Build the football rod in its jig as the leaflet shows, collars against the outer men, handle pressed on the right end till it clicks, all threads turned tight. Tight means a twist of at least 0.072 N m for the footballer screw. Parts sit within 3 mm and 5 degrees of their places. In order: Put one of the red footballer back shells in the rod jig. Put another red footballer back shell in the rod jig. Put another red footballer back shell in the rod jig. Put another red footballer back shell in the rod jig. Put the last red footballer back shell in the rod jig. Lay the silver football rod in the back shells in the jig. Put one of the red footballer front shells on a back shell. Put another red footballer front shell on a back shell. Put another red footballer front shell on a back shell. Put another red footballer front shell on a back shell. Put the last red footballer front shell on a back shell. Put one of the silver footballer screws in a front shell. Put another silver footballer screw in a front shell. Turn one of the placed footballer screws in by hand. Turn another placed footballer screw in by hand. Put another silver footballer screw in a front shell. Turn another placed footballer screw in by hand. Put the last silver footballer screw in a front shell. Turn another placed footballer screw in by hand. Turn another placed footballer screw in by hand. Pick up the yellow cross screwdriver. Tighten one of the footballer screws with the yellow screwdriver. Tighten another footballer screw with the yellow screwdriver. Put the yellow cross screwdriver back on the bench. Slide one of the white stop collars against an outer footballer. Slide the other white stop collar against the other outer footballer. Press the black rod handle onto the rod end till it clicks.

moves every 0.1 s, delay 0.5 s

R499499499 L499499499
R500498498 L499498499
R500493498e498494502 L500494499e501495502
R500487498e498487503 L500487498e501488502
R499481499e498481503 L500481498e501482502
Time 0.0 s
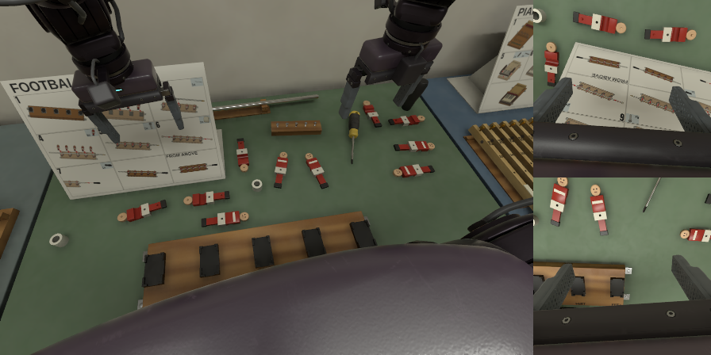C559 R555582340500600500596500529110e604498283 L447588329500600500404500471110e408505265 E483559

R499477498e497478502 L499477498e501480501
R499473498e497476500 L499473499e502478500
R500475499e497478501 L499476499e502479501
R500478499e498479502 L500479498e501481502
R499480499e498479503 L500480498e501481502
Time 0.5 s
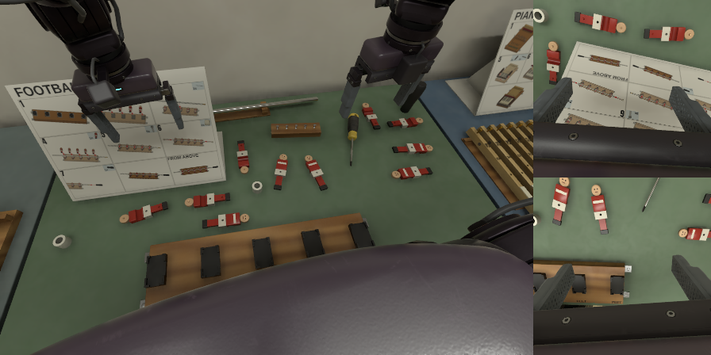C559 R555582340500600500596500529110e604499283 L447587329500600500404500471110e408506265 E483559

R499479499e498479503 L499479499e501480502
R500479499e498479502 L499479499e501480502
R500478498e498479502 L499479498e501480501
R499480498e498479503 L500481498e501481502
R499479498e498479503 L500479498e501480502
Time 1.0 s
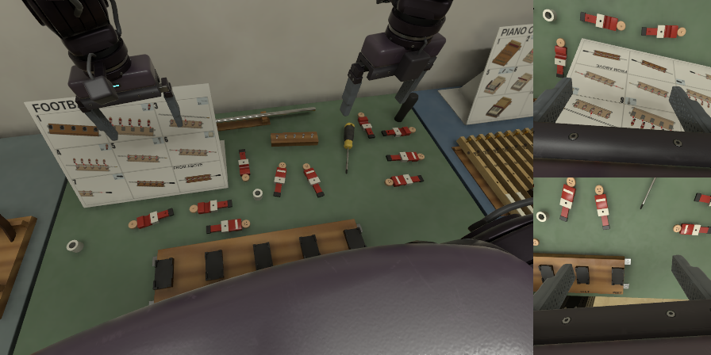C559 R555581340500600500596500529110e604497283 L447586329500600500404500471110e408504265 E483559

R499479499e498479503 L499479498e501480502
R499478499e498478502 L499479499e501480501
R500479498e498479502 L499480499e501481502
R500480498e498479502 L500480498e501481502
R500480498e498479503 L500480498e501481502
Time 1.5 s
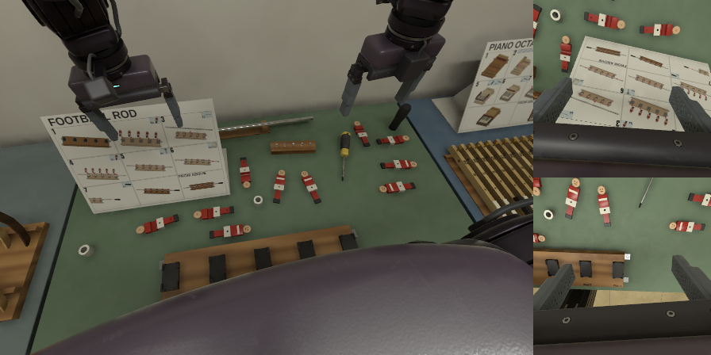C559 R555581340500600500596500529110e604498283 L447586329500600500404500471110e408504265 E483559

R499481498e498480504 L499482498e501481502
R499487499e499483505 L499487499e500484503
R499493499e498490504 L499493499e501492503
hold
R500499498
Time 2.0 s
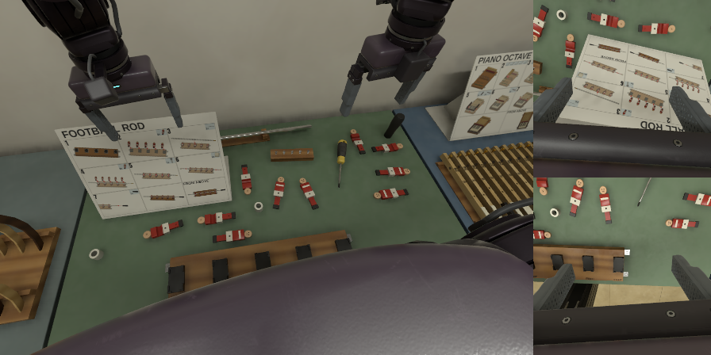C559 R555581340500600500596500529110e604499283 L447586329500600500404500471110e408506265 E483559

hold
hold
hold
E510496
E532487
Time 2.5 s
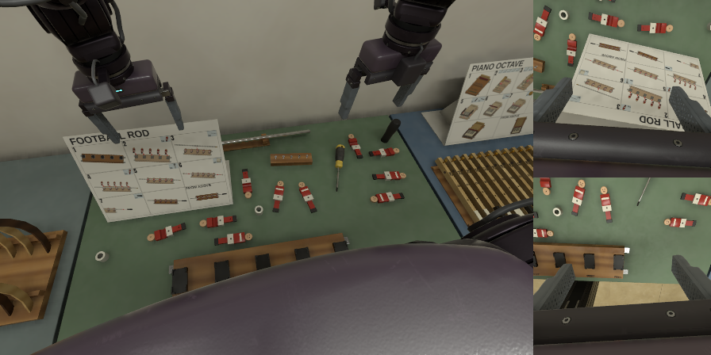C559 R555583340500600500596500529110e604498283 L447588329500600500404500471110e408505265 E483559

E556477
E565473
E552479
hold
hold
hold
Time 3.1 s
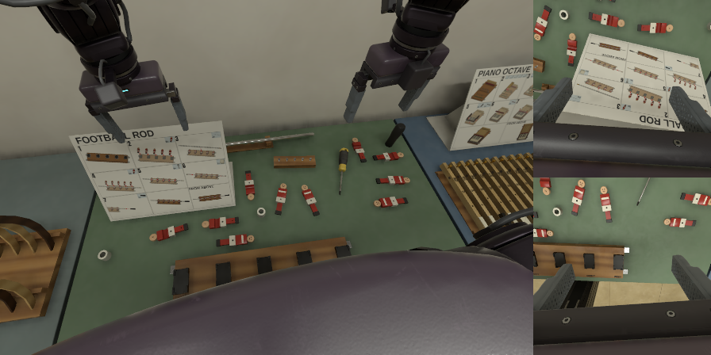C558 R560583338500600500597500525110e606498279 L451588331500600500403500475110e409505269 E486558

hold
hold
hold
hold
hold
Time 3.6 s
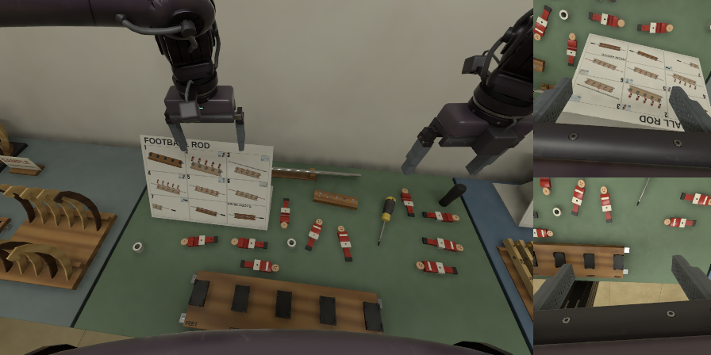C552 R583584320500600500600500501110e614500251 L476589339500600500400500499110e421507290 E500552

R501499498
R504499498501499500500
R507499498502498500500
R510499497502497500500
R513499496503496500500e504501491
R515500496503495501500e505502488
R517501495503495501500e506505488
R518502495504494501500e507508487
R518503494504493501500
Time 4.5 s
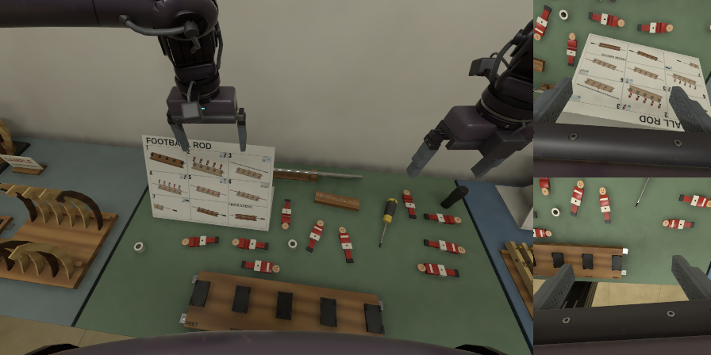C552 R586584319500600501600500502110e615501249 L476589340500600500400500499110e421507290 E500552

R518505492504491501500
R518508491504490501500
R515511491504489501500
R512513492505487501500
R509515492505486502500e510520486
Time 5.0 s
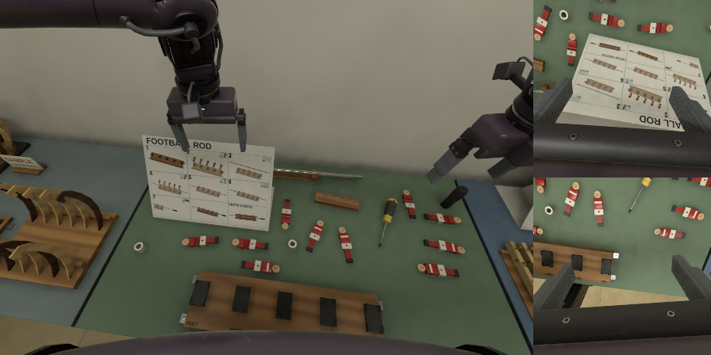C552 R595585318497600507599502512110e619504241 L476590340500600500400500499110e421507290 E500552

R505517493505484502500e511523489
R500519494506482502500e511526491
R496521496506480501500e512529494
R491522497506479501500e511530498
R485523499506477501500e511531501
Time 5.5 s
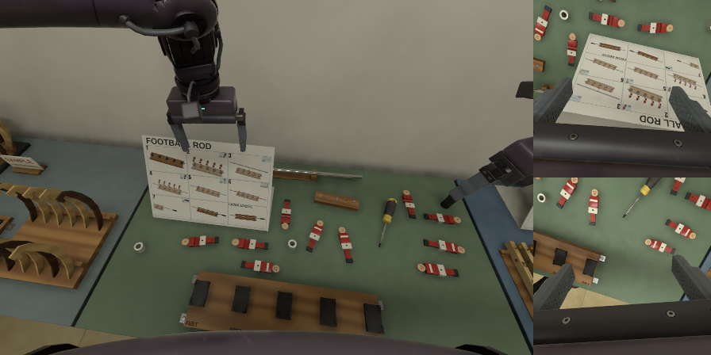C552 R604591314492599514595503532110e625513231 L476589340500600500400500499110e420507290 E500552

R480522501507475500500e510531504
R476521502508473500500e508531508
R473520503508472499500e507530512
R470518505509471498500e506527515
R468517505509470497500e505524519
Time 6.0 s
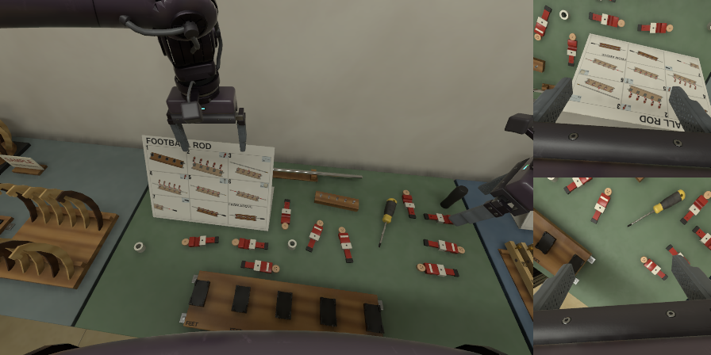C552 R603603313481596520575501567110e632530226 L476590340500600500400500499110e420507290 E500552

R468514505510469496500e503521521
R468512505510468495500e502516523
R469511503510468494500e501512525
R471509502510469493500
R473507502510469492500
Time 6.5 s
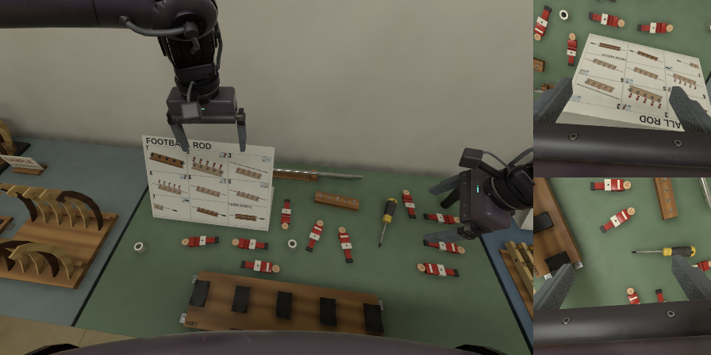C552 R591614314472593521536490593110e635543230 L476590340500600500400500499110e420507290 E500552

R477506501509470491500e498503525 Le503501502
R480505501509471491500e497498523
R482504502511467489500e496493526 Le502500501
R486505500510469488500e496492524
R491504499508474489500e495491521 Le502499501
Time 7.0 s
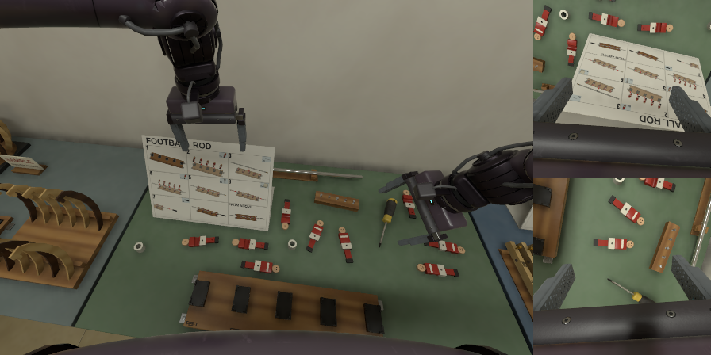C552 R574621317468593520475471593110e636551241 L476589340500600500400500499110e421507290 E500552

R494503499506477489500e495490519
R498501500506479489500e495490517
R500501500506481490500e495488513
R501501500505482491500
R503500500504484491500e495489511
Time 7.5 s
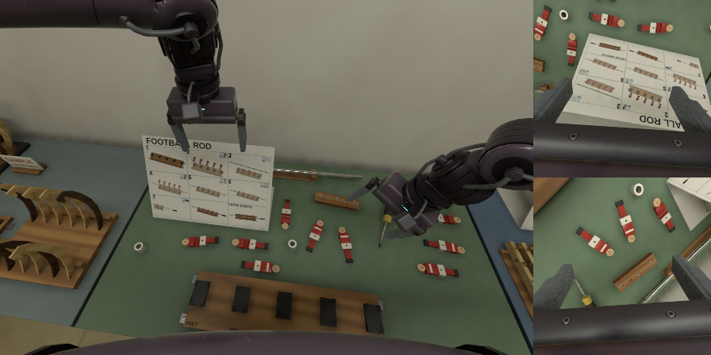C552 R564625318474594520426467559110e634550252 L476590340500600500400500499110e421507290 E500552

R503500500503487492500
R503499501503489493500e496490508
R503500499502491494500
R503499499502494495500
R502499499501496496500e497493506
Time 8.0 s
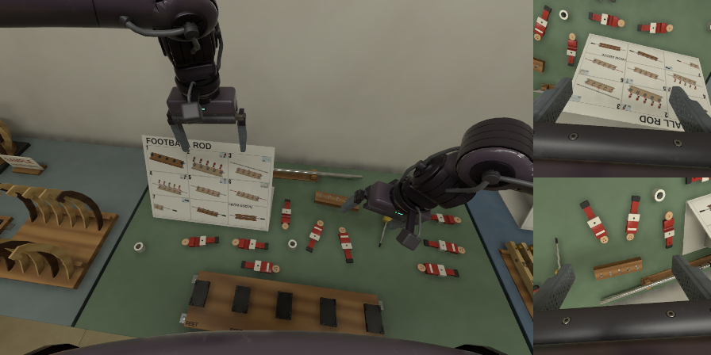C552 R564626319484596522404479521110e632545259 L476590340500600500400500499110e421507290 E500552

R501499499500497498500
hold
hold
hold
hold
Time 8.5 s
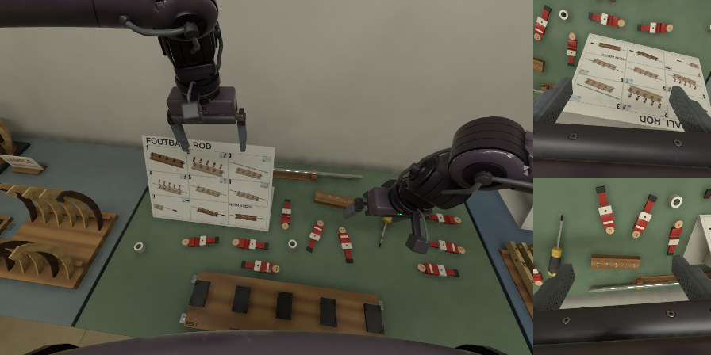C552 R566626319492597525400492500110e630540262 L476589340500600500400500499110e421507290 E500552

R498499498
R498498497
R498498498
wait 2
R494502502500504501460 L497506497500502500460
R489506507499510502460e492500520 L494515496500504500460
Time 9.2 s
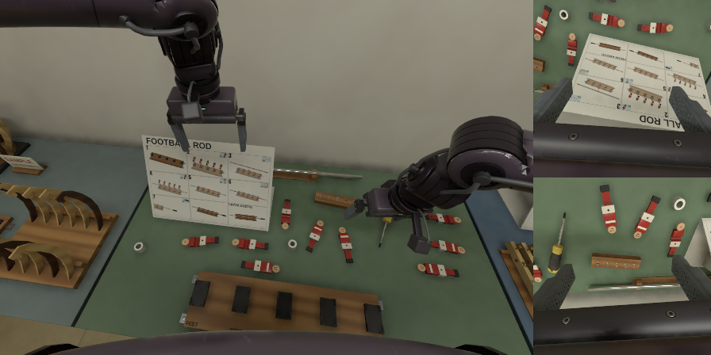C552 R566626319493597524400493498110e630539262 L476590340500600500400500499110e421507290 E500552

R482510513497520505460 L488528496500509500460
R476513517496529508500 L483541495500514500500
R473514519495537509500 L479550493500520499460
R473515518494542510460 L478554492500526499468
R474514516493545510460e476505532 L479555491501530500500e485528508
R477513516493546510473e477507529 L479555490501532500500e483536508
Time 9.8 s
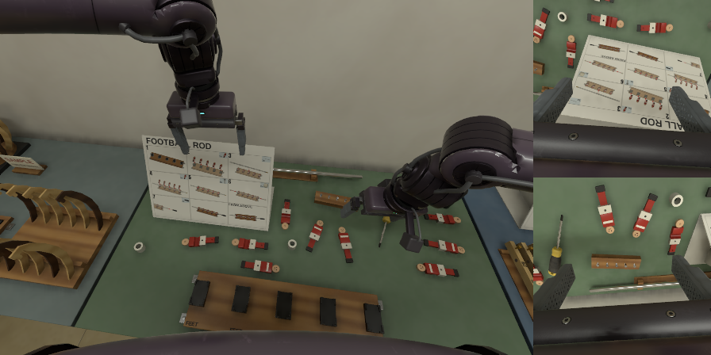C552 R564627321493597524401491506110e628539267 L475593339500600500400500502110e419508291 E500552

R478512516494547509500e478510525 L479555490500533500500e483541507
R479513514493547509500e478513523 L479556492500534500500e486539505
R479512514493547508500e478514521 L479556492501534500500e489537503
R479512515493547507500e478515519 L479556492501533500500e489540501
R479512514493547507500e478517518 L480555492501531500500e489543498
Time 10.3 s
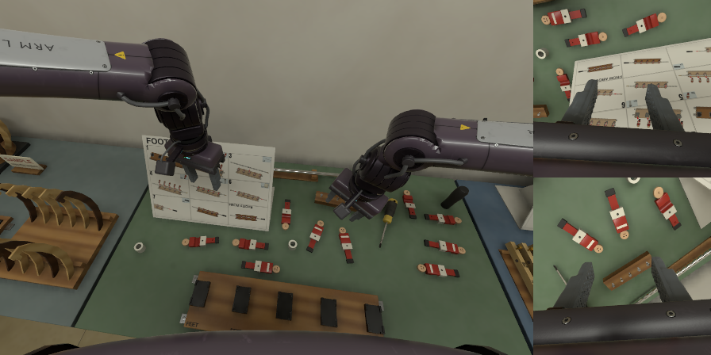C552 R551636330492598519431481570057e617540285 L465620336500600500410500543054e412520293 E500552

R480513514492546507500e478518516 L481555492500528500500
R481515514492546506500e477520515 L484552493500523500500e497539497
R481517514492547505500e475522514 L488545495501518500500e497540495
R480520514492547504500e473523512 L492532496501511500500
R480524513492547504500e471525511 L496519498501506500500
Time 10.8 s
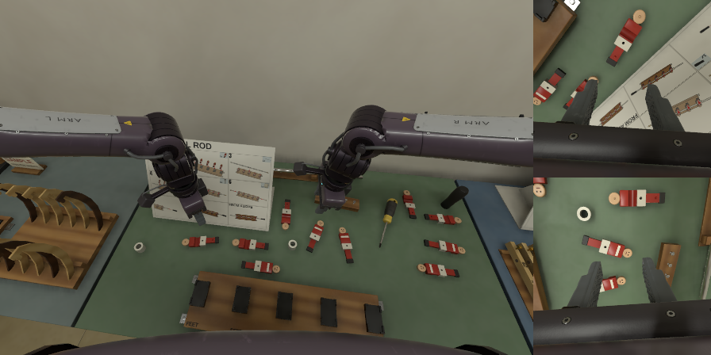C552 R539643339491599513514489598045e605547297 L454651331500600500452500588054e403541295 E500552

R482529512493545503500e471526508 L499508499
R486535511493541502500
R491540506495529502500
R497543501498516501500
R501534499500506501500
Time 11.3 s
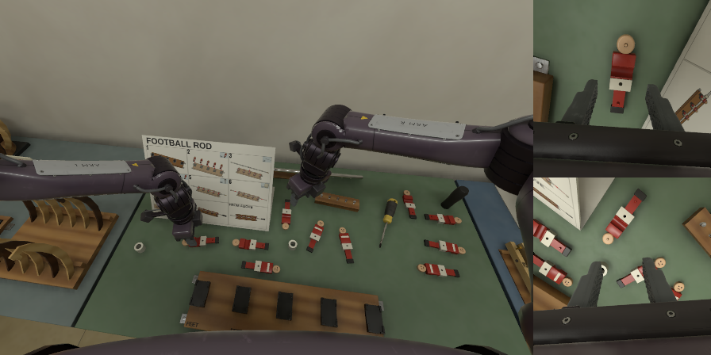C552 R528652348489599506586506551045e593558304 L446677328500600500489500599054e401560293 E500552

R502522499
R501510499
hold
hold
hold
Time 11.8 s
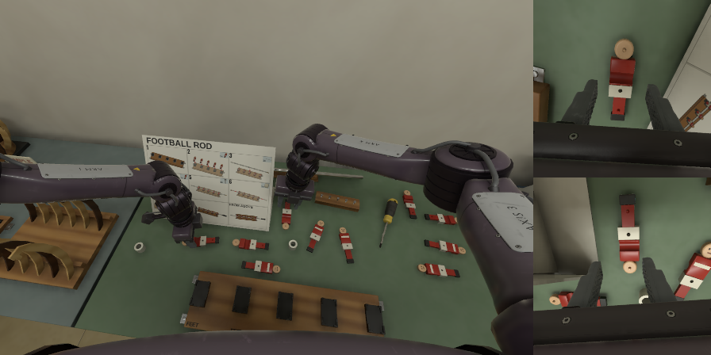C552 R521673352488599502599512489045e580573306 L446679328500600500492500600054e402561293 E500552

hold
R502499499 L502499498
R503499499
hold
hold
R501499499
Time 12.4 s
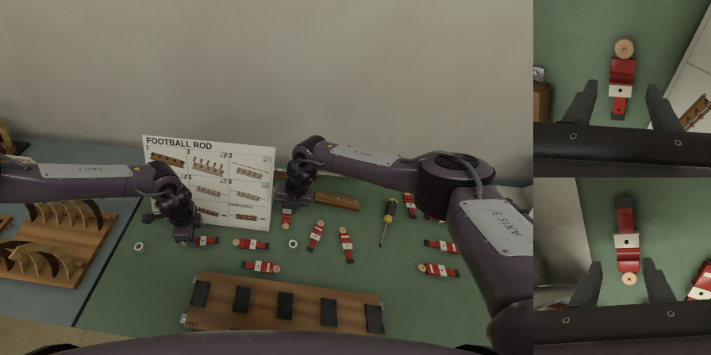C552 R521679353488599502599512488045e578576305 L446679329500600500491500600054e401561293 E500552

hold
R501502499 L500501499
R501507498 L500506499
R501514497 L500513499
R501520498 L501520499499501500500
R501521499500501500500 L500521499
R500517499 L500517499
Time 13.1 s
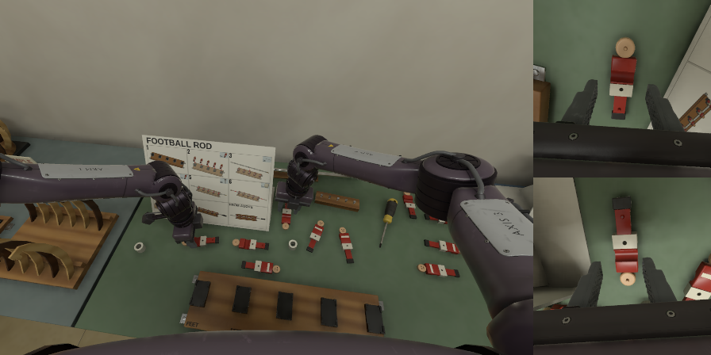C552 R522679353488599502599512488045e578576305 L446679328500600500491500600054e401561293 E500552

R500510499500500500500e488503501 L500510499
L501504499
R501499499
hold
R501500498500500500460 L501499499501500500460
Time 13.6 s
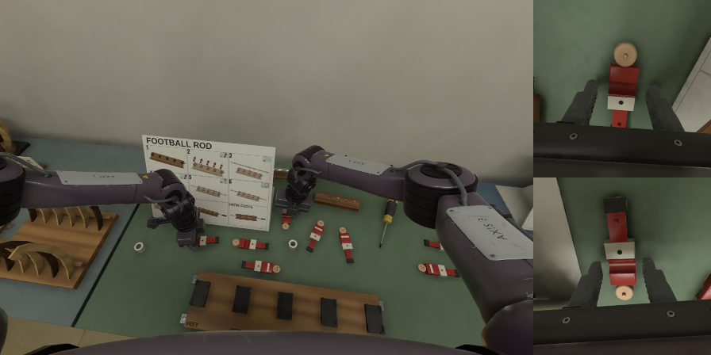C552 R522689353488599502598512487045e574582304 L446689328500600499492501600054e405567294 E500552

R501499499500500500460 L500499499501500500460
R501499499500500500460 L500499498500500500460
hold
R500499498500500500465
L501499499500500500460
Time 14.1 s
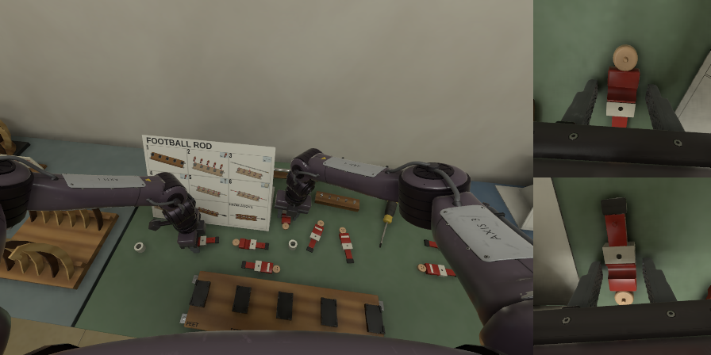C552 R522690353488599502599512488045e573581304 L446690328500600500492500600054e405568294 E500552

L501499499500500500469
hold
hold
hold
hold
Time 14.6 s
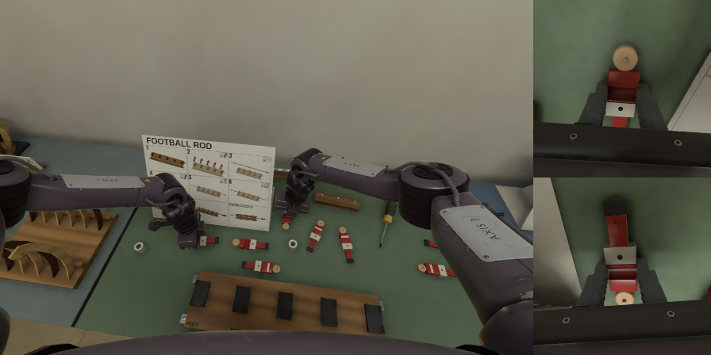C552 R522690353488599501599512488032e572581304 L446690328500600500492500600031e405568294 E500552

hold
R501492499 L500492499
R502483497500499500500 L500485499
R504477490501494500500 L502479495500504500500
R507476481502487499500 L504476488500510501500
R510479470503475498500 L506477480501520501500e490490494
R512484462504464498500 L507482474501529502500e491493494
R513489459505458497500 L508486471501536503500e496492498
R513492461505455497500 L508489470501541503500e496496497
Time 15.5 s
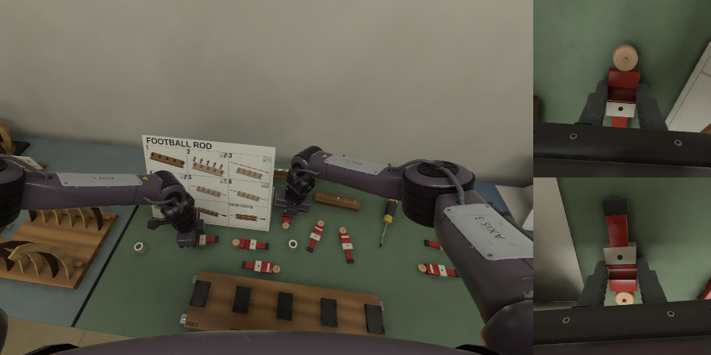C552 R522687352488599501599512488032e575580304 L446687328500600500492500600031e404566293 E500552

R512494463504454497500 L508491471500542503500e497498498
R511495465504454496500 L508493471500542503500e498501498
R511495467504454496500 L507493471500542504500e499502499
R511495467503453496500 L507493471499542504500
R510496467503453496500e503485501 L508495469499540504500e503504502
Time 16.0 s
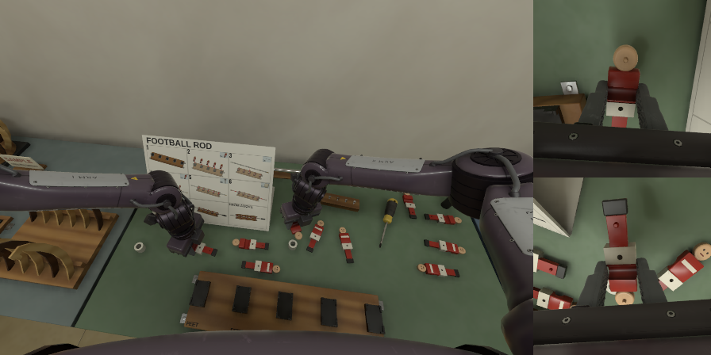C552 R528677334491600503587506548032e592569303 L450677316497600502543499590031e398560290 E500552

R510496468503454496500e504490499 L509497469499537504500e504509502
R510495468502454496500e506497496 L508502471499531503500
R511495467502454495500e511503493 L507505476499523503500e508512504
R512496466502454495500e514507490 L505509484499513502500e504515501
R512497464501453496500e513508490 L503511492500505500500e501512497
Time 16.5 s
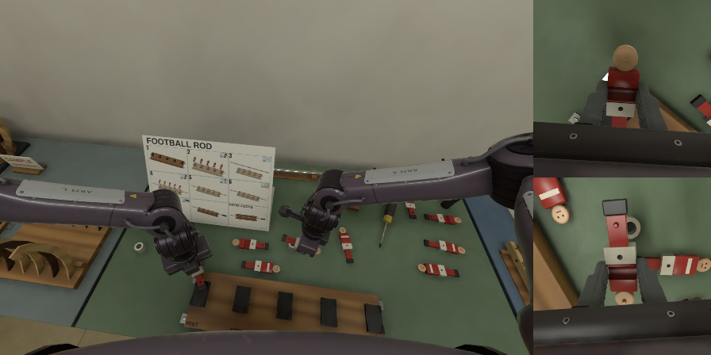C552 R533674318494600504526498596032e597562302 L453673302494600505592504539031e398560290 E500552

R512497461501454496500e513509489 L501507497e500506497
R512499459501456495500e513512488 L500502499e500503499
R512503460500462496500e512515487
R511507464500470497500e513517485
R508511476500482498500e509517487
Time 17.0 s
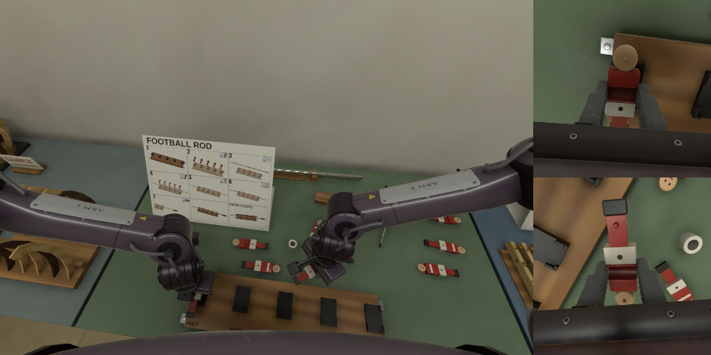C552 R540672298499600505435495576032e603561298 L457676289491599507599510489031e400567291 E500552

R504512489500493499500e505514490
R501508497e504508494
hold
hold
hold
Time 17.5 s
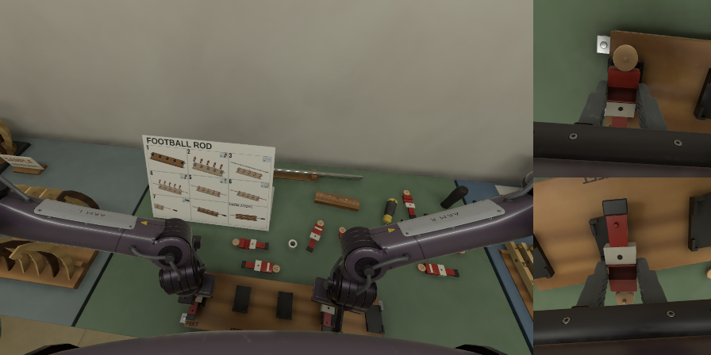C552 R546673280501600506402500519032e609568292 L457677289492599507599509489031e399568290 E500552

hold
hold
R499500499500499500500
hold
R499500499
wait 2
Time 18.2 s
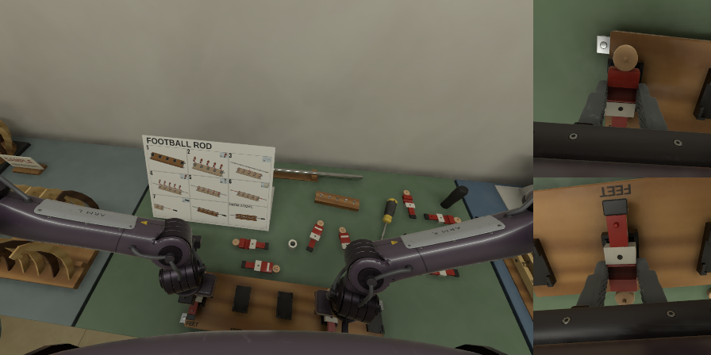C552 R547677277502600506401501513032e611572289 L457677289492599507599509489031e399568290 E500552

hold
R501502499500500499500 L499503499
R501505499499500499500 L499506498
R500505499 L500506498
R500504499 L500504499
R501503498 L501502499
R501501497500500499500 L501500498
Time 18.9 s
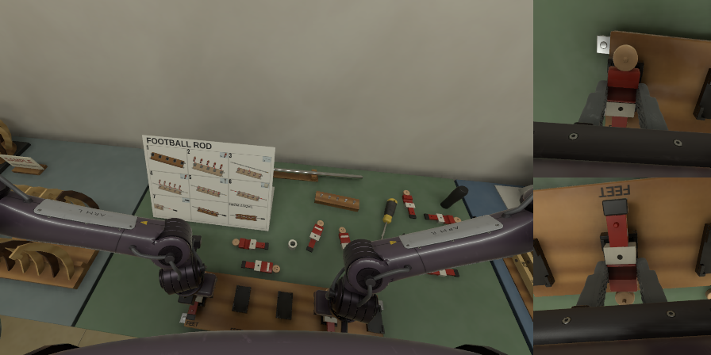C552 R546677277502600506401501512032e610572290 L457677289492599507599509489031e399568290 E500552

R501501497498500497500 L501500498498501498500
R500501499496500496500 L500501498496501496500
R500502499495500494500 L500503499495500494500
R500503499496500494500 L500503499496500494500
R500502499 L500502499
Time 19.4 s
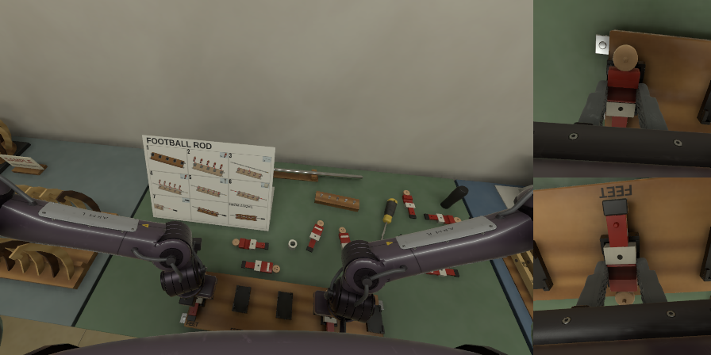C552 R547679277503600505401502512032e609573290 L457680288492599507599509489031e400569290 E500552

R500501499499500499500 L500501499499500499500
hold
hold
R500501499500500500514 L500500499500500500515
hold
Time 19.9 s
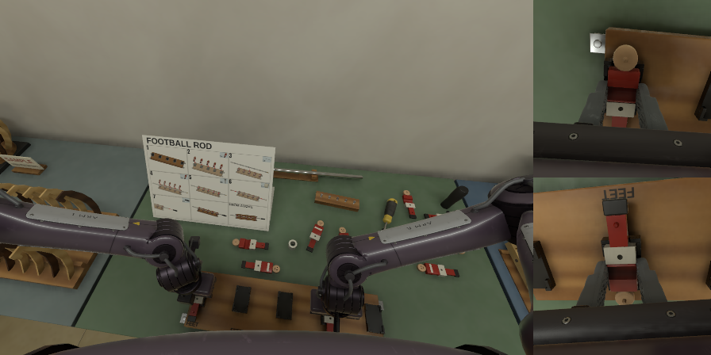C552 R547681277511599499401511512032e603576294 L457681288499600501599501488031e396568287 E500552

hold
hold
hold
hold
R500498499
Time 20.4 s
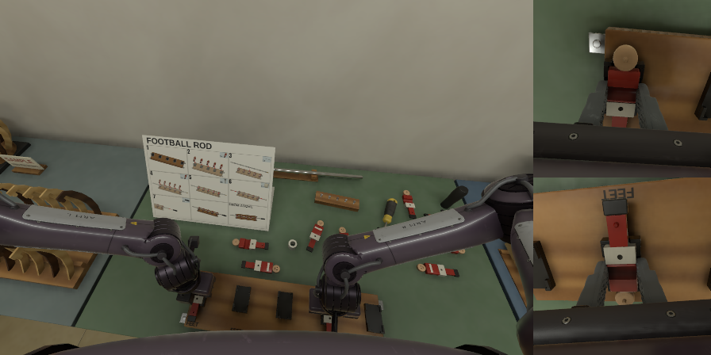C552 R547681277512599498401512512032e602576295 L457681288500600500599500488031e396568286 E500552

R500492499 L500495499
R501485499 L500489499500500500508
R501473499 L500480500
R500465500 L501475499
R501468500e503482504 L500479499
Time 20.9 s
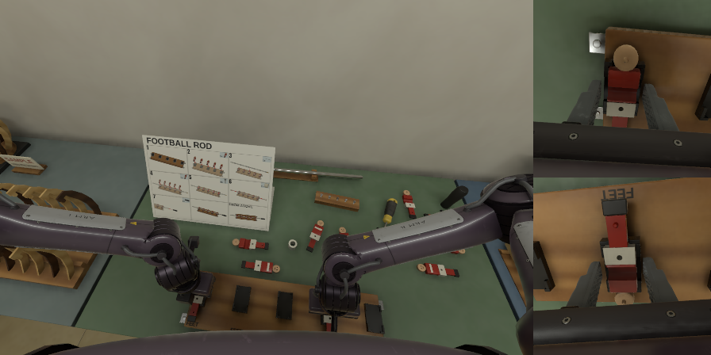C552 R547681277512599498401512512046e602576295 L457681288500600500599500488046e396568286 E500552

R504477501e503480504 L500486499
R513486508500501500500e513480495 L500493500
R523492516500502500500 L501498499
R536496525500504501500
R545497530501505502500
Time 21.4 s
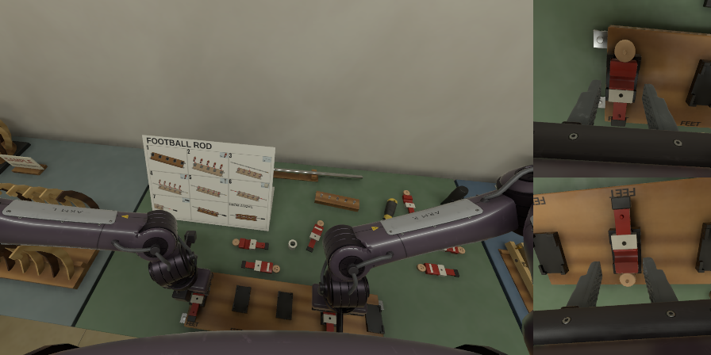C552 R547668277512599498401512512046e603571295 L457673288500600500599500487049e394564285 E500552

R549498533502506502500
R549499534501507502500
R548499534501508502500
R548499535502509502500
R548499535502509502500e508492482
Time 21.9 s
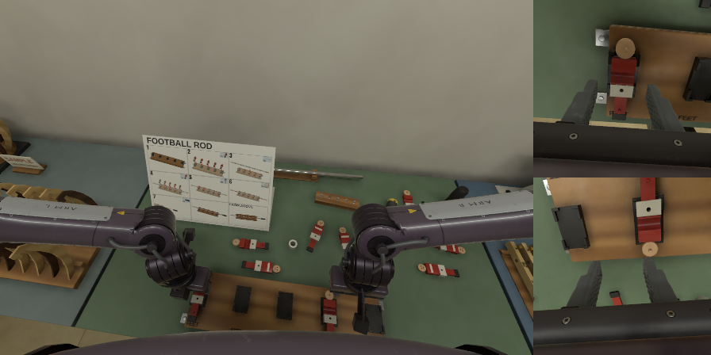C552 R559663286511599498402511516046e615561289 L457670288500600500599500488054e393563285 E500552

R548499534501509502500e504494490
R548499534501509502500
R548501534501508502500
R548503534501508502500
R546507533501507501500
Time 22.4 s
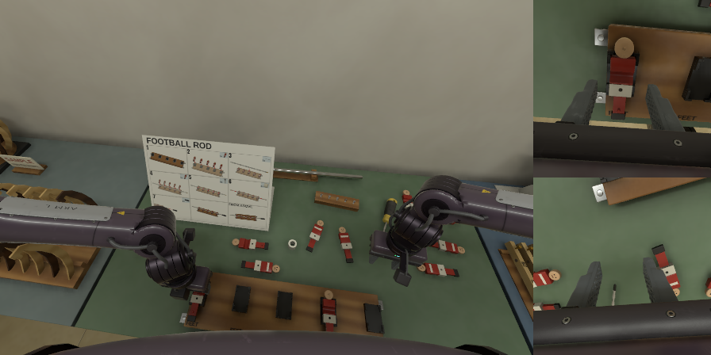C552 R585662305506600499405506531046e630555267 L457670288500600500599500488054e393563285 E500552

R540514528501505501500
R532520522501504501500
R519519513501503500500
R507515505
R500508500
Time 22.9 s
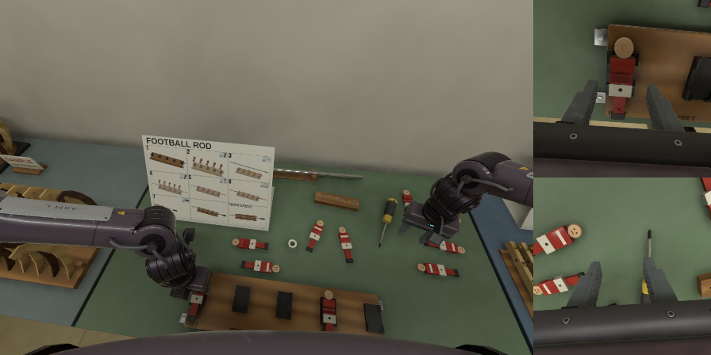C552 R612664325501600499411501546046e630554265 L457670288500600500599500488054e392563285 E500552

hold
hold
hold
hold
hold
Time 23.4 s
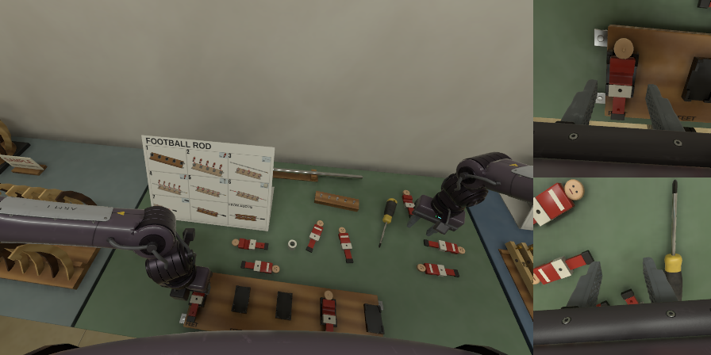C552 R624673333500600500414500550046e626558273 L457670288500600500599500488054e392563285 E500552

hold
R499498499 L498500499
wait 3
B500498502
B498491508
R499499499 B496480516
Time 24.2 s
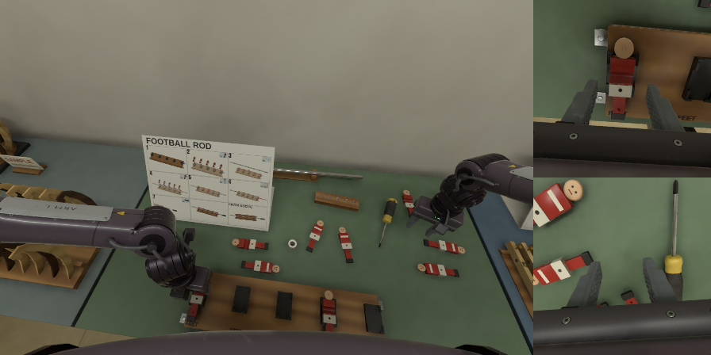C552 R624673333500600500414500550046e626558273 L457670288500600500599500487054e392563285 E500552

B494470524
B493462531
B492454538
B491448542
B491445545
B491444547
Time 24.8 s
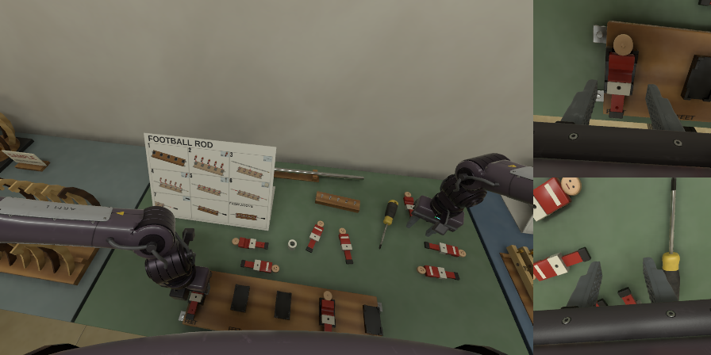C552 R624673333501600500414501550046e628558273 L458670288501600499599499488054e394563284 E500552

B491444547
B491446545
B492450541
B493456537
B494463531
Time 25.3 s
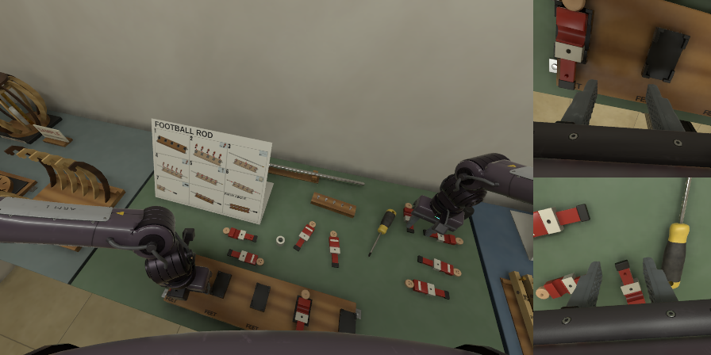C552 R624673334500600500414500550046e626558274 L457670288500600500599500488054e392563285 E500552

B495472524
B496482515
B498492507
hold
hold
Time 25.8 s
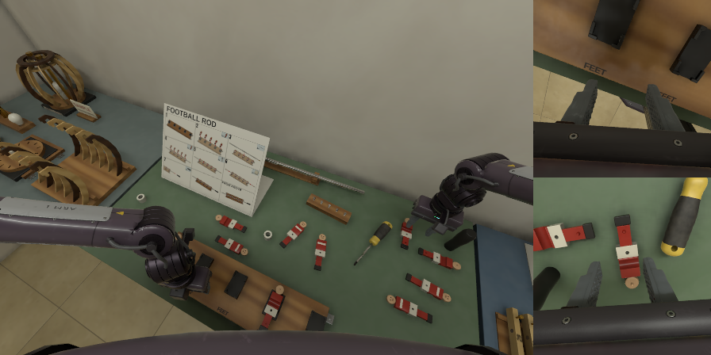C552 R623673334500600500414500550046e625558274 L456670288500600500599500487054e391563285 E500552

hold
hold
hold
hold
hold
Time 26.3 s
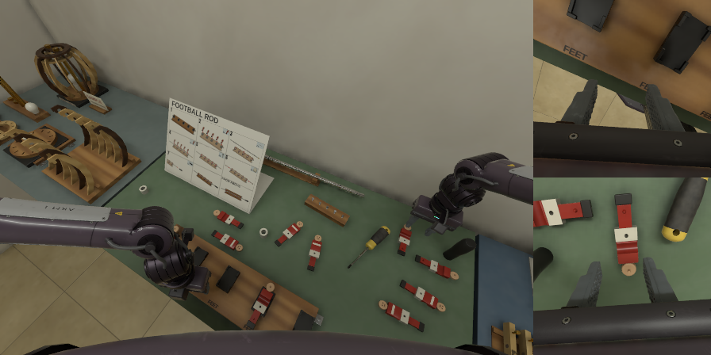C552 R623673334500600500413500550046e625558274 L456670288500600500599500488054e391563284 E500552

hold
R496504500 L500500506500498500500
R494510502 L502500514500495500500
R496513502 L504501528500489500500
R498513500 L506502541500483500500
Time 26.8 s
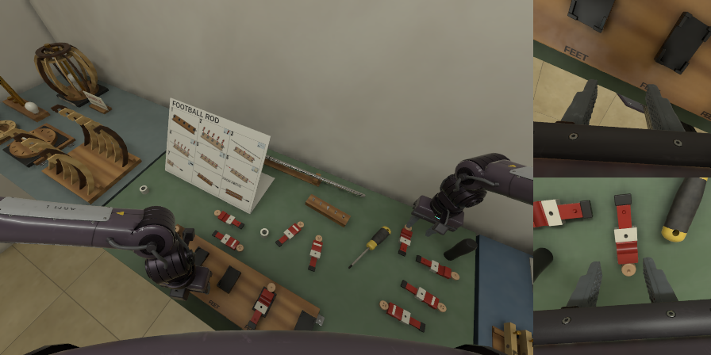C552 R624673333500600500414500550046e626558273 L457670288500600500599500488054e392563285 E500552

R499508499 L508502550500475500500
R499502499 L509502554500468500500
L510502556501464500500e524504519
L509502557501463500500
L509503558501463500500
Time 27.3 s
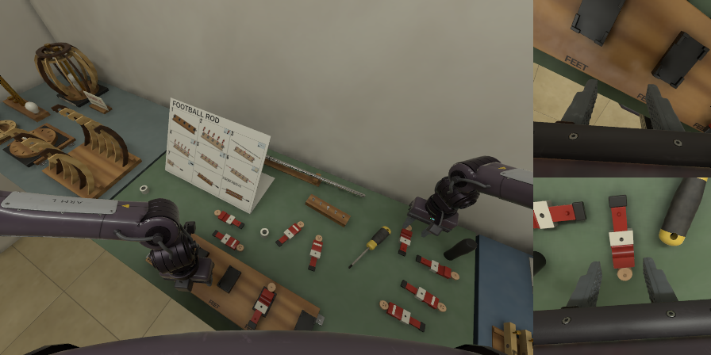C552 R622677334500600500413500550046e624560276 L458670295500600500600500496054e394563287 E500552

L509506555500465500500
L508509549500472500500
L507511542501479500500
L504513527501487500500
L501511513501494500500
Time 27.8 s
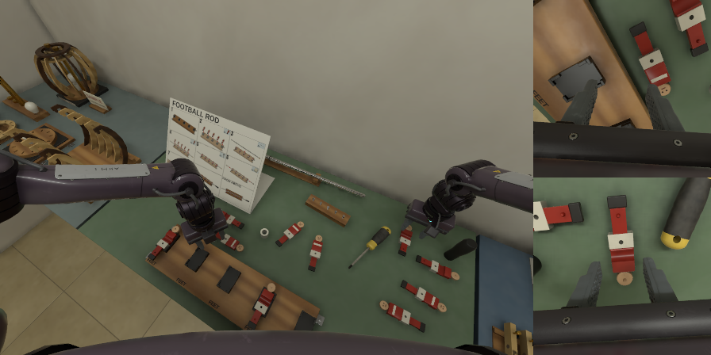C552 R622679334500600500414500550046e624561276 L463672328500600500581500559054e408567297 E500552

L499507503501498500500
hold
hold
L498499499
hold
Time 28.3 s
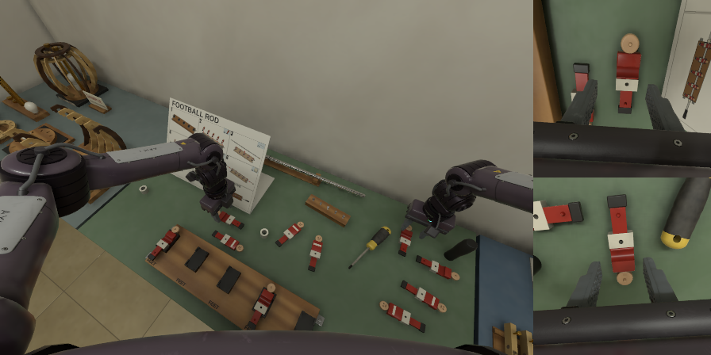C552 R622679334500600500414500550046e623561275 L467678350500600499549501587054e423573302 E500552

L499499499
hold
hold
hold
R499504499 L499504499
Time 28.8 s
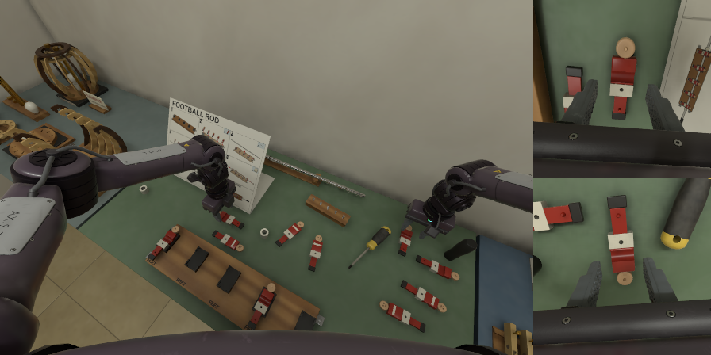C552 R622679334500600500414500550046e624561276 L467679351500600500549500587054e423573303 E500552

R499511499500499500500 L499510499
R498518499 L499518498
R498521498 L500522499
R498519498 L499519499
R499513499 L499513498
R499506499 L499506498
L499502499
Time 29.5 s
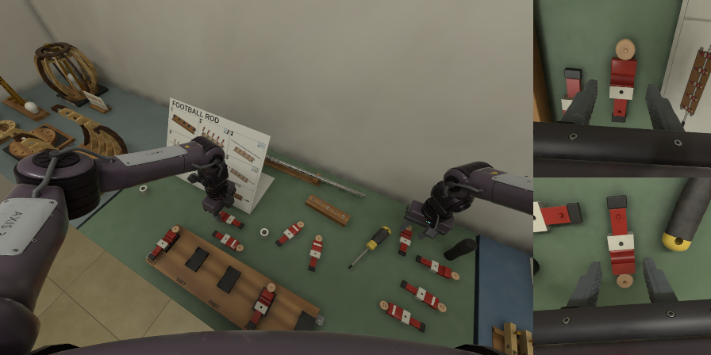C552 R622682334500600500413500550046e623563277 L467682351500600500549500587054e424574303 E500552

hold
R499498499500500500460 L499499499501500500460
R499498499500500500460 L499499499501500500460
R499498499500500500460 L499499499500500500460
hold
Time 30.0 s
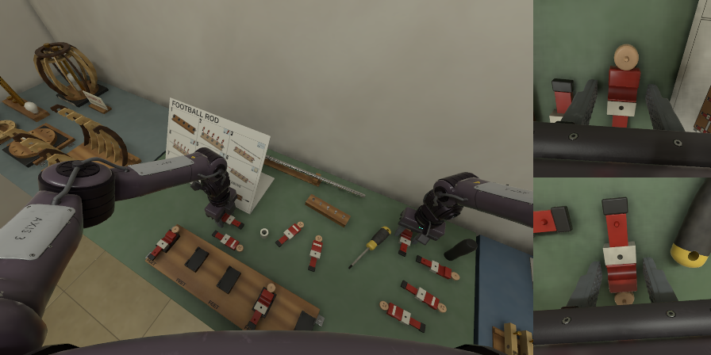C552 R622691334500600500413500549046e619568279 L467690351500600500549500587054e428579302 E500552

R500499499500500500460 L499499498500500500460
R499499499500500500468
hold
hold
hold
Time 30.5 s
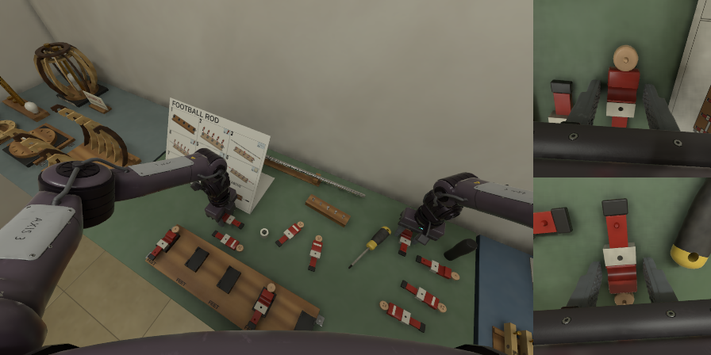C552 R622691334500600500413500549042e620568280 L467690351500600500549500587040e428579302 E500552

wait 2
R500491499 L499492499
R499481498 L499484498500501500500
R494468495 L496477492500505500500
R486459489501500500500 L493474484501512500500e480481500
R471461479 L489476477502523501500
R458471469501500501500 L486481470502533501500
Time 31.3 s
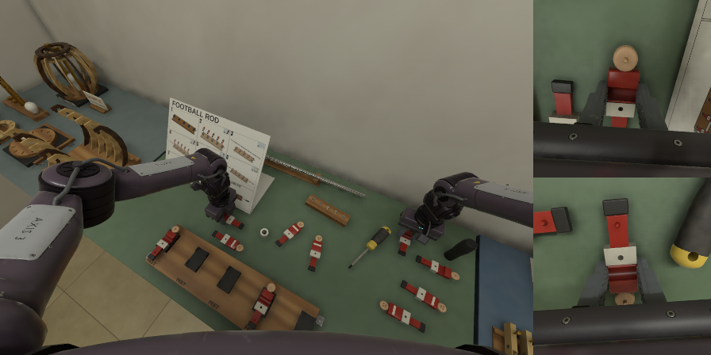C552 R622690334500600500413500549031e620567279 L467690351500600500549500587031e427579302 E500552

R450483465501500501500 L485486467501539502500
R447492463501500501500 L485489468501542503500
R446497463501500501500e503499494 L485491469502544504500
R446499463502499501500 L485492468502544504500e484481493
R446499462502499501500 L485494466501543504500
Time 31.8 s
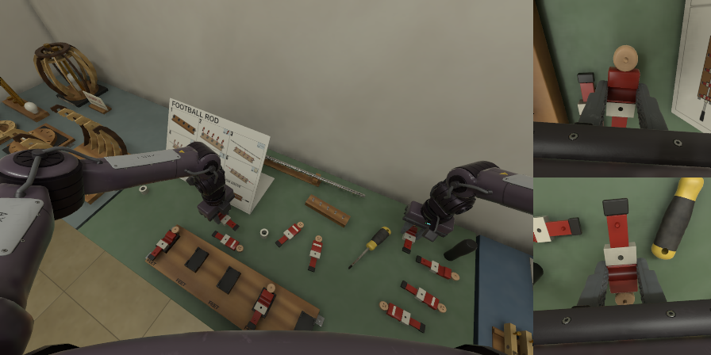C552 R615675329500600501413499549031e627559270 L464680345499600502565499576031e417571301 E500552

R446499461501500502500 L485496466500540504500
R446499462502500502500 L486500467500533504500e482500486
R446500462 L487505472501525503500e486506486
R446500462501499501500 L491510482500515502500e494507493
R446500462502499501500e475519538 L496512492
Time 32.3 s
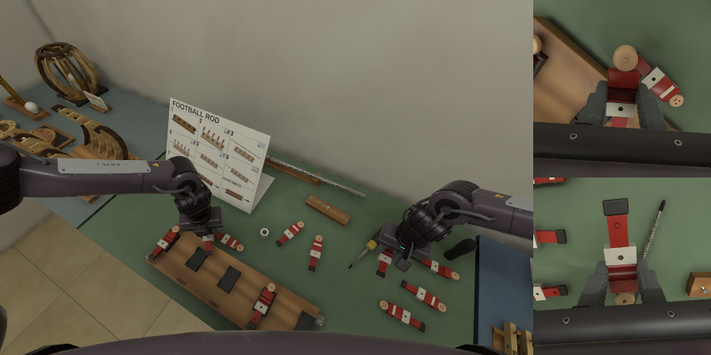C552 R587670310499600504413497549031e631557263 L457673328497600507600503506031e405561296 E500552

R447501462502500501500e466525542 L499508498500501500500
R448502463501500501500e456533542
R452507466501500501500e451536536
R459512470501500501500e452535526
R474514480
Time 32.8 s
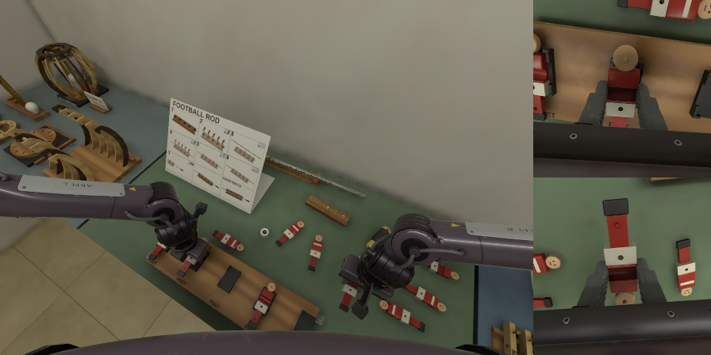C552 R556670287496600508413493548031e623566277 L451676313495599510588509453031e398561291 E500552

R489514491
R498509497
hold
hold
hold
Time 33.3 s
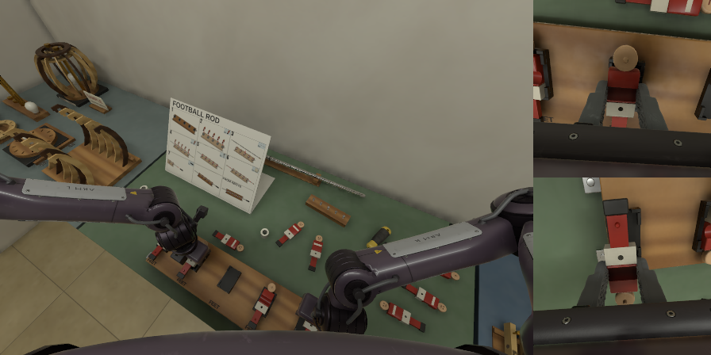C552 R532673270495599510413491548031e603581292 L451677312495599510587509452031e398561290 E500552

hold
hold
R501500499
L501500499
hold
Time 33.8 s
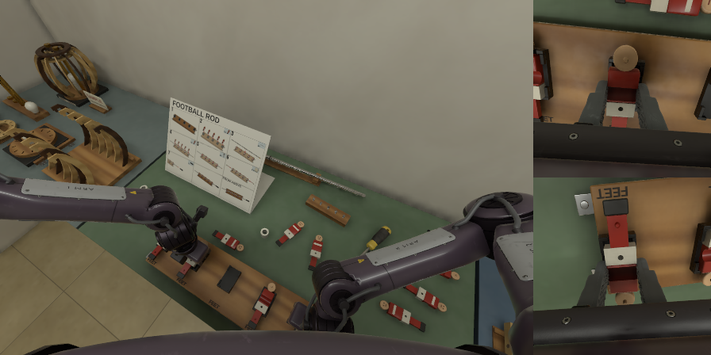C552 R529677268494599510413490548031e599584292 L451677313495599510587509452031e397561290 E500552

L501499499
hold
hold
R501502500 L501502499
R501505500 L501505499
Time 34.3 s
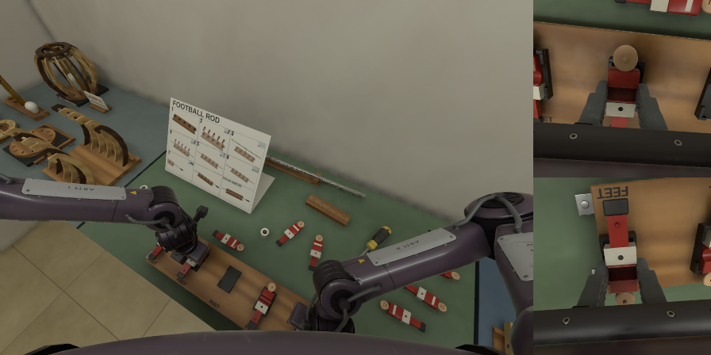C552 R529677268494599510413490548031e599584292 L451677313495599510587509452031e398561290 E500552

R501505500 L500505499
R500504499 L500503499e499506498
R500502498 L500502498e498506497
R501501497 L500501497e499506497
R501501497497500499500 L501500498497500499500e499505498
R500502498495500497500 L501501498494501497500e500503499
R500502499494500496500 L500502499493501496500
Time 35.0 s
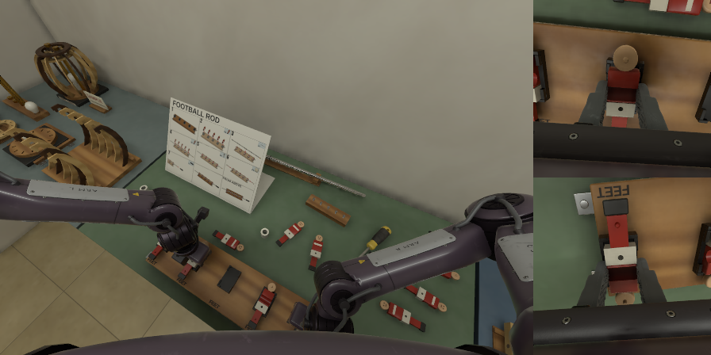C552 R530679268494599510413490548031e600585292 L451679312495599510587509452031e398562290 E500552

R500502499494500497500 L500503499494500497500
R500502499496500498500 L500502499
R501502499 L501501499499500499500
R501501499
hold
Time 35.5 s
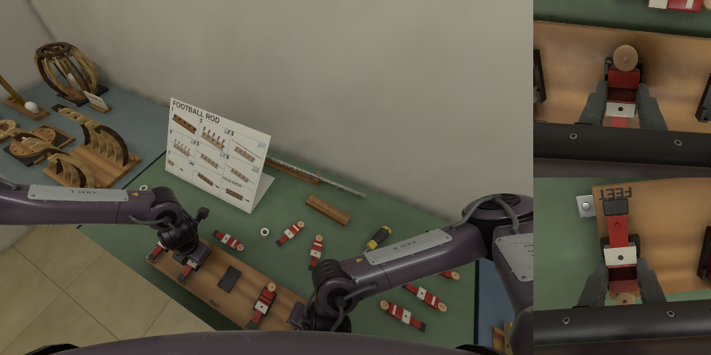C552 R530680268497600506412494548031e598585292 L451680312497600506587505451031e397564289 E500552

hold
R500500500500500500515 L500500499500500500515
hold
hold
hold
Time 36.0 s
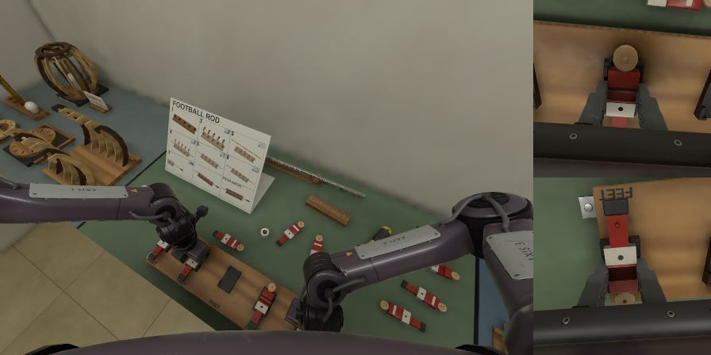C552 R530681268500600500412500548031e596586293 L451681312501600500587499451031e397565289 E500552

hold
hold
R501496498 L501495499
R501489498 L501489499
R503479501500503500493 L500477501501500500500
R507469503500507500500e508482505 L499463504502500500500
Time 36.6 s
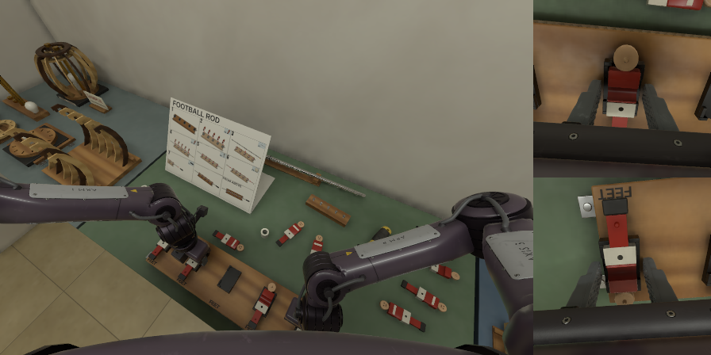C552 R530681268500600500412500548046e596586293 L451681312501600500587499451046e397565289 E500552

R519466507500514500500e519469503 L497452509504500499500
R535470514500524500500e539462488 L496446513507500498500
R547479519500534500500e554465467 L495443516509500498500
R552488520500540500500e557472451 L495442518510500498500
R553495521500543500500e549479443 L495442519511500498500
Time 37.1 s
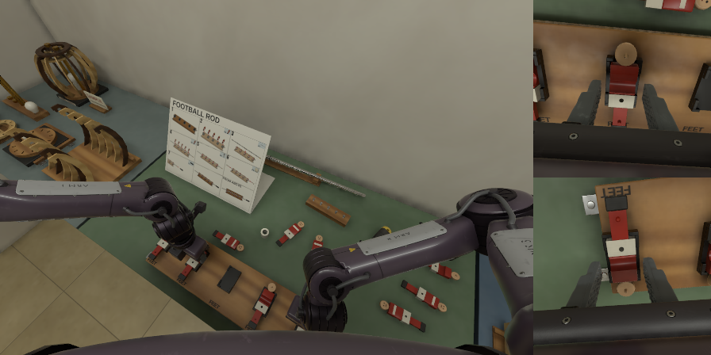C552 R531674268500600500414500551046e597584294 L451674313501600501587500451046e396562288 E500552

R552498522500544500500 L494442520512500497500
R553500522500544500500 L493442521513500497500
R554500523500543499500 L493442521513500497500
R554500523500540499500 L493442521512500497500
R555500524500534500500 L493442521511500497500e495489484
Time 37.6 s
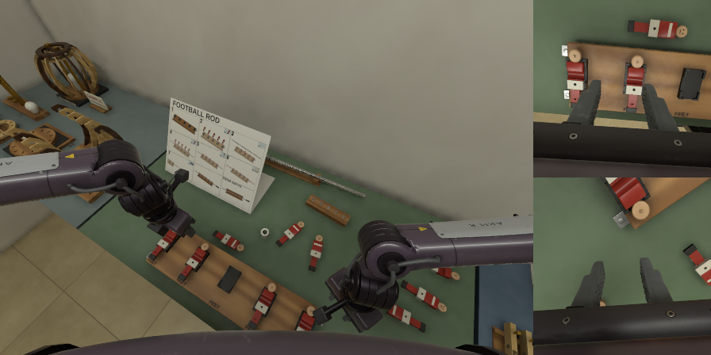C552 R552663278500600500456500590039e618567282 L448644321505599516587504452046e386550277 E500552

R556499523500524500500 L494445519509500498500e497487489
R556499524500512500500 L495450517507500498500
R556500523500504500500 L495461513505500499500
R556501523 L496473508503500499500
R554506523 L498485504
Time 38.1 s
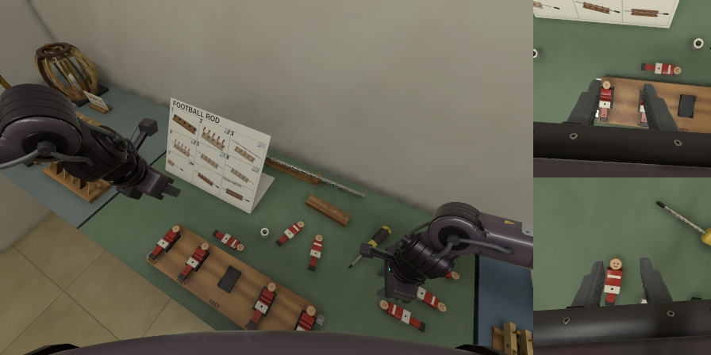C552 R581663291500600500534500594039e634558255 L444612333510591539588510453046e379544263 E500552

R552513523 L499494501
R544522519
R532531513501500499500
R519531507e494509524
R508523503e495507518
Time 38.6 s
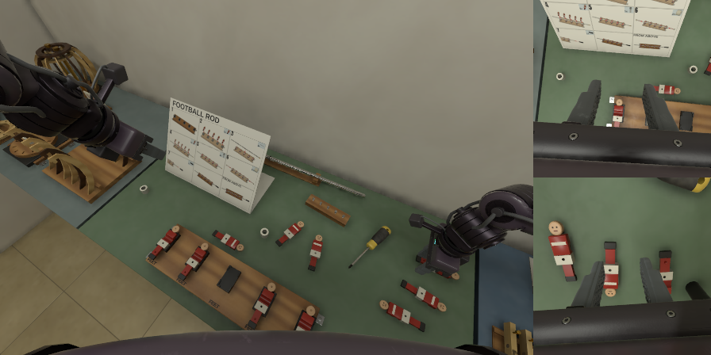C552 R612663305499600499550501587039e635555246 L442591341513587548588512454046e378539259 E500552

R502513501
hold
L499499498501500500500
hold
hold
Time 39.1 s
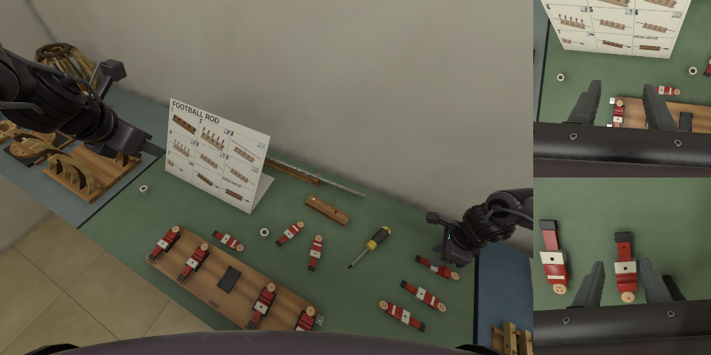C552 R630678313500600500549501587039e633559255 L441591341513587548588512454046e378539259 E500552

hold
hold
R498499499 L498500499
hold
hold
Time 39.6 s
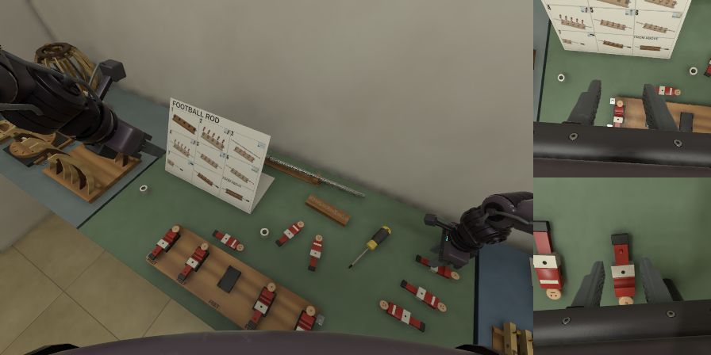C552 R630680313500600500549500587039e632560257 L442590341512586549588513455046e378539259 E500552

hold
R499505499
R499511499
R499517499
R500521499
R500518499
R499513499
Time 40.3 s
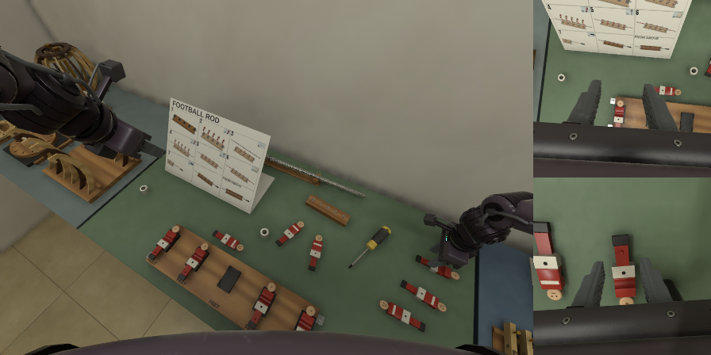C552 R630680313500600500549500587039e633560257 L441590341513586549588513455046e378539259 E500552

R499506499
L499499499
hold
R499499500500500500461
hold
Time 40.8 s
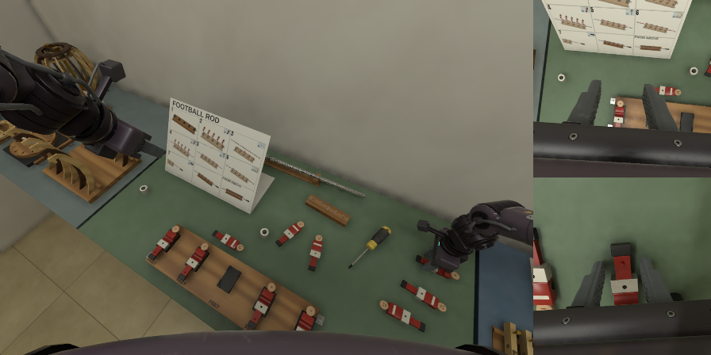C552 R630689313500600500549500587039e630564262 L441590341513587549588513455046e378539259 E500552

hold
hold
hold
hold
hold
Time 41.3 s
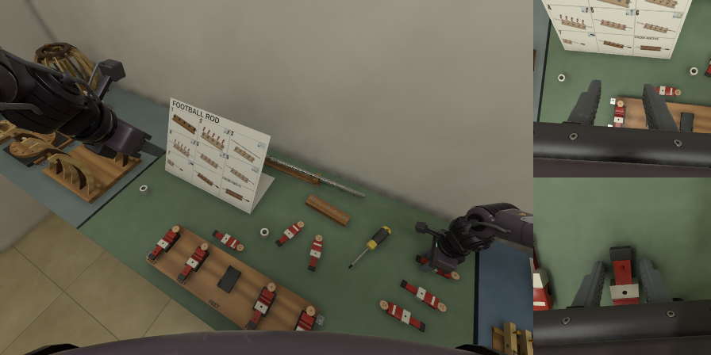C552 R630691313500600500549500587039e630565263 L441590341513586549588513455046e378539259 E500552

hold
R500491499
R499483499
R492478500500499500500
R481478501500497500500
R463481503500494500500
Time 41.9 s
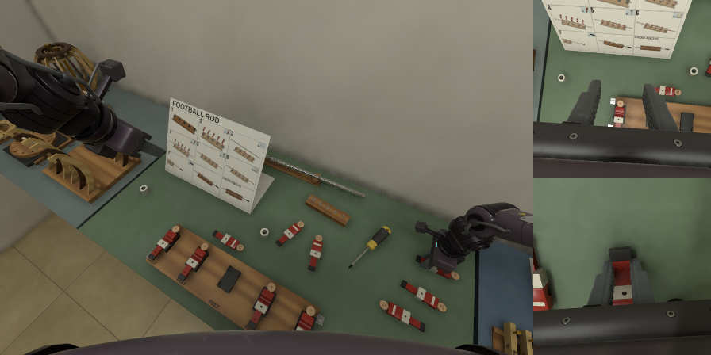C552 R630691313500600500549500587017e630565263 L441590341513586549588513455046e378539259 E500552

R448485505501491500500
R440489507501488500500e495500515 L499500499
R438493507501485500500e491502524
R437495507501484500500
R438496507501483501500
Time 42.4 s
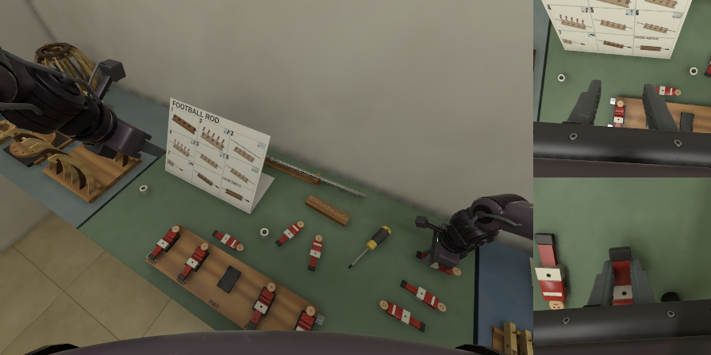C552 R621681314500600500545500589017e632561259 L441590341512586549588513455046e378539259 E500552

R438496506501482501500
R437496506501481500500
R437496504502480500500
R438496501502479500500e472507535
R438496497502478500500e468506535
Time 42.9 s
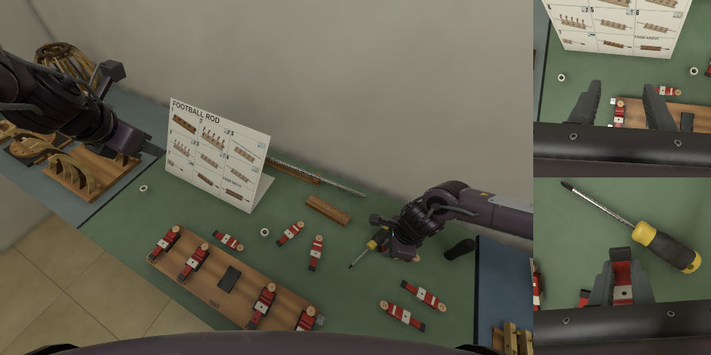C552 R592677318500600502522498598017e629562267 L441591341513587549588513455046e378539259 E500552

R438496493502478500500e465508533
R439496489502479500500e462509530
R440495485502479500500e459508528
R441495480502479500500
R442496476502480499500
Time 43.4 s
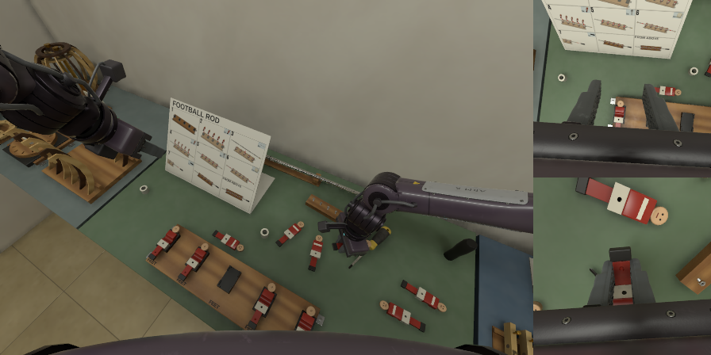C552 R557675320498600504484495599017e617567284 L441590341513587549588513455046e378539259 E500552

R443496474502481499500
R444496474502481499500
R444496473502482500500
R444496473502484500500e442504508
R445498474502485499500e439504503
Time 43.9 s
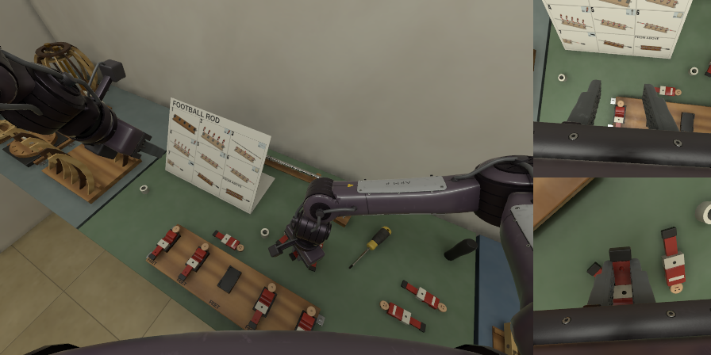C552 R524673312496600507446492584017e596572300 L441590341513586549588513455046e378539259 E500552

R445500474502487499500
R451505476501490500500
R460509480501492500500
R476512488501495500500
R491512494
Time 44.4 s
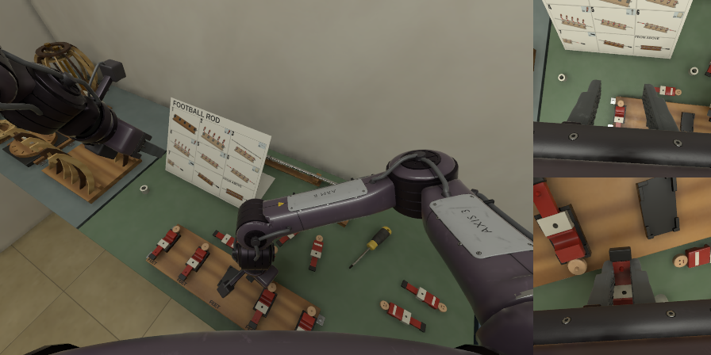C552 R493672297495599509421491561017e567577307 L442590341513586549588513455046e379539259 E500552

R499508498
hold
hold
hold
hold
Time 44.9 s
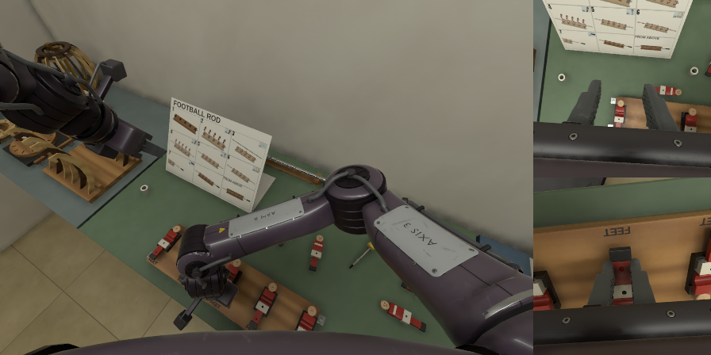C552 R473676288496599510413491548017e542581303 L442590341513586549588513455046e379539259 E500552

hold
R502499499
R503499499
hold
hold
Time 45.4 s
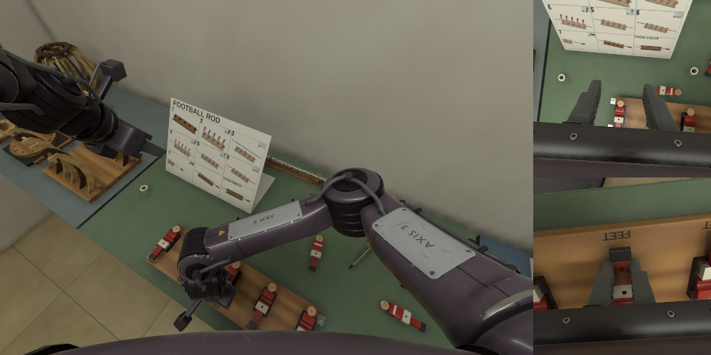C552 R472678288495599510413491548017e541582302 L442590341513586549588513455046e379539259 E500552

hold
R501502500501500499500
R501505501503500499500
R501505501
R501504499
R501502498
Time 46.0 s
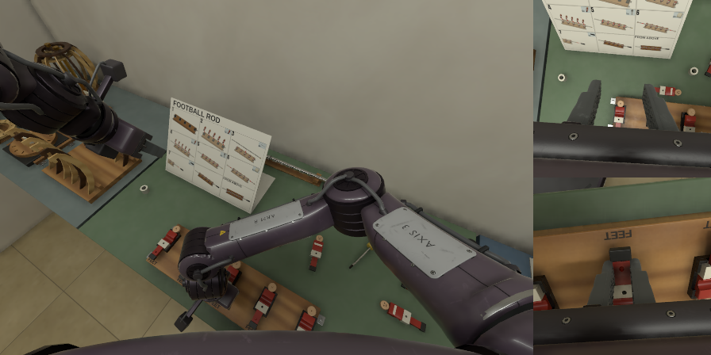C552 R472678288495599510413491548017e541582302 L442590341513586549588513455046e379539259 E500552

R501501497
R501500497497500498500
R501500498494500497500
R501500499493500497500
R501501499494500497500
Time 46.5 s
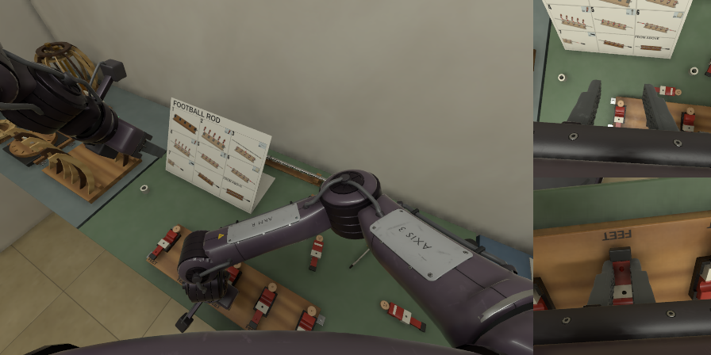C552 R473680288496599513413491548017e540583301 L442590341513586549588513455046e379539259 E500552

R501501499496500498500
R501501499
hold
hold
hold
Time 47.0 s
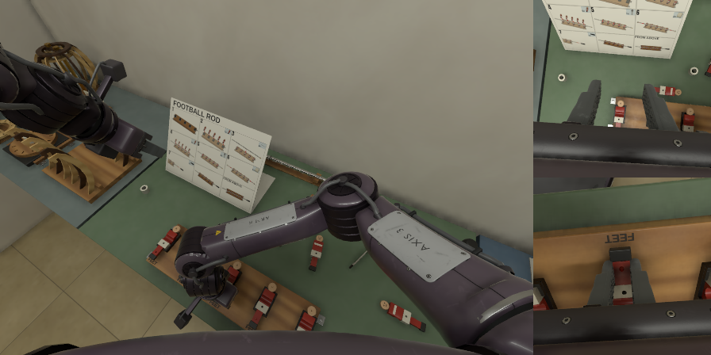C552 R473681288500600505412498548017e538584300 L442590341513586549588513455046e379539259 E500552

R501500499500500500529
hold
hold
hold
hold
R501500500
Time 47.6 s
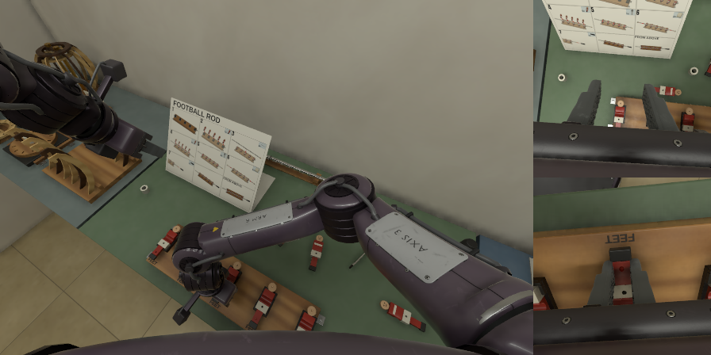C552 R473681288502600503412500548017e538584300 L442590341513586549588513455046e379539259 E500552

hold
hold
R501496499
R501492499
R501485499
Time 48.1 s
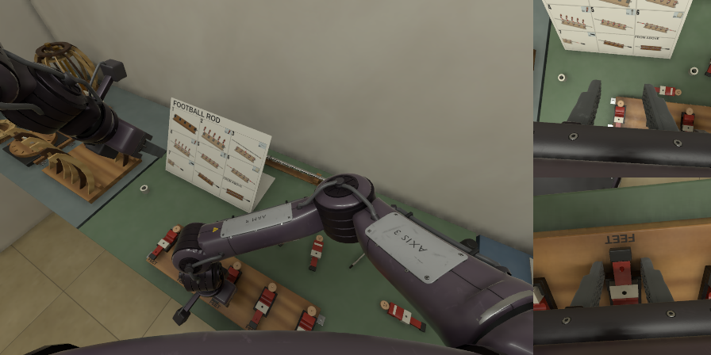C552 R473681288502600503412500548046e538584300 L442590341513586549588513455046e379539259 E500552

R501477499
R501476499e500486506
R501482499e497486505
R501490499e498491503
R501496498e499496501
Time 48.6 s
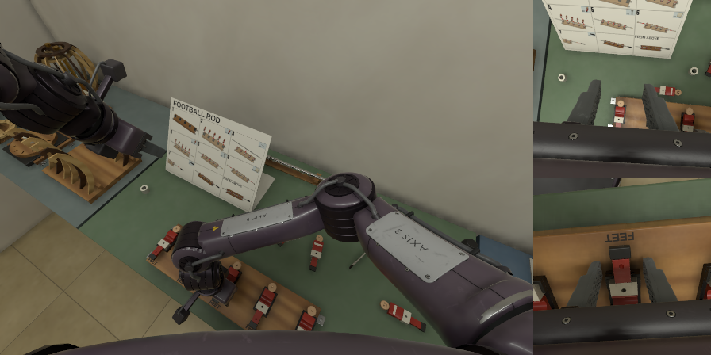C552 R473680288502600503412500548046e538583300 L442590341513586549588513455046e379539259 E500552

hold
hold
hold
B501501497
B502503490
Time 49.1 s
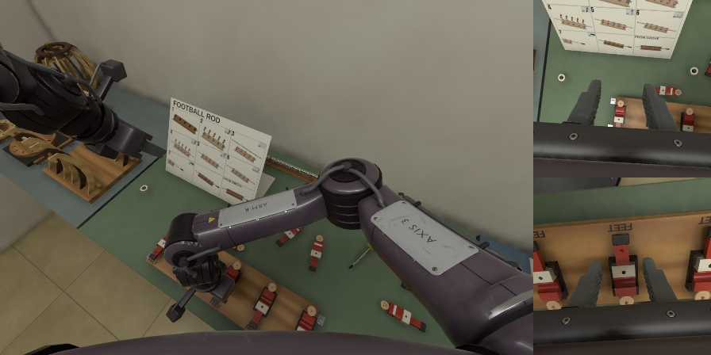C552 R473670288502600503412500548046e538577303 L442591341513586549588513455046e379539259 E500552

B505506479
B508510467
B511513456
B513516447
B515518440
R501499499 B517519433
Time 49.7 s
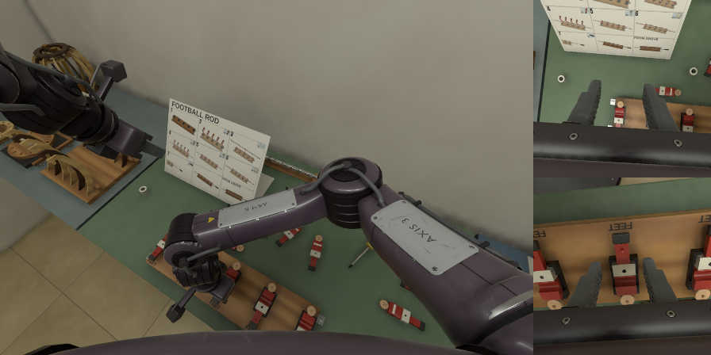C552 R473670288502600503412500548046e539577304 L442591341513586549588513455046e379539262 E500552

B519520428
B519521425
B519522423
B520522422
B519522424
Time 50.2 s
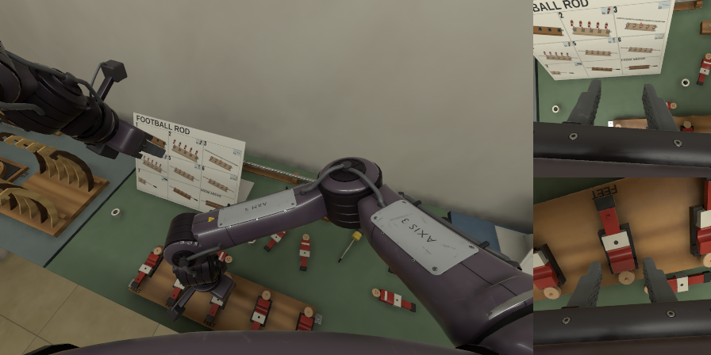C552 R473671288502600502412500548046e538577303 L442591341513587548588513455046e379539260 E500552

B518520428
B517519434
B515517441
B512515449
B510512458
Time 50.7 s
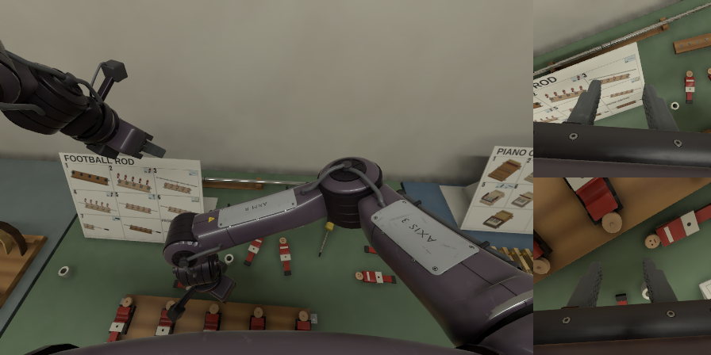C552 R473670288502600503412500548046e539577303 L442591341513586549588513455046e379539260 E500552

B508509468
B505506479
B502503491
hold
hold
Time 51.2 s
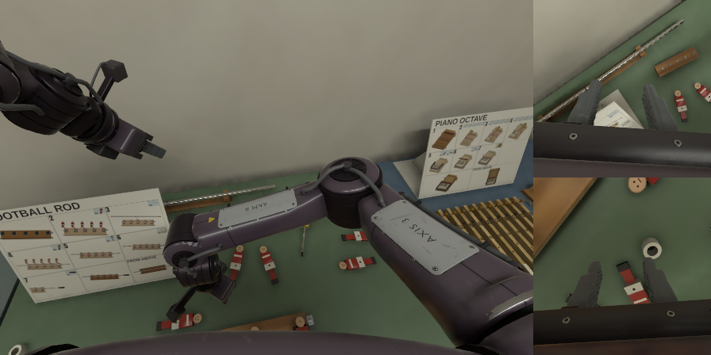C552 R473670287502600502412500548046e539577302 L442591340513587548588513454046e379539261 E500552

hold
hold
hold
L495503501499496498492
L489508502497491496500
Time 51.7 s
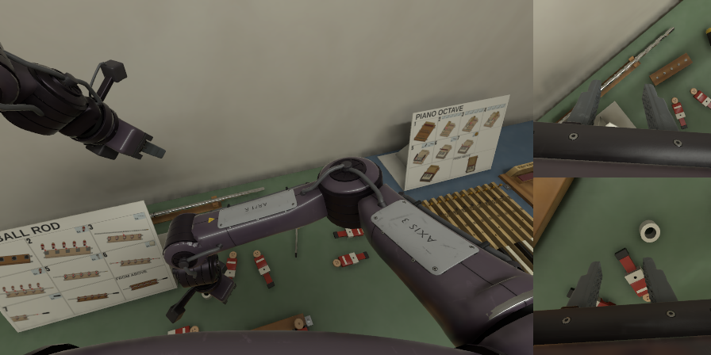C552 R473670287502600502412500548046e538577303 L442591340513587549588513455046e379539259 E500552

L482513503494484493500
L476517505491476489500
L473520507488468487500
L472521507487462486500
L473520506486458487500
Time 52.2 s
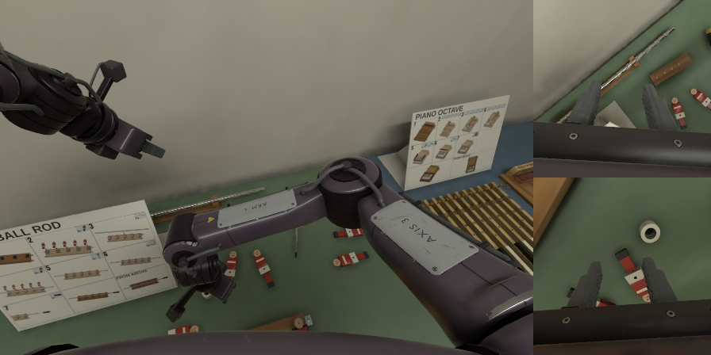C552 R473670288502600502412500548046e538577303 L441591341513587548589511457046e379539259 E500552

L474519505486457488500
L476519504487457490500e506496514
L478521503488457491500e508490515
L479521504489456493500e510489518
L479523503489455495500e511495521
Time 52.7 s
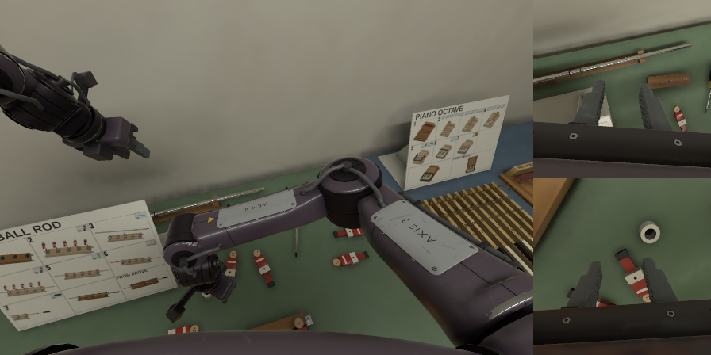C552 R473670288502600503412500548046e538577303 L428601345510592537599487506038e379542259 E500552

L481527503489455496500e512497522
L481531502489456497500e514501525
L483534502490458499500e514507525
L486540501492462501500e514512524
L490548501495475501500
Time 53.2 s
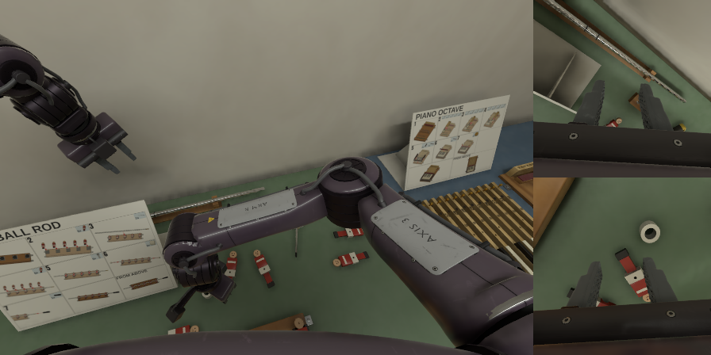C552 R473670288502600503412500548046e538577303 L413614348505598518551482584038e383539269 E500552

L493555501498489501500
L496560499
L500561498501499500500
L501557499501500500500
L501551499
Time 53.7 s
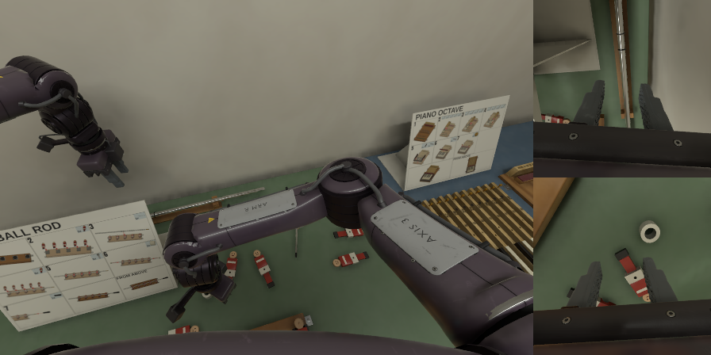C552 R473671287502600503412500548046e538577303 L404632349501600502481498598038e388542278 E500552

L502537499
L502522499
L501509499
hold
hold
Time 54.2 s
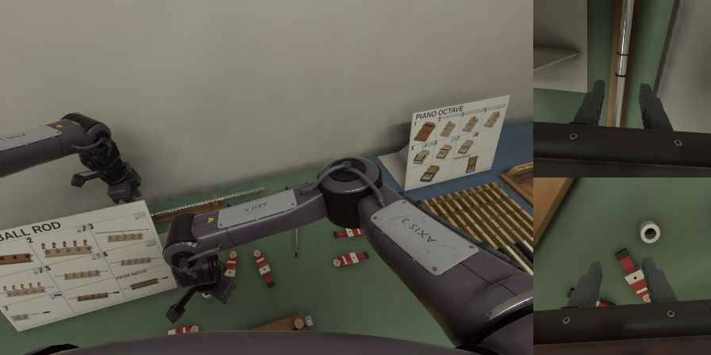C552 R473670287502600503412500548046e538577303 L401664350500600499471501596038e394556286 E500552

hold
hold
hold
L502498498
L503497498
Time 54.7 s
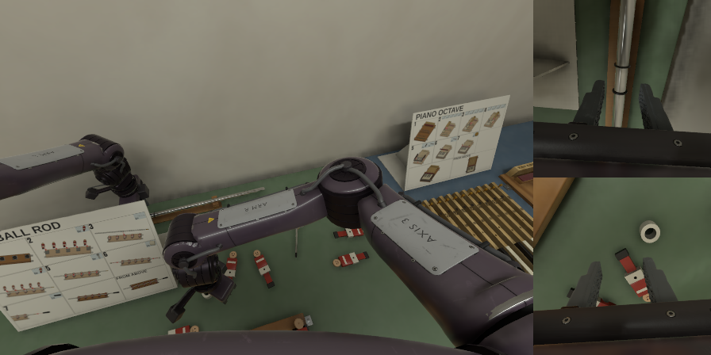C552 R473670287502600503412500548046e538577303 L401676350500600500471500596038e397563288 E500552

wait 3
L501504498
L500511498
L500518498
L500521498
L501519498
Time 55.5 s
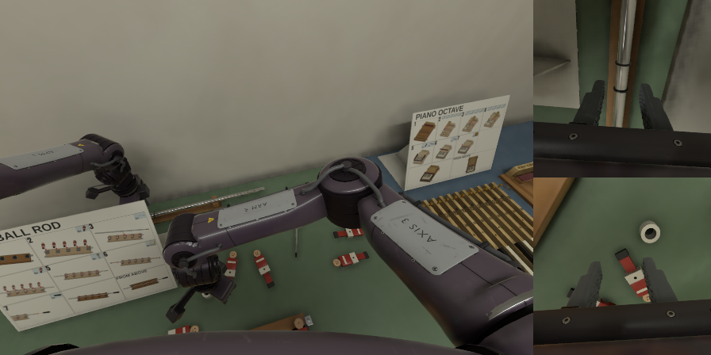C552 R473670287502600503412500548046e538577303 L402676350500600500471500596038e397562288 E500552

L501513499
L501506499
hold
hold
L501498498500500500462
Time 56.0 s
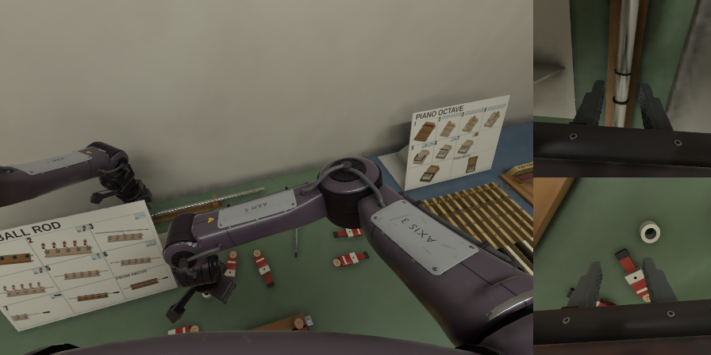C552 R473670287502600503412500548046e538577303 L401683349500600500471500596038e400567290 E500552

hold
hold
hold
hold
hold
hold
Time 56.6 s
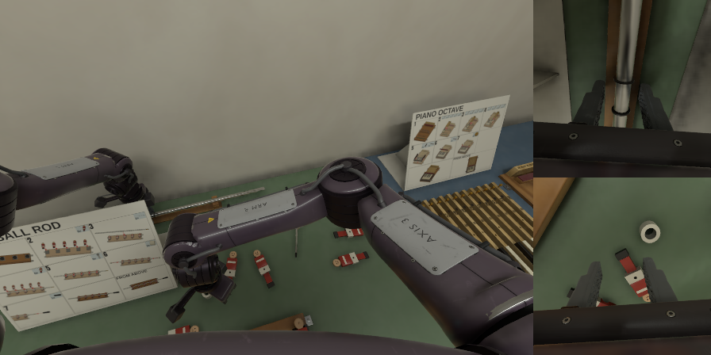C552 R473670287502600503412500548046e538577303 L401687349500600500471500596038e402570291 E500552

hold
R501493499 L500491499
R501487499e498488504 L500481499
R501485498e496481505 L501464500
R502486497e494480504 L503449499
R502491498e498487503 L502441499
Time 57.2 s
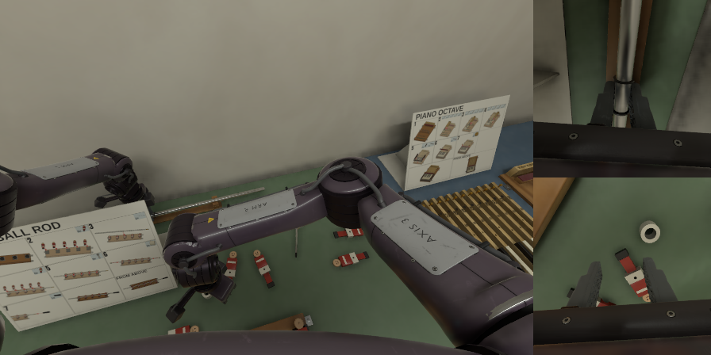C552 R473670287502600503412500548046e538577303 L401687349500600500471500596015e402570290 E500552

L502441498
R502499499 L502442499e491472492
L502442500
L502442499
L503441498
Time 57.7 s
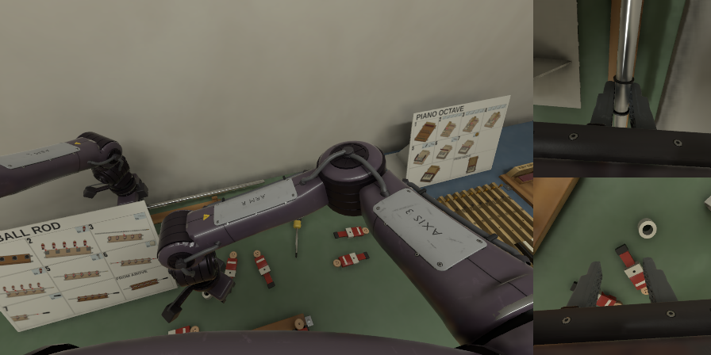C552 R473664287502600503412500548046e538569305 L402668349500600500471500596015e394558286 E500552

L506441497e499476495
L511443496e502473497
L520447492e504470497
L530453488e506469497
L540468484e506477499
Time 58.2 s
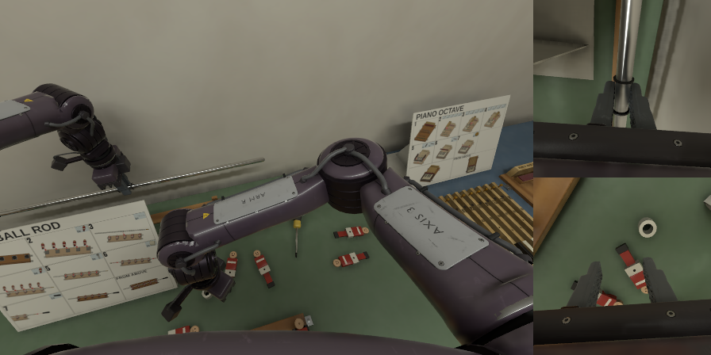C552 R473664287502600502412501548046e537569305 L402641349500600500471500596015e390547280 E500552

L548482481e507484502
L550494480500501500500e508489505
L547500481e509493508
L534504486
L521505492
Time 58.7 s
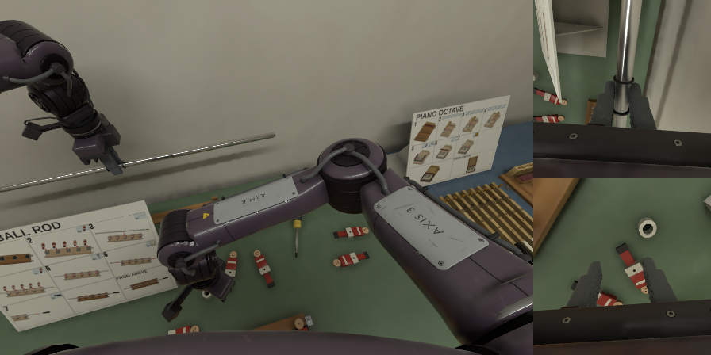C552 R473664287502600502412501548046e538569305 L411614346500600500471500596015e390532276 E500552

L510503495
hold
hold
hold
hold
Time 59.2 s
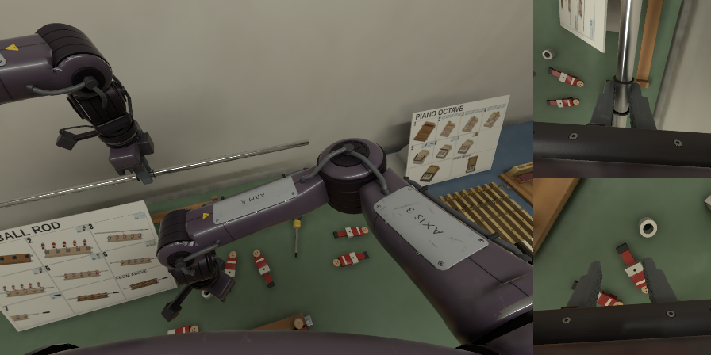C552 R473664287502600503412500548046e537569305 L434615337499600500471500596015e392527279 E500552

hold
L502497499
hold
hold
hold
B494499503
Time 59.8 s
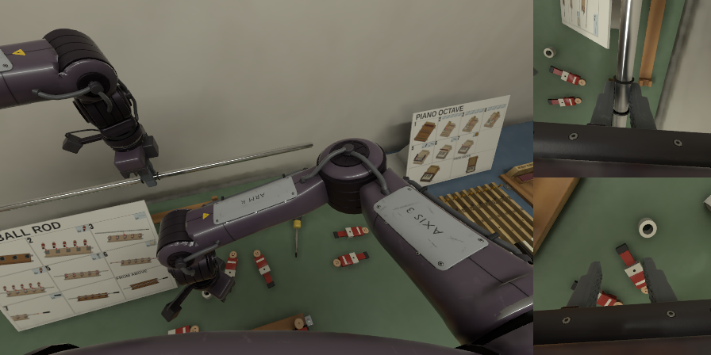C552 R473664287502600503412500548046e537569305 L435615337500600500471500596015e393528279 E500552

B483498509
R502499496 B471496516
B460494522
B451493527
B444492530
B439491532
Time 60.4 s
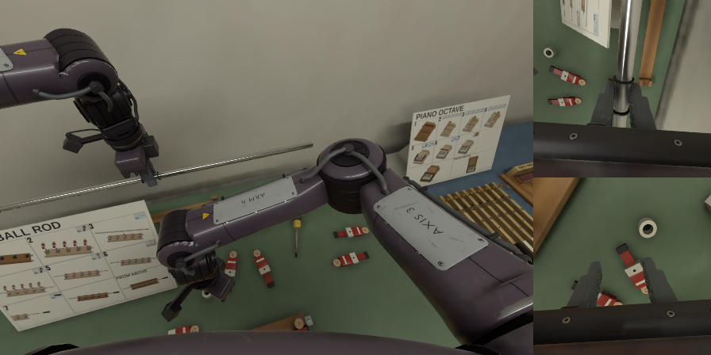C552 R473664287502600502412501548046e537569304 L435615337500600500471500596015e393527278 E500552

B437490534
B437490535
B440490533
B443491531
B450493528
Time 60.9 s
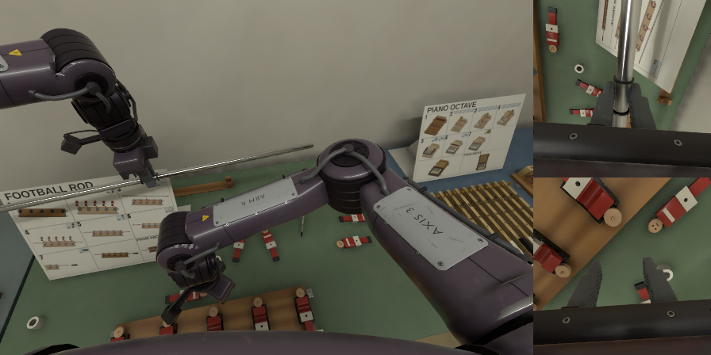C552 R473664286502600503412500548046e537569304 L435615336500600500471500596015e393527278 E500552

B458494523
B468496517
R501500502 B480497511
B492499505
hold
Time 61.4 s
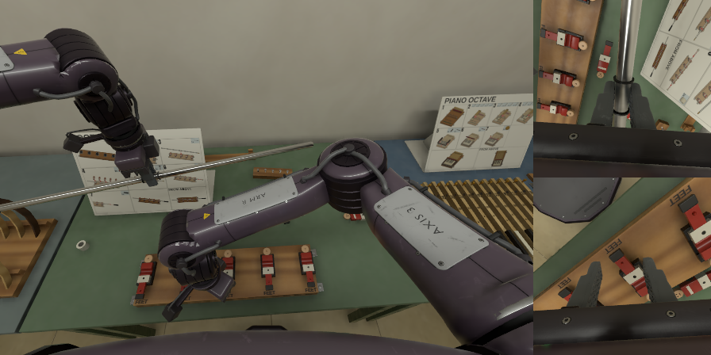C552 R473664288502600503412500548046e537570304 L435615337500600500471500596015e393528276 E500552

hold
hold
hold
hold
hold
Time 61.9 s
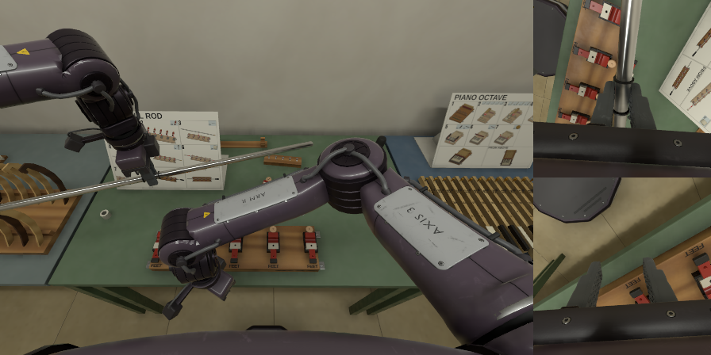C552 R473664289502600503412500548046e537570307 L435615338500600500471500596015e393528282 E500552

hold
hold
hold
R507495501
R516490504501500500500e512487507
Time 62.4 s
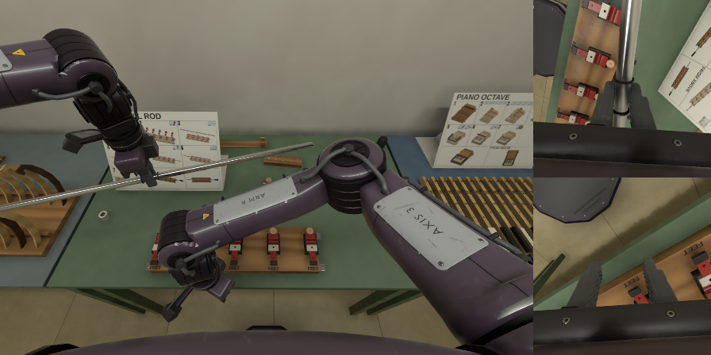C552 R473664287502600503412500548046e537569305 L435615337500600500471500596015e393528278 E500552

R529483510502500501500e524475512
R541477516503500501500e535465514
R549472520504500502500e545459512
R552470521505500502500
R553469521506500502500
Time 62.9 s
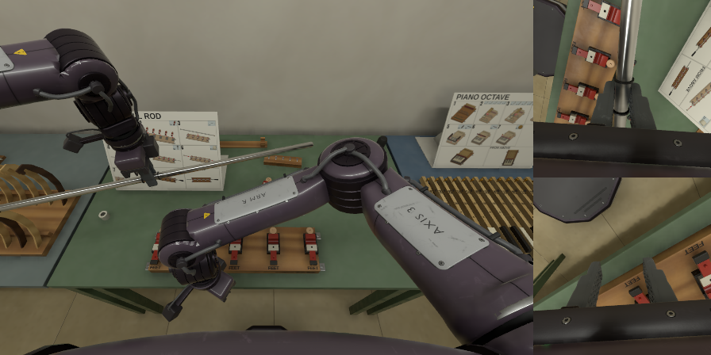C552 R475663288502600503412500548046e540567306 L435615337500600500471500596015e393528279 E500552

R552469521506500502500
R552469522506500501500
R553469522507499501500
R553469522507499502500e565477471
R553469522507500502500
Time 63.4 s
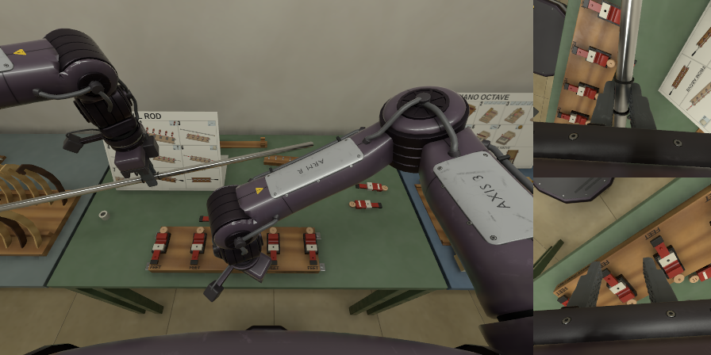C552 R495651297499600509413495548046e559551311 L435615337500600500471500596015e393528279 E500552

R553468522507500502500
R554469522506500502500 L501496498
R554469521506500502500 L502490498500502500500
R553469521505500501500 L504482498500505500500
R550471520505501501500 L511475495501514500500e509482500
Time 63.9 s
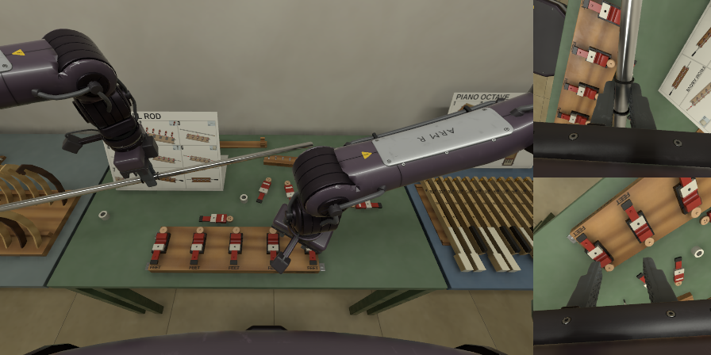C552 R526632311494597523413484546046e601536298 L434615337500600500471500596015e392528278 E500552

R544474518504501501500 L519472492500522500500e512477500
R533481512 L524477490500527500500e514481504
R520488508501500500500 L526485489500528501500e512487506
R509494504 L526492490500529500500e513490508
L524496490500529500500e512492508
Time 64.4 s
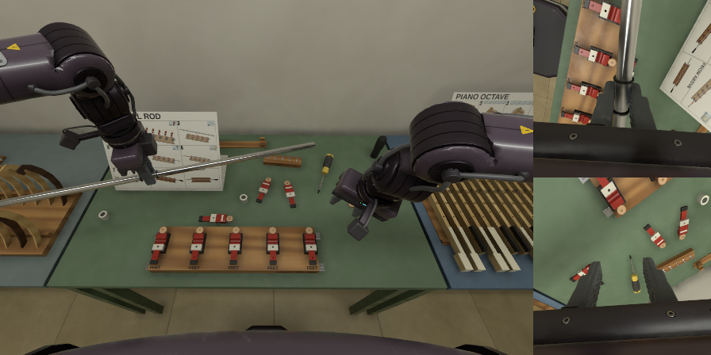C552 R554615324491594533413476543046e628538268 L435611336500600500478500597015e393524278 E500552

L522499490500529500500e511494508
L521501490500528499500e512495508
L521504490500528499500e512496508
L519506491500528500500e512498509
L516510493500528500500e512499510
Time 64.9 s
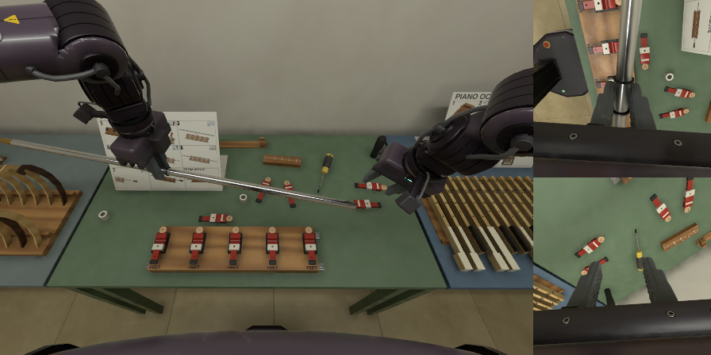C552 R567608330490593536414474543046e631541260 L447603333499600500526500596015e397517280 E500552

L513513494500528500500e510502511
L511515494500528499500e507507511
L509516495500528499500e507507510
L506517496500528500500e510505510
L505517496500528500500e509504509
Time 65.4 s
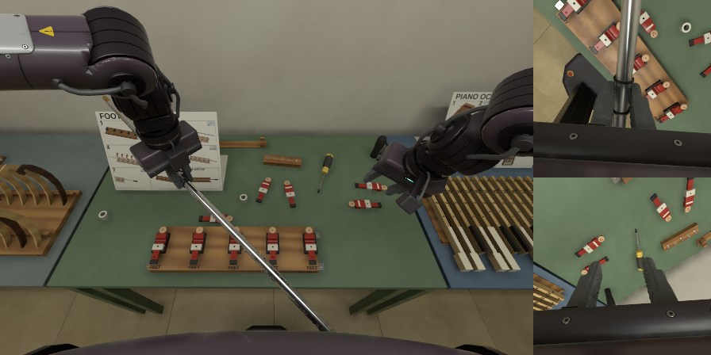C552 R567608330490593536414474543046e632540260 L459605328500600500575500567015e403515283 E500552

L504518496500528500500e508504508
L503518498501528499500
L501518498500528500500e504511509
L501519498500529500500e501519511
L500520498500529500500
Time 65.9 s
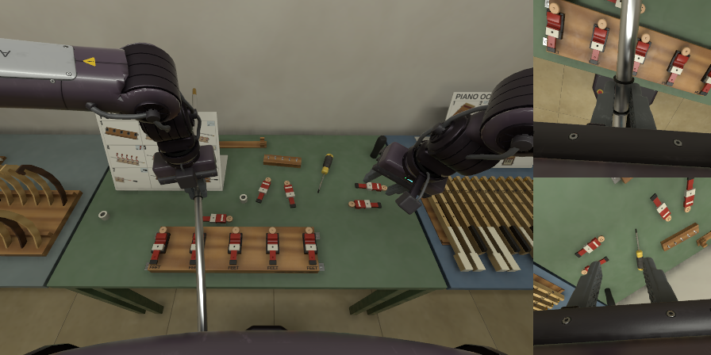C552 R567608330490593536414474543046e632540260 L465615326500600500599500515015e407517288 E500552

L499520498500528500500
L499520498500528500500e504514508
L500521499500528499500e502518508
L499523499500528499500e504517508
L499524499501528500500e503520508
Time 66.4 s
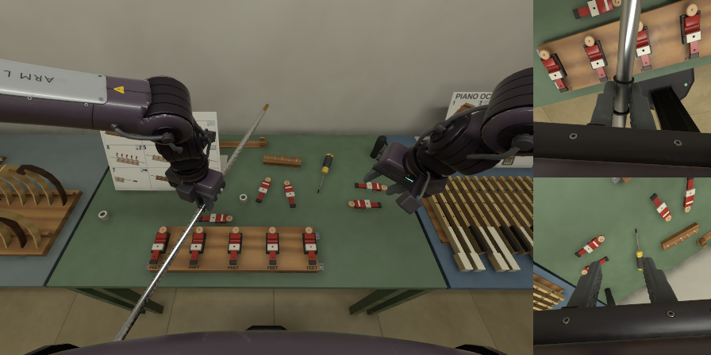C552 R567608330490593536414474543046e631540260 L467628325500600500589500454015e409524294 E500552

L499526498501528500500e504521508
L499529498500528500500e504525508
L499536498500526500500e504533508
L500542499500522500500e501541506
Re499498502 L499546499500512500500e504543504
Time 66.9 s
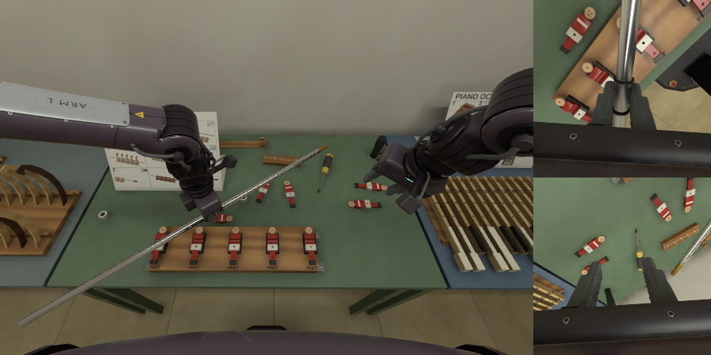C552 R567608330490593536414474543046e631540260 L467640325500600499554499416015e410530297 E500552

L499544498e508535504
L499532498e505528501
L500518499e501523498
L500507499e501512499
hold
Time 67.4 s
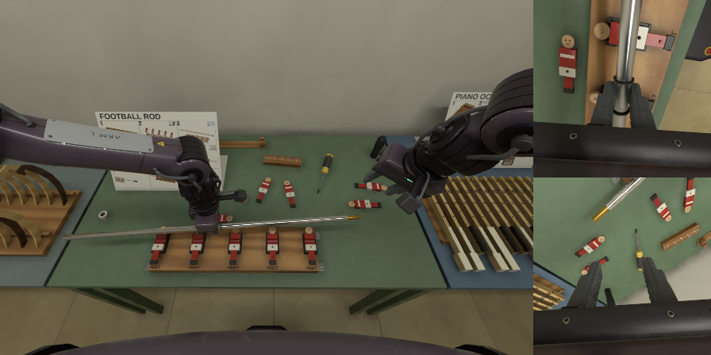C552 R567609330490593536414474543046e631540260 L467663325500600499501499400015e412552301 E500552

hold
L499498499500501500500
L499498499
hold
hold
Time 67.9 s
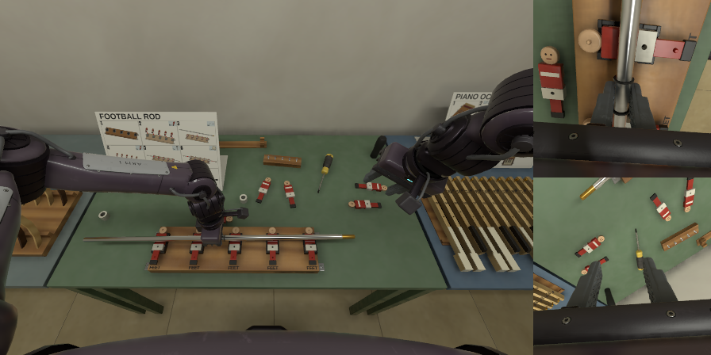C552 R567608330490593536414474543046e631540259 L467676325500600500502500400015e413561301 E500552

hold
R498499498 L498497499
R497499498 L497497499
hold
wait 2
L500503499
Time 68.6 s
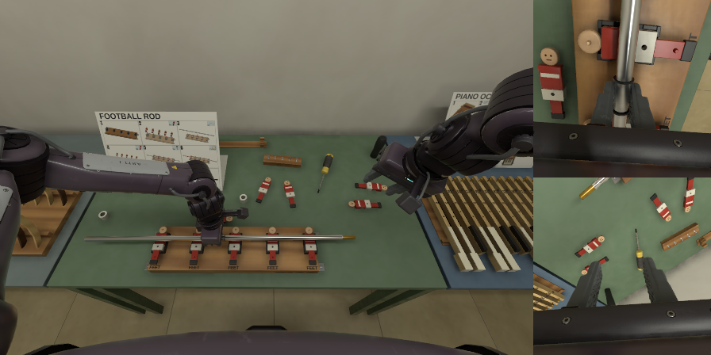C552 R567608330490593536414474543046e631540260 L467676325500600500501500400015e413561301 E500552

L500509499
L500510498
L500507499
L499503499
L499503498500500500519
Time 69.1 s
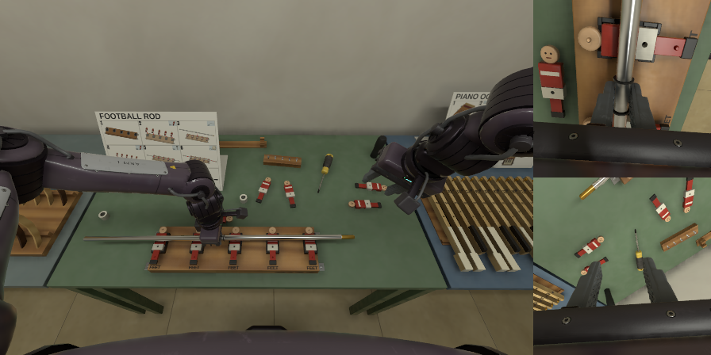C552 R566608330490593536414474543046e631540260 L466676325500600499501499400015e413561301 E500552

L500502498
hold
hold
R499499499
hold
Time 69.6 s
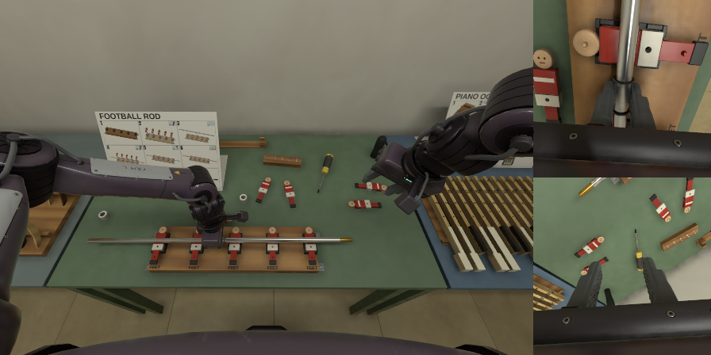C552 R566608330490593536414474543046e631540260 L466681325499600500501500400015e415564301 E500552

hold
L495499499
L491499499
L485499499
L481500499
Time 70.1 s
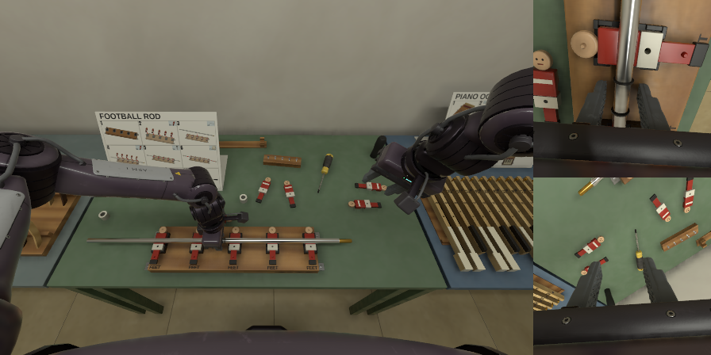C552 R566608330490593536414474543046e631540260 L466682325500600499501499400034e415564302 E500552

L484500499
L489499499e492502495
L494499499
hold
hold
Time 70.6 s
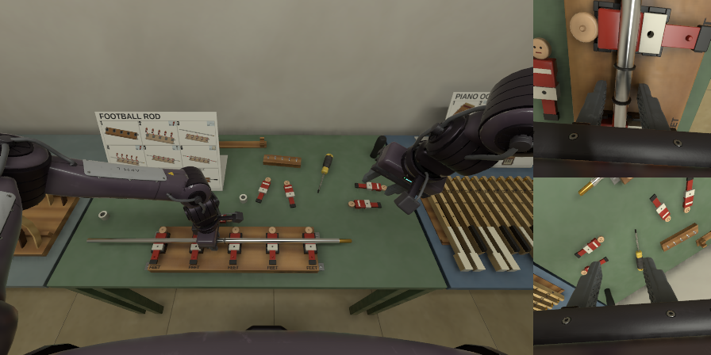C552 R566608330490593536414474543046e631540260 L461682325500600499501499400034e411563300 E500552

L500499499501500500466
hold
hold
hold
hold
L499500499
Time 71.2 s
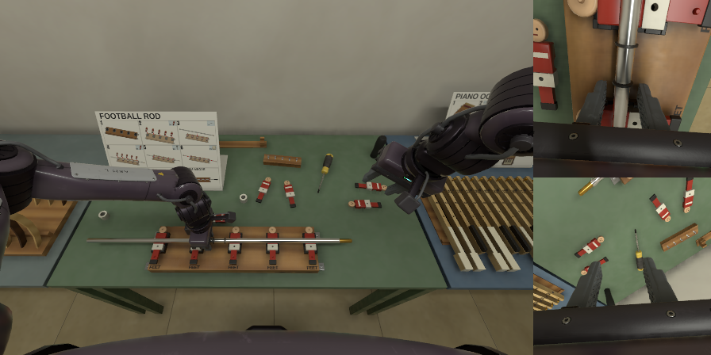C552 R566608330490593536414474543046e631540260 L458682325500600499501499400034e408563298 E500552

L499499499
L499494499
L500489499
L505486499
L511488500
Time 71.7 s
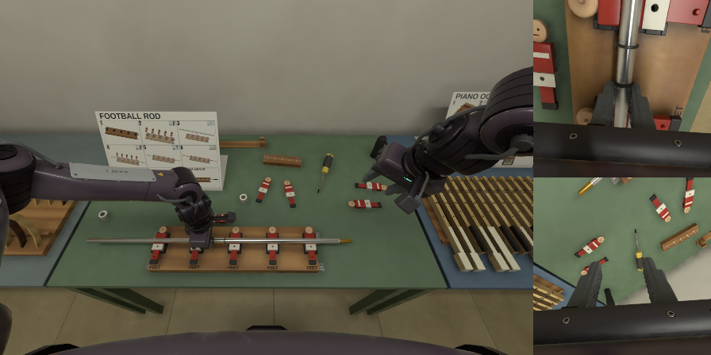C552 R566608330490593536414474543046e631540260 L458682325500600500501500400015e408563298 E500552

L519490499
L524494499
L522497499500501499500
L517498499
L509497499
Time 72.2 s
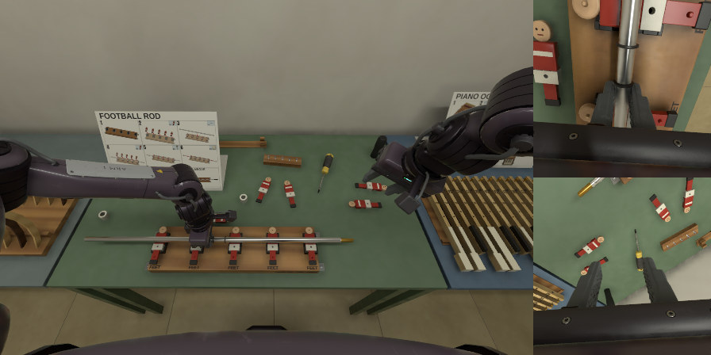C552 R566608329490593536414474543046e631540260 L459678325499600500501500400015e408562298 E500552

L502498499500500499500
L499498499
hold
L500498499
L500501499
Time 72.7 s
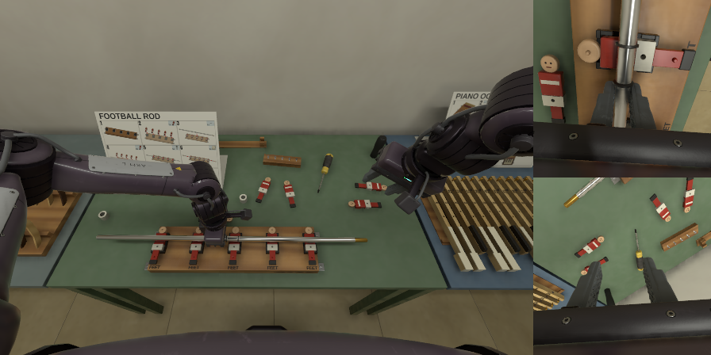C552 R566608330490593536414474543046e631540260 L469677325499600500500500400015e414563301 E500552

L501504499
L500504499
L500504499
L499503499
L499502498
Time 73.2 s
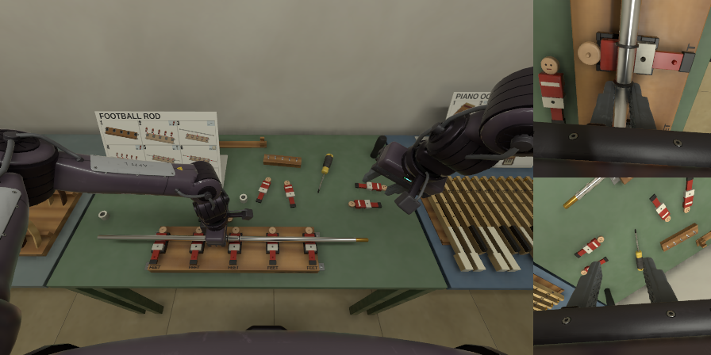C552 R566608330490593536414474543046e631540260 L470677325500600500500500400015e415563302 E500552

L499501499
L499501499
hold
L499499499500500501500
hold
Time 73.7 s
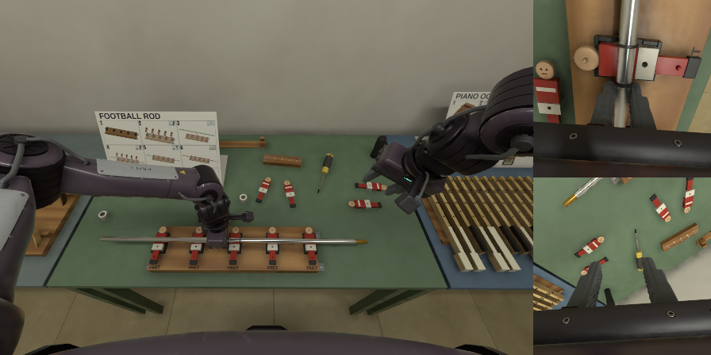C552 R566608329490593536414474543046e631540260 L470681325500600500500500400015e416565302 E500552

hold
L499500499500500501519
hold
hold
hold
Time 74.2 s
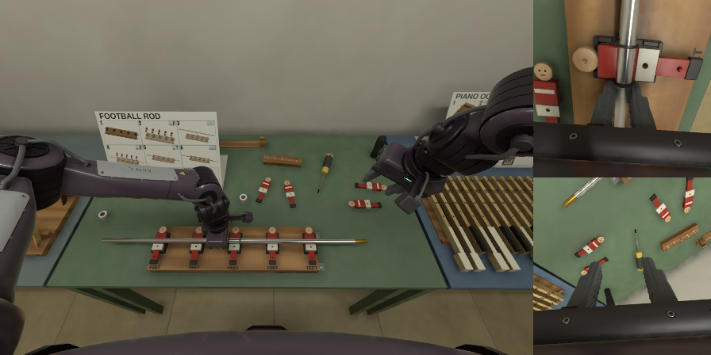C552 R566608330490593536414474543046e631540260 L470682325501600500500500400015e416566302 E500552

hold
hold
L500496498
L500490498
L497482500500501500507
L493475502500503500500
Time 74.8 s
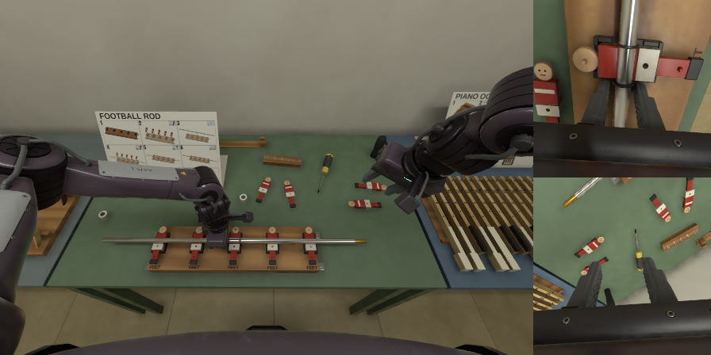C552 R566608330490593536414474543046e631540260 L470682325500600500500500400034e416566302 E500552

L486473504500509500500
L476477507500517500500
L474484508500518500500
L479491506500513500500
L487495503500507500500
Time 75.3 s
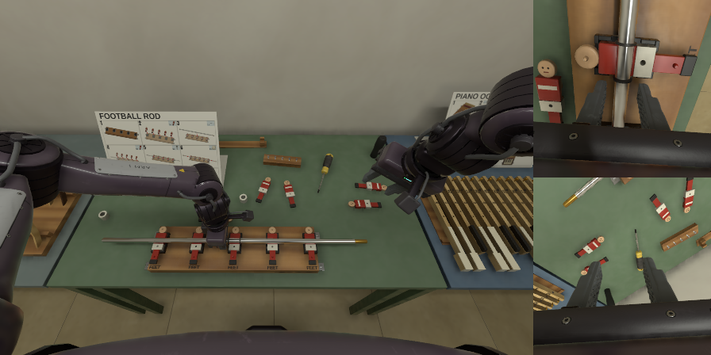C552 R566608330490593536414474543046e631540260 L469678325500600500500500400034e415563302 E500552

hold
hold
hold
hold
B501499501
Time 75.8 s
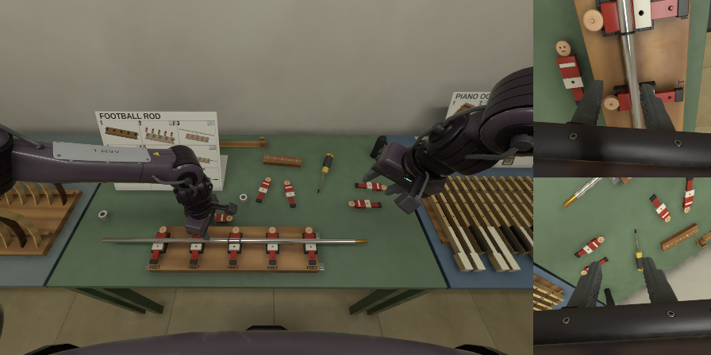C552 R566608330490593536414474543046e631540260 L459667329500600500476500403041e407554299 E500552

B506495506
B515487516
B525479528
B535472537
B541467542
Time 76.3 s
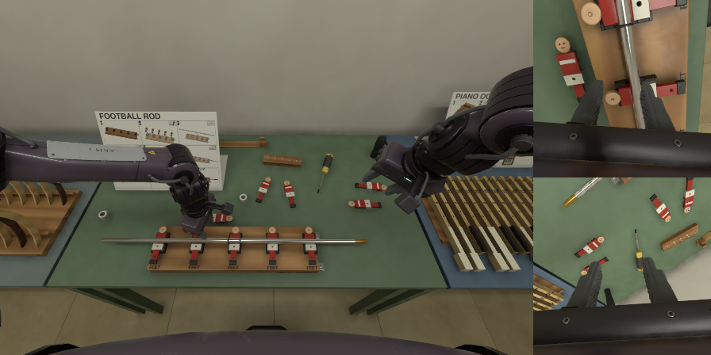C552 R566608330490593536414474543046e631540260 L458667329499600500473500404041e406554298 E500552

B543465545
L500499499 B542466545
B539469541
B531475533
B522483523
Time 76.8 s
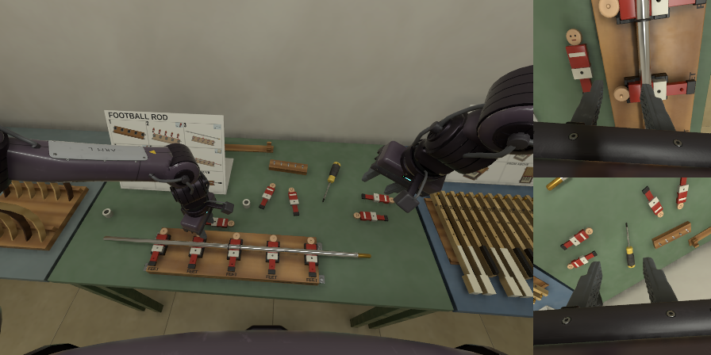C552 R566608331490593536414474543046e633540267 L458667330500600500474500404041e408554301 E500552

B511491512
hold
hold
hold
hold
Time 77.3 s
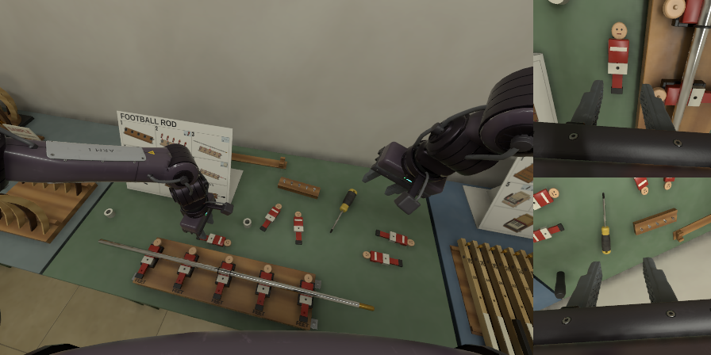C552 R565608329490593536414474543046e630540259 L457667328499600500474500404041e405554297 E500552

hold
hold
hold
hold
hold
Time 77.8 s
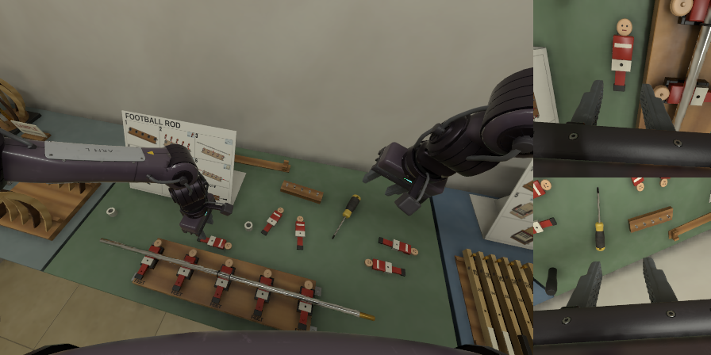C552 R566607329490593536414474543046e632540261 L458667329500600500474500404041e407554299 E500552

R500500498500500500508 L499500498
R503506497500498499500 L499505499
R507514495499494497500 L498511499
R513527491498487494500 L498520499
R519538487498479491500 L497526498
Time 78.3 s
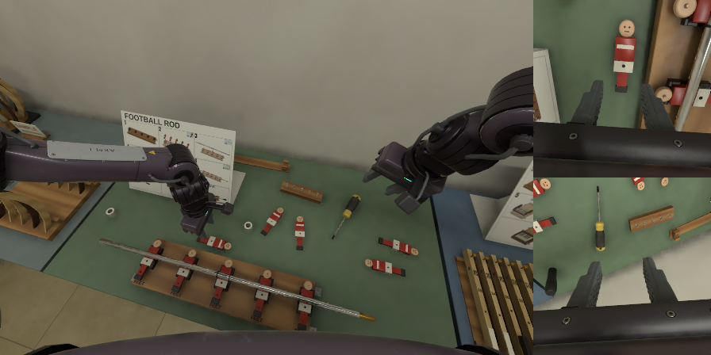C552 R566608329490593536414474543046e631540260 L458667329499600500474500404041e406554298 E500552

R524546483497469489500 L498523498
R526550481495462487500 L499515498
R525550481495459487500
R524548483495457487500 L499501499
R524546483494456489500
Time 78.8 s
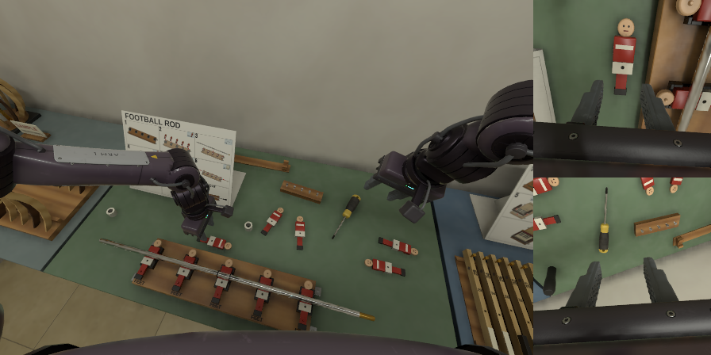C552 R569615328491594533408479534053e632542258 L458672329499600500474500404041e408557299 E500552

R523546483493456490500
R524549482493457492500
R524550482493458494500e496513514 Le501501500
R521548484494464496500e494515516
R517544487495472497500e494517515
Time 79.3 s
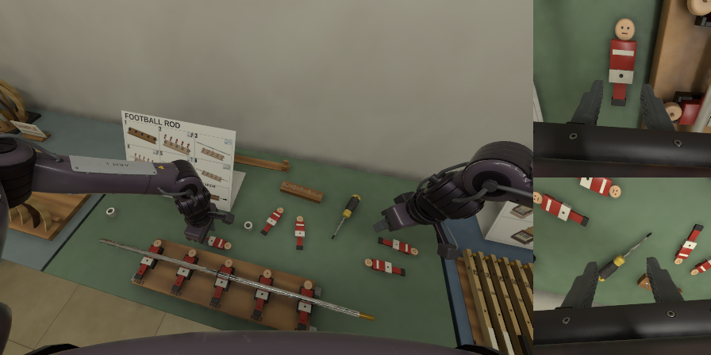C552 R583642319494598520406501467054e634549253 L457679329499600500474500404041e409561299 E500552

R511532492497482498500e495513513
R504520495499491499500
R500508499500496500500
R499501498500499500500
R499499499
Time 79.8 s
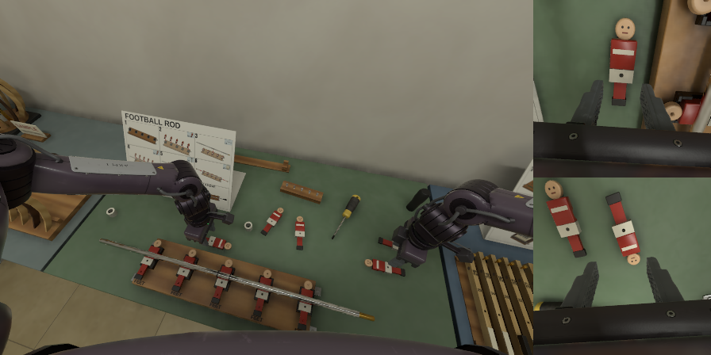C552 R597672310499600502461502408054e631557261 L457679329499600500474500404041e409561299 E500552

hold
hold
hold
R499499500 L499500500
hold
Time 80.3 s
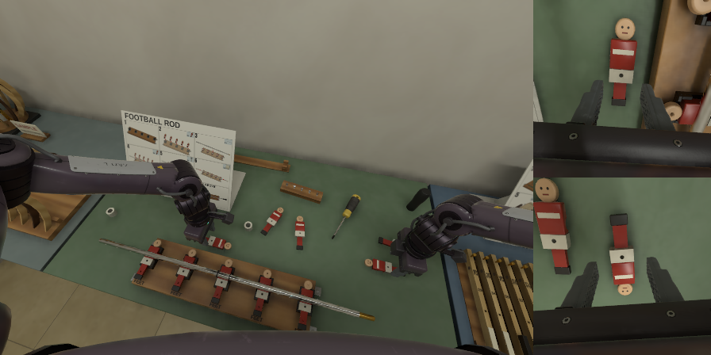C552 R599679308500600500474500403054e631558263 L457679329499600500474500404041e409561299 E500552

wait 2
R500504499 L499505499
R500510499 L499512499500499499500
R499518499 L500519499
R499521499 L499522500
R499519499 L499519500
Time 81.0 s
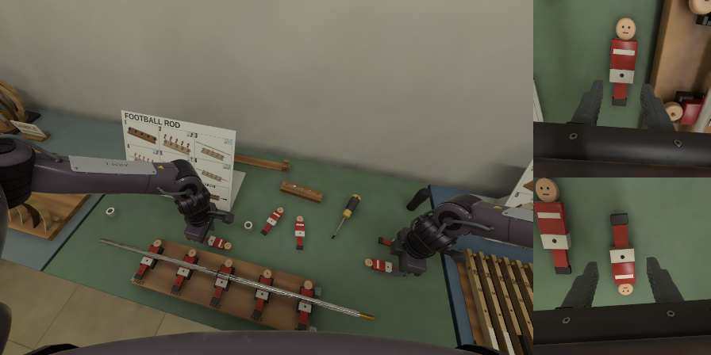C552 R599679308500600500474500404054e630558263 L457679329499600500474500404041e409561299 E500552

R499513499 L500513499
R500506499 L499506499
hold
hold
R499499499500501500460 L500500499500500500460
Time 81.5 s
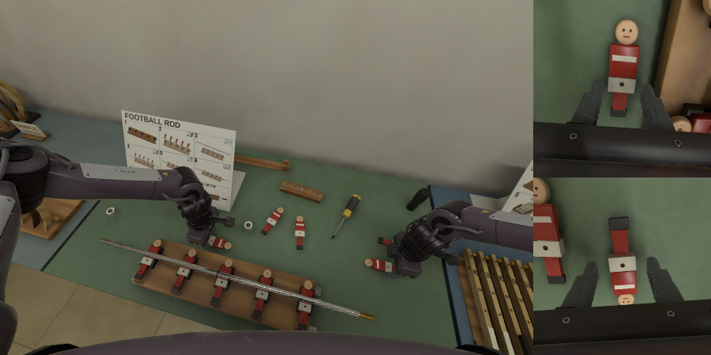C552 R599687308500600500474500404054e629561267 L457687329500600500474500403041e411566299 E500552

R499499500500501500460
R499499500500500500460
L499499499
R499499499501500500460
R499499499501500500468
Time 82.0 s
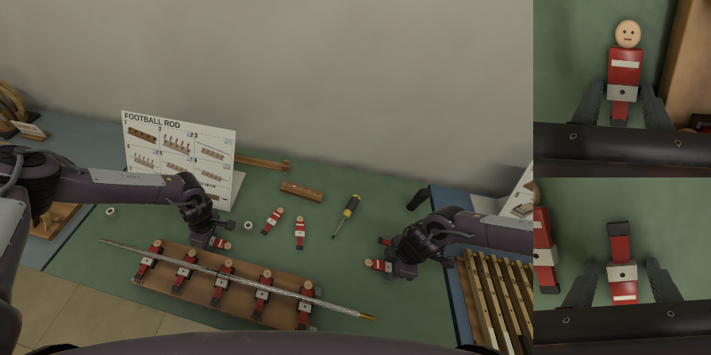C552 R599690308500600500473500404054e627563269 L457691329500600500474500403041e413568300 E500552

hold
hold
hold
hold
hold
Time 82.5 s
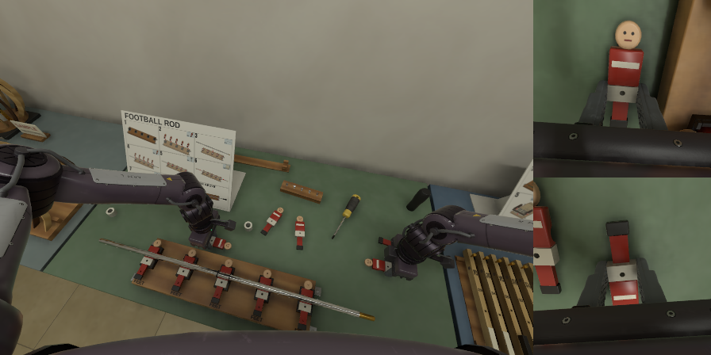C552 R599690308500600500473500404031e628563268 L457691329500600500474500403031e413568300 E500552

R499492499 L499492499
R498484498 L498484500
R493474495500504500500 L494474503500494500500
R485469490499510500500 L488468507500487500500
R471470483499520499500 L478472511500478500500
R458475476500530499500 L471480513500471500500
R451482472500537500500 L470484502500467500500e480493486
R449488471500541500500 L472487487500464500500e476495481
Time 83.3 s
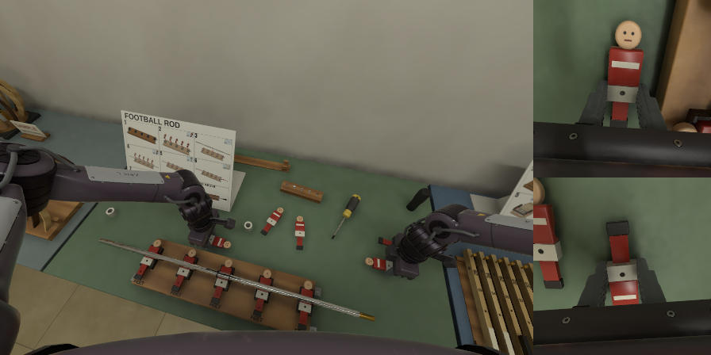C552 R599687308500600501473501404031e629562266 L457687329500600500474500403031e411566299 E500552

R450490472500544500500 L476489474500460500500e472498475
R451492471500544500500e486512527 L480491465500457500500e472501472
R452493472500542500500e482516530 L484493461500458500500e473501471
R453495473500539500500e477522531 L486494461500460500500e476500471
R455499474500534501500 L487498462500464500500
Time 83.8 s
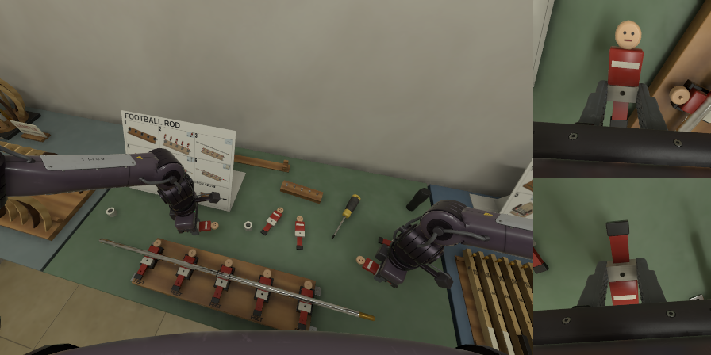C552 R582674298500600500434500425031e631560263 L445674333500600500519500402031e401560293 E500552

R458503476500528500500 L488503464500470500500
R470507482500519500500 L491508473500479500500
R484510490500511500500 L495511484500488500500
R494508496 L499508493499494500500
R499503498500502501500
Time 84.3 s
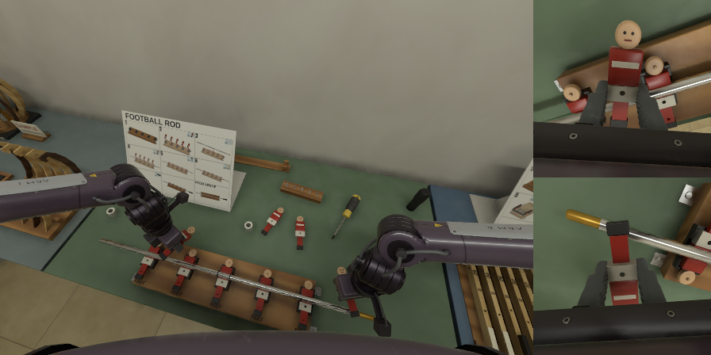C552 R553670282500600500400500499031e620571280 L435670314500600501586500449031e384560274 E500552

hold
hold
hold
hold
R501500500
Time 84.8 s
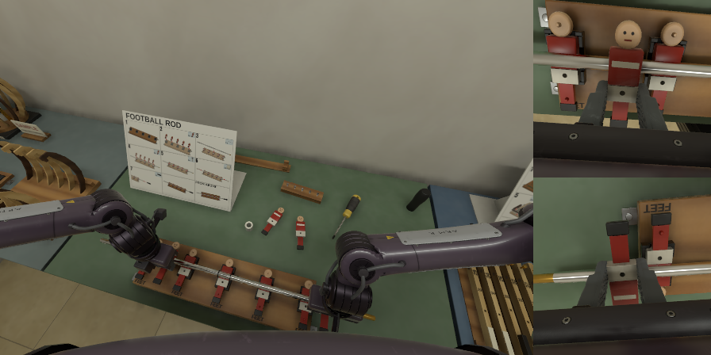C552 R542673276501600500403501524031e612578286 L432674304500600500597500475031e382561269 E500552

R502500500 L501499499
hold
L501499499501500500500
L501499499
hold
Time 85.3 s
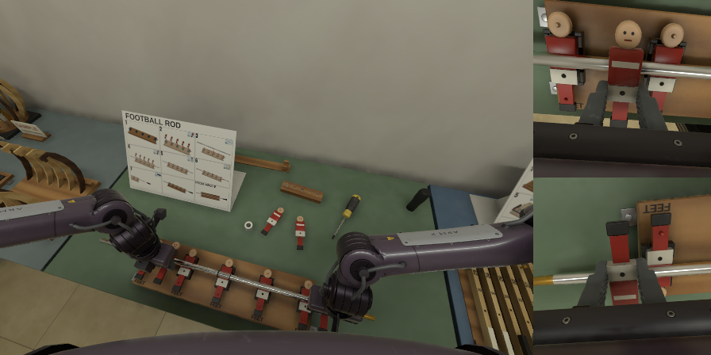C552 R542673276500600500403500525031e612578285 L431674304500600500597500475031e382561269 E500552

R498500500 L503499499
R492500501 L508500497
R485500503 L516500495
R477501505 L524500493
R475502505 L526501492
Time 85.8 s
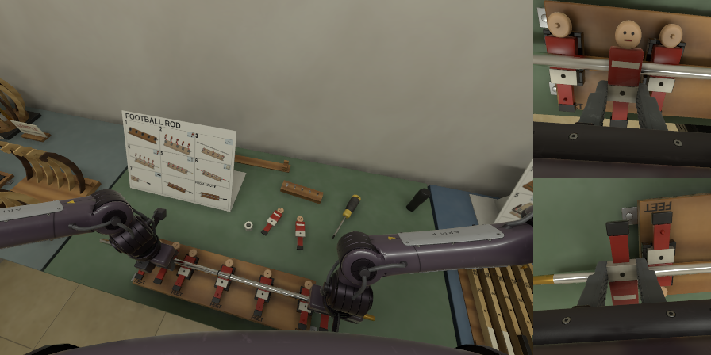C552 R542673276500600500403500525031e612578285 L432674304500600500597500475031e382561268 E500552

R482505503 L519505493
R491507501 L510507496
R497507499 L504506498
R500505499 L502504499
R501503500 L501503499
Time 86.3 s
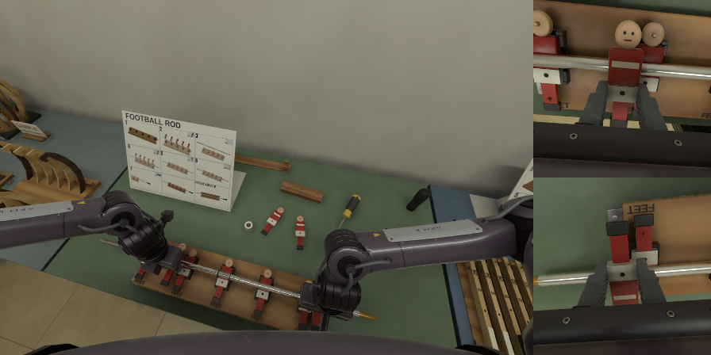C552 R536674278500600500403500525031e605581290 L438674303500600501597500475031e384563272 E500552

R501502499 L500502499
R501501499 L500501499
hold
hold
R500500499500500500515 L500499499500500500515
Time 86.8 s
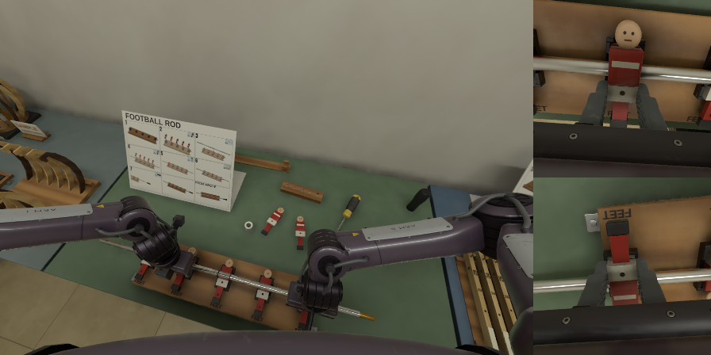C552 R531677278500600500403500525031e600584292 L444677301500600500597500475031e387566276 E500552

hold
hold
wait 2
R501499499
hold
R501494499 L501494499e502495504
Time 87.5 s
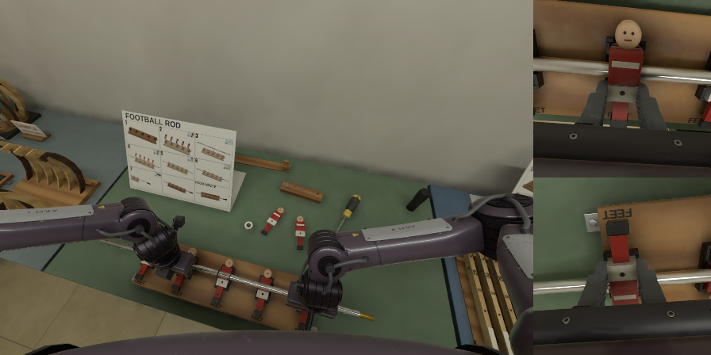C552 R531678279500600500403500525031e600585292 L443678301501600500597500475031e387566276 E500552

R501487499500500500508 L501487499500500500508e500492502
R505482502500501500500e503488504 L505481502
R511480505500503500500e507480505 L510480505500501500500
R525484513500509499500e521473498 L523484514500503500500
R539490522500516500500e535472482 L536490524500504501500
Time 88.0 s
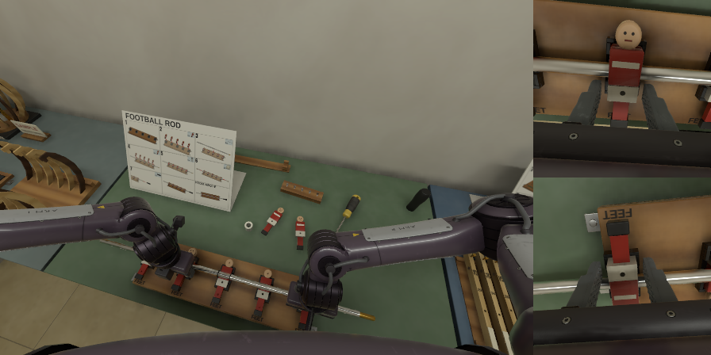C552 R531678278500600500403500525046e600585292 L443678301500600500597500475046e387566276 E500552

R548496527500523500500 L546495530500505501500
R553500529500528500500 L551499533500507500500
R554502530500532500500 L550502533500508500500
R552503530501536500500 L549504532500509500500
R551504530501538500500 L549504532500509500500
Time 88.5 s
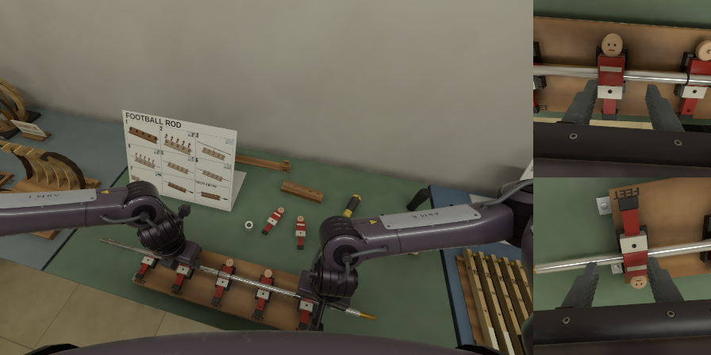C552 R539669283501600500406501535054e606576293 L451669306501600500596499473054e389563280 E500552

R552504530500538500500 L549504533500509500500
R552504530500538500500 L549505534501509500500
R552504530500537500500 L548507533501509500500
R551504530501535500500 L544510530501507499500
R551505530501532500500 L538513526501505499500
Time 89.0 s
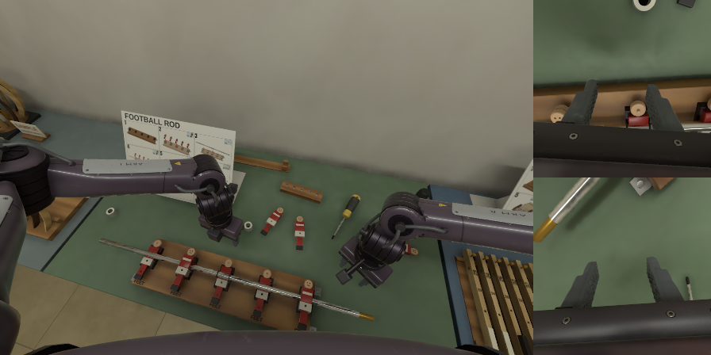C552 R566669300500600500442500581054e624566274 L476670324500600500591500459054e412567300 E500552

R546508527500527499500 L525513518501503500500
R540512524500521499500 L512512509501502500500
R527513516500513500500 L502508503
R513512508501507500500
R504507502501503499500 L498499499
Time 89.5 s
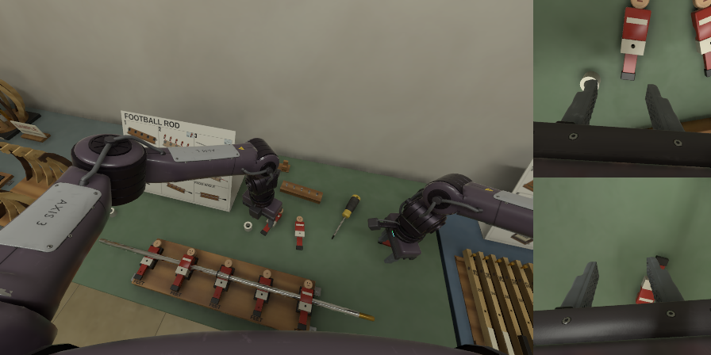C552 R594672317500600500508500600054e629563264 L502675342500600500584500446054e443570308 E500552

hold
R500499499
hold
hold
hold
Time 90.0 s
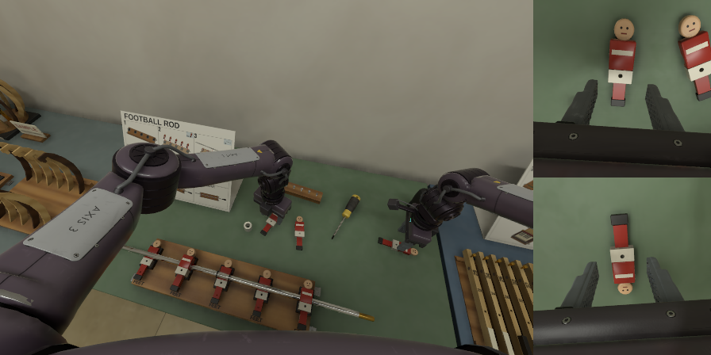C552 R610679327500600500537500593054e627566267 L508679346500600500582500443054e456574306 E500552

R498499499
R497498499 L497500498
hold
hold
hold
R499505499 L498504499
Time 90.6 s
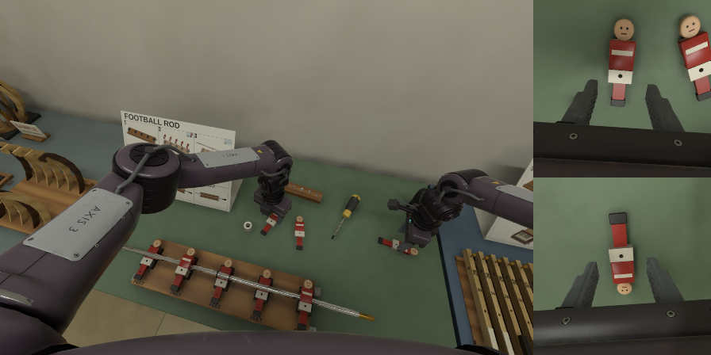C552 R611679327500600500537500593054e626566268 L508679346500600500582500443054e456574306 E500552

R499511499 L498510499
R499518498 L498517499
R499521499e492508511 L499522499
R499519498 L499519499
R500512500 L499513499
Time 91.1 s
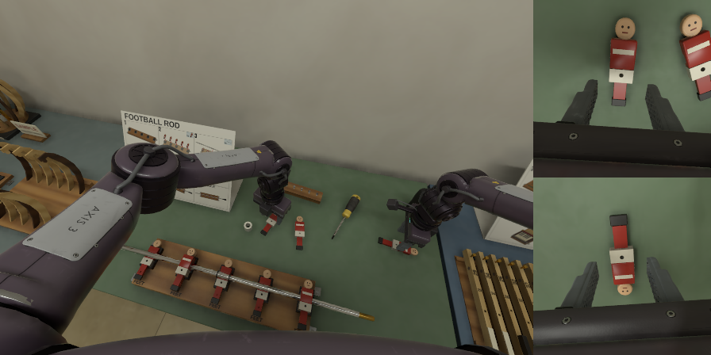C552 R610679327500600500537500593054e627566268 L507680346500600500583500444054e455574307 E500552

R499506498 L498506499
hold
R499499499
R500499499500500500460 L499498499500500500460
R499499499500500500460 L499499499500500500460
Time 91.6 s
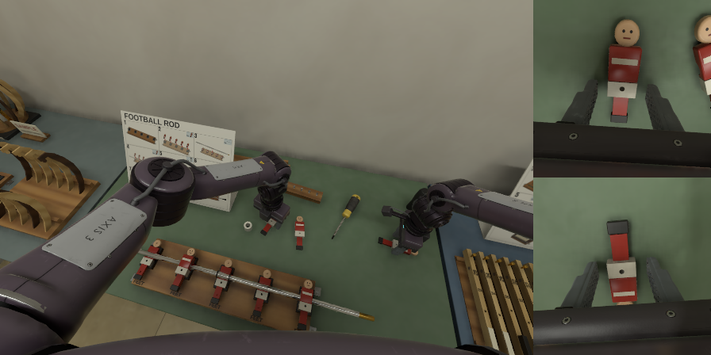C552 R610690327500600500537500593054e623571272 L507690347500600500583500444054e461580303 E500552

R499499499500500500460 L499499498500500500460
hold
R499499499500500500460 L498498498500500500460
R499499499500500500463 L498499498500500500468
hold
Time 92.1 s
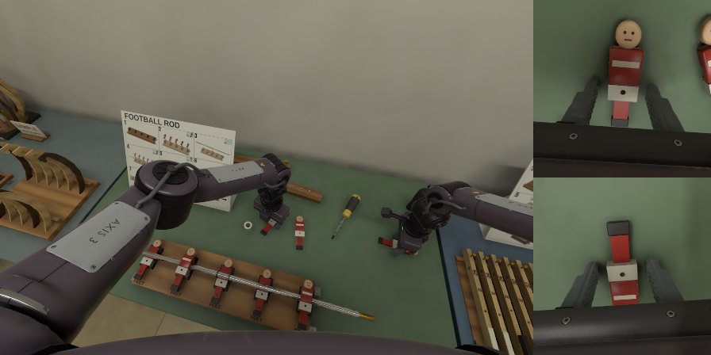C552 R610691327500600500537500593054e623571272 L507690347500600500582500443054e462580303 E500552

hold
hold
hold
hold
hold
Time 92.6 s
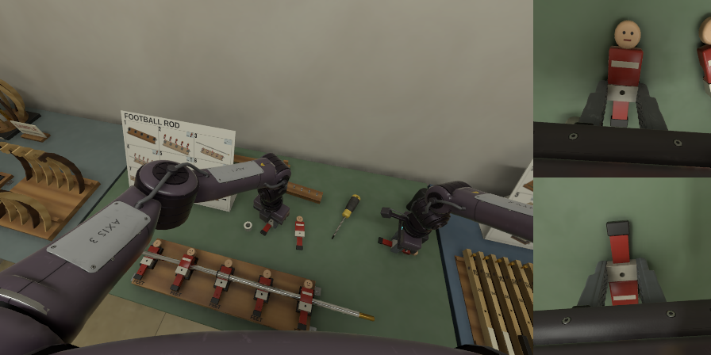C552 R610691327500600500537500593031e623571272 L507691347500600500582500443031e462580303 E500552

R499491499 L499491499
R498482498500499500500 L498482498
R490472495500494500500 L492469496500499500500
R480468491500486500500 L484461493500498499500
R466471485500474500500 L469462489500497499500e455474510
R456479480500464499500 L454470484499496500500e448478504
R452487478500458499500 L445480481499495500500
R453492479500455500500 L441489480499495500500
R454494479500453500500 L440495480499494500500
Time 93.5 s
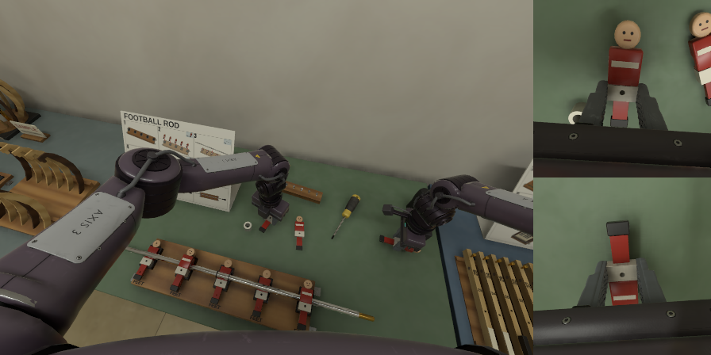C552 R607682326500600500530500595031e625568269 L505681346500600500583501444031e455576306 E500552

R454495479500453500500e491502516 L440498479500494500500
R451495478499454500500e488502522 L439499479500494500500
R448495476499456500500e484505526 L439498479499494500500
R445495475500463500500e479508529 L439498479499493501500
R442494474500472500500e473511533 L440498480500493501500
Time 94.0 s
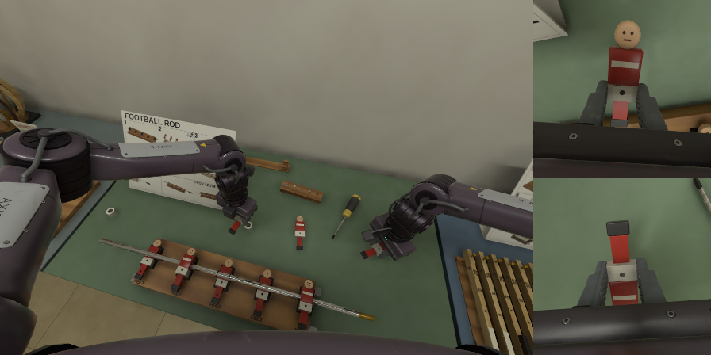C552 R585674315501600500458500591031e627564268 L479669337500600500587500451031e425566305 E500552

R442494473500485500500e466514535 L440499479500494500500
R441494473 L440499479500494500500
R441495473 L440499479500494500500
R442497473499500501500e445513533 L441500480500495500500
R446501475e441507530 L446504481500496500500
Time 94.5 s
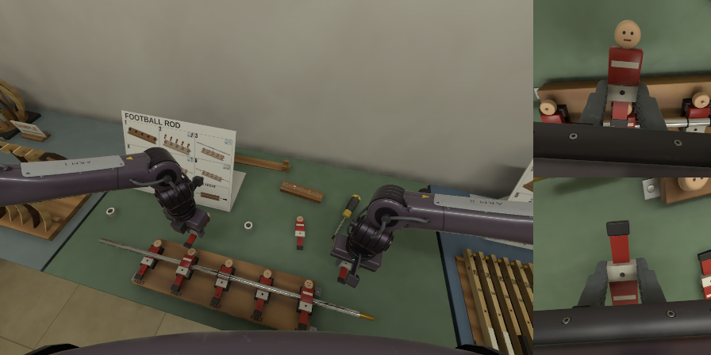C552 R557671303501600500406500533031e620567280 L447668326500600500593500463031e398562290 E500552

R453505479500500500500e443505524 L454508484500497501500
R469510485e457503514 L469511488500498501500
R485511492e477502506 L485511494
R496507497 L497506497
L501501499
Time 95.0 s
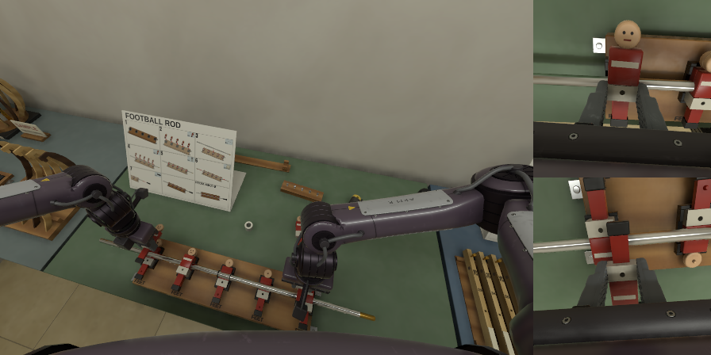C552 R525669289500600500403500525031e597575299 L414668315500600500596500473031e381557266 E500552

hold
hold
hold
hold
R502500499 L502499499
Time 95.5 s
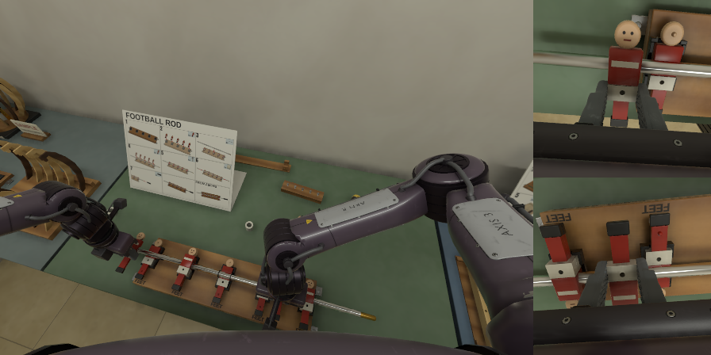C552 R513673283500600500403500525031e578577305 L403673311500600500597500475031e378557258 E500552

R503500499 L504498500
R503500499
hold
hold
hold
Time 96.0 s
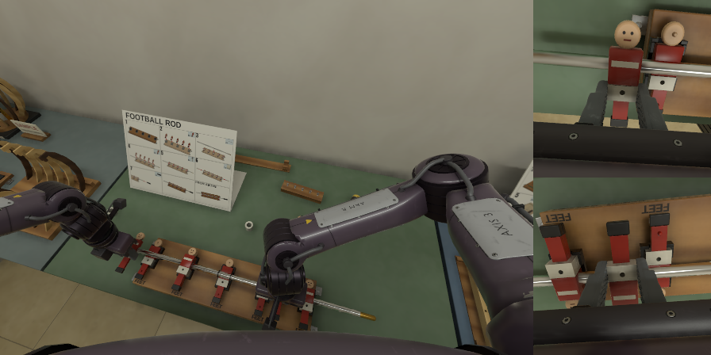C552 R513673283500600500403500525031e578577305 L403673311500600500597500475031e378557258 E500552

R494500501 L506500497
R487500503 L514500495
R479500505 L523500493
R475501505 L527500492
R480503504 L521503494
R489506502 L512506496
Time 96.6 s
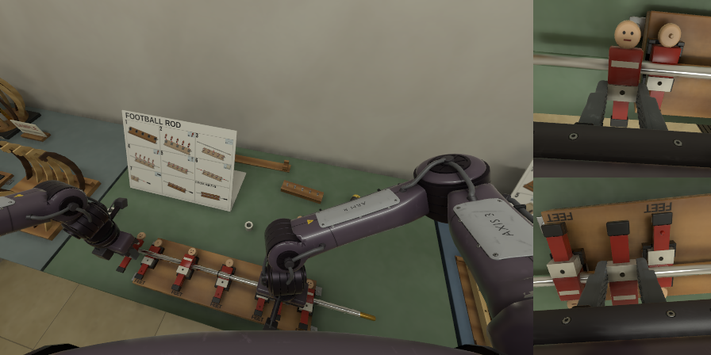C552 R514674283500600500403500525031e578577305 L403673311500600500597500475031e378557259 E500552

R497507500 L506507498500500499500
R500506499 L502505499
R501504499 L501503499
R501502499 L500502499
R501501499 L500501499
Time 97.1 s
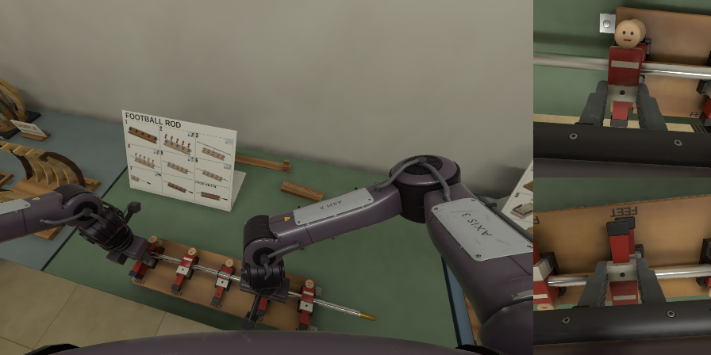C552 R503674286501600500403501525031e569579306 L413674309499600500597500475031e379559261 E500552

hold
hold
R501500499500500500515 L501499499500500501515
hold
L501499499500500500500
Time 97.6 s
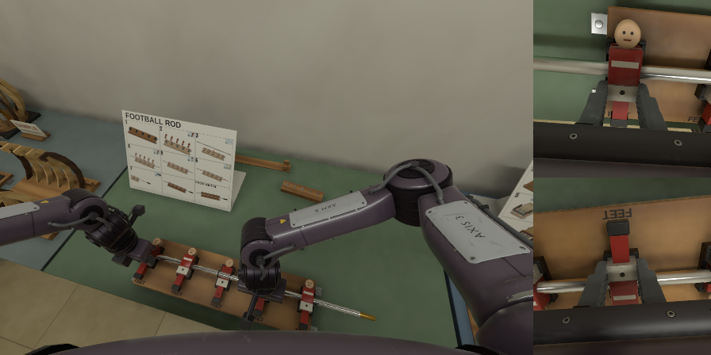C552 R502678286500600500403500525031e567580306 L415677308500600500597500475031e380560263 E500552

hold
hold
hold
R501498499 L501498499
R501491499 L501491499
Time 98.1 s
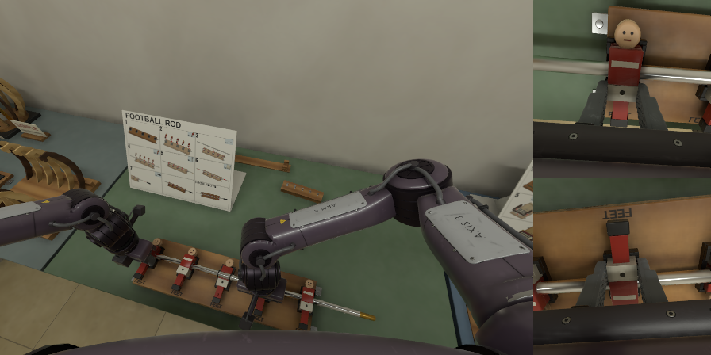C552 R502678286500600500403500525040e567580306 L415677308500600500597500475031e380560263 E500552

R501484500500500500508 L501482499
R505481506 L500468499e495488490
R511481514501499500500e509476507 L501459499e494486489
R520487529500497500500e517469508 L501464499
R529494542500496500500e527474503 L501477499
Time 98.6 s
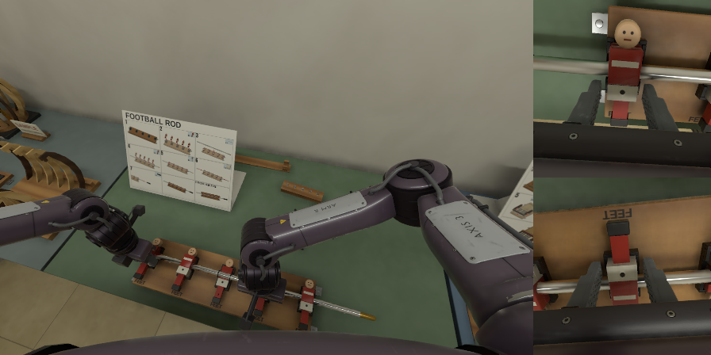C552 R502677286500600500403500525046e567580306 L415677308500600500597500475046e380560263 E500552

R534500551500495500500e533485497 L501489499
R535504553500494500500e530492494
R535507554500494500500 L501499499
R535509552500494500500
R532512547500494501500
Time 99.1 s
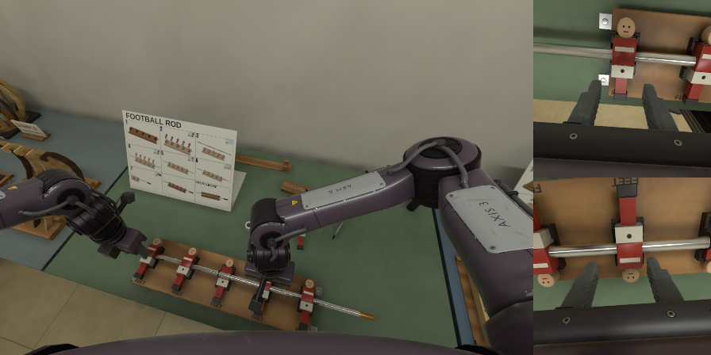C552 R508669296501600500403500522054e572571309 L415660309500600500597500475046e377555257 E500552

R528515541501495501500
R519516527501497500500
R511514513
R504508504
hold
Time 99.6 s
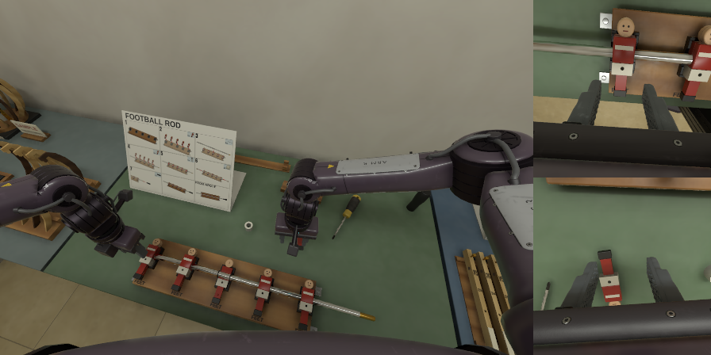C552 R526673325500600500401500512054e586565306 L414659308500600500597500475046e376554255 E500552

hold
hold
hold
hold
hold
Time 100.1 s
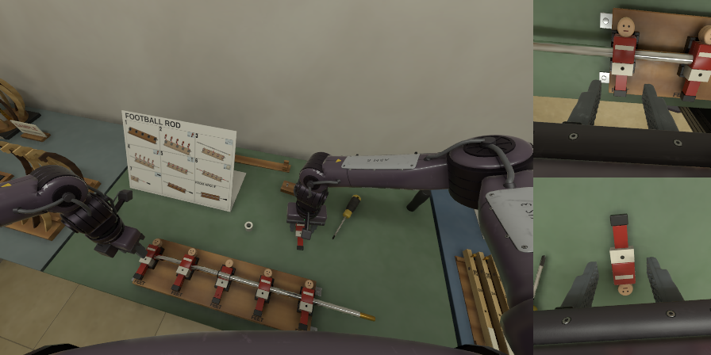C552 R533680335500600500400500508054e586567305 L414659308500600500597500475046e376554255 E500552

L502499499
hold
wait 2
R501505499
R501511499
R501518498
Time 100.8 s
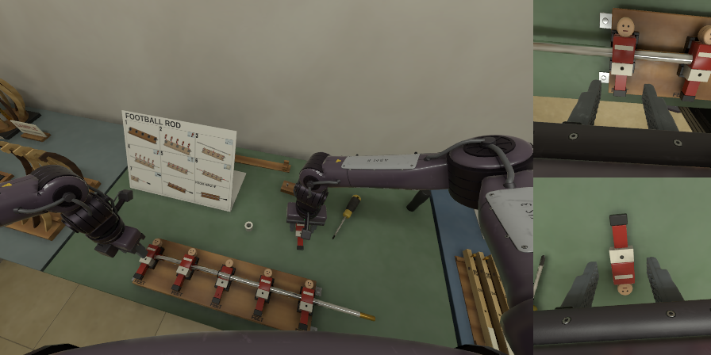C552 R533679336500600500400500508054e586567305 L415659308500600500597500475046e377554255 E500552

R502522498
R501520499
R501514499
R501506499
R501501499
hold
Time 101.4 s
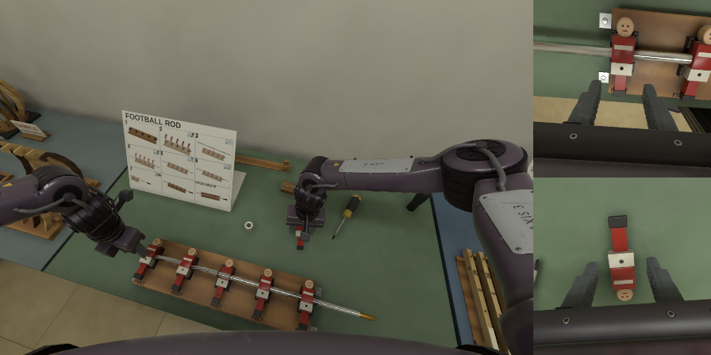C552 R533684336500600500400500508054e585570305 L415659308500600500597500475046e377554255 E500552

R501499499500500500460
R501499499500500500460
R501499499500500500460
R501500499500500500460
R501500499500500500466
hold
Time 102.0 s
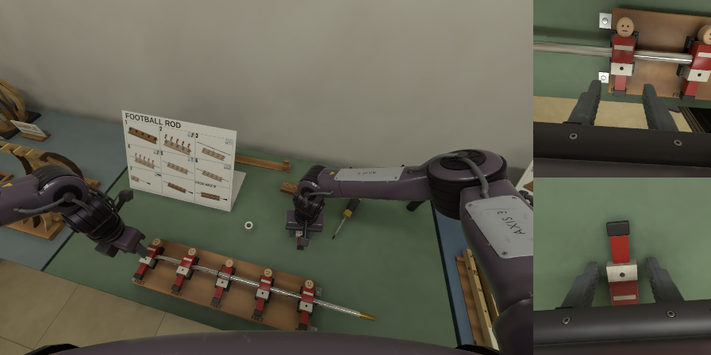C552 R533691336500600500400500508054e583574305 L415659308500600500597500475046e377554255 E500552

hold
hold
hold
hold
R501492499
R499483499
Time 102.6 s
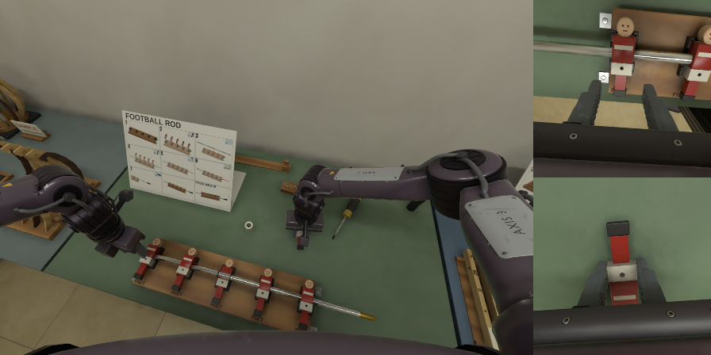C552 R533691336500600500400500508031e582574305 L415659308500600500597500475046e377554256 E500552

R490475499
R479472496500501500500e490487507
R460475495500503500500e476490509
R446480492500504500500
R441485486500504500500 L500499500
R442487478500504500500
R450488465500505500500
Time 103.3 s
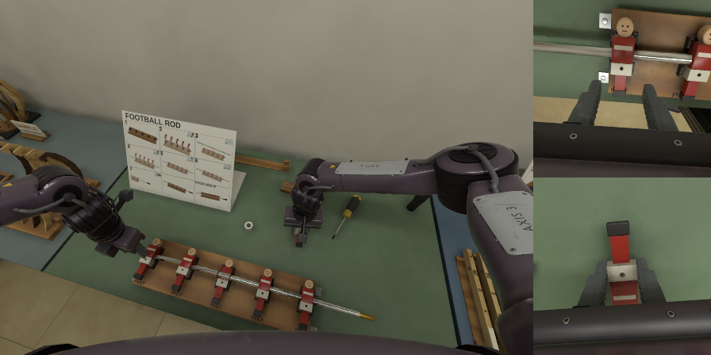C552 R530683335500600500400500508031e583571305 L415659308500600500597500475046e376554255 E500552

R460488453500505500500
R470489444500504500500
R478491440500504501500
R483497442500504500500e483509496
R486502449500503500500e478504497
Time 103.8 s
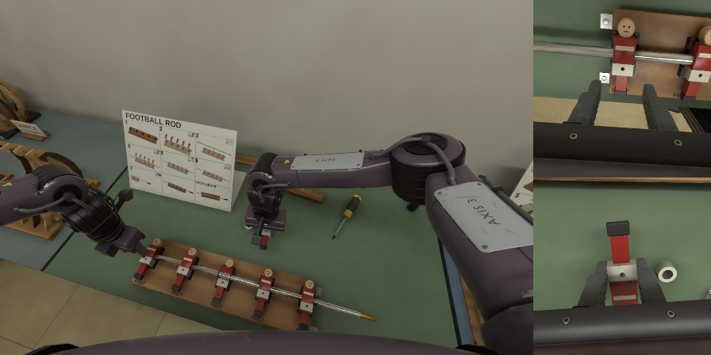C552 R501674327500600500401500516031e566570309 L415659308500600500597500475046e377554255 E500552

R490508465e480499498
R495511482500501500500e487501498
R499507493
R502502498
hold
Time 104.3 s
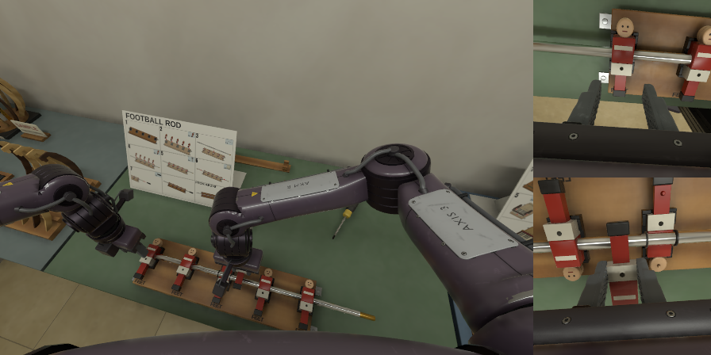C552 R487670297500600500403500524031e556574308 L415659309500600500597500475046e377554256 E500552

hold
R494499501
R487500503
R479500505
R475501506
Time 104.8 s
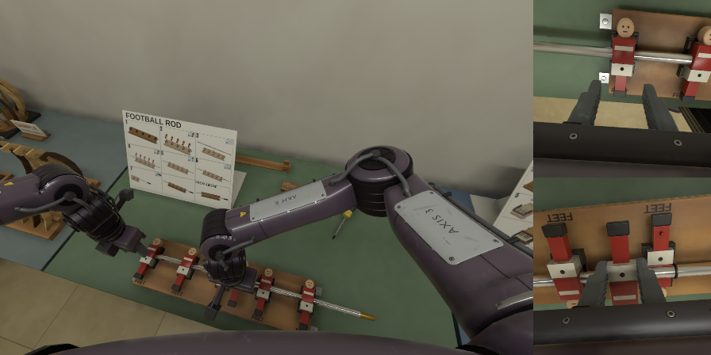C552 R485673290500600500403500525031e550575307 L415659309500600500597500475046e377554256 E500552

R480504504
R490507502500500501500
R498506501
R501505500
R501504499
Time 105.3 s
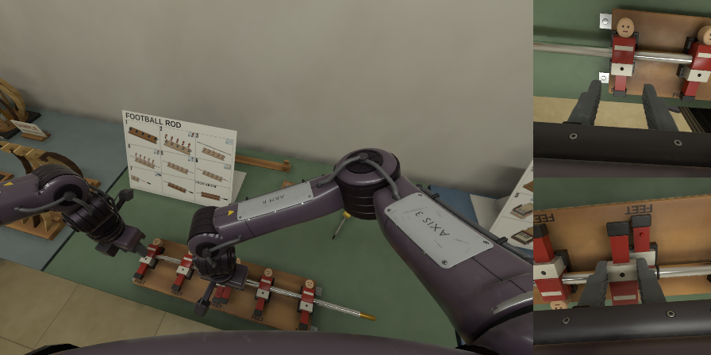C552 R478674292500600500403500525031e545575306 L415659309500600500597500475046e377554256 E500552

R501503499
R501501499
hold
hold
hold
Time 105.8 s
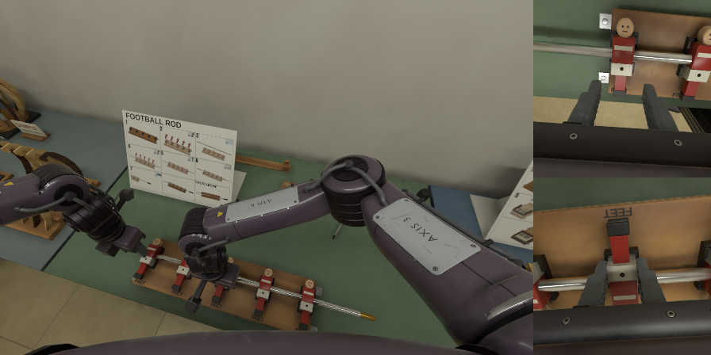C552 R473677294500600500403500525031e540577304 L415659309500600500597500475046e377554256 E500552

hold
R502499499
hold
hold
R502499499500500499515
hold
R501500499500500500500
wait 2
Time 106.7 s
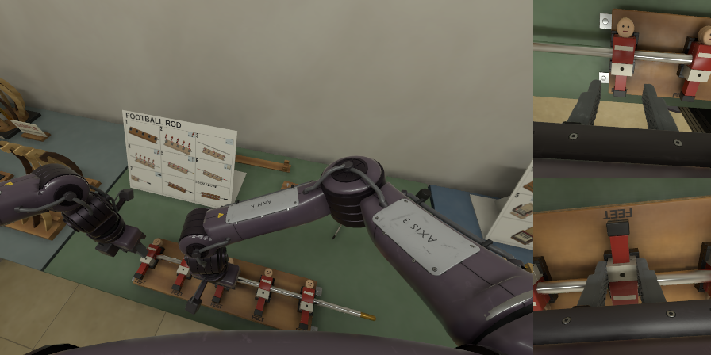C552 R474678293500600500403500525031e540577304 L415659309500600500597500475046e377554256 E500552

R501499499
R501498499 L501498499
R501492499 L505494500501500500500
R501485500500500500478 L512487502502500500500
R503481505500502500500 L522475505505500499500
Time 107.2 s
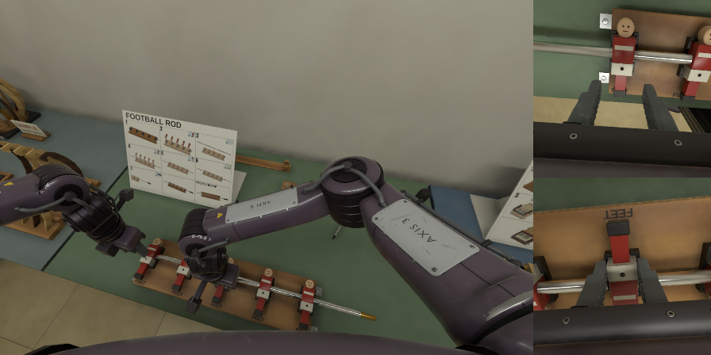C552 R474678293500600500403500525040e540577303 L415659309500600500597500475046e377554256 E500552

R506480513500505500500 L530465509507500498500
R511485527500515500500 L536458511510500497500
R516491542500525500500 L540454512512500497500
R519497551500535500500 L538456511511500497500
R520500554500541500500 L534461510509500498500
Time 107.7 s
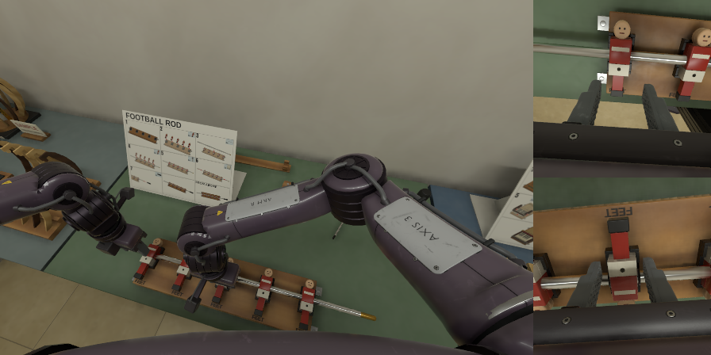C552 R474675294500600500403500525046e541576304 L417656309500600501597500475046e377554256 E500552

R519503554500543500500 L524472507505500498500
R519504553501542500500 L515483504502500499500
R518504549501536500500 L507492501
R516503544500528500500 L502497499501500500500
R512501531500518500500
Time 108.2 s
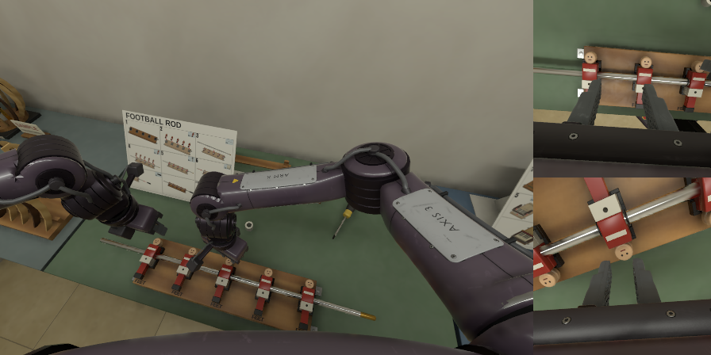C552 R479668312500600500419500558024e548573307 L436634316505598520597500475046e377551257 E500552

R508500518501509500500
R504499508
R502499502501501500500
hold
R501499498
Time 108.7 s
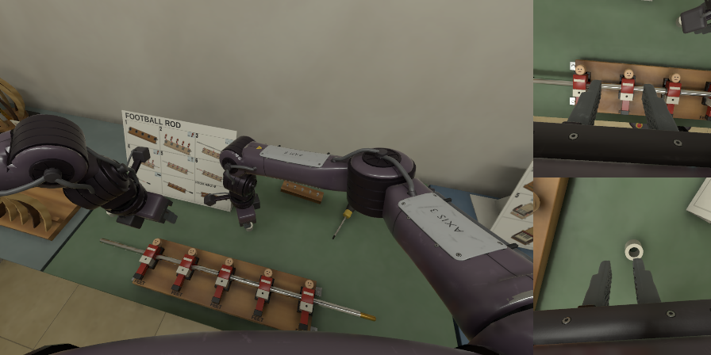C552 R489670340500600499477501597024e549575306 L443626318506597525597500475046e378549260 E500552

B501500499
B504501492
B510503480
B518505465
B525507452
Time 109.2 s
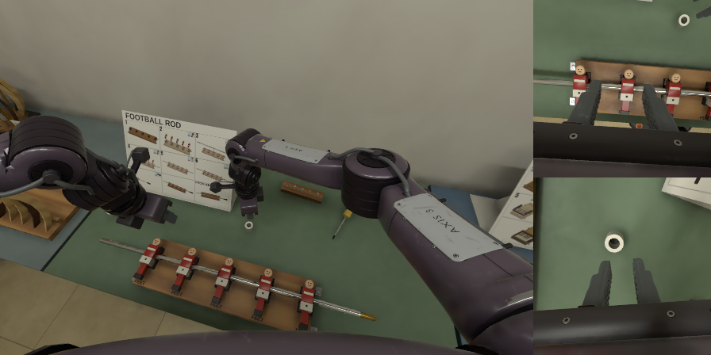C552 R491671345500600500486500599024e547575306 L443626318506597525597500475046e378549260 E500552

B530509441
B534509434
B536509429
B536509428
B535509429
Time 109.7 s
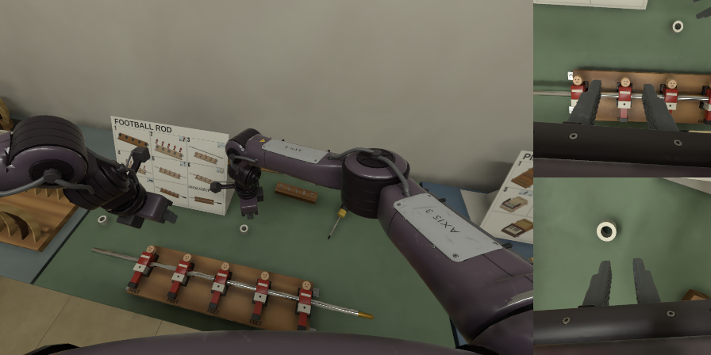C552 R491670347500600500485500599024e547575308 L443626319507596526597500475046e378549262 E500552

B533508435
B529508443
B524507453
B517505466
B510503481
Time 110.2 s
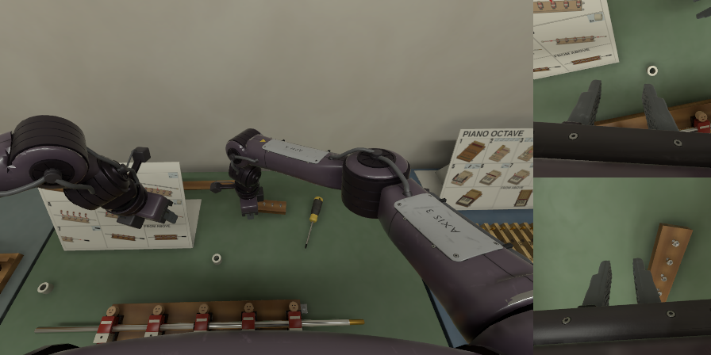C552 R491671345501600500485500599024e548575306 L443626318507597525597500475046e379549260 E500552

hold
hold
hold
hold
hold
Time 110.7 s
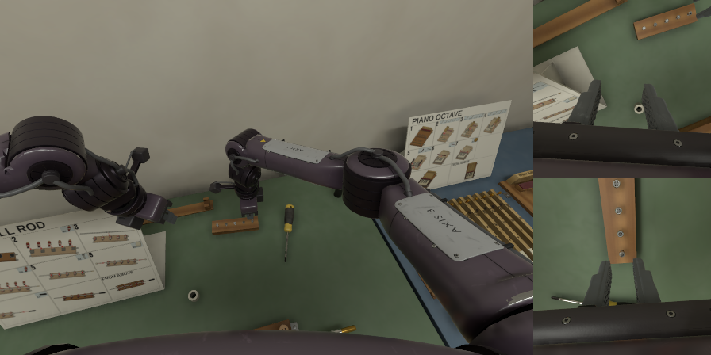C553 R490671344500600500485500599024e548575305 L443626317506597525597500475046e378549258 E500552

hold
hold
hold
hold
hold
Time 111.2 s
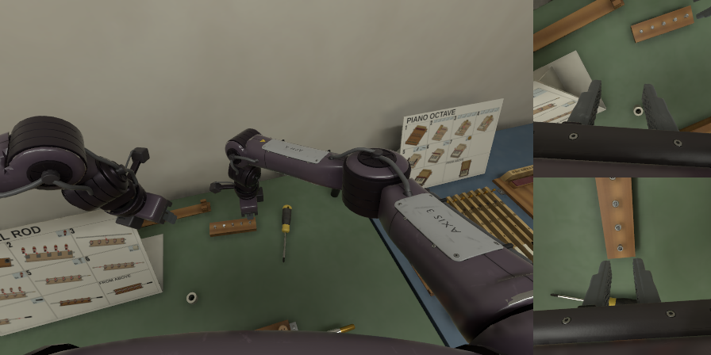C552 R490670346500600500485500599024e547575307 L443626318507596525597500475046e378549261 E500552

R501505496
R500511495
R500513495
R500512497
R501508498
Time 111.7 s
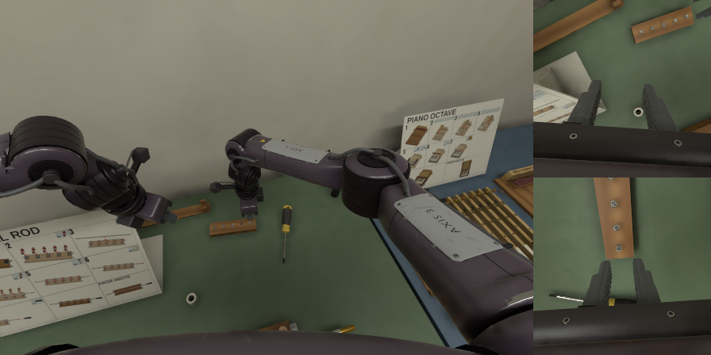C552 R490671345500600500485500599024e547575306 L443626318507597525597500475046e378549260 E500552

hold
hold
hold
hold
R502503499
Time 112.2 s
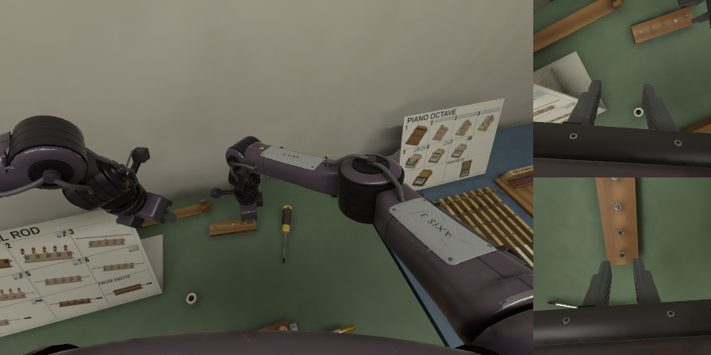C552 R490676344500600500485500599024e546578305 L443626318507597525597500475046e378549260 E500552

R501507499
R500511498500500501500
R501513498
R502512498
R502509498
R501504499
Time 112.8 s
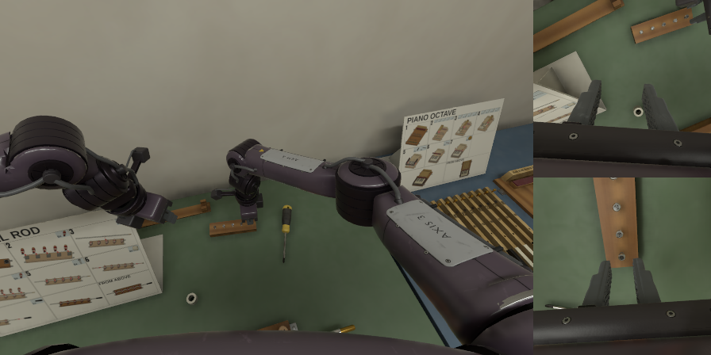C552 R490678344500600500485500599024e545578304 L443626318507597525597500475046e378549260 E500552

hold
hold
R502499498501500500476
hold
hold
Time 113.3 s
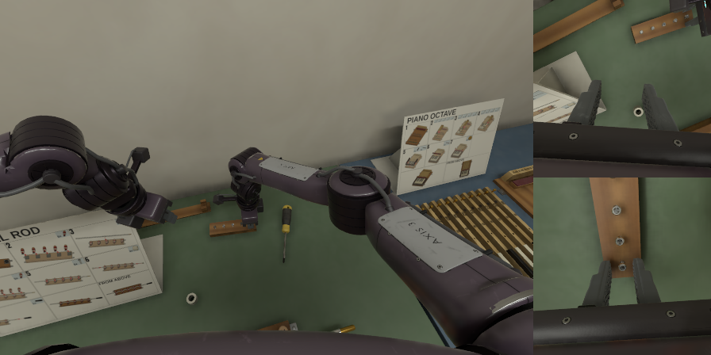C552 R490684344500600500485500599024e542582302 L443626318506597525597500475046e378549260 E500552

hold
hold
hold
hold
hold
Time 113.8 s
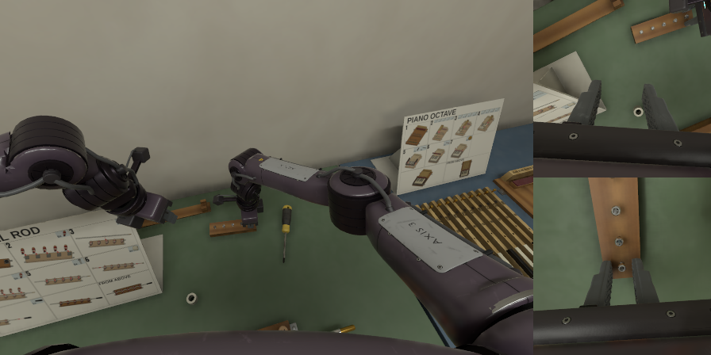C552 R490684344500600501485499599014e542582302 L443626318507597525597500475046e378549260 E500552

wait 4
R501492498 L504505502499496499478
R501483498 L509512506498491498500
R503470499 L514521510497483497500
R507460499 L517528513495474495500
R515455499 L519532515494465494500
R524458498e531480510 L520533516493459494500
R536471499e536478508 L520531515493456494500
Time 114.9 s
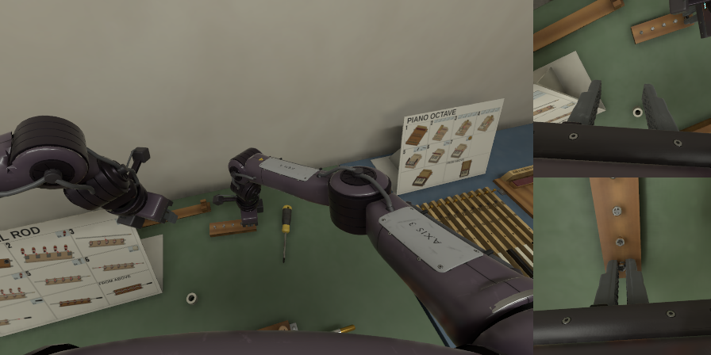C552 R490682344500600501485499599008e545580304 L444628319507597525598499479046e380549264 E500552

R546486499e540478505 L519530514493455494500
R548500498e537485501 L518530513493455496500
R542509498e530496497 L518530514494455497500
R527513499 L518532515494455498500
R513513499 L517534514494456498500
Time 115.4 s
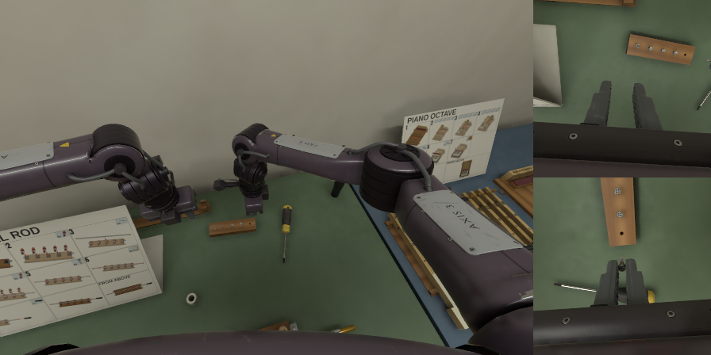C552 R497661344499600501485499599008e562570309 L453644327504599516591490540024e391556282 E500552

R504507499 L516534512495462499500
R501502498 L513533510497469500500
L510526507498479501500
L505517503499488501500
L502508500500495500500e508503503
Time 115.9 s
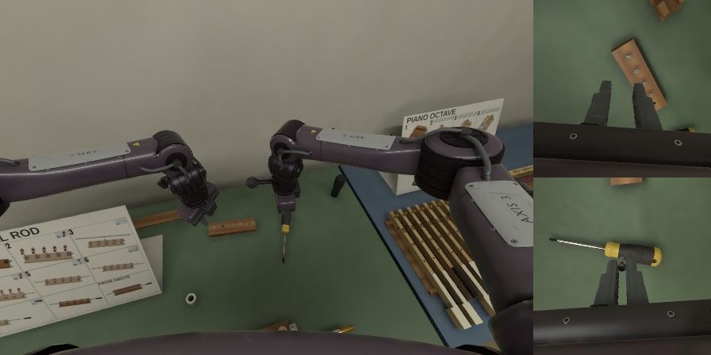C552 R516664344499600500485499599008e575567308 L461660335501600506537494593024e402565293 E500552

hold
hold
hold
hold
R500499500
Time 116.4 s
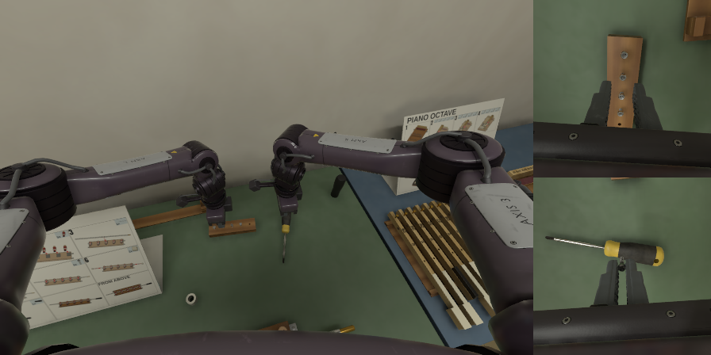C552 R517666344500600501485499599008e576568308 L467676340500600500487500599024e415576297 E500552

L500499499
R500500499
hold
hold
hold
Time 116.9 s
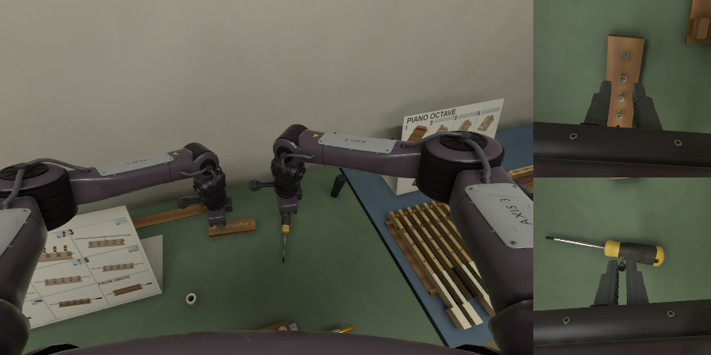C552 R517666344500600501485499599008e576568308 L467677340500600500486500599024e415576298 E500552

L500503499500499500500
L500507499
L500511498
L499513499
L500512499
L500509499
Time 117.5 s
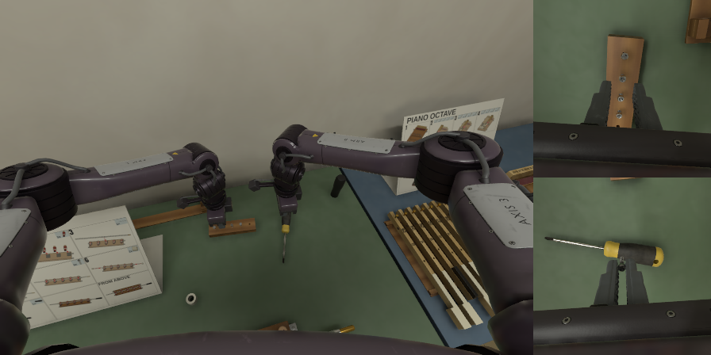C552 R517666344500600501485499599008e575568308 L467677340500600500486500599024e415576298 E500552

L501505499
hold
hold
L500499499500500500476
hold
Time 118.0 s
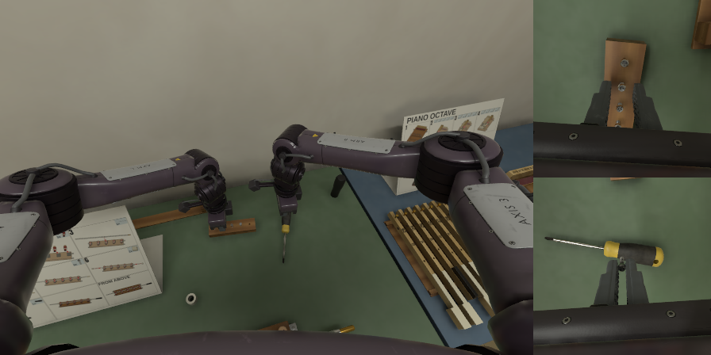C552 R517666344500600501485499599008e575568308 L467683340500600500485500599024e417579297 E500552

hold
hold
hold
hold
hold
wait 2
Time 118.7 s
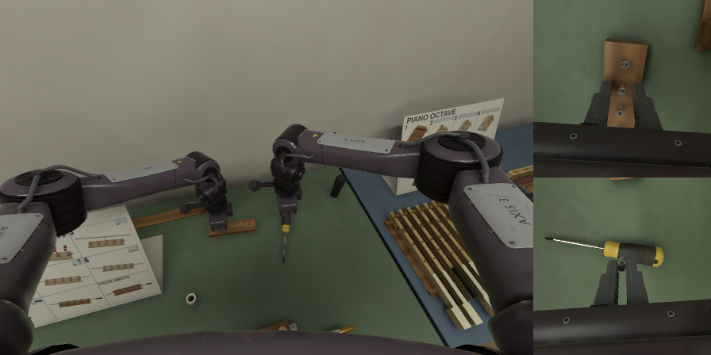C552 R517666344500600501485499599008e575568308 L467685340500600500485500599023e418579297 E500552

hold
L500492498
L500484498
L499479497
L496478493500498500500
L490478485500488500500
L483480476500477500500
L479483470500468500500e471495482
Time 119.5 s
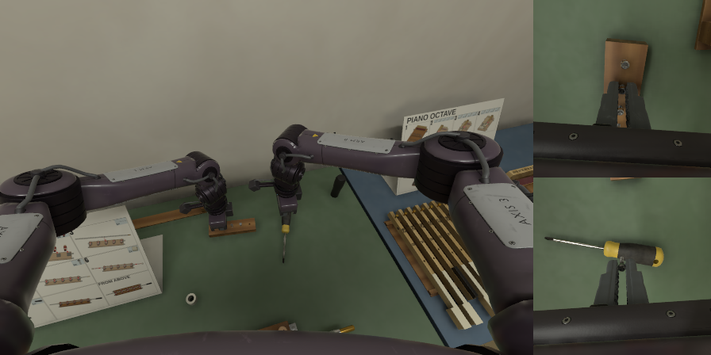C552 R517666344500600501485499599008e575568308 L467683340500600500485500599008e417579297 E500552

L477485469500461500500
L478487470499458500500
L479489470499457500500
R501499499 L480490471500456500500
L480490471500456500500
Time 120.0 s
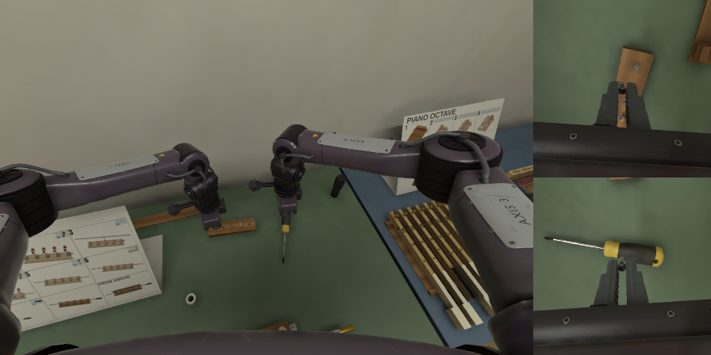C552 R517666344500600500485499599008e575568308 L461671332500600501461500592008e403574291 E500552

L479490470499457500500e480491476
L479489470499458500500
L480489471500463500500
L481491472500471500500
L486493478500480500500
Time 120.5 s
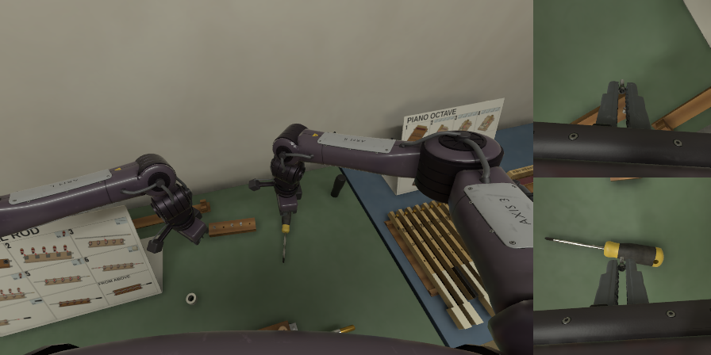C552 R517666344500600501485499599008e576568308 L450665318500600501410500543008e392573279 E500552

L491495485500488500500
L496497493
hold
hold
hold
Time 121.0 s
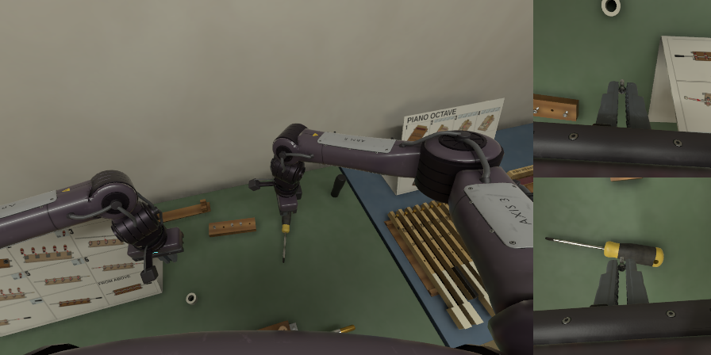C552 R517665344500600501485499599008e576568308 L439660303500600500404500473008e381567263 E500552

hold
hold
hold
hold
B497500502
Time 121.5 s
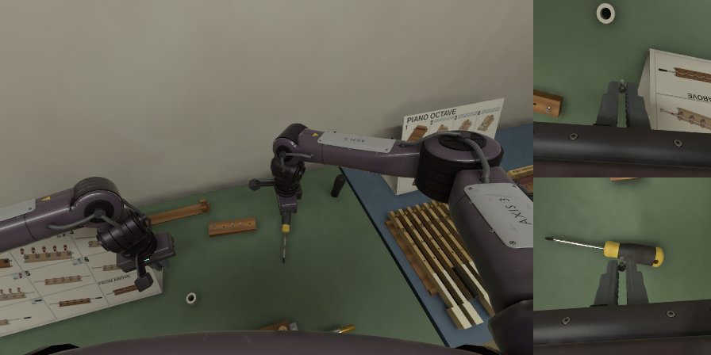C552 R517665344500600500485499599008e576568308 L436659299500600500407500463008e379565259 E500552

B487498509
B473496518
L501498494 B460494526
B450492533
B443491538
B441491540
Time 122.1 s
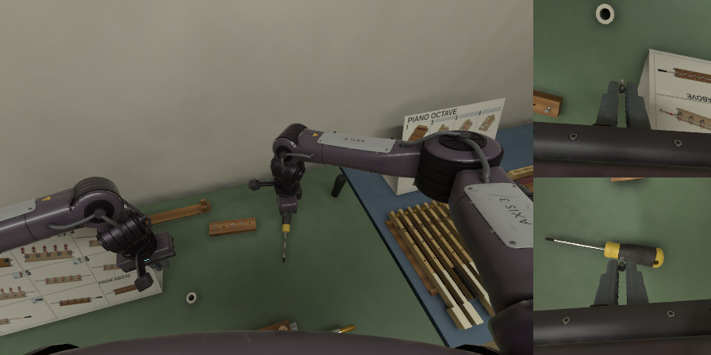C553 R517666343500600500485500599008e576568306 L436659298500600500407500464008e379565257 E500552

B441490540
B445491537
B453492532
B463494525
B475496518
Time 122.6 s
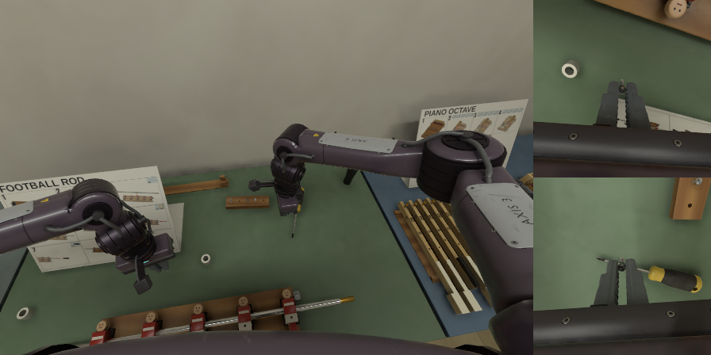C552 R517665344500600501485499599008e578568311 L436658298500600501407500463008e379565264 E500552

L501500502 B488499508
hold
hold
hold
hold
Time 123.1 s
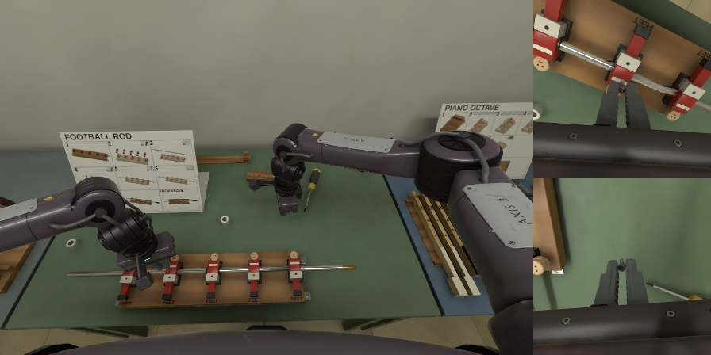C552 R517665346500600501485499599008e576568311 L436659300500600501407500464008e379566264 E500552

hold
hold
hold
hold
hold
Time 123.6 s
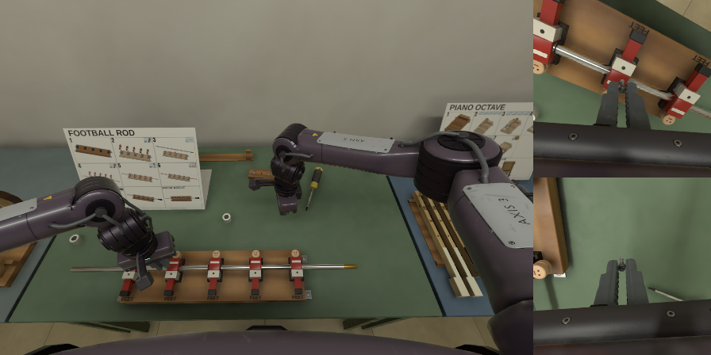C552 R517666344500600500485500599008e575568307 L437659299500600500407500464008e379565258 E500552

R502499496500496500500 L501505500
R503498491500490500500 L501511499
R503497487500482500500 L501514498500499500500
R504496484500474500500 L501513499
R504496482500466500500 L501508499
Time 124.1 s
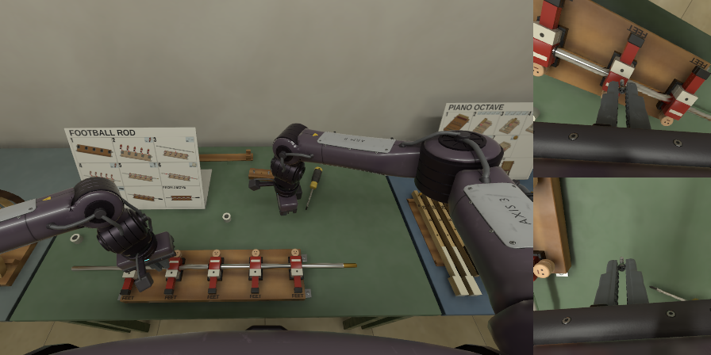C552 R517665344500600501485499599008e576568308 L436659299500600500407500464008e379565259 E500552

R505497481500460500500
R505497481500457500500 L500499499500500501500
R504497482500456500500e504485501 L500499499
R504497483500455500500
R504497484500455500500
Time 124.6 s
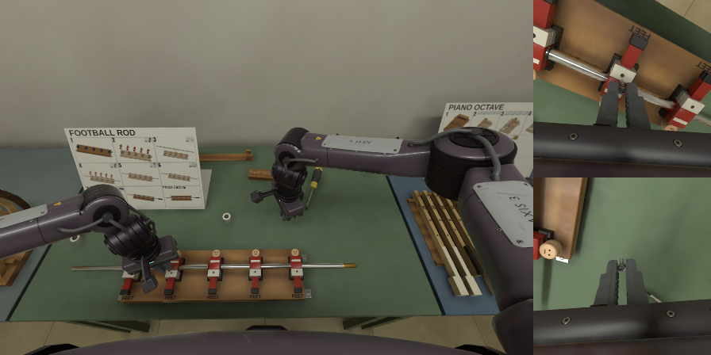C552 R518664339500600500454500589008e578566308 L436665299500600500407500463008e380567260 E500552

R504497484500455500500
R504497485500455500500
R504498485500456500500e499487501
R504498486500456500500e496485502
R503498486500455500500 L501499499
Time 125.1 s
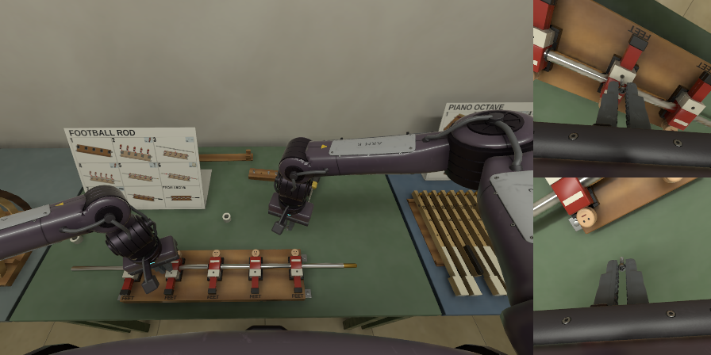C552 R520663329500600500403500526008e582559308 L436665299500600500407500463008e380568261 E500552

R503498485500455500500
R504498484500455500500
R504498485500456501500e502492499
R504498485500456501500e502496499
R505499484500455500500e503502499
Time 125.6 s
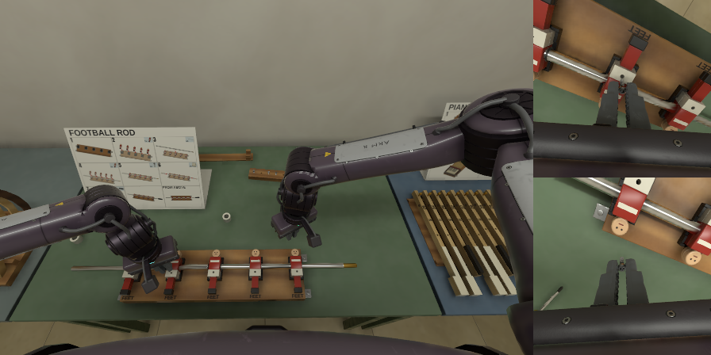C552 R522662322500600500417500444008e582552309 L436665299500600500407500463008e380568261 E500552

R504499484500455500500e504503499
R504500482500456500500e503502499
R504501482500456500500e504504499
R505502481500457500500
R504504482500462500500
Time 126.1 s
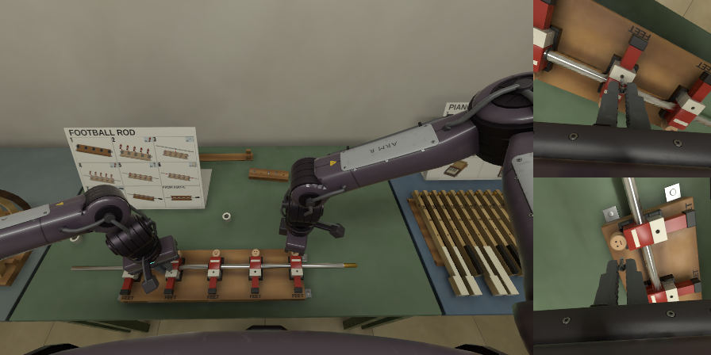C552 R524661314500600500488500401008e582546309 L436665299500600500407500463008e380568261 E500552

R504506484500469500500
R503507490500479500500
R502506495500487500500
hold
R501501499
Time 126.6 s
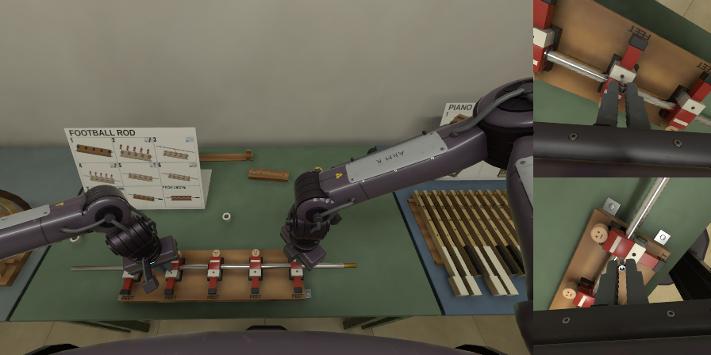C552 R526662305500600500565500424008e584547308 L436665299500600500407500463008e380568261 E500552

R501500499501500500500
hold
hold
R501500499500496500500 L501501499500497500500
R501501499500491500500 L500503499500493500500
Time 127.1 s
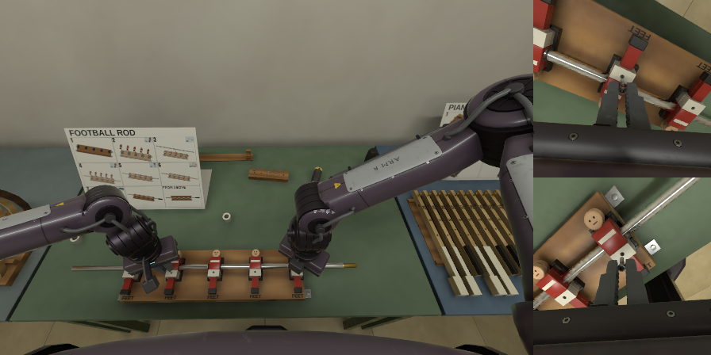C552 R526665301500600499584500445008e582547309 L436665299500600500407500463008e380568261 E500552

R501503499500487500500 L500504500500491500500
R501504499500483500500 L500504500500490500500
R501503499500482501500 L501505499500493500500
R501503498500484501500 L501506499
R501504498500490500500 L501505498
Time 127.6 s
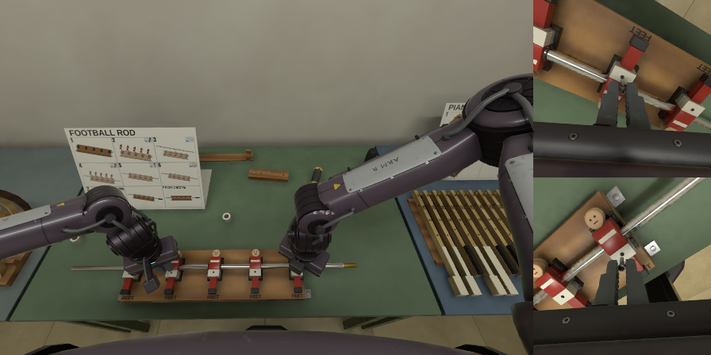C552 R526665301500600500586500449008e582547309 L436666299500600500409500460008e380568261 E500552

R501505499500496500500 L501504499
R501505499500499500500 L501502499
R501505499
hold
hold
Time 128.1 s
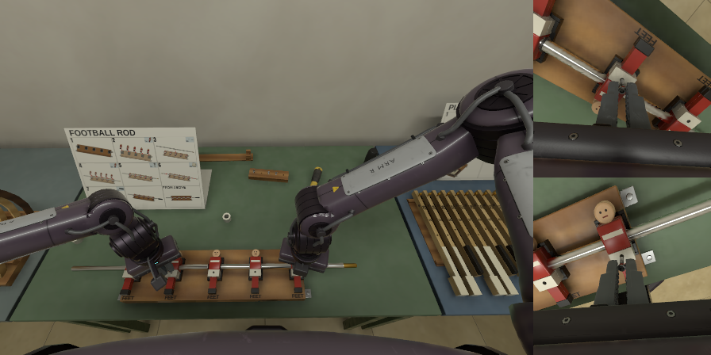C552 R526668301500600500597500477008e579546309 L436669299500600500414500449008e381570261 E500552

hold
R500504499 L501503499
R500508499 L501507499
R501509499 L501509499
R501508499 L501508499
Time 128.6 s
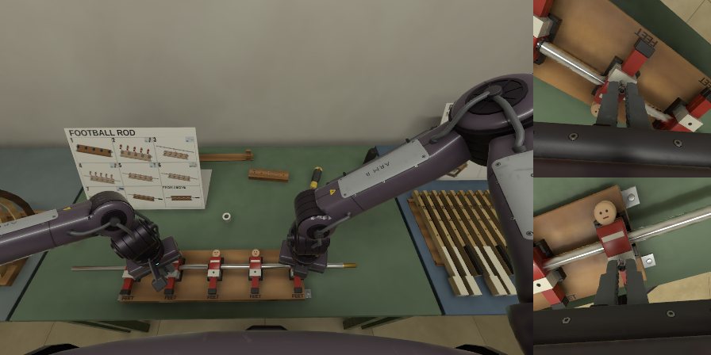C552 R526670301500600500598500478008e579548310 L436670299500600500414500449008e381570261 E500552

hold
R501501499
hold
hold
R501500499500524500500 L501500499501524500500
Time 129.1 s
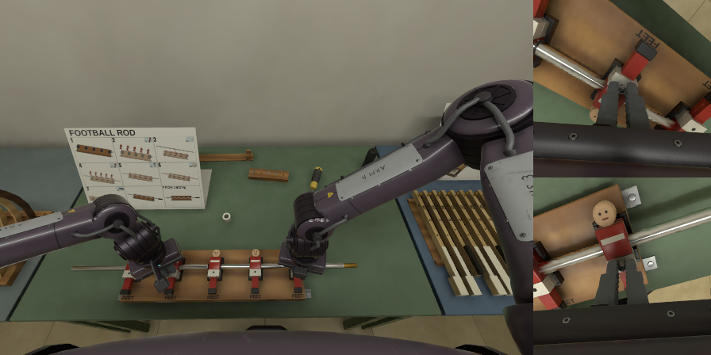C552 R526673301500600500598500478008e578550310 L436673299500600499414500449008e381571261 E500552

R501500499500549500500 L501500499501549500500
R500500499500558501500e523527492 L501500498500558500500e501496505
R501500499500559501500 L501500498500558500500
R501500499500558500500 L501500498500558500500
R501500499500558500500 L501500498500558500500
R501500499500558500500 L500500499500559500500
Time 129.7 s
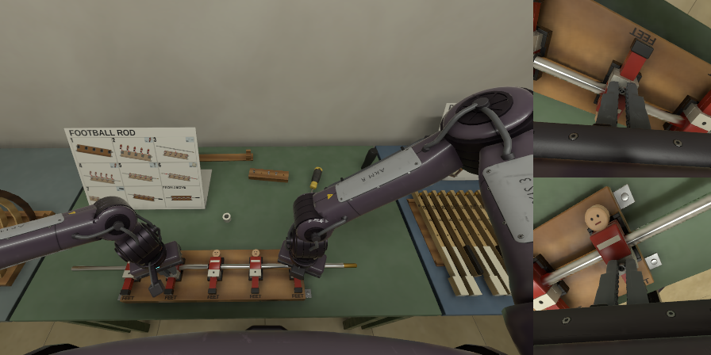C552 R526674301500600500584500445008e580554309 L436674299500600501402500483008e381571261 E500552

R501500499500558500500 L500500499500559501500e501496506
R501500498500559500500 L500500499500558501500
R501500498500558500500 L501500499500558500500
R501500498500558500500 L501500499500558500500
R501500498500558500500e504508496 L501500499501558500500
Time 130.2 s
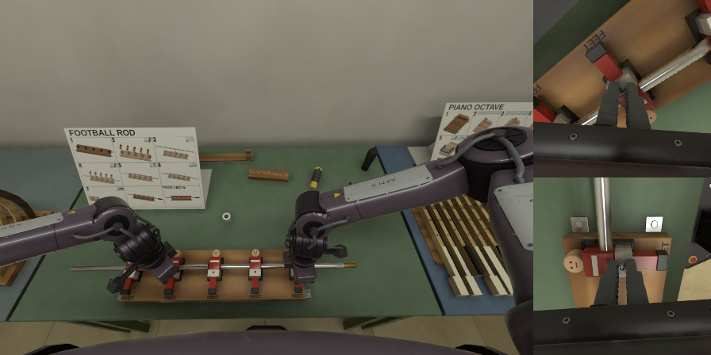C552 R526674301500600500488500401008e589565305 L436674299501600500441500580008e381569262 E500552

R501499498499558501500 L501500499501559500500
R500499498499558500500 L501500499500559500500e502496507
R500500498500559500500 L501500499500558500500
R500499498500558500500 L501500499500558500500
R500499498500558501500e502509494 L501500499501559500500
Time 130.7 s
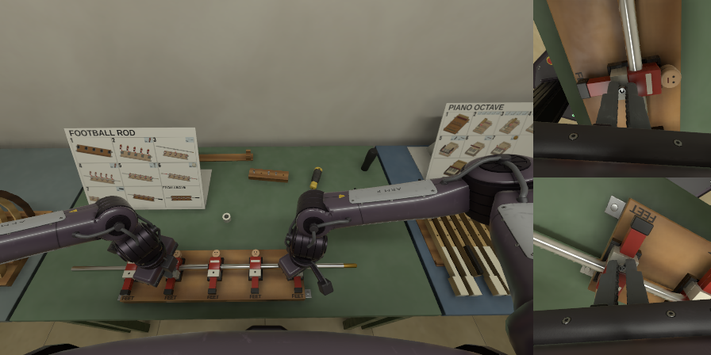C552 R526674301500600500410500456008e593573301 L436674299500600500535500594008e381568264 E500552

R500499498499558501500 L501500499501559500500
R500499498499558500500 L501500499500558500500
R500499498500558500500e500507497 L501500499500558500500e503495506
R500499498500558500500e497497503 L501500499500559500500
R500499498499559501500 L501500499500559500500
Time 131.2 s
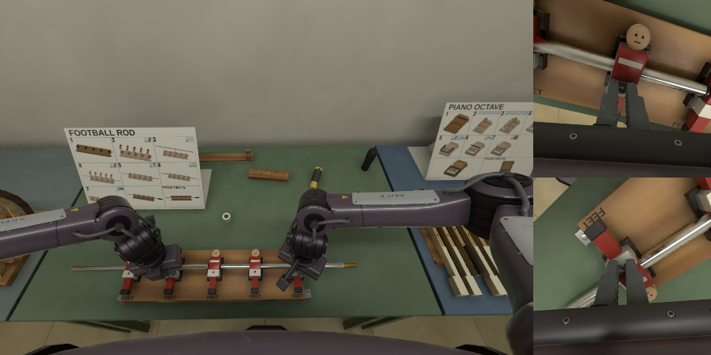C552 R526674301500600500420500561008e595579298 L436674299500600500599500510008e381566266 E500552

R499499499499559501500e499497502 L501500499500558500500
R500499499500558500500 L501500499500558500500
R500499499500558500500e498499502 L501500499500559500500
R500499499500554501500e500498501 L501500499500554500500
R500499499500534500500 L501500499500533500500
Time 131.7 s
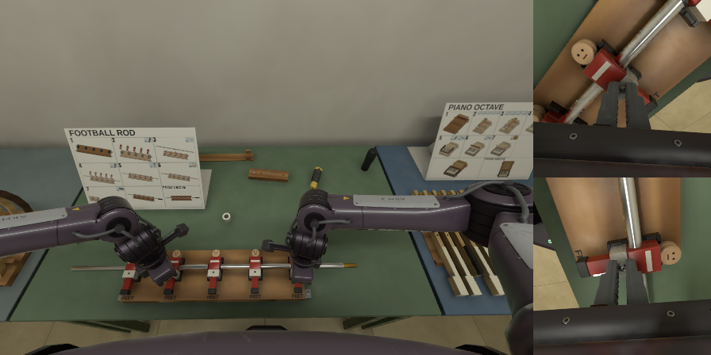C552 R526674301500600500518500598008e596582296 L436674299500600500553500415008e382564268 E500552

R501499499500512500500 L501500499500512500500
hold
hold
R501499499500500500510 L501500499500499500510
R501499499500500500507 L501500499500499500507
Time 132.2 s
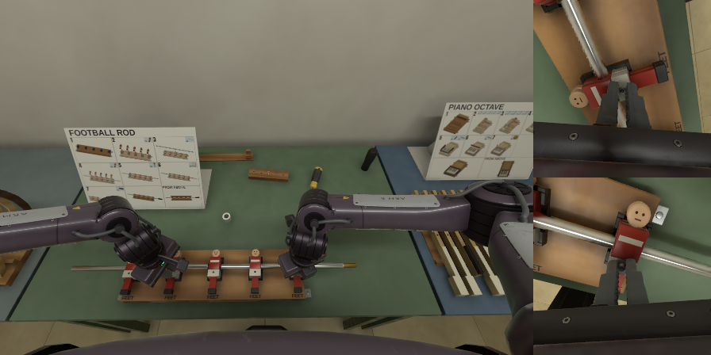C552 R526674301500600500594500534008e596581296 L436674299500600500455500411008e382562269 E500552

hold
hold
L501499499500500500500
hold
R500500499500496500500 L500499499500496500500
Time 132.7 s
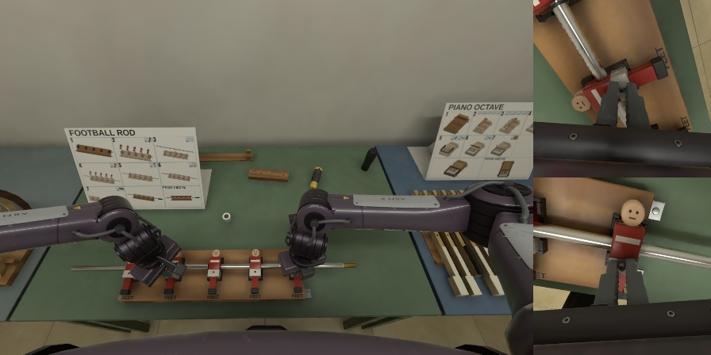C552 R526674301500600500595500530008e596582296 L436674299500600500451500413008e382562269 E500552

R500500499500476500500 L500499499500475500500
R501499499500454500500 L501499499500453500500
R501499499500443500500e497486508 L501499499500444500500e500503500
R500499500500442501500 L501499499500442500500
R501499500500442500500 L501499499500441500500
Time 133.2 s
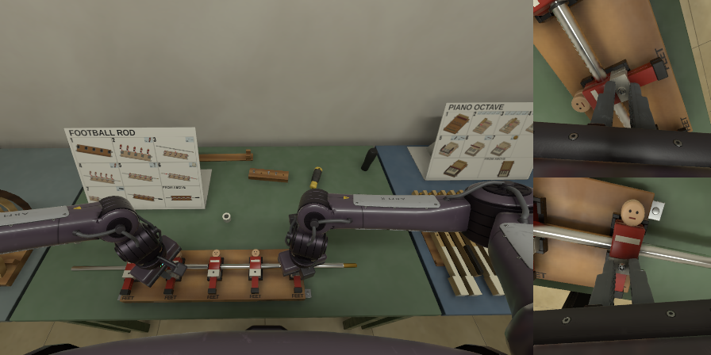C552 R526674301500600500595500531015e596582296 L436674299500600500451500413015e383562269 E500552

R501500499501441500500e494486509 L500499499500441500500
R500500498501441501500 L500499499500442500500
R501499499500442500500 L501499499500442500500e502503501
R501499499500442500500 L501499499500442501500
R501500500500442500500 L501500499500442501500
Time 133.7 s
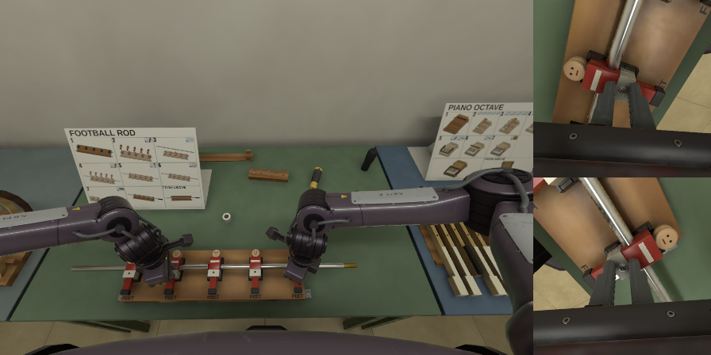C552 R526674301500600499535501594015e595577299 L436674299501600500539500408015e382563268 E500552

R501500499500442500500e491485508 L501500499500442500500
R501499499501442500500 L501499499500442500500
R500499499501442501500e490483507 L501499499500441500500
R500499499500442501500 L501499499500442500500
R501499499500441500500 L500499499500442500500e501502500
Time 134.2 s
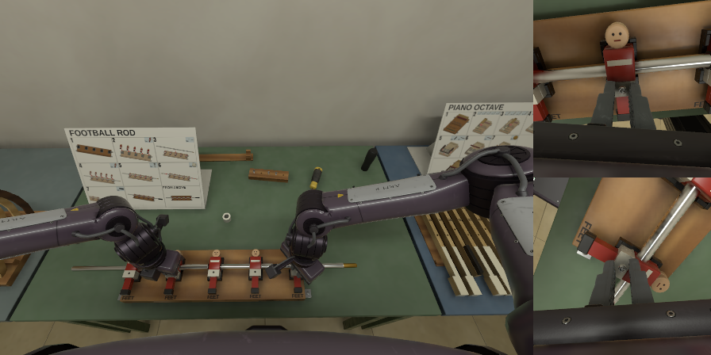C552 R526674301500600500431500572015e592570303 L436674299500600500600500494015e382565266 E500552

R501499499500441500500e494493503 L500499499500441500500
R501500499500442500500e499498501 L501499499500441500500
R502500499500442500500e500500500 L501499499500442500500
R501499499501442500500e501500500 L501499499500442500500
R501500499500442500500e501501500 L501500499500442500500
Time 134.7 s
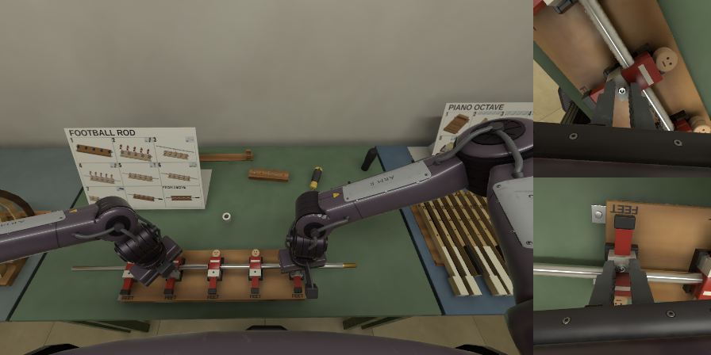C552 R526674301500600500404500471015e587561307 L436674299500600500550500586015e381568264 E500552

R501500499500442500500e498501500 L501500499499442500500
R500499499500442500500e500498501 L501499499499442500500
R500499499500441500500e498498501 L501499499500441500500
R501500499500441500500 L501500499500441500500
R501500499500442500500 L501499499500442500500
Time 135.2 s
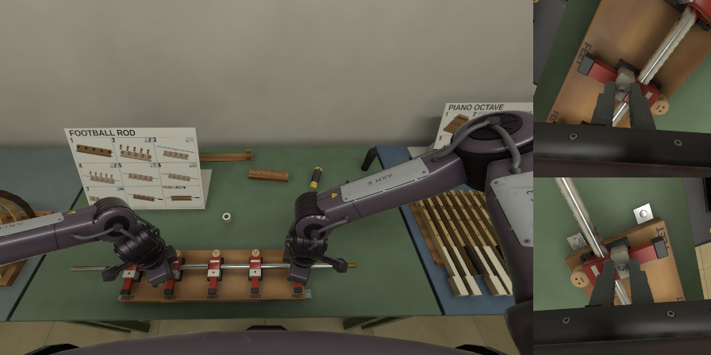C552 R526674301500600500483500401015e585559308 L436674299500600500445500583015e381569263 E500552

R501499499500446501485 L501499499500446500485
R501499499500466500500 L500499499500466500500
R501500499500488500500 L501499499500488500500
hold
hold
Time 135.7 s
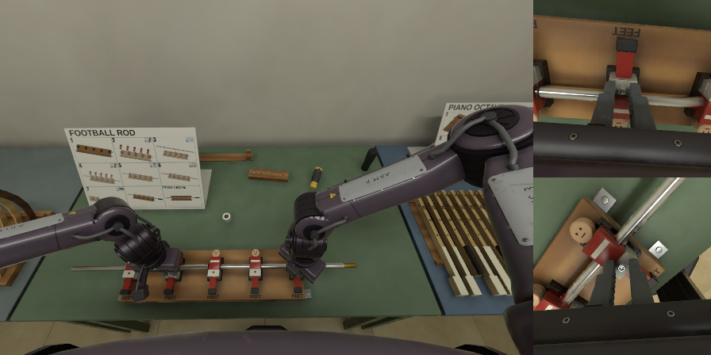C552 R526674301500600500581500441015e583557308 L436674299500600500401500488015e381571262 E500552

hold
R501499499500504500500 L501499499500504500500
R501499499500525500500 L501499499500525500500
R501499499500547500500 L501500499500547500500e501497505
R501499499500557500500 L501500499500556501500
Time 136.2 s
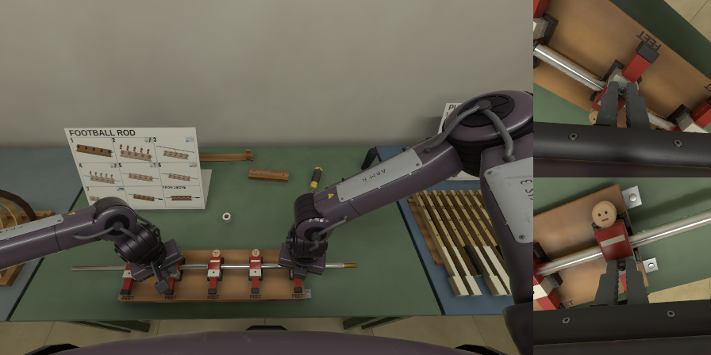C552 R526674301500600500598500479008e580553310 L436674299500600500414500449008e381572261 E500552

R501499499500558500500 L501499499501558501500
R501499499501558500500 L501500499500558500500
R501499499501558500500 L500500499500558500500
R501499499500558500500e509513494 L500500499500558500500e501496506
R501499499500558500500 L500499499500558500500
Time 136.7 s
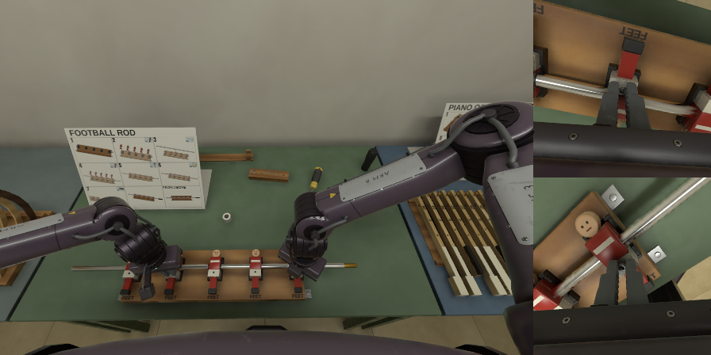C552 R526674301500600499577500436008e583556309 L436674299500600500400500494008e381571262 E500552

R501499498500558500500 L500499499501558500500
R501499498500558500500 L501500499501559500500
R500499498500558500500 L501500499500559500500
R500499498500559501500 L501500499500558500500e502496507
R500499498499558501500 L501500499501558500500
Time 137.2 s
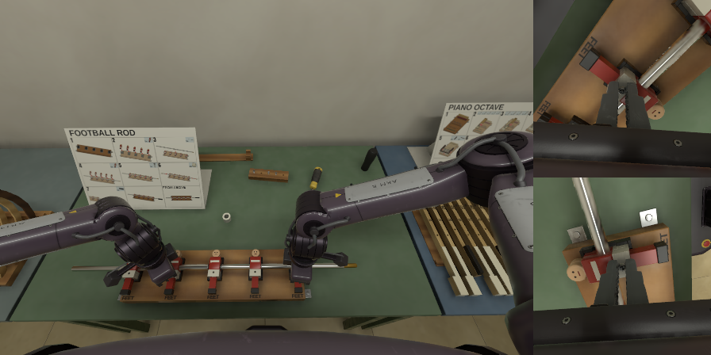C552 R526674301500600500467500406008e590567304 L436674299500600500459501591008e381569263 E500552

R500499498499558500500e503511494 L501500499501559500500
R500499498500558500500 L501500499500559500500
R500499498500558500500 L501500499500558500500
R500499498500558501500 L501500499500558500500
R500499498500558501500e502510494 L501500499500558500500
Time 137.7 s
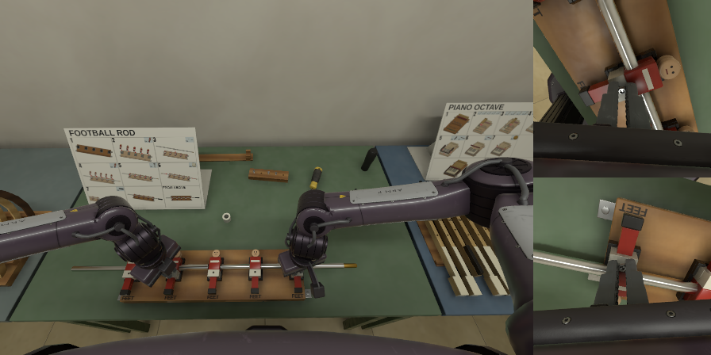C552 R526674301500600501403500477008e593574301 L436674299500600500555500584008e381567264 E500552

R500499498499559500500e500504498 L501500499500558499500e500495506
R499499498499559500500e499501501 L501500499500558499500
R499499498500558500500e499499501 L501500499500558500500
R500499499500558500500e499499501 L501499499501559500500
R500499499500558501500e501501499 L501500499500559500500
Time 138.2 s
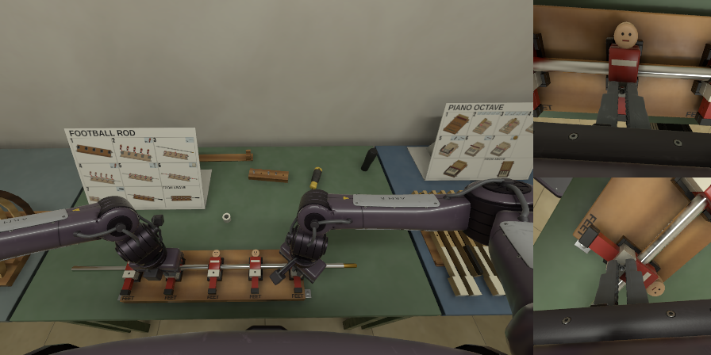C552 R526674301500600501444499583008e596582296 L436674299500600500597500477008e382566266 E500552

R500499499500558501500e500498501 L500500499500558500500
R500499499500558500500 L500499499500558500500
R500499499500554500500 L500499499500554500500
R500499499500534500500 L501499499500534500500
R501499499500512501500 L501499499500512500500
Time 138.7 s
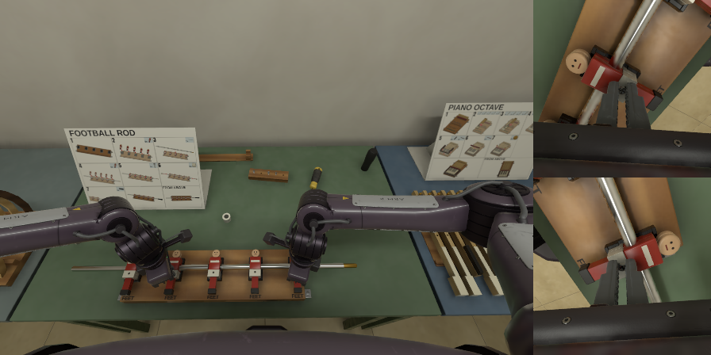C552 R526674301500600500540500592008e596582296 L436674299500600500534500406008e382563268 E500552

hold
hold
R500499499500500500510 L501499499500500500510
R500499499500500500508 L501499499500500500508
hold
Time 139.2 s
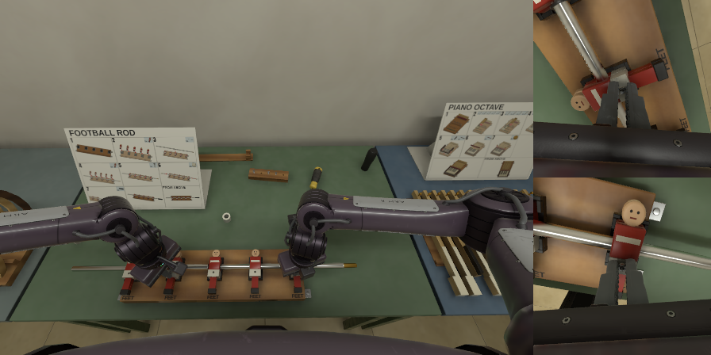C552 R526674301500600500595500531008e596584294 L436674299500600500452500412008e382562269 E500552

hold
hold
hold
R501500499500496500500 L500500499500496500500
R501500500500476500500e498492506 L500500499500476500500
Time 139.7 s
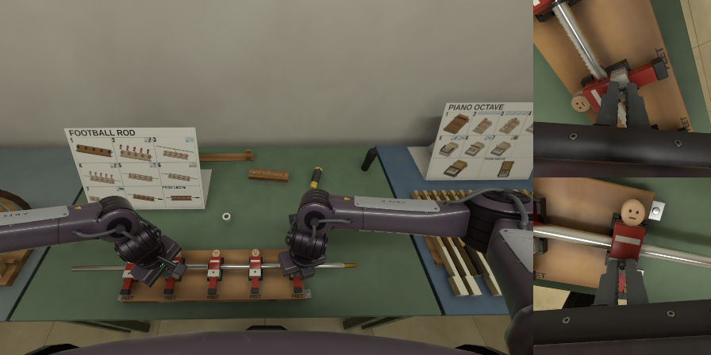C552 R526674301500600500595500530008e597584294 L436674299500600500451500413012e382562270 E500552

R501499500501454500500 L501499499500454500500
R501499499501444500500 L501499498500444500500
R501500498500442500500 L501499499500441500500e500503499
R501500499500441500500 L500499499500441500500
R501499499500441500500e495485509 L500499499500442501500
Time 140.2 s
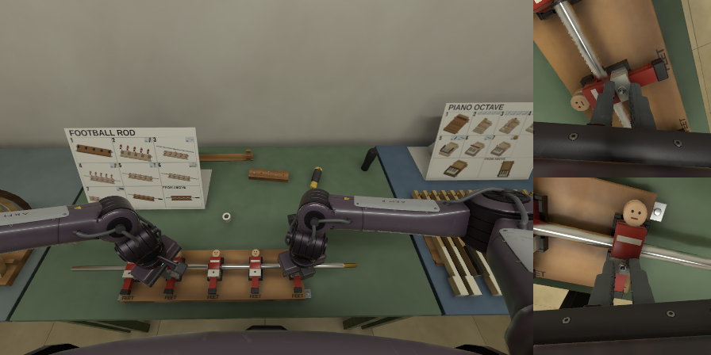C552 R526674301500600499593500537016e597584294 L436674299500600500458500409016e383562270 E500552

R501499499500442500500 L501500499500442501500
R501499499501442500500 L501499500500442500500
R501500498500442500500e494487508 L501499499500442500500
R500499499500441500500 L501499498500441500500
R501499499500441500500 L501499498500441500500e500501500
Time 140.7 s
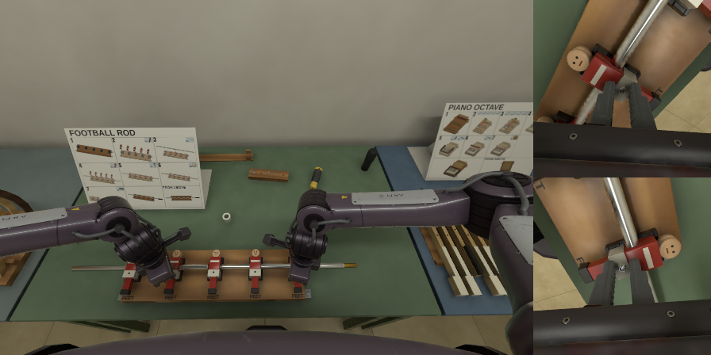C552 R526674301500600500513500599016e595578298 L436674299500600500559500419016e382564268 E500552

R501500499500442500500 L501499499500442500500
R501500499500442500500e490482509 L501500500500442500500
R501499500500442500500 L501500499500442501500
R501499499500442501500 L501499499500441501500
R501500498500442501500 L501499499500441500500
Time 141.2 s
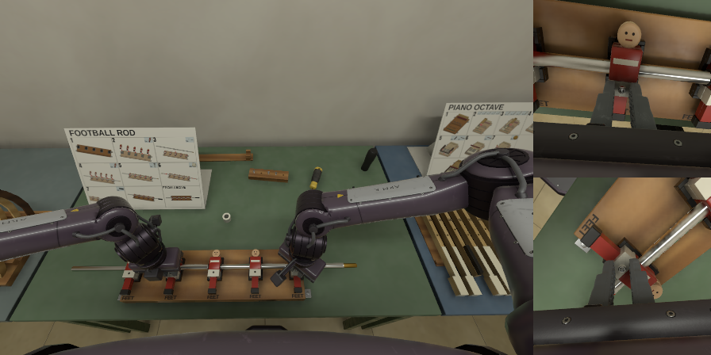C552 R526674301500600500417500556016e592571302 L436674299500600500599500516016e382566266 E500552

R501500499500441500500e494491504 L500499499500442500500
R501499499501441500500 L500499499500442500500
R501499499500442500500e498498501 L501499499500441500500e501502501
R500499499500442500500e499501500 L501499499500441500500
R501500499500442500500e499501500 L501499499500442500500
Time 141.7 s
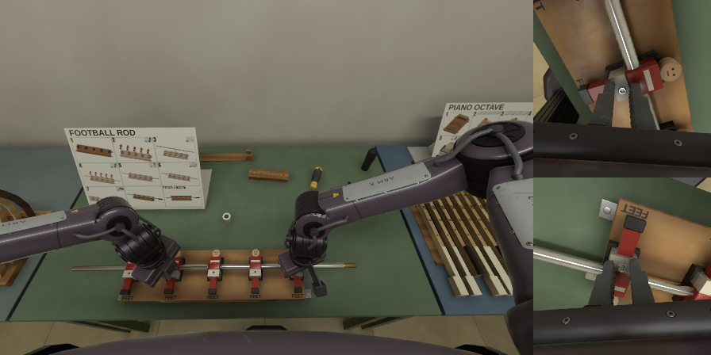C552 R526674301500600500413500451016e587562306 L436674299500600500529500596016e382568264 E500552

R501499500500441501500e503500499 L501499499500442500500
R501500499500442500500 L501500499500442500500
R501500499500442500500 L501500499500442500500
R501500499500441500500 L500499499500442500500
R501499499500446500484 L500499499500445500484
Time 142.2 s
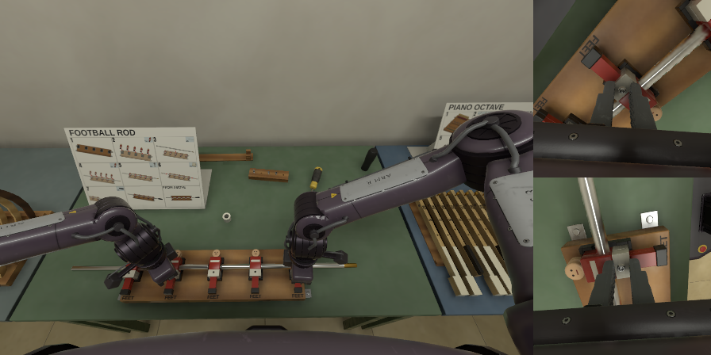C552 R526674301500600500516500401016e584559308 L436674299500600500420500561016e381569263 E500552

R501499499500467500500 L501499499500466500500
R501499499500488500500 L501499499500488500500
hold
hold
hold
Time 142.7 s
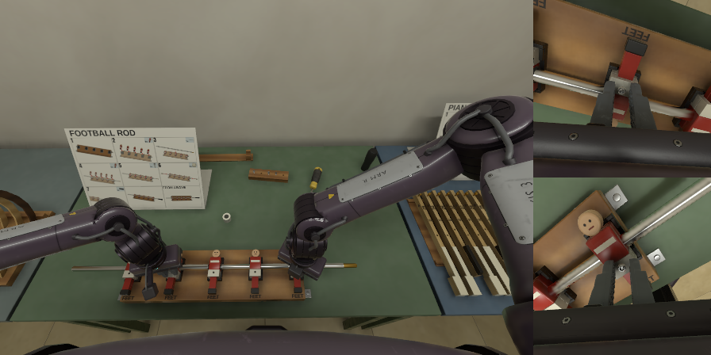C552 R526675301500600500595500468016e579553310 L436674299500600500409500458016e381572261 E500552

R501500499500504500500 L501500499500505500500
R501500499500525500500 L501500499500525500500
R501500499500547500500 L501500499500546500500e502498506
R501500499500557500500 L501500499500556500500
R501500499500558500500 L501500499500559500500
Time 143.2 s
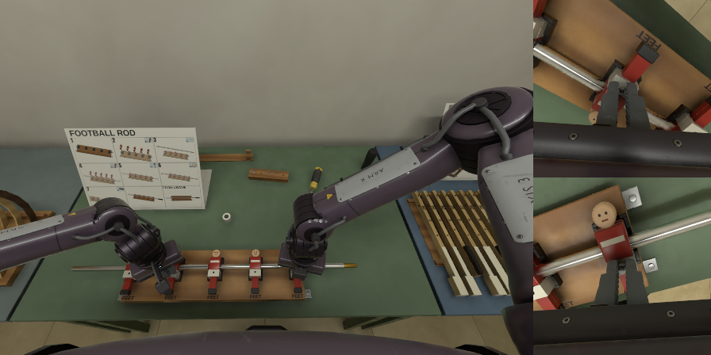C552 R526674301500600500598500479008e578552310 L436674299500600500414500449008e381572261 E500552

R501500499500558500500 L501500499500559500500
R501500499501558500500 L501500499500558500500
R501500499501558500500 L501500499500558500500e501496506
R501500499500558501500 L501500499501559500500
R501500499500559501500 L501500499501559500500
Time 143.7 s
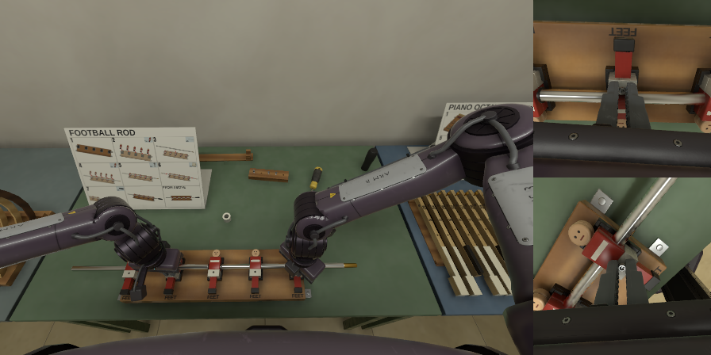C552 R526674301500600500561500421008e583557308 L436674299500600500401500515008e381570262 E500552

R501500498500559500500 L501500499500558500500
R501500498500558500500 L501500499500558500500e501495506
R501500498500558500500 L501500499500558500500
R500500498499558500500 L501500499501559500500
R500500498499558500500e504512494 L501500499501559500500
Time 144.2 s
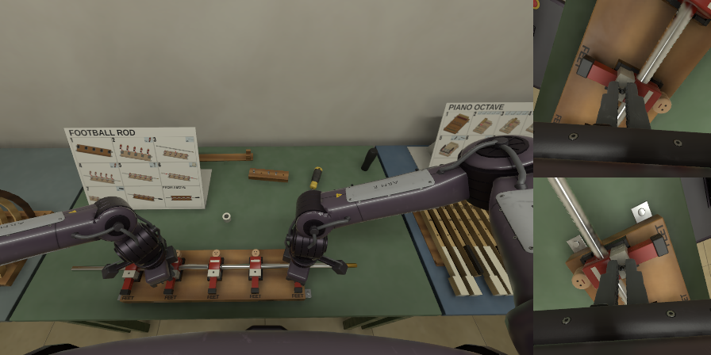C552 R526674301500600500456500410008e590566304 L436674299500600500470500595008e381569263 E500552

R500500498500558501500 L501500499500558500500
R500500498500558500500 L501500499500558500500
R500500498500558500500 L501500499500558500500
R500500498500559500500e502510494 L501500499500559500500e502495506
R500500498500558501500e501504497 L501500499500559500500
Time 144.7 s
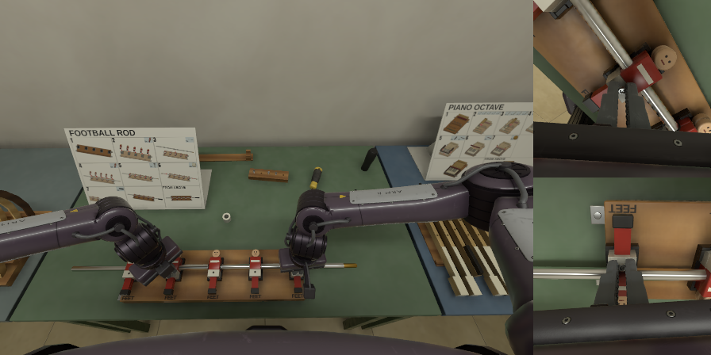C552 R526674301500600500400500510008e594576299 L436674299500600500579500561008e381567265 E500552

R500500498500558501500e500500500 L501500499500558499500
R500500499499559500500e499500501 L501500499500558499500
R500500499499558500500e499500501 L501500499500559500500
R500500499500558500500e500502499 L501500499500559500500
R500500499500559500500e500499501 L501500499500558500500
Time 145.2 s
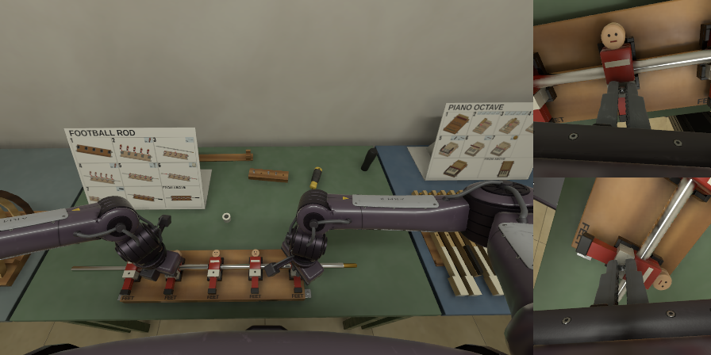C552 R526675301500600500454500589008e596582296 L436674299500600500594500466008e382566267 E500552

R500500499500559501500 L501500499500558500500
R500500499500554500500e502507496 L501500499500555500500
R500500499500534500500 L501500499500534500500
hold
L501500499500502500500
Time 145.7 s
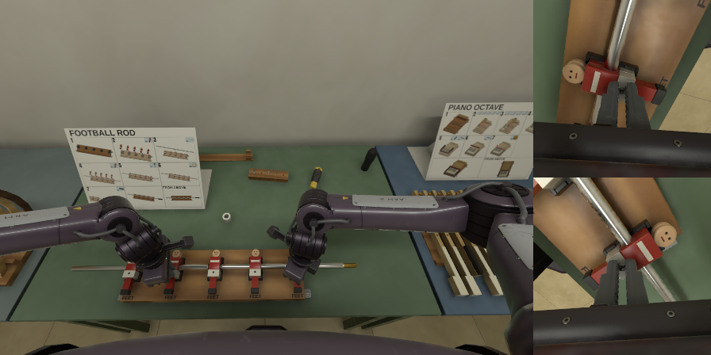C552 R526674301500600500568500574008e596582296 L436674299500600500501500400008e382563269 E500552

hold
hold
R501500499500500500510 L501499499500499500510
R501500499500500500508 L501499499500499500508
hold
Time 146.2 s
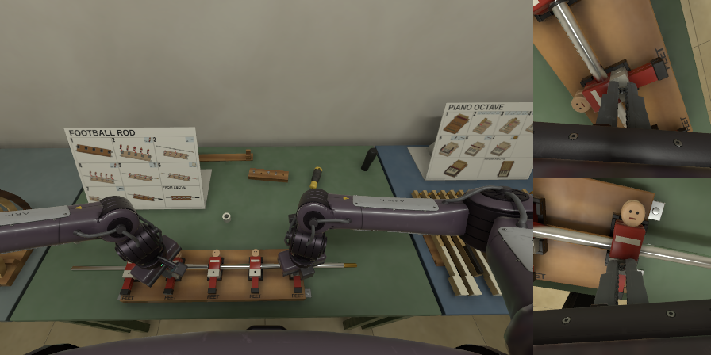C552 R526674301500600500595500530008e596584295 L436674299500600500451500413008e383562270 E500552

hold
hold
hold
R501499499500496500500 L500500499500496500500
R500499499501476501500 L500500499500475500500
R500499500501454501500 L501499499500453500500
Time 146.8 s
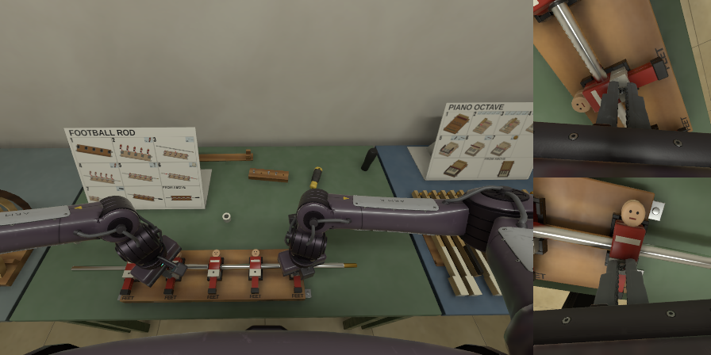C552 R526674301500600500595500530014e596584295 L436674299500600500451500413015e383562270 E500552

R501499500500444500500e496487509 L501499499500444500500e500502499
R501499499500441500500 L501499499500442500500
R500500499500441500500 L501499499500442500500
R501500499500442500500e494487509 L500499499500442500500
R501499499501442500500 L500499499500441500500
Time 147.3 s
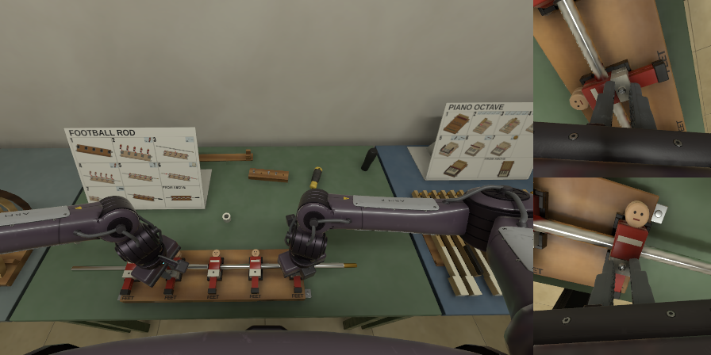C552 R526674301500600500585500553016e596582295 L436674299500600500475500403016e382563269 E500552

R501499499501442500500 L501500499500441500500
R501500498500442500500e493486508 L501500499500442501500e501502501
R501500499500441500500 L501499499500442501500
R500499500500441500500 L501499500500442500500
R501499499500442500500 L501500498500442500500
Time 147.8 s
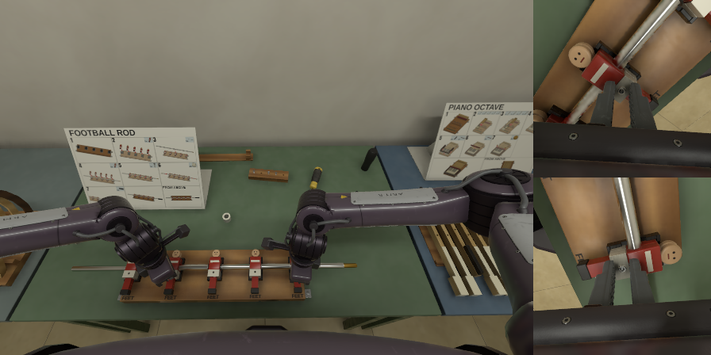C552 R526674301500600500502500600016e594576299 L436674299500600500567499426016e382564267 E500552

R501499498500442500500e490484508 L501499499500441500500
R501500499500442500500 L501499499500441500500
R501499499500442500500 L500499499500442500500e501502500
R501499499500442501500 L500499499500442501500
R501499499500441501500e493491503 L501499499500442501500
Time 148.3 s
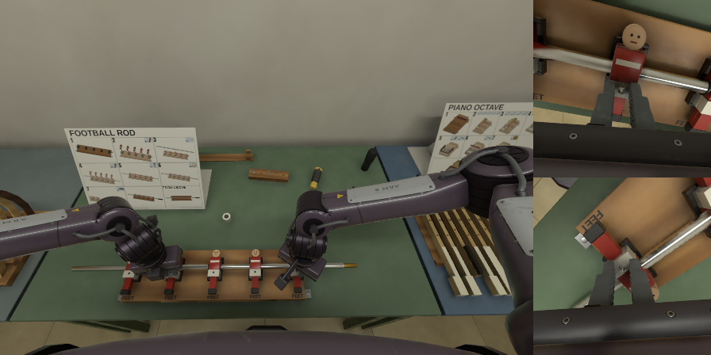C552 R526675301500600500411500546016e591569303 L436674299500600500596500527016e381566266 E500552

R501500499501441500500 L502500499500442500500
R500500499500442500500e497499501 L502499499500442500500
R500499499500442500500e502503499 L500499499500441500500
R502500499500442500500e501500500 L500499499500441500500
R501500499500442500500e501501500 L501499499500441500500
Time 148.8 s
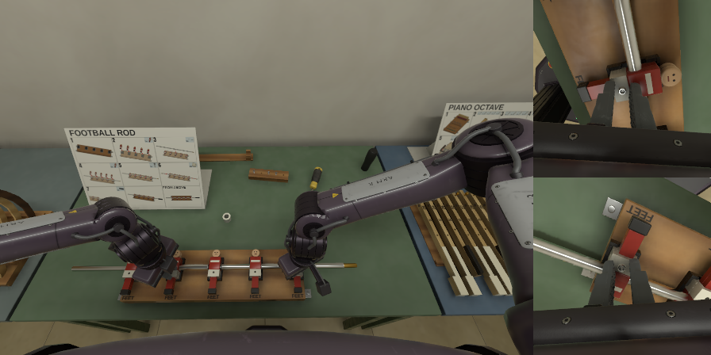C552 R526674301500600500426500433016e585560307 L436674299500600500508500600016e381568264 E500552

R501499499500442500500 L501499499500442500500
R501500499500441500500 L501499500500442500500
R500499499500441500500 L501500499500442500500e501503501
R501499499500446500500 L500500499500446500500
R501499499500467500500 L501499499500466500500
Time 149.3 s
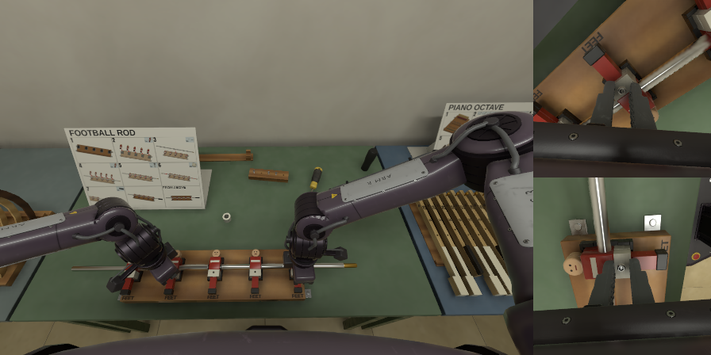C552 R526674301500600500527500404016e585559308 L436674299500600500414500551016e381570262 E500552

R501500499500488500484 L501499498500488500484
R502500499
L501499499500500500500
hold
hold
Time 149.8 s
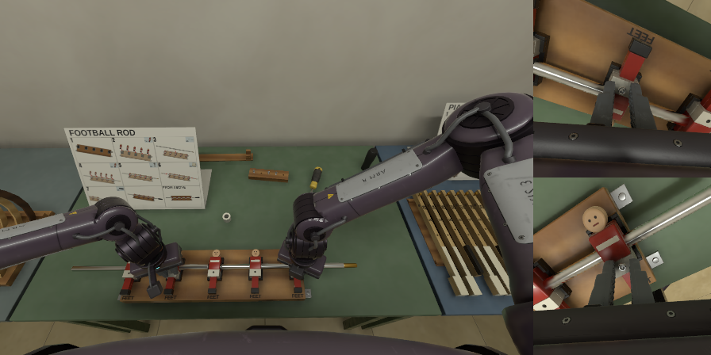C552 R526674301500600500595500468016e579553310 L436674299500600500409500459016e381571262 E500552

hold
R500500499500504500500 L500499499500504500500
R500500499500525500500 L501499499500525500500
R500500499500547501500 L501499499500547500500
R501500499500556501500 L501499500501556500500
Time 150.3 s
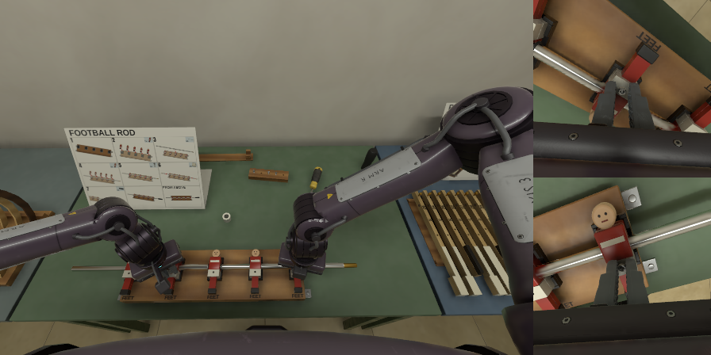C552 R526674301500600500598500478008e578552310 L436674299500600500414500449009e381572261 E500552

R501500499500558500500 L501500500501558500500e501496505
R501500499500558500500 L501499499500558500500
R501500499500558500500 L501499499500558500500
R501500499500558500500 L501500499500558500500
R501500499500558500500 L501500499501558500500
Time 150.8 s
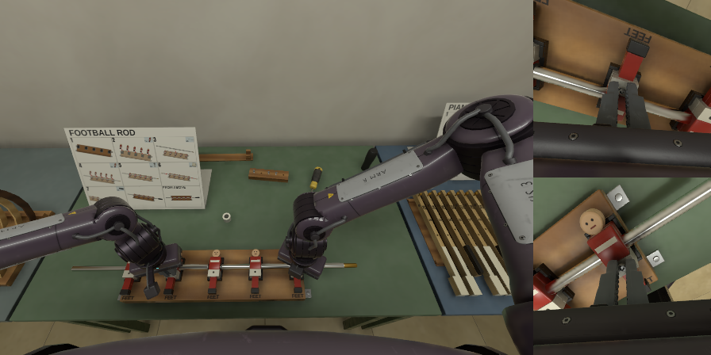C552 R526674301500600500577500436008e583557308 L436674299500600500400500494008e381571261 E500552

R501500499500559500500 L501499499501559500500e501495505
R501500499500559500500 L501499499500559500500
R501500499500558500500e506512494 L501499499500558500500
R501500499500558500500 L501499498500558500500
R501500499500558500500 L501499498500558500500
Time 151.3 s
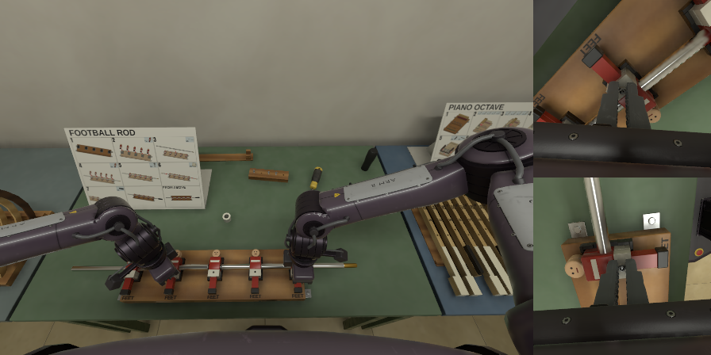C552 R526674301500600500477500403008e590567304 L436674299500600500449500586008e381569263 E500552

R500500499500558500500 L501499499500559500500
R500500499500558500500 L501499499500559500500e502496506
R501500498500558500500 L501499498501558500500
R501500498500559500500 L501499498501558500500
R501500499500559500500e502510494 L501499498500559500500
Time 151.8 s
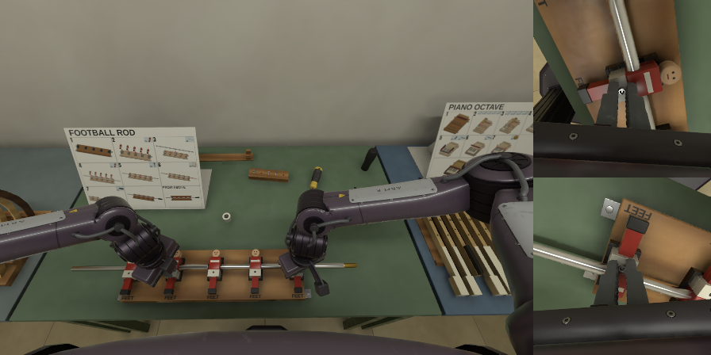C552 R526674301500600500406500466008e593573301 L436674299500600500545500589008e381567264 E500552

R501500499500558500500 L501499498499558500500
R501500499500558500500e500501499 L501499498500558500500e502495507
R501500499500558500500e499499501 L500499498500558500500
R500500499500558500500e498497503 L500499498500559500500
R500500499500559500500 L500499499500559500500
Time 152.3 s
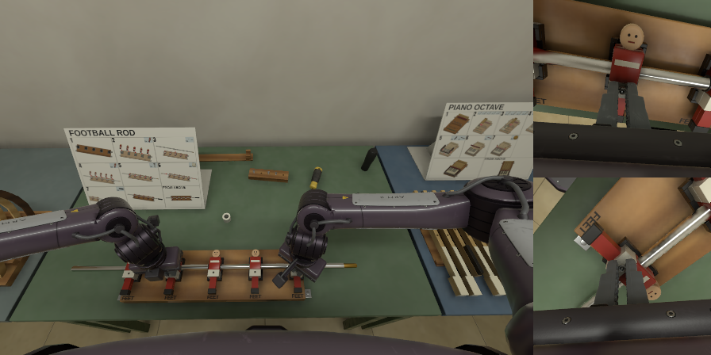C552 R526674301500600500428500569008e596581296 L436674299500600501600500499008e382566266 E500552

R500500499500559500500e500501500 L500499499500558500500
R501500499500558501500e501499500 L500499499500558500500
R501500499500554501500 L500500499500554500500
R501500499500534500500 L500499499500534501500
R501500499500512500500 L500499499500512501500
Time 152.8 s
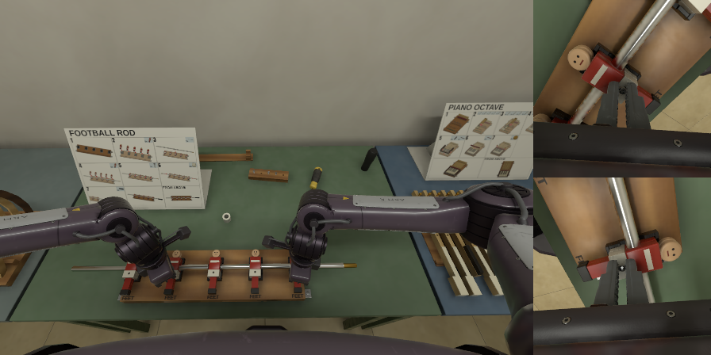C552 R526675301500600500529500596008e596582296 L436674299500600500544500410008e382563268 E500552

hold
hold
R500500499500500500510 L501499499500500500510
R500500499500500500508 L501499499500500500508
hold
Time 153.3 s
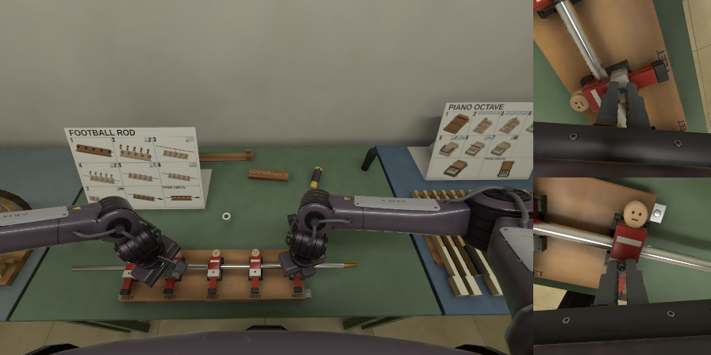C552 R526674301500600500595500531008e596584294 L436674299500600500453500412008e382562270 E500552

hold
hold
hold
R501499499500496500500 L501500499500496500500
R501499499500477500500 L501499499500478500500
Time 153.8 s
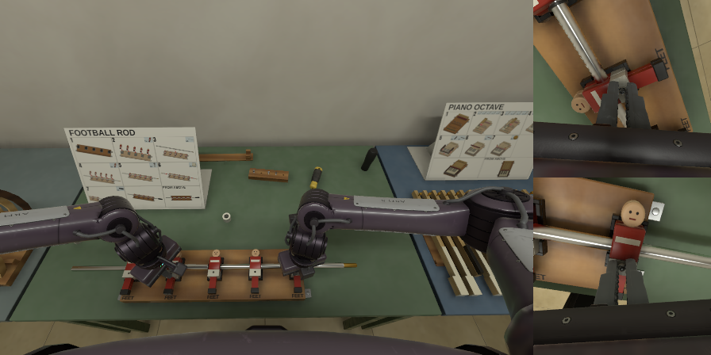C552 R526674301500600500596500529008e596584294 L436674299500600500451500413015e383562270 E500552

R501499499500458500500e498490506 L500499499500458500500e500501500
R500499499500449500500 L500499499500449500500
R500499499501447500500 L501499500501447500500
R501500499500448500500e497488508 L501500499500447500500
R501500499500448500500 L501499499500448500500
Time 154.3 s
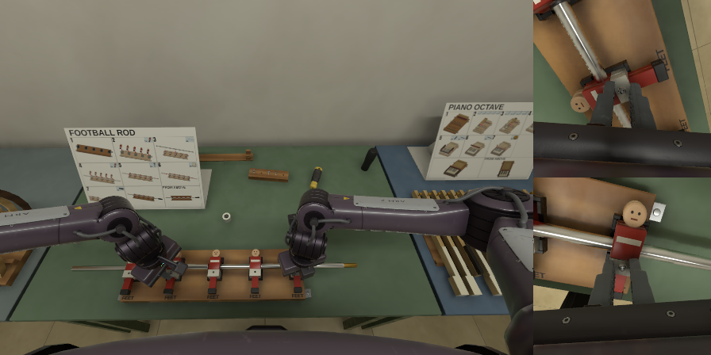C552 R526674301500600500593500536016e596584295 L436674299500600500457500410016e383562270 E500552

R501499499500447500500 L500499499500448501500
R501499499500447500500 L500499499500447501500
R500500499500448500500e495486508 L501499499500447500500e500503500
R501500499500448500500 L501500499500447500500
R501499499500447500500 L501499499500448500500
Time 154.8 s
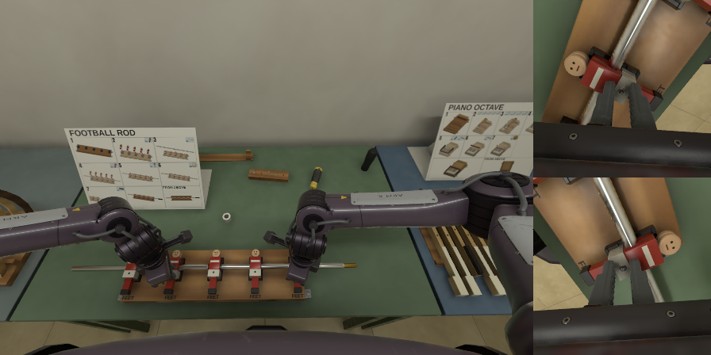C552 R526674301500600500524500597016e595579298 L436674299501600500550500413016e382564268 E500552

R501499499500447501500 L501499499500448500500
R501500499500448500500e493485507 L501499499500448500500e501503501
R501500499500448500500 L501500499500447500500
R500499499500447500500 L501499500500447500500
R501499499500447500500e490484507 L500499499500447500500
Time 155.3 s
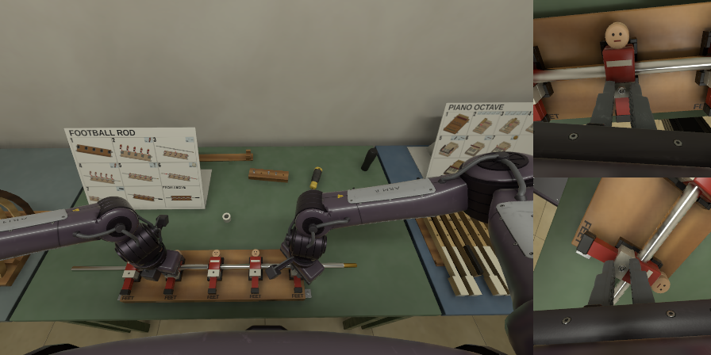C552 R526674301500600500431500573016e592572302 L436674299500600500600500495016e382566266 E500552

R501500499501447501500 L501499499500448501500
R501500499500448501500 L501500499500448501500
R501499499500448500500e494494503 L501500499500447500500e501502501
R501500500500451500500 L501499499500451500500
R501500499500469500500 L501500499500470500500
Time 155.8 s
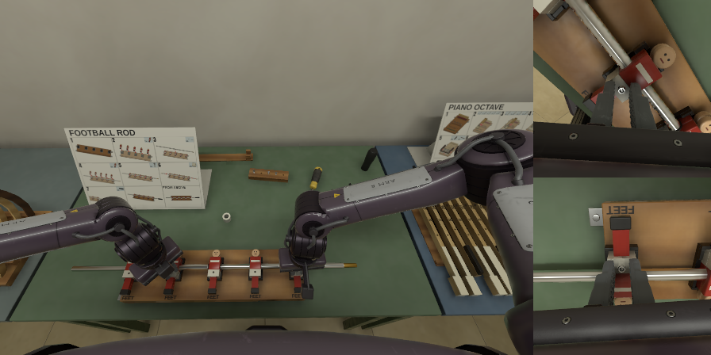C552 R526674301500600500402500481016e588565305 L436674299501600500558500581016e381567265 E500552

R500501499500490500484 L501500499500489500484
R500501499500499500500
L501500499
hold
hold
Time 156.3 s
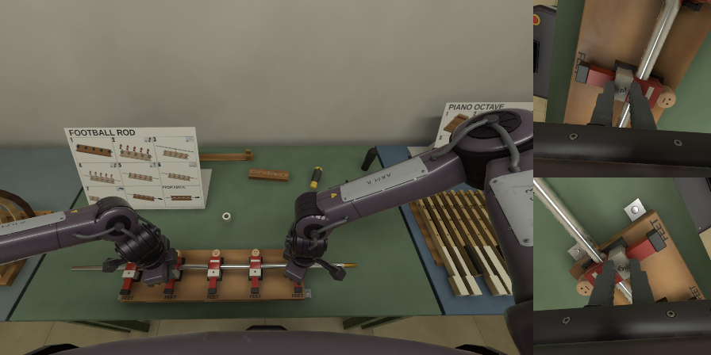C552 R526674301500600500459500409016e584558308 L436674299500600500468500595016e381569264 E500552

hold
hold
hold
R501501499500504500500 L501500499500504500500
R501501499500523500500 L501500499500523500500
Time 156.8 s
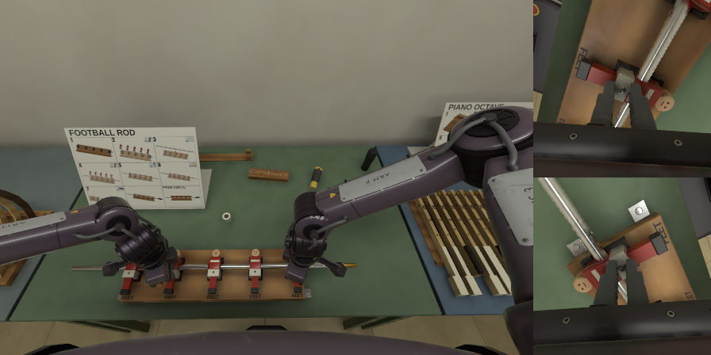C552 R526674301500600500460500408008e583558308 L436674299500600500466500594016e381569264 E500552

R501501499500543500500 L501500499500542500500
R501501499500552501500 L501500499500551500500
R501501499500554501500 L501500499500554500500
R501501499500554500500 L501500499500554500500e501496505
R500501499500554500500 L501500499500553500500
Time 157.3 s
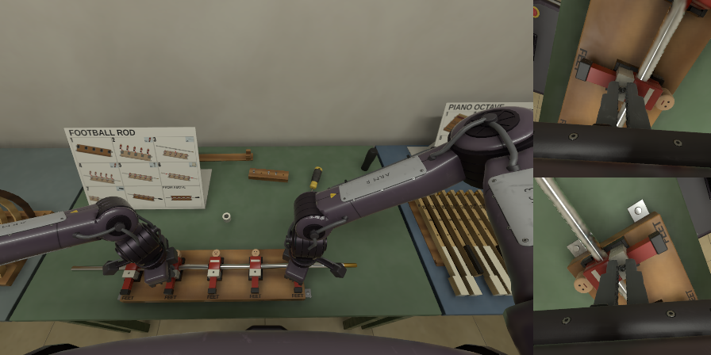C552 R526674301500600500448500415008e584559308 L436674299500600500480500598008e382569264 E500552

R500501499500554500500 L501500499500553500500
R501501499500554501500e507513493 L501500499500553500500
R501501499500554501500 L501500499500553500500
R500501499500553500500 L501500499500553500500e502496506
R500501498500554500500 L501500499500553500500
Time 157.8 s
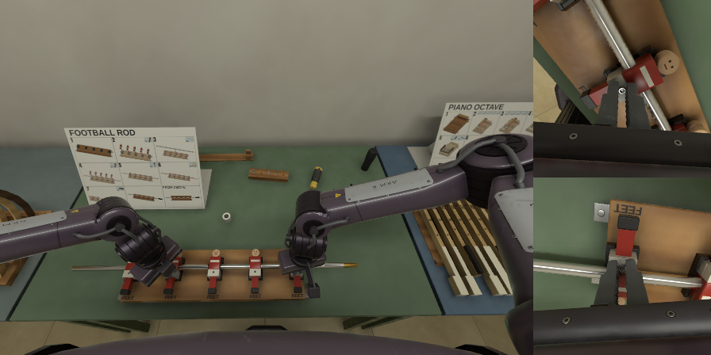C552 R526674301500600500400500496008e590568304 L436674299500600500571500571008e382567265 E500552

R500501498500554500500 L501500499500553500500
R500501499500554501500 L501500499500553500500
R501501499500554501500e504510493 L501500499500553500500e502495505
R501501499500553500500 L501500498500553500500
R501501499500549500500 L501500498500549500500
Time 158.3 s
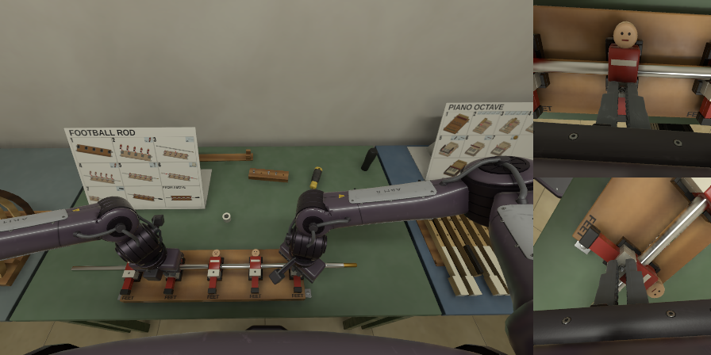C552 R526674301500600500435500576008e593573301 L436674299500600500599500488008e382566267 E500552

R501501499500531500500 L500500498500531500500
R501501499500512500500
L500500499500502500500
hold
hold
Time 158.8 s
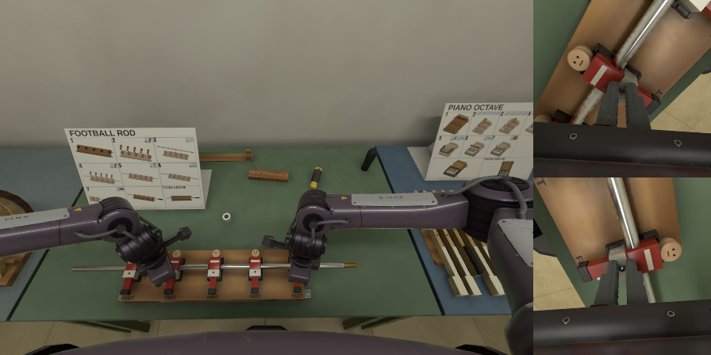C552 R526675301500600500529500596008e595580297 L436675299500600500544500410008e382564268 E500552

R501501498500522500500 L500500499500522500500
R501501498500544501500e501501499 L500500499500543500500
R501501498500551501500e500499501 L501500499500551500500e503495507
R500501499500548500500 L501500499500548500500
R500501499499530500500 L500500499500530500500
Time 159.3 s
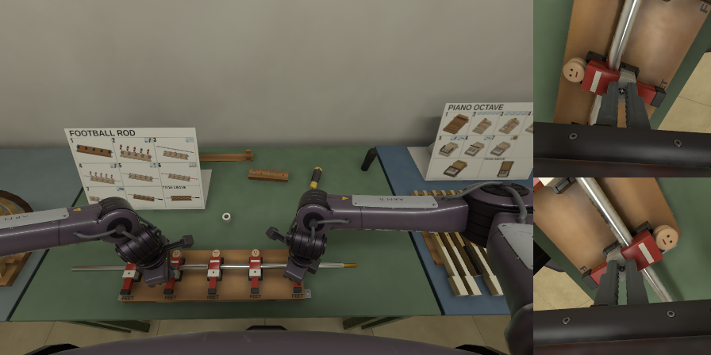C552 R526675301500600500546500589008e596582296 L436675299500600500527500404008e382564268 E500552

R500501499500511500500 L500500499500511500500
hold
hold
R500500499
hold
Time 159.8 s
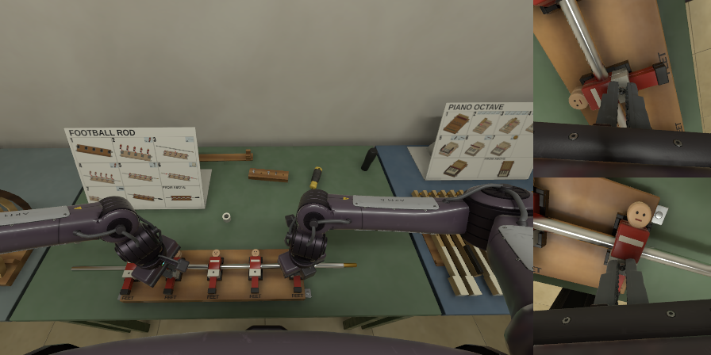C552 R526674301500600500594500534008e596583295 L436674299500600500455500411008e382562270 E500552

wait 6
R500499499500500500512 L500500499500500500512
hold
hold
hold
hold
R501500499
hold
R501496499e501495503 L501497499
R501489500500500501504e500486507 L501490499
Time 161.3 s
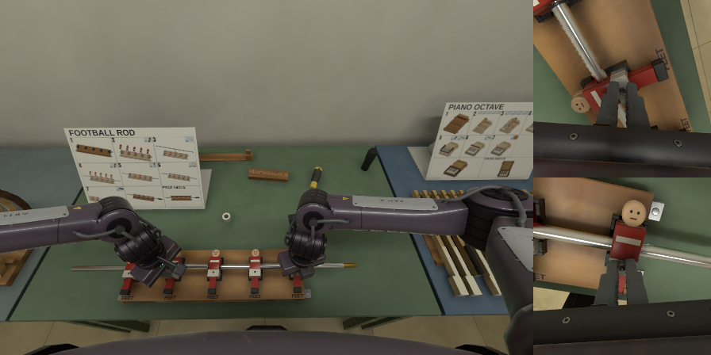C552 R526674301500600500595500530008e596584295 L436674299500600500451500413008e382561270 E500552

R500486502500497501500e501485507 L505478500501500500500
R499488505500492500500e496485509 L511467502503500500500
R498490510500483500500e492481512 L519458505505500499500
R498492516500473500500e491481512 L526453508506500498500
R497494520500464500500e491483511 L529455509507500499500
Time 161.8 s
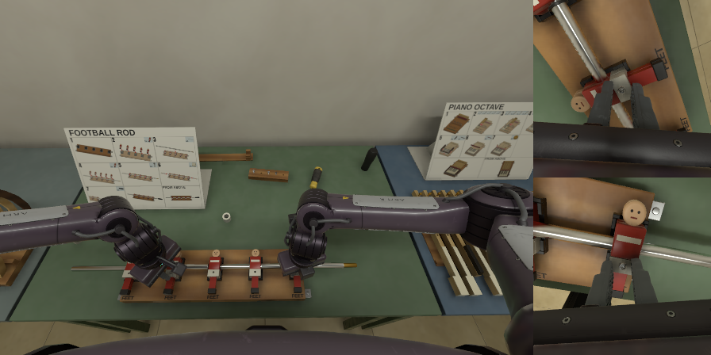C552 R526672301500600500595500530020e596581296 L436672299500600500451500413020e382561269 E500552

R496496522500457500500 L528460508506500499500
R496498521500453500500 L523469505504500499500
R496499519501452500500 L515481502
R496499518501452500500 L508490501501500500500
R497499517500453500500e488486508
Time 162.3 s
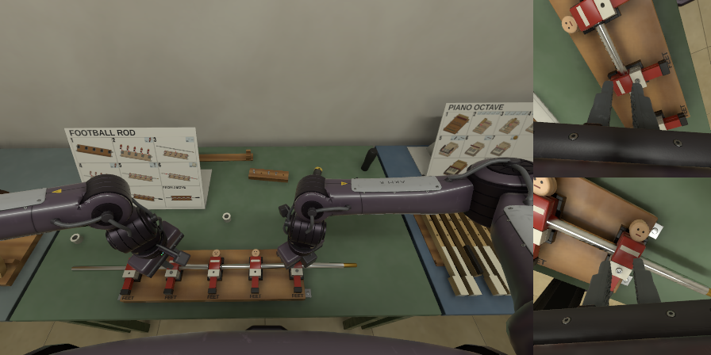C552 R525668307500600500581500559024e594573301 L445653302503600508451508413020e381556268 E500552

R497500516500453500500e487489507
R497500516501452500500e490492505
R497501515500452501500e487490506
R498501515500453500500
R497501516501453500500
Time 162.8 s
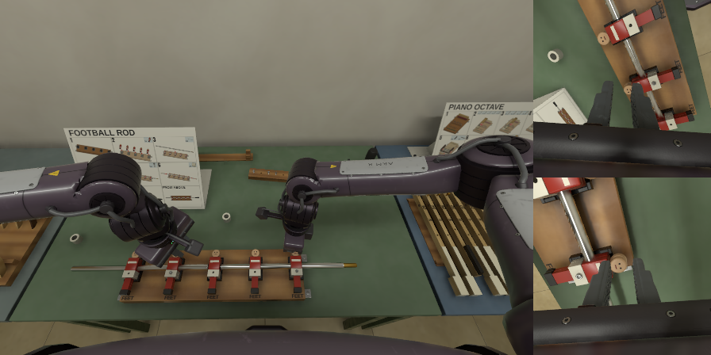C552 R522667318500600500506500600024e588567305 L453641305503599514451513414020e384552274 E500552

R497501516501452500500
R497501515500452500500
R497501515500453500500
R497501515500453501500e480487505
R497501516500452501500
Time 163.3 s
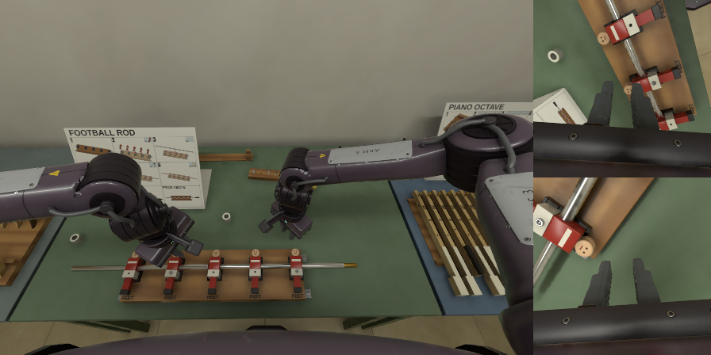C552 R520668327500600500425500566024e581560308 L453641305503599513451513414020e384552274 E500552

R497501518501452501500
R497501518501453500500e486502501 Le500500501
R497501519501453500500e487509502
R497502519500453500500e486511501
R495501521500456500500e485515500
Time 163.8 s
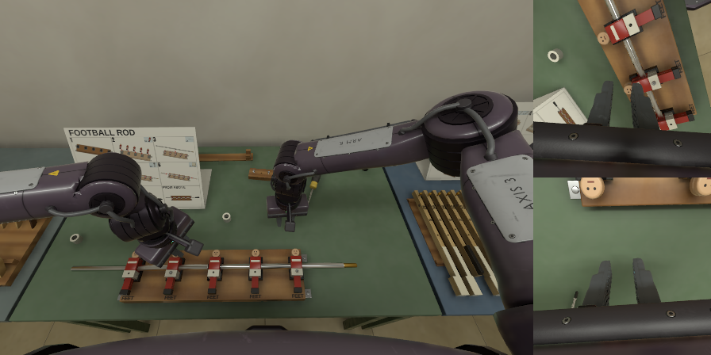C552 R518668337500600499402500482024e572554311 L453641305503599513451513414020e384552274 E500552

R496502520500462500500e486514498
R497501517501472501500e487510500
R498501511500482500500e488508498
R500500505500491500500
R501499501
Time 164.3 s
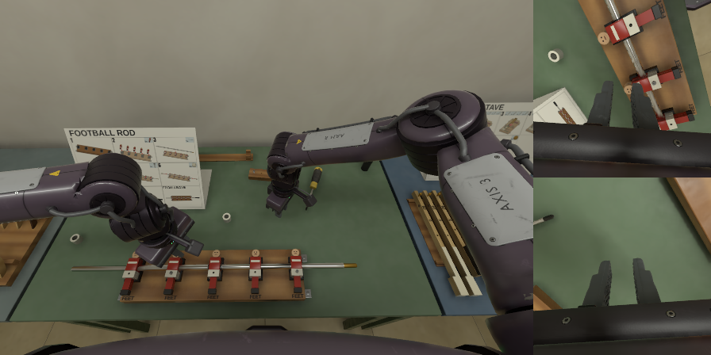C552 R516670348500600500452500412024e564554311 L453641305503599513451513414020e384552274 E500552

hold
hold
hold
hold
hold
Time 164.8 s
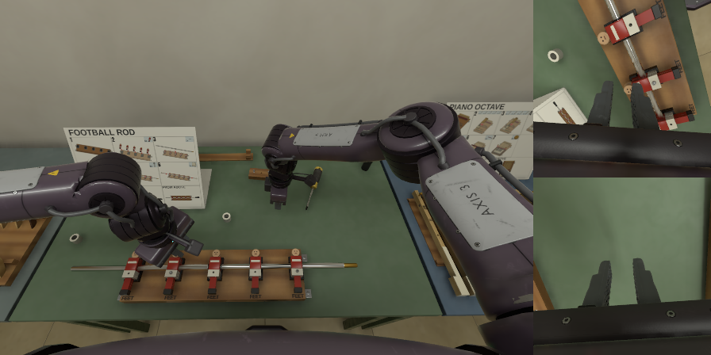C552 R514670355500600500489500401024e559559311 L454641304503599514451513414020e385551274 E500552

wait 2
B505500500
B514500500
B523499501
R501502502 B530499501
B537499501
B541499500
B543499501
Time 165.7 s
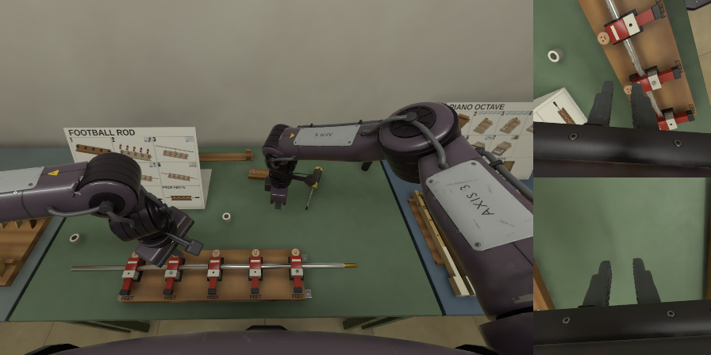C552 R514670355500600500489500401024e559559312 L454641305503599514451514414020e384552275 E500552

L501498497 B543500501
B541500501
B538499501
B533499501
B525499500
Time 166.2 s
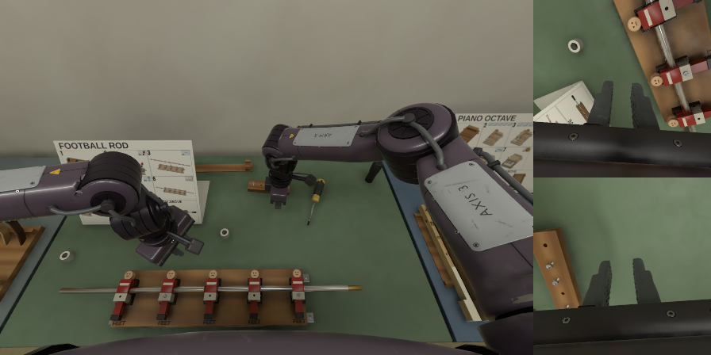C552 R514671355500600500488500401024e559559313 L454641305503599513451513414020e385551276 E500552

B517500500
B508500500
hold
hold
hold
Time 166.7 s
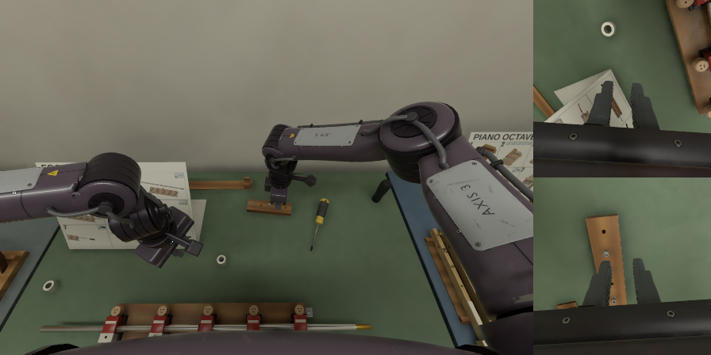C552 R514671354500600500488500401024e559558311 L454641304503599513451513414020e385551274 E500552

hold
hold
hold
hold
hold
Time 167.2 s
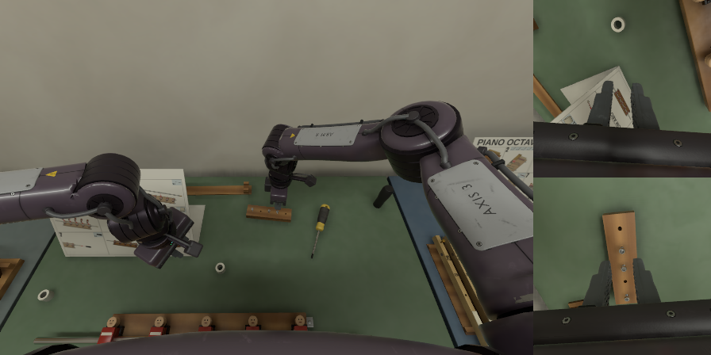C552 R514670355500600500488500401024e559558312 L454641304503599514451514414020e384551274 E500552

hold
R500504499
R500510500
R500513499
R501511499501499500500
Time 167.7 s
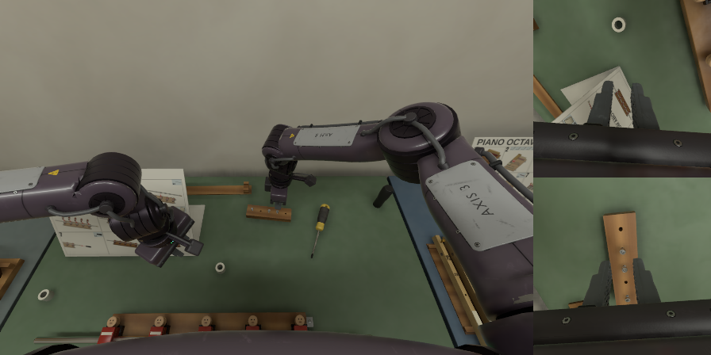C552 R514671355500600500489500401024e559558311 L454641304503599513451513414020e384551274 E500552

R501507498
hold
hold
hold
R501503499
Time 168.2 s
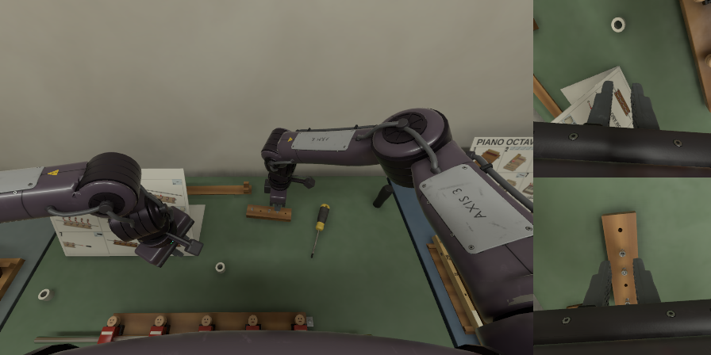C552 R514674355500600500488500401024e557561311 L454641304503599513451513414020e384551274 E500552

R501508499e495512498
R501512498e496518496
R502513498e495519496
R502512498500501500500
R501509498
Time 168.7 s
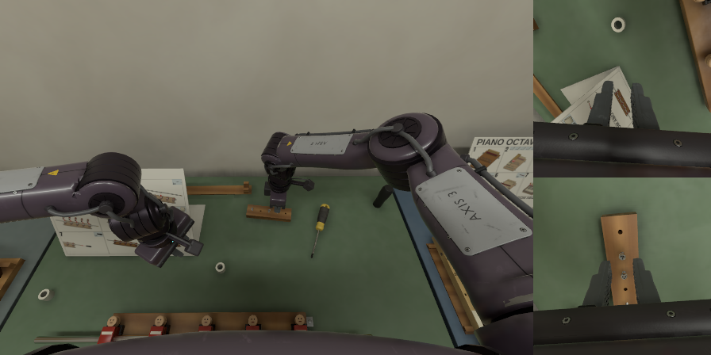C552 R514676355500600500489500401024e557563311 L454641304503599514451513414020e384551274 E500552

R501504499500500500500
hold
hold
R501499498500500500476
hold
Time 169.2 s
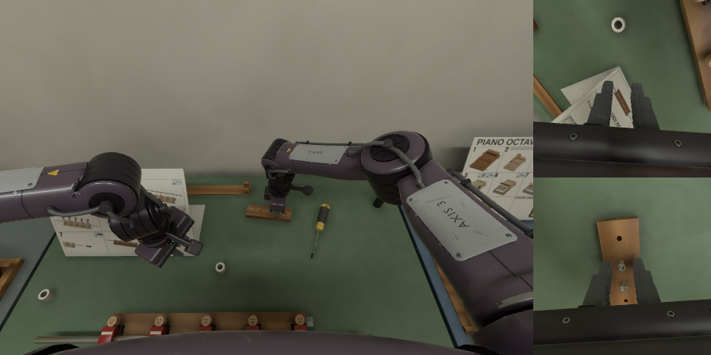C552 R514683355500600500489500401024e555569309 L454641304503599513451513414020e384551274 E500552

hold
hold
hold
hold
hold
hold
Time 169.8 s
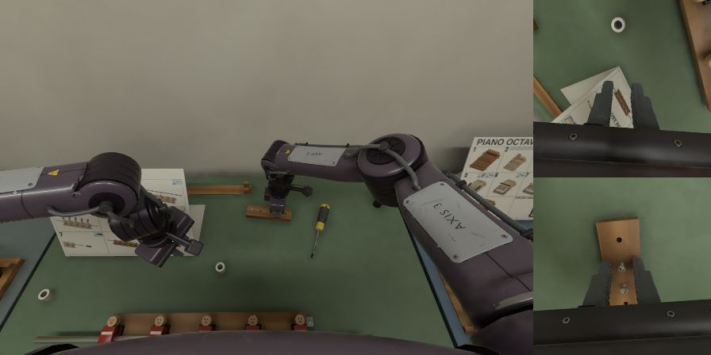C552 R514684355500600500489500401018e554570309 L454641304503599513451513414020e384551274 E500552

R501491499 L505502504500495500504
R502483498 L509505509499489499500
R504478496 L514508516499481497500
R509477492 L517511521498472496500
R519479479 L519513524497463496500
R529481466 L520513524497456496500
R537483456 L520512523498453496500
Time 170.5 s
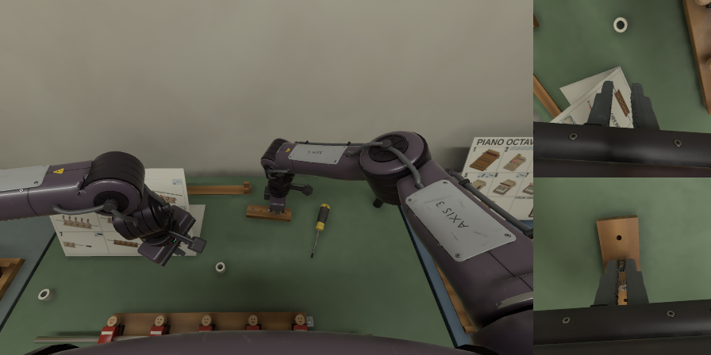C552 R514681355500600500489500401008e555570309 L455642306503599513456513411020e385552275 E500552

R540485452 L518511521498453496500e522510519
R539488453 L516511520498453496500e522510517
R534491458 L516511520498453496500
R524494469 L515511520498453496500
R515496481 L514510519498453497500
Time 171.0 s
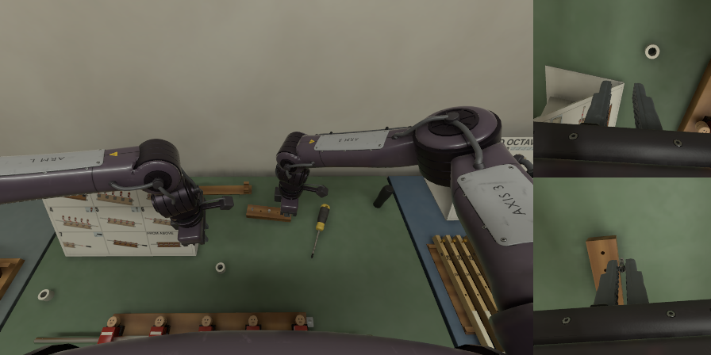C552 R523670344500600500489500401008e572559310 L464649318502599510520509403024e395556287 E500552

R507498491 L514511519498452497500e524505514
L514511519498453497500e524503513
L514510520498453498500
L515511519498453498500
L515512519499453499500
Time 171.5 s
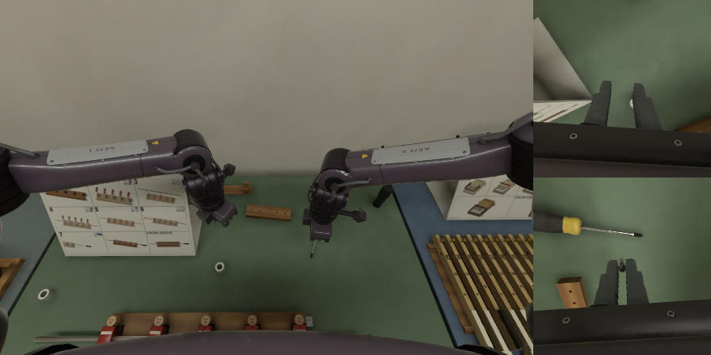C552 R540665324500600500489500401008e596553303 L472655330502600507589502455024e405563296 E500552

L516512520499453499500
R500499499 L517514522498453499500
L517517523498454499500
L516519521499459500500
L514519518500466501500
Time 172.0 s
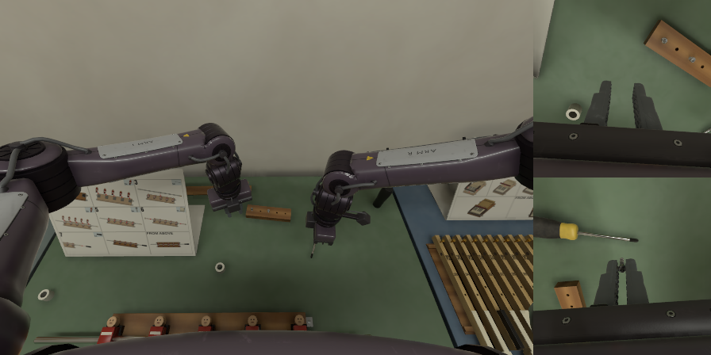C552 R541665322500600500489500401008e598552302 L480662342501600504591498542024e418568302 E500552

L509517512500477500500
L504513505500486500500
L501506501
L499501499501498500500
hold
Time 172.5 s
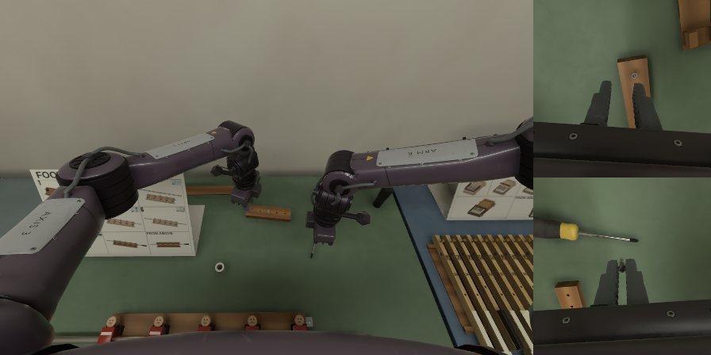C552 R541665322500600500489500401008e598552301 L490672355500600500524500597024e441578305 E500552

L499499499
hold
hold
hold
L499499498
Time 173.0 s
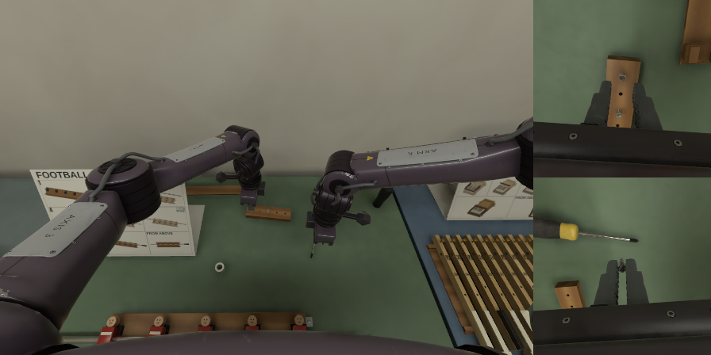C552 R541665322500600500489500401008e598552301 L491676357500600500510500599024e446580304 E500552

R499499499 L498499498
R498499499 L497499498
L498499498
hold
hold
L499503498
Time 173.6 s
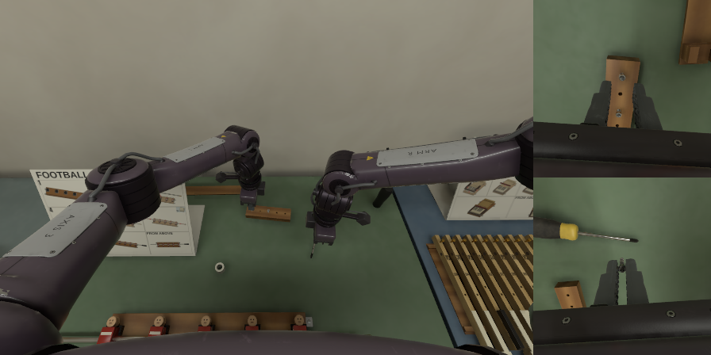C552 R541665322500600500489500401008e598552301 L491676357500600500511500599024e445580304 E500552

L499508498
L499512499
L498513499
L498511499
L500508498500500499500
L500504498
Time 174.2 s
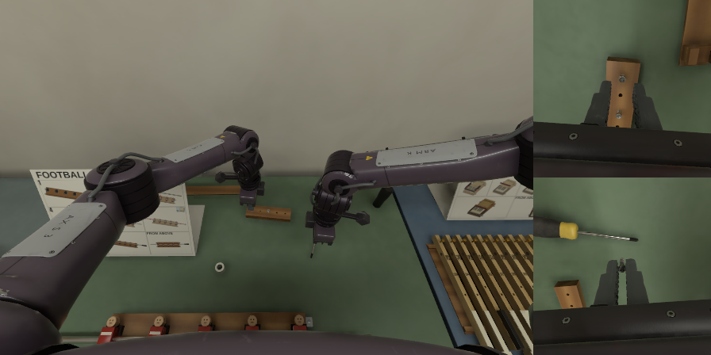C552 R541665322500600500489500401008e598552302 L490677357500600500511500599024e445580304 E500552

hold
hold
L499499498500500500476
hold
hold
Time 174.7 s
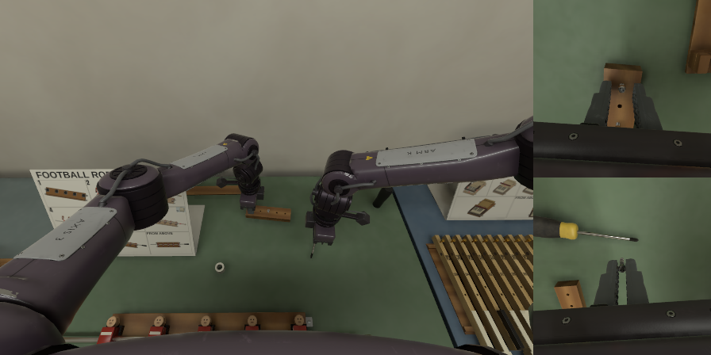C552 R541665322500600500489500401008e597552302 L490683357500600500511500599024e449583303 E500552

hold
hold
hold
hold
hold
L499491498
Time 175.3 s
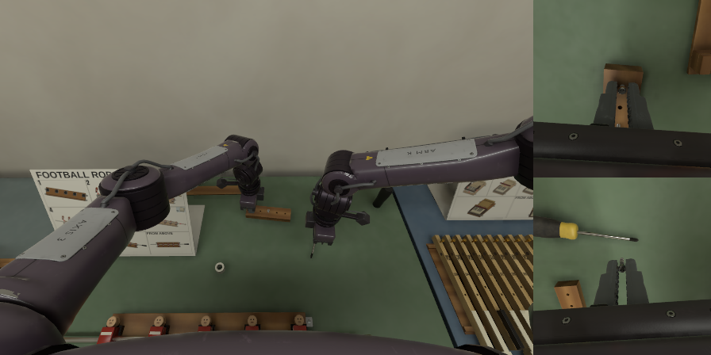C552 R541665322500600500489500401008e597552302 L490684357500600500511500599009e449583303 E500552

L498481498500499500500
L496466496500494500500
L494456491500487500500
L487456483500476500500e466482503
L479463474499466500500e460476501
L473474466499458500500e458475498
L470486462499454500500e459475494
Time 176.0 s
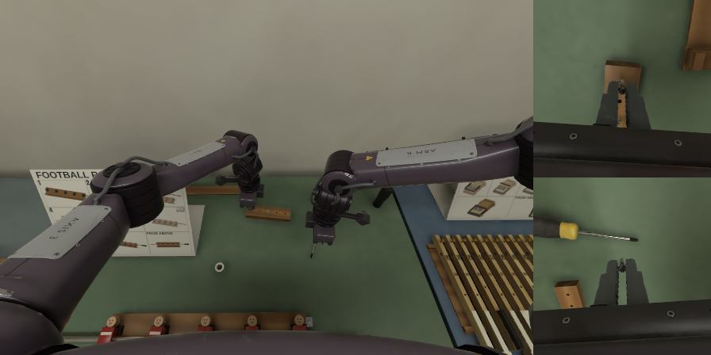C552 R541665322500600500489500401008e597552302 L490678357500600500509500600008e447582304 E500552

L470494461499453500500e463473492
L470498462499453500500e465480488
L468500465499453499500e465495482
L465500469499453499500e465495479
L460500476499454500500e467495477
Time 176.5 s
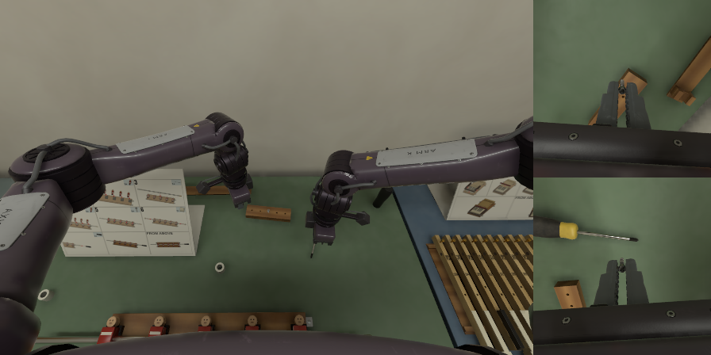C552 R541665322500600500489500401008e598552302 L481659345500600501452499588008e425571304 E500552

L456500484499456500500e467498473
L455500496500462500500e473499475
L458500508500469500500
L469500511500479500500
L480500507500488501500
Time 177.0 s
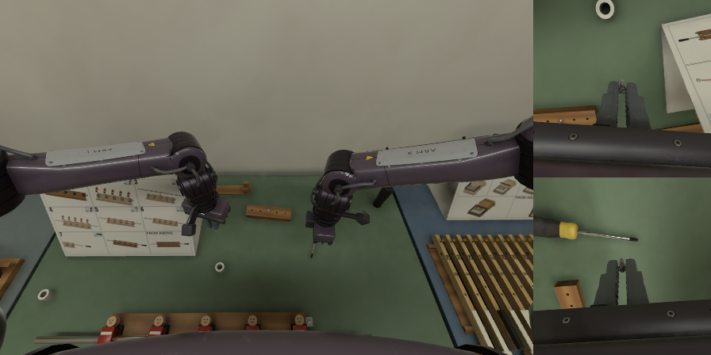C552 R541665322500600500489500401008e598552302 L461658326500600500401500510008e401562292 E500552

L491499503500495501500
L497499500
R501499499
hold
hold
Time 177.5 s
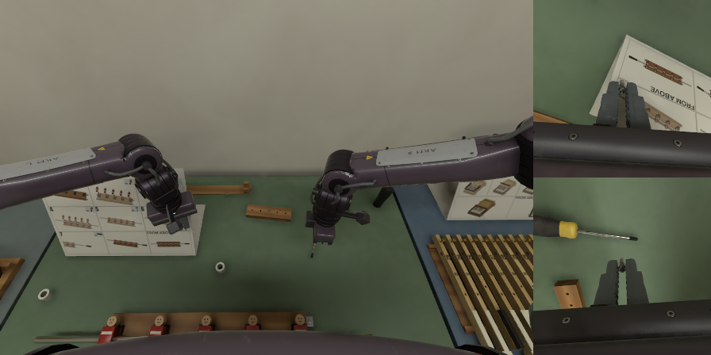C552 R541665322500600500489500401008e598552302 L443659328500600500408500462008e392562283 E500552

hold
L502499499
L503500500
hold
L501499499
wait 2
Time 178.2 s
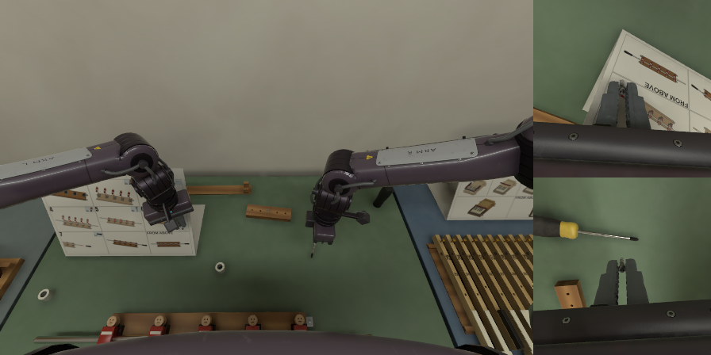C552 R541665323500600500489500401008e598552302 L441659328500600500409500459008e391562282 E500552

B499500503
B495499513
B490498528
B484497542
B480496553
B477496562
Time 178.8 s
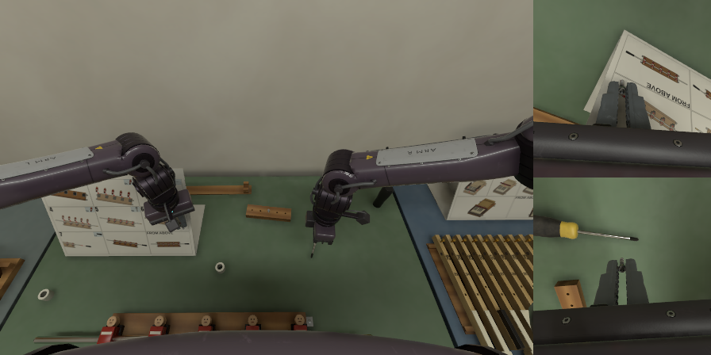C552 R541665322500600500489500401008e598552302 L441659328500600500409500459008e391562282 E500552

B475495569
B473494572
B474494571
B475495568
B477495562
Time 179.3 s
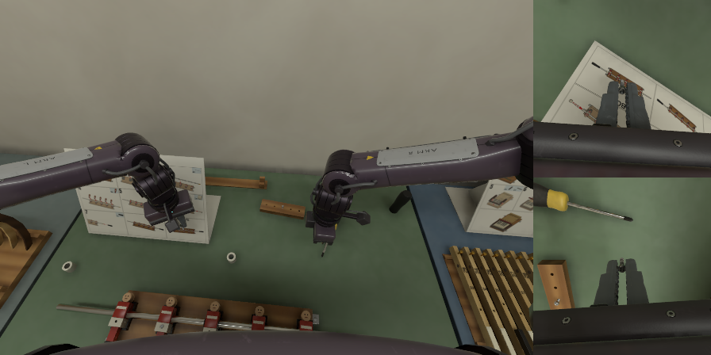C552 R541665322500600500489500401008e598552301 L441659328500600500409500459008e391562281 E500552

B481496552
B486497540
B490499527
B495500513
hold
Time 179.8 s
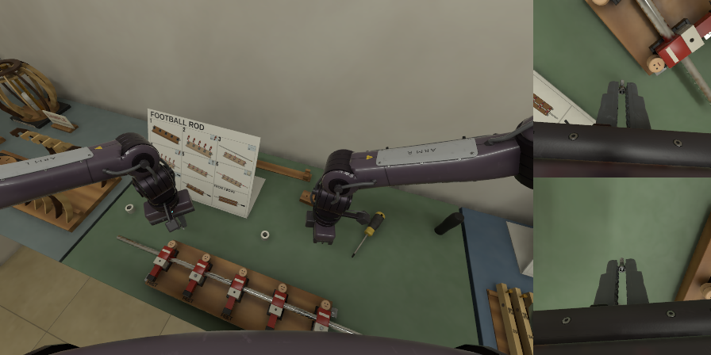C552 R541665323500600500489500401008e598552302 L441659329500600500409500459008e391562283 E500552

hold
hold
hold
hold
R496498491500496500500 L498503495
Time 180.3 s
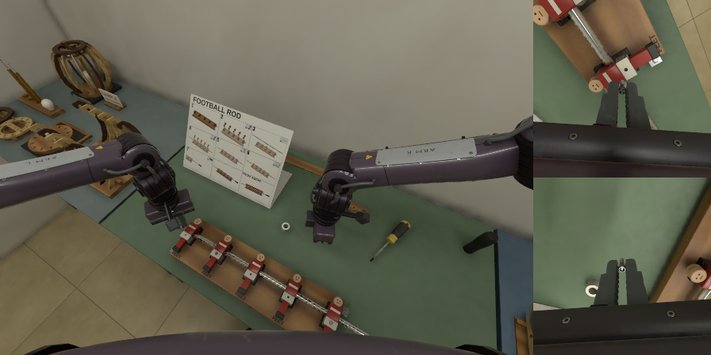C552 R541665323500600500489500401008e598552303 L441659329500600500409500459008e391562283 E500552

R492497484500491500500 L497508494
R486496475500481500500 L498512495
R482494466500471500500 L499513497500499500500
R479494461500462500500 L500508499
R478494460500456500500 L500502499
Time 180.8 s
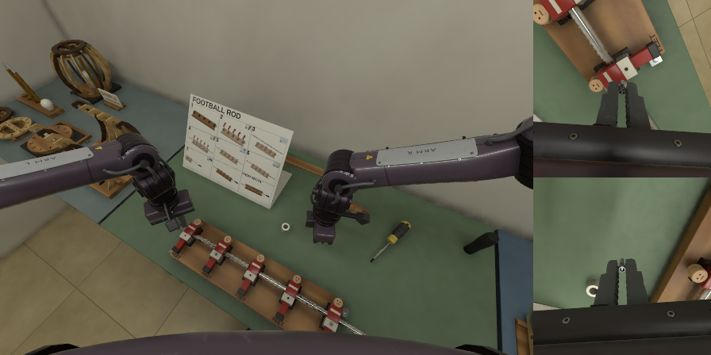C552 R541665322500600500489500401008e598552302 L441659328500600500409500459008e391562282 E500552

R478494459500453500500
R478496459500454500500
R479500460500460500500e466498511
R481503464500467500500
R486507474499477501500
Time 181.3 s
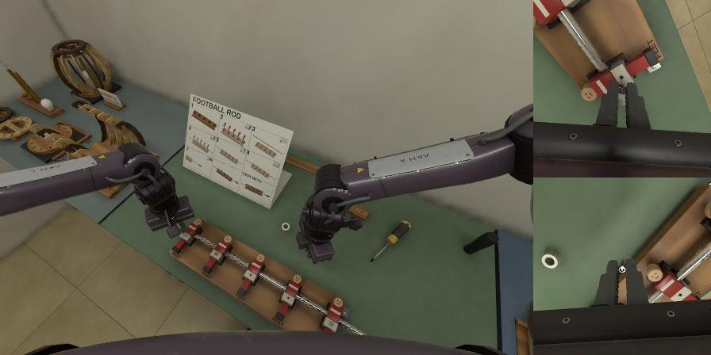C552 R533662308500600500532500405008e593550304 L440664327500600500409500458008e391564282 E500552

R493510484499487501500
R498507493500495500500
L502499499
R501500499500500500500
hold
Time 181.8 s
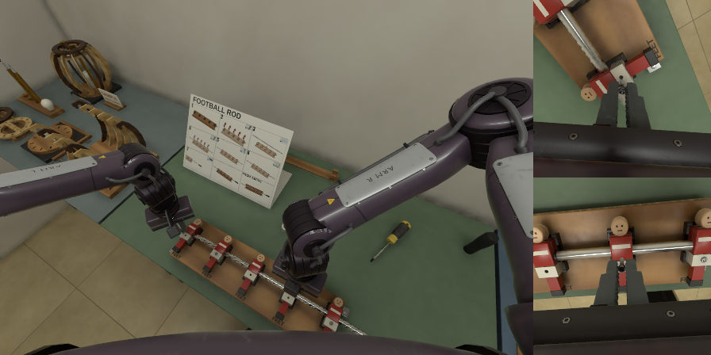C552 R521662286500600500592500461008e575550311 L440664327500600500409500459008e391564282 E500552

hold
hold
hold
hold
R502500500
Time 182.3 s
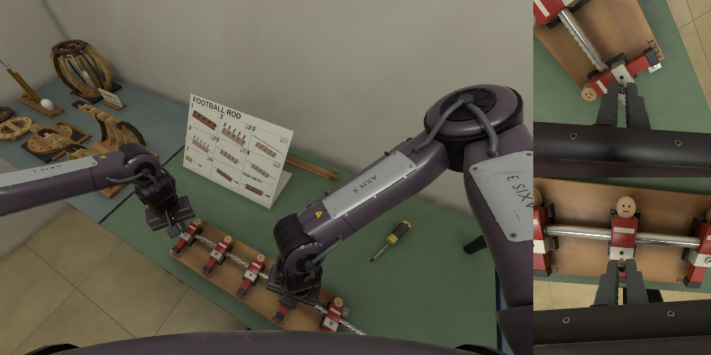C552 R519665283500600500595500468008e572552311 L440665327500600500409500459008e391564282 E500552

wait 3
R501500499501496500500 L501501499500497500500
R501501499501491500500 L501503499501494500500
R501503499500487500500 L502505499501492500500
R501503500500484500500 L502505499500492500500
R501503499500483500500 L501506499500495500500
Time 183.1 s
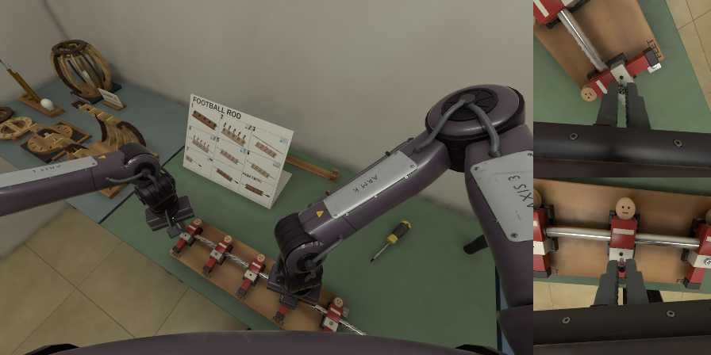C552 R520665283500600500595500468008e573552311 L440665327500600500409500459008e391564282 E500552

R501503499500484501500 L501506499
R501504500500490500500 L501505499
R501506500500496500500 L501503499
R501506499 L501504499
R500505500
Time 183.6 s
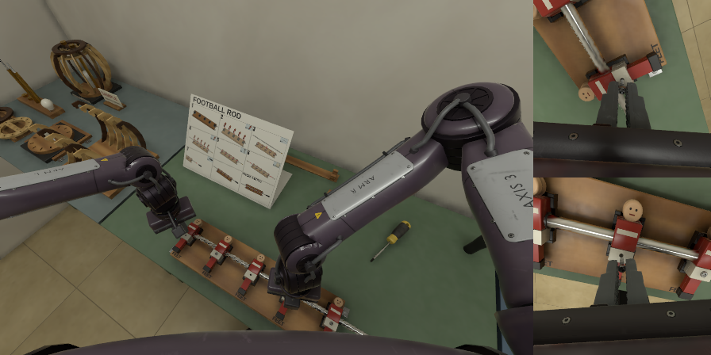C552 R520666284500600500599500486008e571551311 L441667327500600500414500449008e392566282 E500552

hold
hold
R501499499
hold
R501500499 L501503497
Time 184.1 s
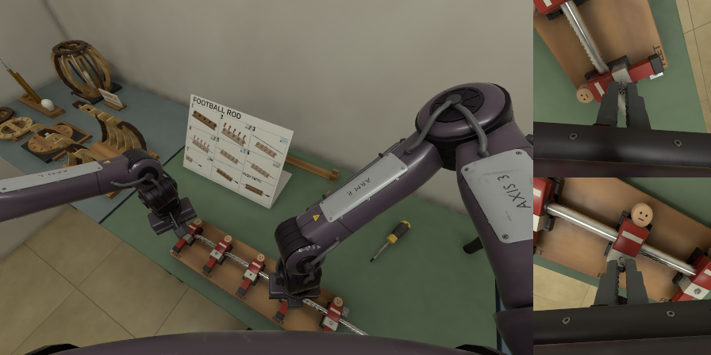C552 R520669284500600500600500502008e569552312 L441668328500600501415500448008e392567283 E500552

R500504499 L501499497
R500507499 L500494497
R500508499 L500490499
R501508499 L501488499
R501505498
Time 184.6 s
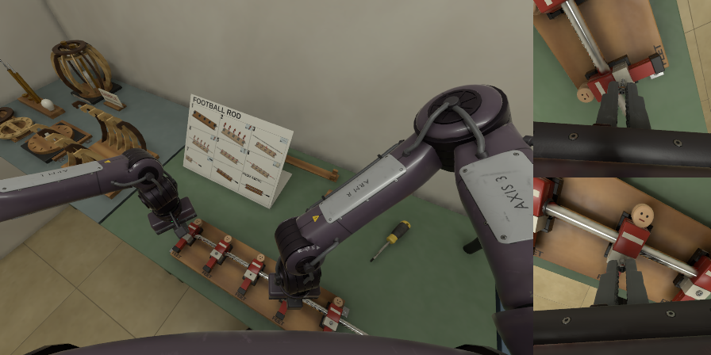C552 R520669284500600500600500502008e570552312 L441668328500600501415500448008e392566283 E500552

hold
L501499499
hold
hold
L500503500500499500500
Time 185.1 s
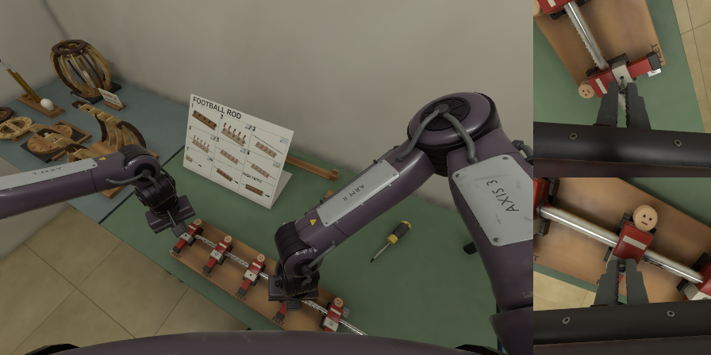C552 R520673284500600500600500502008e569555311 L441665327500600501415500448008e391565281 E500552

L500507501
L500508500
L500506500
L501505499
L501504499
L501502499
hold
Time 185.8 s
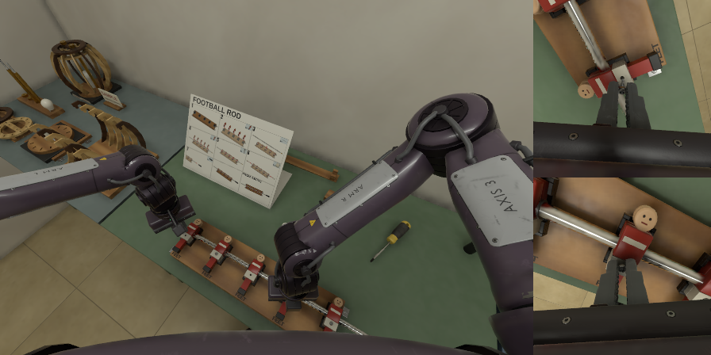C552 R519673284500600500600500502008e568555311 L440666327500600500415500447008e391566282 E500552

hold
L501503498
L501507498
L501508498e505502505
L501507498
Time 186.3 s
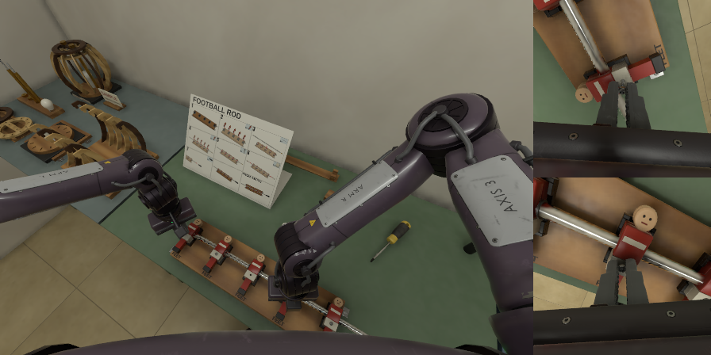C552 R519673284500600500600500502008e568555311 L440669328500600500415500447008e392567282 E500552

L501504498
L500501498500499500500
L500499498
hold
R501500499500504500500
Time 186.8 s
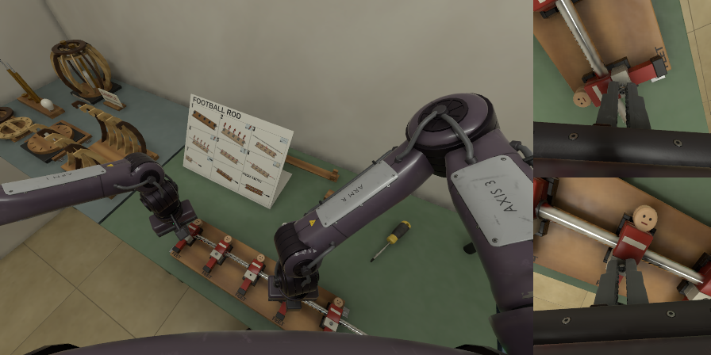C552 R519673284500600500600500502008e568555311 L440672327500600500415500447008e393568282 E500552

R501500499500524501500
R501500499500546501500
R501500499500557500500
R501500499500558500500
R500500499500558501500
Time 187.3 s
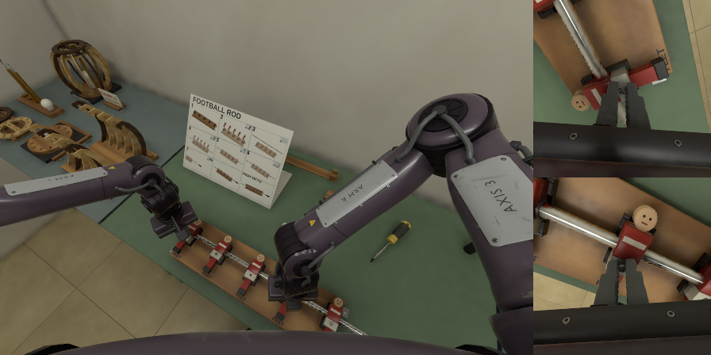C552 R519673284500600500600500502008e568555311 L440673327500600500416501446008e393568282 E500552

R500500499500559501500
R500500499500559500500
R500499499500558500500
R500499499500558501500
R501499499501558501500e510512493
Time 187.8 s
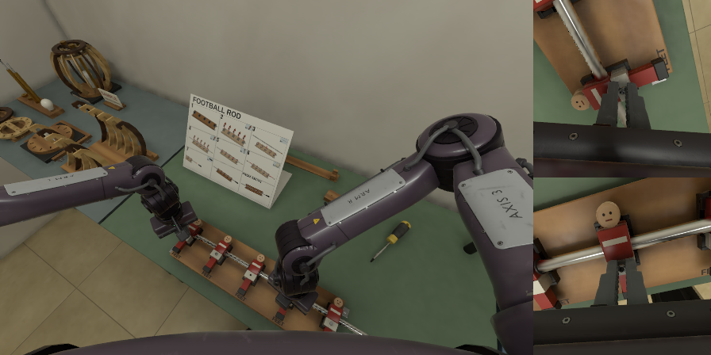C552 R519673284500600500571500429008e575563309 L440673327500600500416501446008e393568282 E500552

R501499499500558500500
R500499499500558500500
R500499499500559500500
R501499499500559500500
R501499499500558500500e505510493
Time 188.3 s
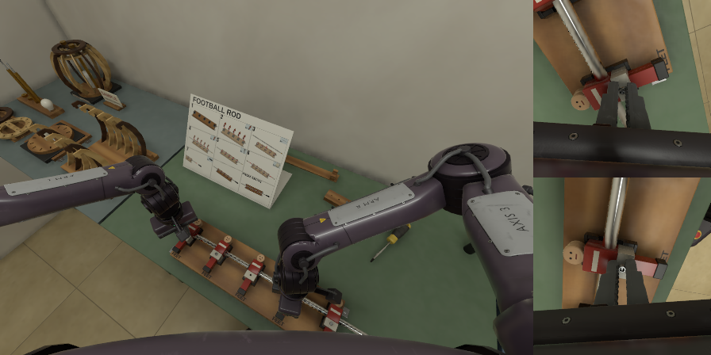C552 R519673283500600500458500409008e584574304 L440673327500600500416501446008e393568282 E500552

R501499499500558500500e501501499
R500499499500558500500e500500500
R500499499500558500500e499498502
R501499499500559500500e500500500
R501499499500558500500e500498501
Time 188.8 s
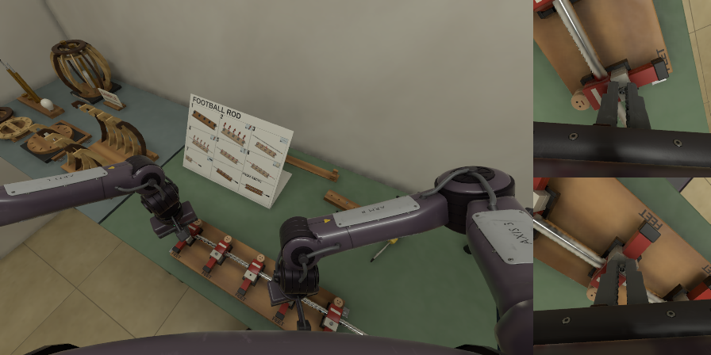C552 R519673283500600500401500487008e587580300 L440673327500600500416501446008e393568282 E500552

R501499499500558500500e501499500
R501499499500558501500e500497501
R501499499500559501500
R501499499500559500500e500500500
R501499498500558500500e499499500
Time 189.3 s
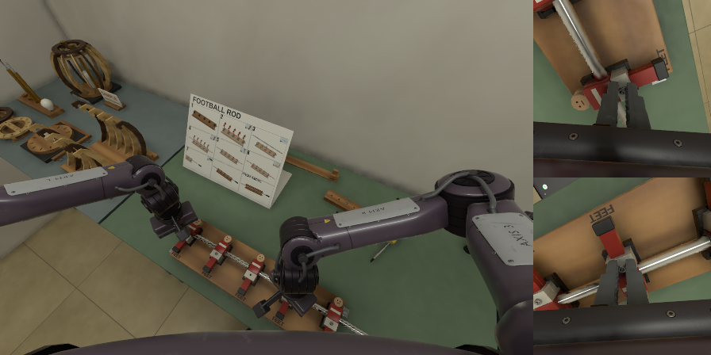C552 R519673284500600500443500582008e587581300 L440673327500600500416501446008e393568282 E500552

R500499498500554500500
R500499498500534500500
R501499499500512500500
hold
hold
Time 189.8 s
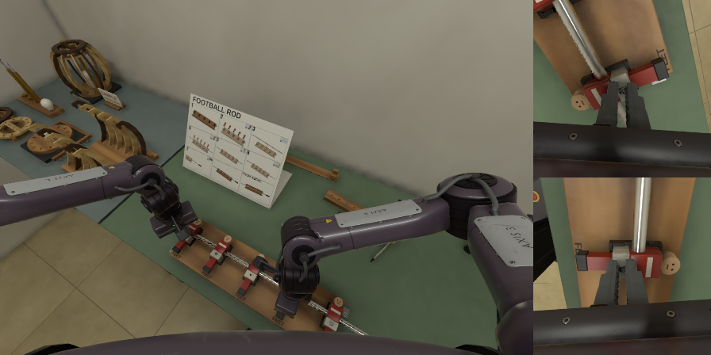C552 R519673284500600500558500582008e587581300 L440673327500600500416501446008e393568282 E500552

R501499499500500500510
R501499499500500500507
hold
hold
hold
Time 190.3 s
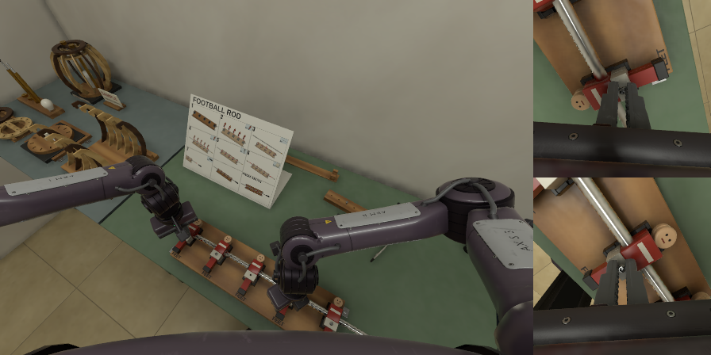C552 R519674284500600500586500551008e588584298 L440674327500600500416501446008e393568282 E500552

hold
R500499499500487500500
R500499499500463500500e496490507
R500499499501447500500
R501500498500442500500
R501500498500441500500e494484509
R501499499500442500500
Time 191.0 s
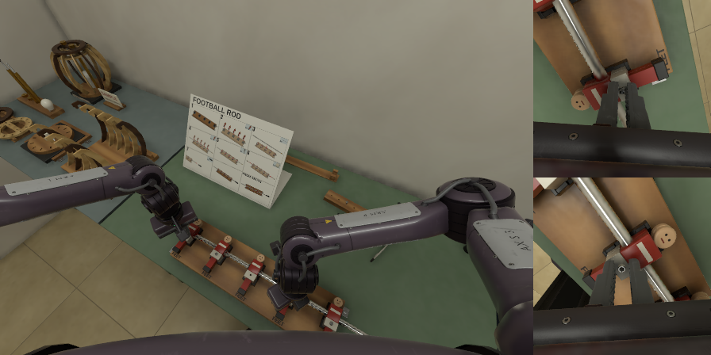C552 R519674284500600500586500551015e588584299 L440674327500600500416501446008e393568282 E500552

R501499499500442500500
R501499499500442500500e492484508
R500499499500442500500
R500499499501442500500e488483508
R501500499500441500500
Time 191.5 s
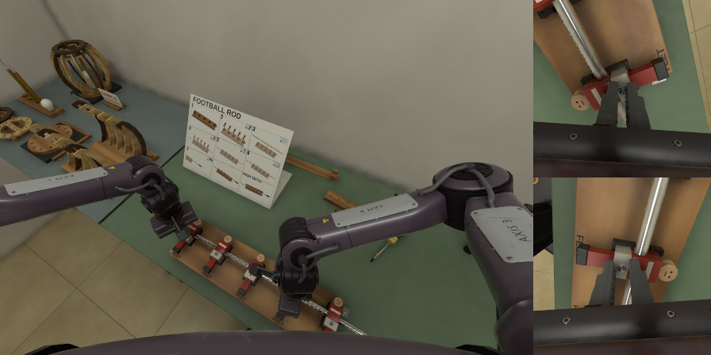C552 R519674284500600500511500599015e585577303 L440674327500600500416501446008e393568282 E500552

R501500499500441500500e489482507
R501499499500442501500
R501499499500442500500e486481506
R501499498500442500500e491489503
R500499499500442500500e499497501
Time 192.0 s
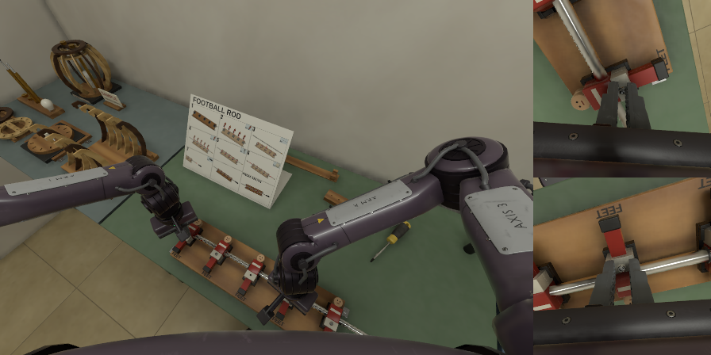C552 R519673284500600500411500545015e578567308 L440674327500600500416501446008e393568282 E500552

R501500499500442500500e501500500
R501500499501442500500e500500500
R501499499501442501500e501499499
R501499498500441500500e502499500
R501499499500441500500e503499500
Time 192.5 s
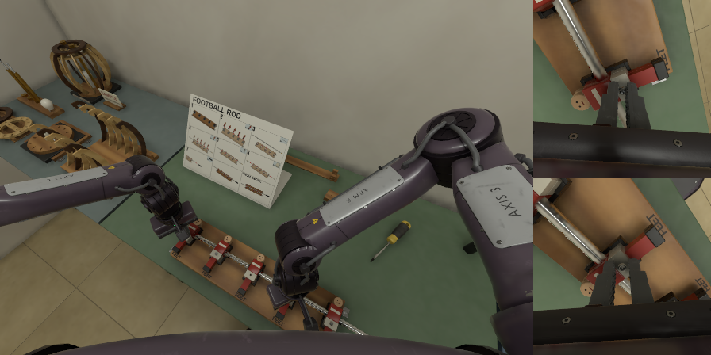C552 R519673284500600500414500449015e573560310 L440673327500600500416501446008e393568282 E500552

R500500499500442500500e499499500
R501500499500442500500e500499500
R501499499500441500500e496494501
R501499499500442500500
R500500499500442500500
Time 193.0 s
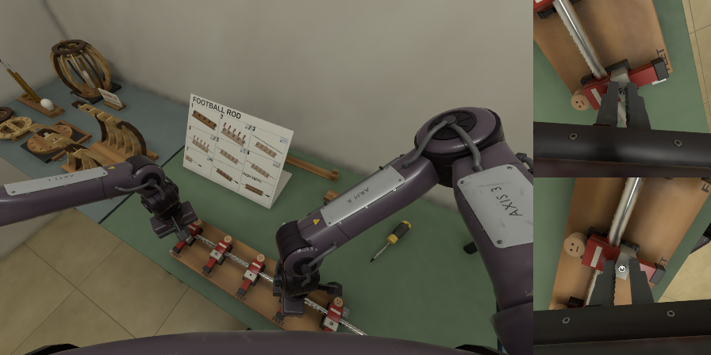C552 R519673283500600500507500400015e573560310 L440673327500600500416501446008e393568282 E500552

R500500499501455500485
R501499499501478500500
hold
hold
hold
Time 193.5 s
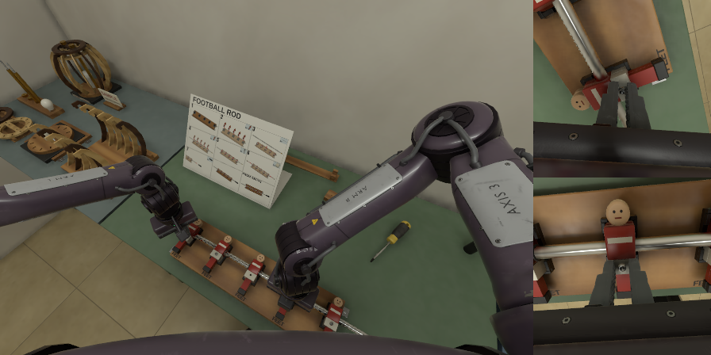C552 R519673283500600500592500461015e570557311 L440673327500600500416500446008e393568282 E500552

hold
R501500499500513500500
R501500499500537500500
R501500499500553500500
R501500499500558501500
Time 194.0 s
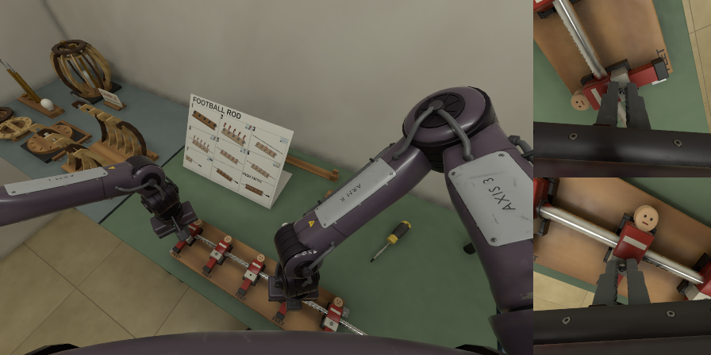C552 R519673284500600500600500502008e566553311 L440673327500600500416501446008e393568282 E500552

R501500499500558501500
R500500499500558500500
R500500499500558500500
R500500499500559501500
R501500499500559501500
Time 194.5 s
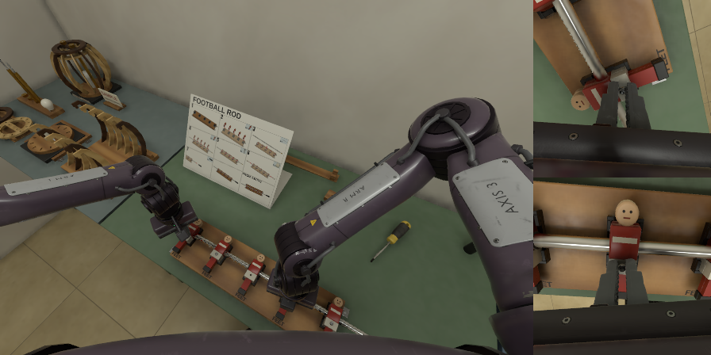C552 R519673284500600500590500456008e571558311 L440673327500600500416501446008e393568282 E500552

R501500499500558501500
R500500499500558500500
R500500499500558500500
R500500499500558500500e507513493
R501500499500558500500
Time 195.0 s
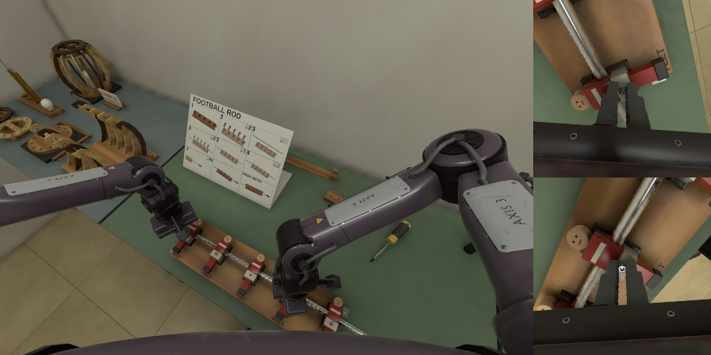C552 R519673284500600500501500400008e580568307 L440673327500600500416501446008e393568282 E500552

R501500499500558500500
R501500499500558500500e506511493
R500500499500559500500e501502499
R500500499500559500500
R500500499500558500500e501500500
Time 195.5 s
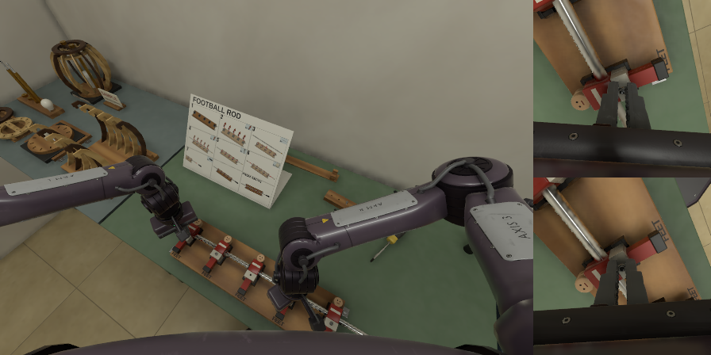C552 R519673284500600500406500465008e586578302 L440673327500600500416501446008e393568282 E500552

R500500499500558501500e501499500
R500500499500558501500e500497501
R500500499500559500500e501500500
R500500499500559500500e499498501
R501500499500558500500e501500500
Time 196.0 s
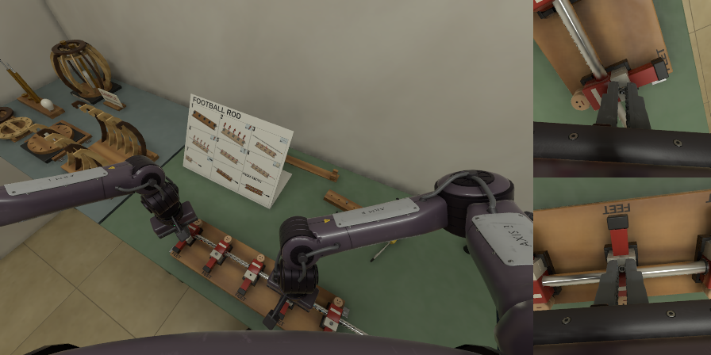C552 R519673284500600500420500559008e587582300 L440673327500600500416501446008e393568282 E500552

R500500499500558500500e500499501
R500500499500559500500e501502499
R501500499500545501500
R501500499500521501500
R501500499500506500500
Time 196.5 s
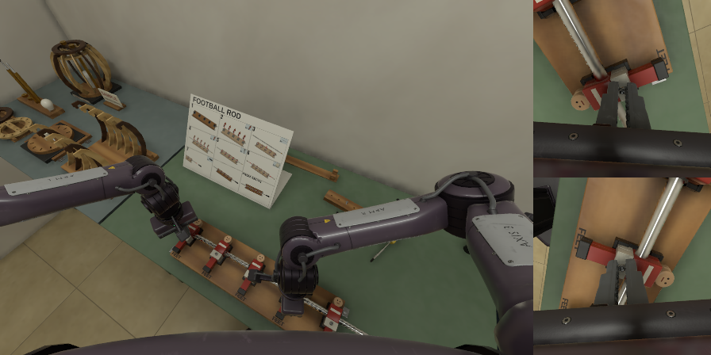C552 R519674284500600500517500598008e587581300 L440674327500600500416500446008e393568282 E500552

hold
hold
R500500499500499500510
R500500499500499500508
hold
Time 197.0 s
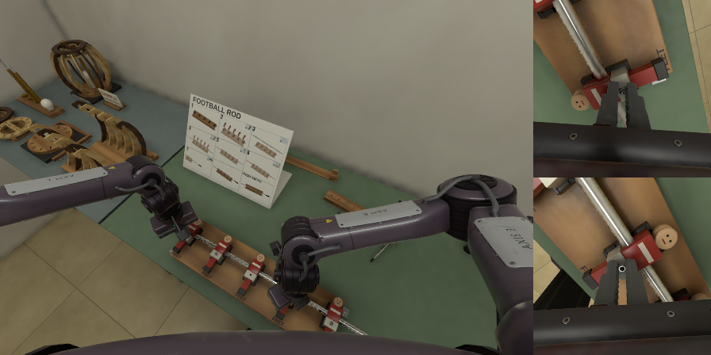C552 R519674284499600500585501552008e588582299 L440673327500600500416501446008e393568282 E500552

hold
hold
R501499498
R501499498501487500500
R501499499501464500500e496489507
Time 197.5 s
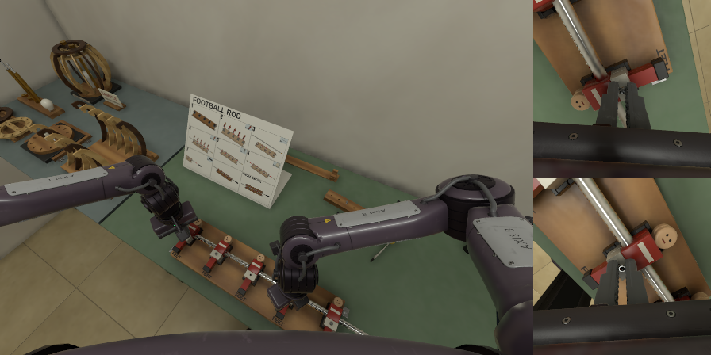C552 R519674284500600500586500552008e588583299 L440673327500600500416500446008e393568282 E500552

R501499499500447500500
R500499499500442500500
R500500498500442500500e492485509
R501500498500442500500
R501499499500442500500
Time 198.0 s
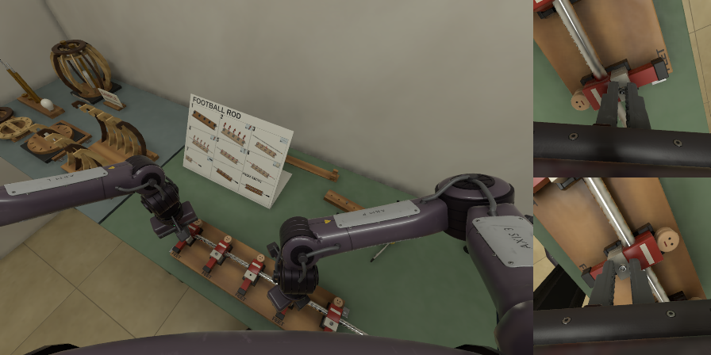C552 R519674284500600500576500564016e588582299 L440673327500600500416500446008e393568282 E500552

R500499499500442500500e490482509
R501499499501441500500
R501499499501441500500
R501500499500442500500e488482507
R501500499500442500500
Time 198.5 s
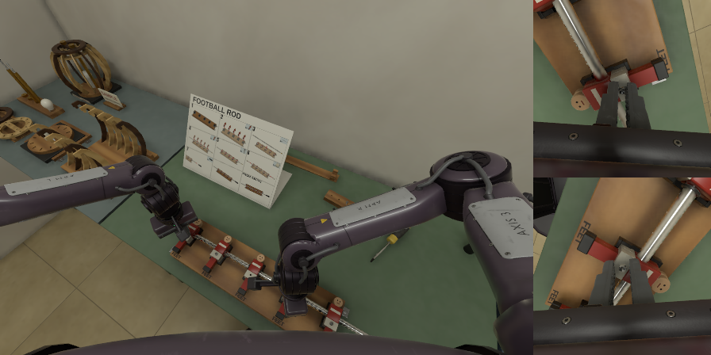C552 R519674283500600500478500598016e584574304 L440673327500600500416501446008e393568282 E500552

R500499499500442500500
R500499499500442500500e491489503
R501499499500442500500e497495501
R501500498500442500500e501500500
R501500498500441500500e501500500
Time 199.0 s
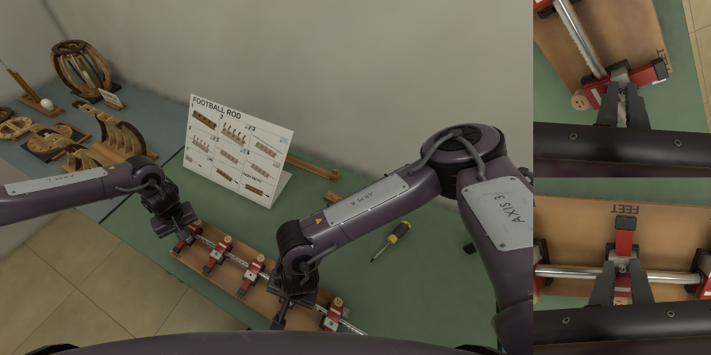C552 R519674284500600500403500524016e577565308 L440673327500600500416500446008e393568282 E500552

R501499499500442500500e500499500
R501499499500442500500e502500500
R501500499500441500500e500499500
R501500499500441500500e500497501
R501500499500442500500e501500500
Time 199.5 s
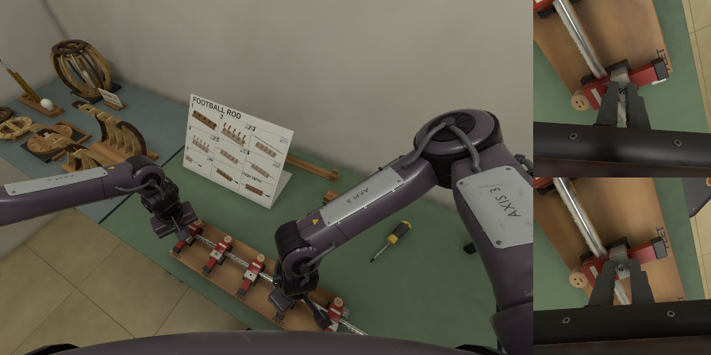C552 R519674283500600500435500424016e573560310 L440673327500600500416501446008e393568282 E500552

R501499499500442500500e501499500
R501499499500442501500e502499499
R500499499500441501500
R501500499500442500500
R500500499501455500484
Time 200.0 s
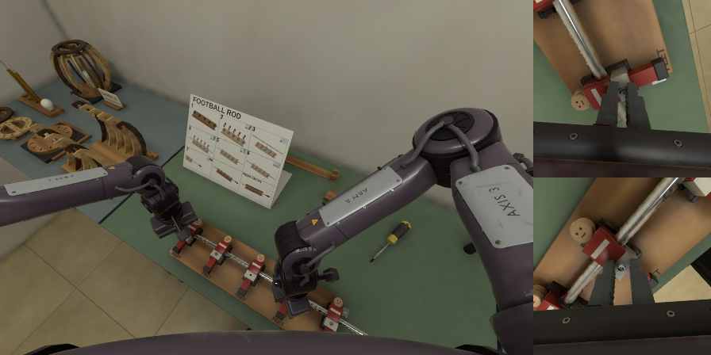C552 R519674283500600500539500408016e573560310 L440673327500600500416501446008e393568282 E500552

R500499499501478500500
R501499499
hold
hold
hold
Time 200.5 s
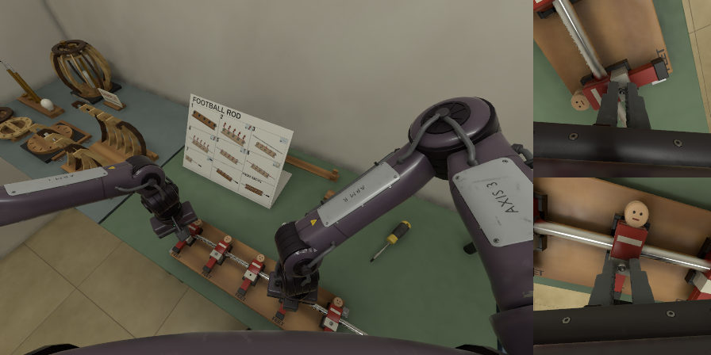C552 R519674284500600500600500491016e570556311 L440673327500600500416500446008e393568282 E500552

R500500499500514500500
R500500499500537500500
R500500499500553501500
R501500499500558501500
R501500499500558501500
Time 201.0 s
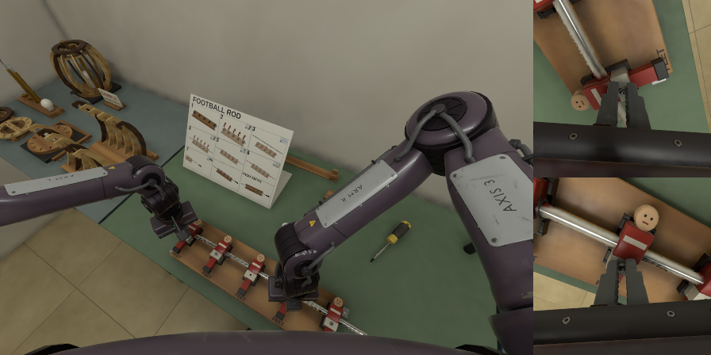C552 R519674284500600501600500502008e568555311 L440673327500600500416500446008e393568282 E500552

R501500499500558500500
R501500499500558500500
R501500499500558500500
R501500499500559501500
R501500498500559500500
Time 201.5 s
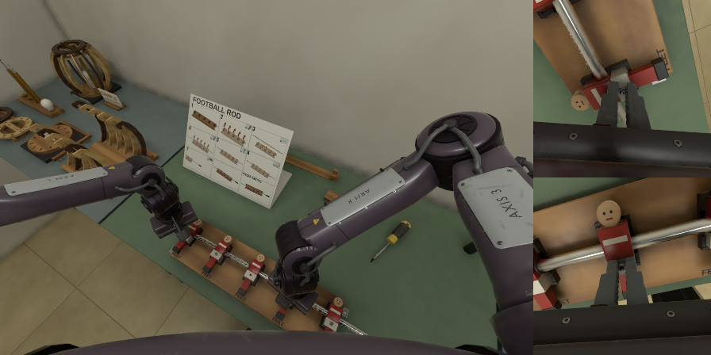C552 R519674284500600500562500422008e576563309 L440673327500600500416501446008e393568282 E500552

R501500498500558500500
R500500499500558500500
R500500499500558500500
R500500499500558500500e507512493
R501500498500558501500
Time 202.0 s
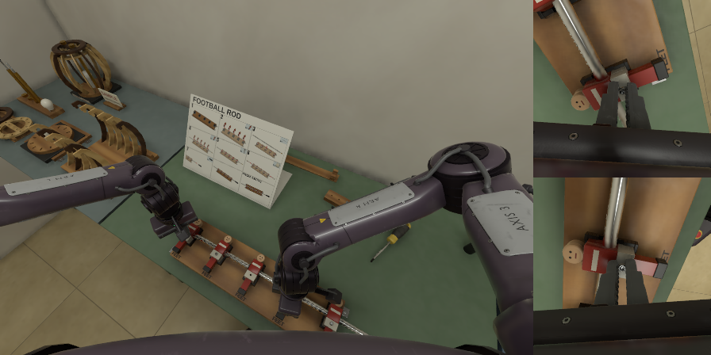C552 R519674284500600500468500405008e582571306 L440673327500600500416501446008e393568282 E500552

R501500498500558500500e503505497
R500500498500559500500e500502499
R500500499500559500500e499498501
R500500499500558500500e500500500
R500500499500558500500e500499501
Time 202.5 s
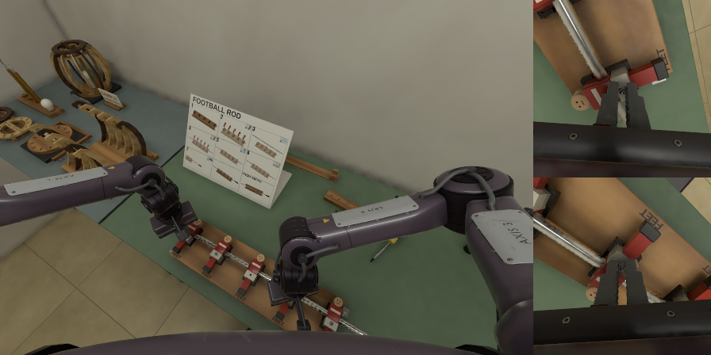C552 R519674284500600500401500486008e586580301 L440673327500600500416500446008e393568282 E500552

R500500499500559501500e501499500
R500500499500558501500e500497501
R500500499500558500500e500500500
R500500499500559500500e501503498
R500500499500558500500e501502499
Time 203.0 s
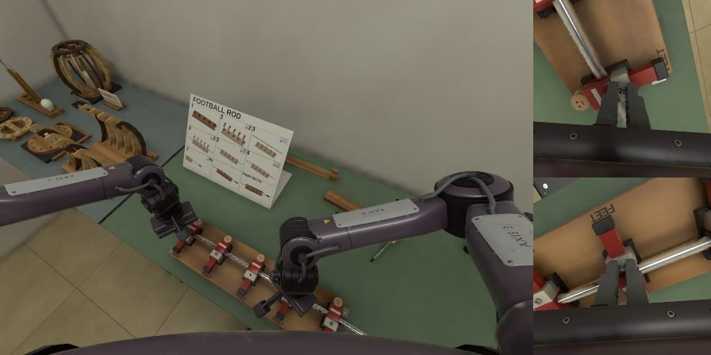C552 R519674284500600500453500588008e587581300 L440673327500600500416500446008e393568282 E500552

R500500499500558501500
R500500499500545501500e504506495
R500500499500522500500
hold
hold
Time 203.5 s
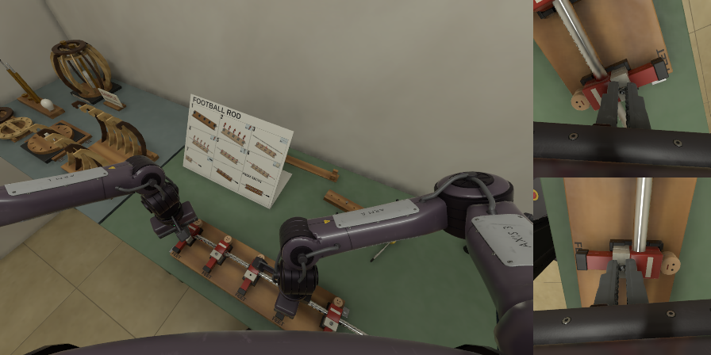C552 R519674284500600500548500588008e587582300 L440674327500600500416500446008e393568282 E500552

hold
R501500499501500501510
R501500499501500501508
R500500500500500500500
hold
R501499499
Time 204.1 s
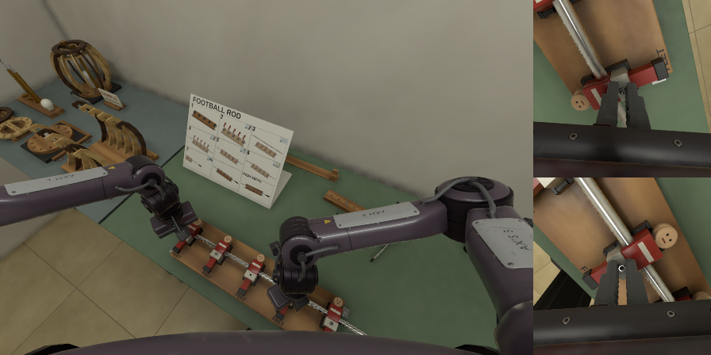C552 R519674283500600500586500552008e588583299 L440673327500600500416500446008e393568282 E500552

hold
R501499498500487500500
R500499499500463500500
R500499499501447500500e495487509
R501500498501442500500
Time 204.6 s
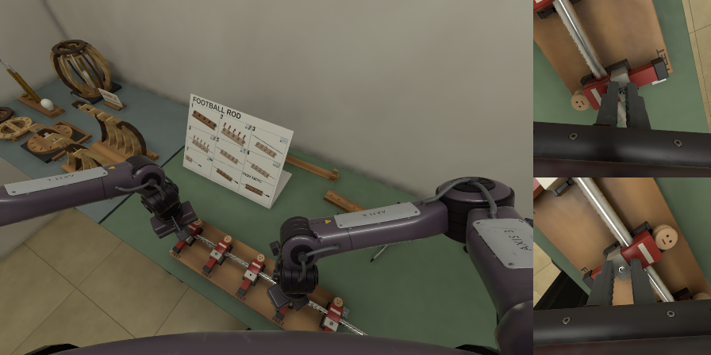C552 R519674284500600500586500551018e588583299 L440673327500600500416500446008e393568282 E500552

R501500499500442500500
R501499499500442500500e492484508
R501499499500442500500
R500499499500442500500
R500500499500441500500e489483509
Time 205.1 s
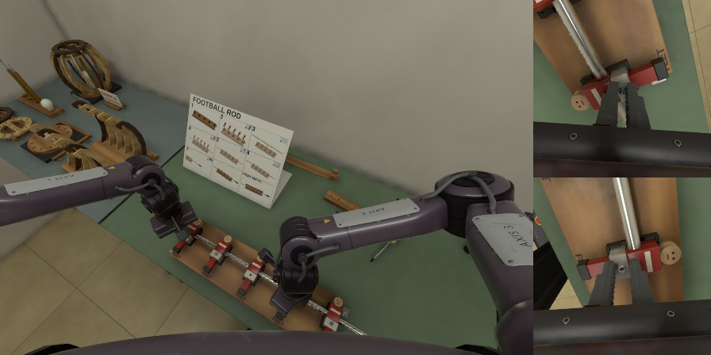C552 R519673284500600500553500585016e587580301 L440673327500600500416500446008e393568282 E500552

R501500499501441500500
R501499499501442500500
R501499498500442500500e487481507
R501499498500442500500
R500499499500442500500
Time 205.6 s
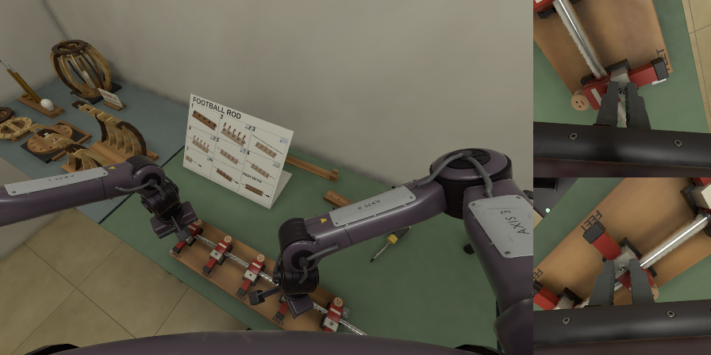C552 R519674284500600500448500585016e583573305 L440674327500600500416500446008e393568282 E500552

R500500499500442500500e494493502
R501500499501441500500e499497501
R502499499500441500500e500498500
R501499499500442500500e504500500
R500500499500442500500e501500500
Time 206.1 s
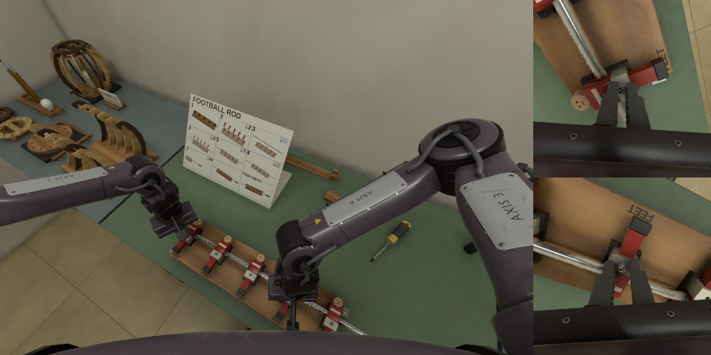C552 R519674284500600500400500491016e575563309 L440673327500600500416500446008e393568282 E500552

R501500499500442500500e498498500
R501499499500442500500e499498500
R501499498500442500500e500499500
R500499499500441500500e502501500
R500500499500441500500
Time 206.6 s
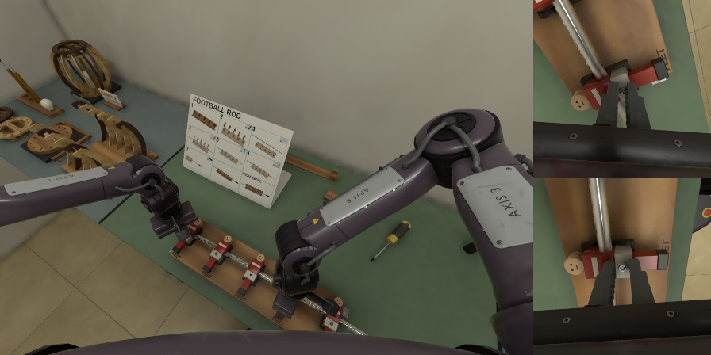C552 R519674284500600500474500403016e573561310 L440674327500600500416500446008e393568282 E500552

R501500499500442500500
R501499499501442500500
R501499499500455500500
R501500499500478500500
R501500499500495500484
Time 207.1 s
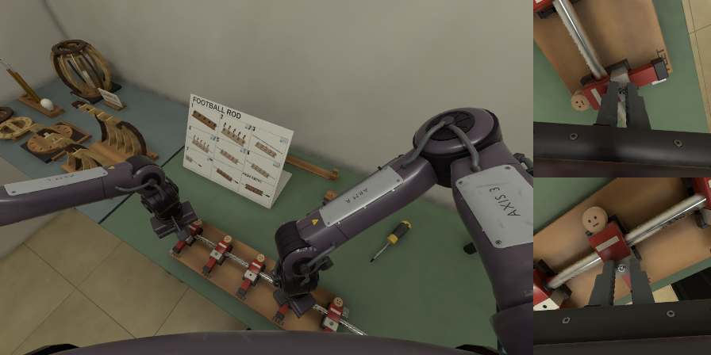C552 R519673284500600500575500434016e572559310 L440673327500600500416500446008e393568282 E500552

hold
hold
hold
hold
hold
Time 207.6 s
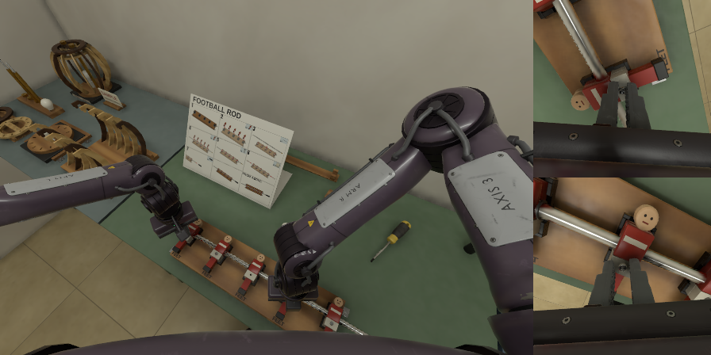C552 R519674284500600500600500502016e566553311 L441673327501600500416501446008e393568282 E500552

R500499499500513501500
R500499499500536501500
R500499499500553501500
R501499499500558500500
R501499499500558500500
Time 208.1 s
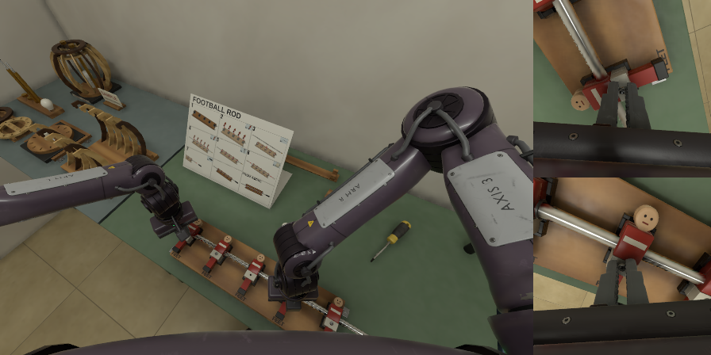C552 R519674283500600500600500502008e566553311 L440673327500600500416500446008e393568282 E500552

R501499499500558500500
R501499499501558501500
R501499499501558500500
R501499499500558500500
R500499499500559501500
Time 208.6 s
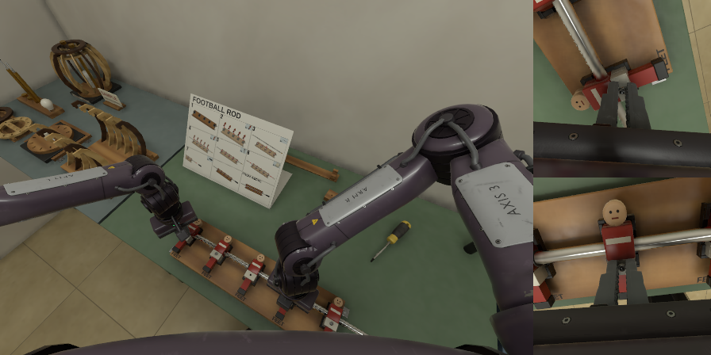C552 R519674283500600500578500437008e573560310 L440673327500600500416500446008e393568282 E500552

R500499499500558500500
R501499498500558500500
R501499498500558500500
R500499498500558500500e507513492
R500499499500558500500
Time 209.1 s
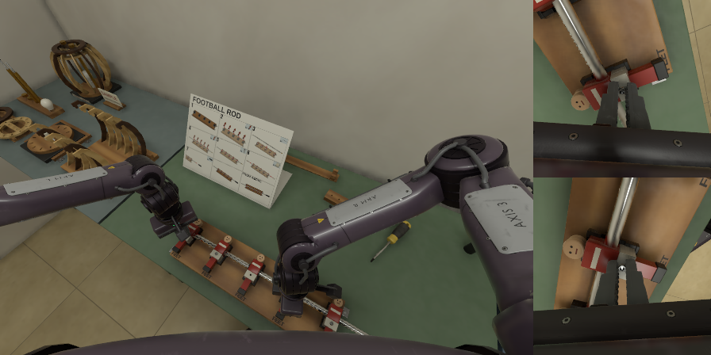C552 R519674284500600500479500402008e581570306 L440673327500600500416501446008e393568282 E500552

R500500499500558501500
R500499499500559501500e502503497
R501499499500559500500e500499501
R500499499500558500500e498497502
R500499499500558500500e500500500
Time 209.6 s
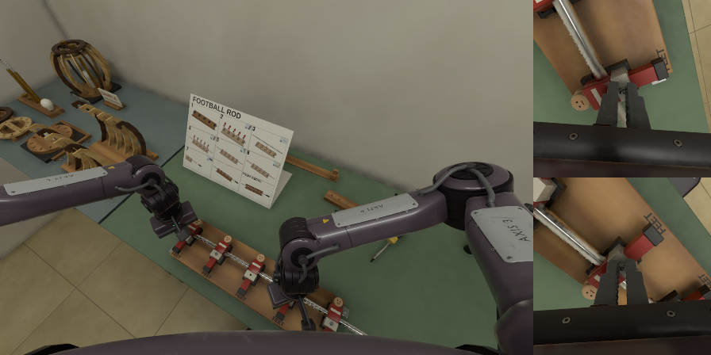C552 R519674283500600500403500475008e586579302 L440673327500600500416500446008e393568282 E500552

R500499499500558500500e500499501
R500499499500559501500e501499500
R500499499500559501500e501500499
R500499499500559500500e501501499
R500499499500558500500e500500500
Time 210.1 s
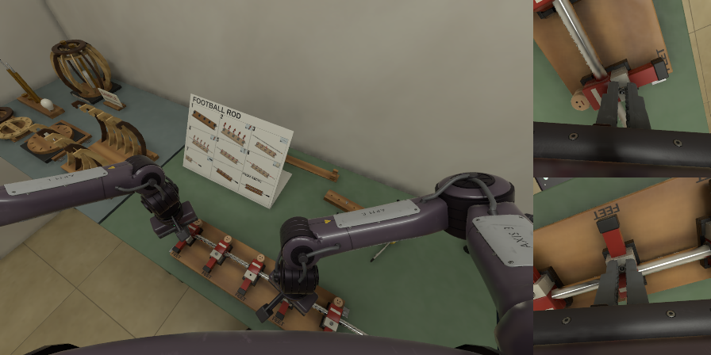C552 R519674284500600500434500576008e587582300 L440673327500600500416500446008e393568282 E500552

R500500499500558500500e501500500
R500500499501545501500
R500500499501522501500
hold
hold
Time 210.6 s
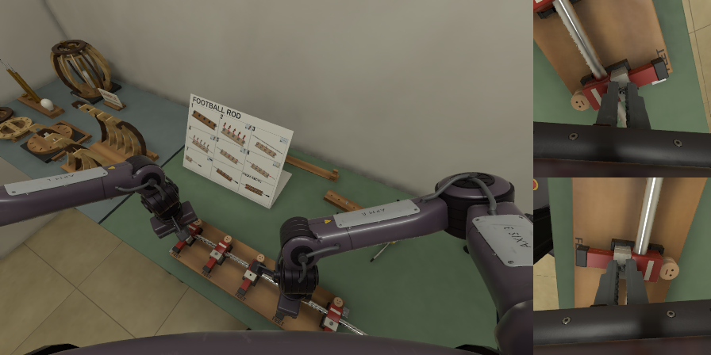C552 R519674284500600500539500592008e587582300 L440673327500600500416500446008e393568282 E500552

R500500499500500500510
R500500499500500500507
hold
hold
R501499499500496500500
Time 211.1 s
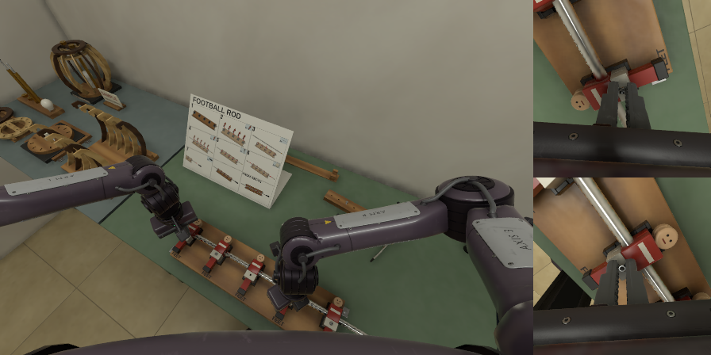C552 R519674284500600500586500552008e588583299 L440674327500600500416500446008e393568282 E500552

R501499499500475500500e498492505
R501499499500453500500
R501500499500444500500e495485509
R501500499500442500500
R501499499500442500500e493484509
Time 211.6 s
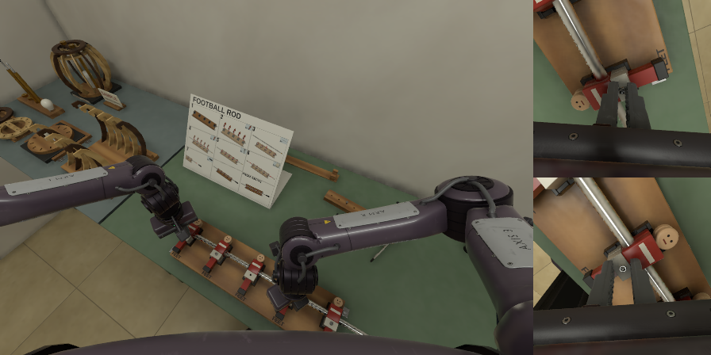C552 R519674284500600500585500552015e588583299 L440673327500600500416500446008e393568282 E500552

R501499498500442500500
R500499498500442500500e491483509
R501500499500442500500
R501500499501441500500
R501499499501442501500e489481507
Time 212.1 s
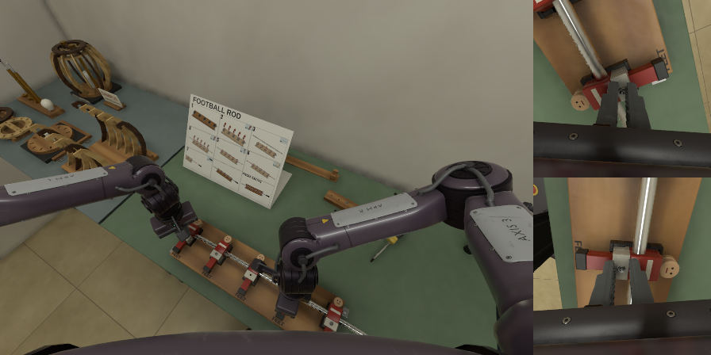C552 R519674284500600500522500598015e585577303 L440674327500600500416500446008e393568282 E500552

R501499499500442500500
R500500499500442500500
R500500499500442500500
R501499499500442500500e494490503
R501499499500442500500e501499500
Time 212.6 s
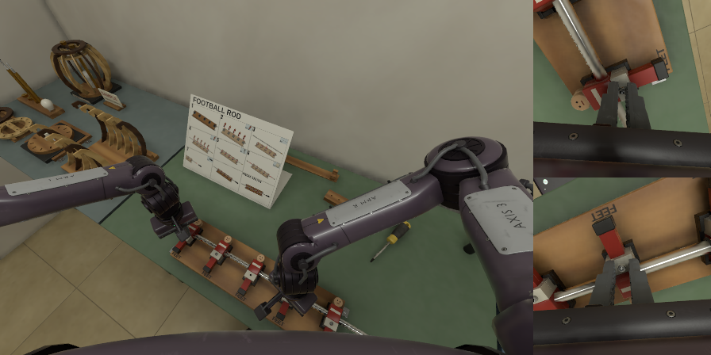C552 R519674284500600500423500563015e580569307 L440674327500600500416500446008e393568282 E500552

R501500498500442500500e500500500
R501500499500441500500e500500500
R501500499500445500500e502500500
R501500499500466501500e505503498
R501501499500489501485e507505498
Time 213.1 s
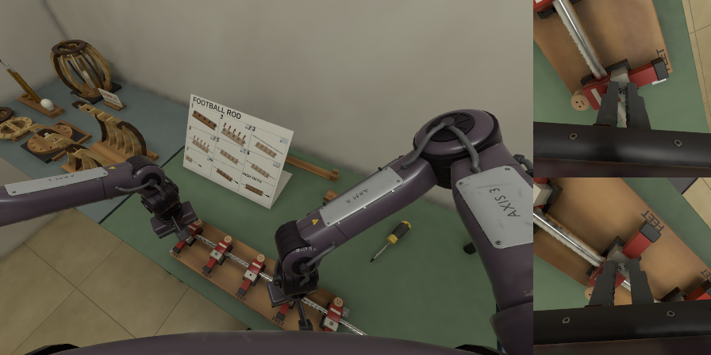C552 R519674284500600500408500460015e573560310 L441673327500600500416501446008e393568282 E500552

hold
hold
hold
R501501498500500500500
hold
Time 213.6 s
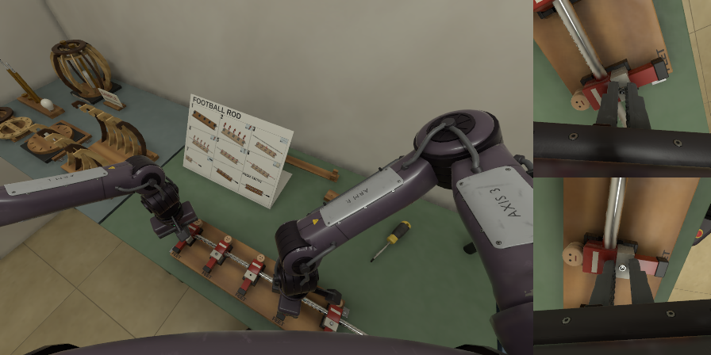C552 R519674284500600500480500402015e574561310 L441673327501600500416501446008e393568282 E500552

R501501498500504500500
R501501498500523500500
R501501498500542500500
R501501498500551500500
R501501499500554500500
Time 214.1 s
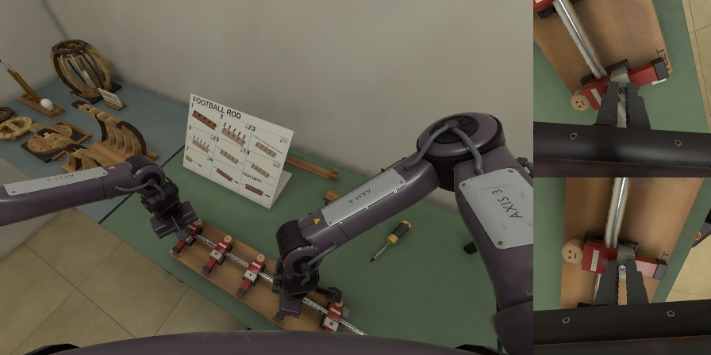C552 R519674284500600500481500402008e575561310 L440673327500600500416501446008e393568282 E500552

R501501499500554500500
R501501499500554501500
R500501499500554501500
R500501499500554500500e508513493
R500501499500554500500
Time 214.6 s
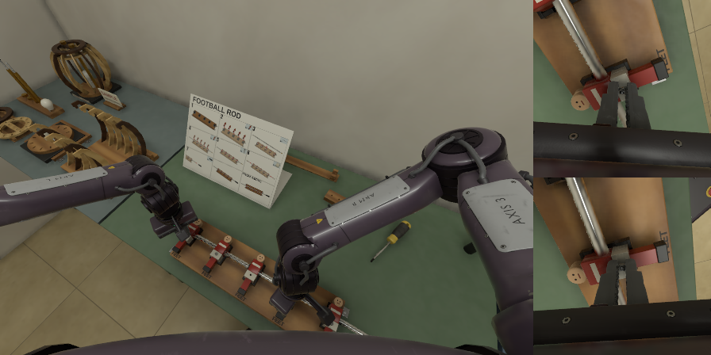C552 R519674284500600500428500430008e578567308 L440673327500600500416500446008e393568282 E500552

R500501499500554500500
R500501499500554501500
R500501499500554501500e507512492
R500501499500553500500
R500501499500553500500e502503498
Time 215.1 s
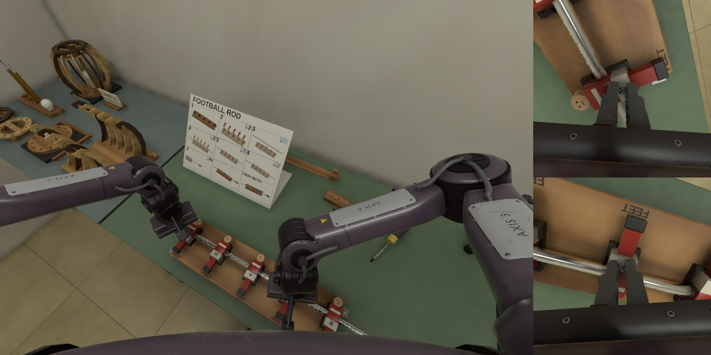C552 R519674284500600500403500523008e584575304 L440674327500600500416500446008e393568282 E500552

R500501499500554501500e502500499
R500501499500550500500e502502499
R500501499500532500500
hold
hold
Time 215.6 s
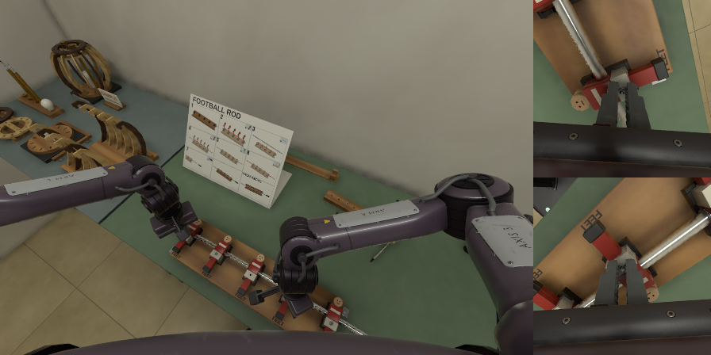C552 R519674284500600500476500597008e587582300 L440674327500600500416500446008e393568282 E500552

hold
R501501499500522500500e500496502
R501501499500544500500e500497502
R501501499500551500500
R501501499500548501500e505508494
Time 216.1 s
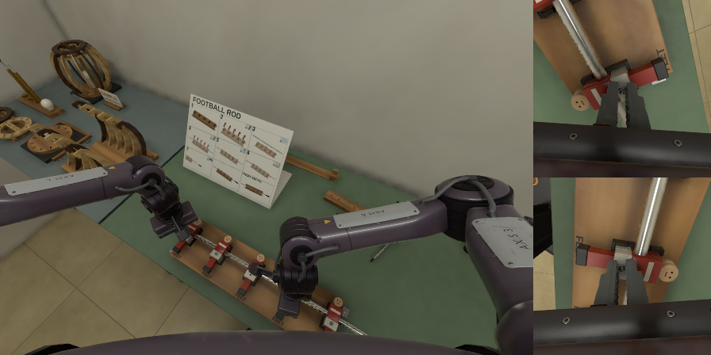C552 R519674284500600500524500597008e588583299 L440673327500600500416500446008e393568282 E500552

R501501499500530501500
R501501499500511500500
hold
hold
R501501499500500500512
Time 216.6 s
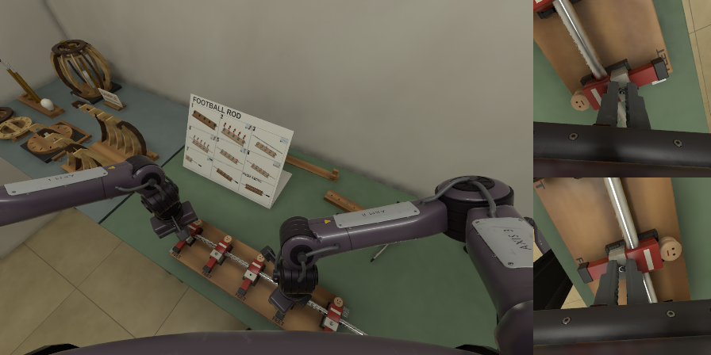C552 R519674284500600500580500560008e588584298 L440673327500600500416500446008e393568282 E500552

hold
hold
hold
R502500500
R502494500e499491505
R503486502501498500505e499482509
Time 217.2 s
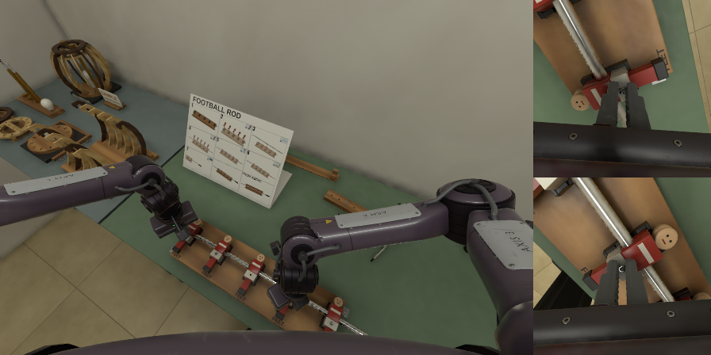C552 R519674284500600500586500551008e589584298 L440673327500600500416501446008e393568282 E500552

R509481510501491500500e506473509
R516482520500482500500e514465508
R524487530499472500500e521465502
R529493537500463500500e524470496
R529498538500458500500e523481492
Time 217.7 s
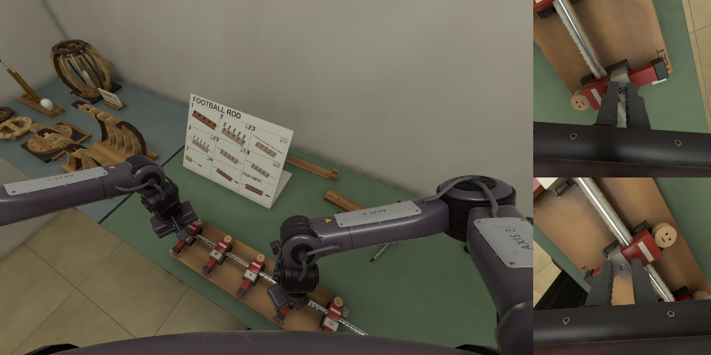C552 R519672284500600500586500551024e588583299 L440673327500600500416500446008e393568282 E500552

R527500536500455500500
R525501533501454500500
R524501531501454500500
R523501530500454500500
R523502529500454500500e503486500
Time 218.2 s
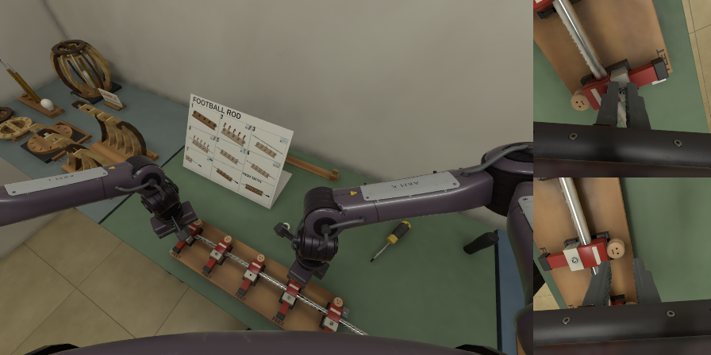C552 R530666299500600500551500586024e596567301 L440674327500600500416500446008e393568282 E500552

R522502528501454500500e499486502
R522501528501454500500e497487503
R521501528501454500500e497491503 Le502502502
R521501528501454500500e499499501 Le502501502
R522501529501453500500e498502501 Le502501502
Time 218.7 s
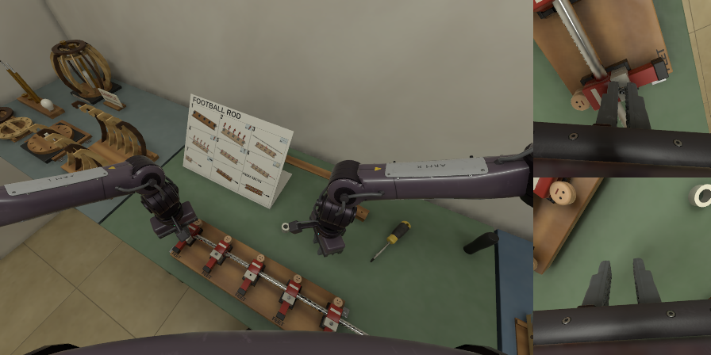C552 R544667319500600499460500592024e604558298 L440674327500600500416500446008e393568282 E500552

R523502529500454500500
R523501531500454500500
R524501532501454500500e490500507
R526503534501454500500e490510507
R528506535501455500500e487514508
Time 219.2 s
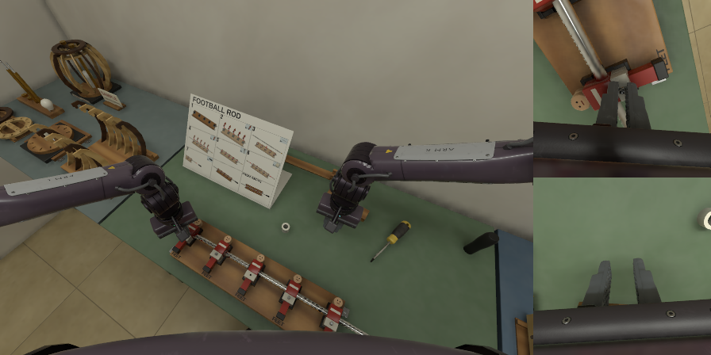C552 R556668335500600500404500528024e604554298 L440673327500600500416500446008e392568282 E500552

R527508535501461500500e483517508
R524511530501468499500e479521510
R516513520500478499500e478519507
R508512510500487500500e482517506
R503507503
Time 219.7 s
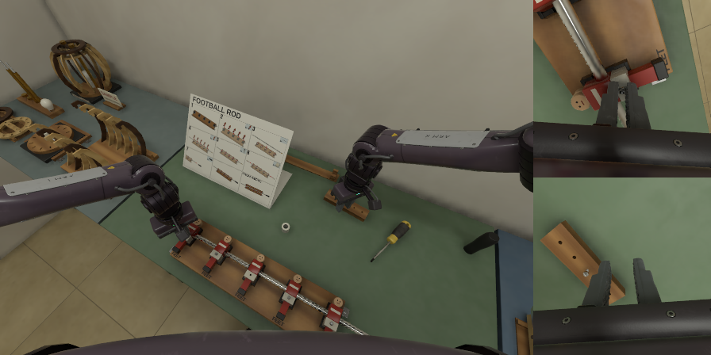C552 R568669352500600500412499453024e600554300 L440673327500600500416500446008e392568282 E500552

R501501500501499500500
hold
hold
hold
hold
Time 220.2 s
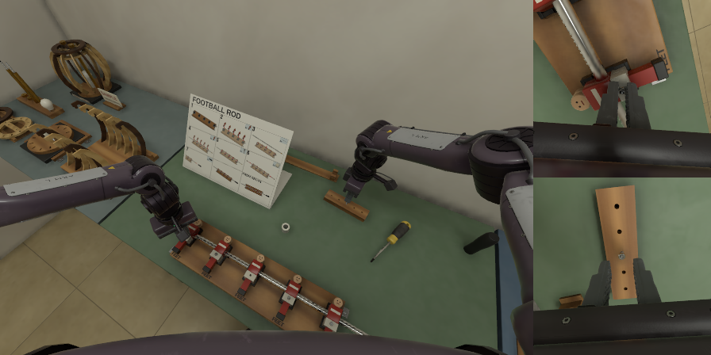C552 R577676364500600499441499419024e591563304 L440673327500600500416500446008e392568282 E500552

R500499497
hold
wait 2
R500503498
R500507498
R500511497
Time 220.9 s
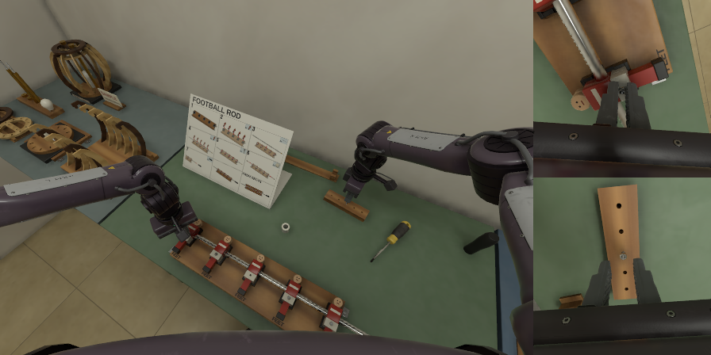C552 R577676365500600500441500419024e592563304 L440673327500600500416500446008e392568282 E500552

R500513498
R500512498
R500508498
R500504498
hold
R501499498
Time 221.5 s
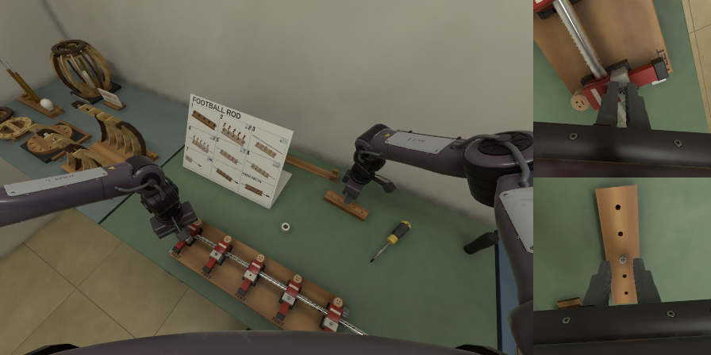C552 R577679364500600500441500419024e590565304 L440673327500600500416500446008e392568282 E500552

R501499498500500500476
hold
hold
hold
hold
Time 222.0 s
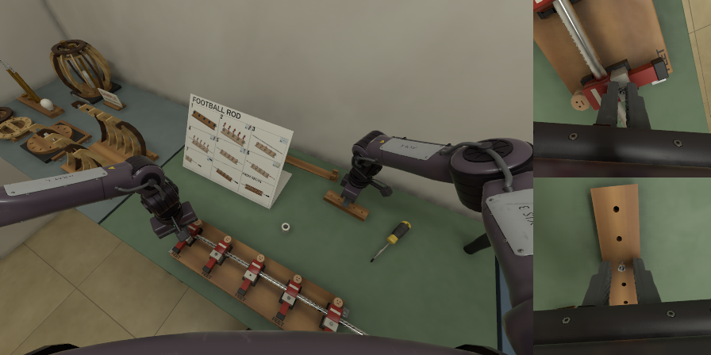C552 R577683364500600500441500419024e588568304 L440673327500600500416500446008e392568282 E500552

hold
hold
hold
R500491498
R500484498
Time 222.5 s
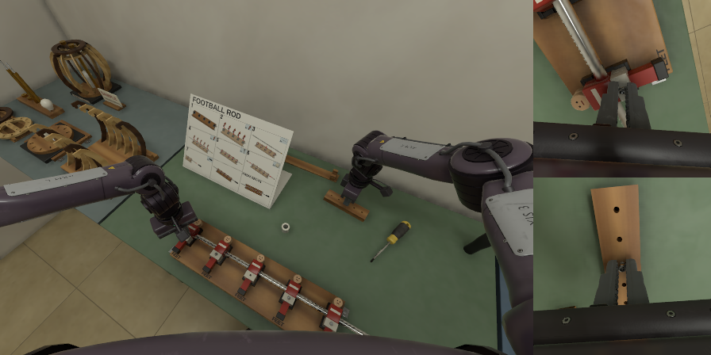C552 R577683364500600500441500419008e588568304 L440673327500600500416500446008e392568282 E500552

R498479496
R493478492500498500500
R481479484500493500500
R469482473500487500500
R459486466500480500500
R453488463500474500500
R451490461499470500500
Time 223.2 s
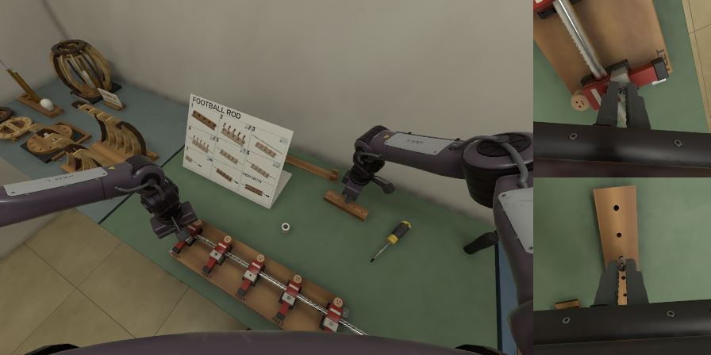C552 R577678364500600500441500419008e591564303 L440673327500600500416500446008e392568282 E500552

R452491460499467500500
R452492460500464500500
R451492461500463500500e479497510
R451491461500462500500e477501510
R452491461500462500500
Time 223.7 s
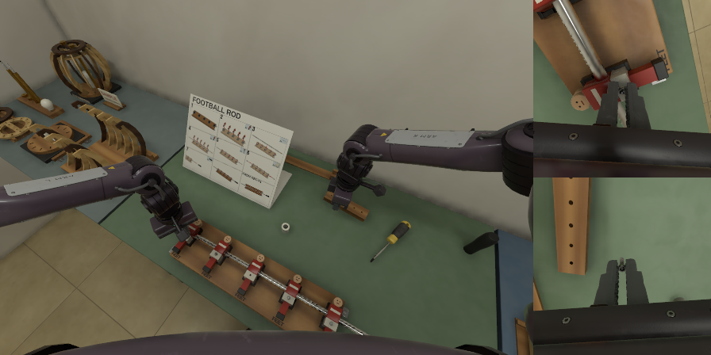C552 R556669348500600501473501404008e596554303 L440673327500600500416500446008e392568282 E500552

R452492460500463500500
R451492461499465500500
R451492461499467500500
R452494461500471500500
R456498463500476500500
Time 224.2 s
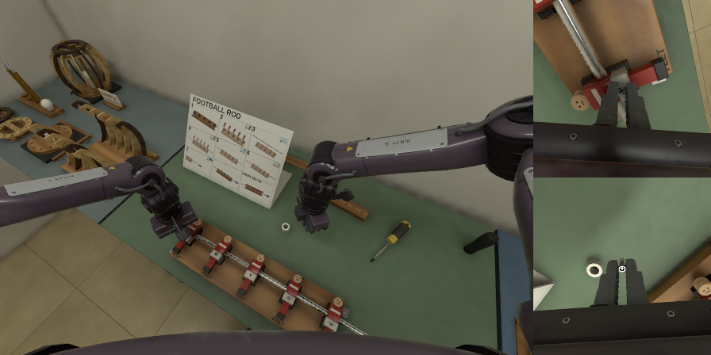C552 R532665329500600501535501406008e588551306 L440673327500600500416500446008e393568282 E500552

R462503467500481501500
R475508478500488501500
R488510489500494500500
R496506496
R500501498500499501500
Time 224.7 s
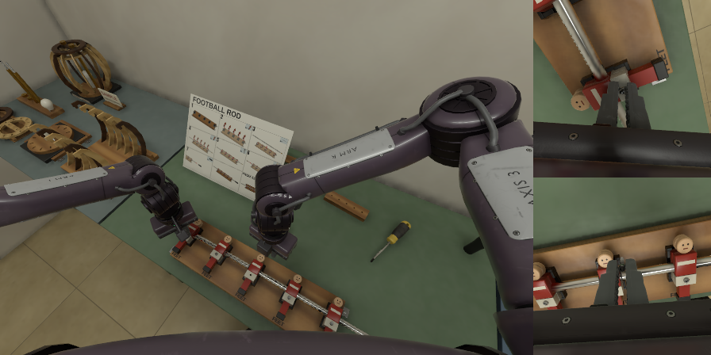C552 R506661308500600500584500446008e566550311 L441673327500600500416501446008e393568282 E500552

hold
hold
hold
hold
R501500500
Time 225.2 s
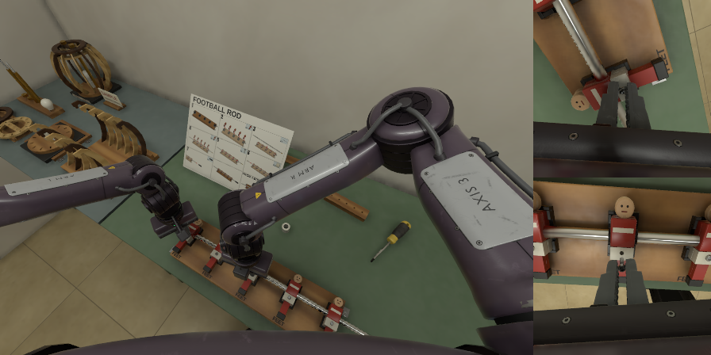C552 R493664298500600500594500465008e553553311 L441673327500600500416500446008e393568282 E500552

hold
hold
hold
R501500499500497500500
R501501499500492500500
R501502500500487500500
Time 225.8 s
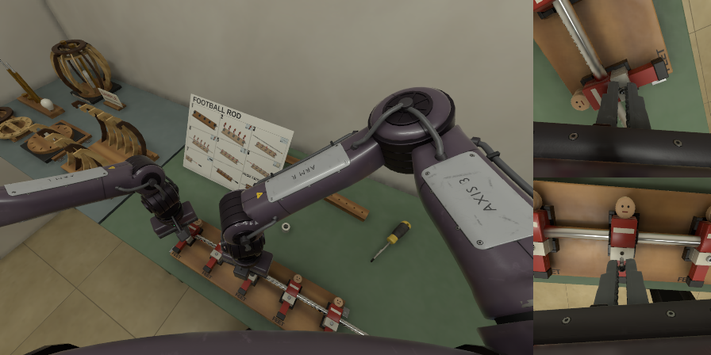C552 R493665298500600500594500466008e553553311 L441673327501600500416501446008e393568282 E500552

R501503499501484500500
R501503499501483500500
R501503499500485500500
R501504499500491500500
R501505499500496500500
R501505499
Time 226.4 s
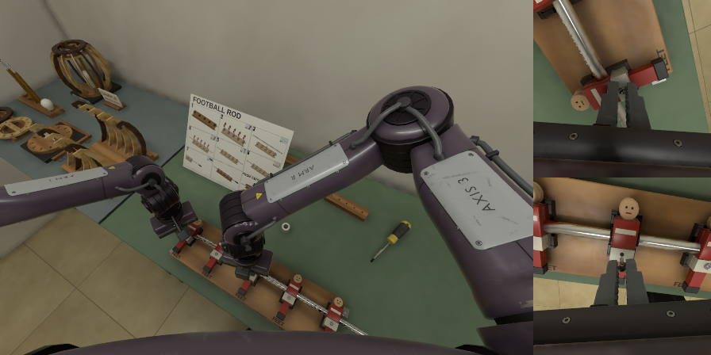C552 R493665298500600500597500476008e552552311 L441673327500600500416501446008e393568282 E500552

R501505499
hold
hold
hold
R501503499
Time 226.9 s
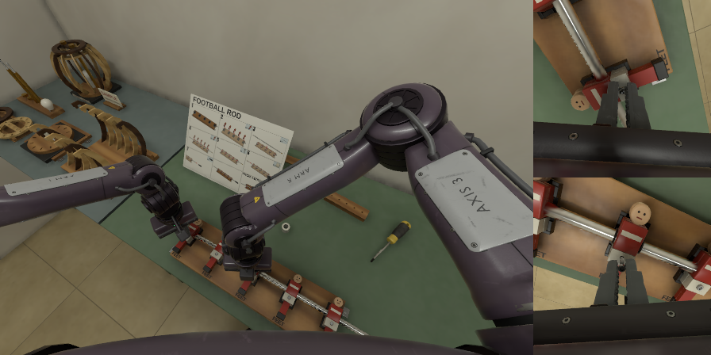C552 R494668298500600500600500498008e550552311 L441673327500600500416501446008e393568282 E500552

R500507499
R500509498
R501508498
R501504499
hold
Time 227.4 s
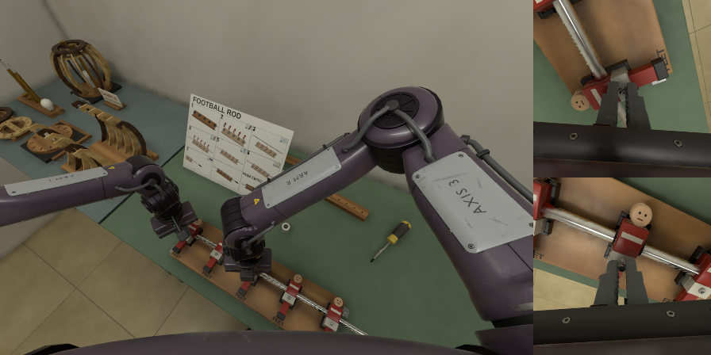C552 R494669298500600500600500498008e550553310 L441673327500600500416501446008e393568282 E500552

hold
R501499499500524500500 L501499499500525501500
R501499499500549500500 L501499498500550501500e504493507
R501499499500558501500 L500499498500558501500
R501499499500558501500 L500499498500558501500e505491508
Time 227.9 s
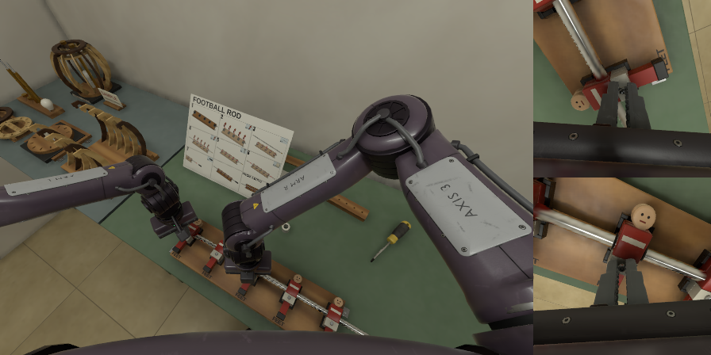C552 R493673298500600500600500498008e549555310 L441673327500600500416501446008e393568282 E500552

R501499499500558500500 L501499498499558501500
R501500499500558500500 L501499498499558500500
R501499499501558500500 L500499498500559500500e505488508
R501499499501558500500 L500499498500559500500
R501499499500558500500 L500499498500558501500
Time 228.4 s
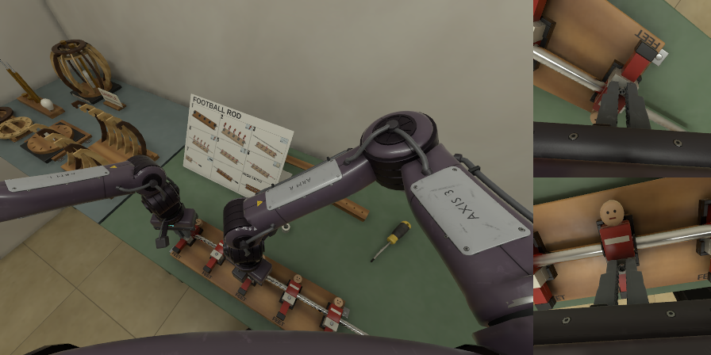C552 R493673298500600500576500435008e553562310 L441673327500600500401500513008e393566284 E500552

R500499499500559500500 L500498498500558501500
R500499499500559500500e504512496 L500498498500558500500
R501499498500558500500e502505498 L500498499500559500500e504495505
R501499498501558500500e500500500 L500498499500559500500e502501502
R501499499501558500500e499500500 L501498499500558501500
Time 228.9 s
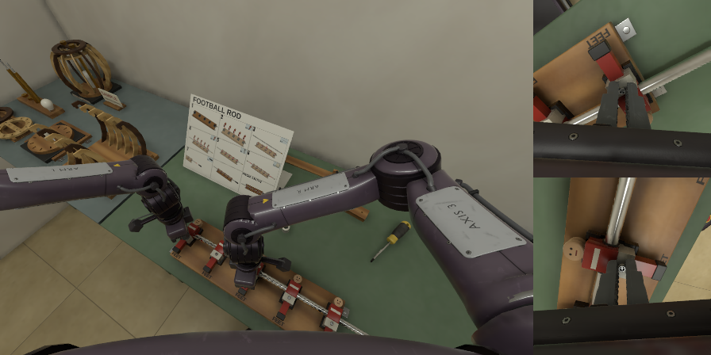C552 R493673298500600500476500403008e559573308 L441674327500600500468500595008e395560287 E500552

R500499499500558500500e499499501 L501498499500558501500e502502501
R500499499500558501500e499498501 L501498499500558500500
R501499499500558500500e501501500 L501498499500558500500e501501499
R501499499500558500500e500500500 L501498499500559500500
R501499498500559500500e500501499 L501498499500559500500e501501501
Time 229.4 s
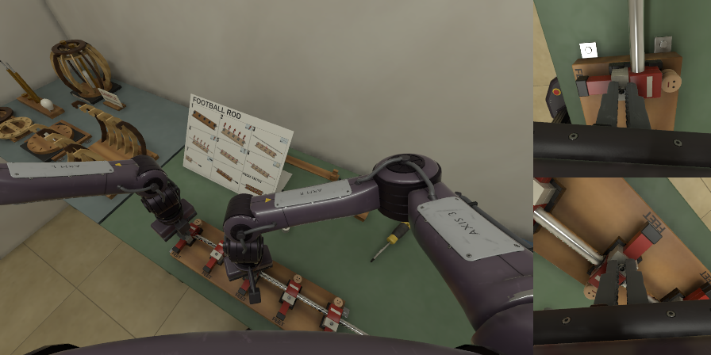C552 R493673298500600501402500479008e561578306 L440673327500600500570500571008e396557288 E500552

R501499499500559500500e500500500 L501498499500558500500
R501499499500558500500e499497501 L501499498500558500500e501501501
R501499499500558500500e500500500 L501498499500558500500e500503500
R501499499500558500500e500500500 L501498499500558500500
R501499499501558500500e500500500 L501498499500559500500e501502501
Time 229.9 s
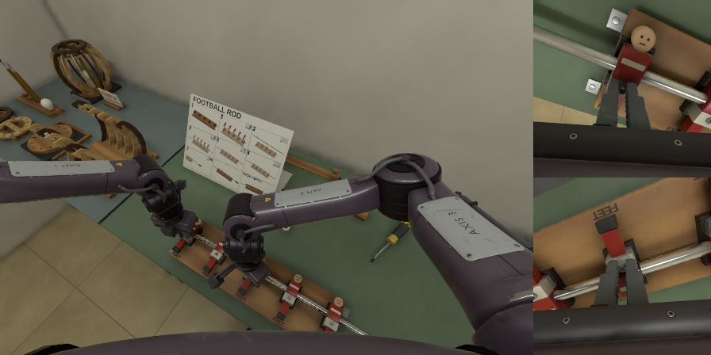C552 R493673298500600500446500584008e562579306 L441673327500600500591500459008e397557289 E500552

R501499499501558500500e500500500 L501498498500559500500
R501499499500555501500 L501498498500554500500
R501499499500534501500e503506498 L501498499500533501500
R501499499500512500500 L501498498499512501500
hold
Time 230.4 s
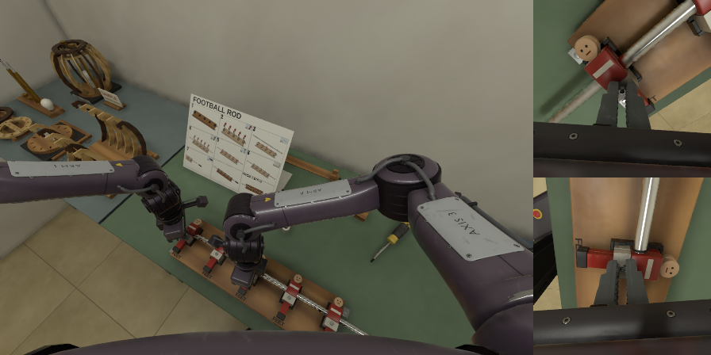C552 R494673298501600500541500591008e562578306 L441673327500600500515500401008e397557289 E500552

L500498498500500500500
R501499498501500500510 L500498498500500500510
R501499498501500500507 L501498498500500500507
hold
R501499499
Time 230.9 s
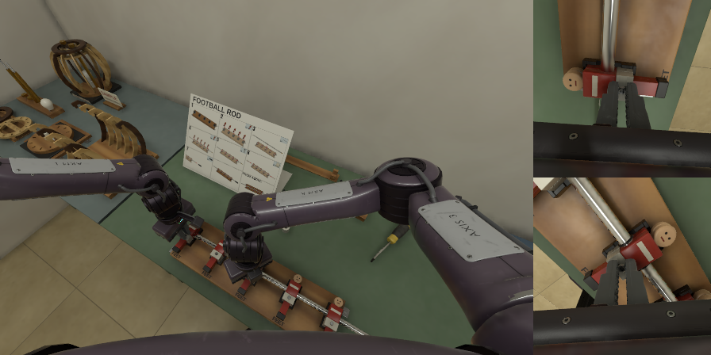C552 R493673298500600500587500548008e562580306 L441673327500600500453500412008e397555290 E500552

R501499499500496500500 L500499500500495500500
R501499500500475500500 L501499500500475500500
R501500500500454500500 L501499499500454500500
R501500499500444500500e493482506 L500499499500444500500
R500499498500442500500 L500499499500442501500
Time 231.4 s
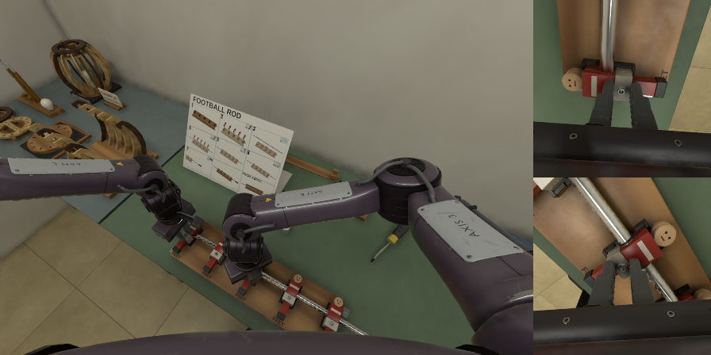C552 R493673298500600501587499548015e562580306 L441673327500600500453500412015e397555290 E500552

R501499498500441500500e491479506 L501499499501441501500
R501499499500441500500 L501500499501441500500
R501499499500442500500 L501499499500442500500
R501499499500442500500e489478504 L501499499500442500500
R501499499500442500500 L501499499500442500500
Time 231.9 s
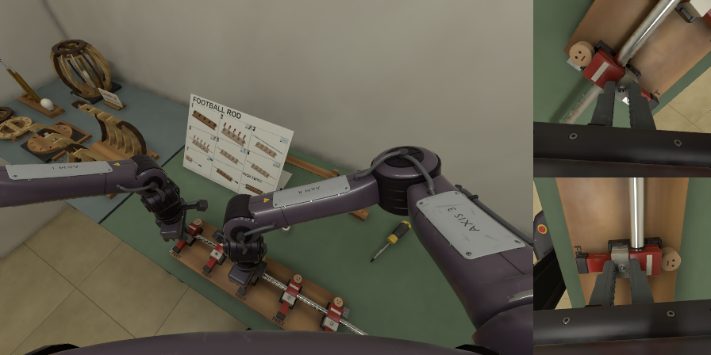C552 R493674298500600500537499593015e560576307 L440673327500600500521500402015e396559288 E500552

R501499499500442500500 L501499499500442500500e500507498
R501499499500442500500 L501499499500442500500
R501499499500441500500e493490500 L501499499500441500500
R501499499500442500500e499499500 L501499498500441501500
R501500499500442500500e502503500 L501499499500442501500
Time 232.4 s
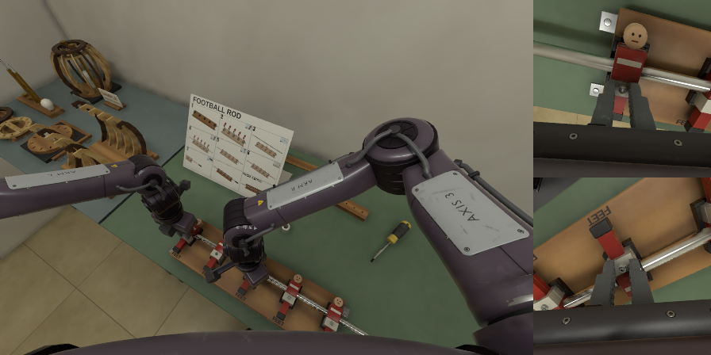C552 R493673298500600500433500574015e555564310 L441673327500600500597500475015e394565285 E500552

R501500499500442500500e501502500 L501499499500442500500
R501499499500442500500e498497500 L500499499500442500500
R501499499501441500500e499498500 L501500499500442500500
R500499499500441501500e502502500 L501499499500442500500
R501500499500442500500e501502500 L501499499500442501500
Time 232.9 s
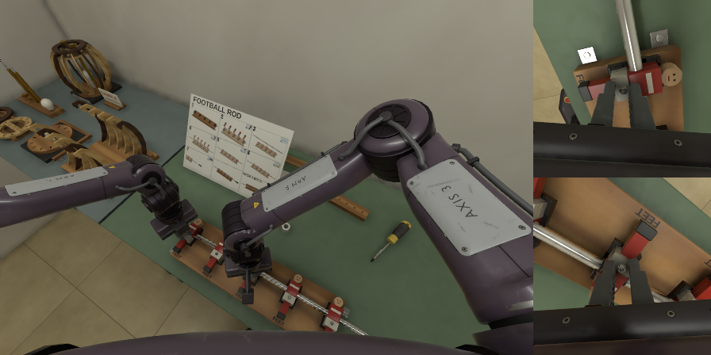C552 R494673298500600500404500473015e550557310 L441673327500600500565500576015e393569282 E500552

R501500500500442500500e500501500 L501499499500441501500
R501499499500442500500e499499500 L502499499500441500500
R501499499500442500500e501501500 L501499499500442500500
R501499499500442500500e501502500 L500499498500442500500
R501500499500442500500e498496500 L501499499501442500500
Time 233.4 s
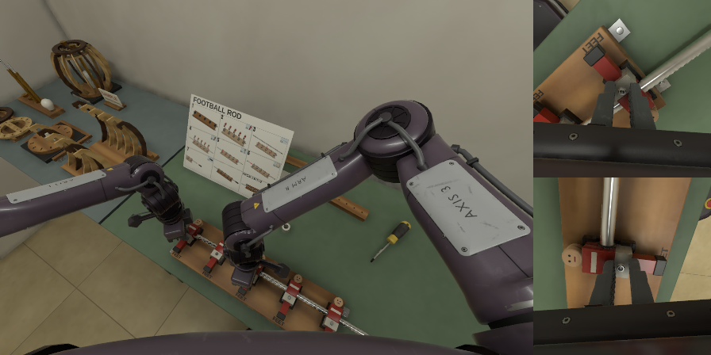C552 R494673298500600500492500400015e550557310 L441673327500600500452500588015e393574280 E500552

R501500499500441500500 L501500499501442500500
R500499499500445500485 L501499499500446500485
R501499499500467500500 L501499499500466500500
R502499499500489500500 L501499499500488500500
R502500499500498500500
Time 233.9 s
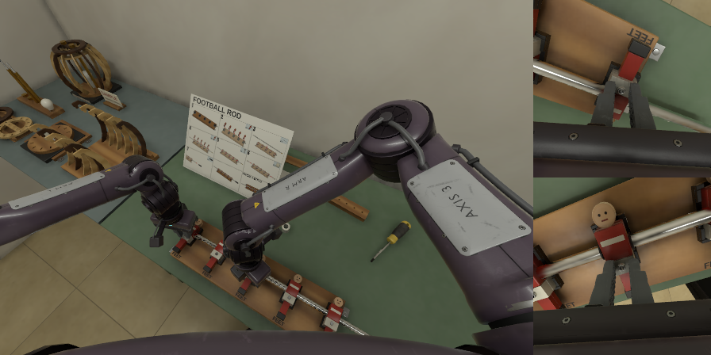C552 R494673298500600500579500439015e550557310 L440673327500600500400500507015e393577278 E500552

hold
hold
R501500499500504500500 L501499499500504500500
R501500499500525500500 L501499499500524500500
R501500499500547500500 L501499499500547500500
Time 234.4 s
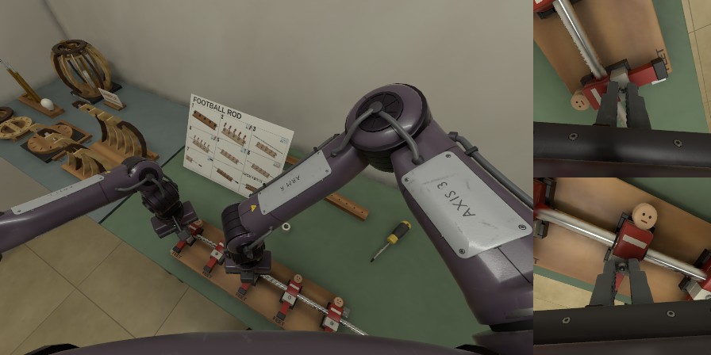C552 R494673298500600500600500498008e545551310 L441673327500600500416500446008e393581276 E500552

R501500499500557500500 L501499499500557500500e500491506
R501500499500558500500 L500499498500558501500
R501500499500558500500 L500499498500558501500
R501499499500558500500 L500499498500558500500
R501499499501558500500 L500499499500558500500
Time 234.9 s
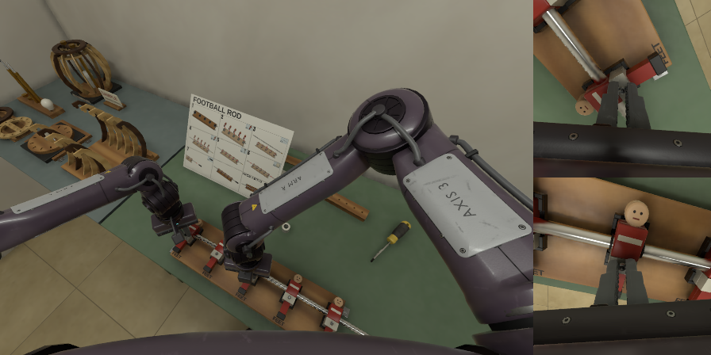C552 R494673298500600500593500463008e549555310 L441673327500600500402500480008e393580277 E500552

R501500499501559500500 L500499499500558501500e502491508
R501499498500559501500 L501499499500558501500
R501499498500558501500 L501499499500559500500
R501500498500558500500 L501499498500559500500
R501500498499558500500 L501499498500559500500
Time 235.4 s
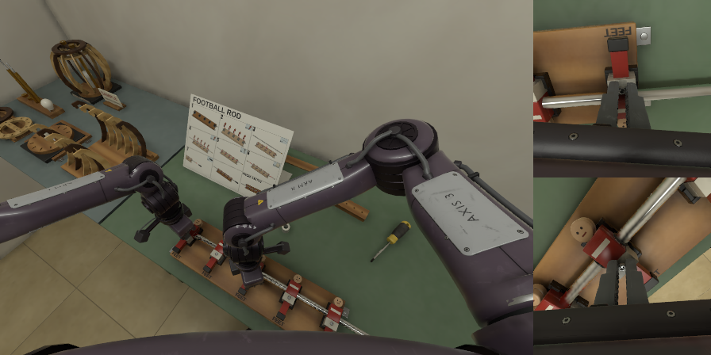C552 R493673298500600500509500400008e556567310 L441673327500600500438500579008e392575278 E500552

R501500498500558500500e503508497 L501499498500558500500e503491507
R501500498500558500500e500502499 L501499499500558500500
R500500498500558500500e499500500 L501499499500558500500
R500499498500559501500e499498501 L501499499500558500500
R500500498500558501500e500500500 L501499499500559500500
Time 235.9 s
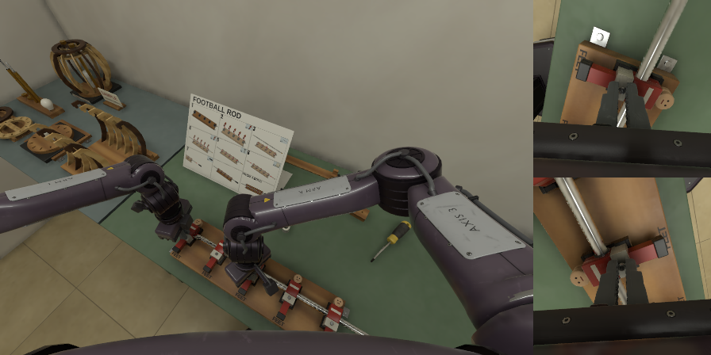C552 R494673298500600501421500439008e561576307 L441673327500600500533500595008e393572280 E500552

R500500498500558501500e499500500 L501499499500559500500
R500499499500559500500e500502499 L501499499500558500500
R500499499499558500500e500501500 L501499499500558500500
R500499499500558501500e500500500 L501499499500558500500
R500500499500558501500e500500500 L501499499500558500500
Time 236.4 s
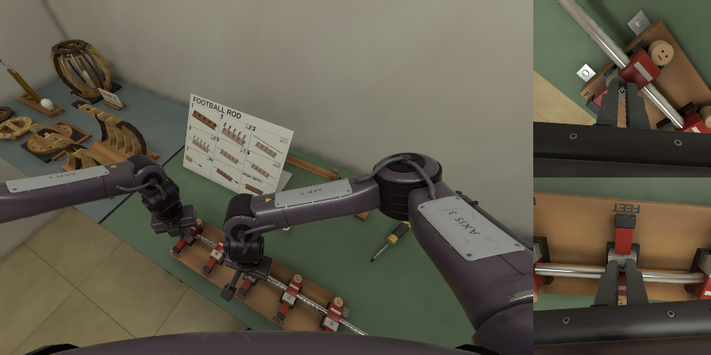C552 R494673298500600501410500544008e562578307 L441673327500600500599500513008e393567283 E500552

R500499499500559501500e499497501 L501499499500559500500
R500499499500558500500e500500500 L501499499500559500500
R501500499500558500500e500500500 L501499499500558500500
R501499499500555501500 L500499499500554500500
R501499499500534501500 L500499499500534500500
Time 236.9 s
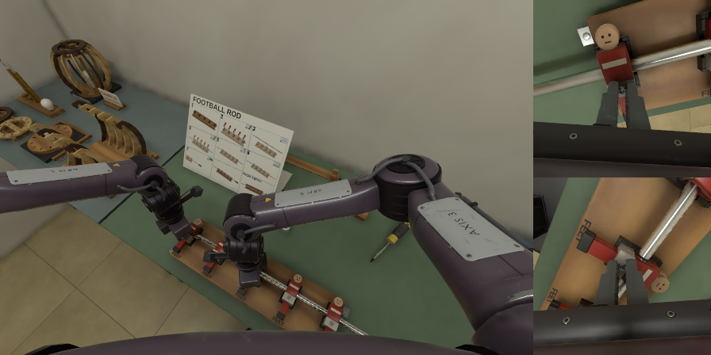C552 R494673298500600500499500600008e562579306 L441673327500600500556500417008e395562286 E500552

R501499499500512500500
hold
L500499499500500500500
hold
hold
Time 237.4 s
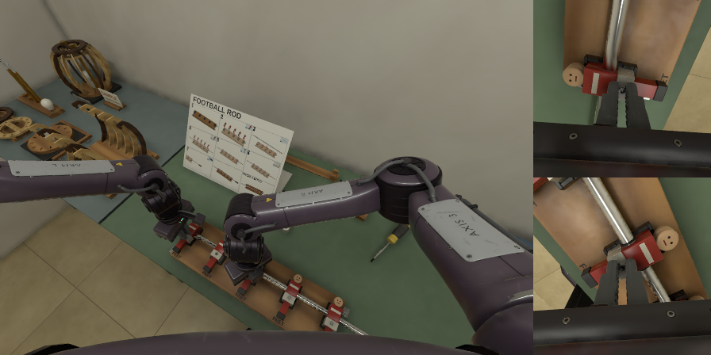C552 R493673298500600500585500552008e562580306 L441673327500600500457500410008e397557289 E500552

R501499500500500500510 L501499498500500501510
R501499500500500500508 L501499498500500501508
L501499498500500500500
hold
R501500498
hold
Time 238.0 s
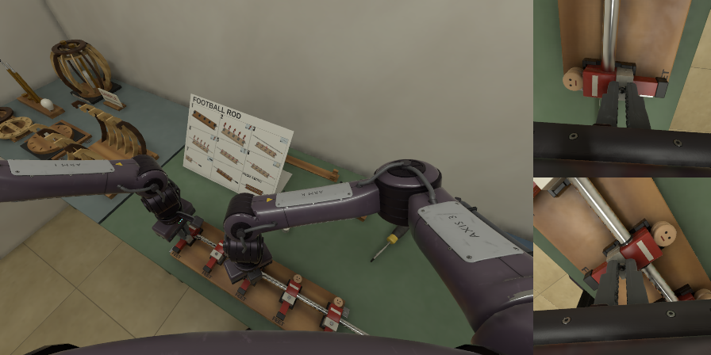C552 R493673298500600500588500548008e562581305 L440673327500600500454500411008e397556289 E500552

R501500499500496500500 L501499500500496500500
R501499499500475500500 L501499500500475500500
R501499499501453500500e494483507 L501499499500454500500
R501499499501443500500 L500499499500444500500
R500499499500442500500 L500499499501442501500
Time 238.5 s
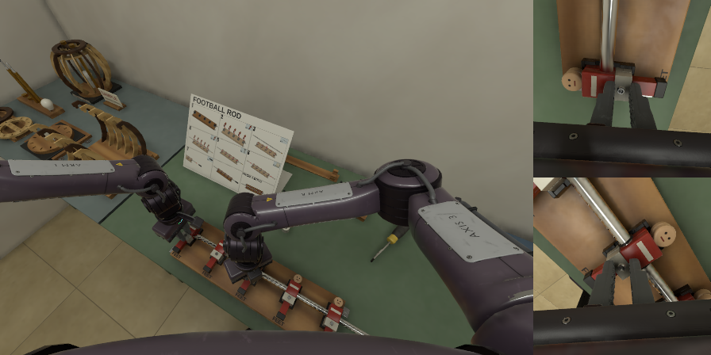C552 R493674298500600500588500548016e562581306 L441673327500600500454500411016e397556290 E500552

R501499498500442500500e491481505 L501499499501441501500e499509497
R502499499500442500500 L502499499500441500500
R501499499500441500500 L501499499500442500500
R501500499500442500500e488478504 L501500499500442500500
R500500499500442500500 L500499499501441500500
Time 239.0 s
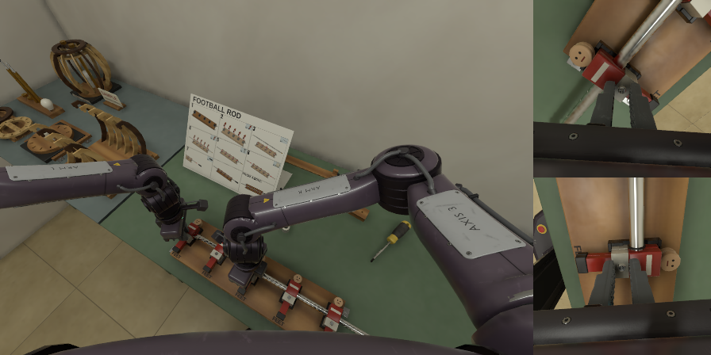C552 R493673298500600501526499597016e560573308 L440673327500600500531500405016e395561287 E500552

R500499499500442500500 L500499499501442500500e499507497
R501499499500441500500 L501499498500442500500
R502499499501441500500e494491500 L502499499500442500500
R502499499501442500500e499498500 L501499499500442500500
R501500499500442500500e502503500 L501499499500441500500
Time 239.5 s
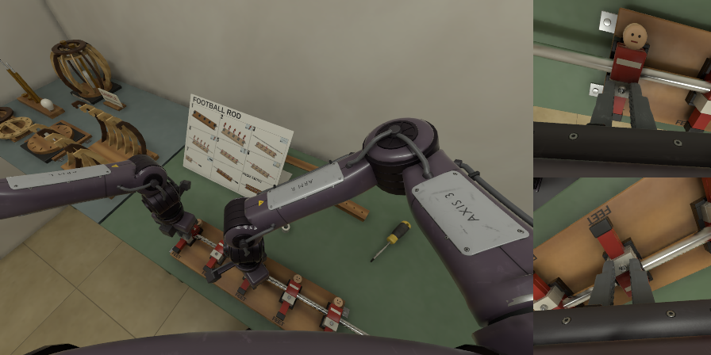C552 R493674298500600500425500566016e553562310 L440673327500600500599500486016e393566284 E500552

R500500499500442500500e501502500 L501500499500442500500
R500499499500442500500e500500500 L501499499500442501500
R501499499500442500500e499499500 L501499499500442501500
R501499499500442500500e500500500 L501499499500442500500
R501500499500442500500e500500500 L500500499500441500500
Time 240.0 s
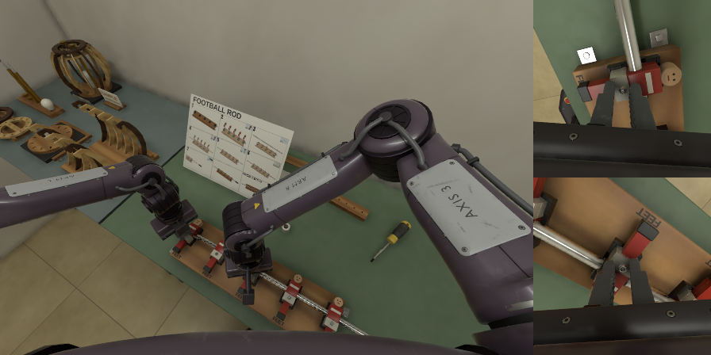C552 R494673298500600501404500473016e550557310 L441673327500600500566500575016e393569282 E500552

R501500499500442500500e500500500 L501499499500441500500
R501499499500441500500e499499500 L502499498500442500500
R501499499500441500500e500500500 L501499499501442500500
R501499499500442500500e502503500 L501499499501442500500
R501500499500442500500 L501499499500442500500
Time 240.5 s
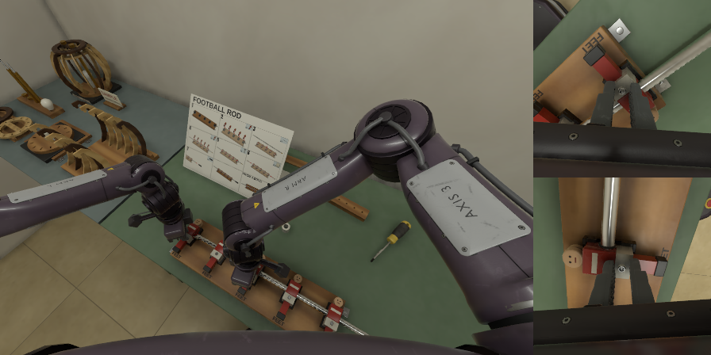C552 R494673298500600500481500402016e550557310 L441673327500600500462500592016e393574280 E500552

R501500499500442500500e489487499 L501499499500442500500
R501499500500446500484 L501499499500446500484
R501499499500466500500 L500500499500466500500
R501499499500488500500 L501500499500488500500
L501499499
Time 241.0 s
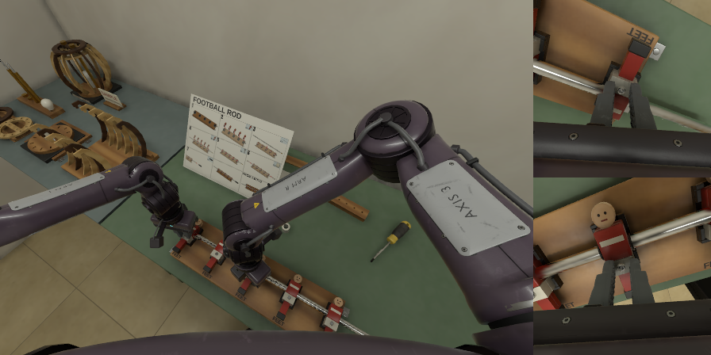C552 R494674298500600500586500448016e549556310 L441673327500600500400500496016e393579277 E500552

hold
hold
R501500499501504500500 L500499498500504500500
R501500499501524500500 L501499498500524500500
R501500499500547501500 L501499499500546501500
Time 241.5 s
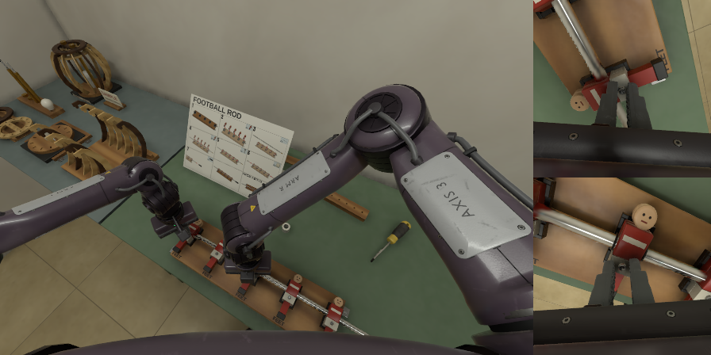C552 R494674298500600500600500498009e545551310 L441674327500600500416500447008e393581276 E500552

R501500499500557501500 L501499499500557501500e501492507
R501500499500558501500 L500499499500559500500
R501500499500558500500 L500499498500559500500
R501500499500559500500 L500499498500558501500
R501500499500559500500 L500499498500558501500e502491508
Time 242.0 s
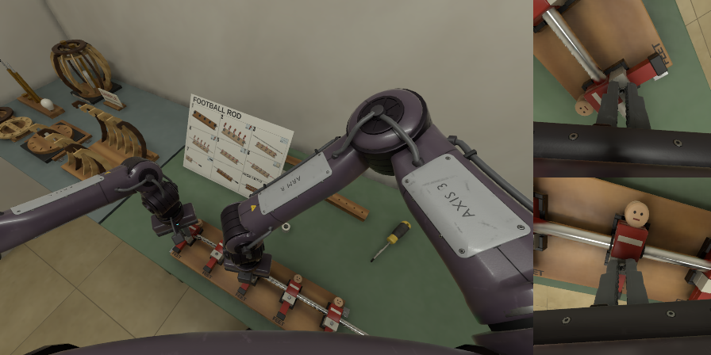C552 R494674298500600501596500473008e546553310 L441674327500600500405500469008e393580276 E500552

R501500499500558501500 L500499498500558501500
R501500499500558501500 L500499499500559501500
R501500499500558500500 L500499499500559501500
R501500499500558500500 L500499499500558500500
R501500499500558500500 L501499498500558500500e503491507
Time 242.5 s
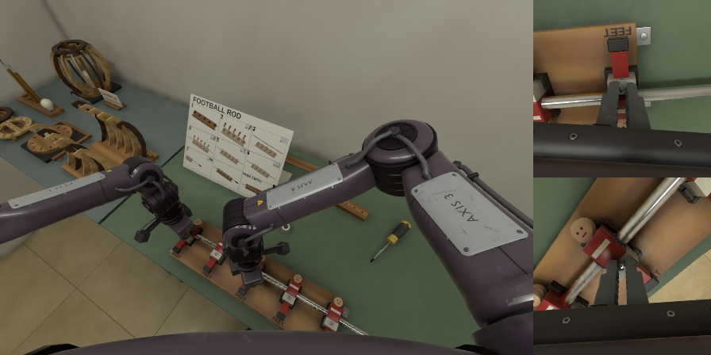C552 R493673298500600500508500400008e556567310 L441673327500600500438500579008e392575279 E500552

R501500499500558500500e503508497 L501499498500558501500
R501500498500558500500e501503499 L501499499500558501500
R501500498500559500500e499500500 L501499499500559500500
R500500498500559500500e500500500 L501499499500559500500
R500500498500558500500e500501500 L501499499500559500500
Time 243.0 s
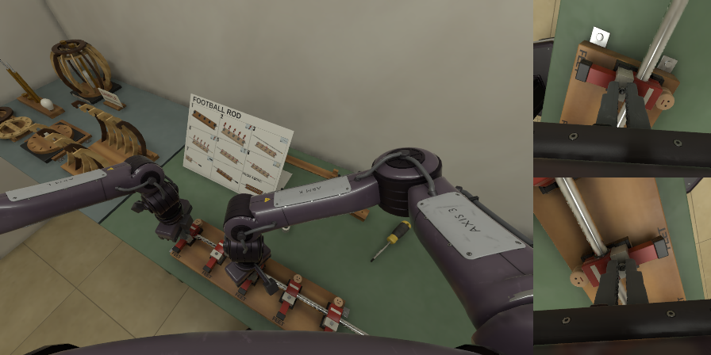C552 R494673298500600500421500439008e561576307 L441673327500600500532500595008e393572280 E500552

R500500499500558501500e500500500 L501499499500558500500
R500500499500558501500e500500500 L501499499500558500500
R500500499500558500500e499500500 L501499499500558500500
R500500499500558500500e499500500 L501499499500558500500
R500500499500558501500e500500500 L501499499500558500500
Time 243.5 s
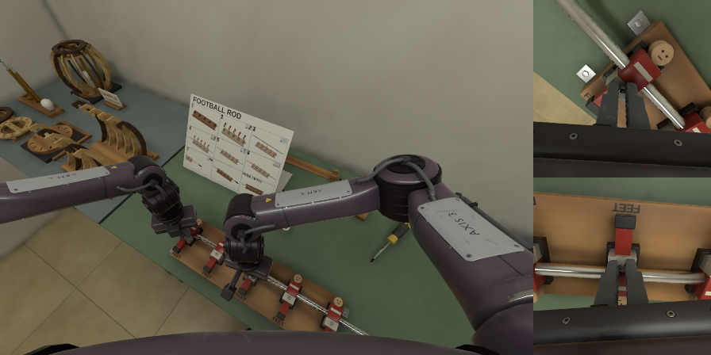C552 R494674298500600500415500553008e562579306 L440674327500600500600500502008e394566284 E500552

R500500499500559501500e500500500 L501499499500559500500
R500500499500559501500e501502499 L501499499500559500500
R500500499500558501500e500500500 L501499499500558500500
R501500499500554500500 L501499499500554500500
R501500499500534500500e501505498 L501499498500534501500
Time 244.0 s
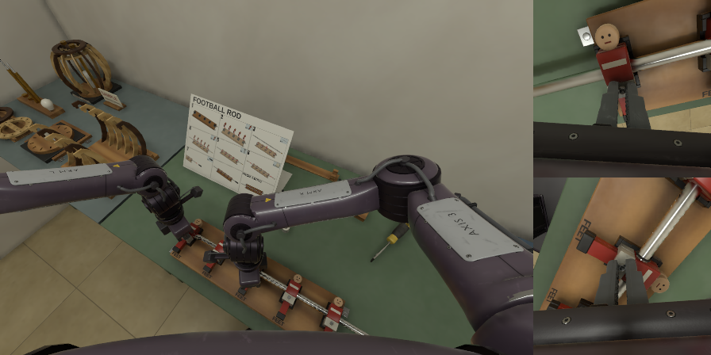C552 R494674298500600500498500600008e562579306 L440674327500600500556500417008e395562286 E500552

R501500499500512500500
L501499498500502500500
hold
hold
R501500499500500501510 L500499499500499500510
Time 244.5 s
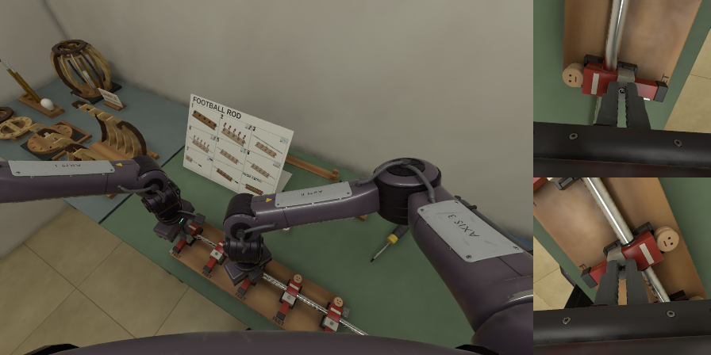C552 R493674298500600500587500550008e562580306 L441674327500600500455500411008e397556290 E500552

R501500499500500501508 L500499499500499500508
hold
hold
R501499499
L501498499
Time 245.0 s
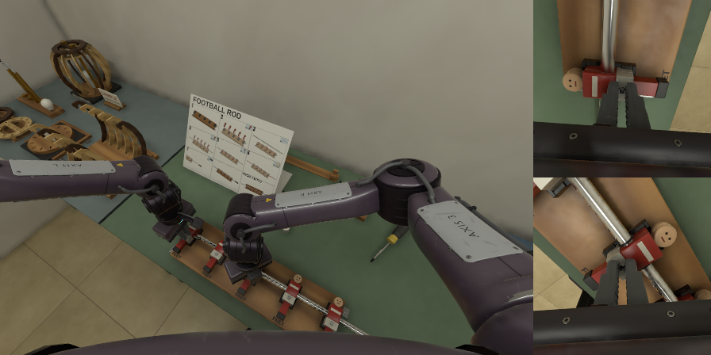C552 R493674298500600500588500548008e562580306 L441674327500600500453500412008e397556290 E500552

R501499500500496500500 L501498499500496500500
R501499499500475500500 L501499499500476500500
R501499499501453500500 L501499499500454500500
R501499499501444500500e491481507 L501499499500444500500
R500499499500442500500 L501499499500442500500
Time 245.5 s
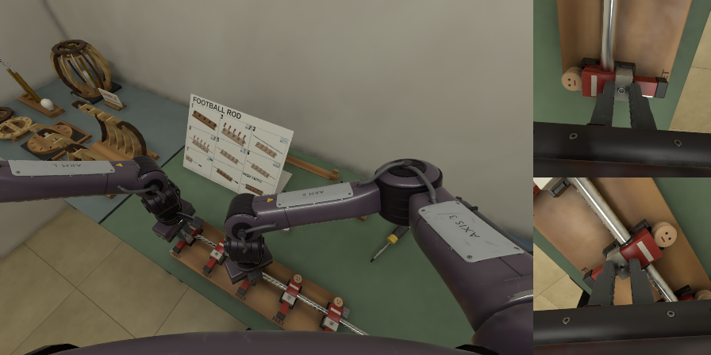C552 R494674298500600500588500548016e563580306 L440674327500600500454500411016e397556290 E500552

R500499498500442500500 L501499499500441500500
R501500499500442500500e489480505 L501499499500441500500
R501500499500442500500 L501499499500442501500
R501499499501441500500 L501500499500442501500e500508498
R501499498501441500500 L501500499500442500500
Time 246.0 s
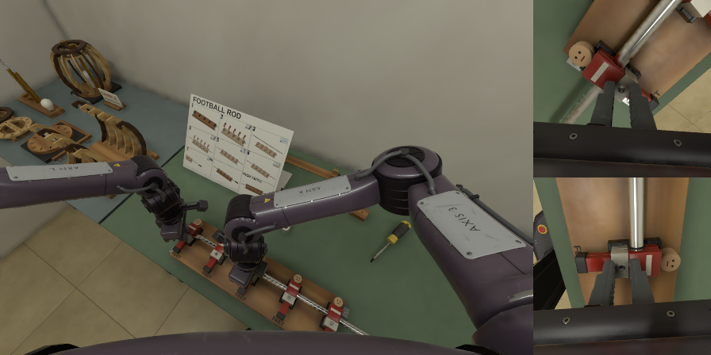C552 R494674298500600500536500593016e561575308 L440673327500600500521500402016e395559288 E500552

R501499499500442500500e487477502 L501499499501442500500
R501499499500442500500e489482501 L501499498500442500500
R501499499500442500500e493490500 L501499499500442500500
R502500499500442500500e499498500 L501499499500441501500
R501499500501442500500e501502500 L501499499500441501500
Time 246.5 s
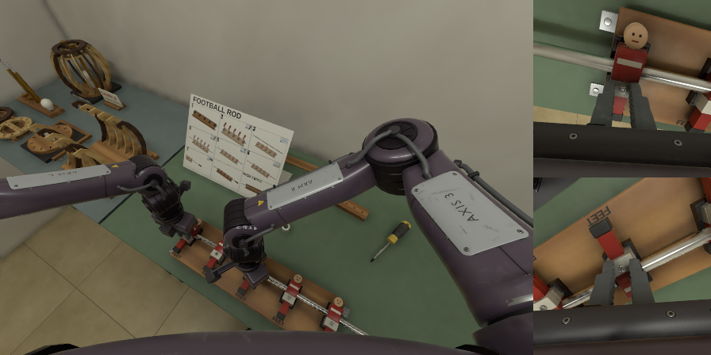C552 R493674298500600501425500566016e553562310 L441674327500600500599500486016e394566284 E500552

R501499499501442500500e500500500 L501499499500442500500
R501499499500442500500e500499500 L500499499501442500500
R500500499500441500500e500500500 L501499499500442500500
R500500499500441500500e500501500 L501499499500442500500
R501499499500442500500e502503500 L501499500500441500500
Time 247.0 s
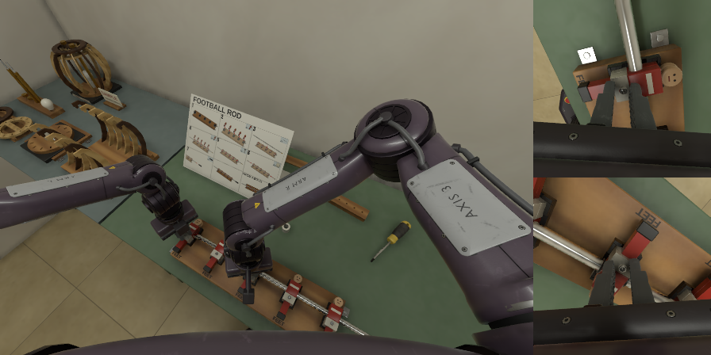C552 R494674298500600500404500473016e550557310 L441673327500600500565500576016e393570282 E500552

R501499499500442500500e500500500 L502499499500441500500
R501500499500442500500e499499500 L502499499500442500500
R501500499501441500500e500500500 L501499499500442500500
R501499499501441500500e501501500 L500499498500442500500
R501499499500442500500e497494500 L501499499500442501500
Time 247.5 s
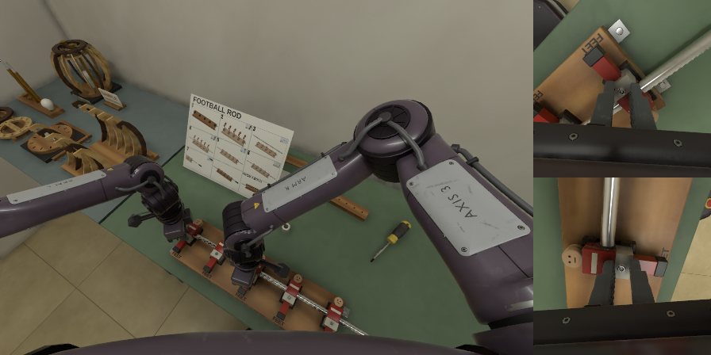C552 R494674298500600500481500402016e550557310 L440673327500600500462500592016e393574280 E500552

R501500499500442500500 L501500499500442500500
R501499499500445500500 L501500499500445500500
R501499499500466500500 L500499499500466500500
R501499499500489500484 L501499499500488500484
hold
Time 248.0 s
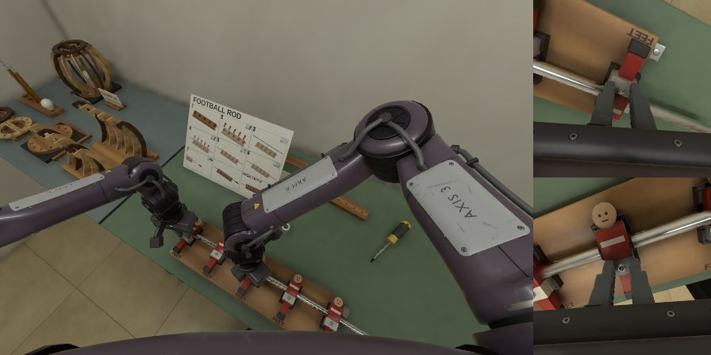C552 R494674298500600501579500439016e550557310 L440674327500600500400500507016e393578277 E500552

hold
hold
hold
hold
R500500499500504500500 L500499498500504500500
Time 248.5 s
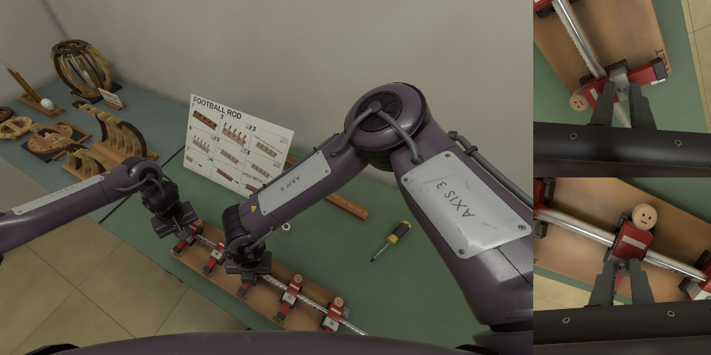C552 R494674298500600500600500498016e545551310 L441674327500600500416500446014e394581276 E500552

R500500499500524500500 L500499499500525500500
R501500499500546500500 L500499499500547500500e500492506
R501500499500557500500 L500499499500556501500
R501500499500559500500 L500499499500558501500
R501500499500558500500 L500499498500559500500
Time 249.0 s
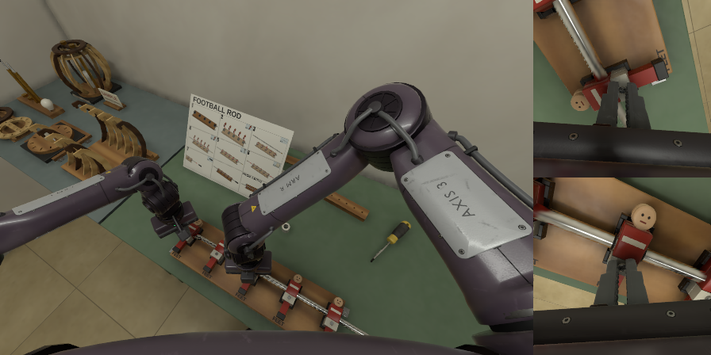C552 R494674298500600500600500497008e545551310 L441674327500600500415500447008e393581276 E500552

R501500499500558501500 L500499498500558500500
R501500499500558501500 L500499498500558501500e502491507
R501500499500558500500 L500499498500559501500
R501500499500559500500 L500499499500559500500
R501500499500559500500 L500499499500558500500
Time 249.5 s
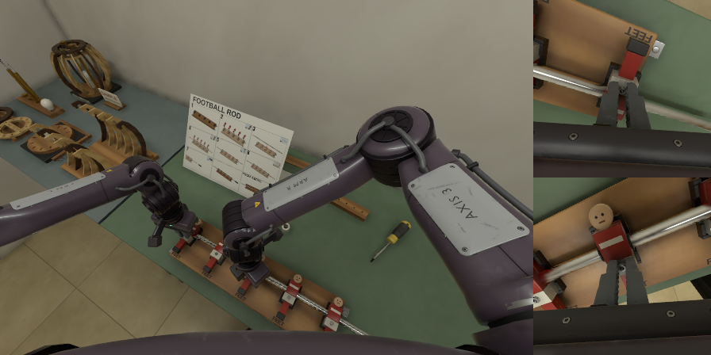C552 R493674298500600500559500419008e551560310 L441673327500600500406500534008e393578278 E500552

R501500499500558500500 L500499499500558501500
R501500499500558500500 L500499498500558501500e503491508
R501500499500558501500e505512496 L500499498500558500500
R501500499500558501500e502506498 L501499499500558500500
R501500499500558500500e500500500 L501499499500559501500
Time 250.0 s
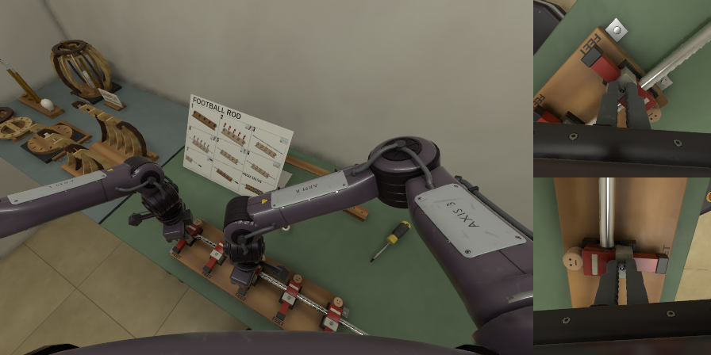C552 R493674298500600500445500417008e559574308 L440674327500600500500500600008e393573280 E500552

R501500499500558500500e499499500 L501499499500559500500
R501500499500558500500e499499500 L501499499500558500500
R500500499500558501500e499498501 L501499499500558500500
R500500499500559501500e501503499 L501499499500559500500
R500500499499559501500e500501500 L501499499500558500500
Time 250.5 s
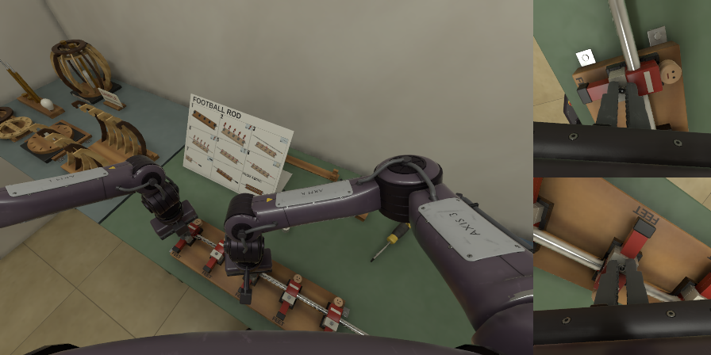C552 R494674298500600500401500512008e562579306 L441674327500600500589500545008e393568283 E500552

R501500499499559500500e500502499 L501499499500558500500
R501500499500558500500e499500500 L501499499500559500500
R501500499500558500500e499497501 L501499499500559500500
R501500499500558500500e500501500 L501499499500558500500
R501500499500558500500e500500500 L501499498500558501500
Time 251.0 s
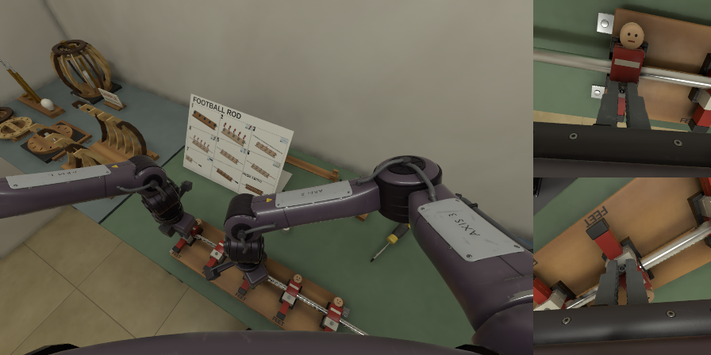C552 R493674298500600500456500590008e562579306 L440674327500600500586500449008e394564285 E500552

R501500499500555501500 L501499498500554501500
R501500499500534501500e502505498 L501499498500534500500
R501500499500512500500 L501499498500512500500
hold
hold
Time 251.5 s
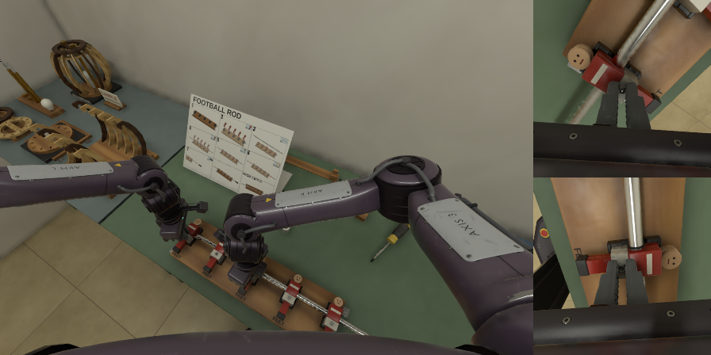C552 R494674298500600500560500580008e562579306 L441674327500600500493500400008e396559288 E500552

R501500499500500500510 L501499499499500500510
R501500499500500500508 L501499499499500500507
hold
hold
hold
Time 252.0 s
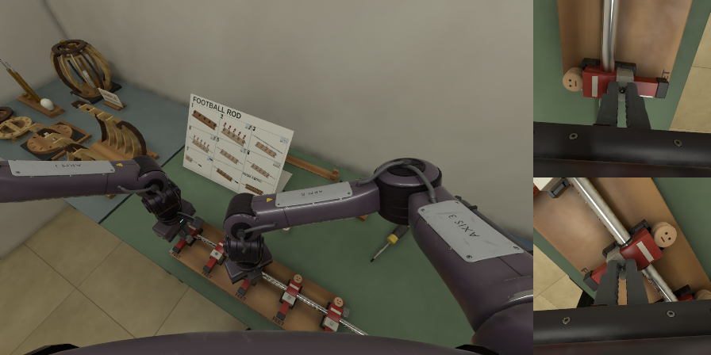C552 R494674298500600500588500548008e562580306 L441674327500600501454500411008e397556289 E500552

hold
R501499499500496500500 L500499499501496500500
R501499499500475500500 L501499499501475500500
R500499499500453501500 L501499499500454500500
R501499499500444500500e493481507 L501499499500444500500
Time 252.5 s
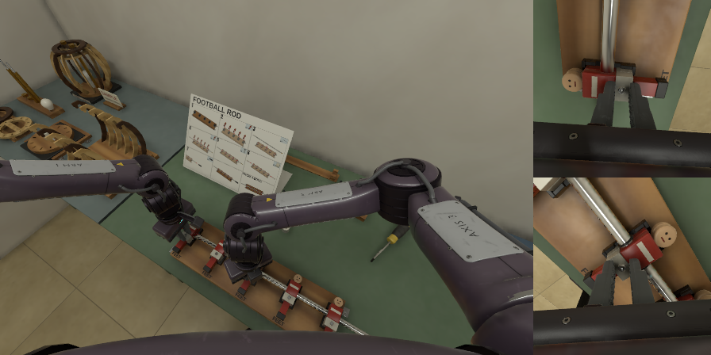C552 R493674298500600500588500548016e562580306 L441674327500600500453500411015e397556290 E500552

R501499499501442500500 L500499499500442500500
R500499499501441500500 L500499499500441500500e499509497
R501499498500442500500 L501499499500442500500
R501499499500442500500e488480504 L501499499500442501500
R501500499500442500500 L501499499500442501500
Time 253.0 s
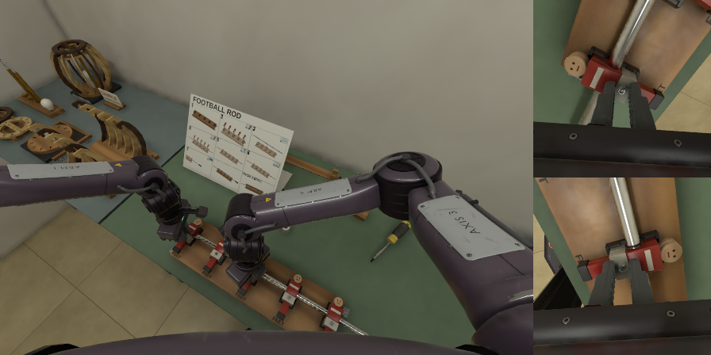C552 R493674298500600500556500583016e561578307 L441674327500600500499500400015e396559288 E500552

R501499499500442500500e487477503 L501499499500442500500
R501499499500442500500 L501499499501441500500
R501499499500442500500 L501499499501441501500
R501500499500442500500e495493500 L501499499500442500500e501507499
R501500499500442501500e500500500 L501500499500442500500
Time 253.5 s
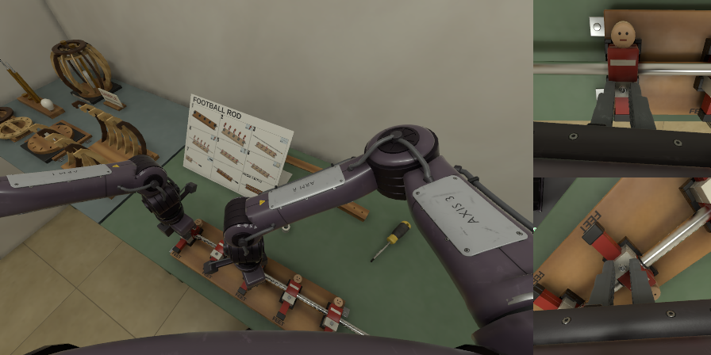C552 R493674298500600500451500587016e556567310 L441674327500600500589500454015e394564285 E500552

R501499499500442501500e501501500 L501499499500442500500
R501499499501441500500e501502500 L501499498500442500500
R501500499501442500500e500501500 L500499499500442501500
R501500499500442500500e499499500 L501499499500442500500
R501499499500446500500e501501500 L501500499500446500500
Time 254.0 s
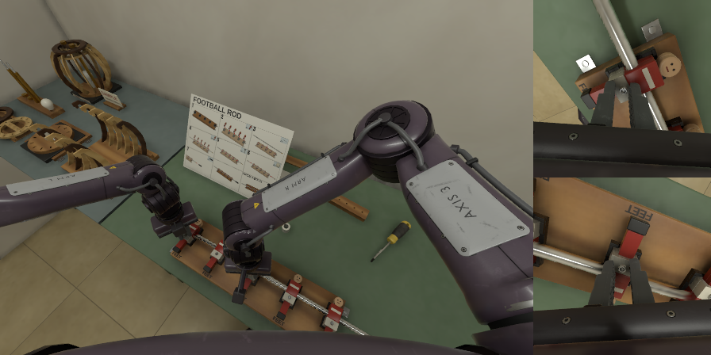C552 R494674298500600500400500496016e550557310 L441674327500600500581500559015e394569283 E500552

R501500500500466500500 L501500499500466500500
R501501499500488500484 L502500499500488500485
hold
hold
L501500499
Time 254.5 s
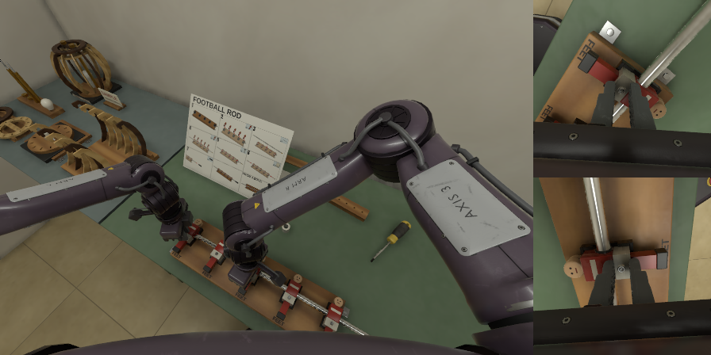C552 R494674298500600500459500409016e550557310 L441673327500600500484500599015e393573280 E500552

hold
hold
R501501499500504500500 L501500499500504501500
R501501499500522500500 L501500499500522500500
R501501499500542500500 L501500499500542500500
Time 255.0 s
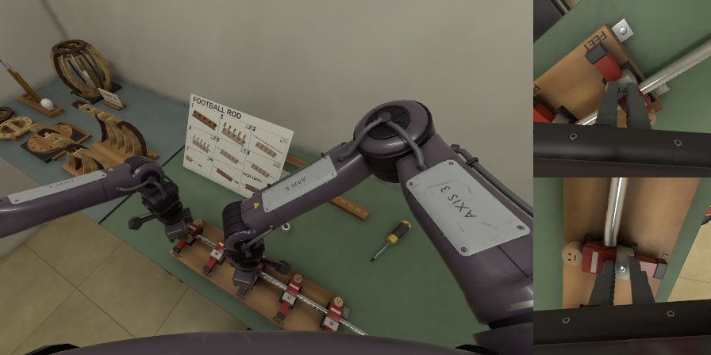C552 R494674298500600500478500402014e550557310 L441674327500600500465500594008e393574280 E500552

R501501500500552501500 L501500499500551500500
R501501500500554500500 L501500499500553500500
R501501499500554500500 L501500498500553500500e503492507
R501501499500554500500 L501500498500553500500
R501500499500554500500 L501500498500553500500
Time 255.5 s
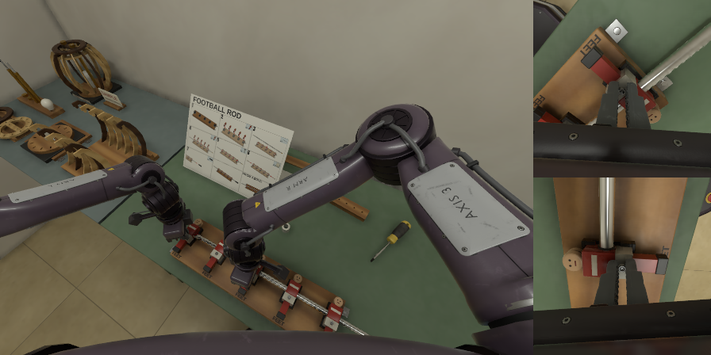C552 R494674298500600500457500410008e551559311 L441674327500600500487500599008e393574280 E500552

R501500499500553500500 L500500498500553500500
R501500499500553501500 L500500498500553500500
R501500499500553500500 L500500498500552500500e504491507
R501501499500553500500 L500500498500552501500
R501501499500553500500e502505498 L500500498500553501500
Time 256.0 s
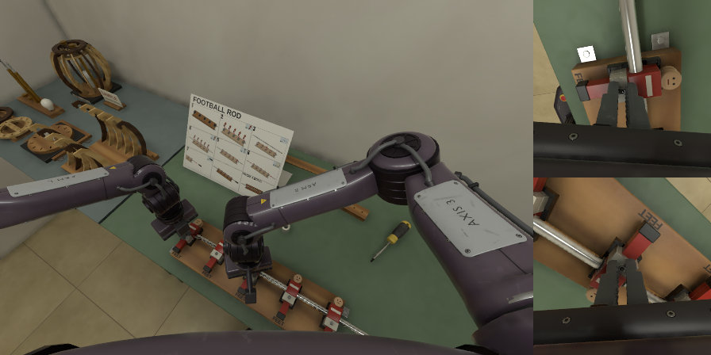C552 R493674298500600500401500487008e558570309 L441674327500600500576500565008e393570282 E500552

R502500499500553500500e500501500 L500500498500553500500
R501500499500553500500e500499501 L500500499499553500500
R501500498500553500500e501501500 L500500499500553500500
R501500499500549501500e500499500 L500500499500549500500
R501501499500530501500 L501500499500530500500
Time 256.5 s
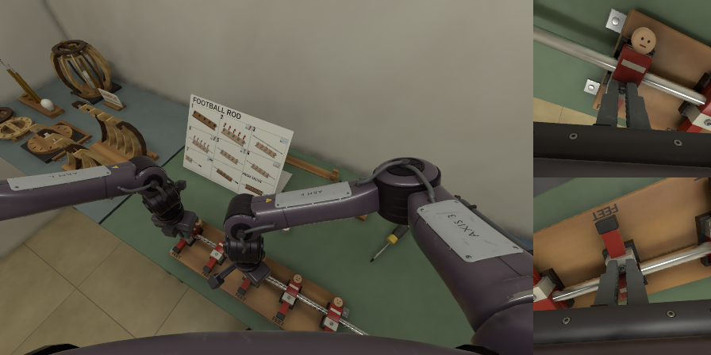C552 R493674298500600500436500577008e562580306 L441674327500600500596500471008e394566285 E500552

R501501499500511500500 L501500499500511500500
hold
hold
R501501499500521500500e499499501 L501500498500521500500
R501501499500543500500e500500500 L502500498500543500500
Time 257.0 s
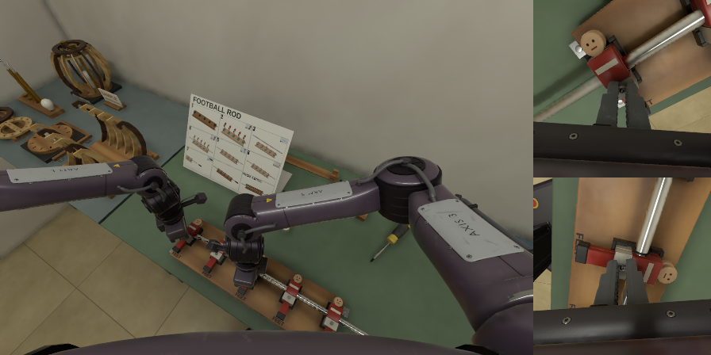C552 R493674298500600500526500597008e562580306 L440674327500600500532500405008e395561287 E500552

R500501499500551501500 L502500499499551500500
R500501499500548501500 L501500498499548500500
R501501499500530500500 L501500498500530500500
R501501500500511500500 L501500498500511500500
hold
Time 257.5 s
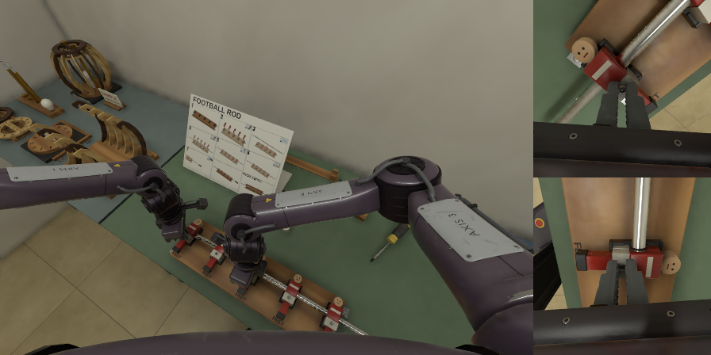C552 R494674298500600500548500588008e562579306 L440674327500600500508500400008e395560288 E500552

hold
R501499499500500500500
hold
hold
hold
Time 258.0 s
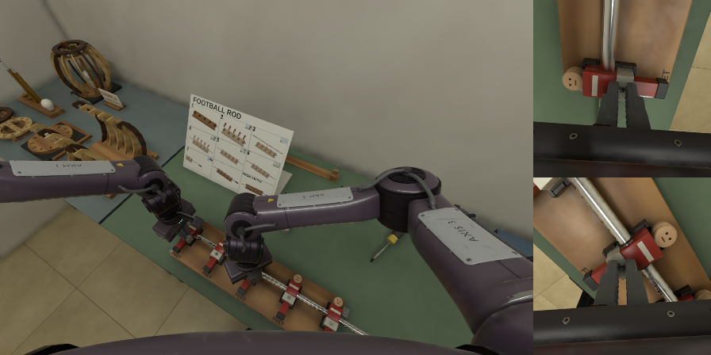C552 R493674298500600500588500548008e563584304 L440674327500600500453500412008e397557290 E500552

R501499499500500500512 L501500498500499501512
hold
L501500498500500500500
hold
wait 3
R501495500500499500500e499493503 L501494500
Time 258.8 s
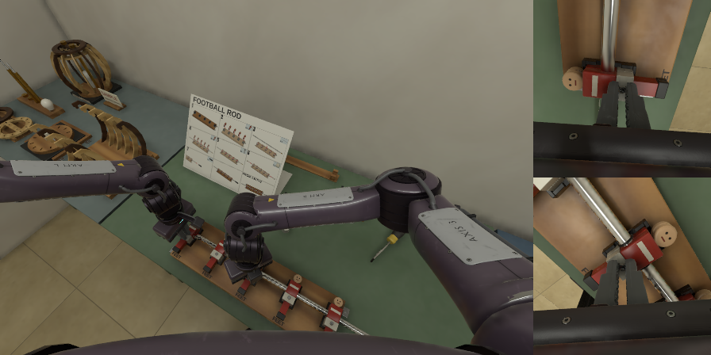C552 R493674298500600500588500548008e563584304 L441674327500600500454500411008e397557290 E500552

R502488500500499500536e499484507 L501486500
R512483503501502501500e508475510 L501472500
R525482506501505500500e521473509 L501462499
R542486510500508500500e538481502 L502465499
R554493514499512500500e552488494 L502475499
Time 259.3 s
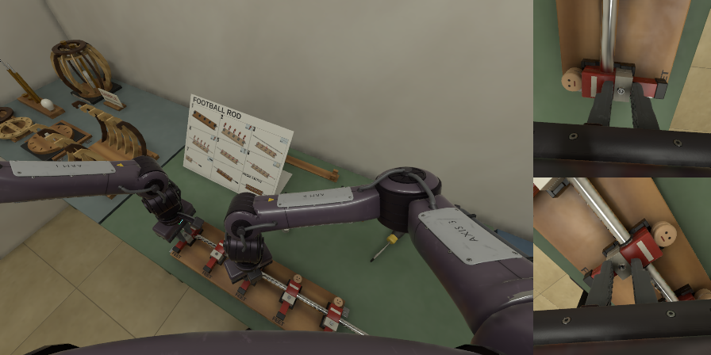C552 R494674298500600500588500548020e563583305 L441674327500600500453500412020e397556290 E500552

R560499517499516500500e556492487 L502487499
R560502518500518500500e554493482 L501495500
R559503518500520500500e551494478
R560503517500521500500e548496473
R560503517500522500500
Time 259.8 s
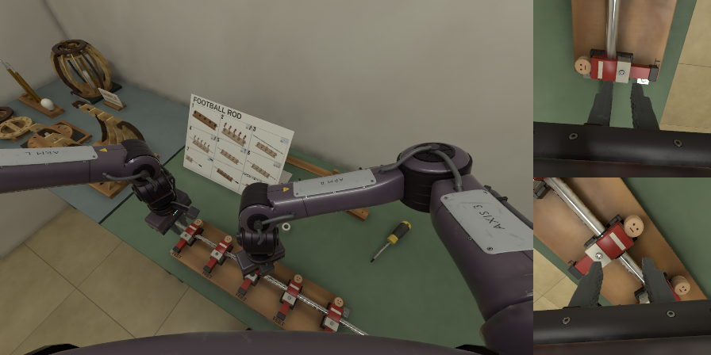C552 R504666301500600501591500542051e573573308 L441660327500600500453500411020e394550286 E500552

R560504517500523500500 L501499498
R560504517500523500500
R560504517500524499500
R559504517500524499500
R559504517500523500500e518492479
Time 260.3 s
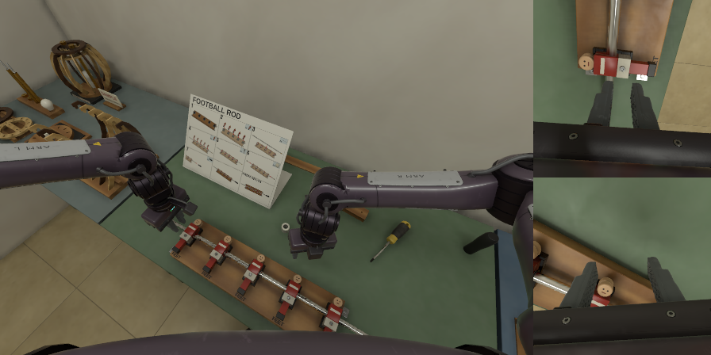C552 R536667311499600500600501508056e602569297 L440657327500600500454500411020e393548285 E500552

R559503517501522500500e514493482
R559503517501521500500e510496486
R559504517500519500500e505497493
R559506517500517500500
R554509516500515499500
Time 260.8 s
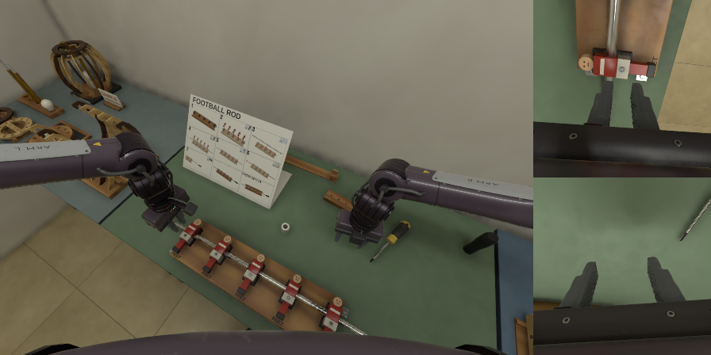C552 R568670322500600500593500464056e620566281 L440657327500600500454500411020e392549286 E500552

R547512513500512499500
R532513509500508500500
R517513504501504500500
R505508501
R501502499
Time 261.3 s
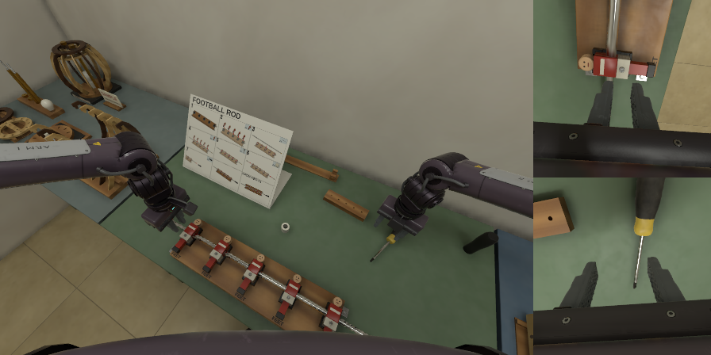C552 R601672332499600500573501432056e625563274 L440656327500600500454500411020e392548286 E500552

hold
hold
hold
hold
L499500499
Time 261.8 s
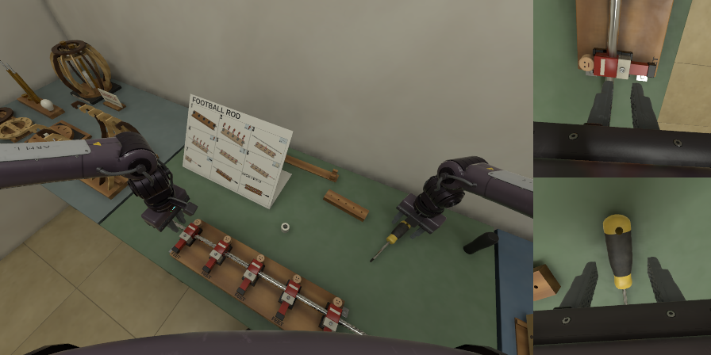C552 R616679337499600500563501423056e623567275 L440657327500600500454500411020e392548285 E500552

R498498499 L498500499
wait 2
R499499499500501500500
hold
R499501499
R500506500
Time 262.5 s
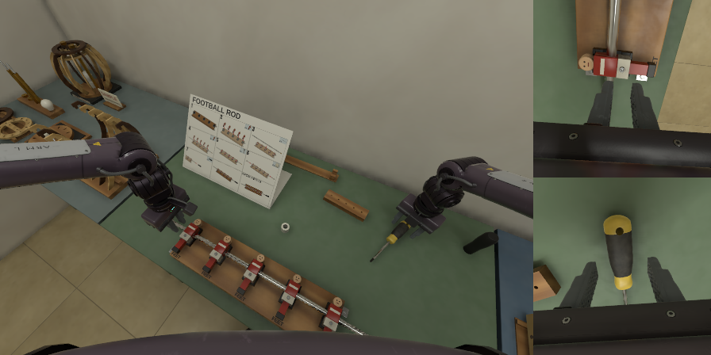C552 R616679337500600500564501423056e623567275 L440657327500600500454500411020e392549285 E500552

R500512500500499500500
R500519500
R500521500
R499517499
R499510499
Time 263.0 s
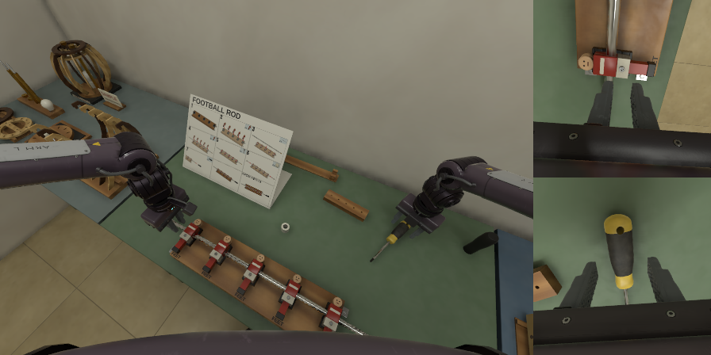C552 R616679337499600500563500422056e623567275 L440657327500600500454500411020e392549285 E500552

R499504499
R500500499
hold
R500499499500500499460
R499499499500500499460
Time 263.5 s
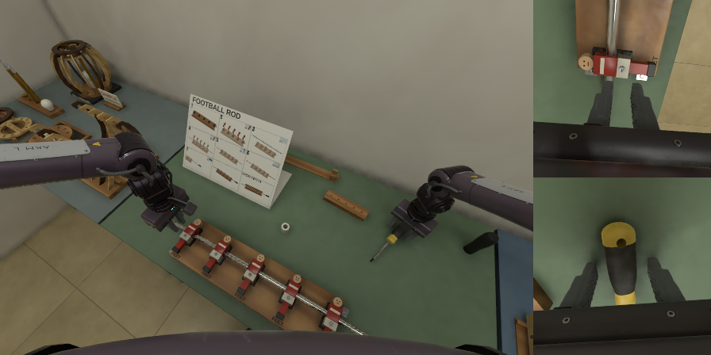C552 R616689337499600500564500423056e619573279 L440657327500600500454500411020e392548285 E500552

R499499499500500500460
hold
hold
R499499498500500500460
R499499499500500500490
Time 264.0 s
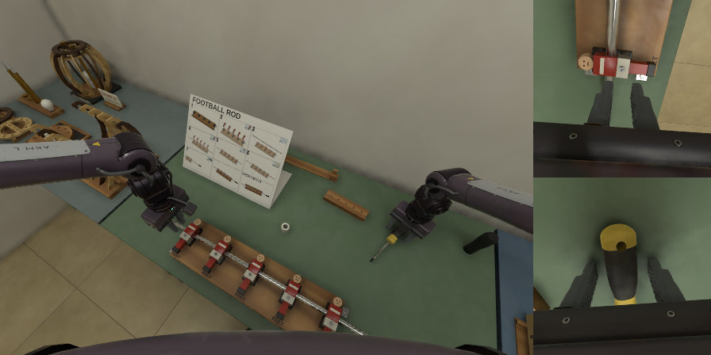C552 R616690337500600500563500423056e619573279 L440657327500600500454500411020e392549285 E500552

R499499499500500500490
R500499499500500500490
hold
hold
hold
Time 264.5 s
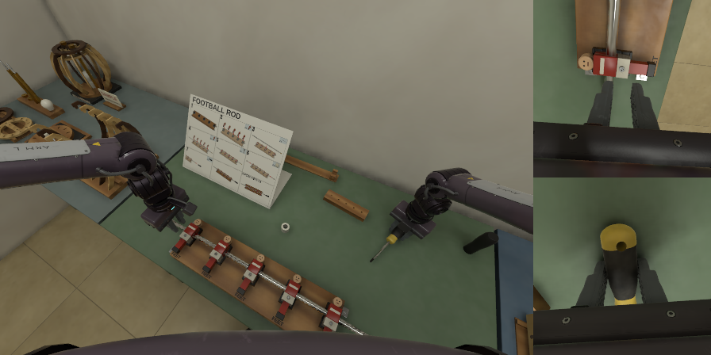C552 R616690337500600500563500423033e619573279 L440657327500600500454500411020e392549285 E500552

hold
R499491499 L503495500500496499536
R497481499500499500500 L507491502500490498500
R488472500500495502500e506484498 L512485504500482497500
R476467501500490504500 L516481506499474496500
R460465503501482507500 L519478507498465494500
R446466503502473510500 L520477508497459493500
R440469504504468512500 L519478507496457493500
R441472505505466513500e496491508 L518480506495456493500
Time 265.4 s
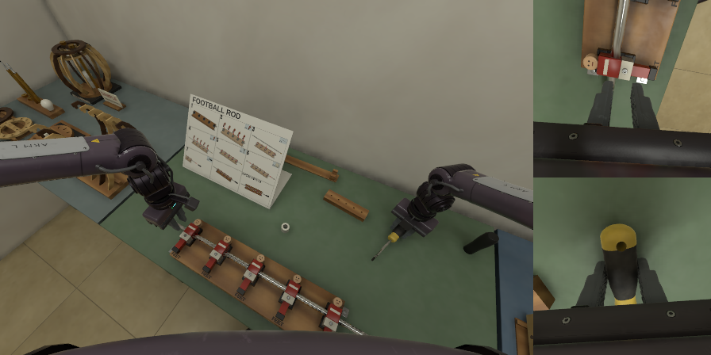C552 R615685337500600500565500424033e620571278 L442654328502600500463500407020e392548285 E500552

R444475504507465513500e495492510 L517480506493456493500e501500502
R447476503509465513500e495495509 L517480506492456492500e501500501
R449477503511465514500e495497508 L517481506491456492500e501502501
R450478503513466514500e494497509 L516482505489457493500e501503501
R451477504515467513500 L516482505488457493500e502503503
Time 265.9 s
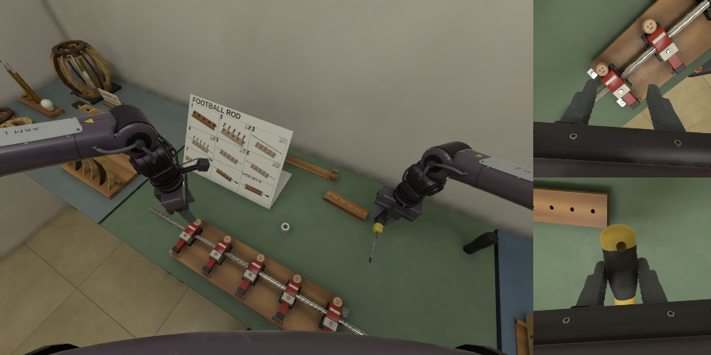C552 R590668340483598501590516460033e623564277 L453642333513599500533496406056e392548285 E500552

R451477503516468513500 L517482505487457492500
R451477503517468513500 L516482505486458492500
R451477503519469514500 L516482505485458493500
R449476504521471514500 L516481506484458493500
R448475503522472513500 L517480505482459492500
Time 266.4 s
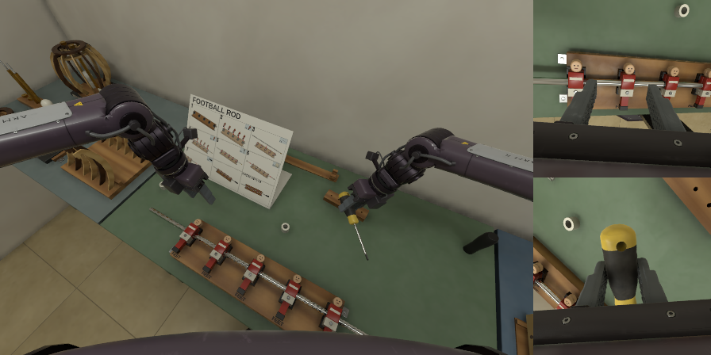C552 R561655342458591500587540528033e621560280 L462632336527596500589475463056e392549285 E500552

R444473504524473513500e486499516 L518479506481460492500
R441471504524475513500 L518479506480460493500
R443473504521480511500 L519478507479461493500e507499509
R449475503518485509500 L520476507479463493500e509501509
R463481502512490506500 L520476507481468494500e510502510
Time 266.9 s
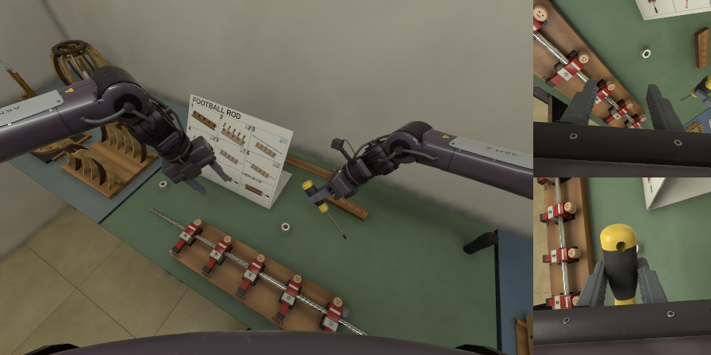C552 R534643344437577499543536583033e618560284 L471622340541591501581463546056e392552285 E500552

R478488501507495504500 L519479505483474494500e509501510
R491495500503498502500 L515483504488482496500
R498497499 L510488503493489498500
L506493501
hold
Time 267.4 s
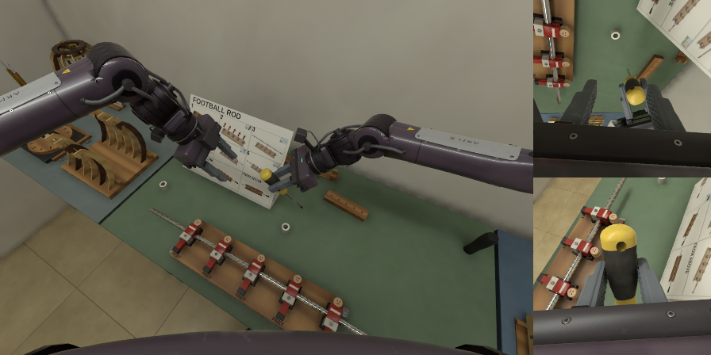C552 R504629346422563499502504600033e610560293 L482610344553585501522485596056e395553288 E500552

hold
L499500498
hold
hold
R501500498
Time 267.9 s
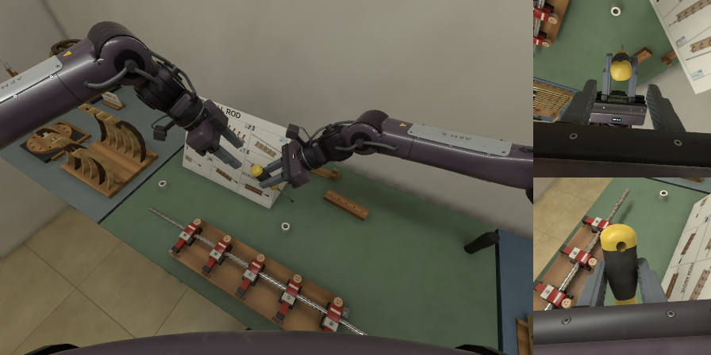C552 R500626347421561499498500600033e607560295 L488603347557582501498500600056e398552291 E500552

R502500498 L501499498
hold
hold
hold
L503503498
L507508498
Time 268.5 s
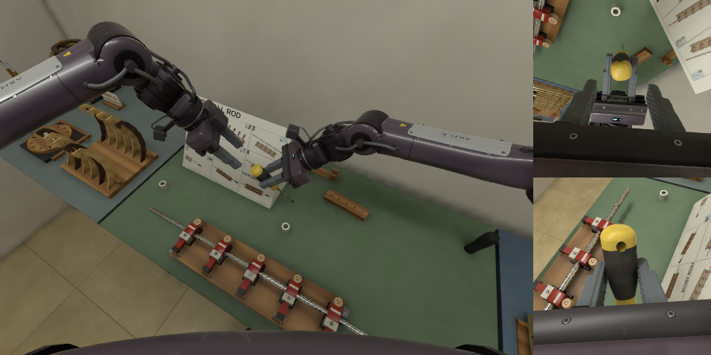C552 R500626347421561499498500600033e607560295 L488603347557582501498500600056e398552291 E500552

L512515498500499501500
L517520498500499502500
L517521498
L515519499501500501500
L513519499
L512518498
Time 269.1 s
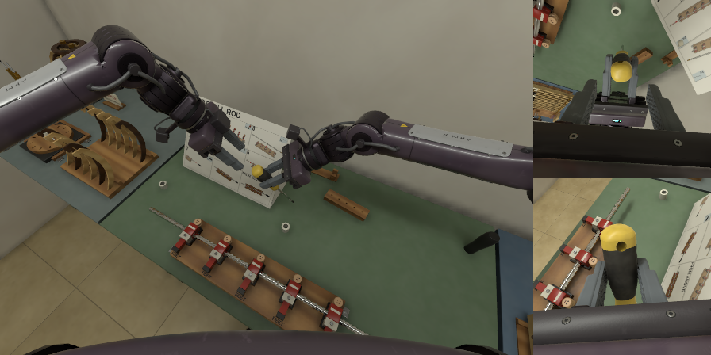C552 R501627346421561499498500600033e608560295 L489605346557582501499500600056e399553291 E500552

L510515498
L507510499
L503504499
L501501498
hold
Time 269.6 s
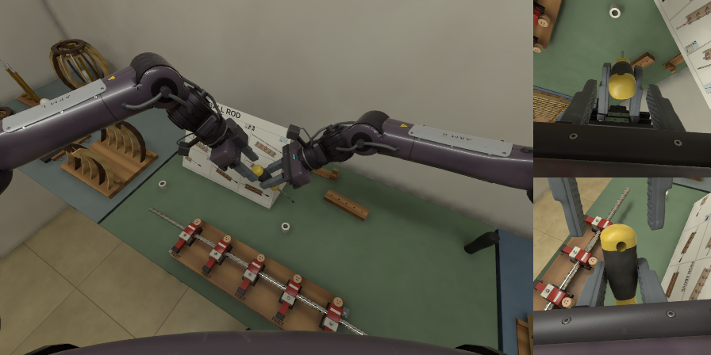C552 R501627346421561499498500600033e607560294 L497616346555584502498500600056e404558295 E500552

L500499499500500500460
L500499499500500500460
R500499499 L500499499500500500460
hold
hold
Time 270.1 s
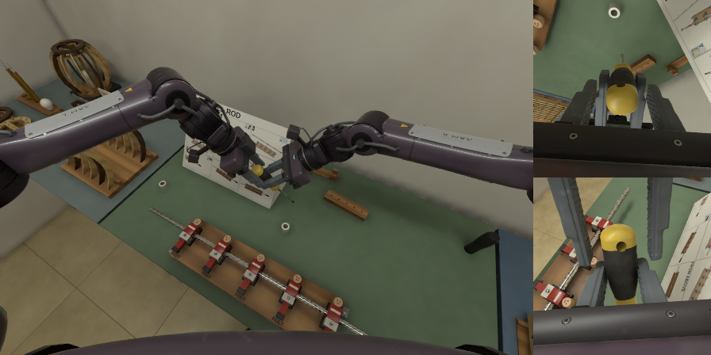C552 R501627346421561499498500600033e607560294 L501621346555584502498499600056e406560296 E500552

L499499498500500500460
L499499498500500500490
L500499498500500500490
L500499498500500500490
hold
hold
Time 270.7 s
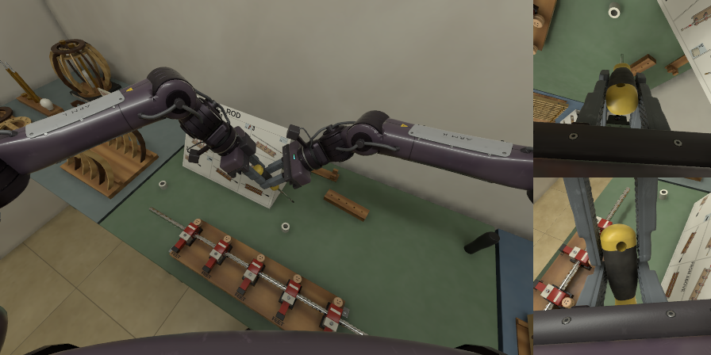C552 R501627346421561499498500600033e607560294 L501621347555584502498500600033e406560297 E500552

hold
hold
hold
R500499499500500500523
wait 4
L500499499
hold
hold
R502498499
R506495498
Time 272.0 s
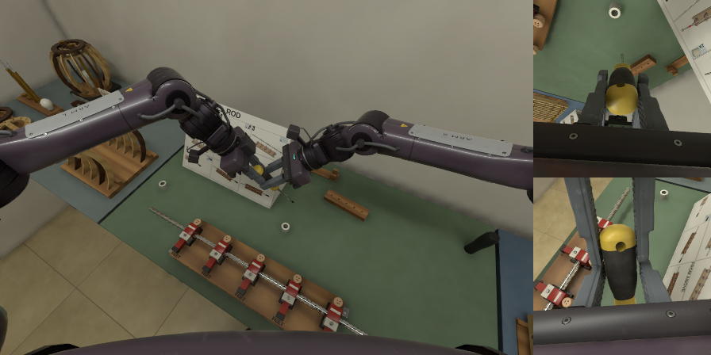C552 R501626347421561499498500600052e607560294 L501621346555584501498500600032e406560297 E500552

R514488498
R523481499e511487492
R528478499
R529477498
R525481498
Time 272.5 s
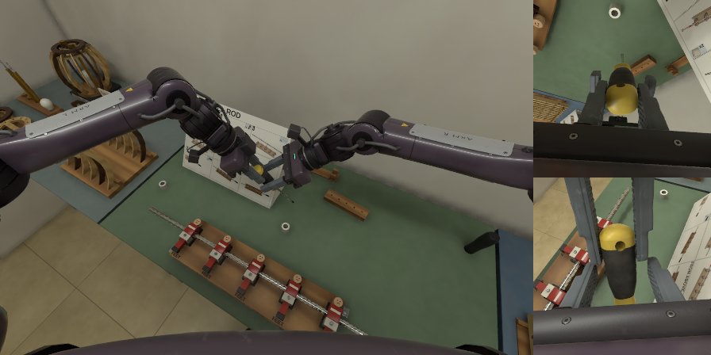C552 R501626347421561499498500600056e608560294 L501621346555584502498500600032e406560297 E500552

R517485500
R508492499
hold
hold
hold
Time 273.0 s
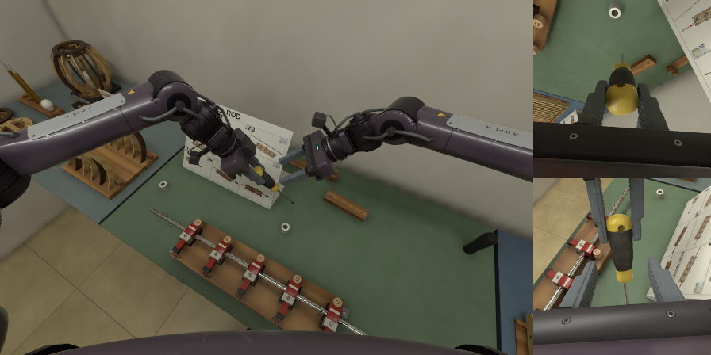C552 R514617347421561499499500600056e615555288 L501622346555584502498500600032e406561297 E500552

R500499499
L495499497
L487500496500500501500
L473500492499498505500
L456501487498497510500
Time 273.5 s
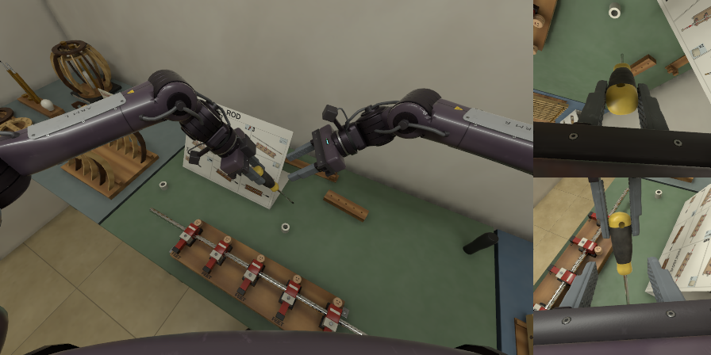C552 R518614347421561499498500600056e618553285 L501622346555584502498500600032e406561297 E500552

L443501483498496514500e481483488
L436502481497494519500e483472487
L433502481497493521500e487464487
L432502481497493522500e489460487
L434504481498493521500e494464488
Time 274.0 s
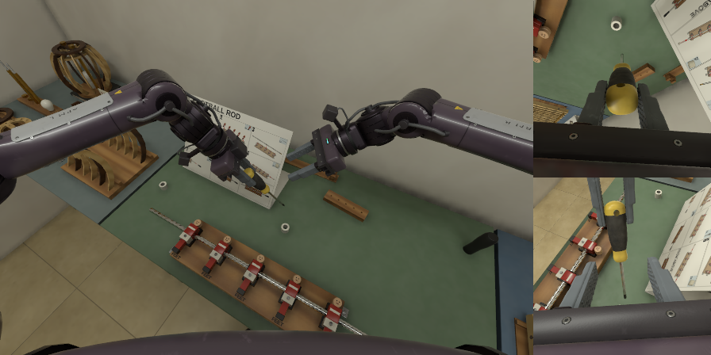C552 R518614347421561499498500600056e617553285 L492622344550587502496501600032e402560294 E500552

L439507483498494518500e493472487
L452510486499496513500e496480490
L471512491500498507500e500489496
L487509496500499503500
L496504498
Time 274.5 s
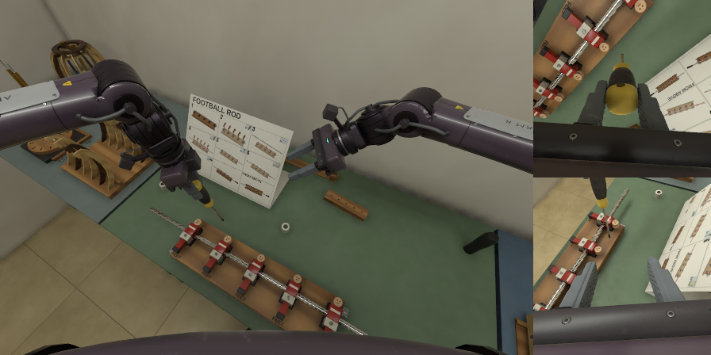C552 R518614347421561499498500600056e618553286 L454624333513599501482502598032e392541284 E500552

hold
hold
hold
hold
L500499499
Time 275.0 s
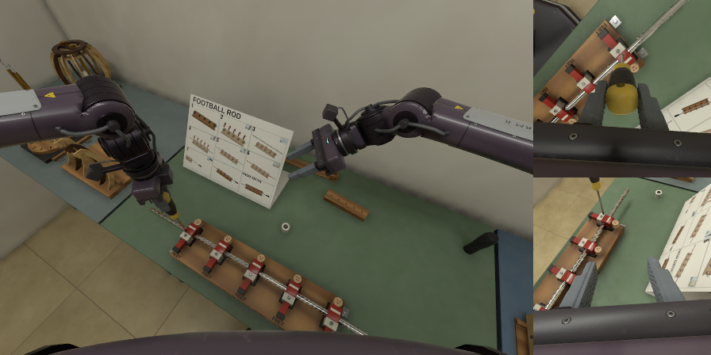C552 R518614347421561499498500600056e618553286 L440629330500600500478500598032e390535280 E500552

L500498500
hold
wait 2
L501499497500502501500
L501500496500505501500
L501500494500508500500
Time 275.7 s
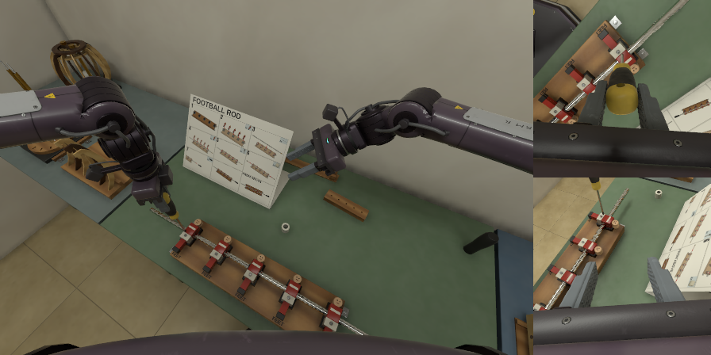C552 R518614347421561499498500600056e618553286 L440629330500600500478500598032e390536280 E500552

L501500493500510500500
L501500494500509501500
L501499496500506501500
L501499498500503500500
hold
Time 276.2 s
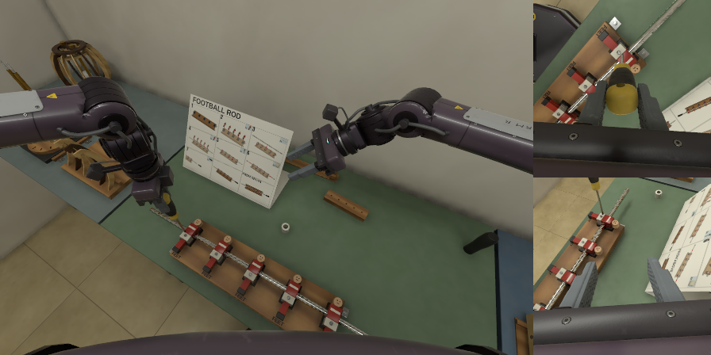C552 R518614347421561499498500600056e618553286 L440629329499600500483500599032e390535280 E500552

L500501498
L500502498
L500503499
L500504499
L500504498
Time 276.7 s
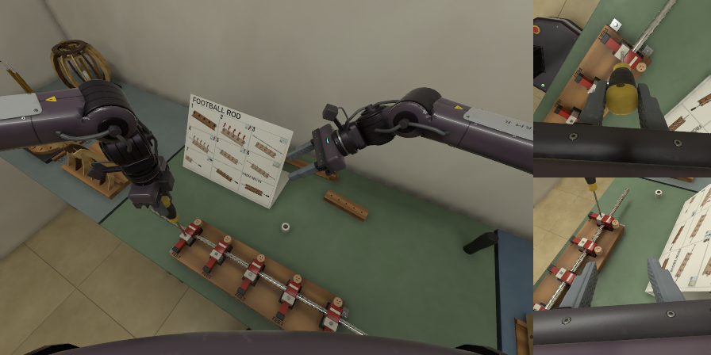C552 R518614347421561499498500600056e618553286 L440630327499600500495500600032e390535280 E500552

L500504498
hold
L500505499500501500500
L500505499500504500500
L499505498500507499500
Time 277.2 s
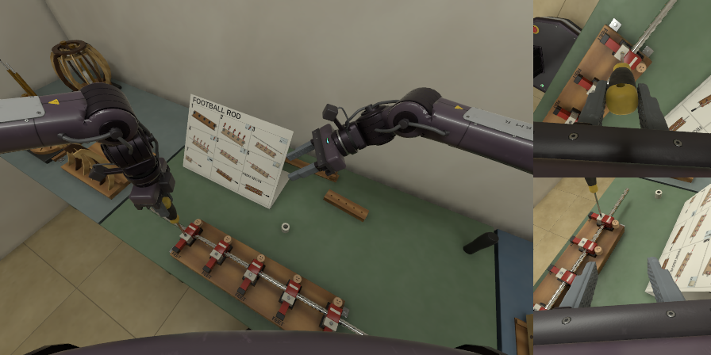C552 R518614347421561499498500600056e618553286 L440631327499600500495500600032e390536281 E500552

L499505498500511499500
L499505498500515500500
L499505498500517500500e502498502
L499505498500518500500e501497501
L499505498500518500500e502499502
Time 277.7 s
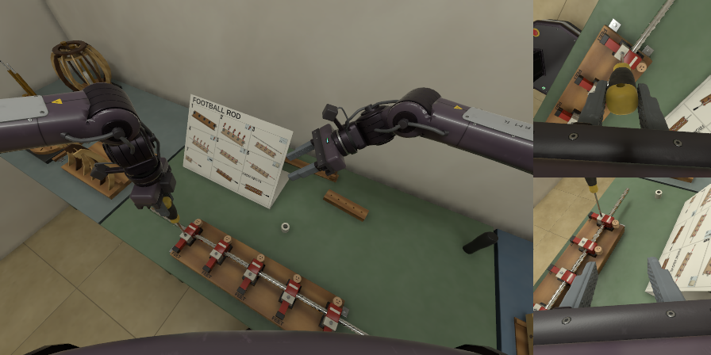C552 R518614347421561499498500600056e617553286 L440631328498600500499500600032e390536281 E500552

L499505499500518500500e501501502
L499505499500518500500e501500502
L499505498500517499500e501499501
L499505498500514499500
L499505498500510500500
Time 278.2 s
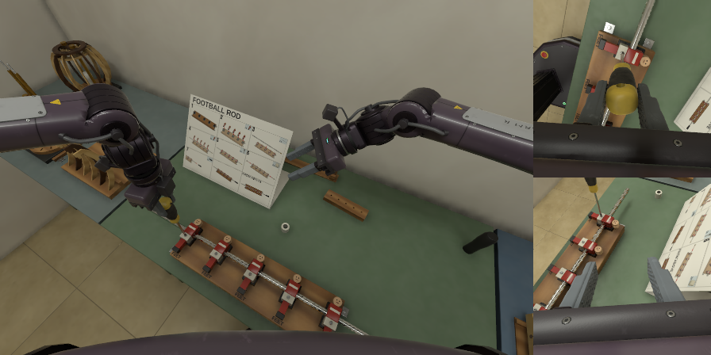C552 R518614347421561499498500600056e617553286 L440631328498600500527500596032e390535281 E500552

hold
hold
L499504498500499500500
L499503498500496500500
L499503498500494500500
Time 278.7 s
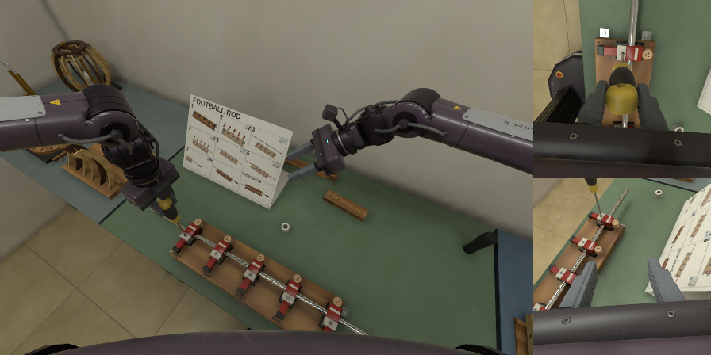C552 R518614347421561499498500600056e617554286 L440631328499600500552500585032e391534281 E500552

L499502498500494500500
hold
hold
L499500498
L499499498
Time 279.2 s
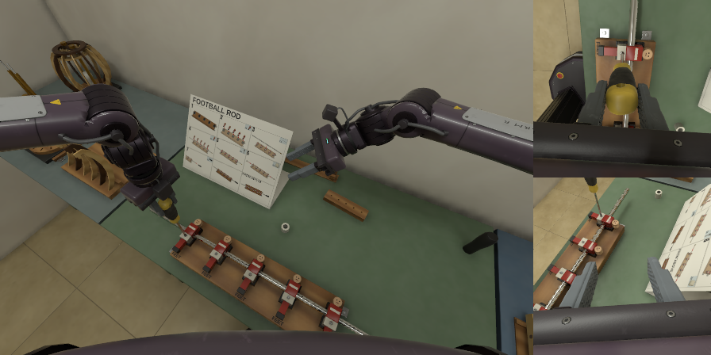C552 R518614347421561499498500600056e617554286 L440631327498600500551500586032e391534281 E500552

L499496497
L498494495
L497495493500500500500
L497497493
hold
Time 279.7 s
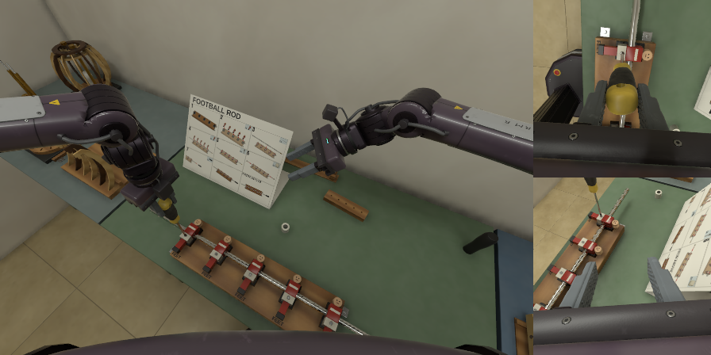C552 R518614347421561499498500600056e617553286 L440631327499600500548500588032e391534280 E500552

R500500499 L500499498
hold
hold
L500494498
L500488498
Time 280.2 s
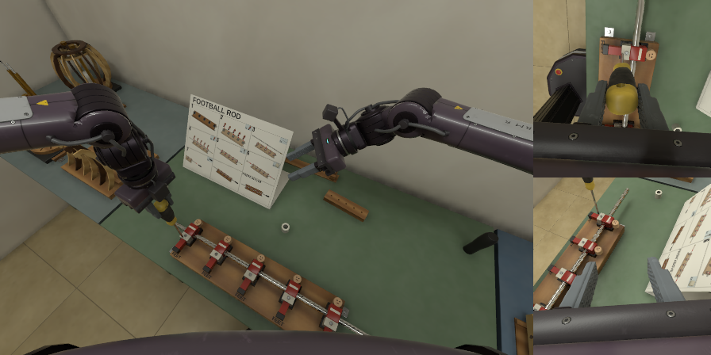C552 R518614347421561499498500600056e618553286 L439629325499600500547500588032e389534278 E500552

L500486499
L500488499
L500492499
hold
hold
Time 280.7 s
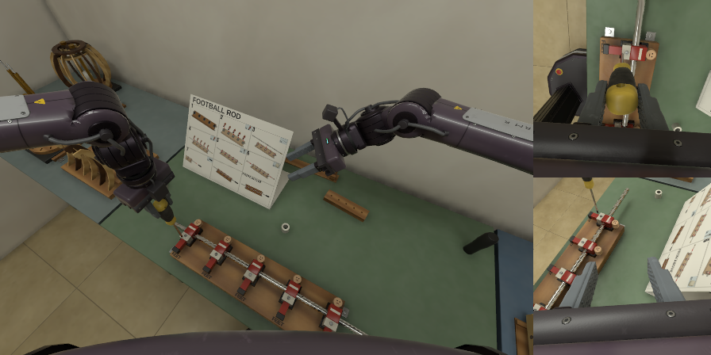C552 R518614347421561499498500600056e618553286 L439628325499600500548500588032e389534277 E500552

hold
B498501497
B494504487
B487508472
B481513458
B475517446
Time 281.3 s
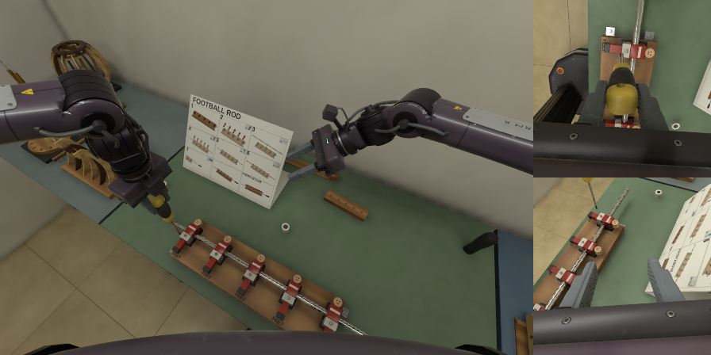C552 R518614347421561499498500600056e618553286 L439624325499600500548500588032e388532276 E500552

B471519438
B469521432
B468523429
B468523429
B470521433
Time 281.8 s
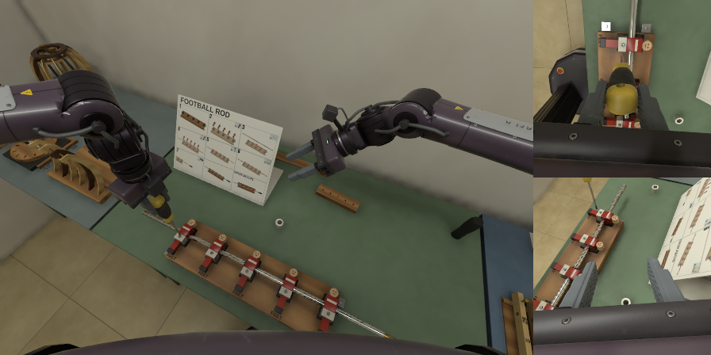C553 R518614346421561498498500600056e618553284 L439624324499600500548501588032e388532275 E500552

B473519439
B477516449
B483512461
B489507474
B495503489
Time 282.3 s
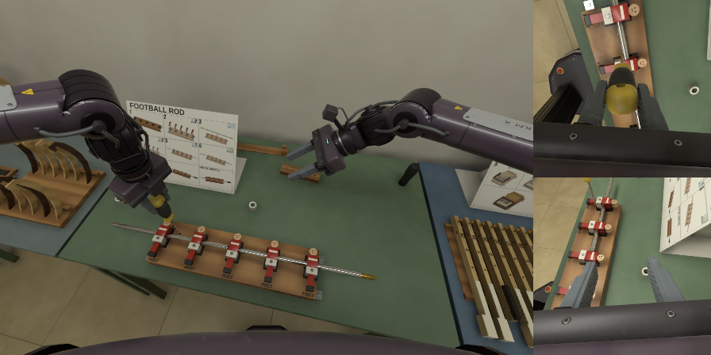C552 R518614347421561499498500600056e617553286 L439624325499600500547500588032e388532277 E500552

hold
hold
hold
hold
hold
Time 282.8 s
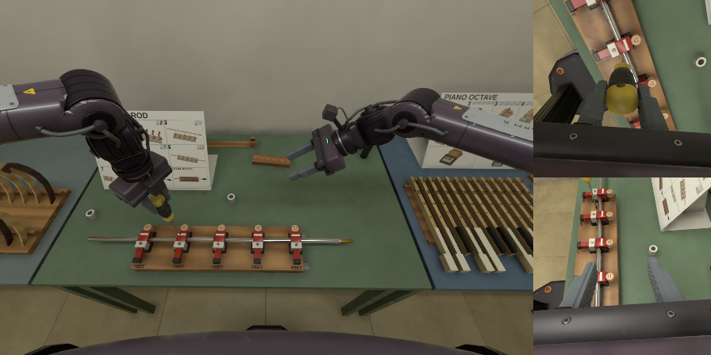C552 R518614348421561499498500600056e618554287 L439624326499600501547500588032e389532278 E500552

hold
hold
hold
R508499496501501498500 L508500498
R518497491502503494500 L518499497500501500500
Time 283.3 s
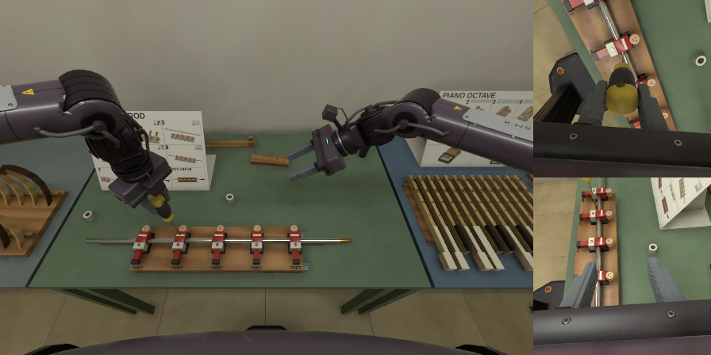C552 R518614347421561499498500600056e618553285 L439624325499600500548500588032e388532276 E500552

R533495485505506486500 L534498495500502500500
R548494480508509477500 L548498494500503500500
R559493477510513470500 L558499494500504500500e538492535
R564493476511515465500 L563499494500505500500e545492536
R562492477511514466500 L564499494501506500500e549496534
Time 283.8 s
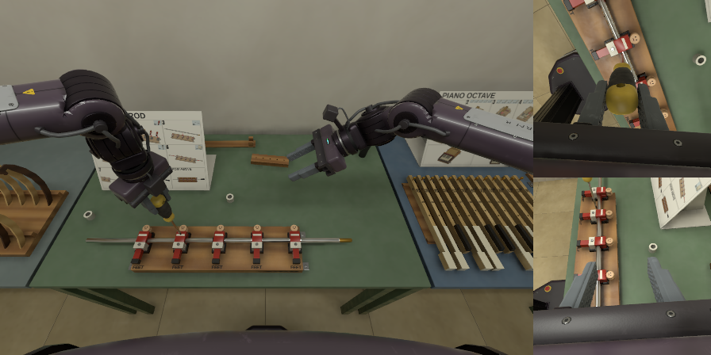C552 R519614346422562499499500600056e619553285 L440624325499600500547500588032e389532277 E500552

R555491479509511472500 L562500494500506499500e550499529
R540493484505507481500 L562500495500506499500e552500525
R524496489502504490500 L562499495500506499500e555501521
R510498494501502496500 L563500494500506499500e557501516
L562501493500505500500e558505512
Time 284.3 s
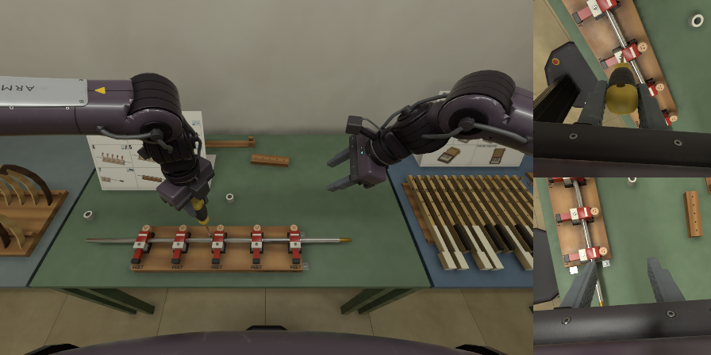C552 R545611337458588524514481597056e628545270 L466624323498600500553501585032e405529293 E500552

R499499498 L556504494501504500500e555507507
L549508495501503499500
L532510496501502499500
L516510497
L504507499
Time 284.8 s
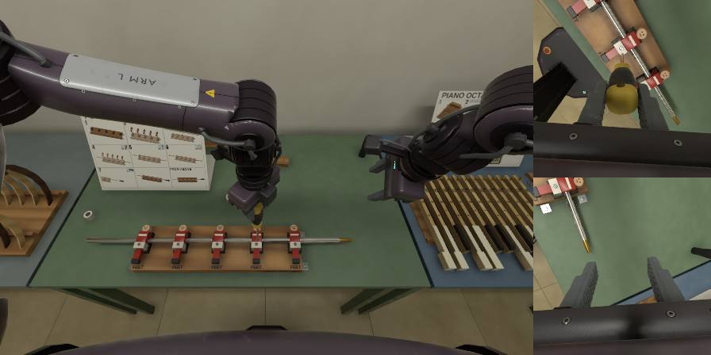C552 R564608330489593536518466592056e631543262 L505624320499600500563501577032e441529307 E500552

hold
hold
hold
hold
hold
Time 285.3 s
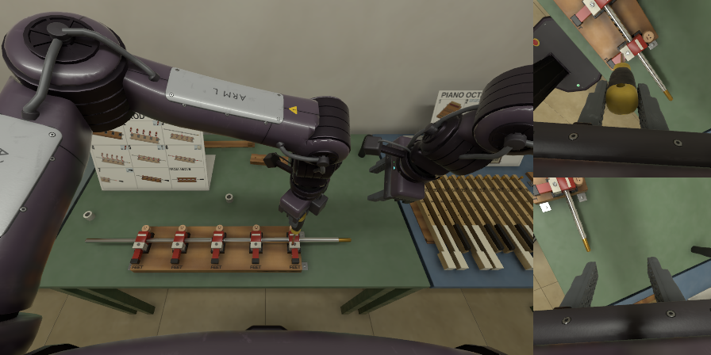C552 R563608330489593536518466592056e630543263 L523629319499600501566500575032e455533308 E500552

hold
R497499499 L498499499
hold
L498499499
hold
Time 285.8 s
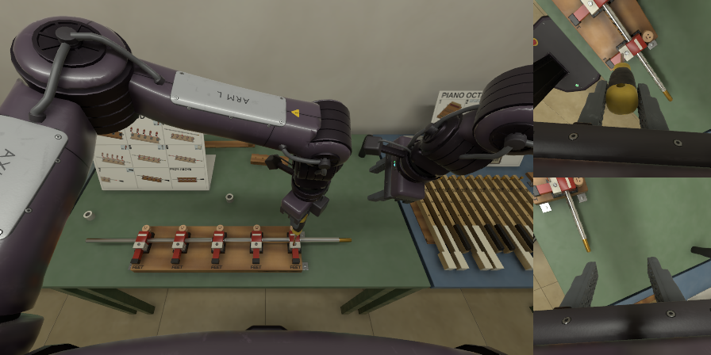C552 R564608330490593536518466592056e630543263 L524630319499600501566500575032e456533308 E500552

hold
L501499500500501500500
L502499503
L503500504499502499500
L503500503
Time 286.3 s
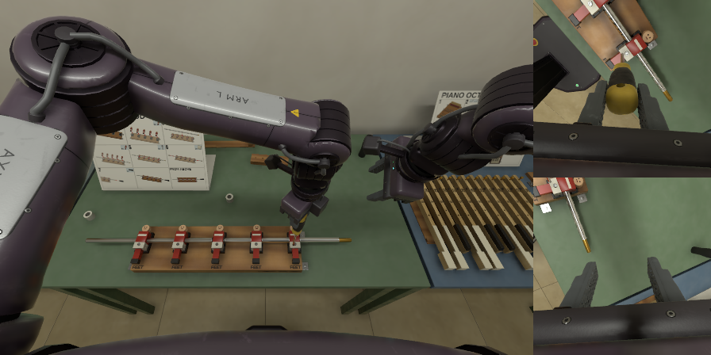C552 R563608330490593536518466592056e630543263 L524629319499600501566500575032e456533308 E500552

hold
hold
R499499498 L499500499
L499502499
L499504499
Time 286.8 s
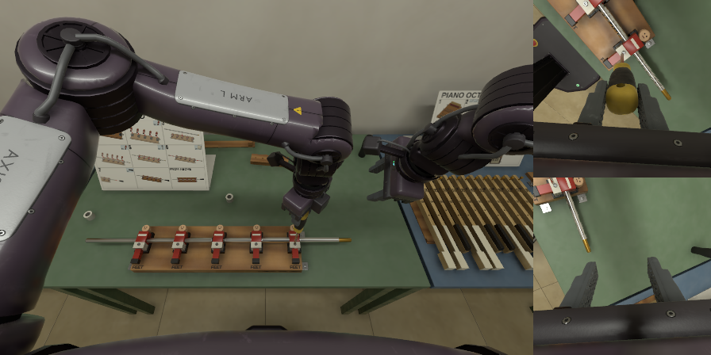C552 R563608330489593536518466592056e630543263 L525630321500600500568500573032e457533308 E500552

L499504499
L499504499
L498505499
hold
hold
L499505499500503500500
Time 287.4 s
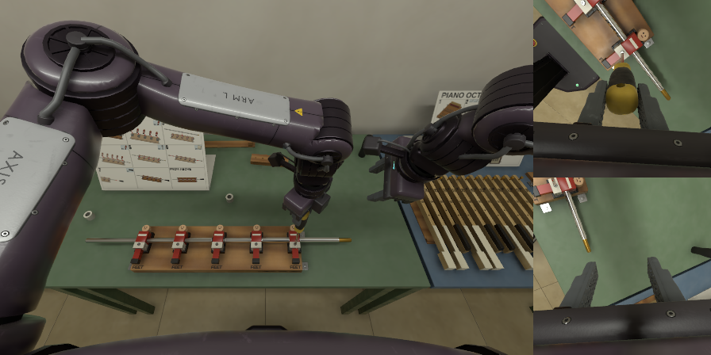C552 R563608330490593536518466592056e630543263 L525631321499600500568500573032e458534308 E500552

L499505499500506500500
L498504499500511500500
L498504498500515500500
L498504498501516500500
L498504498500516500500
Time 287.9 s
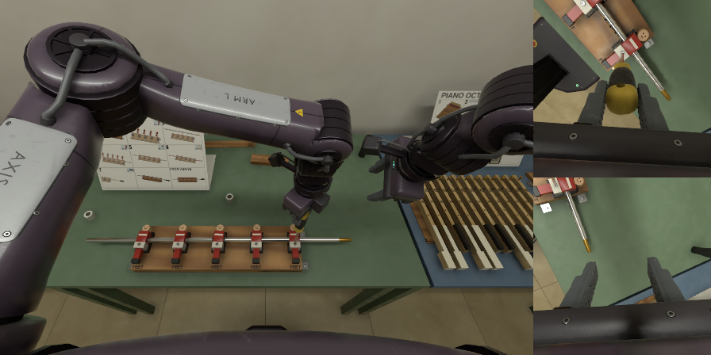C552 R564608330490593536518466592056e630543263 L526631322500600500569500573032e458535309 E500552

L498504499500517500500
L498504499500517500500e504495498
L498504499500517500500
L498504498500516500500
L498504498501513500500
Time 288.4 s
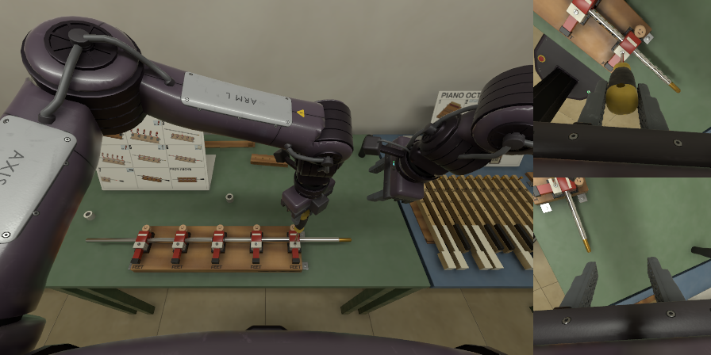C552 R564608330489593536518466592056e630543263 L526631321499600500582500557032e459533308 E500552

L498504498500510500500
L498504499500506500500
L498504498500502500500
L498504498500498500500
L498503498500496500500
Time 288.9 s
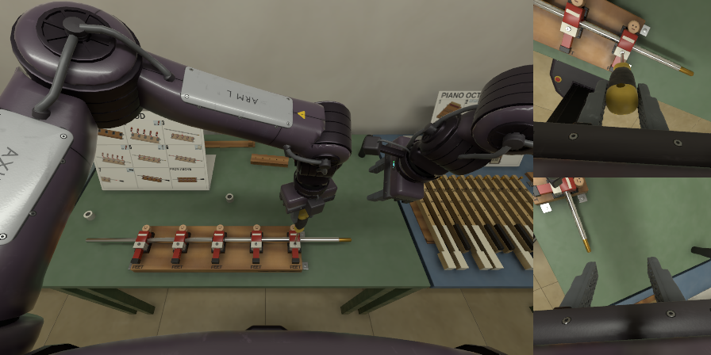C552 R564608330489593536518466592056e630543263 L525631322500600500596500529032e459530307 E500552

L498503499500494500500
L499502499500494500500
hold
L498502498
L498500498
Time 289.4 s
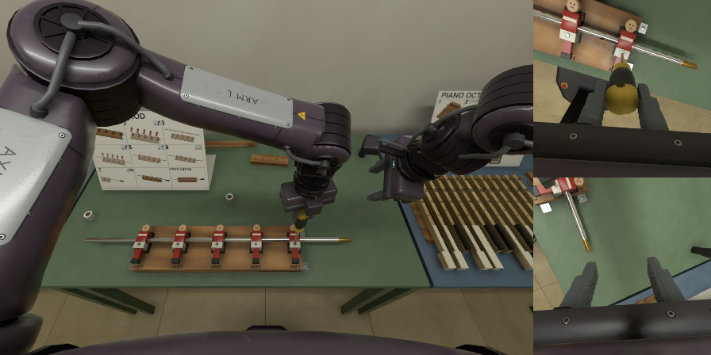C552 R564608330490593536518466592056e630543263 L526631322500600500597500524032e460529307 E500552

L498498498
L497496498
L495494498
L493495497
L493497496
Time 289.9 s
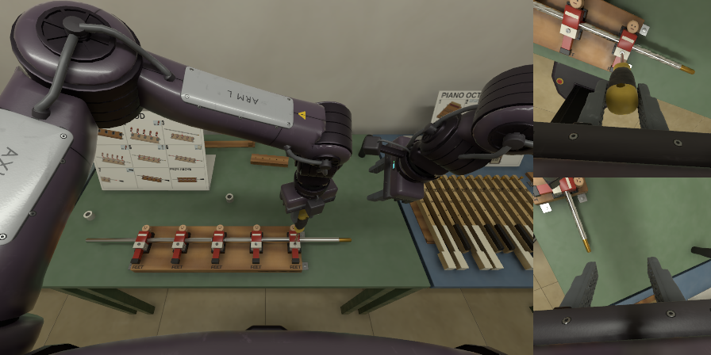C552 R563608330489593536518466592056e630543263 L526631321499600500595500531032e459530307 E500552

L495498497
hold
hold
hold
L496493499
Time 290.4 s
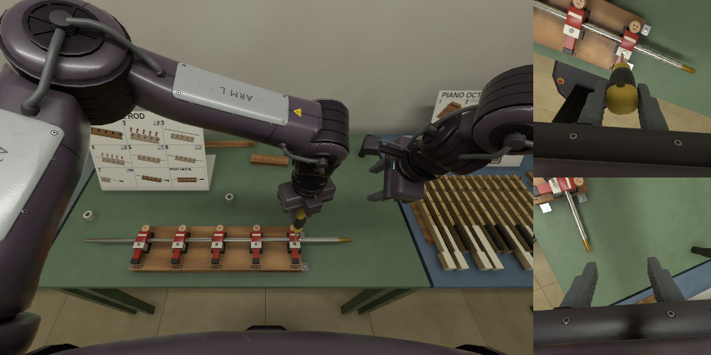C552 R563608330489593536518466592056e630543263 L524629321500600500595500531032e457529307 E500552

L489487499500503500500
L472486500500508500500
L456490500500512499500e463486496
L449498500500513499500
L452506499500513500500
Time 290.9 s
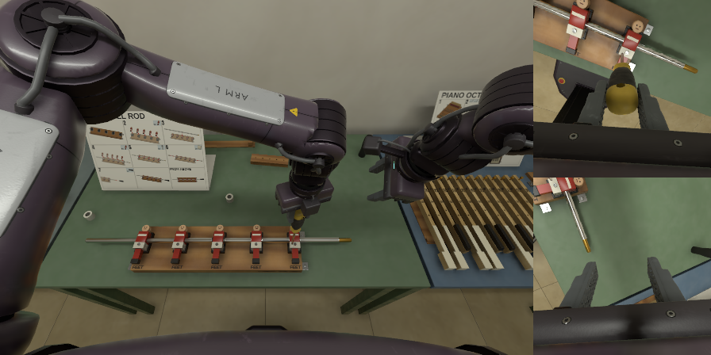C552 R564608330489593536518466592056e630543263 L523629320499600500595500531032e456529307 E500552

L468512499500510501500
L485513499500505500500
L496508499
L499502499
hold
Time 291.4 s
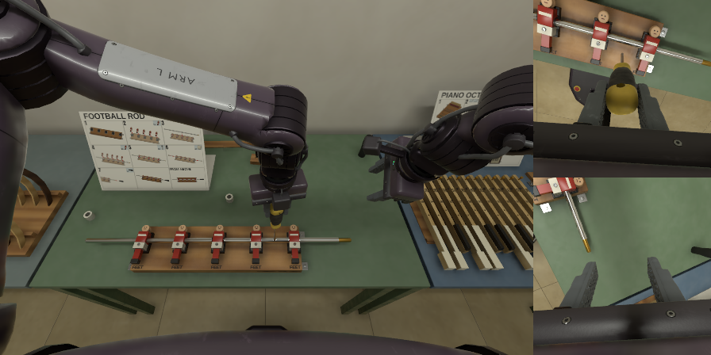C552 R563608330489593536518466592056e630543263 L507625321500600501599499515032e440523305 E500552

L498499499500500500500
hold
L496499499500499500500
L495500499500498500500
L494500499500498500500
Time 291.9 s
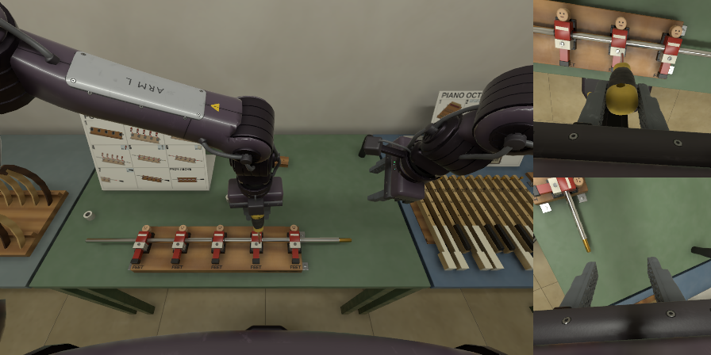C552 R564608330489593536518466592056e630543263 L498630321500600501600500506032e434524304 E500552

L494500499500498500500
hold
hold
L498501499
L499502499
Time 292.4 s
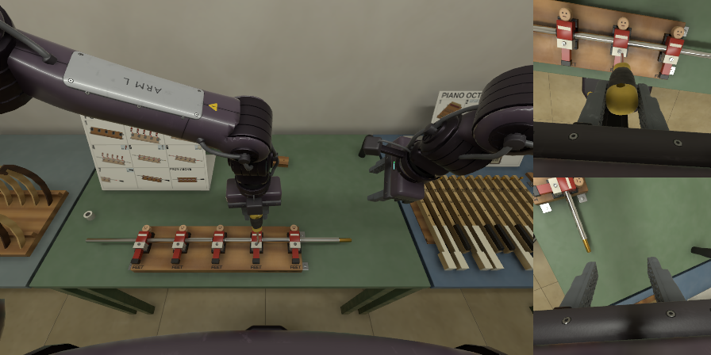C552 R564608330489593536518466592056e630543263 L497630321500600500600500508032e433524304 E500552

L499503499
L499504499
L499504499
L499504499
hold
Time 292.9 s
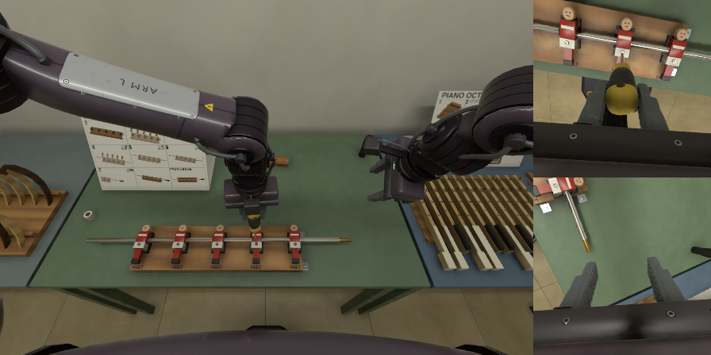C552 R564608330489593536518466592056e630543263 L496630321500600500600500509032e432525304 E500552

hold
L498505498500503500500
L498505498500507500500
L498505498500512500500
L499505498500516500500
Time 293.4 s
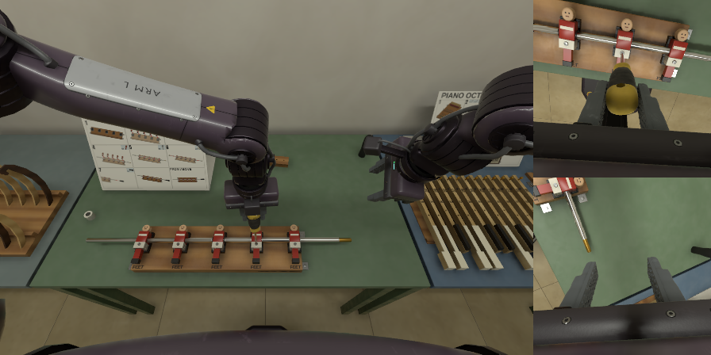C552 R564608330489593536518466592056e630543263 L496631322500600500600500509032e433525305 E500552

L499505498500517500500e506497500
L498505498500517500500e506496499
L498505498500518500500
L498505498500518500500
L498505498500518500500
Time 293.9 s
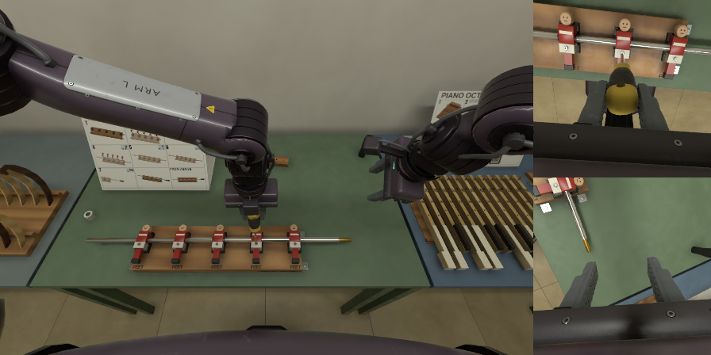C552 R564608330489593536518466592056e630543263 L496631322500600500600500499032e433525305 E500552

L498505498500517500500
L498505498500514500500
L498505498500510500500
L498505498500506500500
hold
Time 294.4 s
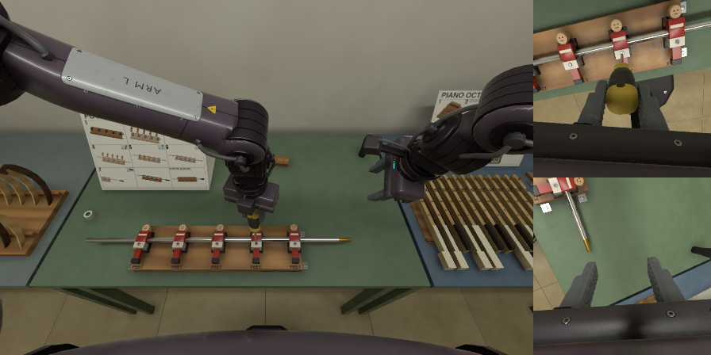C552 R564608330489593536518466592056e630543263 L496631322500600501595500468032e434522304 E500552

L498504498500499500500
L498504498500496500500
L498503498500494500500
L498503498500494500500
hold
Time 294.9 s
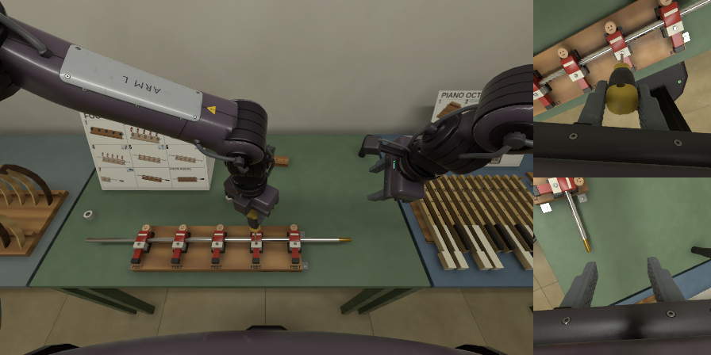C552 R564608330489593536518466592056e630543263 L496631322500600501586500450032e435520303 E500552

L499502498
L499501498
L498499499
L497496499
L495494500
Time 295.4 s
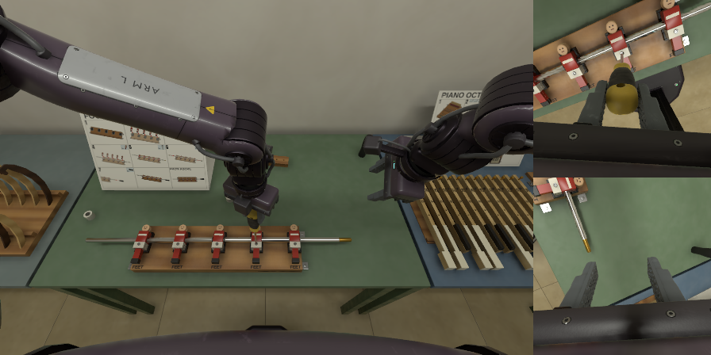C552 R564608330489593536518466592056e630543263 L496631321501600501590500456032e434521303 E500552

L494495501500500501500
L494497501
L496499500
hold
hold
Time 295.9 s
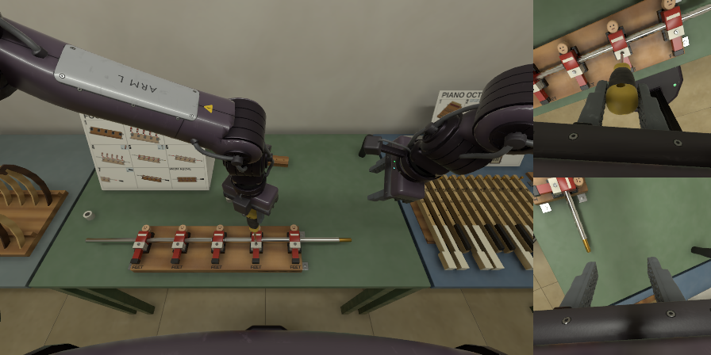C552 R564608330489593536518466592056e630543263 L495630321501600500590500456032e433520302 E500552

L499499499
L498498499
L495493499500498500500
L489488498500495500500
L473486497500488499500e475492489
L457489497500480499500
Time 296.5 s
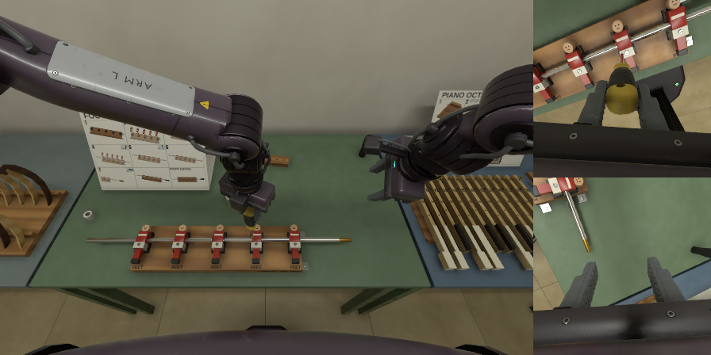C552 R564608330489593536518466592056e630543263 L493629322500600500590500456032e433520302 E500552

L449498496500477500500
L451507495500478501500
L468512497500485500500
L485512498500493500500e486517500
L495508499500497501500e494514503
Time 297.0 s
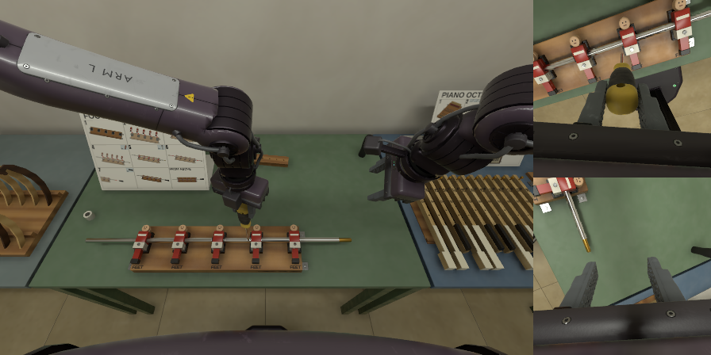C552 R564608330489593536518466592056e630543263 L488625322500600500594500465032e426517299 E500552

hold
hold
hold
L497499498
L494500499
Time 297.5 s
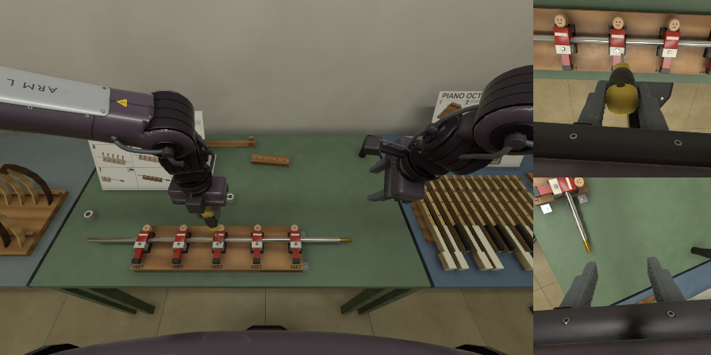C552 R564608330490593536518466592056e631543263 L468629320500600500600500497032e409524293 E500552

L493500500
L494500500
hold
hold
L499501499
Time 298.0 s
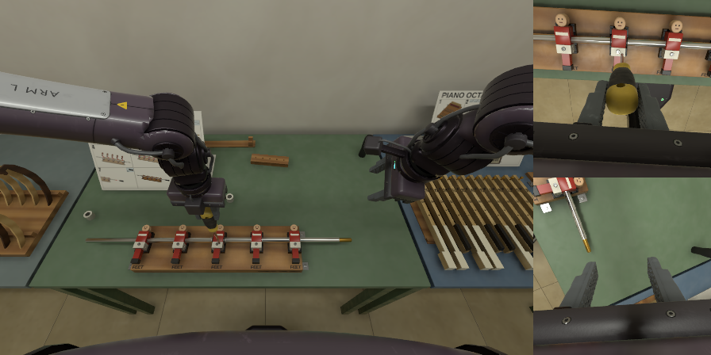C552 R564608330489593536518466592056e631543263 L468629320500600500600500497032e408523293 E500552

L499502499
L499503499
L499504499
L499504498
L499504498500501500500
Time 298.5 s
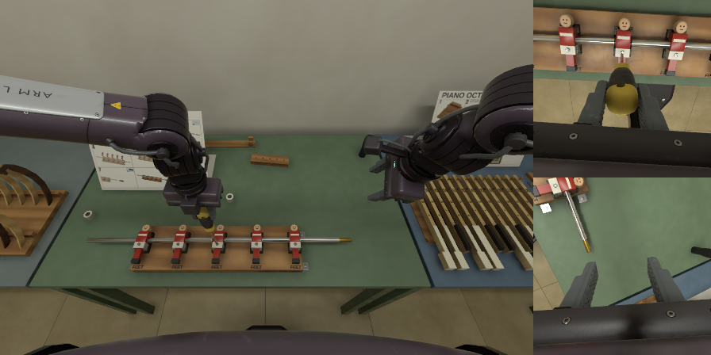C552 R564608330490593536518466592056e631543263 L466630321500600500600500497032e407524292 E500552

L499505498
hold
L499505498500503500500
L499505498500507500500
L498505498500511499500
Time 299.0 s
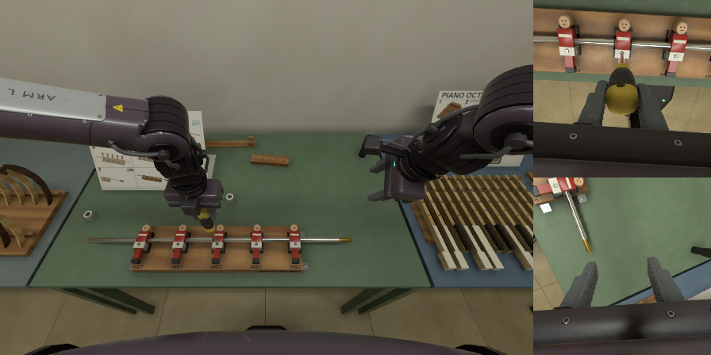C552 R564608330490593536518466592056e631543263 L466631321500600501600500497032e407525293 E500552

L498505498500515499500e498506501
L499505498500517500500e498509503
L499505498499518500500e499507503
L498505498499518500500
L498505498500517500500
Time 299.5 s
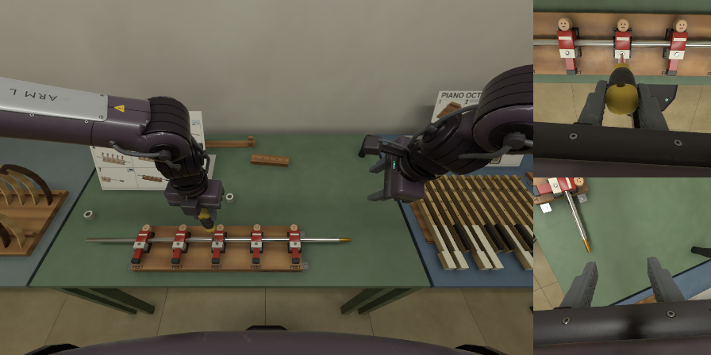C552 R564608330489593536518466592056e631543263 L466631321500600501600500492032e407524293 E500552

L498505498500518500500
L498505498500517500500
L498505498500514500500
L499505498499510500500
hold
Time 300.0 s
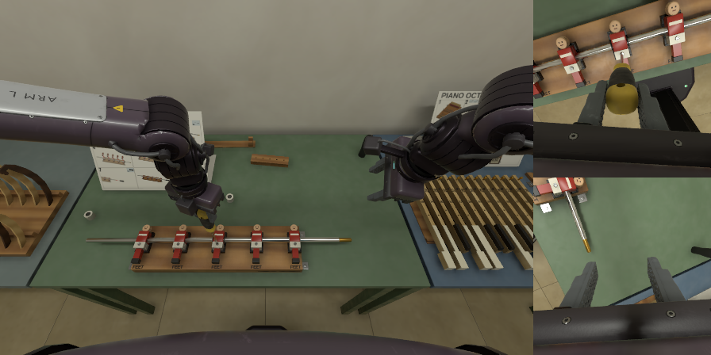C552 R564608330489593536518466592056e631543263 L466631321501600501593500462032e406526293 E500552

L498505498500502500500
L498504498500499500500
L498504498500496500500
L499503498500495500500
L499503498500494500500
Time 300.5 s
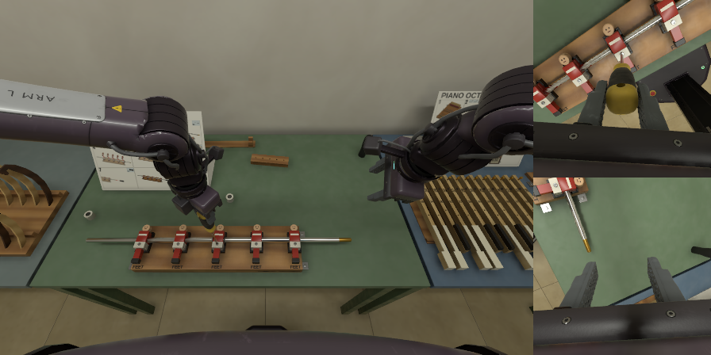C552 R564608330489593536518466592056e631543263 L466631321501600501580500440032e407525293 E500552

hold
L498502498
L498501498
L498499498
L497496499
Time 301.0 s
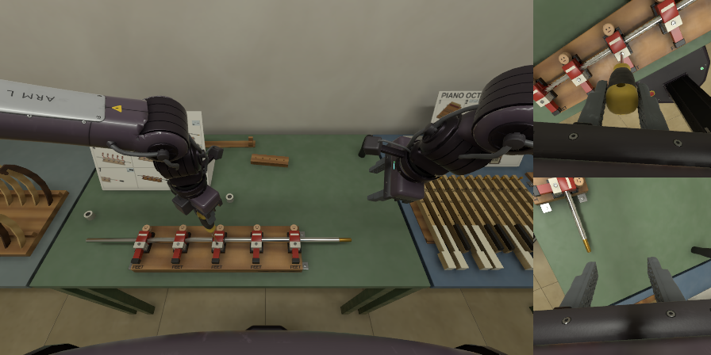C552 R564608330490593536518466592056e631543263 L466631321501600501583500444032e406525293 E500552

L496494500
L495495502
L495497502
L496499501
hold
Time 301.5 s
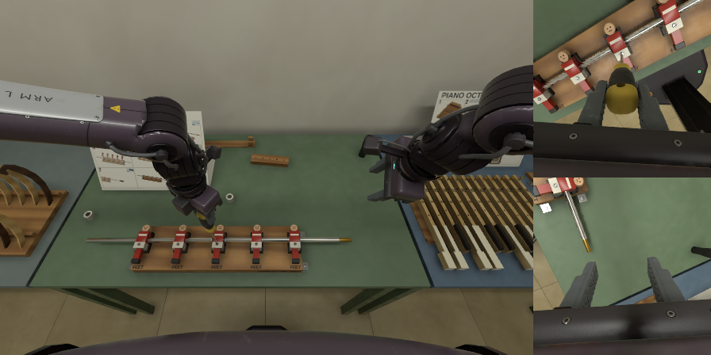C552 R564608330490593536518466592056e631543263 L466631321501600501584500445032e406526292 E500552

hold
L500499499
hold
hold
L496493499500497500500
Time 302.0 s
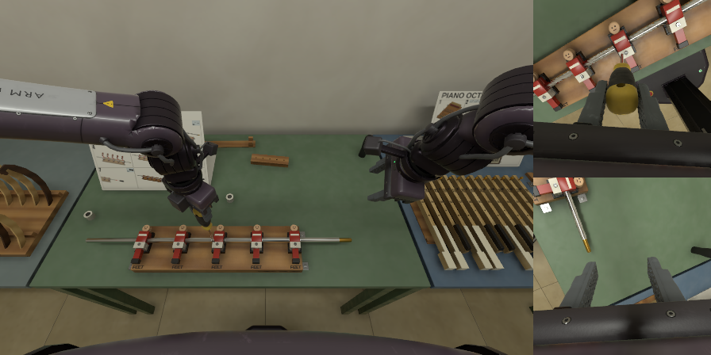C552 R564608330490593536518466592056e631543263 L464629322501600501584500446032e405525291 E500552

L489487498500493500500
L473486497500485500500e482496482
L458490495500476500500e472501473
L450498495500472500500e468509470
L452506495500473500500
L468511497500481500500e482517485
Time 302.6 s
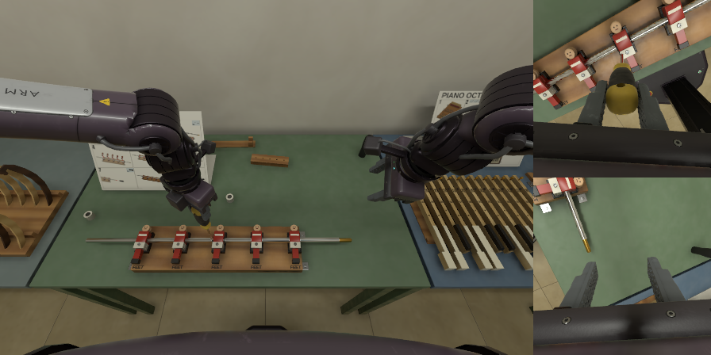C552 R564608330489593536518466592056e631543263 L463628322501600501586500448032e404525290 E500552

L484513498500490501500e491517496
L495508499
hold
L501499499500500500500
L501499499
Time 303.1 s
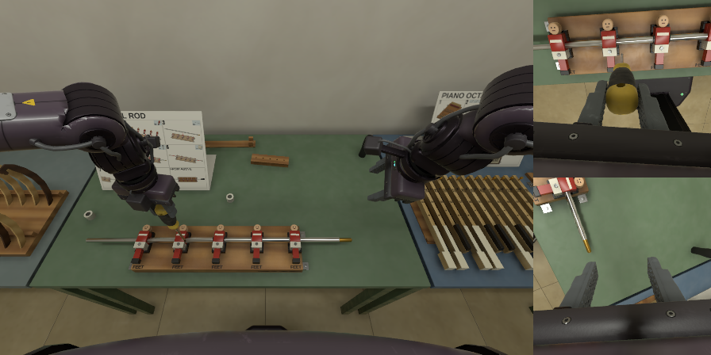C552 R564608330490593536518466592056e632543263 L440627320501600501600499492032e388529275 E500552

L500499499
hold
hold
L498499499500499500500
L495500499500498500500
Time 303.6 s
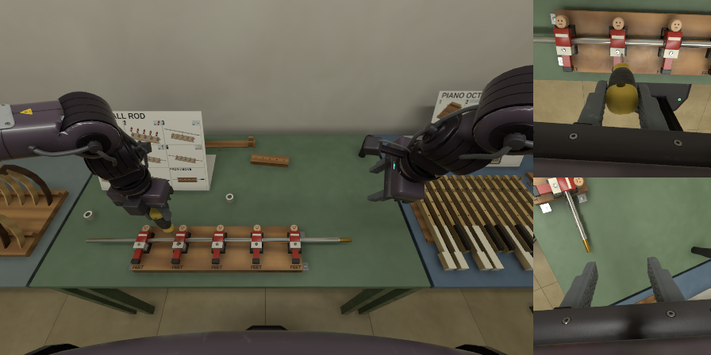C552 R564608330490593536518466592056e631543263 L438629320500600501600500495032e387532274 E500552

L493500500501498500500
L494500500501498500500
hold
L499500498
L500501499
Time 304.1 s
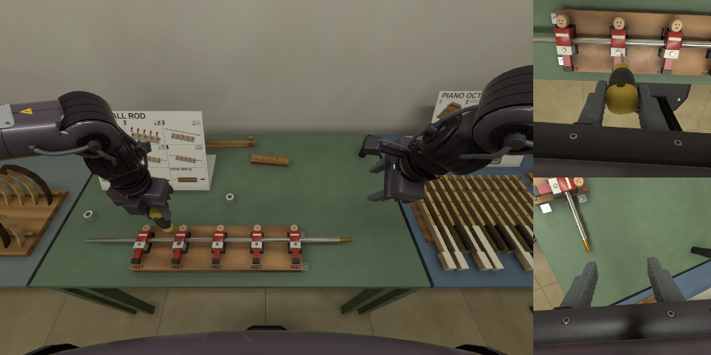C552 R564608330490593536518466592056e631543263 L438629320500600500600500496032e387532274 E500552

L500502499
L500503499
L500504498
L500504498
L499504498
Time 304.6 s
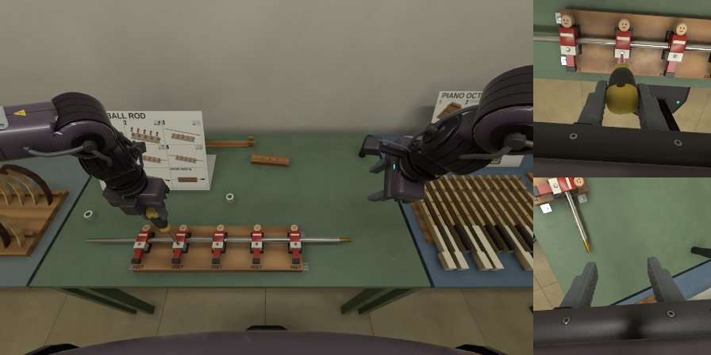C552 R564608330490593536518466592056e631543263 L436630320500600501600500498032e386533273 E500552

hold
hold
L499504499500503500500
L499504498500507500500
L499504498500511500500
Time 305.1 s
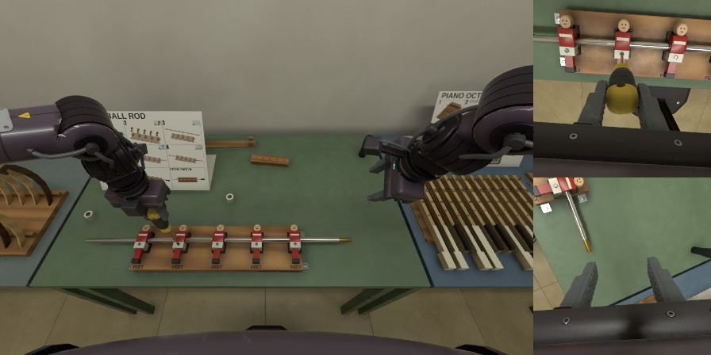C552 R564608330490593536518466592056e631543263 L436631321500600502600500498032e386533274 E500552

L499504498500514500500e499507501
L499504498499516500500e499508502
L499504498500517500500
L499504498500518500500
L499504498500518500500
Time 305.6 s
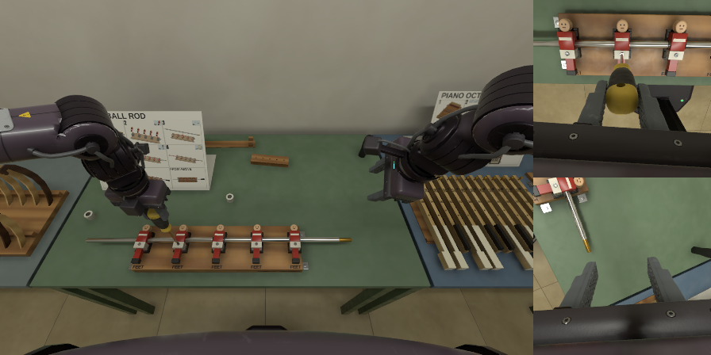C552 R564608330490593536518466592056e631543263 L436631321500600502600500491032e386533274 E500552

L499504498500517500500
L499504498500516500500
L499504498500514500500
L499504498500510500500
hold
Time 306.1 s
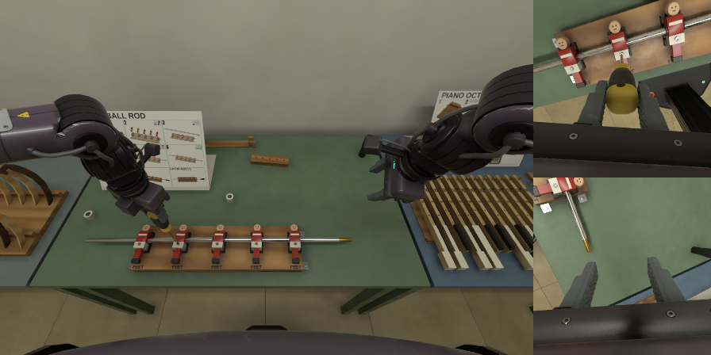C552 R564608330490593536518466592056e631543263 L436631321501600501593500462032e385535273 E500552

hold
L499504498500499500500
L499503498500496500500
L499503498500494500500
L499502498500494500500
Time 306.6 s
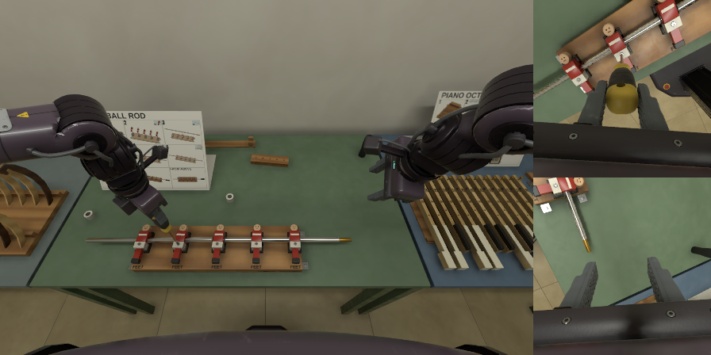C552 R564608330490593536518466592056e631543263 L436631321501600501582500442032e385535273 E500552

hold
hold
L499500498
L499498498
L501496497
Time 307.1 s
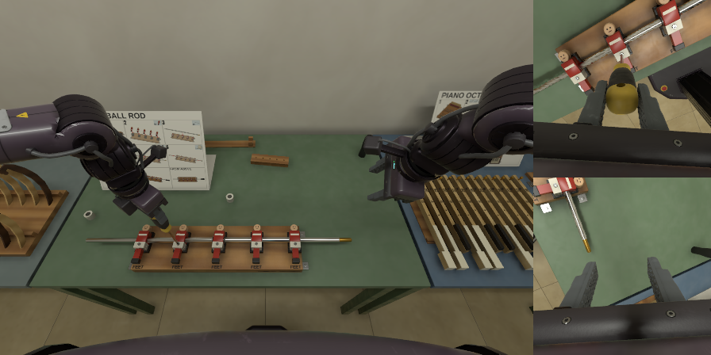C552 R564608330490593536518466592056e631543263 L436631321501600501585500448032e385535273 E500552

L503494497
L505495496
L505497495
hold
L501499499
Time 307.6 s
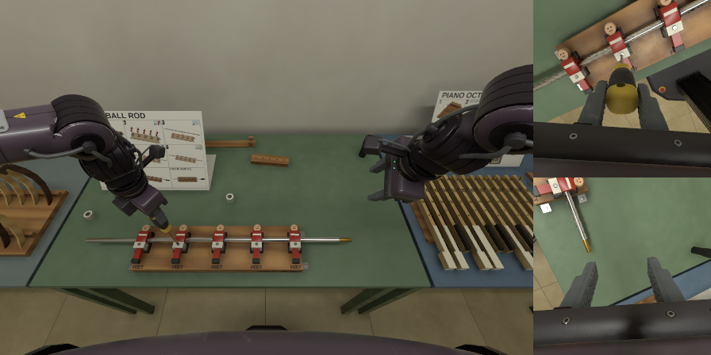C552 R564608330490593536518466592056e631543263 L436631320501600501586500449032e385535272 E500552

hold
hold
hold
hold
L501499498
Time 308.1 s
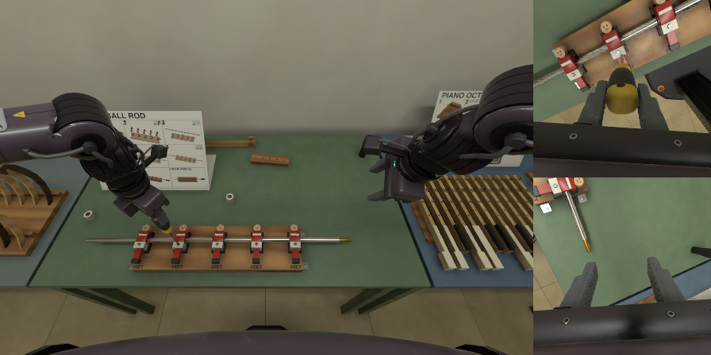C552 R564608330490593536518466592056e631543263 L438629319501600501586500449032e385534273 E500552

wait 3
R492501502499499502500 L505494501500496499500e504494504
R482503507498498505500 L511489504499491498500
R467506514496494514500 L523488510499483495500
R452508519493491523500 L534490515498475492500
R442508523490487531500e490507522 L539493517497469490500
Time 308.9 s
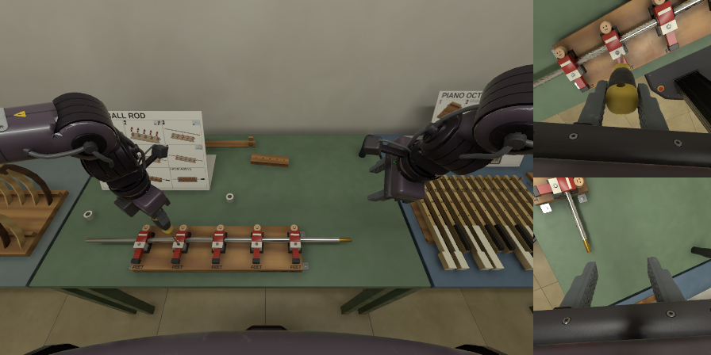C552 R564608330490593536518466592056e631543263 L438629319501600501586500449032e385534273 E500552

R438506524489485535500 L539495517496466489500
R441504523490487533500 L537496515494465489500
R447504520491489528500 L535497513493465489500
R461502514495492519500 L533498513491466489500e509508513
R476501508498496510500 L532498513490466488500e509509512
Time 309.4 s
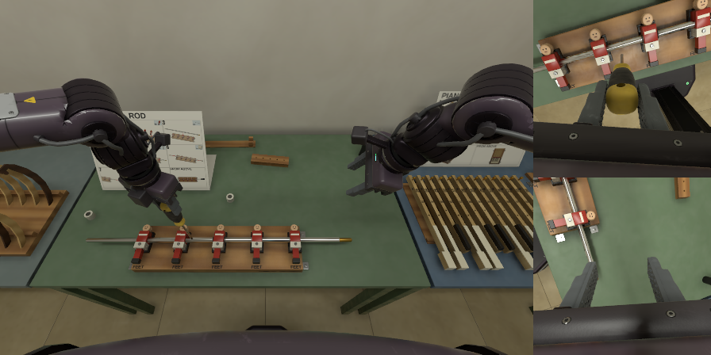C552 R546611337463589525515479597056e627545272 L450624325510599500597490477032e390533280 E500552

R489499503 L533497513489466489500
R497499499500500502500 L534497513487467489500
L536498514486467489500
L538498516485468489500
R500499500 L539498517484471490500
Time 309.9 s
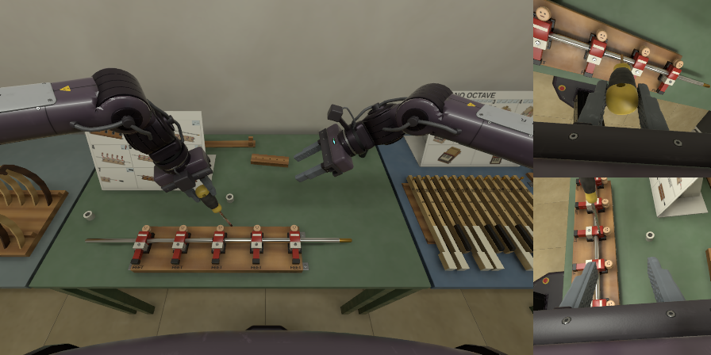C552 R521614347424565501500499600056e619552284 L468623332528596500589474537032e394536284 E500552

L538498517485475491500
L530498513490483493500
L520498507494490496500e513503510
L509498502e508500506
L502498500
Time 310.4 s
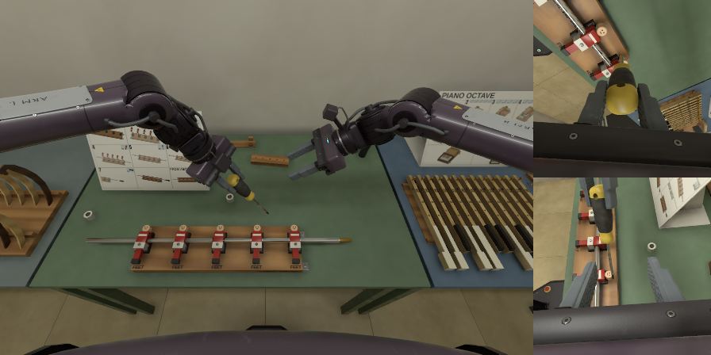C552 R518614348421562499499500600056e617554286 L487623341548588501543476587032e399544292 E500552

hold
hold
hold
hold
L499499498
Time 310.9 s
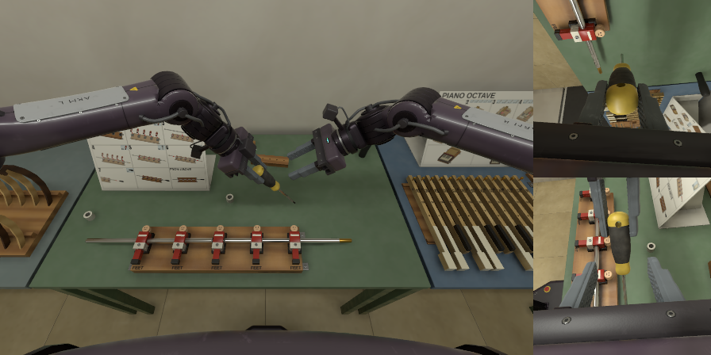C552 R518614348421562499499500600056e617554286 L501622347556583500515490598032e406549297 E500552

L498499498
hold
hold
hold
R496502499
R491506498
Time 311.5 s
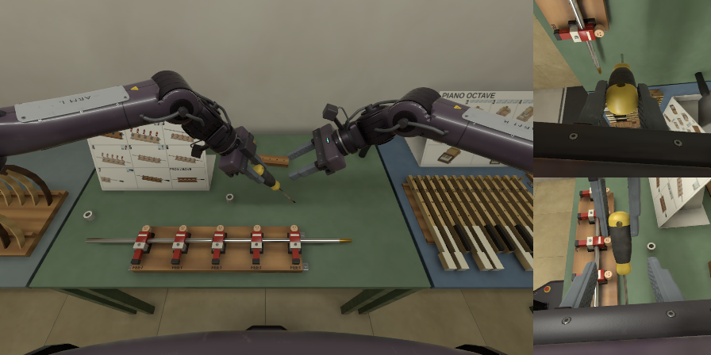C552 R518614348421562499499500600056e617554286 L501622348556583500515489598032e406549297 E500552

R484511498
R478515499500501500500
R477516499
R479514499
R481514498
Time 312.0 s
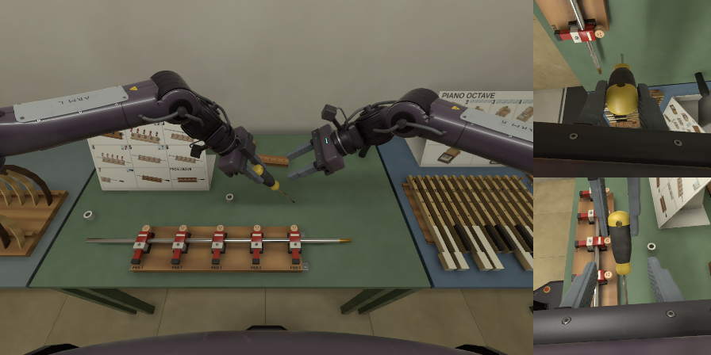C552 R517615348421562499499500600056e617554286 L501622348556583500515489598032e406549298 E500552

R482513498
R486510499
R490507499
R495503499
hold
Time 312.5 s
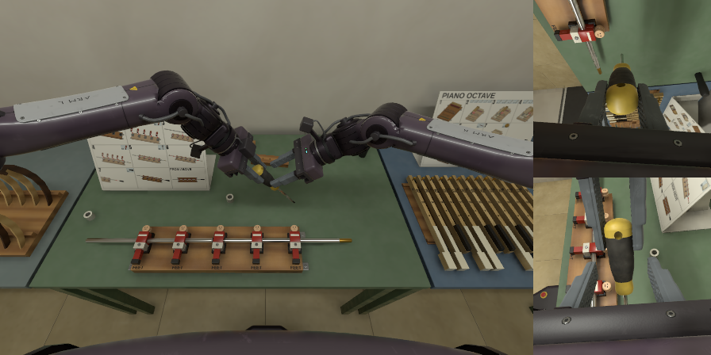C552 R506623348421561500500500600056e611558291 L501622348556583500515489598032e406549297 E500552

R500499499
R500499498500500500460
R500499498500500500460
R500499499500500500460
R500499499501500500460
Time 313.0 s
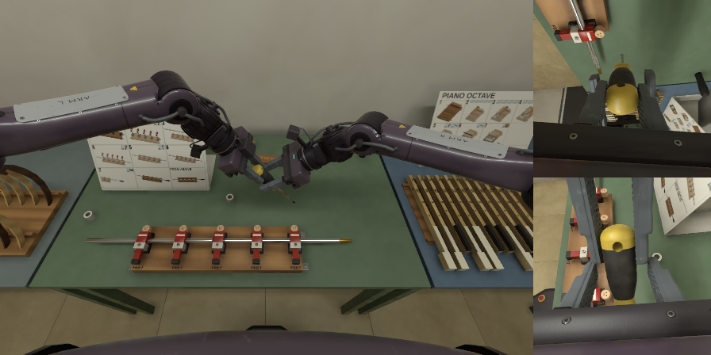C552 R501628348421562500500500600056e607562294 L501622348556583500515489598032e406549297 E500552

R500500499501500500461
hold
R500499499500500500500
hold
R500499499
hold
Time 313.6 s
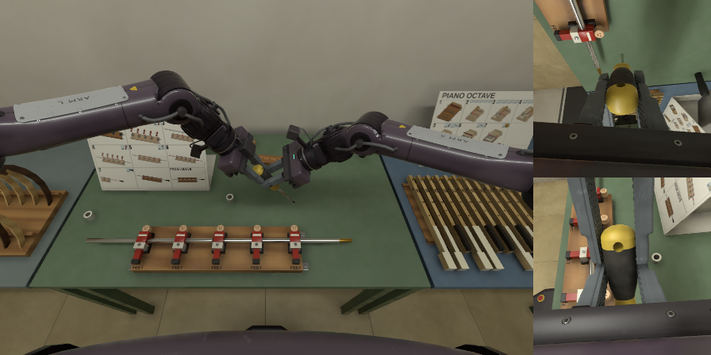C552 R501628348421561500500500600031e607562294 L501622348556583501515489598032e406549297 E500552

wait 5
R501500499e497496504
Re498497502
hold
hold
L499499498500500500524
hold
hold
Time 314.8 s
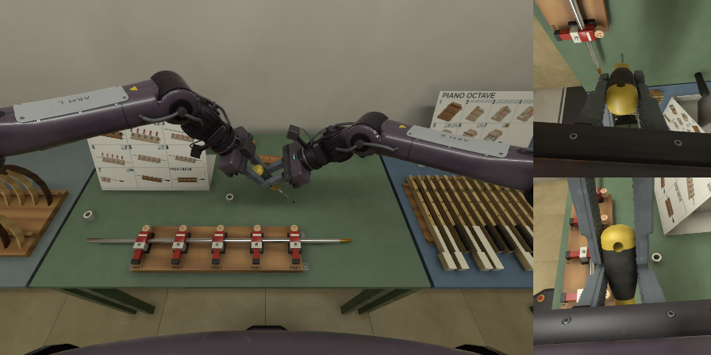C552 R501628348421561500500500600031e607561295 L501622348556583501515489598032e406549297 E500552

R500499499
L500499499
hold
L500498499
L497495499
L493489498
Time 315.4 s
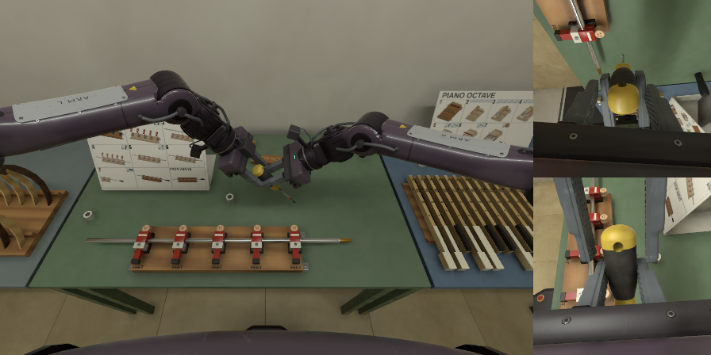C552 R501628348421561500500500600031e607561295 L501622348556583501515489598056e406549297 E500552

L487480498
L481472499
L478469498
L480470498
L486477499
L491486499e497492497
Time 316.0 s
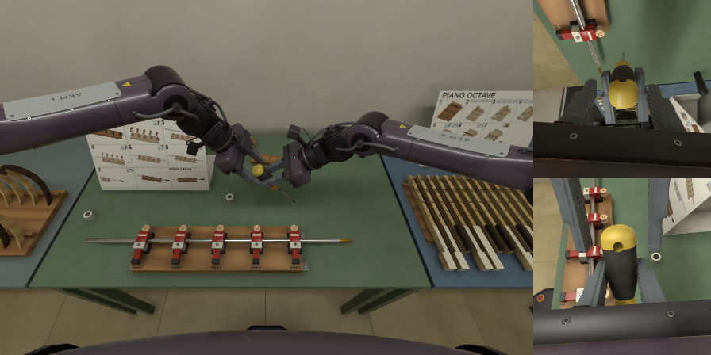C552 R501628348421561500500500600031e607561294 L499619347556583501515489598056e405548296 E500552

L496494499e499493499
Le502499502
hold
hold
hold
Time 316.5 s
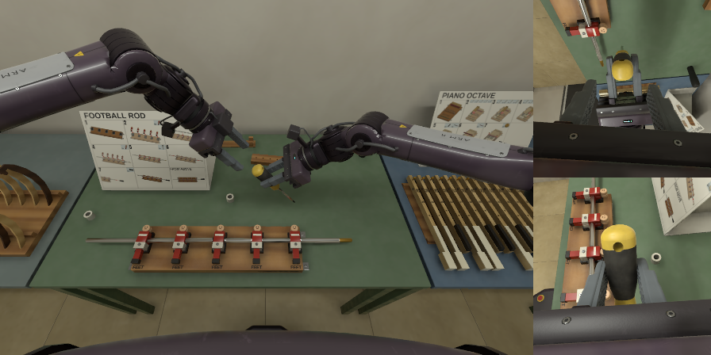C552 R501628348421561500500500600031e607561295 L489605348556583501515489598056e399542291 E500552

hold
hold
L501499498
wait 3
B502500501
B507501505
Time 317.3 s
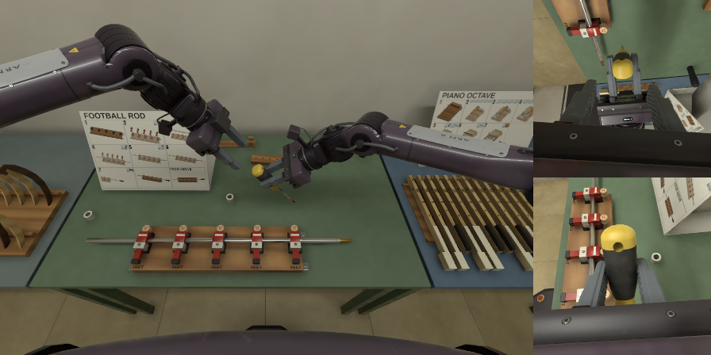C552 R501628348421561500500500600031e607561295 L488604348556583501515489598056e398541290 E500552

B514501510
B522502515
B529503519
B534504523
B538504526
B541505529
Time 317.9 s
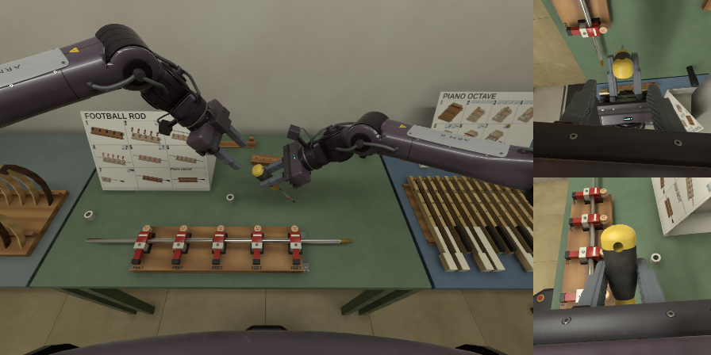C552 R501627348421561500500500600031e607561296 L489604348556583501515489598056e398541291 E500552

B543505530
B544505530
B543505529
B540505528
B537505526
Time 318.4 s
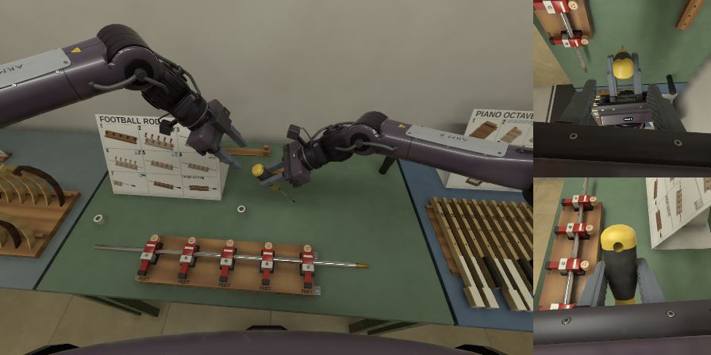C552 R501628348421561500500500600031e607561295 L489604348556583500515490598056e399541291 E500552

B532504523
B526503519
B520502514
B513501509
B506500504
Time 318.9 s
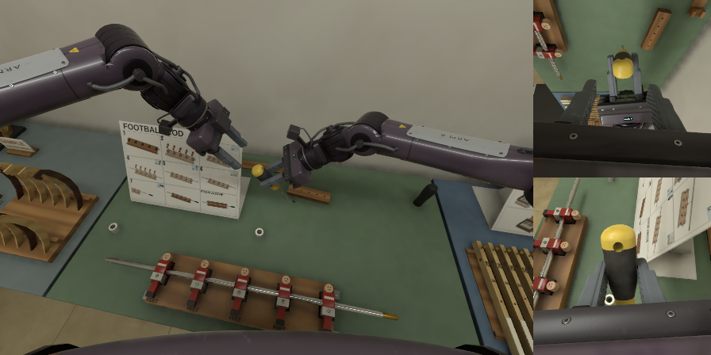C552 R501628348421561500500500600031e606561297 L489604347556583500515490598056e397541290 E500552

hold
hold
hold
hold
hold
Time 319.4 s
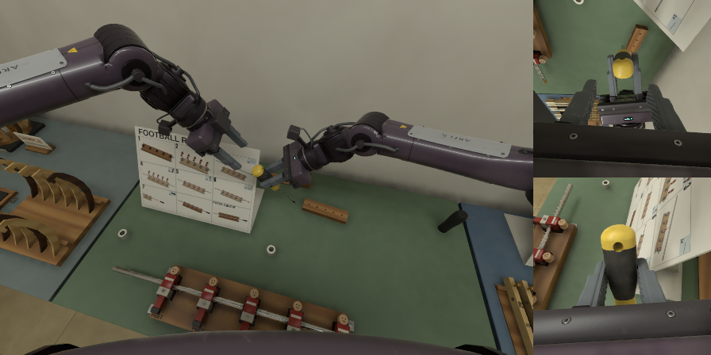C552 R501628347421562500500500600031e608560293 L489604347556583500515489598056e399541289 E500552

R507503499498501499500
R517507497496504498500
R532515495491508495500
R544522494485513492500
R552526495480519489500
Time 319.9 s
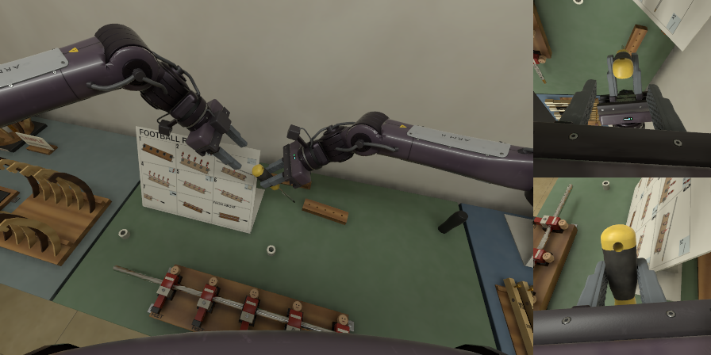C552 R501628348421561500500500600031e607561295 L489604348556583501515489598056e398541291 E500552

R555527496477523487500e509496492
R553526496477525486500
R549524496478527486500
R546523495479528485500
R545522495481529485500
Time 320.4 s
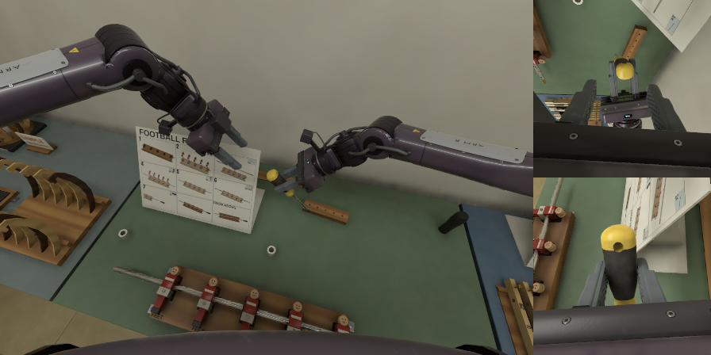C552 R514634347426567500513513598031e612561290 L489604347556583501515489598056e398541290 E500552

R544522495483530486500
R545522495485531486500
R546521496486532485500e499501500
R546521496488532485500e498501502
R547522496490533485500e498505501
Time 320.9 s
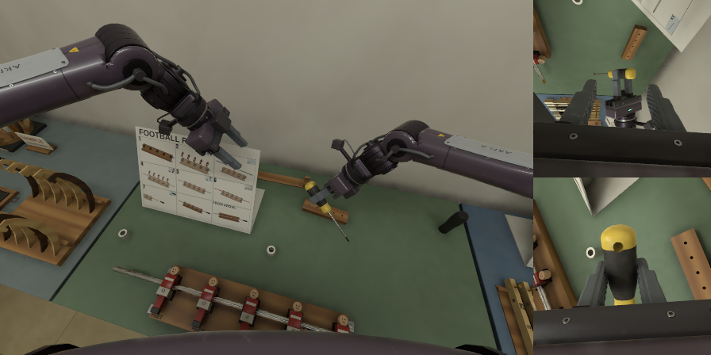C552 R544650345448586500567540562031e617561285 L489604348556583500515489598056e398541290 E500552

R549524495492533485500e498507500
R553526495494533486500e498509500
R554529494496532487500e498511499
R549531494497527489500e495513502
R540530496499520491500
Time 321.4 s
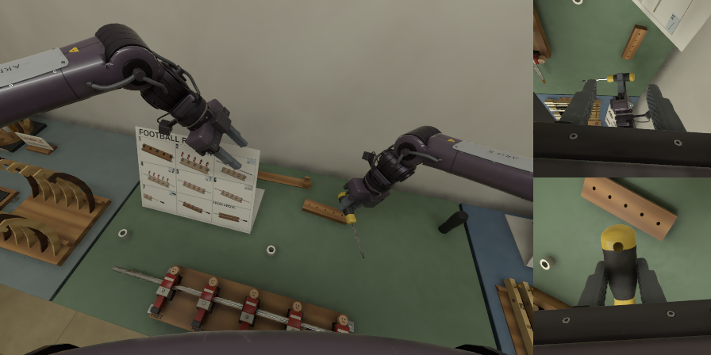C552 R570662344474596499596526501031e618562283 L489604348556583501515489598056e398541291 E500552

R523524498500510495500
R508517498500503498500
R500508499
hold
L499499498
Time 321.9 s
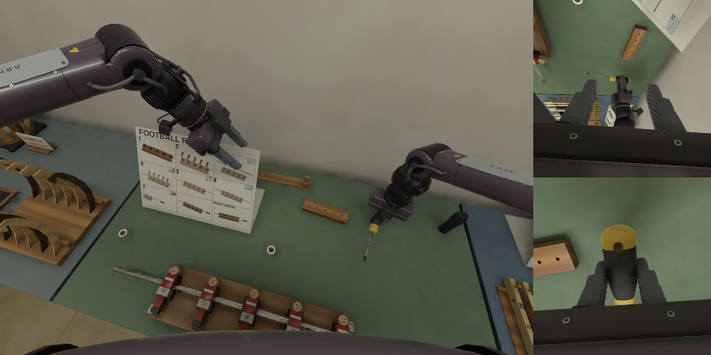C552 R595677342495600499586504449031e618567282 L489604348556583501515489598056e398541291 E500552

hold
hold
hold
hold
R498498498
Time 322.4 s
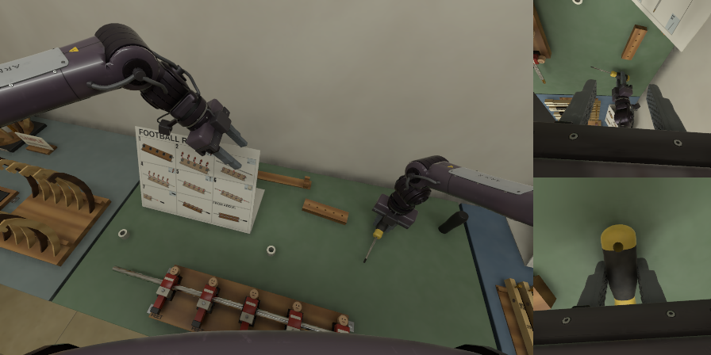C552 R602685341500600499581499441031e616571283 L489604348556583501515489598056e398541290 E500552

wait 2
R500498499
hold
R500501499
R500505498
R499508498
R499509499
R499508499
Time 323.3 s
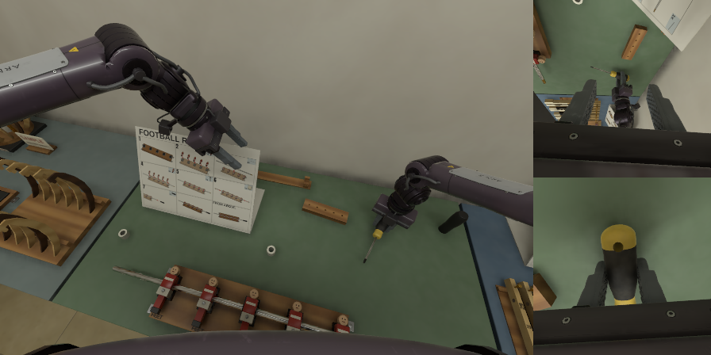C552 R601685341500600499581499441031e616571283 L489604348556583501515489598056e398541291 E500552

R499505498
R500502498
hold
hold
hold
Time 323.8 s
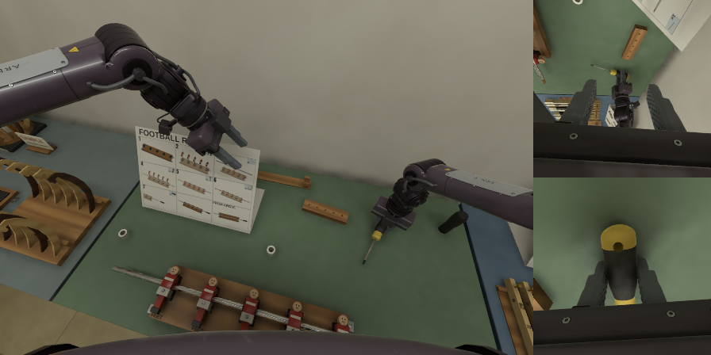C552 R602688341500600499581499441031e614573284 L489604348556583501515489598056e398541291 E500552

R500500499500500500525
hold
hold
hold
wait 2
R499494498 L495501498500500500494
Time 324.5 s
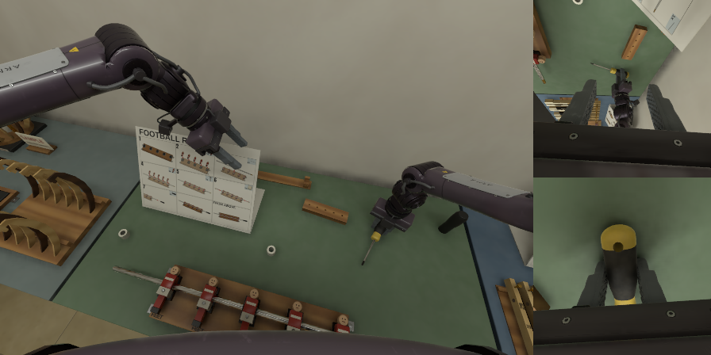C552 R602690341500600499581500441031e614574284 L489604348556583501515489598056e398541291 E500552

R499487499 L490506497501500502500
R499475499 L479514496501500504500
R499462499 L466522495502500507500
R500460498e510480495 L455529493502500511500
R499469498 L448534493503500515500
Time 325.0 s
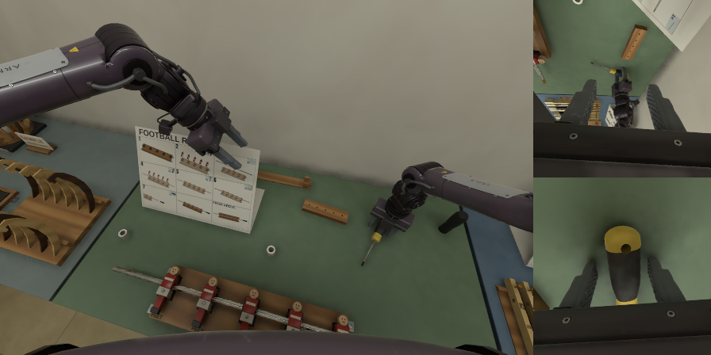C552 R602690341500600499581500441056e614574284 L489604347556583500515489598056e398541290 E500552

R499482499 L445536493504500519500
L444536493504500521500e495499495
R500499499 L444536494504500522500e497498497
L444535493504500523500e501500501
L443535493504500524500e502504503
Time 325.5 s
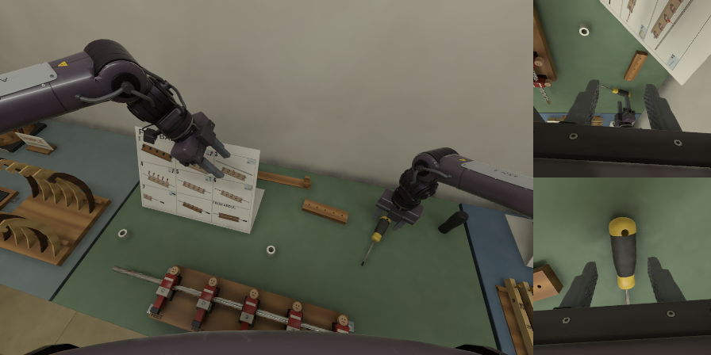C552 R602676341500600499581500441056e619566281 L475613346547588502516489598050e394542286 E500552

L443534493504500525500e505506507
L443534493504499525500e507507509
L443533493504500525500e509508511
L444533493504500525500
L445532493503500523500
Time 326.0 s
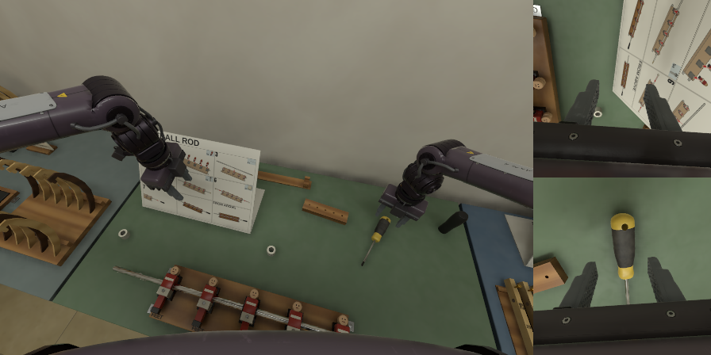C552 R602672341500600499581500441056e620565280 L441636342506599510521490597050e390543283 E500552

L445532493503500522500e508526508
L446533493503499520500e504534503
L451535493502499517500e504538500
L458535493502500514500e506534500
L470530495502500510500e507527501
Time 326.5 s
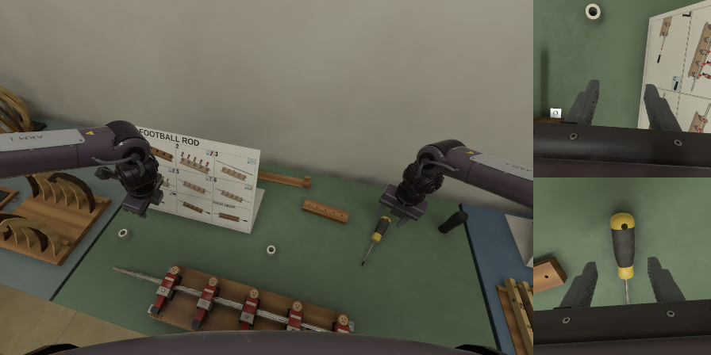C552 R602672341500600499581500441056e620564280 L413652339465592515525494597050e393547286 E500552

L484521498501500505500e506521500
L494513499501500502500e504515499
hold
hold
hold
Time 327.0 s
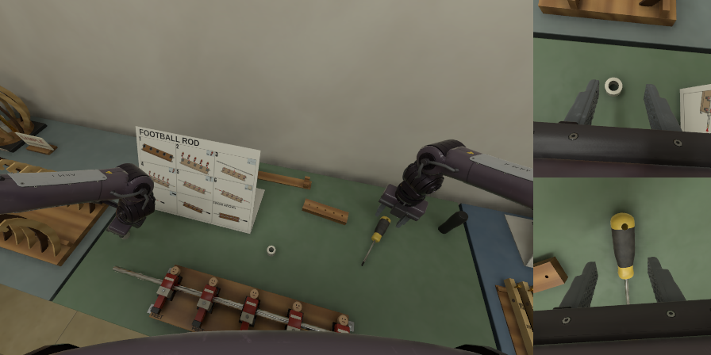C552 R602672341500600499581499441056e621565280 L386671335435574517525500597050e395563287 E500552

L500500499500500500500
hold
hold
hold
hold
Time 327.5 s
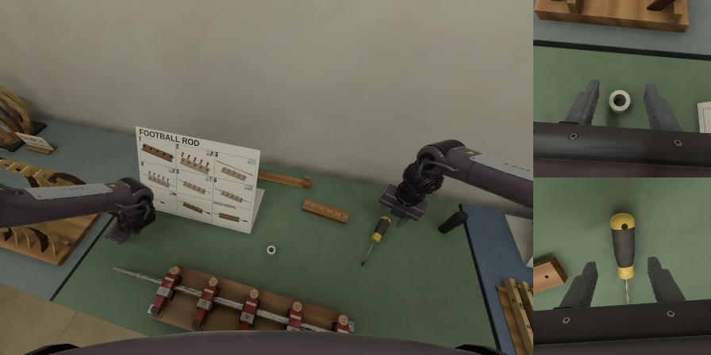C552 R602672341500600499581500441056e620565280 L381678335432571518525500597050e396569286 E500552

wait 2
L500504498
L501510498
L501517498
R500500499 L501521498
L501519498
L500513499
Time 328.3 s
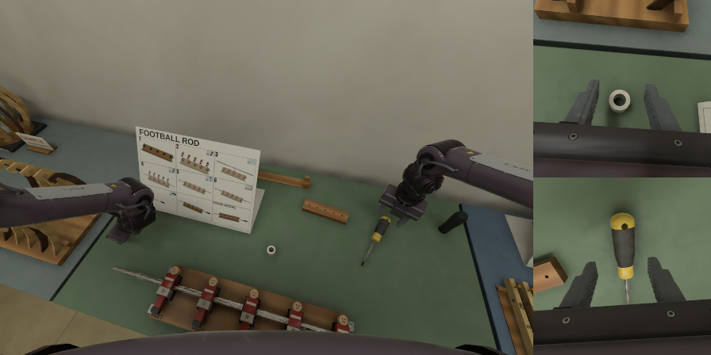C552 R602672341500600499581500441056e620565280 L381678335432571518525500597050e396569286 E500552

L500506499
hold
hold
L499499499500500500460
L499499499500500500460
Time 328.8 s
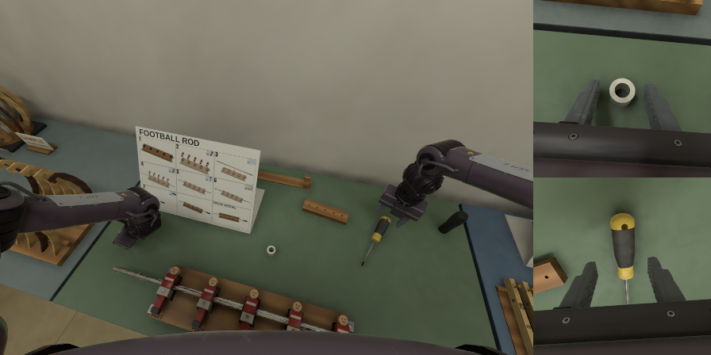C552 R602672341500600499581500441056e620565280 L382688334431571517525500597050e400575288 E500552

R500499499 L500499499500500500460
hold
L500499499501500500462
hold
L499500499500500500500
hold
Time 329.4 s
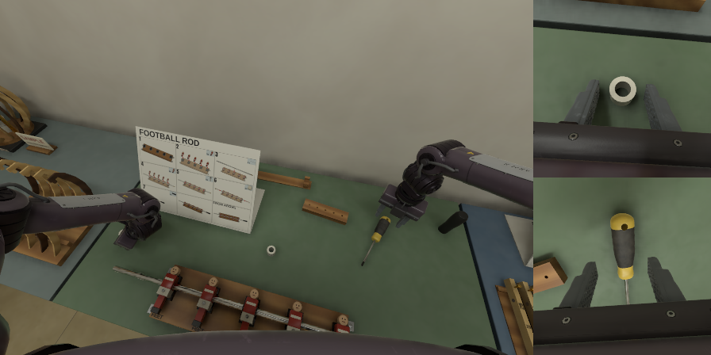C552 R602672341500600499581500441056e620565280 L382689334432571518525500597038e401576288 E500552

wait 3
R492499497501496500494 L500493499
R483499495502490500500 L500485498500500499500
R473499492504481499500 L499476495501502494500
R465500491506473499500 L499471491501505487500e466465476
R461499491508466498500 L500475484502508478500e455457456
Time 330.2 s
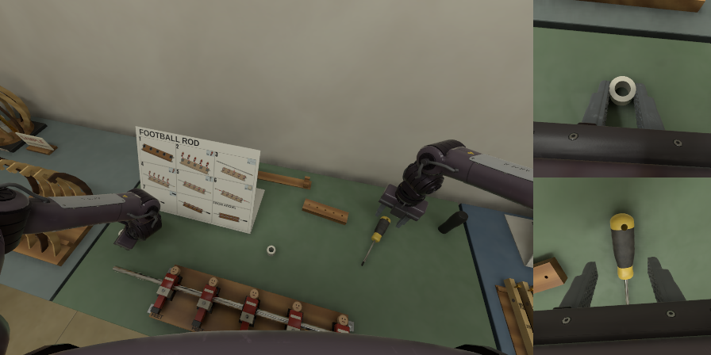C552 R602672341500600499581500441056e620565280 L382689334431571518525500597027e401576288 E500552

R461499491508462497500 L502482478503510471500
R463499491508460495500 L505488474503512465500
R464499492509458494500e496499506 L507491474504514461500
R466500493509458493500e495497508 L507491475505514460500
R469500494509459491500e493498510 L506490474505514461500
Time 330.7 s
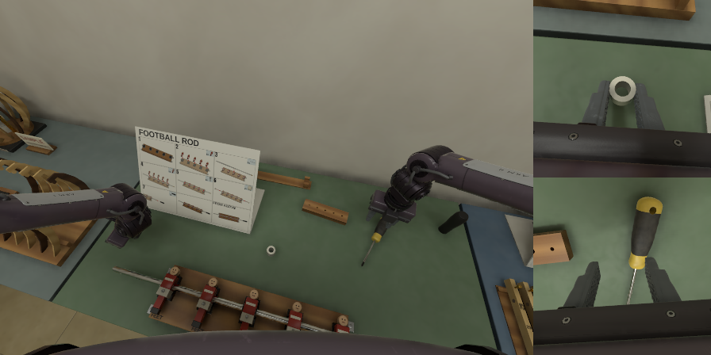C552 R591672338500600505594502465050e621564278 L382679332439577521528497596027e391566281 E500552

R471500495509460490500e492500510 L505490473505514462500
R471500495509460489500e491500511 L504491471505514462500
R472500494508462488500e489499514 L502492471504512465500
R476500494507467488500e492500510 L500495473503510473500e502510518
R479499495507471488500e487500514 L500497478503508480500
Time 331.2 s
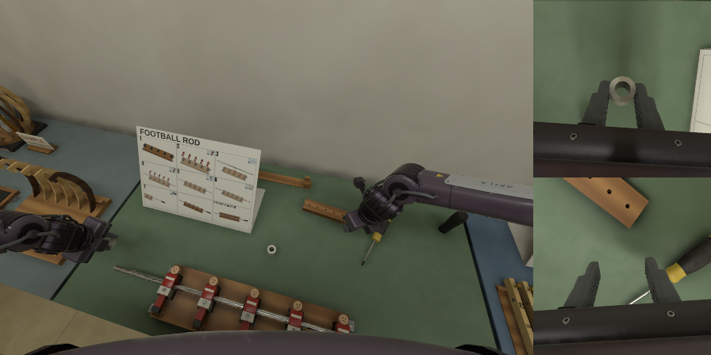C552 R571672335500598521591491540050e621563281 L385673320502594533538469587027e374555244 E500552

R480500494507471488500e483497517 L501500478502507482500
R476499495507467485500e483503516 L502504484501505486500
R472499494508463482500e480509515 L502507490501503491500
R469499492509461479500e475510518 L502505493501502495500
R467499492510461477500e469508522
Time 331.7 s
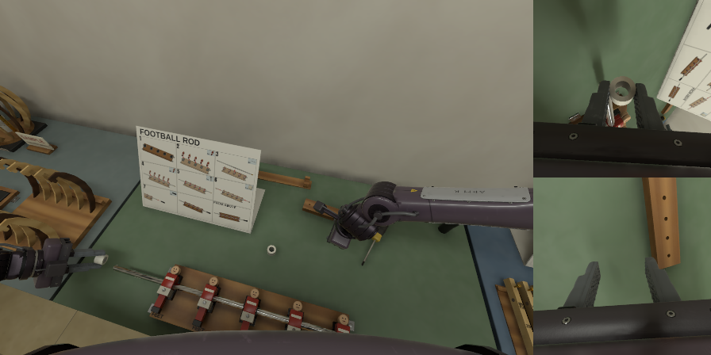C552 R556672332500593536538467586050e616563287 L387669306563570533527440576027e374556241 E500552

R466499492510462476500e458506525
R465500492509463474500e449505527
R462501491509463473500
R459502490509465473500 L501499499
R460505490508471475500
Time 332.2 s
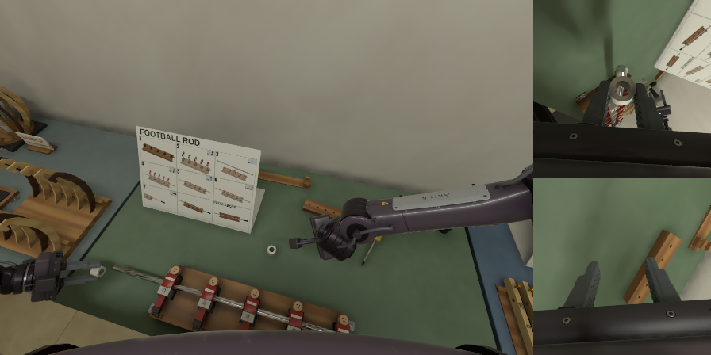C552 R541672329500587550467453582050e606565296 L387671299580553528519433572027e377568246 E500552

R464508490507477479500
R476511493505484485500
R488511496503490491500
R496507498502496496500
R500502499501499499500
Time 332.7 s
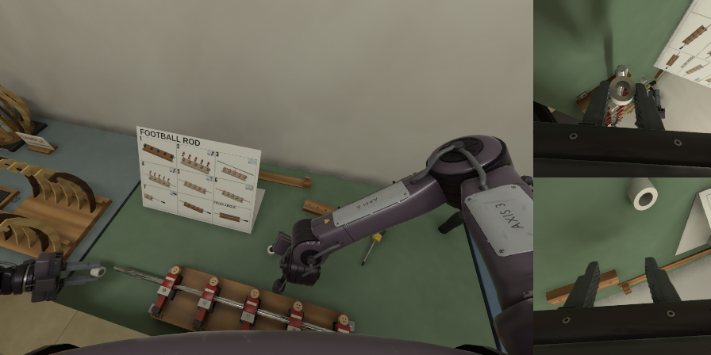C552 R521673325500576565407476527050e579570307 L387672299580553528519433572027e377568246 E500552

hold
hold
hold
hold
hold
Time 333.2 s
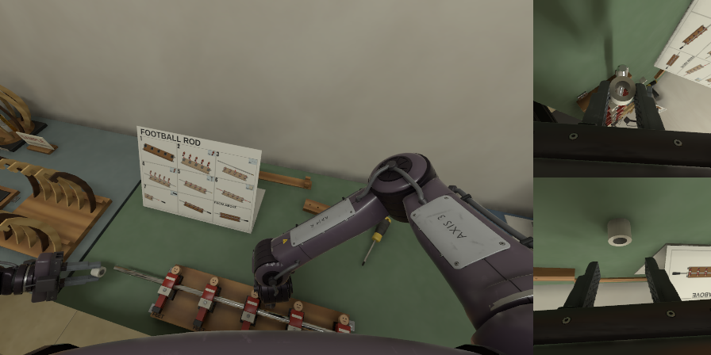C552 R509678322500570571400500500050e562579307 L387672299580553528519433572027e377568247 E500552

R502499499 L502498499
hold
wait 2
R500505499 L503504503
R500512499 L504509508
R500518499 L505513511
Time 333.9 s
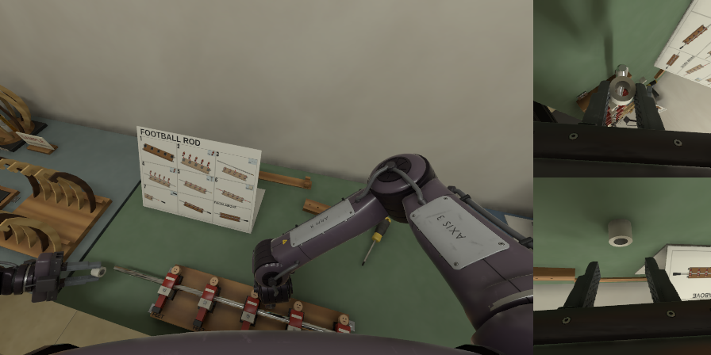C552 R509678322500570571400500500050e562579307 L387671299580553528519433572027e377568246 E500552

R501521500 L506514511
R501519499 L509510507
R501513499500500500460 L511504502
R501506499499500500460 L512500498
R500501498499500501460 L514499496
L520499494
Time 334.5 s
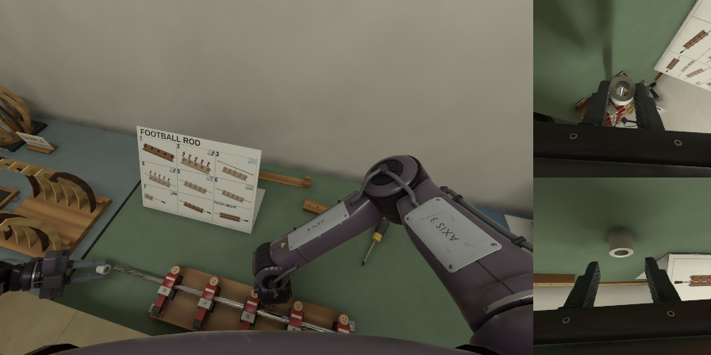C552 R509683322500570571400500500050e559580306 L388675302580553528519433572027e379573249 E500552

L527498492
R501499500 L533498490
L536499490
R501499499501500500460 L537499489
R501499499501500500471 L537498489
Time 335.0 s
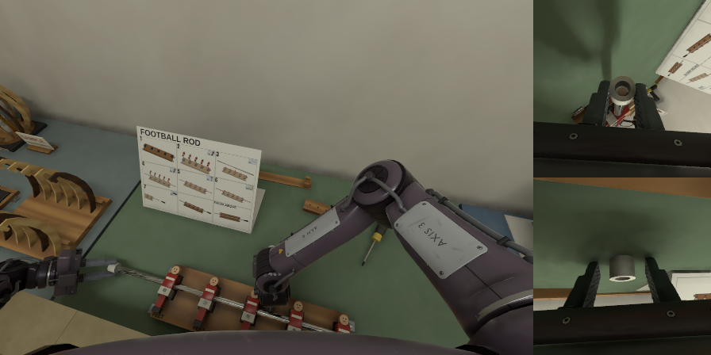C552 R509689322500571570400500500050e556581305 L394679304580553528519433572027e379574250 E500552

R501500499500500500500 L536498489
L534499490
L527499492
L519499494e501501505
L513499496
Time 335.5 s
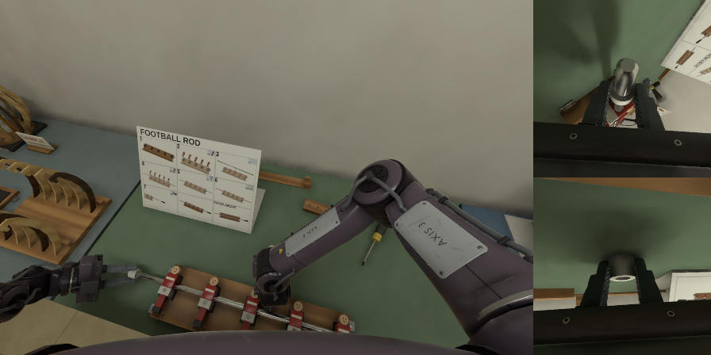C552 R509689322500571571400500500027e555581305 L411678300580553528519433572027e377567248 E500552

L509499498
L504499498
hold
L501499499
hold
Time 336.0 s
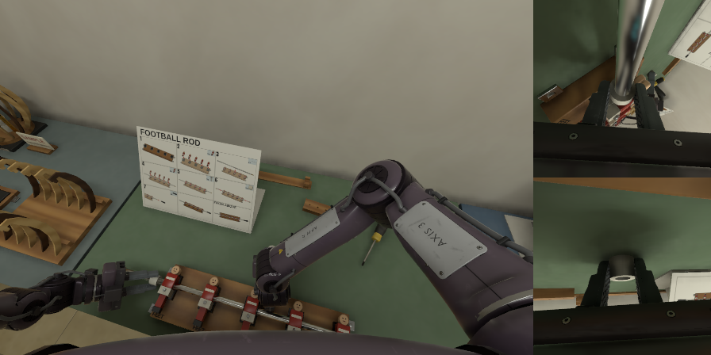C552 R509689322500571571400500500026e555581305 L427679295580553528519433572027e376565248 E500552

L501499499500500500519
hold
hold
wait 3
R501498499 L500498499
R501492499 L495495497
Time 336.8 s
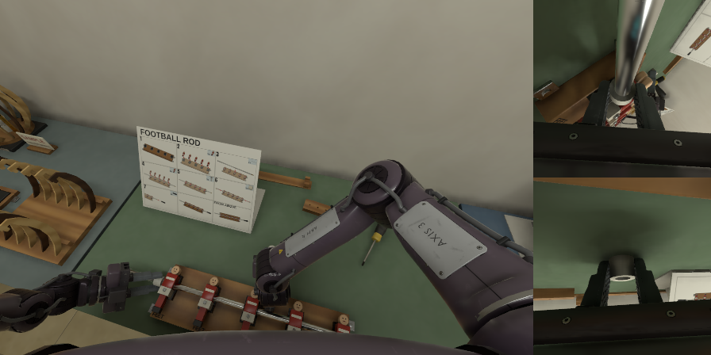C552 R509689322500571571400500500026e555581305 L429678295580553528519433572028e377565248 E500552

R502484499 L488491495
R509478497498501503500 L480484492499499503500
R518476495497502507500 L475478491499499505500
R523482493495504511500 L483480495499499506500
R524489492493505513500e512460510 L494486500499500505500
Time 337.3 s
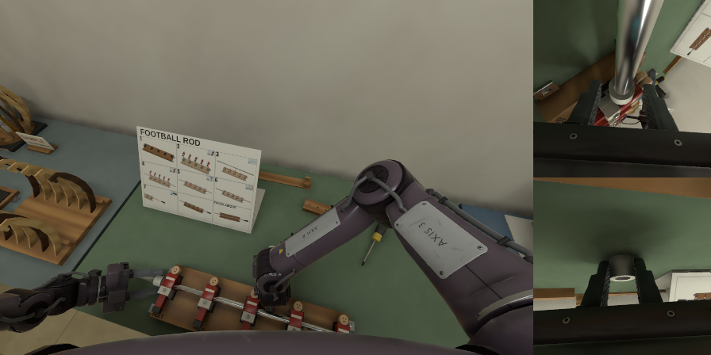C552 R509688322500571571400500500026e556581305 L428678294580553528519433572046e376564247 E500552

R524493493492505513500e519464506 L499489503499500505500
R524494493492504512500e554483494 L499491503498499505500
R526493491491506514500e584500478 L499488506498499508500
R530493490488508517500e586501466 L499483512497498513500
R531493491487508520500e575496459 L497479516496497516500
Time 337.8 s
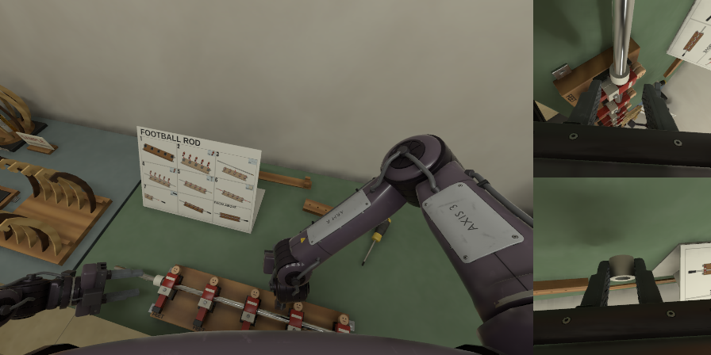C552 R516678320494575566401488505026e565571310 L419669292576559528522436573046e374556238 E500552

R531493491486509521500e565492454 L495478518496497518500
R535493488480512522500e559486447 L492474525494497524500
R540492485474515524500e555483438 L489467532492496531500
R545492484469517525500e546491431 L489463535492495532500
R549492482465517523500e534500433 L491463534494496528500
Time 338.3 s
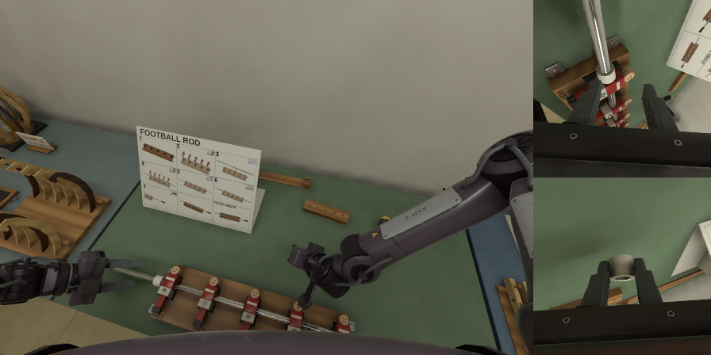C552 R530675316480583552409464522026e596562302 L417662297564572527530444577046e374551230 E500552

R555491480461517520500e520504448 L494469528496497520500
R558490479459517517500e509502470 L496480518497498511500
R556488480463514512500e503501490 L498490509499499505500
R552488482468511508500
R541490486477507505500 L500499499500500500500
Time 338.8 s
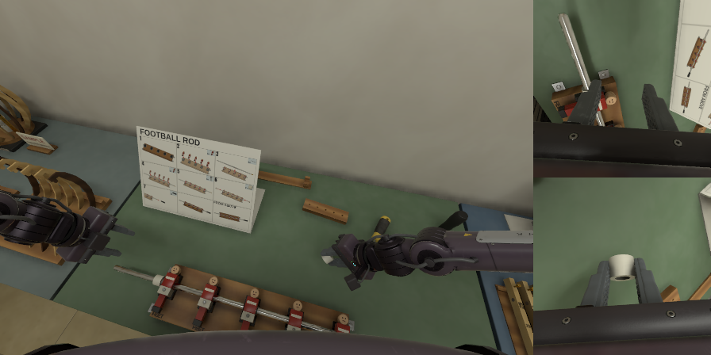C552 R550670309452585523441450563026e628557272 L411646313519596520545473585046e374551232 E500552

R527494491487503502500
R514498494493501500500
hold
hold
hold
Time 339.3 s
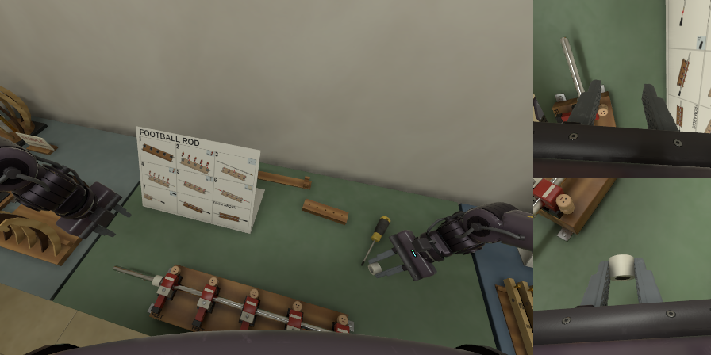C552 R579664300433573486471492595026e633557255 L409638319504598517547483587046e374553244 E500552

R500499499
L500500499
L499501499
hold
hold
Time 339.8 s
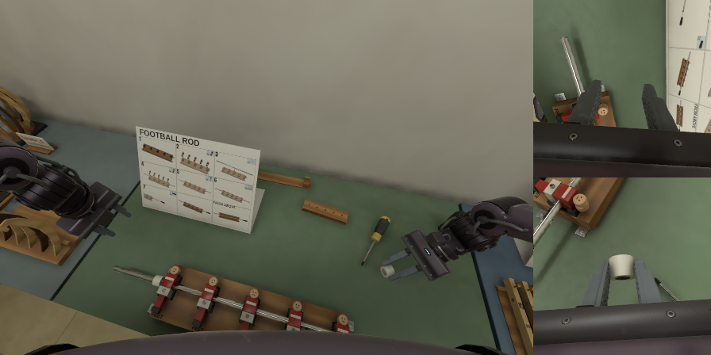C552 R584663298432571481473500596026e633557257 L409638319504598517547483587046e374553244 E500552

L499499499
B500501495
B500503484
B499505469
B499508456
B500510445
B500512437
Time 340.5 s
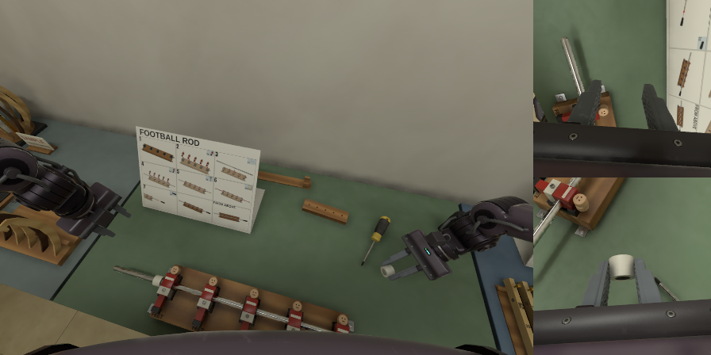C552 R584663298432571481473500596026e633557257 L409639319504599517547483587046e374553244 E500552

B500512431
B499513428
B499513428
B500512431
B500511438
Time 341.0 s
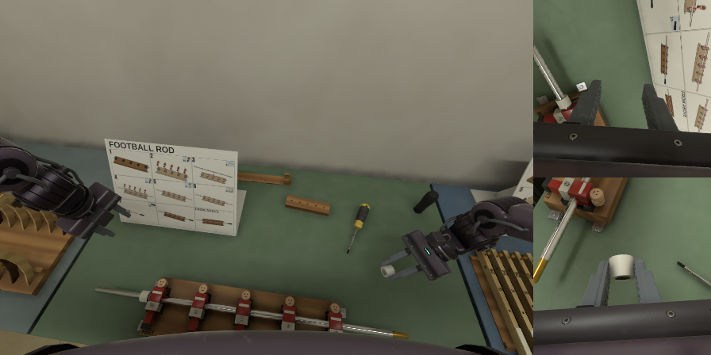C552 R584663298432571481473500596026e633557257 L409639319504598517547483587046e374553244 E500552

B500509448
B500507459
B500505472
B499503486
hold
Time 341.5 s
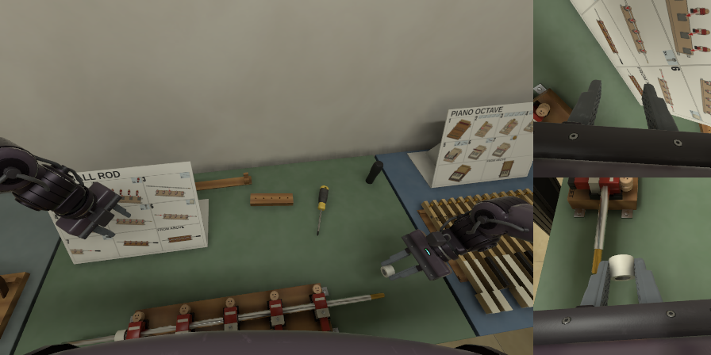C552 R584663298432571481473500596026e633557260 L409639319504598517547483587046e374553241 E500552

hold
hold
hold
R498505501
R497511502
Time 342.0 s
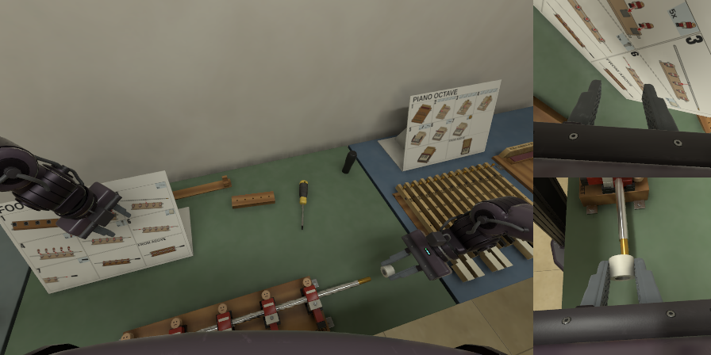C552 R584663298432571481473500596026e633557257 L409639319504599517547483587046e374553244 E500552

R498514501
R499513499500499500500
R500508499
R500502499501500500500
hold
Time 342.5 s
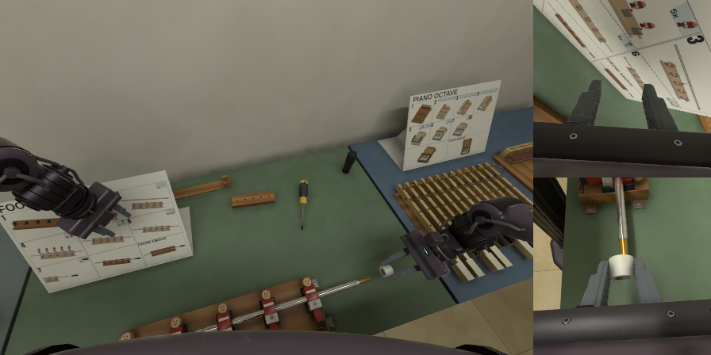C552 R584665299432571481473500596026e633558258 L409639319504598517547483587046e374553244 E500552

hold
hold
hold
hold
R499500500
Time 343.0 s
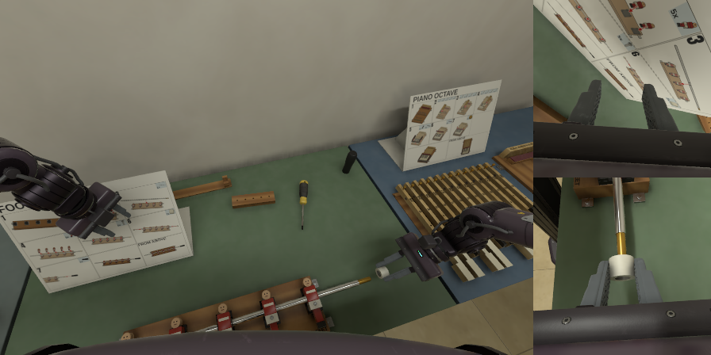C552 R584670299432571481472500596026e632560261 L409639319504598517547483587046e374553244 E500552

hold
hold
hold
R500504498499500502500
R499509498499500504500
R499515498499500505500
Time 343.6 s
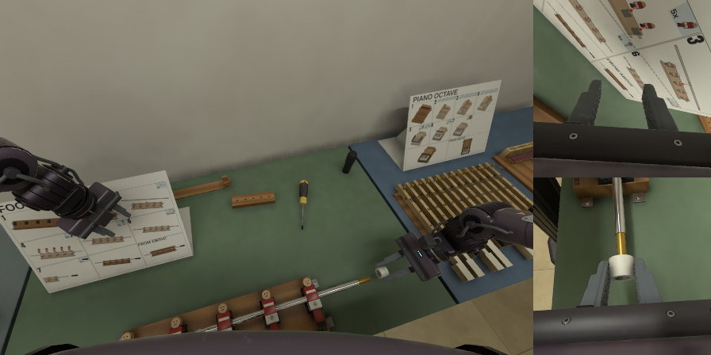C552 R583670299432571480472500596026e631560261 L409639319504599517547483587046e374553244 E500552

R499518499499500506500
R499516499499500505500
R499512499499500504500
R497506498
R493501497
R489499496
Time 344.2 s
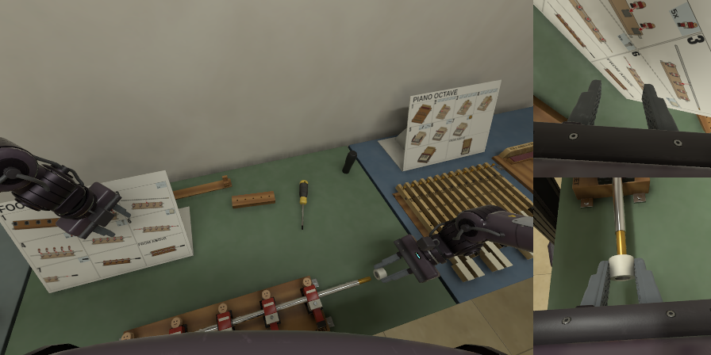C552 R583674299429567479472500596026e630563265 L409639319504598517547483587046e374553244 E500552

R487499495
R486500495
R485502495
R486501495
R487501495
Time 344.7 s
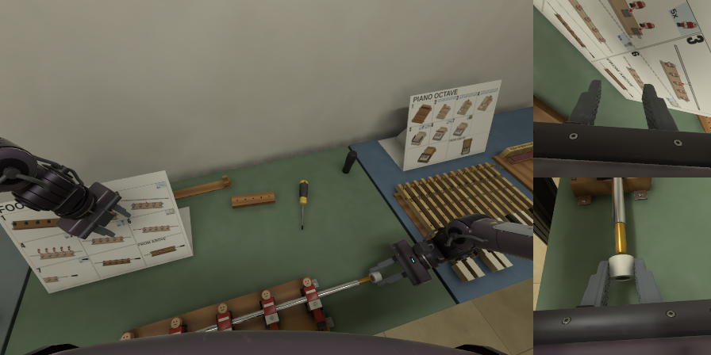C552 R581679298425562478472500596026e627568268 L409639319504599517547483587046e374553243 E500552

R487501495
R489502496
R491502496
R492501496
R493501497501500497500
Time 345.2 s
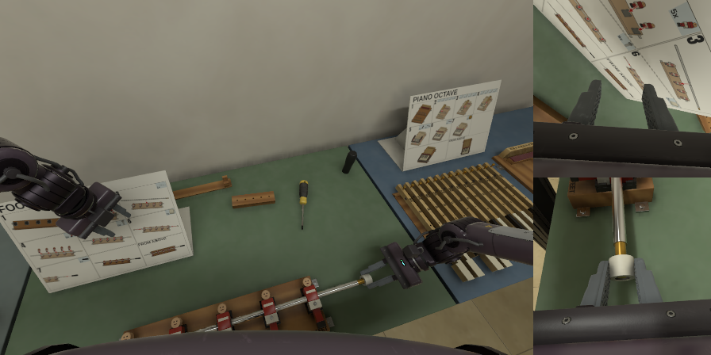C552 R574679297425562478472500596026e627568267 L409639319504598517547483587046e374553244 E500552

R494500497501500494500
R494499497502500493500
R494499497502500494500
R496499498501500496500
hold
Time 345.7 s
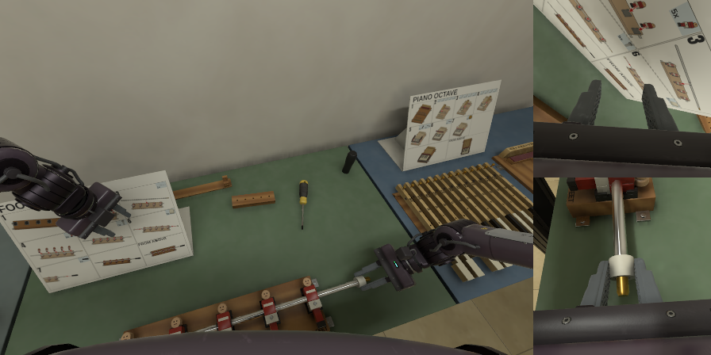C552 R569679295425563478472500596026e628568266 L409639319504599517547483587046e374553244 E500552

hold
hold
hold
hold
R500500498
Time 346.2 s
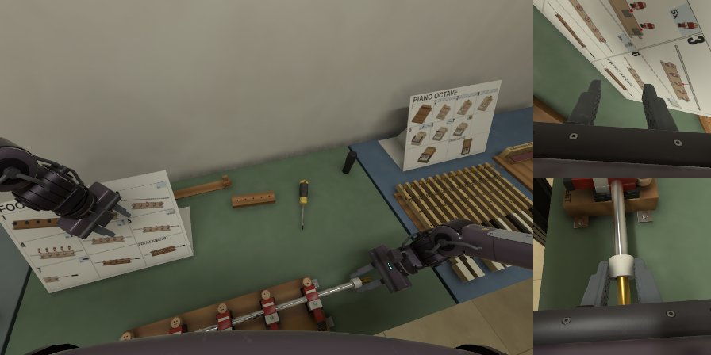C552 R567679294431570480472500596026e629566264 L409639319504598517547483587046e374553244 E500552

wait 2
R494500497
R485500495
R475500492e497503506
R467500490e496503508
R464499489
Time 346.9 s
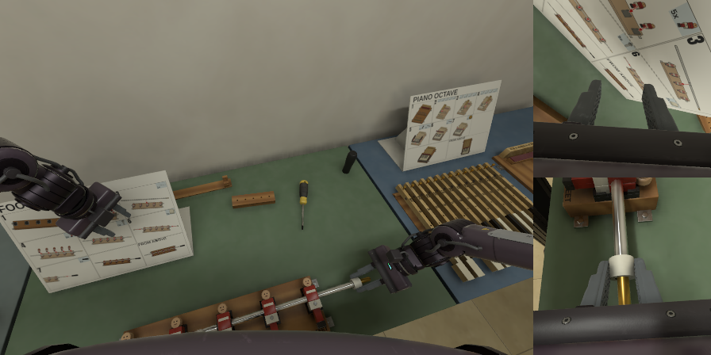C552 R567679294431570480472500596026e629566264 L409639319504598517547483587046e374553244 E500552

R465499490500500499500
R472500492
R481500494
R489499496
R492499497
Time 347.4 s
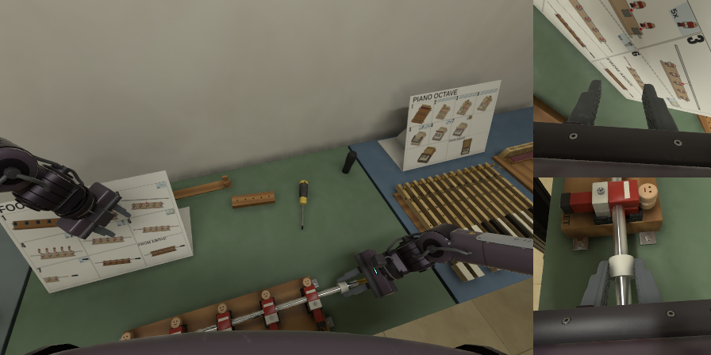C552 R553679290431570480472500596026e628568266 L409639319504599517547483587046e374553244 E500552

hold
hold
R501500499
hold
R501500499501500500520
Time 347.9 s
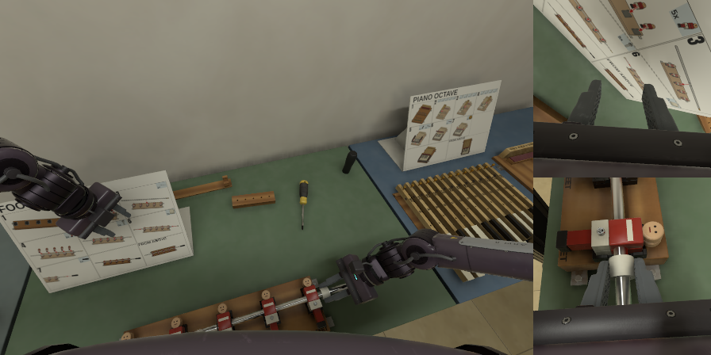C552 R543679287432571480472500596026e627570268 L409639319504598517547483587046e374553244 E500552

hold
hold
hold
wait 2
R501498499
R505494501
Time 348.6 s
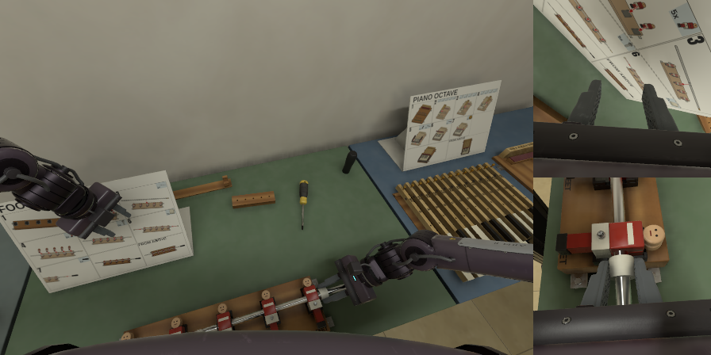C552 R543679287432571480472500596026e627571268 L409639319504598517547483587046e374553244 E500552

R511488502500500500511
R518480504502500500500
R521475506504499500500
R516479508504498499500
R510486512506498499500
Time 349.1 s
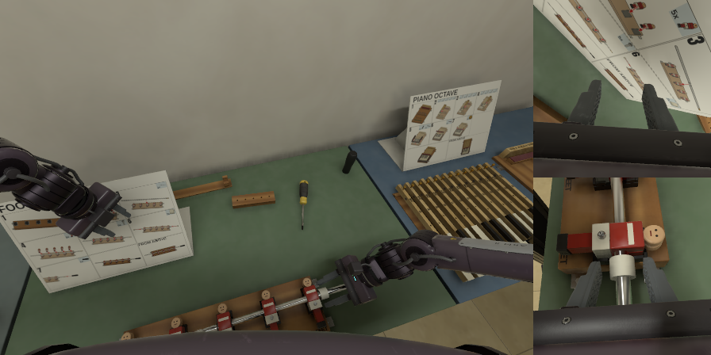C552 R543679287432571480472500596046e627570268 L409639319504598517547483587046e374553244 E500552

R509490525510497498500
R513492541515495496500
R517493554521492494500
R519494560527490492500e497495511
R520494563530488489500e496494513
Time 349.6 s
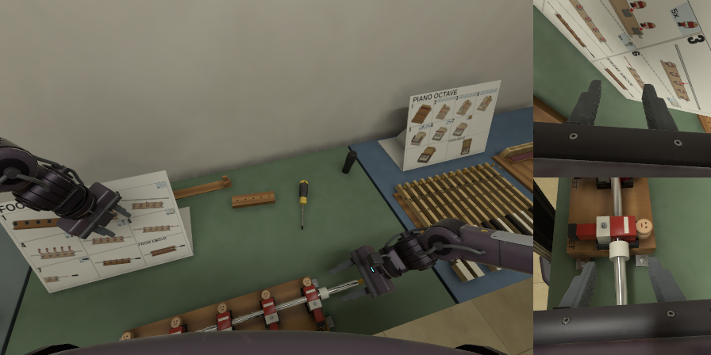C552 R552668292433573484470493595057e631563260 L409639319504598517547483587046e374553244 E500552

R521493565531487486500e495496514
R521493565531486483500e494497515
R522493565531485481500e493499516
R522493564529485478500e491499519
R522492564528485476500e488498524
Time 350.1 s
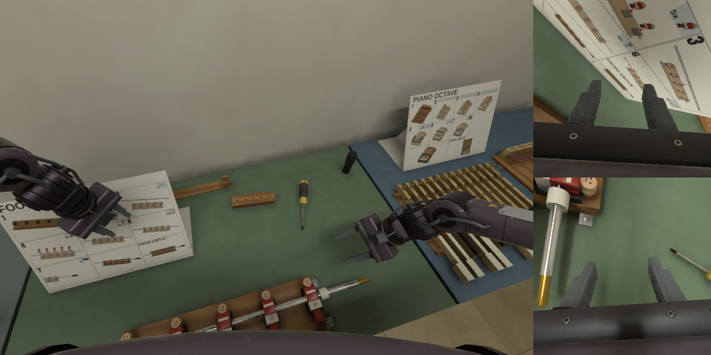C552 R561664321444582508453460579057e630560264 L409639319504599517547483587046e374553244 E500552

R522492564525486475500e485501526
R523492564523487474500e482502528
R522493563520488474500
R521494562517490475500
R519498557513493479500
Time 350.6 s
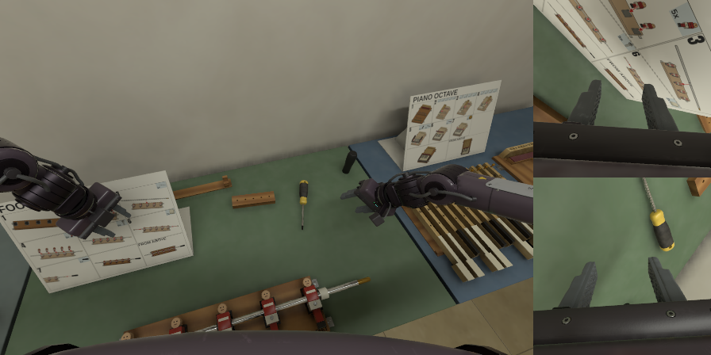C552 R571661354465585539422451538057e627559271 L409639319504599517547483587046e374553244 E500552

R516503550509495483500
R510506534506497489500
R505508519503498494500
R502506506
R500502500501500500500
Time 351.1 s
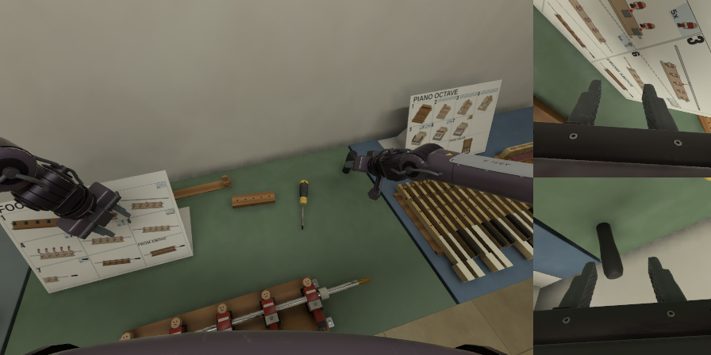C552 R584658392493574567401489502057e614561289 L409638319504598517547483587046e374553243 E500552

R501500498
hold
R501501499
R500505502
R500510505
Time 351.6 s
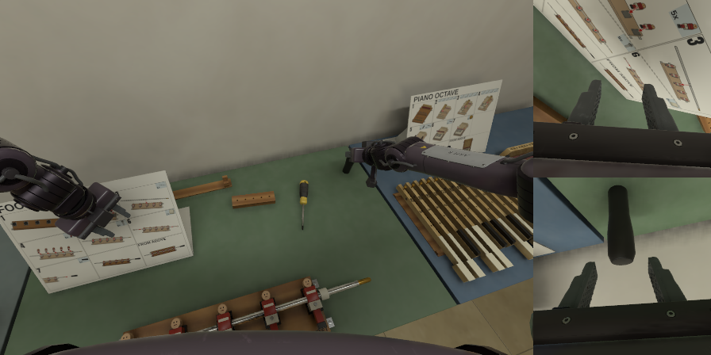C552 R587660403499571570400500498057e606565295 L409638319504598517547483587046e374553243 E500552

R500517508
R500521510
R500518509
R500512506
R500505502
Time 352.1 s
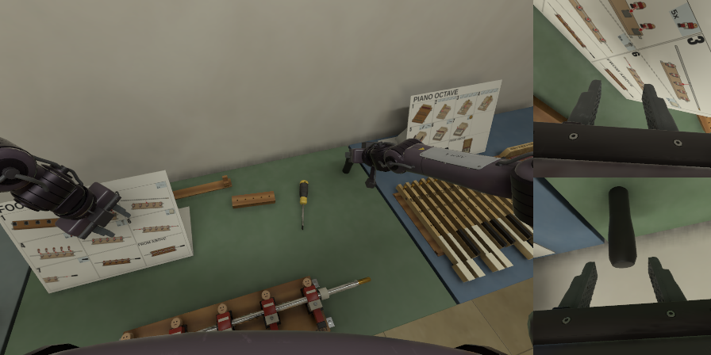C552 R587663405499571571400500498057e603567296 L409638319504598517547483587046e374553243 E500552

hold
hold
R501499498500500500460
R501500498500500500460
R501500498500500500460
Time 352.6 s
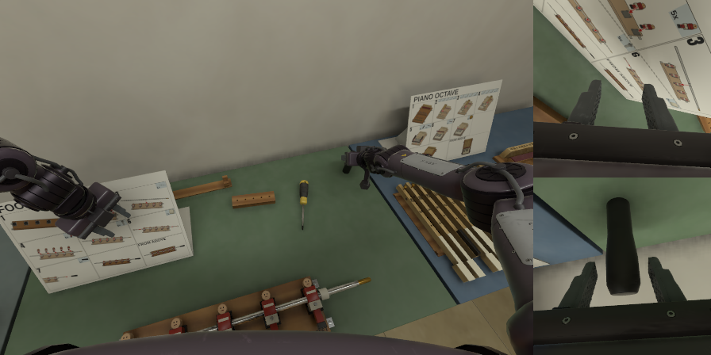C552 R587671409498571571400500498057e595575299 L409638319504599517547483587046e374553243 E500552

R501499498500500500460
R500498499500500500461
hold
hold
R501499498
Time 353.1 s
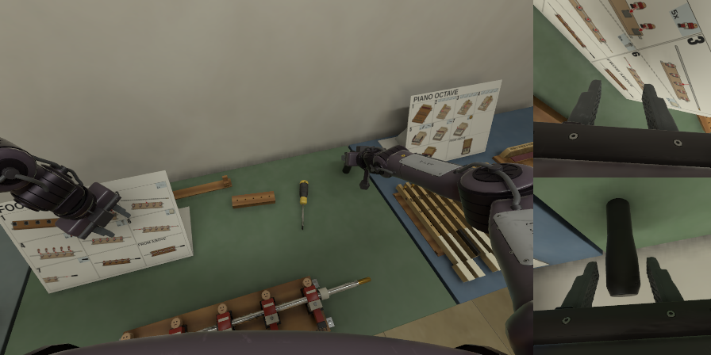C552 R587671409498571571400500498046e594576299 L409638319504598517547483587046e374553243 E500552

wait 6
R501498498
hold
hold
hold
R500490498
R500483497
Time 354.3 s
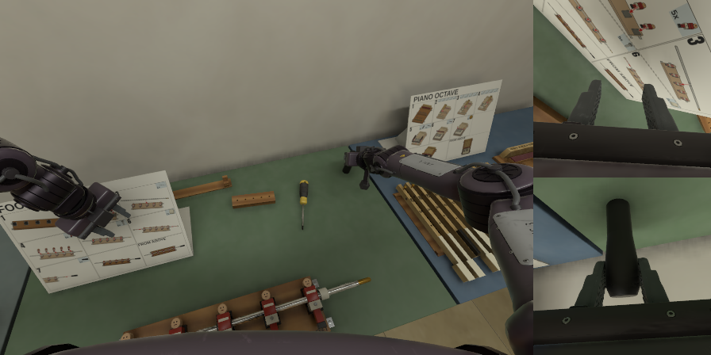C552 R587671409499571571400500498035e594576299 L409638319504598517547483587046e374553243 E500552

R502477490499501502500
R504477478497502506500e526476491
R507479461493504513500
R508485445489507520500
R508489437485510526500
R508493433480512529500
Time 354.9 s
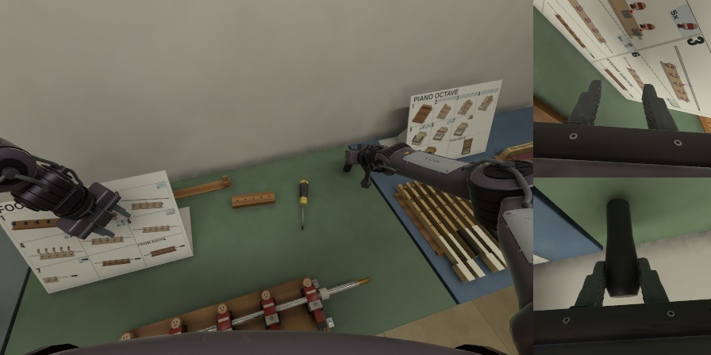C552 R587668409499571571400500498035e597573299 L409638319504599517547483587046e374553243 E500552

R507495432476514529500
R506495432472516529500
R507495432469518528500e514491475
R507495431466518526500
R507493430464517522500
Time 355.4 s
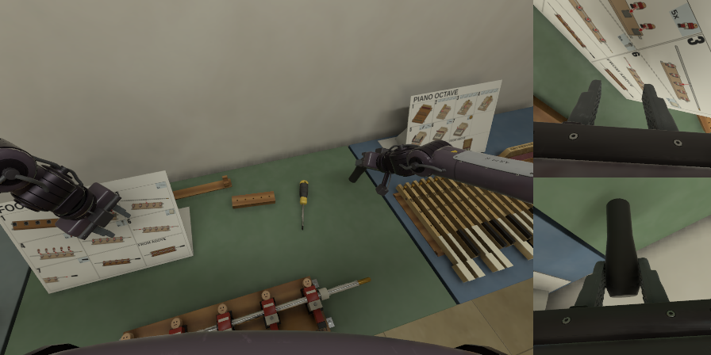C552 R590659386485579560405473512035e618561284 L409639319504598517547483587046e374553243 E500552

R508493430464516519500
R509493431465515515500
R509495432466513512500
R508499437471510509500
R508504444477507506500
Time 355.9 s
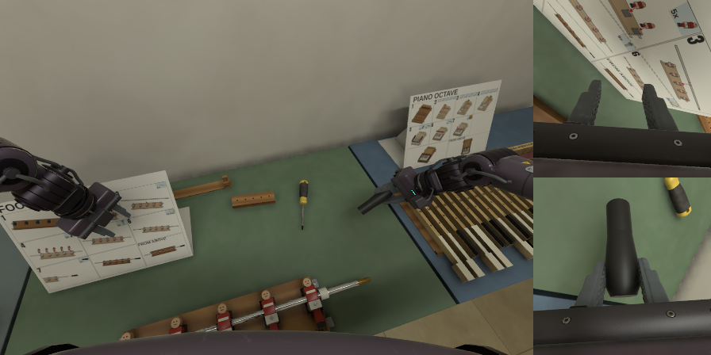C552 R594656346452585520442451565035e630556265 L409639319504598517547483587046e374553243 E500552

R506508461485504503500
R503510479492502502500
R500507492496501501500
hold
hold
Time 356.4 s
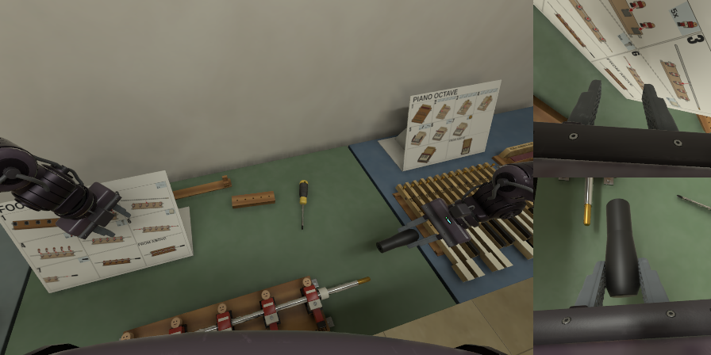C552 R599654311434574487469490595035e632557259 L409639319504598517547483587046e374553244 E500552

hold
hold
hold
hold
hold
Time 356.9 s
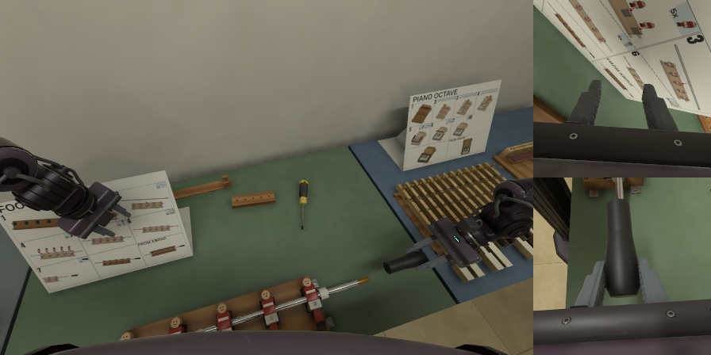C552 R600657304432571480472500596035e632558260 L409639319504599517547483587046e374553244 E500552

R499499499
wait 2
R499506499
R498514499
R498524499
R498531499
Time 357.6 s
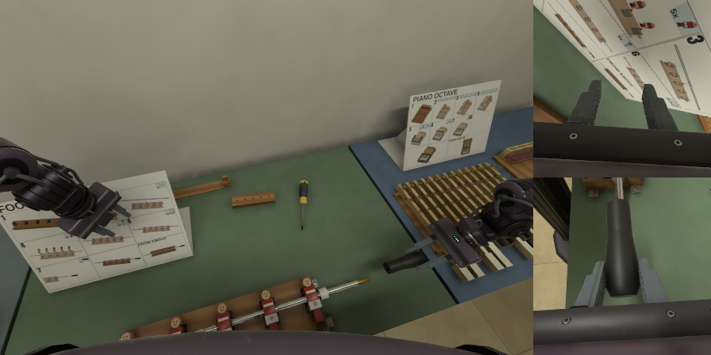C552 R600657304432571480472500596035e632558260 L409639319504599517547483587046e374553244 E500552

R498533498
R497530498e492514515
R498522498
R497515499
R495509498
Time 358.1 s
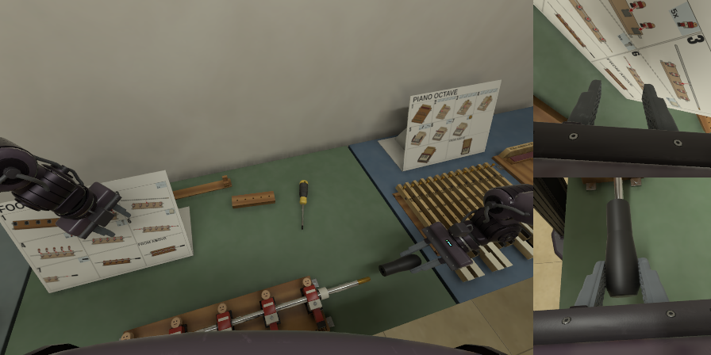C552 R600665304432570480472500596035e631560263 L409639319504598517547483587046e374553244 E500552

R493504497
R492500497
R491499496
R492499497
R494499498
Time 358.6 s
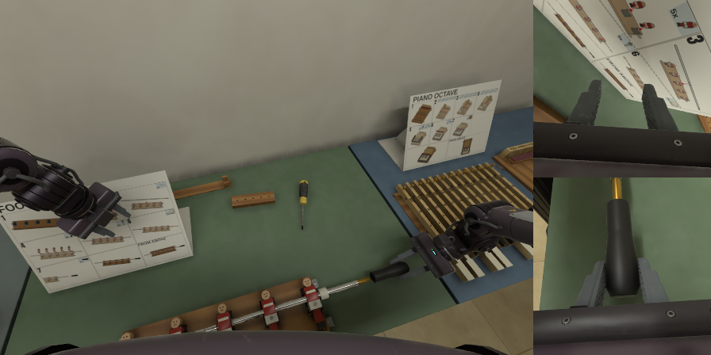C552 R598679303432570480472500596035e627567269 L409639319504598517547483587046e374553243 E500552

hold
hold
hold
R495499497
R490499496
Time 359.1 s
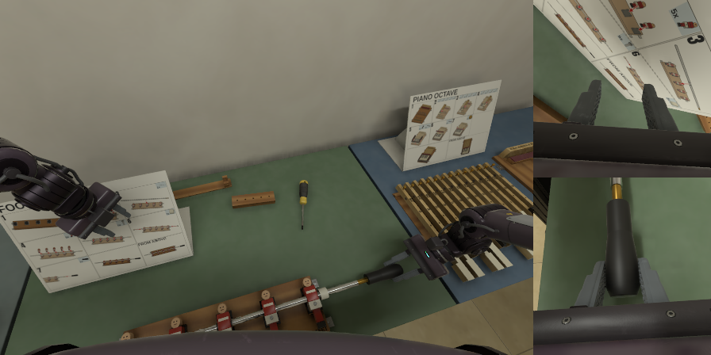C552 R594679302432571480472500596035e628568267 L409639319504598517547483587046e374553244 E500552

R488500495
R487500496
R489499496
R493499496
R494499497
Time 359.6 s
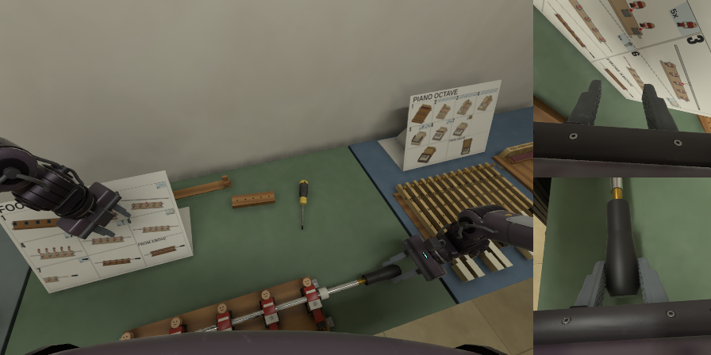C552 R592679301432571480472500596035e628568266 L409639319504599517547483587046e374553243 E500552

R493498497
R491498497
R489498497
R488499496
R487499496
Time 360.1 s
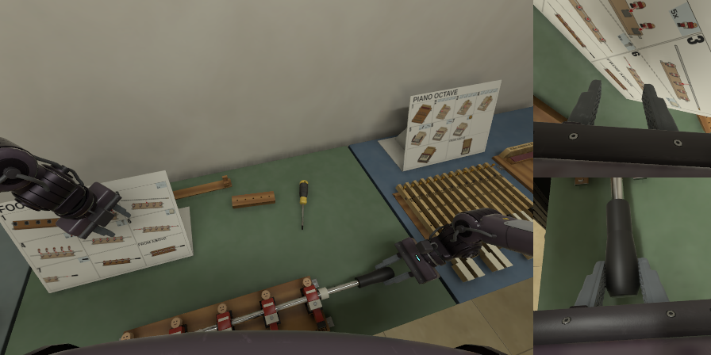C552 R587679300432571481472500596035e629567265 L409639319504599517547483587046e374553244 E500552

hold
R488498496
hold
hold
R490499497
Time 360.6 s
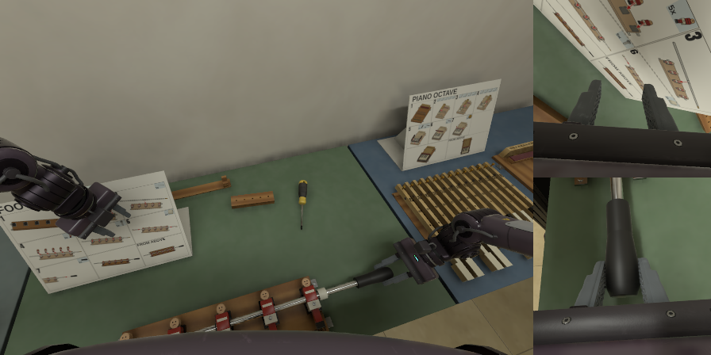C552 R586679300433571481473500596035e628567264 L409638319504599517547483587046e373553243 E500552

R491499497
R494499498
R497499498
R500499499
R503499500
R504499501
R504499501
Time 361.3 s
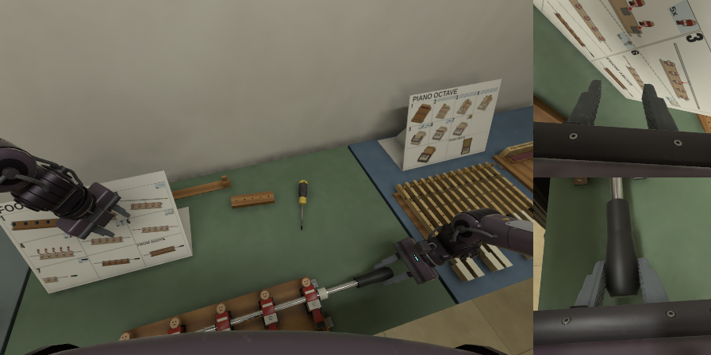C552 R586679300433572481473500596035e628567264 L408638319504599517547483587046e373553243 E500552

R503499500
hold
hold
R502499499
R500499499
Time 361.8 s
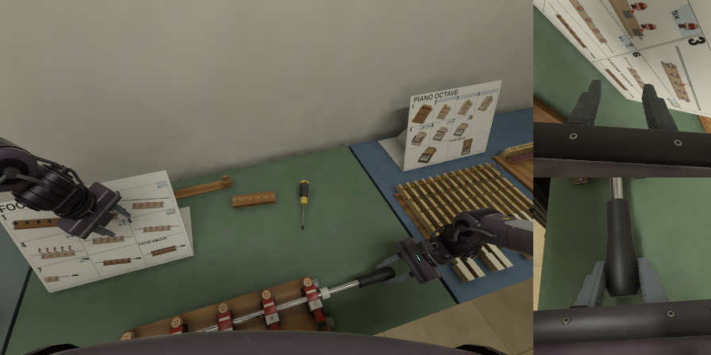C552 R588679300433571481472500596035e629568265 L409639319504598517547483587046e374553244 E500552

R498499498
R497499498
R496499498
R497499498
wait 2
R499499499500500500521
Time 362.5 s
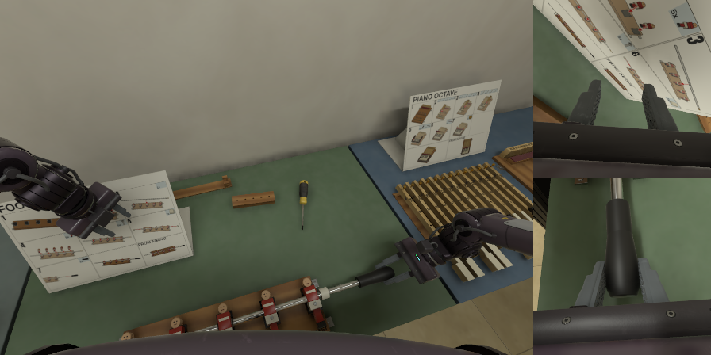C552 R587679300432571481472500596035e629568265 L409639319504599517547483587046e374553244 E500552

hold
hold
hold
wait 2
R501499499
R505495500
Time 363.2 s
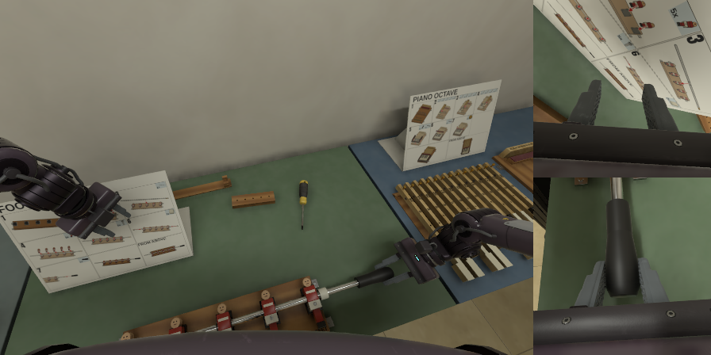C552 R587679300432571481472500596035e629567265 L409639319504599517547483587046e373553244 E500552

R510489501
R514482502
R514475502
R505464498
R494454493
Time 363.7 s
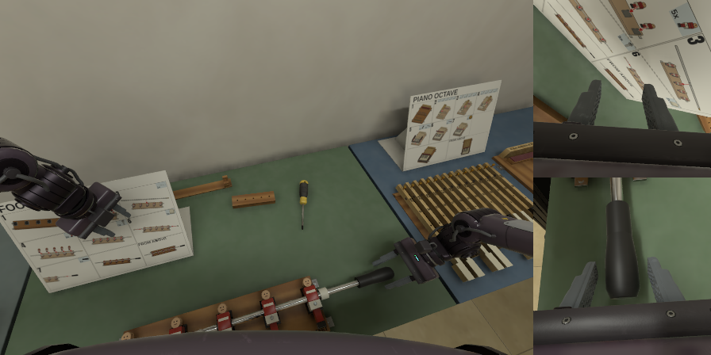C552 R587679300432571480472500596056e629567265 L409639319504598517547483587046e374553244 E500552

R486452489
R484456487
R487467490
R491480494
R495491498
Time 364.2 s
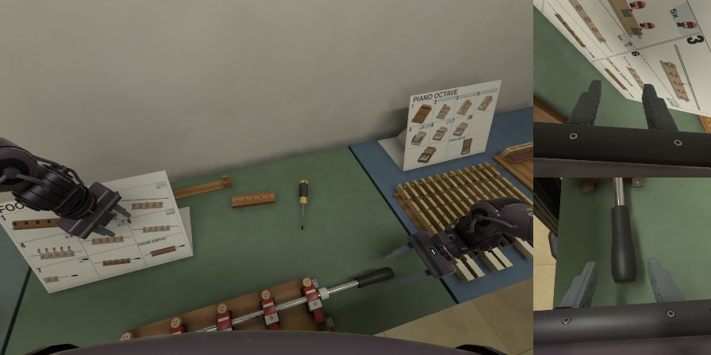C552 R592668301432571481473500596056e632562260 L409639319504599517547483587046e374553243 E500552

hold
hold
hold
E502500
E518504
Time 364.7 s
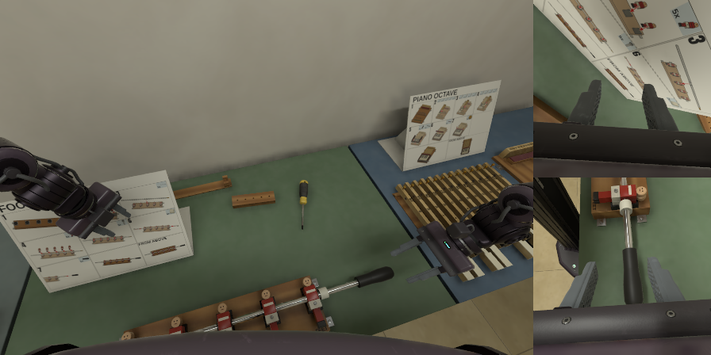C552 R586648296433571481473500596056e636555247 L409639319504598517547483587046e374553244 E500552

E546511
E574518
E585521
E574519
E546512
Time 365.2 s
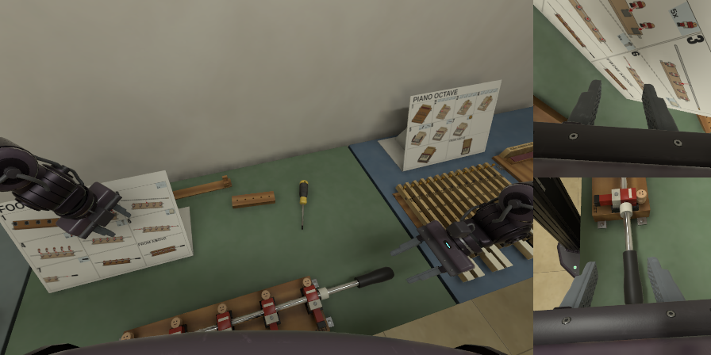C552 R586647296432571481473500596056e635555246 L410639320504598517547483587046e374553245 E500552

hold
hold
hold
hold
hold
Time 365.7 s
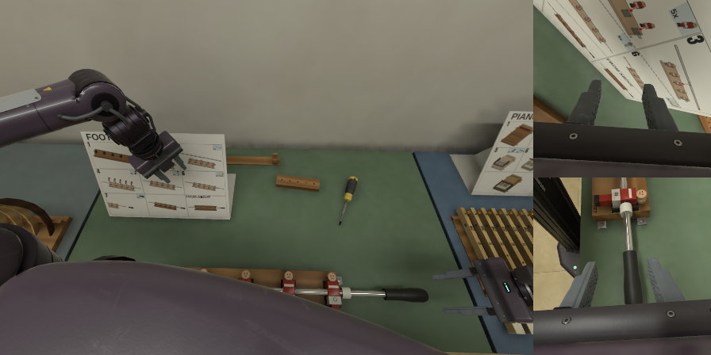C557 R602646267430571504506500600056e633553203 L443637347509599514573483566046e385551288 E520557

hold
hold
hold
hold
hold
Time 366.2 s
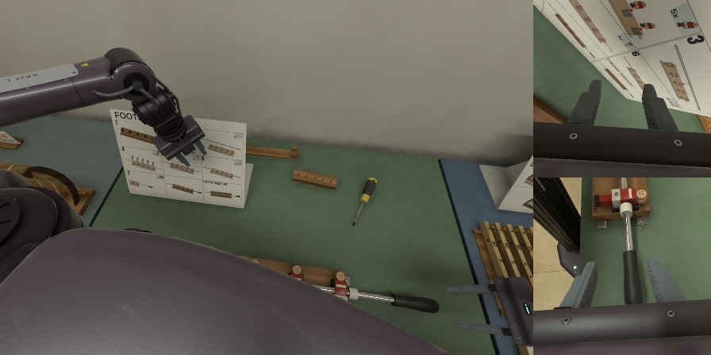C558 R604646260430571510514500599056e630553194 L452637352511598514578483561046e389551297 E524558

hold
hold
hold
hold
hold
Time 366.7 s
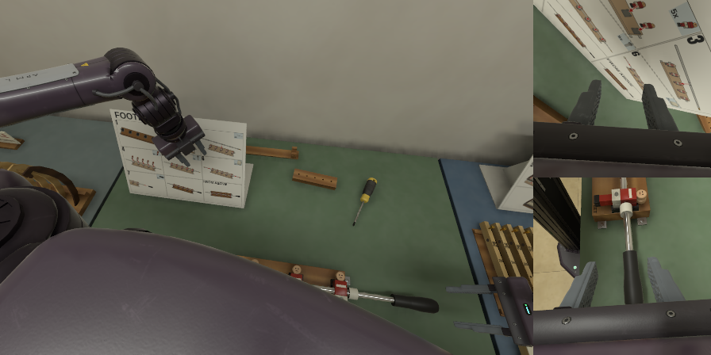C558 R604646260430571510514500599056e630553194 L452637352511598514578483561046e389551297 E524558

done
